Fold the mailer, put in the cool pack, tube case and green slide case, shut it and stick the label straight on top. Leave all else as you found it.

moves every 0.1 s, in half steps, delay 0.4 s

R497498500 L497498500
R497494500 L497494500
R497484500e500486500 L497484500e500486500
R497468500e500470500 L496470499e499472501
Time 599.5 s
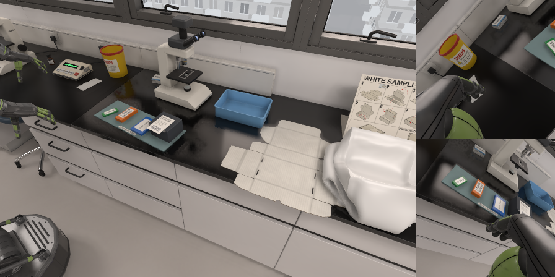C543 R335648425499600500564501576096t515488623i521606624m504606625r487607622l472604602e335638342 L286645518500600500436500423096t515512623i521394624m504394625r487393622l472396602e205636500

R497456500e500460500 L496456499e500460500
R496448499e500456503 L497448500e503454497
R496446499e499454504 L497446500e503452497
R497452500e500456503 L497452500e501456499
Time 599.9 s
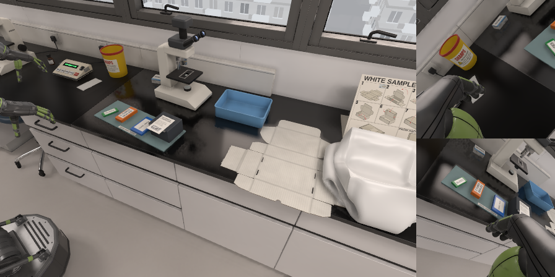C543 R335645425499600500564501576096t515488623i521606624m504606625r487607622l472604602e335635342 L286642518500600500436500424096t515512623i521394624m504394625r487393622l472396602e205633500

R497458500e500458500 L497458500e500460500
R497458500e500458500 L497458500e500460500
R496456499e500460500 L496458499e500460500
R496458499e500460500 L496458499e500462500
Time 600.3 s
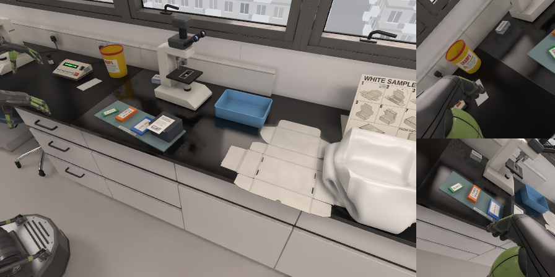C543 R335634425499600500564501576096t515488623i521606624m504606625r487607622l472604602e335626343 L286631518500600500436500424096t515512623i521394624m504394625r487393622l472396602e205623499

R497458500e500460500 L497458500e500462500
R497458500e501460501 L497460500e500462500
R497458500e501460501 L497460500e500460500
R496456499e500460500 L496458499e500460500
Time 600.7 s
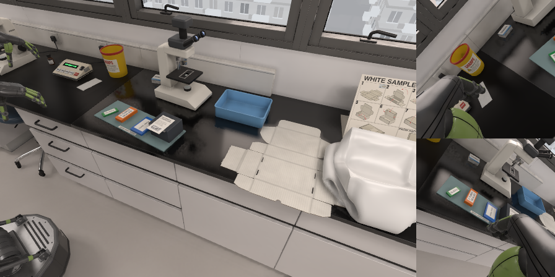C543 R335626425499600500564501576096t515488623i521606624m504606625r487607622l472604602e335619343 L286623518499600500436500423096t515512623i521394624m504394625r487393622l472396602e205616499

R496462499e501462499 L496462499e499464501
R496472499e501468496 L496472499e497470506
hold
hold
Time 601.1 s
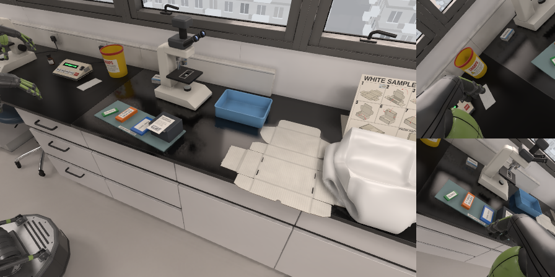C543 R335618425499600500564501576096t515488623i521606624m504606625r487607622l472604602e335610343 L286615518499600500436500423096t515512623i521394624m504394625r487393622l472396602e205607499

hold
hold
hold
R497496500
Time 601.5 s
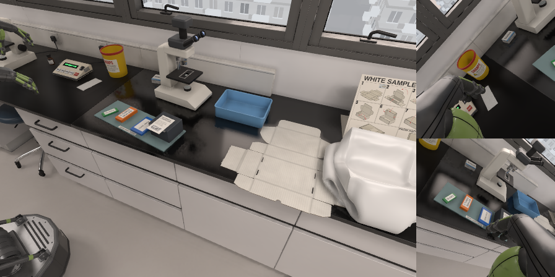C543 R335614425499600500564501576096t515488623i521606624m504606625r487607622l472604602e335604342 L286611518499600500436500423096t515512623i521394624m504394625r487393622l472396602e205602500

R496498502501500501500 L497496500
R490500507503498506500
R482502511506496511500
R474504517511496518500
R465506522515496525500
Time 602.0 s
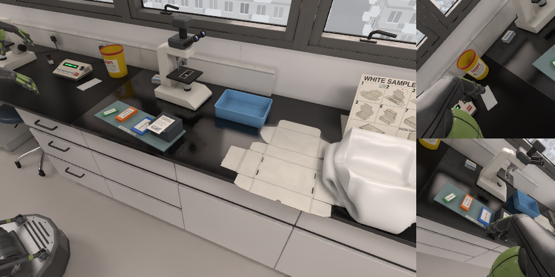C543 R335614425499600500564501576096t515488623i521606624m504606625r487607622l472604602e335604342 L286610517500600500436500423096t515512623i521394624m504394625r487393622l472396602e205601500

R457506528517494532500
R450502530521494539500e503514494
R443496532524496547500e502516489
R437486532526498557500e504522490
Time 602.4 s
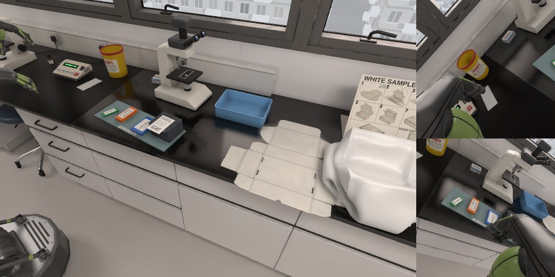C543 R331615428488599506562503578096t515488623i521606624m504606625r487607622l472604602e336606342 L286610518500600500436500423096t515512623i521394624m504394625r487393622l472396602e205601500

R435474532526500566500e504522493
R437460529527502574500e504526490
R444446527528506581500e502526489
R457432523526508590500e502528486
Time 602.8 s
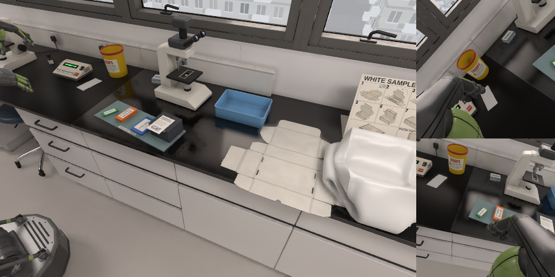C543 R319615436458589520558509581096t515488623i521606624m504606625r487607622l472604602e336610340 L286610518500600500436500423096t515512623i521394624m504394625r487393622l472396602e205601500

R475418518525512597500
R502408515522516605500
R530406512520518611500
R562412506517520614500
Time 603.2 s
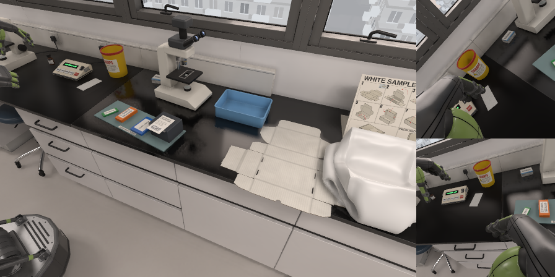C543 R306606442423555534552522583096t515488623i521606624m504606625r487607622l472604602e337614338 L286610518500600500436500423096t515512623i521394624m504394625r487393622l472396602e205601500

R592424501514522620500
R620442497512524626500
R641468492507524630500
R648498490506520637500
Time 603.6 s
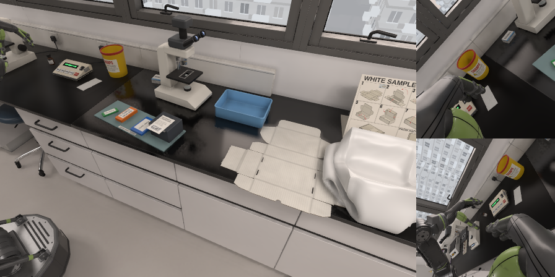C543 R308582446417472548533545583096t515488623i521606624m504606625r487607622l472604602e337622334 L286610518500600500436500423096t515512623i521394624m504394625r487393622l472396602e205601500

R640530494505512644500
R616556502505504647500
R585570508508496641500
R553580514512494631500
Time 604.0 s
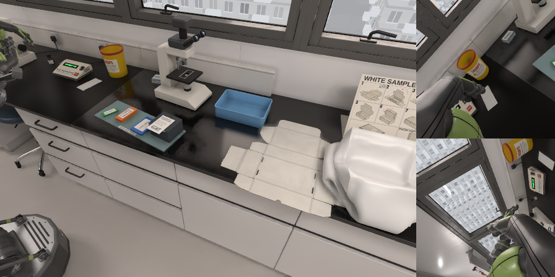C543 R339570445483417554498555584096t515488623i521606624m504606625r487607622l472604602e336627330 L286610518500600500436500423096t515512623i521394624m504394625r487393622l472396602e205601500

R532586516512494626500
R517592514511494620500e505526518
R503594511510498616500e506530520
R490596507508502612500
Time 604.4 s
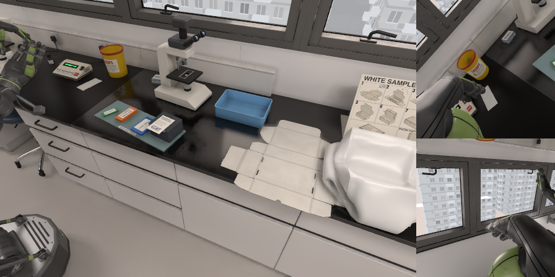C543 R365585446565444550454523586096t515488623i521606624m504606625r487607622l472604602e336630331 L286610518500600500436500423096t515512623i521394624m504394625r487393622l472396602e205601500

R480594504507504604500
R477594498505508597500e500522511
R476590491500514591500e499526504
R477590484496518586500e499522504
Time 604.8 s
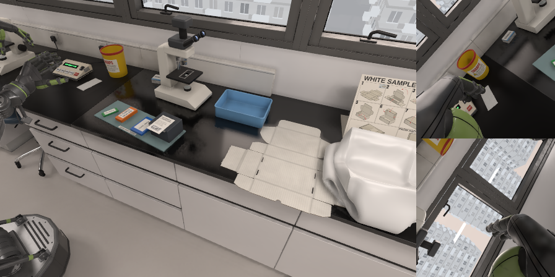C543 R370605449586503550452477585096t515488623i521606624m504606625r487607622l472604602e337635334 L286610518500600500436500423096t515512623i521394624m504394625r487393622l472396602e205602500

R479588475492520580500e497520500
R483584468488522571500e496520493
R485572464487522558500e496516493
R487562464486520547500e496514493
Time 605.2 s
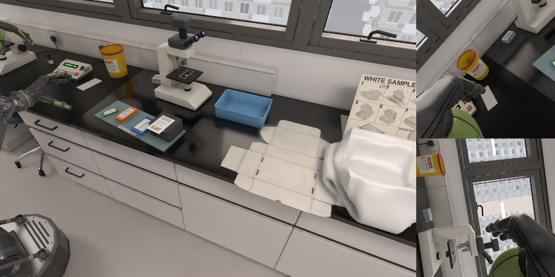C543 R364631447561565545492449586096t515488623i521606624m504606625r487607622l472604602e337640335 L286610518500600500436500423096t515512623i521394624m504394625r487393622l472396602e205601500

R489550468487518537500e496512493
R491534475490514529500e497508497
R492522482492510520500
R494512489495506512500
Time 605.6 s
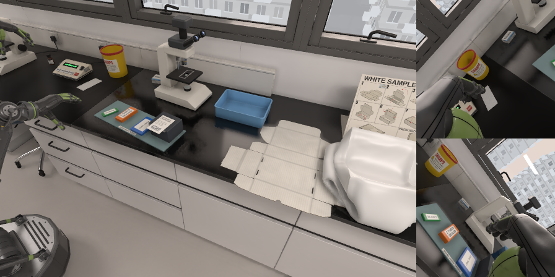C543 R360650440528591530529462588096t515488623i521606624m504606625r487607622l472604602e336644333 L286610518499600500436500423096t515512623i521394624m504394625r487393622l472396602e205602500

R496502496
hold
hold
hold
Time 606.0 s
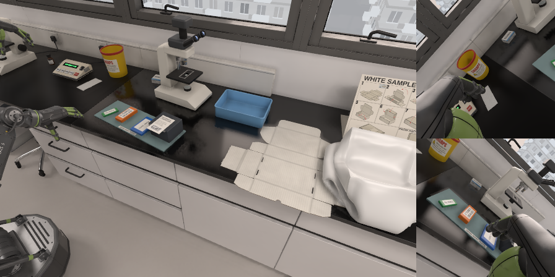C543 R358657434511597522543475587096t515488623i521606624m504606625r487607622l472604602e335645332 L286610518500600500436500423096t515512623i521394624m504394625r487393622l472396602e205601500

hold
hold
R496496499
R494494500
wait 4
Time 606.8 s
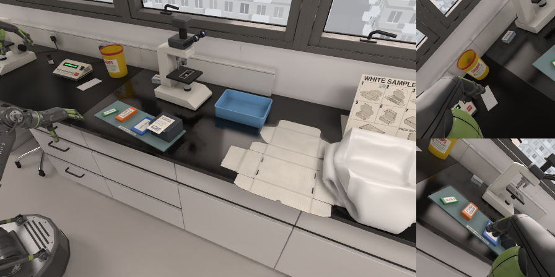C543 R357658434511597522544476587096t515488623i521606624m504606625r487607622l472604602e335645332 L286610518500600500436500423096t515512623i521394624m504394625r487393622l472396602e205601500

B501497500
B501494501
B502490502
B503487502
B504483502
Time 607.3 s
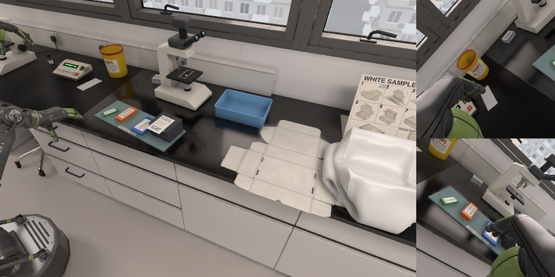C543 R357657434511597522544476587096t515488623i521606624m504606625r487607622l472604602e335645332 L286610518500600500436500423096t515512623i521394624m504394625r487393622l472396602e205601500

B504480503
B505476504
B506473504
B507470504
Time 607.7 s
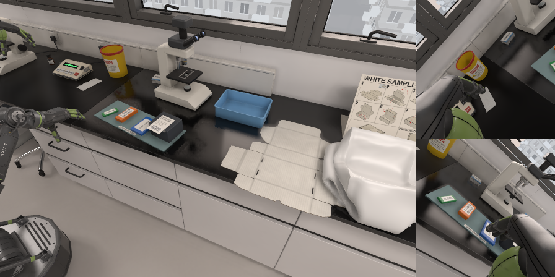C543 R362657433511597522543476587096t515488623i521606624m504606625r487607622l472604602e341645330 L291610515500600500436500423096t515512623i521394624m504394625r487393622l472396602e209601497

B507467505
B508464505
B509461506
B510458506
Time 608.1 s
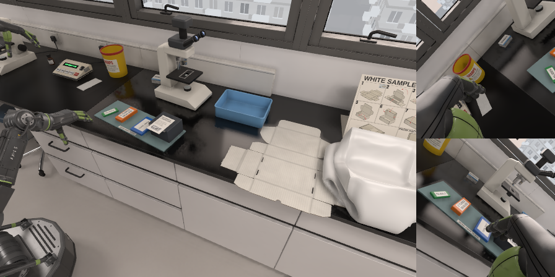C543 R371657429511597522542476587096t515488623i521606624m504606625r487607622l472604602e352645326 L299610511500600500437500422096t515512623i521394624m504394625r487393622l472396602e218601492

B510455507
B510453507
B511450507
R497498497 B512448507
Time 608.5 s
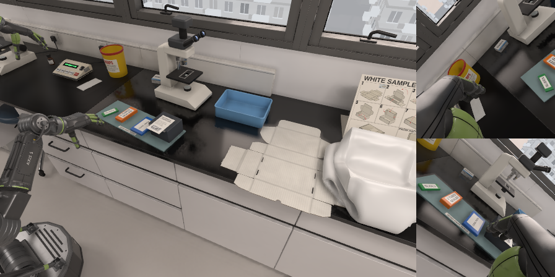C543 R386657424510597522541476588096t515488623i521606624m504606625r487607622l472604602e368645321 L312610505500600500438500421096t515512623i521394624m504394625r487393622l472396602e232601484

B512446508
B512444509
B513442509
B514440509
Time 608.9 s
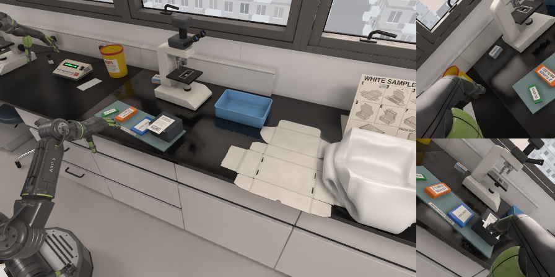C543 R404657417510597522539476589096t515488623i521606624m504606625r487607622l472604602e389645314 L329610496500600500440500420096t515512623i521394624m504394625r487393622l472396602e249601474

B514438509
B514437509
B514436509
B515435510
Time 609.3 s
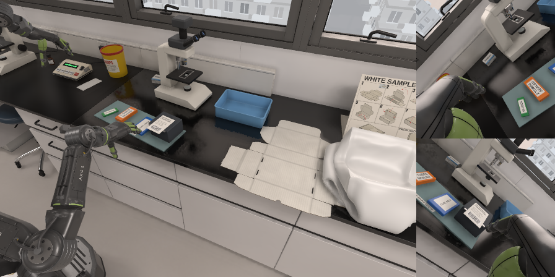C543 R426657411509597522537476590096t515488623i521606624m504606625r487607622l472604602e413645307 L349610488500600500442500418096t515512623i521394624m504394625r487393622l472396602e269601463

B515434510
B515434510
B515433510
B515434510
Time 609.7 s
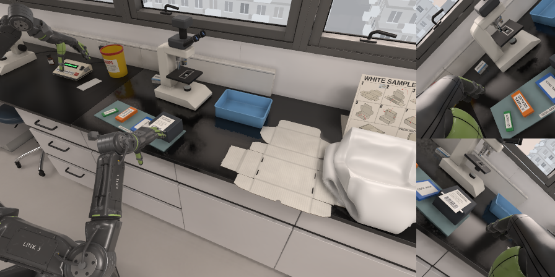C543 R451657403509597523534476591096t515488623i521606624m504606625r487607622l472604602e441645300 L371610478500600500445500417096t515512623i521394624m504394625r487393622l472396602e292601452

B515433509
B515433509
B515433510
B515434510
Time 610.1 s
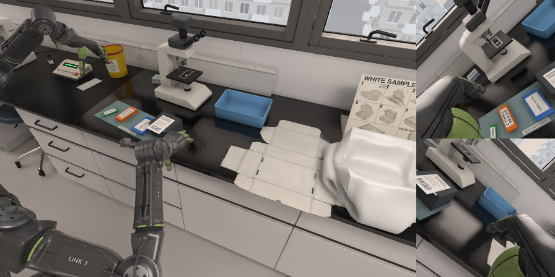C543 R473657398508597523532476592096t515488623i521606624m504606625r487607622l472604602e462645295 L392610471499600500447500415096t515512623i521394624m504394625r487393622l472396602e310601443

B515435510
B515436510
B514437509
B514438509
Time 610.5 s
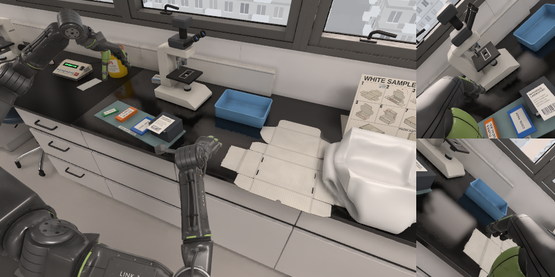C543 R502657391507597523529476593096t515488623i521606624m504606625r487607622l472604602e498645287 L419610462499600500450500414096t515512623i521394624m504394625r487393622l472396602e341601430

B514439509
B513440509
B513442508
B513444508
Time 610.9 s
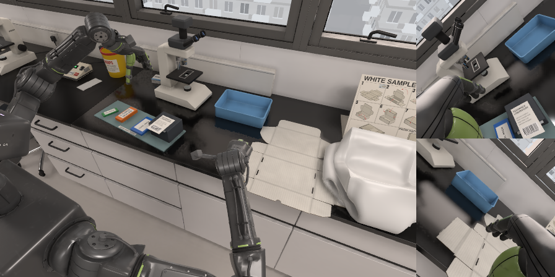C543 R527657387506597523526476594096t515488623i521606624m504606625r487607622l472604602e526645282 L441610455499600500452500412096t515512623i521394624m504394625r487393622l472396602e365601421

B512447508
B511449508
B511452507
B511454507
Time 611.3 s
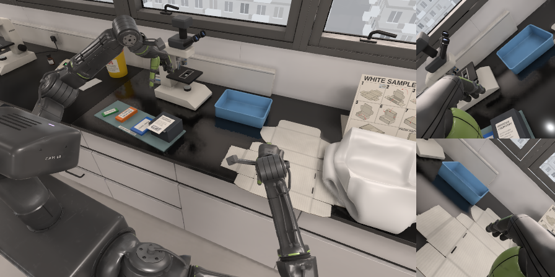C543 R548657383506597523524476594096t515488623i521606624m504606625r487607622l472604602e545645279 L460610449499600500454500411096t515512623i521394624m504394625r487393622l472396602e382601415

B510456507
B509459506
B508462505
B507465505
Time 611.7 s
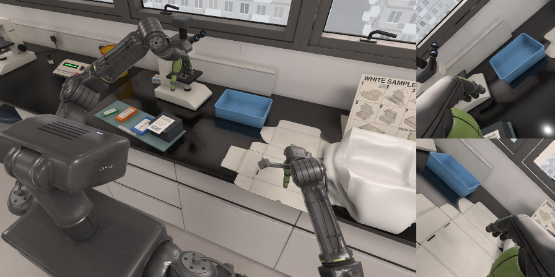C543 R567657381505597524522476595096t515488623i521606624m504606625r487607622l472604602e568645277 L478610445499600500456500410096t515512623i521394624m504394625r487393622l472396602e401601409

B507468505
B506471504
B506475504
B505478504
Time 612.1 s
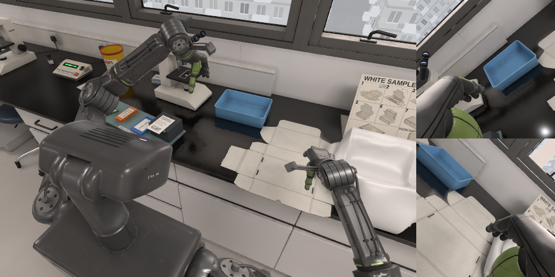C543 R583658379505597524520476595096t515488623i521606624m504606625r487607622l472604602e586645275 L493610441499600500458500409096t515512623i521394624m504394625r487393622l472396602e417601404

B504481503
B503485502
B503489501
B502492501
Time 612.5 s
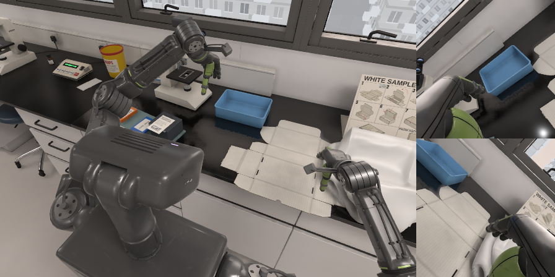C543 R595657378505597524519476595096t515488623i521606624m504606625r487607622l472604602e602645274 L504610439499600500459500409096t515512623i521394624m504394625r487393622l472396602e430601400

B501495501
hold
hold
hold
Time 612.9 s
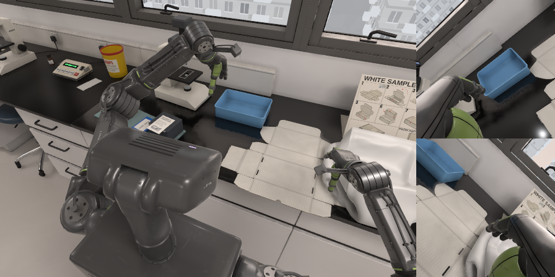C543 R600657377505597524518476595096t515488623i521606624m504606625r487607622l472604602e607645273 L509610438499600500459500409096t515512623i521394624m504394625r487393622l472396602e435601398

hold
Li501500500m501500500r500516501l500505502
Li502500500r500543492l502529507
Li502500500m502500500r502562465l506558491
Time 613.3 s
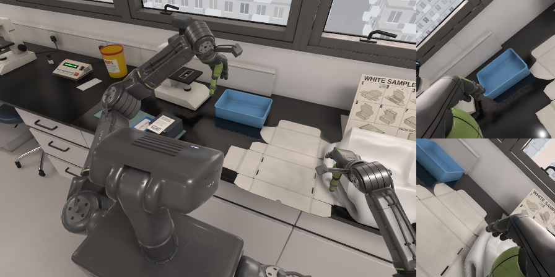C543 R600657377505597524518476595096t515488623i521606624m504606625r487607622l472604602e608645273 L509610438500600500459500409096t515512623i521394624m504394625r487393622l472396602e435601398

Lr503548448l507559463
Ll505533455
Ll501507466
Ll500500489
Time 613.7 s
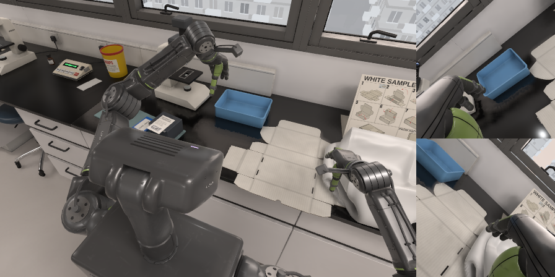C543 R600657377504597524518476595096t515488623i521606624m504606625r487607622l472604602e607645273 L509610438499600500459500409096t515512623i523395624m505394625r488438612l474427608e436601398

L497500497t500497501i501504501m500504500r500500495l500500495
L512528478501500496500t500494502i500506502m500503501
L534564455502500489500t500498501i500504501m500502500
L546586439502502486500t500495501i500505500m500505500
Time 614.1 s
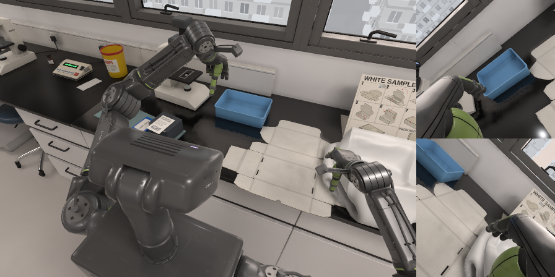C543 R600657377505597524518476595096t515488623i521606624m504606625r487607622l472604602e607645273 L509610438499600500459500409096t515512623i523394624m506394625r490460570l479461562e436601398

L547588437502502486500t500492500i500507499m500507499
L547588437502502486500t500489500i500508499m500511499
L547588437501502484500t500494501i500501500m500502500e510552510
L549588436501502484500t500505499i500502501m500503501e513548507
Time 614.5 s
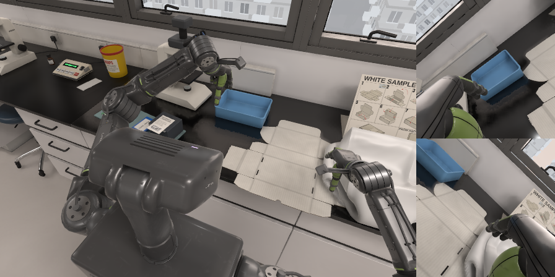C543 R600657377505597524518476595096t515488623i521606624m504606625r487607622l472604602e607645273 L516622430506600502459504409094t515509624i523401626m506398626r490460566l478461560e434609401

L547588437502502486500t500496498i500510500m500509500
L547590437502502486500t500493499m500512500
L547588437501500484500i500510500m500512500
L547588437501502484500t500491499i500506500m500512500
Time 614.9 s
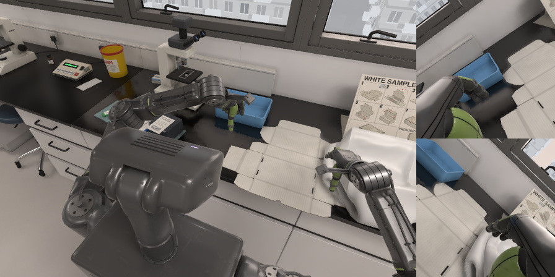C543 R600657377505597524518476595096t515488623i521606624m504606625r487607622l472604602e607645273 L526639418515599503458509409078t515499626i523406625m506405625r490460566l478461560e435618403

L547588437502502486500t500490500i500508500m500508500e541554491
L547588437502502486500t500489500i500511500m500510500
L546586439502502486500t500489500i500505500m500505500
L528558458501500490500t500491500i500505500m500505500
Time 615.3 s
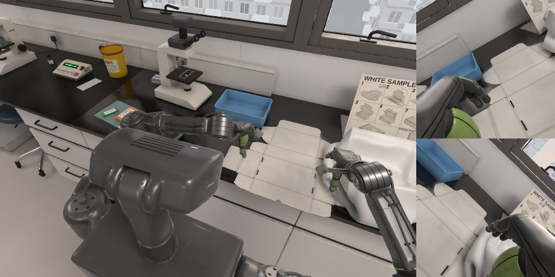C543 R600657377505597524518476595096t515488623i521606624m504606625r487607622l472604602e607645273 L538661403527596504459515410058t515492625i523419626m506420625r490460566l478461560e442633403

L509520484t500493499i500505499m500504499r500499499l501500499
L499500499t500499500i500503500m500501500r500499500l501500500
Lt500493499i500504499m500504499
Lt499500500i500499500m500499500r500500501
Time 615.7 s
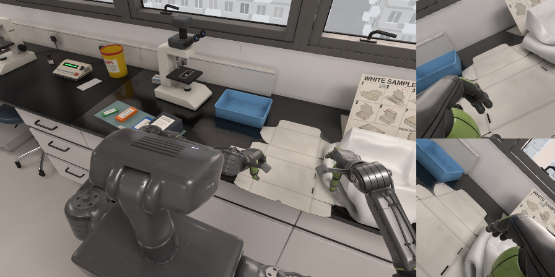C543 R600658377505597524518476595096t515488623i521606624m504606625r487607622l472604602e607645273 L548678391536593505459520411036t515479624i523428626m506429625r490460566l478461560e451644400

hold
hold
L496496499
Lt500501500
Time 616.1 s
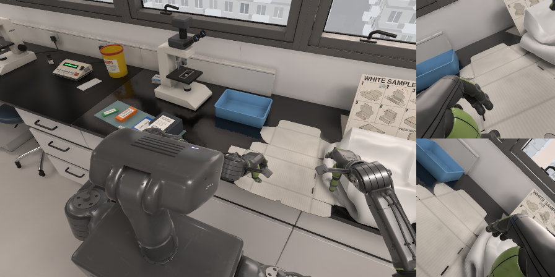C543 R600657377505597524518476595096t515488623i521606624m504606625r487607622l472604602e608645273 L548678391536593505460521411026t515474624i523432625m506432625r490459566l479461560e451645400

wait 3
Ri499500500m500487500r500495501
Ri496500500m500461491r500472499l501485506
Ri495500500m501444468r501440477l505454502
Ri495500500m502453454r502441452l507437478
Rm502477460r505466447l506453454
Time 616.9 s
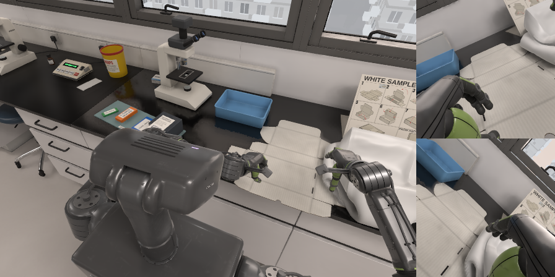C543 R600657377505597524518476595096t515488623i521606624m504606625r487607622l472604602e608645273 L548678391536593505460521411031t515477624i523430625m506430625r490460566l479461560e451645400

Rm501494479r503492467l504481457
Rm501499492r500500489l500500479
Rr500500497l500501493
Rt500501500i500499500m500500499 L499498499501500499500
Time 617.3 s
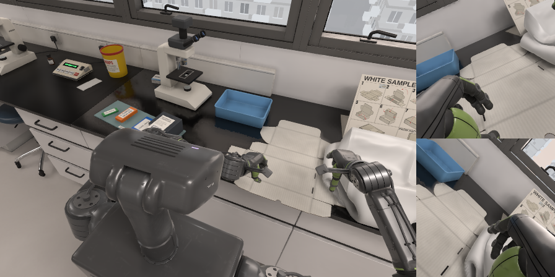C543 R600657377505597524518476595073t515488623i516605624m505546588r490542588l477546594e607645273 L548678391536593505460520411031t515477624i523430625m506430625r490460566l479461560e451645400

R504514496496490493500l501500498 L516510482511500494500
R514534491490480485500t500502501i500498501 L538524462522502488500
R519544488487474482500 L552532447529502483500e560530471
R519546488485472481500t500503501i500497501 L553534446530502482500e567528464
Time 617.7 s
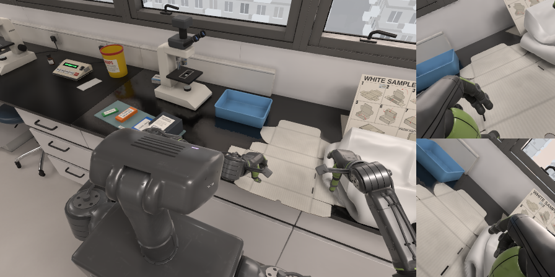C543 R600657377505597524518476595072t515488623i515605624m507544574r490540567l478539561e608645273 L548678391536593505460521411031t515477624i523430625m506430625r490460566l479461560e451645400

R519546488485472481500 L553534449530502482500e565538457
R518546489485472481500t500503501i500498501 L552536450529502481500e558560447
R519550491485472481500 L545542457529500481500e542578440
R520560494485472481500i500498500 L537550466529500483500e526584440
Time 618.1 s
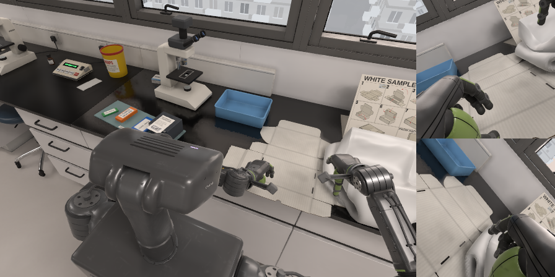C543 R604665375511598518501482598069t515490624i515603624m506544574r490540566l479539560e607645271 L557683383545587520461539416031t515477624i523430625m506430625r490460566l479461560e463650394

R518568498490478485500t500501500i500499500 L528550482525502488500e511574447
R516570504495488490500 L520548496519502491500e501560457
R515568511498494496500 L512532514511500494500e495542470
R512564514499498499500 L511514524e492528482
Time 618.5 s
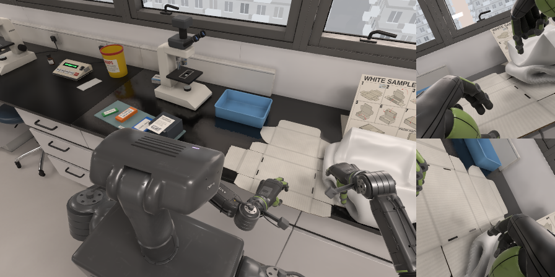C543 R609676373522597510479495598065t515493625i515601625m506544574r490540566l479539560e607647272 L568692374555575537467560427031t515477624i523430625m506430625r490460566l479461560e472665382

R513548515 L511498529501500499500e493518490
R512530517 L508490527e493516493
R507512510 L505478518e491516492
L500468508e493516490
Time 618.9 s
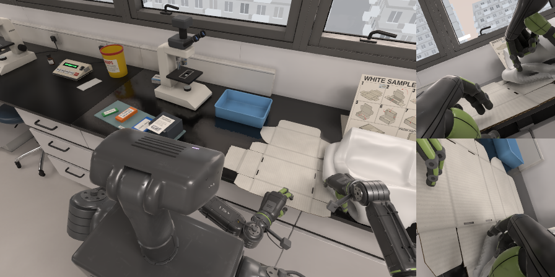C543 R613692374527596509470500595063t515494625i515600625m506544574r490540566l479539560e606651274 L573700375560567545470570435031t515477624i523430625m506430625r490460566l479461560e471675375

R499496499 L499464501
L497466500t501498500
L497474500
L497486500
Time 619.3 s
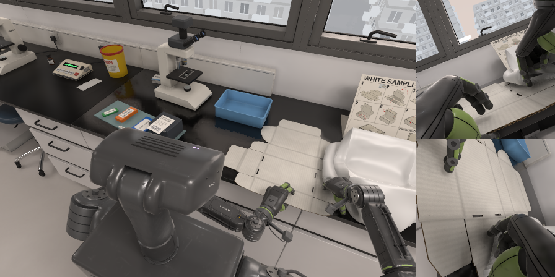C543 R616698377527596508470500595064t515493624i515600625m506544574r490540566l479539560e605654276 L576698380560566545470571436032t515477624i523430625m506430625r490460566l479461560e469679374

Lt501497500
Ri501499501 L499496499t501499500i500502500m500503500
Ri501498501 Li500504500m500504500
Lt501500500m500504500
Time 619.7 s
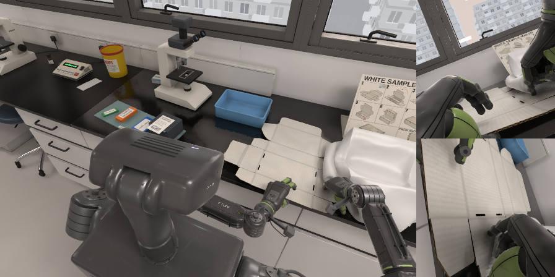C543 R616698377527596509470499595064t515493624i515601625m506544574r490540566l479539560e605654276 L575693380560566545470571436032t515478624i523430625m506430625r490460566l479461560e469678374

Lt500499500i500504500m500504500
Lt500499500i500504500m500504500
Lm500504501
Li500504500m500504500
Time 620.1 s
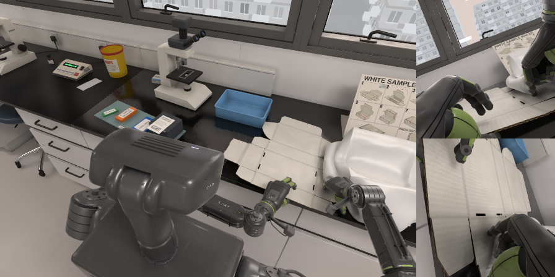C543 R616698377527596509470499595064t515494624i515600625m506544574r490540566l479539560e605654276 L576692380560566545470571436030t515478624i523433625m506433625r490460566l479461560e469678375

Li500504500m500505500
Lm500505500
Li500504500m500505500
Li500504500m500505500
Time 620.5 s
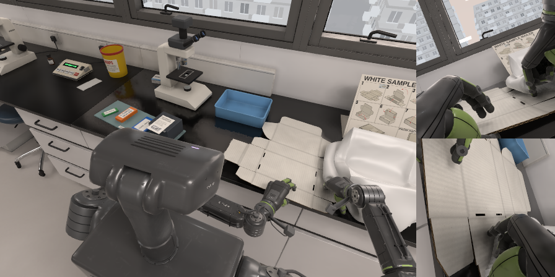C543 R616698377527596509470499595064t515494624i515600625m506544574r490540566l479539560e606654276 L576692380560566545470571436027t515479625i523437625m506437625r490460566l479461560e469678375

Ri501498500 Li500504501m500505500
Li500504500m500505500
Li500505500
Lt501490498i500503498m500502498r500500499
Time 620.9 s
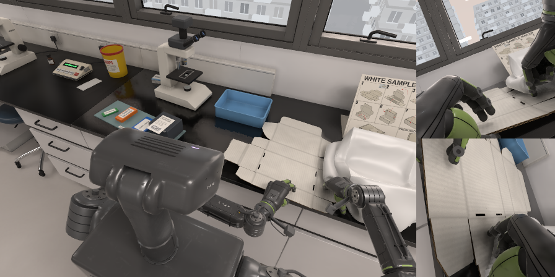C543 R616698377527596509470499595064t515494624i515600625m506544574r490540566l479539560e606654276 L576692380560566545470571436022t515479625i523441625m506443626r490460566l479461560e469678375

Lt502478495i498507497m500506496r500500497l500500498
Lt503467490i497511494m499511493l500500497
Ri501497501 Lt504467487i497512494m499513492r500500497
Lt504474489m499515490r500500497l501500497
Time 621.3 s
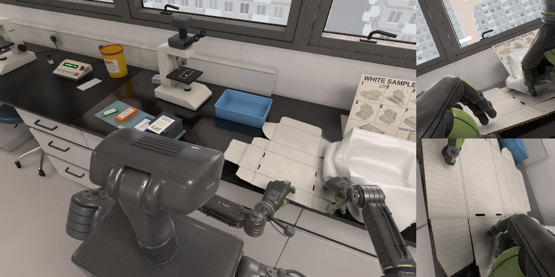C543 R616698377527596509470499595064t515494624i515600625m506544574r490540566l479539560e606654276 L576692380560566545470571436017t515479625i524446626m506449626r490460566l479461560e469678375

Ri501496502 Lt505473489i498509496m500519489
Li498510496r500500497l501499498
Lr500500497l500500498
Ll500500498
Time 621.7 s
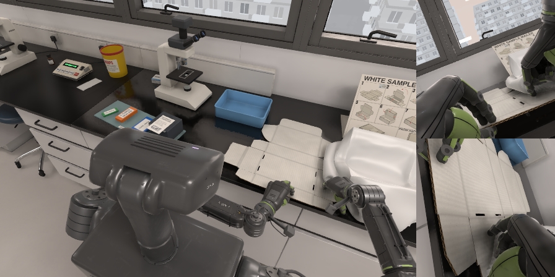C543 R616697377527596509470499595064t515494624i515601625m506544574r490540566l479539560e605654276 L576692380560566545470571436000t514467622i521454622m505449624r491460563l479461557e469678375

Lt504472488i497507496r499499497l500500498
L497502497
L496510496
L493512490r500499499l500499499
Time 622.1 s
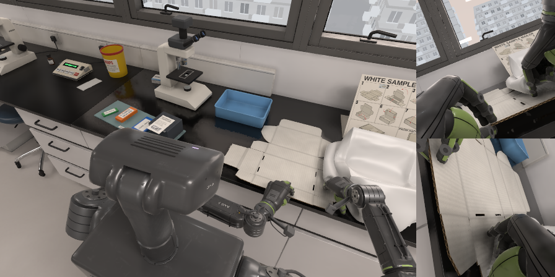C543 R616697377527596509470499595063t515494624i515600626m506544574r490540566l479539560e605654276 L576692380560566546471571436000t514467623i523456622m506451624r491460560l479461554e469678375

Ri500498500 L488510481
L485506472
Ri500501499 L483502468t505471488r500499499l500499499
Ri500505499 L483500465e494526478
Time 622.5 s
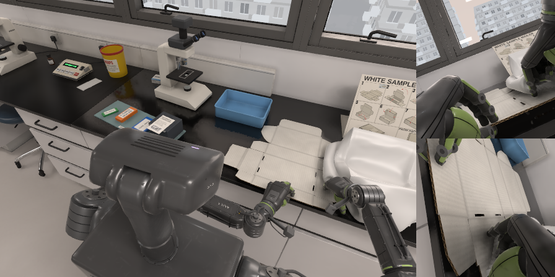C543 R616698377527596509470500595063t515494624i516598626m506544574r490540566l479539560e605654276 L575694380560565546471571436000t514468623i524456622m506451624r490459557l479460552e468679374

L483500465e493528475
Ri499506498 L482500467i495508496r499499499l500499500
L482500467
L488500478
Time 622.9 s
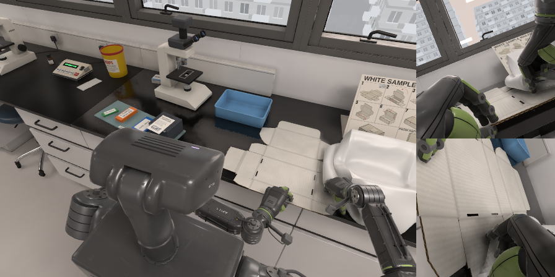C543 R616698377527596508470500595060t515494624i516593627m506544574r490540566l479539560e605654276 L573695374560565546471572437000t515468623i524456622m506451624r490458556l478459551e467683371

hold
Ri500505498
Ri500506498 Li495509495
Ri500507498 L496498499
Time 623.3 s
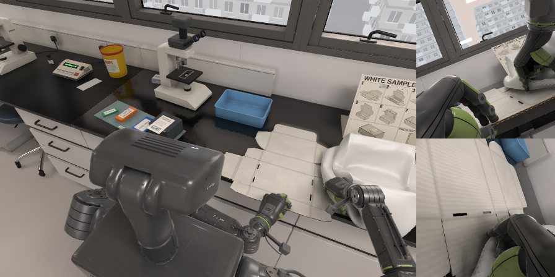C543 R616698377527596508470500595062t515493624i515597626m506544574r490540566l479539560e605654276 L570695368560565546471572437000t515468623i524456622m506451624r490457556l478458551e466685368

Ri500507497 L489498500
Ri500506497 L476498502497502500500
Ri500503499 L463498504
Rt500501500 L461498504497504500500
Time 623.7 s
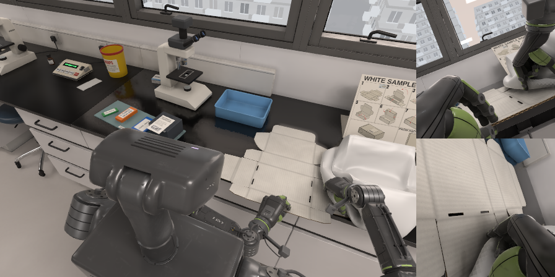C543 R616698377527596508470500595062t515493624i515597626m506544574r490540566l479539560e605654276 L569695367560565546471572437000t515468623i522455623m506451624r489457556l478458551e466686368

Rt500508501i500495501m500500499r500500499l500500499 L461498504e461514507
Rt500515502i500488502m500500497r500500497l500500497 L461498504496504502500e459518500
Rt500517502i500486502 L461498504497504500500
Rt500510501i500494501m500500497r500500497l501500497 L461498504499504501500
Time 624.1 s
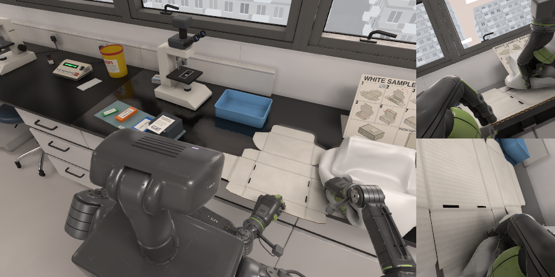C543 R615698377527596509470500595063t516494624i515599626m506544574r490540566l479539560e605654276 L564695367561565545470572437000t515468623i521455623m506451624r489457556l478458551e461687371

R499500499t499501500i499502500m500500497r500500497l501501498 L469498504t505472488m498518488
Rt499494500i499508499m500500497l501501498 L483498501
Rt499492499i500509498m500500497r500500497l500500498
Rt499492499i500507499m500500497r499501498l500500498
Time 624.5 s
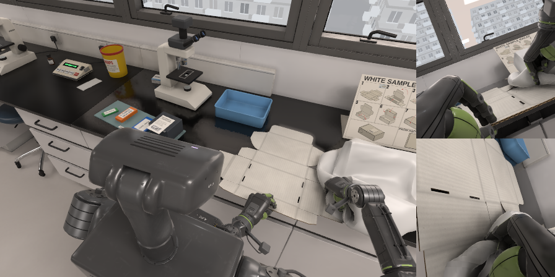C543 R615698377527596509470500595041t516508626i516585629m506544571r491540563l479539557e605653276 L557695368562565543468572438000t515467623i521455623m506451625r489457556l478458551e454690371

Rt500498499i500501499
Rt500502500i500499500m500501498r499501499l500501498
Ri500499500m500501498r500501498
Rt499500500i500503499m500501498
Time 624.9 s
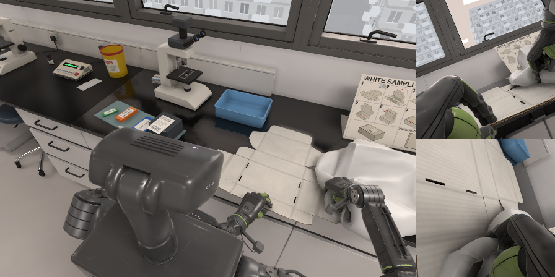C543 R616698377527596509470500595049t515503626i515591628m506544567r491540560l479540554e605654276 L554695369562566543468571438000t515467623i521455623m506451625r489457556l478458551e450690373

Rt500498500i500505499l500501499
Rt500497500i500506499r500501499
Rt500494499i500509498m500499502r500501500
Rt500490499i500513497m500499505r500500502l501499501
Rt500487497i500513496m500500506r500499506l500499502
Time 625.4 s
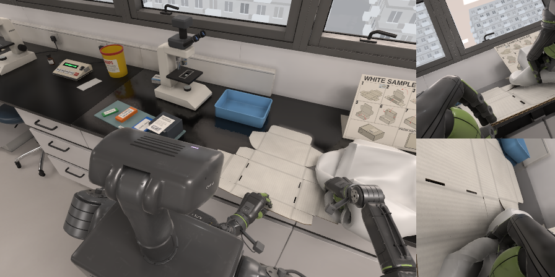C543 R616698377527596509470500595048t515503626i515589628m506545564r490541558l478541552e605654276 L554695369562566543468571438000t515467623i521455623m506451625r489457556l478458551e450690373

Rt500489498m500500506r500499505l501498506 Lm498519487
Rm500500506l500499504
Ri499506498m500499505r500500502
Rt499498500i499507498r500500502l500500502
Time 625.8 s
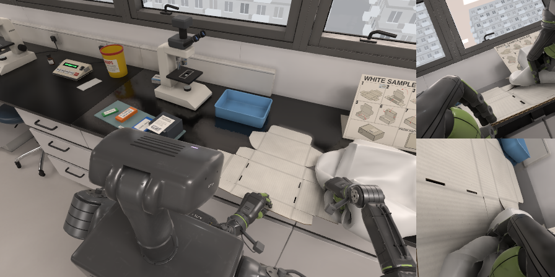C543 R616698377527596508470500595063t516494625i516599626m506544568r490541559l479541553e605654276 L554695369562566543468571438000t515467623i521455623m506451625r489457556l478458551e450690373

Ri499507498m500500502
Rt499500500i499501499r500500503l500499502
R496498499t500509503i500490503m500500499r500500501
Rt500520505i500479505m500499497r500500498l500500498
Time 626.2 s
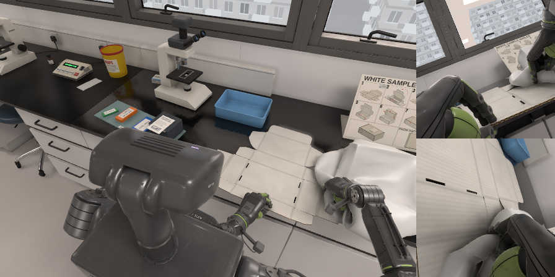C543 R616698377527596508470500595070t516488623i515603625m506543574r490541563l478540557e605654276 L554695369562566543468571438000t515468623i521455623m506451625r489457556l478458551e450690373

R494498497t500519504i501479505l501501497
R494498497t500519502i501481502m500500497r500500497
R494498497t501524500i502475499m500500497r500500497l501501498
R494500497t501527499i501473498m500500497l500500498
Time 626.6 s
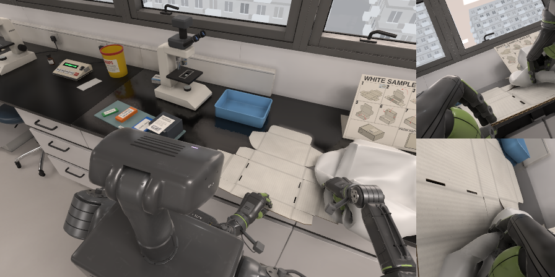C543 R615698377527596509470500595060t515495625i515598626m506543574r490541565l478539559e605654276 L554695369562565543468571438000t515468623i521455623m506451625r489457556l478458551e450690373

Rt501522497i501478496m500500497r500500497l500500498
R496502496t502517495i502482494 Lt506473489m498519486
R494500497t501499498i500500498m500500501r500500501l500500501 L497498500
R494500497t500496499i499504500m500500502l500499504
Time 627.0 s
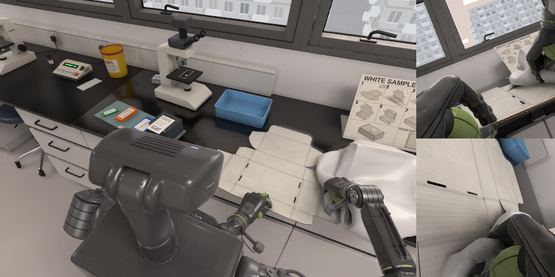C543 R614698377527596509470500595027t515517627i516575628m506543571r490541561l479540555e605653276 L554695369562566543468571438000t515468623i521455623m506451625r489457556l478458551e450690373

R494498497t499479501i497522502m500501506r500500506
R493498496t499488500i497513501m500500503l500500502
Rt500476500i498524500m500500503l500500502
R494498497t500490500i499509500m500501503
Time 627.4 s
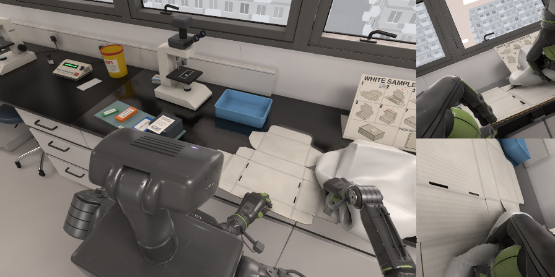C543 R614698376527596508470500595006t516531624i517561624m506543570r490540561l479540555e605653275 L554695369562566543468571438000t515468623i521456622m506451624r489457556l478458551e450690373

R494498497t501482499i500515499
R494498497t501490499i500504499m500501501
R494498497i500499500
R494498497t501504500i501492500m500500498
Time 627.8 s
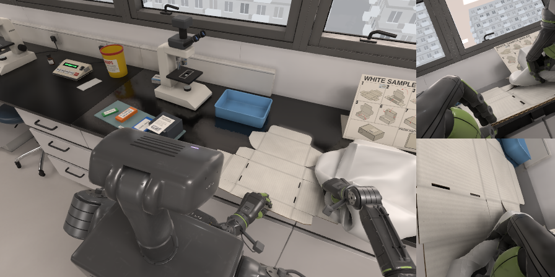C543 R613698376527596509470500595036t514512624i514584625m506543574r490540565l478539559e605653275 L554695369562566543468571438000t515468623i521456622m506451624r489457556l478458551e450690373

Rt502522499i502479499m500500497r500500498l501500498
Rt503537494i504468494m500500497r500500497
Rt503536492i504469492m500500497l501501497
Rt503530490i503473490m500500497r500500497
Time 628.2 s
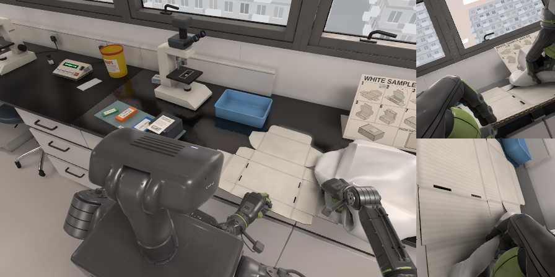C543 R612698376527596508470500595045t514505624i514586625m506544575r490540566l478539559e605653274 L554695369562566543468571438000t515468623i521456622m506451624r489457556l478458551e450690373

Rt502520493i502483494m500500497r500500497l501500498
Ri502484494m500500497l500500498
Rt502518493i502482493m500500497r499500497l500500498
Rt502518492m500500497l500500498
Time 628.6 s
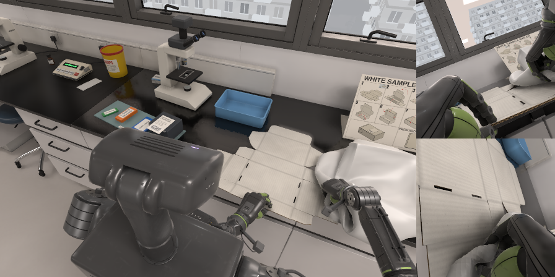C543 R612698375527596508470500595000t517540619i518555620m506544571r491540562l479540556e605653274 L554695369562566543468571438000t515468623i521456622m506451624r489457556l478458551e450690373

Rt503518491i496483491m500500497r500501497l500501498
Rt507521490i504477488m500500497l500501498
R499498499t508522490i505476488m500500497r500501498
Rm500500497r499501499l500501499
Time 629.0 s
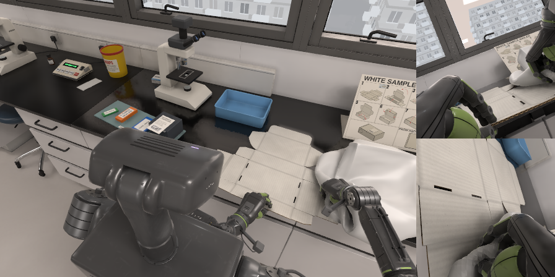C543 R612698376527596508470500595000t511543620i517555622m507544567r490540559l479540554e605653274 L554695369562566543467571438000t515468623i521456622m506451624r489457556l478458551e450690373

Ri504475487m500501498r499501499l500501499 Li498509495m498520485
Rt508523489i505474486
Rt508524489r500501499
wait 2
Rt508524488i505473485
R503496500r500501500
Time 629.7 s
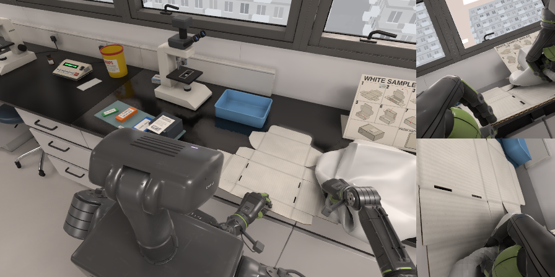C543 R612698375527596508470500595000t511544620i517555623m507546563r490542556l478542551e605653274 L554695369562566543468571438000t515468623i522456622m506451624r489457556l478458551e450690373

R507492501
R508492500
R508492500
R508492500
R507492501
R507492501
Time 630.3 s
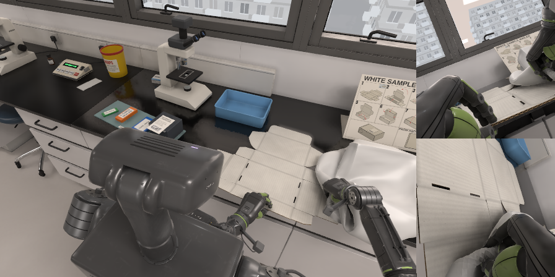C543 R614698376527596508470500595000t510544620i517555623m507546563r490543556l478542551e606653275 L554695369562566542468571438000t515468623i522456622m506451624r489457556l478458551e450690373

R510492501
R510492501
R507492501
R507492501
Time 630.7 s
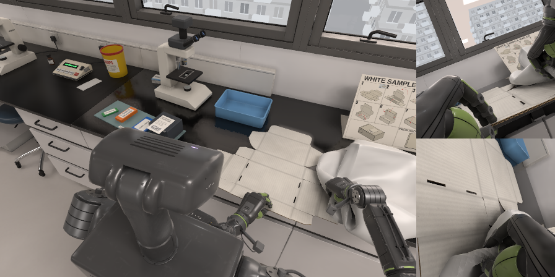C543 R616697376527596508470500595000t510544620i517554623m507546563r490543556l478542551e606653275 L554695369562566543468571438000t515468623i522456622m506451624r489457556l478458551e450690373

R509494503
R509494503
R507494504
R509494505
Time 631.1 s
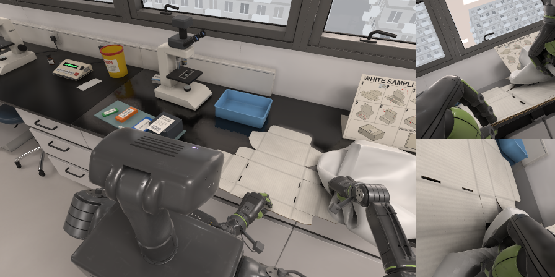C543 R618695376527596509470500595000t510544620i517554623m507546563r490543556l478542551e606652276 L554695369562566543468571438000t515468623i522456622m506451624r489457556l478458551e450690373

R509494505
R507494504
R507494504
R506494505
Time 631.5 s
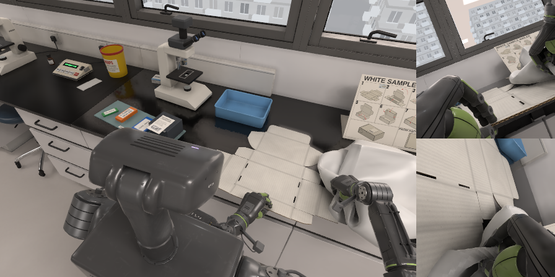C543 R620695377527596508470500595000t510544620i517554623m507546563r490543556l478542551e606653277 L554695369562566543468571438000t515468623i522456622m506451624r489457556l478458551e450690373

R507494507
R509494505
R507494504
R507494504
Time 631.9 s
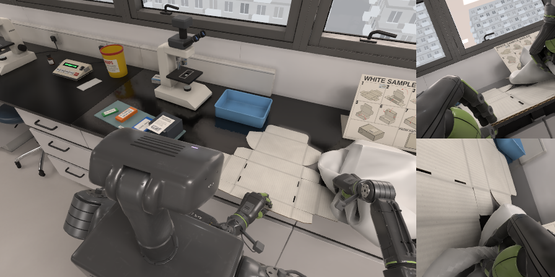C543 R622694378527596509470500595000t510544620i517554623m507545563r490543556l478542551e606653278 L554695369562566543468571438000t515468623i522456622m506451624r489457556l478458551e450690373

R509494505
R509494505
R509494505 Lt504473489
R507494504
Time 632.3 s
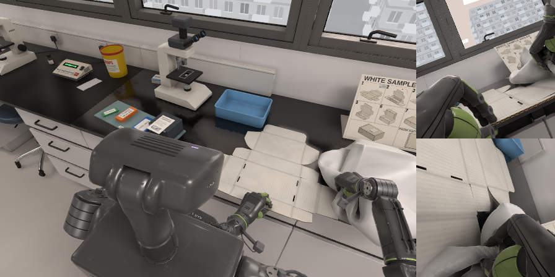C543 R624694380527596508470500595000t510544620i517554623m507545563r490543556l478542551e606653280 L554695369562566543468571438000t516468623i522456622m506452624r489457556l478458551e450690373

R504494504
hold
hold
hold
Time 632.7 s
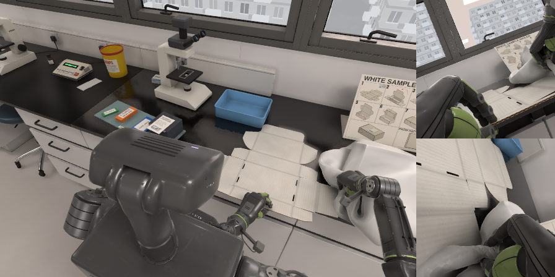C543 R626693381527596509470500595000t510544620i517554623m507545563r490543556l478542551e605654282 L554695369562565543468571438000t516468623i522456622m506452624r489457556l478458551e450690373

hold
hold
hold
R500498494 Lt503473490
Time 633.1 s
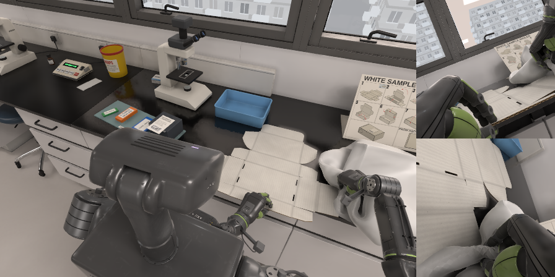C543 R627693381527596509470500595000t510544620i517554623m507545563r490543556l478542551e605654283 L554695369562565543468571438000t516468623i522456622m506452624r489457556l478458551e450690373

R500498492
R500498489
R501498487
R501500484
R499500486
R499500486
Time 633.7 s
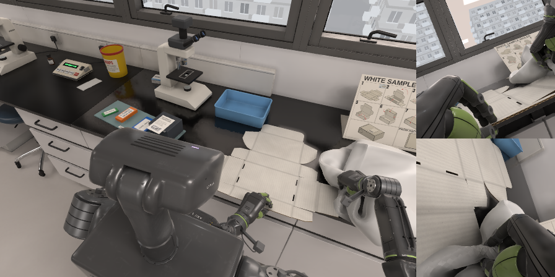C543 R627693381527596509470500595000t510544620i517554623m507545563r490543556l478542551e606653282 L554695369562565543468571438000t516468624i522456622m506452624r489457556l478458551e450690373

R499500486
R499500486
R499500486
R499502486
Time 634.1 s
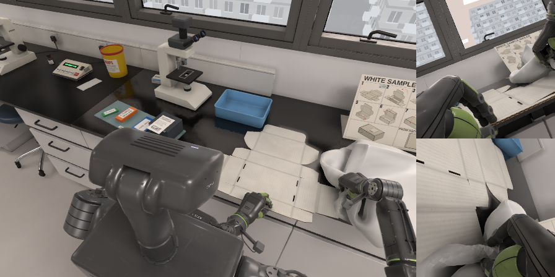C543 R627693378527596509470500595000t510544620i517554623m507545563r490543556l478542551e606653279 L554695369562566543468571438000t515468624i522456622m506452624r489457556l478458551e450690373

R499502486
R499500486
R502500486
R502500486
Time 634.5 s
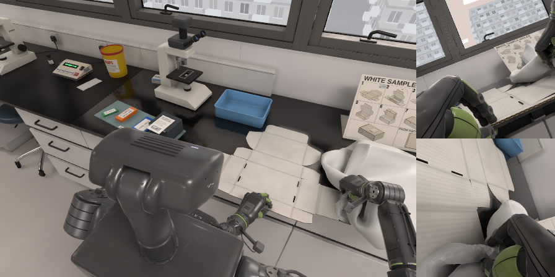C543 R627694376527596509470500595000t510544620i517554623m507545563r490543556l478542551e606652276 L554695369562566543468571438000t515468624i522456622m506452624r489457556l478458551e450690373

R502500486
R502500486
R505500486
R507500487
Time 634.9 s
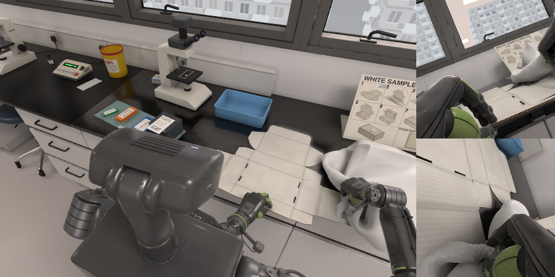C543 R627695373527596509470500595000t510544620i517554623m507545563r490543556l478542551e606651274 L554695369562566543467571438000t514468624i522456622m506452624r489457556l478458551e450690373

R508500488
R509500487
R512500487
R512500487
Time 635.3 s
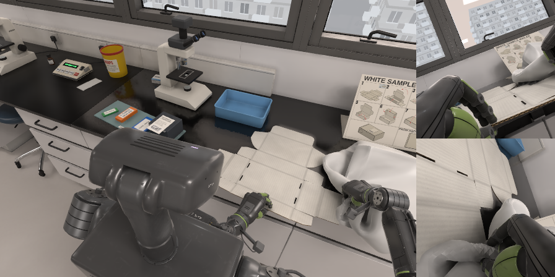C543 R628695371527596509470499595000t510544620i517554623m507545563r490543556l478542551e606650272 L554695369562566542467571438000t514468624i522456622m506452624r489457556l478458551e450690373

R514500488t509524488
R497496500i505473485 L497498500500500500500
R496496504
R497498503
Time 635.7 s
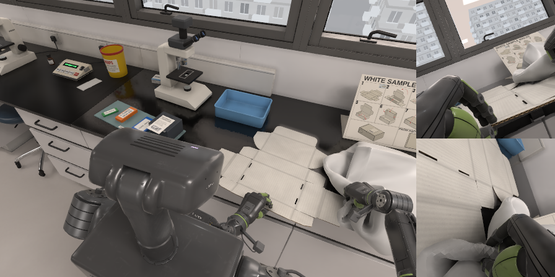C543 R629695369526596509470499595000t510545620i517554623m507545563r490543556l478542551e606650270 L554695369563565542467571438000t514468624i522456622m506451624r489457556l478458551e450690373

Ri505473485
hold
Rt509525488
L494498497
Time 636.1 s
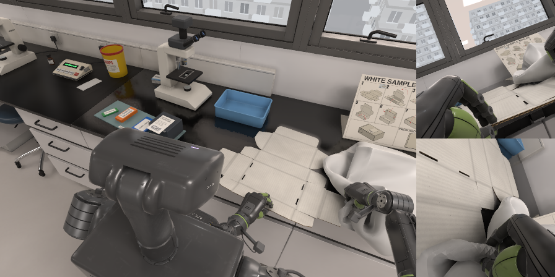C543 R629695369527596509470500595000t510544621i517554623m507545563r490543556l478542551e606650271 L555694369563565543468572439000t514468624i522456622m506452624r489457556l478458551e450690373

L490498499
Rt509525487 L486498498
Ri505472484 L484500499
L482500499
L480500501
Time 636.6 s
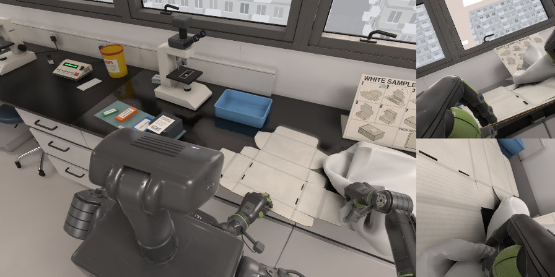C543 R629695369526596509470500595000t510545621i517554624m507545563r490543556l478542551e606650271 L554694369563565543468572439000t514468624i522456622m506452624r489457556l478458551e450690373

L479500499
L479500499
R497496500500500500500 L497498500500500500500
L501498499499500501500
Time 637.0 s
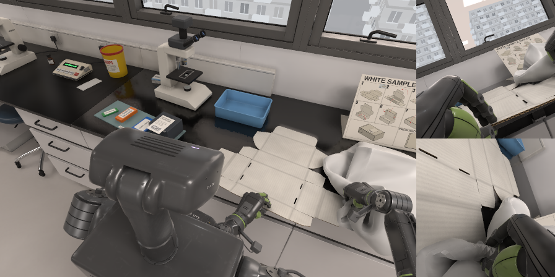C543 R628695370526596509470499595000t510545621i518554624m507545563r490543556l478542551e606650271 L553694369563565543468572439000t515468624i522456622m506451624r489457556l478458551e449690373

R501498499 L499498499
hold
hold
hold
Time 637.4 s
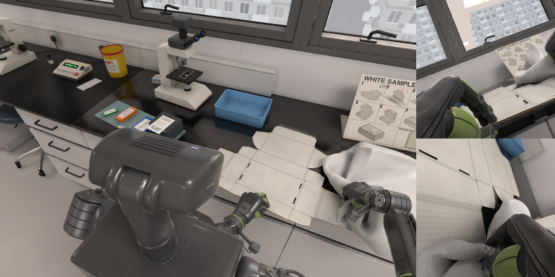C543 R627695370525596509469499595000t510545621i518554624m507545563r490543556l478542551e606650271 L552694369564564543468573440000t515468624i522456622m506452623r489457556l478458551e447690373

R501498499 L496500499497498500500
R505498510 L503500500
R508498521 L511498502499496501500
R508498527500500500500 L516498504499496501500
R508498527 L517498502499496499500t503473488m498519487
R508496527 L517498502499496499500
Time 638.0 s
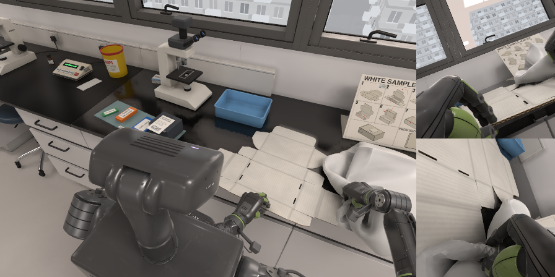C543 R627695370525596509469499595000t510545621i518554624m507545563r490543556l478542551e606650271 L552694369563564543468573439000t515468624i522456622m506452623r489457556l478458551e448690373

R505498527501500501500 L517498502500496500500
R505498527 L517498502500496500500
R504498525 L516498504499496499500t503472488i498507496m498517488
R501496517500500500500 L509498503
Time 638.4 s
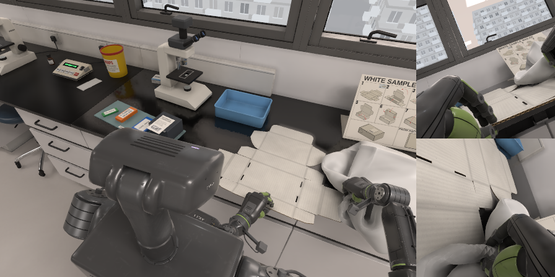C543 R630695377525596509469499595000t510545621i518554624m507545563r490543556l478542551e606653279 L556694370562564546470573439000t515468624i522456622m506453623r489457556l478458551e452691371

hold
hold
hold
R499498499
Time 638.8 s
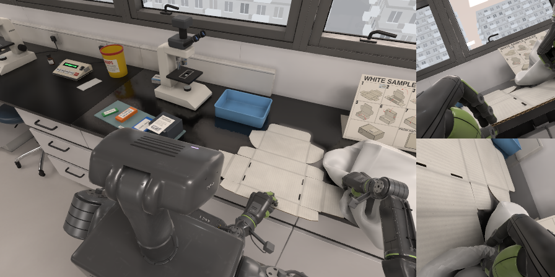C543 R631695382524597510469498595000t510545621i517554624m507545563r490543556l478542551e605655285 L560694371561563548472574438000t515469624i522457622m506453622r489457556l478458551e456690369

hold
L497500497m498516489
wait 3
Rt508521489i504476487m500499501l500500501
Rt507506497i501490495m500499504r500500503l501498502
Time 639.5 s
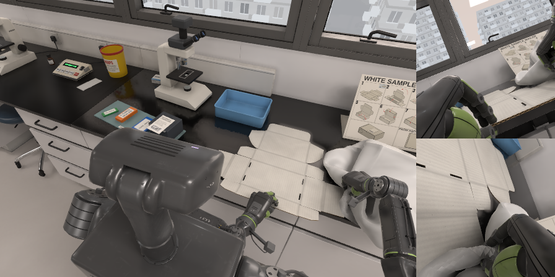C543 R631695382524597510469498595000t510545621i517554624m507545563r490543556l478542551e605655285 L560695371561563548472574438000t515469624i522457622m506453622r489457556l478458551e456691369

Rt505487503i498508501m500499508r500498505l500499504 L499498499
Rt506481504i498514502m499499509r500497508l500498505
Rt506480503i497517502m499499508
Ri499511501m499499506r500499505l500500502
Rt501492500i500503500m500500504r500500502l501500502 Lt502471488m498515490
Rt500496500m500501503
R493484496
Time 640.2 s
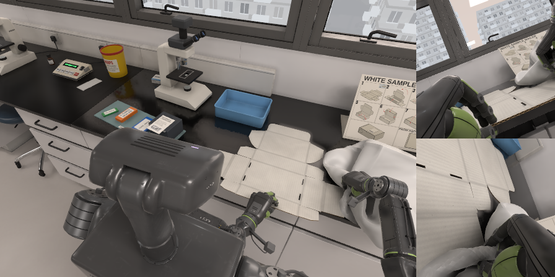C543 R631695382524597510469498595007t515532624i516563625m506544571r490541563l478540556e605655285 L560695370561563548472574438000t515469624i522457622m506453622r489457556l478458551e456691369

R486458492t500501500i500499500m500501500l500500502
R476446488503502500500t500514497i501489497m500500497r500500499l500500501
R463456482507504501500t501526493i503477493r500500497l500500498
R455476480509506503500t503534487i505469487m500500497
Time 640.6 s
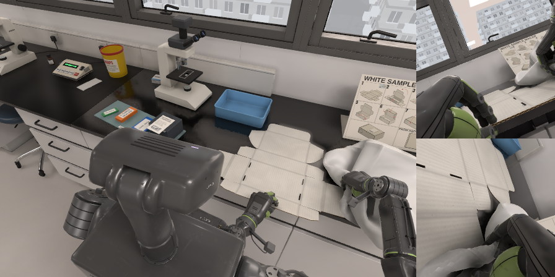C543 R631695382524597510469498595019t516523624i515570625m506543576r490540566l479539558e605655285 L560695370561563548472574438000t515469624i522457622m506453622r489457556l478458551e456691369

R460490482511508502500t503526489m500500497r500500497
R463498484511508502500t502519492i503483492m500500497r500500497l501501498
R465500484509506503500t499489505i498511505m500500502r500500503l500500503
R476500491506504503500t500498502i500502502m500500501r500500503l500500503
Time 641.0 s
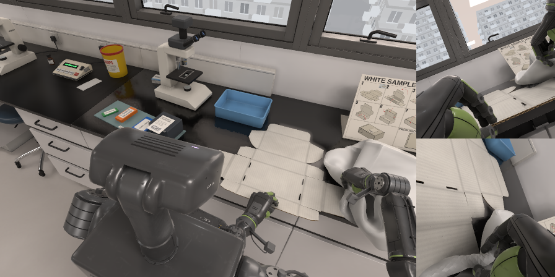C543 R625686379524596512471495596000t516540620i517553621m506544574r490540564l479539558e606651278 L560694370561563548472574438000t515468624i522457622m506453622r489457556l478458551e456691369

Rt499489504i498510504m500500502r500500502l500500502
Rm500500501r500500502l500500501
Rt500498502i499503502 L497498500500500500500
R494502495503502500500t500504500i500496500 Lt502471488m498514491
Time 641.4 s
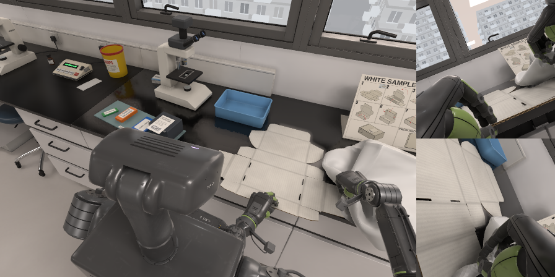C543 R618686376523596518476488596000t516540622i517555623m506544573r490540563l479540557e606650270 L560694370561563548472574438000t515468624i522457622m506453622r489457556l478458551e456691369

R487508488507506501500t500506500i500494500
R484512482510508501500t500506500i501494500
R482512484511506500500i501494500 L499498499
R482520484510506501500t500504500i501494499
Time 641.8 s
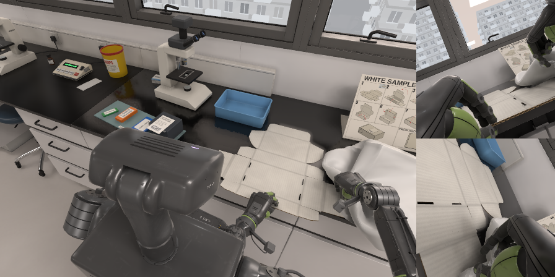C543 R618686376523596518477487596004t515534625i516561626m506544574r490540566l478540559e606649269 L560694370561563549472574439000t515468624i522457622m506453622r489457556l478458551e456691369

R484534485510506501500t500505498i501493498
R487542491507504501500t502517494i503482493m500500498r500501498l501500498
R491542495i503484494m500500497r500500497
R496530499t501507498i501493498m500500497r500500497l501501497
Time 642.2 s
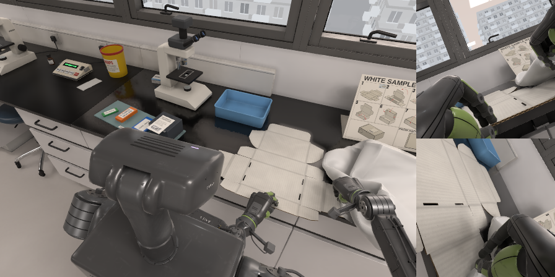C543 R615690373523594524482480596000t515540625i516554626m506544574r490540566l478540559e605647262 L560694371561563549472574439000t515468624i522456622m506453622r489457556l478458551e456690369

R499512499500500500500t500503499i499496499m500500497r500500497
Rt500503499i497494498m500500497r500500497l500500498
Rt502516492i502480491m500500497l500500498
Rt504528485i506469483m500500497r500501498l500500498
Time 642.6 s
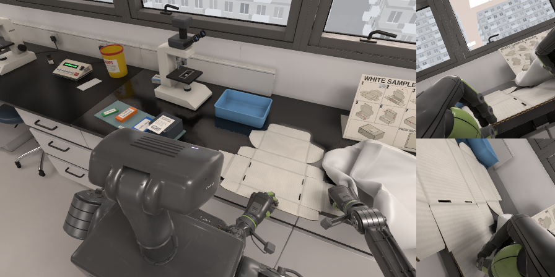C543 R613698371523593528485475596000t515543624i520551626m506544572r490540564l479540558e605648261 L560695370561563549472574439000t515468624i522456622m506453622r489457556l478458551e456690369

R500508497t505530482i507468480m500500497r500500497l500500498
R500510500t504521489i505476487m500500497r500501497l500501498 Li498508495m498513492
R500510500t505512494i503485493m500500497l500501498
R499510499t506516492i504482491m500500497r500501497l500501498
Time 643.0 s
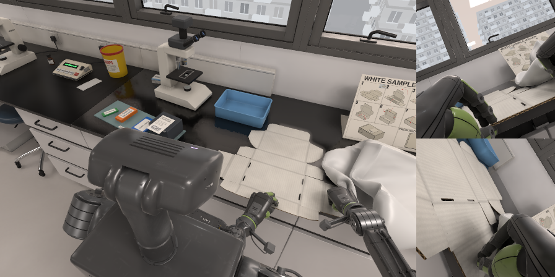C543 R613698371523593528485475596000t514543623i517551626m506544568r490540561l479540555e605648260 L560695370561563549472574439000t515468624i522456622m506453622r489457556l478458551e456691369

R499512499t508528485i507470482m500501498l500501498
R499514499t508529485i508468481r499501498
Rm500501499
R500516497i507469481r499502500
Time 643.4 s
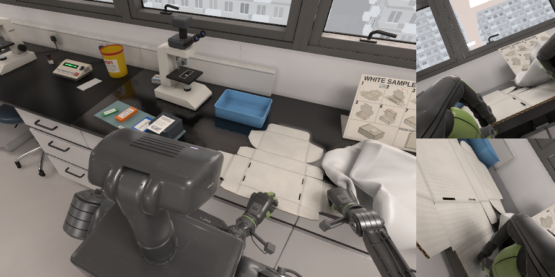C543 R613699371523593528485475596000t510545622i517550625m506544565r490541558l479541553e605648261 L560695370561563549472574439000t515468624i520456622m506453623r489457556l478458551e456691369

R505516494t510523488i506474484
R514516491i504482488r500501500
R524516489i504482488
R529516489t510519491
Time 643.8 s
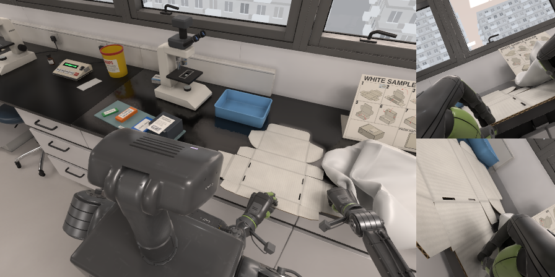C543 R613699372523593529485474595000t509553618i519539621m506545563r490542556l478542551e605648261 L560694370561563549472574439000t514468623i519456621m506453623r489457556l478458551e456691369

R529518489t510518491
R528518491
R528518491i503485490
R529518489
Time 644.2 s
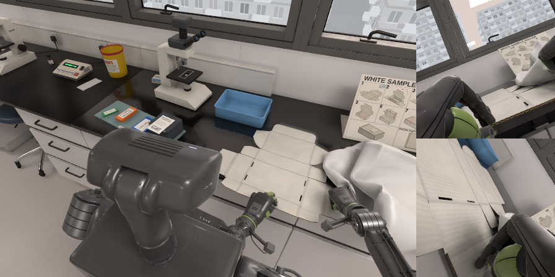C543 R615699371523593529485474595000t509555617i520535618m506546562r490543556l478542551e605648261 L560694370561563548472574439000t514468623i519456621m506453623r489457556l478458551e456690369

R528516491
R529518492
R529518492
R527518492
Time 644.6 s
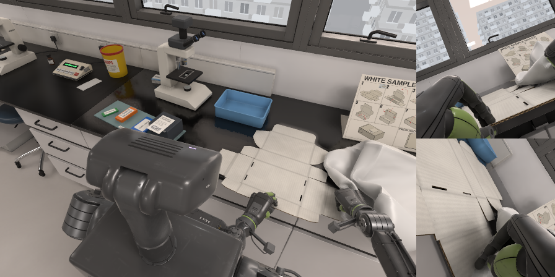C543 R620699370523593529485474595000t509556618i520535618m506546563r490543556l478542551e605647260 L560694370561563548472574439000t514468623i519456621m506453623r489457556l478458551e456690369

R527516492
R531516490
R525508496
R525510493
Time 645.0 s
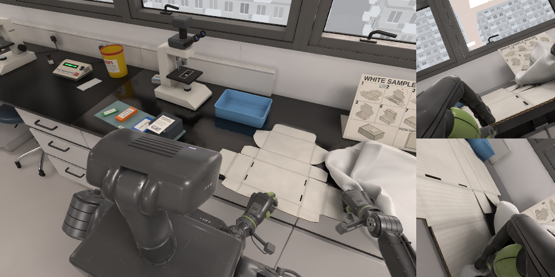C543 R625699369523593529485474596000t509556618i520534618m506546563r490543556l478542551e605647260 L560694370561562548472574439000t514468623i519456621m506453623r489457556l478458551e456690369

R522510494
Lt502472488i500510495m498515490
hold
hold
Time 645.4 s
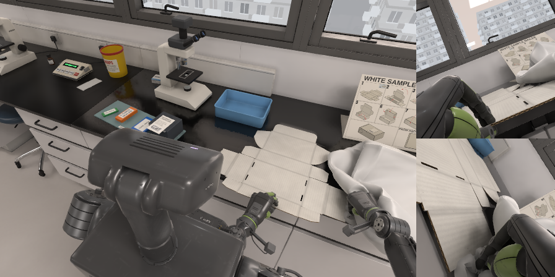C543 R630700368522593528485475596000t509556618i520534618m506546563r490543556l478542551e605647261 L560694370561562548472574439000t514467623i519456622m506452623r489457556l478458551e456690369

Li499508496
R511514497
R511516497
R511518494
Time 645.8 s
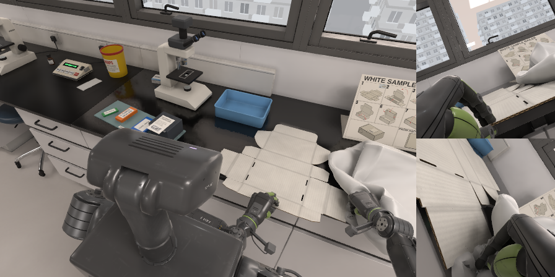C543 R631700368522593528485474596000t509556618i520534618m506546563r490543556l478542551e605647261 L561694370562562548473574439000t514468623i521456622m506452624r489457556l478458551e457690369

R511520494
hold
hold
R511522494
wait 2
L492502503
L487502505
L483500503
L480500504
L477502504
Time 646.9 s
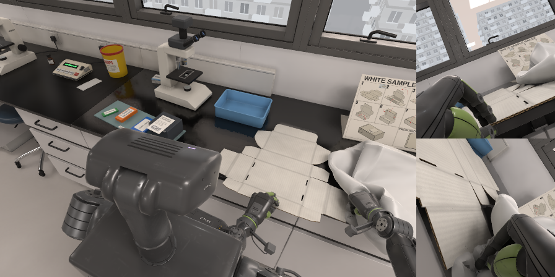C543 R631700368522593529485474595000t509556618i520534618m506546563r490543556l478542551e605648261 L560694370562562548473575439000t514467623i521455622m506452624r489457556l478458551e457690369

L476502505t504471487m499514492
L476502505
L479502505
L477502504m499516490
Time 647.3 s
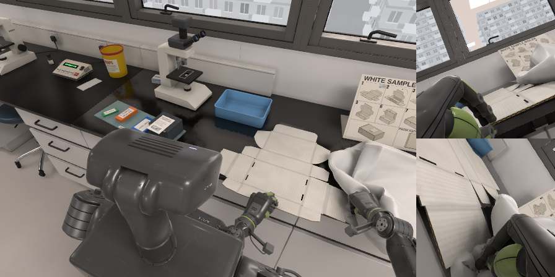C543 R631700368522593529486474595000t509556618i520534618m506546563r490543556l478542551e605648261 L559694370562562548473575439000t515467623i521454623m506451624r489457556l478458551e455691369

L477502504
R511522494 L479502505
L479502505t500472487i498511494m498517489
L479500505
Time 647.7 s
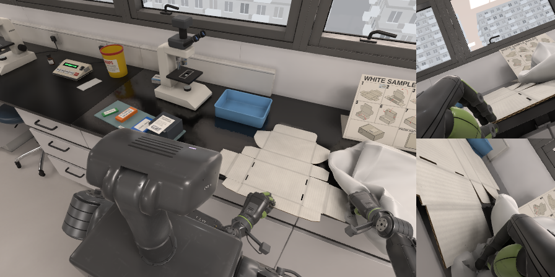C543 R631700368522593529486474595000t509556618i520534618m506546563r490543556l478542551e605648261 L556694370562562548473575439000t517466623i521454623m506450626r489457556l478458551e453691370

L480500504
L492498500t504475488i497511495m499509494
L499500501t504476488
hold
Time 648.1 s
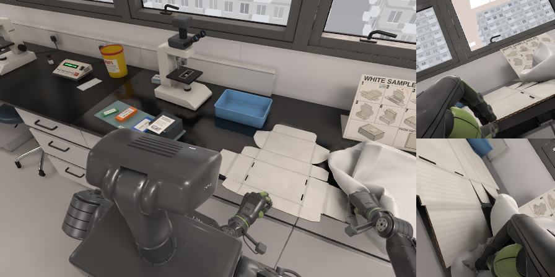C543 R631700368522593529486474595000t509556618i520534618m506546563r490543556l478542551e605648261 L553694370562562548473574439000t516463622i521454623m506452624r489457556l478458551e451692370

R500524497 Lt503476488i495511494
hold
R500522497 L501494501500502503500t503478490i495511495
R497506497 L504462504502510510500t502486494i499506497m500502498r500501502l500501501
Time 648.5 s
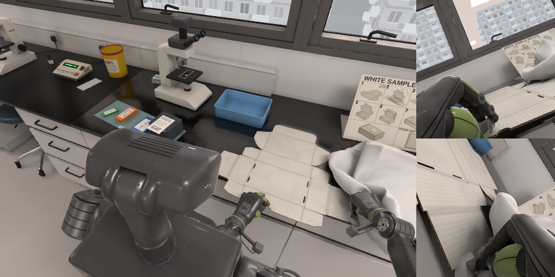C543 R632700368523593528485474596000t509556618i520533618m506546563r490543556l478542551e605648261 L551694370561563548472574438000t516458621i525454624m505457622r489457556l478458551e449692370

R496488499i503487491m500499500 L507434507503520517500t500500499i502496500m500491502r501502507l501502505e504460545
R497486500t508510496i501494496m500500502r500499502l500499501 L513446515504530525500t499513503i503485502m500480504r501502506
Rt507493503i498511504m500497505r500499504l501498505 L515474522505534530500t499512503i502488502m500485504r500501507
R494494500t505481506i497521506m500498507r500497507l501499506 L515490522505532527500t499514503i500487501m500486502r500501505l500500502
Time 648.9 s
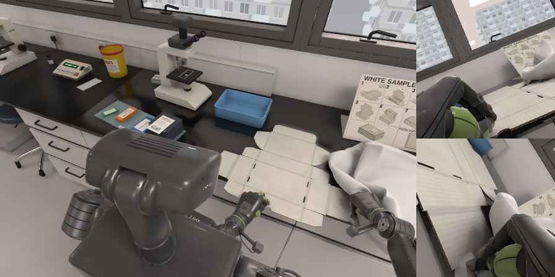C543 R632700368523593528485475596000t509556618i520534618m506546563r490543556l478542551e605648261 L551693370560564547470573439000t516457621i523452625m505456622r489457556l478458551e449692371

Rt505479506i496524507m500498510r500498508l501498507 L513494518504528523500i499494500m500494500r500501503l500500502
Rt507476506i496524506r500499505 L513498518504526520500t500506500i499495499m500495499r500500502
Rt509475505m500500505r500500502 L515498516504526520500t500504500i499496499m500496500l500500502e500444538
R493492496t510479504i498510502m500500503r500500501l500500501 L513496518504526523500
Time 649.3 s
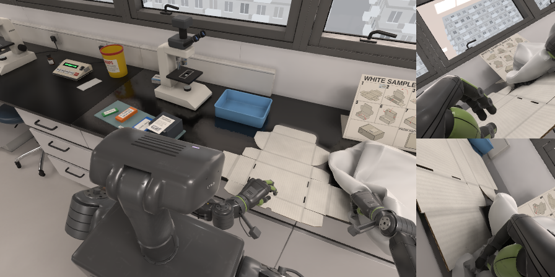C543 R632699367523593527485476596000t509552619i519539619m506544566r490541560l479540555e605646261 L555685374556575536442566453015t515468624i525438626m505438626r490460564l478460556e448679384

R484486493500500503500t507484501i500504500r500500501 L513496518504524523500t500503501m501497500
R480482492500500506500t505488501i500502500m500499500 L515496516504524520500i500499500
R483480492500500506500t503492500i500503500m500500499 L513498515504526520500t501503500i500498500m501498500l501501501
R481480494502498504500t500496500 L512498517502526521500i500498500m500498500
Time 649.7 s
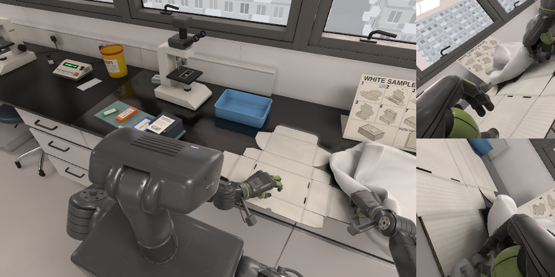C543 R632698367523593528485475596008t516529624i515561625m506544575r490540565l479539559e605646260 L559685378549582528424557467027t515474624i524432625m505432625r490460566l478460558e448668392

R480480495502498504500i499500500 L513496518504524523500t500503500i500496500m500497500
R473478497500498506500t498502500i499501500 L515496516504526523500t500502500
R466478501500498508500t497502499i500505500 L518498516504530525500t500505500i500495500m500495500
R469484507500498508500t497503499i500508500 L519504521504534528500
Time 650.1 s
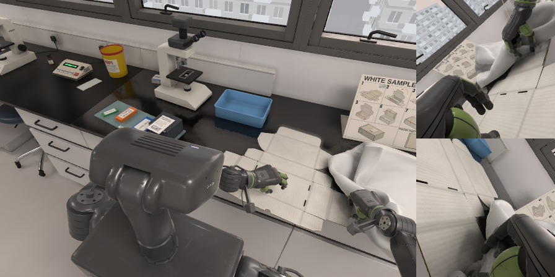C543 R629695366520594528486475596019t519520625i516563625m506543575r490540566l479539559e605643259 L561685381542588523413546482031t515477624i524430625m506430625r490460566l479461559e449659396

R478494509500500506500t498503499i500505500 L524506525505536530500t500501500i500499500m500499500e548436490
R485500510500500503500t499500500i500505500 L525514523505536530500t500505500i500496500m500496500e557472480
R489500509500500503500 L525528518507536528500t500501500i500499500m500499500e561500472
R490500507t499498500i499503500 L517530511506530520500t500505500i500495500m500495500
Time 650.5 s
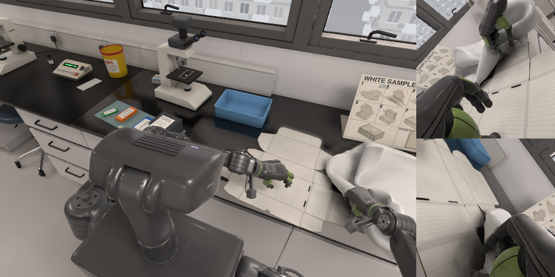C543 R623691366515595529485474595019t517521624i515566625m506544574r490540566l479539559e605641257 L565686385529594519404529502040t515481624i524425625m506426625r490460566l479461560e453643399

R490500505500498503500t499498500 L509524505503520511500t500501500i500499500m500499500
R489498506t500498500i500502500 L503518503502512507500t500504500i500496500m500496500
R489498506 L503514503503510506500t500501500i500499500m500499500
R486502509500500503500t500496500i500504500 L504516501503510506500t500504500i500496500m500497500
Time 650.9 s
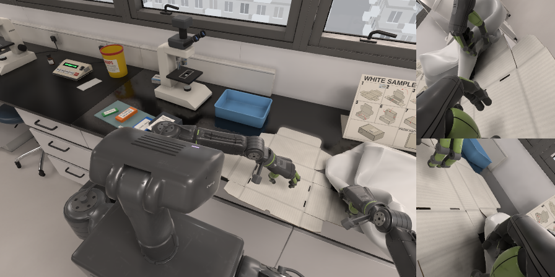C543 R620691368512595528486473595022t516521624i515572625m506544574r490540566l479539559e605642258 L570690391514597518404508528046t515484624i524423625m506422625r490460566l479461560e464634396

R485506513t500498500i500502500 L504516501503508506500
R486516512500500503500t500497500i500503500 L503512500502506504500i500498500m500498500
R490530507
R493528502
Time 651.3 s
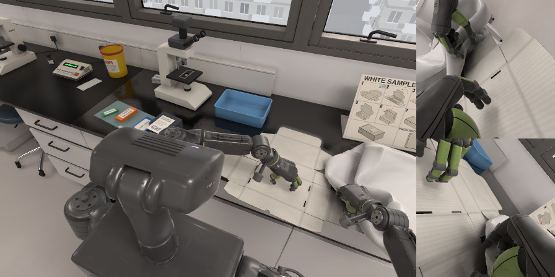C543 R618692370510595528486473595025t515519624i515575625m506544574r490540566l479539559e605644260 L572695392509598518407502538053t515487624i524419625m506419625r490460566l479461560e471639392

R496512499500500500500
hold
Rt501498501
Rt501497501
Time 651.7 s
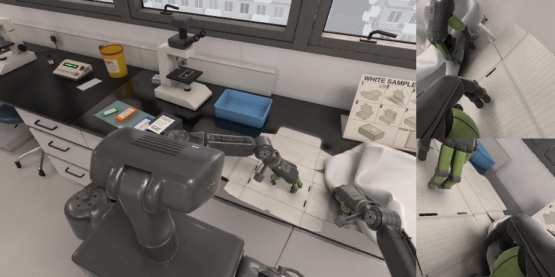C543 R616696372509595529486473595029t515517624i515578625m506544574r490540566l479539559e605647262 L573697392508598519409500540057t515489624i524417625m507417625r490460566l479461560e473640390

L499502499
Rt502496501 L497508500
L497512500
Rt502495501 L497512500
L497514500
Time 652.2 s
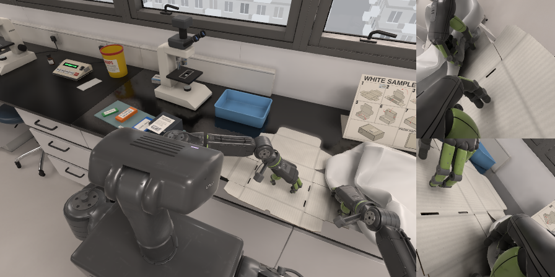C543 R616697372509595528486473595028t514518624i515578625m506544574r490540566l479539559e605648262 L572697392508598519408500540057t515489624i524417625m507417625r490460566l479461560e473640390

L497520500
Rt502494500 L496524502
L496528502i501498501
L494530503i501497501
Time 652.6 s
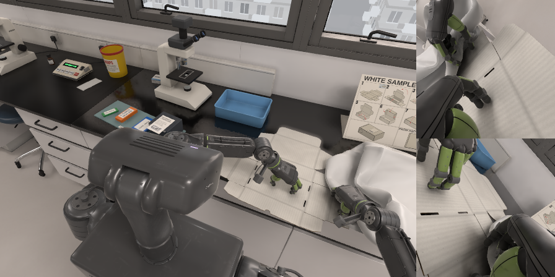C543 R616696372509595528486473595028t514518624i515578625m506544574r490540566l479539559e605648262 L573698392509598519408501540056t515489624i523418625m507417625r490460566l479461560e473641390

Rt503493501 L494530503
Lt501498500i501496501
Li501495501
Rt504493501 Lt502498501i502495501
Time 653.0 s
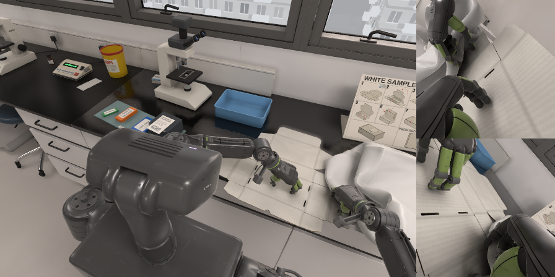C543 R616697372509595529486473595028t514517624i515578625m506544574r490540566l479539559e605648262 L573699391510598518408502540057t514490624i523420625m507417625r490460566l479461560e473642390

R497496497 L496532504i502494501
R491476492 L496534504
R481470477500502500500 L494536503i502493501
R467482459500506500500t498503499 Lt502497500i502492501
R457500446499506501500t498505499 Li502491501
R454508446500506503500t498505499 Li502491501
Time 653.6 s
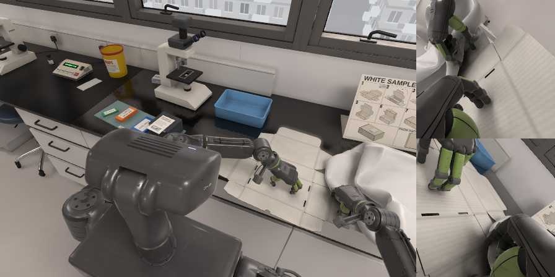C543 R616696371509596528486473595033t517512625i515578625m506544574r490540566l479539559e605647261 L573698391510598518408502540057t515491625i523420625m507417625r490460566l479461560e473642390

R466522463t499502500 Lt502497500i502491501
R484540485t499501500 Lt502497500i502490501
R502538507
R512522522 Li502490500
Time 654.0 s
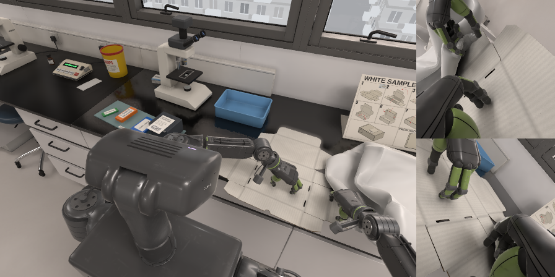C543 R608692361510596528490473596031t516514624i515578625m506544574r490540566l479539559e604632252 L573698391510598518408502540056t515490624i523420625m507417625r490460566l479461560e473642390

R518506530
R519500529 Li502489500
R521498528
R522498529
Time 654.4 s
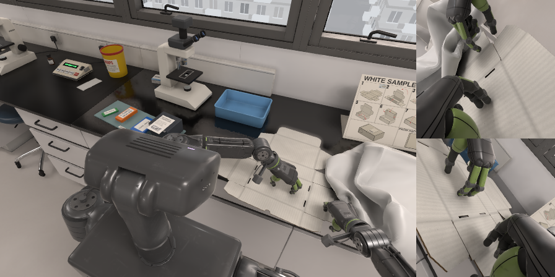C543 R605699358510595528491473596030t515516624i515578625m506544574r490540566l479539559e604632252 L573698392511598518408503540056t515489624i523419626m507417625r490460566l479461560e473642390

R518494519t498504500 Li503489500
R509484503t497507499
R508472497t496508499
R512464505t495508499 Lt502500501
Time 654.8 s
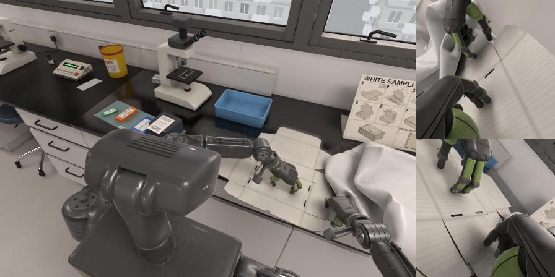C543 R609699363509596528491473596034t517512625i515578625m506544574r490540566l479539559e604640255 L573698392511598518408502540056t515489624i523418626m507417625r490460566l479461560e473642390

R520468519t495507499 Li504491500
R527480530 Lt502501501
R530492539t495508500 Lt502503501
R527496541t496508500 Li504495500
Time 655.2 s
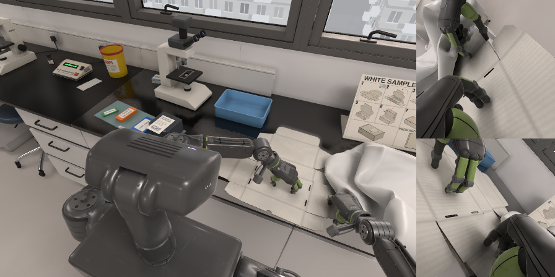C543 R611697364509596528491473596033t518513624i515578625m506544574r490540566l479539559e605639255 L573698392510598518408502540055t515487624i523417626m507417625r490460566l479461560e473642390

R520498532t496509500 Lt503504500i504499500
R511496518 Lt503501500i503497500m500501500
Lt503495499i501503500m500503499r500500498l500500499
Lt503488499i500508501m500506499r500500497l500500497
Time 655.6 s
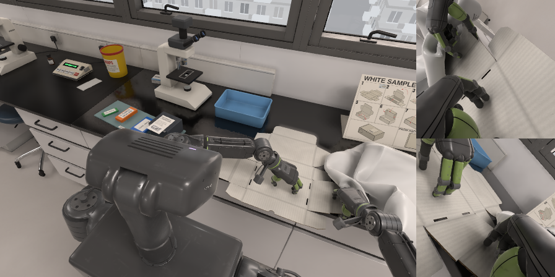C543 R616693368509596528491473596032t516514624i515578625m506544574r490540566l479539559e605644259 L573698392510598519408502539057t514486625i523411626m507417625r490460566l479461560e473642390

Lt504487499i500510501m500506499
Lt504490500i501510501m500503500r500500497l501500497
R500498500500498497500t498507499 Lt504495500i502508500m500499500r500500497l501499498
R498498485500492497500 L493536502t504499500m500497500r500500497l501499498
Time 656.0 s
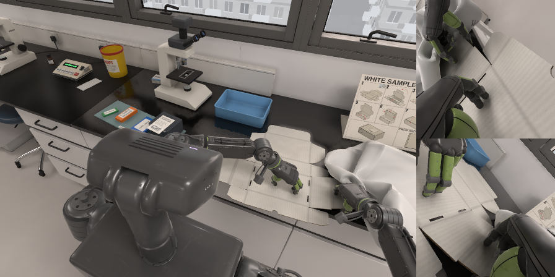C543 R618693372509596528491473596030t514516625i515578625m506544574r490540566l479539559e605648262 L573699392510598519408502540058t512486624i522408625m506419625r490460566l479461559e473642390

R495498470500488500500t499506499 Lt503502501m500496501r500500497l500500498
R492498462500486500500t500503499 Lt503503501i502506501r500499498l500499499
R489494465500486500500t501501500 Lt503504501i502505501m500498500r500499500
R491478478500490500500t502496500 Lm500498500l500500501
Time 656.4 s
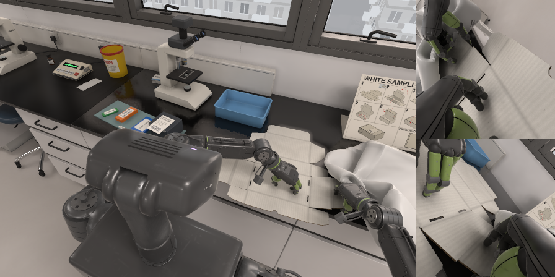C543 R618693371510595528489473596027t513518624i515578625m506544574r490540566l479539559e605646261 L573699392510598519408502540051t512482623i521409625m506423624r490460562l479460555e473642390

R496470496t502494501 Lt503505501r500500502l500501502
R502474521 Li502504501r500500502l500501503
R507486542t501497500 Lr500500502
R513498553t501498500 Lr500500502
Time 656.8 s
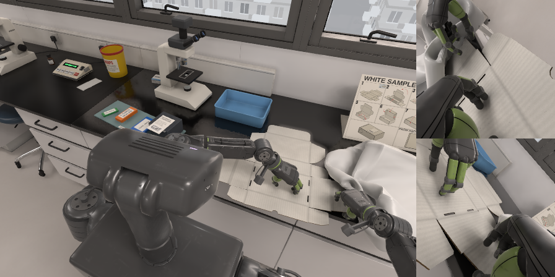C543 R616692364507595530480472594023t513522624i515578625m506544574r490540566l479539559e605639255 L574699392510598519408502540053t512483623i521409625m506419625r490459560l479459554e473642390

R515510552 L489536503l500500501
R513524539 Lt503506501r500500502
R509528522 Ll500500501
R505518510
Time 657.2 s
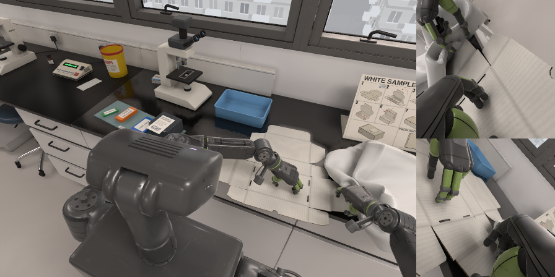C543 R617688369507595530479472594029t515517624i515578625m506544574r490540566l479539559e605646261 L574699392511598519408502540054t512483623i521410625m506418625r490459563l479460557e473642390

hold
hold
hold
hold
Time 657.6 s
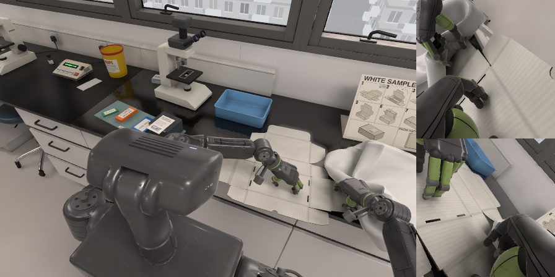C543 R619692375506595530479472594030t515516624i515578625m506544574r490540566l479539559e605652267 L574699392510598519408502540054t512483623i521410625m506418625r491459565l478460558e473642390

hold
R502502504
hold
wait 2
R501506501
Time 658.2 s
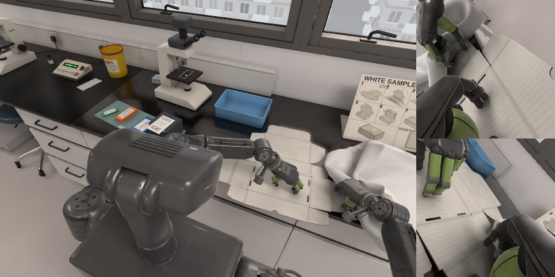C543 R620693376507595530479472594030t515516624i515578625m506544574r490540566l479539559e605652267 L574699391511598519408502540054t512483623i521410625m506418625r491459565l478460558e473642390

R506514500
R508518500
R508516500
R506510500
Rt499500500
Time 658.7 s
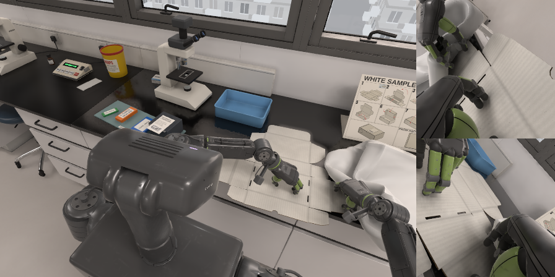C543 R620694376507595530479472594030t515516624i515578625m506544574r490540566l479539559e605653267 L574699392511598519408502540054t512483623i521410625m506418625r491459565l478460558e473642390

hold
hold
R500504503
R500508503t498498500
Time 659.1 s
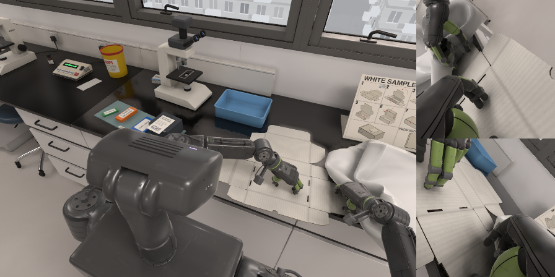C543 R621696375507595530479472594029t516517624i515578625m506544574r490540566l479539559e604654267 L574699392511598519408502540054t512483623i521410625m506418625r491459565l478460558e473642390

R500512503
R500514503
R500514503t498497501
R500516503 L489538503
R506518503
R514518499t498496501
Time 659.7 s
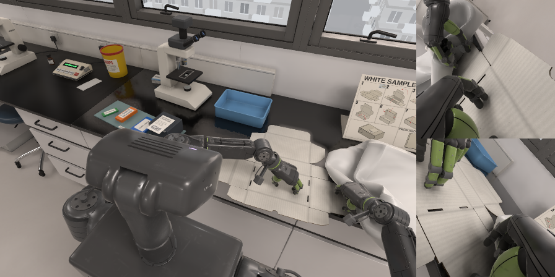C543 R621696375507595530480472594029t516517624i515578625m506544574r490540566l479539559e604654267 L574699391511598519408502540054t511483623i521410625m506418625r491459565l478460558e473642390

R521518498t497495501
R525518496t495493500
R527518495t493490500 L490540505
R528518493499498499500t492488500
R525518493t492486501
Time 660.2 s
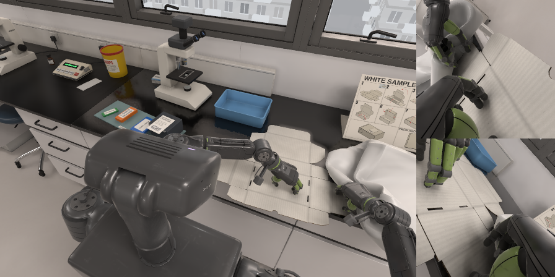C543 R623696374507595530480472594025t519520624i515578625m506544574r490540566l479539559e604654268 L573699391511598519408502540053t511482623i521409625m506418625r491459565l478460558e473642389

R525518493t492485501
R527518492t492483501
R529518492t491481501l501500500
R531520493t490479500
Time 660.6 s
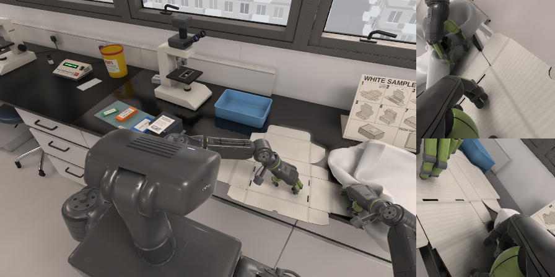C543 R628697373506595530479472594023t517523624i515578625m506544574r490540566l479539559e604655268 L573699391511598519408502540053t511482623i521409625m506418625r491459565l478460558e473642389

R534520490t487476500
R538520489t483474500
R542518487t480470500
R543518486t476468499
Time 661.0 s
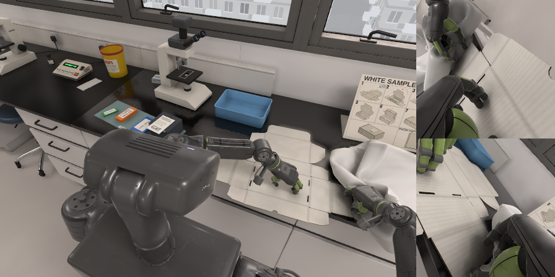C543 R630697372506595530479472594020t521525624i515578625m506544574r490540566l479539560e604655269 L573699391511598519408502540053t511482623i521409625m506418625r491459565l478460558e474642389

R543520486t475467498
R536522487t473466496
Rt472465495
R522522491t473467495 L490540510
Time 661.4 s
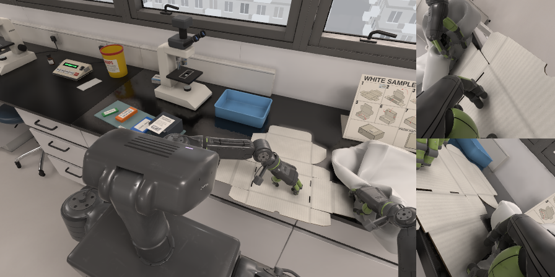C543 R635697371505595530479471593020t525526623i515578625m506544574r490540566l479539560e604656270 L573699391511598519408503540052t510479623i522405625m506418625r491459565l478460558e474643389

Rt475470494
Rt476474494
Rt479478494
Rt483480495
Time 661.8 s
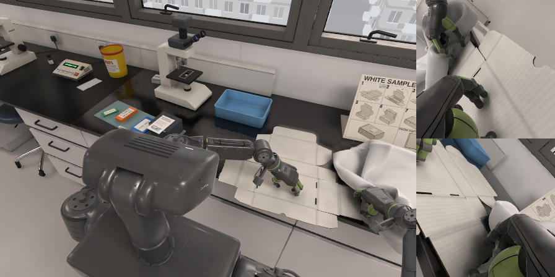C543 R638696370505595531480471593026t517520624i515578625m506544574r490540566l479539560e604656271 L573699391511598519409503540050t511476622i522405625m506418625r491459565l478460558e474643389

Rt488483496
R514520497499500499500t493485498
Rt495486498
Rt497486499
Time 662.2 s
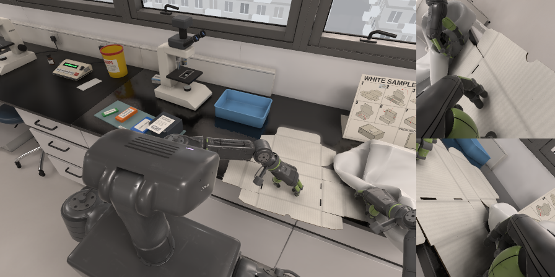C543 R638697369506595530479472594029t507517623i515578625m506544574r490540566l479539560e604656271 L574699390511598519409503540050t511476622i522405625m506418625r491459565l478460558e474643389

Rt498486499
Rt501487500
Rt503487500
Rt503486501
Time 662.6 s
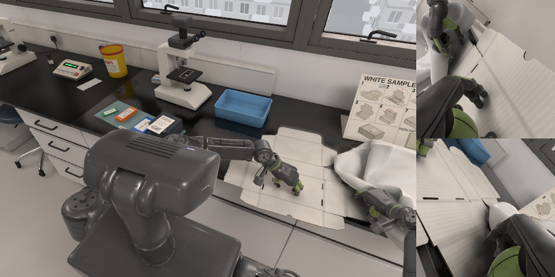C543 R639697369507595530479472594027t506519621i515578625m506544574r490540566l479539560e604656271 L574699390511598518409503540050t511477622i522405625m506418625r491459565l478460558e474643389

Rt500487500
Rt502486501
Rt500488501
Rt502488501
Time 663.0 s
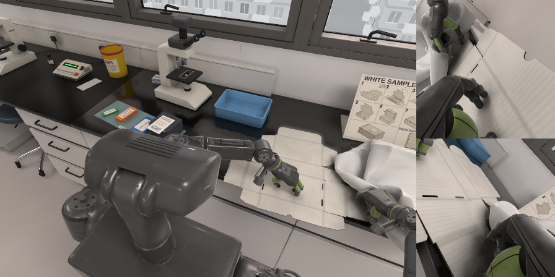C543 R640698369507595530479472594026t510519620i515578625m506544574r490540566l479539560e604656271 L574699390511598518409503540051t511477622i522405625m506418625r491459565l478460558e474643389

Rt500488501
Rt501488502
Rt499490501
R501514501t499491501
Rt500490501
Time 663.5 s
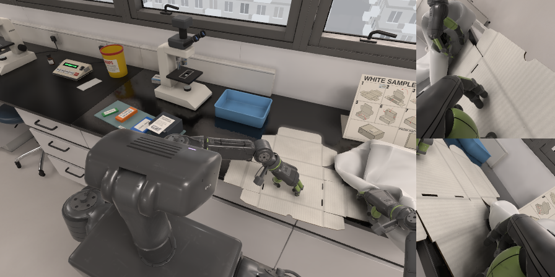C543 R640698369507595530479472594027t510519619i515578625m506544574r490540566l479539560e604656271 L574699390511598518409503540051t511477622i522405625m506418625r491459565l478460558e474643389

Rt501490502
Rt502490502
Rt503491502
hold
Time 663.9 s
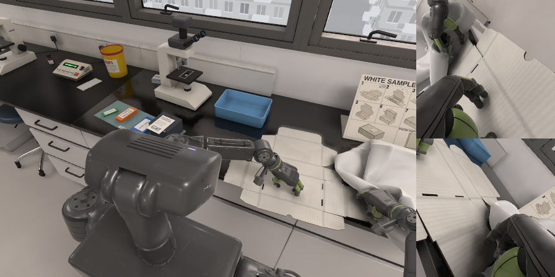C543 R640698369507595530479472594027t511519620i515578625m506544574r490540566l479539560e604656271 L574699390511598518409503540051t511477622i522405625m506418625r491459565l478460558e474643389

Rt504491502
Rt505492502
hold
Rt506493502
R493512504
R486506506t506493502
R481502509
R479498511t507495502
R479492511t506497502
R482484508
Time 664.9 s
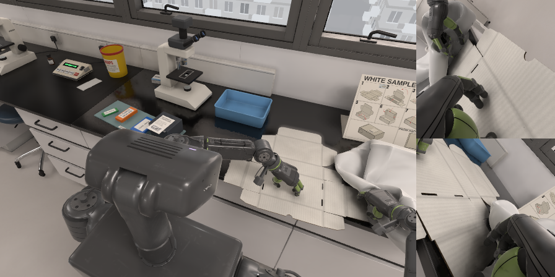C543 R640697369508595530479472594026t513520621i515578625m506544574r490540566l479539560e604656271 L574699390511598518409503541051t511478622i522405625m506418625r491459565l478460558e473643389

R487476505t501501501
R492472503t497502501
R494478503t496502501
Rt496501501
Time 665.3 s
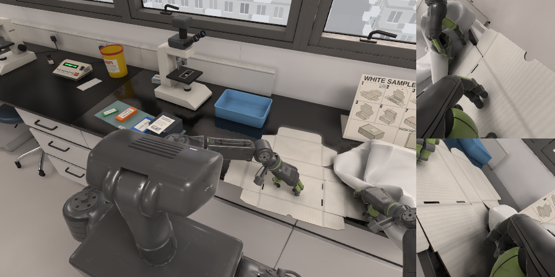C543 R636696370507595529479473594032t519514623i515578625m506544574r490540566l479539560e604655269 L574699390511598518409503541051t511478622i523406625m506418625r491459565l478460558e473643390

R500498503
hold
hold
hold
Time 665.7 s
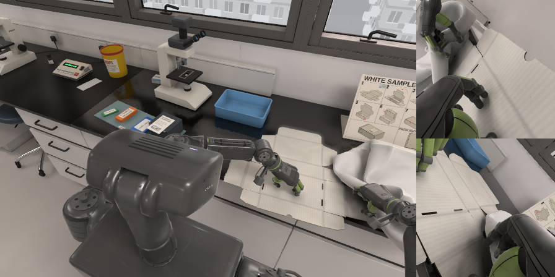C543 R634691370507595529479472594030t517515624i515578625m506544574r490540566l479539560e605653268 L574699390511598518409503541051t511478622i523406625m506418625r491459565l478460558e473643390

hold
R500500506
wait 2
R503502503
R515504495
R527506489
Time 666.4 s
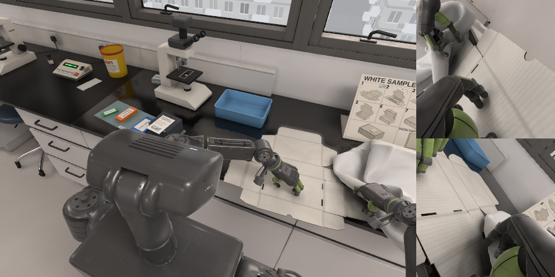C543 R635691370507595530479472594030t515516625i515578625m506544574r490540566l479539560e605653268 L574699390511598518409503541051t511478622i523406625m506418625r491459565l478460558e473643390

R522512491499500501500
R513520495
hold
R500506503
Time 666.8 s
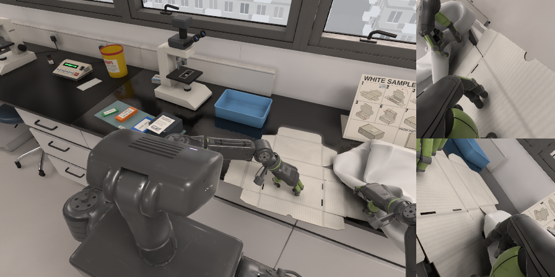C543 R636691370507595530479472594030t515516625i515578625m506544574r490540566l479539560e605653269 L574699390511598518409503541051t511478622i523406625m506418625r491459565l478460558e473643390

Rl499500500
hold
hold
R500506503
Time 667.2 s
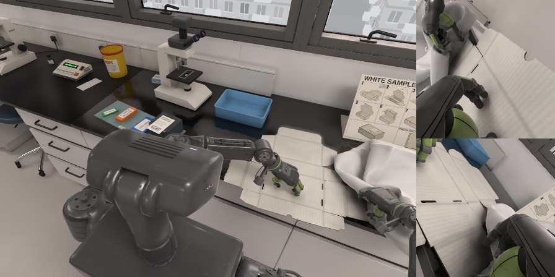C543 R639694368506595529479472594030t515516625i515578625m506544574r490540566l479539560e605654269 L574699390511598518409503541051t511478622i523406625m506418625r491459565l478460558e473643390

R500512503l501500500
R499516504
R499516504
R500516503
R500518503
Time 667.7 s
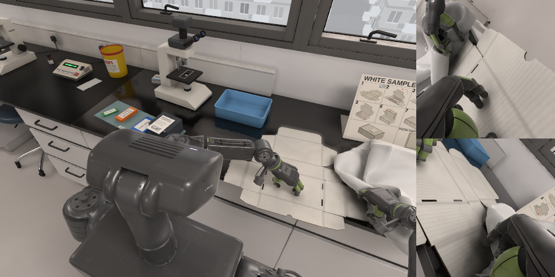C543 R639695368506595529479473594030t515516625i515578625m506544574r490540566l478539560e604655269 L574699390511598518409503541051t511478622i523406625m506418625r491459565l478460558e473643390

R500522506
R500526506t501499500
R506528503
R511528502l501499500
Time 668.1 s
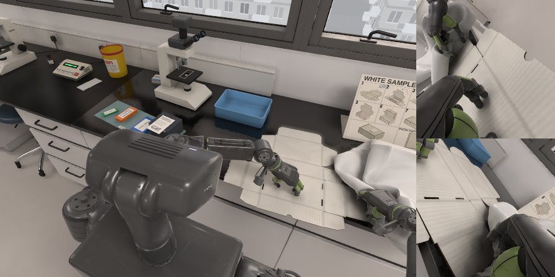C543 R639696367507595529479472594029t515517624i515578625m506544574r490540566l479539560e604655269 L574699390511598518409503540051t511478622i522405625m506418625r491459565l478460558e473643389

R514528502t500495501
R516530501t498493501
R517530499t495491501
R517530499t492489502
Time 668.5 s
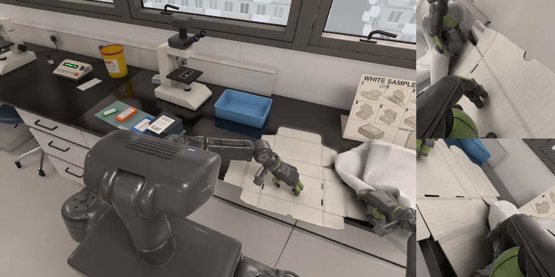C543 R640697367507595529480473594025t517520623i515578625m506544574r490540566l479539560e604656270 L574699390511598519409503540051t511477622i522405625m506418625r491459565l478460558e474643389

R514530502t490486502
Rt487483502l500501500
R509528503t485480502
Rt483478502
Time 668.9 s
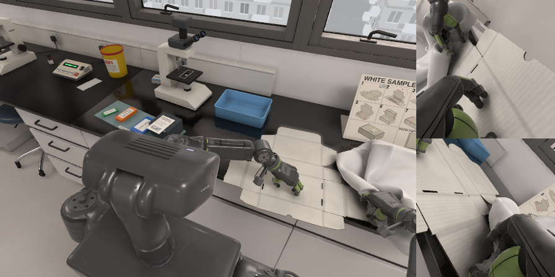C543 R642697366506595529480473594021t523525622i515578625m506544574r490540566l479538560e604657271 L574699390511598519408503540050t510477622i522405625m506418625r491459565l478460558e474643389

Rt481477501
Rt480475500
Rt479474499
Rt478473499 L490542510
Rt477472498
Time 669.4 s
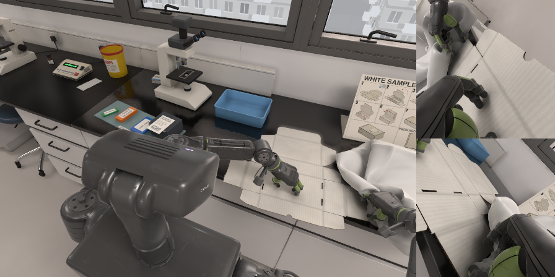C543 R643697366505595529480472594021t523525623i515578625m506544574r490540566l479539560e604657272 L573699391511598519408503540050t510477622i522405625m506418625r491459565l478460558e474643389

R517532497t476472497
R525532493t476472496
R534530490t481475498
R539530490t493496500i501491499m500500499r500500499l500500499
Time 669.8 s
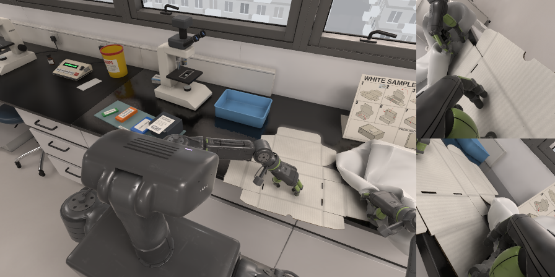C543 R642697367505595530480472594023t520523623i515578625m506544574r490540566l479539560e604657272 L573699391511598519408503540050t510477622i522404625m506418625r491459565l478460558e474643389

R542530487t495511498i502480496m500500497r500500497l500500497
R539528487t495521494i504469491
R532522495t488483504i499509501m500500501r500500501l500500501
R514512502t492475505i498520504l500500502
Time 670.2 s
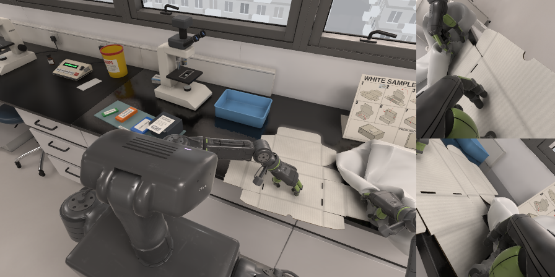C543 R644697366505595530480472594023t521523623i515578625m506544574r490540566l479539560e604657273 L573699391511598519408503540049t510476622i522404625m506418625r491459565l478460558e474643389

R503510500t492468505i496525504 L485540510
R500516500t492468503i498511501
Rt493467502i499501500
Rt494466501i500497500
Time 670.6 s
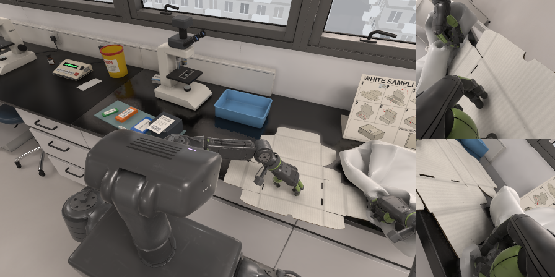C543 R650699364506595530480472594003t519536620i517565623m506544573r490540565l479539558e604658275 L574699390511598518409503540052t511480623i522407625m506418625r491459565l478460558e474643389

Rt494466500
Rt495466499i501498500
Rt495466498
Rt496466498
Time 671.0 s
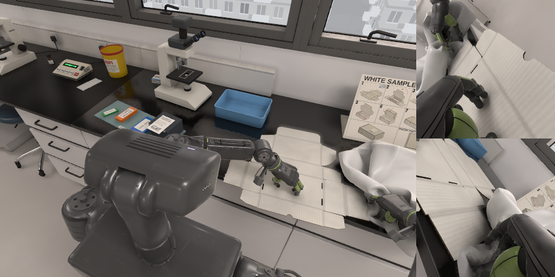C543 R649698365506595531479471594020t516527623i514581626m506544574r490540566l479539559e604658275 L574699391511598519409503540051t511478622i522406625m506418625r491459565l478460558e474643389

Rt497467497
hold
R506530497493500499500
R504526501486502498500t499473497
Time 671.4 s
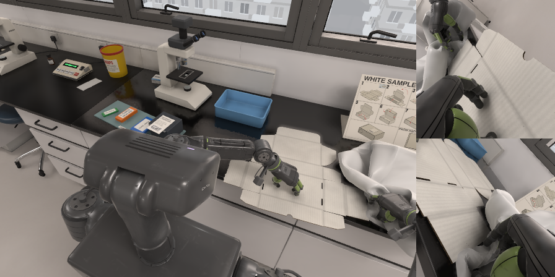C543 R649697365506595531479471594027t514519624i515578626m506544574r490540566l479539559e604657275 L574699391511598519408503540050t511477622i522405625m506418625r491459565l478460558e474643389

R503522503483502498500t499476498
R503518506483502498500t499480498
R503514506486502498500t499485498
R502510507486502498500t499490498
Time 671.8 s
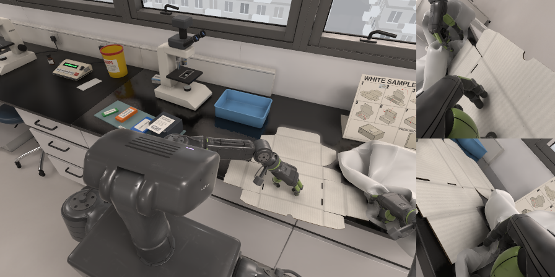C543 R649697366507596528480474594031t514515624i515578626m506544574r490540566l479539559e604657276 L574699391511598519408503540050t511477622i522405625m506418625r491459565l478460558e474643389

R502506504490502499500t499494498
Rt499498499
hold
Rt498500500
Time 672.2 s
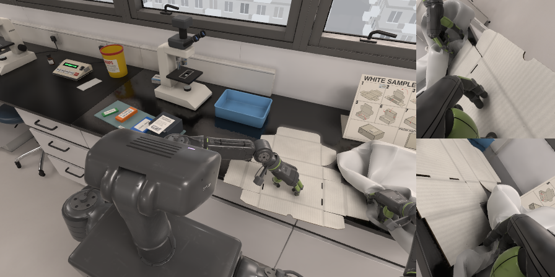C543 R649698366509598517481485597038t516508623i515578626m506544574r490540566l479539559e605655279 L574699391511598519409503540051t511478622i522406625m506418625r491459565l478460558e474643389

Rt498500500i499500500l501499501
Rt498501500m500500501
R500504503
Rt499501500
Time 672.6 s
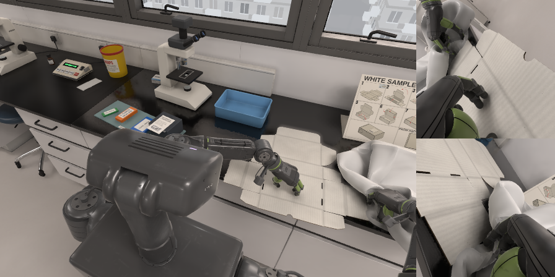C543 R650699366510599514482488598037t516508622i515578626m506544574r490540566l479539559e605655280 L574699391511598518409503540051t511479622i522407625m506418625r491459565l478460558e473643389

R500504503t499501500
R500506503t499503501l500501500
Rt500503501m500500499
Rt500504501
Rt500504500
Ri501499499
Rt501503500
R499506504t501503501
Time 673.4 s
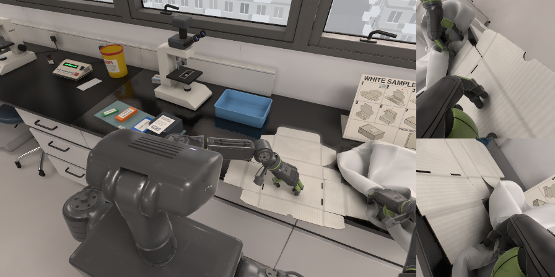C543 R650699366510599514482488598031t514515623i515578626m506544574r490540566l479539560e605655280 L574699391511598518409503540051t511478622i522406625m506418625r491459565l478460558e473643389

hold
Ri500501501
Rt501501501
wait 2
Rt501500501
hold
Rt501499501
R499508504
R499506504t502498500
hold
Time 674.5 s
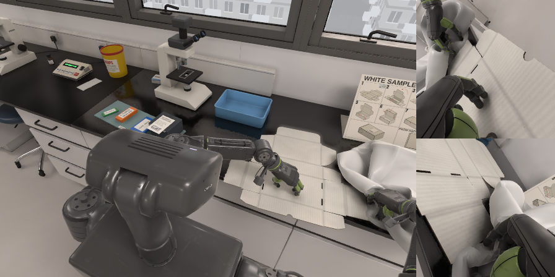C543 R650698366510599514482488598028t515518625i515578626m506544574r490540566l479539560e605655280 L574699391511598518409503540051t511478622i522406625m506418625r491459565l478460558e473643389

hold
Rt502498500
Rt502497500
hold
hold
R497508503
hold
Rt502497500
R499506504
hold
Rt502496500
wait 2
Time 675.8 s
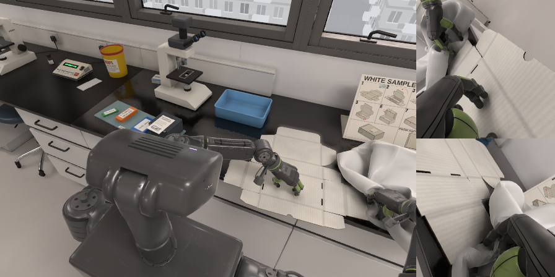C543 R650698366510599514482488598029t515517624i515578626m506544574r490540566l479539560e605655280 L574699391511598518409503540051t511478622i522406625m506418625r491459565l478460558e473643390

R499508501
hold
hold
Rt502497501
R497506503
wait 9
Rt501498501
R500508503
hold
hold
R499508504t501497500
hold
hold
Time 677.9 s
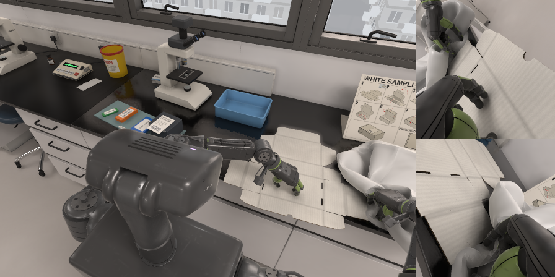C543 R650698366510599514482488598030t515516625i515578626m506544574r490540566l479539560e605655280 L574699391511598518409503540051t511478622i522406625m506418625r491459565l478460558e473643389

R499506501
hold
Rt501497500
hold
hold
R499506504
hold
hold
R499508501
hold
hold
R500506503
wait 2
Rt500497501
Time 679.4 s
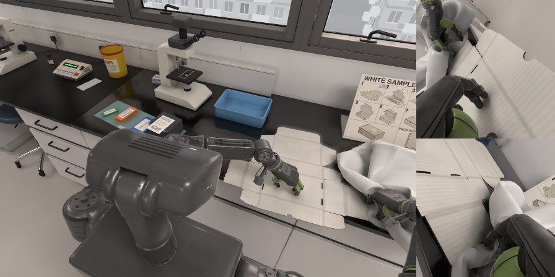C543 R650698366510599514482488598030t515516624i515578626m506544574r490540566l479539560e605655280 L574699391511598518409503540051t511478622i522406625m506418625r491459565l478460558e473643389

hold
R499508504
hold
R500508503t500497500
hold
R499506501
hold
hold
R500506503
hold
Rt500497500
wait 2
R499508504
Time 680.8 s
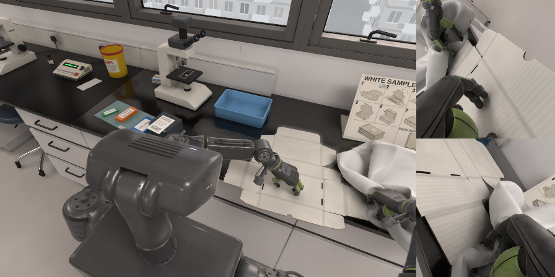C543 R650698366510599514482488598030t515516624i515578626m506544574r490540566l479539560e605655280 L574699391511598518409503540051t511478622i522406625m506418625r491459565l478460558e473643389

hold
Rt500497500
R500506503
hold
hold
hold
hold
R499508501
hold
R500506503
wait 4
R500508503
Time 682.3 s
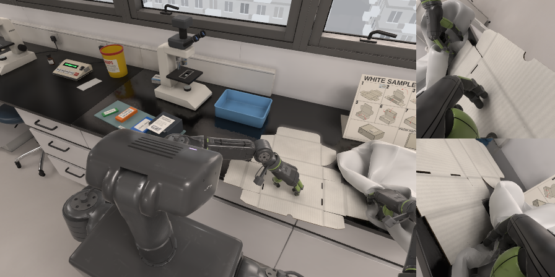C543 R650698366510599514482488598030t515516624i515578626m506544574r490540566l479539560e605655280 L574699391511598518409503540051t511478622i522406625m506418625r491459565l478460558e473643389

hold
hold
hold
R499506504
Rt500498501
hold
hold
R499508501
hold
R500506503t501498500
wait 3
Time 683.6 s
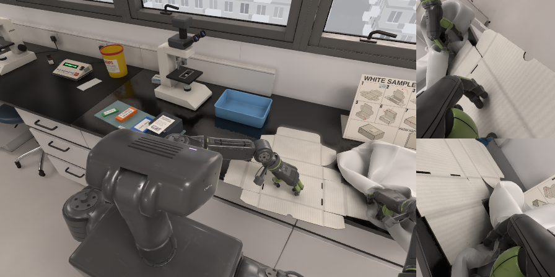C543 R649698366510599514482488598030t515516625i515578626m506544574r490540566l479539560e605655280 L574699391511598518409503540051t511478622i522406625m506418625r491459565l478460558e473643389

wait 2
R499508504
hold
Rt500498500
R499506501t500498499
hold
R500506503
hold
R499506504
hold
Rt501498501
hold
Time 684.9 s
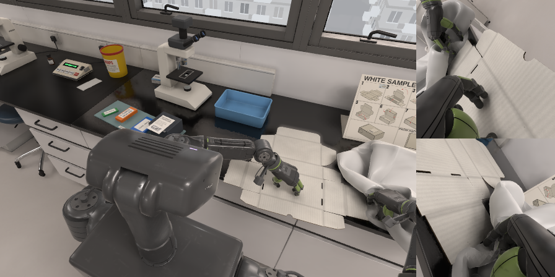C543 R650699366510599514482488598030t515516624i515578626m506544574r490540566l479539560e605655280 L574699391511598518409503540051t511478622i522406625m506418625r491459565l478460558e473643390

hold
hold
hold
hold
Rt501498501
hold
hold
hold
R500506503
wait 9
Rt500497500
hold
hold
hold
hold
R497508503
hold
R500506503
hold
hold
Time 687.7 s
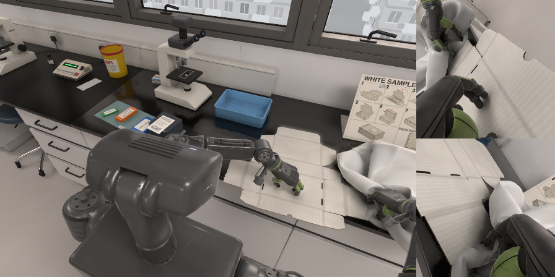C543 R649698366510599514482488598030t515516624i515578626m506544574r490540566l479539560e605655280 L574699391511598518409503540051t511478622i522406625m506418625r491459565l478460558e473643389

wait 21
Rt500498500
hold
hold
hold
hold
hold
R500508503
hold
R499506504
hold
hold
hold
hold
hold
hold
hold
hold
hold
hold
hold
hold
hold
Rt500499500
hold
hold
hold
hold
hold
hold
hold
Rt500499501
hold
hold
R500508503
hold
R500506503
hold
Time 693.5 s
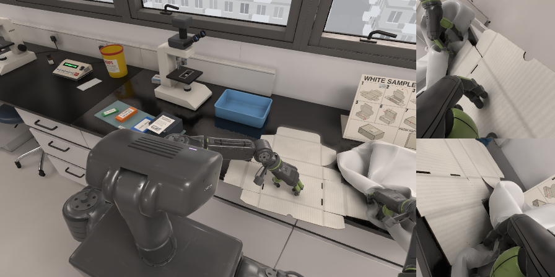C543 R650698366510599514482488598029t515516625i515578626m506544574r490540566l479539560e605655280 L574699391511598518409503540051t511478622i522406625m506418625r491459565l478460558e473643389

hold
R499506504500500500500
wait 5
Rt500499499
hold
hold
R500506503
hold
hold
R499506504
hold
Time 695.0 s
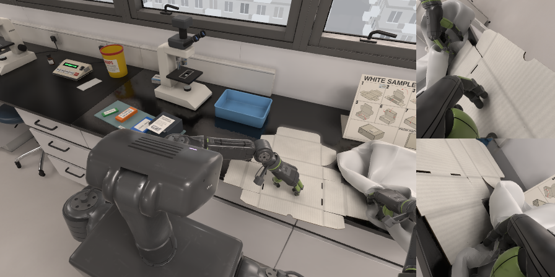C543 R650699366510599514482488598030t515516624i515578626m506544574r490540566l479539560e605655280 L574699391511598518409503540051t511478622i522406625m506418625r491459565l478460558e473643390

hold
Rt500498501
hold
Rt500499501
R500508503
hold
hold
R499506504
hold
hold
R500506503
hold
Rt500498500
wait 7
R500508503
hold
R500506503t501498501
hold
hold
hold
Rt500497500
hold
hold
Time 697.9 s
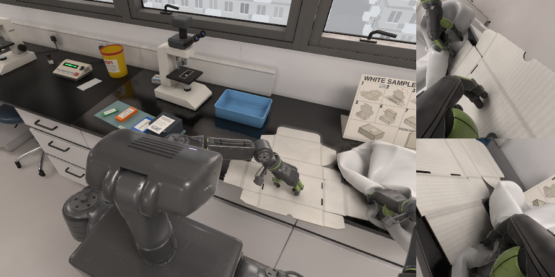C543 R650698366510599514482488598030t515516625i515578626m506544574r490540566l479539560e605655280 L574699391511598518409503540051t511478622i522406625m506418625r491459565l478460558e473643389

hold
hold
Rt500496500
hold
hold
hold
hold
Rt500496500
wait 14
Rt500497500
hold
hold
hold
hold
hold
R499508504
hold
R500506503
hold
hold
Rt500498501
hold
hold
hold
hold
hold
hold
hold
hold
hold
hold
R500506503
Rt500497500
hold
hold
hold
hold
hold
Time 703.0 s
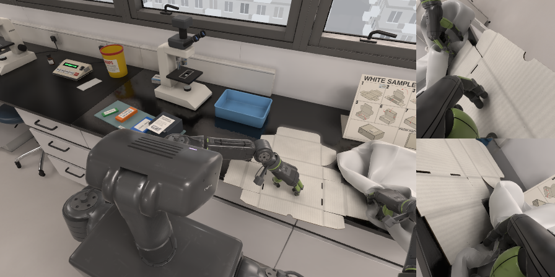C543 R650698366510599514482488598030t515516624i515578626m506544574r490540566l479539560e605655280 L574699391511598518409503540051t511478622i522406625m506418625r491459565l478460558e473643389

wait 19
Rt499497500
hold
hold
hold
R500508503
hold
R500506503
hold
hold
hold
hold
hold
hold
Rt500498500
hold
hold
hold
hold
hold
hold
hold
hold
hold
hold
hold
hold
hold
hold
hold
hold
Rt499499501
hold
R499508504
R499508504
hold
R500506503
Rt500498500
hold
hold
hold
hold
hold
hold
hold
R500508503
Rt501498500
R500506503
hold
hold
hold
hold
hold
Rt500497500
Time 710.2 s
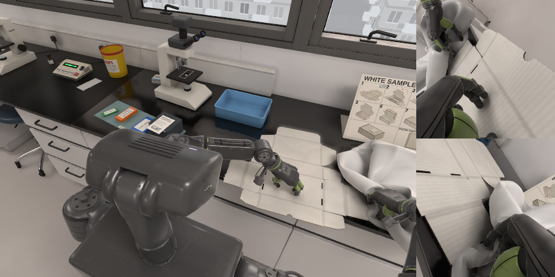C543 R650698366510599514482488598030t515516624i515578626m506544574r490540566l479539560e605655280 L574699391511598518409503540051t511478622i522406625m506418625r491459565l478460558e473643389

hold
hold
hold
R499508504
hold
R500506503
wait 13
Rt500498501
hold
hold
hold
hold
Rt500498500
hold
hold
hold
hold
hold
hold
hold
hold
hold
Rt500497499
hold
hold
hold
hold
Rt500498501
hold
hold
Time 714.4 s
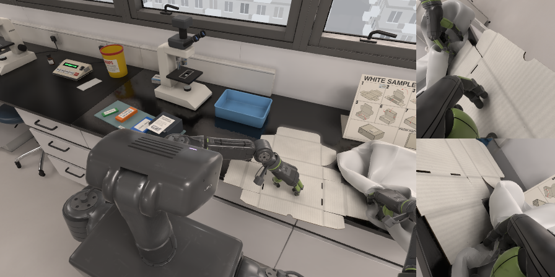C543 R650698366510599514482488598030t515516624i515578626m506544574r490540566l479539560e605655280 L574699391511598518409503540051t511478622i522406625m506418625r491459565l478460558e473643389

hold
hold
hold
hold
Rt500498501
hold
hold
hold
hold
Rt500498500
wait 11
Rt500498499
hold
hold
R499504504
hold
Rt500498501
R499506501
hold
hold
hold
hold
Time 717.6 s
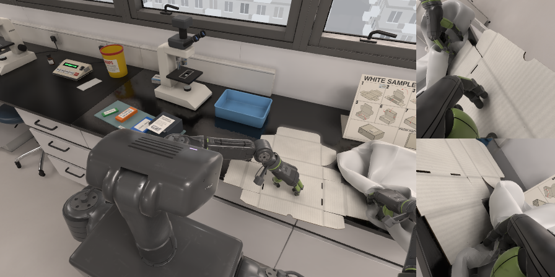C543 R650699367510599514482488598030t515516624i515578626m506544574r490540566l479539560e605655280 L574699391511598518409503540051t511478622i522406625m506418625r491459565l478460558e473643390

hold
R499506504
hold
hold
Rt501498501
R500506503
hold
hold
R499502504t501497500
R499498504
hold
Rt501498500
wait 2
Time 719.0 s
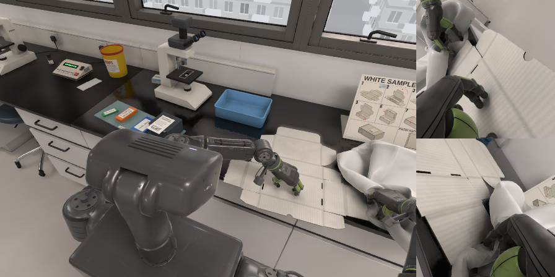C543 R649698366510599513482489598030t515516625i515578626m506544574r490540566l479539560e605655280 L574699391511598518409503540051t511478622i522406625m506418625r491459565l478460558e473643389

R500496503t500495500i499504500
Rt500504500i500495500
R500496503
Rt499505500
Rt499505500i500494500
Rt499505500i499494500
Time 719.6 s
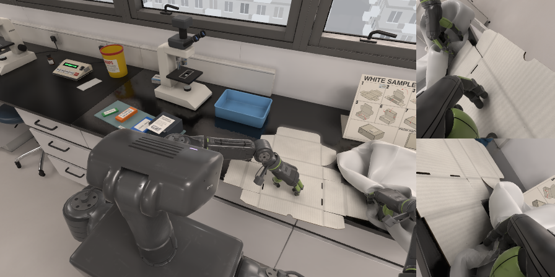C543 R649698367510599514482488598033t516514625i515579626m506544574r490540566l479539560e605655280 L574699391511598518409503540051t511478622i522406625m506418625r491459565l478460558e473643390

Rt500505500i500494500
Rt500505500i500493500
Rt500506500i500493500
Rt499506500i500493500
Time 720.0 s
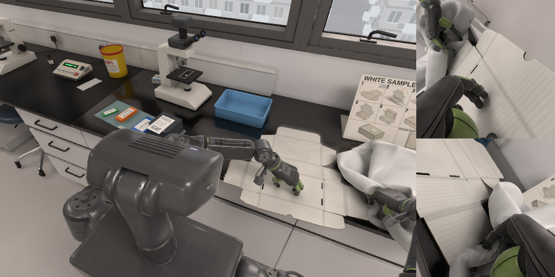C543 R649697366510599514482488598022t515520625i515570626m506543574r490540566l479539560e605655280 L574699391511598518409503540051t511478622i522406625m506418625r491459565l478460558e473643390

Rt500506500i501493500
Rt500506500i501493500
Rt500506499i501492499
Rt500506499i501492499
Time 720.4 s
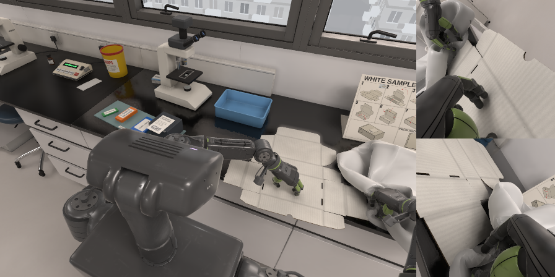C543 R649697366510599514482488598013t515526625i515564626m506543574r490540566l479539560e605655280 L574699391511598518409503540051t511478622i522406625m506418625r491459565l478460558e473643390

Rt500506500i501493499
Ri501494499
Rt500505500i501494499
Rt500507499i501494498
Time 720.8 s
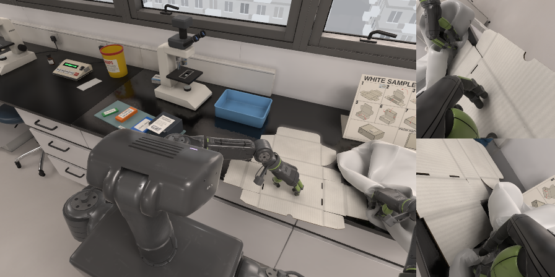C543 R649697367510599514482488598001t515533624i516555626m506543574r490540566l479539560e605655280 L574699391511598518409503540051t511478622i522406625m506418625r491459565l478460558e473643390

Rt500507499
Rt500504499i500497499
Rt501519494i502484494m500500499r500500499l500500498
Rt503532486i505472485m500500497r500500497
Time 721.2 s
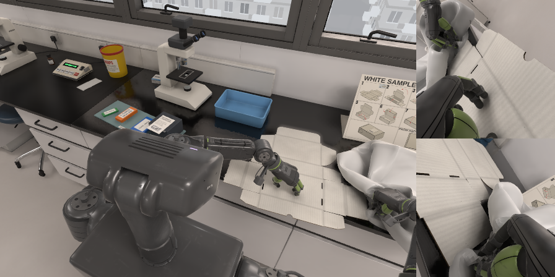C543 R649697367510599514482488598000t515536625i517552626m506543574r490540566l479539560e605655280 L574699391511598518409503540051t511478622i522406625m506418625r491459565l478460558e473643390

Rt504540480i505464478l501500497
Ri501468479m500500497r500500497
Ri505466478m500500497r500500497l501500497
Rm500500497r500500497
Rm500500497r500500497l500500498
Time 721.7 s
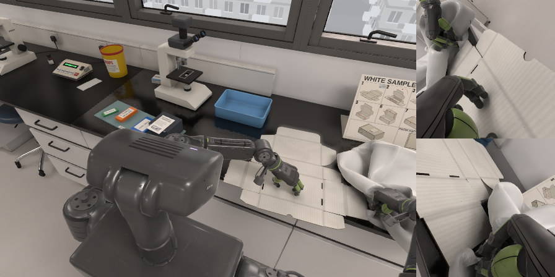C543 R649697367510598514482488598000t513539625i523548625m506543573r490540565l479539559e605655280 L574699391511598518409503540051t511478622i522406625m506418625r491459565l478460558e473643390

Rm500500497r500500497l500500498
R499498501m500500497l500500498
R493492502m500500497r500501498l500501498
R486486503l500501498
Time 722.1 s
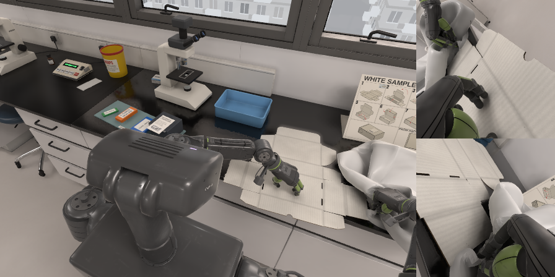C543 R649697367510599514482488598000t509541624i518548625m506544568r490540560l479539555e605655280 L574699391511598518409503540051t511478622i522406625m506418625r491459565l478460558e473643390

R482484505m500501498r499501499
R480484504r499501499l500501499
R480484504m500501499l500501499
R480486504t514531484i506470480r500501499
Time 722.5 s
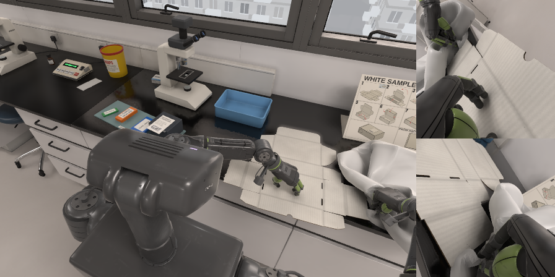C543 R648696367510599514482488598000t508541624i518548625m506544564r491540558l479540552e605654278 L574699391511598518409503540051t511479622i522406625m506418625r491459565l478460558e473643390

R479486502t514524488i505477484r500501499
R477488501i504484488r500502499
Rt510516492i502491493 L486538512
R495498506
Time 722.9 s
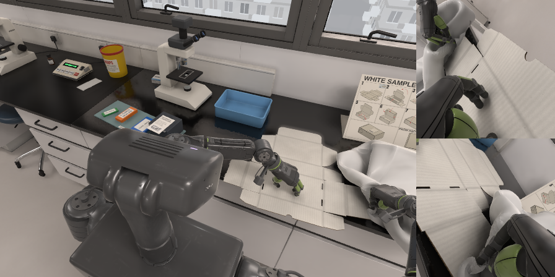C543 R644693367510598514482488598000t506556617i520533618m506546562r490541557l478541551e606653276 L574699390511598518409503541051t511479623i524407625m506418625r491459565l478460558e473643390

Rm500498500
R499500504
hold
hold
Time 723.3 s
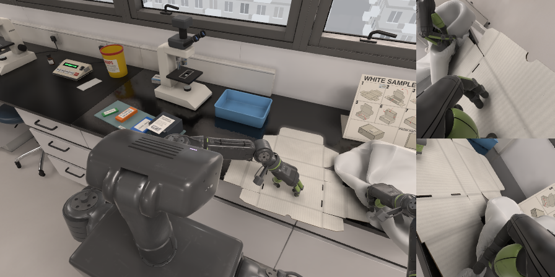C543 R641691367510599514482488598000t509558617i521527614m506547563r490543556l478542551e606652274 L574699390512598518409503541051t511479623i524407625m506418625r491459565l478460558e473643390

hold
Rt508515492
Rm500498500
R499496504
R496484504
R496476504
R496474504
R493474504t508514492
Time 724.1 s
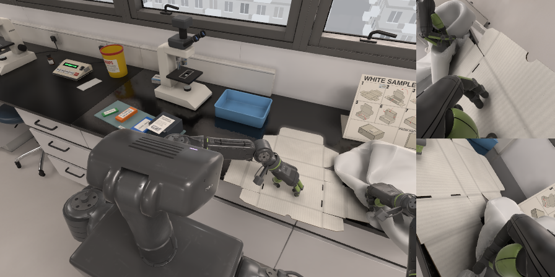C543 R641691367510599514482488598000t510559617i521527614m506548563r490543556l478542551e606652274 L574699390512598518409503541051t511479623i524407625m506418625r491459565l478460558e473643390

R493474504
R495474506
R495474506t505483508i496524512m500496502r500499502l501499502
R496478504t504482508i496525512m500496505r500498505l501498504
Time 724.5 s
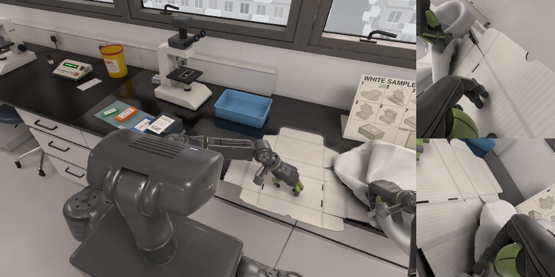C543 R640686367510599514482488598000t510559617i521527614m506548563r490543556l478542551e606650274 L574699390512598518409503541051t511479623i524407625m506418625r491459565l478460558e473643390

Rt504483506i497523511m500496507r500498507l501498506
Ri499515506m500498507r500499506l500499505
Rm500499505r500499504l500500504
R499500504t505495502i500509504l500500502
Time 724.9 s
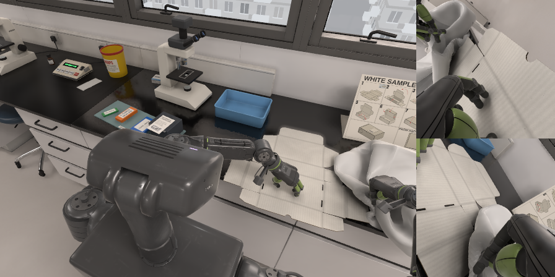C543 R639681368510599514482488598000t510558618i521528615m506548564r490543556l478541551e606649274 L574699390512598518409503541051t511479623i524407625m506418625r491459565l478460558e473643390

Rl501500500
Rt505496502l500500499
Rt504495502i500508503
Rt502496501i501508503r500501499
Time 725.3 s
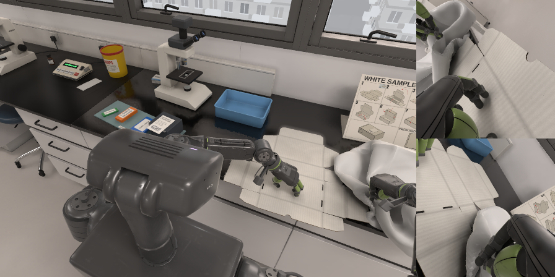C543 R639680368510599514482488598000t508548621i519542623m506543572r490540564l479539558e607649274 L574699390512598518409503541051t511478623i524407625m506418625r491459565l478460558e473643390

Rt500487503i502516505m500500509
Rt498469505i502536506m499508530r500501500
Rt498457504i505551502m499535548r500500502l501500501
Rt504456500i505547497m500559542
Rt507469497i504528496m501553522l500500502
Rt506481496i501512496
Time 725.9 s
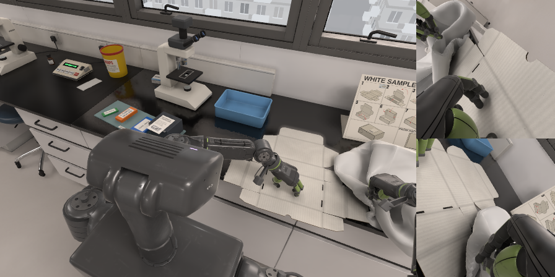C543 R639680368510599514482488598000t508545621i520548624m506543574r490541564l478539558e607649275 L574699390512598518409503541051t511478623i524407625m506418625r491459565l478460558e473643390

Rm501512499
Rt501496499
Rt501502501i499500500m500499499
R501500501500494500500
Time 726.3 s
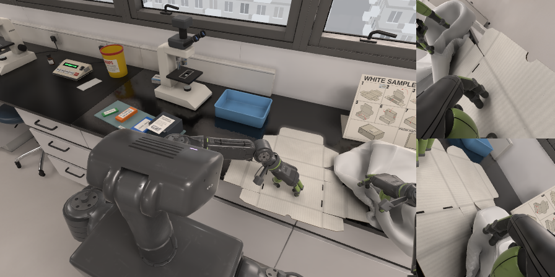C543 R639680368510599514482488598093t512493624i526604625m506599626r490541566l479539559e607649275 L574699390512598518409503541051t511478623i524407625m506418625r491459565l478460558e473643390

R501500499500486500500t501507502i500499500
R503500497500482500500i500498499m500496500
R503498497500482500500t501507500i500499499m500494500
R504498498500482500500t501505500m500494500
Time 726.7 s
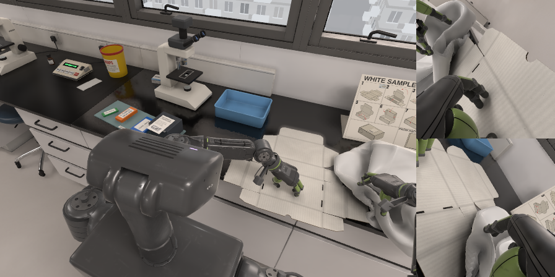C543 R639680368510599514481488598096t514488623i524601626m506604625r490541566l478539560e607649275 L574699390512598518409503541051t511478623i524407625m506418625r491459565l478460558e473643390

R503500500500482500500t500504500i500500498m500494500
R503500497499482499500t500505500i500497498m500494500
R503498497499482499500t500504501i500505499m500499501
R503498497499482501500t500515500i500501500m500493500r500500499l501500499
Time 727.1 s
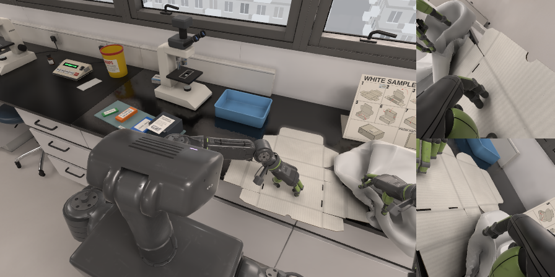C543 R639679367508598516469488594086t515496624i524595627m506598625r490541566l478539560e607650277 L574699390512598518409503541051t511478623i524407625m506418625r491459565l478460558e473643390

R503500497499482501500t500504500i500493499m500495500r500499500l501500500
R503500497500482500500i500493499
R503498497500482500500t500501500i500498498m500495500
R503498497500482500500t500503500i500494499m500495500
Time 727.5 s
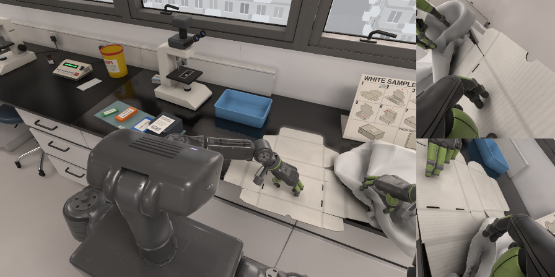C543 R640679366507598516458488590078t515501625i524595626m506593625r490541566l478539560e607650280 L574699390512598518409503541051t511478623i524407625m506418625r491459565l478460558e473643390

R503500497500482500500t500506500i500490500m500492500
R503500497499482499500t500509500i500490500m500495500
R503500497499482499500t500510500i500489500m500492500
R501498499499482501500t500508500i500495500m500495500
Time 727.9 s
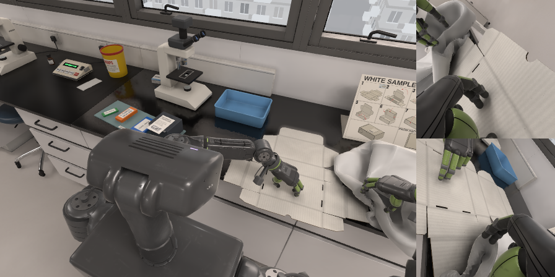C543 R641679364504598517446487583068t515506625i524591626m506587625r490540566l479539559e607649285 L574699390512598518409503541051t511478623i524407625m506418625r491459565l478460558e473643390

R503500497499482501500t500503500i500495500m500495500
R503512500500488500500m500499500
R503528500t501509498i500493499m500495499r500501499l500500499
R503538500t500503499i500497499m500499499r500501500l500499500
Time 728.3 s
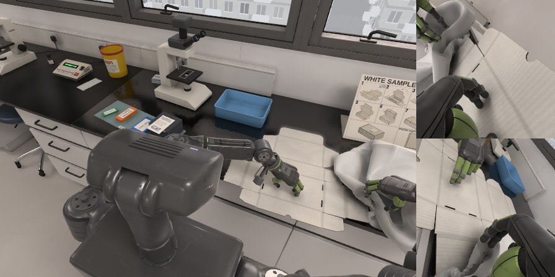C543 R641679363502598518435488575049t515516625i524579626m506579625r490540566l479539559e606648290 L574699390512598518409503541051t511478623i524407625m506418625r491459565l478460558e473643390

R504540501t501512498i499493499m500494499r500501498l500500498
R503540503t499499500i500500501m500501500r500500501l500500501
R503538503t499497501i500501501m500500501
R501534501t499493501l500500501
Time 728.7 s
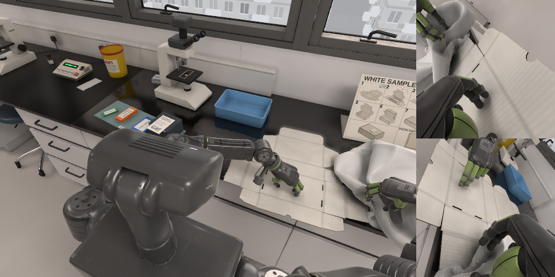C543 R642682362500598518429487569035t516523624i524572625m506573625r490540565l479539559e606648294 L574699390511598518409503541051t511479623i524407625m506418625r491459565l478460558e473643390

R499530501t499494501
R500526503
R500524503t500496501
R500518503
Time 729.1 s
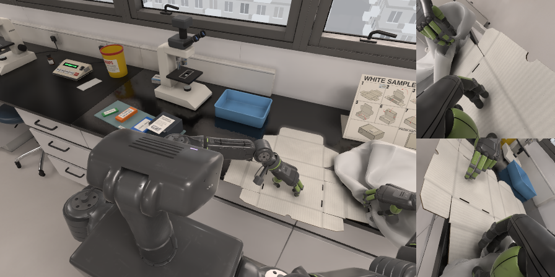C543 R643690362500598518429487569033t515524624i523571626m506573625r490540566l479539560e605650295 L574699390511598518409503541051t511478623i524407625m506418625r491459565l478460558e473643390

Rt500498500m501499500
R499502501t500499500
hold
Rt500501500
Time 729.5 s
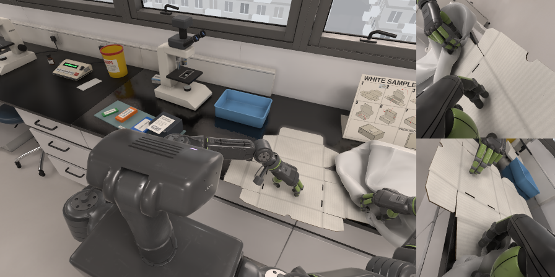C543 R643696362500598518429487569037t515520625i523571626m506573625r490540566l479539560e604652295 L574699390512598518409503541051t511478623i524407625m506418625r491459565l478460558e473643390

Rt500504500i500495500m500496500
Rt500506500i500493500m500495500
Rt500506500m499495500
Rt500506500i500493500m499495500
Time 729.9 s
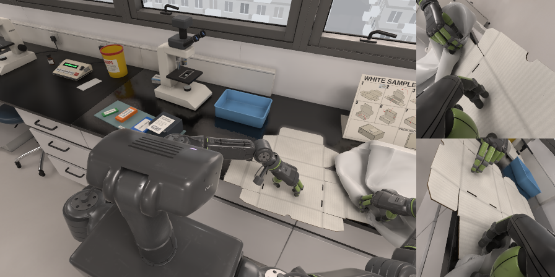C543 R643696362500598518429487569037t515520625i523571626m507572625r490540566l479539560e604652295 L574699390512598518409503541051t511478623i524407625m506418625r491459565l478460558e473643390

Rt500506500i500493500m500495500
Rt500506500i500493500m500494500
Rt500506499i500493499m500494499
Rt500507499i500493499m500494499
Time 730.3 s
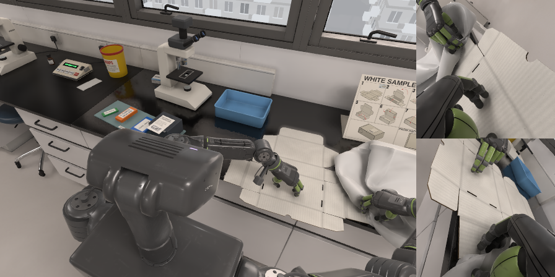C543 R643696362500598518429487569025t515525625i523564626m506567626r490540566l479539560e604652295 L574699390512598518409503541051t511478623i524407625m506418625r491459565l478460558e473643390

Rt500507499i500494499m500494499
Ri500495500m500494500
Rt500506500i500495500m500494500
Rt500501499i500494499m500494499
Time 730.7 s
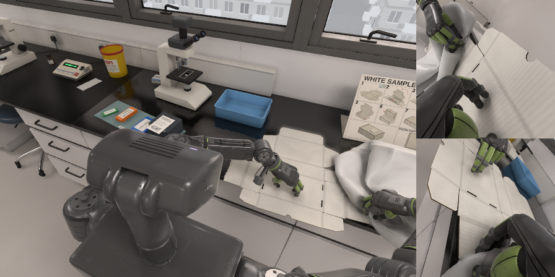C543 R643696362500598518429487569013t515530625i524555625m506562626r490540566l479539560e604652295 L574699390512598518409503541051t511478623i524407625m506418625r491459565l478460558e473643390

Rt500501499m500492498
Rm500492499
Rm500495499
Rt501514496i497494497m499493496r500500499l500500499
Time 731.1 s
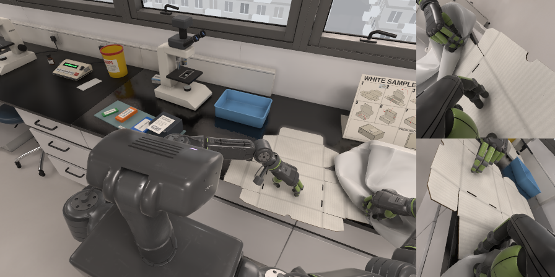C543 R643696362500598518429487569008t515532625i525551626m507558627r490540566l479539560e604652295 L574699390512598518409503541051t511478623i524407625m506418625r491459565l478460558e473643390

Rt503527490i495488494m498487492r500500497l500500497
Rt505538483i494484492m498482489l501500497
Ri495484492r500500497
Rm499486492r500500497l501501498
Rl501501498
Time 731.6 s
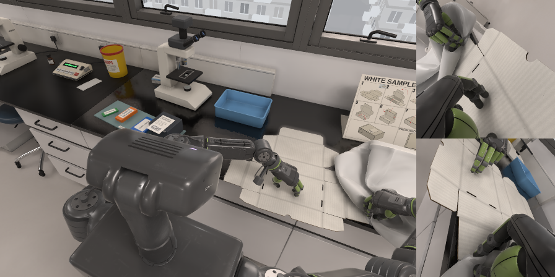C543 R643696362500598518429487569005t515531624i524547625m507555627r490540566l479539559e604652295 L574699390512598518409503541051t511478623i524406625m506418625r491459565l478460558e473643390

Rm499485491r500500497l500500498
Rt504533484r500500497l500500498
Rl500500498
Rm499485491r500501497l500501498
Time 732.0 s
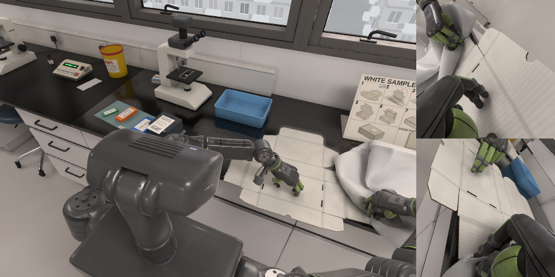C543 R643696362500598518429487569000t515537624i523547625m507552625r490540562l479540556e604652295 L574699390512598518409503541051t511478623i524407625m506418625r491459565l478460558e473643390

Rl500501498
R497492503r499501498
R494482503r499501499l500501499
R492474503
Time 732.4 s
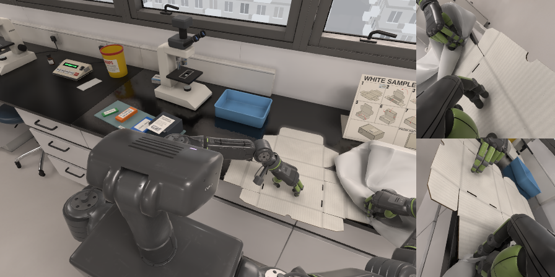C543 R643696362500598518429487569000t515537624i523547625m505551624r491540559l479540553e604652295 L574699390512598518409503541051t511478623i524407625m506418625r491459565l478460558e473643390

R492472503r500502499
R492474503
R492474503e507488490
R492472503
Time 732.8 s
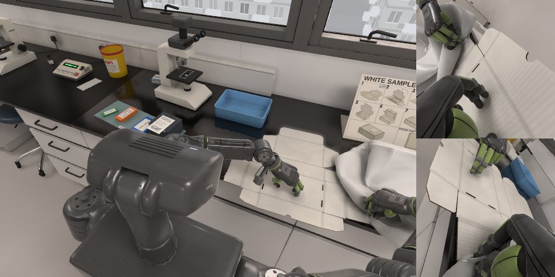C543 R642694362500598518429487569000t515537624i523547625m507551625r490542557l478541551e605652294 L574699390511598518409503541051t511478623i524407625m506418625r491459565l478460558e473643390

R492472503
R493482502
hold
hold
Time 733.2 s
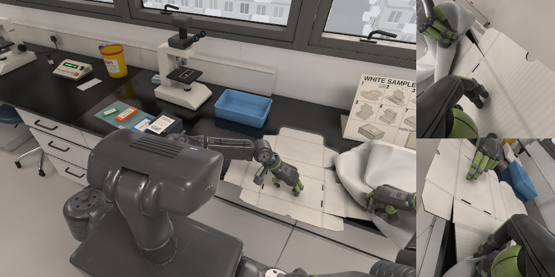C543 R641688362500598518429487569000t515537624i523547625m507551625r490543556l478542551e606650291 L574699390511598518409503541051t511479623i524407625m506418625r491459565l478460558e473643390

L481532515
R497500503 L475526518
R489502506503498503500 L465524522
R479502508506498505500 L460524523
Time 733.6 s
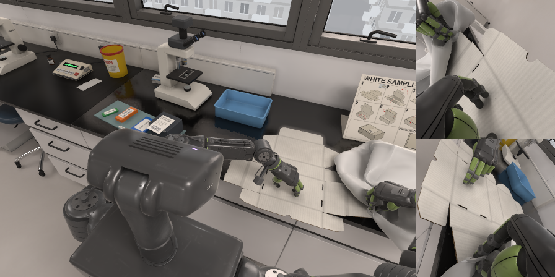C543 R640685362500598518429487569000t515537624i523547625m507551625r490543556l478542551e606649291 L574699390511598518409503541051t511478623i524407625m506418625r491459565l478460558e473643390

R475504509507498507500 L457524520
R475506509509500508500 L458524518
R473508511509498508500 L458524518
R475506509509498508500 L458524518
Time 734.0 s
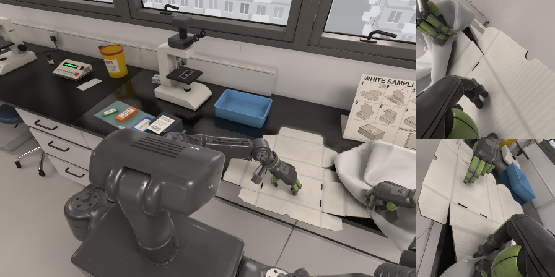C543 R639686363498598519429485568000t515537624i523547625m507551625r490543556l478542551e606651290 L571699392510598518409502541052t512479623i523405625m506418625r491459565l478460558e469642392

R473506511509498508500 L458524518
R475506509507500507500 L458524518e473502511
R475508509509498508500 L458524518e476500511
R476508508507498507500 L460524517t503505501
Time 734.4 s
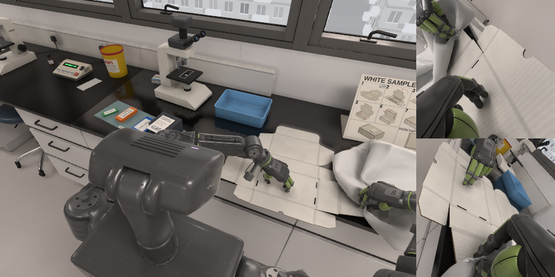C543 R634688365492596525429477567000t515537624i523547625m507551625r490543556l478542551e605654288 L564699395510598518409502540055t512482623i523406625m506418625r491459565l478460558e463642396

R483504506504500504500 L471524511
Lt503504501r500500499
Lt503503501i501508501m500501500l501500499
Lr499500498
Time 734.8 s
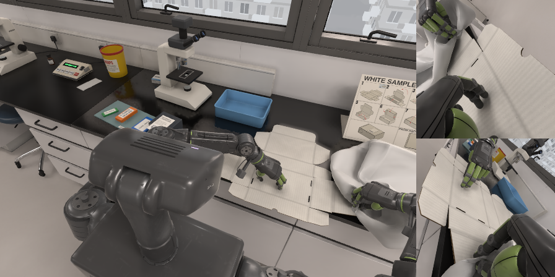C543 R628690368486594531430469564000t515537624i523547625m507551625r490543556l478542551e604657286 L558699398510598519409502540056t512483623i523406625m506418625r491459565l478460558e457641398

hold
L489514503l500500499
L489494503t503504501r500500499
L496472496499494501500m500499500
L509452481496482496500t501505500i500505500m500497500r500500501l500500501
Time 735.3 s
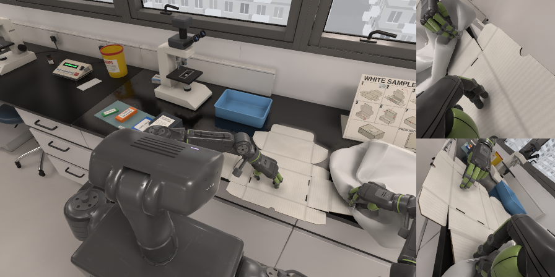C543 R627690368486594532430468564000t515537624i523547625m507551625r490543556l478542551e604658286 L556699399510598519408502540055t512483624i523406625m506419625r490459563l479460557e456641399

R496496496501500501500 L521454462493470490500t500512500i500495500m500490500r500500502l500500502
L528470449488458486500t500513500i500493500m500489500
L531484444484450485500t500511500i500492500m500490500r500500502l500500502
L531488444482448484500t500511500i500491500m500490500r500500502
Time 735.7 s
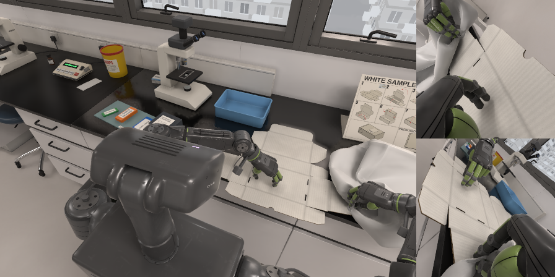C543 R627690369485594532430468564000t515537624i523547625m507551625r490543556l478542551e604658286 L557694398509598517406502535056t515487625i524414626m506418625r490460563l479460557e455638399

L532490442481448482500t501511499i500490499m500489500
R499496499 L533490444481446482500t501510498m500489500
L527490457487458485500i500494499
L512492478494478492500
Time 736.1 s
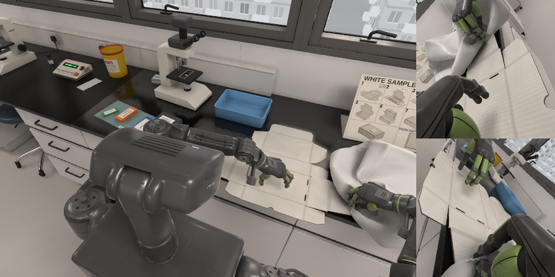C543 R627690368485593532431467564000t515537624i523547625m507551625r490543556l478542551e604658286 L564690387514598511401514501082t514502625i524404626m506405625r490460565l478460559e458635398

hold
Lt500501500
hold
hold
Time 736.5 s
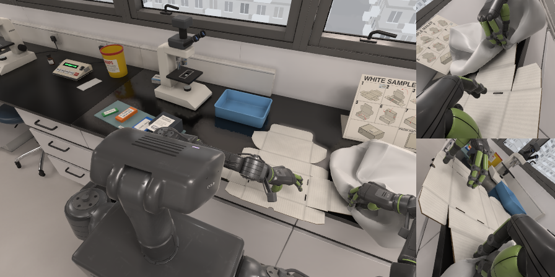C543 R627690368485593532431467564000t515537624i523547625m507551625r490543556l478542551e604658286 L570688378521597507407522471096t515511623i524395624m507394625r490460566l478460559e464641395

hold
Lt505497501i500497499m500499500
Lt533476502i500492497m500491499r500501505l501500501
Lt556446489i502477487m499478494r498491534l501502513
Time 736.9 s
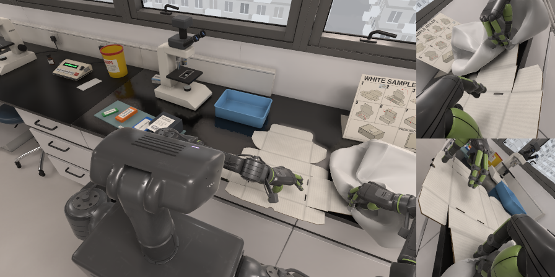C543 R627690368485594532431467564000t515537624i523547625m507551625r490543556l478542551e604658286 L570688378521597507407522471096t515513623i524394624m507394625r490460566l478460559e464641395

Lt553420469i502471480m498464485r494449554l493480540
Lt517411453i503470476m498468483r493405532l482437538
Lt488433460i502482484m499477484r493411502l480421513
Lt478464479m499489490r499448482l487437486
Lt488490497i500500499m500496496r501486489l495473484
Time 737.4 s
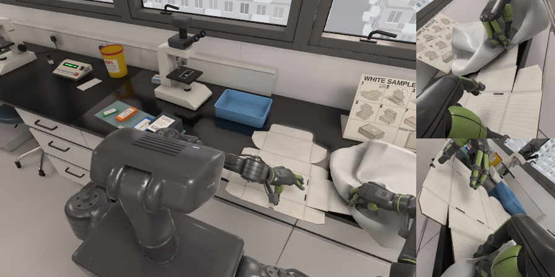C543 R627690368485594532431467564000t515537624i523547625m507551625r490543556l478542551e604658286 L570688378521597507407522471084t561479621i525381618m506378622r490459588l479462568e464641395

Lt496503507i501505506m500519513r502507504l500493494
Lt492511513i502518515m500576520r503554516l502518511
Lt483516516i502523518m501606484r506593490l512563512
Lt476517513i502519513m501586448r506586451l518581479
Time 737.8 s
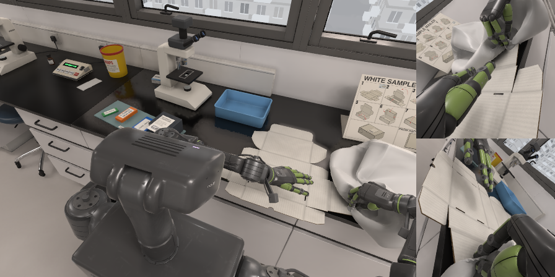C543 R627690368485594532431467564000t515537624i523547625m507551625r490543556l478542551e604658286 L570688378521597507407522471031t562399575i527358599m504349604r482363605l460382590e464641395

Lt480512507i501511506m501538446r505546443l514560458
Lt489507502i500510504l509522459
Lt497502498l503501480
Lt500502499m500499494r500499494
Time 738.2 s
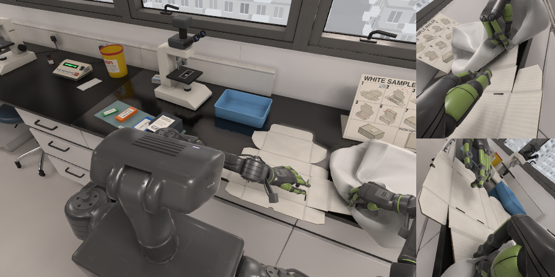C543 R627690368485594532431467564000t515537624i523547625m507551625r490543556l478542551e604658286 L570688378521597507407522471000t548412592i529377615m505443610r487439612l467422604e464641395

R494498500 Ll500499496
R490498502 B500498500
R487496502 B500495500
R486496503 B500493500
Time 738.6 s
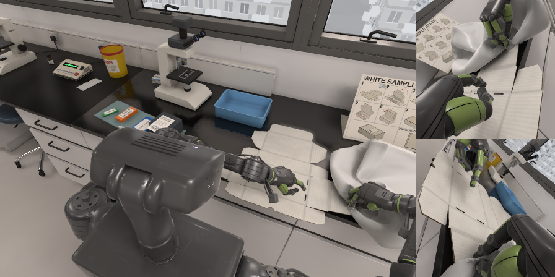C543 R627690368485594532431467564000t515537624i523547625m507551625r490543556l478542551e604658286 L570688378521597507407522471000t533421595i529389621m505461569r491464563l478463559e464641395

R483498506500500500500 B500491500
R479498508 B500489500
R475496509 B500488500
R472496509 B500487500
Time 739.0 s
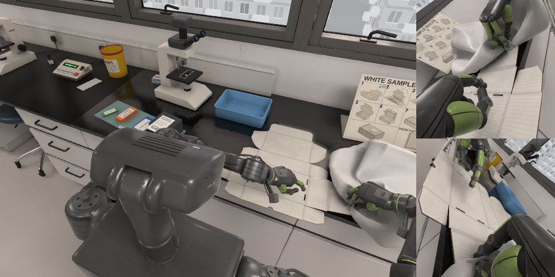C543 R627690368485594532430467564000t515537624i523547625m507551625r490543556l478542551e605658284 L570688377521597507407522471000t533422594i529390621m505460564r490463559l478462555e466641394

R469496510 B500485500
R468496511 B500484500
R469496512 B500484500
R469498512e500500497 B500485500
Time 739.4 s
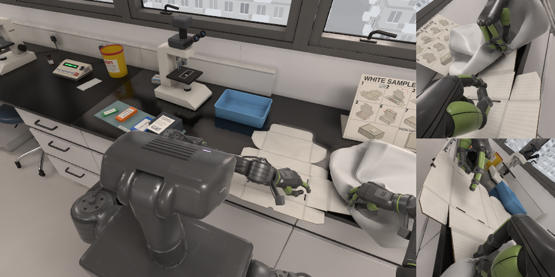C543 R627690368485594532430467564000t515537624i523547625m507551625r490543556l478542551e608659282 L574688376521597507407522471000t533422594i529390621m505460564r490463559l478462555e469641393

R468498511 B500485500
R469496510 B501485500
R472496509 B501486500
R478496509 B500488500
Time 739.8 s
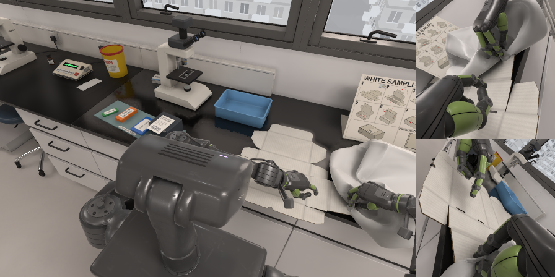C543 R627690368485594532430467564000t515537624i523547625m507551625r490543556l478542551e615661277 L581688373521597507407522471000t533422594i529390621m505460564r490463559l478462555e476641390

R479498508 B500490500
R479496505 B500492500
R483496503 B500494500
R490496502 B500496500
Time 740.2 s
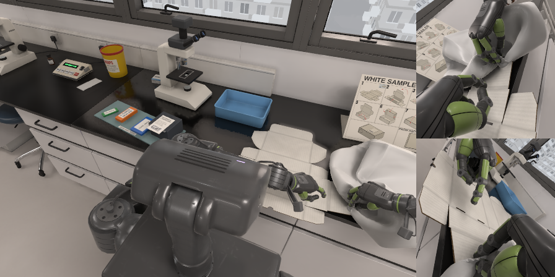C543 R627690369485594532431467564000t515537624i523547625m507551625r490543556l478542551e621661274 L587688370521597507407522471000t533422594i529390621m505460564r490463559l478462555e482641387

hold
hold
R496498499
hold
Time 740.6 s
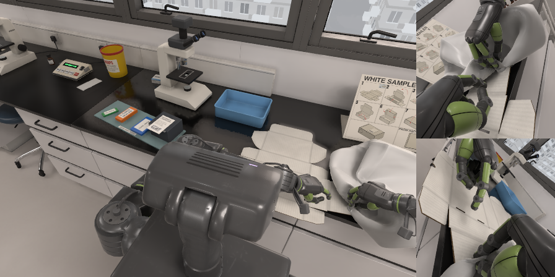C543 R627690368485594532431467564000t515537624i523547625m507551625r490543556l478542551e623662273 L590688369521597507407522471000t533422594i529390621m505460564r490463559l478462555e484641386

hold
R499496499
hold
hold
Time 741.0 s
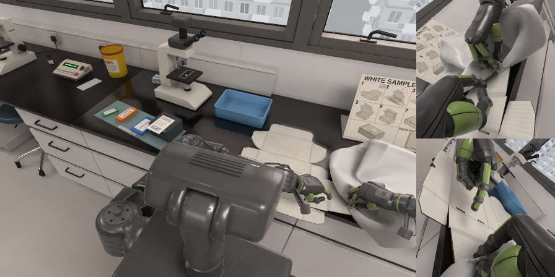C543 R627690368485594532430467564000t515537624i523547625m507551625r490543556l478542551e623662273 L590688369521597507407522471000t533422594i529390621m505460564r490463559l478462555e484641386

L517504494
L535510489
L543514486
L539516487
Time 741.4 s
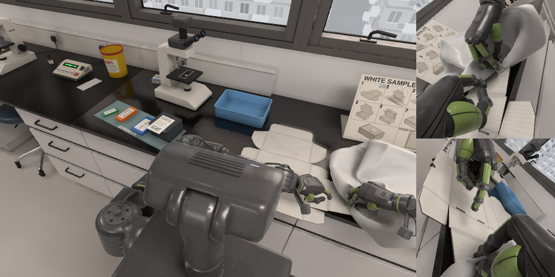C543 R627690368485594532431467564000t515537624i523547625m507551625r490543556l478542551e623662273 L590688369521597507407522471000t533422594i529390621m505460564r490463559l478462555e485641386

L528516491
L518518495e521524481
L510518495e512530484
L507520496e511528485
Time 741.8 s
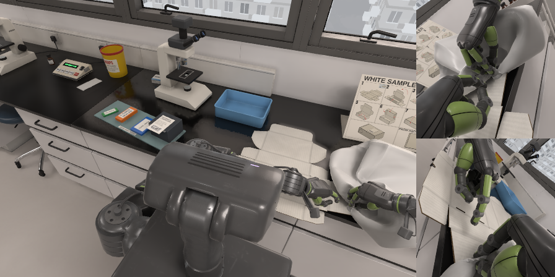C543 R627690368485594532431467564000t515537624i523547625m507551625r490543556l478542551e623662273 L599691366521598506407522471000t533422594i529390621m505460564r490463559l478462555e492644381

L507520496
L505520494
L504520496
L504518496
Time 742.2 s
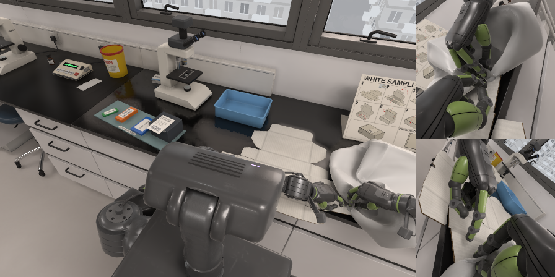C543 R627690368485594532430467564000t515537624i523547625m507551625r490543556l478542551e623662273 L602696366521598507407522471000t533422594i529390621m505460564r490463559l478462555e495649378

L503510497
hold
hold
hold
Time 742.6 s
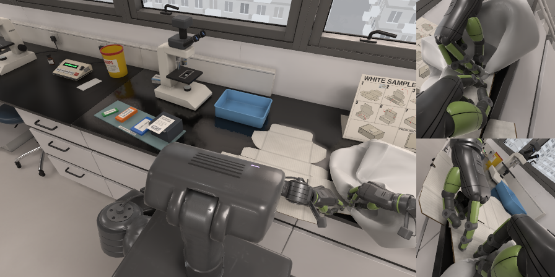C543 R627690368485594532430467564000t515537624i523547625m507551625r490543556l478542551e623662273 L604700365521597507407522471000t533422594i529390621m505460564r490463559l478462555e497652376

R499494499
R499490499
R496486499
R496484499 Li500500501
R499484499
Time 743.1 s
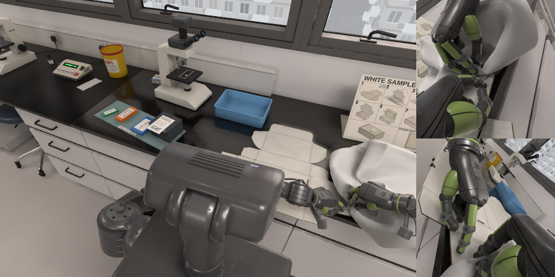C543 R627690368485594532430467564000t515537624i523547625m507551625r490543556l478542551e623662273 L604701365522597507407523471000t533422594i529390621m505460564r490463559l478462555e497652376

R499484499
R497482500
R496482499 Li499502500
R497484497t505533484
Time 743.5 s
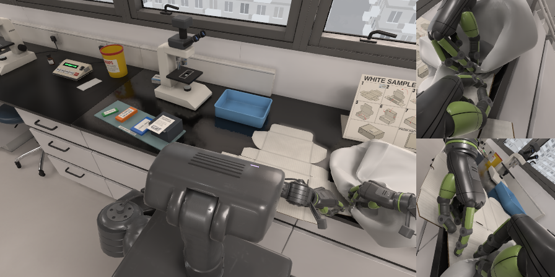C543 R627688368485594531430467564000t515537624i523547625m507551625r490543556l478542551e623661273 L604701365522597507407523471000t533422594i529389622m505460564r490463559l478462555e497652376

R497482497 Li499502500
R497482500
R497482500
R496482499 Li500504502
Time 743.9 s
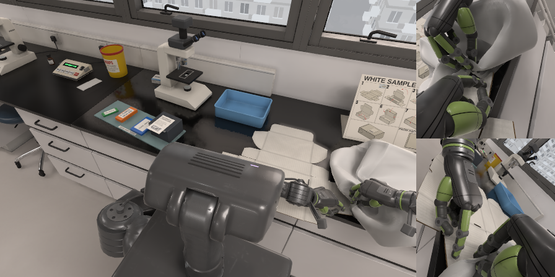C543 R627686368485594531430467564000t515537624i523547625m507551625r490543556l478542551e624660273 L604700365522597507407523471000t533422594i529389621m505460564r490463559l478462555e497652376

R497482497m498485491
R497480497 Li500506502
R497480497 Li500506502
R497478497 Li500507503
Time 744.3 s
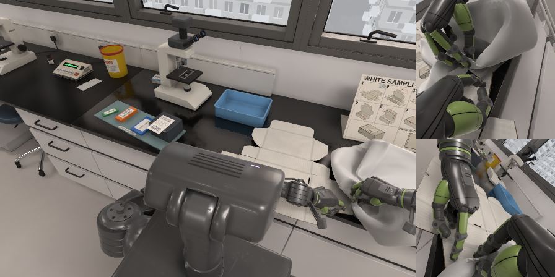C543 R627683369485594531431467564000t515537624i523547625m507551625r490543556l478542551e624660274 L604700365523597507407524471000t533422594i529387620m505460564r490463559l478462555e497652376

R499480499
R497484500 Li499508503
hold
R497496497
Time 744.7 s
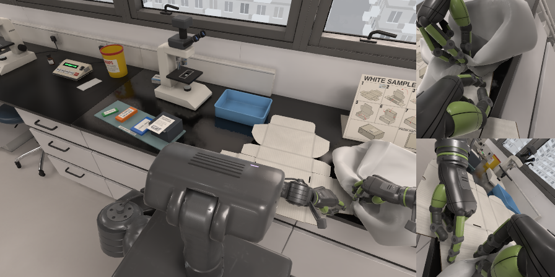C543 R627680368485594531431467564000t515537624i523547625m505549624r490543556l478542551e624659274 L605700365523597507407524471000t533422594i529387620m505460564r490463559l478462555e496652376

Li500498499
hold
Li500497499
Li500498499
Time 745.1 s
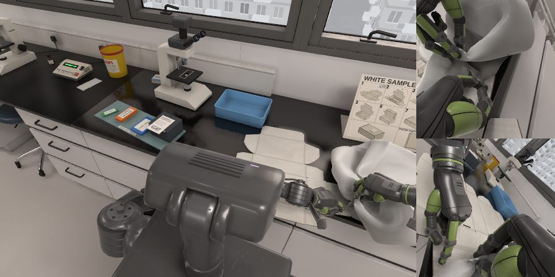C543 R627678369485594532431467564000t515538624i524547625m505549624r490543556l478542551e624658274 L604701365522597507407523471000t533422594i528394623m505460564r490463559l478462555e497652376

R497496500
R496490499
R496486499
R496486499
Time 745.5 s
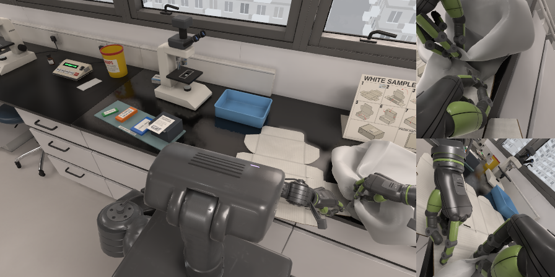C543 R627678368485594532430467564000t515538624i524547625m505549624r490543556l478542551e625658274 L604701365521597507407522471000t533422594i528391622m505460564r490463559l478462555e497652376

R496490499
R496488499
R497486500
R497486500
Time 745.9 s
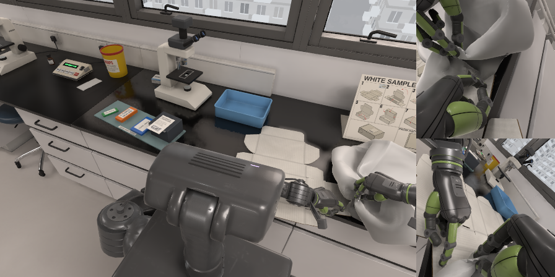C543 R627677368485594532431467564000t515538624i524547625m505549624r490543556l478542551e625658274 L604701365521597507407522471000t533422594i528391621m505460564r490463559l478462555e497652376

R496486499
R496486499
R496486499
R496486499
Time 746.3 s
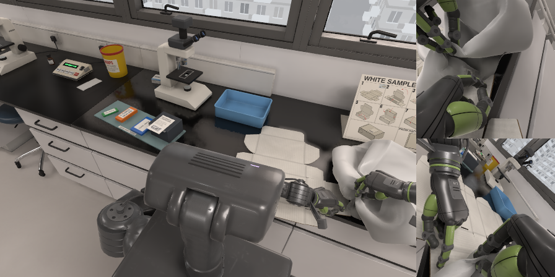C543 R627675369485594532430467564000t515538624i524547625m505549624r490543556l478542551e625657275 L604701365521597507407522471000t533422594i528391621m505460564r490463559l478462555e497652376

R496486499
R496486499
R496486499 Li500501501
R496484499
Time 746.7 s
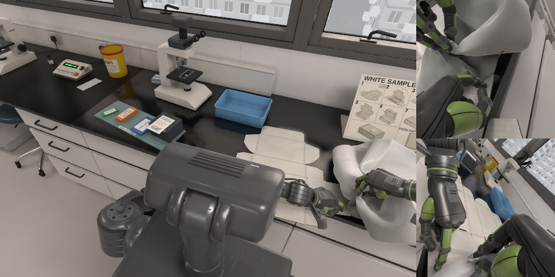C543 R627673369485594532430467564000t515538624i524547625m505549624r490543556l478542551e625656275 L604701365521597507407522471000t533422594i528391621m505460564r490463559l478462555e497652376

R496484499 Li500500501
R496486499
R496486499
R497486500 Li501500500
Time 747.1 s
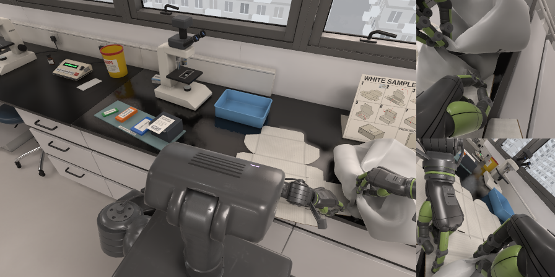C543 R626670369485594531430467564000t515538624i524547625m505549624r490543556l478542551e625655275 L604701365521597507407522471000t533422594i528391622m505460564r490463559l478462555e497652376

R497486500
R496486499
R496484499 Li500500499
R496484499
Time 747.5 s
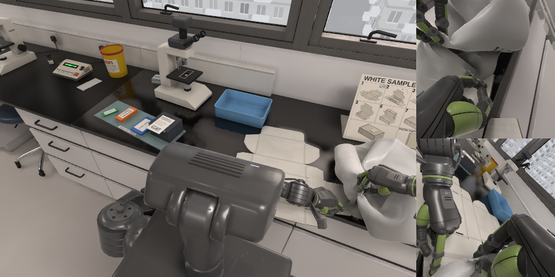C543 R626668369485594531430467564000t515538624i524547625m505549624r490543556l478542551e625655276 L604701365522597507407523471000t533422594i528390622m505460564r490463559l478462555e497652376

R496488499 Li500499499
hold
hold
Li500501500
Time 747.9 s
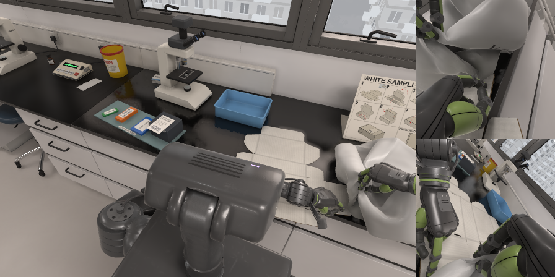C543 R626666369485594532430467564000t515538624i524547625m505549624r490543556l478542551e626654276 L604701365522597507407523471000t533422594i529390621m505460564r490463559l478462555e497652376

hold
Li500501501
R496494496 Li500502501
R494492495
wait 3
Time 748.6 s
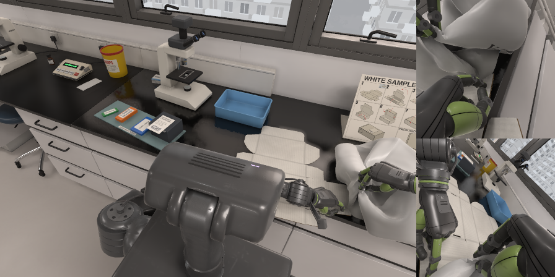C543 R626665369485594531430467564000t515538624i524547625m505549624r490543556l478542551e626654276 L604701365522597507407523471000t533422594i529390621m505460564r490463559l478462555e497652376

Li500501501
R496492499
R496488499
R496486499
R496486499
R496486499 Li500501500
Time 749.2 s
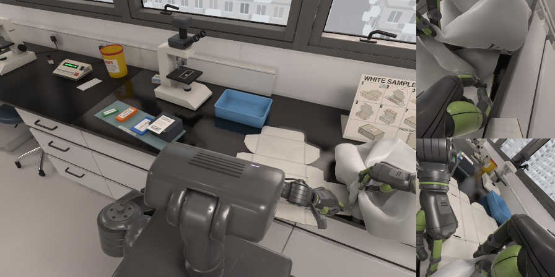C543 R626664368485594531430467564000t515538624i524547625m505549624r490543556l478542551e626654276 L604701365522597507407523471000t533422594i529390622m505460564r490463559l478462555e497652376

R496486499
R496486499
R496486499
R496484499
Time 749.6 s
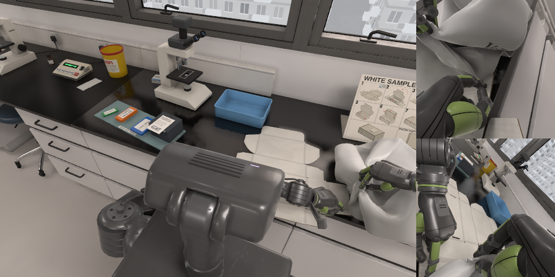C543 R625663368485594531430467564000t515538624i524547625m505549624r490543556l478542551e626653276 L604701365522597507407523471000t533422594i529390622m505460564r490463559l478462555e497652376

R496482499
R496484499 Li500503501
R497484497 Li500504502
R497484497
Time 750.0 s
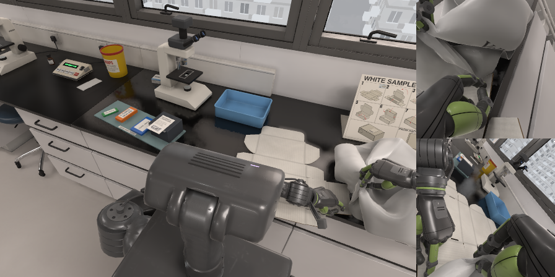C543 R625661368485594531430467564000t515538624i524547625m505549624r490543556l478542551e626653277 L604701365522597507407523471000t533422594i529389621m505460564r490463559l478462555e497652376

R497484500 Li499506502
R497484500
R496482499
R496482499 Li499508503
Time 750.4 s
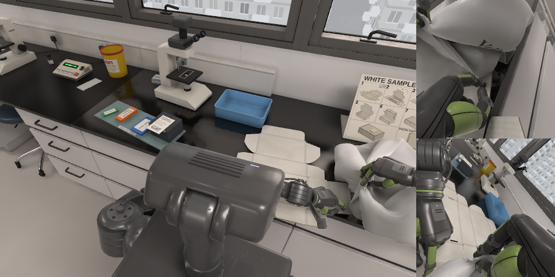C543 R625659368485594531430467564000t515538624i524548625m505549624r490543556l478542551e626652278 L604700365523597507407524471000t533422594i529387620m505460564r490463559l478462555e497652376

R496482499e501490499
R496482499 Li500508503
R497482497 Li500509504
R496482499 Li500510504
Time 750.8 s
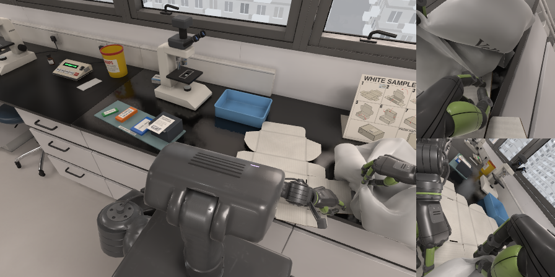C543 R625656368485594531430467564000t515538624i524548625m505549624r490543556l478542551e626651279 L605700365523597507407524471000t533422594i529387620m505460564r490463559l478462555e497652376

R496482499 Li499511504
R496480499 Li499512504
R497482497
R497484497
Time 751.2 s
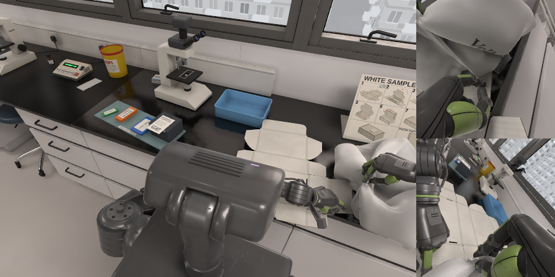C543 R625655368485594531430467564000t515538624i524548625m505549624r490543556l478542551e627650278 L605700365524597507407525471000t533422594i529386620m505460564r490463559l478462555e496652376

Li498512504
hold
Li498513504
hold
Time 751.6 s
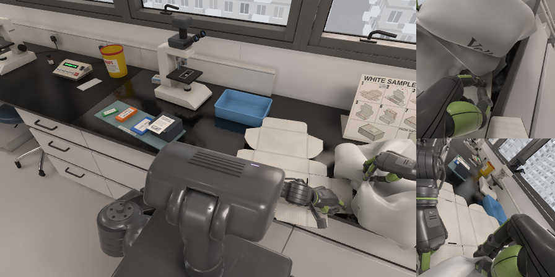C543 R624652368485594531430467564000t515538624i524547625m505548624r490543556l478542551e627649279 L605700365524597507408525471000t533422594i530387620m505460564r490463559l478462555e496652376

Li498514504
Li498514504
hold
hold
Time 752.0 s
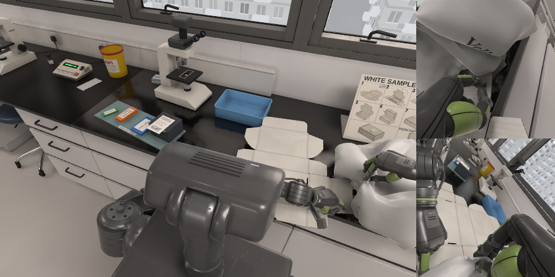C543 R624652368485594531430467564000t515538624i524547625m505548624r490543556l478542551e627649279 L605700365524597507408525471000t533422594i529388621m505460564r490463559l478462555e496652376

R499502499
R499510499
R497514497
R497514497
R497516497
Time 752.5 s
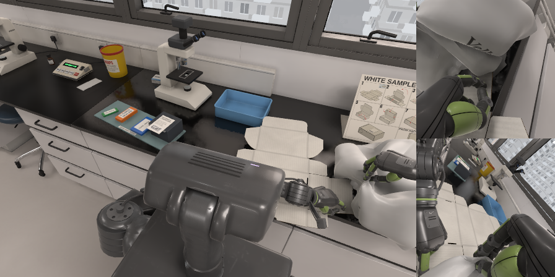C543 R624652368485594531430467564000t515538624i524547625m505548624r490543556l478542551e627649279 L605700365524597507407525471000t533422594i529390621m505460564r490463559l478462555e496652376

R496516499
R496518499
R499518499
R500522500 Li501500500
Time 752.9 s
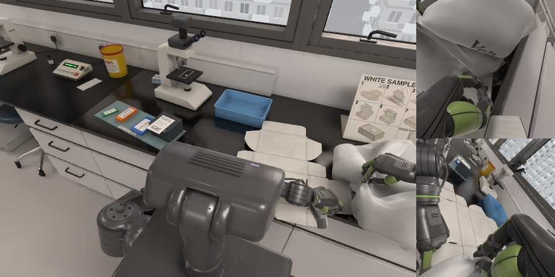C543 R625656368485594532430467564000t515538624i524547625m505548624r490543556l478542551e627650278 L605700365523597507407524471000t533422594i528396623m505460564r490463559l478462555e497652376

R501524501 Li501498499
R501526501 Li501496499
R501526501 Li501492498
R501528501 Li501492498
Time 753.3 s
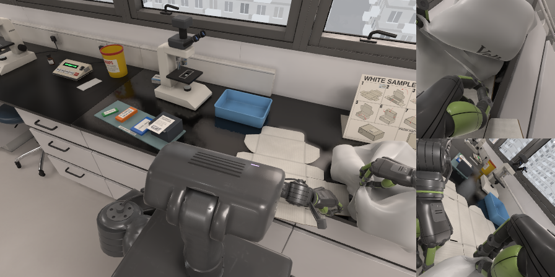C543 R624660368485594532430467564000t515538624i524547625m505548624r490543556l478542551e626652277 L604701365522597507407523471000t533422594i527401624m505460564r490463559l478462555e497652376

R501526501 Li500494498
R500514500
R499504499
hold
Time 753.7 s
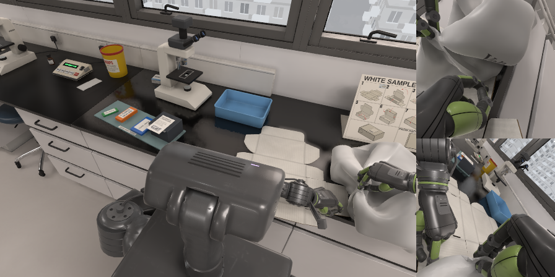C543 R625666369485594532430467564000t515538624i524547625m505548624r490543556l478542551e626654276 L604701365521597507407522471000t533422594i529396623m505460564r490463559l478462555e497652376

hold
hold
L496476502
L493456510503506503500
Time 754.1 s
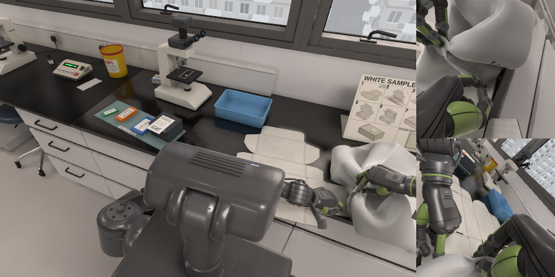C543 R626670369485594532430467564000t515538624i524547625m505548624r490543556l478542551e625655276 L604701365521597507407522471000t533422594i529390621m505460564r490463559l478462555e497652376

L483456533509522508500
L475470556513536515500
L471476572516542518500
L470478573518546516500
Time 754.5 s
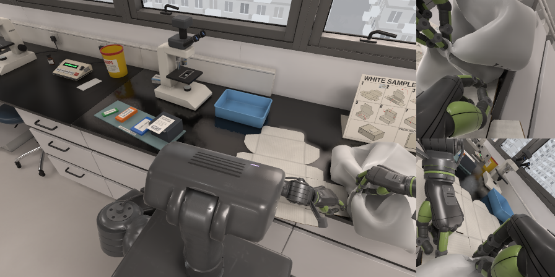C543 R626670369485594532430467564000t515538624i524547625m505548624r490543556l478542551e625655276 L604697366521598507406522473000t533422594i529390621m505460564r490463559l478462555e497649377

L470480570518546516500
L474482563516542515500
L482488537510528510500
L491496513
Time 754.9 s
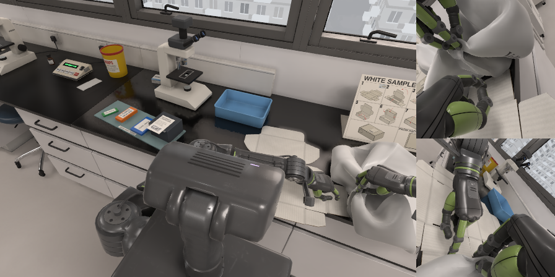C543 R626670369485594532430467564000t515538624i524547625m505548624r490543556l478542551e625655276 L598692380512598514401512503000t533422594i529390621m505460564r490463559l478462555e493640382

hold
L497498497
hold
hold
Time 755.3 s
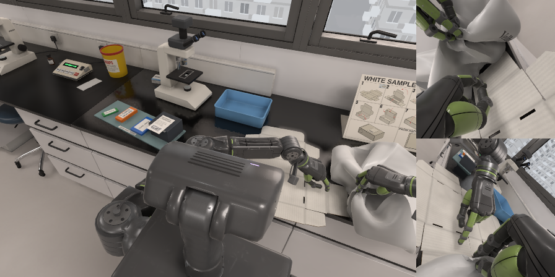C543 R626670369485594532430467564000t515538624i524547625m505548624r490543556l478542551e625655276 L595690390508598519403504524000t533422594i529390621m505460564r490463559l478462555e492639382

hold
L496496499
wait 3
Lt499502502
Lt498516515i496501501m500500502
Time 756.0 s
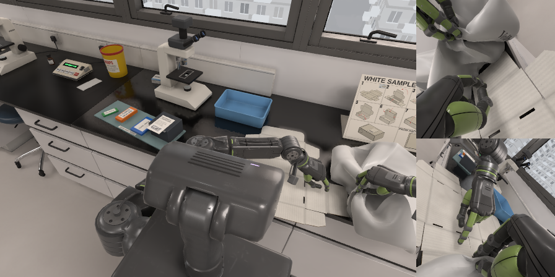C543 R626670369485594532430467564000t515538624i524547625m505548624r490543556l478542551e625655276 L595689389508598519403503524000t533422594i529390621m505460564r490463559l478462555e492639382

Lt493547531i491502502m501499505r500499501l501500501
Lt488574528i489504502m501498507r500498505l501500502
Lt486571514i492504502m501499506r500499505l501499504
Lt488548500i495503501m500498505
Lt493523495m500498504r500500502
Lr500499501
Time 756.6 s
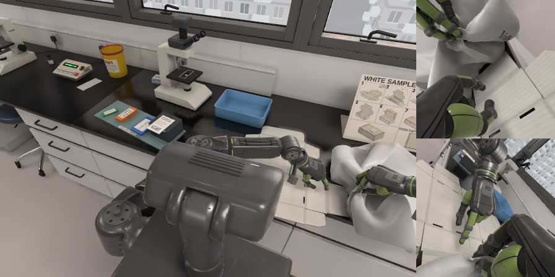C543 R626670369485594532430467564000t515538624i524547625m505548624r490543556l478542551e625655276 L595689389508598519403503524009t530449618i522391623m506459567r490462559l478462555e492639382

Lt499504499r500499501l500499501
L500506500
L503520503r500499501l500500501
L504530504
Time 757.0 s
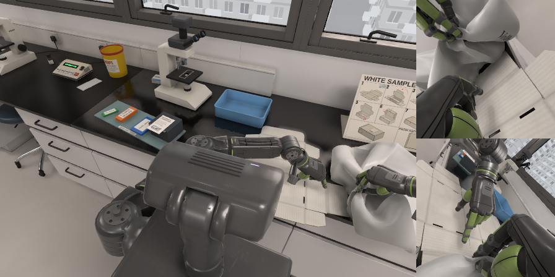C543 R626670369485594532430467564000t515538624i524547625m505548624r490543556l478542551e625655276 L595689389508598519403503524069t516510624i516394624m506457574r490461564l479461559e492639382

L506534503
L503526503
hold
hold
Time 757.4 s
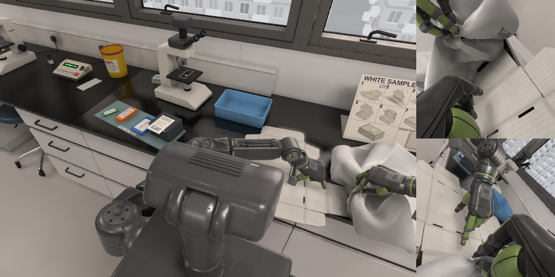C543 R626670369485594532430467564000t515538624i524547625m505548624r490543556l478542551e625655276 L595694390508598519403503524072t515512623i515395624m506456574r491460565l479461560e494641381

hold
L499498499
hold
L497504497
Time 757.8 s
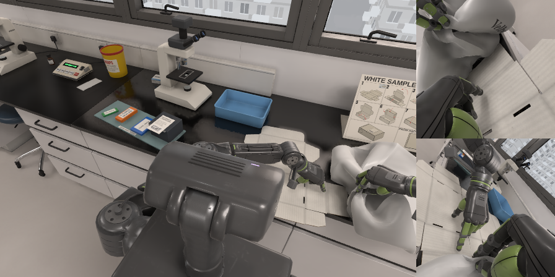C543 R626670369485594532430467564000t515538624i524547625m505548624r490543556l478542551e625655276 L596697391508598519403503524071t515512623i515395624m506456574r491460566l479461560e495643380

L496508499
L497512500
L497512500
L497512497
L496516499
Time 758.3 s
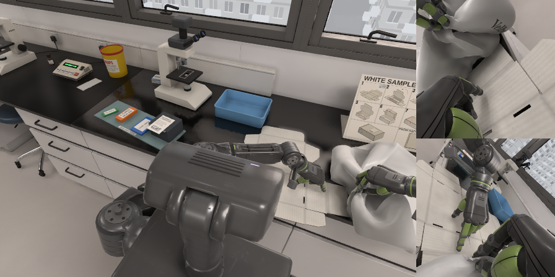C543 R626670369485594532430467564000t515538624i524547625m505548624r490543556l478542551e625655276 L596698390508598519403503524071t515512623i515395624m506456574r491460566l479461560e495644380

L496520502
L494524503t503497501
L493524504i500499500
Lt505494503
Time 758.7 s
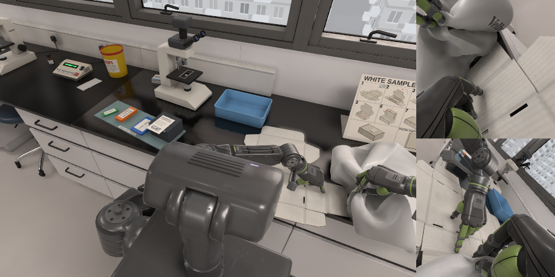C543 R626670369485594532430467564000t515538624i524547625m505548624r490543556l478542551e625655276 L597700390508598519403503524073t513514622i515395624m506456574r491460566l479461560e496645379

Lt506493503
Li501499500
R502498504501502499500 Lt507492503
R516498515510508498500 L493526504t507492503
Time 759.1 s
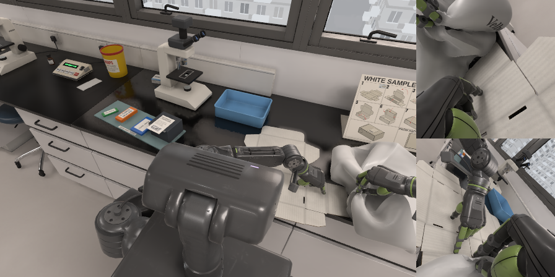C543 R626670369485594532430467564000t515538624i524547625m505548624r490543556l478542551e625655276 L597700390507598520403502524075t512516621i515395624m506456574r491460566l479461560e497645378

R532500524520516499500 L493530504t508492503
R541504530523518499500 L492532503t508491503
R539506531523518496500 Lt509490504
R535512533523518496500e496516496 L492534506t509489504
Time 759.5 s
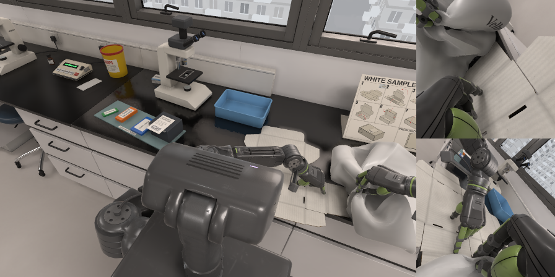C543 R626669370486593533431467564000t515538624i524547625m505548624r490543556l478542551e625656276 L597700390507598520403502524075t513515622i515394624m506456574r491460566l479461560e497645378

R532518533521516498500e493520499 L492536506t510489504
R532520533518514498500e492520506 Lt510488504
R529522533515514498500 Lt511488504
R527524533515514498500 Lt512487504
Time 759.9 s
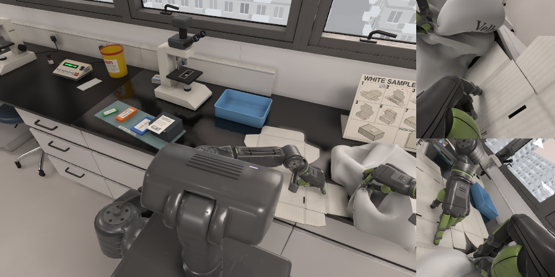C543 R635670376493587549439457567000t515538624i524548625m505548624r490543556l478542551e624659275 L597700390506598521403501524075t512515622i515394623m506456574r491460566l479461560e497645378

R525524532515512498500 Li502501500
R516514521510508498500 Lt512486504
R506506511504504498500 Li502502501
Lt513485504
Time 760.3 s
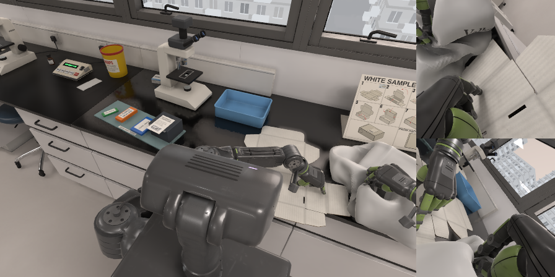C543 R642675383499580561446449567000t515538624i524548625m505548624r490543556l478542551e622664277 L597700390506598521403501524075t512515622i515394623m506456574r491460566l479461560e497645378

Lt513484505
Li501503501
R502496504
R504494507 Lt513483505i501504502
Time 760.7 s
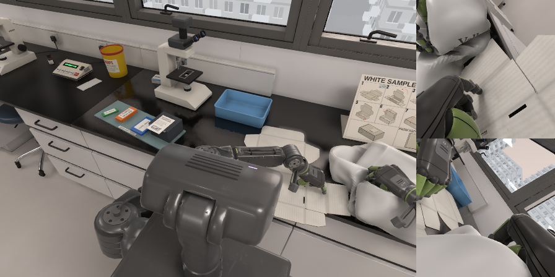C543 R645677386503576565449445566000t515538624i524548625m505548624r490543556l478542551e620666278 L597700390506598521403501524075t513515622i515393623m506456574r491460566l479461560e497645378

R507492510 Lt514483505
R507492510
R507492510 Lt514483505i501504502
R507492510 Lt514482504
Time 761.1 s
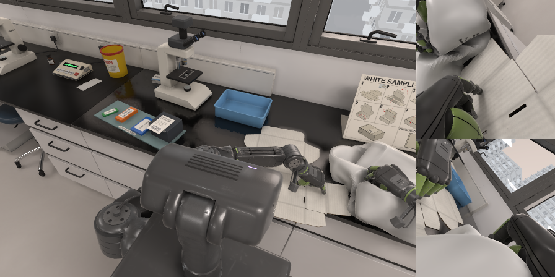C543 R645677386503576565449445566000t515538624i524548625m505548624r490543556l478542551e621666279 L597700390506598521403501524075t514514622i515393623m506456574r491460566l479461560e497645378

R506492511
R508492512 Lt515481504
R509492511 Li502505502
R507490510
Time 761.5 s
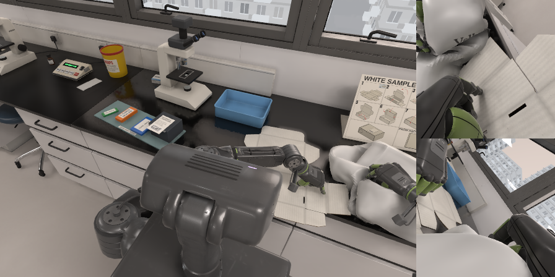C543 R646676388503576565449445566000t515538624i524548625m505548624r490543556l478542551e621665281 L597700390506598521403501524074t514514622i515393623m506456574r491460566l479461560e497645378

R507490510 Li502506502
R509490511 Lt514481504
R506492511 Li502506502
R505492510
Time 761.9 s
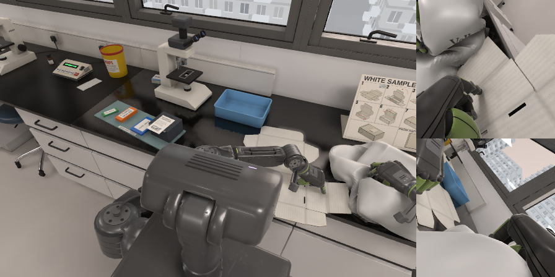C543 R647675389503576565449445566000t515538624i524548625m505548624r490543556l478542551e621665283 L597700390506598521403500524074t515514622i515393623m506456574r491460566l479461560e498645378

R506492508
R506492508
R503494508 Li502507502
R503494508
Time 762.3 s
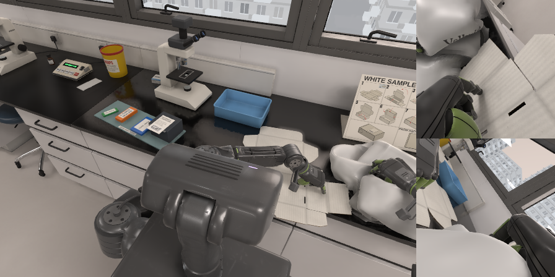C543 R649673391503576565449445566000t515538624i524548625m505548624r490543556l478542551e621663286 L597700390506598521403500524073t515513623i515394623m506456574r491460566l479461560e498645378

R506494508 Li502508502
R507494507 Li502509503
R506494508 Lt513482504i502511503
R506492508 Lt513483504i502512503
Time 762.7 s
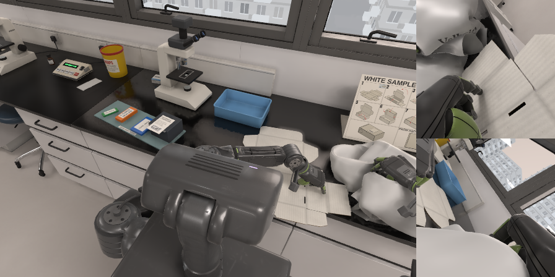C543 R650671392503576565449445566000t515538624i524548625m505548623r490543556l478542551e621662288 L597700390506598521403500524073t515514622i515394623m506456574r491460566l479461560e498645378

R503492508 Lt513484504i502513504
R504494507 Lt513484504i502514504
R506492508 Lt513484504
R506492508 Lt513485504
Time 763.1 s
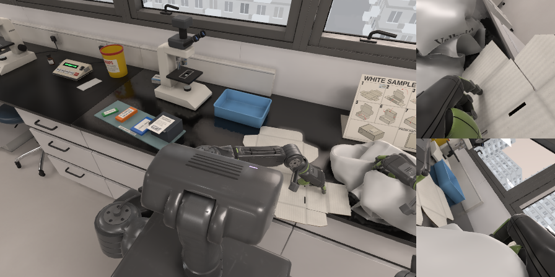C543 R652670393503576565449445566000t515538624i524548625m505548623r490543556l478542551e621661290 L597700390506598521403501524073t515514622i515394623m506456574r491460566l479461560e497645378

R504494507
R504492507 Lt512485504
R504494507
hold
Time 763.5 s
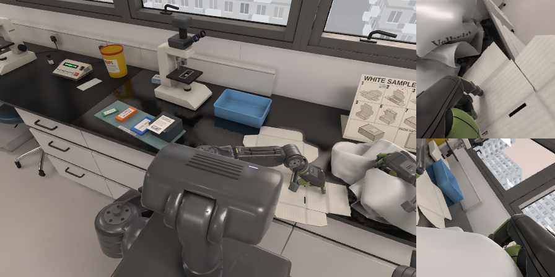C543 R653669395503576565449445566000t515538624i524548625m505548623r490543556l478542551e621659293 L597700390507598521403502524073t515515622i515396624m506456574r491460566l479461560e497645378

hold
Lt512485504
hold
hold
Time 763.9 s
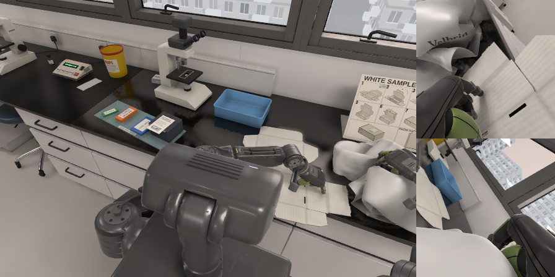C543 R654668396503575566449445566000t515538624i524548625m505548623r490543556l478542551e621657295 L597700390507598521403502524074t515515622i515396624m506456574r491460566l479461560e497645378

hold
R500502503
hold
R500500503 Lt511486504
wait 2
Lt510486504
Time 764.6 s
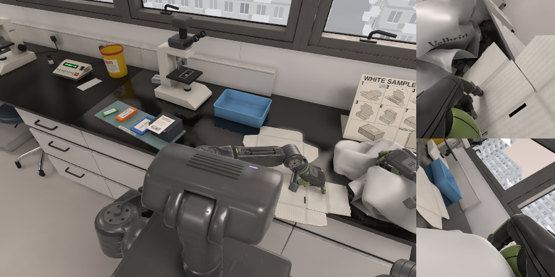C543 R654668396503576565449445566000t515538624i524548625m505548623r490543556l478542551e621657295 L597700390507598521403502524074t515515622i515396624m506456574r491460566l479461560e497645378

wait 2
Lt510486504
hold
L489532503t509486504
L492512503
L490494505
L482478508t507488503
L469472512
L451478523499498499500t499499500i499494499
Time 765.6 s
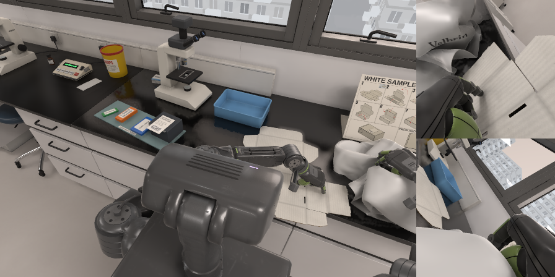C543 R655668396503576565449445566000t515538624i524548625m505548623r490543556l478542551e621657295 L597700390507598521403502524073t515514622i515397624m506456574r491460566l479461560e497645378

L436488531500496500500t494508498i498488497e445492533
L429494535t493510498i498488497e439492533
L429496538501498501500t495508498
L432498535500496503500
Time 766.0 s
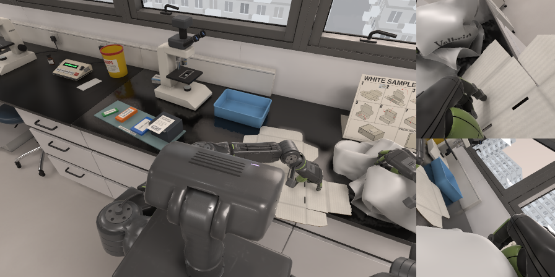C543 R655668397503576565449445566000t515538624i524548625m505548623r490543556l478542551e621657295 L593696393508598519403503524054t523502626i517408627m506456574r491460566l479461560e490643383

L442502530
L458514518
L476520508
L490512502
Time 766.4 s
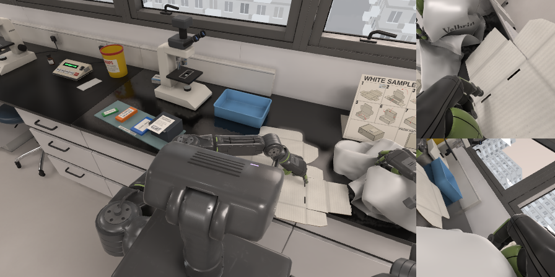C543 R655668396503576565449445566000t515538624i524548625m505548623r490543556l478542551e621657295 L580695400507598520402502522070t516511623i515396624m506456574r491460566l479461560e479642388

hold
L499500499
hold
hold
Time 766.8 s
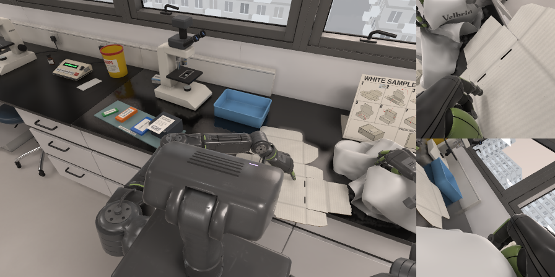C543 R655668396503576565449445566000t515538624i524548625m505548623r490543556l478542551e621657295 L571698405506598520402501520071t516512623i515395624m506456574r491460566l479461560e471644391

hold
L497502497
L499506499
L497510500
L497512500
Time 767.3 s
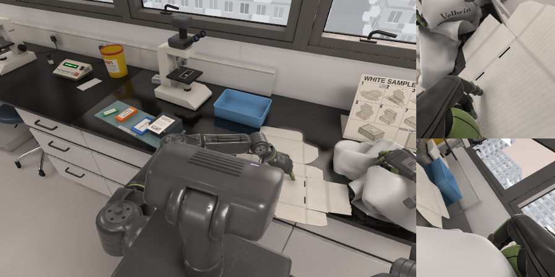C543 R655668396503576565449445566000t515538624i524548625m505548623r490543556l478542551e621657295 L571699405505598520402501520071t516512623i515395624m506456574r491460566l479461560e471644391

L496512499
hold
hold
L488510492500504500500t501498501i501499500
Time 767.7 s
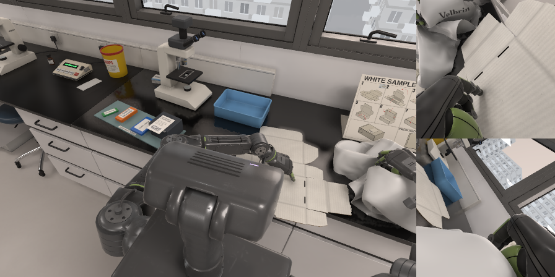C543 R655668396503576565449445566000t515538624i524548625m505548623r490543556l478542551e621657295 L571700405505598520402501520072t515513623i515395624m506456574r491460566l479461560e471645391

L482510484500508500500
L478510480500512500500
L476510475499512499500t505499501
L478508474497512500500t507500501i502502501
L478508474499510501500
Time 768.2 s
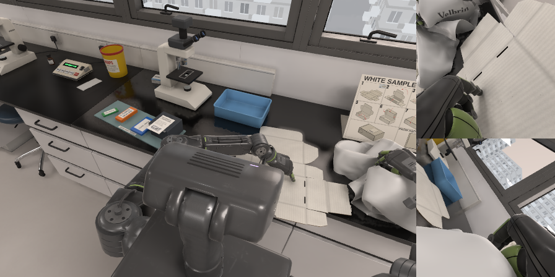C543 R655668396503576565449445566000t515538624i524548625m505548623r490543556l478542551e621657295 L571700403505598520402500522072t512512623i514393623m506456574r491460566l479461560e470645391

L479508475499510501500t509499501i502502501
L479510475499510501500t508499501i502502501
L485510484t508499501i502503501
L490510490
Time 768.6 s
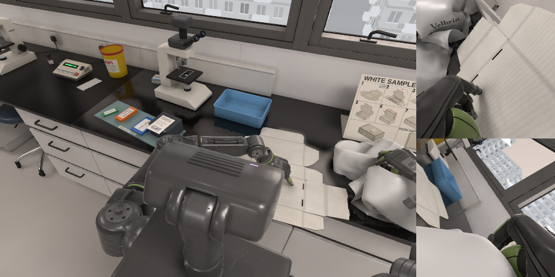C543 R655668396503576565449445566000t515538624i524548625m505548623r490543556l478542551e621657295 L567700399507598520405500530072t511512623i515393623m506456574r491460566l479461560e467646392

L493510496t507499501
Lt507498501
Lt507498501i502504502
Lt507498501
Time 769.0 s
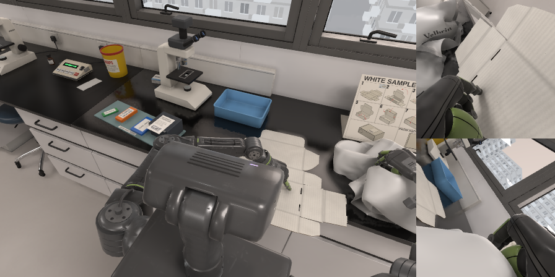C543 R655668396503576565449445566000t515538624i524548625m505548623r490543556l478542551e621657295 L565700396507598520406500535073t514513623i515393623m506456574r491460566l479461560e465646392

hold
hold
L490510496500502500500t507498501
L486510495500504500500
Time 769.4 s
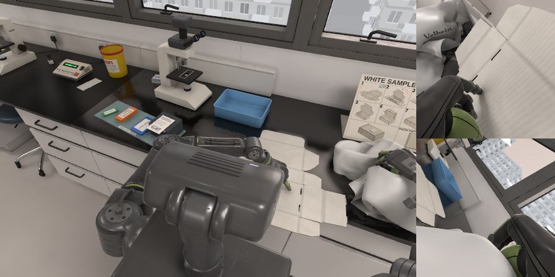C543 R655668396503576565449445566000t515538624i524548625m505548623r490543556l478542551e621657295 L565700396507598520406500535073t515513623i515393623m506456574r491460566l479461560e465646392

L484510496499504501500i501504501
L484510496497504500500
L483512498497504500500
L482512499499504501500
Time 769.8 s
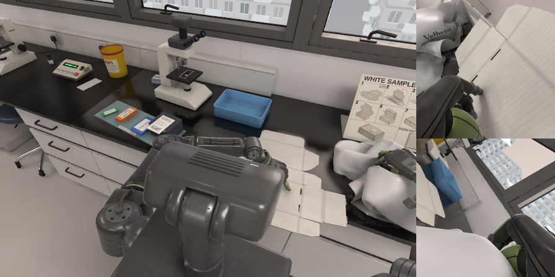C543 R655668396503576565449445566000t515538624i524548625m505548623r490543556l478542551e621657295 L564700396508598520407500537072t516512623i515394624m506456574r491460566l479461560e464646392

R490498493497498500500 L476512499499504501500
R481500485494498500500 L467512500499506501500
R477502478492498500500 L458512504499506501500t504501499i501504501e469500504
R476502475492496500500 L452512510i501506502
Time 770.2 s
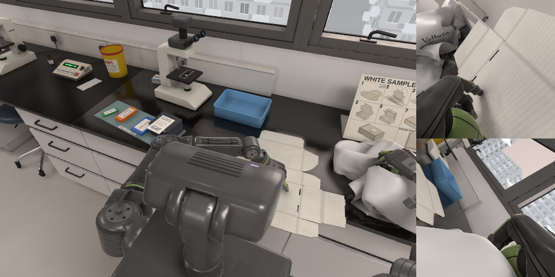C543 R655668396503576565449445566000t515538624i524548625m505548623r490543556l478542551e621657295 L562700395508598520408500540070t516511624i515395624m506456574r491460566l479461560e462646392

R477502478492496500500 L450512516t503502499i501507502
R477502478490496499500 L448512520i501509503
R477504478490496499500 L450512522i501510503
R477502478492498500500 L448512520t501501500i501510503
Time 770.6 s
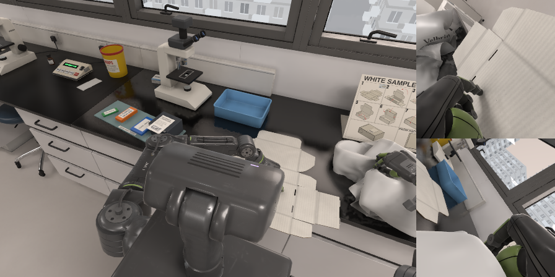C543 R651669392501579561447448568000t515538624i524548625m505548623r490543556l478542551e622659290 L556700396508598519410499543070t518511623i515395623m506456574r491460566l479461560e457646393

R477504478492498500500 L448512520i502510502
R477502478492496500500 L448512520i501510502
R477502478492496500500 L450512519i501511502
R478502480492496500500e506492479 L453512519500502503500t501500500i502511503
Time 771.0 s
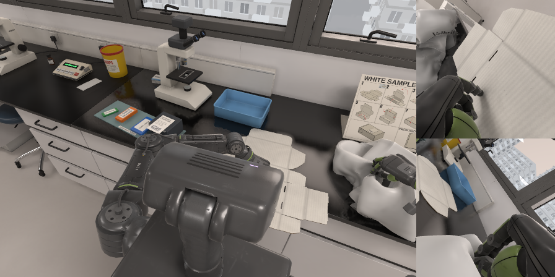C543 R646671387500583556446453570000t515538624i524548625m505548624r490543556l478542551e623659285 L547700400509598519410500543071t518513623i515397624m506456574r491460566l479461560e448646393

R485502486 L466512513t500499500
L480512506
hold
R499498499499500499500 Lt500499500
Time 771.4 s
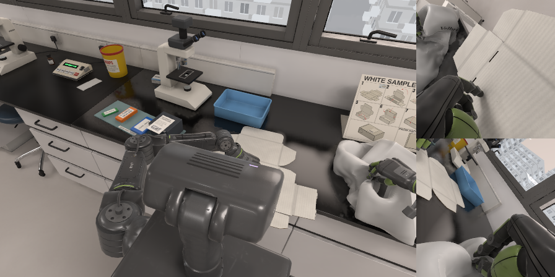C543 R642672383499586550444458571000t515538624i524548625m505548624r490543556l478542551e624658280 L538700404510598519410501543071t518513623i515399625m506456574r491460566l479461560e440647393

hold
hold
Lt499498500
Lt499497500
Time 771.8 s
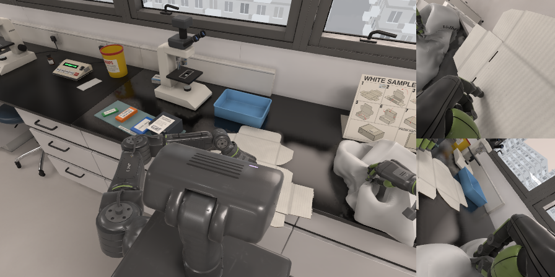C543 R641672382499587550444458571000t515538624i524548625m505548624r490543556l478542551e624658279 L537700405510598518410501543070t517513622i515399625m506456574r491460566l479461560e439647392

Lt499496501
R496496499 Lt499495501
Lt500496501
hold
Lt499497500
hold
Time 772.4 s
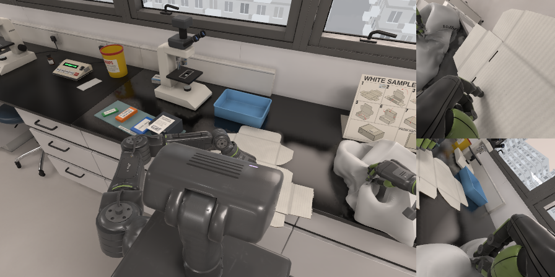C543 R641672382499587549444459572000t515538624i524548625m505548624r490543556l478542551e624658279 L537700405510598518410501543069t517512622i515399625m506456574r491460566l479461560e439647392

Lt498497500
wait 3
R494498500 Lt498497500
R487506505
R479514511
R475516515
R475516515 Lt499498501
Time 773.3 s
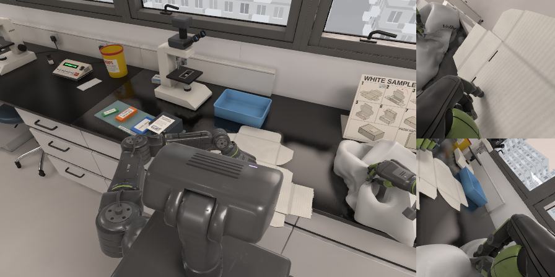C543 R641672382499587549444459572000t515538624i524548625m505548624r490543556l478542551e624658279 L537700405509598519410500543068t516511622i515399625m506456574r491460566l479461560e439647392

R475518515
R476516514
R483508509t503522490i497492496m500496496r500499502l500499501
Rt501502498i500508500m501510500r500499504l500499503
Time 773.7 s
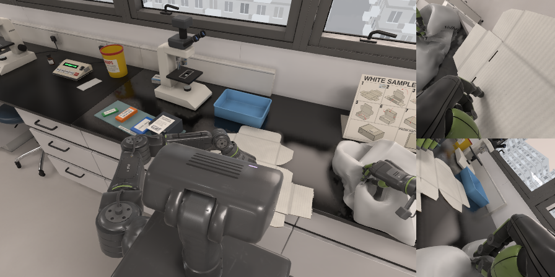C543 R637675384499587549444459572000t515538624i524548625m505548624r490543556l478542551e623660280 L537700405510598519410501543067t515510622i515399625m506456574r491460566l479461560e439647392

R497498500t500487501i502519501m501517501r500497507l501498507
Rt500483501i501521500m501520502r500498508
Rt500484502i499517500m500515502r500499505
Rt500491501i499507500m500507501r500500502l500500502 Lt500498500
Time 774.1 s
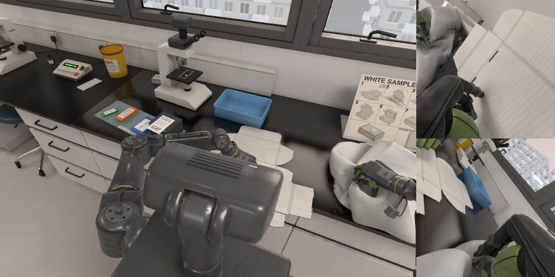C543 R634678386499587549444459572000t515539623i524549625m505549623r490542557l478541552e623662280 L537699405509598519410501543067t515510622i515400625m506456574r491460566l479461560e439647392

Rt500495500i499501500m500501500r500500501
R499494499t500493500i500502500m500503500r500500501l500500501
R498480493t500493500
R498464490t500491500i500505500m500506500
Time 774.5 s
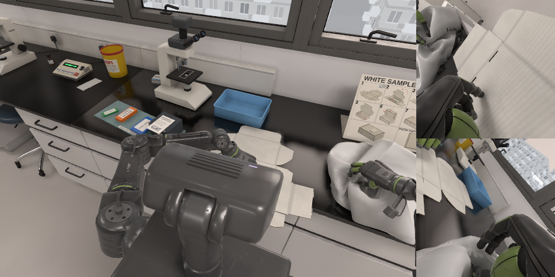C543 R634678386499587549444459572031t515524624i524571625m506570625r490540565l479539558e622662280 L537699405509598519410501543067t515510622i515400625m506456574r491460566l479461560e439647392

R494452489499498499500t500492500i500505500m500505500
R488448489496496499500i500506500m500506500
R476444491490492496500t500499500i500505500
R462442494484486491500t500499500i500506500m500505500
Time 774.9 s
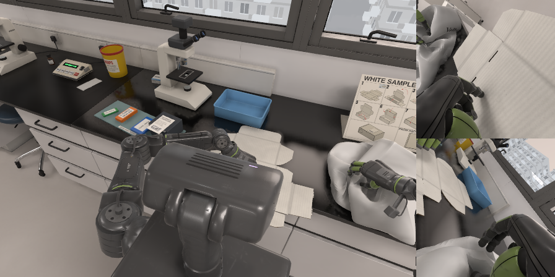C543 R634677386499587549444459572039t515519624i524572625m506573625r490540566l479539559e623661280 L537699405510598519410501543067t515510622i515399625m506456574r491460566l479461560e439647392

R452442499481482488500m500504500 Lt500498501
R448442500478480488500t500496500i500505500m500505500 Li501509502
R449442499477480487500 Lt501498501
R452446499478482488500 Lt501498500
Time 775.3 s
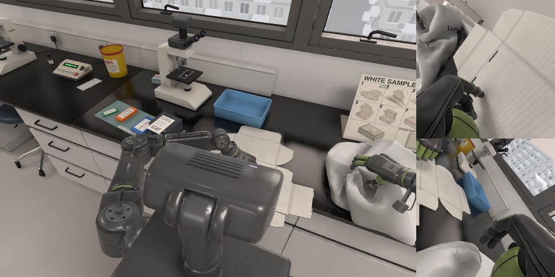C543 R631665383499589545440464571053t515512624i524580625m506580625r490540566l479539559e625654282 L537699405510598519410501543067t515510622i515399625m506456574r491460566l479461560e439647392

R467466500487490493500m500501500
hold
R499498499
Lt502498501
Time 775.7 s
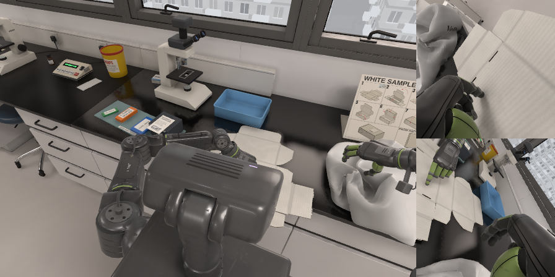C543 R621653382503595530427481565061t515509624i524585625m506585625r490540566l479539559e625646293 L537699405510598519410501543067t515510623i515400625m506456574r491460566l479461560e439647392

hold
hold
Lt502498500
hold
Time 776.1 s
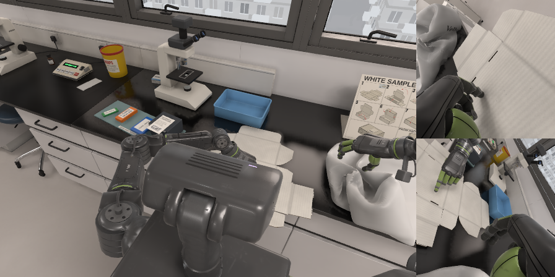C543 R618650382504596527425485564062t515508624i524585625m506585625r490540566l479539559e625645294 L537699405510598519410501544067t515510622i515400625m506456574r491460566l479461560e439647392

hold
Ri500501500 Lt503498501
Rt500497501i498505501m499492498 Lt503498501
Rt500490501i496512501m498474485
Rt500484500i494514500m499464467
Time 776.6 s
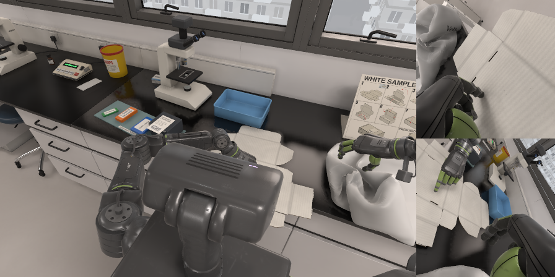C543 R618650382503596527425485564062t515508624i524585625m506585625r490540566l479539559e625645294 L537699405510598519410501544067t516510622i515400625m506456574r491460566l479461560e439647392

Rt500484498i494514497m501469456 Li502509502
Ri495508497m502484466
R497498500
Rm500499494
hold
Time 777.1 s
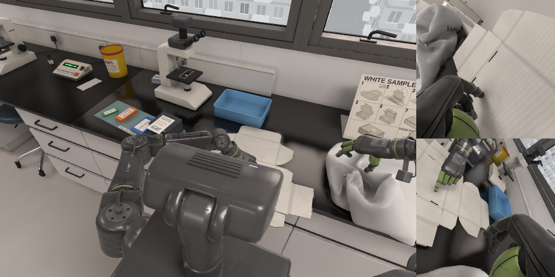C543 R618650382503596527425485564065t515498625i520597626m505559610r490540566l479539559e625645294 L537699405510598519410500544066t516510623i515400625m506456574r491460566l479461560e439647392

Li501509502
R473518505498494496500m500500499 L493508499
R441546516497488492500e493518507 L493498499
R420562521498484490500e490526510 L494478500
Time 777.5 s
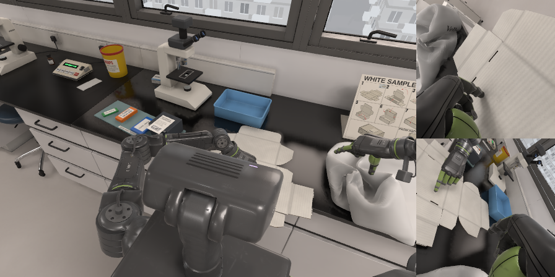C543 R618650382503596527425485564071t515488623i515605623m506543575r490540566l479539559e625645294 L537699405510598519410501544066t516510623i516400625m506456574r491460566l479461560e439647392

R416564520498484490500 L494458503500498500500t499497502i501507502
R419564517498484490500 L504454525500486494500t497495502i499499500
R419564517498484490500 L511462559495468487500t497493501i499495498e499488501
R419564520498484490500 L516476586492456482500t499489499i499502498e504496501
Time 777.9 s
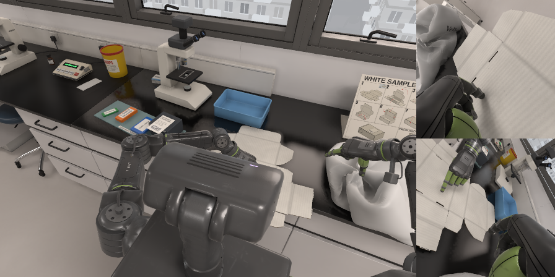C543 R608659385506596526420489559071t515488623i515605623m506544574r490540566l479539559e623648295 L536698405509598518410500544061t518508623i516407627m506456574r491460566l479461560e439646393

R420564521498484490500 L516486597492452479500t499490495e510504501
R442546512498488493500 L518492598492450479500t500489489e516508501
R475516504 L518492598492448479500t500488484i499506489
L512494566495464485500t501490486i500510484
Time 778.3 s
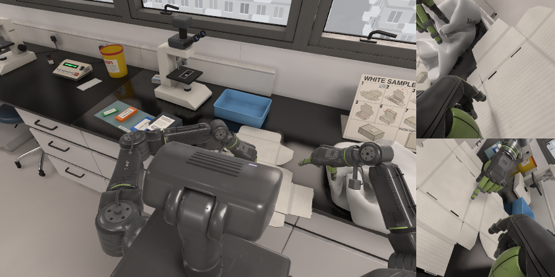C543 R593671389510596525414496550071t515488623i515605623m506543574r490540566l479539559e621653299 L538691414512598518404506529055t516502625i516407627m506456574r491460566l479461560e438643393

L505496527498484493500t500495492i501510483
Lt500497498i501503499
Lt500499499i500499500
Lt500496499i500503498m500500499l500500499
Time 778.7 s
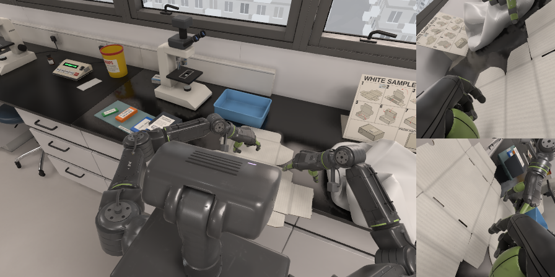C543 R584679391512596525410500544071t515488623i515605623m506543574r490540566l479539559e617657303 L542689436520596517403522491033t516485609i515418617m506456574r491460566l479461560e442644393

Lt501490497i502512493m500500497r499500498l501500498
L500498497t502483496i503518493r500500497l501500497
R500500497 L501498499t500503501i500499499m500501500r500500499l501500500
Lt499509502i499492501m500500502r500500502l500500502
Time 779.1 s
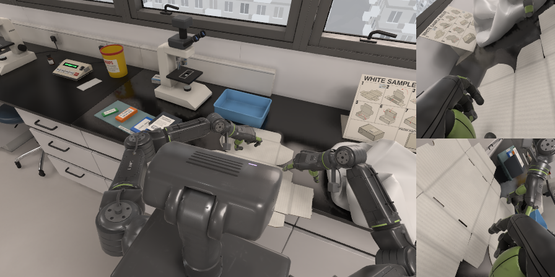C543 R584679391512596525410500544071t515488623i515605623m506543574r490540566l479539559e617657303 L543689436521596517403523489028t516482606i516421611m506456574r491460566l479461560e442645393

R500498497 L500498497l500500502
hold
hold
hold
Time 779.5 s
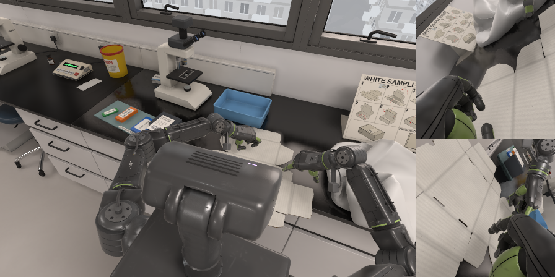C543 R584679391512596525410500544071t515488623i515605623m506543574r490540566l479539559e617657303 L543689436520596518403523489020t517478606i517428607m506457573r490460564l479461559e442645393

B498506501
B494518504
B490533507
B486545509
B484551510
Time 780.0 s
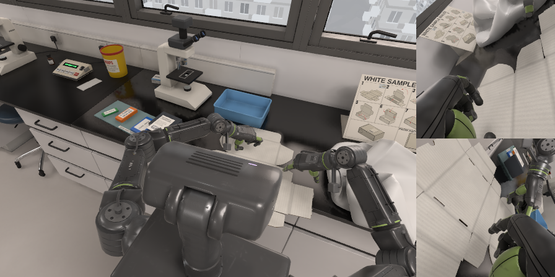C543 R584679391512596525410500544071t515488623i515605623m506543574r490540566l479539559e617657303 L543689436520596518403523489027t516482607i516424608m506456574r490460566l479461560e441645393

B484550510
B486542509
B490529507
B495513503
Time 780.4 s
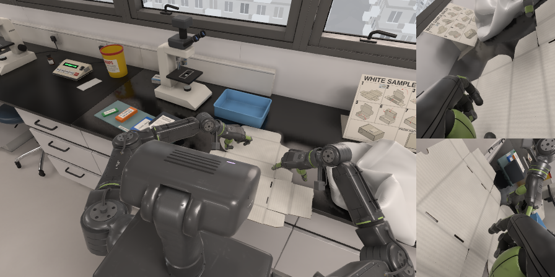C543 R566679395511596525409499542071t515488623i515605623m506543574r490540566l479539559e598657308 L524689439520596518403522487027t516482607i516424608m506456574r490460566l479461560e420645394

hold
hold
hold
hold
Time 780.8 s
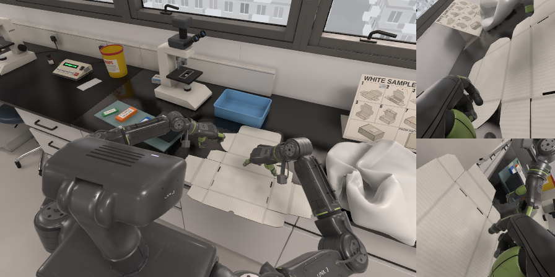C543 R545679398511596525408500540071t515488623i515605623m506543574r490540566l479539559e584657311 L502689441520596518404523485027t516482607i516424608m506456574r490460566l479461560e405645394

hold
hold
hold
hold
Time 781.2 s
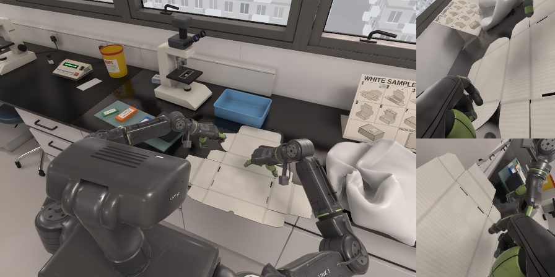C543 R548680398510596525408499540071t515488623i515605623m506543574r490540566l479539559e584657311 L505689441519596518404522485027t516482607i516424608m506456574r490460566l479461560e405645394

hold
hold
hold
hold
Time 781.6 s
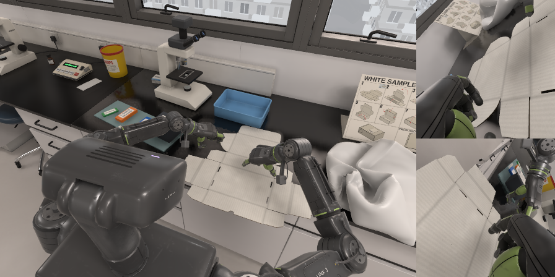C543 R547679398511596526408500540071t515488623i515605623m506543574r490540566l479539559e584657311 L503689441520596518404523485027t516482607i516424608m506456574r490460566l479461560e405645394

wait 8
R500506500 L499500499
R503548506 L499510499
R505590510 L500520497
R502586507 L500526497
R501556501 L500526500
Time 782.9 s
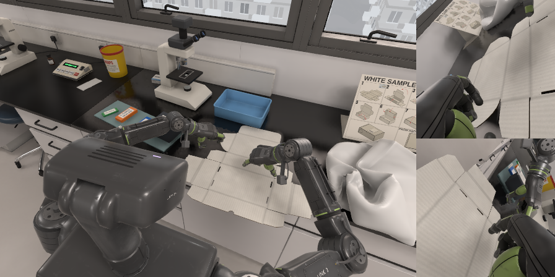C543 R547680398511596526408500540071t515488623i515605623m506543574r490540566l479539559e584658311 L504689441520596519404523485027t516482607i516424608m506456574r490460566l479461560e405645394

R500526497 L499526499
L500522497
L499514499
L499504499
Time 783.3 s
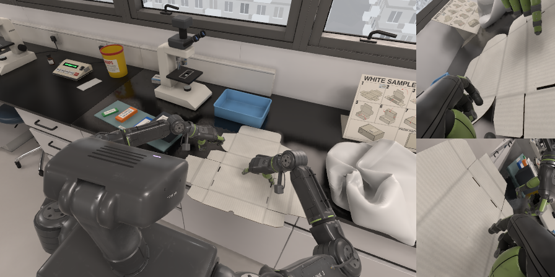C543 R548696400511596525408500540071t515488623i515605623m506543574r490540566l479539559e582664309 L504695441520596518404522485027t516482607i516424608m506456574r490460566l479461560e406648393

R499498499
hold
hold
hold
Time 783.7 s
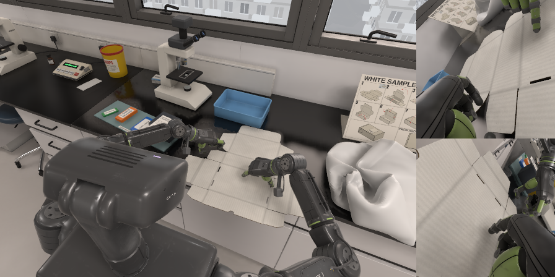C543 R548698400511596526408499540071t515488623i515605623m506543574r490540566l479539559e582665309 L504698441520596518404523485027t516482607i516424608m506456574r490460566l479461560e406650393

L499496499
hold
L499496499
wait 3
R499502499
R499508499
R499512499
R499512499
R499512499
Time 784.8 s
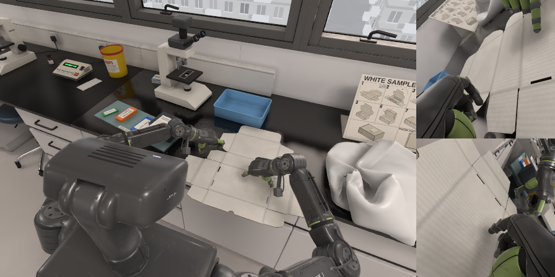C543 R548698400511596526408499540071t515488623i515605623m506543574r490540566l479539559e582665309 L504698441520596518404523485027t516482607i516424608m506456574r490460566l479461560e406650393

R500516497
R501520499
R503524500
Rt503502501i502501500
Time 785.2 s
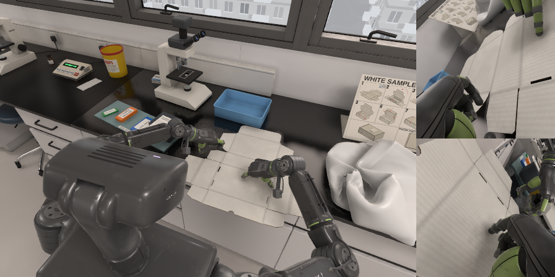C543 R548700400511596526408499540072t514487623i515605623m506543574r490540566l479539559e581666309 L504698441520596519404523485027t516482607i516424608m506456574r490460566l479461560e406649393

hold
hold
R503526497i503500500
R503528497t503504502i503498501
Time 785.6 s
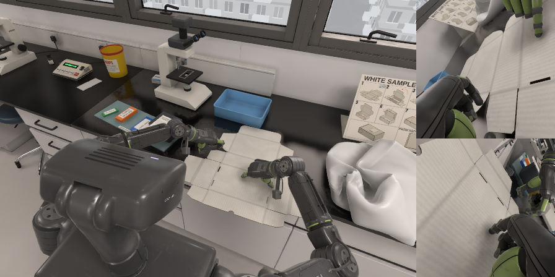C543 R547700400511596527408499540074t513486622i514606623m506543574r490540566l479539559e581666309 L504698441520596519404523485027t516482607i516424608m506456574r490460566l479461560e406650393

Ri503497501
Rt504505502i503495502
R503530497i503493502
R503530497496500499500t505505502i504492503
Rt505506502i504490503
Ri504489504 L500502500
Rt505507503i504487504 L500510500
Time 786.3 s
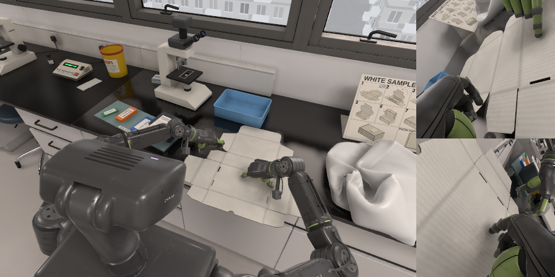C543 R547700400510596527408498540074t514485622i514606623m506543574r490540566l479539559e581667309 L504698441520596519404523485027t516482607i516424608m506456574r490460566l479461560e407650393

Rt506509503i504486504 L501516499
L503518500
Rt506509503 L503514500
Rt505509503 L501508499
Rt506510503 L500504500
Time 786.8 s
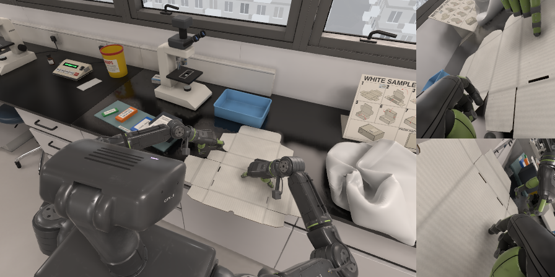C543 R547700400510596528408498540074t514485622i515604624m506543574r490540566l479539559e581667309 L503700441520596519404523485027t516482607i516424608m506456574r490460566l479461560e407651393

R505532494 L501504501
L501502501
Rt506512504
hold
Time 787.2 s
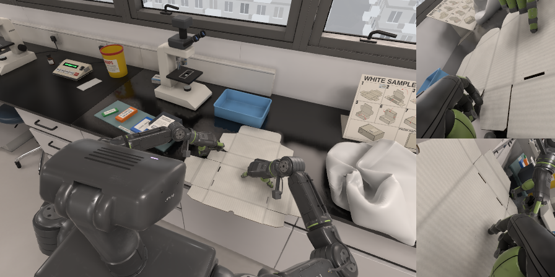C543 R547700400510596528408498540074t515485622i515604624m506543574r490540566l479539559e581667309 L503702441520596519404523485027t516482607i516424608m506456574r490460566l479461560e407652392

Rt506513504
hold
Rt506513504
hold
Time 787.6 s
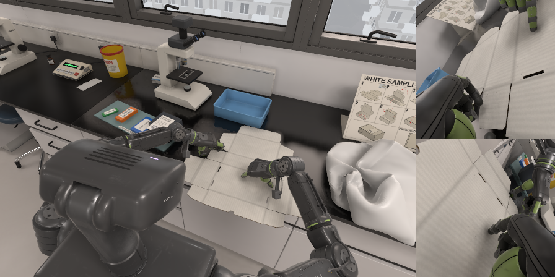C543 R547700400510596528408498540073t515486622i515604624m506543574r490540566l479539559e581667309 L504702441520596519404523485027t516482607i516424608m506456574r490460566l479461560e407652392

Rt506514504 L503502500
L503504500
Rt506514504 L500506500
Rt506515504 L500506500
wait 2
Rt506515504 L503504500
Rt506516504 L507504498t501501500
L511504497
L514504497
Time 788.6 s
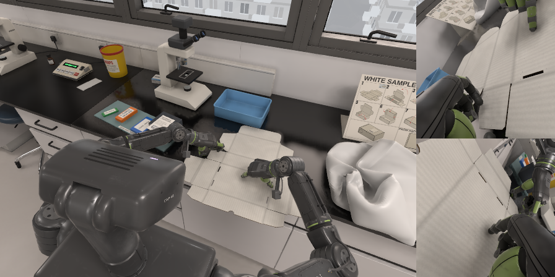C543 R547700400511596527409499540073t515486623i515605624m506543574r490540566l479539559e581666309 L504703441520596519404523485027t516482606i516424608m506456574r490460566l479461560e407652392

L515504495
Rt507517504 L518504495
L521506495
L520506494
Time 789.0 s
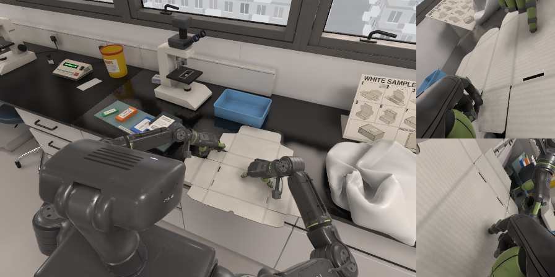C543 R547700400511596527409499540073t515486623i515605624m506543574r490540566l479539559e581666309 L505702440520596519404522485028t516483607i516424608m506456574r490460566l479461560e408652392

Lt503498499
Rt506518504 Lt504497499
hold
Lt505496499
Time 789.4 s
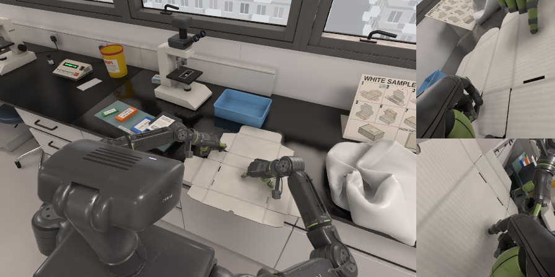C543 R547700400511596527409499540073t515486622i515604624m506543574r490540566l479539559e581666309 L506702440519596519404522485030t514485607i516424608m506456574r490460566l479461560e410652393

Rt506519505i505487504 L514498494
L510480493t506495498
L511466491
Ri504487503 L518460489t506495497
Rt505518504 L525464488
L531466485
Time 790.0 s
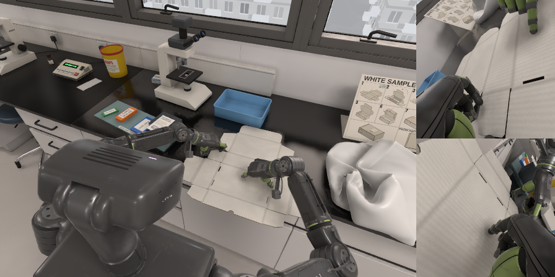C543 R547700400511596527409499541072t515487623i515604624m506543574r490540566l479539559e581666309 L506702440519596519404522485029t514485608i516424608m506456574r490460566l479461560e410652393

Rt505517504 L533472485499500499500
L535478483t505499499
L521486489t505501500
L490494502
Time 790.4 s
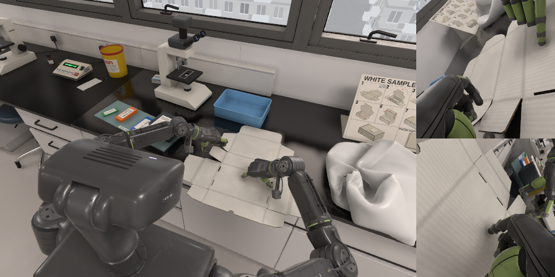C543 R547700400511596527409499541071t515488623i515605624m506543574r490540566l479539559e581666309 L508693439520596519404523485025t516480606i516424608m506456574r490460566l479461560e410648394

L462514514t503503501
Rt505516504 L454544520t498503501e470518494
L468564514t496502501
Rt505515504 L494558503
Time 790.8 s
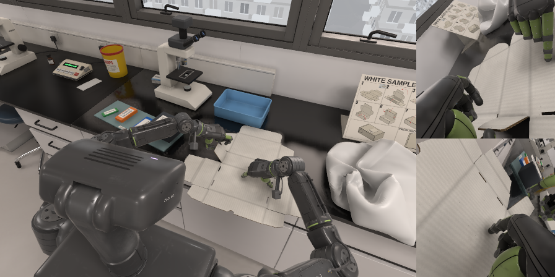C543 R548700400511596527409499541071t515488623i515605624m506543574r490540566l479539559e581666309 L512689438520596518404523486024t519479605i516424608m506456574r490460566l479461560e412646394

L517538494
Rt505514504 L529516489t499501500
L529492492
Rt505513503 L524466492
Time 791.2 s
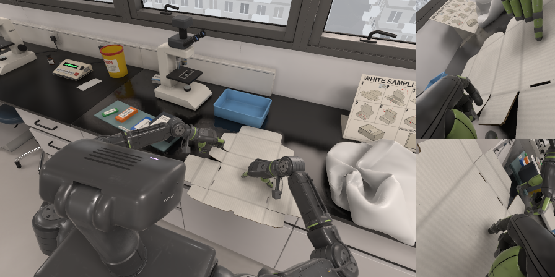C543 R548700400511596527409499541070t515489623i515605624m506543574r490540566l479539559e581666309 L504699441520596518404523485027t517482606i516424608m506456574r490460566l479461560e407651393

L525454491
Rt505513503 L532456486
Rt505513503 L539464484
Rt505513503 L547472481e531478505
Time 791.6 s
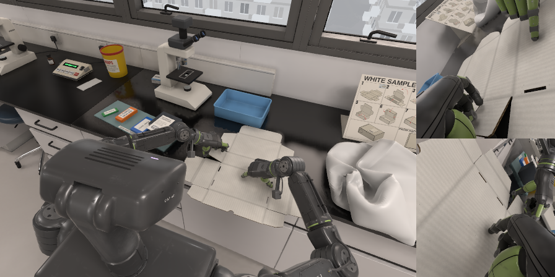C543 R548700400511596527409499541071t515488623i515605624m506543574r490540566l479539559e581666309 L510698438520596518404523485027t517483606i516424608m506456574r490460566l479461560e411651393

L550482481
L553494481t500499500
L552506480
L552516480
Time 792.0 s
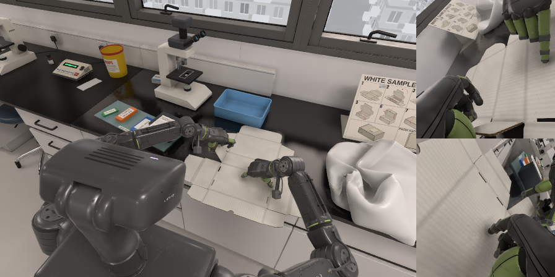C543 R547700400511596527409499541071t515488623i515605624m506543574r490540566l479539559e581666309 L517691435520596518404523485028t516483607i516424608m506456574r490460566l479461560e416646394

L546528483t500499500
L539538484
L527534489
L514518497
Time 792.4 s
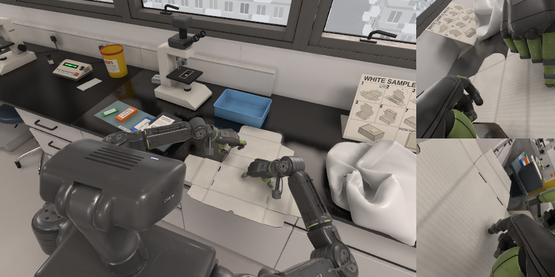C543 R547700400511596527409499541071t515488623i515605624m506543574r490540566l479539559e581666309 L528691431520596518404523485027t516482607i516424608m506456574r490460566l479461560e425646394

hold
Rt505512503 Lt500501500
hold
Rt505511503
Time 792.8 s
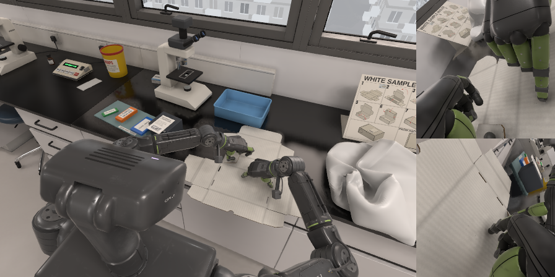C543 R548700400511596527409499541071t515488623i515605624m506543574r490540566l479539559e581666309 L534697428520596518404523485027t516482607i516424608m506456574r490460566l479461560e431649392

Rt505510503
Rt505509502 L500502503
L500504503
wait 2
Rt504509502
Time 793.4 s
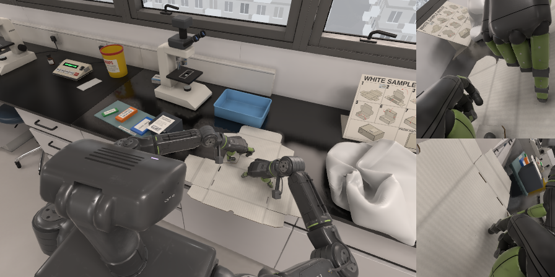C543 R547700400511596527409499541071t515488623i515605624m506543574r490540566l479539559e581666309 L534697429520596518404523485027t516483606i516424608m506456574r490460566l479461560e431649392

hold
Rt504508502
L496488502
L479452508t501500500
L458422507499494499500e447456516
L437420491496486496500e421452517
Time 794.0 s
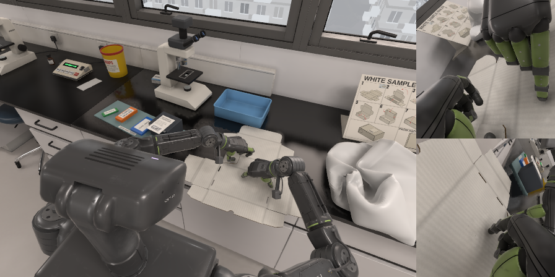C543 R547700400511596527409499541072t515488623i515605624m506543574r490540566l479539559e581666309 L534698429520596518404523485027t516483606i516424608m506456574r490460566l479461560e431650392

Rt504507502 L428436471493476493500e411468510
L425448457493470490500
L433464443493466490500
Rt504507501 L452488428494464492500
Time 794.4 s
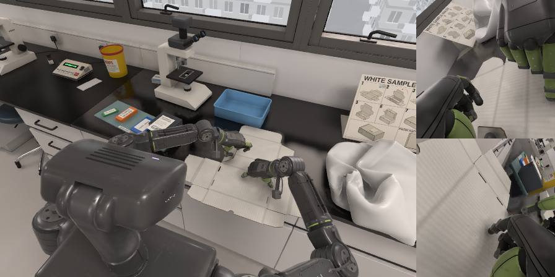C543 R547700400511596527409499541072t515488623i515605624m506543574r490540566l479539559e581666309 L530689430520596519404523483027t516483607i516424608m506456574r490460566l479461560e426645394

L469508416497462494500
Rt504507501 L480516410497462494500
Rt504506501 L483520407497462494500
Rt504505501i503486504 L484524406497462494500
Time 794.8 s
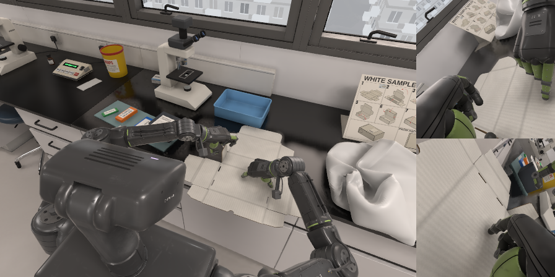C543 R547700400510596528409498541072t515487622i515604624m506543574r490540566l479539559e581667309 L513677419523596519413529460027t517483607i516424608m506456574r490460566l479461560e404642394

Rt504504501 L485528404497462494500e554544492
Rt504505501 L490538406498464496500e568548489
L492548408500470497500e574556482
Ri504487503 L500562415501480499500
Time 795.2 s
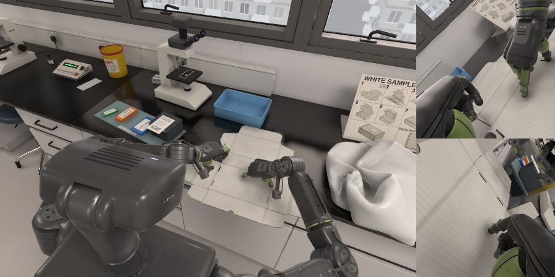C543 R548700400511596527409499541072t515488622i515605624m506543574r490540566l479539559e581667309 L509680402522595523426531440027t517483607i516424608m506456574r490460566l479461560e405649393

L505570430500486500500
L506574459500492500500
L504570484e506532481
L506554505
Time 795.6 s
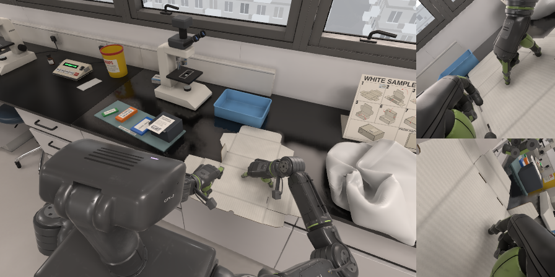C543 R547700400511596528409498541072t514487622i515604624m506543574r490540566l479539559e581667309 L505688380520594528447534422027t517483607i516424608m506456574r490460566l479461560e420663389

L509536519
L511518529
L511502529t499500500
L508476524i499498502
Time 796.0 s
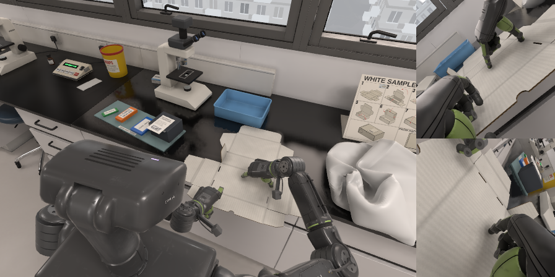C543 R547700400510596528409498541072t514487622i515605624m506543574r490540566l479539559e581667309 L506703372518594529451535420027t517483607i516424608m506456574r490460566l479461560e423671385

R503534497 L505454518e506472514
L505444515
R503534494 L509444522
L514450532
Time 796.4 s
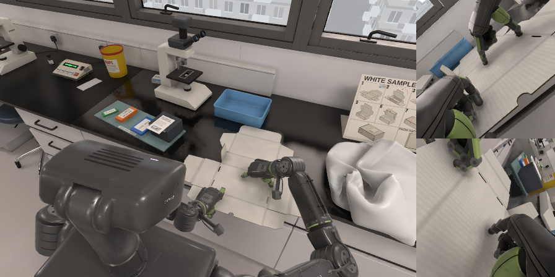C543 R547700400510596528409498541072t514487622i515605624m506543574r490540566l479539559e581667309 L508706377519594529451535420027t517483607i517425606m506456574r490460566l479461560e422670385

L517458543t500498499
Ri505487503 L519468550t500497498i500500499
L520476554e498472511
Ri505487504 L522486559e500476508
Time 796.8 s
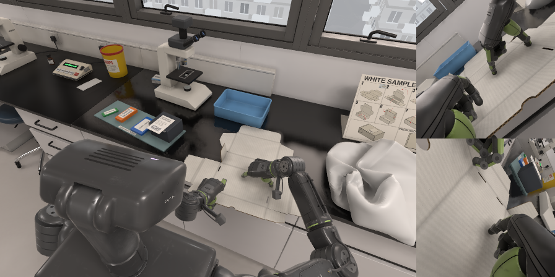C543 R547700400510595528409498541072t513487622i515604624m506543574r490540566l479539559e581667309 L510695381518594529451534420029t516484608i516423608m506456574r490460566l479461560e424664388

L523498560t499498499e497484506
L522510559
L519514550
L510512531t499498499
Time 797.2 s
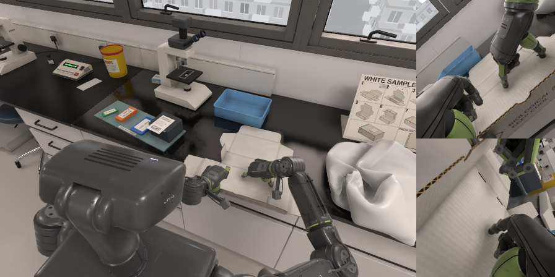C543 R547700400510595528409498541072t513487622i515604624m506543574r490540566l479539559e581667309 L514689391518594529451534420028t517483607i516423607m506456574r490460566l479461560e423659390

Ri506487503
L500502506
hold
Lt499500500
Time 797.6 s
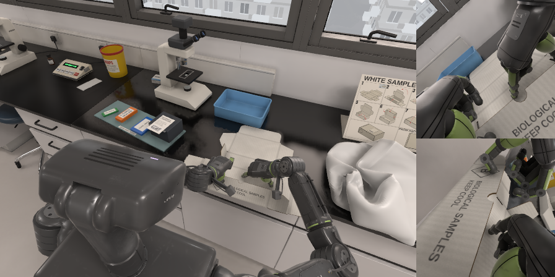C543 R548700400511595528409498541071t513488622i515604624m506543574r490540566l479539559e581667309 L517690400518594529451534420027t517482606i516423607m506456574r490460566l479461560e423658390

L491498489497504503500
L480488465496512504500
L467492453492520506500t499501500
L459506451490524507500e451490506
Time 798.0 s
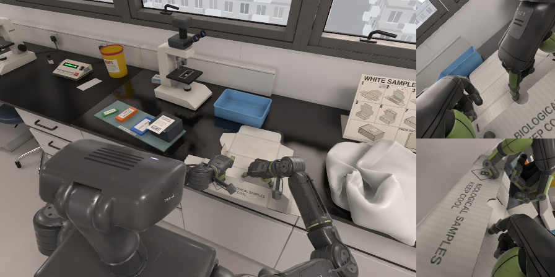C543 R548700400510595528409498541072t514487622i515604624m506543574r490540566l479539559e581667309 L518690401518594529451534420026t516481606i516423607m506456574r490460566l479461560e423658390

L449516461490526507500
L443518477490526507500t500501500
L437516491492524509500
L435514502493522507500t501501500
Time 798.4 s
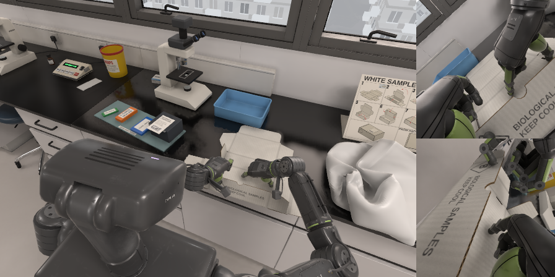C543 R548700400510595528409498541072t514487622i515604624m506543574r490540566l479539559e581667309 L513689394518596523442530424027t516482606i516423607m506456574r490460566l479461560e416656391

L438512514495520506500
L444506522495518506500
L467494532496512504500e452466493
L496484545499506501500
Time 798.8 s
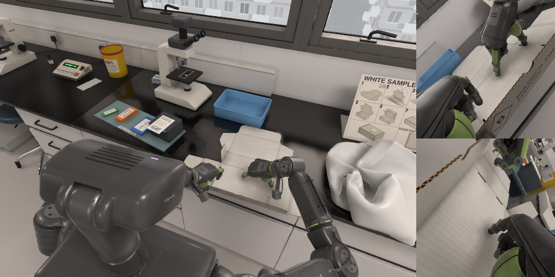C543 R548700400510595528409498541072t514487622i515604624m506543574r490540566l479539559e581667309 L502692389516597516429523434027t515482606i516423607m506456574r490460566l479461560e404655391

L520480552
L534478548
L547480538
L555482526
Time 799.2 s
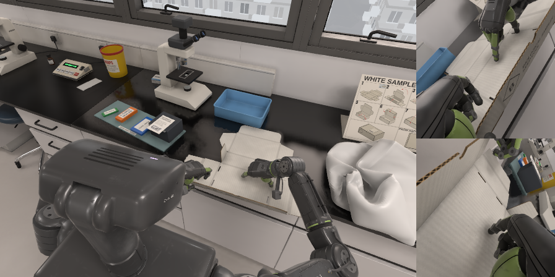C543 R548700400510595528409498541072t514487622i515604624m506543574r490540566l479539559e581667308 L491692394514598510420518443027t516483606i516423607m506456574r490460566l479461560e388648389

L558488511t500499500
L561492496
L557496482e558498511
L551500471
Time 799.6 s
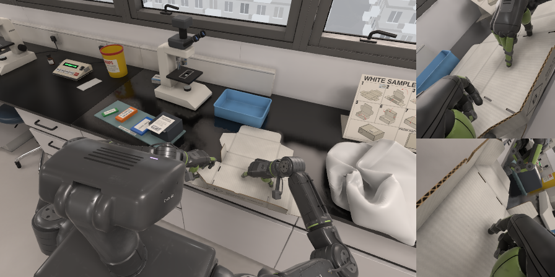C543 R548700400510595528409498541072t514487622i515604624m506543574r490540566l479539559e581667308 L498688403514598510420517443028t516483607i516423607m506456574r490460566l479461560e397646392

L541506459
L532510451
L521510460
L509506481
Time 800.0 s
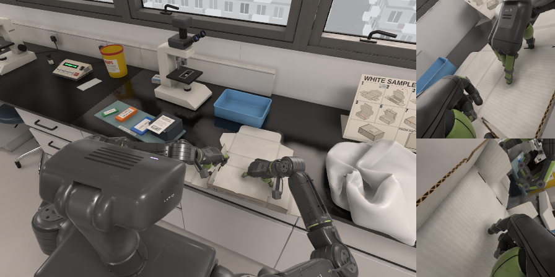C543 R548700400510595528409498541072t514487622i515604624m506543574r490540566l479539559e581667309 L509687402514598510420518443027t516482607i516423607m506456574r490460566l479461560e406646394

L501502496
hold
hold
L484476535500512500500
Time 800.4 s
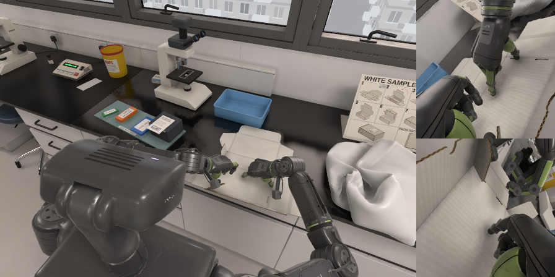C543 R548700400510595528409498541072t514487622i515604624m506543574r490540566l479539559e581667309 L516688393514598510420518443027t515482607i516423607m506456574r490460566l479461560e415649394

L464454565500524500500t502501499
L437456570504530496500t501501500
L421474555510530490500e389472484
L405494537515530487500t499500500
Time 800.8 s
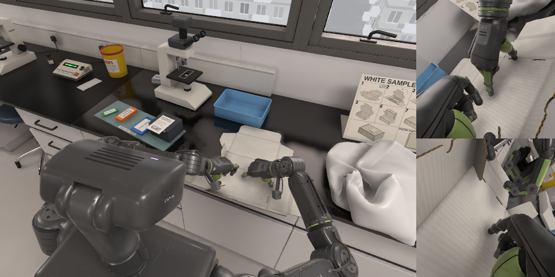C543 R548700400510595528409498541072t514487622i515604624m506543574r490540566l479539559e581667309 L516689393514598510420518443027t516482607i516423607m506456574r490460566l479461560e415649394

L398512525518528484500
L399528518518526484500
L404538515515526487500
Ri504487503 L418542511511522491500
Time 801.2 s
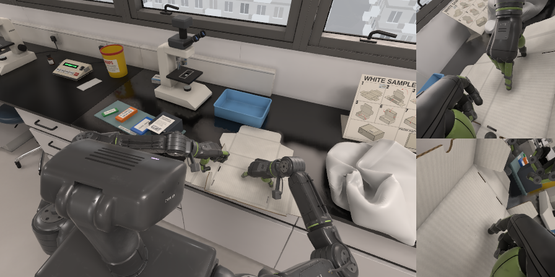C543 R548700400510595528409498541072t514487622i516604624m506543574r490540566l479539559e581667309 L502681406521597512410524464028t517483606i516423607m506456574r490460566l479461560e390641391

L435544511508516494500
L448548509505514494500
L458558507505510494500
L472562504506508497500
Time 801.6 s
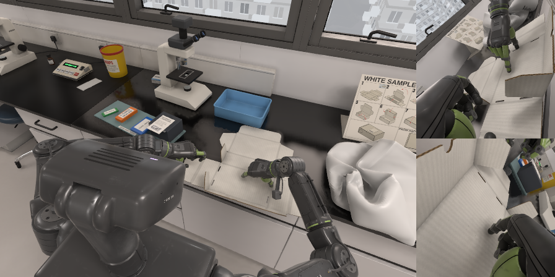C543 R548700400510595528409498541072t514487622i515604624m506543574r490540566l479539559e581667308 L481687410534592517408537485027t516482606i516423607m506456574r490460566l479461560e369641379

Ri505487504 L493558499
L515542495
L529520492
L529498489
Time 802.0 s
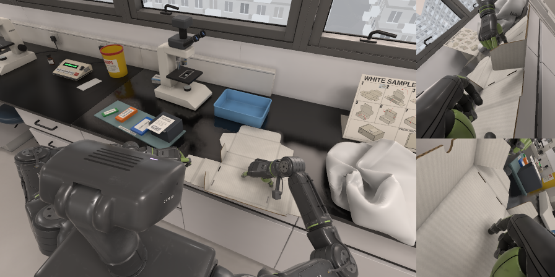C543 R547700400510595528409498541072t514487622i515604624m506543574r490540566l479539559e581667309 L470698412540590519409541494027t516482606i516423607m506456574r490460566l479461560e363646373

L521464492500500503500
L517440494500502508500
L523430496500502511500
L532434495500502511500
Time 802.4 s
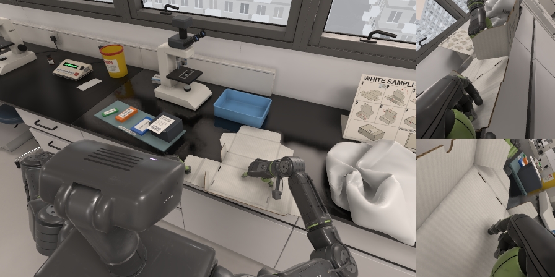C543 R547700400510595528409498541072t514487622i515604624m506543574r490540566l479539559e581667309 L473706410540590519409541496027t516482606i516423607m506456574r490460566l479461560e366648376

L542438493500502511500
L551442493502502513500
L555448491502500513500
L559452489502500513500
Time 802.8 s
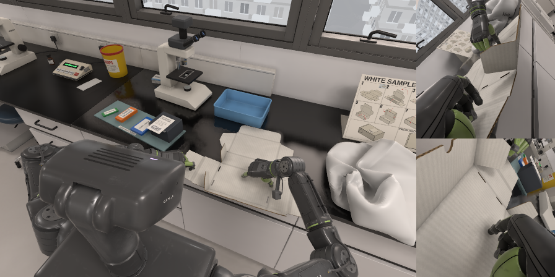C543 R547700400510595528409498541072t514487622i515604624m506543574r490540566l479539559e581667309 L477693409535592519407536497027t516483606i516423607m506456574r490460566l479461560e369640379

L562458486500502511500
L566464485499502510500
L567472486
L569480485500500503500
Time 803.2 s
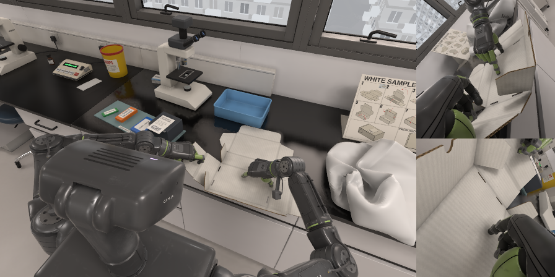C543 R547700400510595528409498541072t514487622i515604624m506543574r490540566l479539559e581667309 L485683407528594520404529498028t516483606i516423607m506456574r490460566l479461560e376636385

L570486483e566486520
L572494482
L570502481
L560508479t499498499
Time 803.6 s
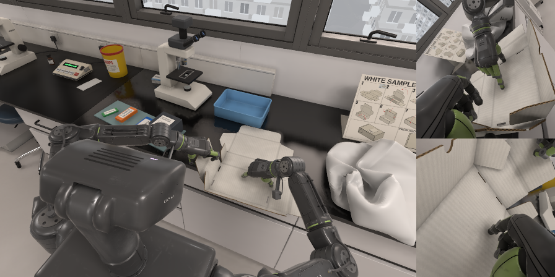C543 R547700400510595528409498541072t514487622i515604624m506543574r490540566l479539559e581667309 L500675404522596519402522499028t516483607i516423607m506456574r490460566l479461560e393632392

L535508489
Lt500497498
Lt500496498m500502500
Lt501495498
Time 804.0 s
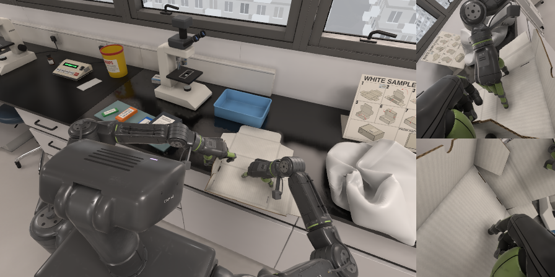C543 R547700400510595528409498541072t514487622i515604624m506543574r490540566l479539559e581667309 L513673400521596520402521500029t516484607i516423607m506456574r490460566l479461560e404631395

Lm500503499
Lt501495497
Lt501495497
L496496504t501494496
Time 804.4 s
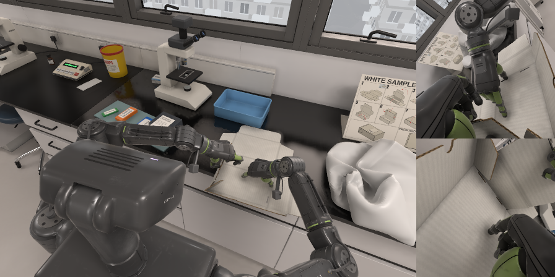C543 R547700400510595528409498541072t514487622i515604624m506543574r490540566l479539559e581667309 L517674398521596520402521499030t515485608i516423607m506455575r490460566l479461560e409632395

L476480514m500503499
L458462524t501496497i500499500
L460446528500502500500t500499498
L480446525503506503500t499506505i499495505m500499500
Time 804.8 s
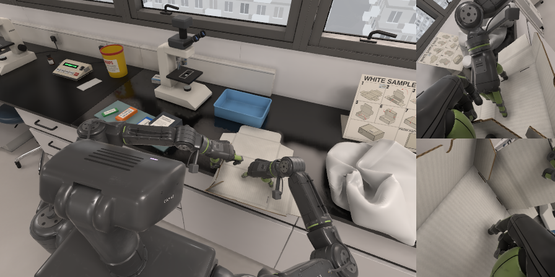C543 R547700400510595528409498541072t514487622i515604624m506543574r490540566l479539559e581667309 L517674398521596520402521500029t516484608i516423607m506456574r490460566l479461560e408631395

L506470517506512505500t498508506i499496505
L524498506509514508500t498508507i499496506m500498501
L523508502506512508500t499506505e527488503
R503530494t505506501i505486503 L514506499504508507500t500504504i500498504e520488502
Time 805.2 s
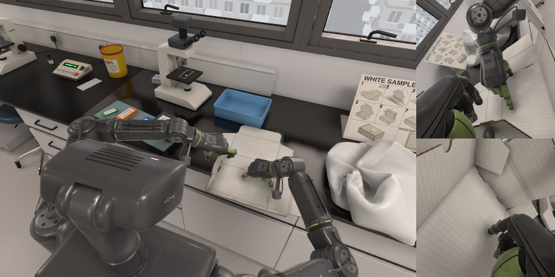C543 R548700400510595528409498541071t514487622i515604624m506543574r490540566l479539559e581667309 L510666403521596520402521501023t517479605i516422607m506459574r490460566l479461560e401627394

R503512494 L510504501504506504500
R507490493494500500500t505509503i505482504 L510506501504506504500t500503504i500497504
R526458486492508506500t504510503 L508506500503506503500
R547432481492516512500t499509503i499488502 L510504495504508504500t500503505i500496506
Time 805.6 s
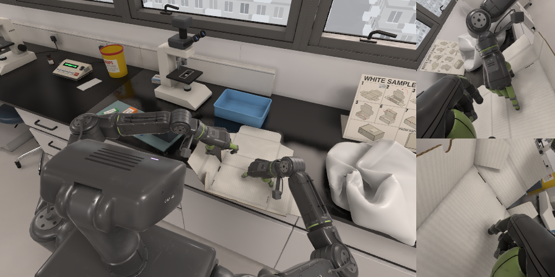C543 R548700400510596528409498541071t514487622i515604624m506543574r490540566l479539559e581667309 L514664405518596523402516510036t515488613i515417614m506457574r490460566l479461560e407625395

R565432486495522514500t497517502i496492500m500500499r500500499l500500499 L514504494507510504500t500504506i500497505
R572454496496526516500t498523501i497487500m500500497r500500497l501500497 L520514496509514508500i500496505
R563478509499522513500t498500499i497505498m500500501r500500501l500500501 L531532499512520511500t500508504i500493503
R544496514502518507500t499494498m500500501l500500501 L537548502513522512500t500505502i501495502
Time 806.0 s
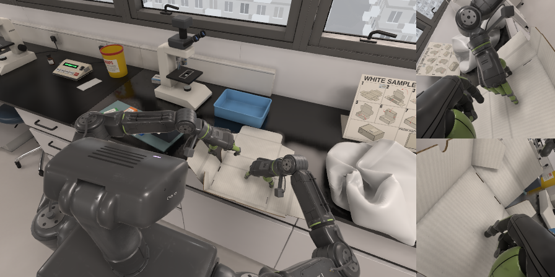C543 R550697399508597524410497543058t519495624i520591627m506543574r490540566l479539559e582665308 L516666405516596524402513515041t515492617i515414618m506456575r490460566l479461560e409625395

R533504514502514504500t499492497i499510498r500500502l500500502 L531562505509516508500t502507502i501494501
R532504513502512504500t500500495i500500496 L520568505504508504500t501505500i500497500
R530502512503512503500t500504493i500497495 L514572505t500505500i500496500e524536498
R527502512503512503500t500504493i500496492 L512572505t499504500i500497500e520536496
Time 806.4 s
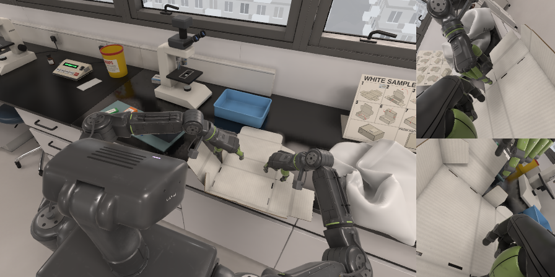C543 R565687399501598521420488559040t516509626i516584627m506543573r490540565l479539559e586661305 L522671405513595530404504528052t515499624i515406625m506456575r490460566l479461560e419627396

R530502512502514504500t500504492i500496492 L512572505e518540495
R530504512502514504500t500505491i500496492 L510564507e521538495
R530504512502512504500t500504493i500496493 L506540503
R532506513503512503500t500506498i501494499m500500499r500500499l500500499 L500510500
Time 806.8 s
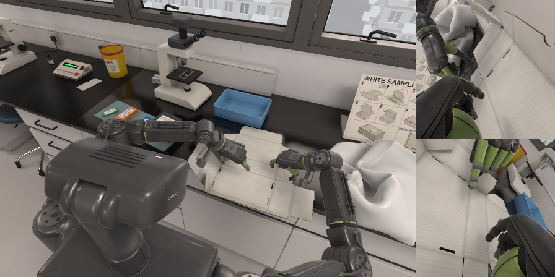C543 R572688402500597522426485566043t516508619i515587622m506543574r490540566l479539560e585661305 L527686407511594532406500533062t515505624i515400625m506456575r490460566l479461560e425634395

R535518516503514503500t500512498i501487498m500500497r500500497l500500497
R535532516502514504500t500502500i500497499m500500501r499500500l501500500
R523528511t500508498i501492496m500500499r500500499l500500499
R507520504501502501500t501512497i502488495m500500497r500500497l500501498
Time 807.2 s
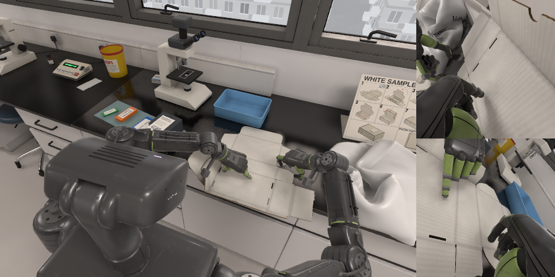C543 R580689405498597523434482572034t516513610i515581612m506543574r490540566l479539560e585661307 L529698408512594532406500534064t515507624i515399625m506456575r490460566l479461560e427639395

R499514501t502517495i503484493m500500497r500500497l501500497
R497512500t500493498i499508499m500500502r500500502l500500502
R499510499t500487500i498514501m500499503r500500502l500499503
R499510499m500500502r500500502l500500502
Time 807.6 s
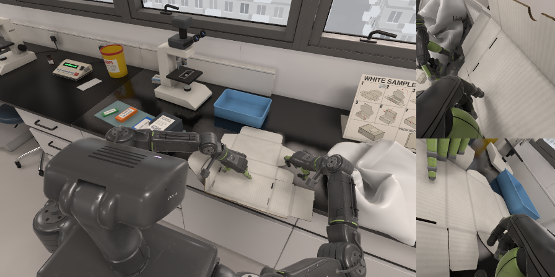C543 R586695408498597524440480577024t516520609i516574611m506543573r490540565l479539558e583662308 L529697408512594532406500533064t515507625i515399625m506456575r490460566l479461560e427639395

R497506500m500500501r500500501l500500501
hold
Rr500500501
hold
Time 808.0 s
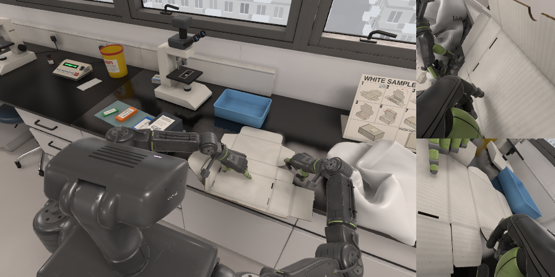C543 R586698408498597525440479577023t516520607i516574608m506543573r490540565l478539559e583664309 L529697408512594532406500533064t515507625i515399625m506456575r490460566l479461560e427639395

hold
hold
R497496497 L497498497
R496496499 L496496496
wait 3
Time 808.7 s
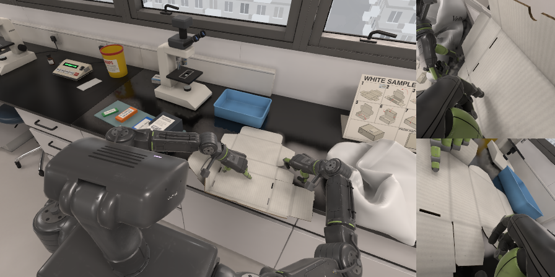C543 R586699408498597525440479577027t516518607i516576608m506543574r490540566l478539559e582664309 L529697408512594532406500533064t515507625i515399625m506456575r490460566l479461560e427639395

L499500499
L499504499
L497510497
L496512499
L497512500
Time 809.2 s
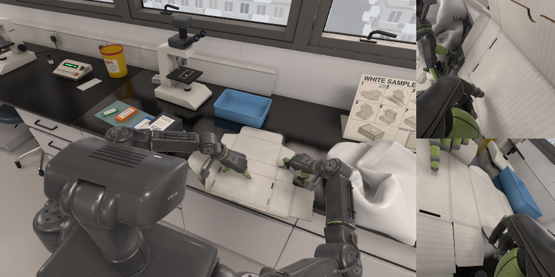C543 R586699408498597525440479577027t516518607i516576608m506543574r490540566l478539559e582664309 L528697407512594532406500533064t515507625i515399625m506456575r490460566l479461560e427639395

L497512500
L497516500
L496522502
L496526502t501498501
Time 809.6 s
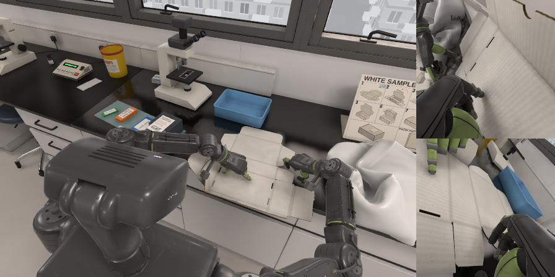C543 R586699408498597525440479577027t516518607i516576608m506543574r490540566l478539559e582664309 L529699407512594532406501533065t515508624i515399625m506456575r490460566l479461560e427641394

Lt502492502i501505501m500500498r500500499l500500499
Lt502487503i501510502m500500497r500500497l500500497
Lt502483504i501515503m500500497l501500497
Lt503485503i502513503m500500497r500500497
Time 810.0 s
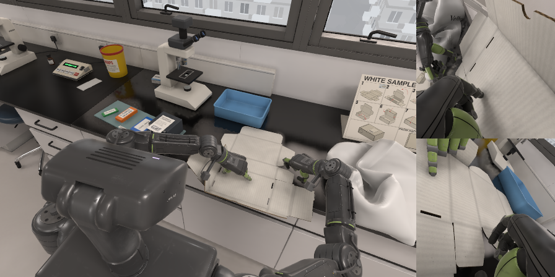C543 R586699408498597525440479577027t516518607i516576608m506543574r490540566l478539559e582664309 L529700407512594533406501533066t513509624i514400625m506456575r490460566l479461560e427641394

R500500500 Lt503490502i502508502m500500497r500500497l501499497
R499506499501502499500 L494528503m500500497
R496512499 L493532504t503486503i502510502m500500497r500500497
R496514499503502500500 L493534504t503488503i502508502m500500497r500500497l500500498
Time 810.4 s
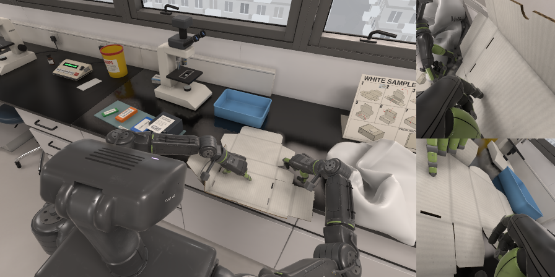C543 R585699408498597525440479577027t516518607i516576608m506543574r490540566l478539559e582664309 L529700407513594532406502533064t512508624i513401626m506456571r490460563l479461557e427642394

R496514499 L493536504t503490503i502505502m500500497r500499497l500500498
R497510500 Lt503492502i502503501m500499498r500499499l500499499
R499506504501500499500 Lt503493502i502502501r499498500
R499504504 Lt503488503i502506502m500500501r499499501l500500501
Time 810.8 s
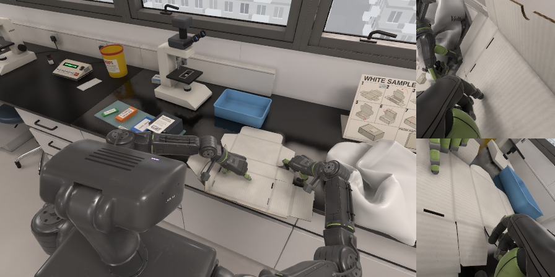C543 R585701407498596526441478577027t516518607i516576608m506543574r490540566l478539559e582665307 L529700406513594533406501533065t512510623i513402626m506456567r490460559l479460554e427642394

R500504503500500500500 L492536506t504481504i503513503m500500501
R500504503 Lm500500499r500499499l500499499
Lt504482503i503512502m500499498r500499498l500499498
Rt500499500 L493538507t504483503m500499497
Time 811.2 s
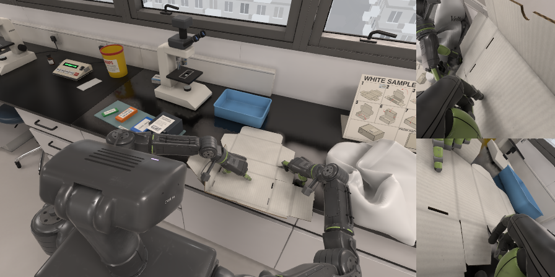C543 R585702407499596527441477577027t516518607i516576608m506543574r490540566l478539559e582666307 L529700406513593533406501533066t511510623i513402626m506456565r490459559l479459553e427642394

Lr500499498
Lt504486503i503509502
R496504507 Lt504489503i503506502
R490504510 Lt504491502i503504501m500501501r500500501
R488504510499500501500 Lt504493502i503502501m500501502r500501502l501500501
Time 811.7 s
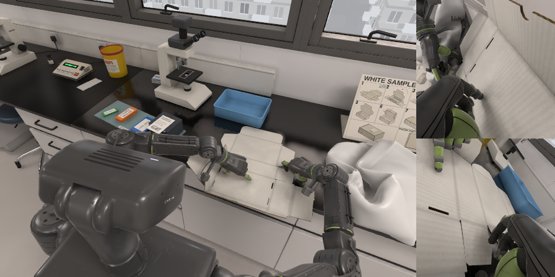C543 R585702407499596527441477577027t516518606i516576608m506543574r490540566l478539559e582666307 L529700406513593533406502533066t511510623i513402626m506455564r490458557l478459552e427642394

R488506510 Lt504491503i503503501m500501503r500501503l501501502
R486506512 L492538506r500501501
R488504513
R489506512500498503500t502500500 Lt504487503i503506501r500500499
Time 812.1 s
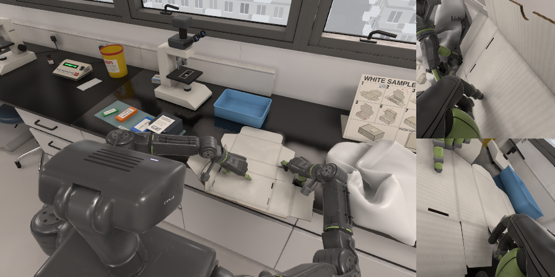C543 R584702408499596527441478577027t516517606i516576608m506543574r490540566l478539559e582667307 L529700406513593533406501533066t511510623i513403626m506455563r490457557l478459552e428642394

Lt504481504i503512502m500500499l500499499
Rt502502499 L492538506t504477504i503515502m500499498r500499499
Rt503502499 L492540506t504469504i503522502r500499498l500499499
R490502507t503503499 Lt505463503i504528501m500499498l500499499
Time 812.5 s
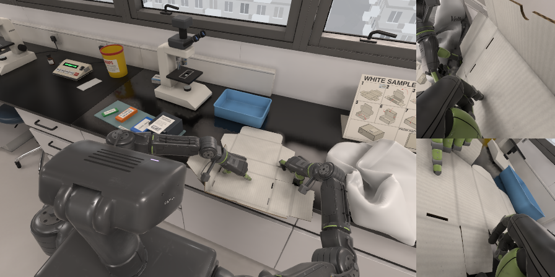C543 R582702409499596527441478577029t515516607i516576608m506543574r490540566l478539559e581666308 L529700406513593533406502533065t511510623i512404626m506456566r490458559l479460553e427642394

R489486506 Lt506472503i503520501
R488470508 Lt508482502i504510501l500500499
R483460509 Lt508491502i503502501
R479462511t504503498 L486542506t508496501i503498500
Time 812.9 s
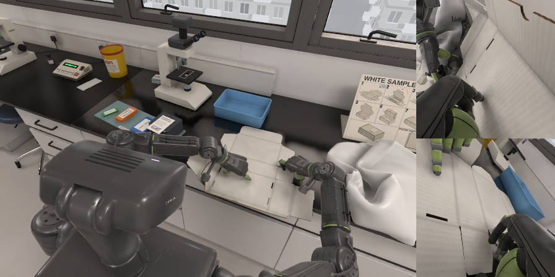C543 R582702409498596526440478577029t515516607i516576608m506543574r490540566l478539559e581666309 L530700406514593533406502534057t508505624i512410627m506455564r490457557l478459552e427642394

R475468512t504504498 Lt508500501i503495500
R472472515 Lt508503500i503493499
R467476518 Lt508505500i503492499m500501501l501500501
R472482515t504501499 Lt508507500i503491499m500501502r500500502l501501502
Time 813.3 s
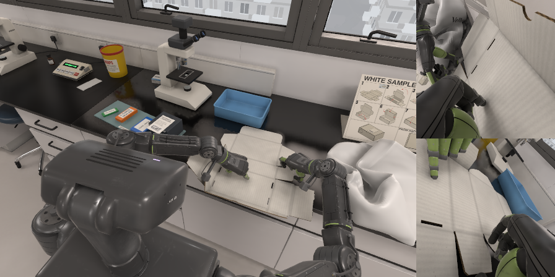C543 R581696409498596527440477577029t515516607i516576608m506543574r490540566l478539559e582664309 L530699406514593534406502533047t506496626i512415628m506455563r490457556l478458551e427642394

R501494501 Lt509508500i503490499m500501503r500501503l501501503
R532506492t503499500 Lt509509499i503490498m500501504r500501504
R546536486t500498501 Lm500501504r500501503l500501503
R539562487t497498501 Lm500500504r500501503
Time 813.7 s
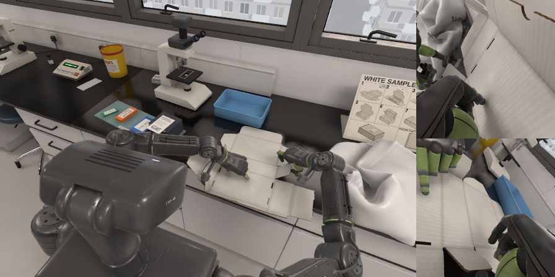C543 R577689411498596527440477577025t516520605i516576608m506543574r490540566l478539559e582662311 L530699407514593534406502533046t506495625i512412628m506455564r490457556l478458551e427642394

R514564497t497498501 Lt509506501i503496500l500501502
R490544507 Lt509504501m500500502r500501502l501500502
R475520512 Li503498500m500500502
R471500514 Lt509501501r500500502
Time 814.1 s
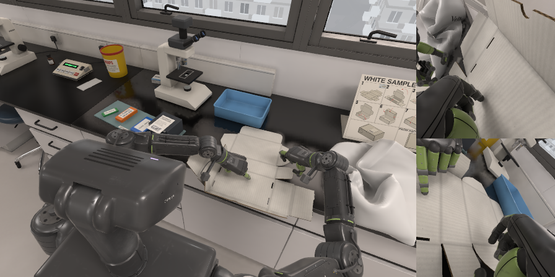C543 R583694409497596526440477577026t519519606i516576608m506543574r490540566l478539559e582664308 L529700407514593534406502533055t506500624i512404626m506457568r490459561l478460555e427642394

R472474512 Lt509495502i504504501r500500501
R476456511 L492538500t509490503i504508502m500500498r500499498l500500498
R472454512 Lt509485504i504512503m500500497r500500497
R462462517e503484511 Lm500500497l500500498
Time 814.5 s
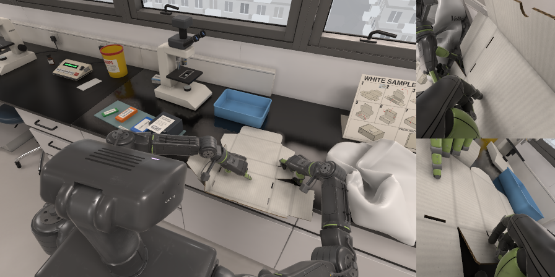C543 R581701409497596527440477577027t516517607i516576608m506543574r490540566l478539559e581667309 L529700407514593533406502534062t506506624i511401625m506456571r490460563l479460557e427642394

R454470520 Lm500500497r499500497l500499498
R450480522 Lm500500497l500499498
R448492523
R448502523 Li504512502m500500497r500499497l500499498
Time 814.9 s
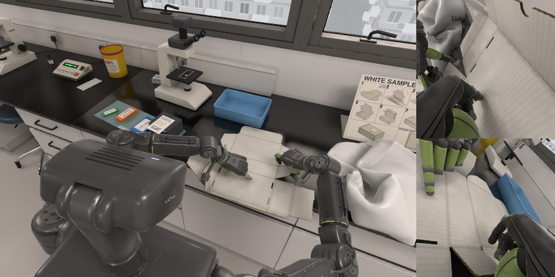C543 R575693412498596527440477577028t516517607i516576608m506543574r490540566l478539559e581664311 L530700407514593533406502534062t506507623i511403626m506456569r491459561l479460556e427642394

R450512522
R453524521t500501499
R458536518 Li504513503m500499498r500499499l500500498
R468538514 Lt509491503i504509503
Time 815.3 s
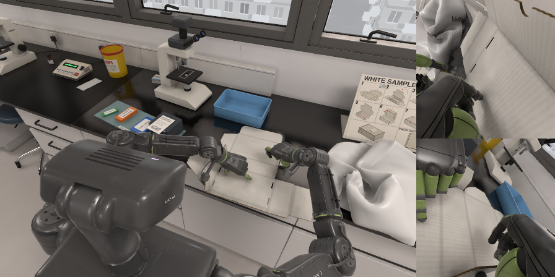C543 R565690416498596527440477577028t516517607i516576608m506543574r490540566l478539559e579664314 L530700407515593533406503534062t506506624i511403626m506456566r490459559l478459554e427642394

R482526508 Lt509494502i504506502m500499499r500499499l500500499
Lt509495502i504504501m500500501r500499500l501500501
Lt509490503i504509502r500500501
Rt500499500 Lt509487503i504511502
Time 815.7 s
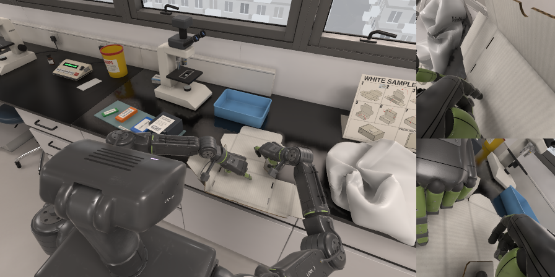C543 R555695420498596526440477577027t516518606i516576608m506543574r490540566l478539559e575668317 L529700407515593533406503534062t506506624i511401625m506456563r490458557l478458551e427642394

Lt509491503i504508502r500500499
Lt509494502i503505502r500500499
R502502504 Lt509495502i503503502m500500501r500500501
R504504507 Lt509497502i503502501m500500503r500501502l500501502
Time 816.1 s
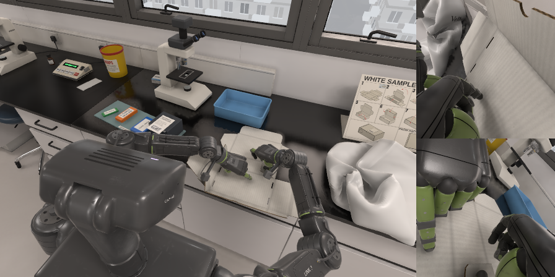C543 R553697420498596527440477577026t516518606i516576608m506543574r490540566l478539559e575668317 L529700407514593533406502534063t506506624i511401625m506455564r490457557l478458552e427642394

R503504506t500499500 Li504502501m500501504r500501503l500501503
L490538502t509495502i504503501
Lt509491503i504506502m500500501l501500500
Lt509486503i504511502m500499498r500499498
R503494500t500499500 Lm500500497l500499498
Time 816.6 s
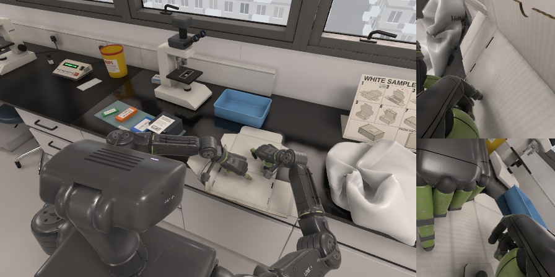C543 R554698421498596526440477577027t516518606i516576608m506543574r490540566l478539559e574668318 L529700407514593534406502534062t505507624i511402625m506456566r490458558l478459553e427642394

R517462494 Lt509487503i504509502m500500497r500499497
R532430483500502500500 Lt509488503i504508502m500500497l500499498
R538424462499508501500 Lt509489503i504506502m500499498
R537436439496512504500t500501500 Lt509491503i504505501
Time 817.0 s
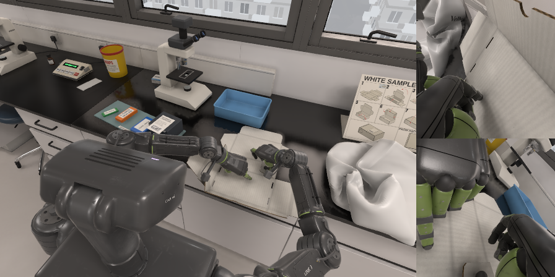C543 R554698421498596527440477577027t516517606i516576608m506543574r490540566l478539559e574668318 L530700407514593534406502533062t505507623i511403626m506456566r490458559l479459554e427642394

R534446425495516506500 Lt510492503i504504501
R527456418493518507500 L490540502t510493503i504503501m500500501
R510472411493518507500e539484414 Lm500500502r499500501l500501501
R494486407493518507500
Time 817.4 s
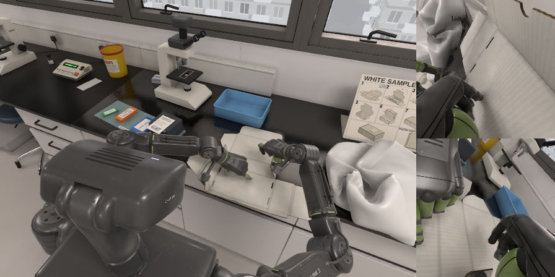C543 R562683413498597526445477580028t516517607i516576608m506543574r490540566l478539559e582663311 L530700407514593533406502533063t505507623i511403626m506455563r490457556l478458551e427642394

R481498406495520506500 Lt509490503i504506502
R473502406495520506500 Lt509487503i504509502m500500499r500500499
R470504406493520504500 Lt509486503i504510502l500499499
R471506408493520504500 Lm500500498r500499499
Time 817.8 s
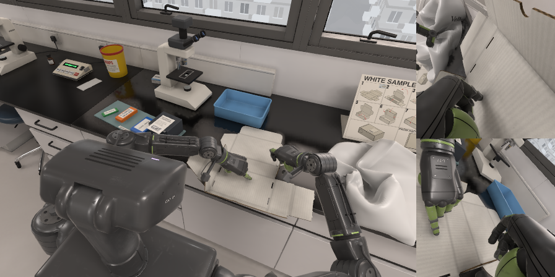C543 R565676396497597523456478587027t516518607i516576608m506543574r490540566l478539559e588661298 L530700407514593533406502534063t505507623i511403626m506455564r490458557l478459552e427642394

R471510413493518504500 Lt509488503i504508502r500499499
R475518422493516504500 Lt510489504i504506502
R484534450496510504500 Lt510491503i504504501
R495550479499504501500 Lt510492503i504503501m500500501
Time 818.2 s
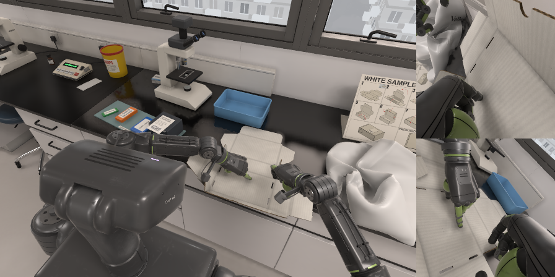C543 R559677372497598519472480594027t516518607i516576608m506543574r490540566l478539559e594654272 L530700407514593534406502534063t505508623i511404626m506455564r490457556l478458551e427642394

R501558496 Lt510490503i504506502r500500501
R503558500 Lt510488503i504508502
R503558500 Lr500500499l501500500
R504554501 Lt510489503i504507502m500500499r500500499
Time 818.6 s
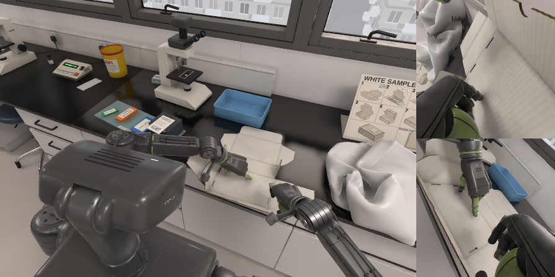C543 R555682360496598517481482596027t516518607i516576608m506543574r490540566l478539559e594646261 L530700407514593534406502533062t505507623i511403626m506455563r490457556l478458551e427642394

R516532509 Lt510490503i504506502
R526506519 Lt510491503i504504501
R528482532 Lt510493503i504503501
R523468540 Lm500500501r500500501l500501501
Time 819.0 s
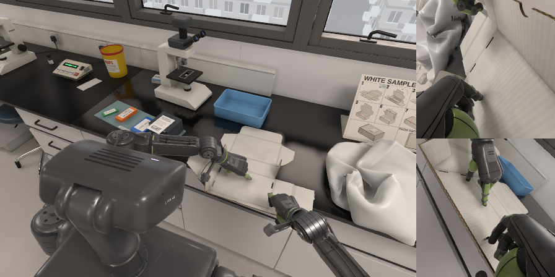C543 R556694358496598517481482597027t516518607i516576608m506543574r490540566l478539559e594647258 L530700407514593534406502533063t505507623i511403626m506455564r490457556l478458551e427642394

R512462549 Li504502501m500500502r500501502
R502464554 Lt510492503i504504502
R488468554 Lt510489503i504507502r499500500
R474474552 Lt510488503i504509502m500500499r500499499
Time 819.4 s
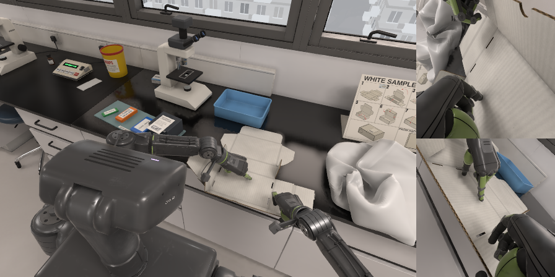C543 R561694364496598517481482596027t516518607i516576608m506543574r490540566l478539559e593650261 L530700407514593534406502533063t505507623i511403626m506455563r490457556l478458551e427642394

R459482544 L490542502l501499499
R450490536 Lt510489503i504509502r500499499
R443500523 Lt510492503i504506502m500500499r500500499
R435508516t502502498 Lt510495503i504504502m500500501
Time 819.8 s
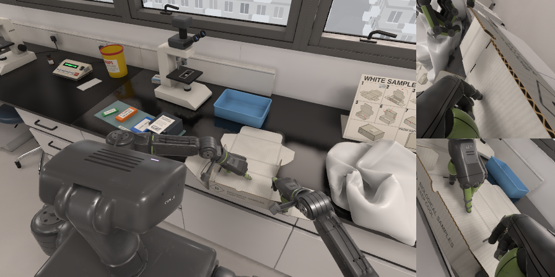C543 R559687374496598517480482596028t516517607i516576608m506543574r490540566l478539559e592658274 L529700407514593534406502533063t505506623i511402625m506455564r490457557l478459552e427642394

R431520507500500503500t505504498 Lt510496502i504501501m500500502r500501501l500501502
R434528501t508505498 Lt510498502i504497500m500501503r500501503l500501503
R455522502t508505498 Lt510494502i504500500m500501503r500501503
R489508500500502500500 L496542493t510489503i504506501m500500501r500500501
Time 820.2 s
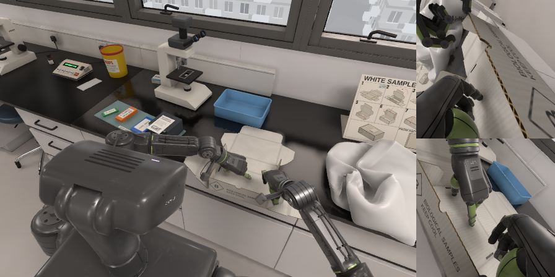C543 R550685378498599517481483597030t509514607i516576608m506543574r490540566l478539559e590664283 L529700408515593534406503533060t505506624i511405626m506455563r490457556l479458551e426643394

Lt510487503i504510502m500500499r500500499l500500499
R503502500 Lt510489503i504507502m500500497r500499498l500499498
Rt500499500 Lt510493502i504503501m500500497r500499497
Rt499499500 Lt510495502i504500500m500499499r500500499
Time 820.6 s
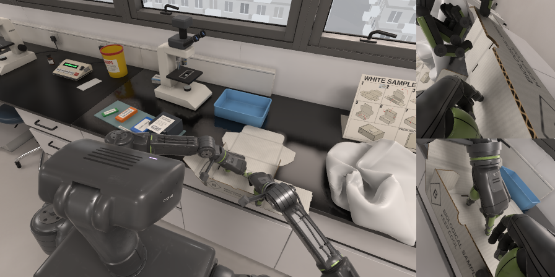C543 R540689378497598517481483597025t518519606i516576608m506543574r490540566l478539559e587668286 L529700408515593534406503533059t505505624i511405626m506456567r490458559l478459554e427642394

R504502501t498498500 Lt510497502i504499500m500500501l501501500
Rt498498500 Lt510498502i504498500m500500503r500501502l501501502
Rt498498500 Li504497500m500501504r500501503l501501503
Lt510499501i504496500m500501504r500501504
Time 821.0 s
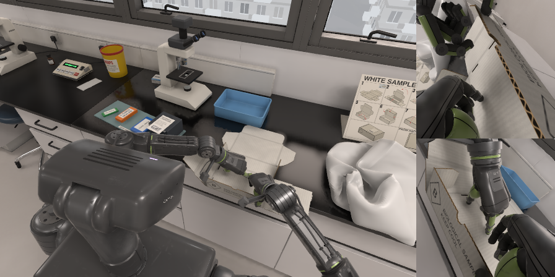C543 R540689377497598517481483597026t519519606i516576608m506543574r490540566l478539559e587668285 L529700408515593534406503533060t505506623i511405626m506456564r490457557l478458552e426642394

Lm500500504r500501503l500501503
Rt499499500 Lt510500501i504495500m500500503r500501503
R520490513500494500500 Ll500501502
R549472532500486500500 Lm500500502r500500502
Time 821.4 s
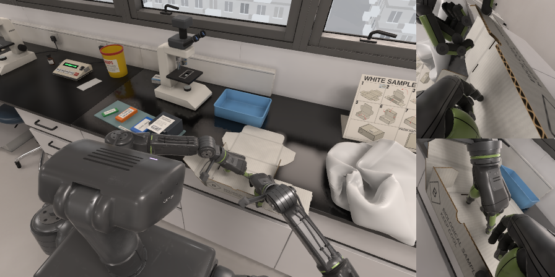C543 R540689377497598517481483597027t517517606i516576608m506543574r490540566l478539559e587668285 L529700408515593534406504533060t505506624i511405626m506456568r490459560l479459554e426643394

R572458540500480500500 Ll501500501
R583456537503476500500t498501499 Lt511497502i504501501
R588468517511474500500t496503499 Lt512496503i504505502m500500499r500500499
R584494483517474499500t499501500 Lt512495503m500500498r500500498l500500499
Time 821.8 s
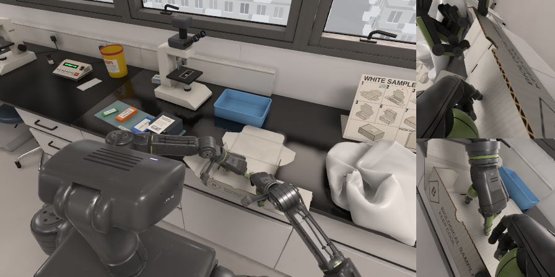C543 R545687379496599516477483596029t517516607i516576608m506543574r490540566l478539559e589665286 L529700408515593534406503533063t504507623i511401625m506456571r490460563l478461557e427642394

R583510457521474498500 L487540496m500500497l500500498
R582516448523474499500t501500500 Lt512492503i505510503m500500497r500500497
R579524448521476501500 Lt512487504i505515504m500500497l500499498
R572538452518478498500 Lt512486504i505516504m500500497r500500497l501499498
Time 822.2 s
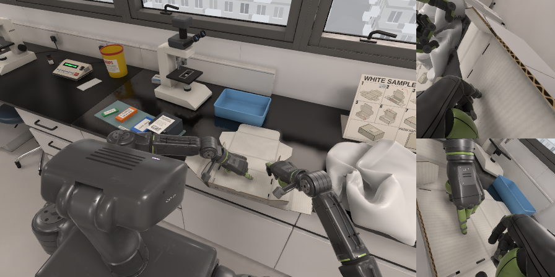C543 R560681383493598521462478590028t515517607i516576608m506543574r490540566l478539559e591660284 L530701408514593534406502533065t503507623i510398624m506456571r490459563l479461557e428642394

R566548455515480498500 Lt512488504i505514504m500500497r500500497l501499498
R561556455511482500500 L489540498t512490504i504512504m500500497l500499498
R545560466507484498500 Lt512491503i504511503r499499498l500500498
R528564482504490498500 Lt512490504i504513504m500499498l500499498
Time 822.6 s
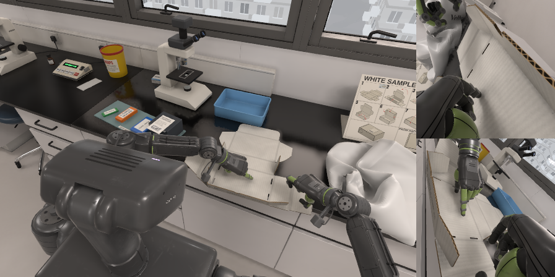C543 R580686371487593536445463575028t516517607i516576608m506543574r490540566l478539559e592656264 L530701407514593534406502533064t503506623i510397624m506456567r490459560l479460555e427642394

R507558496 Lt512486504i505516504
R490546505 Lt512485504r500499499l500499499
R481528509e497508503 L489542498
R473512511 L489542498t512485504r500499499
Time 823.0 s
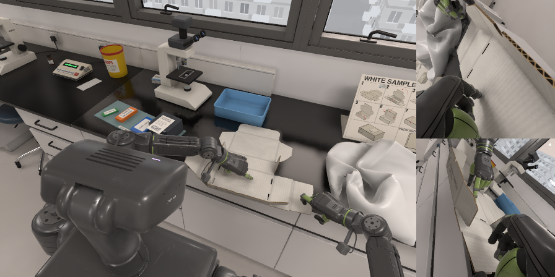C543 R590699364483590541438458566028t516517607i516576608m506543574r490540566l478539559e590661261 L530701407514593534406502533064t502507623i511399624m506456564r490459557l479459552e427642394

R475486512500498497500 Lr500499499
R482456511498498496500 Lt512487504i504515504m500500499
R486434512496500493500 Lt512488504i504514504
R479430513494500492500 Li504513504
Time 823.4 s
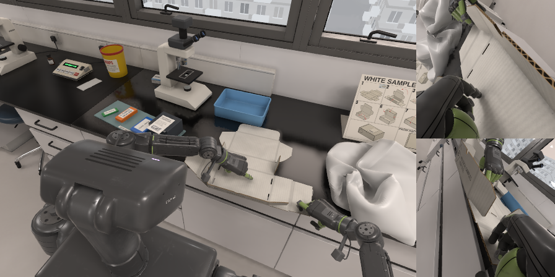C543 R587705364483590541438458566027t516517607i516576607m506543574r490540566l478539559e588664262 L530701407514593534406502533065t502506623i510398624m506455563r490458556l478458551e427642394

R470436521491498492500 Lt512489504
R464442527491498492500
R457446531493498490500 Lt512488504i504513504
R453450533493498490500 Lt512486504i504514504
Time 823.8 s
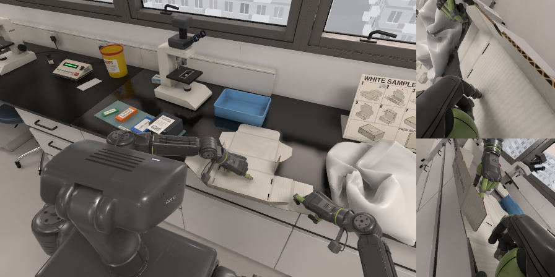C543 R583694366488592538435463567028t516517607i516576608m506543574r490540566l478539559e591658262 L530701407514593534406502533064t502507623i510399624m506455562r490457556l478458551e427642394

R449454534493498490500 Lt512485504i504516504
R446460534494498492500
R442468536494498495500
R440474537 Lt512486504i504514504
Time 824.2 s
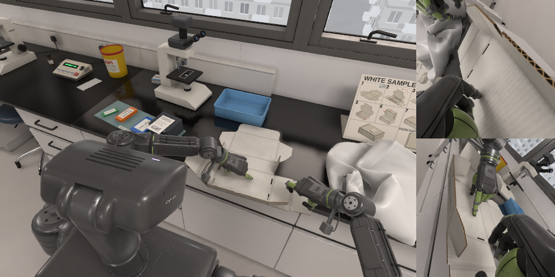C543 R574682372494594532432472567028t516517607i516576608m506543574r490540566l478539559e593656269 L530701407514593534406502533064t502507623i510399624m506455562r490457556l478458551e427643394

R440480537 Lt512487504
R438488535 Lt512488504i504513503
R435496535 Li504512503
R435504532 Lt512489504
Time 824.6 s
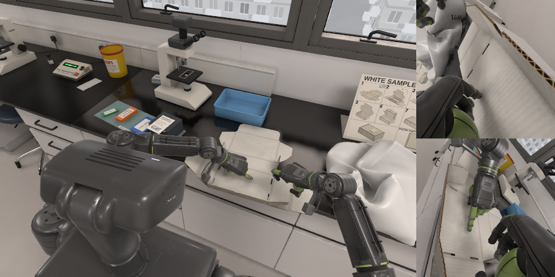C543 R562675379498596528430478568028t516517607i516576608m506543574r490540566l478539559e593657282 L530701407514593534406502533064t502507623i511399624m506455562r490457556l478458551e427642394

R447506525
R473504511
Lt512487504i504512503
Lt512485504i504513503
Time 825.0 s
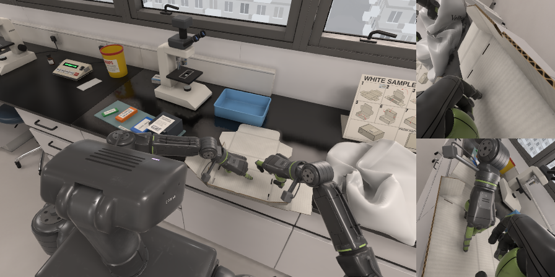C543 R551674385498596528430478568028t516517607i516576608m506543574r490540566l478539559e591660290 L530701407514593534406503533065t502507623i511400625m506455562r490457556l478458551e427643394

R500500503 Li504514503
L486542498496502507500
L486542495496506507500t512486504i504512503
L484542491496508507500t512487504i504511503
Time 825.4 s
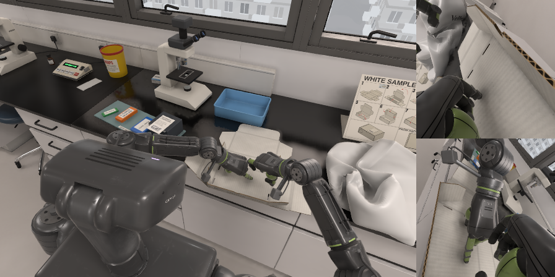C543 R546674387498596528430478568028t516517607i516576608m506543574r490540566l478539559e589661294 L530701407515593534406503533065t502508623i511400625m506455562r490457556l478458551e427643394

L483542489495508506500t512488504i505509503
L484542488493510507500t511489504
L484542485493510507500t512490503i504507502
L485542484496510507500t512491503
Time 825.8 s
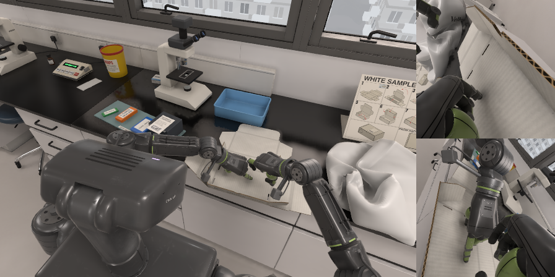C543 R546675387497596528430478568028t516517607i516576608m506543574r490540566l478539559e589661294 L530701407515593534406502535064t503508623i511401625m506455562r490457556l478458551e427643394

L487542482496512507500t512490504i504509503
L487542482t512490504i504508503
Lt512492503i505506502m500500501
Lt512490503i505509502
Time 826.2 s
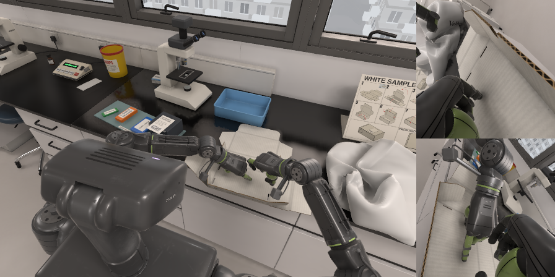C543 R546675387497596528430478568028t516517607i516576608m506543574r490540566l478539559e589661294 L529701407517593534408503539063t503507623i511401625m506455562r490457556l478458551e426643394

Lt512485504i504513503
Lt512486504i504511503
Lt512488504i504509502
Lt512489504i504507502m500500499
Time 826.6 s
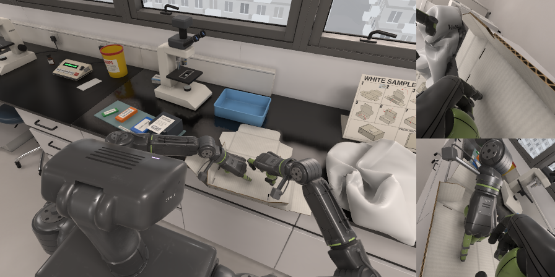C543 R546675387497596528430478568028t516517607i516576608m506543574r490540566l478539559e589661294 L529701406518593533409503541064t502507623i511402625m506455563r490457556l478458551e426644394

R505500488499508501500e508492483 Lt512491504i504505502
R517502470495522506500e515486457 Lt512492504m500500501r500500501
R527504457492534509500 Lt512491504m500500501
R529504451493536510500 Lt512488504i504511503
R531506452492536509500 Lt512486504i504514503
R529506454490536510500 Lt512485504m500500499r500500499
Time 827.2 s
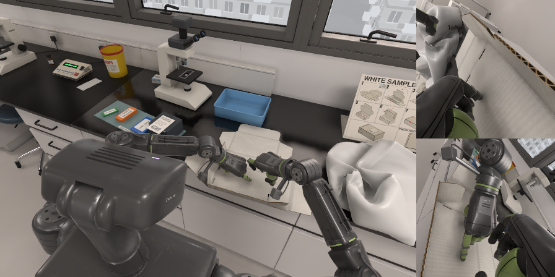C543 R546675387498596528431478569028t516517607i516576608m506543574r490540566l478539559e590661293 L529701406518593533409503541064t502507623i511402625m506455563r490457556l478458551e426644394

R528510455490536510500
R529520454492534509500
R526532464493526507500 Lt512487504i504513503
R516548480496514504500 Lt513489504i505511503
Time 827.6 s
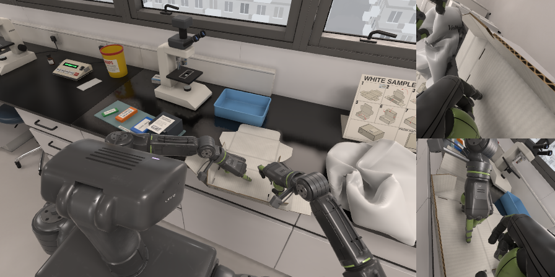C543 R553676375498597522456479587028t516517607i516576608m506543574r490540566l478539559e594655276 L529701406518593533409503541063t502506623i511401625m506455564r490457557l478458551e426644394

R510556490 Lt513491504i505509503
R505558494 Lt513492503i505508502
R510546504 Lt512491503i504509502
R520522519 Lt512487504i504513503
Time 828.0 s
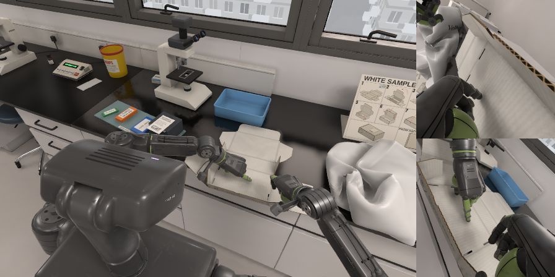C543 R559682366496598518478482596028t516517607i516576608m506543574r490540566l478539559e594650265 L529701406518593533409503541063t502506623i510400625m506455563r490457556l478458551e426644394

R527502533m500501502 L488540486495504509500
R523492546 L488542489t513487504i505510502
R515480555 Lt513488504i504508502
R503478558
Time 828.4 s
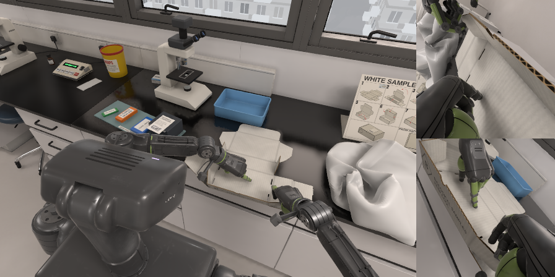C543 R561692366496598518478481596027t516517607i516576608m506543572r490540566l478539559e593652264 L529701406518593533409503541063t502507623i511402625m506455563r490457556l478458551e426644394

R491482557 Lt512489504
R478486553 Li504507502
R465488547
R453490536
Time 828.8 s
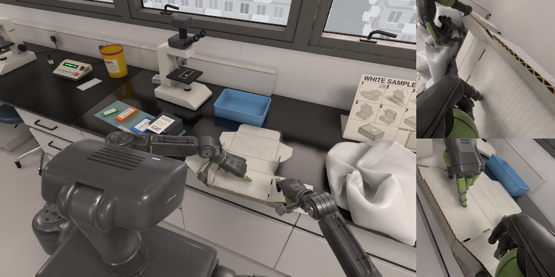C543 R566690376496598517478482596028t516517607i516576608m506544575r490540566l478539559e592659274 L529701406519593533409503542063t502507623i511403625m506455563r490457556l478458551e426644394

R444494522
R439498506 Li504508502
R439504495
R441510484t501501499
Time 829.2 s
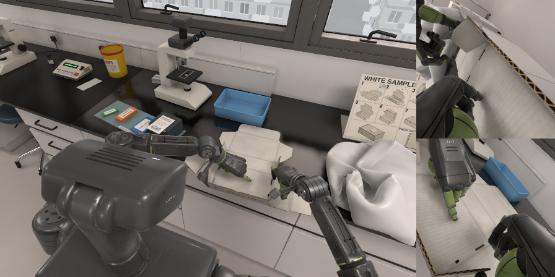C543 R560687386496598517478482596028t516517607i516576608m506544575r490540566l478539559e590663287 L529701406519593533409504542063t502507623i511403625m506455563r490457556l478458551e426644394

R457510482
R478504491
hold
hold
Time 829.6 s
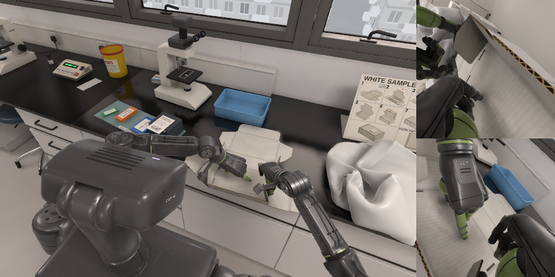C543 R548688387496598517478482596028t516517607i516576608m506544575r490540566l478539559e587667291 L529701406519593533409504542063t502507623i511403625m506455563r490457556l478458551e426644394

hold
Rt501499500
R497500500
R494498500
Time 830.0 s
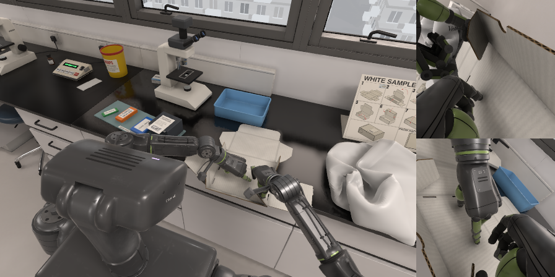C543 R544688385496598517478482596027t516518606i516576608m506544575r490540566l478539559e587668291 L529701406519593533409504542063t502507623i511403626m506455563r490457556l478458551e426644394

hold
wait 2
R533476514500488500500t500499500
R569454523500476500500
R591454511507472498500 L488542489
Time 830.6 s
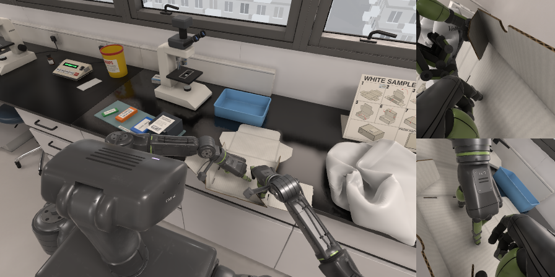C543 R544688385496598517478482596027t516518606i516576608m506544575r490540566l478539559e587668291 L529701406519593533409504542063t502507623i511403626m506455563r490457556l478458551e426644394

R594474487514470499500
R594496464520470499500
R592510449524472501500
R587524445523474499500
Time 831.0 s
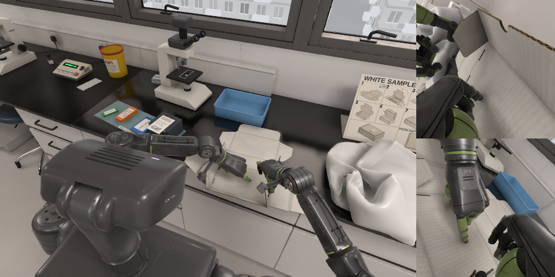C543 R555682388494598518464481591028t516517606i516576608m506544575r490540566l478539559e590662289 L529701406519593533409504542063t502507623i511403626m506455563r490457556l478458551e426644394

R583536446521476498500
R575550449517476499500
R568560454514478499500
R550566467510484498500
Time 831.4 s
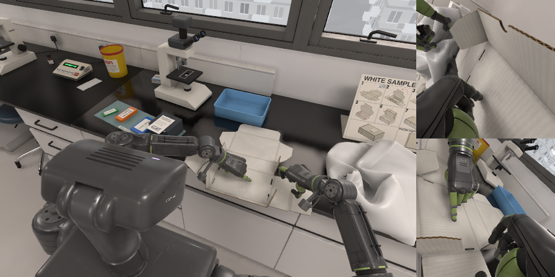C543 R573682380489595530449468580028t516517606i516576608m506544575r490540566l478539559e592659277 L529701406519593533409504542063t502507623i511403626m506455563r490457556l478458551e426644394

R530568479504490498500
R507560493
R489546503
R475526509
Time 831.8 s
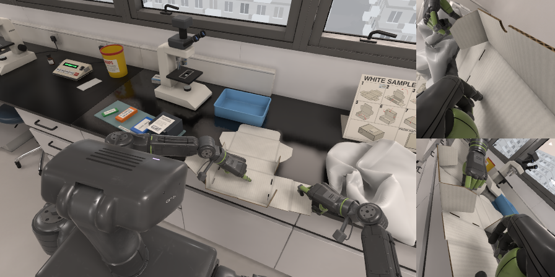C543 R589693370484590540437459566028t516517606i516576608m506544575r490540566l478539559e591661267 L529701406519593533409504542063t502507623i511403626m506455563r490457556l478458551e426644394

R469502512
R475468509498500496500
R483442506497498494500e517466497
R483430509496498493500
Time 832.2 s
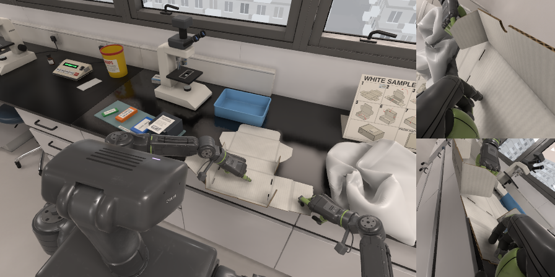C543 R589705369482590541435458564028t516517606i516576608m506544575r490540566l478539559e588668268 L529701406519593533409504542063t502507623i511403626m506455563r490457556l478458551e426644394

R474432514494498492500
R464436521493498490500
R459440527493498490500t500501500
R454446529493498490500
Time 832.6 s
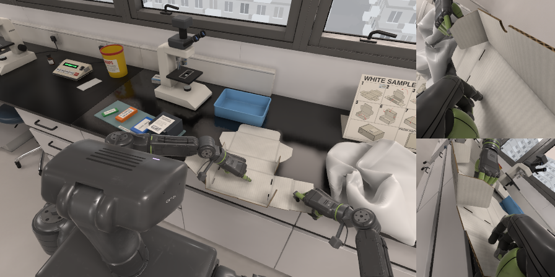C543 R585697370485591539434461564028t516517606i516576608m506544575r490540566l478539559e589664267 L529701406519593533409504542063t502507623i511403626m506455563r490457556l478458551e426644394

R450452530493498490500
R444458530493498490500
R442462533494500492500
R439468533
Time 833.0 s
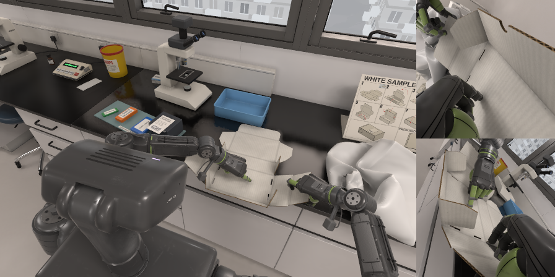C543 R576683375492594533430471565028t516517607i516576608m506544575r490540566l478539559e592658273 L529701406519593533409504542063t502507623i511403626m506455563r490457556l478458551e426644394

R439476533
R436484533
R433492534
R433500531t499500499
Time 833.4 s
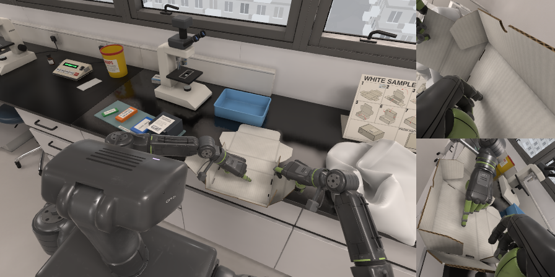C543 R566676381497596529428478566028t516517607i516576608m506544575r490540566l478539559e593658281 L529701406519593533409504542063t502507623i511403626m506455563r490457556l478458551e426644394

R437506526
R460506517t499501499
R482502508t500502499m500498499
Rt500503499
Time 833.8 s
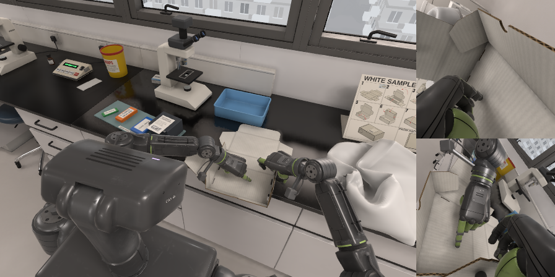C543 R551673388497596529428478566029t516517607i516576608m506544575r490540566l478539559e590660294 L529701406519593533409504542063t502507623i511403626m506455563r490457556l478458551e426644394

hold
Rt500503498
R511492497m500497498
R534474487t501503498
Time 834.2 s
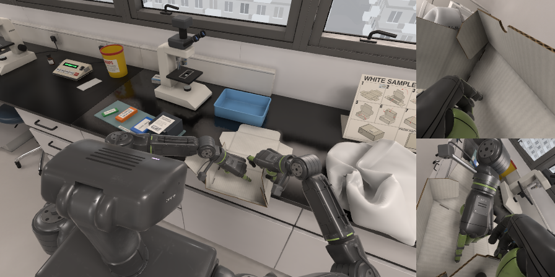C543 R546674390498596529428478566030t515516607i516576608m506545575r490540566l478539559e588661297 L529701406519593533409504542063t502507623i511403626m506455563r490457556l478458551e426644394

R546454488t501501499m500499499
R545442501t501500500
R541460527500496497500t500501500i500498499
R543496556498488493500t500507499i501492498m500501498r500501498l501500498
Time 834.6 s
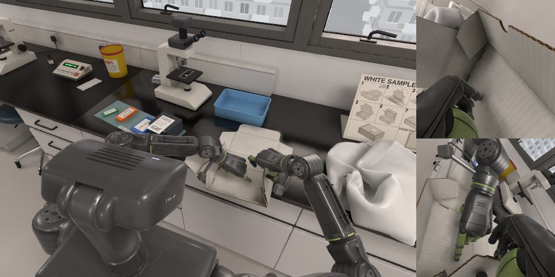C543 R548673390497596529428478566027t515518606i516576608m506543575r490540566l478539559e588661297 L529701406519593533409504542063t502507623i511403626m506455563r490457556l478458551e426644394

R545526575498482490500t501512498i502487496m500500497r500500497
R547538579500482489500t502517496i503483494m500500497r500500497l501500497
R545540575501482490500t501499501i500500502m500500502r500500502l500500502
R542542569501484490500t500493502i499504504
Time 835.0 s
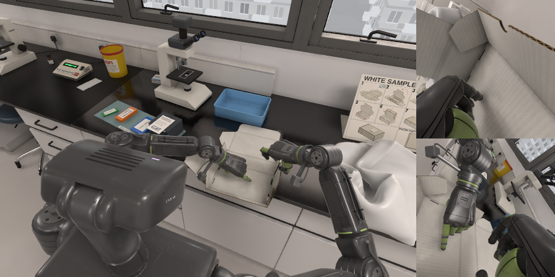C543 R559664394498596529425479563023t516521606i517574607m506543574r490540565l478539559e589656302 L529701406519593533409504542063t502507623i511403626m506455563r490457556l478458551e426644394

R535544557500488492500t500493503m500500502r500500502l500500502
R524550542500492494500m500500501r500500501
R515552528501496496500t500499500i500499500
R509552519t500501500i500501500
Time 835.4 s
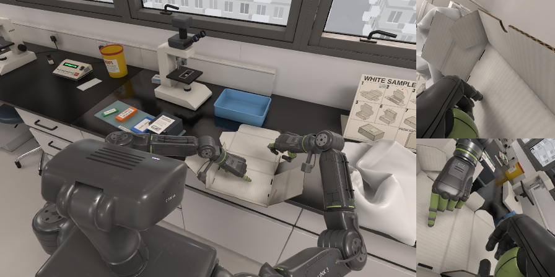C543 R568672409499596529417484553008t517530604i518564605m506543572r490540564l479539558e584655314 L529701406519593533409504542063t502507623i511403626m506455563r490457556l478458551e426644394

R506552514i499500500
R503552514i500501500
R503542511
R500520506
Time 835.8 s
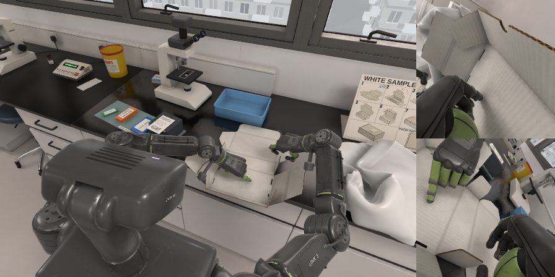C543 R573684417501596529413487548015t517525606i517567608m506543574r490540566l479539559e577654325 L529701406519593533409504542063t502507623i511403626m506455563r490457556l478458551e426644394

R501508499499500499500i500499500m500501502
hold
Rm500501503
R499508499t500505500i500495500
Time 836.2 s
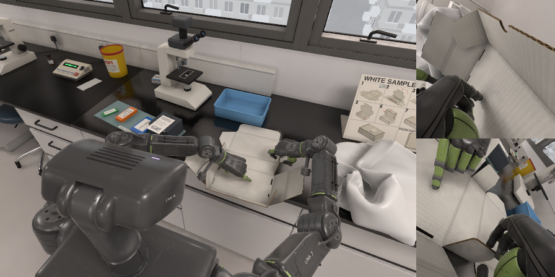C543 R573691420501595530413486548014t517526606i517568608m506543572r490540566l479539559e574656327 L529701406519593533409503542063t502507623i511403625m506455563r490457556l478458551e426644394

R497508500m500500502
R496508502i501495500
Rt500502500i501495500
Ri501495500
Rt500502500i500495500
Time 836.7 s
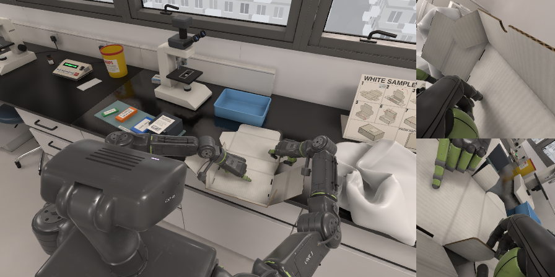C543 R574691420501595530413486548011t517528606i517565608m506543572r490540566l479539559e574656327 L529701406519593533409504542063t502507623i511403625m506455563r490457556l478458551e426644394

Rt500503500i500495500
Rt500504500i500497500
Rt500504500i500500499
Rt500503500
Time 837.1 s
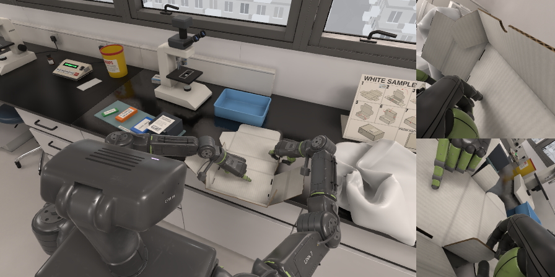C543 R573691420502595530413486548004t517532607i519559608m506543572r490540566l479539559e574656327 L529701406519593533409504542063t502507623i511403625m506455563r490457556l478458551e426644394

Rt500503500
Rt500503500
hold
Rt500504499
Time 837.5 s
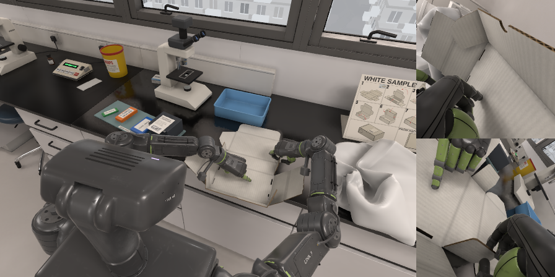C543 R573691420502595530413486548000t517536607i518558608m506543572r490540566l479539559e574656327 L529701406519593533409503542063t502507623i511403625m506455563r490457556l478458551e426644394

hold
Rt500504500
Rt500501499i500497499m500501502r500500499
Rt501507495i502491495m500501500r500500497l500500498
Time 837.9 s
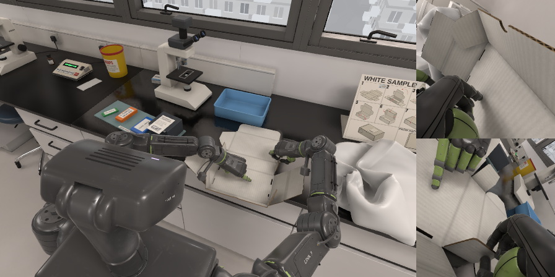C543 R573691420502595530413486548000t517539607i518558608m506543572r490540566l479539559e574656327 L529701406519593533409504542063t502507623i511403625m506455563r490457556l478458551e426644394

Rt502513490i503485491m500500498
Rt503515489i504483489m500500497r500500497l501500497
Rt503515489i503483489m500500497r500500497
Rm500500497r500500497l501501498
Rm500500497r500500497l500500498
Rm500500497r500500497l500500498
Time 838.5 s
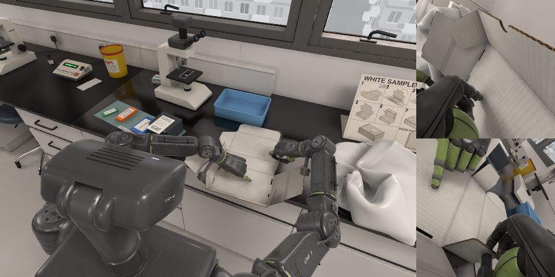C543 R573692420502596530413487548000t518543605i519557607m506543569r490540563l479539557e574656327 L529701406519593533409503542063t502507623i511403625m506455563r490457556l478458551e426644394

R495500490500502500500e514504483
R488490478501504499500m500501498r500501497l500501498
R483482468504504498500
R482482464506504500500
R480486462504504501500t504516489m500501499r499501499l500501499
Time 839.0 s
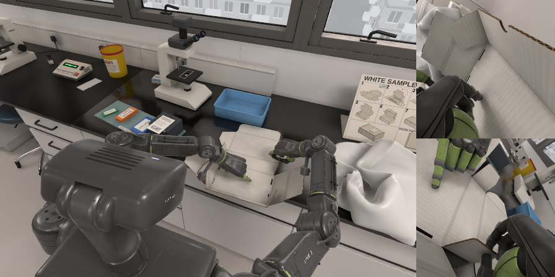C543 R573691420502595530413486548000t518543605i519557607m506543565r491540559l479539554e574656326 L529701406519593532409504542063t502507623i511403625m506455563r490457556l478458551e426644394

R479488461504504501500
R479492461504504501500
R479498458503502500500t505516488r500502499l500501499
R482506458503502500500
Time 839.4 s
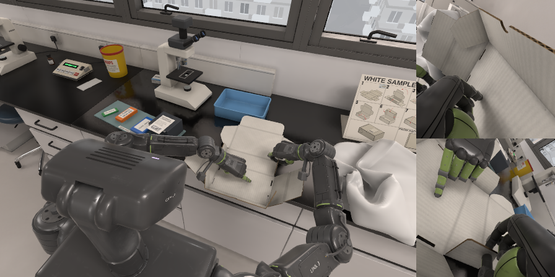C543 R570689413504594533415486550000t516542606i519556607m506545563r490541557l479541552e580660316 L529701405519593532410504544062t501506623i511403626m506455563r490457556l478458551e425644394

R483514460504504501500
R484520461504504501500
R483528462503502500500
R486534465503502500500
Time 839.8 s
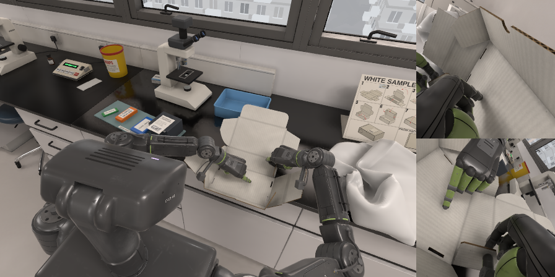C543 R566687406505593537416484551000t515543605i519556607m506545563r490543556l478542551e584663306 L529701405519593532410504544062t501506623i511403625m506455563r490457556l478458551e426644394

R489540471503504500500
R494534480
hold
hold
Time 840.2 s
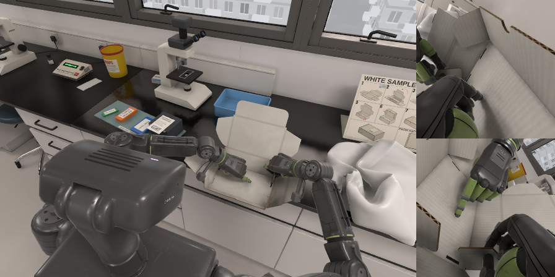C543 R563690398506591541417482553000t515543605i519557607m506545563r490543556l478542551e586666297 L529701405519593532410504544062t501506623i511402625m506455563r490457556l478458551e426644394

hold
Rt507515490
L492536500
L493526504
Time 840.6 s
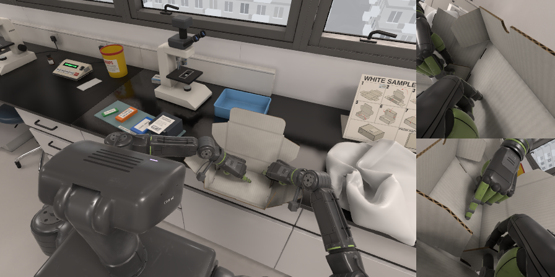C543 R562692396507590543418481553000t515543605i519557607m506546562r490543556l478542551e586667293 L529701405519593532410504543062t501506623i511402625m506455563r490457556l478458551e426644394

R503516503 L497520509
R504516507 L501520514
R508516512 L501522520
R509516517 L502524524
R511516518 L504526525
R511516518 L504528525
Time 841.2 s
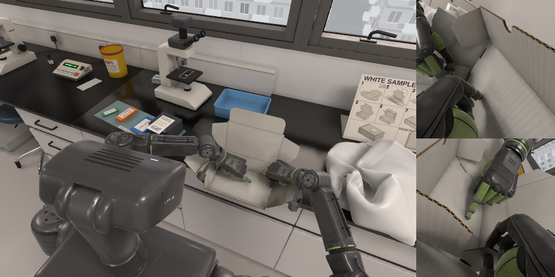C543 R562692396507590543418481553000t515543605i519557607m506546562r490543556l478542551e586668293 L529700405518593531410502544061t505505624i513402626m506455563r490457556l478458551e427644394

R509516517 L502528524
R508516515 L501530525
R506516514 L499530521
hold
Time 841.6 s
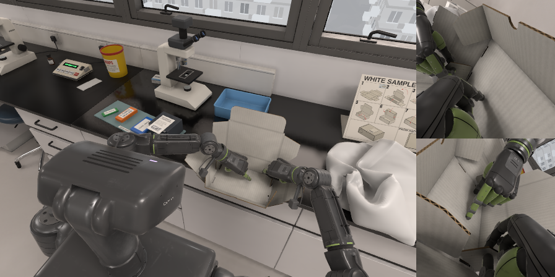C543 R563692398507590543418481553000t515543605i519557607m506546562r490543556l478542551e586668296 L530700408516593531410501543059t510504625i514406627m506455563r490457556l478458551e430644393

L496530510
hold
hold
R501516501t508516490i503483488
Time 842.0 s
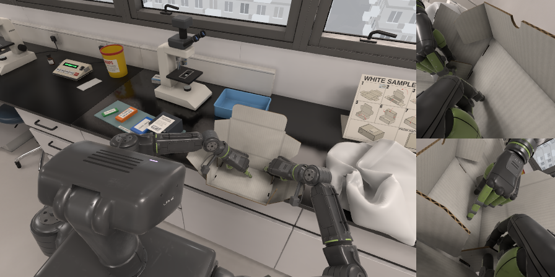C543 R564692401507590543418481553000t516543605i519557607m506546562r490543556l478542551e585668298 L532700411516593532410501543058t510504625i513406627m506455563r490457556l478458551e431645393

hold
hold
R501518501
R501522499
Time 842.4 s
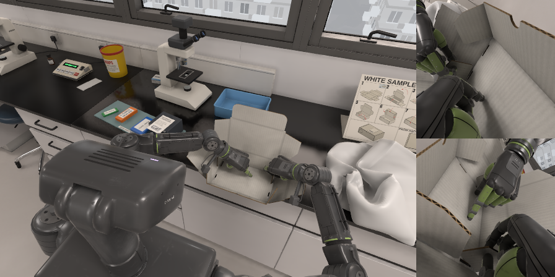C543 R564692401507590543418481553000t516543605i519557607m506546562r490543556l478542551e585668298 L532700412517593532410502543057t508503625i513406627m506455563r490457556l478458551e431645393

R498528496 Lt506494502i502503501
R500532494
R500534494 Lt507493502i503504501
R501534499t504516489i504483489 Lt507490502i503508502
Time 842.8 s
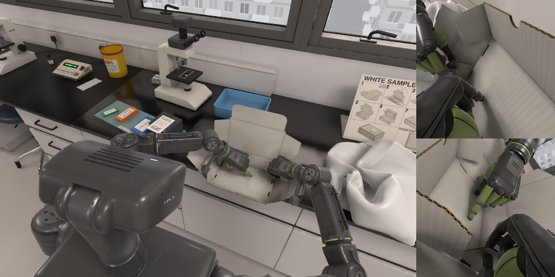C543 R564693401507590543418481553000t517543605i519557608m506546562r490543556l478542551e585668298 L532700412517593532410501543057t508503625i513406627m506455563r490457556l478458551e431645393

R504536501 Lt507489502i503510502
R504538501
R504540501 Lt507490502i503509502
Lt507492502i503508502
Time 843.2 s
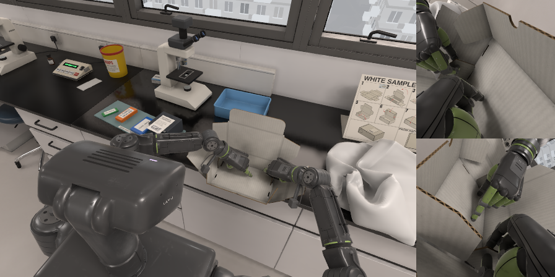C543 R564694400507590544418481553000t516542605i519556608m506546561r490543556l478542551e585668296 L532700412517593532410502543057t508502625i513405626m506455563r490457556l478458551e431645393

Lt507493502i503507502
Lt507494501i503506501
hold
Li502505501
R503542500 Lt507495502i502502501
R503544497 Lt507497501i502500500m500500501
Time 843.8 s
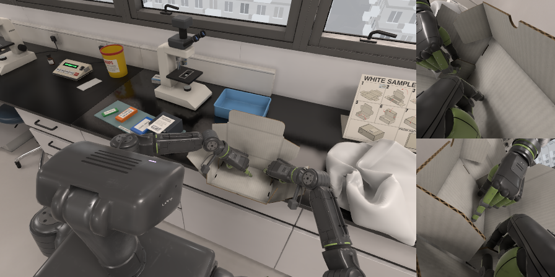C543 R563694400507589544418480553000t516542605i519556608m506546561r490543556l478542551e585669296 L531700412516593532410501543057t508502625i513405626m506455563r490457556l478458551e431645393

R501544496 Lt507499501i502498500m500500502r500500501l500501501
R500546494 Lm500500503r500501502l501501502
Lt507500501i502498500m500501503r500501503l501501503
Lt507501501i502498500m500501503r500501503
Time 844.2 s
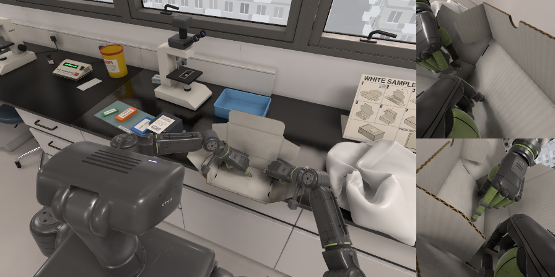C543 R563694399507589545418480553000t516542605i519556608m506546561r490543556l478542551e585669296 L532700412517593532410501543057t508503625i513406627m506455563r490457556l478458551e431645393

Li502498500m500501503r500501503l500501502
Lt507500500i502500500l500501502
Lt507496501i503504501l500500501
Lt507491502i503509502m500499498r500499498l500499498
Lt507494502i503506502m500500497
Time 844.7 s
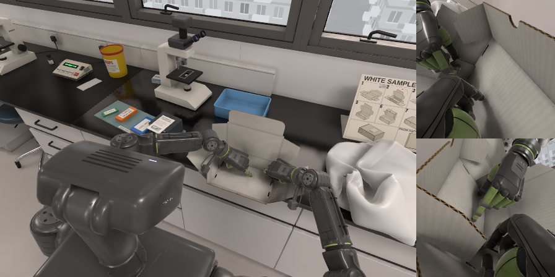C543 R563694399507589545418480553000t516542605i519556608m506546561r490543556l478542551e585669295 L531700412516593532410501543057t508502625i513404626m506456567r490459560l479459554e431645393

Lt506497502i502503501m500500497r500500497
L493514502494496503500
L484480496486486503500t507500501i502499500m500500502r500501502l501500501
L481444491482478502500t507507499i502493499m500500506r500502504l500500503e469458510
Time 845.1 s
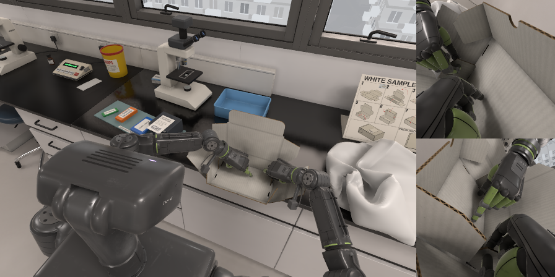C543 R563694399507589544418480554000t516542605i519556608m506546561r490543556l478542551e585669295 L531700412517593532410501543058t508503625i513404626m506456567r490459560l478459554e431645393

L484416491484472496500t503510498i501489497m500500506r500501506l500501504e468446511
L487414493487472493500t501509497i501491497m500500506e468450508
L497424500491472489500m500500504r500499503e473456505
L506434505498472485500t500502499r500500502l500500502
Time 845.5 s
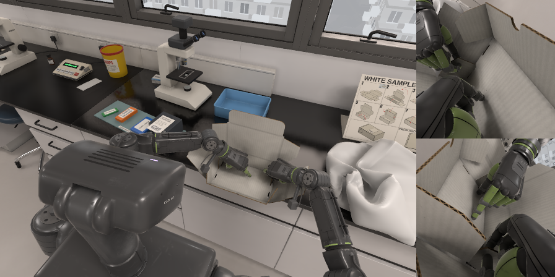C543 R563694399507589544418480553000t516542605i519556608m506546561r490543556l478542551e585669295 L529697411513595527407502537056t513502626i515406627m506456566r490459559l479459553e428641394

L510442510502472483500t500501500i500499500
L513444512505472480500
L516446512505474480500l501501501
L519448521505476483500l501501501
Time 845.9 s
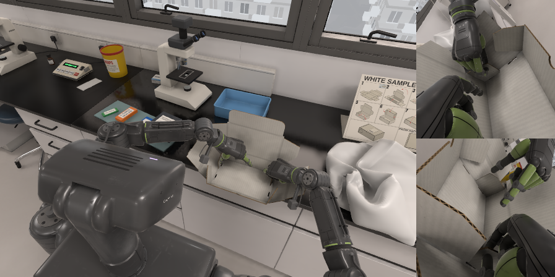C543 R563694399507589544418480553000t516542605i519556608m506546561r490543556l478542551e585669295 L527679410514596523402511516070t515511623i516395624m506457574r491460565l478460557e422631396

L525456537505480486500
L532468554502486489500
L534480567
L515488557500494497500e521490498
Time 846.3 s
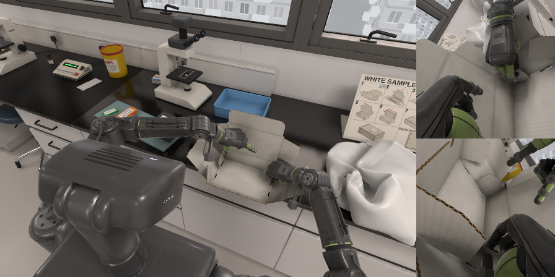C543 R563694399507589544418480553000t516542605i519556608m506546561r490543556l478542551e585669295 L530667412523593530403525497071t515512623i516394624m506457574r491460566l479461559e421627396

L465494520500488497500i498498499
L420498486497484497500
R500546494 L401500471494482495500
L403500467494480495500i498499500
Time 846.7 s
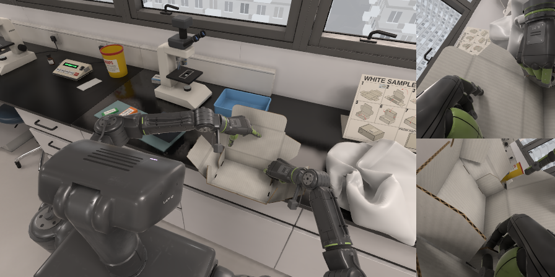C543 R563694399507589544418480553000t516542605i519556608m506546561r490543556l478542551e585669295 L535661421526591534405531490071t515512623i517396624m506457574r491460566l479461559e425627395

L405500467494480495500i500499500
L411500469493478496500t500498501i500503501
L420504475490472496500t500499500i501501500
L433506481488468492500t500498501i501502501e446506485
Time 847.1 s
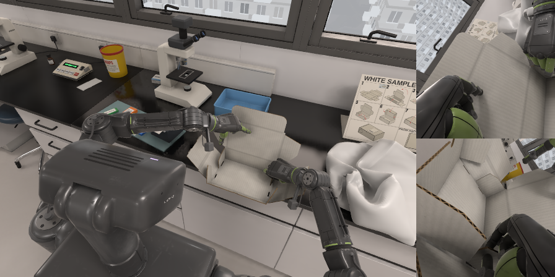C543 R563694400507589544418480553000t516542605i519556608m506546561r490543556l478542551e585669295 L522659421525590535408534480071t515512623i515395624m506457574r491460566l479461559e412626396

L446508488488466492500
L454510493487464493500t500497501i500502501
L463510496487466493500
L466510498487466491500t500497501
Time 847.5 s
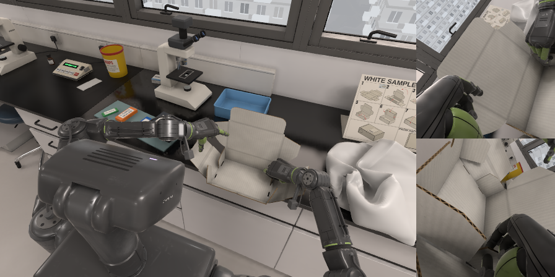C543 R563694400507589544418480554000t516542605i519556608m506546561r490543556l478542551e585669295 L501659414523591535416537460069t515511623i515396624m506457574r491460566l479461559e392629392

L469510501488466492500t500488502i500511502m500500498r500499499l500500499
L472510501488466492500t500497501i500503501m499500500r500499500l500500501
L472510501488466492500t500487502i500513503m500500499r499499499l500500499
L470510502488466492500t500503499i500499499m500500501r499500501l500500501
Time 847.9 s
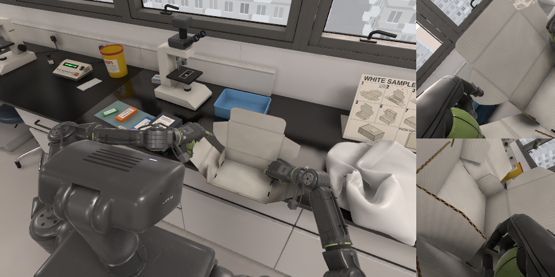C543 R563694400507589544418480554000t516542605i519556608m506546561r490543556l478542551e585669295 L491661412521592532432537437065t515508624i515398625m506457574r491460566l479461559e388632391

L469510501487466493500t500491501i500511501m500500499r500500499l500500499
L472508501487466493500t500506498i500496498m500500501r500500501l500500501
L472510501488466492500t500504498e503500500
L472510501488466492500t500505498i500495498
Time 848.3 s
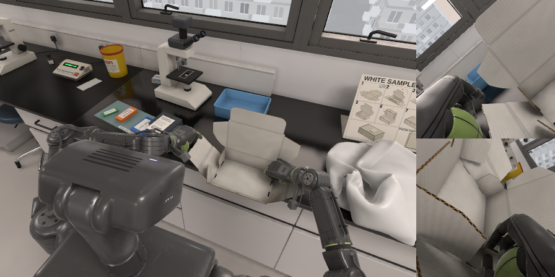C543 R563694400507589544418480554000t516542605i519556608m506546561r490543556l478542551e585669295 L484663411520594529453535419052t515499626i515407627m506457573r490459565l479461559e387634390

L469510501488466492500i500498499
L476508499490472493500t500493501i500509501m500500499r500500499l500500499
L490504502494484497500t500499500i500501500m501500500r500501500
L500502503i500499500m500500501
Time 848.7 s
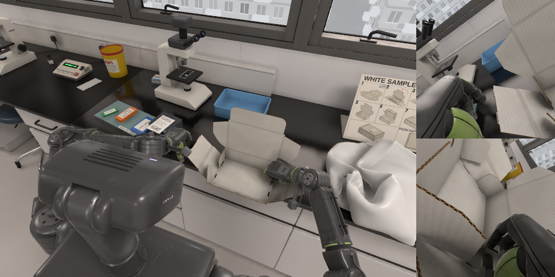C543 R563694399507589544418480554000t516542605i519556608m506546561r490543556l478542551e585668295 L476664411519595526478530407055t516501625i515406626m506457574r490460566l479461560e387635390

Lm500500501r500500501l501500500
hold
hold
hold
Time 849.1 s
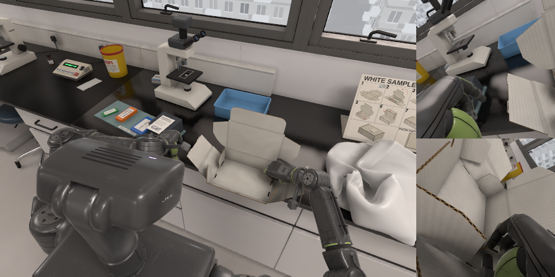C543 R563694400507589544418480554000t516542605i519556608m506546561r490543556l478542551e585668295 L472665410519595524494525403049t516498625i515410626m506457574r490460565l478461559e387636390

L507502504
L510504507
hold
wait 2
Lt499500500
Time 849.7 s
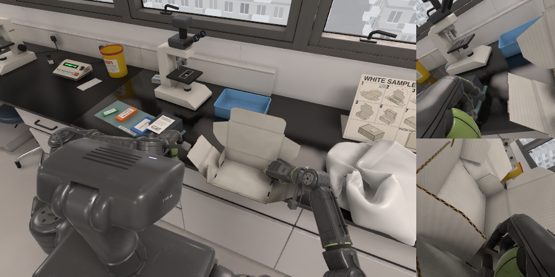C543 R563694400507589544418480554000t516542605i519556608m506546561r490543556l478542551e585668295 L472666410519595524495525403054t516501625i515406626m506457575r490460566l479461559e387636390

Lt499502500i502497500m499500508
Lt500506500i504493500m499492528
Lt500509499i506490499m499466545
Lt500509498i507491498m501443540
Li502495499m501446522
Lt500503499i502498500m501471504
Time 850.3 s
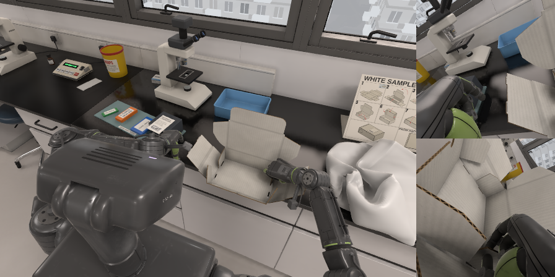C543 R563694400507589544418480554000t516542605i519556608m506546561r490543556l478542551e585668295 L473666411519595524494525403056t515502625i516404626m506457580r490460566l479461559e388636390

Lm500488499
hold
hold
hold
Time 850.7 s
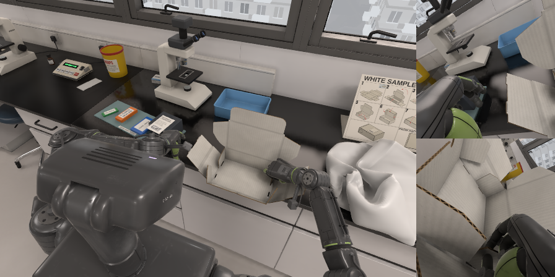C543 R563694400507589544418480554000t516542605i519556608m506546561r490543556l478542551e585668295 L473666411519595524494525403096t515511623i522394624m506401626r490460566l479461559e388636390

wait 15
L504522501506500497500t500497501i500501500m500503500
L504542498512500492500t500494502i500504501m500506501
L501550496515500492500t500488503m500504501r500500499
L501550496515500492500t500493501i501500499m500505500e490528493
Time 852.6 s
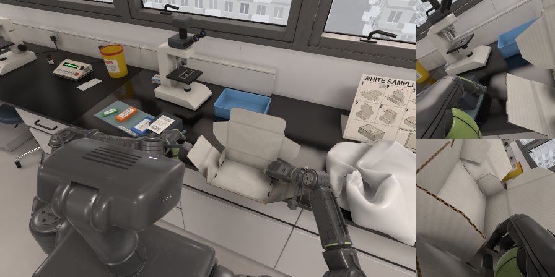C543 R563694400507589544418480554000t516542605i519556608m506546561r490543556l478542551e585668295 L473666411519595524494525403096t515512623i523396625m506394625r490460566l479461559e388636390

L503550494517500491500i501498499m500504500
L507548493517500491500t500499499i501502498m500504500
L517544488517498491500i500501499m501500500
L532540480518498489500t500492501i500498499m500505500l500500499
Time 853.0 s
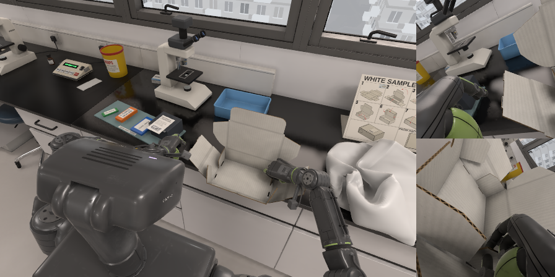C543 R563694400507589544418480554000t516542605i519556608m506546561r490543556l478542551e585669295 L473674410523592532496534406088t515504625i523403627m506399626r490460566l479461559e386642389

L546524474518496489500t500499500i500498499m500503500l500500501
L554506471517496491500t500491501i500503500m500505500l500500499
L560498471515496492500t501479500i499511501m500509500r500500497l500500498e581530510
L560498471514496494500t501468497i499516501m500515499e585526505
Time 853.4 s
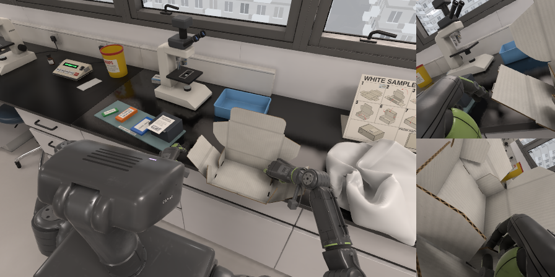C543 R563694400507589544418480554000t516542605i519556608m506546561r490543556l478542551e585669295 L475683408529585543499545411082t515501625i524406626m506402625r490460566l479461559e389652388

L560498471512496492500t500509499i500498499m500497500r500500501l500500501e584524501
L558500472512496492500i501492498m500492500r500500502e581524496
L552496485511496494500i501488498
L542492498510498495500i501493499r500500501
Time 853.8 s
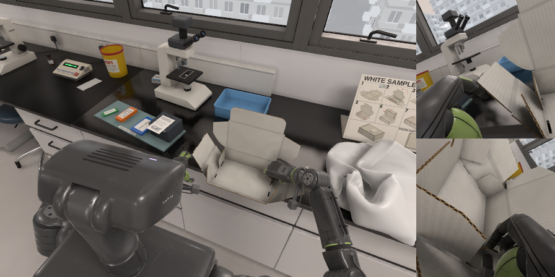C543 R563694399507589544418480554000t516542605i519556608m506546561r490543556l478542551e585669295 L484685402533578553504555417068t515491626i523408626m506409625r490460565l479461558e401658389

L533488517507502498500i501496499
L525486532503504500500
L523484537501506501500
L521484536501506501500i501501500e496476510
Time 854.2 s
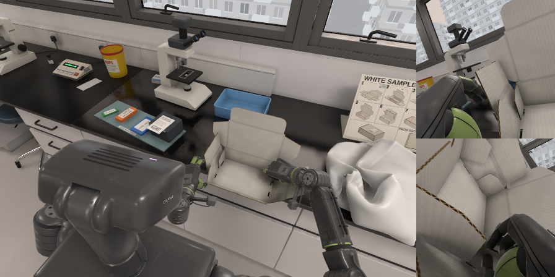C543 R563694399507589544418480554000t516542605i519556608m506546561r490543556l478542551e585669295 L497683397536570562511563423078t515499625i523405625m506407625r490460565l478461559e420663389

L521488528503512506500t501499500e492472512
L520492519505520510500i501502501e482474511
L517496511506526511500t503497500i501502501e471472511
L514498505508530512500t503495500i501502501
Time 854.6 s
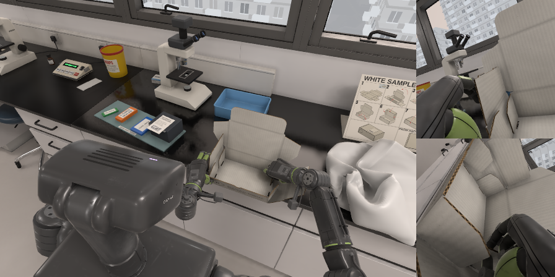C543 R563694399507589544418480554000t516542605i519556608m506546561r490543556l478542551e585669295 L502681401537568563509565425082t514501624i524403624m506406625r490460566l478461559e420661390

L516500504506534514500t504495501i501502501
L517500502506532514500t503495501
L513500501503520508500t503495501i501502500
hold
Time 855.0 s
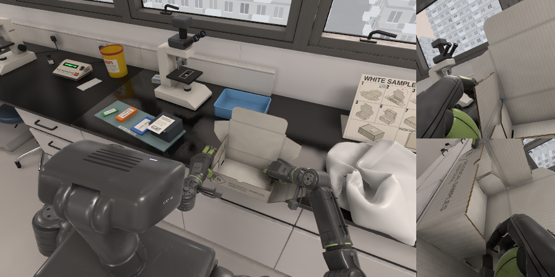C543 R564694399507589544418480554000t516542605i519556608m506546561r490543556l478542551e585669295 L506678405542568560493568427083t513503624i524405625m506406625r490460566l478461559e415654392

hold
L506502503t502494501
L506502503500504503500t502493501i502502500
L513504504495510512500
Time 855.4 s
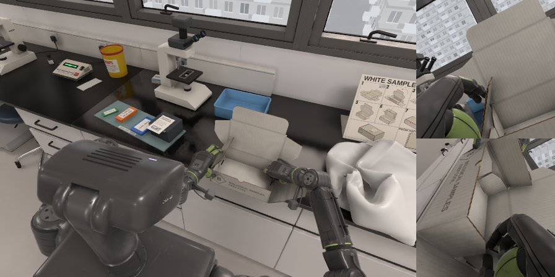C543 R564694399507589544418480554000t516542605i519556608m506546560r490543556l478542551e585669295 L507678405547570554475569432081t515502624i523406626m506406625r490460566l478461559e410650393

L519506506489516520500t502493501e499464507
L520506508487520526500t502493501
L519506506487520526500
L519508506484518526500
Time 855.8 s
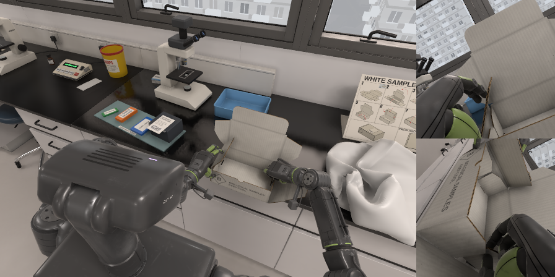C543 R564694399507589544418480554000t516542605i519556608m506546560r490543556l478542551e585669295 L508678405546572552471567432080t515502624i523406625m506406625r490460566l478461559e409649393

R500546494 L517510508483516528500t501493501i501500501
L517512508480512528500
L517512508477508528500e523452505
L514514508477506528500t500495500
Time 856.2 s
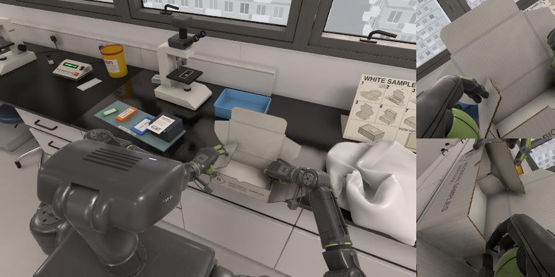C543 R563694399507589544418480554000t515542605i519556608m506546561r490543556l478542551e585669295 L510680405539583540453555431078t516500624i524407625m506406625r490460566l478461559e409642395

L514516508477506528500t499497500
L512518508476504529500t499498500
L509520508476500529500t499499500
L506524508480492528500i499500499
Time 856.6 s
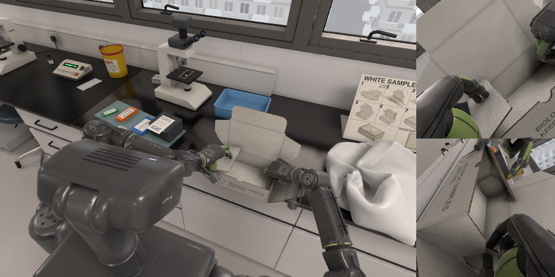C543 R564694399507589544418480554000t515542605i519556608m506546561r490543556l478542551e585669295 L513682406522595523438532429076t517497625i524406626m506406625r490460566l478461559e413630396

L503528508483484528500t499499500i499499499
L499528510484480526500m501501501
L495526512484476526500m500502501
L492520512484474520500t500499500e539492493
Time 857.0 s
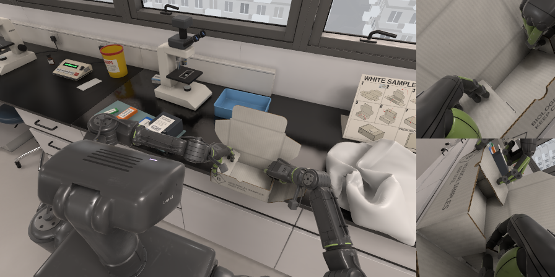C543 R564694399507589544418480554000t515542605i519556608m506546561r490543556l478542551e585669295 L514684406506599510434511426077t516498625i525407626m506405625r490460566l478461559e418626396

L489516512484472515500
L489512509489480509500t500500501
L493510504495492506500t500500501m498503501
hold
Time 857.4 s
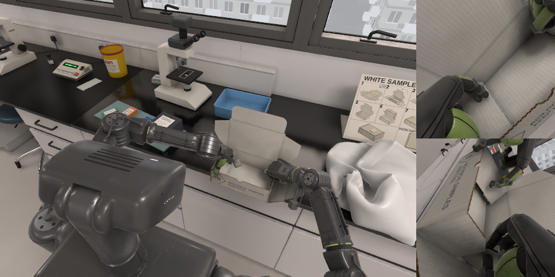C543 R564694399507589544418480554000t515542605i519556608m506546561r490543556l478542551e585669295 L513688407488599497447491415078t515499624i524406625m508405625r490460566l478461559e430624394

Lt500501500i500502501m498502501
Lt500494500i499505501m499504500r500499499
Lt500486500i499509500m499508499r500500497l501500497
L492506500503500500500t501477500i499512500m499512499
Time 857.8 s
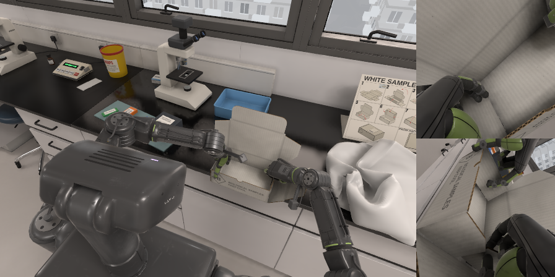C543 R564694399507589544418480554000t515542605i519556608m506546561r490543556l478542551e585669295 L512688408485598492454486412079t515500625i524406625m508405625r490460566l478461559e432624394

L484508496507506498500t501480500i500508500m498510499r500500497
L480508498506514497500t500486499i500506500m498508500r500500497l501500498
L480506501501520499500t500494499r500500497l501500498
L479506508500528500500i500504500m499507500r500500497l500500498
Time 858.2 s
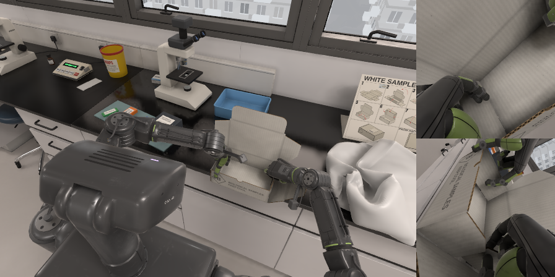C543 R564694399507589544418480554000t515542605i519556608m506546561r490543556l478542551e585669295 L512689407485599493454486412066t515494625i523415626m508410625r490460564l479461557e432624394

L481504512499534501500i500504499m499508499r500500497l500500498
L481504512497534503500t499500499r500499498l500499499
L481504512496534502500m498507500r500499500l500499500
L481504515496536502500t498501500i501498501m498505500e466498501
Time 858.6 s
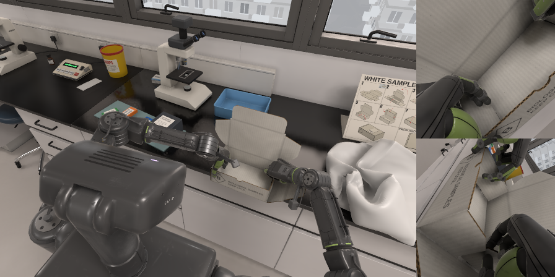C543 R564694399507589545418480554000t515542605i519556608m506546561r490543556l478542551e585669295 L509689406486599498440490420051t517484625i523421626m507414625r490460560l479461555e425624395

L482504519497536503500t497501500i501496501r499500503l500500503
L487504520497536503500t498510500i501488500m498496499r500500503l500500503
L488504522497536503500t500503500i500495500m498503500l500501503
L489506520497536503500t500506500i500493500m498498500r500500502l500500502
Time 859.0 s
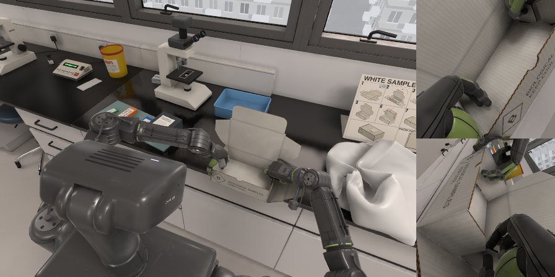C543 R564694399507589545418480554000t515542605i519556608m506546561r490543556l478542551e585669295 L506689407486599499421489440051t517485624i523424625m508415626r491459559l479460554e418624396

L492506520499536501500t500501500i500499500m498502500r500500502l500500502
L495506520499536501500t500501500m498502500
L496504519499536501500t500497500i500502500m498501500r500500503l501501502
L498504517499536501500t500494500m499503500r500500502
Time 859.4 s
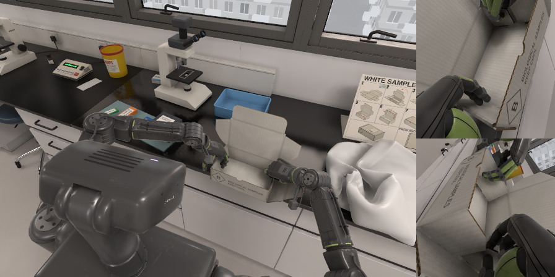C543 R564694399507589545418480554000t515542605i519556608m506546561r490543556l478542551e585669295 L505689410485599502408487464061t515491624i524415626m508413625r490460562l478460557e414626396

L498506517497536500500t501483499i499507500m499508499r500500499l501500499
L499506516497536500500t502476496i499511499m500513498r500500497l500500497e510512501
L501506514499538501500t502471493i499514498m499516497l501500497
L501506514499538501500t501486497i499507499m499511498r500500497l501500497
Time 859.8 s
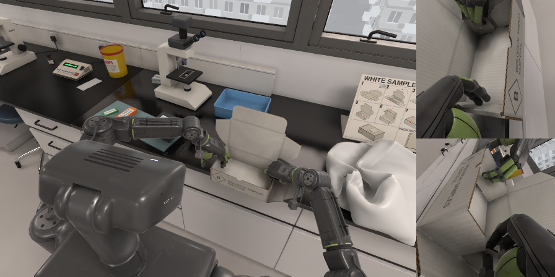C543 R564694399507589544418480554000t515542605i519556608m506546561r490543556l478542551e585669295 L504689414486599505401487490060t515490625i524415626m506412625r490460566l479461559e414629396

L501506514499536501500t498514503i501499501m500500501r500500504l500500503
L498504514500532503500t498520505i501499501m500505501r499499504l500500503
L499506513501528501500t499514503i501499500m500500501r499500504
L502506507500518500500t500496500i499504500m500503500
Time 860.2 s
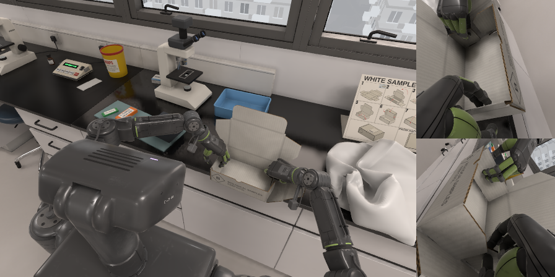C543 R564694399507589545418480554000t515542605i519556608m506546561r490543556l478542551e585669295 L505689415488599507402487514026t517463620i523425625m506420624r491460563l479461557e416631396

L502508504t501483497i499508499m500506498r500500498l500500498
L503508503501502501500t502475493i498513498m500511497r500500497
Lt503472489i498517496m499514496l501500497
L500508503t502484494i499512498m499510498r500500497l501499497
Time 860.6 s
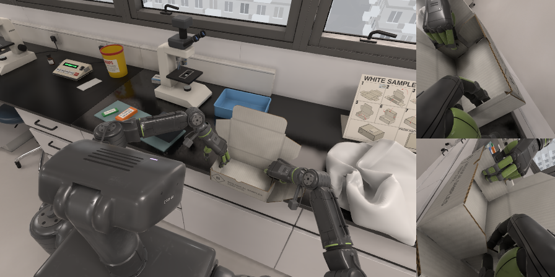C543 R564694399507589544418480554000t515542605i519556608m506546561r490543556l478542551e585669295 L505689417490599510408487536041t515478624i524423625m506421626r490460566l479461559e421635396

L499508504t501489495i499513497m499509497r500500497
L500506506l500500498
L502508504501498501500t502484493i498516496m500513496r500500497l500500498
L503508503i498516496l500500498
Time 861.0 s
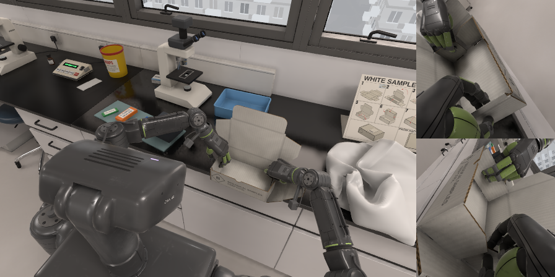C543 R564694399507589545418480554000t515542605i519556608m506546561r490543556l478542551e585669295 L507690417491599511408487537010t517454618i523429625m506428624r490460563l479461557e422635396

L503508503501500501500t502483492i498516496r500499497l500499498
L504510504t502481491m500512497l500499498
L504512504501500501500t502480491r500499498
L506512503t502479490r500499499l500499499
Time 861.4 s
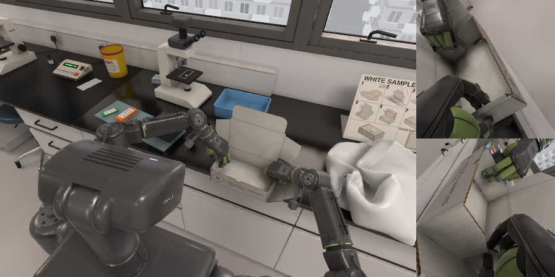C543 R564694399507589544418480554000t515542605i519556608m506546561r490543556l478542551e585669295 L507690417491599511408487537009t517455619i523432625m506431623r490460559l479460554e422635395

L506512503
L507514504t503477488r500499499l500499499
L509514503501500501500
hold
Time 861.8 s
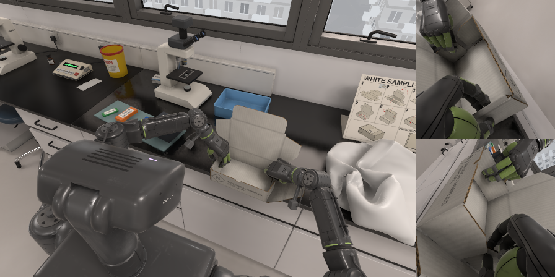C543 R564694399507589544418480554000t515542605i519556608m506546561r490543556l478542551e585669295 L507690417491599512408487537008t516457620i523434625m507433624r490459557l478459552e422635395

Lm499508497r499499499
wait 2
R500540497 L506516503503500506500
R501534499 L504516501505500510500t503475487i499512497
R501526499 L503518503505500513500
R501520501494500500500 L501520501503502514500
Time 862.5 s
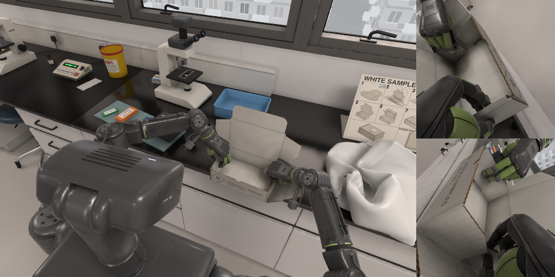C543 R564694399507589544418480554000t515542605i519556608m506546561r490543556l478542551e585669295 L508690417491599513408487537008t516458621i523435624m506434624r490457556l478458551e423635395

R503512503 L499520501503502514500
R504508504 L496522502505502513500
R503506506 L496524502506502514500
L494522500505502515500t504474486i498513496m500509498
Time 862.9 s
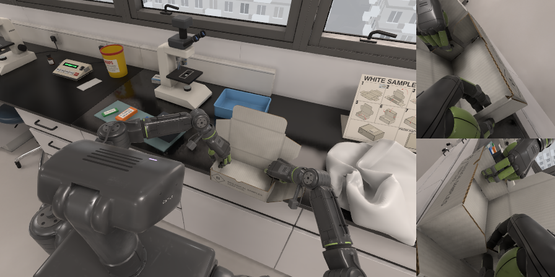C543 R564694399507590543418481554000t515542605i519556608m506546561r490543556l478542551e585668295 L508690417486598516409481537008t516457621i524435625m506434623r489457556l478458551e424634395

R501506501 Lt503477489i498515495m500511496e513494498
hold
hold
hold
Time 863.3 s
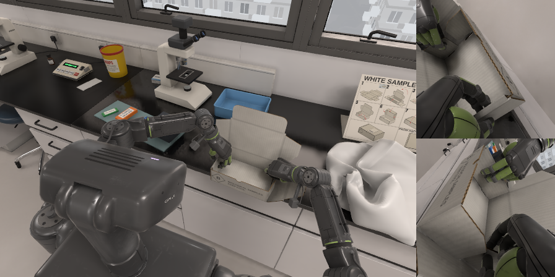C543 R564694400507590542418481554000t515542606i519556608m506546561r490543556l478542551e585668296 L508691417479596520412472538005t516456620i524436624m506435623r489457556l478458551e428632395

L490520502499500499500
L490518502496500493500
L489516503494502492500t503475487i498512496m499509497
L489514503494502492500
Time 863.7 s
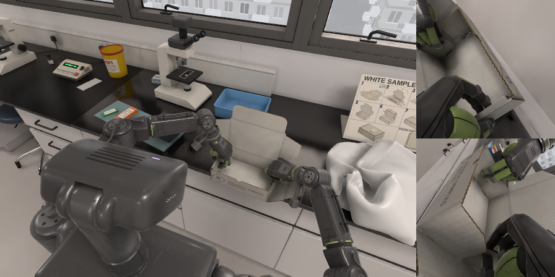C543 R564694400507590543418481554000t515542606i519556608m506546561r490543556l478542551e585668296 L508691417478595520412472538005t516457621i524437624m507436622r489457556l478458551e428631395

L490514502494502492500
L490514502495500490500
L492512500494500489500
L493512502493502490500
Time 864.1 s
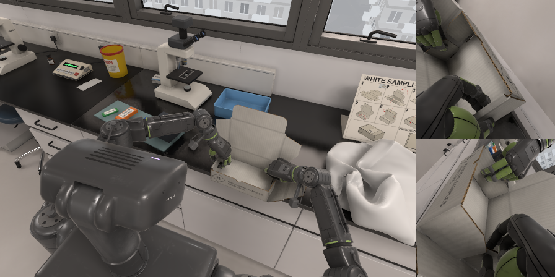C543 R564694400507590543418481554000t515542606i519556608m506546561r490543556l478542551e585668296 L508691417486598517410480540004t516456621i524437624m506436623r489457556l478458551e425633395

hold
L494510500500500500500
hold
hold
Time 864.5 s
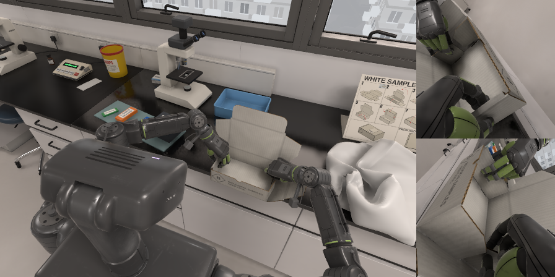C543 R564694400507590543418481554000t515542606i519556608m506546561r490543556l478542551e585668296 L507691417495599512409490541004t516455621i524437624m506436623r489457556l478458551e421636395

L496512499502500507500
L496514499505500513500
L497514497505498515500
L497516497506498517500
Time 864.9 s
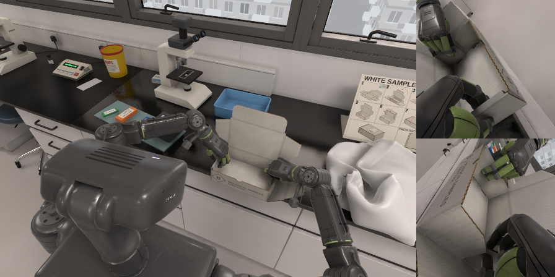C543 R564694400507590543418481554000t515542606i519556608m506546561r490543556l478542551e585668296 L507691417496599512409491541004t516455621i524436624m506436623r489457556l478458551e420636395

L497518497506498517500
L497520497506498517500
L496520499506500517500
L496522499505500515500
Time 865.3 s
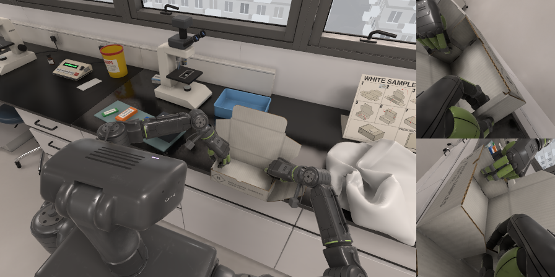C543 R564694400507590542418481554000t515542606i519556608m506546561r490543556l478542551e585668296 L507691417488598516410482540004t516455621i523437624m506436623r489457556l478458551e424634395

L493522499503498511500
hold
hold
L492520500496502496500t503479490i498511497m500508498
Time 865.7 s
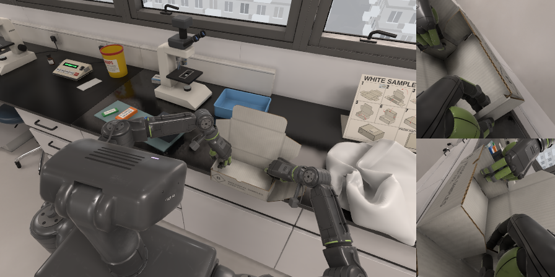C543 R564694400507590543418481554000t515542606i519556608m506546561r490543556l478542551e585668296 L508691417479596520412473538004t516457621i523438624m506437622r489457556l478458551e428632395

L490520502492502488500t502485493i499508498m500505499r500499500
L489518500489502482500t501490496i499506499m500502500e469522504
L489518500491502483500t501492497i500504499m500500501
L492520500493502490500t501495498i500503500m500499501
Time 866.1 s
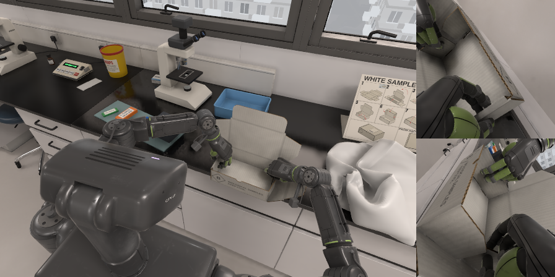C543 R564694400507590543418481554000t515542606i519556608m506546561r490543556l478542551e585668296 L508691417480596519411474538004t516457621i523438624m506437622r489457556l478458551e427632395

L494520500496502496500t501496499i500503500
L493524499t501497499i500502500
L492528500497500500500t501497499i500501500m500499500
L492532500t501495499i500502500m500500501
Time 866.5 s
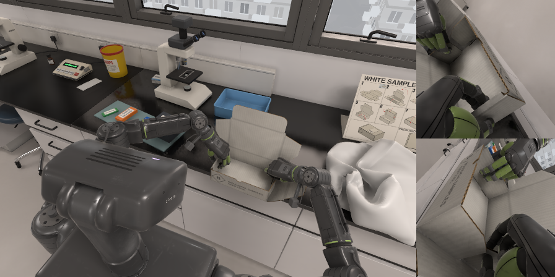C543 R564694400507590542418481554000t515542606i519556608m506546561r490543556l478542551e585668296 L508692417493599514409488541006t515458622i523438624m506436623r490456555l478458551e422635395

L489536500496500502500t500496499
hold
hold
hold
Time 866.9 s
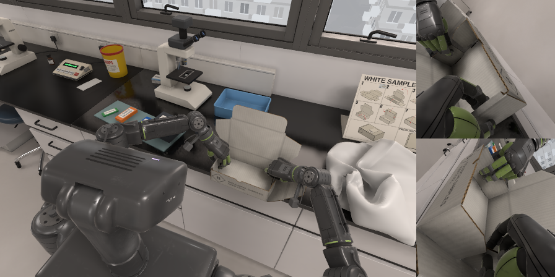C543 R564694400507590543418481554000t515542606i519556608m506546561r490543556l478542551e585668296 L508692417495599514409490541008t516460622i524438625m506436623r490456554l478458550e421636395

L489530500497498509500t500492497i499503499m500501499l501500501
L490526499501496514500t502482492i498508497m500506497r500501503l501501502
L493524499501496517500t503471486i498514495m500512495
L494520497501498517500t504472486l500500501
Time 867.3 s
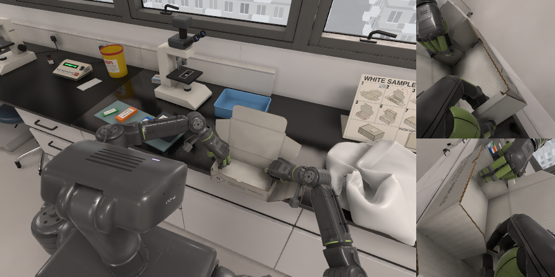C543 R564694400507590543418481554000t515542606i519556608m506546561r490543556l478542551e585668296 L508693417497599514410491542009t516461623i524438625m506436624r490457554l478458550e421637395

L494518497501498517500t504472486i498514495r500500502
L496514496502498518500l500500499
L496510496503498517500t504472485m499509496
L498508496505498515500
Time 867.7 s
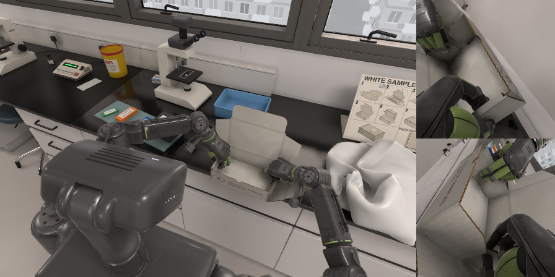C543 R564694400507590542418481554000t515542606i519556608m506546561r490543556l478542551e585668296 L508693417488598517410482540004t516458622i524440624m507439623r490457555l478459552e424635395

L496508496
L494508497500500506500
hold
hold
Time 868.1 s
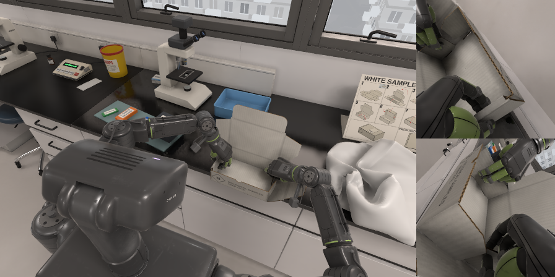C543 R564694400507590542418481554000t515542606i519556608m506546561r490543556l478542551e585668296 L508693417480596520411473538004t515459623i523440624m506439623r490457556l478459551e427633395

L493506499496500493500t504473487i499511496m500507498l501499500
L493506499491502486500t503478490i499509497m500505499
L492504500489502482500t503481492i499507498m500503499
L493506499489502482500t502484493i499506498m499502499
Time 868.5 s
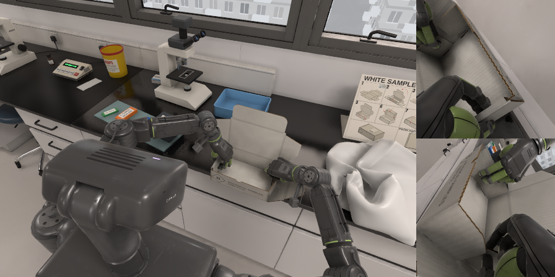C543 R564694400507590542418481554000t515542606i519556608m506546561r490543556l478542551e585668296 L508693416477595520412471538004t515459623i523440624m506439622r490457556l478459551e429632395

L493510499492502488500t502486494
L493518499497500494500t502486495i500504499m500501500e489508500
L494524500497500497500t502487495i500503499m500500501
L493528499t501487495m500499501
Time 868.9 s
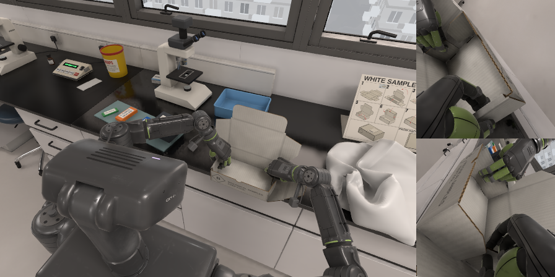C543 R564694400507590542418481554000t515542606i519556608m506546561r490543556l478542551e585668296 L508693417490598514410485540005t516460623i523440624m506439623r490456556l478458551e423636395

L493534499496498499500t501488496
L492538500494498497500
L490538499
hold
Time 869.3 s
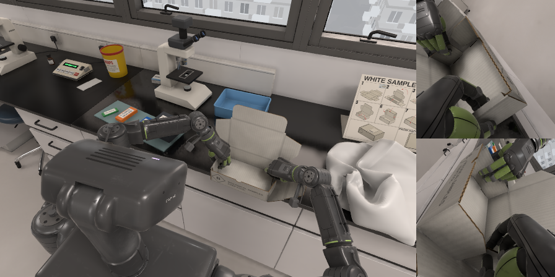C543 R564694400507590542418481554000t515542606i519556608m506546561r490543556l478542551e585668296 L509693417494599514410488541006t516461624i523441624m506439623r490456555l478458551e422636395

Lt500486495
hold
hold
L489538500
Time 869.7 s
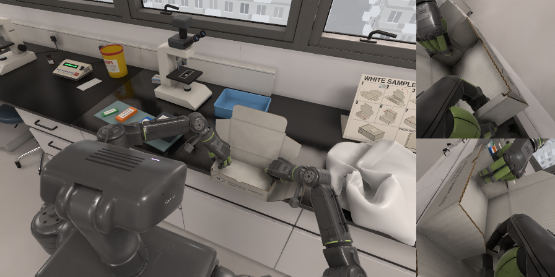C543 R564694400507590543418481554000t515542606i519556608m506546561r490543556l478542551e585668297 L509693416496599514409491541008t516463624i523441624m506439624r490457554l478458551e422637395

L489542500
hold
L487544499
L487546499
hold
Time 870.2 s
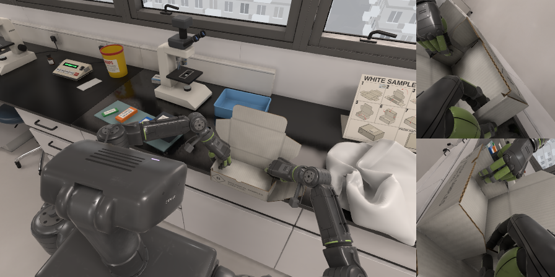C543 R564694400507590543418481554000t515542606i518556608m506546561r490543556l478542551e585668297 L509693417496599515409490541008t516464624i523442624m506439624r490457554l478458551e422637395

L486546501
L486548501t501485495
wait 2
L487542499493498510500t502477491i499505499m500504498r500500503l500501501
L489536498496498516500t503466484i498510496m500509495
L491530497496498519500t504466483i498511496m500509496
L494524497498496517500t504466483i498512495m500508497l501500500
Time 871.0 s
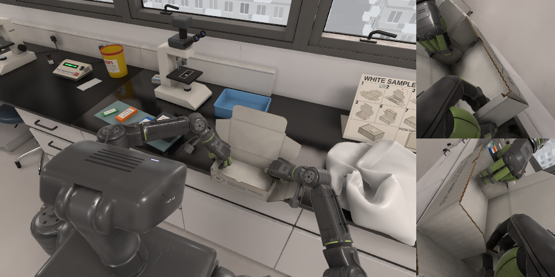C543 R564694400507590543418481554000t515542606i518556608m506546561r490543556l478542551e585668297 L510694417497599515409490541009t516465624i523442624m506439624r490457553l478458551e422637395

L496520496499496518500
L496512496499498518500
L497506494501498517500r500500502
L497502494502498515500
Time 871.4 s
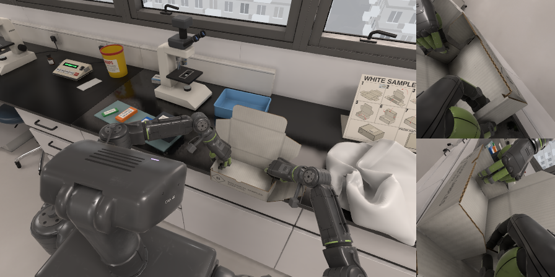C543 R564694400507590542418481554000t515542606i519556608m506546561r490543556l478542551e585668296 L509694417488598517410482540004t516462624i522443624m506443622r490457553l478459551e426635395

L496502496500498511500
hold
L496502499
hold
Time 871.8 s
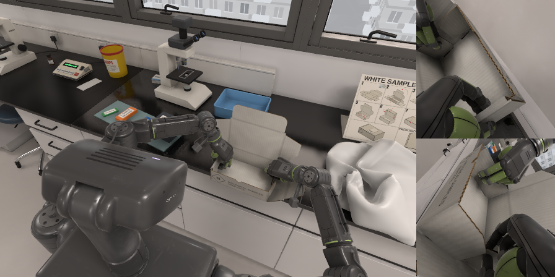C543 R564694400507590542418481554000t515542606i519556608m506546561r490543556l478542551e585668296 L509694416477595519412471539004t515461624i522443624m506442622r490457556l478459551e431632394

L496500499t504470485i499511496m499507497
L494498500498502493500t503474488i499509497m499506498
L494496500495502482500t502477490i499508498m500505499
L493496502494502478500t502479491i499507497m500504499
L493496502492502479500t502480492i499507497m500503499
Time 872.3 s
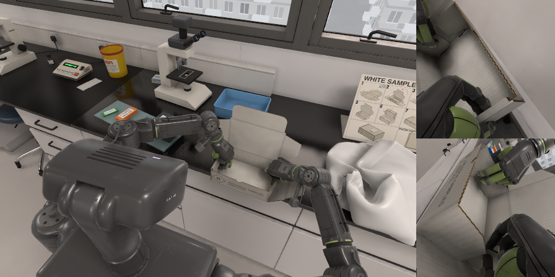C543 R564694400507590542418481554000t515542606i519556608m506546561r490543556l478542551e585668296 L509694416474595518413469538004t516461624i522442624m506441622r490457556l478459551e432632394

L496502502494500486500t502481492i500506498m500502499
L496508502495500490500i500504499m500501500e489510500
L496514502t501480492i500503499
L496520502496498496500m500499500
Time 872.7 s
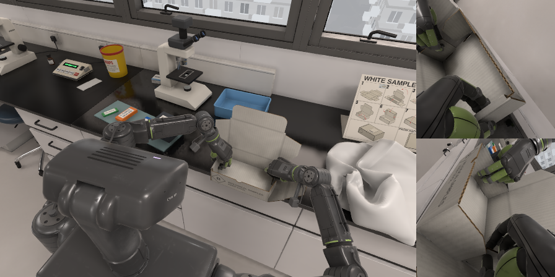C543 R564694400507590542418481554000t515542606i518556608m506546561r490543556l478542551e585668296 L509693416487598516411481541005t516462624i522442624m506442622r490456556l478459551e425636395

L494526500t501480492i500502499
L493530502496498496500
L493530502494498497500
hold
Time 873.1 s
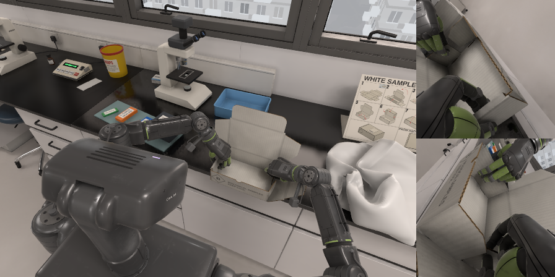C543 R564694400507590542418481554000t515542606i518556609m506546561r490543556l478542551e585668296 L509694416492599515410487542005t516464625i523444623m506443622r490456555l478459551e423636395

hold
L492532503t501479493
L492536503
L492540503
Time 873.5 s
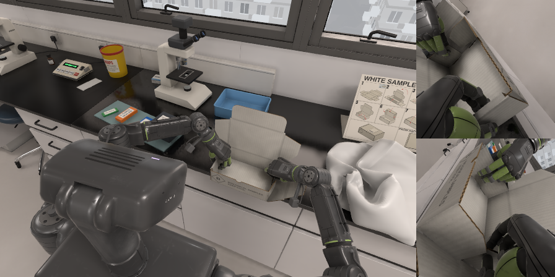C543 R564694400507590543418481554000t515542606i518556609m506546562r490543556l478542551e585668297 L509694416494599514410488542007t517465625i523444623m506442622r490456555l478459551e423637395

L490540502
L490540502
L490542502
hold
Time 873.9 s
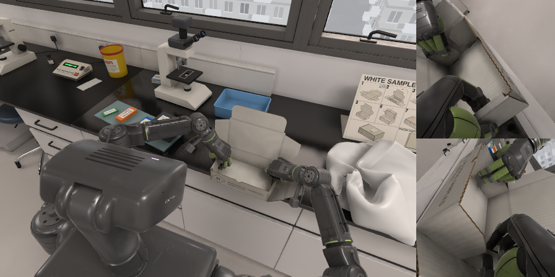C543 R565694400507590543418481554000t515542606i518556609m506546562r490543556l478542551e585668297 L510694416494599515410488542008t517466625i523444623m506442622r490457554l478459551e423637395

L490544502
hold
hold
L489536500495496506500t501474490i499503499m500502500
L492530500496496510500t503464483i498508497m500507497r500500503
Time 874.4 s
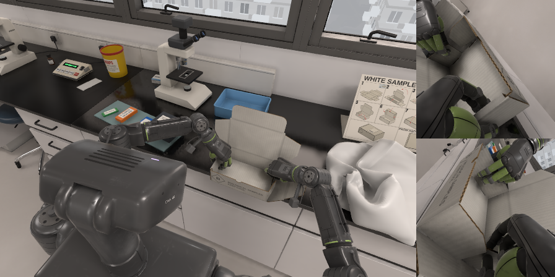C543 R564694400507590543418481554000t515542606i518556609m506546562r490543556l478542551e585668297 L510694416494599516410488542008t517467625i523444623m506442622r490457553l478459551e423638395

L493524499498496511500t503463482i498510496
L494518497500496511500t503462482i498511496m499507497
L497512497500496511500
L498506496500496511500
L500500497502498513500t504466482i499512495r500500502
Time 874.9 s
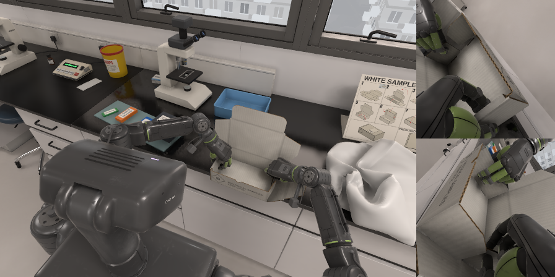C543 R564694400507590542418481554000t515542606i518556609m506546562r490543556l478542551e585668296 L510694416490598517410484541006t516465625i523444623m506443622r490457553l478459551e425636395

L501494496503498514500t504466483
Lm500509496
hold
hold
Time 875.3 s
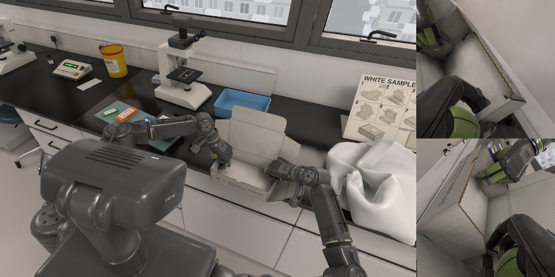C543 R564694400507590542418481554000t515542606i518556608m506546561r490543556l478542551e585668296 L509694416481596520412474539004t516462624i522443624m505443622r490457554l478459551e429633395

Lt504468484i497515494
hold
Rt503515490i503485489
Rt503513491i503487490 L496496499
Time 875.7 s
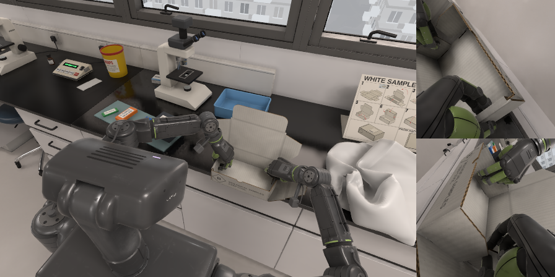C543 R564694400507590542418481554000t516542606i518556609m506546562r490543556l478542551e585668296 L509694416476595520412470538004t516461624i524442624m505441623r490457555l478459551e430632395

Rt503514490i503486489 L493496496
Rt503516488i503484487 L491496495i496516493m500511494
hold
Rt503518488i503482487
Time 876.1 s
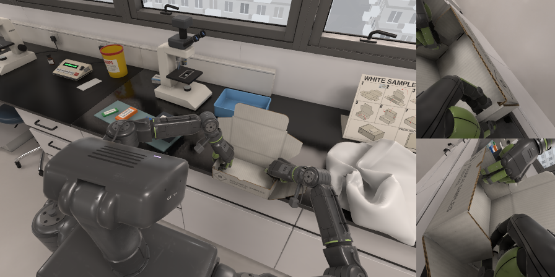C543 R565695400507591542418481554000t517542606i519556609m506545562r490543556l478542551e585668296 L509694416476595520413470538004t516461624i524442624m506441623r490457555l478459551e430632395

hold
hold
L494500500497500492500t504472487i498514495m500509496
L493498502494502483500t504477490i499511496m500506497
L493498502491502481500t503481492i499509496
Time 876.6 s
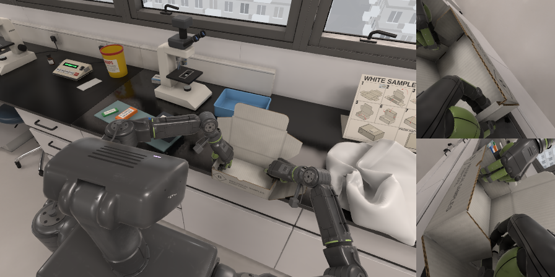C543 R564695400507591542418481554000t517542606i519556609m506545563r490543556l478542551e585668296 L509693415476595520413470538004t516461624i523442624m506441623r490457555l478459551e429632395

L494496500491500481500t503483493m499504498
L496502499492500485500t503484494i499507497m499502499
L497508500495500490500t503484494i499505498m500500501
L497514500497498494500i500503499m500499501
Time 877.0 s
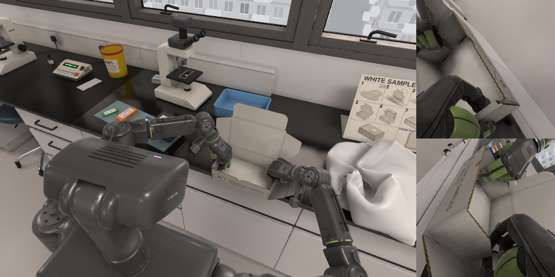C543 R564695400507591542418481554000t516542606i519556609m506546563r490543556l478542551e585668296 L508693416485597517411479540004t516462624i523442624m507442622r490456555l478459551e425635395

L496520502497498494500t502484495m500497502
L494526500496498496500i500502500
L494530500494498497500t500483494i500500501
L493530502494498497500
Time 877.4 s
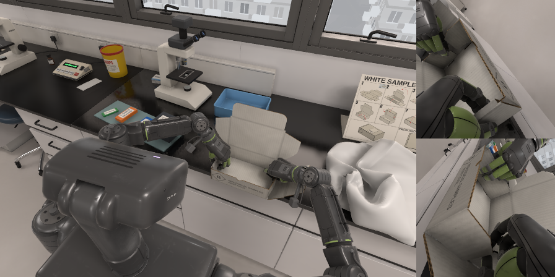C543 R564695400507591542418482554000t516542606i519556609m506545563r490543556l478542551e585668296 L509694415491598515410486541006t516465625i522445623m506443622r490456555l478459551e422637395

hold
Lt500482494i500501499
hold
hold
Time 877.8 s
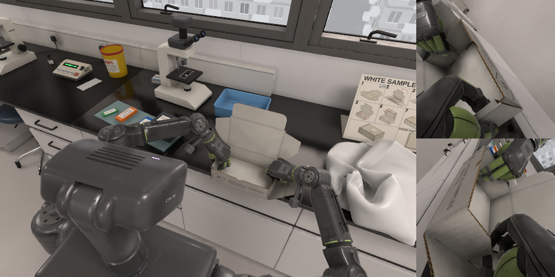C543 R564695400507591542418481554000t516542606i519556609m506545563r490543556l478542551e585668296 L509694415494599515410488542009t516466625i523443624m506441623r490457554l478459551e422638395

L492530500
L492534500
L492538500
L492540500t500482495
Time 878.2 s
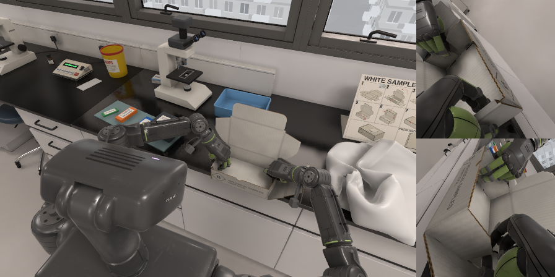C543 R564695400507591542418481554000t516542606i519556609m506545563r490543556l478542551e585668296 L509694415494599515410488542010t516467625i523443624m506441623r490457554l478459551e422638395

L490540502
L490540502
L489540500
L489542500
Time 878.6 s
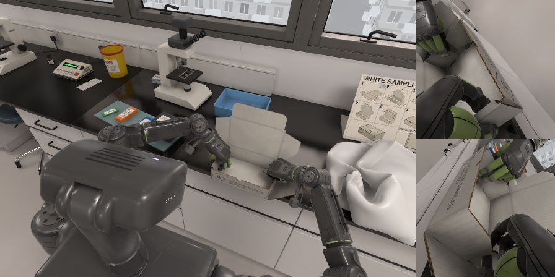C543 R564695400507591542418481554000t516542606i519556609m506545563r490543556l478542551e585668297 L509695415494599516410488541010t516467625i523443624m506441623r490457553l478459551e422638395

hold
hold
hold
L490534502495498506500t501477492i499503499m500501499r500500504
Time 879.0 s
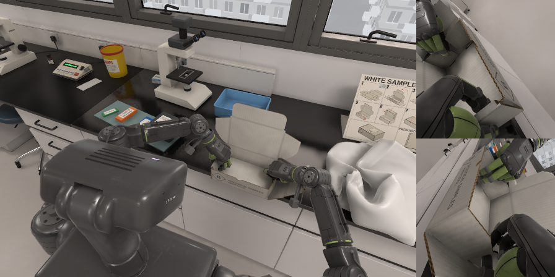C543 R564695400507591542418481554000t516542606i519556609m506545563r490543556l478542551e585668297 L509695415494599516410488541011t516468626i523443624m506441623r490457552l478459551e422639395

L492528500496496510500t502467486i498508497m500506497
L493522499498496511500t504460481i498512495m500510495
L496516499500496511500t504461481
L498508496500498511500
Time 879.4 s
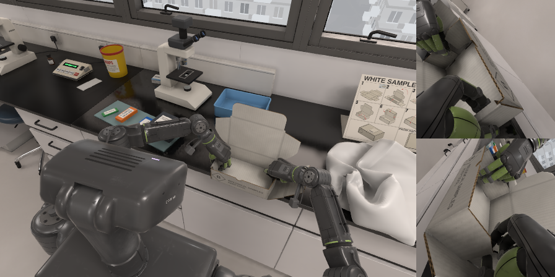C543 R564695400507591542418481554000t516543606i519556609m506545563r490543556l478542551e585668297 L509695415492598516410486541010t516467626i523443624m506441623r490457552l478459551e423638395

L500502494500498511500
L503496494500496511500m499506497
L503490494502496513500m499507497
L501490496t503466482i498512495
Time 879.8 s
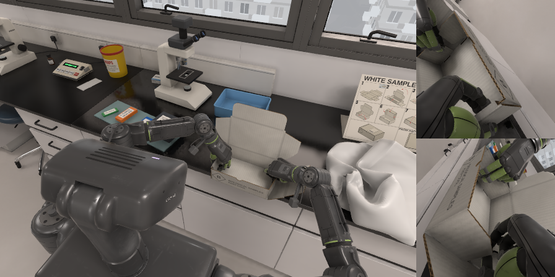C543 R564695400507591541418482554000t516543606i519556609m506545563r490543556l478542551e585668296 L509695416483597520411476539004t516463625i523445623m506444622r490457552l478459551e426635395

Lt504466483
hold
hold
L496496499496500493500t503471487i498509497m500506498r499500502
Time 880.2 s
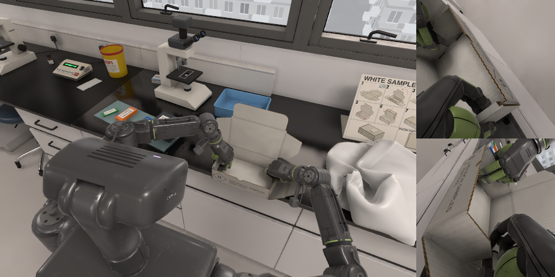C543 R565695400507591542418482554000t516543606i519556609m506545563r490543556l478542551e585668296 L509694415476595521413469538004t516462624i523443624m506443622r490457554l478459551e429633395

L494496500490502485500t502475489i499507497m500504498
L493496502488502481500t501478491i499507498m500502499
L494496503489500479500t501479492i499505498m500501500r500500501
L494500503491498483500t501479492i499504499m500499501
L496508502t500479492i499502499m500498501
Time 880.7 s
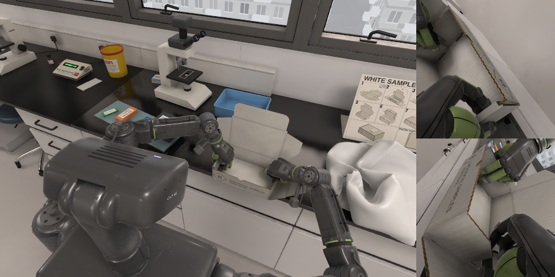C543 R565695400507591542418481554000t516543606i519556609m506545563r490543556l478542551e585668296 L509694415480596520412473539004t516463625i523443624m506443622r490457554l478459551e427635395

L497512500496498493500t500479493i500501500
L497516500t501479493
L496520502494498495500t501479493i500501500m500499500
L496524502
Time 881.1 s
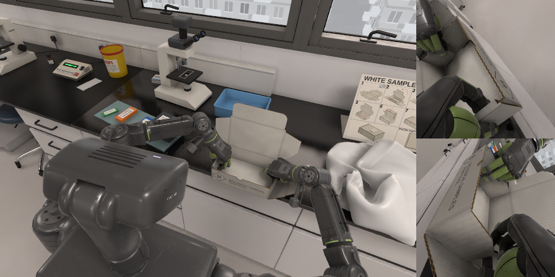C543 R564695400507591542418481554000t516543606i519556609m506545563r490543556l478542551e585668296 L509694415490598515410484541006t516466626i523445623m506444622r490456555l478459551e424638395

L493524502493498496500
L493524502
Lt501479493
hold
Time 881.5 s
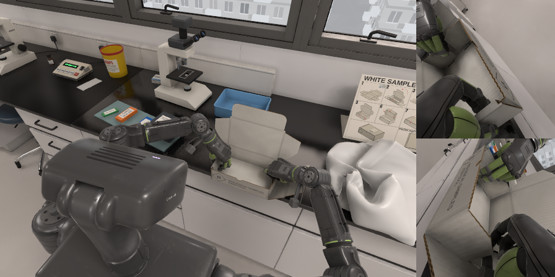C543 R564695400507591542418481554000t516543606i519556609m506545563r490543556l478542551e585668296 L509694415493599515410487542009t516468626i523444624m506442623r490456555l478459551e423639395

hold
L493528502
L493532502
L493536502
L493538502
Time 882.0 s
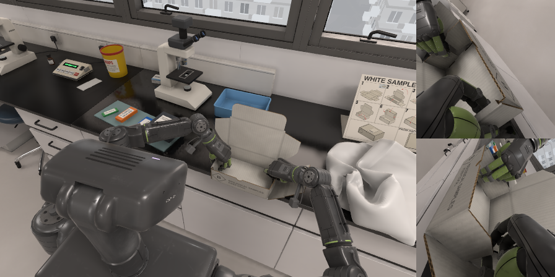C543 R564695400507591542418481554000t516543606i519556609m506545563r490543556l478542551e585668296 L510695415493599514410488542010t516468626i523444624m506442623r490456554l478459551e423639395

L493540502
L492540503
L490540502
L490542502
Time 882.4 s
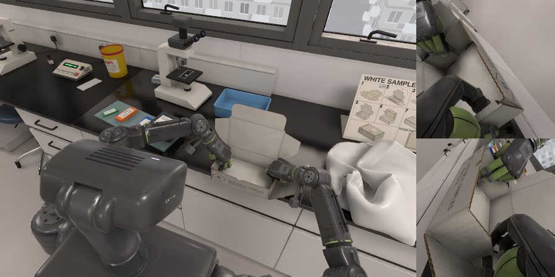C543 R564695400507591542418481554000t516543606i519556609m506545563r490543556l478542551e585668296 L510695415494599515410488542011t516469626i523444624m506442623r490457553l478459551e423640395

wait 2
L490534502493494499500t501474491i500503499m500501500
L492528500493492499500t503463485i499508497m500506498r500500504
L492520500491492497500t504458480i498511495m499508496
Rt503513491i503485489 L493514499491494497500r500500503
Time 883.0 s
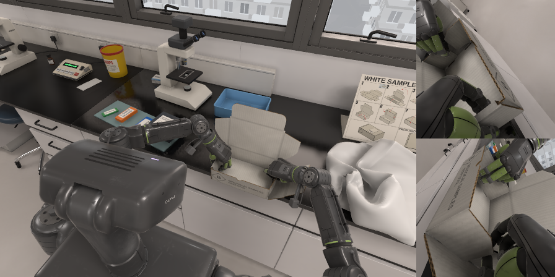C543 R564694400507591542418481554000t516543606i519556609m506545563r490543556l478542551e585668296 L510695415494599515410488542011t516470626i523444624m506442623r490457553l478459551e423640395

Rt501505497i501494497 L493514499491494497500
Rt500499500i500501500 Lm500504498
Rt500497500i500503500
Rt500494500i499506500
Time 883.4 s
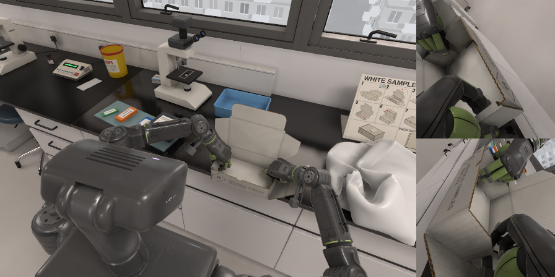C543 R564695400507591542418481554000t516543606i519556609m506545563r490543556l478542551e585668296 L510695415493599515409487539008t516469626i523445624m506445622r490457553l478459551e423639395

Rt501488500i499508499m500498504r500498504l501498502
Rt502488500i499504499m500497507l500499503
Rt502491501m500499508r500498508l501498506
R497494497500502500500t502494501i500501500m500500507r500500505l500499503
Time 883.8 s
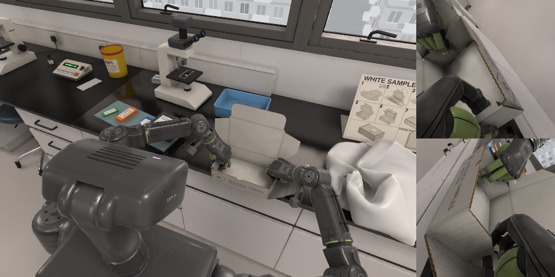C543 R565695400507591542418481554000t515540606i519558609m506545563r490543556l478542551e585668296 L510695415492599514409487538007t515468626i522446623m505446621r490457553l478459551e422639395

R494458483496508502500i500501500m500500507l501498503
R492422471493518504500t501494500i499504500m499501508r500500502l500499503
R491424472492534509500m499501507
R491450481492550514500t499496500i499506500 Lt503463482i499510496m500504498
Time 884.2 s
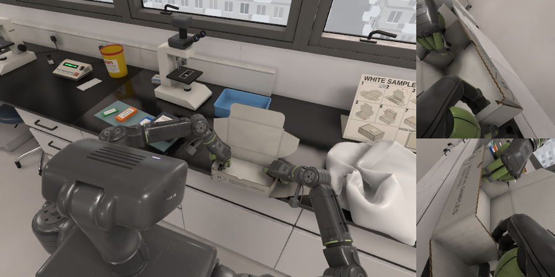C543 R565695400507591541418481554010t517528606i518563608m506543569r490541562l479540555e585668296 L510695415492599514408487538006t516468626i522446623m505446621r490457553l478459551e422639395

R488470486493556516500t499499500m500500499r500499501 Li499511495
R488476489493556516500t498497500i499507499m500500497
R488478492493556516500t499497500m500500496 Lm500505498
R488478492493556516500t499497500i499505500
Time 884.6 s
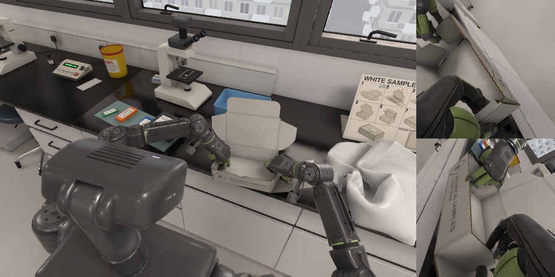C543 R563682395510593535431481570018t518523607i517568608m506544578r490541565l478539559e589663292 L509695415493599513408489537003t516464625i522445623m505446621r490457553l478459551e421640395

R488480492493558516500t499495500i499504500
R491480492493558516500t499495502i499505503
R491480492493556516500t499494504i499505505
R490480490493556516500i499504505
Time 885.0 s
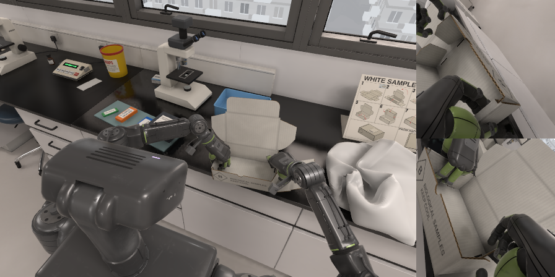C543 R562678392512596526462480590024t516520607i516574607m506544576r490540566l478539559e589662292 L509695415494599513408489537003t516464625i523446623m506446621r490457553l478459551e421640395

R490480490493556516500t500494509i500505508
R491480492493552513500
R494488495496534507500t500497505
hold
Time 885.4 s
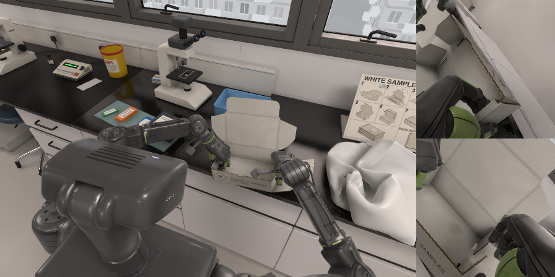C543 R560674390510598517505483598033t515515609i515580611m506544575r490540566l478539559e587664298 L509695415494599513408489537003t516464625i523446623m506446621r490457553l478459551e421640395

hold
hold
Rt500499500
Ri500501500
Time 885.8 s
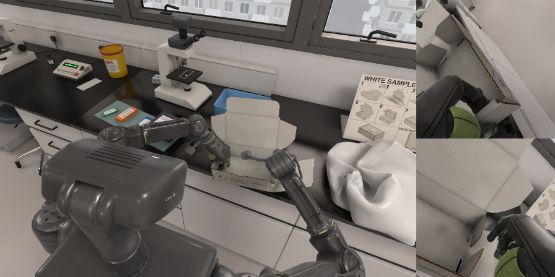C543 R559671388506599510541488591041t515509617i515585618m506544575r490540566l478539559e583664307 L509695415494599513408489537003t516464625i523446623m506446621r490457553l478459551e421640395

Rt500495502i500507500m500501504r500500501
Rt501481503i501522498m499510521r499502515l501498505
Rt500465497i504530495m498545540r496524542l499507530
Rt500463489i505530491m498577530r494564545l494541545 Lt503465483m500506497
Rt499475487i505524490m499575510r496582524l489579524
Rr499562501l489576498
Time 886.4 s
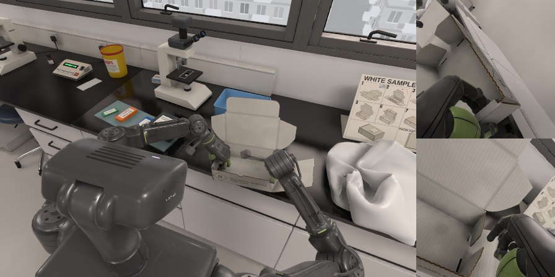C543 R559671388506599510541489591046t515506618i515590619m506544577r490540567l478539559e583664307 L509695415494599513408489537003t516464625i523446623m506446621r490457553l478459551e421640395

Rm501517493r503528492l496547479
Rt500498498r502514493l501515488
Rt500499499l502506493 L497514494496500502500
L497514494497498506500
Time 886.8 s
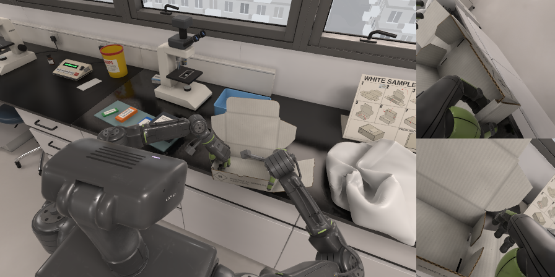C543 R559671388506599510541489591096t515467610i520626609m503622613r485609614l470595604e583664307 L509695415494599513408489537003t516464625i523446623m506446621r490457553l478459551e421640395

Rl500502497 L498514496499496510500
L497514497499494513500
L496516496499492513500
L494516497499492513500
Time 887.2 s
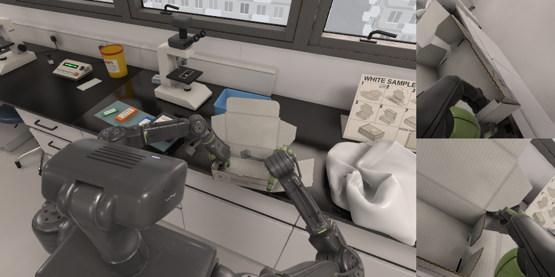C543 R559671388506599510541489591096t515464607i521629607m504630608r487630605l469624585e583664307 L509695415494599514408489537003t516464625i523446623m506446621r490457553l478459551e421640395

L494516497500494511500
L493516499499496507500
hold
R497498500
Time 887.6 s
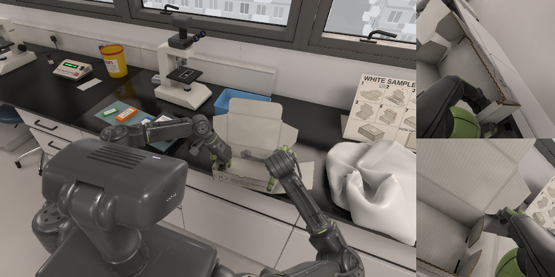C543 R559671388506599510541489591096t515464607i521629607m504630608r487631605l469625583e583664307 L510695415486598516407481532004t516464625i523446623m506445620r490457553l478459551e425637395

Lm499508496
R499500501t500501501m500499500r501497502l501498503
R500510508t500505504i500497502m500498501
R501522517503498500500t500503503i500495504m500495504r500495504l501497504
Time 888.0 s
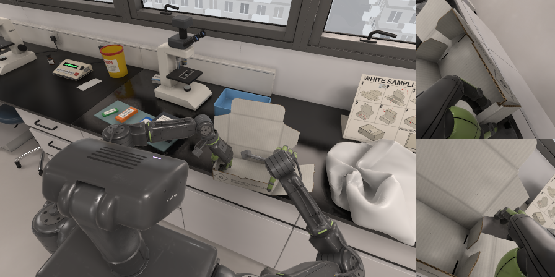C543 R559671388506599510541489591096t515464607i521629607m504630608r487631605l469625583e583664307 L510695415483597517407478530004t516464625i523446623m506445620r490457553l478459551e425637395

R501526520504496501500t500504504l501497503
R501528520503496500500i500496504m500496504r500495504l501496505
R501526520504498498500t500503502i500497503m500496504
R499524518504498498500t500503502i500497503
R499516510503498500500i500499500m500499500r500499501
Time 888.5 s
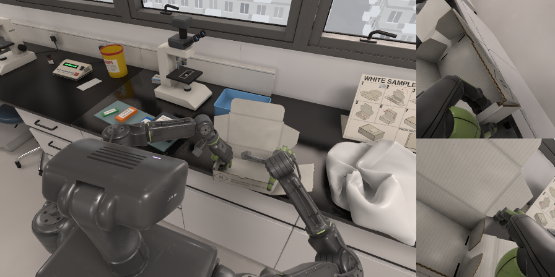C543 R559675391506599511540487591096t515468610i521625611m504626611r487626608l470622587e582666306 L510695415483597516407478530004t516464625i523446623m506445620r490457553l478459551e425637395

Rt500508505i500494503m500497501
Rt500501501i500498501m500499501 Lt505466484
Rt500507504i500494503m500496502
R497498500t500497498i500503499m500501500
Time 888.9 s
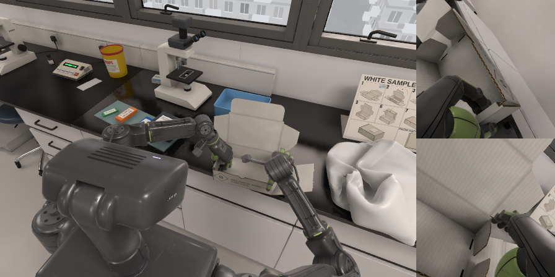C543 R560680395506599514538485591096t515471613i521622614m504623615r488623611l471619591e581668305 L510695415483597516407478530004t516464625i523446623m506445620r490457553l478459551e425637395

hold
hold
R496496502
hold
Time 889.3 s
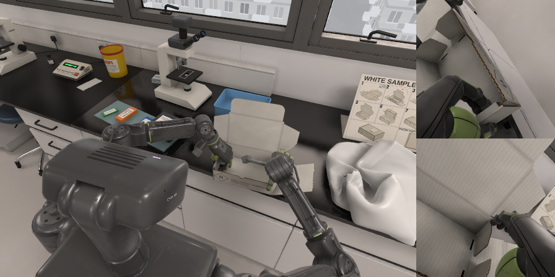C543 R560680395506599514538485591096t515476616i521618616m504620616r488622611l471619591e581669305 L510695415483597516407478530004t516464625i523446623m506445620r490457553l478459551e425637395

hold
hold
R497504500 Lt504471488i498507497m499506497
R497512503 Lt503475490i499505498m499504498
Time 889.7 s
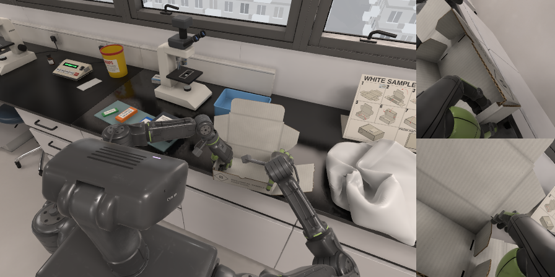C543 R560680395506599514538485591096t515473614i521622614m504622615r488622611l471619591e581669305 L510695415483597517407478530004t516464625i523446623m506445620r490457553l478459551e425637395

R496516504 Lt503478492i499504499m499503499
R496514504 Lt503481493m500502499
R499514504 Lt502483494
R500514503 Lt502484495i499504499m500502500
R500514500 Lt502485496m500501500
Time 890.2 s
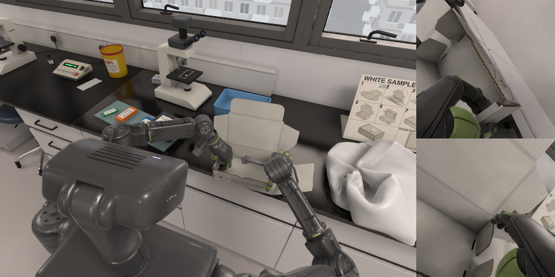C543 R559682395506599514538485591096t515473614i521622614m504622615r488622611l471619591e581669305 L510695415483597516407478530004t516464625i523445623m505444620r490457553l478459551e425637395

R499514499 Li500503499
R499514499
R499512499 Lt502485495
R499508499m500498501
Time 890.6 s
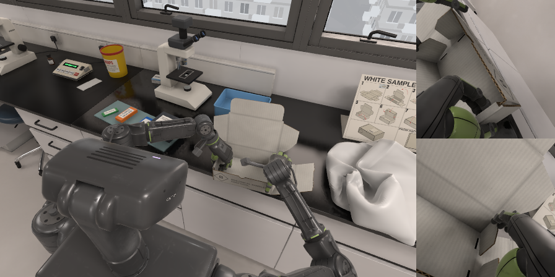C543 R560685396506599514538485591096t515473614i521622614m504622615r488622611l471619591e580671304 L510695415482597516407478530005t516465625i522445624m506445621r490457553l478459551e425637395

R497504500m500497502 L489516500
Rm500496502
hold
Rm499495502
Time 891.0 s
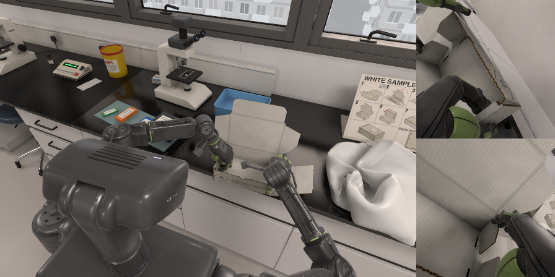C543 R560688396506599515538484591096t515473614i521622614m504624614r488622611l471619591e580672303 L510695415482597517408477531005t516465625i523445624m506445621r490457553l478459551e426636395

R497504500
R497506500t501503503i500493505m500491506r500494504l501495505
Rt500512508i500487509m500486509r500488508l501489509 Lt502486495
R497508500t500512507i500487508r500488508l501489509
Rt500508504m501484509r500489506l500491507
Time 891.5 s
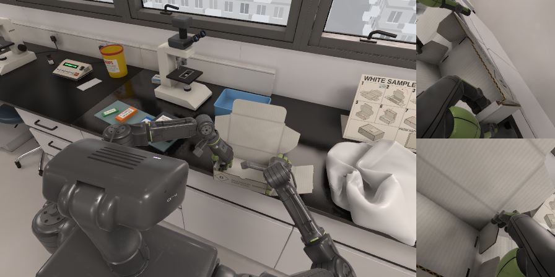C543 R560688396506599515538484591096t515473614i521622614m504624614r488622611l471619591e580672303 L510695415481597517408477531005t516465625i523445624m506445621r490457553l478459551e426636395

Rt501511504m501494501r500496503l500496503
R499512501t501514505i500497501m501493501
Rm500493500
R499510504
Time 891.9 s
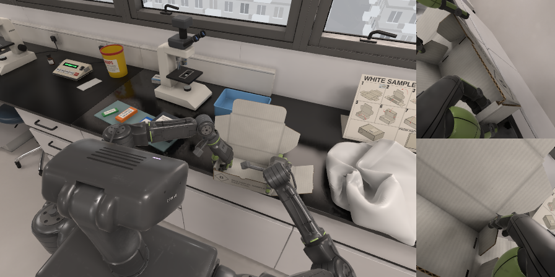C543 R560687396507598517538482591096t514480620i521609623m503623618r488611619l472608600e580672303 L510695415481597517408477531005t516465625i523445624m506445621r490457553l478459551e426636395

Lt501486496
hold
hold
hold
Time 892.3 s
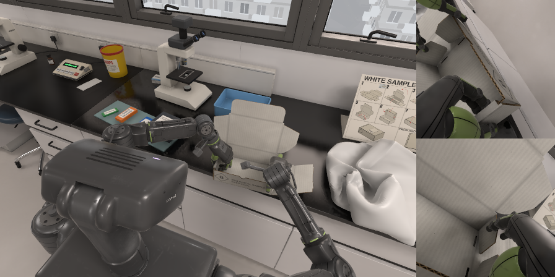C543 R560687396507598516538483591096t514487622i521606624m505624617r488609621l472605602e580672303 L510695415482597517408477530005t516465625i523445624m506445621r490457553l478459551e426636395

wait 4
R497508500
R497508497
R494510495
R494510492
R494510492t501504501
R494510492
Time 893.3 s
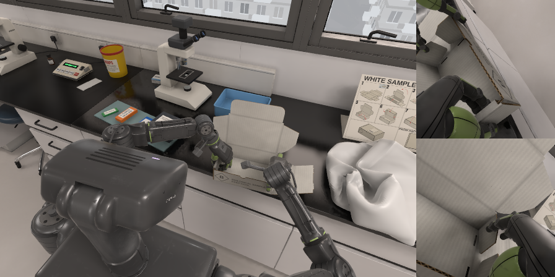C543 R560688396506599516538483591096t514490623i521606624m504623616r488609621l472605602e580672303 L510695415482597517407477530005t516465625i523445624m506445621r490457553l478459551e426637395

R494510492
R495508490t500502501i500499500
R497508492t500503501i500498500m500490504
Rt500504501
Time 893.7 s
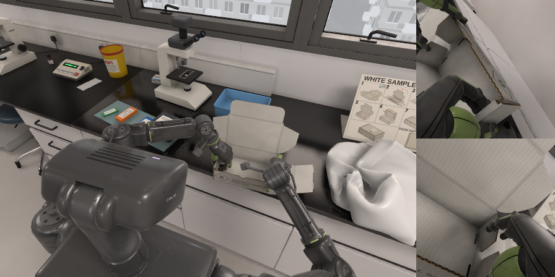C543 R560688395506599516538483591096t515493624i521606624m504624616r488609621l472605602e580672302 L510695415482597517407477530005t516465625i523445624m506445621r490457553l478459551e426637395

Rt500508502i500494503m500485507r500496500l500497502
Rt500507501r500494500
R497498500500500500500t500506501 L497498500500500500500
R499500501
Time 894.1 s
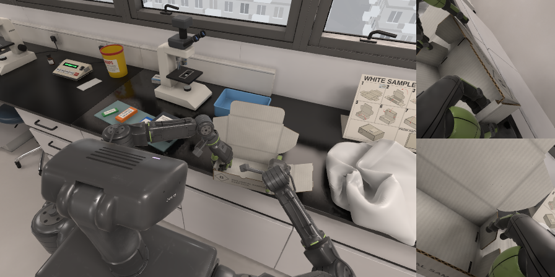C543 R559688394507598516538483591096t515497625i521604624m504624616r488609621l472605602e581673301 L510695415482597517407477530005t516465625i523445624m506445621r490457553l478459551e426637395

Ri500499500m500488504 Li499504498
Rl500499500
Rt500502500i500499500 Lt500487496i499505498
Rm500496501r500499500l500499500
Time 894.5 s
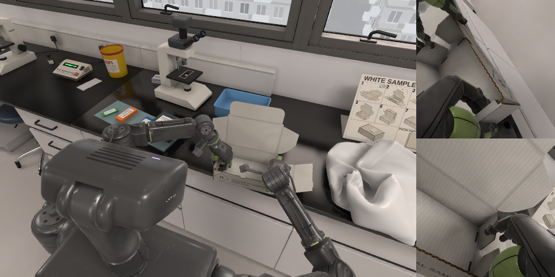C543 R559688394507598518537480591092t515502626i521599626m504619620r488603621l472602603e581673300 L509695415481597518408476530005t516464625i523444624m506444621r490457554l478459551e426636395

hold
R497502497t500501500i500499501l500500501
R498504496
R497506494
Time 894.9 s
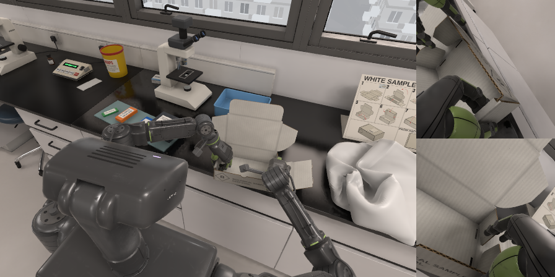C543 R559688394507598517538482591083t515506627i521597626m504610622r488602621l472601604e581673300 L509695415481597517408477530005t516464625i523443624m506444621r490457554l478459551e426636395

Rm500498501
R497498497 L499500499
hold
Rr500499500
Rr500497501
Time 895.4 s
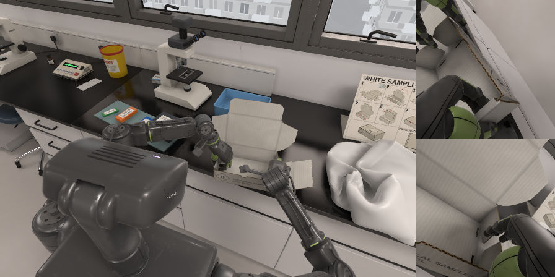C543 R559689394507598516538482591081t515506627i521596627m504608623r488602621l472601604e581673300 L509695415481597517408477530005t516464625i523443624m506444621r490457554l478459551e426636395

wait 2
R499498499r500499500
hold
R500498497
Rr500499500
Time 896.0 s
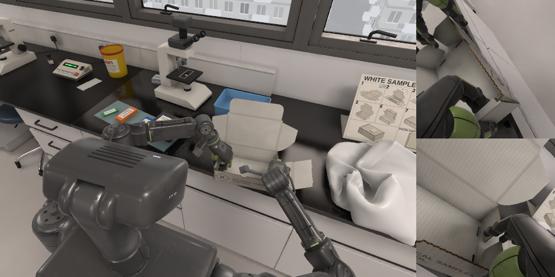C543 R559689393507598516538482591080t515506627i521596627m504607623r488600622l472601604e581673300 L509695415481597517408477530005t516464625i523443624m506444621r490457554l478459551e426636395

hold
R499498499
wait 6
R499496499 L499498499498498496500t499487496m500499500
R497494497t500495499i500502499m500499501r500501500l500501500 L499496499497496494500t499488496
R497490497t500487498i500506498r500503500l500502499 L497496500497494494500t499488496i499504499m500498501
R497484497t500483497i500509498m500499502r500503500l500503498 L497494500497494494500t499490497m500496503
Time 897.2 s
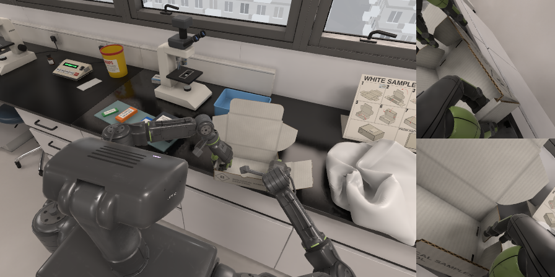C543 R559689393507598516538483591080t515506627i521596627m504607623r488600622l472601604e581673299 L509695415481597517408477530005t516464625i523443624m506444621r490457554l478459551e426636395

R497456494t500486497r500503500 L496494499498494493500
R496430493500496500500t500494498i500503499m500499500r500502500l500502499 L496494499498494493500
R498430496501484499500m500499500 Li500504498
R501448501503472494500t500502501i501500500r500499500l500501499
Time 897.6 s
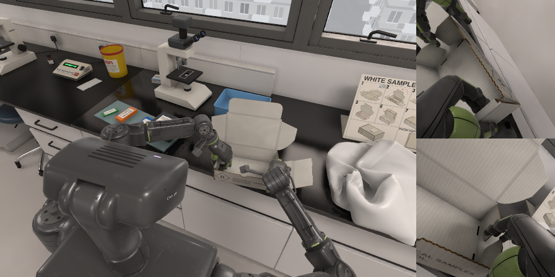C543 R559688393507598516538482591094t515495625i521602625m504606625r488603622l472602604e581672300 L509695415484598515406480528006t516464625i523443624m506442622r490457554l478459551e424637395

R504466504503464494500t500501501i500501500m500499501r500499500 L500496500499500499500i500504498
R504476504503462497500t500502501i500501500m500498500r500499500l500499501 Lt498491497m500499500
R506482505503464497500m500498500 L499498499
R504484507504464496500t500502501m500501500r500498500
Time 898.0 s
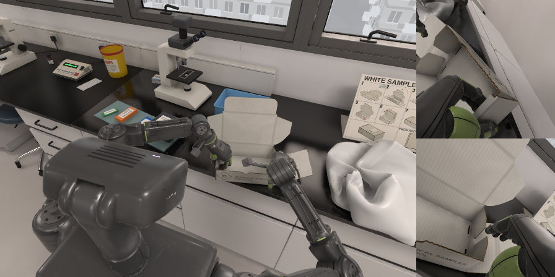C543 R559676392506598517530482593096t515489623i521602625m504605625r488605622l472603603e583668302 L509694415486598514405483525008t517464625i523443624m506440624r490456555l478459551e422637395

R504486507504464496500t500506501i500499500m500501500
R503486506504464496500t500501500i500499500m500497500r500498500
R503486506504464496500t500503501i500501500m500498500l500499501
R504488507503464494500t500499500i500502499m500496500r500498500l500499500
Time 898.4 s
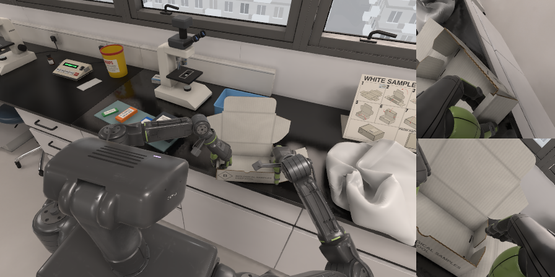C543 R561671394504598521503479598096t515491624i521602625m504604625r488604622l472602603e586664299 L510694415487598514405483525008t517464625i523442624m506439624r490456555l478459551e422637395

R504488507503464494500t500501501i500504499m500501500l500498501
R503488506503466497500t500505501i500501500m500499500
R502490504503480497500t500499500i500504499
R499494501501494499500t500502501i500501500m500498500
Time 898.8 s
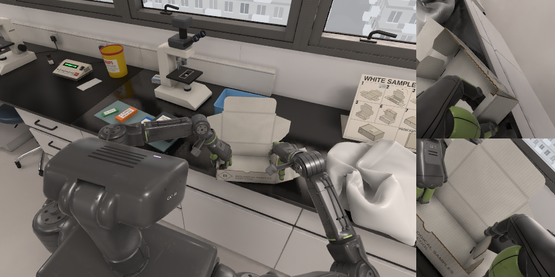C543 R562669396500597524473477593091t515495625i521599626m504602625r488601622l472601604e588661298 L509694415487598514405483525008t517464625i523442624m506439624r490456555l478459551e422637395

Rt500505501i500498500m500497500
R497498497500500500500
Rt500496499i500500499m500500499
Rm500501500
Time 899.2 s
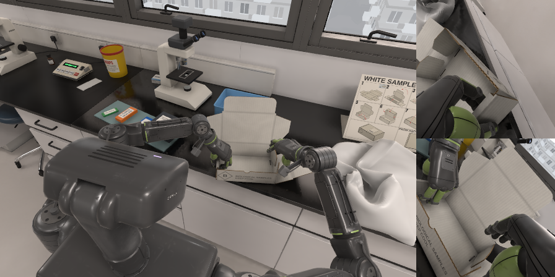C543 R563667397498597526458476587091t515496625i521601626m504601625r488600621l472598606e588660299 L509694415487598514405483525008t517464625i523442624m506439624r490456555l478459551e422637395

Rt500493498i500503499m500494500r500499500
Rt500495499i498503500m500476494r500482499l500494502
Rt500495498i496505499m501453474r501452484l503468502
Rt500495499i495504499m502455458r502444459l507444482
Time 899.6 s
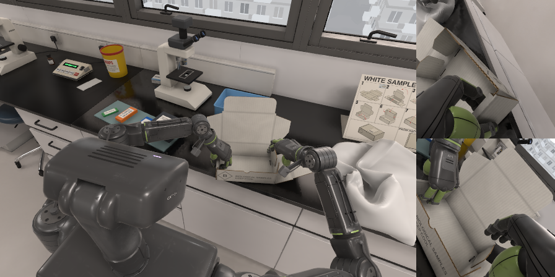C543 R563667397498597526458476587088t515496625i521599625m504600625r488600621l472598605e588660299 L509694415486598514405483525008t517464625i523442624m506439624r490456555l478459551e422637395

Rt500496499m501471458r502462447l506450456
Rl504476453
Rr501499484l500497472
Rm500499497r500500496l500501493
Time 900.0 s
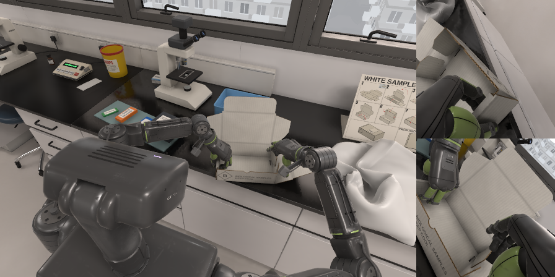C543 R563667397498597526458476587074t515490624i517605624m505554601r488553605l475563607e588660299 L509694415486598514405483525008t517464625i523442624m506439624r490456555l478459551e422637395

R497498500t500502501i500497501l500500498
R500500506501494499500l500500498 L497500497
R500502511504488496500t500505501i500495501 L497502497
R502504515505486494500t500504501i500493502m501500499 L497504500
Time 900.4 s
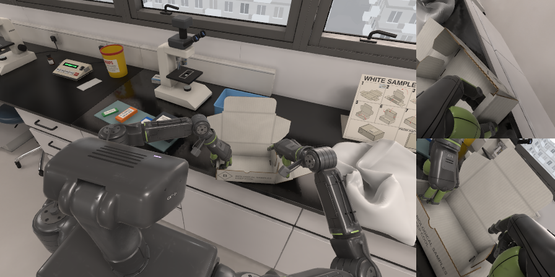C543 R563667397498597526458476588072t515488623i516606624m506544576r490540567l479539562e588660299 L509694415487598514405483525008t517464625i523442624m506439624r490456555l478459551e422637395

R502504515505486494500t500508502i500489502m501500497r500500497l501500497 L497504500
R502504513505486494500t500501501i500497501m500500499r501500500l501500500 L497504500
R502504513505486494500t500504501i500496500m500500499r500500499l500500499
R503504514504486496500t500501499i500500499m500500502r500500502l500500501 L496504499
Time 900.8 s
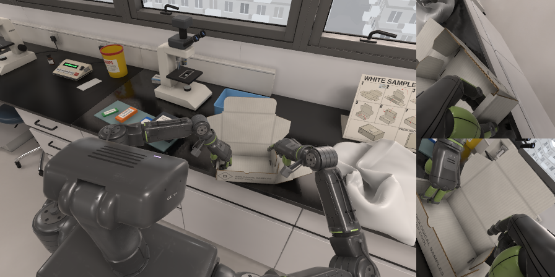C543 R563668399498596528452475584065t515492624i516600625m506543575r490540566l478539560e587660301 L509695415487598514405483525008t517464625i523442624m506439624r490456555l478459551e422637395

R502504515504486496500t500507499m500500501
R502504515505486494500t500501499i500499499
R503504514505486494500t500503500i500497500
R503504514504488496500t500504499i499496498
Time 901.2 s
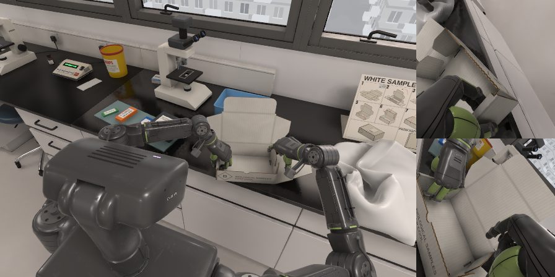C543 R564669403499595531442474577057t515497625i516593626m506543573r490540565l479539559e586661303 L509695415487598514405483525009t516465625i523443624m506439624r490457554l478459551e422638395

R502504515504488496500i499495496
R501504514505486494500t500504497i500495493
R502504513505486494500t500505493i500496492
R503504514505486494500i500496492
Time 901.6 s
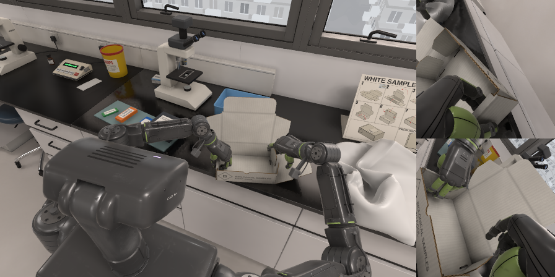C543 R565671406499594534434473571052t515500625i516591626m506543574r490540566l479539559e585661306 L509695415487598514405483525009t516465625i523443624m506439624r490457554l478459551e422638395

R503504514505486494500t500503494i500496492
R502504515504486496500t500505491i500496493
R503506517505486494500t501509489i501492494
R507514525508478491500t501511492i501495497
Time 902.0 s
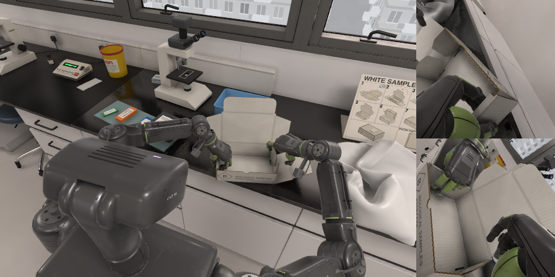C543 R566672410499593538426474562040t516508618i515583616m506543574r490540566l479539559e583661310 L509695415487598514405483525009t516465625i523443624m506439624r490457554l478459551e422638395

R507522534510472490500t501509496i502491499
R505534535508476491500t500502499i501498499
R504540528505484494500t500502499i501496499m500500497r500500497l500501498
R502536518t500502500i500497500m500500501r499500500l501500500
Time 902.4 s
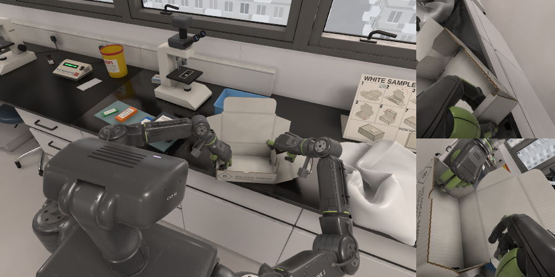C543 R568674414497591542417475550027t516517608i516576608m506543574r490540566l479539559e581660315 L509695415487598514405483525009t516465625i523443624m506439624r490457554l478459551e422638395

R499526510501498499500m500500501r500500501l500500501
R499522507t501503500
R499520507t500501499i500498499r501500500l500501500
R497520506t500503499i500496499m500500497r500500497l501501498
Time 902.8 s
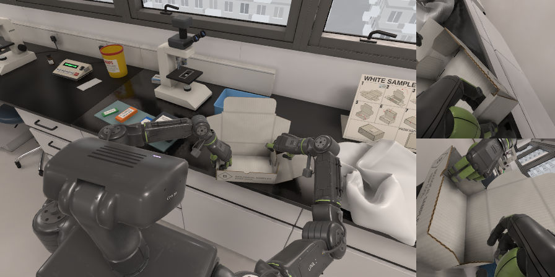C543 R569682420495589545411476538021t517521606i517572607m506543573r490540565l478539558e577659322 L509695415487598514405483525009t516465625i523443624m506439624r490457554l478459551e422638395

R497522506t500499500i500499500m500501500r500500499l501500500
R499522507t500502500i500497500m500500499l500500499
R500520506i500501501m500500502r500500502l500499501
R497510503i500498500m500500501r500500501
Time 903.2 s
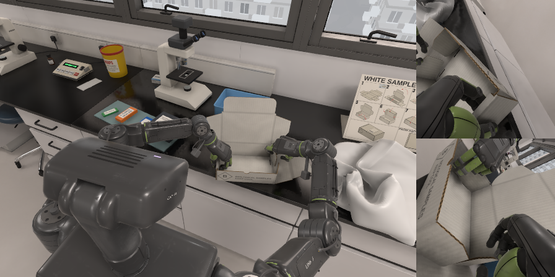C543 R569687422495589546410476538017t517524606i517568607m506543574r490540566l479539559e574660324 L509695415487598514405483525009t516465625i523443624m506439624r490457554l478459551e422638395

Ri500501500
Ri500501500
R499500499m500500501
Rt501504500i501495500
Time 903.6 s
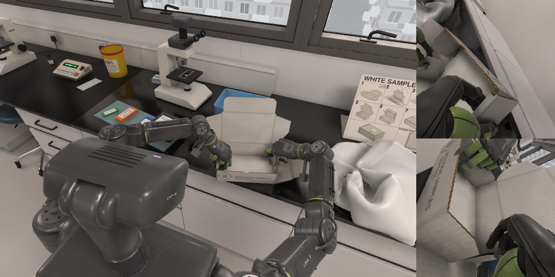C543 R569691424495589546411476538014t517526606i517566608m506543573r490540566l479539559e573661325 L510695415487598514405483525009t516465625i523443624m506439624r490457554l478459551e422638395

hold
R496500499
Rt500503500i500495500
Ri500495500
Ri500495500
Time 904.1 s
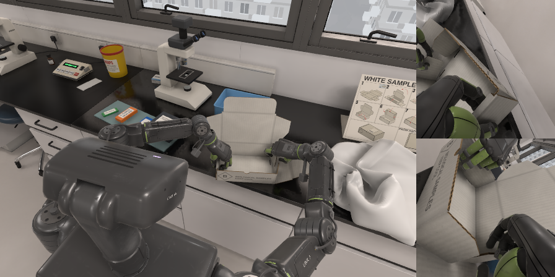C543 R569691424495589546411476538013t517527606i518566608m506544574r490540566l479539559e572661325 L509695415487598514405483525009t516465625i523443624m506439624r490457554l478459551e422638395

Rt500503500i501495500
Rt500503500i501495500
Rt500504501i500500499
Rt500504500i500501499
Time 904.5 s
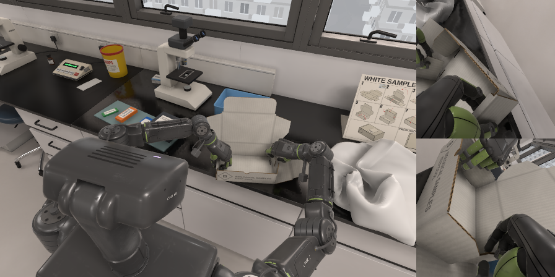C543 R569691424495589546411476538004t517532606i518559608m506543574r490540566l479539559e572661325 L509695415487598514405483525009t516465625i523443624m506439624r490457554l478459551e422638395

hold
Rt500503500
Rt500498499
Rt501503497i501496498m500500499r500500499l500500499
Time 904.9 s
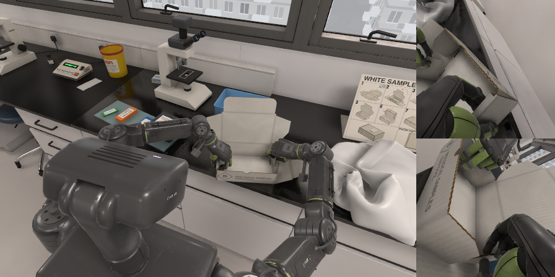C543 R569691424495589546411476538000t517535606i519556608m506543573r490540566l479539559e572661325 L509695415487598514405483525009t516465625i523443624m506439624r490457554l478459551e422638395

Rt502509494i502490495m500500497r500500497l500500498
Rt502517490i503484490l501500497
R497500492499502499500t502517490i502484490m500500497r500500497
R498500482497506497500i502484489m500500497r500500497l501501497
R499502472497508497500t504517490i503483489m500500497r500500497
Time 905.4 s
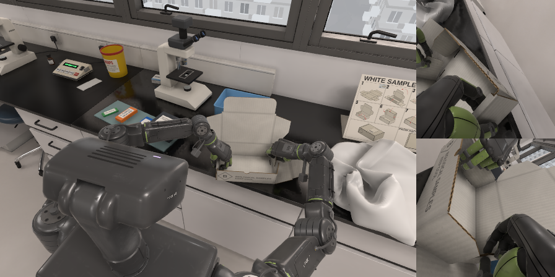C543 R569692424495589546410476538000t518537605i520555607m506544572r490540565l479539559e572661325 L510695415487598514405483525009t516465625i523443624m506439624r490457554l478459551e422638395

R499502469497508497500t505517489m500500497r500500497l500500498
R499502469497508497500m500500497r500500497l500500498e520510464
R499504469496508499500
R497506468496508499500i504483488m500500497r500501498l500501498 Li499502500
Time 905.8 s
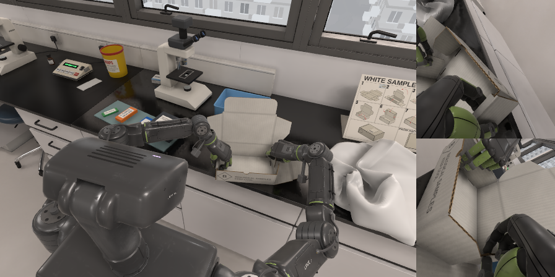C543 R569692421498590544411478541000t516539605i519555607m506544568r490540561l479540555e574664321 L509695415487598514405483525009t516465625i523443623m506439624r490457555l478459551e422638395

R497508468496508499500
R495508468496508499500 Lt500488497
R495508468496508499500m500501499r499501499l500501499
R496508475497506500500 Lt501485496i501498501
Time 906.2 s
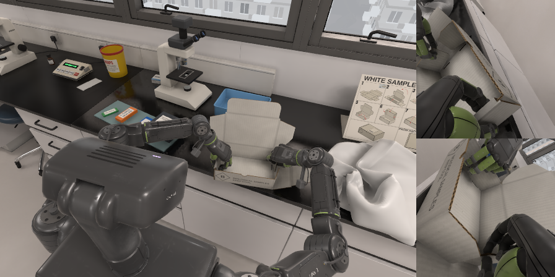C543 R568692414502590543413480546000t516539605i519555607m506544565r491540558l479540553e579666313 L509695415486598515405483526010t515467625i523445623m506439624r490456555l478459551e422637395

hold
Rm500501499r500501499l500501499 L497506500t501484495
Li500499500
hold
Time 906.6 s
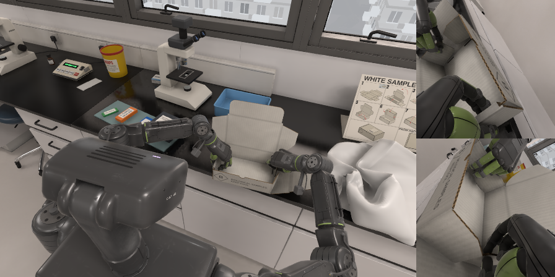C543 R567693408505591541415482550000t515539605i519555607m506544563r490541557l478541552e581668307 L509695415486598515405483526010t515468626i522445624m506439624r490456555l478459551e423637395

hold
hold
R499498499500500500500 L499498499500500500500
hold
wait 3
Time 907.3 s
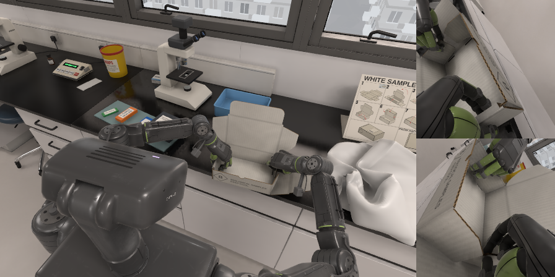C543 R567693408505591541415482550000t515539605i519555607m506545562r490542556l478542551e581668307 L509695415486598515405482526011t515468626i523443624m506439624r490456555l478459551e423637395

hold
hold
L497500500
Rt507517489i504484489r500501499
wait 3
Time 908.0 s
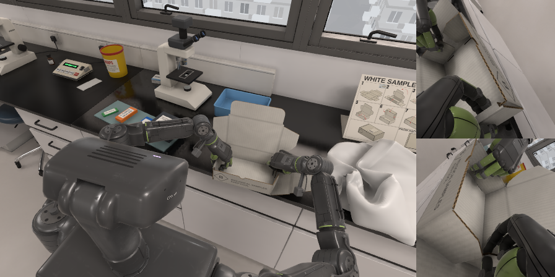C543 R567693408505591541415482550000t515539605i519554607m506545562r490543556l478542551e581668307 L510694415485598516405481526010t515466625i523443624m506439624r490456555l478459551e423637395

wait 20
Rt508517489 L496500499497498500500
L494498500497498503500t502477492i499504498m500504498r500501502l500500501
L494498500499498504500t504467485i499509496m500509496
L494498500497498503500t505462481i498512495m500511495r500501501
L494496500497498503500l501500499
L493496502497498503500r500501500
hold
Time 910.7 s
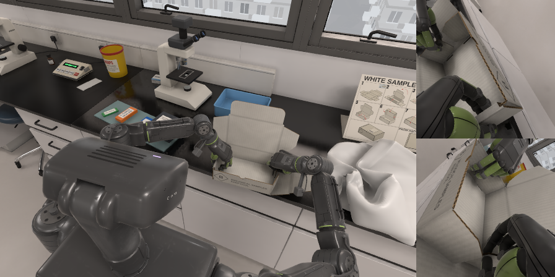C543 R567693408505591541415482550000t515539605i519554607m506545562r490543555l478542551e581668307 L509694415482597516406479526007t515465625i523444624m506441623r490456556l478459552e425636395

hold
hold
L494498500t504468485i499510496m499505498
L493500502t503471487i499508497m500504499
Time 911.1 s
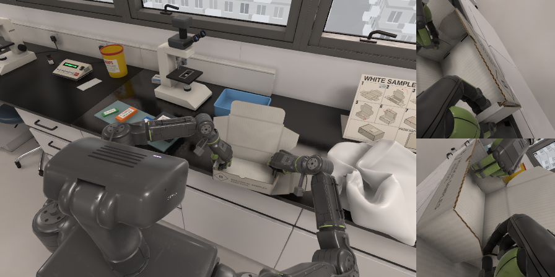C543 R567693408504591541415482550000t515539605i519555607m506545562r490543555l478542551e581668307 L509694416479596516407475526004t515463625i522444623m506444622r490456556l478459551e426635395

L492502500t503473489i499507498m500503500
L492504500t503475490i499506498m500502500
L493506502t503476491
L493510502497498500500t503477491i499505498
L490512502m500501499
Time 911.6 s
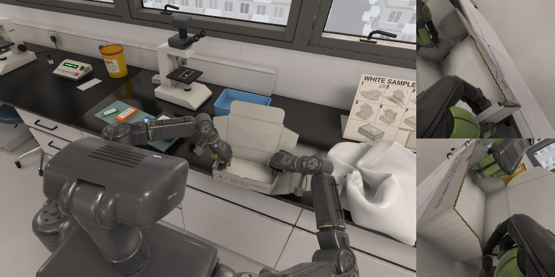C543 R567693408504591541415482550000t515539605i519555607m506545562r490543555l478542551e581668307 L508694416479596516407475526004t515463625i523444624m506443622r490456555l478459551e425636395

Rt509518489 L490516502t503478491
L490518502t503478492m500501500
L490520502i500504499
L489524503
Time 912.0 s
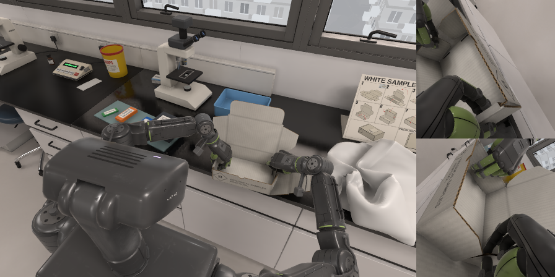C543 R567693408505591541415482550000t515539605i519555607m506545562r490543555l478542551e581668307 L508694416479596516407475526004t515463625i522444624m506443622r490456555l478459551e426636395

L487526502t502478492
L487526502
hold
hold
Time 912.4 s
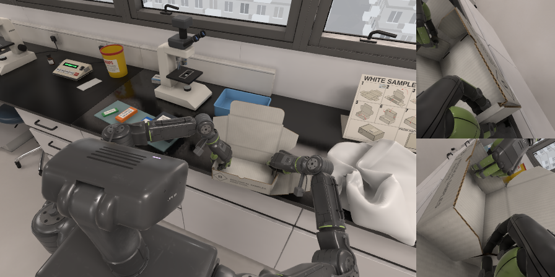C543 R567693408505591541415482550000t515539606i519555607m506545562r490543555l478542551e581668307 L508695416479596516407475526005t515464625i523444624m506443622r490456555l478459551e426636395

L487528502
L487530502
L486532503
L486534503
L486536503
L485538502
Rt510518488i504484489
hold
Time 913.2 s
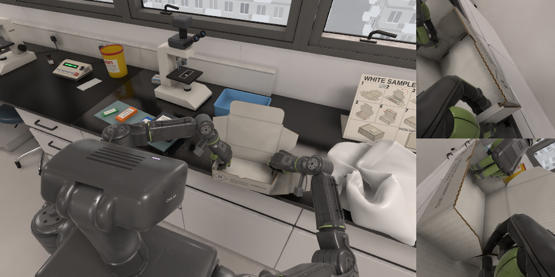C543 R567692408505591541415482550000t515539606i519555607m506545562r490543555l478542551e581668307 L508695416479596517407475526005t515464625i523444624m506443622r490457554l478459551e426636395

hold
L483538503
L483540503
L483542503
L483544503
L483546503
hold
L482546502
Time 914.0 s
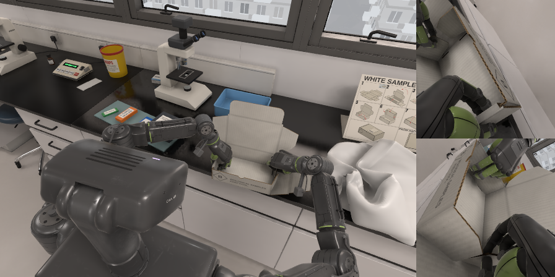C543 R567692408505591541415482550000t515539606i519555607m506545562r490543555l478542551e581668307 L509695416479596517407475527005t515464625i523445624m506443622r490457553l478459551e426636395

hold
hold
L485532502
L487520502493496496500
L492506500
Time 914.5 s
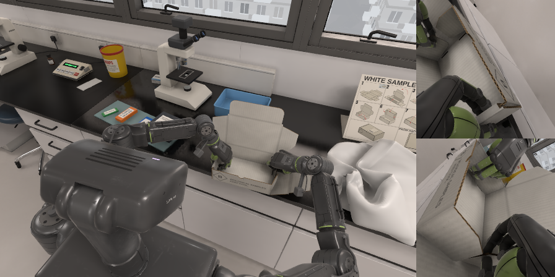C543 R567692408505591541415482550000t515539606i519555607m506545562r490543555l478542551e581668307 L509696416479596518407475527005t515465625i523445624m506444622r490457552l478459551e426637395

L494496500
R500500500 L496496502
Lt502478492
L496498499
L496498499496498496500
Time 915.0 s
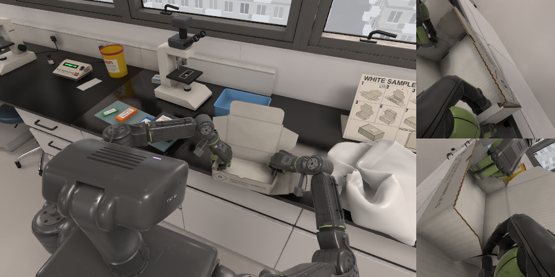C543 R567693408504591541415482550000t515539606i519555607m506545562r490543555l478542551e581668307 L509695416478596516407475527005t515464625i523444624m506443622r490457553l478459551e426637395

hold
hold
L496500499t502483495i499503499m500501500
Lt501494499i500501500m500501500r500500501
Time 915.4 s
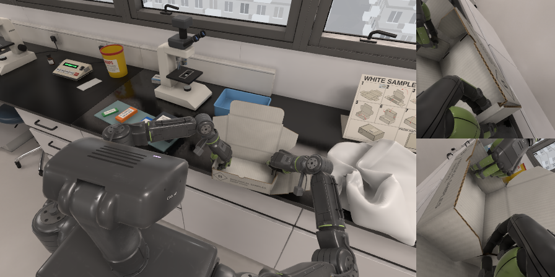C543 R567692408504591541415482550000t515539606i519555607m506545562r490543555l478542551e581668307 L508695416479596516407475527005t515464625i523444624m506443623r490457554l478459551e426636395

Lt500501500i500499500m500499500r500500501
Lt500502500i500498500m500498500r500500501
Lr499500500
Lr500501500
Lt500505499i500495500m500496500
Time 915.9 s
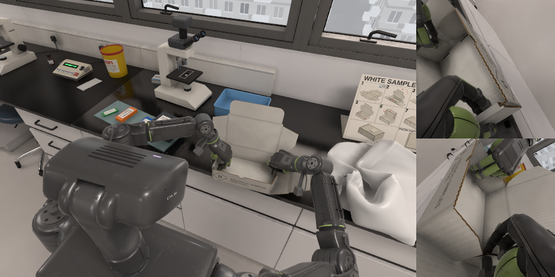C543 R567693408504591541415482550000t515539606i519555607m506545562r490543555l478542551e581668307 L508695416479597515407476527007t515465626i523444624m506443623r490456554l478459551e425637395

Lt501507499i501494501m500496501r500503504l501502503
Lt501506499m500495502r500503509l501502505
Lt500502500i501497501l500501504
Li500498500m500497501r500501513l500500502
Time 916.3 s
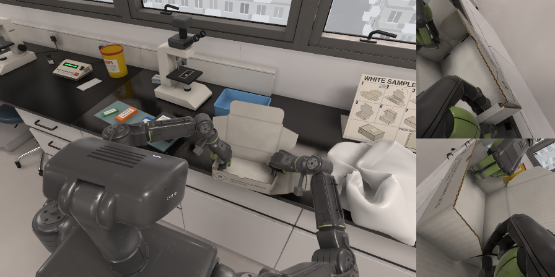C543 R567693408504591541415482550000t515539606i519555607m506545562r490543555l478542551e581668307 L509695416480597514406477526012t514468625i523441624m506440623r490457554l478459551e425637395

L496504502497500497500i500498500r499501512l500500502
L496500502497500497500t500500499i500498500m500498501r499500511
L493498502498500496500r499499509
L492496503497500494500t500501500m500499500l500500502
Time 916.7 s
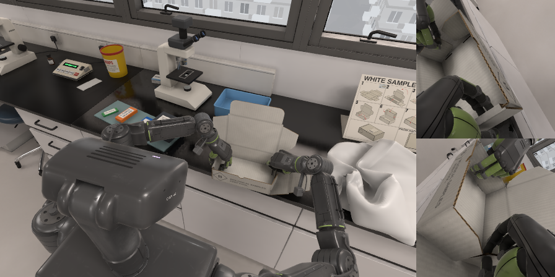C543 R567693408505591541415482550000t515539606i519555607m506545562r490543555l478542551e581668307 L509694416480597515406477526022t515473625i524436625m506436625r490459559l478460555e425636395

L493496502r500499505
Lr501501502
Lr501502501l501500501
Lr501503499
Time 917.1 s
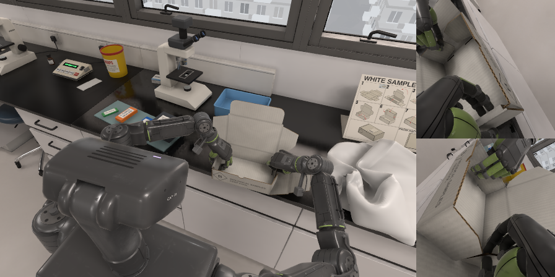C543 R567693408504591541415482550000t515539606i519555607m506545562r490543555l478542551e581668307 L509693416483598514406480527024t515473624i524434625m506434626r489459571l478461557e424637395

Lr500501496
hold
Lr500500495
Lt500496500i500502500m500502500r500501496
Lt501495499m500501500r500501496
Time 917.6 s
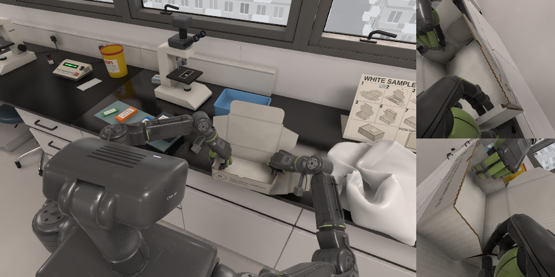C543 R567693408504591541415482550000t515539606i519555607m506545562r490543555l478542551e581668307 L509692416484598513406481527025t515474625i524434625m506433625r490460573l479461559e424637395

L497498500500500497500t501490498i499504499m500504499r500501496l500500499
Lt501486496i499507498m500506498r500500497l500500497
L497498503500502497500t501484495i499508498m500508497r500500497
L497498503t501486496i500505499m500505499r500500497
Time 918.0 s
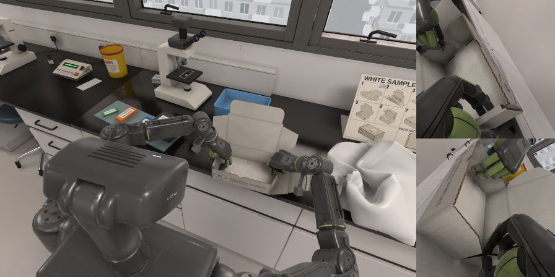C543 R567693408504591541415482550000t515539606i519555607m506545562r490543555l478542551e581668307 L509693416483598513406480527022t515472625i524434625m506434625r490459569l479461559e424637395

L500498503500502494500t502485495i500503499m500503499r500500497l501499498e501498501
Lr500500497l501499498
Lt502483494i500503499m500503499r500500497l501499498
L497500500500498497500r500501496l500500498
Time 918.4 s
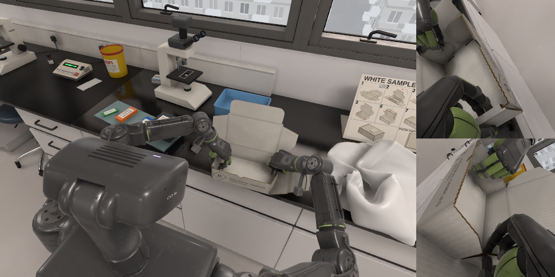C543 R567693408504591541415482550000t515539606i519555607m506545562r490543555l478542551e581668307 L509693416484598513406481528012t515467624i523441624m506440623r490458568l479461557e424637395

L496506499r500501496l500500498
L496510499r500501496l500500498
L494514500r500501496l500499498
L494518500r500500496
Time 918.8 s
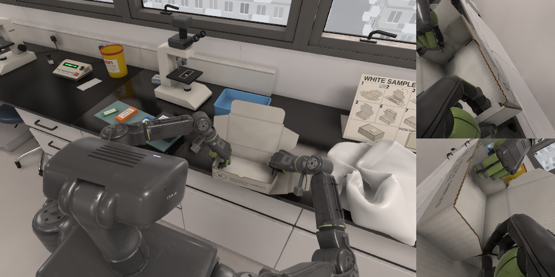C543 R567693408504591541415482550000t516540606i519555607m506545562r490543555l478542551e581668307 L509693417485598513406482529007t515466623i523444623m506444622r489456567l479460554e424637395

L493520499
L493518499r500500498l500499499
hold
hold
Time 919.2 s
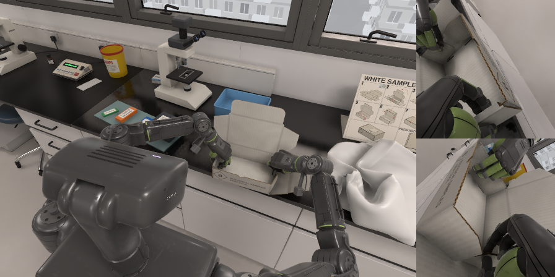C543 R567693408505591541415482550000t516540606i519555607m506545562r490543555l478542551e581668307 L509694417485598514406482529006t515466623i523445623m506444622r489454564l479459552e424638395

R497498500500500500500
hold
hold
hold
Rt507514492i503488493
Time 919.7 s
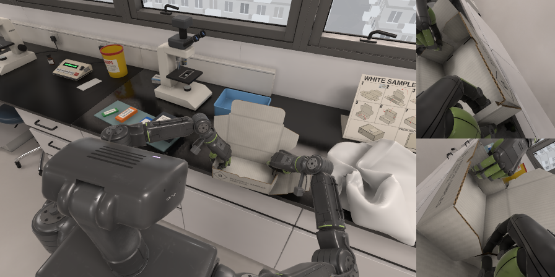C543 R567692408505591541415482550000t516540606i519555607m506545562r490543555l478542551e581668307 L509695417485598514406482529005t515466623i523445623m506444622r489452562l479458551e424638395

Rt503505498i501496498
Rt500499500i500501500
Rt500496500i500503500
Rt500494500i499505500
R497498500t501491502i499508500m500499505r500499504l500498504
Rt501494501i499505500m500498508l500499503 Lr500502499
Rt501497500m500497509r500498507l501498506
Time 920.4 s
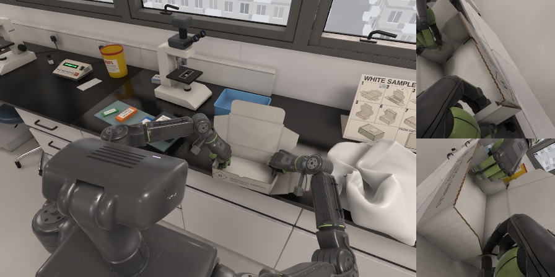C543 R567692408505591541415482550000t516539606i519555608m506545562r490543555l478542551e581667307 L509695417485598514406481529005t515466623i523445623m506444622r489452561l479458551e424638395

R497492497m500498508r500499503l500499503
R497462486m500500507l500500503
R498430473501502501500t500496500i499504500m500501506r500500502l500500502
R506420464500512506500m500502502 Lt501485495i499502500r501501499
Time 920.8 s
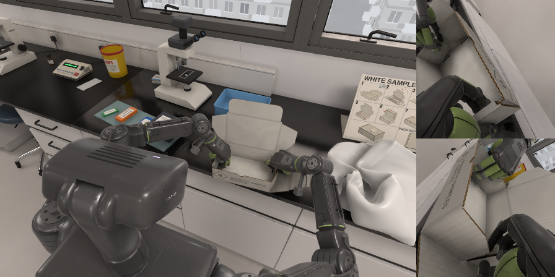C543 R567693408504591541415482550007t517531607i518563608m506544568r490542559l478541554e581668307 L508696417485598514406482529005t516465623i523445623m506444622r489453561l479458551e424638395

R515432457498520511500t500495500i499506500m500501499
R524444457498526514500t500494500i500506500m500500498r500500502l501500501
R525452458496530516500i499505500
R524456460496530516500t499492501i499507500r500500502l500500501 Lr500502499
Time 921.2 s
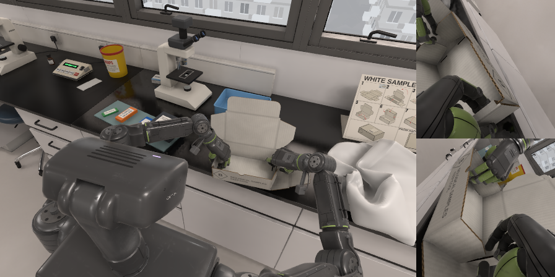C543 R567683404504591541416481551010t517529606i518565608m507543577r490541563l478540558e585664303 L508696417485598514406482529005t516465623i523444623m506444622r489454560l479458551e423638395

R525456461496530516500t499495500l500499501
R527458459496530516500t498492503i498508503
R524458462498528514500i499505503 Lr500501499
R515472475497516509500i499504502
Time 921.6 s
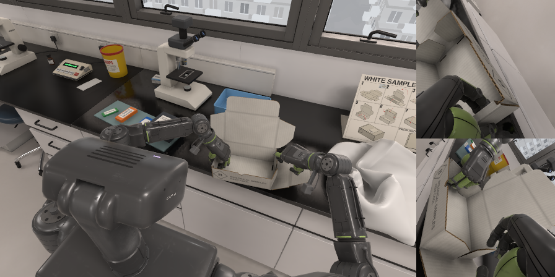C543 R573672395503592538431474568020t517523606i517571608m507543575r490541565l479540559e589661293 L508696418485598513406482529005t516465623i522444623m506444622r490454560l479458551e423639395

R503490491
Rt500499500
R497498500500500500500 Lr500501499
Li500503499
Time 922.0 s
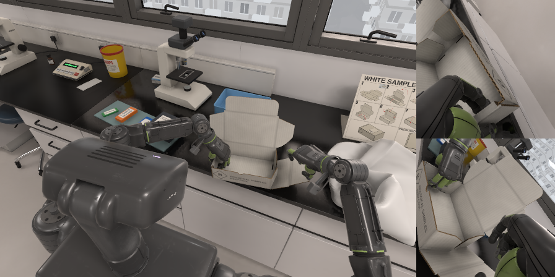C543 R578663387501593536449470581032t515514609i515580611m507543575r490541566l479539560e592657285 L508696417485598513406482529005t515465623i522444623m506444622r489455559l479458551e423639395

Rt501498504i500503505m499500504
Rt503492511i502511512m499505522 Lr500501499
Rt500484513i504519513m498527542
Rt500479510i505520508m499552544
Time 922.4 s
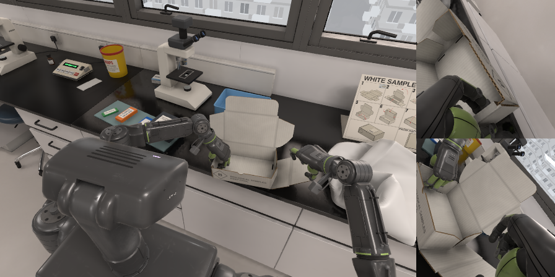C543 R579663387500594535450470581034t515513609i515581611m507543575r490541566l479539560e592657285 L508696417485598513406482529005t515465623i522444623m506444622r489455559l479458551e423639395

Rt498483504i506510503m500551527
R497498500t501492501i505502501m503534508
Rt499496499i504501500m502518500
hold
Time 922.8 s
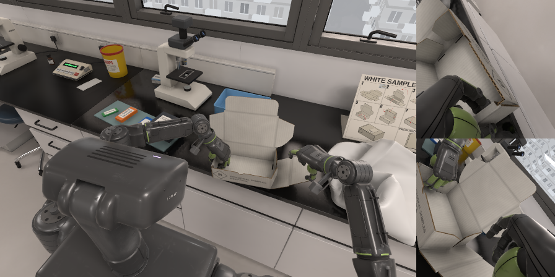C543 R579663387500594535450470581071t516498623i518601624m503567617r490541566l479539560e592657285 L508696417485598513406482529005t515465623i523445623m506444622r489455559l479458551e423639395

hold
Rm500502500 L498504496500498503500
L498500496502496504500m500500501
L497498497503498506500
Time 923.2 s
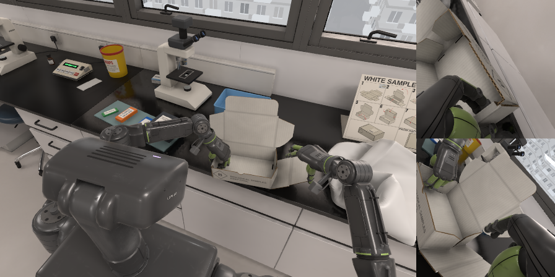C543 R579663387500594535450470581096t516488623i524604625m506603625r490541566l479539560e592657285 L508696417485598513406482529005t515465623i523445623m506444622r489455559l479458551e423639395

L497498497502498507500t501489497
Lt500497499i500501499m500501499
L497496497t499501500i500501500m500500499r500499500
L496490502498500493500r500499500
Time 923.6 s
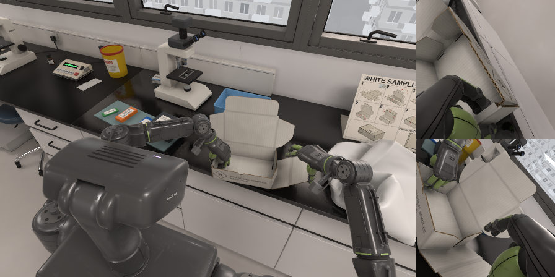C543 R579663387500594535450470581096t515487623i524605624m506606625r490541566l479539560e592657285 L508696417482597514406479527006t516464623i523444624m506444623r489455559l478458551e424638395

L496482504498500490500i500501500r500500501
L497478506497500489500r500501500
L497478506497502489500
L497480506497502489500
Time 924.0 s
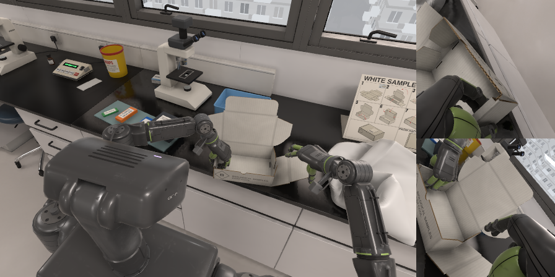C543 R579663387500594535450470581096t515487623i524605624m506606625r490541566l479539560e592657285 L508696417480597514406477526008t516466623i523443624m506444622r489454559l478458551e425637395

L497480506498500490500t499495499
L497486503498500493500t499494498i499502499
hold
Lt499494498
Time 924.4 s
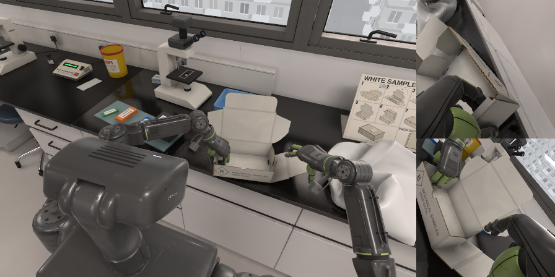C543 R579663387500594535450470581096t515487623i524605624m506606625r490541566l479539560e592657285 L508692419488599512405485527011t516469624i523443624m506444622r489455559l478458551e422637395

Lt499499500i501496501m500496503r501505507l500503509
Lt499494499i501498501m500497502r501505506l500503508
Lt500487497i500503499m500501500r500503503l500501504
Lt501482494i499508497m500506497r500500497l501499498
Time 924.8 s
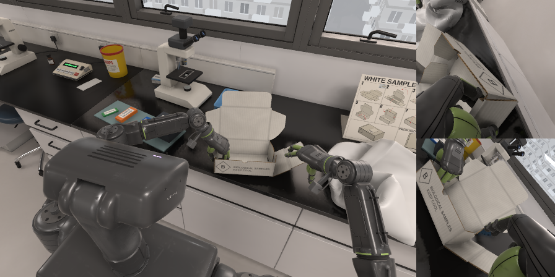C543 R579663387500594535450470581096t515487623i524605624m506606625r490541566l479539560e592657285 L508690420492599511405489528010t516468624i523443624m506444622r489455559l478458551e421638395

Lt501484495r500500497
Li499508498m500504499r500500497l501499498
Lt500486496i499509498l500500498
Lt500486495r500500497l500500498
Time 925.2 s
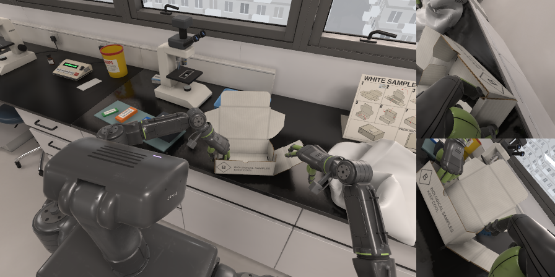C543 R579663387500594535450470581096t515487623i524605624m506606625r490541566l479539560e592657285 L508690419491599511405489528009t516466624i523441624m506442624r490459564l478461557e421638395

Lt500485495i498509497m500502499r500500497l500500498
Ll500499498
Lr500499497l500499498
hold
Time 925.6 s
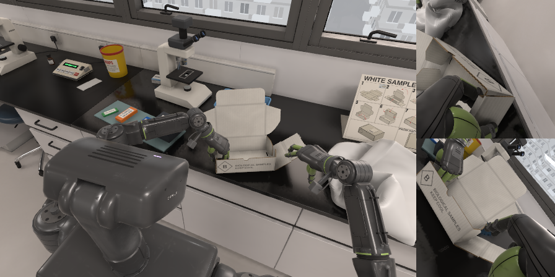C543 R579663387500594535450470581096t515487623i524605624m506606625r490541566l479539560e592657285 L508690419491599511405489528005t517465624i523442625m506446622r490458561l479460554e421638395

hold
L494500500504506498500t500483493i499510496m499503499r500500498l500499499
L493502502508512500500t500481493i499511496m499504499
L493504502511516500500
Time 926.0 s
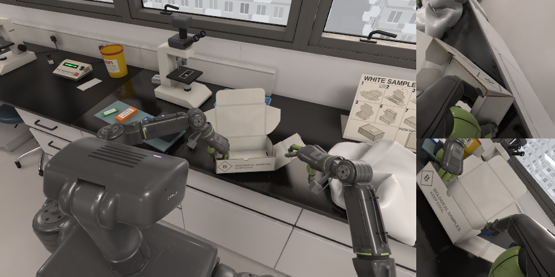C543 R579663387500594535450470581096t515487623i524605624m506606625r490541566l479539560e592657285 L508690420491599511405489528005t517465624i523442625m506447622r490457558l478459552e421638395

L493504502510518498500
L493504502508516500500
L493506502510516501500i498511496
L493506502511516500500
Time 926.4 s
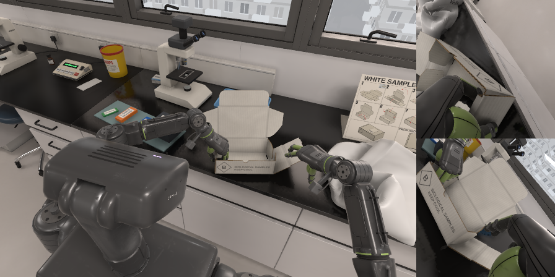C543 R579663387500594535450470581096t515487623i524605624m506606625r490541566l479539560e592657285 L508691420492598516407487534004t517465624i523442625m505447623r490456556l478458551e420638395

L493506502510516498500
L493506502508518500500
L496506502510518501500
L496506502510516501500
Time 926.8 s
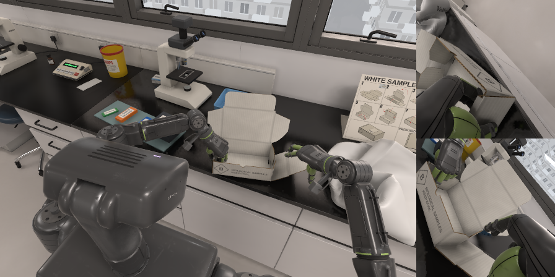C543 R579663387500594535450470581096t515487623i524605624m506606625r490541566l479539560e592657285 L507692421494597524412484544004t517464624i523442625m505447623r490457556l478458551e420639395

L497508500508514500500e499500499
L497508500506510500500e499498499
L497506500
hold
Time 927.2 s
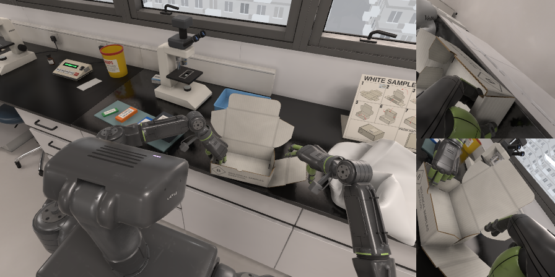C543 R579663387500594535450470581096t515487623i524605624m506606625r490541566l479539560e592657285 L506694422498595531418480554004t517464624i523442625m505447623r490457556l478458551e420640395

Lt499482493i498512495
hold
hold
L496502499500500500500
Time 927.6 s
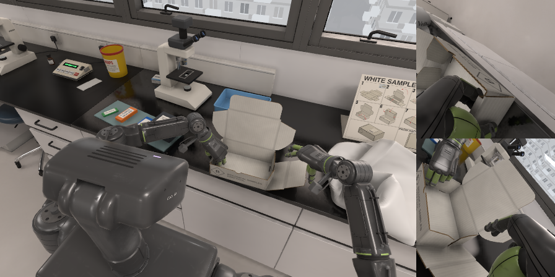C543 R579663387500594535450470581096t515487623i524605624m506606625r490541566l479539560e592657285 L506695422499594534420479557004t516464624i523443625m505447623r490457556l478458551e420640395

L496500499t499486496i498509497m500502499
Lt500495499i499503499m500501500
Lt500501500i500499500m500499500
Lt500503500i501497500m500497500
Lt500505500i501495500m500495500
Lt499511499i500488500m500485501r500502503l500502503
Lt499511500i500487500m501487502r500501503l500501503
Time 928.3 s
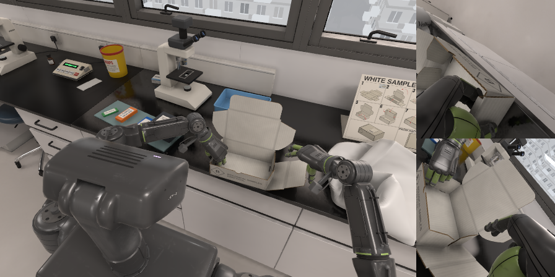C543 R579663387500594535450470581096t515487623i524605624m506606625r490541566l479539560e592657285 L506695422500594534420479557006t516465624i523442625m505447623r490457556l478458551e420640395

Lt499506500i500489500m501490502r500502506l501502506
Li500494500r500501504l501501503
Lt500499500l501502503
Lr500500502l501501503
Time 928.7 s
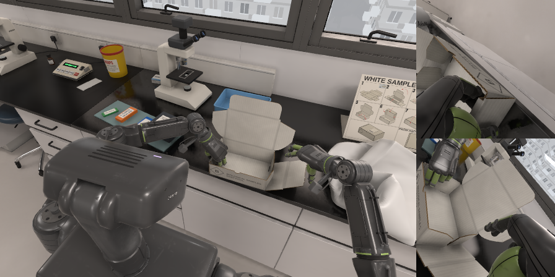C543 R579663387500594535450470581096t515487623i524605624m506606625r490541566l479539560e592657285 L506695422499594534420479557023t516473624i523433625m505437623r490458557l478459552e420640395

Li500501500m500499500r500500502
Li501503500r500500502
Lr500500502l500500501
Lt500499500i500499500m500501500
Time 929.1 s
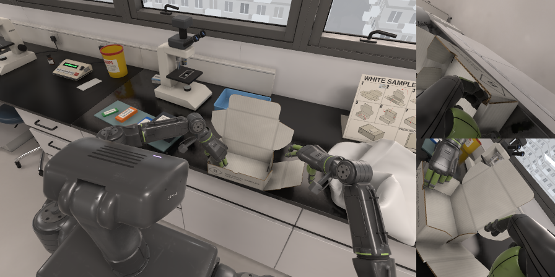C543 R579663387500594535450470581096t515487623i524605624m506606625r490541566l479539560e592657285 L506695422499594534420479557034t515477624i523424625m506431625r490459562l479461557e420640395

Lt500491498i499503500m500504499r500501500l500499499
Lt501488498i499504500m500505499r500500497l501500497
L497496500499498499500i499505500
L499486501493488499500i500506499m500505499r500500497l501500497
L499474507487478499500t500495499r500500497
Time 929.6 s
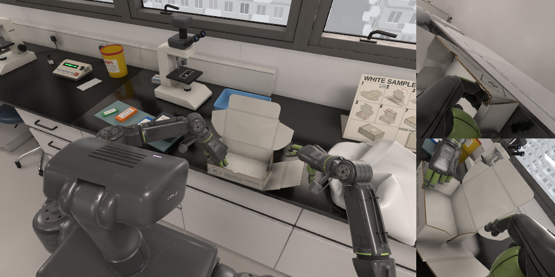C543 R579663387500594535450470581096t515487623i524605624m506606625r490541566l479539560e592657285 L506695422499594534420479557034t515477624i524425625m506431625r490459565l479461559e420640395

L500468508484474499500t499498500i500503500m500503500l500500498
L497472509484474499500t499499500m500501500
L497484506486478501500t500499500i500499500m500499500r500500501l501500500
L497496506489480500500t500498500i500500499m500500499l500500501
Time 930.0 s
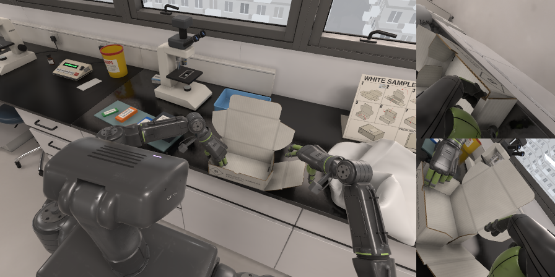C543 R579663387500594535450470581096t515487623i524605624m506606625r490541566l479539560e592657285 L506694423498595530417481553022t516470623i523429625m506435624r490460562l479461556e420639395

L499502504489482500500m500501500
L497504506489484500500t500497499
L497502503493490499500i500502501
Lt501495499i500503501
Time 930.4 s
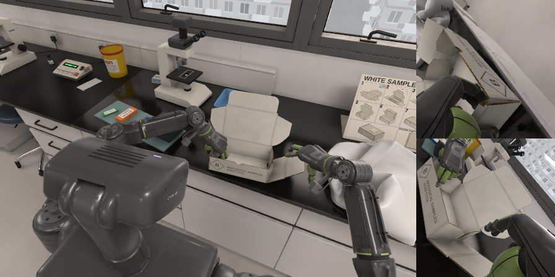C543 R579663387500594535450470581096t515487623i524605624m506606625r490541566l479539560e592657285 L506690424493598519409486539024t516472624i523430625m507435625r490459561l479461555e421638395

hold
Lt501494498m500501499
Rt500502501i500499501m500499500 Lt501493498i500502499
R483500509497490497500t500505502i500495501m500495500 Lt501492498
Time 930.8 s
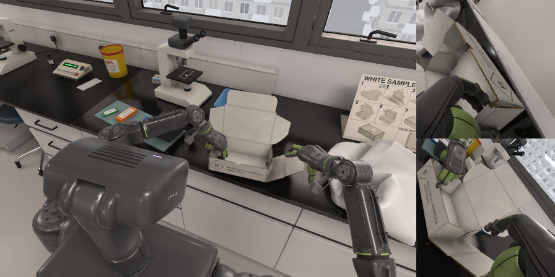C543 R579663387500594535450470581096t515487623i524605624m506606625r490541566l479539560e592657285 L506691425492599512406489531025t515473624i523431625m507435625r490459561l479461555e422638395

R461504530494476495500t500506502i500494501m500494500 Lt501492498r500501501
R446506543491468492500t500511501i500494500m500489500 Lt501492498i500502500
R442506545491464489500t500506500i500494500m500494500 Lt501491498m500501500
R444506543491464489500t500510500i500489500m500488500 Li500503500
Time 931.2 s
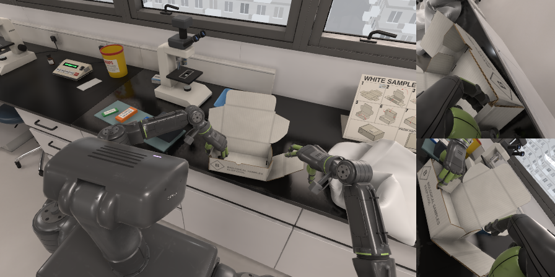C543 R578663387500594535449470581096t515488623i524604625m506606625r490541566l479539560e592657286 L506691425492599512406488531023t516472624i523433625m507435624r490459561l479461555e422639395

R444506543491464492500t500509499i500494500m500494500
R442508545491464492500t500511500i500489500m500488500 Lt500491497m499500500
R441510546490466490500t500507500i500496500m500498500 Lm500499500
R435520546488470492500t500508500i499494500m500494499r500500499l500500499 Li499503499
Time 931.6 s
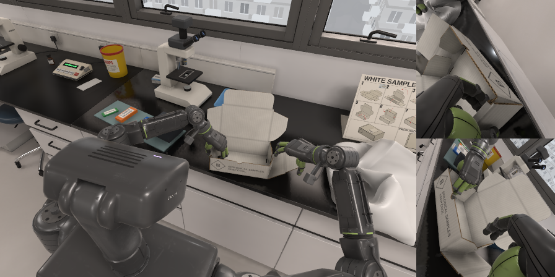C543 R568665396498596529430478568082t515499625i524595625m506596625r490541566l479539560e588657304 L506691425492599512406488531021t516471624i524433625m507436624r490460562l479461555e422638395

R428532548487472493500t500503500i500495500m500495500r499500500l500501500
R425548545486478495500t500503500m500495500
R428556539487486496500t500503500i500495500m500495500r500500501 Lt500491498m500501500
R446562529489492498500t500507499r501500500 L499498499i500504499
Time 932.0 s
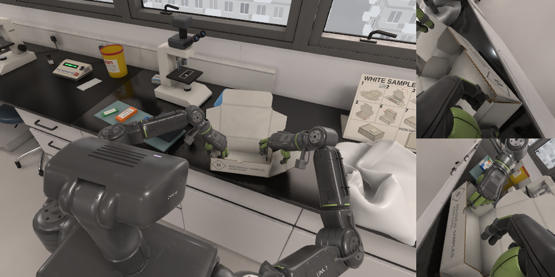C543 R556668406498598521413488548061t515509625i524585626m506586625r490541566l479539560e579654321 L506691425492599512406488531020t517469623i524433625m506435624r490460562l479461555e422638395

R469564515493496499500t501521497i499490499m500490498r500500497l501500498
R487566505t500505500i500496500m500497500r500500499l501499500 Lt499491497
R497568500t500495501i500501500m500501501r500500501
R501554499e497518494
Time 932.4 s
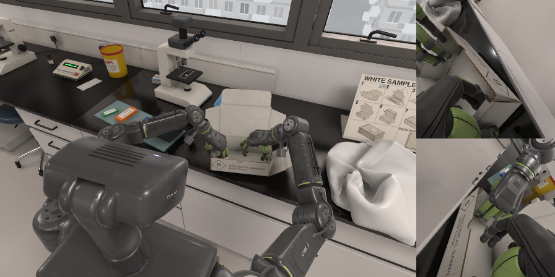C543 R541679415498599510407495536051t515514625i524579626m506580625r490540566l478540560e567654334 L506691425492599512406488531020t517469623i523433625m506435624r490460562l479461555e421638395

R500534497r500500501
R501524496t500495500
R500522497 Li500503499
R500516497t500496500 Lt500490497
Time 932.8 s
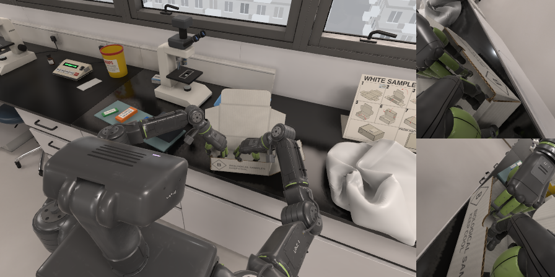C543 R538694416498600508406496535041t515520624i523576625m506577625r490540566l479539559e565659334 L506691425492599512406488531020t516470623i523434625m506436624r490460562l479461555e422639395

R500510497
hold
Lt500493498
Li500502499
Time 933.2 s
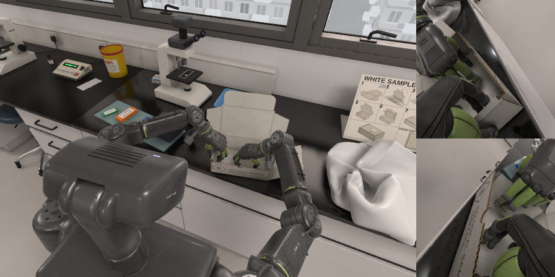C543 R538698416499600508406496535047t515516624i523577625m506578626r490540566l479539560e565660333 L506691425492599512406488531017t516467623i523434625m506436624r490460562l479461555e421639395

Lt500494498
R500510497t500499501 Li500502500
R500512497
R501512496 Lt500495499
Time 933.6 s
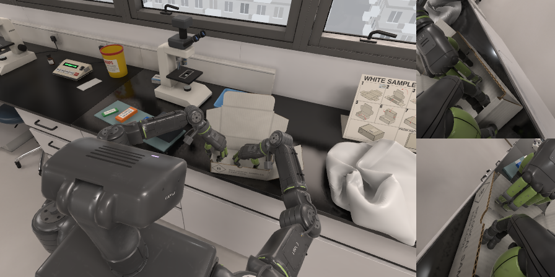C543 R538698416499600508406497535048t515515624i523577625m506578626r490540566l479539560e564660333 L505691425492599512405489531017t516467623i523435624m506436624r490460562l479461555e421639395

Li499502500
R503514497t500501500
Lt500495499
R501514496 Li500501499
Lt501496499
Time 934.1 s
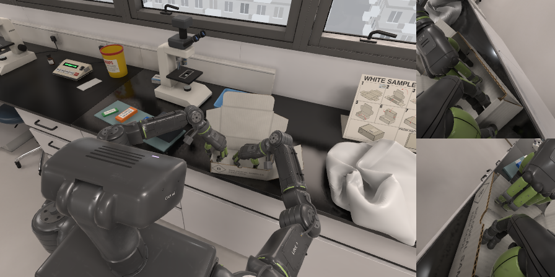C543 R538698416500600508406497535048t515515625i523577625m506578626r490540566l479539560e564660334 L506691425492599512405489531017t516467623i524434625m506436624r490460562l479461555e422639395

hold
Lt501494499i500503500m500501500
L501498501500494503500
L502498504502484504500t499498500i500499500m500499501r500500502l500500502
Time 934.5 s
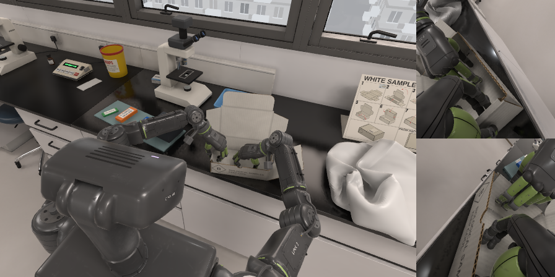C543 R538698416500600508406497535047t515515624i523577625m506578626r490540566l479539560e564660334 L506691425492599512406489531018t516468623i523434625m506436624r490460562l479461555e422639395

L502500507503478506500t499497500i500499500m500500501r500500503l500500504
L503500508503478506500t499494498i500501499m500502499r500499500l500499501e504482501
L502500507502484504500t499495499i500502500r500500497l501499498e507488501
Lm500503499
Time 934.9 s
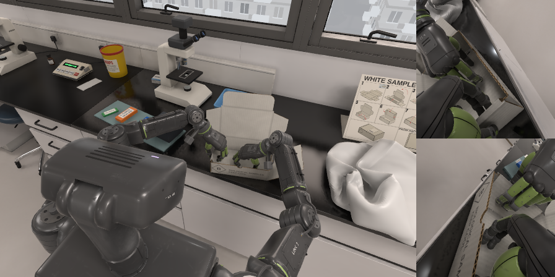C543 R538698416500600508406497535047t515516624i523577625m506578626r490540566l479539560e564660334 L506691425490599512404487526018t516468624i523435625m506436624r490460563l479461556e422638395

L501500501500498500500t499497499r500500497l500500498
L500500500m500502500l500499498
R500514497 Lt500490497i500503499m499505498r499499499l500499499
Rt501500501 L499500501t501481494i499508498m499509497r499499499
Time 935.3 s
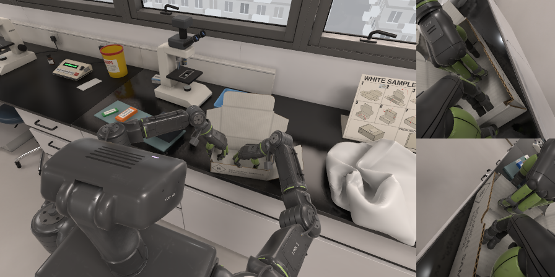C543 R538698416500600508406497535047t515516624i523577625m506578626r490540566l479539560e564660334 L506691427486598512402484515017t516468624i523435625m507436625r491460562l479460556e422636395

Lt502473489i499512496m499513494r500499498l500500499
Ll500499498
Rt501501500 Lt502478491i499508497m499511495r500499498
Lt503474488i498510496m499513494r500499498l500499498
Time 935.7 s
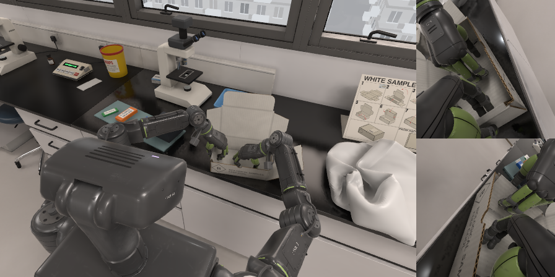C543 R538698416500600508406497535047t515516624i523577625m506578626r490540566l479539560e564660334 L506691427486598511402484514014t516466624i523437624m506437624r490459560l479459554e422636395

L504496498t503473487i498511496m499514494
Lr500499498
L503496500t504473487i499511497m500514494
Rt502502500 L501498499m500514493
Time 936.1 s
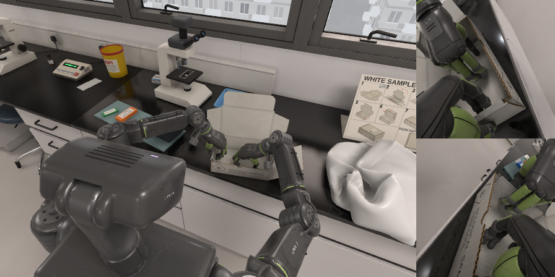C543 R538698417500600508406497535048t515515625i523577625m506578626r490540566l479539560e564660334 L505691427486598511402484514007t516462622i523440623m506440624r490458558l478458552e422636395

hold
Rt502502500 Lt503474487i498511496
R500514494
Rt502502501
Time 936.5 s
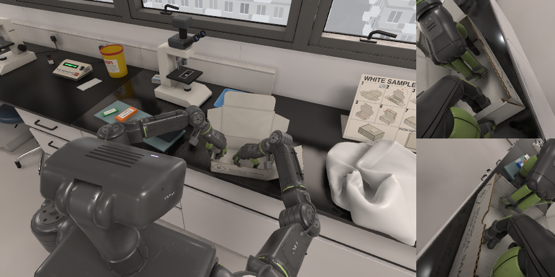C543 R538698417500600508406497535048t515515624i523577625m506578626r490540566l479539560e564660334 L505691428486598511402484514004t516461622i524442624m507441624r490457556l478458551e422636395

hold
Rt502502501
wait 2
Rt503503500 L503502497t503477489i498509496
L501504499t502481492i499507497m499511495
L501508499t502484494i499505498m499509496
L501510499t501487495i499504498m499508496
L501514499t501488496i499503499m499507497
Rt504502500 L499516499t501488496i500502499m499506497
L499518499t502489496i500501500m500505498
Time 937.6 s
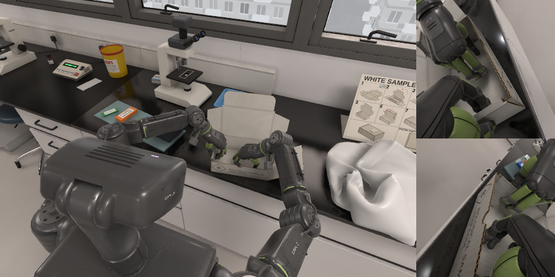C543 R538698416500600508406497535047t514516625i523577625m506578626r490540566l479539560e564660334 L505691428486598511402485514004t516461622i523442624m507441624r490457556l478458551e422637395

L497520500i500500501m500504499
Rt504501500 L496520499m500503500
L496522499
L496526499t501489496i500501499
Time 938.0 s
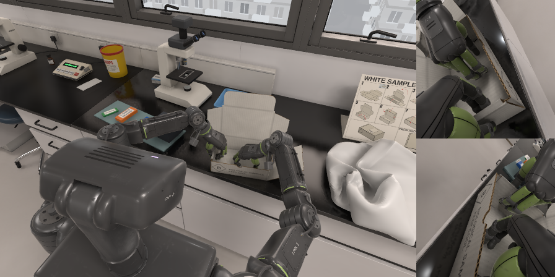C543 R538698416500600508406497535046t514516624i523577625m506578626r490540566l479539560e564660334 L505692428487598512402485514005t515463623i523442623m506442623r490457556l478458551e422637395

Rt505501501 L493528499t501489497
R497516497
hold
Rt506501501 L493526499
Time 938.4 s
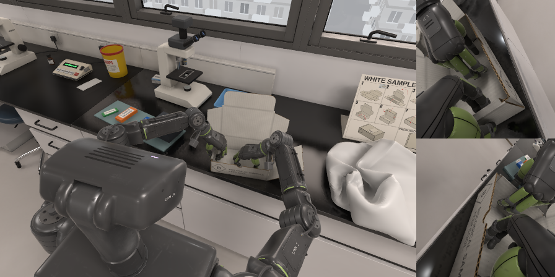C543 R538698416500600508406497535046t514516624i523577625m506578626r490540566l479539560e564660334 L506693428487598512402485514007t516463623i523441624m506441623r490457555l478458551e422638395

R500516497
Lm500503499
Rt506501500
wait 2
L493518499
L493510499
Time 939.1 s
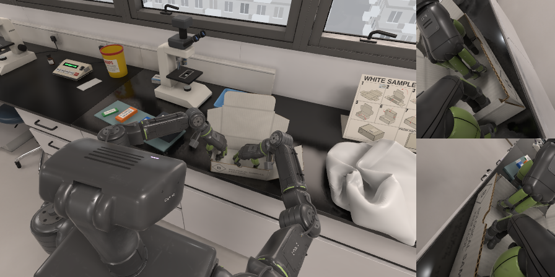C543 R538698416500600509406497535046t514516624i523577625m506578626r490540566l479539560e564660334 L506693428487598513402485514007t516464624i523442624m506442623r490457554l478458551e422638395

Rt506500501 L496504499t501489496
L497498500
L497494500t501488496i500503500m500505499
L499494499t501489496
L499494499
R498516493 Lt501489497i499504499m499507498
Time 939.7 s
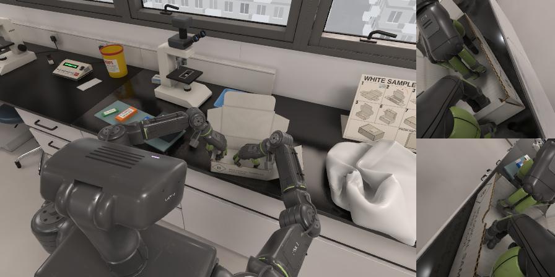C543 R538698417500600509406497535047t515516624i523577625m506578626r490540566l479539560e564659334 L506693428486598512402484515007t515463624i523441624m506441624r490457554l478458551e422638395

Lm499507497
Rt505501500
Lt501488496m500507497
Rt504501500
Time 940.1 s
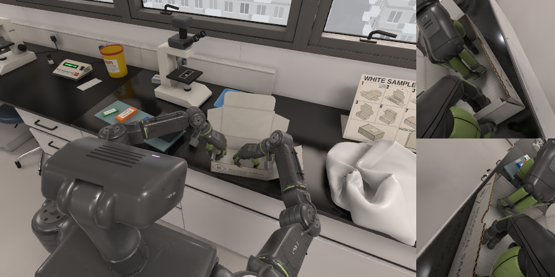C543 R538698417500600508406497535047t516516625i523577625m506578626r490540566l479539560e564660334 L505693428486598512402484514006t516463623i523441625m507441625r490457555l478458551e422638395

L500494500
L503494500
hold
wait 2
Lt502479492i499509497m499512494r499500501
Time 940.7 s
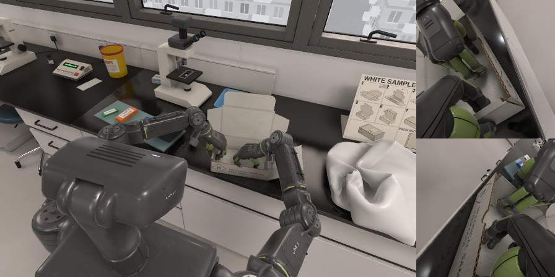C543 R538698417500600508406497535047t515516624i523577625m506578626r490540566l479539560e564660334 L505693428486598511402484514006t516462624i523442625m507441625r490457556l478458551e422637395

Lt503469485i498514494m498517491
hold
Lt504468484m499517491
hold
hold
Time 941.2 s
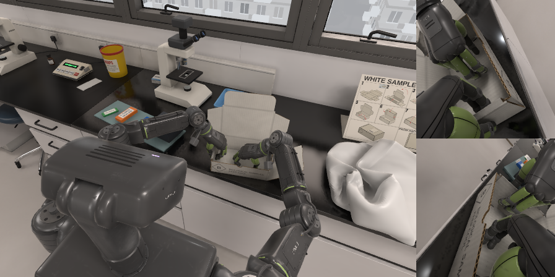C543 R538698417500600508406497535047t515516624i523577625m506578626r490540566l479539560e564660334 L505692428486598511402484514004t516462624i523443624m506442625r490457556l478458551e422637395

hold
L500500500
L500506500500498503500
L500508500
L499512499
R498514496 L499518499500498503500
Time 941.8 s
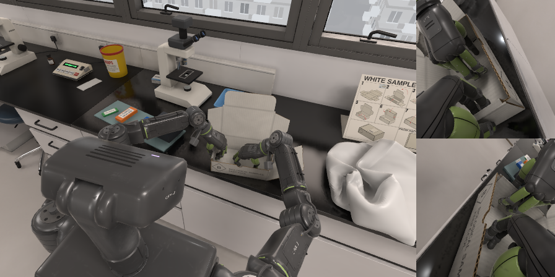C543 R538698417500600508406497535047t515516624i523577625m506578626r490540566l479539560e564660334 L506693428486598511402485515003t514462624i522444624m502443624r489457556l478458551e423638395

L497522500
L497526500499500504500
R498516496t506501501 L497530500
L494536500497498506500t505466483m503514494r501500500
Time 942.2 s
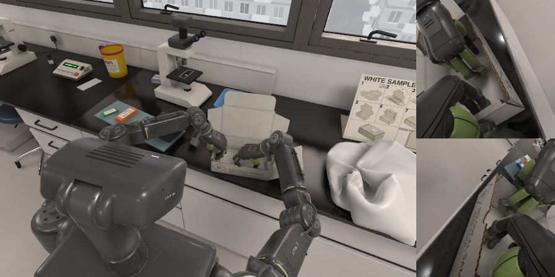C543 R538698416500600509406497535047t514516624i523577625m506578626r490540566l479539560e564660334 L506693428486598512402484514003t514462624i522444624m502443624r489457556l478458551e423638395

R500516497 L494538500
L494538500497498506500e506504500
Rt507501500 Le501508499
R500518497t508501500
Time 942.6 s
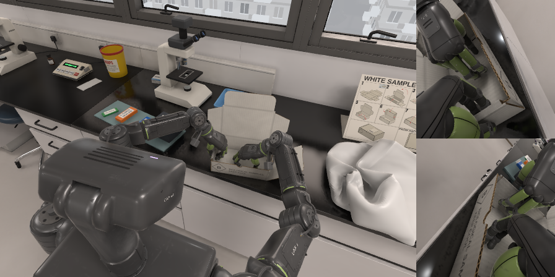C543 R538698416500600509406497535047t514515624i523577625m506578626r490540566l479539560e564660334 L506693428485598513402483515003t514463624i522445623m503444623r489457556l478458551e424638395

hold
hold
L493540499
Rt509502501 L493542499
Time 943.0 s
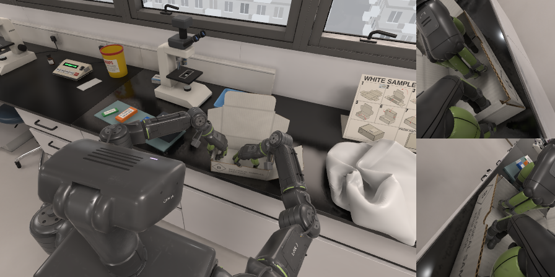C543 R538698416500600509406497535047t514516624i523577625m506578626r490540566l479539560e564660334 L506694428484598513402482514003t515464624i522446623m508445623r490457555l478458551e425637395

L491544497
L490548499
L490550499
Rt510501500 L490552499
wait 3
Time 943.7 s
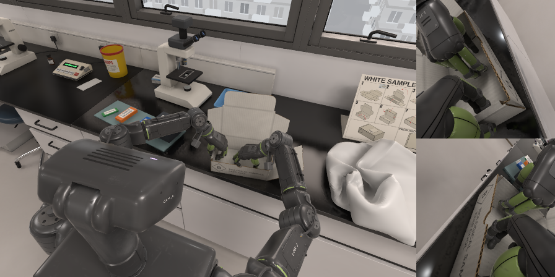C543 R538698416500600509406497535046t514516625i523577625m506578626r490540566l479539560e564660334 L506694428485598513402483514003t515464624i522447622m508446623r490457554l478458551e425637395

Rt508501500
hold
Rt505501500
hold
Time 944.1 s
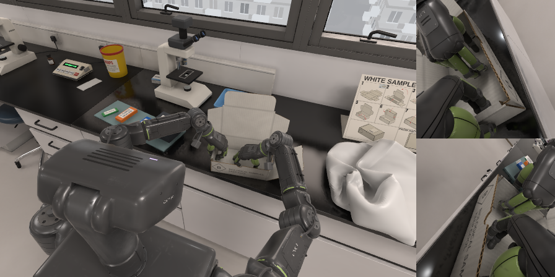C543 R538698416500600509406497535047t517516625i523577625m506578626r490540566l479539560e564660334 L506694428484598514402483514003t515465625i522447622m508446623r490457554l478458551e425638395

Rt503501500
R500514503t501500500i500502500m500501500
R501492501t499500500
R501464501500500503500t499498500i500503500m500503500
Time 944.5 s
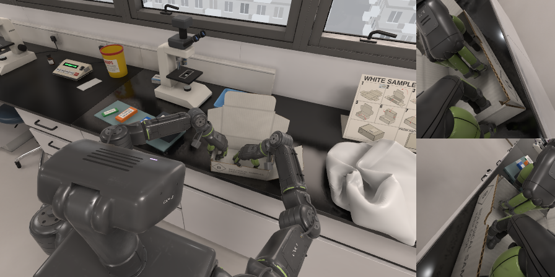C543 R538698416500600509406497535047t520516624i523577625m506578626r490540566l479539560e564660334 L506694428484598514402483514003t515465625i522447622m508446623r490457554l478458551e425638395

R502438504501502501500t497497500
R503432506501504499500t496494500i500505500m500505500
R513440507500516500500t496493500i500506500m500506500
R522448509499528501500
R529456510499534501500t499491500i500508500m500508500
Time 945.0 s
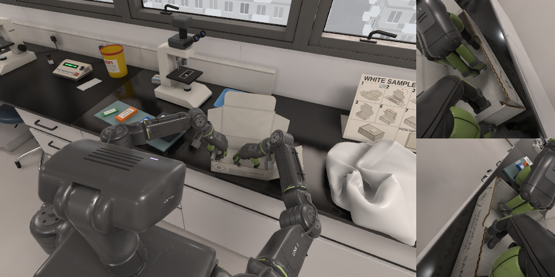C543 R538695415499600508406497535049t520515624i523579625m506579626r490540566l479539560e565659334 L506694428484598513403482514003t515465625i522448622m508446623r490457553l478458551e425638395

R530462512500536503500t500495500i500505500m500505500
R526472510499536504500t500491500i500508500m500508500
R524480509497536503500t500495500
R522488509499536501500t500494500i500506500m500506500
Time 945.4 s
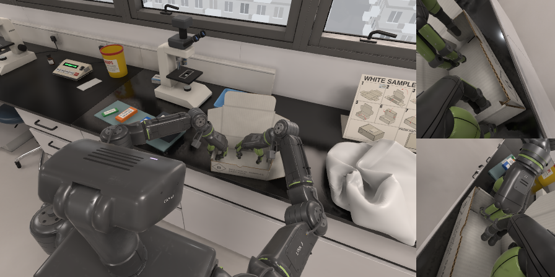C543 R541682416501600508411497545062t515509624i523585625m506585626r490540566l479539560e567654334 L506694428484598514403482514003t515465625i522448622m508446623r490457553l478458551e425638395

R520494508499534501500t500495500i500505500m500506500
R520500505499534501500
R519502504499536501500t500496500i500503500m500504500e518500481
R519504504499536501500t500498500i500502500
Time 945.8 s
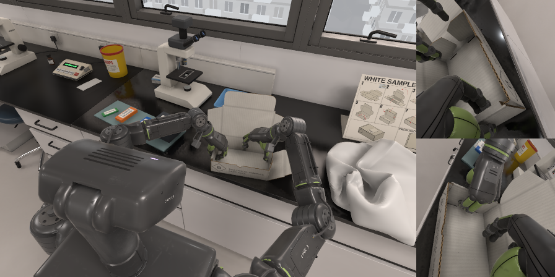C543 R547675418501600507429496570081t515499624i523595626m506594626r490540566l479539560e572653330 L506694428484598514402482514003t515465625i522448622m508446623r490457553l478458551e425638395

R519504506497534503500t500498500i500503500m500502500
R519506506497534503500
R517506505499536501500t500498500i500502500m500503500
R517504505499536501500
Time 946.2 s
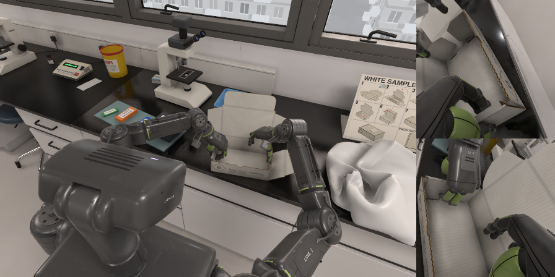C543 R551674418502600506450496586092t515493624i524600625m506600626r490540566l479539560e575653327 L506694428484598514402482514003t515465625i522448622m508446623r490457553l478458551e425638395

R519504506500536503500t500497499i500502499m500503499
R519504506500534503500
R519504504497534503500t500497499i500504499m500503500
R519504504497536503500m500502500
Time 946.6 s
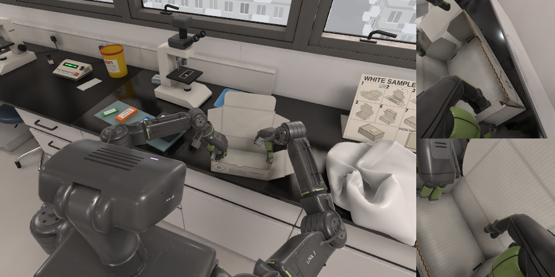C543 R555675418502600504474497597096t515491624i524603625m507603626r490540566l479539560e576654325 L506694428484598514402482514003t515465625i522448622m508446623r490457553l478458551e425638395

R517504505499534501500
R509504505499520501500
hold
R502502504499500499500
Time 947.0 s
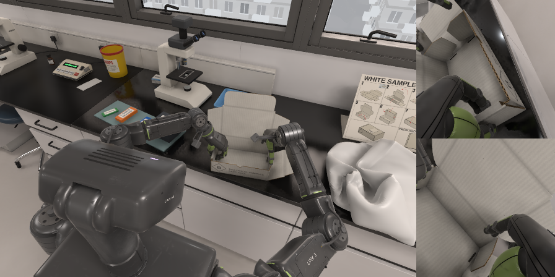C543 R559676419500600503500497600096t515488623i523602625m507606625r490540566l479539560e576654325 L506694428484598514402482514003t515465625i522448622m508446623r490457553l478458551e425638395

hold
hold
hold
hold
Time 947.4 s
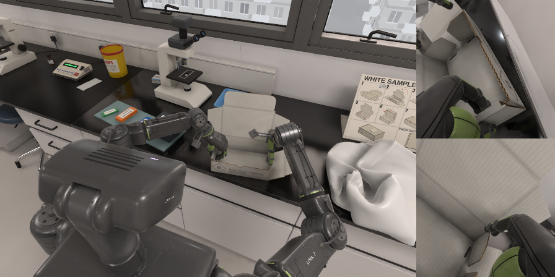C543 R561676419500600503513497599096t515488623i524604625m507606625r490540566l479539560e576654325 L506694428484598514402482514003t515465625i522448622m508446623r490457553l478458551e425638395

hold
R500504506
R500506508
hold
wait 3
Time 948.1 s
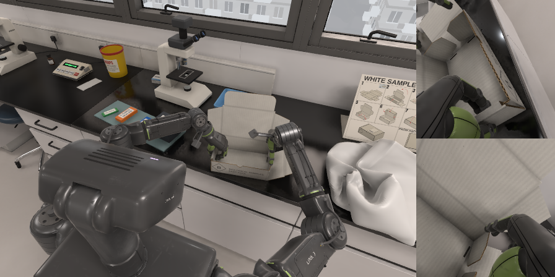C543 R561676419500600502512498599096t515488623i524604625m507606625r490540566l479539560e576654325 L506694428484598514402482514003t515465625i522448622m508446623r490457553l478458551e425638395

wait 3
R506512508499504501500
R510524512499508501500
R507526510
R503518506
R502514504
R500514503
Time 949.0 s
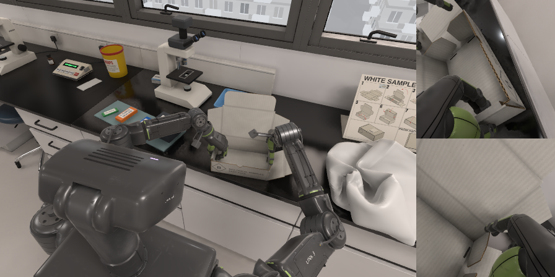C543 R562678420500600502514498599096t515488623i524604625m507606625r490540566l479539560e575655326 L506694428484598514402482514003t515465625i522448622m508446623r490457553l478458551e425638395

R499510504
hold
hold
R500506503t501501500
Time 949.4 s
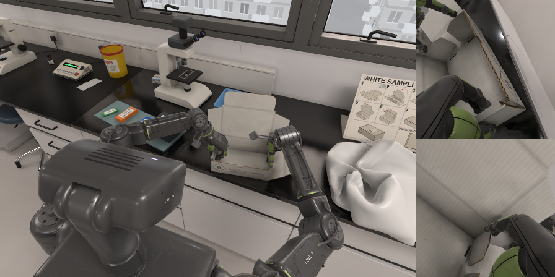C543 R563681421500600502516498599096t515488623i524604625m507606625r490540566l479539560e575656325 L506694428484598514402482514003t515465625i522448622m508446623r490457553l478458551e425638395

hold
hold
R500508503
R500512503t501502501
R502514504m500499501
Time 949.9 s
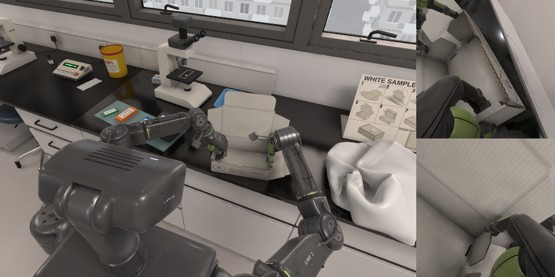C543 R562682421500600502516498599096t515487623i524604625m506607625r490540566l479539560e575657325 L506694428484598514403482514003t515465625i522448622m508446623r490457553l478458551e425638395

R502516504t500510503i500495501m500494501
R500518503t500510502
R500520503i500497500m500495500
Rm500494500
hold
R500520503499500499500m500493501
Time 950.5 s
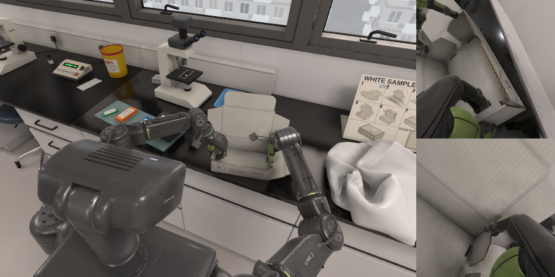C543 R563682421500600503516497599096t515488623i523600626m506606625r490540566l479539560e575657325 L506694428484598514403482514003t515465625i522447622m508446623r490457554l478458551e425638395

Ri501508498m500493501
hold
hold
Rt501509502i500501500m500497501
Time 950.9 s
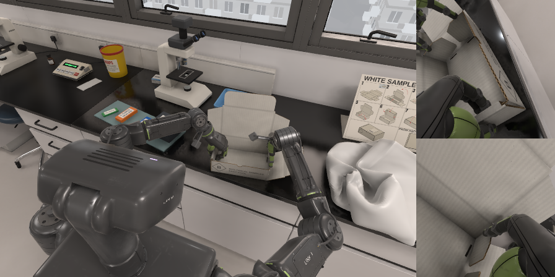C543 R562682421500600502516498599096t514489623i523595627m506605624r490540566l479539560e574657325 L506694428484598514403482514003t514465625i522447622m508446623r490457554l478458551e425638395

Rt501516503i499496501m500494501r500500498l500501498
Rt501523503i499492502m500490501r500500497l500500497
Rt501525503m500489501
Ri500495501r500500497l501500497
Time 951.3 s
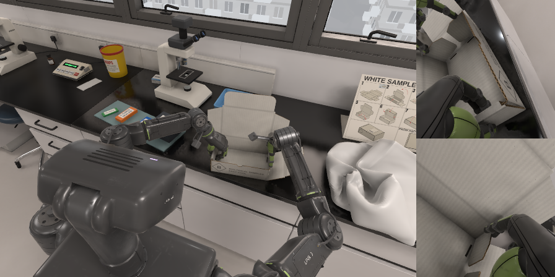C543 R562682421500600502516498599096t514489623i524603625m506603624r490540566l479539560e574657326 L506694428484598514403482514003t514465625i522447622m508446623r490457554l478458551e425638395

Rt502520502i500497501m500492501r500500497
Ri500497500l501501498
Rr500500497l500500498
Rt501508500l500500498
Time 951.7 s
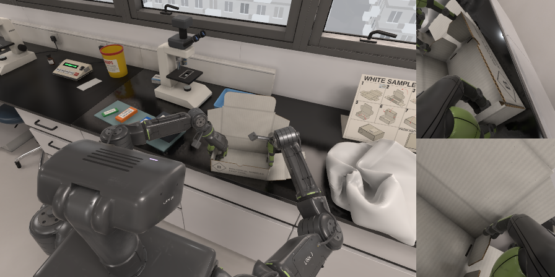C543 R562682421500600502516498599083t514498625i523596627m506597625r490540563l479539557e574656326 L506694428484598514403482514003t514465625i522447622m508446623r490457554l478458551e425638395

Rt501501500i500502499m500498500r500501497l500500498
Rt501496500m500499500l500501498
Rt500493500i501502499m500501500
Rt500491499i501503499m500502500r499501500l500501500 Lt505466484i499507498m498510495r499500502
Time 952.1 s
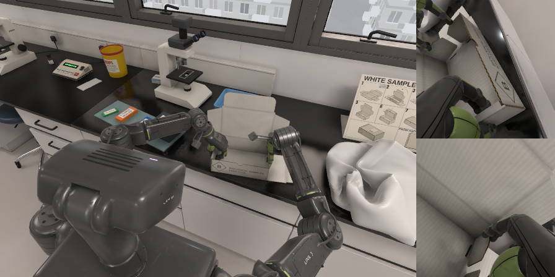C543 R562682421500600502516498599068t515509626i523592627m506593626r491540560l479539554e574656326 L506694428484598514403482514003t514465625i522447622m508446623r490457554l478458551e425638395

Rt500491499m500503500r499501502l500500502 L489540500t504469486i499506498m498509496
Rt501490499r500500503l500500503 L489534500t504471488i499505499m498508497
Rm500503500r500499503l500499503 L492528500496498502500t504473489i500504499m499507497
Rr500499503l501499503 L493520502t504474490i500504499
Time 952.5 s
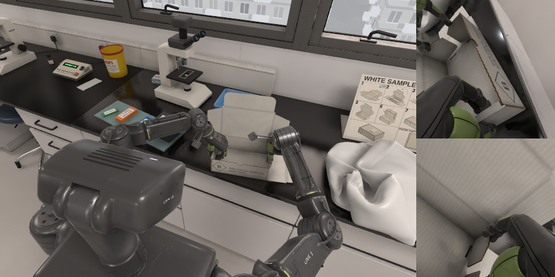C543 R562682421501600502516498599069t514509626i523594626m506593625r491541558l479540552e574656326 L506694428484598514403482514003t514465625i522447622m508446623r490457554l478458551e425638395

Rt500490499i500501500r500500503 L494514503496500499500t504475490i500504498m499506497
Rl500500502 L496510502t503476491i499503499
Rr500500502 L496508502t503477491
Rl500500501
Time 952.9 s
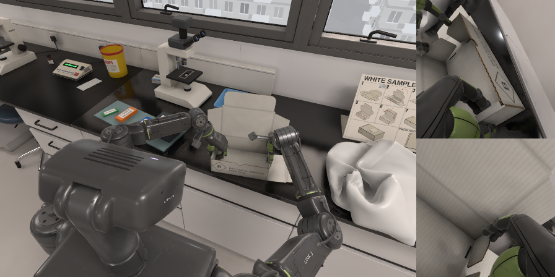C543 R562682422501600502516498599072t515508626i524596626m506594625r490541561l478540555e574656326 L506694428484598514403482514004t514465625i523446623m507446623r490457554l478458551e425637395

hold
Lt502478492
Rr500500501l500500501
Lm500506498
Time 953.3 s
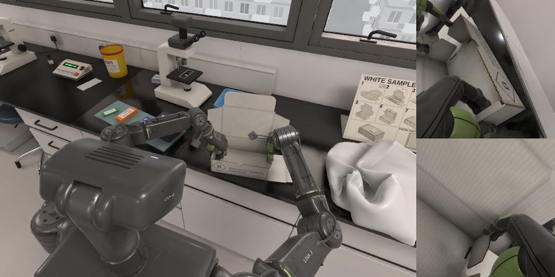C543 R562682422501600502516498599075t514506625i524597626m506595625r490541564l478539557e574656326 L506694428484598513403483515004t514465625i522446624m506445623r490456555l478458551e425638395

Lt502479493i500503499m500505498
Lt502482493i500502499m500504498
Lt502484495i500501500m500504499
Lt501485495m500503499
Lt501486495i500501500
Rm500502501 Lt501486496i500500499
Lt501487496m500502499
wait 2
L496512502t501488496
L494516500
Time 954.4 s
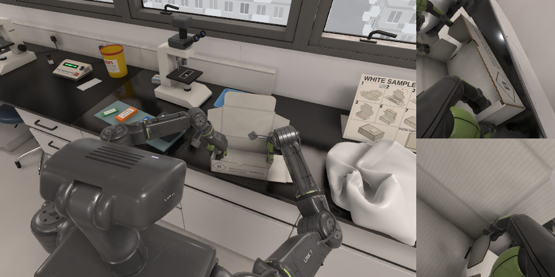C543 R562682422501600502516498599075t514506625i524597626m506595625r490541565l478539559e574656326 L506694428485598513403483514005t514465625i523445623m506445624r490456555l478458551e424638395

L494520500
L493522499497498503500i500500501
L493526499
L490528499
L490532499t502487496
L489534498
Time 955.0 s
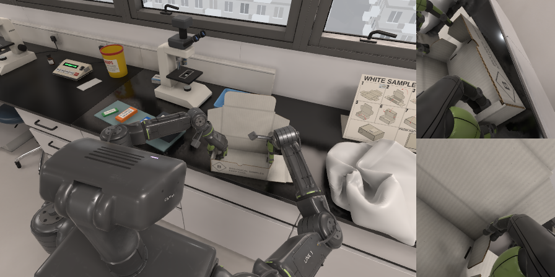C543 R562682422501600503516497599075t514506625i524597626m506595625r490541565l478539559e574656326 L506694428485598513403483514006t514466625i523445623m507445623r490457554l478458551e424638395

L489538498494498503500
L487540496
L487540496
hold
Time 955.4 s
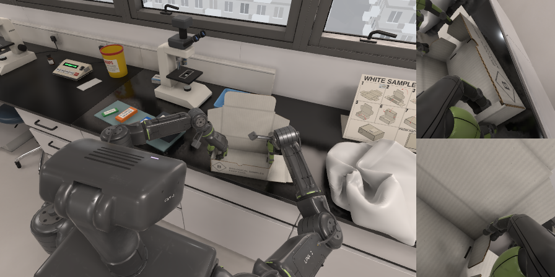C543 R562682422501600502516497599077t513504625i524597626m506595625r490541565l478539559e574656326 L507695428484598514403482514006t515466625i523444624m507445623r490457554l478458551e425638395

hold
hold
hold
R501500499l501500500
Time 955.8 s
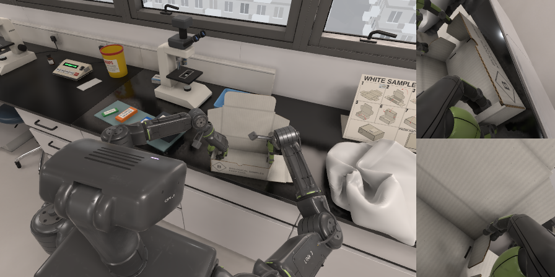C543 R562682422501600502516498599077t513504625i524597626m506595625r490541565l478539559e574656326 L507695428484598514403482514006t515467625i523444624m507445623r489457553l478458551e425638395

R503480497500500500500
R507458496504492498500t501496499r500500501l501500501
R512450490508482497500t501501500i500497500m500498500l500500501
R516462482511474497500t501513501i499495501m500493500r500500499l500500499
R522474477513470495500t501522501i499490501m500489499r500500497l500500497
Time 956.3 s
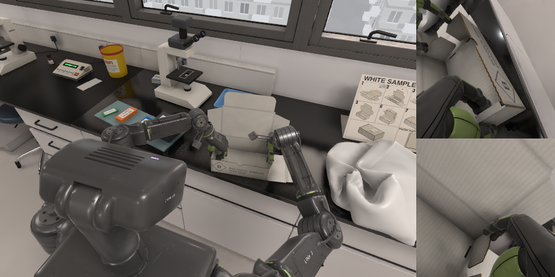C543 R562682421501600501516499599080t514501625i524597626m506596625r490541565l478539559e574656326 L507695428483598514403481514006t515467625i523444624m507445623r489457553l478458551e425638395

R523482475513468495500t500501500i500498500m500497500r500500501l500500501
R523484475514468497500t499496499i500501499m500499500l500500502e528500458
R522484477514468497500i501501499m500501500l500500502
R522484477511470497500t500500499m500496500
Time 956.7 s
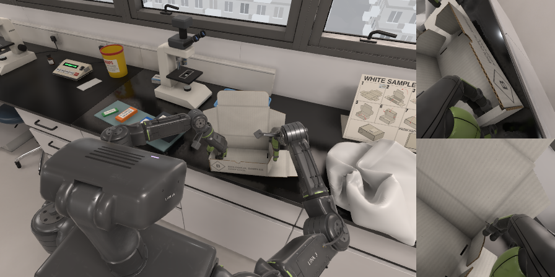C543 R566673419502600508501492600073t515505625i523593626m506592625r490541565l479539559e579654320 L506696429484598514403482514006t515466625i523444624m507445623r490457552l478458551e424639395

R522484477511468497500t500502500i500497500
R522484477513468495500t500504500i500496500m500495500
R523484478513468495500t500504500
R523484478513468495500i500496500m500495500
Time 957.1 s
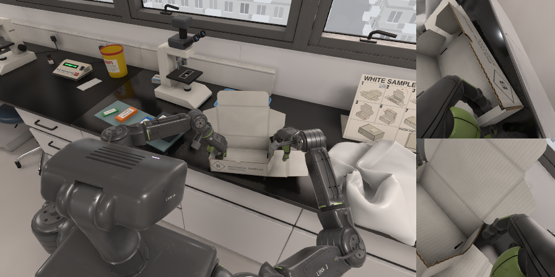C543 R571669414502598519478482596070t515505625i524591626m506589625r490541566l478539560e585654312 L506696429484598514403482514007t515467625i523444624m507445623r490457552l478458551e424639395

R522484477513468495500t500504500i500496500
R520486478510472495500i500496500
R512492487506482497500i500496500
R504496496t500505500m500497500r500500499
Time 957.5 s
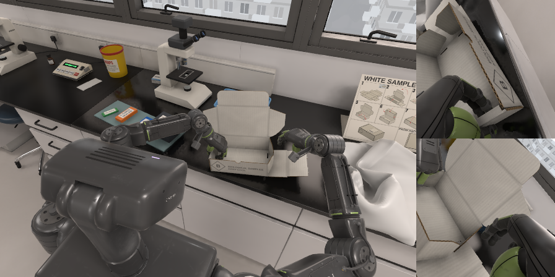C543 R575666410500596527458475587062t515509625i524587626m506584625r490541566l478539560e587654308 L506696429484598514403482514007t515467625i523444624m507445623r490457552l478458551e424639395

Rt501514498i499494499m500493498r500500497l501500497
R497498503500500500500t500504500i500498500m500498500r500500499l501500500
Rt500496500i500501500m500503500r500499501
R497500500i500502500
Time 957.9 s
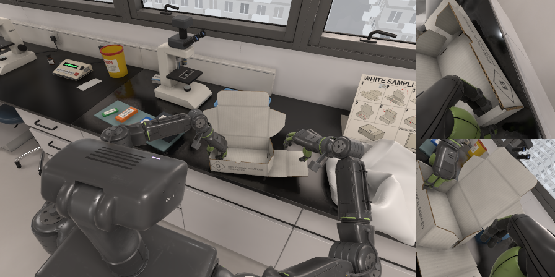C543 R580663406496594534441470575054t515513625i524582626m506580625r490541566l478539560e588654306 L506696429484598514403482514007t515467625i523444624m507445623r490457552l478458551e424639395

Ri500501500r500500501
L494526495
L496524493
L497524494
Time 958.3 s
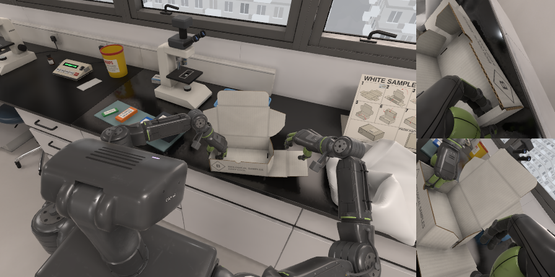C543 R579663406496594534441470575048t515517624i524580626m506579625r490540566l479539559e588654306 L506696429484598514403482514007t515467625i523444624m507445623r490457552l478458551e424639395

L498522493
L501520493
L501518493496500502500
hold
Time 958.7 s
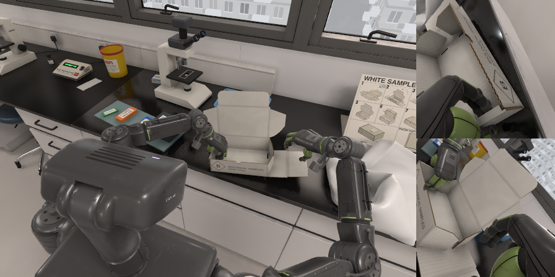C543 R579664406496594534441470575052t515513624i523580625m506581625r490540566l479539560e588654306 L506696429483598514403481514007t514467625i523444624m507445623r490457552l478458551e425639395

hold
hold
L494518495497498503500
L497518494497498506500t501485495i500501499m499502499
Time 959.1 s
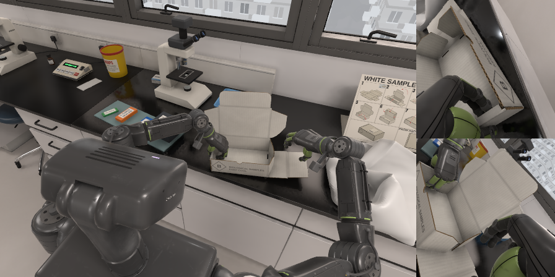C543 R579664406496594534441470575052t515513624i523580625m506581625r490540566l479539560e588654306 L507696428483598513403481514006t515467625i523444624m507445623r490457553l478458551e426638395

L497518494496500507500t502484495m499503499
L497520494496500507500
L497520494499500507500
L496520496497500509500
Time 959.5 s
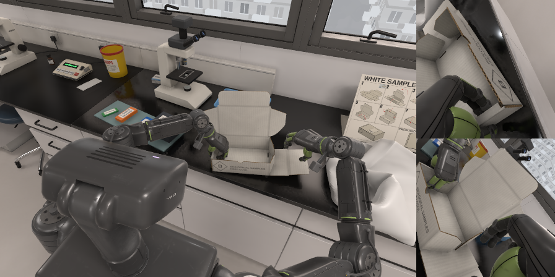C543 R579664406496594534441470575052t515513624i523580625m506581625r490540566l479539560e588654306 L507696428482597514403480513006t515466625i523444624m507445623r490457553l478458551e426638395

L494520495496498507500
L494522495497498506500t501484495
hold
Lt502483495m500502499
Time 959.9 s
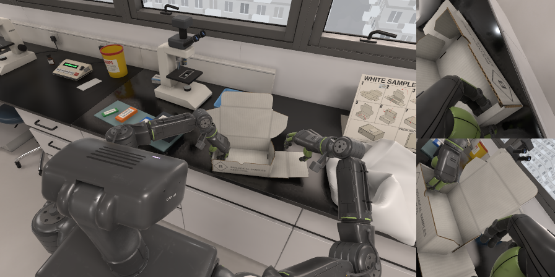C543 R579664406496594534441470575052t515513624i523580625m506581625r490540566l479539560e588654306 L508696428477596515404475514006t514467625i523445623m506446623r490457553l478458551e430637394

hold
hold
L493520493
L491520489496500502500 B503499501
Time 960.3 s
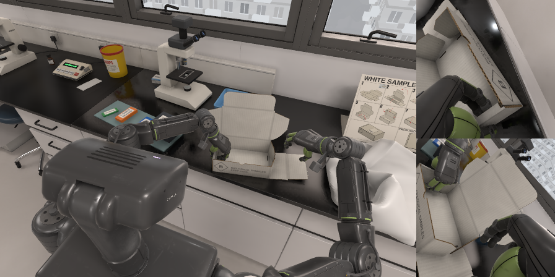C543 R579664406496594534441470575052t515513624i523580625m506581625r490540566l479539560e588654306 L508696428474595515405472513006t514466625i523445623m506446623r490457553l478458551e431637394

L489520482e493502502 B506499502
L489522476t502484495 B509498503
L488522475496500502500 B510497503
L486520471 B512497504
L486520468497502500500 B513497504
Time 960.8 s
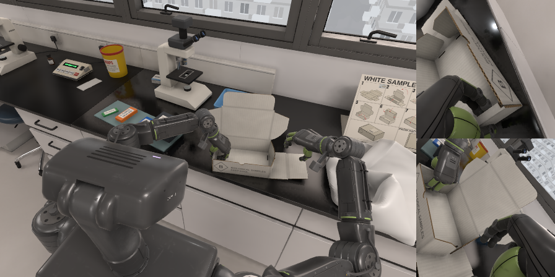C543 R580663407496594534441470575052t515513624i523580625m506581625r490540566l479539560e588654307 L508696428474595515405472513006t514466625i523445623m506445623r489457553l478458551e431636395

L486520465 B515497505
L485520467496500502500 B514497505
L486520468496500502500 B514497505
L486520471 B512497504
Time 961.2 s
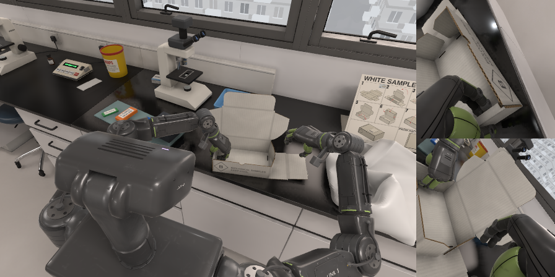C543 R581664412495594534440470574052t515513624i523580625m506581625r490540566l479539560e590654311 L508696428474595515405472513006t514466625i523445623m506445623r489457553l478458551e429635398

L486520474496500502500 B510497503
L487520479 B508498502
L490520485496500502500 B506499502
L491520489
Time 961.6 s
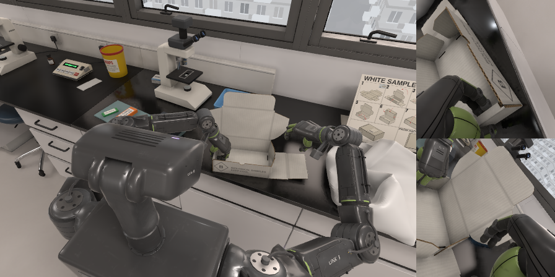C543 R583664420495594534439470573052t515513624i523580625m506581625r490540566l479539560e594654319 L508696428474595515405472513006t514466625i523445623m506446623r490457553l478458551e427635404

hold
hold
hold
hold
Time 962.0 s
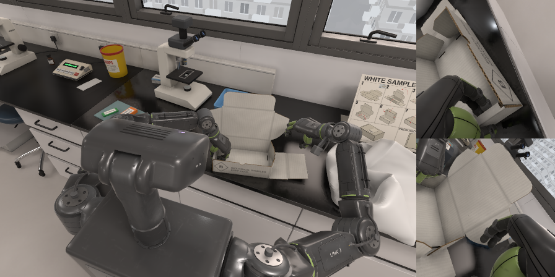C543 R584664422495594534438470573052t515513624i523580625m506581625r490540566l479539560e595654322 L508696428474595515405472513006t514466625i523445623m506446623r490457553l478458551e426635406

R493506499496512504500 L497498500500500500500
R490514499490526510500t500499500i500501500m500501500
R489520498489532512500
R487516496491532513500 Lt500487496i499505499m500505498
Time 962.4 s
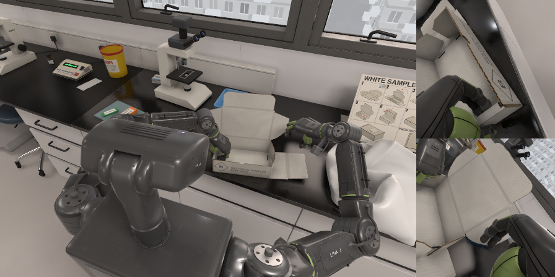C543 R584664422495594534438470573052t515513624i523580625m506581625r490540566l479539560e595654322 L508696428474595515405472513006t514466625i523445623m506445623r490457553l478458551e426635406

R486516495491530513500t500499500
R486518498491530513500t500499500i500501500m500501500
R487520499489532512500
R489520498489532512500t500499500
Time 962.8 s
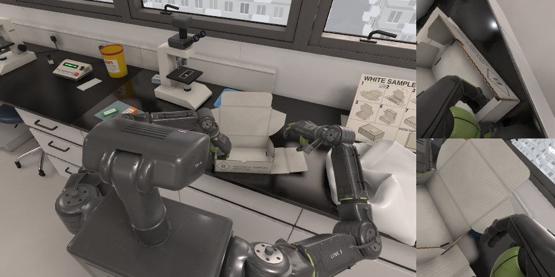C543 R582667422494596529455472585053t515513624i523581625m506581625r490540566l479539560e596656320 L508696428474595515405472513006t515464624i523442624m506444624r490457555l478458551e426635406

R489518498489532512500
R487520496489532512500t500499500i500501500
R486522498490532510500
R487526499490532510500
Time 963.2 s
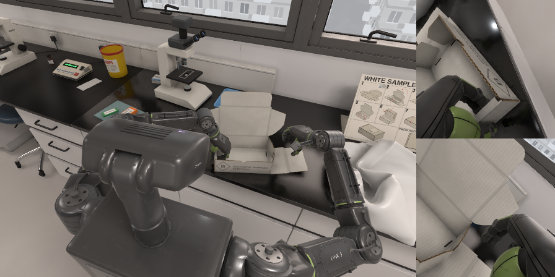C543 R580672421490597522481476595055t515512624i524582625m506582625r490540566l479539560e596658318 L508696428474595515405472513005t515464625i523443624m506445624r490457555l478458551e426635406

R486532501489532509500
R485538502489532506500
R479540502490528502500
R473534502493522502500
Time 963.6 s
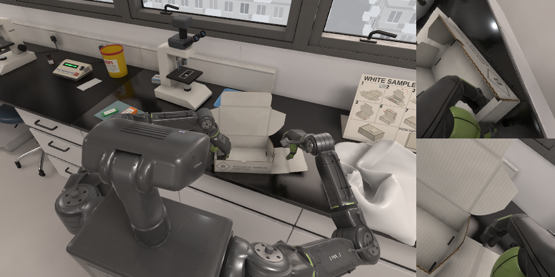C543 R577678421487598517507483598056t515511624i524583625m506582625r490540566l479539560e595660318 L508696428474595515405472513005t515464625i523443624m506445624r490457555l478458551e426635406

R469522504497514500500
R466508504499506499500
R463500504
R466498504
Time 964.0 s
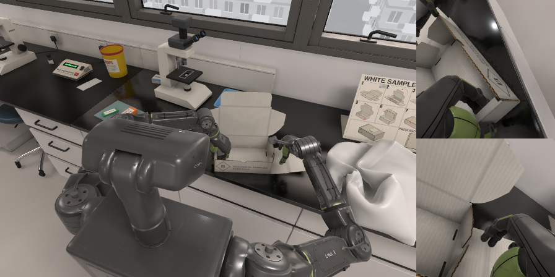C543 R573686421487598513527491596056t515511624i524583625m506582625r490540566l479539560e592664321 L508696428474595515405472513005t515464625i523443624m506445624r490457555l478458551e426635406

R476500502
hold
Rt505499500
Rt507499501
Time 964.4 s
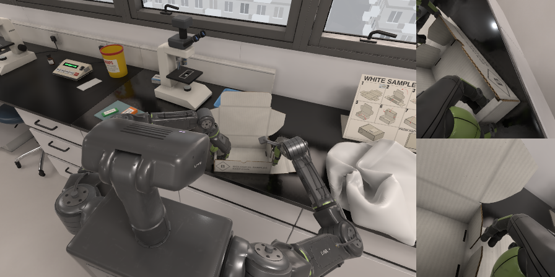C543 R567688422488599513530491595056t512511624i523583625m506582625r490540566l479539560e589666324 L507696428474595515405472513005t515465625i523444624m506445624r490457555l478458551e426635406

R494498500
R502498504t508499501
R507494510t509500500 Lt499486496i500503499m500503499
R510482510e503484511
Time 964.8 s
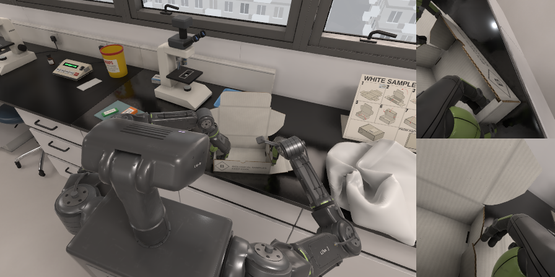C543 R566688422488599512530492595057t511511624i523583625m506582625r490540566l479539560e589666324 L507696428473595515405471513005t515465625i523444624m506445624r490457555l478458551e426635406

R506466505
R506456500t503501500 L503498497503500500500
R504452498t501500500 Lt499489497i500502499m500502499
R504452498t499500500 L500498497503502500500t500497499i500501500m500501500
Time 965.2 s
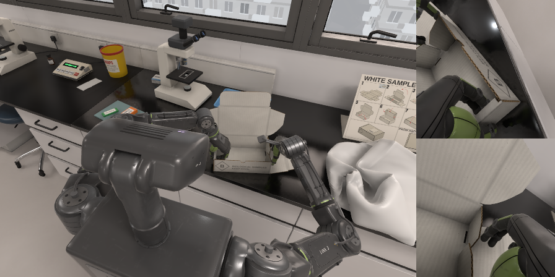C543 R568687424488599512529492595057t516510625i523583625m506582625r490540566l479539560e589665324 L507696428474595515405472513005t515465625i523444624m506445624r490457555l478458551e426635406

R501454499t496500500 L500498497t500501500i500499500m500499500
R500470497t496500500 Lt500504500i500497500m500497500
Rt497500500 L501498499t500505500i500495500m500495500
L504498498t500515499i501485501m500484501r500501502l501502503
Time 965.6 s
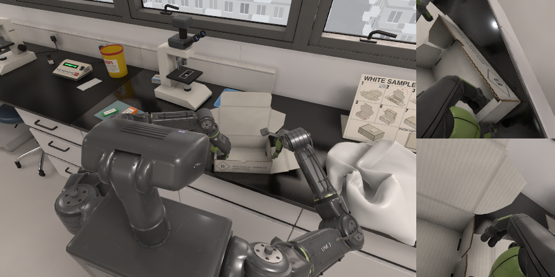C543 R569677424488598513530491595057t520511624i523583625m506582625r490540566l479539560e591660327 L508696428474595516405471513006t515465625i523443624m506445624r490457556l478458551e426635406

Rt499500500 Lt500512499i500485501r500502506l500501503
Lt500508500i500490501m500489501r500501504l500501504
Lt500502500i500497500r501503504
Lr500502504
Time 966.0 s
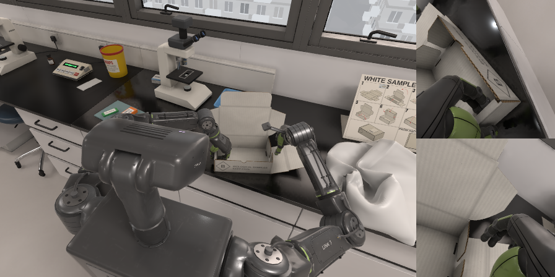C543 R570674424488599513530491595057t516511624i523583625m506582625r490540566l479539560e591659328 L509696428474595517405471513020t515472625i524437625m506438624r490457556l478459552e427635406

Lt500499500l501500502
Lr500500502
Lr500500502
R497496497 Ll500500502
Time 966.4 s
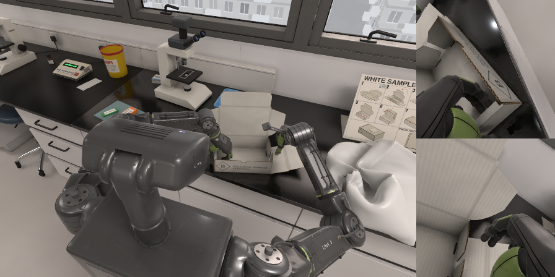C543 R570674424488599513530491595057t515511624i523583625m506582625r490540566l479539560e591659328 L509696428474595517405471513038t515480625i524427625m506428625r490460561l478460556e427635406

R496494496 Lr500499501
R497494494 Lr500499501
Ll500501501
hold
Ll501501500
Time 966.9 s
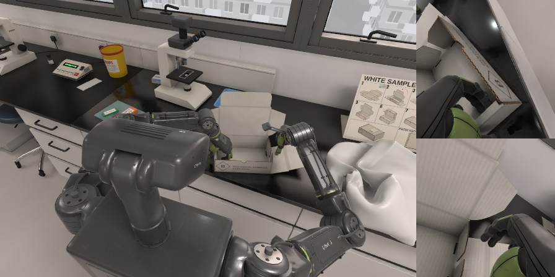C543 R570674424488599513530491595057t515511624i523583625m506582625r490540566l479539560e591659328 L509696428474595517405471513037t515480625i524427625m506427625r490461565l478460558e427635406

L499496499t500502500i500498500m500497500
L497468497l501500500
L496434496503500500500t500504500i500496500m500496500
L498416496m500497500
L507418496501500496500t500504500i500496500m500497500e506460500
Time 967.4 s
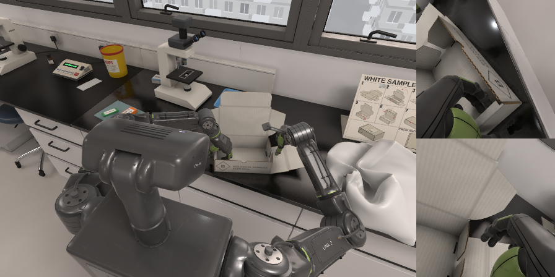C543 R570674424488599513530491595057t515511624i523583625m506582625r490540566l479539560e591658327 L509696428474595517405471513038t515480625i524427625m506427625r490460566l479461559e427635406

L532442497497494486500e517478499
L557474501492488476500t500503500i500497500m500497500e525504499
L568500500491484472500
L567514502491484472500
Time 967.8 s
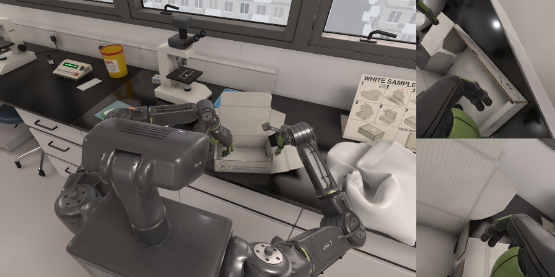C543 R570673424488599513530491595057t515511624i523583625m506582625r490540566l479539560e591658327 L509681428475595518405472513046t515484625i524423625m507422625r490460566l479461559e426627407

L545540501494490480500
L520566499498496490500
L503578500
L499574501
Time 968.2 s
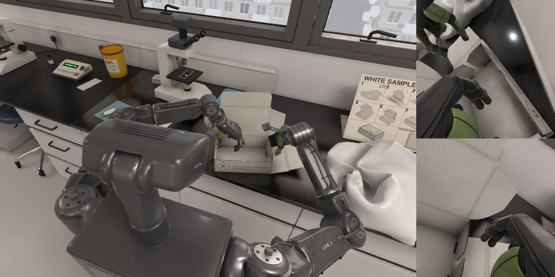C543 R570674424488599513530491595057t515511624i523583625m506582625r490540566l479539560e591659328 L524679428491599510401491504051t515486625i524420625m507420625r490460566l479461559e431630406

L499552499
L499528499
L499516499e504504498
L496514499
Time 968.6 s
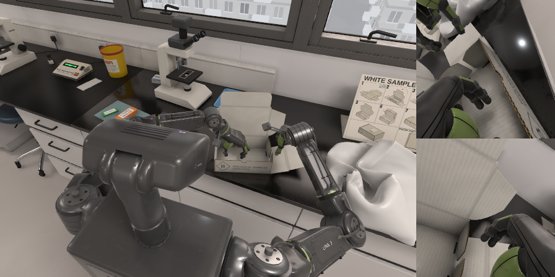C543 R570674424488599513530491595057t515511624i523583625m506582625r490540566l479539560e591659328 L527695428495599509400495502051t515486625i524420625m507420625r490460566l479461559e433640405

R497498500 L496514499
hold
hold
Li500497501
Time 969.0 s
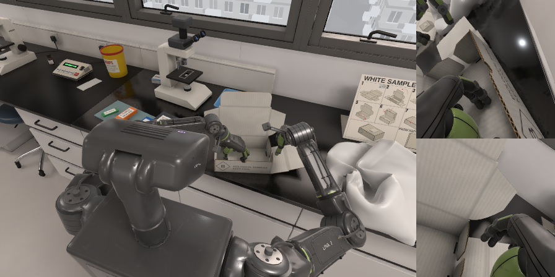C543 R570673423488598513530491595057t515511624i523583625m506582625r490540566l479539560e591658327 L527698428496599509400496502051t515486625i524421625m507420625r490460566l479461559e433642405

R501496496500498500500
R516494471503488500500 L492514500497500497500i500496501
R535494442508476500500 L490516499497500492500
R547492423511468502500 L490514499497504494500i500495501
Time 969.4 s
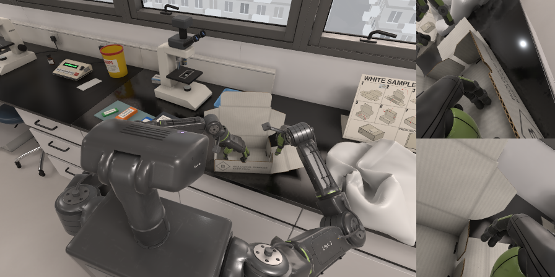C543 R570674424488599513530491595057t515511624i523583625m506582625r490540566l479539560e591659328 L528698428497600509400497502050t515486625i524422625m507420625r490460566l479461559e433642405

R548492422511466502500 L491514497499510499500i500498500
R550496426511466502500 L493514499500512500500i500501500
R550502432510466504500t500501500 L490514499500512500500
R555510441509470503500t500505500i500498500m500498500r500500499l500500499 L490514499500512500500t500501500i500502500
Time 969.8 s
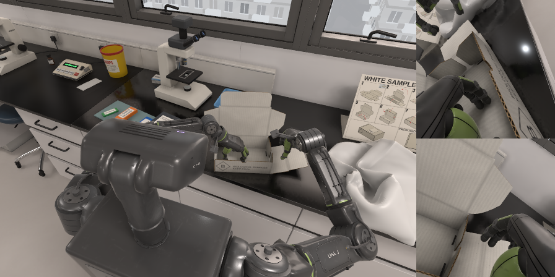C543 R576673413486598516515487598057t515511624i523583625m506582625r490540566l479539560e597658314 L527699428502600507400502504052t515486624i524418626m507420625r490460566l479461559e431644405

R558518453510472501500t500502500m500499500r499500500l499500500 L489514500500512500500t500502500
R551522466507476501500t500506500i500497500m500497500r500500499l500500499 L489514500499512499500
R541520473507480501500t499500500m500499500r500500501l500500501 L489514498500512500500t499503500
R536520476506482500500 L489514498500512500500i500502499
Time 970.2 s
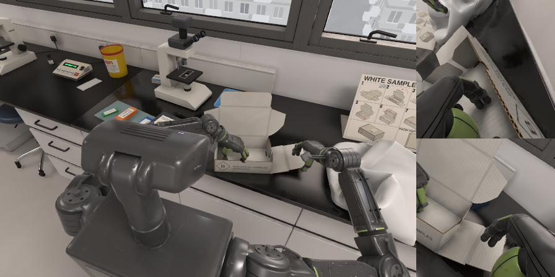C543 R586673400480596519494479598056t515511624i523583625m506582625r490540566l479539560e601656299 L527699428502600507401501511051t515485624i524419626m507420625r490460566l479461559e431645405

R539520476506482500500t500499500 L489514498500512500500t498505501
R537518477504482501500i500499500m500499500 L489514498500512500500
R535518478504484501500r500500499 L489514500500512500500t498507501
R521512487503490500500 Li500499501
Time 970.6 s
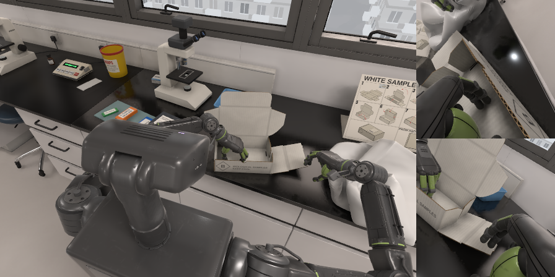C543 R597678392475594522477473593050t515515624i523580625m506580625r490540566l479539560e602656289 L526699427503600507402501520049t516484624i523419626m507420625r490460566l479461559e432646405

R507504496 L492514500499504499500t497508501
Lt497507500
hold
Lt498505500
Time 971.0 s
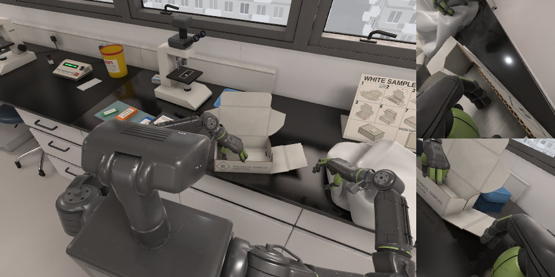C543 R604682388472593522467469589050t515515624i523579625m506579625r490540566l479539560e601658289 L525699427503600507404501527049t516485624i524421625m507420625r490460566l479461559e433646404

hold
hold
R499498499 Li500500499
Lt499503500
R498498496 L494514500 B501500501
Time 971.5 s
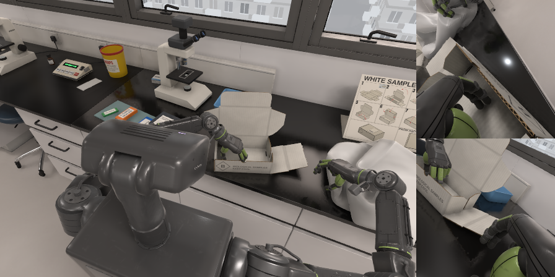C543 R605682388472593522467469589050t515515624i523579625m506579625r490540566l479539560e601658289 L525699427503600507404501528053t515488624i523420626m507420625r490460566l479461559e433647404

R498498496 L496514499500502500500 B501500502
R500498494 L496514499i500500501 B501500503
R498498493 L494514497t499502501 B501500503
R500498492500502500500 L496514496 B502500503
R500498492 L496514496499502499500t499502500 B502499503
R500498492 L497514494 B502499503
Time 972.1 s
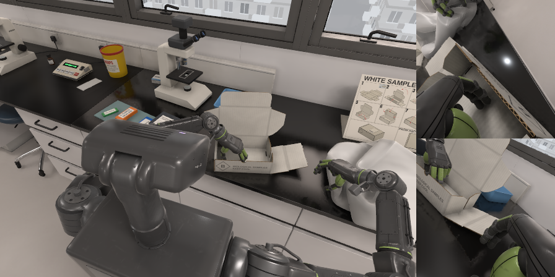C543 R605682388472593522467469589050t515515624i523579625m506579625r490540566l479539560e601657289 L525699427502600507404500528053t515488624i524420625m507420625r490460566l479461559e433646404

R501498490500502500500 L498514496 B502500503
R502498489 L500514494500502500500 B502500504
R500496489 L498514493t499501500i500499500 B502500504
R501498487500502500500 L498514493500502500500 B502500505
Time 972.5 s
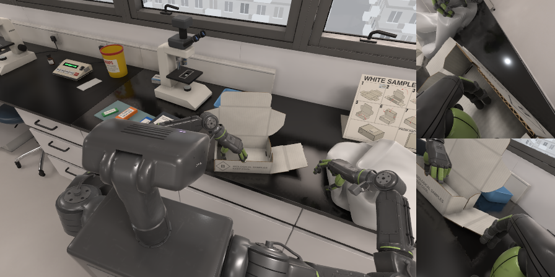C543 R605682388472593522467469589050t515515624i523579625m506579625r490540566l479539560e602657289 L525699427503600507404501528052t515488624i524420626m507420625r490460566l479461559e433647405

R502498486 L500514492500504500500t499501501 B502500505
R502498486500502500500e504484481 L500514492 B502499505
R502498486500502500500 L500514492t499501501 B503499505
R502498483 L501514490500502500500 B503500506
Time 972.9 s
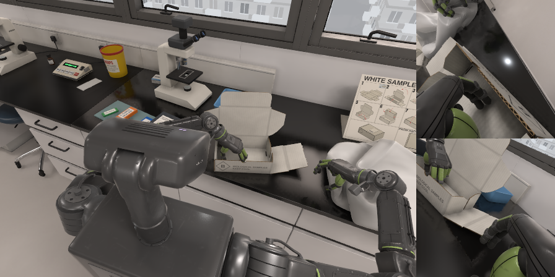C543 R605682388472593522467469589050t515515624i523579625m506579625r490540566l479539560e603655288 L525699427503600507404501528053t515488624i524420626m507420625r490460566l479461559e432647405

R501498484500502500500 L503514491499504499500t500501500 B503500506
R499498486 L501514493499504499500 B503500506
R502498483500502500500 L501514490 B503499506
R504498484500504500500 L501514490499502499500e503500500 B503499506
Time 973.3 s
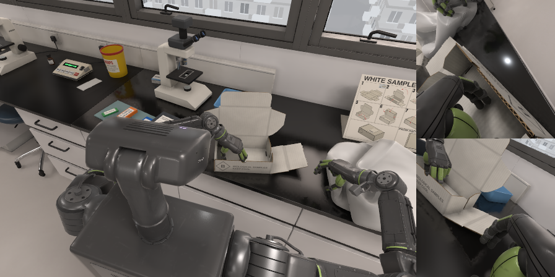C543 R605682388472593522467469589050t515515624i523579625m506579625r490540566l479539560e604653287 L525699427503600507404501527052t515487625i524420626m507420625r490460566l479461559e432647405

R502498483 L501514490499504499500t499501500e506502500 B503499506
R502498483499502499500 L501514490 B503500506
R502498483499502499500 L502514489500504500500 B503500506
R502498483500502500500 L502514489 B503500506
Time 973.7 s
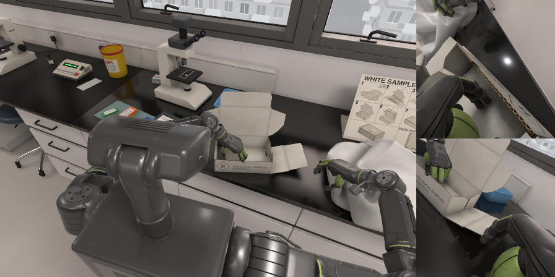C543 R605682388472593522467469589050t515515624i523579625m506579625r490540566l479539560e606649287 L525699427503600507404501527052t515487625i524420626m507420625r490460566l479461559e432646405

R502498483500502500500 L501514490 B503500506
R502498483500502500500 L501514490500502500500 B503499506
R501498484500502500500 L501514490500504500500t500501500i501500500 B503499506
R501498484500502500500 L503514491 B503500506
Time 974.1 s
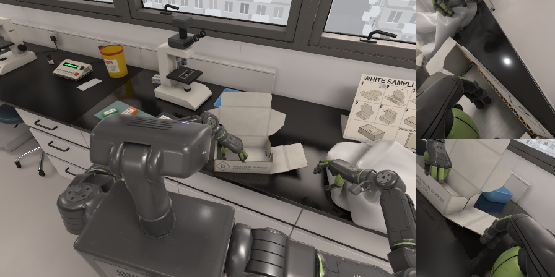C543 R605682388472593522467469589050t515515624i523579625m506579625r490540566l479539560e607644286 L525699427503600507404501528052t515487624i523420625m507420625r490460566l479461559e432646406

R502498486500502500500 L503514491499502499500 B502500506
R499498486500502500500 L501514490499502499500 B502500506
R501498484500502500500 L501514490500504500500i500501499 B503499505
R502498486500502500500 L501514490t499501500 B503499505
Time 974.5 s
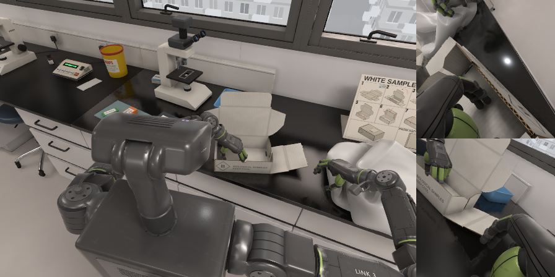C543 R605682388472593522467469589050t515515624i523579625m506579625r490540566l479539560e607640286 L525699427503600507404501528052t515487624i524420625m507420625r490460566l479461559e432646406

R504498487500502500500 L500514492 B502500505
R501500487 L500514492499502499500i499500500 B502500505
R498498487500502500500 L498512493i499500501 B502500504
R501498490 L500512494499502499500 B502500504
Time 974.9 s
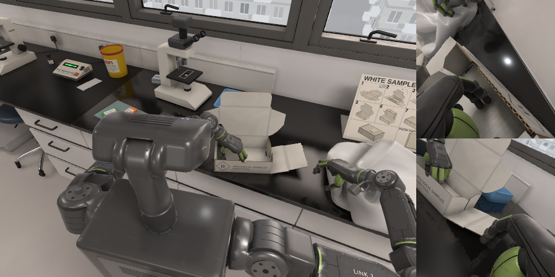C543 R605682388472593522467469589050t515515624i523579625m506579625r490540566l479539560e607644286 L525699427503600507404501528052t515487624i524420625m507420625r490460566l479461559e432646406

R501498490 L500512494i500500501 B502500503
R500498492 L500514494500502500500 B502499503
R501498493499502499500 L498514496 B501499503
R501498493 L498514496500502500500t500501501 B501500503
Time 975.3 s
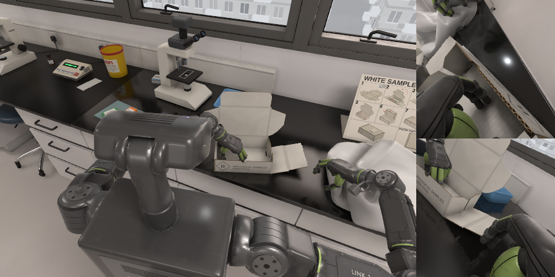C543 R604682388472593522467469589050t515515624i523579625m506579625r490540566l479539560e606648286 L525699427503600507404501527051t515486624i524420625m507420625r490460566l479461559e431647406

R500500494 Li500498500
R498498496 L497514497 B501500501
R498498496 Li500498500 B501500501
Re500498497 L496514499 B501500502
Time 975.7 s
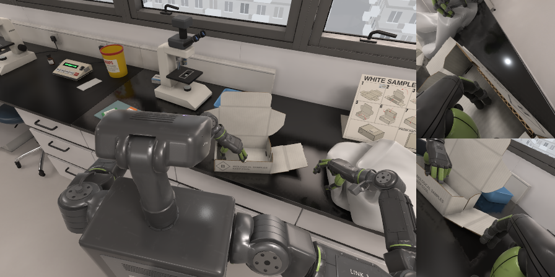C543 R605682388472594522467469589050t515515624i523579625m506579625r490540566l479539560e606650287 L525699427503600507404501528051t515487624i524421625m507420625r490460566l479461559e431647406

hold
Li500499500
hold
hold
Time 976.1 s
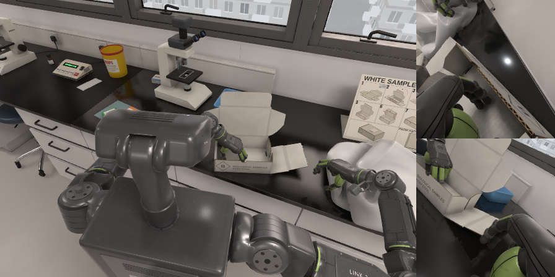C543 R605682388472594522466469589050t515515624i523579625m506579625r490540566l479539560e605650287 L525699427503600507404501528052t515487624i524420625m507420625r490460566l479461559e431647407

R503500514501496499500 L497502500500500500500
R508500527501490499500 L497504500
R510500531500490497500 L500506500500500500500
R509498525501492496500e514460535 L497508500
R511498521503492497500e507488531 L496510499501500501500i499500500
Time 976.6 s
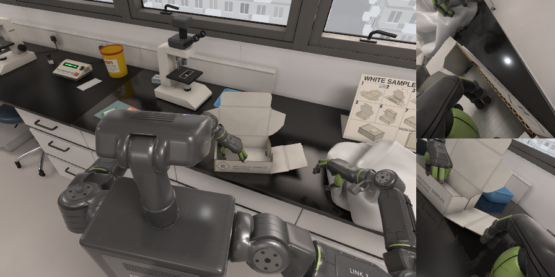C543 R605682389472594522465469589050t515515624i523579625m506579625r490540566l479539560e606649288 L525699427502600507404500527052t515486625i524419625m507420625r490460566l479461559e432646407

R511500521503492497500 L496512499t500499500
R511502524501492499500 L496514499500500503500
R511502529501492499500 Li500500501
R511502532503490497500
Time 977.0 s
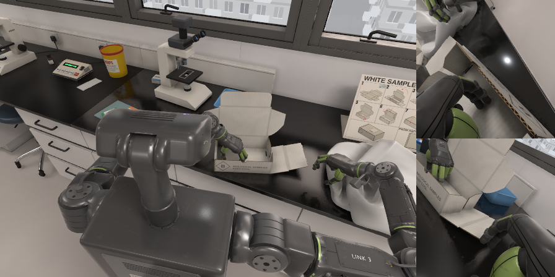C543 R607682395472594520458469586050t515515624i523579625m506579625r490540566l479539560e609641296 L525699427502600507404500527053t515488625i524419625m507420625r490460566l479461559e432646407

R511514538500488494500 Lt501498500
R511530543496486493500 Lt501497499
R504546534491488492500t500501500i500499500
R492552517490494493500
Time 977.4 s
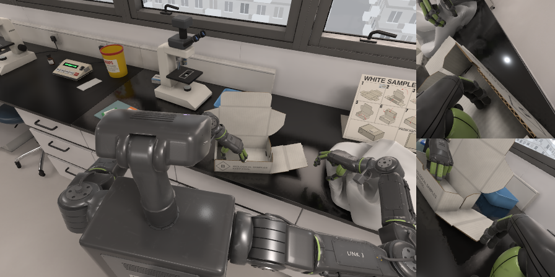C543 R610683400472594520453469583050t515515624i523579625m506579625r490540566l479539560e609648303 L526699427502600507404500527053t515488625i523420625m507420625r490460566l479461559e432646407

R477540504493500496500 Li500498500
R467518500 Lt500501501
R465494500504500501500
R469474501510500504500t500499500i501503500 L494514500
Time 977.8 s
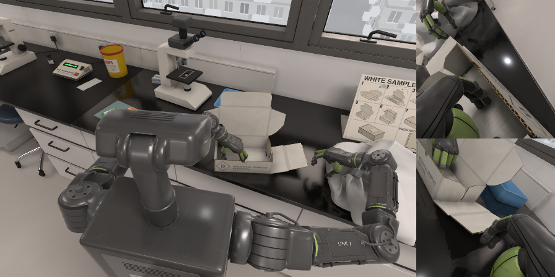C543 R611693408475596512444475579049t515515624i523578626m506579625r490540566l479539560e605657319 L526699427503600507404501527050t515485624i524421626m507420625r490460566l479461559e432647407

R470462502513502501500 Lt500502500i501498500
R468456505513502498500e509480470
R459454506512504492500i500501500e510476471 Lt499503500
R452456507511504488500e509476470 Li500498501
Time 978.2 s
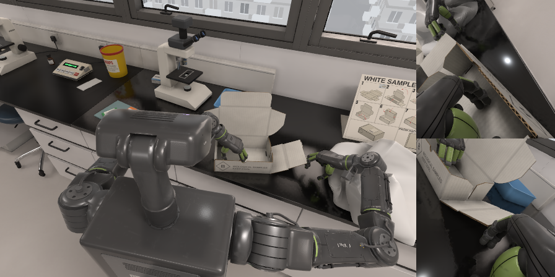C543 R605694408475596513444474579048t515515624i523577625m506579625r490540566l479539560e605658316 L526699427502600507404500527050t515485624i523421625m507420625r490460566l479461559e432647407

R444462508509506487500
R439472509508506488500 Lt498503500i500497501
R455484507507502493500 Lt499503500
hold
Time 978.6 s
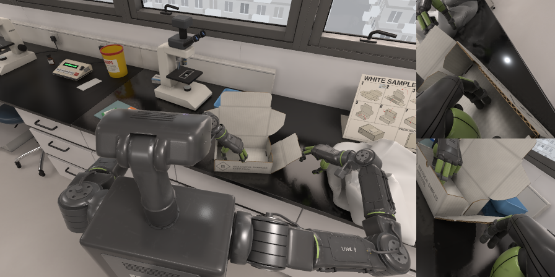C543 R597684410480595524445469578050t515514624i524579625m506579625r490540566l479539560e607653309 L526699427502600507404500527050t516485624i524421625m507420625r490460566l479461559e432646407

hold
hold
R499498499
hold
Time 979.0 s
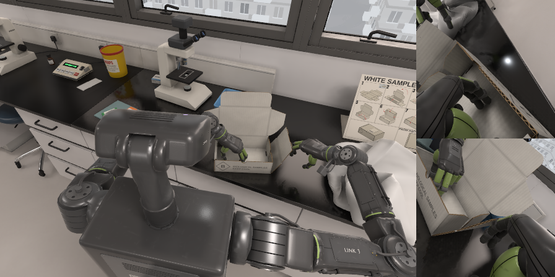C543 R588680411486595528445469578050t515514624i524579625m506579625r490540566l479539560e608651307 L525699427503600507404501527052t515487624i524420625m507420625r490460566l479461559e432647407

R493496502501496499500t500501500i500499500 Lt500501500i500496500
R481496509507482496500 L494520500
R470498518511470494500t500502500l500500499 L494522500
R464498521514464494500t500508500i500496500m500497500r500500499l500500498 L494526500
R467498521514464494500t501514498i499494499m500494499r500500497l501500497 L494528500t500500501
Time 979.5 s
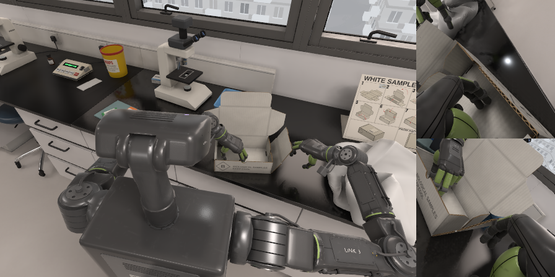C543 R588680411486595529444468577050t515515624i524579625m506579625r490540566l479539560e608651307 L526699427503600507404501527052t515488624i524420625m507420625r490460566l479461559e432647407

R467498521513464495500t501519496i499491498m500490498
R465498522511464500500t501514497 Lt500499500
R464500524509464505500t500501500i500499500m500498500r500500501 Li500495501
R463500523505464510500t499488503i501505502m500505502r500500502l500500502 Lt501498500
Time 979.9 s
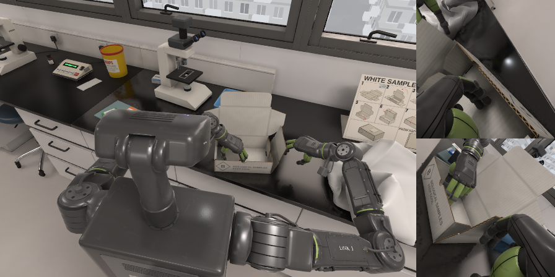C543 R582680415482592534426465558039t515522624i523575625m506576625r490540565l479539558e605658315 L526699427502600507404500527053t514488624i524421625m507420625r490460566l479461559e433647406

R463500523502464513500t499484503i501507502m500507502
R461502524500466508500i501506501r500500502
R460506523497470500500i501507500l500500501 Lt501497500i500494501
R457510520491474489500t500497500i501512501m500502500
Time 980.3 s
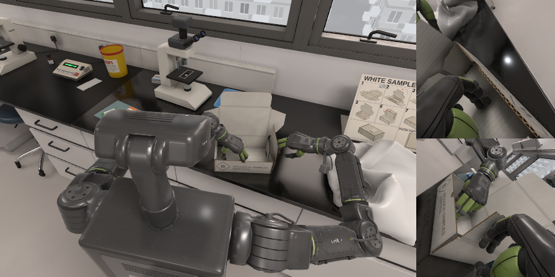C543 R574679420470589534415459533026t516530623i523571625m506571624r490540564l479539558e600664328 L526699427502600507404500527053t514488624i524421625m507420625r490460566l479461559e433647406

R457516517488482478500i501516503 Lt501496500i500493501
R464522513489490468500i501517503 Lt501496500i500493501
R478524506492496462500i501511501 Lt501496500i500493501
R490522502493498461500t500501500i501504500m500499500
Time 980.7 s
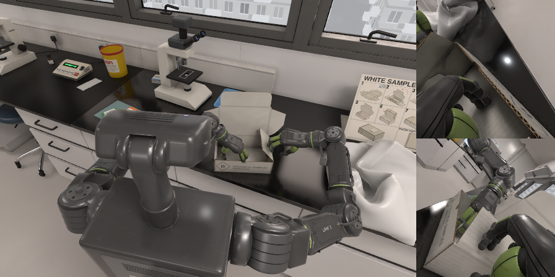C543 R566680423462589524410458514039t515518625i523567623m506576625r490540566l479539559e595663342 L526699427502600507404500527053t515489624i524421625m507420625r490460566l479461559e433647406

R493522502492500462500i500497500
R494520503492502468500i499492500
R496512502495502482500
Ri500495499m500500501
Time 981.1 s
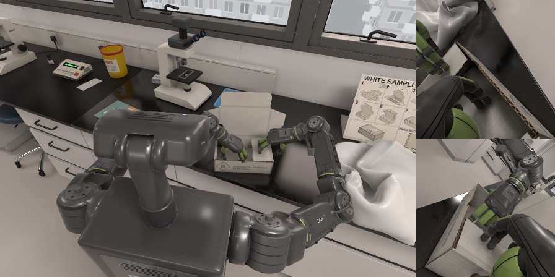C543 R562685425485598516402483510048t515517624i524585626m506576625r490540566l479539560e593661347 L525699427503600507404501527052t515487624i524420626m507420625r490460566l479461559e433647406

hold
R503504500500500500500
Rt500503500 Lt502497501
R504506501497500494500t500504500
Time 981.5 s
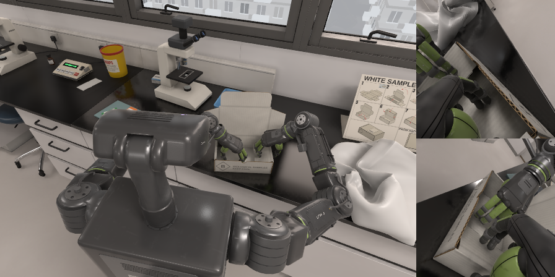C543 R561687425500599512401498511044t515518624i524578626m506576625r490540566l479539560e592659349 L525699427503600507404501527052t515487624i524419626m507420625r490460566l479461559e432647406

R504508501495500487500t500504500i499500500e502488504
R504510501495502482500t500504500 Li500495500
R507510501496502480500t500504500
R506510503495502482500t500504500 Lt502497500
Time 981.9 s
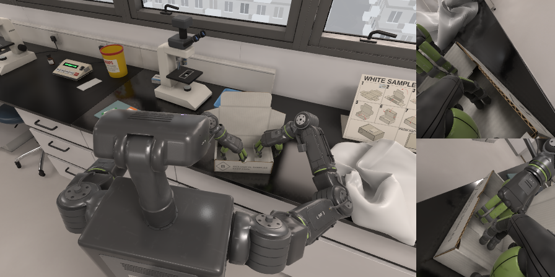C543 R561687425500599513401499511042t515519624i524576625m506576625r490540566l479539560e592659349 L525699427503600507404501527052t515487624i524419626m507420625r490460566l479461559e432647406

R506508503497502483500t500504500i501500500
R504510501498502482500t500504500
R504510501496500480500t500504500
R504510501495500482500t500504500 Lt502497500
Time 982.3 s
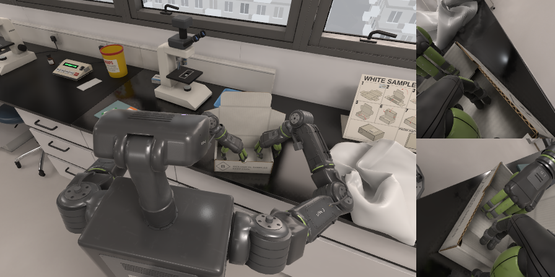C543 R562689425513599509401512511037t515524624i523576625m506576625r490540566l479539560e592657351 L525699427502600507404500527052t515487625i524420625m507420625r490460566l479461559e433647406

R503508503497502483500t500504500 Lt502497499i499495500
R504506501498500493500
R507502501500500506500t500503500 Li499495501
R508502500500500511500t500503500 L496528499
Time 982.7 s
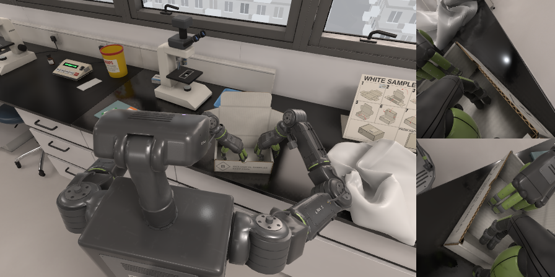C543 R563691425526596507404525511033t515529624i524576625m506577626r490540566l479539560e591656353 L525699427502600507404500527052t515487625i524420625m507420625r490460566l479461559e433646406

R506502500502498513500t499503500 Li499496501
R506502500501498514500t499504500
R506502500501500514500i499500500
R506502500501500514500t500504500 Li500496501
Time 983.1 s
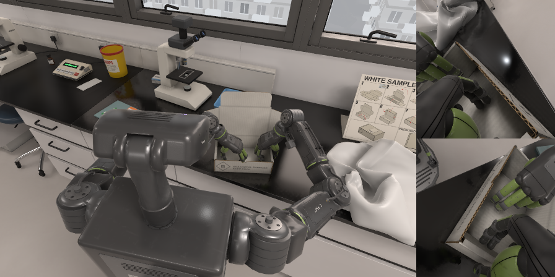C543 R564691425528596506404527512029t516533625i524577625m506577626r490540566l479539560e591655354 L525699427503600507404501528052t515487624i524419625m507420625r490460566l479461559e433647406

R506502500502498513500t500504500
R506502500502500510500t500504500 Lt501498501
Rt501506498i500496500m500495499
Rt501507497i500495500m500494498r500500498l500500498
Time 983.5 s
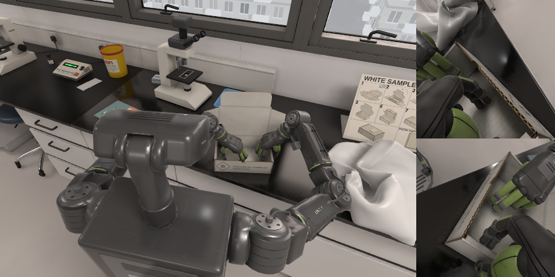C543 R565692425517598507402516511026t515537625i524578625m506578626r490540566l479539560e591657352 L525699427503600507404501528051t515486624i523419625m507420625r490460566l479461559e432647406

Rt501509496i500493499m500491498
Rt501510496i500494499r500500497l500500497
Rt501511496i500494499l500501498
Rt501512496r500501498
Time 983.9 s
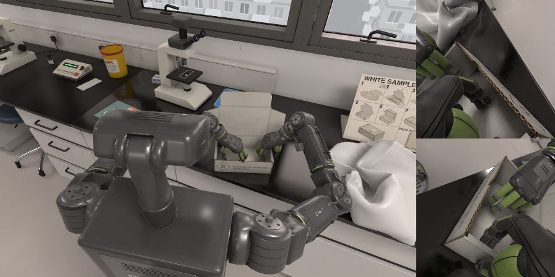C543 R565692425512599508401511511022t515539624i523576625m506576626r490540565l479539559e592657351 L525699427503600507404501527051t515486624i523420626m507420625r490460566l479461559e433647406

R500498500499500499500i499494499m500493498r500501498l500501499 Li500495500
R499494501498500496500t502514495i499493499m500492498
R497490500500500494500 Lt501498500
R497488500500500494500t502516494i499492499m499491498r500500499l501500499
R497488500
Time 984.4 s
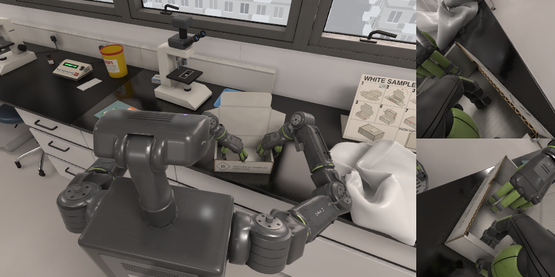C543 R565692425512599508401511511020t515540624i524575625m506575625r490541562l478540556e592657351 L526699427503600507404501527051t515486625i523420626m507420625r490460566l479461559e433647406

Rt502518493i499491499m499490498r499500499 Li500495501
Lt500498500
Rt502520491i499491498m500489497r500501499l500500499
Rt503522490i499490497
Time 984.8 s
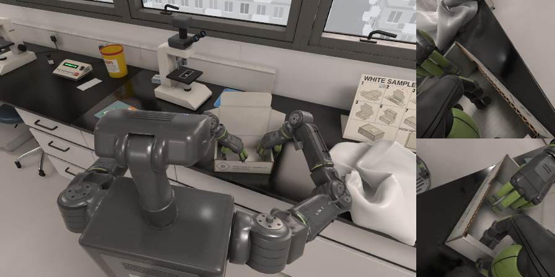C543 R565691425516598507402515511018t515541624i523574625m506574625r490541561l479540555e592657352 L526699427502600507404500527052t516487624i524420625m507420625r490460566l479461559e433647406

Rt503523489m500488496r500501498l500500499
Rt503524489i499490498
Rt503525488m500487496l500501499
Rt503526488i499489498
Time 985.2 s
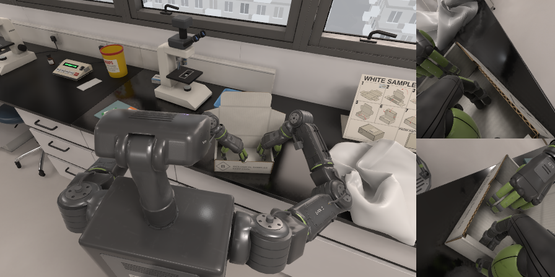C543 R565691425516599507402515511017t515540624i523572625m506573625r490542560l479540554e592656352 L526699427502600507404501527052t516487624i524421625m507420625r490460566l479461559e433647406

Rt503527487 Li500494501
Rt503528486i499488497m499486495r500500499l501500499
R497494500500500503500t503529485 Lt499497501
R499494499502500507500 Lt499497500i500493500
R500494500502498510500t504531484i499487497m500486495r500501499l500500499
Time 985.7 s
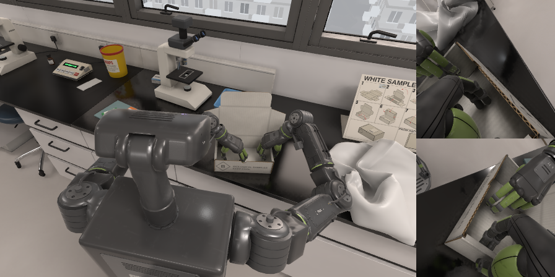C543 R565691425516599507402515511017t515541624i523572625m507573625r490542558l478541553e592656352 L526699427503600507404501527052t516487624i524421625m507420625r490460566l479461559e433647406

R500496500502498510500t504532483m500486495
R497496500502500510500
R497496500502500510500
R497496500500498511500 Li500493501
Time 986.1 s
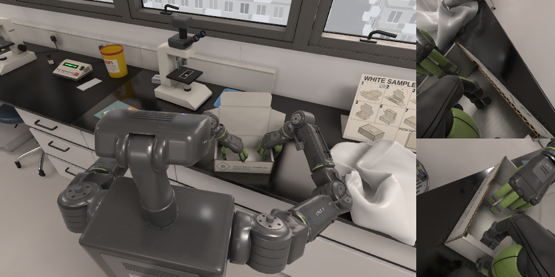C543 R565691425511599508401510510014t515542624i523571625m506571625r490542557l479541552e592657351 L526699427502600507404500527052t515487624i524420625m507420625r490460566l479461559e433647406

R497496500500498511500i499489497r500500499l500501499
Ri499491497 Lt498497500
Rm499491497
hold
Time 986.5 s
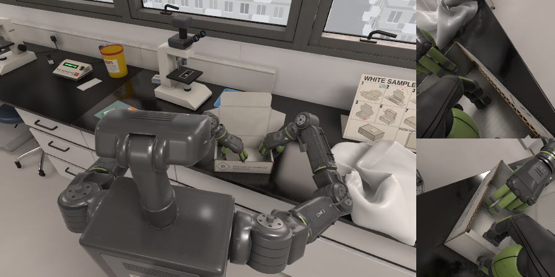C543 R566691425504600509401503510008t515545623i523567624m506567624r490543557l478541551e592658350 L526699427502600507404500527052t515487624i524420625m507420625r490460566l479461559e433647406

Ri500493498
Li500492501
hold
hold
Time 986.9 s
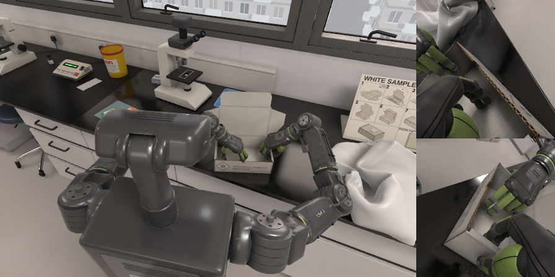C543 R566691425501600509400501509006t515544623i523565624m506566624r490543556l478542551e592658350 L526699427502600507404500527052t515487624i524420625m507420625r490460566l479461559e432647406

R494498500500500503500
R497496500
R500496500t503529483
Rt503531483i499492498m500491497
R500496500499500504500
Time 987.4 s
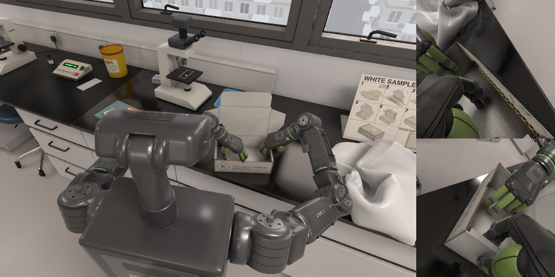C543 R566691425501600509400500509006t515544623i523565624m506566624r490543556l478542551e592658350 L526699427503600507404501527052t515487624i524420625m507420625r490460566l479461559e432647406

R501496499 Lt498497500
hold
R500498500i499491497
hold
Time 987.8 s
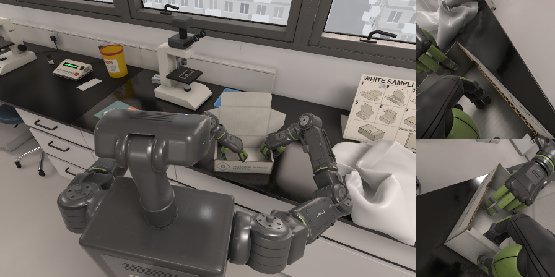C543 R566691425500600509400499509004t515546623i523565624m506565624r490543556l478542551e592658350 L525699427503600507404501527051t515486624i524420626m507420625r490460566l479461559e432647406

hold
R499500501498502496500
R497502500498502493500 Lt498498500i501492500
R497506500498502490500
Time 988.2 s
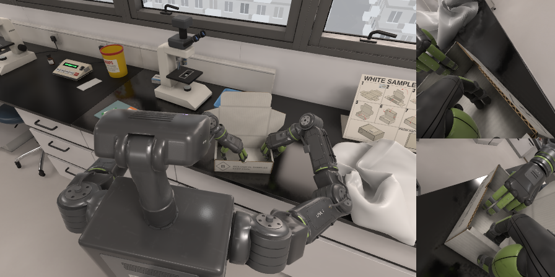C543 R566691425499600509400498509004t515546623i524565624m506565624r490543557l478542551e592658350 L525699427503600507404501527051t515486624i523420626m507420625r490460566l479461559e432647406

R497508500498502490500
R497510500498502490500
R497512500497502489500 Li501493500
R497516500497502489500
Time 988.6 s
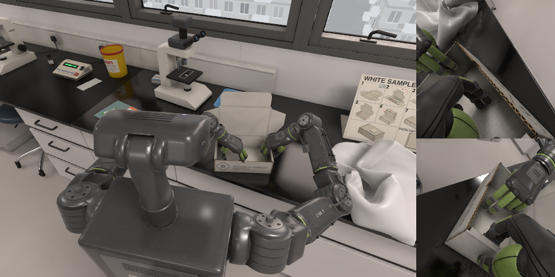C543 R566691425503600509400502509004t515546623i524565624m506566624r490543556l478542551e592658350 L525699427503600507404501527051t515486624i523420626m507420625r490460566l479461559e432647406

R497518500497500489500 Lt498499501
hold
R499518501
Li501494501
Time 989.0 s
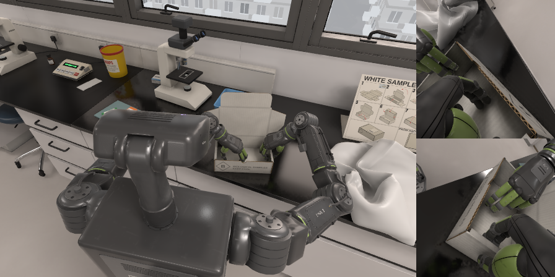C543 R566691425511599509401510511004t515547623i524565624m506566624r490543556l478542550e592657351 L525699427502600507404500527051t515486624i524419625m507420625r490460566l479461559e433647406

Lt498500500
hold
hold
R499516501t503525487i499492498m500492497 L494516500t499500499
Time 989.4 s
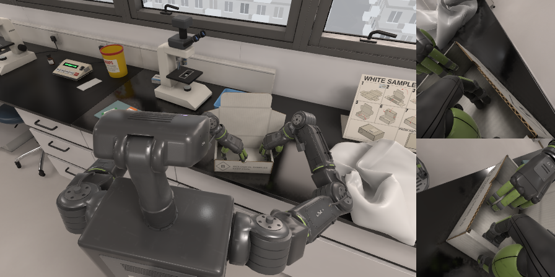C543 R566691425513599509401512510004t515546623i524565624m506566624r490543556l478542550e592657351 L526699427502600507404500527051t515486625i523420625m507420625r490460566l479461559e433646406

Rt502523489i499494499m500493498 L492500500
R499514501t502521490i499495499m500494498 L493484499500498503500
R497512500t503521490m499493498 L494466497502494504500t501499500i501500500m500502500
R499512499497502497500t503520491 L489442500503484508500i500506500
R497510497t502519491i499495499m499493498 L483428503503476514500t501496500i499499500e492432509
Rm500494498 L477426504505472515500t501489499i499501500m500506499r500500498l500500498
R497508500t502519491 L473432502503472514500t500496500i499504499m500505500r500501500l500501500
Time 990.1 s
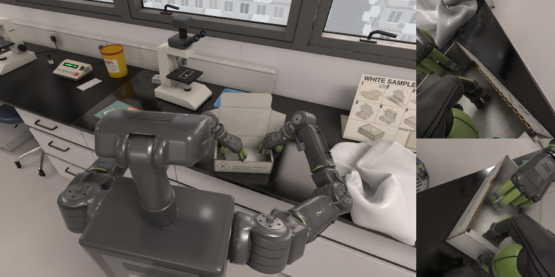C543 R566691425513599508401512510004t515546623i523565624m507566624r490543556l478542550e592657351 L525697427500600507403499526054t514486624i524414626m507420625r490460566l479461559e431644407

Rt502518492 L455454504502480510500i500509499r500500501l500500501
L437478507502490504500t500500501i500500499m500501500r500500501l500500501
L435504508t501491499i500501500m500505499r500499499l500499499
L449520505t500498500i500505500m500503500r500499500l501500500
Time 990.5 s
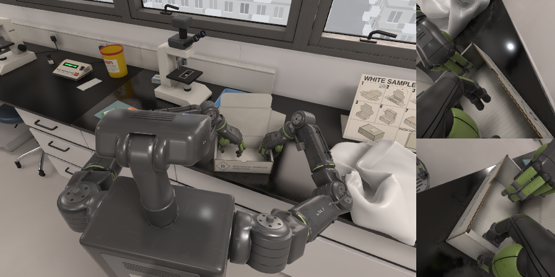C543 R566691425514599508401513511005t515546623i523565624m506566623r490543556l478542550e592657351 L521683428490599509401489508044t515479624i524416626m507424625r490460565l479461558e429631409

L472534501i500505500r500500501l500500501
L490542499t499502500i500505500m500501500r500500501l500500501
L497546500i500504500m500501500
L497542500i500504500e503514500
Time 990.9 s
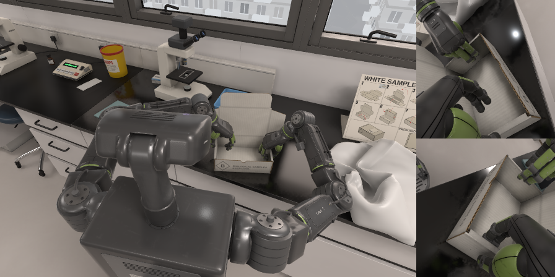C543 R566691425514599508401513511005t515546623i523566624m506566623r490543556l478542550e592657351 L510679429486599509401486501039t515478624i524420625m507427625r490460566l479461559e420629409

L499526499t500499500i500500501m500501500r500500499e503506500
L499508499500500500500t501492499i500502500m500504499r500500498l500500498
Lt500497500m500502500r500500499l500500499
Lt501492499i500506499m500505499r500500498l500500498
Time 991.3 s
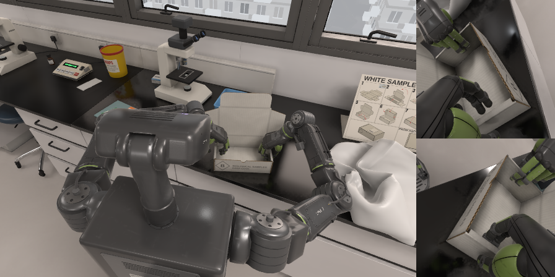C543 R566691425514599508401513511005t515546623i523566624m506566623r490543556l478542550e592657351 L507688430486599509401486501033t515477624i524427625m506430625r490460567l479461560e417634408

Lt500499501i500505500m500504501r500500501l500500501
Lt500498501
Lt499499501i500504501m500504501
Lt499497500i500504500m500505500
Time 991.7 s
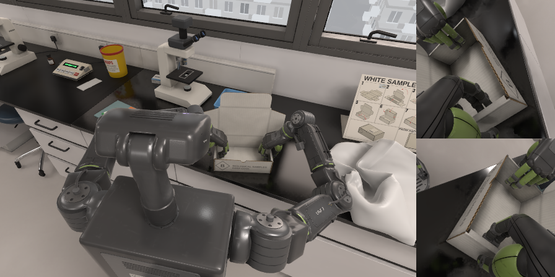C543 R566691425514599508401513511005t515546623i523566624m506566623r490543556l478542550e592657351 L506691430486599509401485501025t515472624i524430625m506433625r490460565l478461559e417635408

Lt500495500i500505500m500506500
Lt500495500i500506500m500501500
Lt500495500i500505500
Lt500495500i500506500
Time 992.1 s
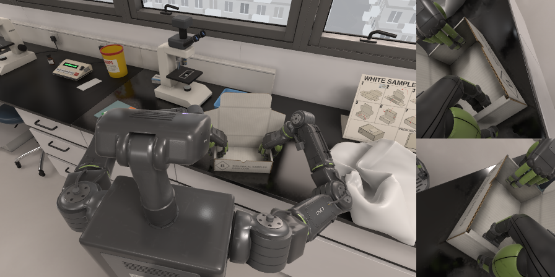C543 R566691425514599508401513511005t515546623i523566624m506566623r490543556l478542550e592657351 L506691430486599509401485501017t515469625i524435626m506438626r490460566l478461559e417635408

Lt500495500i500501499
Lt500496499i499504499m500503499
Lt501489495i498508497m499507497r500500498l501500498
Lt502482492i498512496m499510495r500500497
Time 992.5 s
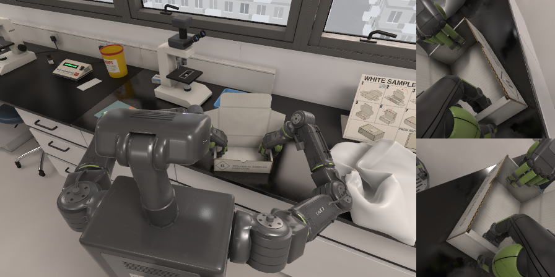C543 R566691425514599508401513511005t515546623i523566624m506566623r490543556l478542550e592657351 L507691430486599509401486501009t515464625i524440626m507439626r490460566l478461560e417635408

L497498500t502480491i498513495m499511495l501500497
Lm500510496r500500497
Lt502481492r500500497l501500498
Lr500500497l500500498
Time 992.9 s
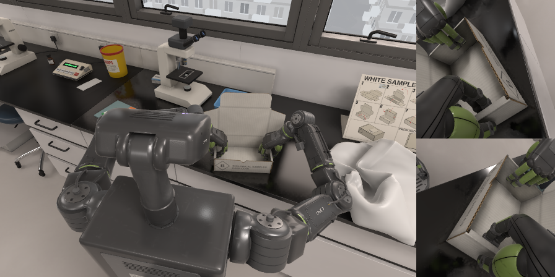C543 R566691425514599508401513511005t515546623i523566624m506566623r490543556l478542550e592657351 L507691430486599509401486501005t515462624i524441626m506440625r490460565l479461559e417635408

Lm499509496r500500497l500500498
hold
Rt501517493m500494499 Lr500499497l500499498
hold
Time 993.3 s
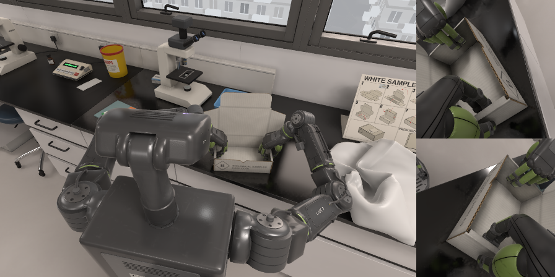C543 R566691425514599508401513511005t515546623i523566624m506566623r490543556l478542550e592657351 L507691430486599509401486501004t515461624i524442626m507441625r490460561l479461556e417635408

hold
R498502496 L497494497r499499498l500499498
R498496496 L499490499
R500490497 L499488499
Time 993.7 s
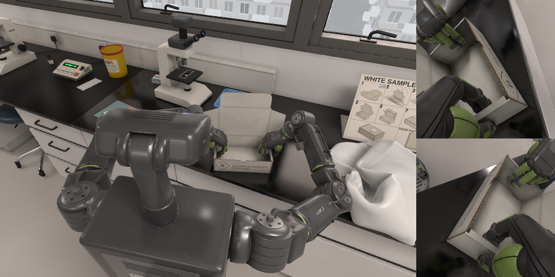C543 R566691425514599508401513511005t515546623i523566624m506566624r490543556l478542550e592657351 L507691430486599509401486501004t515461624i524442626m506441625r490459558l479460553e417635408

R503486494 L500488497r500498499
R511488483500504500500 L514492491500508500500
R519494471500510500500 L529496486500514500500
R523498467500512500500 L538498483500518500500
R520498467500512500500 L536496485500518500500
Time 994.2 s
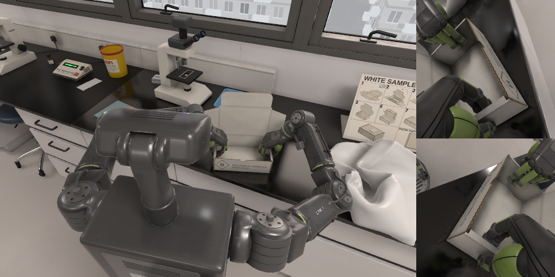C543 R566690425514599507401513511005t515547623i523566624m506567624r490543556l478542550e592656351 L507690430486599509401486501004t515461624i524442625m506441625r490458556l478459551e417634408

R517498467501512501500 L524496489
R514498470501510501500 L508496494501504499500i498510496m500506497
R508496480500506500500
Rt502518492i500493498m499492497
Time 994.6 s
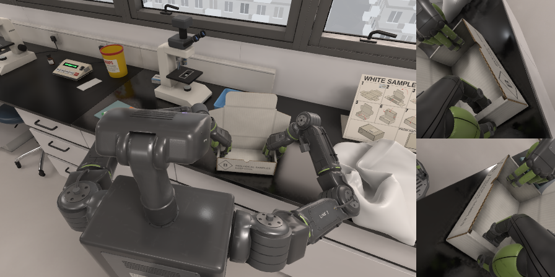C543 R571689420515599506402513517005t515546624i523566624m506566624r490543556l478542550e597657344 L513689428486599510402485511004t515463624i524443625m506443625r490457556l478459551e424635409

hold
hold
hold
B502505498
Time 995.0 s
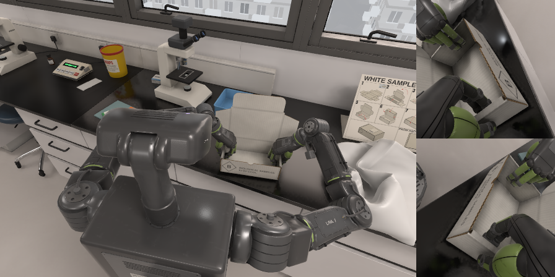C543 R574689415514599506404512523005t515547623i523567624m507567625r490543556l478542550e599657339 L515689427487599511402486515004t515462624i524443625m507442625r490457556l478459551e425635408

L496498499 B507515494
B512526488
B516536484
B520545481
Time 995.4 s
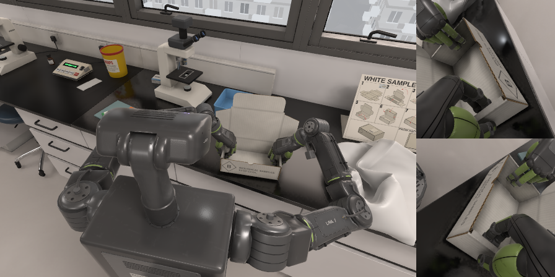C543 R574689415514599505404512523005t515547623i524567624m506567625r490543556l478542550e599657339 L515689427487599511402486515004t515462624i524443625m507442625r490457556l478459551e425635409

B524552479
B526556476
B527559474
B528560473
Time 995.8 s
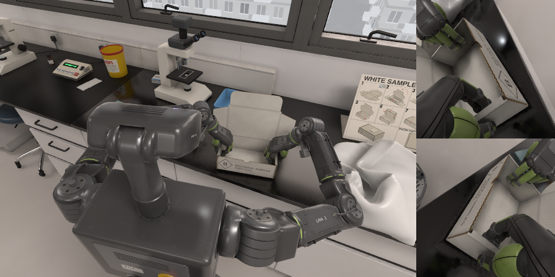C543 R568689418514599505404512526005t515547623i524567624m506567625r490543556l478542550e591657342 L510689432487599511403485518004t515462624i524443625m507442625r490457556l478459551e419636416

Rt501516492m500490496 B528559474
B526556476
B523551478
B520545480
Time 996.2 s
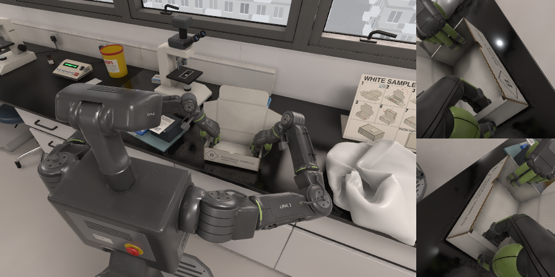C543 R553689428515599504407513534005t515547623i524567624m506567625r490543556l478542550e568657351 L496689447488599512404486525004t515462624i524443625m507442625r490457556l478459551e403635441

R503498494 B517537484
B512527489
B507517493
hold
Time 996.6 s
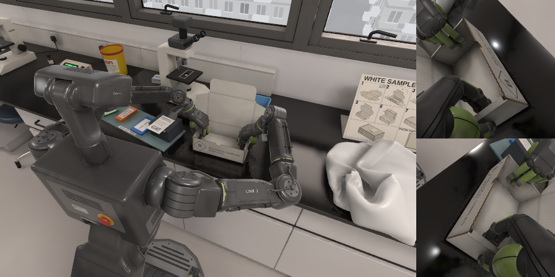C543 R540689438515599503409513540005t515547623i524566624m506567624r490543556l478542550e551657359 L485689461490599513406486532004t515462624i524443625m507442625r490457556l478459551e393635461

hold
hold
hold
hold
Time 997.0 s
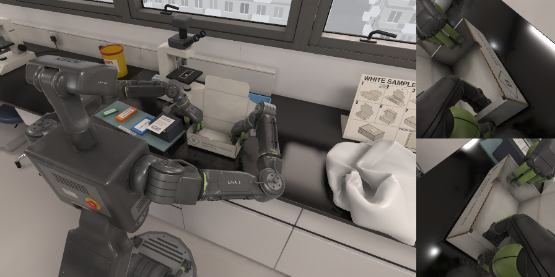C543 R535689443515599502411513543005t515547623i524566624m506567624r490543556l478542550e544657362 L480689467490599513407486535004t515462624i524443625m507442625r490457556l478459551e389635468

hold
hold
hold
hold
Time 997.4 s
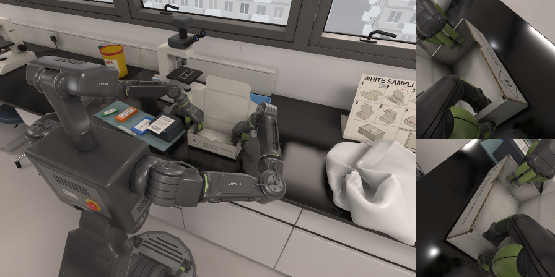C543 R536689442515599502411512543005t515547623i524566624m506567624r490543556l478542550e545657362 L482689466490599513407486535004t515462624i524442625m507442625r490457556l478459551e389635467

R499504499 L499504499500500500500
R497510500t501512495i499494499m500493498 L497510500t502485495i498509497m499506498
R496508499t500504499i500498500m500498500 Lt501495498i499503499m500502499
Rt500499500i500501500m500501500 L496502499t500501500i500499500m500499500
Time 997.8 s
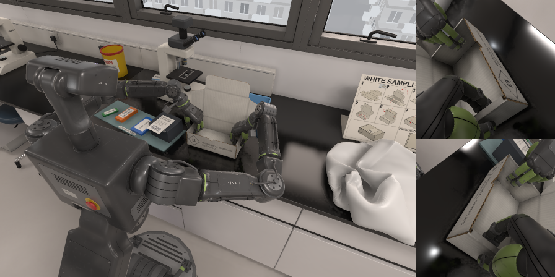C543 R536689442515599502411513543005t515547623i524566624m506567624r490543556l478542550e545657363 L481689467490599513407486535004t515462624i524442625m507442625r490457556l478459551e389635468

Rt500497500i500504500m500504500 Lt500503500i500497500m500497500
Rt500496500i500505500m500505500 Lt500505500i500495500m500495500
Rt500478500i500513500m500512500r500498504l500498504 Lt500513500i500488499m500487500r500502504l500500503
Ri500509501m500509501r500499504l501497504 Li500490500m500491500l500501503
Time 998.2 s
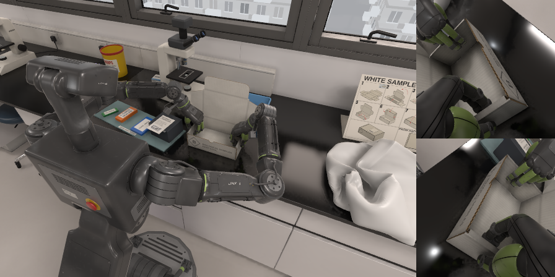C543 R535691443515599502411513543006t515546624i524566625m507567624r490543556l478542550e544657362 L481691467490599513407486535005t515462624i524442626m507441625r490457556l478459551e389636467

Ri500503501m500502501r500498508l500499504 Lt500508500i500494500r500502507l501502506
Rt500493500i500495500m500495500r500499506l500500502 Lr500500504
Ri500493500m500493500r499500506l500500502 Lr500500502l500500503
Rr500500505 Lr500500502l500500502
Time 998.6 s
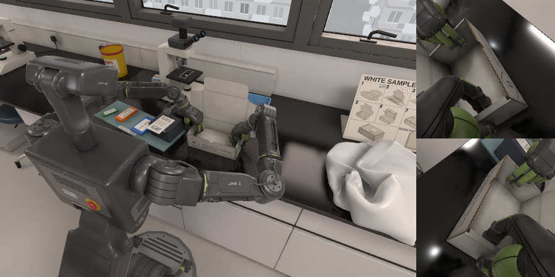C543 R535691442515599502411513543027t515534624i524576625m507576625r490542558l478541552e544657362 L481691467490599513407486535023t515471624i524433625m507432625r490458558l478459552e389636468

Rr500500506l500500502 Lr500500502l500500502
R497494500t500497500i500502500m500502500 L497492500t500503500i500497500m499498500
R493466502l501500502 L497462500r500500502
R490432502500502503500t500496500i500504500m500504500 L493426502t500506500i500494500m500494500
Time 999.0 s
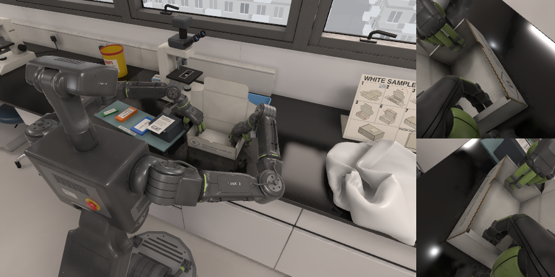C543 R535691442515599502411513543036t515522624i524573625m507573625r490541564l478540556e544657362 L481691467490599513407486535031t515476624i524430625m507430625r490459563l478460557e389636468

R499408499502514510500r500500499 L472404507500502497500t500506500i500494500m500494500r500501501
R511408494501528520500i500501500m500501500r500500498l500500501e504482504 L444406513498506496500t500506500m500495500e449458510
R521432492501542528500e509482484 L405440526497510494500t500509500i500492500m500492500
R524462492500550533500t501501500r500500497l500499501 L378478537498512493500t500505500i500495500m500495500
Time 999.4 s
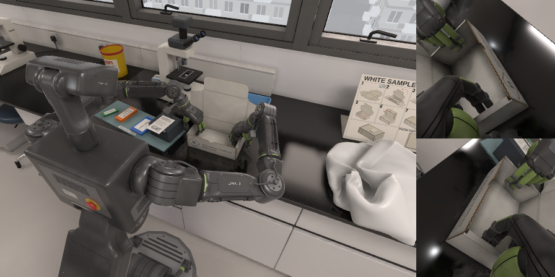C543 R535686443515599502411512543039t515520624i524574625m507574625r490540570l478540558e545655364 L481686467490599513407486535036t515479624i524427625m506428625r490459565l478461559e389633468

R528480491501554534500i500499500m500499500 L363500542497514492500t500511500i499489500m500489500
R528486491503554535500 L363502542496516493500t500504500i499496500m500496500
R528490488503552535500t500505500i499497500m500497500r500500499 L363504542496514493500t500513500i500488500m500488500e385520477
R528492488501552534500t500499500i499500500m499500500 L363504542497514492500t500505500i500496500m500496500e391514470
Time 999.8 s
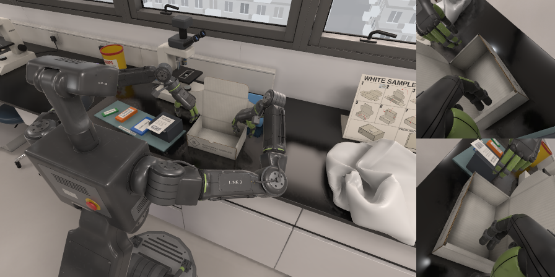C543 R538670442499600501423499563043t515518624i524576625m507576625r490540568l479540559e547651360 L467670471494599513409489540053t515487624i524419626m506419625r490460566l478461559e371629470

R528492488501552534500t500506499i500497499m500497499l500500499 L363504542497514492500t500514500i500490500m500486500e400510464
R525492488503552535500t500499500i501500500m499500500l501500500 L374502538496514493500i500493500
R525492488503554535500t500505500i500497500m500497500 L420502524
R526492486501554534500t500498501i500501501m500501501l500500501 L471500508i500496500
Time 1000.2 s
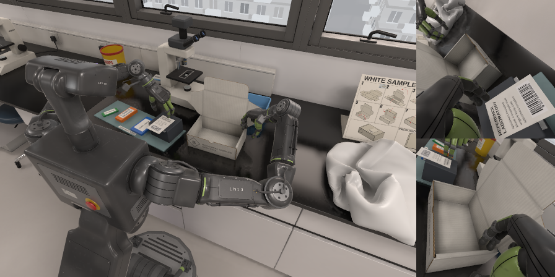C543 R543668440475596507456482588038t515521624i523574625m507574625r490540566l479539559e548652348 L438671480501599511413496549073t515497624i524409626m506409625r490460566l478461559e345633465

R528494488501552534500t500505500i500497500m500497500l500501500
R526494486503552535500t500499500i500499500m501500500
R524494486503552535500m500499500e496436436
R521492487503552535500t500499500
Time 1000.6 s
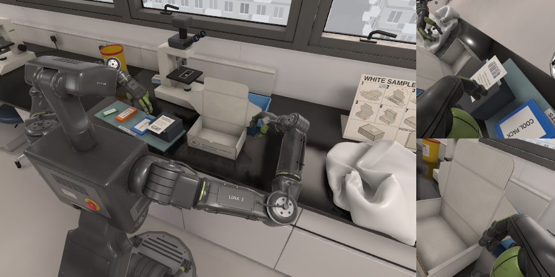C543 R548666439458589520494475597036t515522624i524573625m506573625r490540566l479539559e548651338 L417671487507599509417501555094t515508624i524401626m506398625r490460566l478461559e334635460

R521492487503554535500m500499500l500499500
R521492487503554535500t500499500
R522492488501552534500t500505499i500497499m500497499
R519492488501548531500t500499500i500499500m500499500
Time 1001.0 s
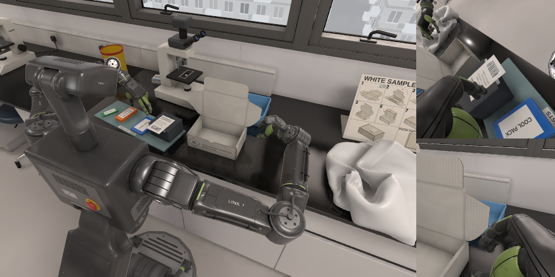C543 R554665436448574542543480588033t515523624i524571625m506571625r490540566l479540559e547637321 L418671487506599508417500555095t515509624i524398626m506398625r490460566l478461559e334635460

R510494493502532521500t500506499i500497499m500497499
Rt501511498i499495499m500495499r500500497l501501498
Rt500499501i500501501m500501501r500500501l500500501
Rm500503501r500500501l500500501
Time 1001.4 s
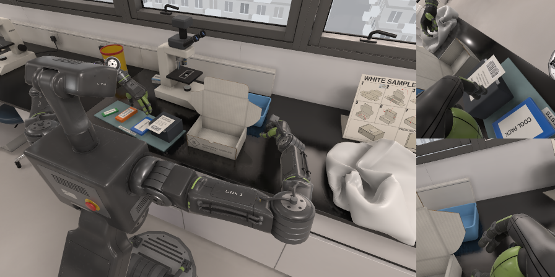C543 R559663435451561563576495564030t515525624i524570625m506569625r490540566l479539559e544614318 L417671487506599508417500555095t515509624i524398626m506398625r490460566l478461559e334635460

Ri501503501
hold
L498516496t500497501i500499500m500501500
L500548494t500492502i500501500m500504500r500500499l501500499
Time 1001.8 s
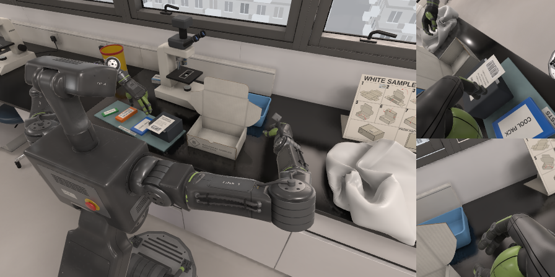C543 R560663434454557568583500556021t516531623i523567625m506566624r490540564l479539558e544611319 L417672487506599508417500555095t515509624i524398626m506398625r490460566l478461559e334635460

L500568494500498500500t500497501i500499500m500501500r500500501l501500500
L500572497t500494501i500501500m500503500r500500499l500500499
L500568497t500504499i500496499m500498500r500500501l500500501
L497572497e498520496
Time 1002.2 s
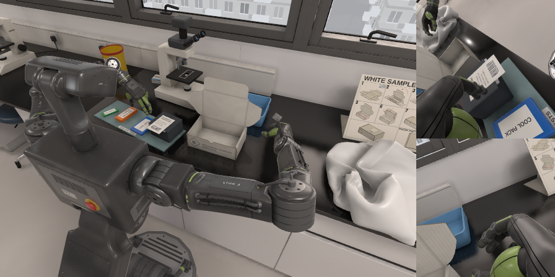C543 R560663434454557568583500556031t515524625i524570626m506570625r490540566l479539560e544611319 L417673486506599508417500555095t515508624i524398626m506398625r490460566l478461559e334635460

L498588496
L504502504500500500500i500499499 B500500500
L509498505500500506500i500501500m501504505
Lt500501500m501504503
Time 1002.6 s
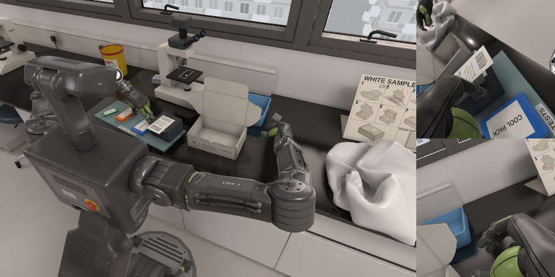C543 R560662434454557568582499557031t515524625i524570626m506570625r490540566l479539560e544611319 L418684486511599508416505554089t515504625i523400626m507399624r490460566l479461559e332641458

Lm500501500
hold
Li500501500
L496494496503502506500t500489500i500512500m501509499
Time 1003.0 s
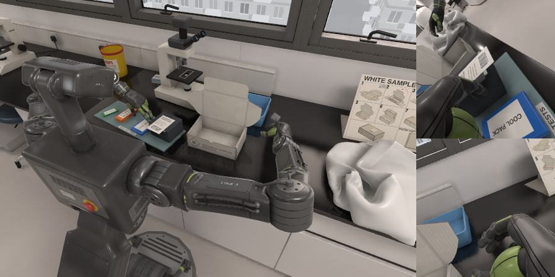C543 R560663435454557568583500556031t515524625i524570626m506570625r490540566l479539560e544611319 L418686488517598506416511553093t515507624i524399625m507399626r490460566l479461560e331642458

L494492497503502508500t500491500i500509500m501506499
L493492496503502511500t500496501i500501500m500501500r500500499
L491492497505502513500t500506499i500493499m500494500r500500499
L493496499503500508500m500494500r499500500
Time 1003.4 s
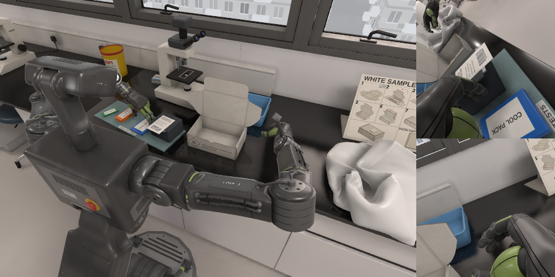C543 R560663435454557568582500557031t515524625i524570626m506570625r490540566l479539560e544611319 L418686487514599507416508553093t515508624i523399625m505401626r490460566l479461560e331642458

L496504499502500504500t500504499i500497500r500500501
L497510497
L499510499
L499510499
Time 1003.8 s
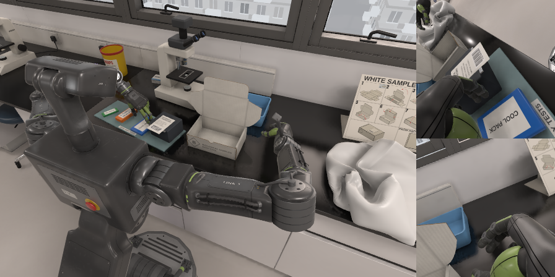C543 R560663435454557568582500557031t515524625i524570626m506570625r490540566l479539560e544611319 L416685487506599510416499555085t515503625i523403625m506402625r490460566l479461560e332640459

L499510499
L497510500
L497510500
L499510499
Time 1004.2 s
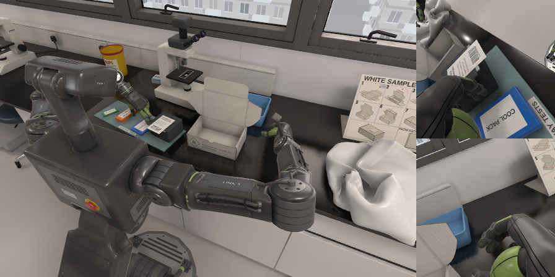C543 R560663435454557568582500557031t515524625i524570626m506570625r490540566l479539560e544611319 L416687487505599510416498555090t515506624i524401626m506401625r490460567l479461560e333641459

L499510499
L499510499
L497510500
L497510500e501496501
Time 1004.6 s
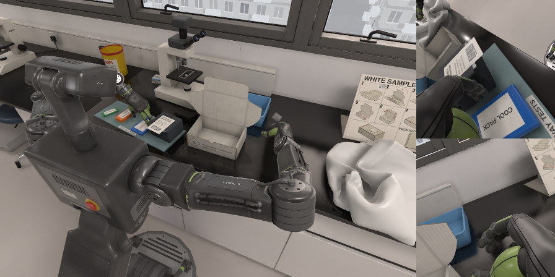C543 R560663435454557568582500557031t515524625i524570626m506570625r490540566l479539560e544611319 L416690487505599510416498555090t515506624i524401626m506401625r490460567l479461560e333642459

L499510499
L499508499
L497510497
L497510500
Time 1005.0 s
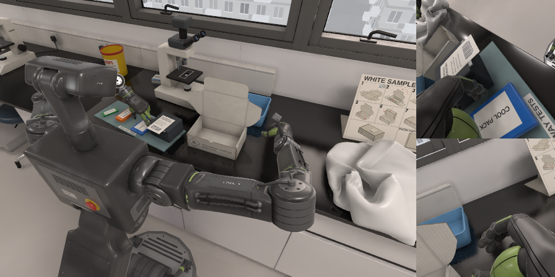C543 R560663435454557568582500557031t515524625i524570626m506570625r490540566l479539560e544611319 L416692487505599510416498555090t515506624i524401626m506401625r490460567l479461560e333643459

L497510500
L499510499
hold
hold
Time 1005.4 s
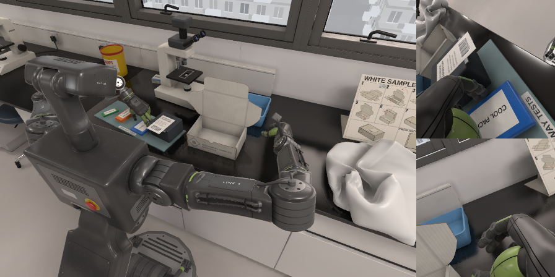C543 R560663435454557568582500557031t515524625i524570626m506570625r490540566l479539560e544611319 L416695487505599510416498555090t515506624i524401626m506401625r490460567l479461560e333643459

hold
Lt500494500i500504500m500505500
hold
Lt500495500i500504500m500505500
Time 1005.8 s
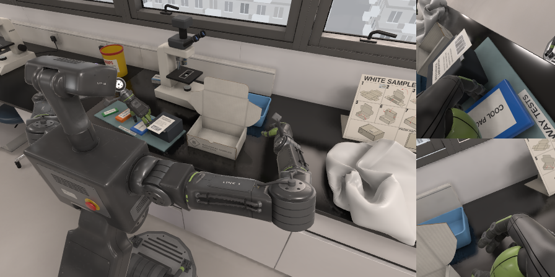C543 R560663435454557568582500557031t515524625i524570626m506570625r490540566l479539560e544611319 L416697487505599510416498555090t515506624i524401626m506400625r490460567l479461560e333643459

Lt500495500i500504500m500505500
Lt500494500i500504500m500505500
Lt500499500i500504500m500501500
Lt500495500i500501500m500502500r500500499
Lt500488501i500503501m500505500r500500497l500500498
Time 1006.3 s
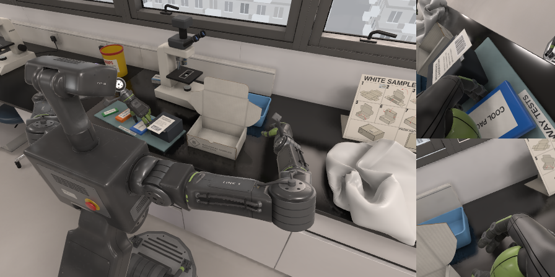C543 R560663435454557568582500557031t515524625i524570626m506570625r490540566l479539560e544611319 L416697487505599510416498555080t515500624i523405626m506405625r490460567l479461560e333643459

Lt501480501i500506501m500509500
Li500508501r500500497l501500497
Lt501482500i499509501m500510500r500500497
Lm500511499r500500497l501499498
Lr500500497l500500498
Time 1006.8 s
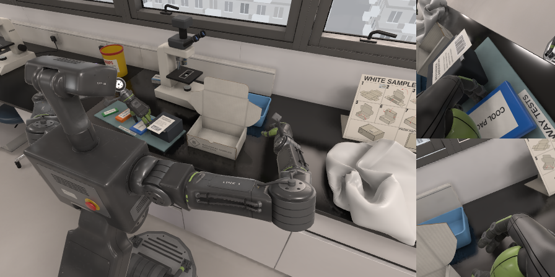C543 R560663435454557568582500557031t515524625i524570626m506570625r490540566l479539560e544611319 L416697487505599510416498555075t515497625i524406626m506407625r490460564l479461558e333643459

Li500509500r500500497l500500498
hold
L497468500r500499497l500499498
L497412500
L507376496
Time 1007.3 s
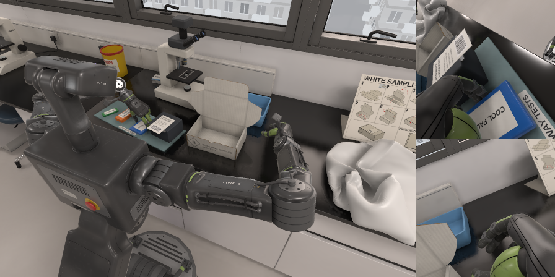C543 R560663435454557568582500557031t515524625i524570626m506570625r490540566l479539560e544611319 L416697487505599510416498555075t515497625i523407626m506407625r490460560l479460555e333643459

L524374486500498500500m500510500r499499499l500499498e515452514
L557408471499494499500
L593458458499490499500
L618496449499486499500r500499499
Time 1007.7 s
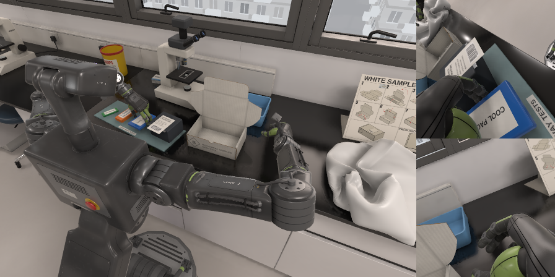C543 R560663435454557568582500557031t515524625i524570626m506570625r490540566l479539560e544611319 L416685487505599510416498555075t515497625i524407625m506407625r491459558l479459553e332641459

L627506446499486499500e585498530
L625506447499488499500e593494526
L628504450500490497500e603492522
L629506456501492499500e617496516
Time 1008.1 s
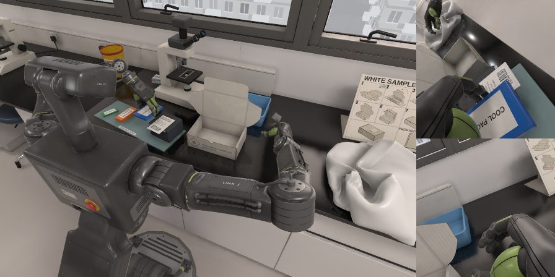C543 R560663435454557568582500557031t515524625i524570626m506570625r490540566l479539560e544611319 L431670481505599510413499550075t515497625i524407625m507407625r490459557l478458551e339634463

L630502460e625492507
L630506463501496499500e624496496
L632502464e630496484
L632506464500498497500e632496473
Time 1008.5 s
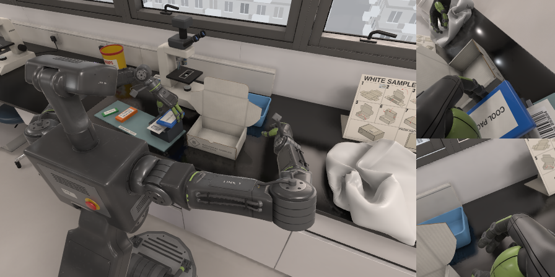C543 R560663435454557568582500557031t515524625i524570626m506570625r490540566l479539560e544611319 L463672469504599509409500542075t515497625i524407625m507407625r490458556l478458551e366632470

L630504466
L621512467501498499500
L604526474501498499500
L572550485
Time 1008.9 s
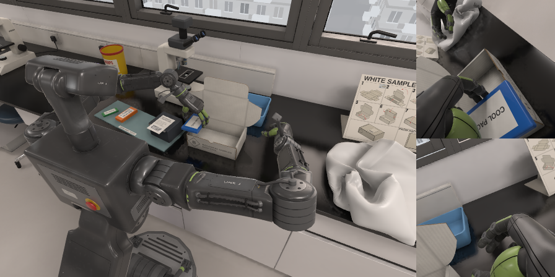C543 R560663435454557568582500557031t515524625i524570626m506570625r490540566l479539560e544611319 L491674461504600509409500540075t515497625i524407625m507407625r490458556l478458551e394631467

L532566497
L506574505e512536487
L497572506
L499558501
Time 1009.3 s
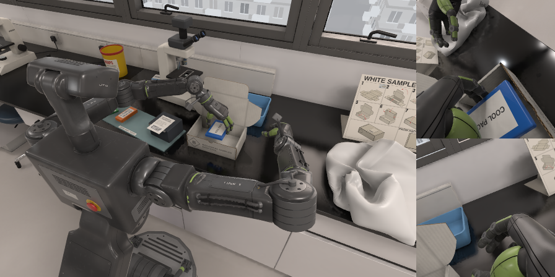C543 R561663434454557568582500557031t515524625i524570626m506570625r490540566l479539560e543610319 L514680455503600509408499540075t515497625i524407625m507407626r490458556l478458551e416634456

L499542499500498500500
L497522497
L496508499
hold
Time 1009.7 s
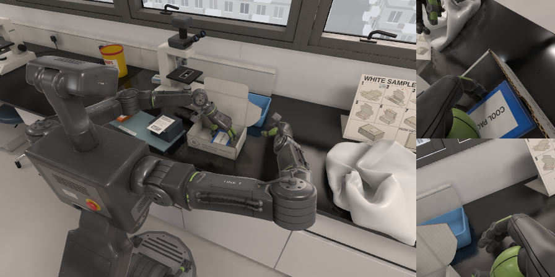C543 R560663435454557568582500557031t515524625i524570626m506570625r490540566l479539560e544610319 L515695456504599509408500539075t515497625i524407625m507407626r490458556l478458551e418642454

hold
hold
Lt500491501i500504501m500505500
Lt501500500i500500501m500501500
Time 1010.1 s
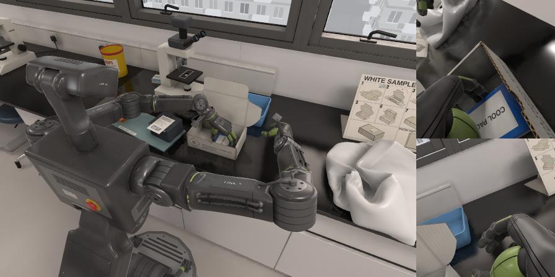C543 R560663435454557568582500557031t515524625i524570626m506570625r490540566l479539560e544610319 L515698456504599510408500539075t515497625i524407625m507407625r490458556l478458551e418644453

Lt500502500i500498500m500498500
Lt500504500i500496500m500496500
Lt500504500i500496499m500496500
Li500497500m500497500
Lt500502500r500500503l500501501
Lt500502500r500501504l501502505
L497484500r500503505l500501504
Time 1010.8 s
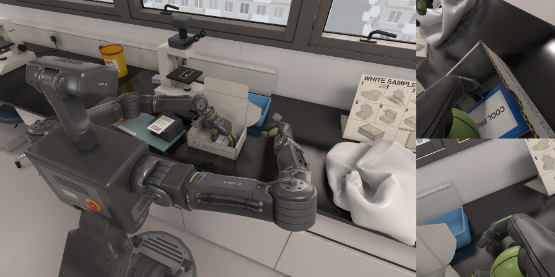C543 R560663435454557568582500557031t515524625i524570626m506570625r490540566l479539560e544610319 L515698456504599510408500539080t515500625i524404626m507404625r490458556l478458551e418644453

L497462500r500501506l500501503
L496428496l500500502
L494394492r500499503e497442509
L472388498501500499500r500500502l500500502e475434524
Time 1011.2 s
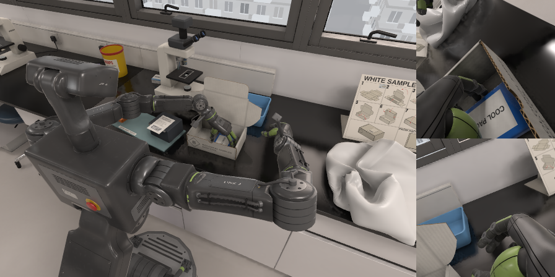C543 R560663435454557568582500557031t515524625i524570626m506570625r490540566l479539560e544610319 L515697456504599510408500539087t515504625i524401626m507402626r490459560l479460555e418644453

L435410514
L402444529504500498500l500500502
L384470540506500497500
L373492543504500498500l501500501
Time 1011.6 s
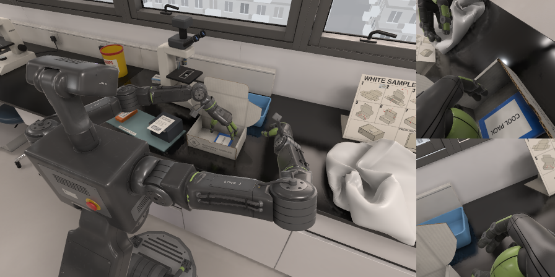C543 R560663435454557568582500557031t515524625i524570626m506570625r490540566l479539560e544610319 L515681455504599510408500539088t515504625i524401626m507402625r490459565l478460557e417637455

L370498543504500498500e377502533
L373498543504502498500l501501501e378500520
L373496543504502498500
L371500544504500501500t500498500m500501500
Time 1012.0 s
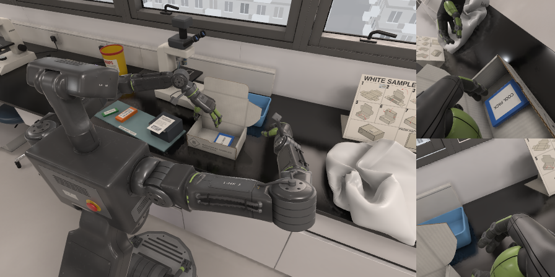C543 R560663435454557568582500557031t515524625i524570626m506570625r490540566l479539560e543610319 L494671462506599513408500539088t515504625i524401626m507402625r490460566l478460559e398630465

L373496546503500500500t500493501i499503500m500504500r500500499l500500499
L374498550501504501500t500498500i499500500m500501500r500500501l500499500e396508482
L376500554500506500500t500493501i500504501m500504500r500500499l500500499e404504477
L379500557497508503500t500501500i500499500m500501500r500500501l500500501
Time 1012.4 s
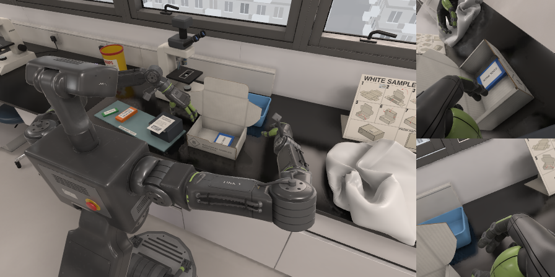C543 R560663435454557568582500557031t515524625i524570626m506570625r490540566l479539560e544611319 L464670473508598517408500539087t515504625i524401626m507402625r490460566l479461560e365631470

L380500561494510503500t500495500i500503500m500504500r500500499l500500499
L382500562494512503500t500501499i500501499m500502500r500500501l500500501
L382500562494512503500i500502499
L383500561496510504500t500500499i500503499m500502499e468498484
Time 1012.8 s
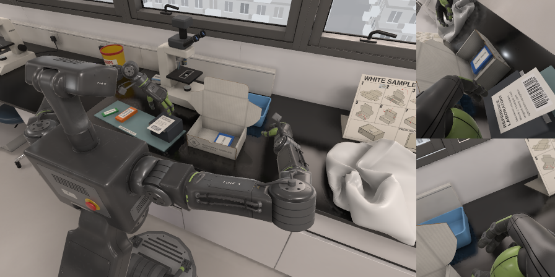C543 R560663435454557568582500557031t515524625i524570626m506570625r490540566l479539560e544611319 L438670484508598517409500542078t515498625i524404626m507405625r490460565l479461559e343633465

L382502562496510504500t499500500i501500500m500501500e476490488
L382500562496512504500t500493501i500503501m500504500r500500499l500500499
L382500562494512503500t500497500i500503500m500502500
L410498547496508502500t500491500i499507500m500505500r500500498l500500498
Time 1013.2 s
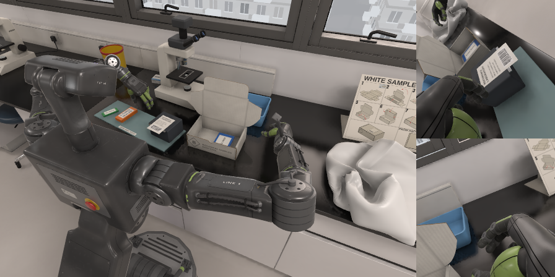C543 R560663435454557568582500557031t515524625i524570626m506570625r490540566l479539560e544611319 L413670497507599513413500550076t515498625i523407625m507408625r490460566l479461560e333634460

L458500521t500487499i499508500m500506499r500500497l501500497
L490498505t500499500i500501500m500502500r500500501l500500501
Lt500506500i501498500m500498501
Lm500496501r500500502l500500502
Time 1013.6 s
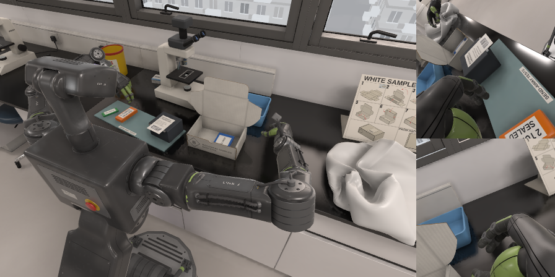C543 R560663435454557568582500557031t515524625i524570626m506570625r490540566l479539560e544611319 L389671510507599508417501556067t515493625i523411625m507411625r490460565l478461559e332633459

hold
L500506497
L501534493501498501500
L504564490501496501500
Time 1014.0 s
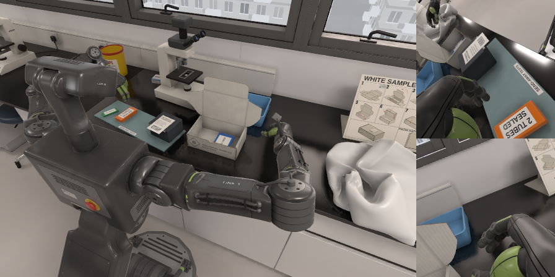C543 R560663435454557568582500557031t515524625i524570626m506570625r490540566l479539560e544611319 L388671510506599508417501556066t515493625i524412626m507412626r490460566l478461560e332633459

L503574491500496500500e488524489
L501570493e496518496
L500564497
L499560499
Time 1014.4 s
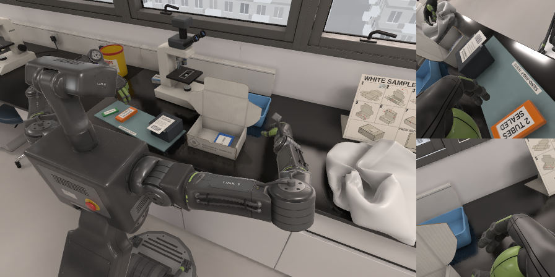C543 R560663435454557568582500557031t515524625i524570626m506570625r490540566l479539560e544611319 L389678509505599509417500555068t515494625i524412626m507411626r490460566l479461559e331636458

L499548499
L499532499
L500514497
hold
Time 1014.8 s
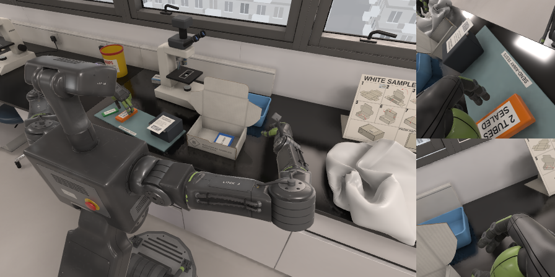C543 R560663435454557568582500557031t515524625i524570626m506570625r490540566l479539560e544611319 L389691509506599508416500555068t515494625i524412626m507411626r490460566l479461559e330639458

hold
Lt500496500i500504500m500505500
hold
Li500504500m500505500
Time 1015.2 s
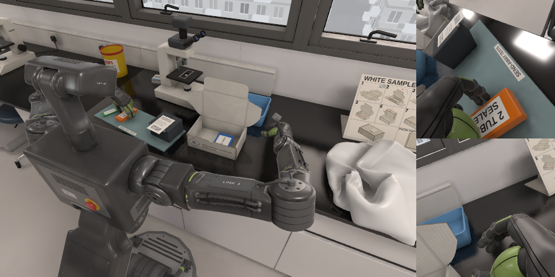C543 R560663435454557568582500557031t515524625i524570626m506570625r490540566l479539560e544611319 L389697508506599509416500555068t515494625i524412626m507411626r490460566l479461559e331642458

Lt500497500i500505500m500505500
Lt500497500i500505500m500505500
Lt500497500i500505500m500505500
Lt500497500i500505500m500506500
Lt500496500i500505500m500506500
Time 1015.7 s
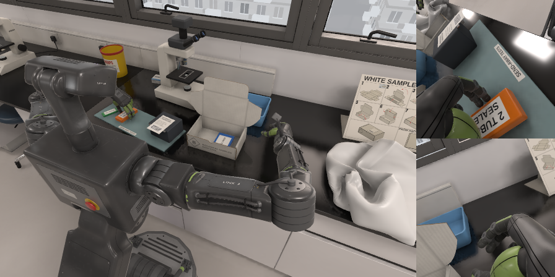C543 R560663435454557568582500557031t515524625i524570626m506570625r490540566l479539560e544611319 L389697509506599509416500555060t515491625i524416626m507416626r490460566l479461559e331642458

Li500506500m500506500
Lt500501500i500506500m500501500
Lt500497500i500501500m500502499
Lt500489499i499503499m500505498r500499498l500500499
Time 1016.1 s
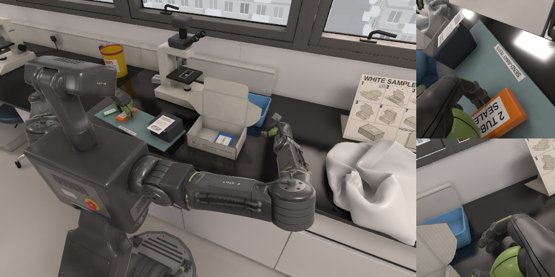C543 R560663435454557568582500557031t515524625i524570626m506570625r490540566l479539560e544611319 L389697509506599509416500555050t515487625i524422626m507423626r490460566l479461559e331642458

Lt501482498i499505499m499508498r500500497l501500497
Lt501481497i499508499m499509498
Lt501481497i499509499m500510498r500500497l501499497
Lt501481497i499510498m500511497r500500497l501500498
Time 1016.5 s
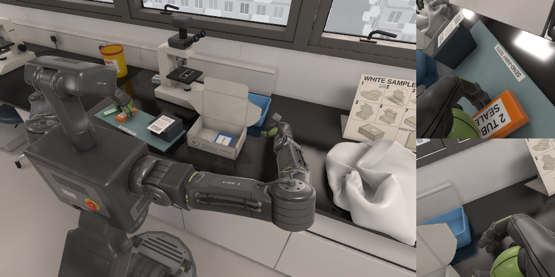C543 R560663435454557568582500557031t515524625i524570626m506570625r490540566l479539560e544611319 L389697509506599509416500555047t515488625i524426626m507425626r490460566l479461559e331642458

Lr500500497l500500498
Lr500500497l500500498
hold
L499488499r500499497l500499498
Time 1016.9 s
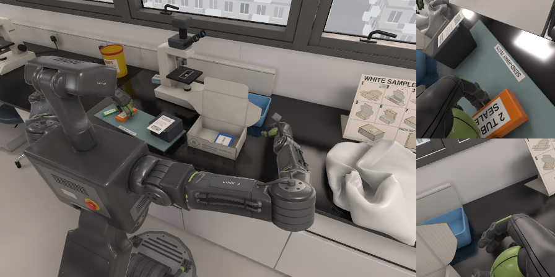C543 R560663435454557568582500557031t515524625i524570626m506570625r490540566l479539560e544611319 L389697509506599509416500555045t515486625i524426626m506426626r490460562l479460556e331642458

L499442499
L501392499
L519378488500498500500r499499499l500499498
L544396476e507464507
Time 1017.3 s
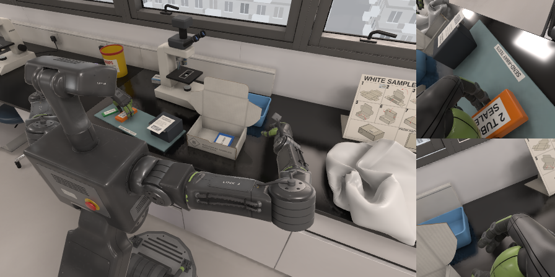C543 R560663435454557568582500557031t515524625i524570626m506570625r490540566l479539560e544611319 L389696508506599509416500555045t515486625i524426625m506426625r491460559l479460553e331642458

L579440462500496500500e516474512
L607480449500494500500r500499499
L620502442500492500500
L621502443500492500500
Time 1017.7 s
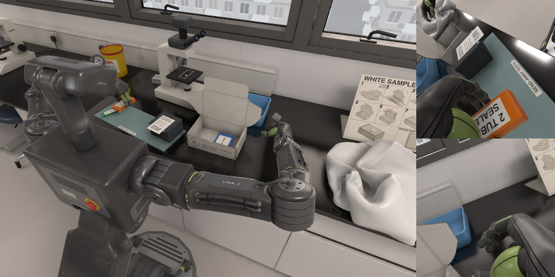C543 R560663435454557568582500557031t515524625i524570626m506570625r490540566l479539560e544611319 L393674506506599509416500554045t515486625i524426625m506426625r490459557l478459551e330635458

L620502442499492499500e552500524
L620502442500492497500e557498523
L620500442501492499500e572494526
L620502442500492500500e577498523
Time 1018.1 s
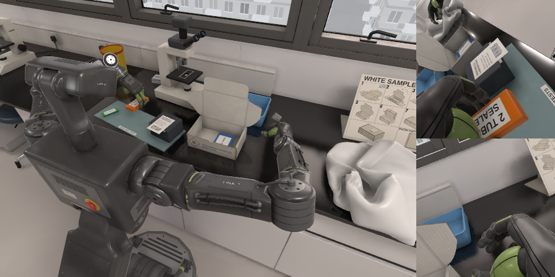C543 R560663435454557568582500557031t515524625i524570626m506570625r490540566l479539560e544611319 L418672495504599509413499549045t515486625i524426625m506426625r490458556l478459551e338634462

L621500443500494497500e590498521
L621502446500494497500e597494516
L621502449
L621502452501496499500
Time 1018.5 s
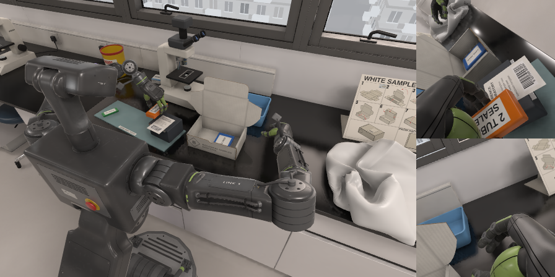C543 R560663435454557568582500557031t515524625i524570626m506570625r490540566l479539560e544611319 L444673483504599509410499544045t515486625i524426625m506426625r490458556l478459551e352633468

L621502452501496499500
L620504453500496500500e615490485
L602520461
L577538473501498499500
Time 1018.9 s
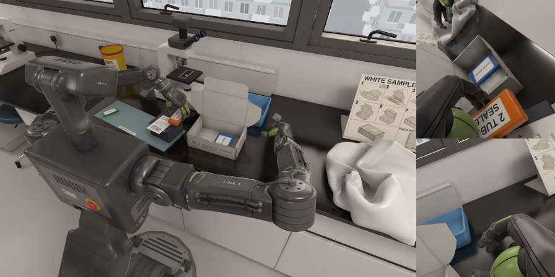C543 R560663435454557568582500557031t515524625i524570626m506570625r490540566l479539560e544611319 L471674472504599509409500541045t515486625i524426625m506426625r490458556l478459551e375632470

L541558489
L511572500
L499574504
L497564503e504534493
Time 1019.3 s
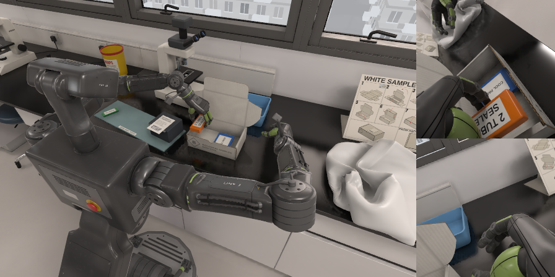C543 R561663435454557568582500557031t515524625i524570626m506570625r490540566l479539560e543611319 L494679464503599509408499540045t515486625i524426625m506426625r490458556l478459551e396633466

L499546501e505518494
L499528499e504514496
L497516497e503512497
hold
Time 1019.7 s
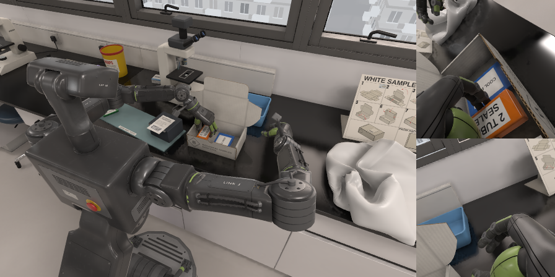C543 R560663435454557568582500557031t515524625i524570626m506570625r490540566l479539560e543610319 L496694464504599510408500539045t515486625i524426625m506426625r490458556l478459551e398642464

hold
hold
Lt500481497m500510498r500499500
hold
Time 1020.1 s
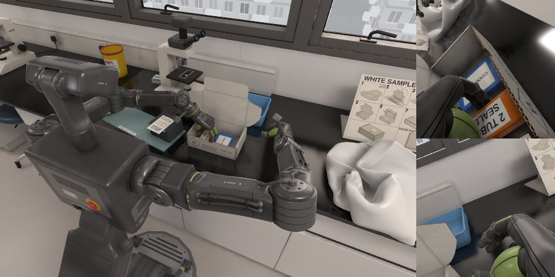C543 R560663435454557568582500557031t515524625i524570626m506570625r490540566l479539560e544610319 L496698464504599510408500539045t515486625i524426625m506426625r490458556l478459551e398644464

Lt500490499i500504499m500505499
Lt501500500i500500501m500500499r500501500
Lt500502500i500498500m500498500
Lt500504500i500496500m500496500
Lt500505500i500493499m500492500r500501502l500501501
L497498500t500503500i500493500m500491500r500501504l500502505
Lt500499500i500496500m499492500
Lr500501506
L499484499t500497500
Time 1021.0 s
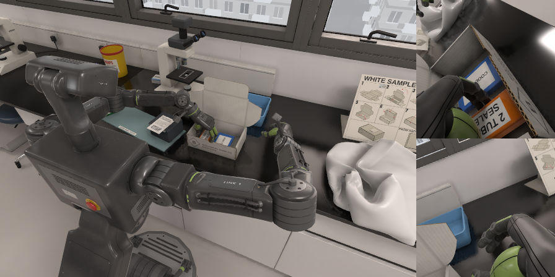C543 R560663435454557568582500557031t515524625i524570626m506570625r490540566l479539560e544610319 L496698464504599510408500539051t515489625i524423626m507423626r490458556l478459551e398644464

L497460497t500499500r500500504l501500502
L496424496m500501500r500500502
L493390493m501503500r500500502
L470386500l500500502e472438512
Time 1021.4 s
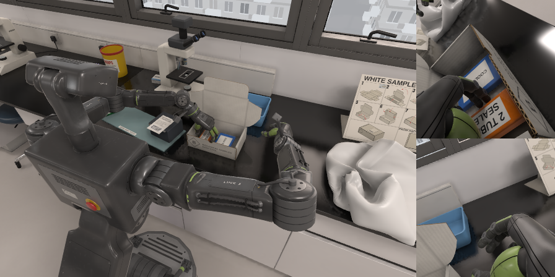C543 R560663435454557568582500557031t515524625i524570626m506570625r490540566l479539560e544610319 L496698464504599510408500539058t515490625i524417625m506415625r490460562l478461556e398643464

L431412512504500498500e436448522
L396446529506500497500m500501500l500500502e400474525
L375476537506500497500e382496518
L370486540507500496500e374500509
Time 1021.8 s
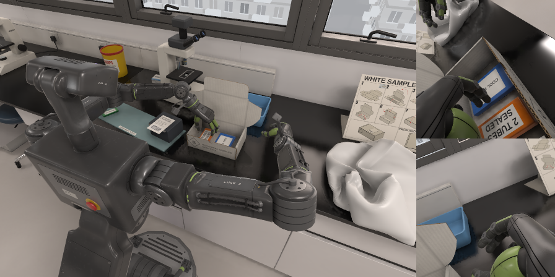C543 R560663435454557568582500557031t515524625i524570626m506570625r490540566l479539560e544610319 L495681463504599510408500539057t515489625i524417625m506416625r490460565l479461557e395633466

L367494540507500498500e375504499
L368496541507504498500e381510487
L371498547504508498500e390510480
L373500551503512500500
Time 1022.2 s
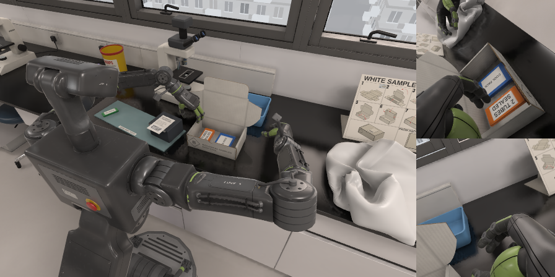C543 R560663435454557568582500557031t515524625i524570626m506570625r490540566l479539560e544610319 L473671470507599514408501539056t515489625i524417625m507418625r490460566l479461559e370630470

L372502553501516501500
L372500556500518500500
L373502557500520500500e441508472
L375502558500520500500e452502475
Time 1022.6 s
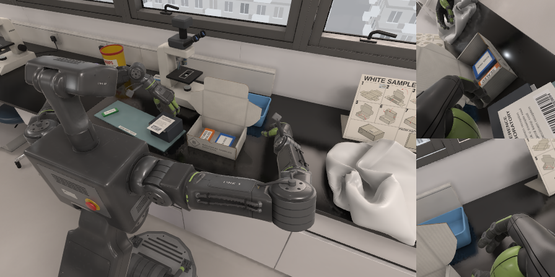C543 R560663435454557568582500557031t515524625i524570626m506570625r490540566l479539560e544611319 L449670478509598518409501541056t515489625i524417625m507418625r490460566l479461560e351631467

L376502557499520501500e461500477
L376502557499520501500e474498484
L375502555501520501500e481500488
L373500557501520501500e491496495
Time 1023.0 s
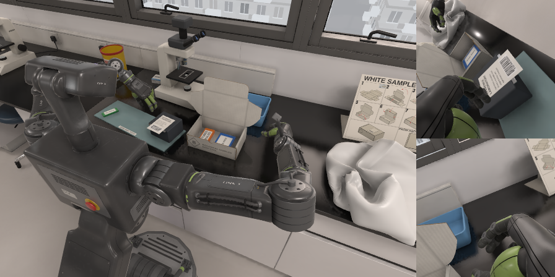C543 R560663435454557568582500557031t515524625i524570626m506570625r490540566l479539560e544611319 L422670490512598518415500553056t515489625i524417625m507418625r490460566l479461560e334634461

L375504558499520501500e507496504
L379502557499518501500e519488512
L387500554501518501500
L405502543501516501500
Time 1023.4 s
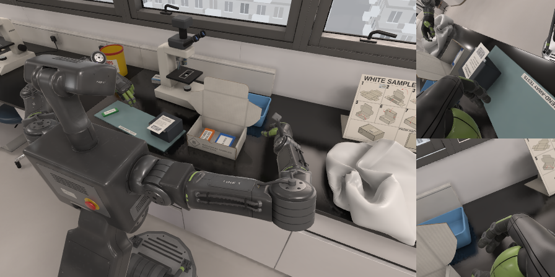C543 R560663435454557568582500557031t515524625i524570626m506570625r490540566l479539560e544611319 L393671504515598516425500566056t515489625i524417625m507418625r490460566l479461560e327633456

L447500522
L483500506
hold
L501498499500500503500
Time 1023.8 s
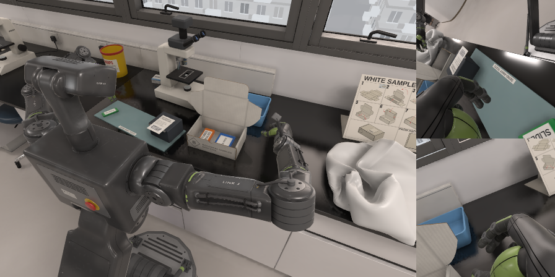C543 R560663435454557568582500557031t515524625i524570626m506570625r490540566l479539560e544611319 L367671515517598514435501576056t515489625i524417625m507418625r490460566l479461560e332631460

hold
L501508499500502503500
L503540494496504507500
L505568491492504509500
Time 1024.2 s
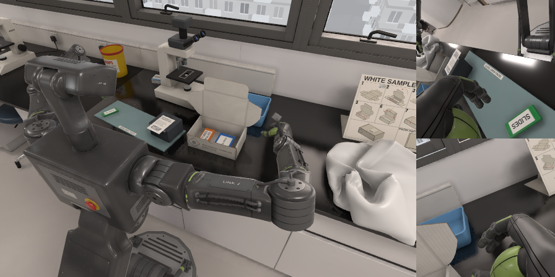C543 R560663435454557568582500557031t515524625i524570626m506570625r490540566l479539560e544611319 L363672517517598513436501577056t515489625i524417625m507418625r490460566l479461560e334631461

L505574491493504507500
L503570494
L500564497
L499558499
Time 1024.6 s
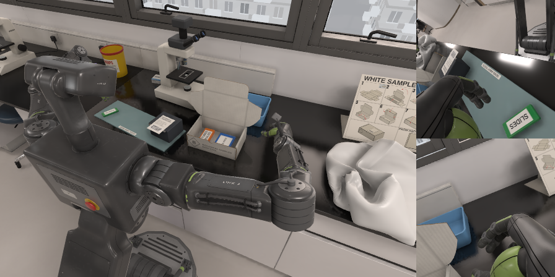C543 R560663435454557568582500557031t515524625i524570626m506570625r490540566l479539560e544611319 L364675517514598512438500578056t515489625i524417625m507418625r490460566l479461560e335632461

L499544499
L499528499
L499510499
hold
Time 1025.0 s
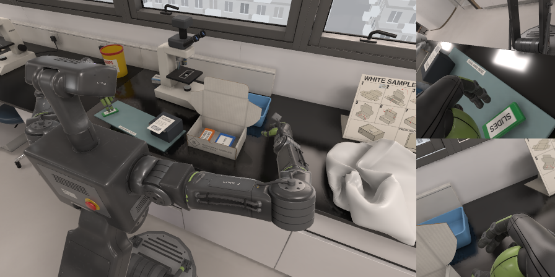C543 R560663435454557568582500557031t515524625i524570626m506570625r490540566l479539560e544611319 L364692516511599508439500579056t515489625i524417625m507418625r490460566l479461560e338640462

hold
L499504499t500496500i500505500m500505500
hold
Lt500496500m500505500
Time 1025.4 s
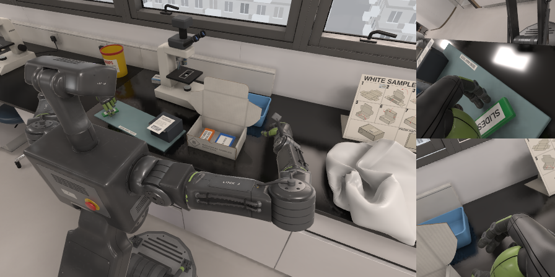C543 R560663435454557568582500557031t515524625i524570626m506570625r490540566l479539560e544611319 L364697516512599508439500579056t515489625i524418625m507418625r490460566l479461560e338641462

Lt500496500i500505500m500505500
Lt500496500m500505500
Lt500496500i500505500m500505500
Lt500496500i499500500m500505500
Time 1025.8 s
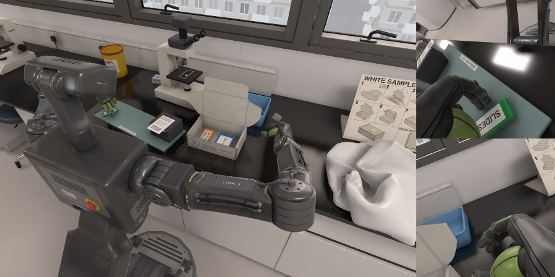C543 R560663435454557568582500557031t515524625i524570626m506570625r490540566l479539560e544611319 L364697516512599508439501579051t515487625i524419625m506422626r490460566l479461560e338642462

Lt500495500m500505500
Lt500495500m500505500
Lt500495500m500506500
Lt501494500m500506500
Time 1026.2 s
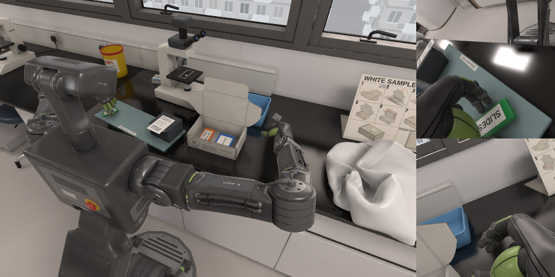C543 R560663435454557568582500557031t515524625i524570626m506570625r490540566l479539560e544611319 L365697515512599508439501579043t515483625i524420625m506429626r490460566l479461560e338642462

Lt501498499m500501499
Lt501491498i500504500m500503498r500500499l500500499
Lt501485496i500507499m500506497r500500497l500500497
Lt501482496i500509499m499509497l501500497
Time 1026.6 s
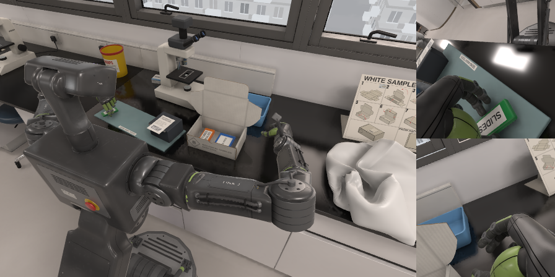C543 R560663435454557568582500557031t515524625i524570626m506570625r490540566l479539560e544611319 L364697516511599508439500579039t514480625i523419625m506434626r490460566l479461560e338641462

Lm499510496r500500497
L497502500t500485497m499513496r500500497l501499498
Lt499485497m500514495l500500498
Lm500515495r500500497l500500498
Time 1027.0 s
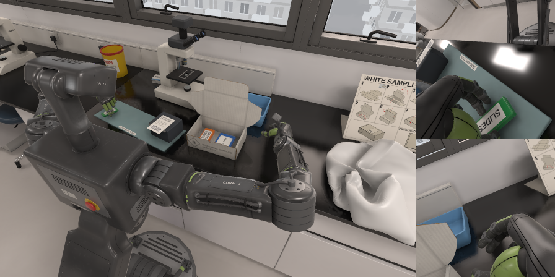C543 R560663435454557568582500557031t515524625i524570626m506570625r490540566l479539560e544611319 L364697516512599508439501579033t516476624i523423625m507432626r490460563l479461557e338642462

Li500500501r500500497l500500498
L499496499
L499492499t498486496m500514495r499499498l500499498
L499490499i500499500r499499498l500499498
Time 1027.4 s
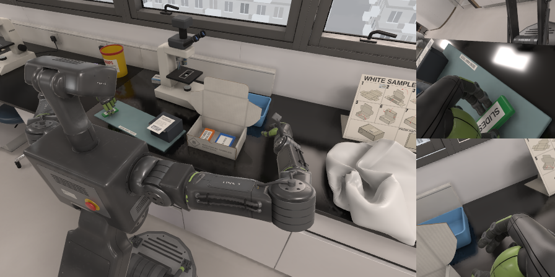C543 R560663435454557568582500557031t515524625i524570626m506570625r490540566l479539560e544611319 L364697516511599508439500579030t516475624i523427624m506432626r491460561l479460555e338642462

L497472497t497493498m500511496
L497424497t497496499i500498500m499509497r500499499l500499499e490464502
L505388494500498500500r500498499e486450498
L529388483500496500500t499494499e481456494
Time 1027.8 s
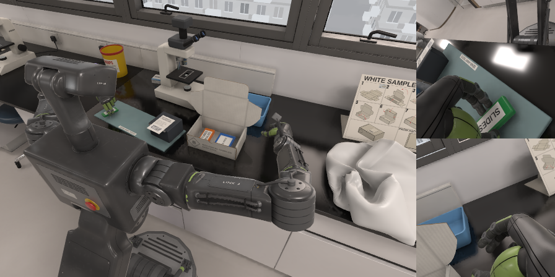C543 R560663435454557568582500557031t515524625i524570626m506570625r490540566l479539560e544611319 L364697516511599508439500579030t516475624i523427625m507432626r490460558l479460553e338641462

L558414472500492500500m500507497
L592456460500488500500
L611488451500486500500t500492499
L621500446499484499500t500490498m500508497
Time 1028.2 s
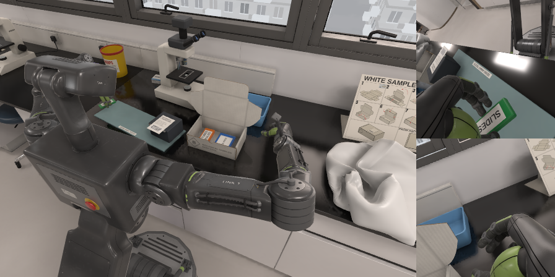C543 R560663435454557568582500557031t515524625i524570626m506570625r490540566l479539560e544611319 L367678515511599509438500578033t514478624i523425625m506433626r490458556l478459551e334633461

L621502446499484499500t500488498i500501500m500509497e506506503
L621502446499484499500t500486497i500502500e516498509
L621502446499484499500t500485496i500503499m499511496
L621500446501484499500t500484496i500503499
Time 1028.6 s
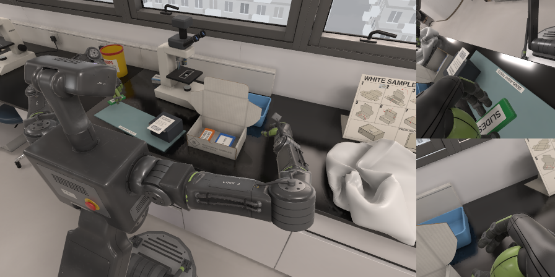C543 R560663435454557568582500557031t515524625i524570626m506570625r490540566l479539560e544611319 L389672505509599510430499572033t514478624i523425625m507434625r490457556l478458551e332634459

L621500449501484499500m499513495
L621502449500484497500
L621502449500484497500e565494525
L621502446500484500500
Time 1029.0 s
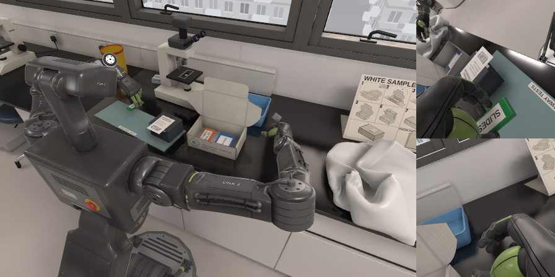C543 R560663435454557568582500557031t515524625i524570626m506570625r490540566l479539560e544611319 L415673494508599511423499563030t515476624i523428624m506433626r490457556l478458551e337634462

L620500448500484500500
L621502449500486497500
L621500452500490497500e595494512
L620500453501492499500e604490506
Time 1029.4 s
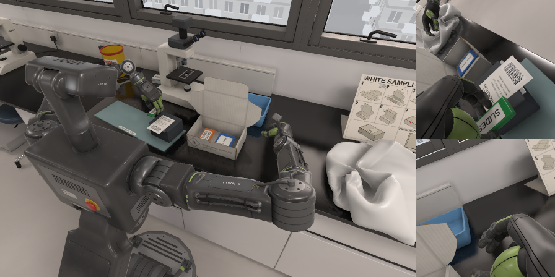C543 R560663435454557568582500557031t515524625i524570626m506570625r490540566l479539560e544611319 L442673483507599511416499554030t515476624i523429624m506433626r490457556l478458551e350633467

L621502452501492499500e610488499
L621502452501492499500e616488490
L620500453501494499500e620490480
L622500455501494499500e619494469
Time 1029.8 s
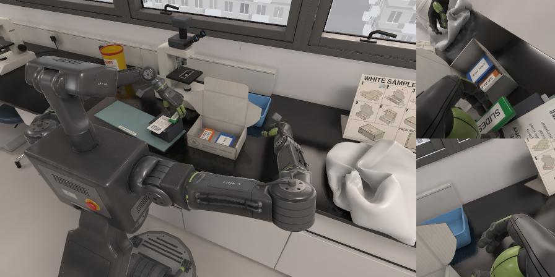C543 R560663435454557568582500557031t515524625i524570626m506570625r490540566l479539560e544611319 L465674474506599512412500547030t515476624i523429624m506433626r490457556l478458551e365633470

L620504456501494499500e622498457
L613510458501494499500e616500449
L595524465501494499500
L556548481
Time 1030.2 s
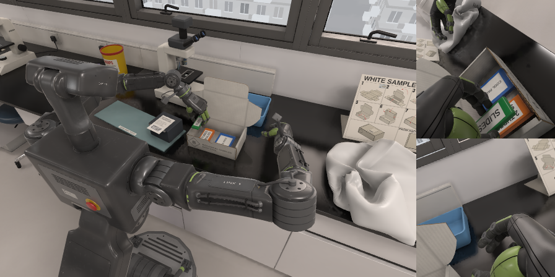C543 R560663435454557568582500557031t515524625i524570626m506570625r490540566l479539560e544611319 L491674463506599512410500543030t515476624i523429624m506433626r490457556l478458551e390630468

L521568498
L502570507t499487497r500499499
L497560506t499492499i500498501m500511496l500500499
L496542502500500500500t499495500i500496501m500509497
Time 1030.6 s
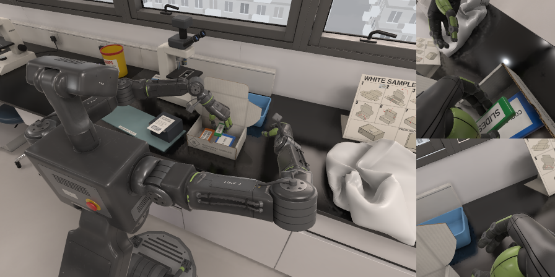C543 R561663434454557568582500557031t515524625i524570626m506570625r490540566l479539560e544610319 L515680455505599513408500539030t515476624i523429624m506433626r490457556l478458551e416632456

L499526499t499495499
L499510499t499493499m499508497r500500501l500500501
hold
Lt499490498
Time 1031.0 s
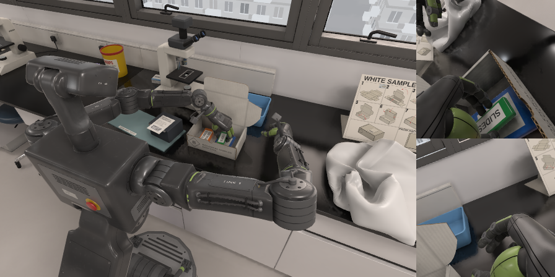C543 R560663435454557568582500557031t515524625i524570626m506570625r490540566l479539560e544610319 L515693456505599513408500539032t514478625i523427625m507433626r490457556l478458551e417640455

Lt500488498i500501500m500508497l501500500
Lt500487497m500509496r500500499
Lt500489498i500502500m500508497
Lt500496499i500501500m500504499
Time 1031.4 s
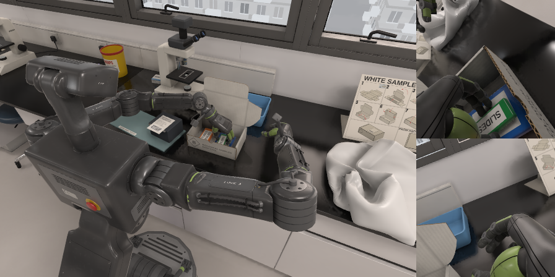C543 R560663435454557568582500557031t515524625i524570626m506570625r490540566l479539560e544610319 L516695456505599513408500539033t514478625i523425625m506434625r490457557l478458552e417641454

Lt500501500i500499500m499500500r500500501l499500500
Lt500504500i500496500m500498500
Lt500505500i500494500m500496500
Li500495500
hold
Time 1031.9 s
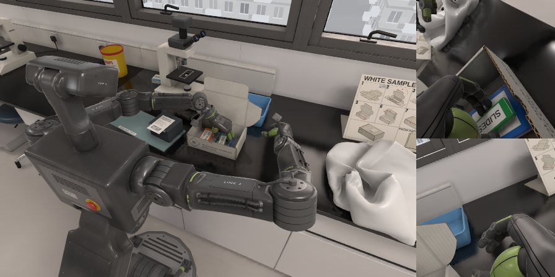C543 R560663435454557568582500557031t515524625i524570626m506570625r490540566l479539560e544610319 L516695456505599513408500539033t515478625i523426625m506433626r490457556l478458551e417641454

Li500498500
hold
L496482499i500498500
L496458499e500476503
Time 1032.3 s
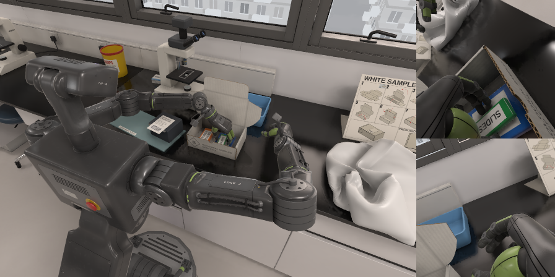C543 R560663435454557568582500557031t515524625i524570626m506570625r490540566l479539560e544610319 L516695456505599513408500539041t515482625i523422625m506430626r490457557l477458551e417641454

L496424496i500502500m500495499r500501502l501501502e497452506
L493394493500498497500t500498500m500496500r500503509l502502507e493436510
L481386494497484492500i501505501m500497500l502502508e475438521
L469392498492466485500t500498500i501504500m500501500l501501506e446442532
L460408501489454479500t500498500i501500500
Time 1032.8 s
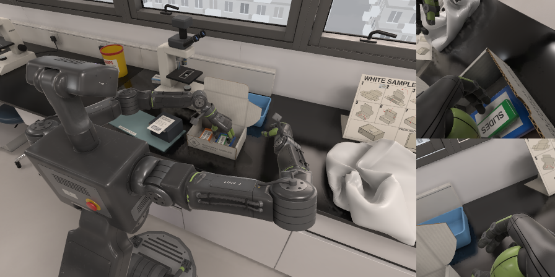C543 R560663435454557568582500557031t515524625i524570626m506570625r490540566l479539560e544610319 L515689456505599513408500539044t515483625i523419625m506429626r490457557l477458551e416636455

L458426504486448476500t501493499i500502499m500504499r500500499l500500499
L458436504486446476500t500498500i500501500m500501500r499500500l500501500
L461436504486448476500t500494499i499505500m500503499r500500499l500500499
L462434506486446476500t500502500i500503500m500499500r500500501l500500501
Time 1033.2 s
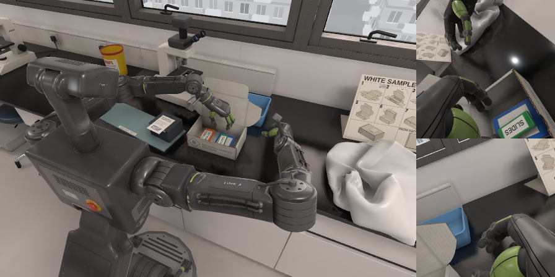C543 R560663435454557568582500557031t515524625i524570626m506570625r490540566l479539560e544610319 L512666455511599511403509523041t515481625i524424625m506426625r490460566l479461559e405623462

L465434508487446479500t500501500m500500501
L471432517485446481500
L477428522484446482500
R501494514501500501500 L483426528484444485500m500501499
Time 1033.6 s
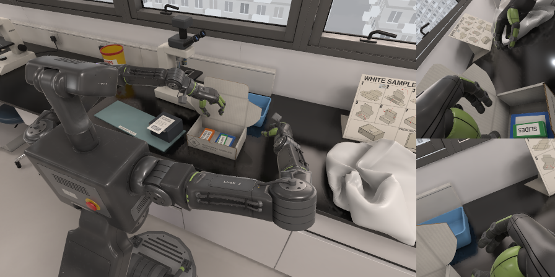C543 R560663435454557568582500557031t515524625i524570626m506570625r490540566l479539560e544611319 L504653456525596509405526484033t515476624i524427625m506428625r490460565l479461559e392614465

R504490534504500504500 L490422531484444488500i500501500m500501499e518454481
R507490545507500504500 L500428547483450489500e526456478
R509490549507502504500 L511438568484456491500
R507488551507502504500 L523464590488470495500
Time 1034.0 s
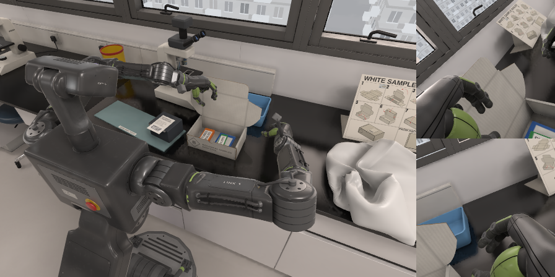C543 R560663435454557568582500557031t515524625i524570626m506570625r490540566l479539560e544611319 L499640460534594510421534450035t515478624i524428625m506428626r490460566l479461560e389610465

R507486551507502504500 L535492603
R504490534 L530506580500496500500
R498492514 L511502535
L499498501
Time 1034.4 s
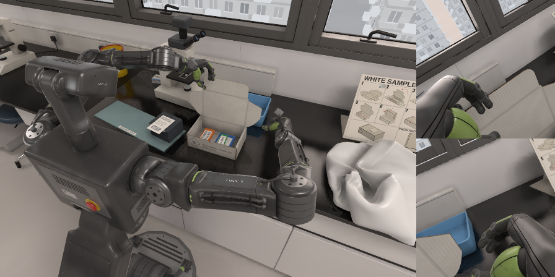C543 R563661445452552570583500556031t515524625i524570626m506570625r490540566l479539560e547614328 L500623473537592513451531419034t515478624i524429625m506429625r490460566l479461560e396602461

hold
R496496496
hold
hold
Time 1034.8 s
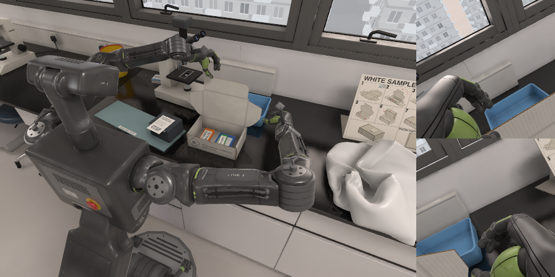C543 R564660451452550572583500556031t515524625i524570626m506570625r490540566l479539560e548615332 L506624487536592512454529416034t515478624i524429625m506429625r490460566l479461560e400605460

L499500501
hold
hold
R481498509 L498520496t500498500i500501500m500501500e501506501
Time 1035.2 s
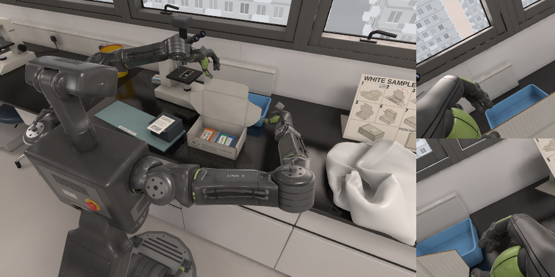C543 R564660451452550572583500556031t515524625i524570626m506570625r490540566l479539560e548615332 L505624486537592513454530417034t515478624i524429625m506429625r490460566l479461560e400605460

R467500524500502500500 L500542494t500497500e497516506
R460500528 L498550496t501491499i499503500m500504499r500500498l500500498e496520507
R463500525500502500500t500501500m500499500 L494542497t500496500i500503500m500504500r500499500l501500500e499522507
R465504520 L496524496t500497500i500503500m500504500r500500501e499516504
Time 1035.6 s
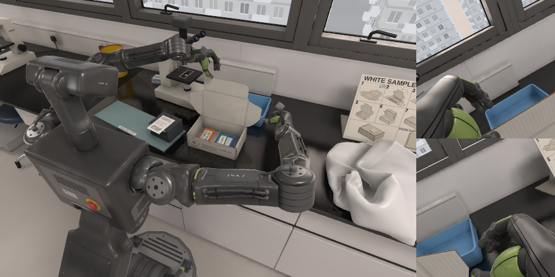C543 R564660451452550572583500555031t515524625i524570626m506570625r490540566l479539560e548614333 L505625486537592513454531417034t515478624i524429625m506429625r490460566l479461560e400605460

R468508517i500499500m500498500 Lt499498501i500503501m500503501r500500501l500500501
R469508515 Li500503500m500504500
R471508514 Lt500497500i500504500m500504500
R479504511 Lt500495500i500506500m500505500
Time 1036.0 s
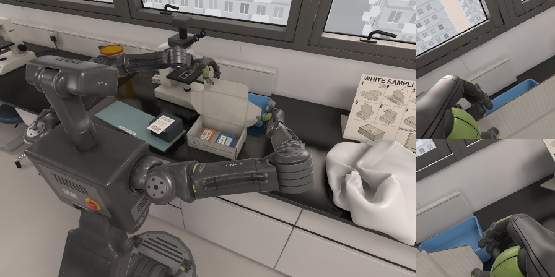C543 R556661457453550573584500554031t515524625i524570626m506570625r490540566l479539560e547605342 L505635486537592513454530417024t516472624i524432625m506433625r490460565l479461559e399609462

R489500503 Lt500495500m500504500
Lt500496500i500505500m500505500
Rt500506500i500494500m500495500 Lt500495500i500506500m500505500
Lt500495500i500506500m500505500
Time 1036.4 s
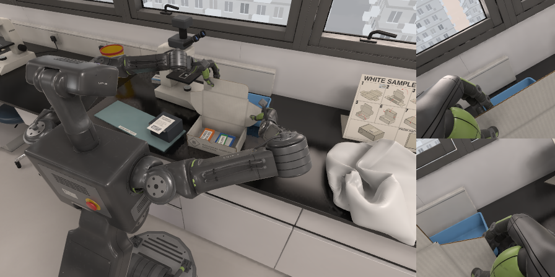C543 R551663461453550573584500554029t515525625i524569626m506568625r490540566l479539560e546602348 L506635485537592513454530417018t515470624i524436625m506437625r490460566l478461560e399609462

Rt500506500i500494500m500495500 Lt500495500i500506500m500505500
Rt500505500i500494500m500499500 Lt500498500i500506500m500505500
Rt500505500i500494500 Lt500496499i499503499m500501500
Rt500505500i500499500 Lt501488496i498506497m500503498r500500498l501500498
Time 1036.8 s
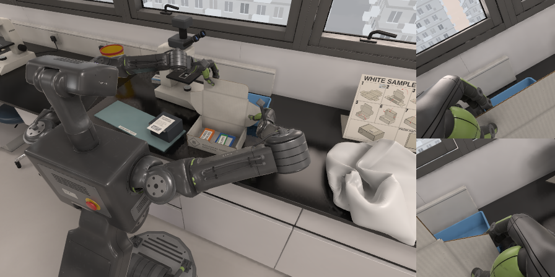C543 R550663461453550573584500554024t515527625i524566626m506566626r490540566l479539560e546602348 L506635485537592513454530417006t515464625i524443626m506443625r490460566l478461560e399609462

Rt500505500 Lt502480492i497509495m499505496r500500497
Rt499505500 Lt502479491i498510495m499507495r500500497l501500497
Rt499505500 Lt502480492i498512496m499508496r500500497
Rt500506500 Lr500500497l501500497
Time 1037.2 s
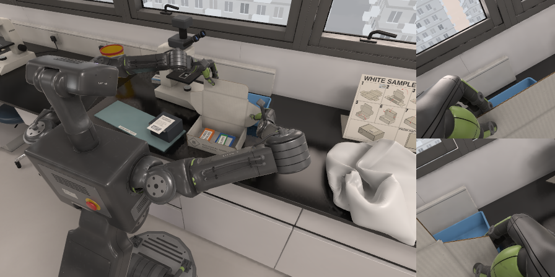C543 R550663461453550573584500554013t515534625i524559626m506564626r490540566l479539560e546602348 L506635485537592513454530417001t515463625i524445626m506447625r490460566l478461560e399609462

Rt501505498i499495499m500496499l500500499 Lr500500497
Rt501511496i499491498m500492498r500500498l500500498 Li497512495r500500497l500500498
Rt502517492i498488496m499490496r500500497l501500497 Lm500507496r500500497l500500498
Rt502518492m499492497
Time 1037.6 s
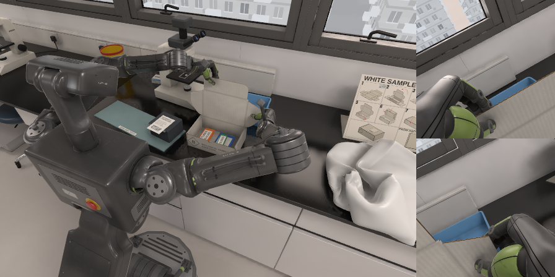C543 R550663461453550573584500554008t515540625i524561626m506564626r490540566l479539560e546602348 L506635485537592513454530417000t515460624i524445626m506447624r490460562l479461556e399609462

Rt502519492i498492497m499492497r500500497l501501497 Lt501481492r500499498l500499498
Rr500500497
Rl501500498
Rr500500497l500500498 Lr499499499l500499499
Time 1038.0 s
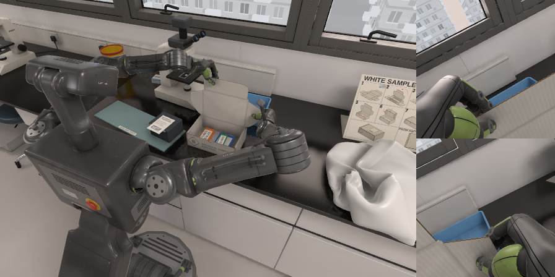C543 R550663461453550573584500555000t515543624i524556625m506560624r490540564l479539557e546602348 L506635485537592513454530417000t515460624i524446626m506448624r490460559l479461554e399609462

hold
Rt503517492m500492496r500501497l500500498
Lr500499499l500499499
Rl500501498 L494496497
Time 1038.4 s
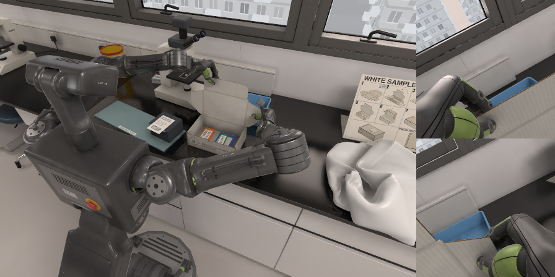C543 R550663461453550573584500555000t514544624i523556625m506559625r490540560l479540554e546602348 L506635485537592513454530417000t515460624i524446626m506448624r490459557l479459552e399609462

Rr499501498 L494494497
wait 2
Rt502517493r500502499l500501499
hold
L493496496506500497500
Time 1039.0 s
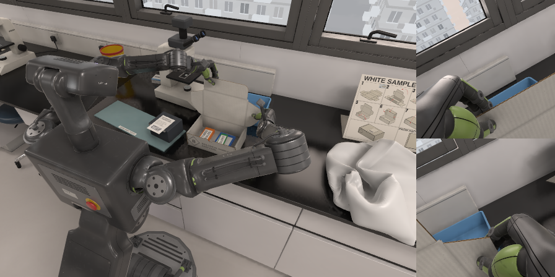C543 R550663461453550573584500555000t515543623i523556625m506559624r490542556l478541551e546602348 L506635485537592513454530417000t515460624i524446626m506448624r490458556l478458551e399609462

L491496489515500492500
L491498486524500489500
L490498485527500489500
L488500483527500489500
L489502482529500486500
L488504481532500486500e493510504
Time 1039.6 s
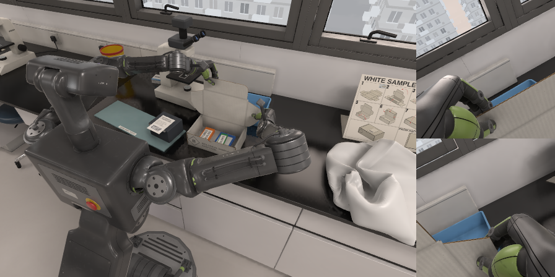C543 R550663461453550573584500555000t514543623i523556625m506559624r490543556l478542550e546602348 L505635484540590520455538419000t515460624i524446626m506448624r490458556l478458551e397610463

L487504479532500486500e497510503
Ri499494498 L488508478535500486500e503516503
L489510479535500486500i497513495m499506497r500499500
L489514479535500486500
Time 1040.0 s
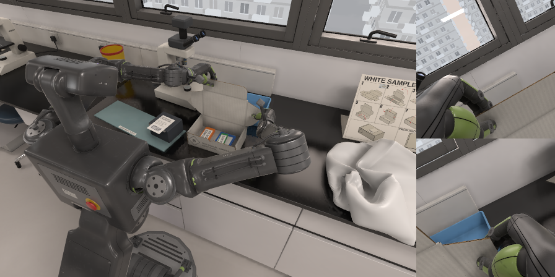C543 R550663461453550573584500555000t514543623i523555625m506559625r490543556l478542550e546602348 L504635482546581535458555427000t516460624i524445626m506448624r490458556l478458551e395612464

L489520479535500486500
Ri499495498m499490495 L489526479532500486500
L491532481529500489500t499482493i496515494e514530499
R500496500500502500500 L491538483528500491500e515530498
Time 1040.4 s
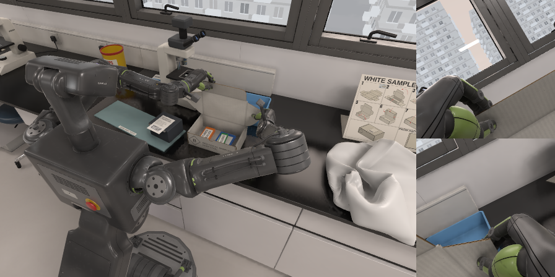C543 R550663461453550573584500555000t514543623i523555625m506560625r490543556l478542550e546602348 L502637478555563555466577446000t516460624i525444626m506448625r490458556l478458551e396616465

L492544485524500492500e521532495
L494548492521500492500t499485494m500509496
L499550499520500494500
L502550504520498494500
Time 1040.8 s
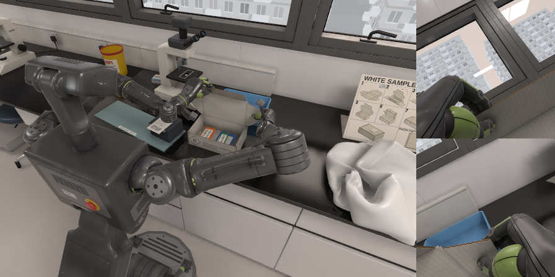C543 R550663461453550573584500555000t513543623i523555624m506560625r490543556l478542550e546602348 L500639474560545566474589463000t516459624i525444626m506447625r490457556l478458551e397621465

L500546508520498494500e511558494
L502544513518500495500t500482493i497511495e501566496
L503544517514500497500m499508496e497564494
L503540517508498500500e501550493
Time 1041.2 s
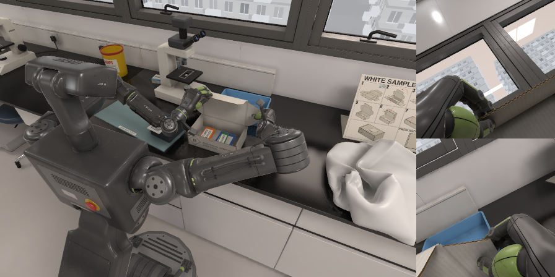C543 R550663461453550573584500554000t514543623i523555625m506560625r490543555l478542550e546602348 L500647472563529572481596479000t515459624i524446626m506446625r490457556l478458551e401628464

R499498499 Le501526496
L500520506497500506500t502484493i496515494m499513495
hold
hold
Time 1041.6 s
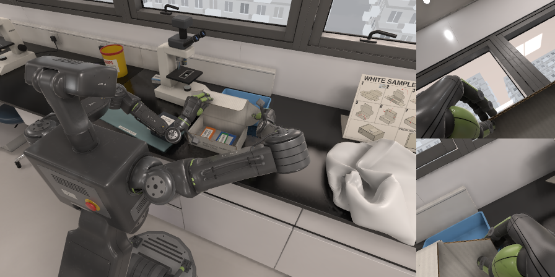C543 R550663461453550573584500554000t514544623i523556625m505559624r490543556l478542550e546601348 L500653474564512576488599495001t514460624i525444626m507442626r490457556l478458551e402642463

L499506499486498509500t501489496i497512496m498511496
L496494496478498512500t500496499i499504499m499504499
L496486493475500515500t500501500i500499500m500499500
L493482493475500515500
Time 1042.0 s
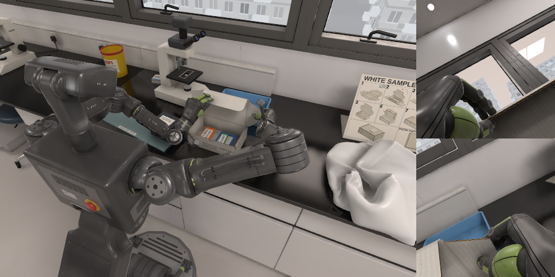C543 R550663461453550573584500554000t514544623i523556625m505559624r490543556l478542550e546602348 L501654474565509576489599497002t515459624i524443626m508441626r490457556l478458551e402642463

L494478492478500512500t501502500i500498500m500497500
L493476493481500509500t501500500i500501499m500500499e493476504
L493476496481500509500t500508500i500494499m500493499r500501501l500501501e489474506
L490474496481500509500t500507500m500496499r500502503e490476505
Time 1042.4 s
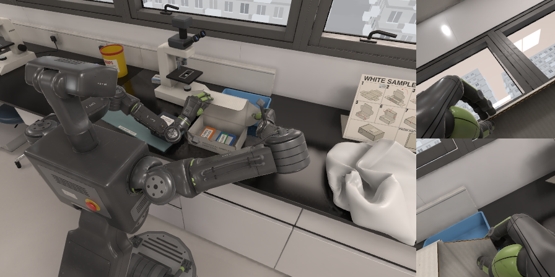C543 R550663461453550573584500554000t514544623i523556625m505559624r490543556l478542550e546602348 L500652473564521574484598486004t514460624i524442627m507440627r490457556l478458551e400640464

Rt503516494i499493498 L481468491476500511500t500512500i500490498m499492499r500502506l501502505e482470508
Re500500500 L470458486469500512500t501507501i499495498m499499500l501501504e475462509
Re500500500 L451456479462500511500t501508501i499495499m499497500e462464511
L434464480456498506500i499499500r500500502l501502503e451476512
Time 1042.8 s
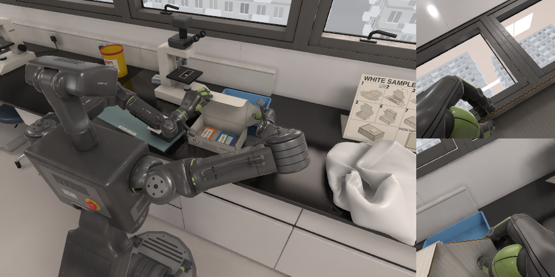C543 R550663461453550573584500554000t514544623i523556625m505559624r490543556l478542550e546601348 L499648472562536570477593472009t515462624i524438627m507437626r490457556l478458551e397635465

L423488494452496493500t500503500i500501501r500500502l501501503e435502514
L418514511450492481500r500500502e427534511
L419528523448488474500r500500502e418550509
L420532527448488471500r500500502l500500501e411554502
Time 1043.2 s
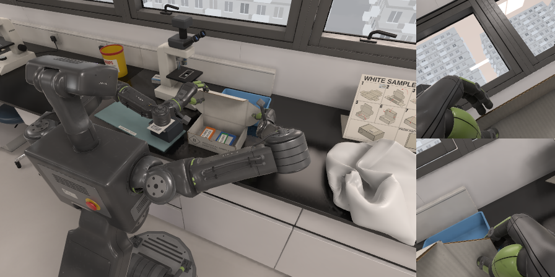C543 R550663461453550573584500554000t514544624i524556625m505559624r490543555l478542550e546602348 L491641468557559557469580449029t515474625i524429625m506431626r490459562l479460555e388627468

L426532530449488469500l500500501e409552495
L436534539451488468500l500500501e410548488
L458538562451488468500e426546483
L479542584452486466500e446542482
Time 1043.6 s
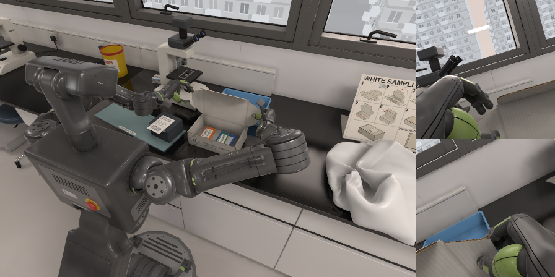C543 R550663461453550573584500554000t514544624i524556625m505559624r490543556l478542550e546602348 L477643469562568539481562424031t515476625i524430625m506430626r490459564l479461558e375633470

L495546599452486466500e465540484
L501546599456486468500e481532488
L501528564472492480500e493520493
hold
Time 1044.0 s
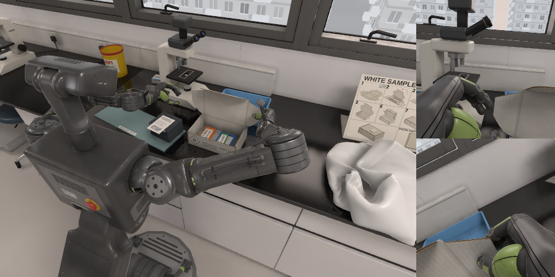C543 R550663461453550573584500554000t514544624i524556625m505559624r490543556l478542550e546602348 L464652480577561518502527404031t515476625i524430626m506430626r490459566l479461559e354646466

L499498499
hold
hold
hold
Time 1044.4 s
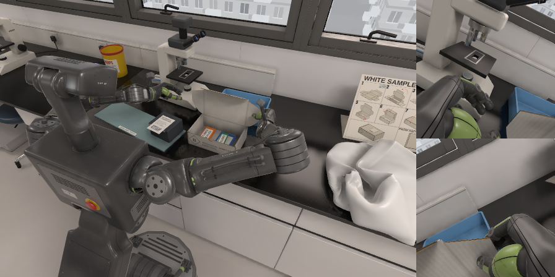C543 R550663461453550573584500554000t514544624i524556625m505559624r490543556l478542550e546602348 L465660496586550510512499401031t515476625i524430626m506430626r490459566l479461559e352650465

hold
L500498500
hold
L499498499
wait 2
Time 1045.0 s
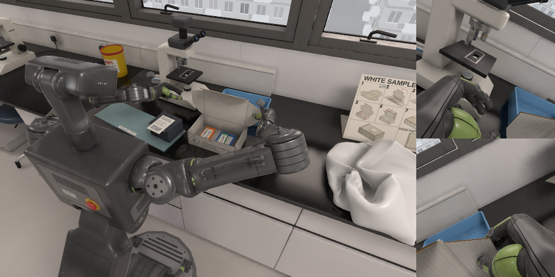C543 R550663461453550573584500554000t514544624i524556625m505559624r490543556l478542550e546602348 L465660496586550510512500401031t515476625i524430626m506430626r490459566l479461559e352650465

Rt503515494i498492497m500490495 L517500502500502500500
L538500506500504500500
L550500508500506500500
L547502508500506500500i500501500m500501500
L541506500
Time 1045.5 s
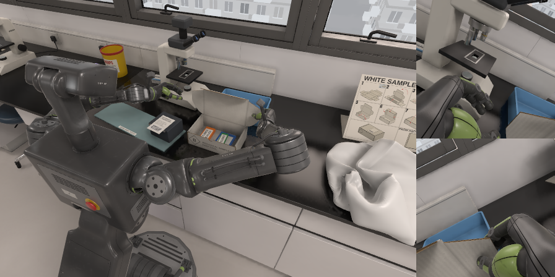C543 R550663461453550573584500554000t514544624i524556625m506559624r490543556l478542550e546602348 L467660496586550510511500401031t515476625i524430626m506430626r490459566l479461559e353650465

L535508492t500498500
L533510485t500499500i500501500m500501500e534506502
L529510483
L517504491
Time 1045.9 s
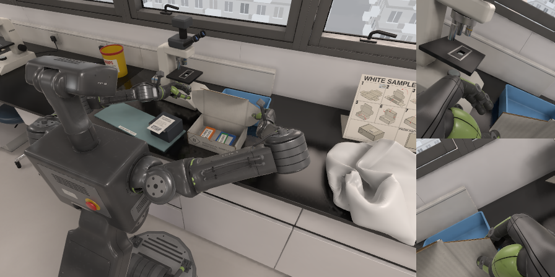C543 R550663461453550573584500554000t514544624i523556625m506559624r490543556l478542550e546602348 L477661498586550506507500400030t515476625i524431626m506431626r490459566l479461559e363651466

L504500496
hold
Lt500495500i500505500m500506500
hold
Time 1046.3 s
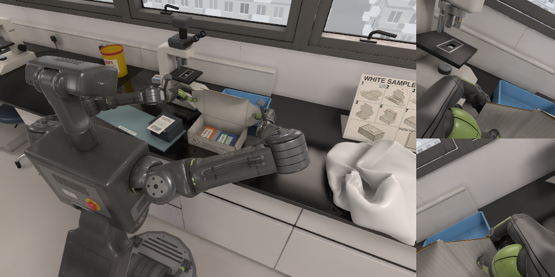C543 R550663461453550573584500554000t515544624i523556625m506559624r490543556l478542550e546602348 L484663495586550507508500400028t515475625i524432625m506431626r490459566l479461559e369653466

Lt500495500i500506500m500506500
Lt500495500i500506500m500506500
Lt500495500i500506500m500506500
Lt500495500i500506500m500506500
Lt500495500i500506500m500506500
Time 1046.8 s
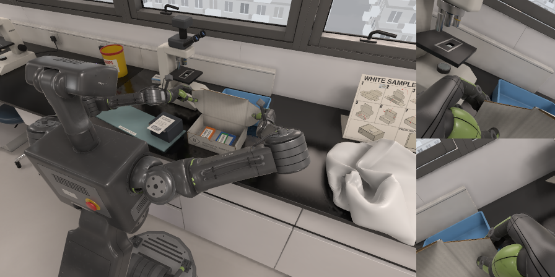C543 R550663461453550573584500554000t514544624i523556625m506559624r490543556l478542550e546602348 L484663495586550507508500400019t515471625i524436626m506437626r490459566l479461559e369653466

Lt499495500i500506500m500506500
Lt499495500i500506500m500501499
Rt502514494 Lt500496499i499502499m500503498
Lt501490496i499504497m500505497r500500498l500499499
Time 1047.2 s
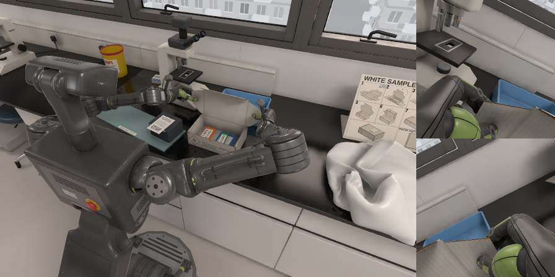C543 R550663461453550573584500554000t514544624i523556625m506559624r490543556l478542550e546602348 L484663495586550507508500400007t516465625i524443626m506443626r490459566l479461559e369653466

Lt502484494i498507496m499507497r500500497l501500497
hold
Lt502484494m499509496r500500497l501500497
Lr500500497
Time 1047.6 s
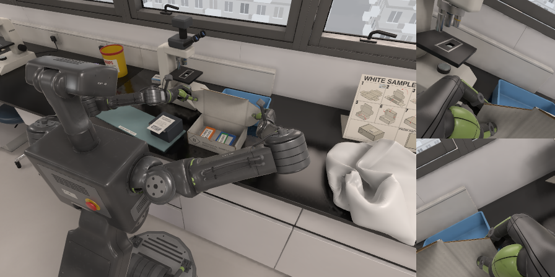C543 R550663461453550573584500554000t514544624i523556625m506559624r490543556l478542550e546602348 L484663495586550507508500400004t515465626i524446627m506446625r490459566l479461559e369653466

Ll500500498
Lt502486495r500500497l500500498
R494496497500502500500t502513495 L496498499500498500500
R490496493500514500500t502511496i499493497m500491496 L494498489500486500500r500499497l500499498
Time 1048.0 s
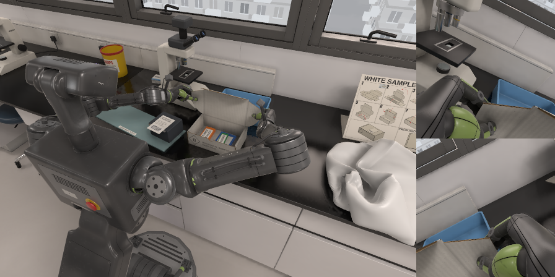C543 R550663461453550573584500554000t514544624i523556625m506559624r490543556l478542550e546602348 L484663495586550506507500400000t515462624i523449625m506446625r490459562l480461556e369653466

R485496486500528500500m500492496 L494498478500470500500
R482496484500536500500t502510496 L493498472499464499500
R484498482500536500500i499495498m499492496e441424579 L495498470499464499500t503486495i499504499m499511495r499499498l500499499e556510492
R485500481501530499500e428428592 L499498469500466500500e561506491
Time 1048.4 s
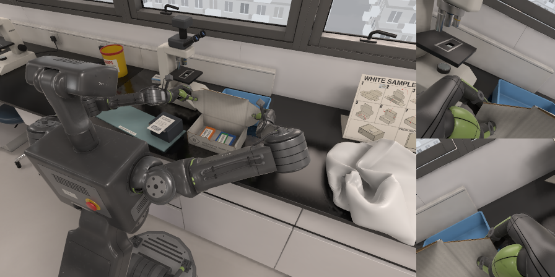C543 R550663461454549574585500552000t514544624i523556625m506559624r490543556l478542550e546601348 L484663495586550508509500400000t515462624i523449625m506446626r490460559l479461554e369653466

R491498486501516499500e447454566 L502496469500470500500e559506489
L501496479500480500500m499512494r500499499l500499499e541506491
Le517502497
R496498499500502500500
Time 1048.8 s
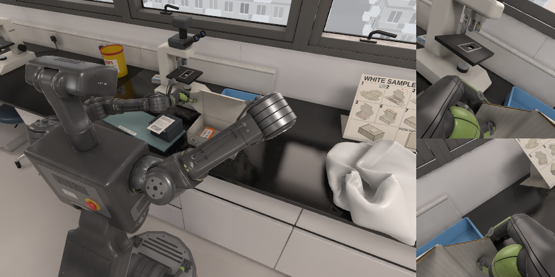C543 R548663457473550583595500530000t514543624i523555625m507560624r490543556l478542550e536585360 L482663490581550529534500406000t514462624i523449625m506445626r490458557l479460552e378656465

L500498497
R494498500500500500500
hold
hold
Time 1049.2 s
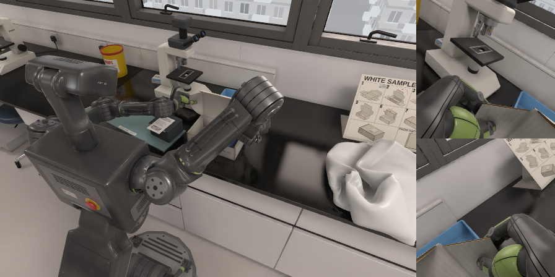C543 R548663456477549584597500526000t514543624i523555625m506560624r490543556l478542550e529579368 L483663488577551539545500410000t514462624i523449625m506446626r490457556l478458551e385657464

Rt502507498i499496499m499493497
Rt501502499i500499499m500498499
Rt500499500i500501500m500501500 Lt504486496i499503499m500512493
Rt500497500i500503500m500503500
Rt500495500i500505500m500504500
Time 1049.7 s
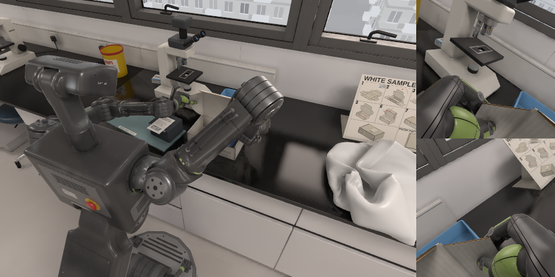C543 R548663456477549584597500526000t514543623i523556625m506560625r490543556l478542550e529579368 L483663487577551539544500410000t514462624i523449625m506446626r490457556l478458551e386657464

Rt501482500i500512500m500512500r500498504l500499503
Rt501485501i500513500m500512500
Ri500512500m500506500r500498507l501498506
Ri500505500m500497500r500500504l501499503 Lt504486495m497513493
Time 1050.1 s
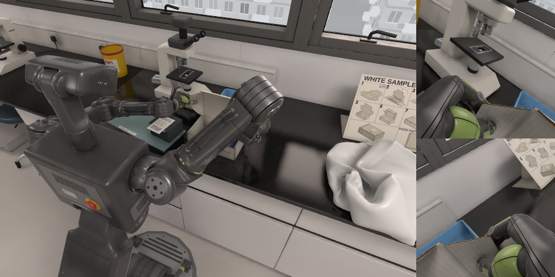C543 R548663456477549584597500526006t514540624i524559625m506564625r490543556l478542550e529579368 L483663487577551538544500410000t515462625i523449625m508446626r490457556l478458551e386657464

Ri500499500m500494500r500500503
R501496499t500498500i500496500m500496500r500499503l500499504
R516492485500492500500r500499503e524512460
R533486471499486499500m500499500r500500502l500499502e544528415
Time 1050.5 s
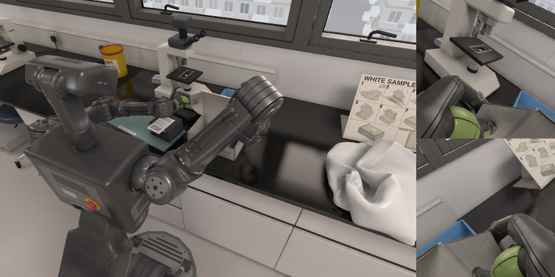C543 R548663456477549584597500526032t515526624i524574625m506573625r490541562l479540556e529579368 L483663487577551538544500410000t515462625i523448625m508446626r490457556l478458551e386657464

R542484457499486499500r500500502l500500501e545532399
R544482450499488499500r500500501
R542482446
R536482446m500501500
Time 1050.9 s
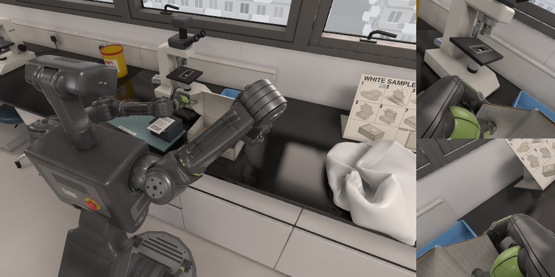C543 R551662454473550583595500531031t514524624i524570625m506570625r490540565l478538559e534582359 L483663487578550538544500410000t515462625i523449625m506446626r490457556l478458551e386657464

R519488465
R504494487
hold
hold
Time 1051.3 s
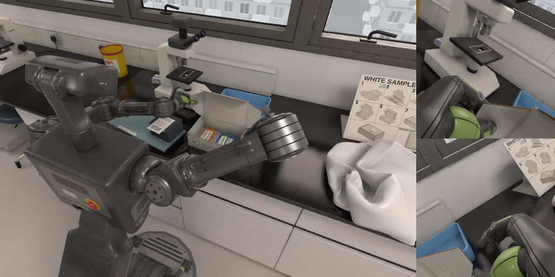C543 R561659442469550581593500536031t514524624i524570625m506569625r490540566l478539560e538587340 L483663487577550538544500410000t515462624i523449625m506446626r490457556l478458551e386657464

hold
hold
R496496499
Li500502499
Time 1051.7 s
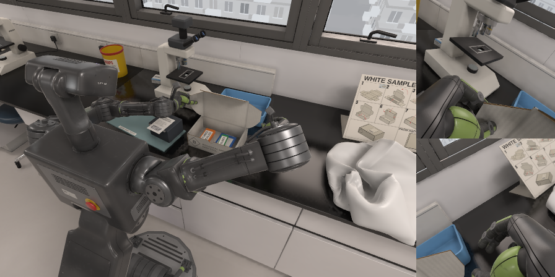C543 R561659441469550581593500536031t514524624i524570625m506570625r490540566l478539560e538588337 L483663487577550538544500410000t515462625i523449625m506446626r490457556l478458551e385657464

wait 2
R496498499500498500500
R490498502500496503500
R479500505500492506500
R469500507502488507500e509520487
R458502507502484510500e514530483
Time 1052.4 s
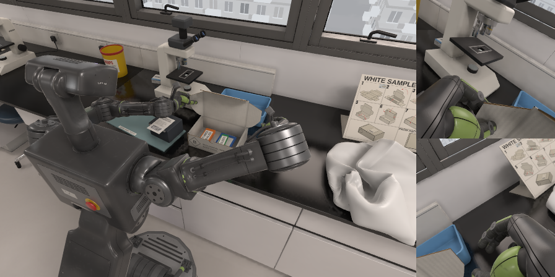C543 R561659441469550581593500536031t514524624i524570625m506570625r490540566l478539560e538588337 L483663487577551538544500410000t515462624i524448625m506446626r490457556l478458551e386657464

R451502509500480511500e518542475
R446502508500476511500e520554472
R449502505500476508500e520560470
R455502502500478506500e520570464
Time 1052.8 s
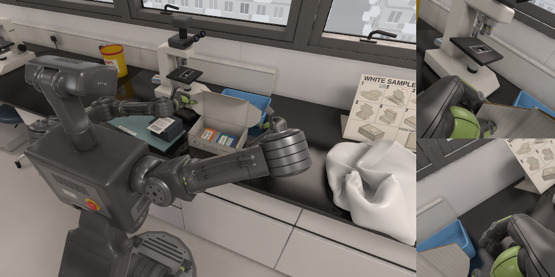C543 R556659442461548579590504542031t514524624i524570625m506570625r490540566l478539560e540592335 L483663487577550538544500410000t515462624i524448625m506446626r490457556l478458551e386657464

R463502498497482503500
R476502497496488499500e514584464
R490500496498494496500e510584469
R504498496498502493500e506586473
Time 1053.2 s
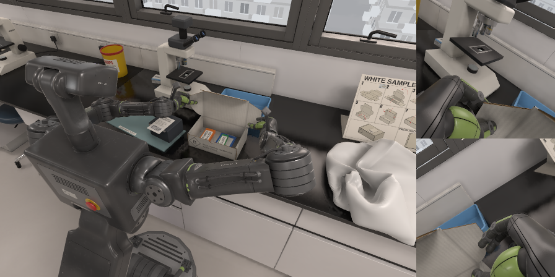C543 R545660444445545571582510557031t514524624i524570625m506570625r490540566l478539560e544603329 L483663487577551538544500410000t515462624i524448625m506446626r490457556l478458551e386657464

R521498495498510490500e502584477
R534496493500516489500
R542494493501520490500
R546490491503524491500e492560488
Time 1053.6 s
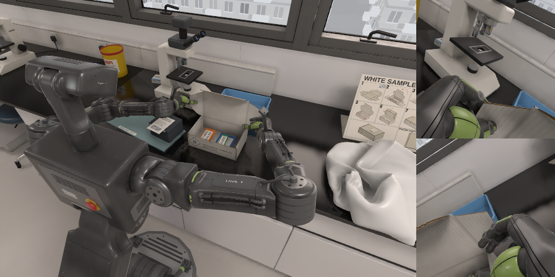C543 R542661443441546566577511562031t514524624i524570625m506570625r490540566l478539560e547621322 L483663487577551538544500410000t515462624i524448625m506446626r490457556l478458551e385657464

R548490490503524491500e491556489
R543490489504522493500e491548492
R535490489504520496500e493536496
R524494489503514497500
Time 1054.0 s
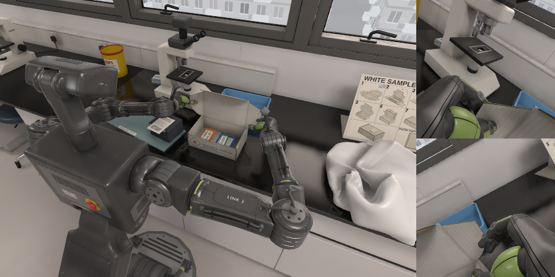C543 R549661442451550571584506554031t514524624i524570625m506570625r490540566l478539560e546633319 L483663487577551538544500410000t515462624i524448625m506446626r490457556l478458551e385657464

R511494494501508499500
R503498497
hold
Lt505486495
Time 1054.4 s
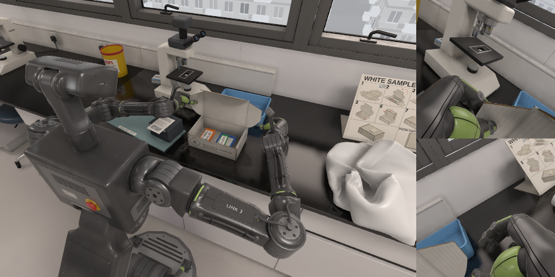C543 R560659440467550580592501538031t514524624i524570625m506570625r490540566l478539560e544645317 L483663487577551538544500410000t515462624i524448625m506446626r490457556l478458551e385657464

hold
R496496504
R489498520501496499500e509486517
R484500535501494499500e511502529
R482502543500494500500e509528541
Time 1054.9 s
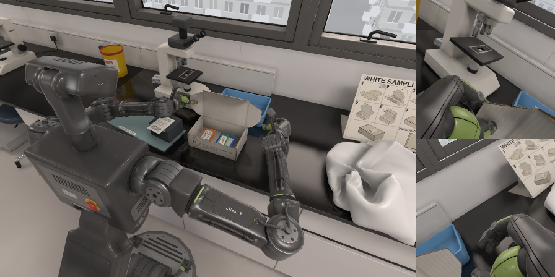C543 R562659440469550581593500536031t514524624i524570625m506570625r490540566l478539560e544645317 L483663487577551538544500410000t515462624i524448625m506446626r490457556l478458551e385657464

R479502549500492500500m500499500e505548554
R473504546500492497500e499556554
R470506541t501501500i500499500m500498500e496550548
R469508534500498500500t501504499e494542541
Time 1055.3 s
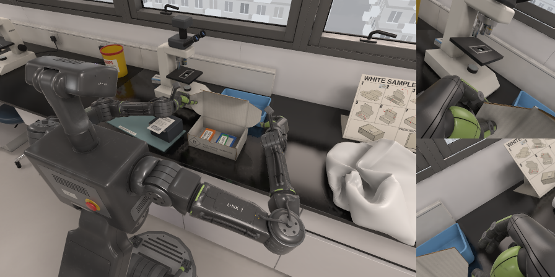C543 R559660446466550580592500539031t514524624i524570625m506570625r490540566l478539560e546646323 L483663487577551538544500410000t516462624i524448625m506446626r490457556l478458551e386657464

R467510529t500501500i500500501
R475508518i500499500
R488500508
hold
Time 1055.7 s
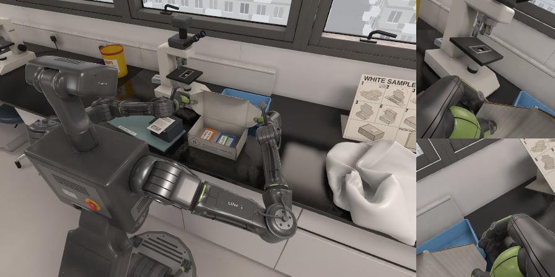C543 R554661455463550578590499543030t515524624i524569625m506569625r490540566l478539560e545655331 L483663487577551538544500410000t516462624i524448625m506446626r490457556l478458551e386657464

Rt500502500i500498500m500497500
Rt500505500i500496500m500495500
Rm500495500
Rt500505500i500496500m500499500
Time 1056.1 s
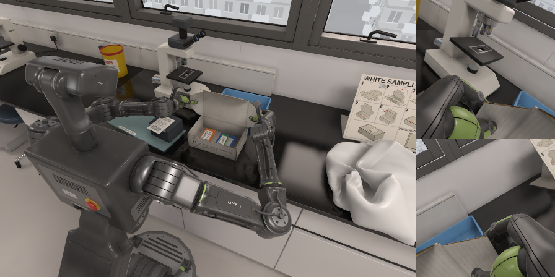C543 R550663458463550578590500543027t515525624i524568625m506568625r490540566l478539560e544660336 L483663487577551538544500410000t516462624i524448625m506446626r490457556l478458551e386657464

Rt500504500i500496500
Rt500504500i500496500
Rt500504500i500496500
Rt500504500i500500501
Rt500504500i500501500
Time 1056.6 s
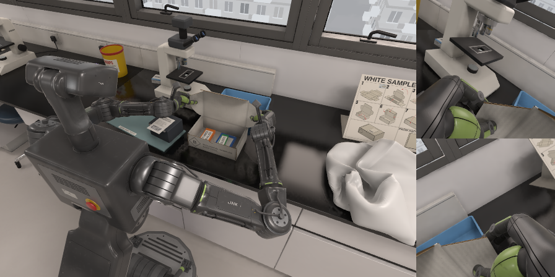C543 R551663458463550578590500543018t515531624i524563625m506565626r490540566l478539560e544660336 L483663487577551538544500410000t516462624i524448625m506446626r490457556l478458551e386657464

Rt500504500
Rt500504500
Rt500504500
Rt500504500
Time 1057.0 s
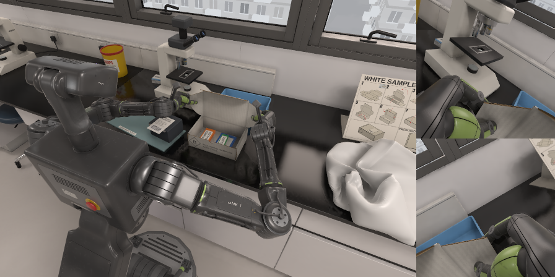C543 R551663458463550578590500543013t515536624i524561626m506565626r490540566l478539560e544660336 L483663487577551538544500410000t516462624i524448625m506446626r490457556l478458551e386657464

Rt500501500i500499500m500498500
Rt500505498i499496499m500495499r500500499l501501499
Rt500502500i500495500m500494500r499500500l501500500
Rm500499500
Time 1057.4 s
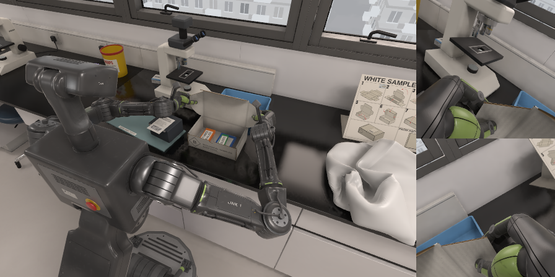C543 R551663458463550578590500543008t515540625i524562625m506565626r490540566l478539560e544660336 L483663487577551538544500410000t516462624i524448625m506446626r490457556l478458551e386657464

Rt500501500i500501500m500499499
R496498499t501507497i499499499m500497498r500500499l500500499
Rt501512495i499496498m500494497r501500497l501500497
Rt501512495i499495498m499493497
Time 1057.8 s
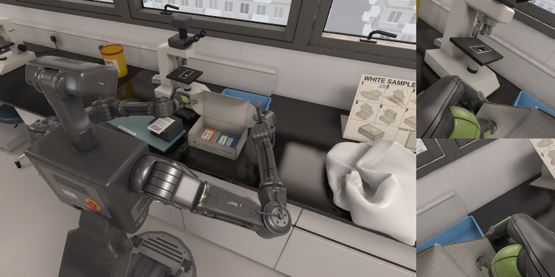C543 R551663458463550578590500543003t515542625i524559626m506562626r490540566l479539560e544660336 L483663487577551538544500410000t516462624i524448625m506446626r490457556l478458551e386657464

Ri499494498m499493497r500500497l501501497
Rt502511496r500500497l501500497
Rr500500497
Rr500500497l500500498
hold
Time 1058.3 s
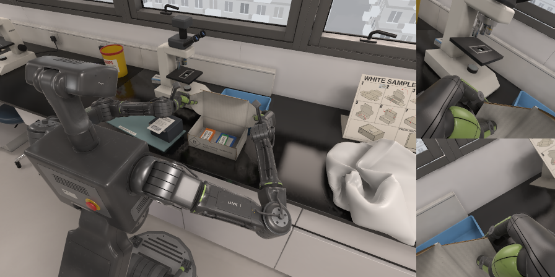C543 R550663458463550578590500543001t515545623i523558625m507562625r490540564l479539557e544660336 L483663487577551538544500410000t516462624i524448625m506446626r490457556l478458551e386657464

Rr500501497l500501498
R499498499
R499500499
Rr499501499l500501499
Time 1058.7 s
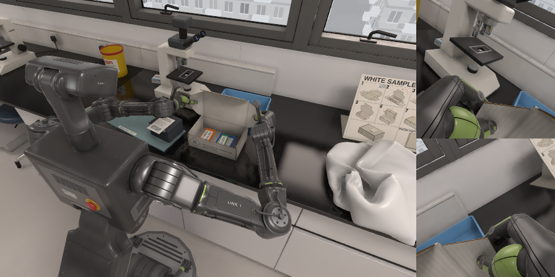C543 R550663458463550578590500543000t515545623i523558625m506562625r490540558l479540553e544660336 L483663487577551538544500410000t516462624i524448625m506446626r490457556l478458551e386657464

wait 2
R485500489500514500500r500501499l500501499 L498498485500492497500
R472500480500530500500 L500498470500484497500
R464500477500536500500 L503498462500482497500
R462500479500536500500r500501499 L507498463499482499500
R460500484501530501500 L512500467500484500500e552498483
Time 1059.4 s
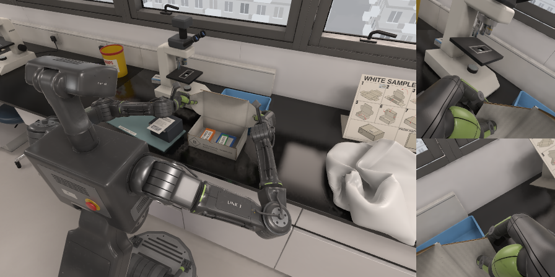C543 R550663458463550579591499542000t515544624i523558625m506562625r490541557l479541552e544660336 L483663487577550539545500411000t516462624i524448625m506446626r490457556l478458551e386657464

R457502490501522501500 L516500468500484500500e552496483
R456504494500518500500 L520502470500488500500
R456506497500516500500 L519504471t502486495m499509495
R460508496501514501500e484524529 L513510471499498499500
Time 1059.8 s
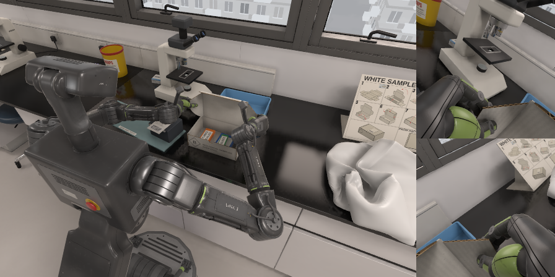C543 R544663453487550586599499516000t515546623i523559625m506562625r490542556l478542551e539670339 L484663480571550550557500418000t517461624i524448625m506448624r490457556l478458551e396659460

R464512494500510503500t500509496i499492497m500497499e486518517 L507514471t500487495i498506498
R473518488499506501500e490514499 L503520470
R478524482t499510496i499492498m500498500 L500524470e502526486
R482526481 L498528473t499488496e499540480
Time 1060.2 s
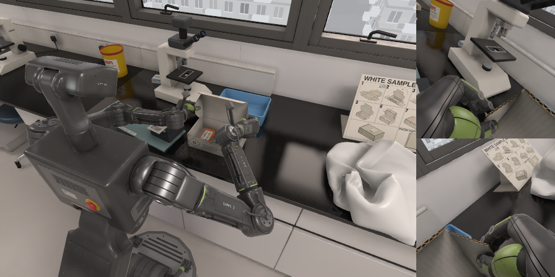C543 R538664452497550587600499504000t516546623i523560625m506559624r490543556l478542551e536676345 L486664476568550555563500422000t518461624i524446626m506448624r490457556l478458551e402659457

R485528481 L496528475e496546477
R487530482 L496530477e493546475
R490530485 L495530482e491544475
R494528486t498509496i498490497 L494528486e488538481
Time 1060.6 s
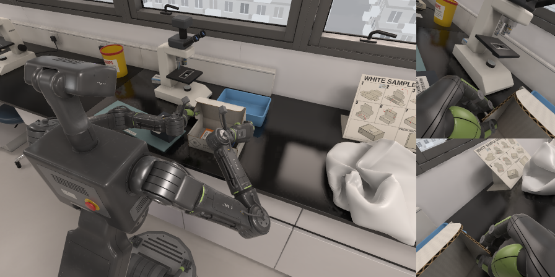C543 R534668448501550587600499499000t517545623i524561625m506559624r490543556l478542551e534679343 L485668470567549556564500423000t518461624i524444626m506447625r490457556l478458551e404664454

R498526487 L490524490e485530486
R500518492 L490514496t499488496i498509497e487518493
R501508496t496511495m501500500
hold
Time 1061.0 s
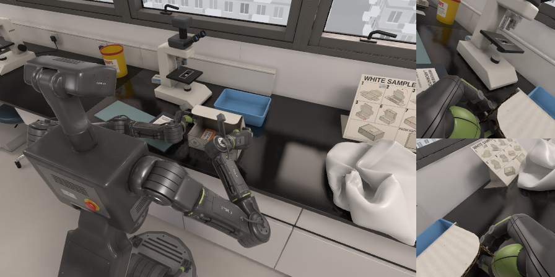C543 R533674444501549587600499500000t517545623i524561626m506559624r490543556l478542551e533679337 L484674467567549555563500423001t517461624i524444626m506446625r490457556l478458551e403673449

Rt495512495i499493498m500497499 Lt497487495
L497498500500500500500
hold
Lt496487496m500509495
hold
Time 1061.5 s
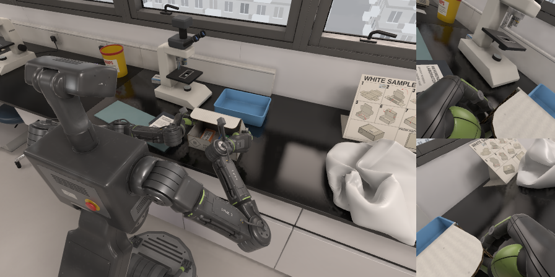C543 R533675443500549587600499500000t518543624i523559625m507558624r490543556l478542551e533679335 L483675466567549555563500423001t518463624i524445626m506448625r490457556l478458551e402675448

L499498499500500500500
Rt494512495m500499499
hold
hold
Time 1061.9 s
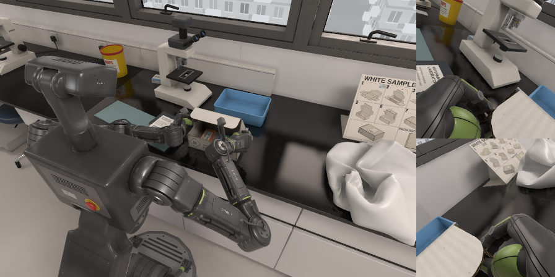C543 R533675443500549587600499500000t518543624i523559625m506557624r490543556l478542551e533679335 L483675466566549556565501424001t517463624i524445626m506448624r490457556l478458551e403675448

Li499506498m499508496
Lt498494498i500503499m499504498
Lt500501500i500499500m500499500
Rt493512495 Lt500502500i500498500m500498500
Lt500504500i500496500m501495500
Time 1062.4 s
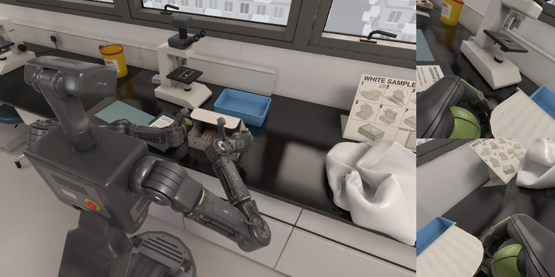C543 R533675443500549587600499500000t517543624i523559625m506557623r490543556l478542551e533679335 L483675466565549557565501424001t517463624i524445626m507448624r490457556l478458551e403674448

Lt499505500i500492500m500492500r500501502l500501502
Lt499505500i499494500m500493501r500501504l500501503
L497498500t499503500i499497499r500503505l501503504
R499504499500498500500 Lt499501500m499497501r500501506l501501505
L474490487496514502500t499506500i500492500m499490500e472510507
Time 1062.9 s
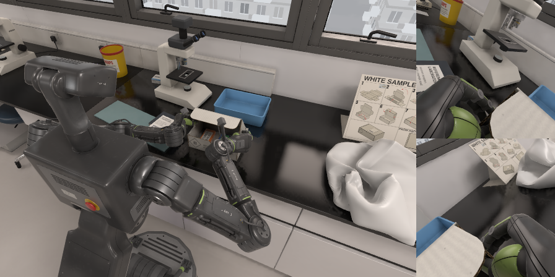C543 R533675443500549587600499500000t516543624i523559625m506557623r490543556l478542551e533679335 L484675466566549557565501424008t517467624i524442626m507445624r490457556l478458551e403675448

L441476464493530507500r500500504l500500503e439532504
R496502499 L421460465491540516500t499509500i500489500m500489500e427532505
L422444490488546524500t499505499m500493500r500500502l500500502
L449434505490552531500t500506500i500493500m500493500
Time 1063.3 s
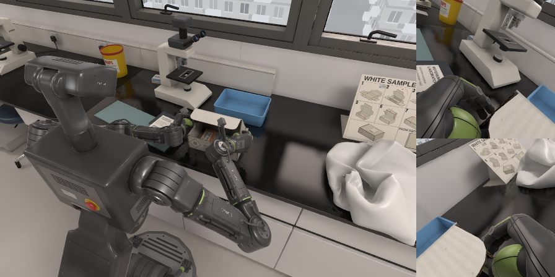C543 R534675443500549587600499500000t515543624i523559625m506557623r490543556l478542551e533679335 L483675466567550556564501423017t516471624i523438625m506439625r490460562l479461556e403675448

L482432508494552536500
L514432505497550538500t500503500i500496500m500496500e507414551
L535432503500548541500e518380557
L548436501502548542500t500503500i500497500m500497500e524360550
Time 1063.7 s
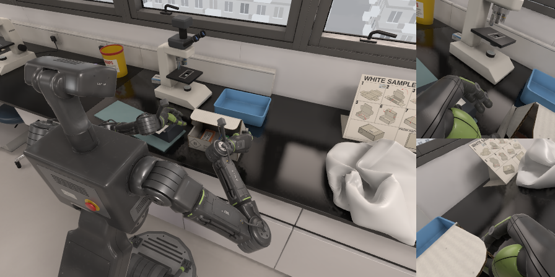C543 R533675443500549587600499500000t514543624i523559625m506557623r490543556l478542551e533679335 L468665460571566525532501405042t515482624i523425625m506425625r490460566l478461559e386676453

L554442498500548544500e528356534
L563454493500548544500i500498500m500498500e537360516
Re501496499 L580472487502548542500e549370497
L594492481502548542500e576396475
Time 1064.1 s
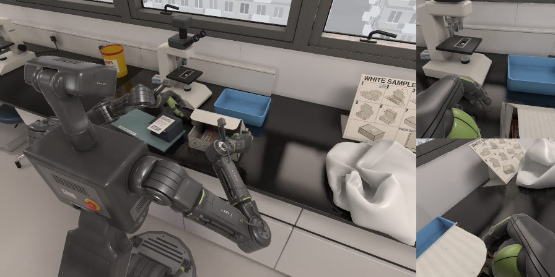C543 R533675443500549587600499500000t515543624i523559625m506557623r490543556l478542551e533678334 L474652461553585502496505400049t515485624i524421626m506421625r490460566l478460559e390653464

L604506476502546542500e595428454
L591522476503538532500e590454450
L559536481502522518500e554474466
Rt497512495i499493497m500499500 L529540492502508507500e523488484
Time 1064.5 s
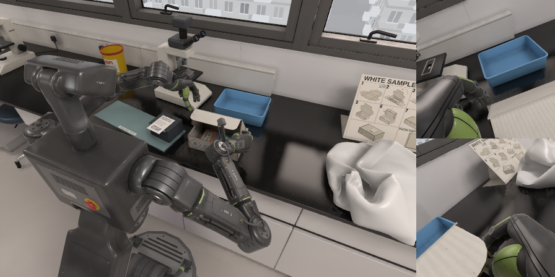C543 R533675443500549587600499500000t514543624i523559625m506557623r490543556l478542551e533678334 L489646458521597489460498408052t515487625i524419626m506419625r490460566l478460559e401625464

L514542497e510494493
L507532496e500494497
L501516496
Lt501500500
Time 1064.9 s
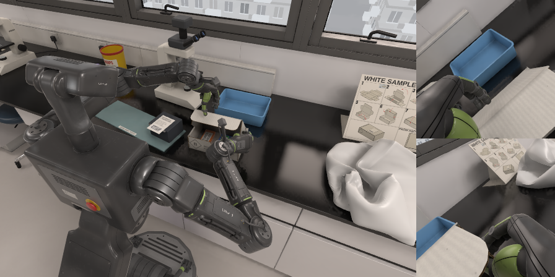C543 R534676443500549587600499500000t514543624i523559625m506557624r490543556l478542551e533678335 L503652455502599488445491417052t515487625i524419626m506419625r490460566l478460559e414618456

hold
hold
hold
L498502493503498497500t502499500
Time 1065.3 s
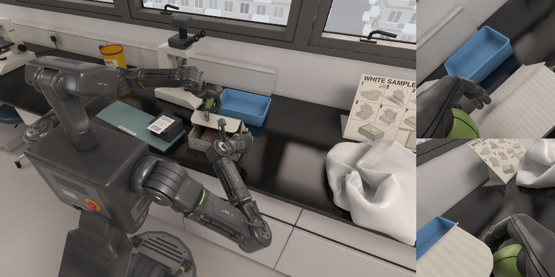C543 R534676443500549587600499500000t514544623i523559625m506558624r490543556l478542551e533678334 L504656454502599488445491417053t514488624i524419626m506419625r490460566l478460559e414617456

L499506486506496497500e504490496
L501510482507496496500e503482494
L501508482507496496500e503484494
L497506489504496496500
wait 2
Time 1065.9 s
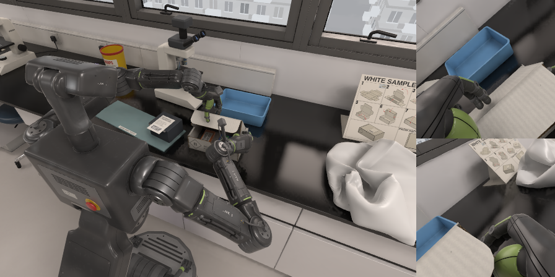C543 R534676443500550587600500500000t514544623i523559625m506558624r490543556l478542551e533678334 L504657452503599491446494416053t515488624i524419626m506419625r490460566l478460559e414615455

L499500499
Rt499509497i499494499 Lt500499500
Rt500503499i500498500m500499500
Rt500499500i500501500m500501500 Li501502500
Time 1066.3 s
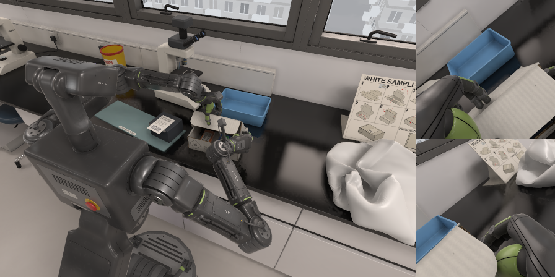C543 R533676443500550587600500500000t514544623i523559625m506558624r490543556l478542551e533678334 L505658451506600493448497415054t516488624i523418625m506419625r490460566l478460559e414614455

Rt500497500i500503500m500503500
Rt500497500i500503500m500504500
hold
Rm500499500
Rt500499500i500498500m500497500
R500498497t500490500i500502500m500502500r500499501l500499501 Li500502500
R511494483499492499500t500482500i500506500m500509501r500497503 Lt499499500
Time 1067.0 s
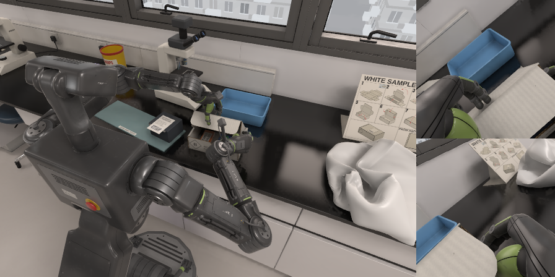C543 R533676443500550587600500501006t514540624i523563625m506561624r490543556l478542551e533678334 L505658451506600493448497415054t516488624i524418625m506419625r490460566l478460559e414614455

R522490468499484499500t501481500r500498506l500498505 Li500503499
R528488458500480500500t501491500i500505500m500506501l500499504
R525488458500480500500t501499500e521406416
R535486483500480500500t500495500i500509500m500508500r500500502l501499503e517418447 Lt499499499
R560484529497482500500m500508500r500500502l501499503
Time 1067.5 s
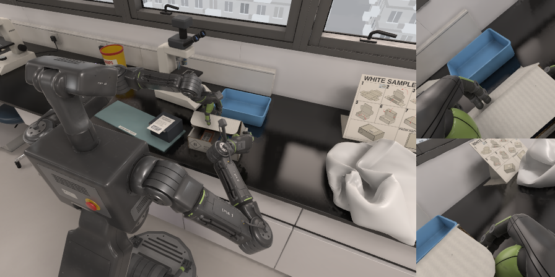C543 R535676441496550587600499505023t514528624i523566625m506565625r490540558l478541552e536672327 L505658451506600493448497415054t515488624i524419625m506419625r490460566l478460559e414614455

R574482561499486499500t501493500i500510500m500510500r500500502 Li499501501
R559488571499494499500t502492500i500509500m500510500r500500502l500500502e511532562
R535496574499498499500t502494500m500507500r500500502e494574577
R521498577497494497500t501496500i500505500m500505500r500500502e492568582
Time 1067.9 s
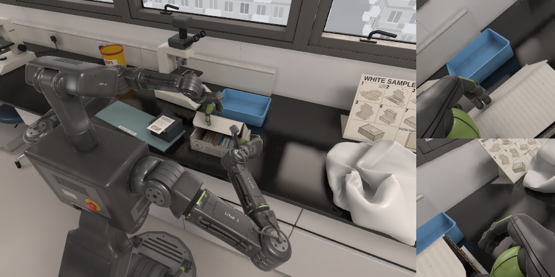C543 R541674435485550585598500518037t514519624i523571625m506570625r490540562l478540556e539657316 L505658450506600493448497415053t515488624i524420625m506419625r490460566l478460559e414615455

R516498583498480487500t501495500i500506500m500506500 Lt499498501
R511500584499468477500t501495500i500507500m500507500 Li500506500
R502502565500460470500t501498500
R493504540502454466500i500503500m500504500 Lt499495500i500503500m500502500
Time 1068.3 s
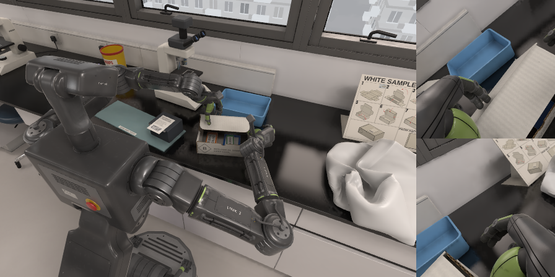C543 R553673449479551583597500525063t515505624i523583625m506583625r490540565l478539559e542661328 L505658451506600493448497415055t515488624i524417626m506419625r490460566l478460559e414615455

R489504523502456466500t498502500 Lt499491499i500504499m500504499r500500498l501500498
R491502516503460467500t498503500 Lt500491499m500504499r500500497
R491502513502464469500t497503500i500501500 Lt499491499i500506500m500503499l501500497
R490502510500468473500 Lt499495499m500501500r500500497
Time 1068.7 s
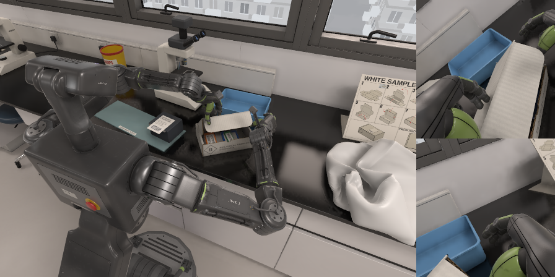C543 R554673466467556576586484549078t517497624i523591625m507590625r490540566l478539559e544661342 L505658451506600493449497414055t516487625i523416626m506419625r490460566l478460559e414614455

R490504507501470476500t496503501e499506518 Lt499500500m500499500r500500497l500500498
R488504508502466474500t495502501i500501500m500501500e488536524 Lt498503500i501503500m500498501l500500498
R481506509502458469500t495503501 Lt498505501m500498501r500499498l500499498
R476504511503452465500t495503500i500501500m500501500 Lt498505501m500498501r500499500l500499500
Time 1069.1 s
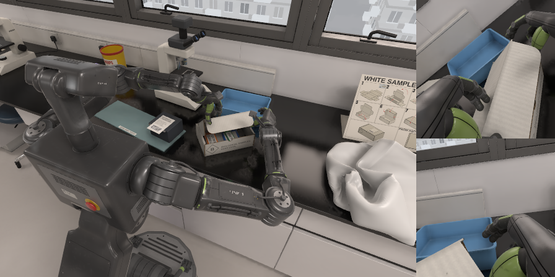C543 R552674470460563566562466571078t518499624i523592625m507592625r490540566l478539559e548652346 L505658451506600493448497415044t517480624i523417625m506423624r490460563l479460557e414614455

R475504509503450462500t495503500m500501500 Li500501500l500500501
R475504509503448462500i500501500m500501500 Lt499504500i500501500m500498500r500500502l500501502
R473504508503448462500 Li500501500
R472502509502448463500t498502500i500501500m500501500 Lr500500502l500500502
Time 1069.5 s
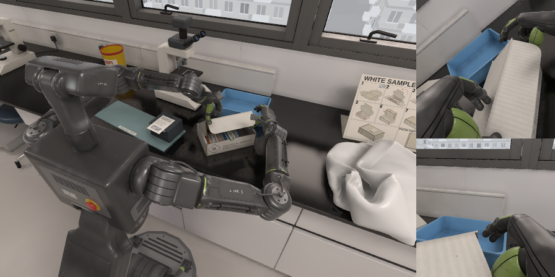C543 R551675471457570557539457581079t516499625i523592626m507593625r490540566l478539559e546657350 L505658451506600493448497415046t517481624i524419626m506422625r490460560l479460554e414614455

R472502509502448463500i500501500 Lt500502500r500500502l500500502
R471502508503450462500t499500500i500501500m500501500
R469504507503450462500i500501500m500501500 Lr500500502l500500502
R469506507501450460500t493498500i500501500m500501500 Lr500500502
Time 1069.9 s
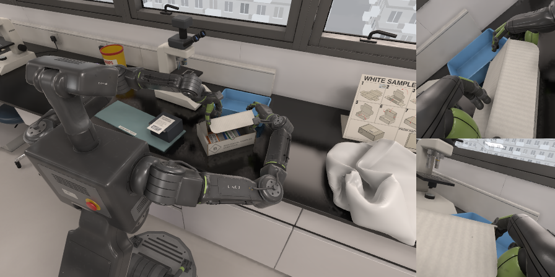C543 R547676473459580544495450587079t512500624i523593626m507593625r490540566l478539559e543660362 L505659451506600493448497415052t515486625i523419625m506420625r490459562l478460556e414614455

R468510508501450457500t489496499m500501500 Li502501500
R466518507503452456500t485494499i501498500 Lr500501501
R463530504501452455500t482491499i502495501 Ll501501501
R463542498501460457500t479488499i502491502 Lt500499500i503500500
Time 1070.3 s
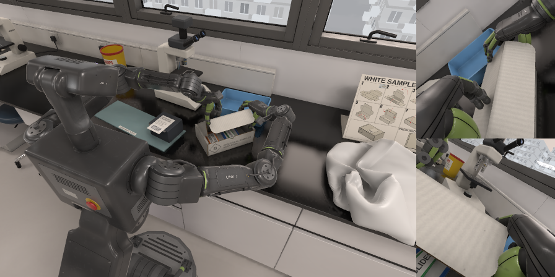C543 R543677474466589532452455575078t522502625i523595625m507595625r490540566l478539559e540656376 L504658451506600493449498414053t515488625i522419625m506419625r490459564l478460558e414614455

R466556493499476466500t474484499i503487503m501495501
R471566484t463481497i505483504m502493501
R479566478495494476500t459478496i506480505m503491501e511530464 Li500499500
R486566476t457476494i506477505m503489501 Li499500500
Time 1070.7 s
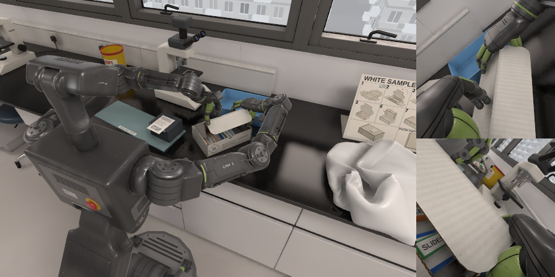C543 R537678476476594526421466551080t535508624i521605623m505600625r490540566l478539559e536650389 L504658451506600494449498414054t515488625i523420625m506419625r490460566l478461559e414614455

Rt454473493i507474506m504487502 Li498500500
Rt454471492i508471506m504485502
Rt455468490i508469505m504484501
Rt454466488i508467504m505483501
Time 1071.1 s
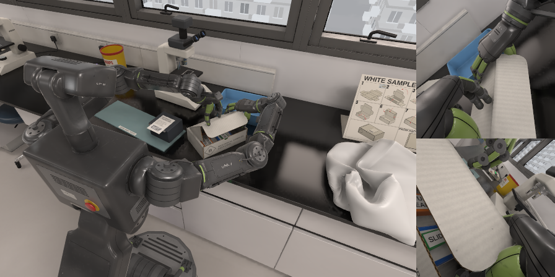C543 R532680474477594526415468542078t537513624i518609621m503603624r490540566l478539559e536651388 L504659450506600493448497415053t515488625i525419625m506419625r490460566l479461560e415615455

R498560490t470484498i507482505m504493501
R500500500500500500500t477496500i505487504m503495501r500500498l501500499
Rt479498500i505488504m503496501r500500497l501501498
Rt484500499i503492502m501498500l501500497 L499498499
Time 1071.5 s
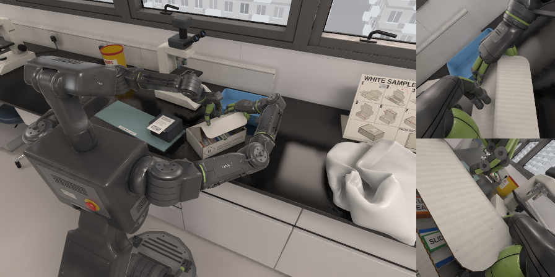C543 R531679474475594525416466543078t536511625i518607622m503602625r490540566l478539559e536651388 L504659451506600493448497415053t515488625i524419625m506419625r490460566l479461560e415615455

Rt489500500i501494501r500500497
Rm499499500l500500498 L494498497
R498500496t489499501i500492502m499498501r500500497l500501498
R500494497t488497500l500501498
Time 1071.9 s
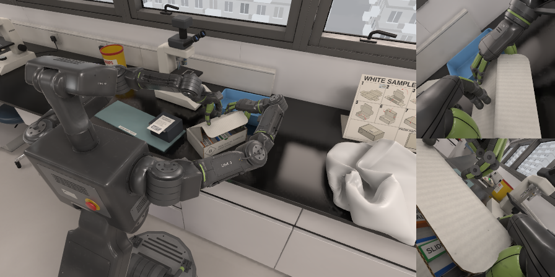C543 R531679474468592523419461544077t531508625i522603624m506599625r490540564l479539558e535651389 L505659451506600493448497415053t516488625i523419625m506419625r490460566l479461560e415615455

R504486498t487495500i501493502m500499500r500501498
R504478498t486493500
R506472497i502495502m500501500r500501501l500500501
R504466496t487493500 Lt498500500
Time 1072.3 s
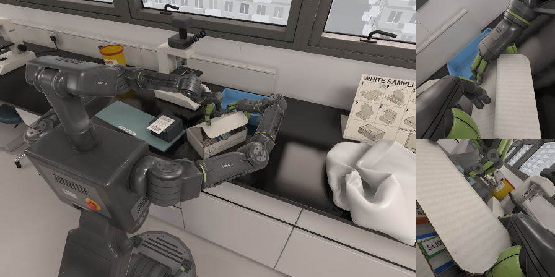C543 R532678474471593524418463543076t532511625i521604624m505599625r490540561l479540555e536651388 L505659451506600493448497415053t515488625i523419625m506419625r490460566l479461560e414615455

R503460494t488493500m501501500r500500502l500500502 Lt497500500
R501454493r500500502l500499502
R498458493t491495500r500500502 Lt496500499
Rt493497500i501499500r500500502l500500502
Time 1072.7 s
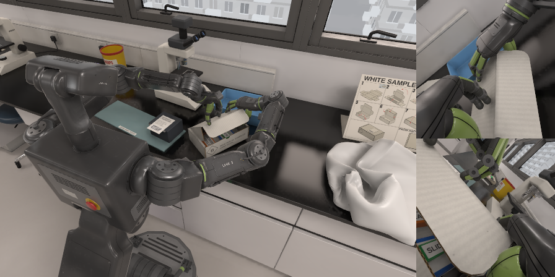C543 R533675474473593525417464543077t529509625i521603624m505599625r490541560l479540554e536649389 L505658451506600493448497415053t517487625i523419625m506419625r490460566l479461560e414614455

R497490497t494494500i501498500m500496500r500499503l501499502
Rt494495499i501497499r499500502l500500502 Lt498500500i501501500
Rt494494499r500500502
Rt493494499i500499500r500500501l500500501
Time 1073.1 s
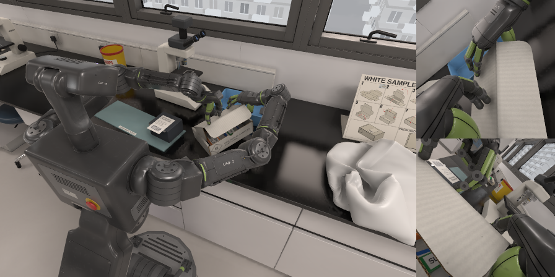C543 R533667473474593525417465543083t519502625i523599626m506600625r490541563l478539557e537646388 L505658451507600493448498414053t515488624i523418625m506419625r490460566l479461560e414614455

R497498497500500500500t493494499 L497498500500500500500t499500501i501502501
Rt492494498 Lt500500501
Li500502500
Rt492494498 L497500497t501500500
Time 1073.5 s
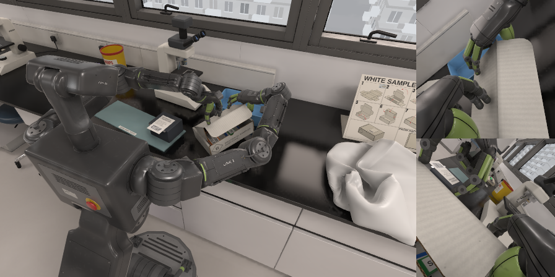C543 R534666473474593525416466543081t518500625i524596625m506596625r490541565l478539559e537645389 L505658451506600493448497414054t514487624i524418625m506419625r490460566l479461560e414614455

Rt492495498
Rt491495498 Li500499500
Lt501500500
R497498500
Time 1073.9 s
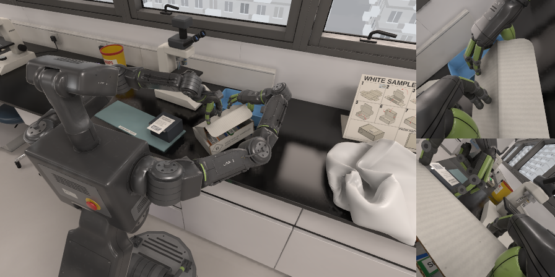C543 R533667473473593524417465543083t517498625i524596626m506596625r490540566l479539559e537645389 L505658451506600493448497414053t514487625i524420626m506419625r490460566l479461560e414614455

Lt501500500
Rt492495499
Lt502500500
R494510500t491494499
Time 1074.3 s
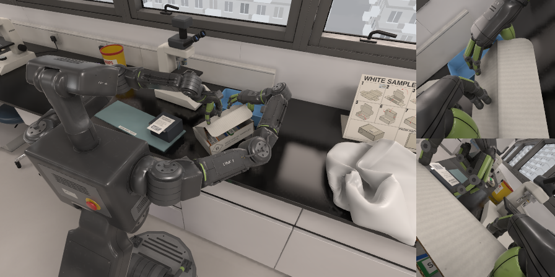C543 R533666473473593524417465543083t516498624i524596626m506596625r490540566l479539559e537645389 L505658451506600493448497414053t514487625i524419626m506419625r490460566l479461560e414614455

R493522502t491494498 Lt502501500
R492530503
R490532502t489492497
R484528499t487491497
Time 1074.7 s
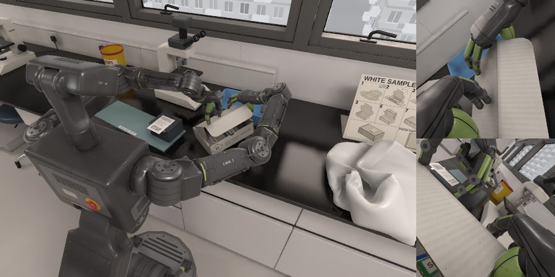C543 R533667473473593524417465543083t516498625i524596626m506596625r490540566l479539559e537645389 L505658451506600493448497415052t514487624i524419626m506419625r490460566l479461560e414614455

R479524497t486489497 Lt499500500
R476520497t484488497
R477520495t482487496i500499500
R480518495t479486495
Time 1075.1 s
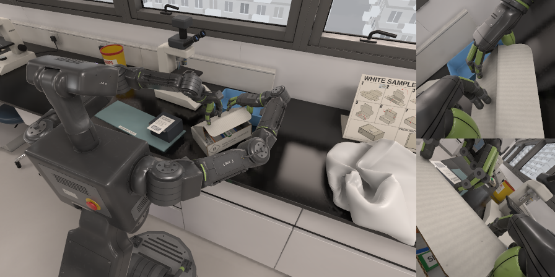C543 R532672473472593522417464543080t521502625i524596626m506596625r490540566l479539559e536648389 L505658451506600493448497415053t516488624i524419626m506419625r490460566l479461560e414614455

R484518496t477485495
Rt477485495i501497500
R492510500t475483494
Rt474482493
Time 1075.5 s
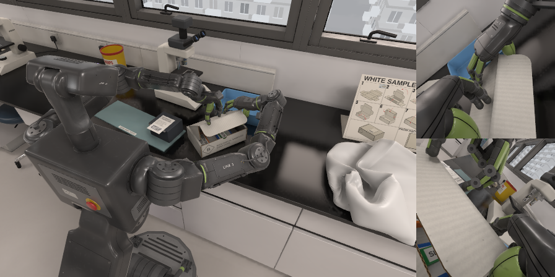C543 R528675472470593522417463543079t523503625i523597625m506596625r490540566l479539559e537652386 L505658451506600493448497414053t515488624i524419626m506419625r490460566l479461560e414614455

Rt472483493i502496501
hold
R497508500507502487500t469482491i502499501m500502500
R500508500505502483500t467482491
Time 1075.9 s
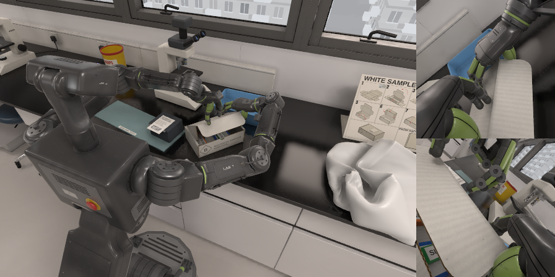C543 R527676471469593522418463543079t524502625i523597625m506596625r490540566l479539559e537653386 L505658451506600493448497414053t515488624i524419626m506419625r490460566l479461560e414614455

R503508500505502480500t466479490i502501501m500504500
R503506500505502480500t467477489i501500501
R503506500503502479500t466473487i501501501m500505500
R506506500505502477500t465471486i501501501
R504500498504498481500t498491497i500501500m500504500
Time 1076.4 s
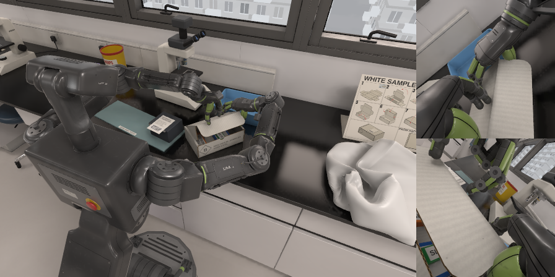C543 R527675471471593520417464544080t523504625i524600625m506598625r490540566l479539559e537652386 L505658451506600493448497414053t515488624i524419626m506419625r490460566l479461560e414614455

R504496498501494484500t518507507i500499500 Li499500500
R503494500499492486500t519508508i500499500m500503500
R503494500498492487500t516506505i500499500
R500496500498494490500
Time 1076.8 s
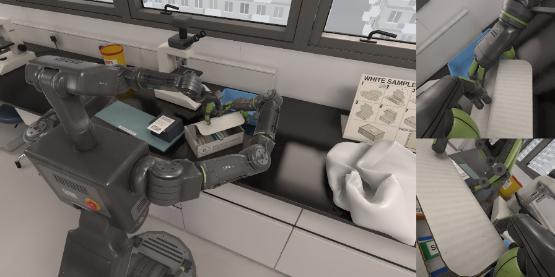C543 R528676471479596521414472543096t490479614i525605624m506603625r490540566l479539559e537651385 L505658451506600493448497414053t515488624i524419626m506419625r490460566l479461560e414614455

hold
R499500499
hold
hold
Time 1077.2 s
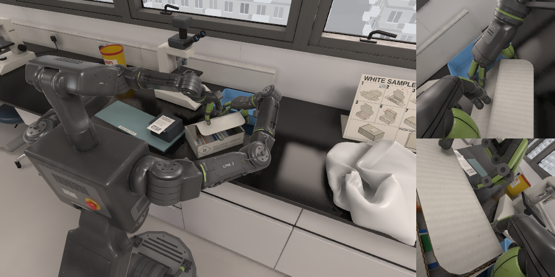C543 R529675472486597520410479539096t512487622i524605624m506606625r490540566l479539559e537648388 L505658451506600493448497414054t515488624i523419626m506419625r490460566l479461560e414614455

L490478499503504500500m500499500
L484460499507510498500t500501500i500499500m500498500
L473468500513518498500
L463488501517524499500t500502500i501498500m500498500
L459498503520526499500
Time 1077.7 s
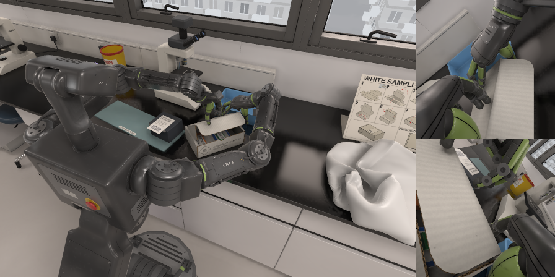C543 R530675472487597520410480538096t515488623i524605624m506606625r490540566l479539559e537648388 L505658451506600493448497415054t515488624i523419626m506419625r490460566l479461560e414614455

L460498501521528498500t500502500i500498500m500498500
L460500501520528499500
Ri500501500 L459502503520528499500t500502500i500498500m500498500
L458504504520528499500e447498519
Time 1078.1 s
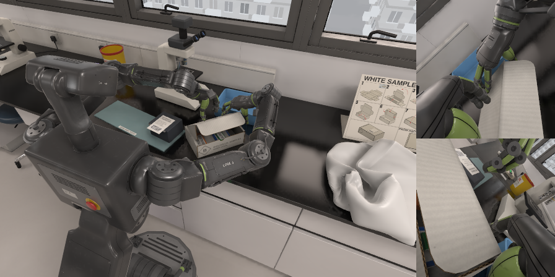C543 R530675472487597520410480538096t515488623i524605624m506606625r490540566l479539559e537648388 L500653452506600501438505421056t515489624i523418626m506417625r490460566l479461560e408611458

L458510507520526499500e445500518
L462524517514520499500i500499500
L470540524508512500500
Ri500498501 L478548526504506498500
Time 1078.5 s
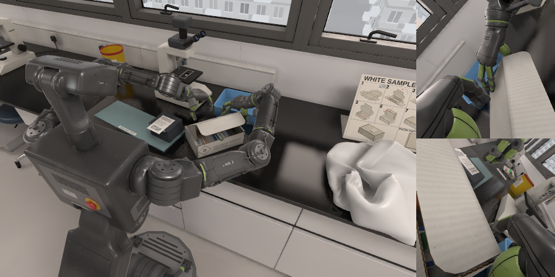C543 R530675472487597520410480538096t515488623i524606624m506606625r490540566l479539559e537648388 L491653453510598516422518440060t515491624i524416626m506415625r490460566l479461560e395611464

L485548525
L492538512500500500500
L500526497
Ri501498501 L502518489
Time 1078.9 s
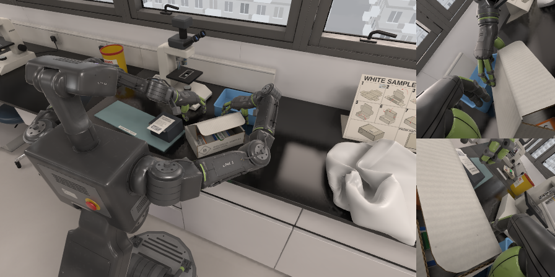C543 R530675472487597519410480538096t515488623i523607624m506606625r490540566l479539559e537648388 L484659456512596524415523452062t515492624i524415626m506415625r490460566l479461560e387614467

L502514489
Ri501497501 L501506490
L498500496
hold
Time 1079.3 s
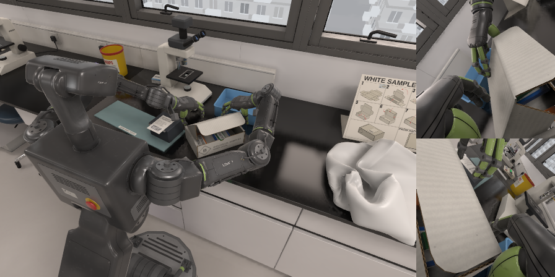C543 R530675472487597519410480538096t515488623i523607624m506606625r490540566l479539559e537648388 L483668459513596524415523453062t515492624i524415626m506415625r490460566l479461560e386621468

hold
R500478497i501498501
R501452499t500501500i501497501
R501430496499506499500t500506502i500497501m500497500r500500499l500500499
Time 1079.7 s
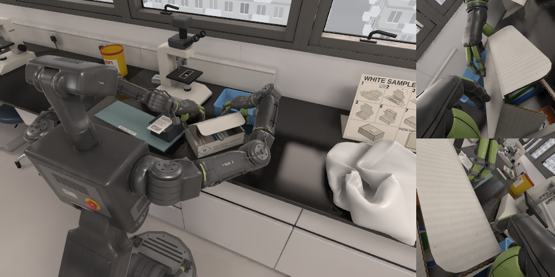C543 R530675472487597519410480538096t515488623i524606624m506606625r490540566l479539559e537648388 L484669458513596524415523453062t515492624i524415626m506415625r490460566l479461560e387621468

R500422492494512500500t500509502i499496501m500495500r500500497l501500497
R498420482492522500500t500506501i499496500m500496500r500500501l501500500e516464485
R492426473489530500500t500505500i500492500m500491500l500500501
R482450467486532501500t500503499i500498499m500495500r500500502
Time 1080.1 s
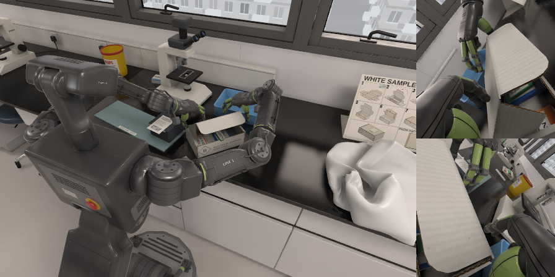C543 R530667471488597519410481540096t515489623i524602625m506606625r490540566l479539559e537645388 L484669458513596524415523453062t515492624i524415626m506415625r490460566l479461560e387621468

R472476466486530501500t500503500i500497500m500495500
R472492471490522502500t500504500i500497500m500495500
R479498478493516502500t500505500i500496500
R481500482494514500500i500497500m500495500
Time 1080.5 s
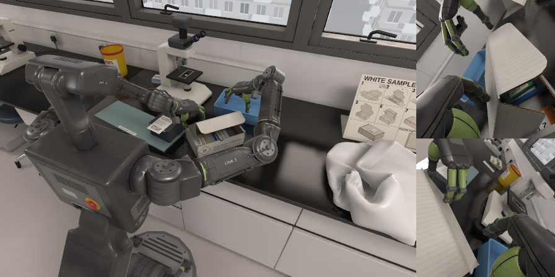C543 R529653466491599513420485558083t515498625i524595626m506597625r490540566l479539559e541639383 L484669458513596524415523453062t515492624i523414626m506415625r490460566l479461560e387621468

R481500482494512500500t500504500i500497500m500495500
R481500482494512500500t500504500i500496500m500495500
R481500482494512500500t500505500m500495500
R481500482494512500500i500497500 Li501501499
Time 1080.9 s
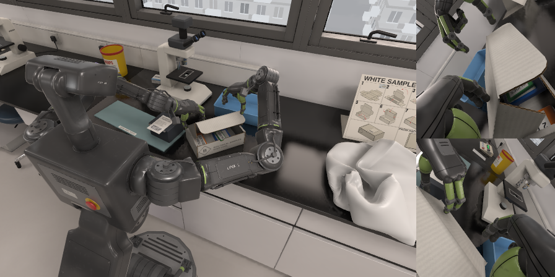C543 R525652461492599508429489570074t515503624i523591626m506592625r490540566l478539559e544641377 L484669458513596524415523453062t515492624i523414626m506415625r490460566l479461560e387621468

R480502481494512500500t500504500i500496500m500495500
R474510478494514500500t500504500
R472520477494516500500i500496500
R478526482496512502500i500499500 Li500501501
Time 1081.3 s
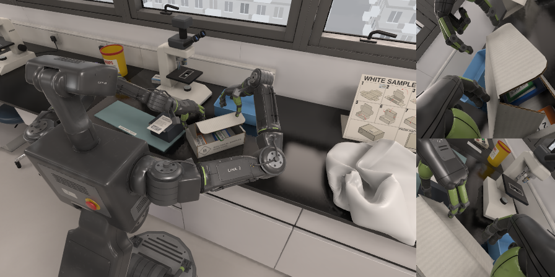C543 R522653458492600504435492575065t515507624i523588626m506586625r490540566l478539559e545641374 L484669458513596524415523453062t515492624i523414626m506415625r490460566l479461560e387621468

R485528489497504500500t500507500i500497500m500496500r500500498l501501499
R490530493t500502500i500499500m500498500r499500500l501500500
R490528496t500499500m500501500
R494518497m500502500r500500501l500500501
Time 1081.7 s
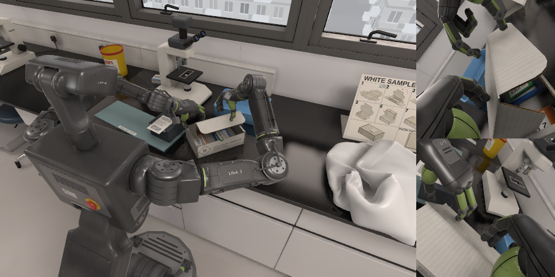C543 R517656453493600501443495582057t515511624i523584626m506582625r490540566l478539559e547642369 L484669458513596524415523453062t515492624i524414625m506415625r490460566l479461560e387621468

R496506499
Rt501499500i500499500 Li500499500
hold
L499498504i500500499
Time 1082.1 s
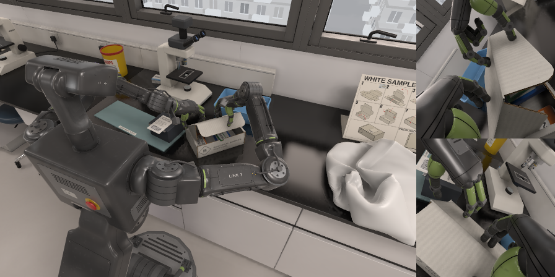C543 R515663452492600500444496583055t515512624i523582626m506582625r490540566l479539559e547646366 L484669458513596524415523453061t515492624i524415626m506415625r490460566l479461560e387621468

L497494527i500501500e487494502
Ri501499499e503494497 L498492552t500499500m500501500e480492504
L504498572500502500500t500494500i500502501m500503500l500500499
L510510580t500499500i500501500m500501500
Rt500501500 L514520579t500495500i500503500m500502500
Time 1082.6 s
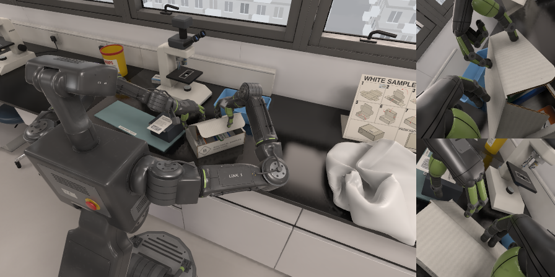C543 R515663452492600500444496583056t515511624i523582626m506582625r490540566l479539560e547646366 L484669459513596524415523453061t515492624i524415625m506415625r490460566l479461560e386621468

L514528567t500501500i500501500
Ri500500501 L510544539e511526500
L508556515i500499500l500500501e511530500
Ri499499501 L507558498
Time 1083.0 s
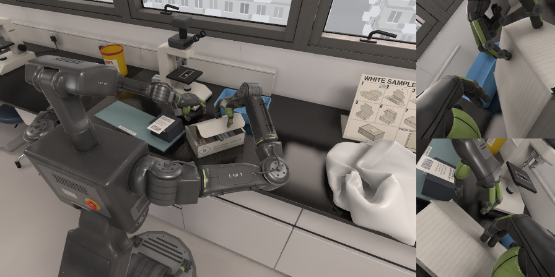C543 R515663452493600500444496583056t515511624i524582625m506582625r490540566l479539560e547645366 L485670472513596524414523454057t515488624i524416626m506417625r490460566l479461559e383622469

L505550491
L507534484
L508512480
L504500484m500499500
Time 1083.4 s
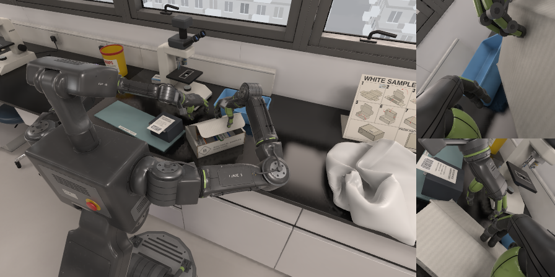C543 R515663452492600500444496583056t515511624i524582626m506582625r490540566l479539560e547645366 L488681482513596524414523454056t515489624i524417626m506417625r490460566l479461560e385629469

hold
Ri500500499
hold
R499500499501500501500i500499500m500499500 Lt502501500
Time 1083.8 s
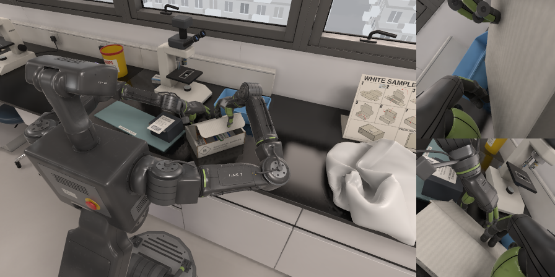C543 R515663452493600500444496583056t515511624i524582626m506582625r490540566l479539560e547645366 L490687479513596524414523454057t514489624i524417626m506417625r490460566l479461560e387633468

R498502496514500508500t500506500i500497500m500497499r500500499l500500499
R498506493526500516500t500508499i500496500m500496499r500500497l500500497
R500510492532498519500
R498510493533498520500t501507500i500496500m500497500r500500497 Lt502500500
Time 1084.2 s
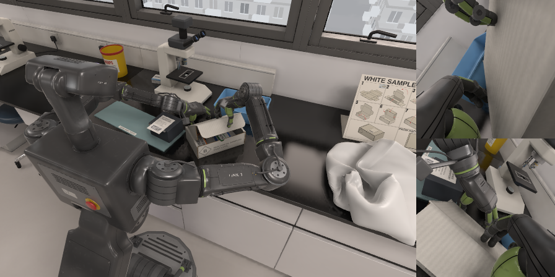C543 R515663452492600500444496583056t515511624i524582625m506582625r490540566l479539560e547645366 L490687479513596524414523454057t514489624i524417626m506417625r490460566l479461560e387633468

R497510494533496520500t501506500i500495500m500497500r500500497l501501498
R497512497533492520500t501506500i500495500m500497500
R496514502532490519500t501506500i500495500m500497500r500501498l500501498
R497516503530490520500m500497500 Lt502500500
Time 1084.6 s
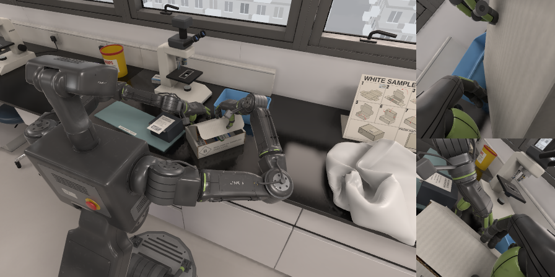C543 R515665452479596521445471579048t515516624i524580625m506578625r490540563l479539557e548650354 L490687479513596524414523454058t514490624i524417626m506417625r490460566l479461560e387633468

R497518503529488519500t501506499i500496500m500497500
R497524503526488516500t500507499i500495500m500497500
R499526499520490513500r500501499 Lt503500500
R501526493515492511500
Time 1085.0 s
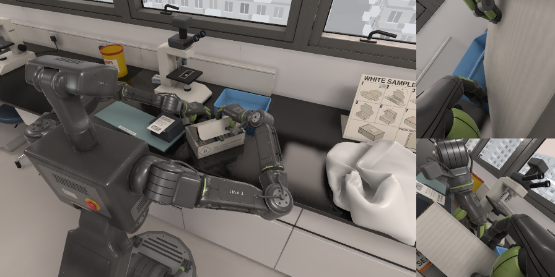C543 R515667452464584540447446566041t515519624i523576625m506574625r490541561l479540555e546657347 L490687479513596524414523454057t515489624i524417626m506417625r490460566l479461560e387633468

R500518494509496505500
L499498499
hold
hold
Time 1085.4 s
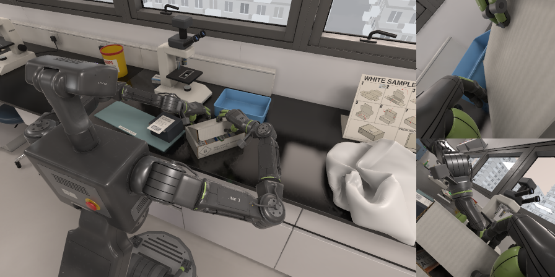C543 R515671452453573550450432553037t515521624i524575626m506572625r490542560l478540555e542666345 L490687479513596524414523454057t515489624i524417626m506417625r490460566l479461560e387633468

R497510497496500496500
R498516493491502492500
R498514493484504485500
R497508494475504480500 Lt501500501
R496504496471504476500
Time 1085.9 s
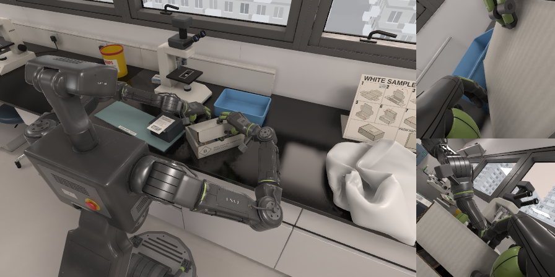C543 R515672452452572551450431552037t515521624i524575626m506572625r490542560l478540555e542667345 L490687479513596524414523454057t515489624i524417626m506417625r490460566l479461560e387633468

R494504497469504474500
R497502497469504474500t499502500
R497502497469506477500t499503499i500496499m500496499
R497502497469506477500t501503500m500497500 Lt502499500
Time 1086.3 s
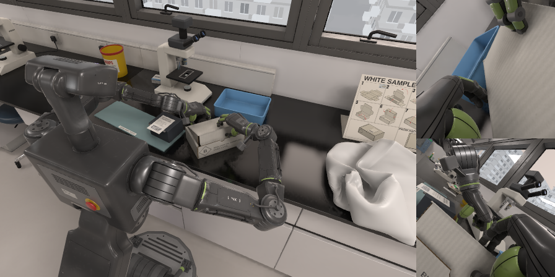C543 R516675450462583541444445562036t515522624i524573626m506572625r490542560l478540555e545660345 L490687479513596524414523454058t515490625i524417626m506417625r490460566l479461560e387633468

R496502499469506477500t500497501i500499500m500500501r500498506l500499504 Lt501500499
R496504499469506477500m501501501 Lt501500499
R496506499469504477500t500494501i500503501m501503501 Lt500500499
R496506499469504477500i500502500l500500502
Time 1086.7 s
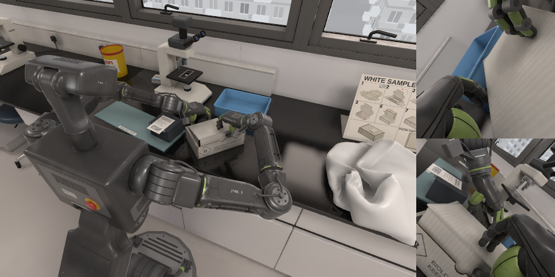C543 R516676449479596521439471574030t514526623i524571625m506571624r490542560l478540555e547654351 L490687479513596524414523454058t516490625i524417626m506417625r490460566l479461560e388633468

R494506500468504478500t500497500i500503500m500502500l501500501e494480557
R494508500468504478500t500498500m500501500 Lt499500500
R494508500470502480500i500501500
R496504499481502488500
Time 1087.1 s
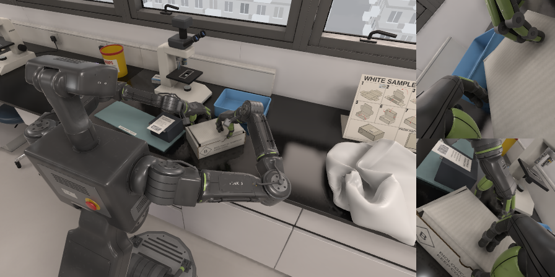C543 R517678448497600499439499579036t515522624i524572626m507573626r490540565l478539558e547650362 L490687479513596524414523454057t516489624i524417626m506417625r490460566l479461560e388633468

hold
hold
hold
R499468507503494500500i500499500m499500500 L490462502
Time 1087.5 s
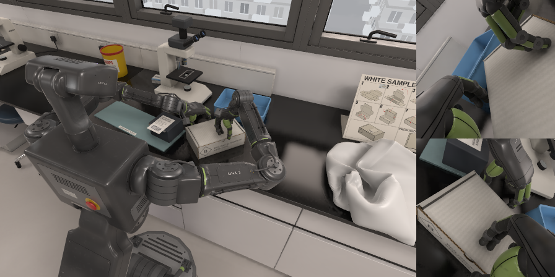C543 R517680448511597477443525578040t515520625i524574625m507575625r490540566l479539559e545647372 L490687479513596524414523454057t515489624i524417626m506417625r490460566l479461560e388633468

R501438520508486500500t500501500e496490516 L479426505497498500500t500501501i500499500m500499500e479452505
R506432544520470502500t501506499i500498499m500497499e491476533 L465410497483486498500e470444502
R515446563528454502500t501509498i500496499m500496499r500500497l500500497 L454418487467474497500t500502500i500498500m500498500e468454503
R520454576534446502500t500501500i500499500m501500500r499500500l500499500 L453440486457466499500
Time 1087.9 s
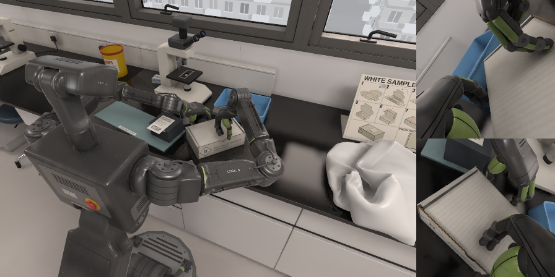C543 R517679447512596476443526578040t515520625i524574625m507575625r490540566l479539559e545646373 L490687479513596524414523454057t515489624i524417626m506417625r490460566l479461560e387631468

R521460577534446502500t500502500i500498500m500499500r500501500 L453462489453460500500t500503500i500497500m500498500
R524460577534446502500t499500501i500498501m500496501r500500502l500500502 L453474492452458499500t500502500i500498500
R521462569531450502500i500496500m500496500 L453476492453460497500t500503500i500497500m500497500
R510474542520468499500t500498500i500500501m500499500 L452478490453460497500
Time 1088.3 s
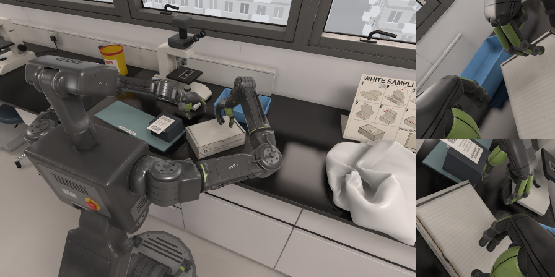C543 R520667459514599495424514564031t516526623i524571625m506572625r490540564l479539558e542642381 L483669477512599510422516440060t515491625i524415626m506415625r490460566l479461560e380621469

Rt500504499i500498499m500499499 L450478489452460499500t500503500i500498500m500497500
Rt500499500i500501500m500501500 L450478489452460499500e465498500
Rt500504500i500498500m500498500r500500499l500500499 L452478490452460499500t500503500i500498500m500498500
Rt501507499i500496500m500496500r500500497l500500497 L452478490453460497500m500498500
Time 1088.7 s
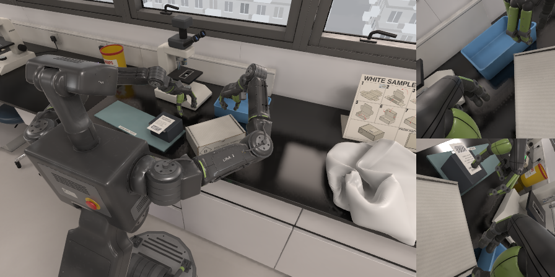C543 R524659476508597522406500533028t515526624i524568625m506569625r490540566l479539560e536638392 L473664474515597479444491418066t515493624i524413626m506413625r490460566l479461560e374621469

Rt501510498i499494499m500495499l501500497 L454482490456464497500
Rt500497500i500501500m500500501r500500501l500500501 L470490494473478500500
R499498499501500501500t499494501i500503500l500500502 L489496498490492502500
R499498499m500502501
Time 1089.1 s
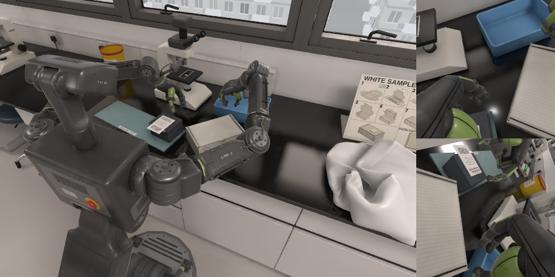C543 R525659476508597524405501531027t515526624i524568625m506569625r490540566l479539560e536638392 L465660472525586456467465413070t515496624i524411626m506411625r490460566l479461560e367621469

R500498497500500500500
hold
hold
Li499499500m500501500
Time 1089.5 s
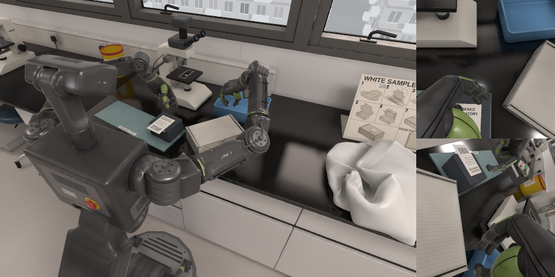C543 R524659477508597524405500531024t515528624i524567625m506567626r490540565l479539559e536638392 L459657470535575444482447417072t515497624i524410626m506409625r490460566l479461560e362622469

Lt500504500i498495500m499514497
Lt500509500i495490500m498535482
Lt500513499i494488499m499541463
Lt500511499i493490498m501531455
Li496495498
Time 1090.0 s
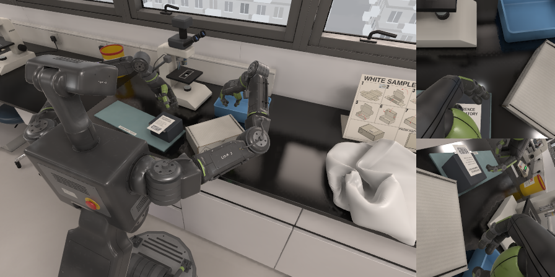C543 R525659476508597524405500531026t515527624i524568625m506567626r490540566l479539559e536638392 L459657470535575444482447417072t515497624i524410626m506409625r490460566l479461560e362622469

hold
Lm501501495
Lm500500498
hold
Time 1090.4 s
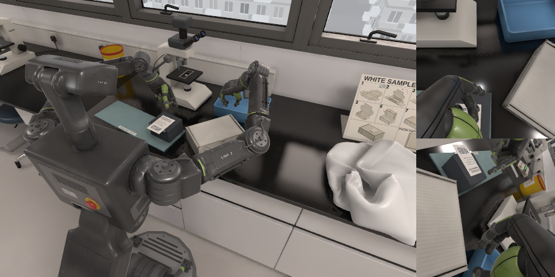C543 R525659476508597524405500531026t515527624i524568625m506567626r490540566l479539559e536638392 L459657470535575444482447417071t515511623i516395624m505455583r490460566l479461560e362622469

hold
hold
hold
hold
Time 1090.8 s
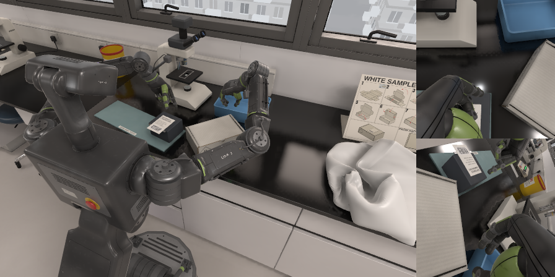C543 R525659476508597524405500531026t515527624i524568625m506567626r490540566l479539559e536638392 L459657470535575444482447417070t515512623i515397625m506457574r490460566l479461560e362622469

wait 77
R502508507t500495501i500505501m500505500 L482500499487490499500t500497501i499500500
R505518515501500499500t500493501i500506501m500507500 L466504498476480497500t500494502i500503501
R505522521t500490500i500509500m500509500 L456506500472474498500t500491502i500505501m500500499l500500499
R504522520504498498500t500496500i500503500m500504500 L455508499470474500500t500494500i500504500m501500500
R506522517t500491500i500509500m500509500 L456506497470476500500i500503500
R508522515t500496500i500504500m500504500 L459506497472476498500t500498499i500503499m500500501
R508522518503500497500t500489500i500511500m500511500 L459506497472476498500t500495500i500505500
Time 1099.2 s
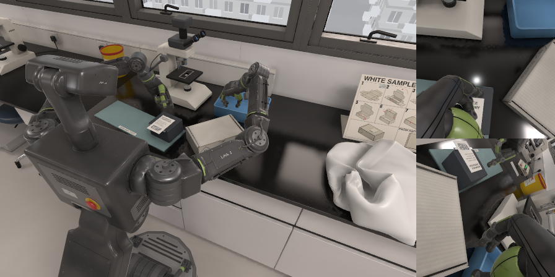C543 R526662479508597524405500531036t515522625i524572626m506573626r490540566l479539559e535638394 L455658470541568440489438422065t515508624i515399625m506457574r490460566l479461560e358624469

R506524520t500496500i500503500m500503500 L459506497472476498500t500494500
R506536522504500498500t500486500i500514500m500513500 L459506497472476498500t500494500i500506500
R509550522t500495500i500504500m500504500 L459506497470476500500t500497500i500503500e458510483
R508558515t501490499i500510499m500510499 L459508497470476500500t500493500i500508500m500500498r500499499e460510482
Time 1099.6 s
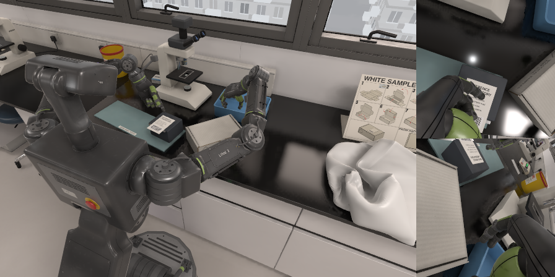C543 R527667483509596526405500531052t515514625i524580626m506581626r490540566l479539559e532639397 L446659470554554435502423437056t515502624i515405625m506457574r490460566l479461559e349628467

R504554504501500499500 L457508496472476498500i500505500m500500499r499500500e455512478
R503548494 L456510494472476498500i500505500e457514476
R507540487t500498500 L453514497472476498500t500491500i500509500m500500501r500500501l500500501e452508472
R515522481 L445526501473478500500t500489500i500512500e451512468
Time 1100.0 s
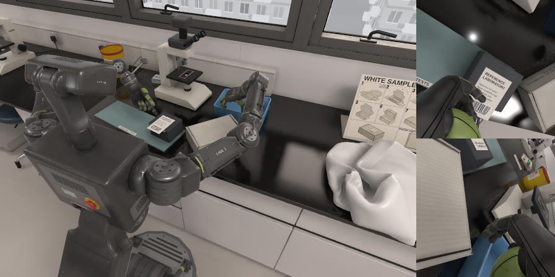C543 R529676488510596528405501531073t515503625i524591626m507591626r490540566l479539559e529641400 L438660470566540436511411456047t515496624i515411625m506457575r490460566l479461559e339631463

R523506475 L439540506476480499500t500498500i500502500l501500500
R529498472 L448556506t500493499i500506499m500500498r500500498l501499498
R529498472i500498501 L463568504t500493500i500510500m500500501r499500500l501500500
R532498472 L494568495500500500500t500490500i500512500m500500501
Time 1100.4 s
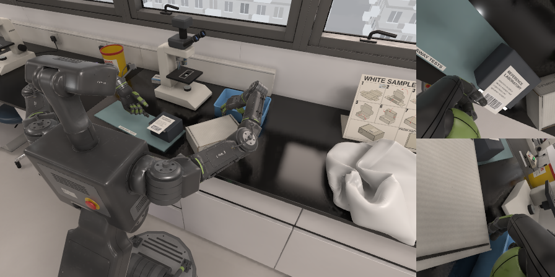C543 R531686487510595528405501530084t515498624i523597625m507596625r490540566l479539559e529647399 L427664470579524444517403482030t515485624i515423626m506457574r490460566l478461560e326634455

R530498471 L516558485t500491500i500504500m500500501r500500501l500500501
R529500469 L519534485t500497500i500503500
R524500468i501498500 Lt500497500
R523498467i501497500 Lt500501500i500502500
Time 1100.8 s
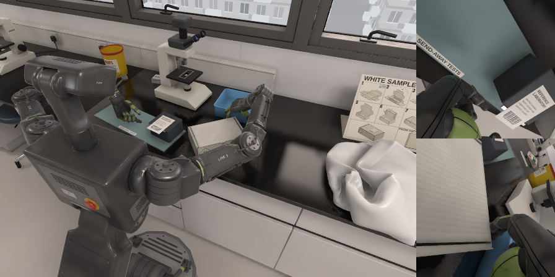C543 R536686483510595528405501531084t515498624i523597625m507596625r490540566l479539559e531647396 L419675471582521446517402488020t515479624i515430625m506457574r490460565l479461559e320637451

R521498465 Lt500494499i500507498m500500498r500500499l500500499
R521498465e517498472 Lt500499500i500503499m500499500r500500499l501500500
R520498464i501499500 Lt500494499i501507499m500500499l500500499
R517498464i502499501 Lt500502501i500497501m500500501r500500501l500500501
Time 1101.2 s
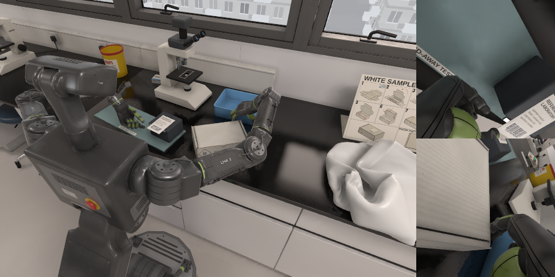C543 R543686476510595528405501531084t515498624i523596625m507596625r490540566l479539559e536649390 L422682470582520446517402489012t515473624i515434626m506457574r490460566l479461560e321640451

R513500463 Lt500496499i500502499r500499500l500500499
R513498463 Lt500502501i499495501r500500501l500500501
R513498460i501499500 Li499497501
R511498461
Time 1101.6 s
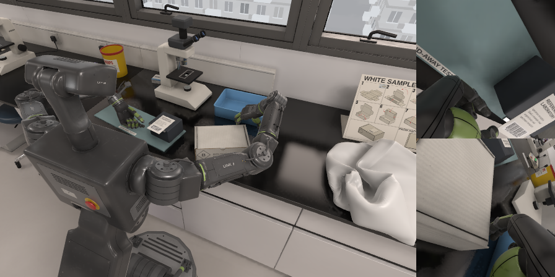C543 R547686469510595528405501531083t515498624i524595625m507596625r490540566l479539559e540649383 L422682470582521446517402488006t516469624i516440625m506456573r490460565l479461559e321640452

R509500464
R503498479
R501494493
R500476506i500501500
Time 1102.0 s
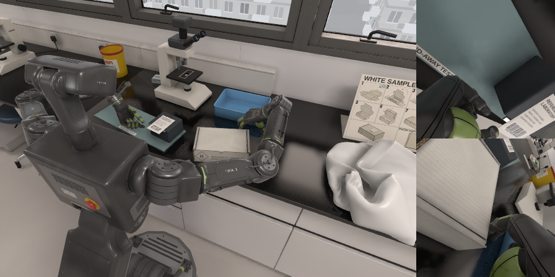C543 R550686461510595528405501531083t515498624i524595626m507596625r490540566l479539559e543650375 L422682470582521446517402488009t515471625i515436626m506456574r490460566l478461560e321640452

R502454513t500501500i499500500m500499500
R492430512500504500500t500506500i499498500m500497500
R476418505499508501500t500505500i499496500m500495500
R448428500499518501500t500512500i500489500m500487501
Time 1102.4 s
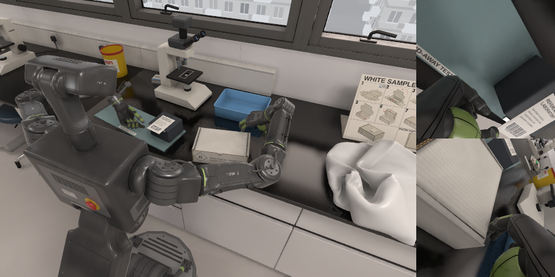C543 R551685459510595528405501531083t515498624i525595626m507596625r490540566l479539559e543650374 L422682469582521446517402488010t515471625i515436626m506456574r490460566l478461560e321640452

R425446501497528503500t500512500i500489500m500487501e511492477
R412458503496534504500t500512500i500489500m500488500
R415462506496532504500t500511500i500489500m500488500
R445476503497520503500t500510500i500488500m500487500
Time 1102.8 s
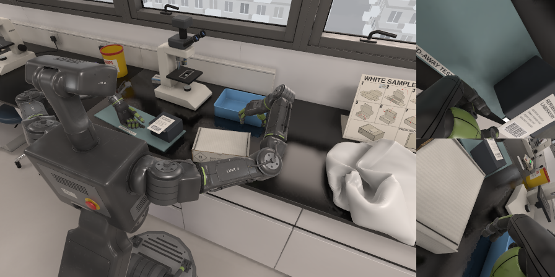C543 R545670461511596527407501537071t515504624i524590626m507590625r490540566l479539559e544645375 L422682470582521446517402488010t515471625i515436626m506456574r490460566l478461560e321640452

R480490501t500509500i500488500m500490500
Rt500508500i500494500
Rt500503500i500496500
Rt499500500
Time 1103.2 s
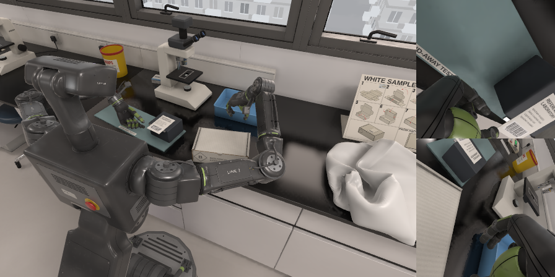C543 R530663462515597521417501556041t515519624i524575626m507573626r490540566l479539559e545644372 L422682470582521446517402488010t515471625i515436626m506456574r490460566l478461560e321640452

Rt500503499i500496499m500497499
Rt500502500i500499500m500499500
R500498497
hold
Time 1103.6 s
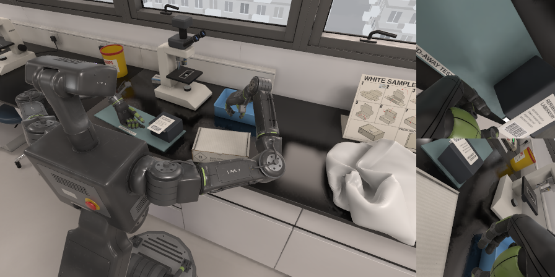C543 R530663462515597521417500556028t515525625i524568626m506568625r490540566l479539559e545644372 L422682470582521446517402488010t515471625i515436626m506456574r490460566l478461560e321640452

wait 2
R472504468497496503500
R443512438494492503500
R431514425492488503500
R431514425492488503500
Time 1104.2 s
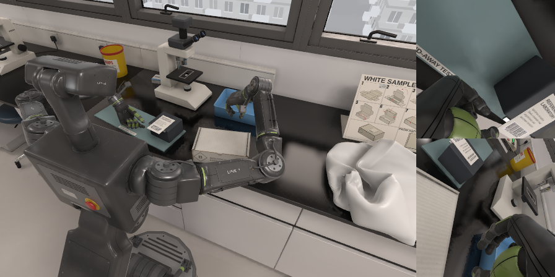C543 R530663462514597521417500556025t515527624i524567626m506567625r490540566l479539559e545644372 L422682470582521446517402488010t515471625i515436626m506456574r490460566l478461560e321640452

R431516427492488503500
R431516427492488506500
R431516427492488506500
R431516427490490505500e506496464
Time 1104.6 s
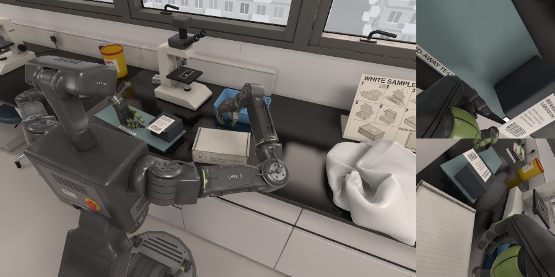C543 R516666447511598517413501550025t515527624i524567626m506567625r490540566l479539559e547647363 L422682469582521446517402488010t515471625i515436626m506456574r490460566l478461560e321640452

R431514427492490503500
R434516430493488504500
R446530441493490504500
R460542458494494503500
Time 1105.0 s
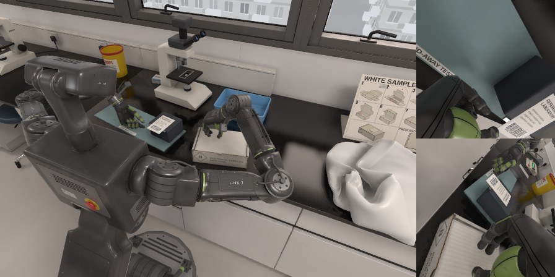C543 R501669432507599512409501542025t515527624i524567626m506567625r490540566l479539559e549647355 L422682470582521446517402488010t515471625i515436626m506456574r490460566l478461560e322640452

R478552477496496502500
R494556492
R502552504
R502540513
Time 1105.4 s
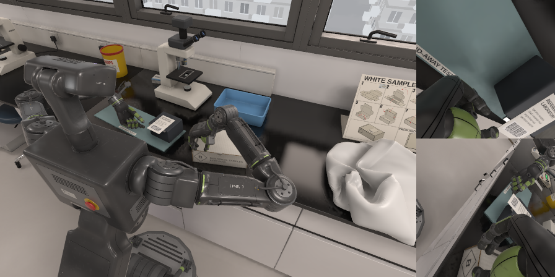C543 R490674420504600508407501536025t515527624i524567626m506567625r490540566l479539559e549648350 L422682469582521446517402488010t515471625i515436626m506456574r490460566l478461560e322640452

R501520523
R500504530
R497498533
R496498534
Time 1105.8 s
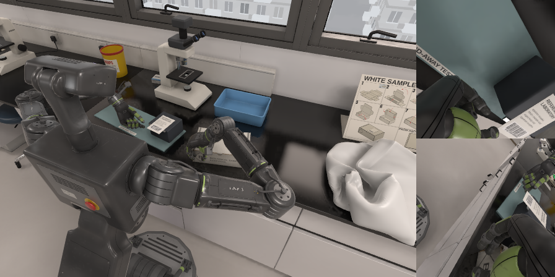C543 R489687420504600507406501535025t515527624i524567626m506567625r490540566l479539559e548652348 L422682470582521446517402488010t515471625i515436626m506456574r490460566l478461560e322640452

R496496534
R496496534
R497498533m499501500
R500498530
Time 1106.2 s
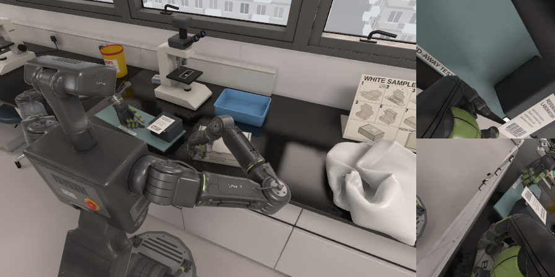C543 R488688427504600507406501535025t515527624i524567626m507567625r490540566l479539559e546655355 L422682470582521446517402488010t515471625i515436626m506456574r490460566l478461560e322640452

R501498517
R499494501
R494474489
R494452483
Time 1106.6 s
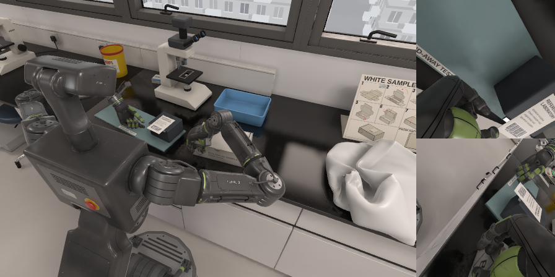C543 R488688434504600507406501535026t515527625i524567626m506568625r490540566l479539559e545657362 L422682470582521446517402488010t515471625i515436626m506456574r490460566l478461560e322640452

R501428490m501500500
R517418502503502500500m501499500
R545436520504506498500
R571464533506508497500t500501500i500499500
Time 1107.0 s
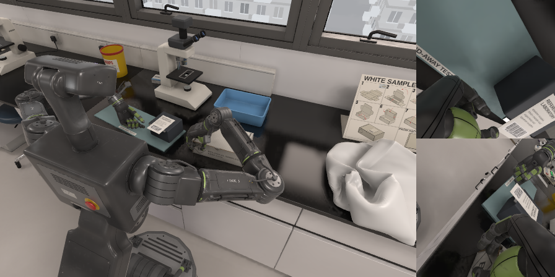C543 R487684434504600507406501535026t515527625i524567626m506568625r490540566l479539559e545656363 L422682470582521446517402488010t515471625i515436626m506456574r490460566l478461560e322640452

R583480539508510497500m500499500
R588484541510510495500t500502500i500498500e505484494
R588484541510508495500t500501500i500499500m500499500
R585484541508508497500t500501500i500499500
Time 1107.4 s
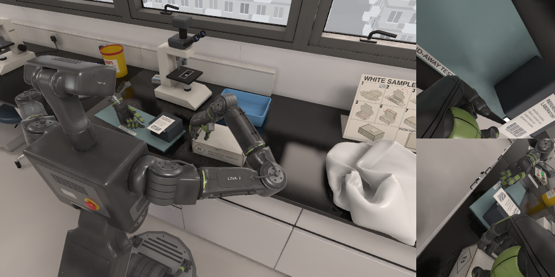C543 R496670438505599510408501538025t515527625i524567626m507567625r490540566l479539559e546650364 L422682470582521446517402488010t515471625i515436626m506456574r490460566l478461560e322640452

R585486541508510497500m500499500
R585486541510510495500m500499500
R585484541508510494500
R579484538508508494500
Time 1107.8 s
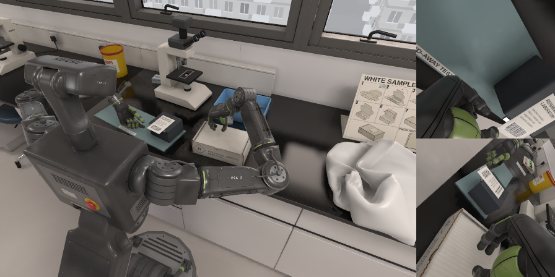C543 R515667447508598516410500544023t515528625i524565626m507566625r490540566l479539559e547647364 L422682470582521446517402488010t515471625i515436626m506456574r490460566l478461560e322640452

R547490522506506497500
hold
R500496497501500499500
hold
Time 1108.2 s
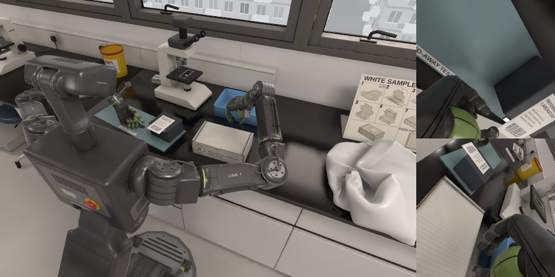C543 R533664457512597521414500550022t515528625i524565626m507565625r490540566l479539559e546645369 L422682470582521446517402488010t515471625i515436626m506456574r490460566l478461560e321640452

hold
L511498491
L522500485
L528500482
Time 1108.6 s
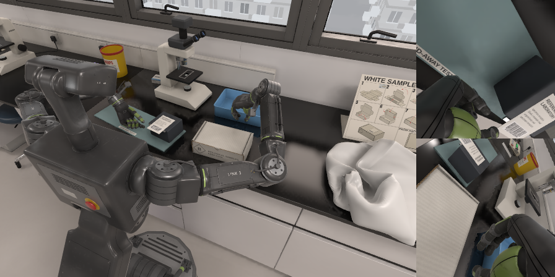C543 R535664457513597522414500551022t515528625i524565626m507565625r490540566l479539559e546645369 L422682469582521446517402488010t515471625i515436626m506456574r490460566l478461560e321640452

L528498482
L526498481
L523498481
L514498488
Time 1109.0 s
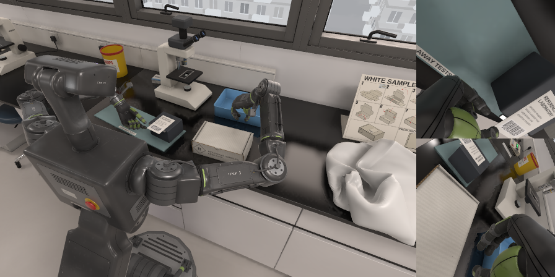C543 R535664457513597522414500551022t515528625i524565626m507565625r490540566l479539559e546645369 L426682467582521446517402488010t515471625i515436626m506456574r490460566l478461560e323640453

hold
R499498499
Lt500494500i501506500
hold
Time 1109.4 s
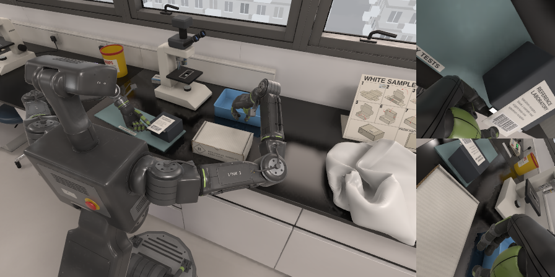C543 R535664457513597522414500551022t515528625i524565626m507565625r490540566l479539559e546645369 L430682464582521446517402488010t515471625i515436626m506456574r490460566l478461560e325641454

Lt500494500i501506500
Lt500495500i501506500
Lt499495500i500506500
Lt499495500i500506500
Lt500494499i501505499
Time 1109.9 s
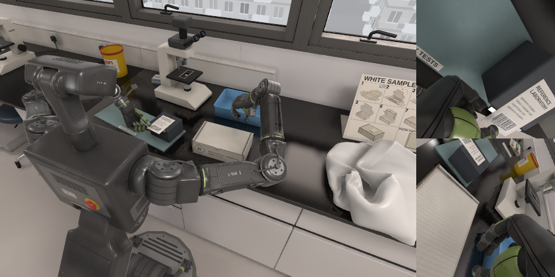C543 R535664457513597522414500551022t515528625i524565626m507565625r490540566l479539559e546645369 L430682464582521446517402488002t515466625i516441626m506456574r490460566l478461560e326641455

Li501505499r500500499l500500499
Lt501492497i501509497m500500498r500500497l501500498
Lt501489496i501508497m500500497l501500497
Li502509497m500500497r500500497
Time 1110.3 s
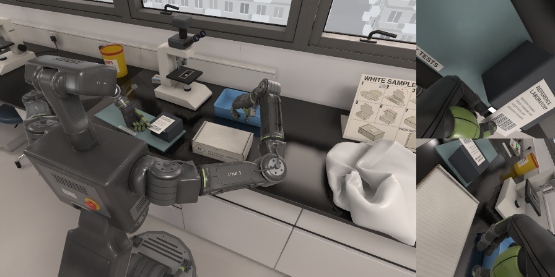C543 R535664457513597522414500551022t515528625i524565626m507565625r490540566l479539559e546645369 L430682464582521446517402488000t515461625i516446626m506456574r490460566l478461560e326641455

Lm500500497r500500497l501500497
Lt501491497m500500497r500500497
hold
Lm500500497r500500497l500500498
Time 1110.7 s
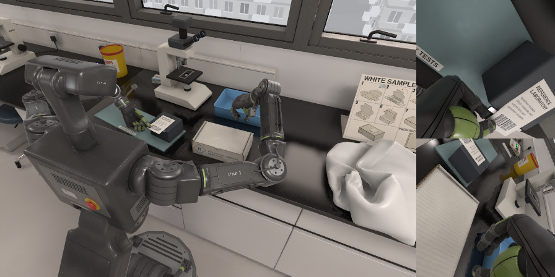C543 R535664457513597522414500551022t515528625i524565626m507565625r490540566l479539559e546645369 L430682464582521446517402488000t515459624i517448626m506456572r490460564l479461558e326641455

hold
L500490500m500500497r500499497l500500498
L500482500
L500476500m500500497l500499498
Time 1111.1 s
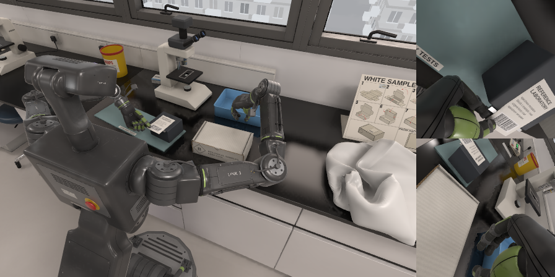C543 R535664457513597522414500551022t515528625i524565626m507565625r490540566l479539559e546645369 L430682464582521446517402488000t515459624i518449626m506456569r490460561l479461555e326641455

L499474499r499499499
L499466499
L499456499i500509497m500499499r499499499l500499499
L500448500
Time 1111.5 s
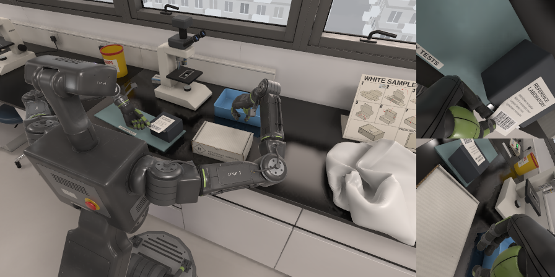C543 R535664457513597522414500551022t515528625i524565626m507565625r490540566l479539559e546645369 L431679464582521446517402488000t515459624i518449626m506456565r491459558l479461553e326640455

L500446500e507478507
L501444501t503490497r500498499l500499500e507478507
L501448501e506482505
L500466500
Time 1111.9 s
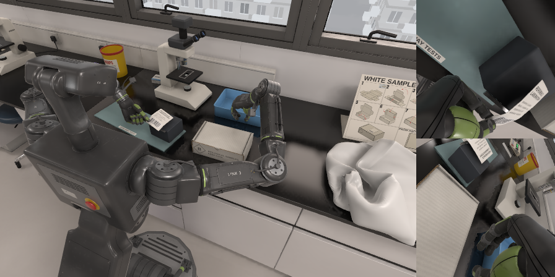C543 R535664457513597522414500551022t515528625i524565626m507565625r490540566l479539559e546645369 L431672464582521446517402488000t515459624i517449625m506456563r490458557l478459551e326638455

hold
hold
hold
L551498493497496500500
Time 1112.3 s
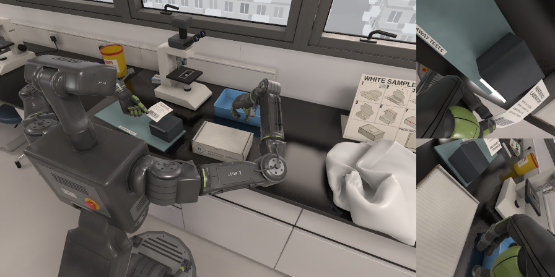C543 R535664457513597522414500551022t515528625i524565626m507565625r490540566l479539559e546645369 L431661465582521446517402488000t515460624i517449625m506455563r490457556l478458551e327634456

L603496486494490503500
L625496483493486504500
L624496481493484504500e601492542
L622496480494486503500e602486535
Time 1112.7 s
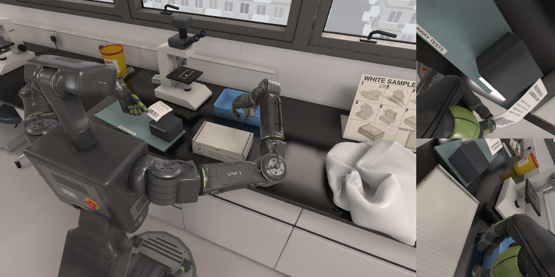C543 R535663457513597522414500551022t515528625i524565626m507565625r490540566l479539559e546645369 L435660465582520447517402489000t515460624i517449625m506455563r490457556l478458551e329634458

L620496480494486503500
L617500475494488503500
L613502466496490502500
L610510455497492500500
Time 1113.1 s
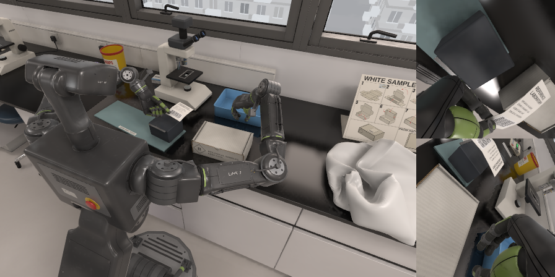C543 R536664458513597522414500551022t515528625i524565626m507565625r490540566l479539559e546645369 L459660462586520453521402496000t515460624i517449625m506455563r490457556l478458551e346633466

L604516447e603494495
Re500498500 L593522444500498500500
R492500500500498500500t500505500i500496500m500496500 L575526452
R465510511500488500500t500505499i500497499m500498499 L541532470
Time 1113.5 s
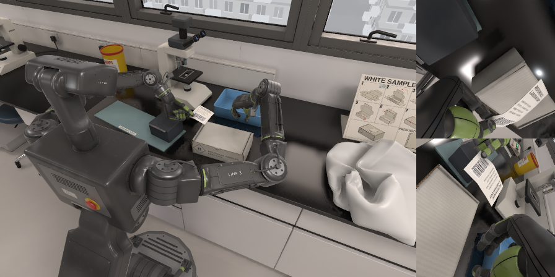C543 R535664457513597522414500551022t515528625i524565626m507565625r490540566l479539559e546645369 L484661456589521459523403501000t515460624i517449625m506455563r490457556l478458551e369632470

R439526522499480501500t500504500i500496500m500496500 L512538487
R433528519499484501500t500503499i500497499m500498499 L496532496
R446524508t499500500i500499500m500498500 L493524493
R472514498500498500500 L494520489
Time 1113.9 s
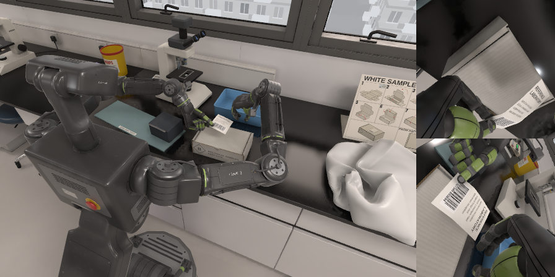C543 R533665458512597522412500548016t515532624i524562626m507563625r490540566l479539559e546645370 L504667445589521460523403501000t515460624i517449625m506455563r490457556l478458551e391632467

Rt500499501 L495518487
L496510493
R497498500 L496504499i501507498
hold
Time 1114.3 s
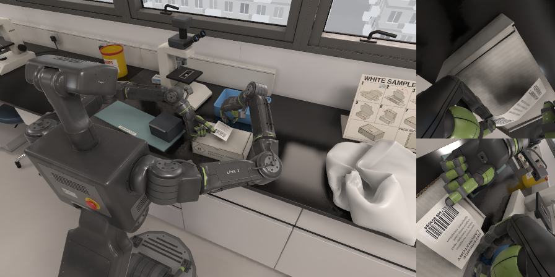C543 R522670461510597522409500542012t515533624i524560625m507561625r490540566l479539559e544649374 L503674444589521460523403501000t515460624i517449625m506455563r490457556l478458551e391635467

hold
hold
hold
hold
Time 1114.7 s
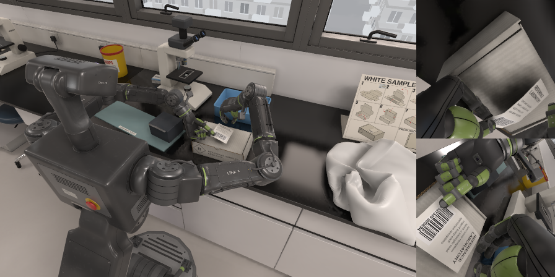C543 R522670461509597522409499542013t515533625i524560625m507560625r490540566l479539559e544649374 L503676443589521460523403501000t515459624i517449626m506455563r490457556l478458551e391636467

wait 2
R484512496
R474528492
R476534491
R480530492
R486524495
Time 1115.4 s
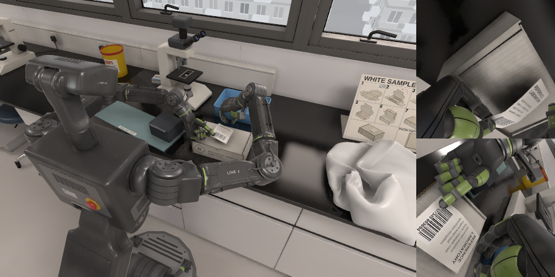C543 R522671461509597522409499542013t515533625i524560625m507560625r490540566l479539559e544649373 L503676443589521460523403501000t515459624i517448626m506455563r490457556l478458551e391636467

R493518496
R497508497
hold
hold
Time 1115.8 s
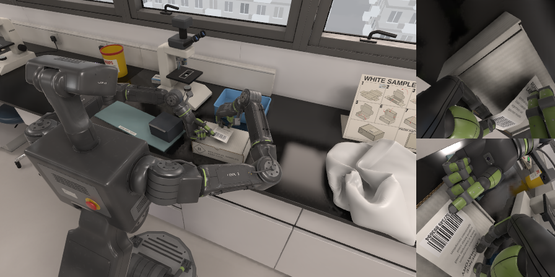C543 R518678459509597522409499542013t515533625i524560625m507560625r490540566l479539559e543653371 L503676443589521460523403501000t515459624i517448626m506455563r490457556l478458551e391636467

hold
R499502499
R497504500
hold
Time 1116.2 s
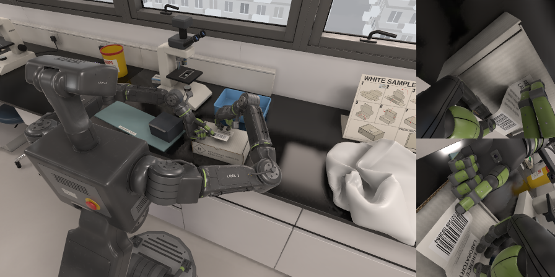C543 R517680459509597522409499542013t515533625i524560625m507560625r490540566l479539559e543653371 L503676443589521460523403501000t515459624i517448626m506455563r490457556l478458551e391636467

R499504499i500501501
Li501510497
R499506499
hold
R500506500
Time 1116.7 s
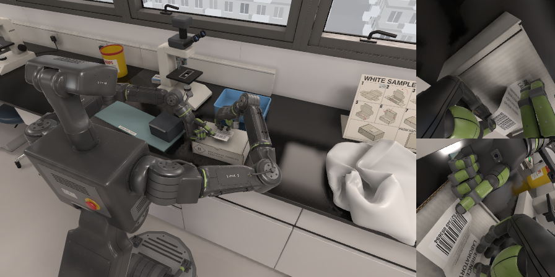C543 R517680459509597522409499542012t515533625i524560625m507560625r490540566l479539559e543654371 L503676443589521460523403501000t515459624i516448626m506455563r490457556l478458551e391636467

hold
Ri501503501
Lt501492498i501506498
Lt500497499i500502499
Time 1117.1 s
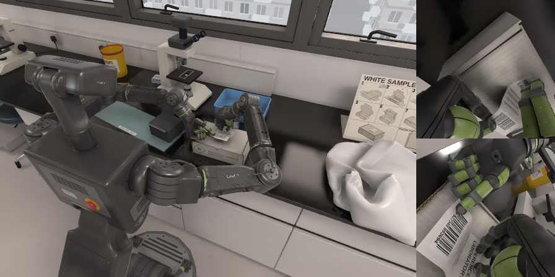C543 R517680459509597523409499542012t515533625i523559625m507560625r490540566l479539559e543654370 L503676443589521460523403501000t516460625i517449625m506455563r490457556l478458551e391636467

Ri500503501 Lt500501500i500499501
Lt500503500i499496501
Ri500504501 Lt500505500i499494501
Lt500509499i498487500m500501505r500502503l501502502
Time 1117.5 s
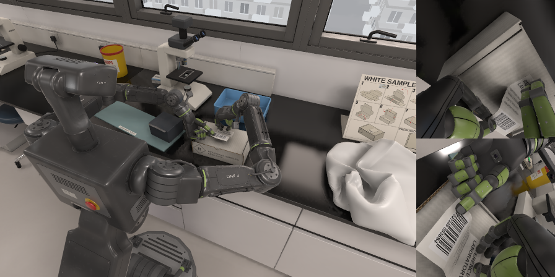C543 R517680459509597522409499542012t515533625i524560625m507560625r490540566l479539559e543654371 L503676443589521460523403501000t516460625i517449625m506455563r490457556l478458551e391636467

Lt500505500i499488499m500501506r500501503l500501503
L497498500i499491498m500501504r500502506l501502506
Li500495498m500502504r500501503l500501504
Ri501503501 Li500499499m500501504r500500502
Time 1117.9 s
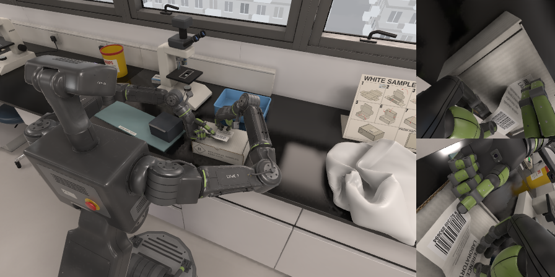C543 R517680459509597522409499542012t515533625i523560625m507560625r490540566l479539559e543654371 L503675443589521460523403501001t515465625i516443626m506456564r490457556l478459551e391636467

Rt500500499 Lr500500502l500500502
Li500502500m500500502
Li500503500m500499502r500500502
Li500504501r500500502l501500502
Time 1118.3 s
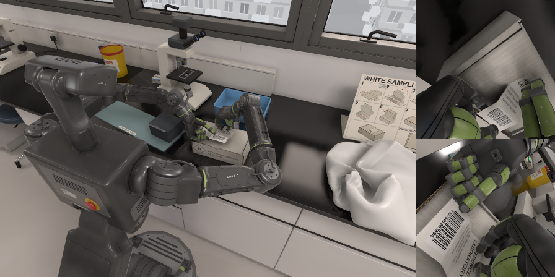C543 R517680459509597522409499542012t515533625i523561625m507560625r490540566l479539559e543654371 L503675443589521460523403501007t515468625i515434624m506458571r490459561l478461557e391636467

Li500504501r500500502
Rt500500501 Li500504501m500499501
L497498497i500503500r500501501
L490500490r500501501
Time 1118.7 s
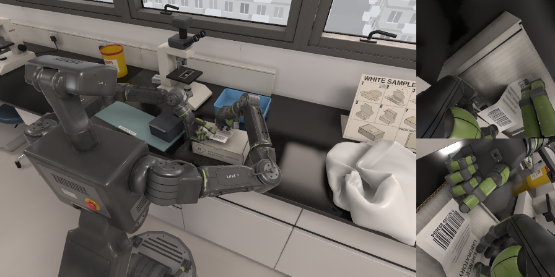C543 R517680459509597523409499542012t515533624i524560625m507560625r490540566l479539559e543654371 L503675443589521460523403501006t515468625i515436625m507457573r490459564l478461558e391636467

L478502482
L463498487
L450490500t499504499i499496500
L441478522
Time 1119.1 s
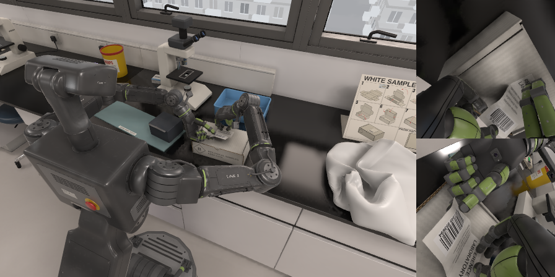C543 R517680459509597523409499542012t515533625i524560625m507560625r490540566l479539559e543654371 L502676442589521460523403501005t515468625i516440625m507456574r490460566l479461560e390636467

L435464538t500504500i500494500
Rt500499499 L434456548t500506500i500493500
R499508499i501504500 L435452552i500494500
L435452555t500509500i500491500
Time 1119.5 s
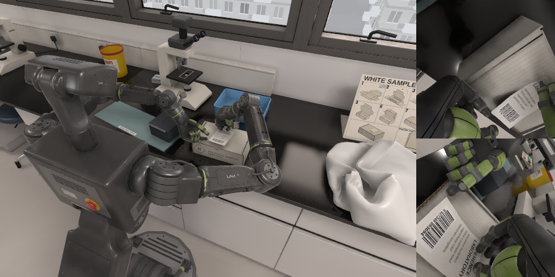C543 R517680459509597523409499542012t515533625i524560625m507560625r490540566l479539559e543654371 L493674442589521460523403501008t515470624i515437625m507456574r490460566l479461560e381635469

R499506499e500502500 L435452555t500505500i500495500e440480496
Ri500504501 L435452552t500510500i500490500
R499506499t500504499i499500500m500498499r500500499 L441456549
Rt501508498i499497500m500496499r500500497l501500497 L463470531
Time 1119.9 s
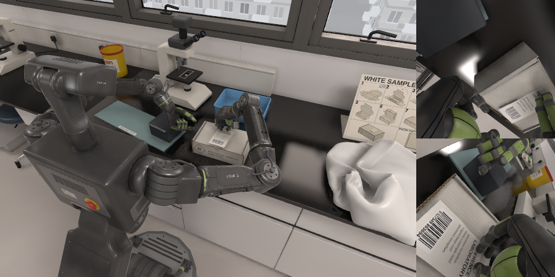C543 R517680459509597523409499542013t515533624i524560625m507560625r490540566l479539559e543654371 L481666452589521460523403501017t515476624i515431625m507456574r490460566l479461560e370633470

Rt501510497i500496499m499496498 L485488510
Rr500500497 L499498499
R503506497t500504499m500498499r500500497l501500498
R503506497m500499500r500500497l500500498
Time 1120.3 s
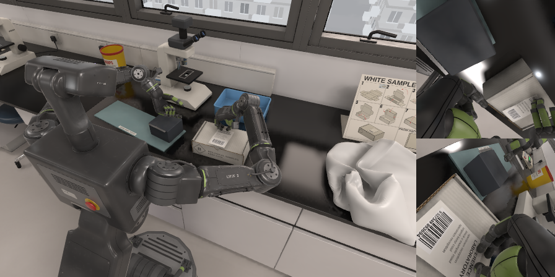C543 R517680459509597522409499542008t515536623i523560624m507559624r490540565l479539559e543654371 L468656464589521460523403501032t515486624i515420625m507456574r490460566l479461560e357629468

Rr500500497l500500498
Rt499490503i500503502m500505502r500500502l500500502
Ri500504502 L503500497
R503508497
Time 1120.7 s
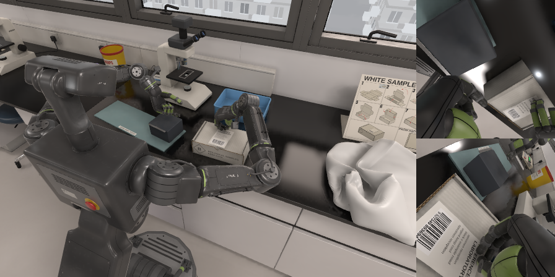C543 R517680459509597523409499542000t516543621i523558623m506556623r491540561l479539555e543654371 L467656464589521460523403502033t515487624i515420625m507456574r490460566l479461560e356629468

R501508499i501505502r500500502l500500502
Rt500498501r500500502
Rt500498501i501505502l500500502
R500502494t500498501i501506502r499500502
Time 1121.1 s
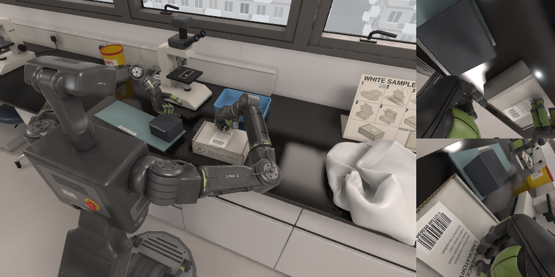C543 R517680459509597523409499542009t515535623i523558624m506560625r491540563l479539557e543654370 L468656463589521460523403501033t515487624i515420625m507456574r490460566l479461560e357629469

R500492492t500497501
R495488482i502506502r500501501
R488490469t500500499i501503501
R485502469t500501500i500498500
R491514483i499496499
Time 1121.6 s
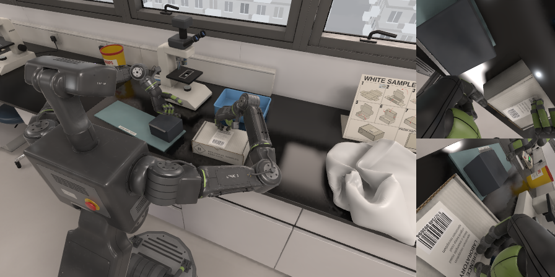C543 R517680459509597522409499542012t515533624i523560625m506560625r490540565l479539559e543654370 L468656463589521460523403502033t515487624i515420625m507456574r490460566l479461560e357629469

R497516494
hold
R501504496i500499499
R500492492
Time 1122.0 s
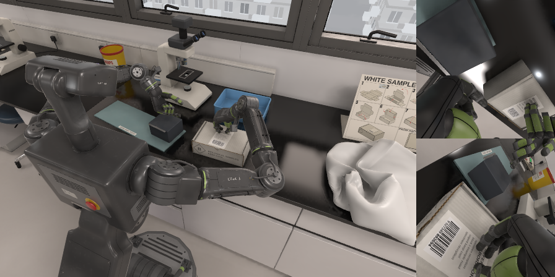C543 R515680454509597523409499542014t515533625i524562626m506560625r490540566l479539559e545654365 L468656463589521460523403501033t515487624i515420625m507456574r490460566l479461560e357629469

R495488482
R489490471
R486502471
R491514483
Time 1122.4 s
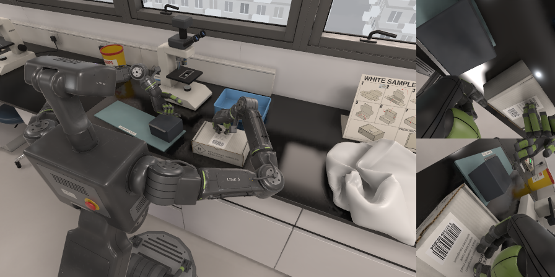C543 R515680453509597522409499542013t515533625i523561625m506560625r490540566l479539559e545654365 L468656464589521460523403502033t515487624i515420625m507456574r490460566l479461560e357629469

R496516496
hold
R500502497i501501501
R497488492
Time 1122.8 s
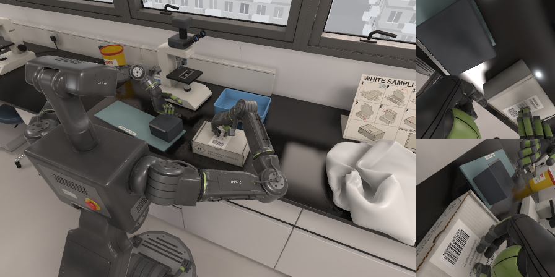C543 R513680448510597522409499542013t515533625i523560625m506560625r490540566l479539559e546654360 L468656463589521460523403501033t515487624i515420625m507456574r490460566l479461560e357629469

R492484482i501502501
R486490468
R486504468
R491514483i499500500
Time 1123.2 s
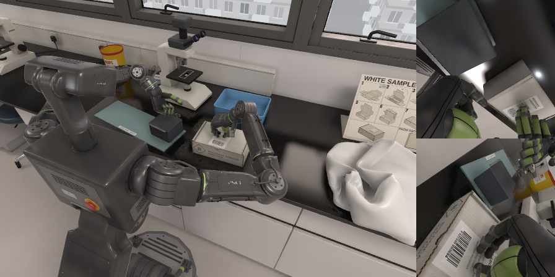C543 R513680448509597522409499542013t515533625i524560625m506560625r490540566l479539559e546654360 L468656464589521460523403502033t515487624i515420625m507456574r490460566l479461560e357629469

R497514497
R499508501
R500502497
R498488493
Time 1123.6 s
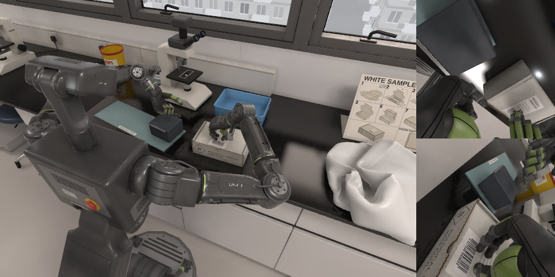C543 R511680443510597522409499542013t515533625i524561625m506560625r490540566l479539559e547653355 L468656463589521460523403501033t515487624i515420625m507456574r490460566l479461560e357629469

R494484483i501501501
R488488469
R486504468
R491516483
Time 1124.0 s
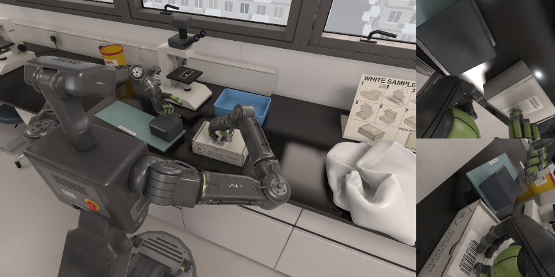C543 R511680442509597522409499542013t515533625i523561625m506560625r490540566l479539559e547653355 L468656464589521460523403502033t515487624i515420625m507456574r490460566l479461560e357629469

R496516496
R499508501
Ri500501500
hold
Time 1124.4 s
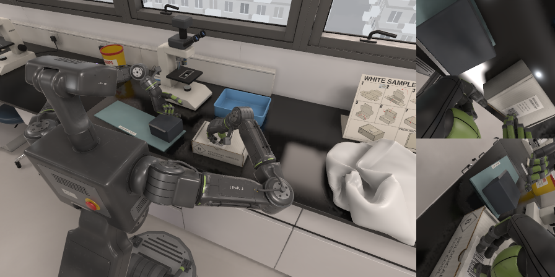C543 R509680437510597522409499542013t515533625i524561626m506560625r490540566l479539559e548652350 L468656463589521460523403501033t515487624i515420625m507456574r490460566l479461560e357629469

Ri500502500
hold
Ri500502501
R501492499i500503501
R503468497
R515442490504504501500t500492499i500509500m500508500
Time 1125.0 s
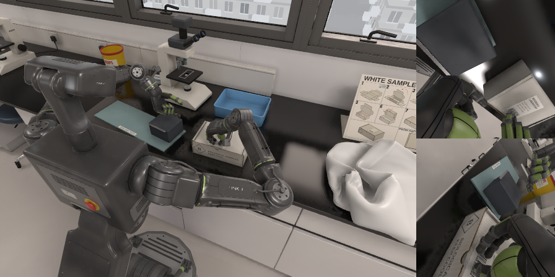C543 R508681437509597522409499542012t515533625i524560625m506560625r490540566l479539559e548653350 L468656463589521460523403502033t515487624i515420625m507456574r490460566l479461560e357629469

R537428477506508505500i500507500
R558422467507510507500t500490500i500509500m500510501
R569422464509512508500t500489500i500510500m500511500
R572426463507514510500t500490500i500509500m500510500e504456446
R571428465507514510500t500486500i500513500m500514500
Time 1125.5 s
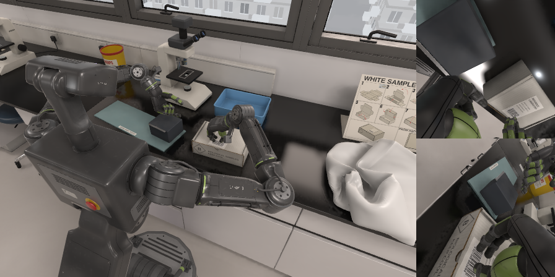C543 R510675437509597523410498543016t515532625i524564626m506562625r490540566l479539559e548650350 L468656464589521460523403502033t515487624i515420625m507456574r490460566l479461560e357629469

R556442473506510505500
R525472485503504503500
R503492497
hold
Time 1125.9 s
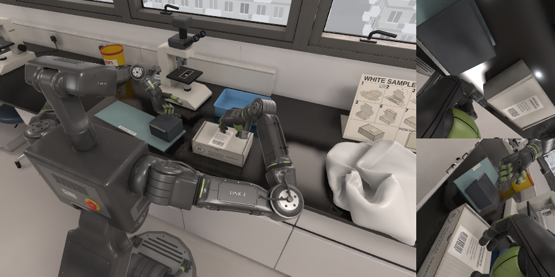C543 R524659430505596528414490550042t515519624i524576626m506576625r490540566l479539559e550642338 L468656463589521460523403501033t515487624i515420625m507456574r490460566l479461560e357629469

hold
hold
hold
hold
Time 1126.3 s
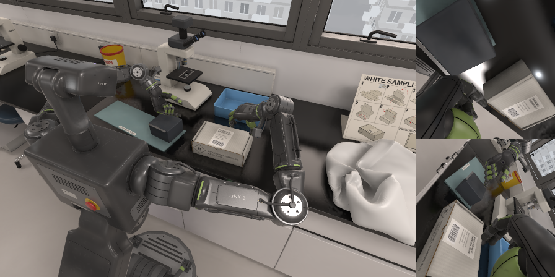C543 R532652426503595531417486553062t515509624i524585626m506586625r490540566l479539559e549638334 L468656463589521460523403502033t515487624i515420625m507456574r490460566l479461560e357629469

hold
hold
hold
hold
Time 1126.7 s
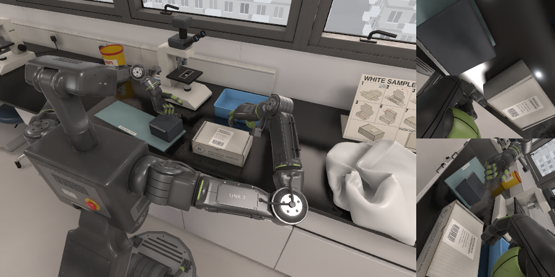C543 R531652426503595530417486554062t515508624i524585626m506586625r490540566l479539559e549638334 L468656463589521460523403502033t515487624i515420625m507456574r490460566l479461560e357629469

hold
hold
hold
hold
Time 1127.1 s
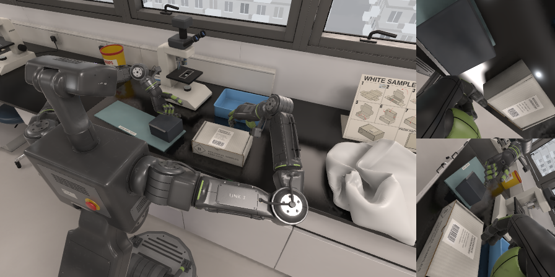C543 R531652426503595530417486554062t515508624i524585626m506586625r490540566l479539559e549638334 L468656463589521460523403502033t515487624i515420625m507456574r490460566l479461560e357629469

done
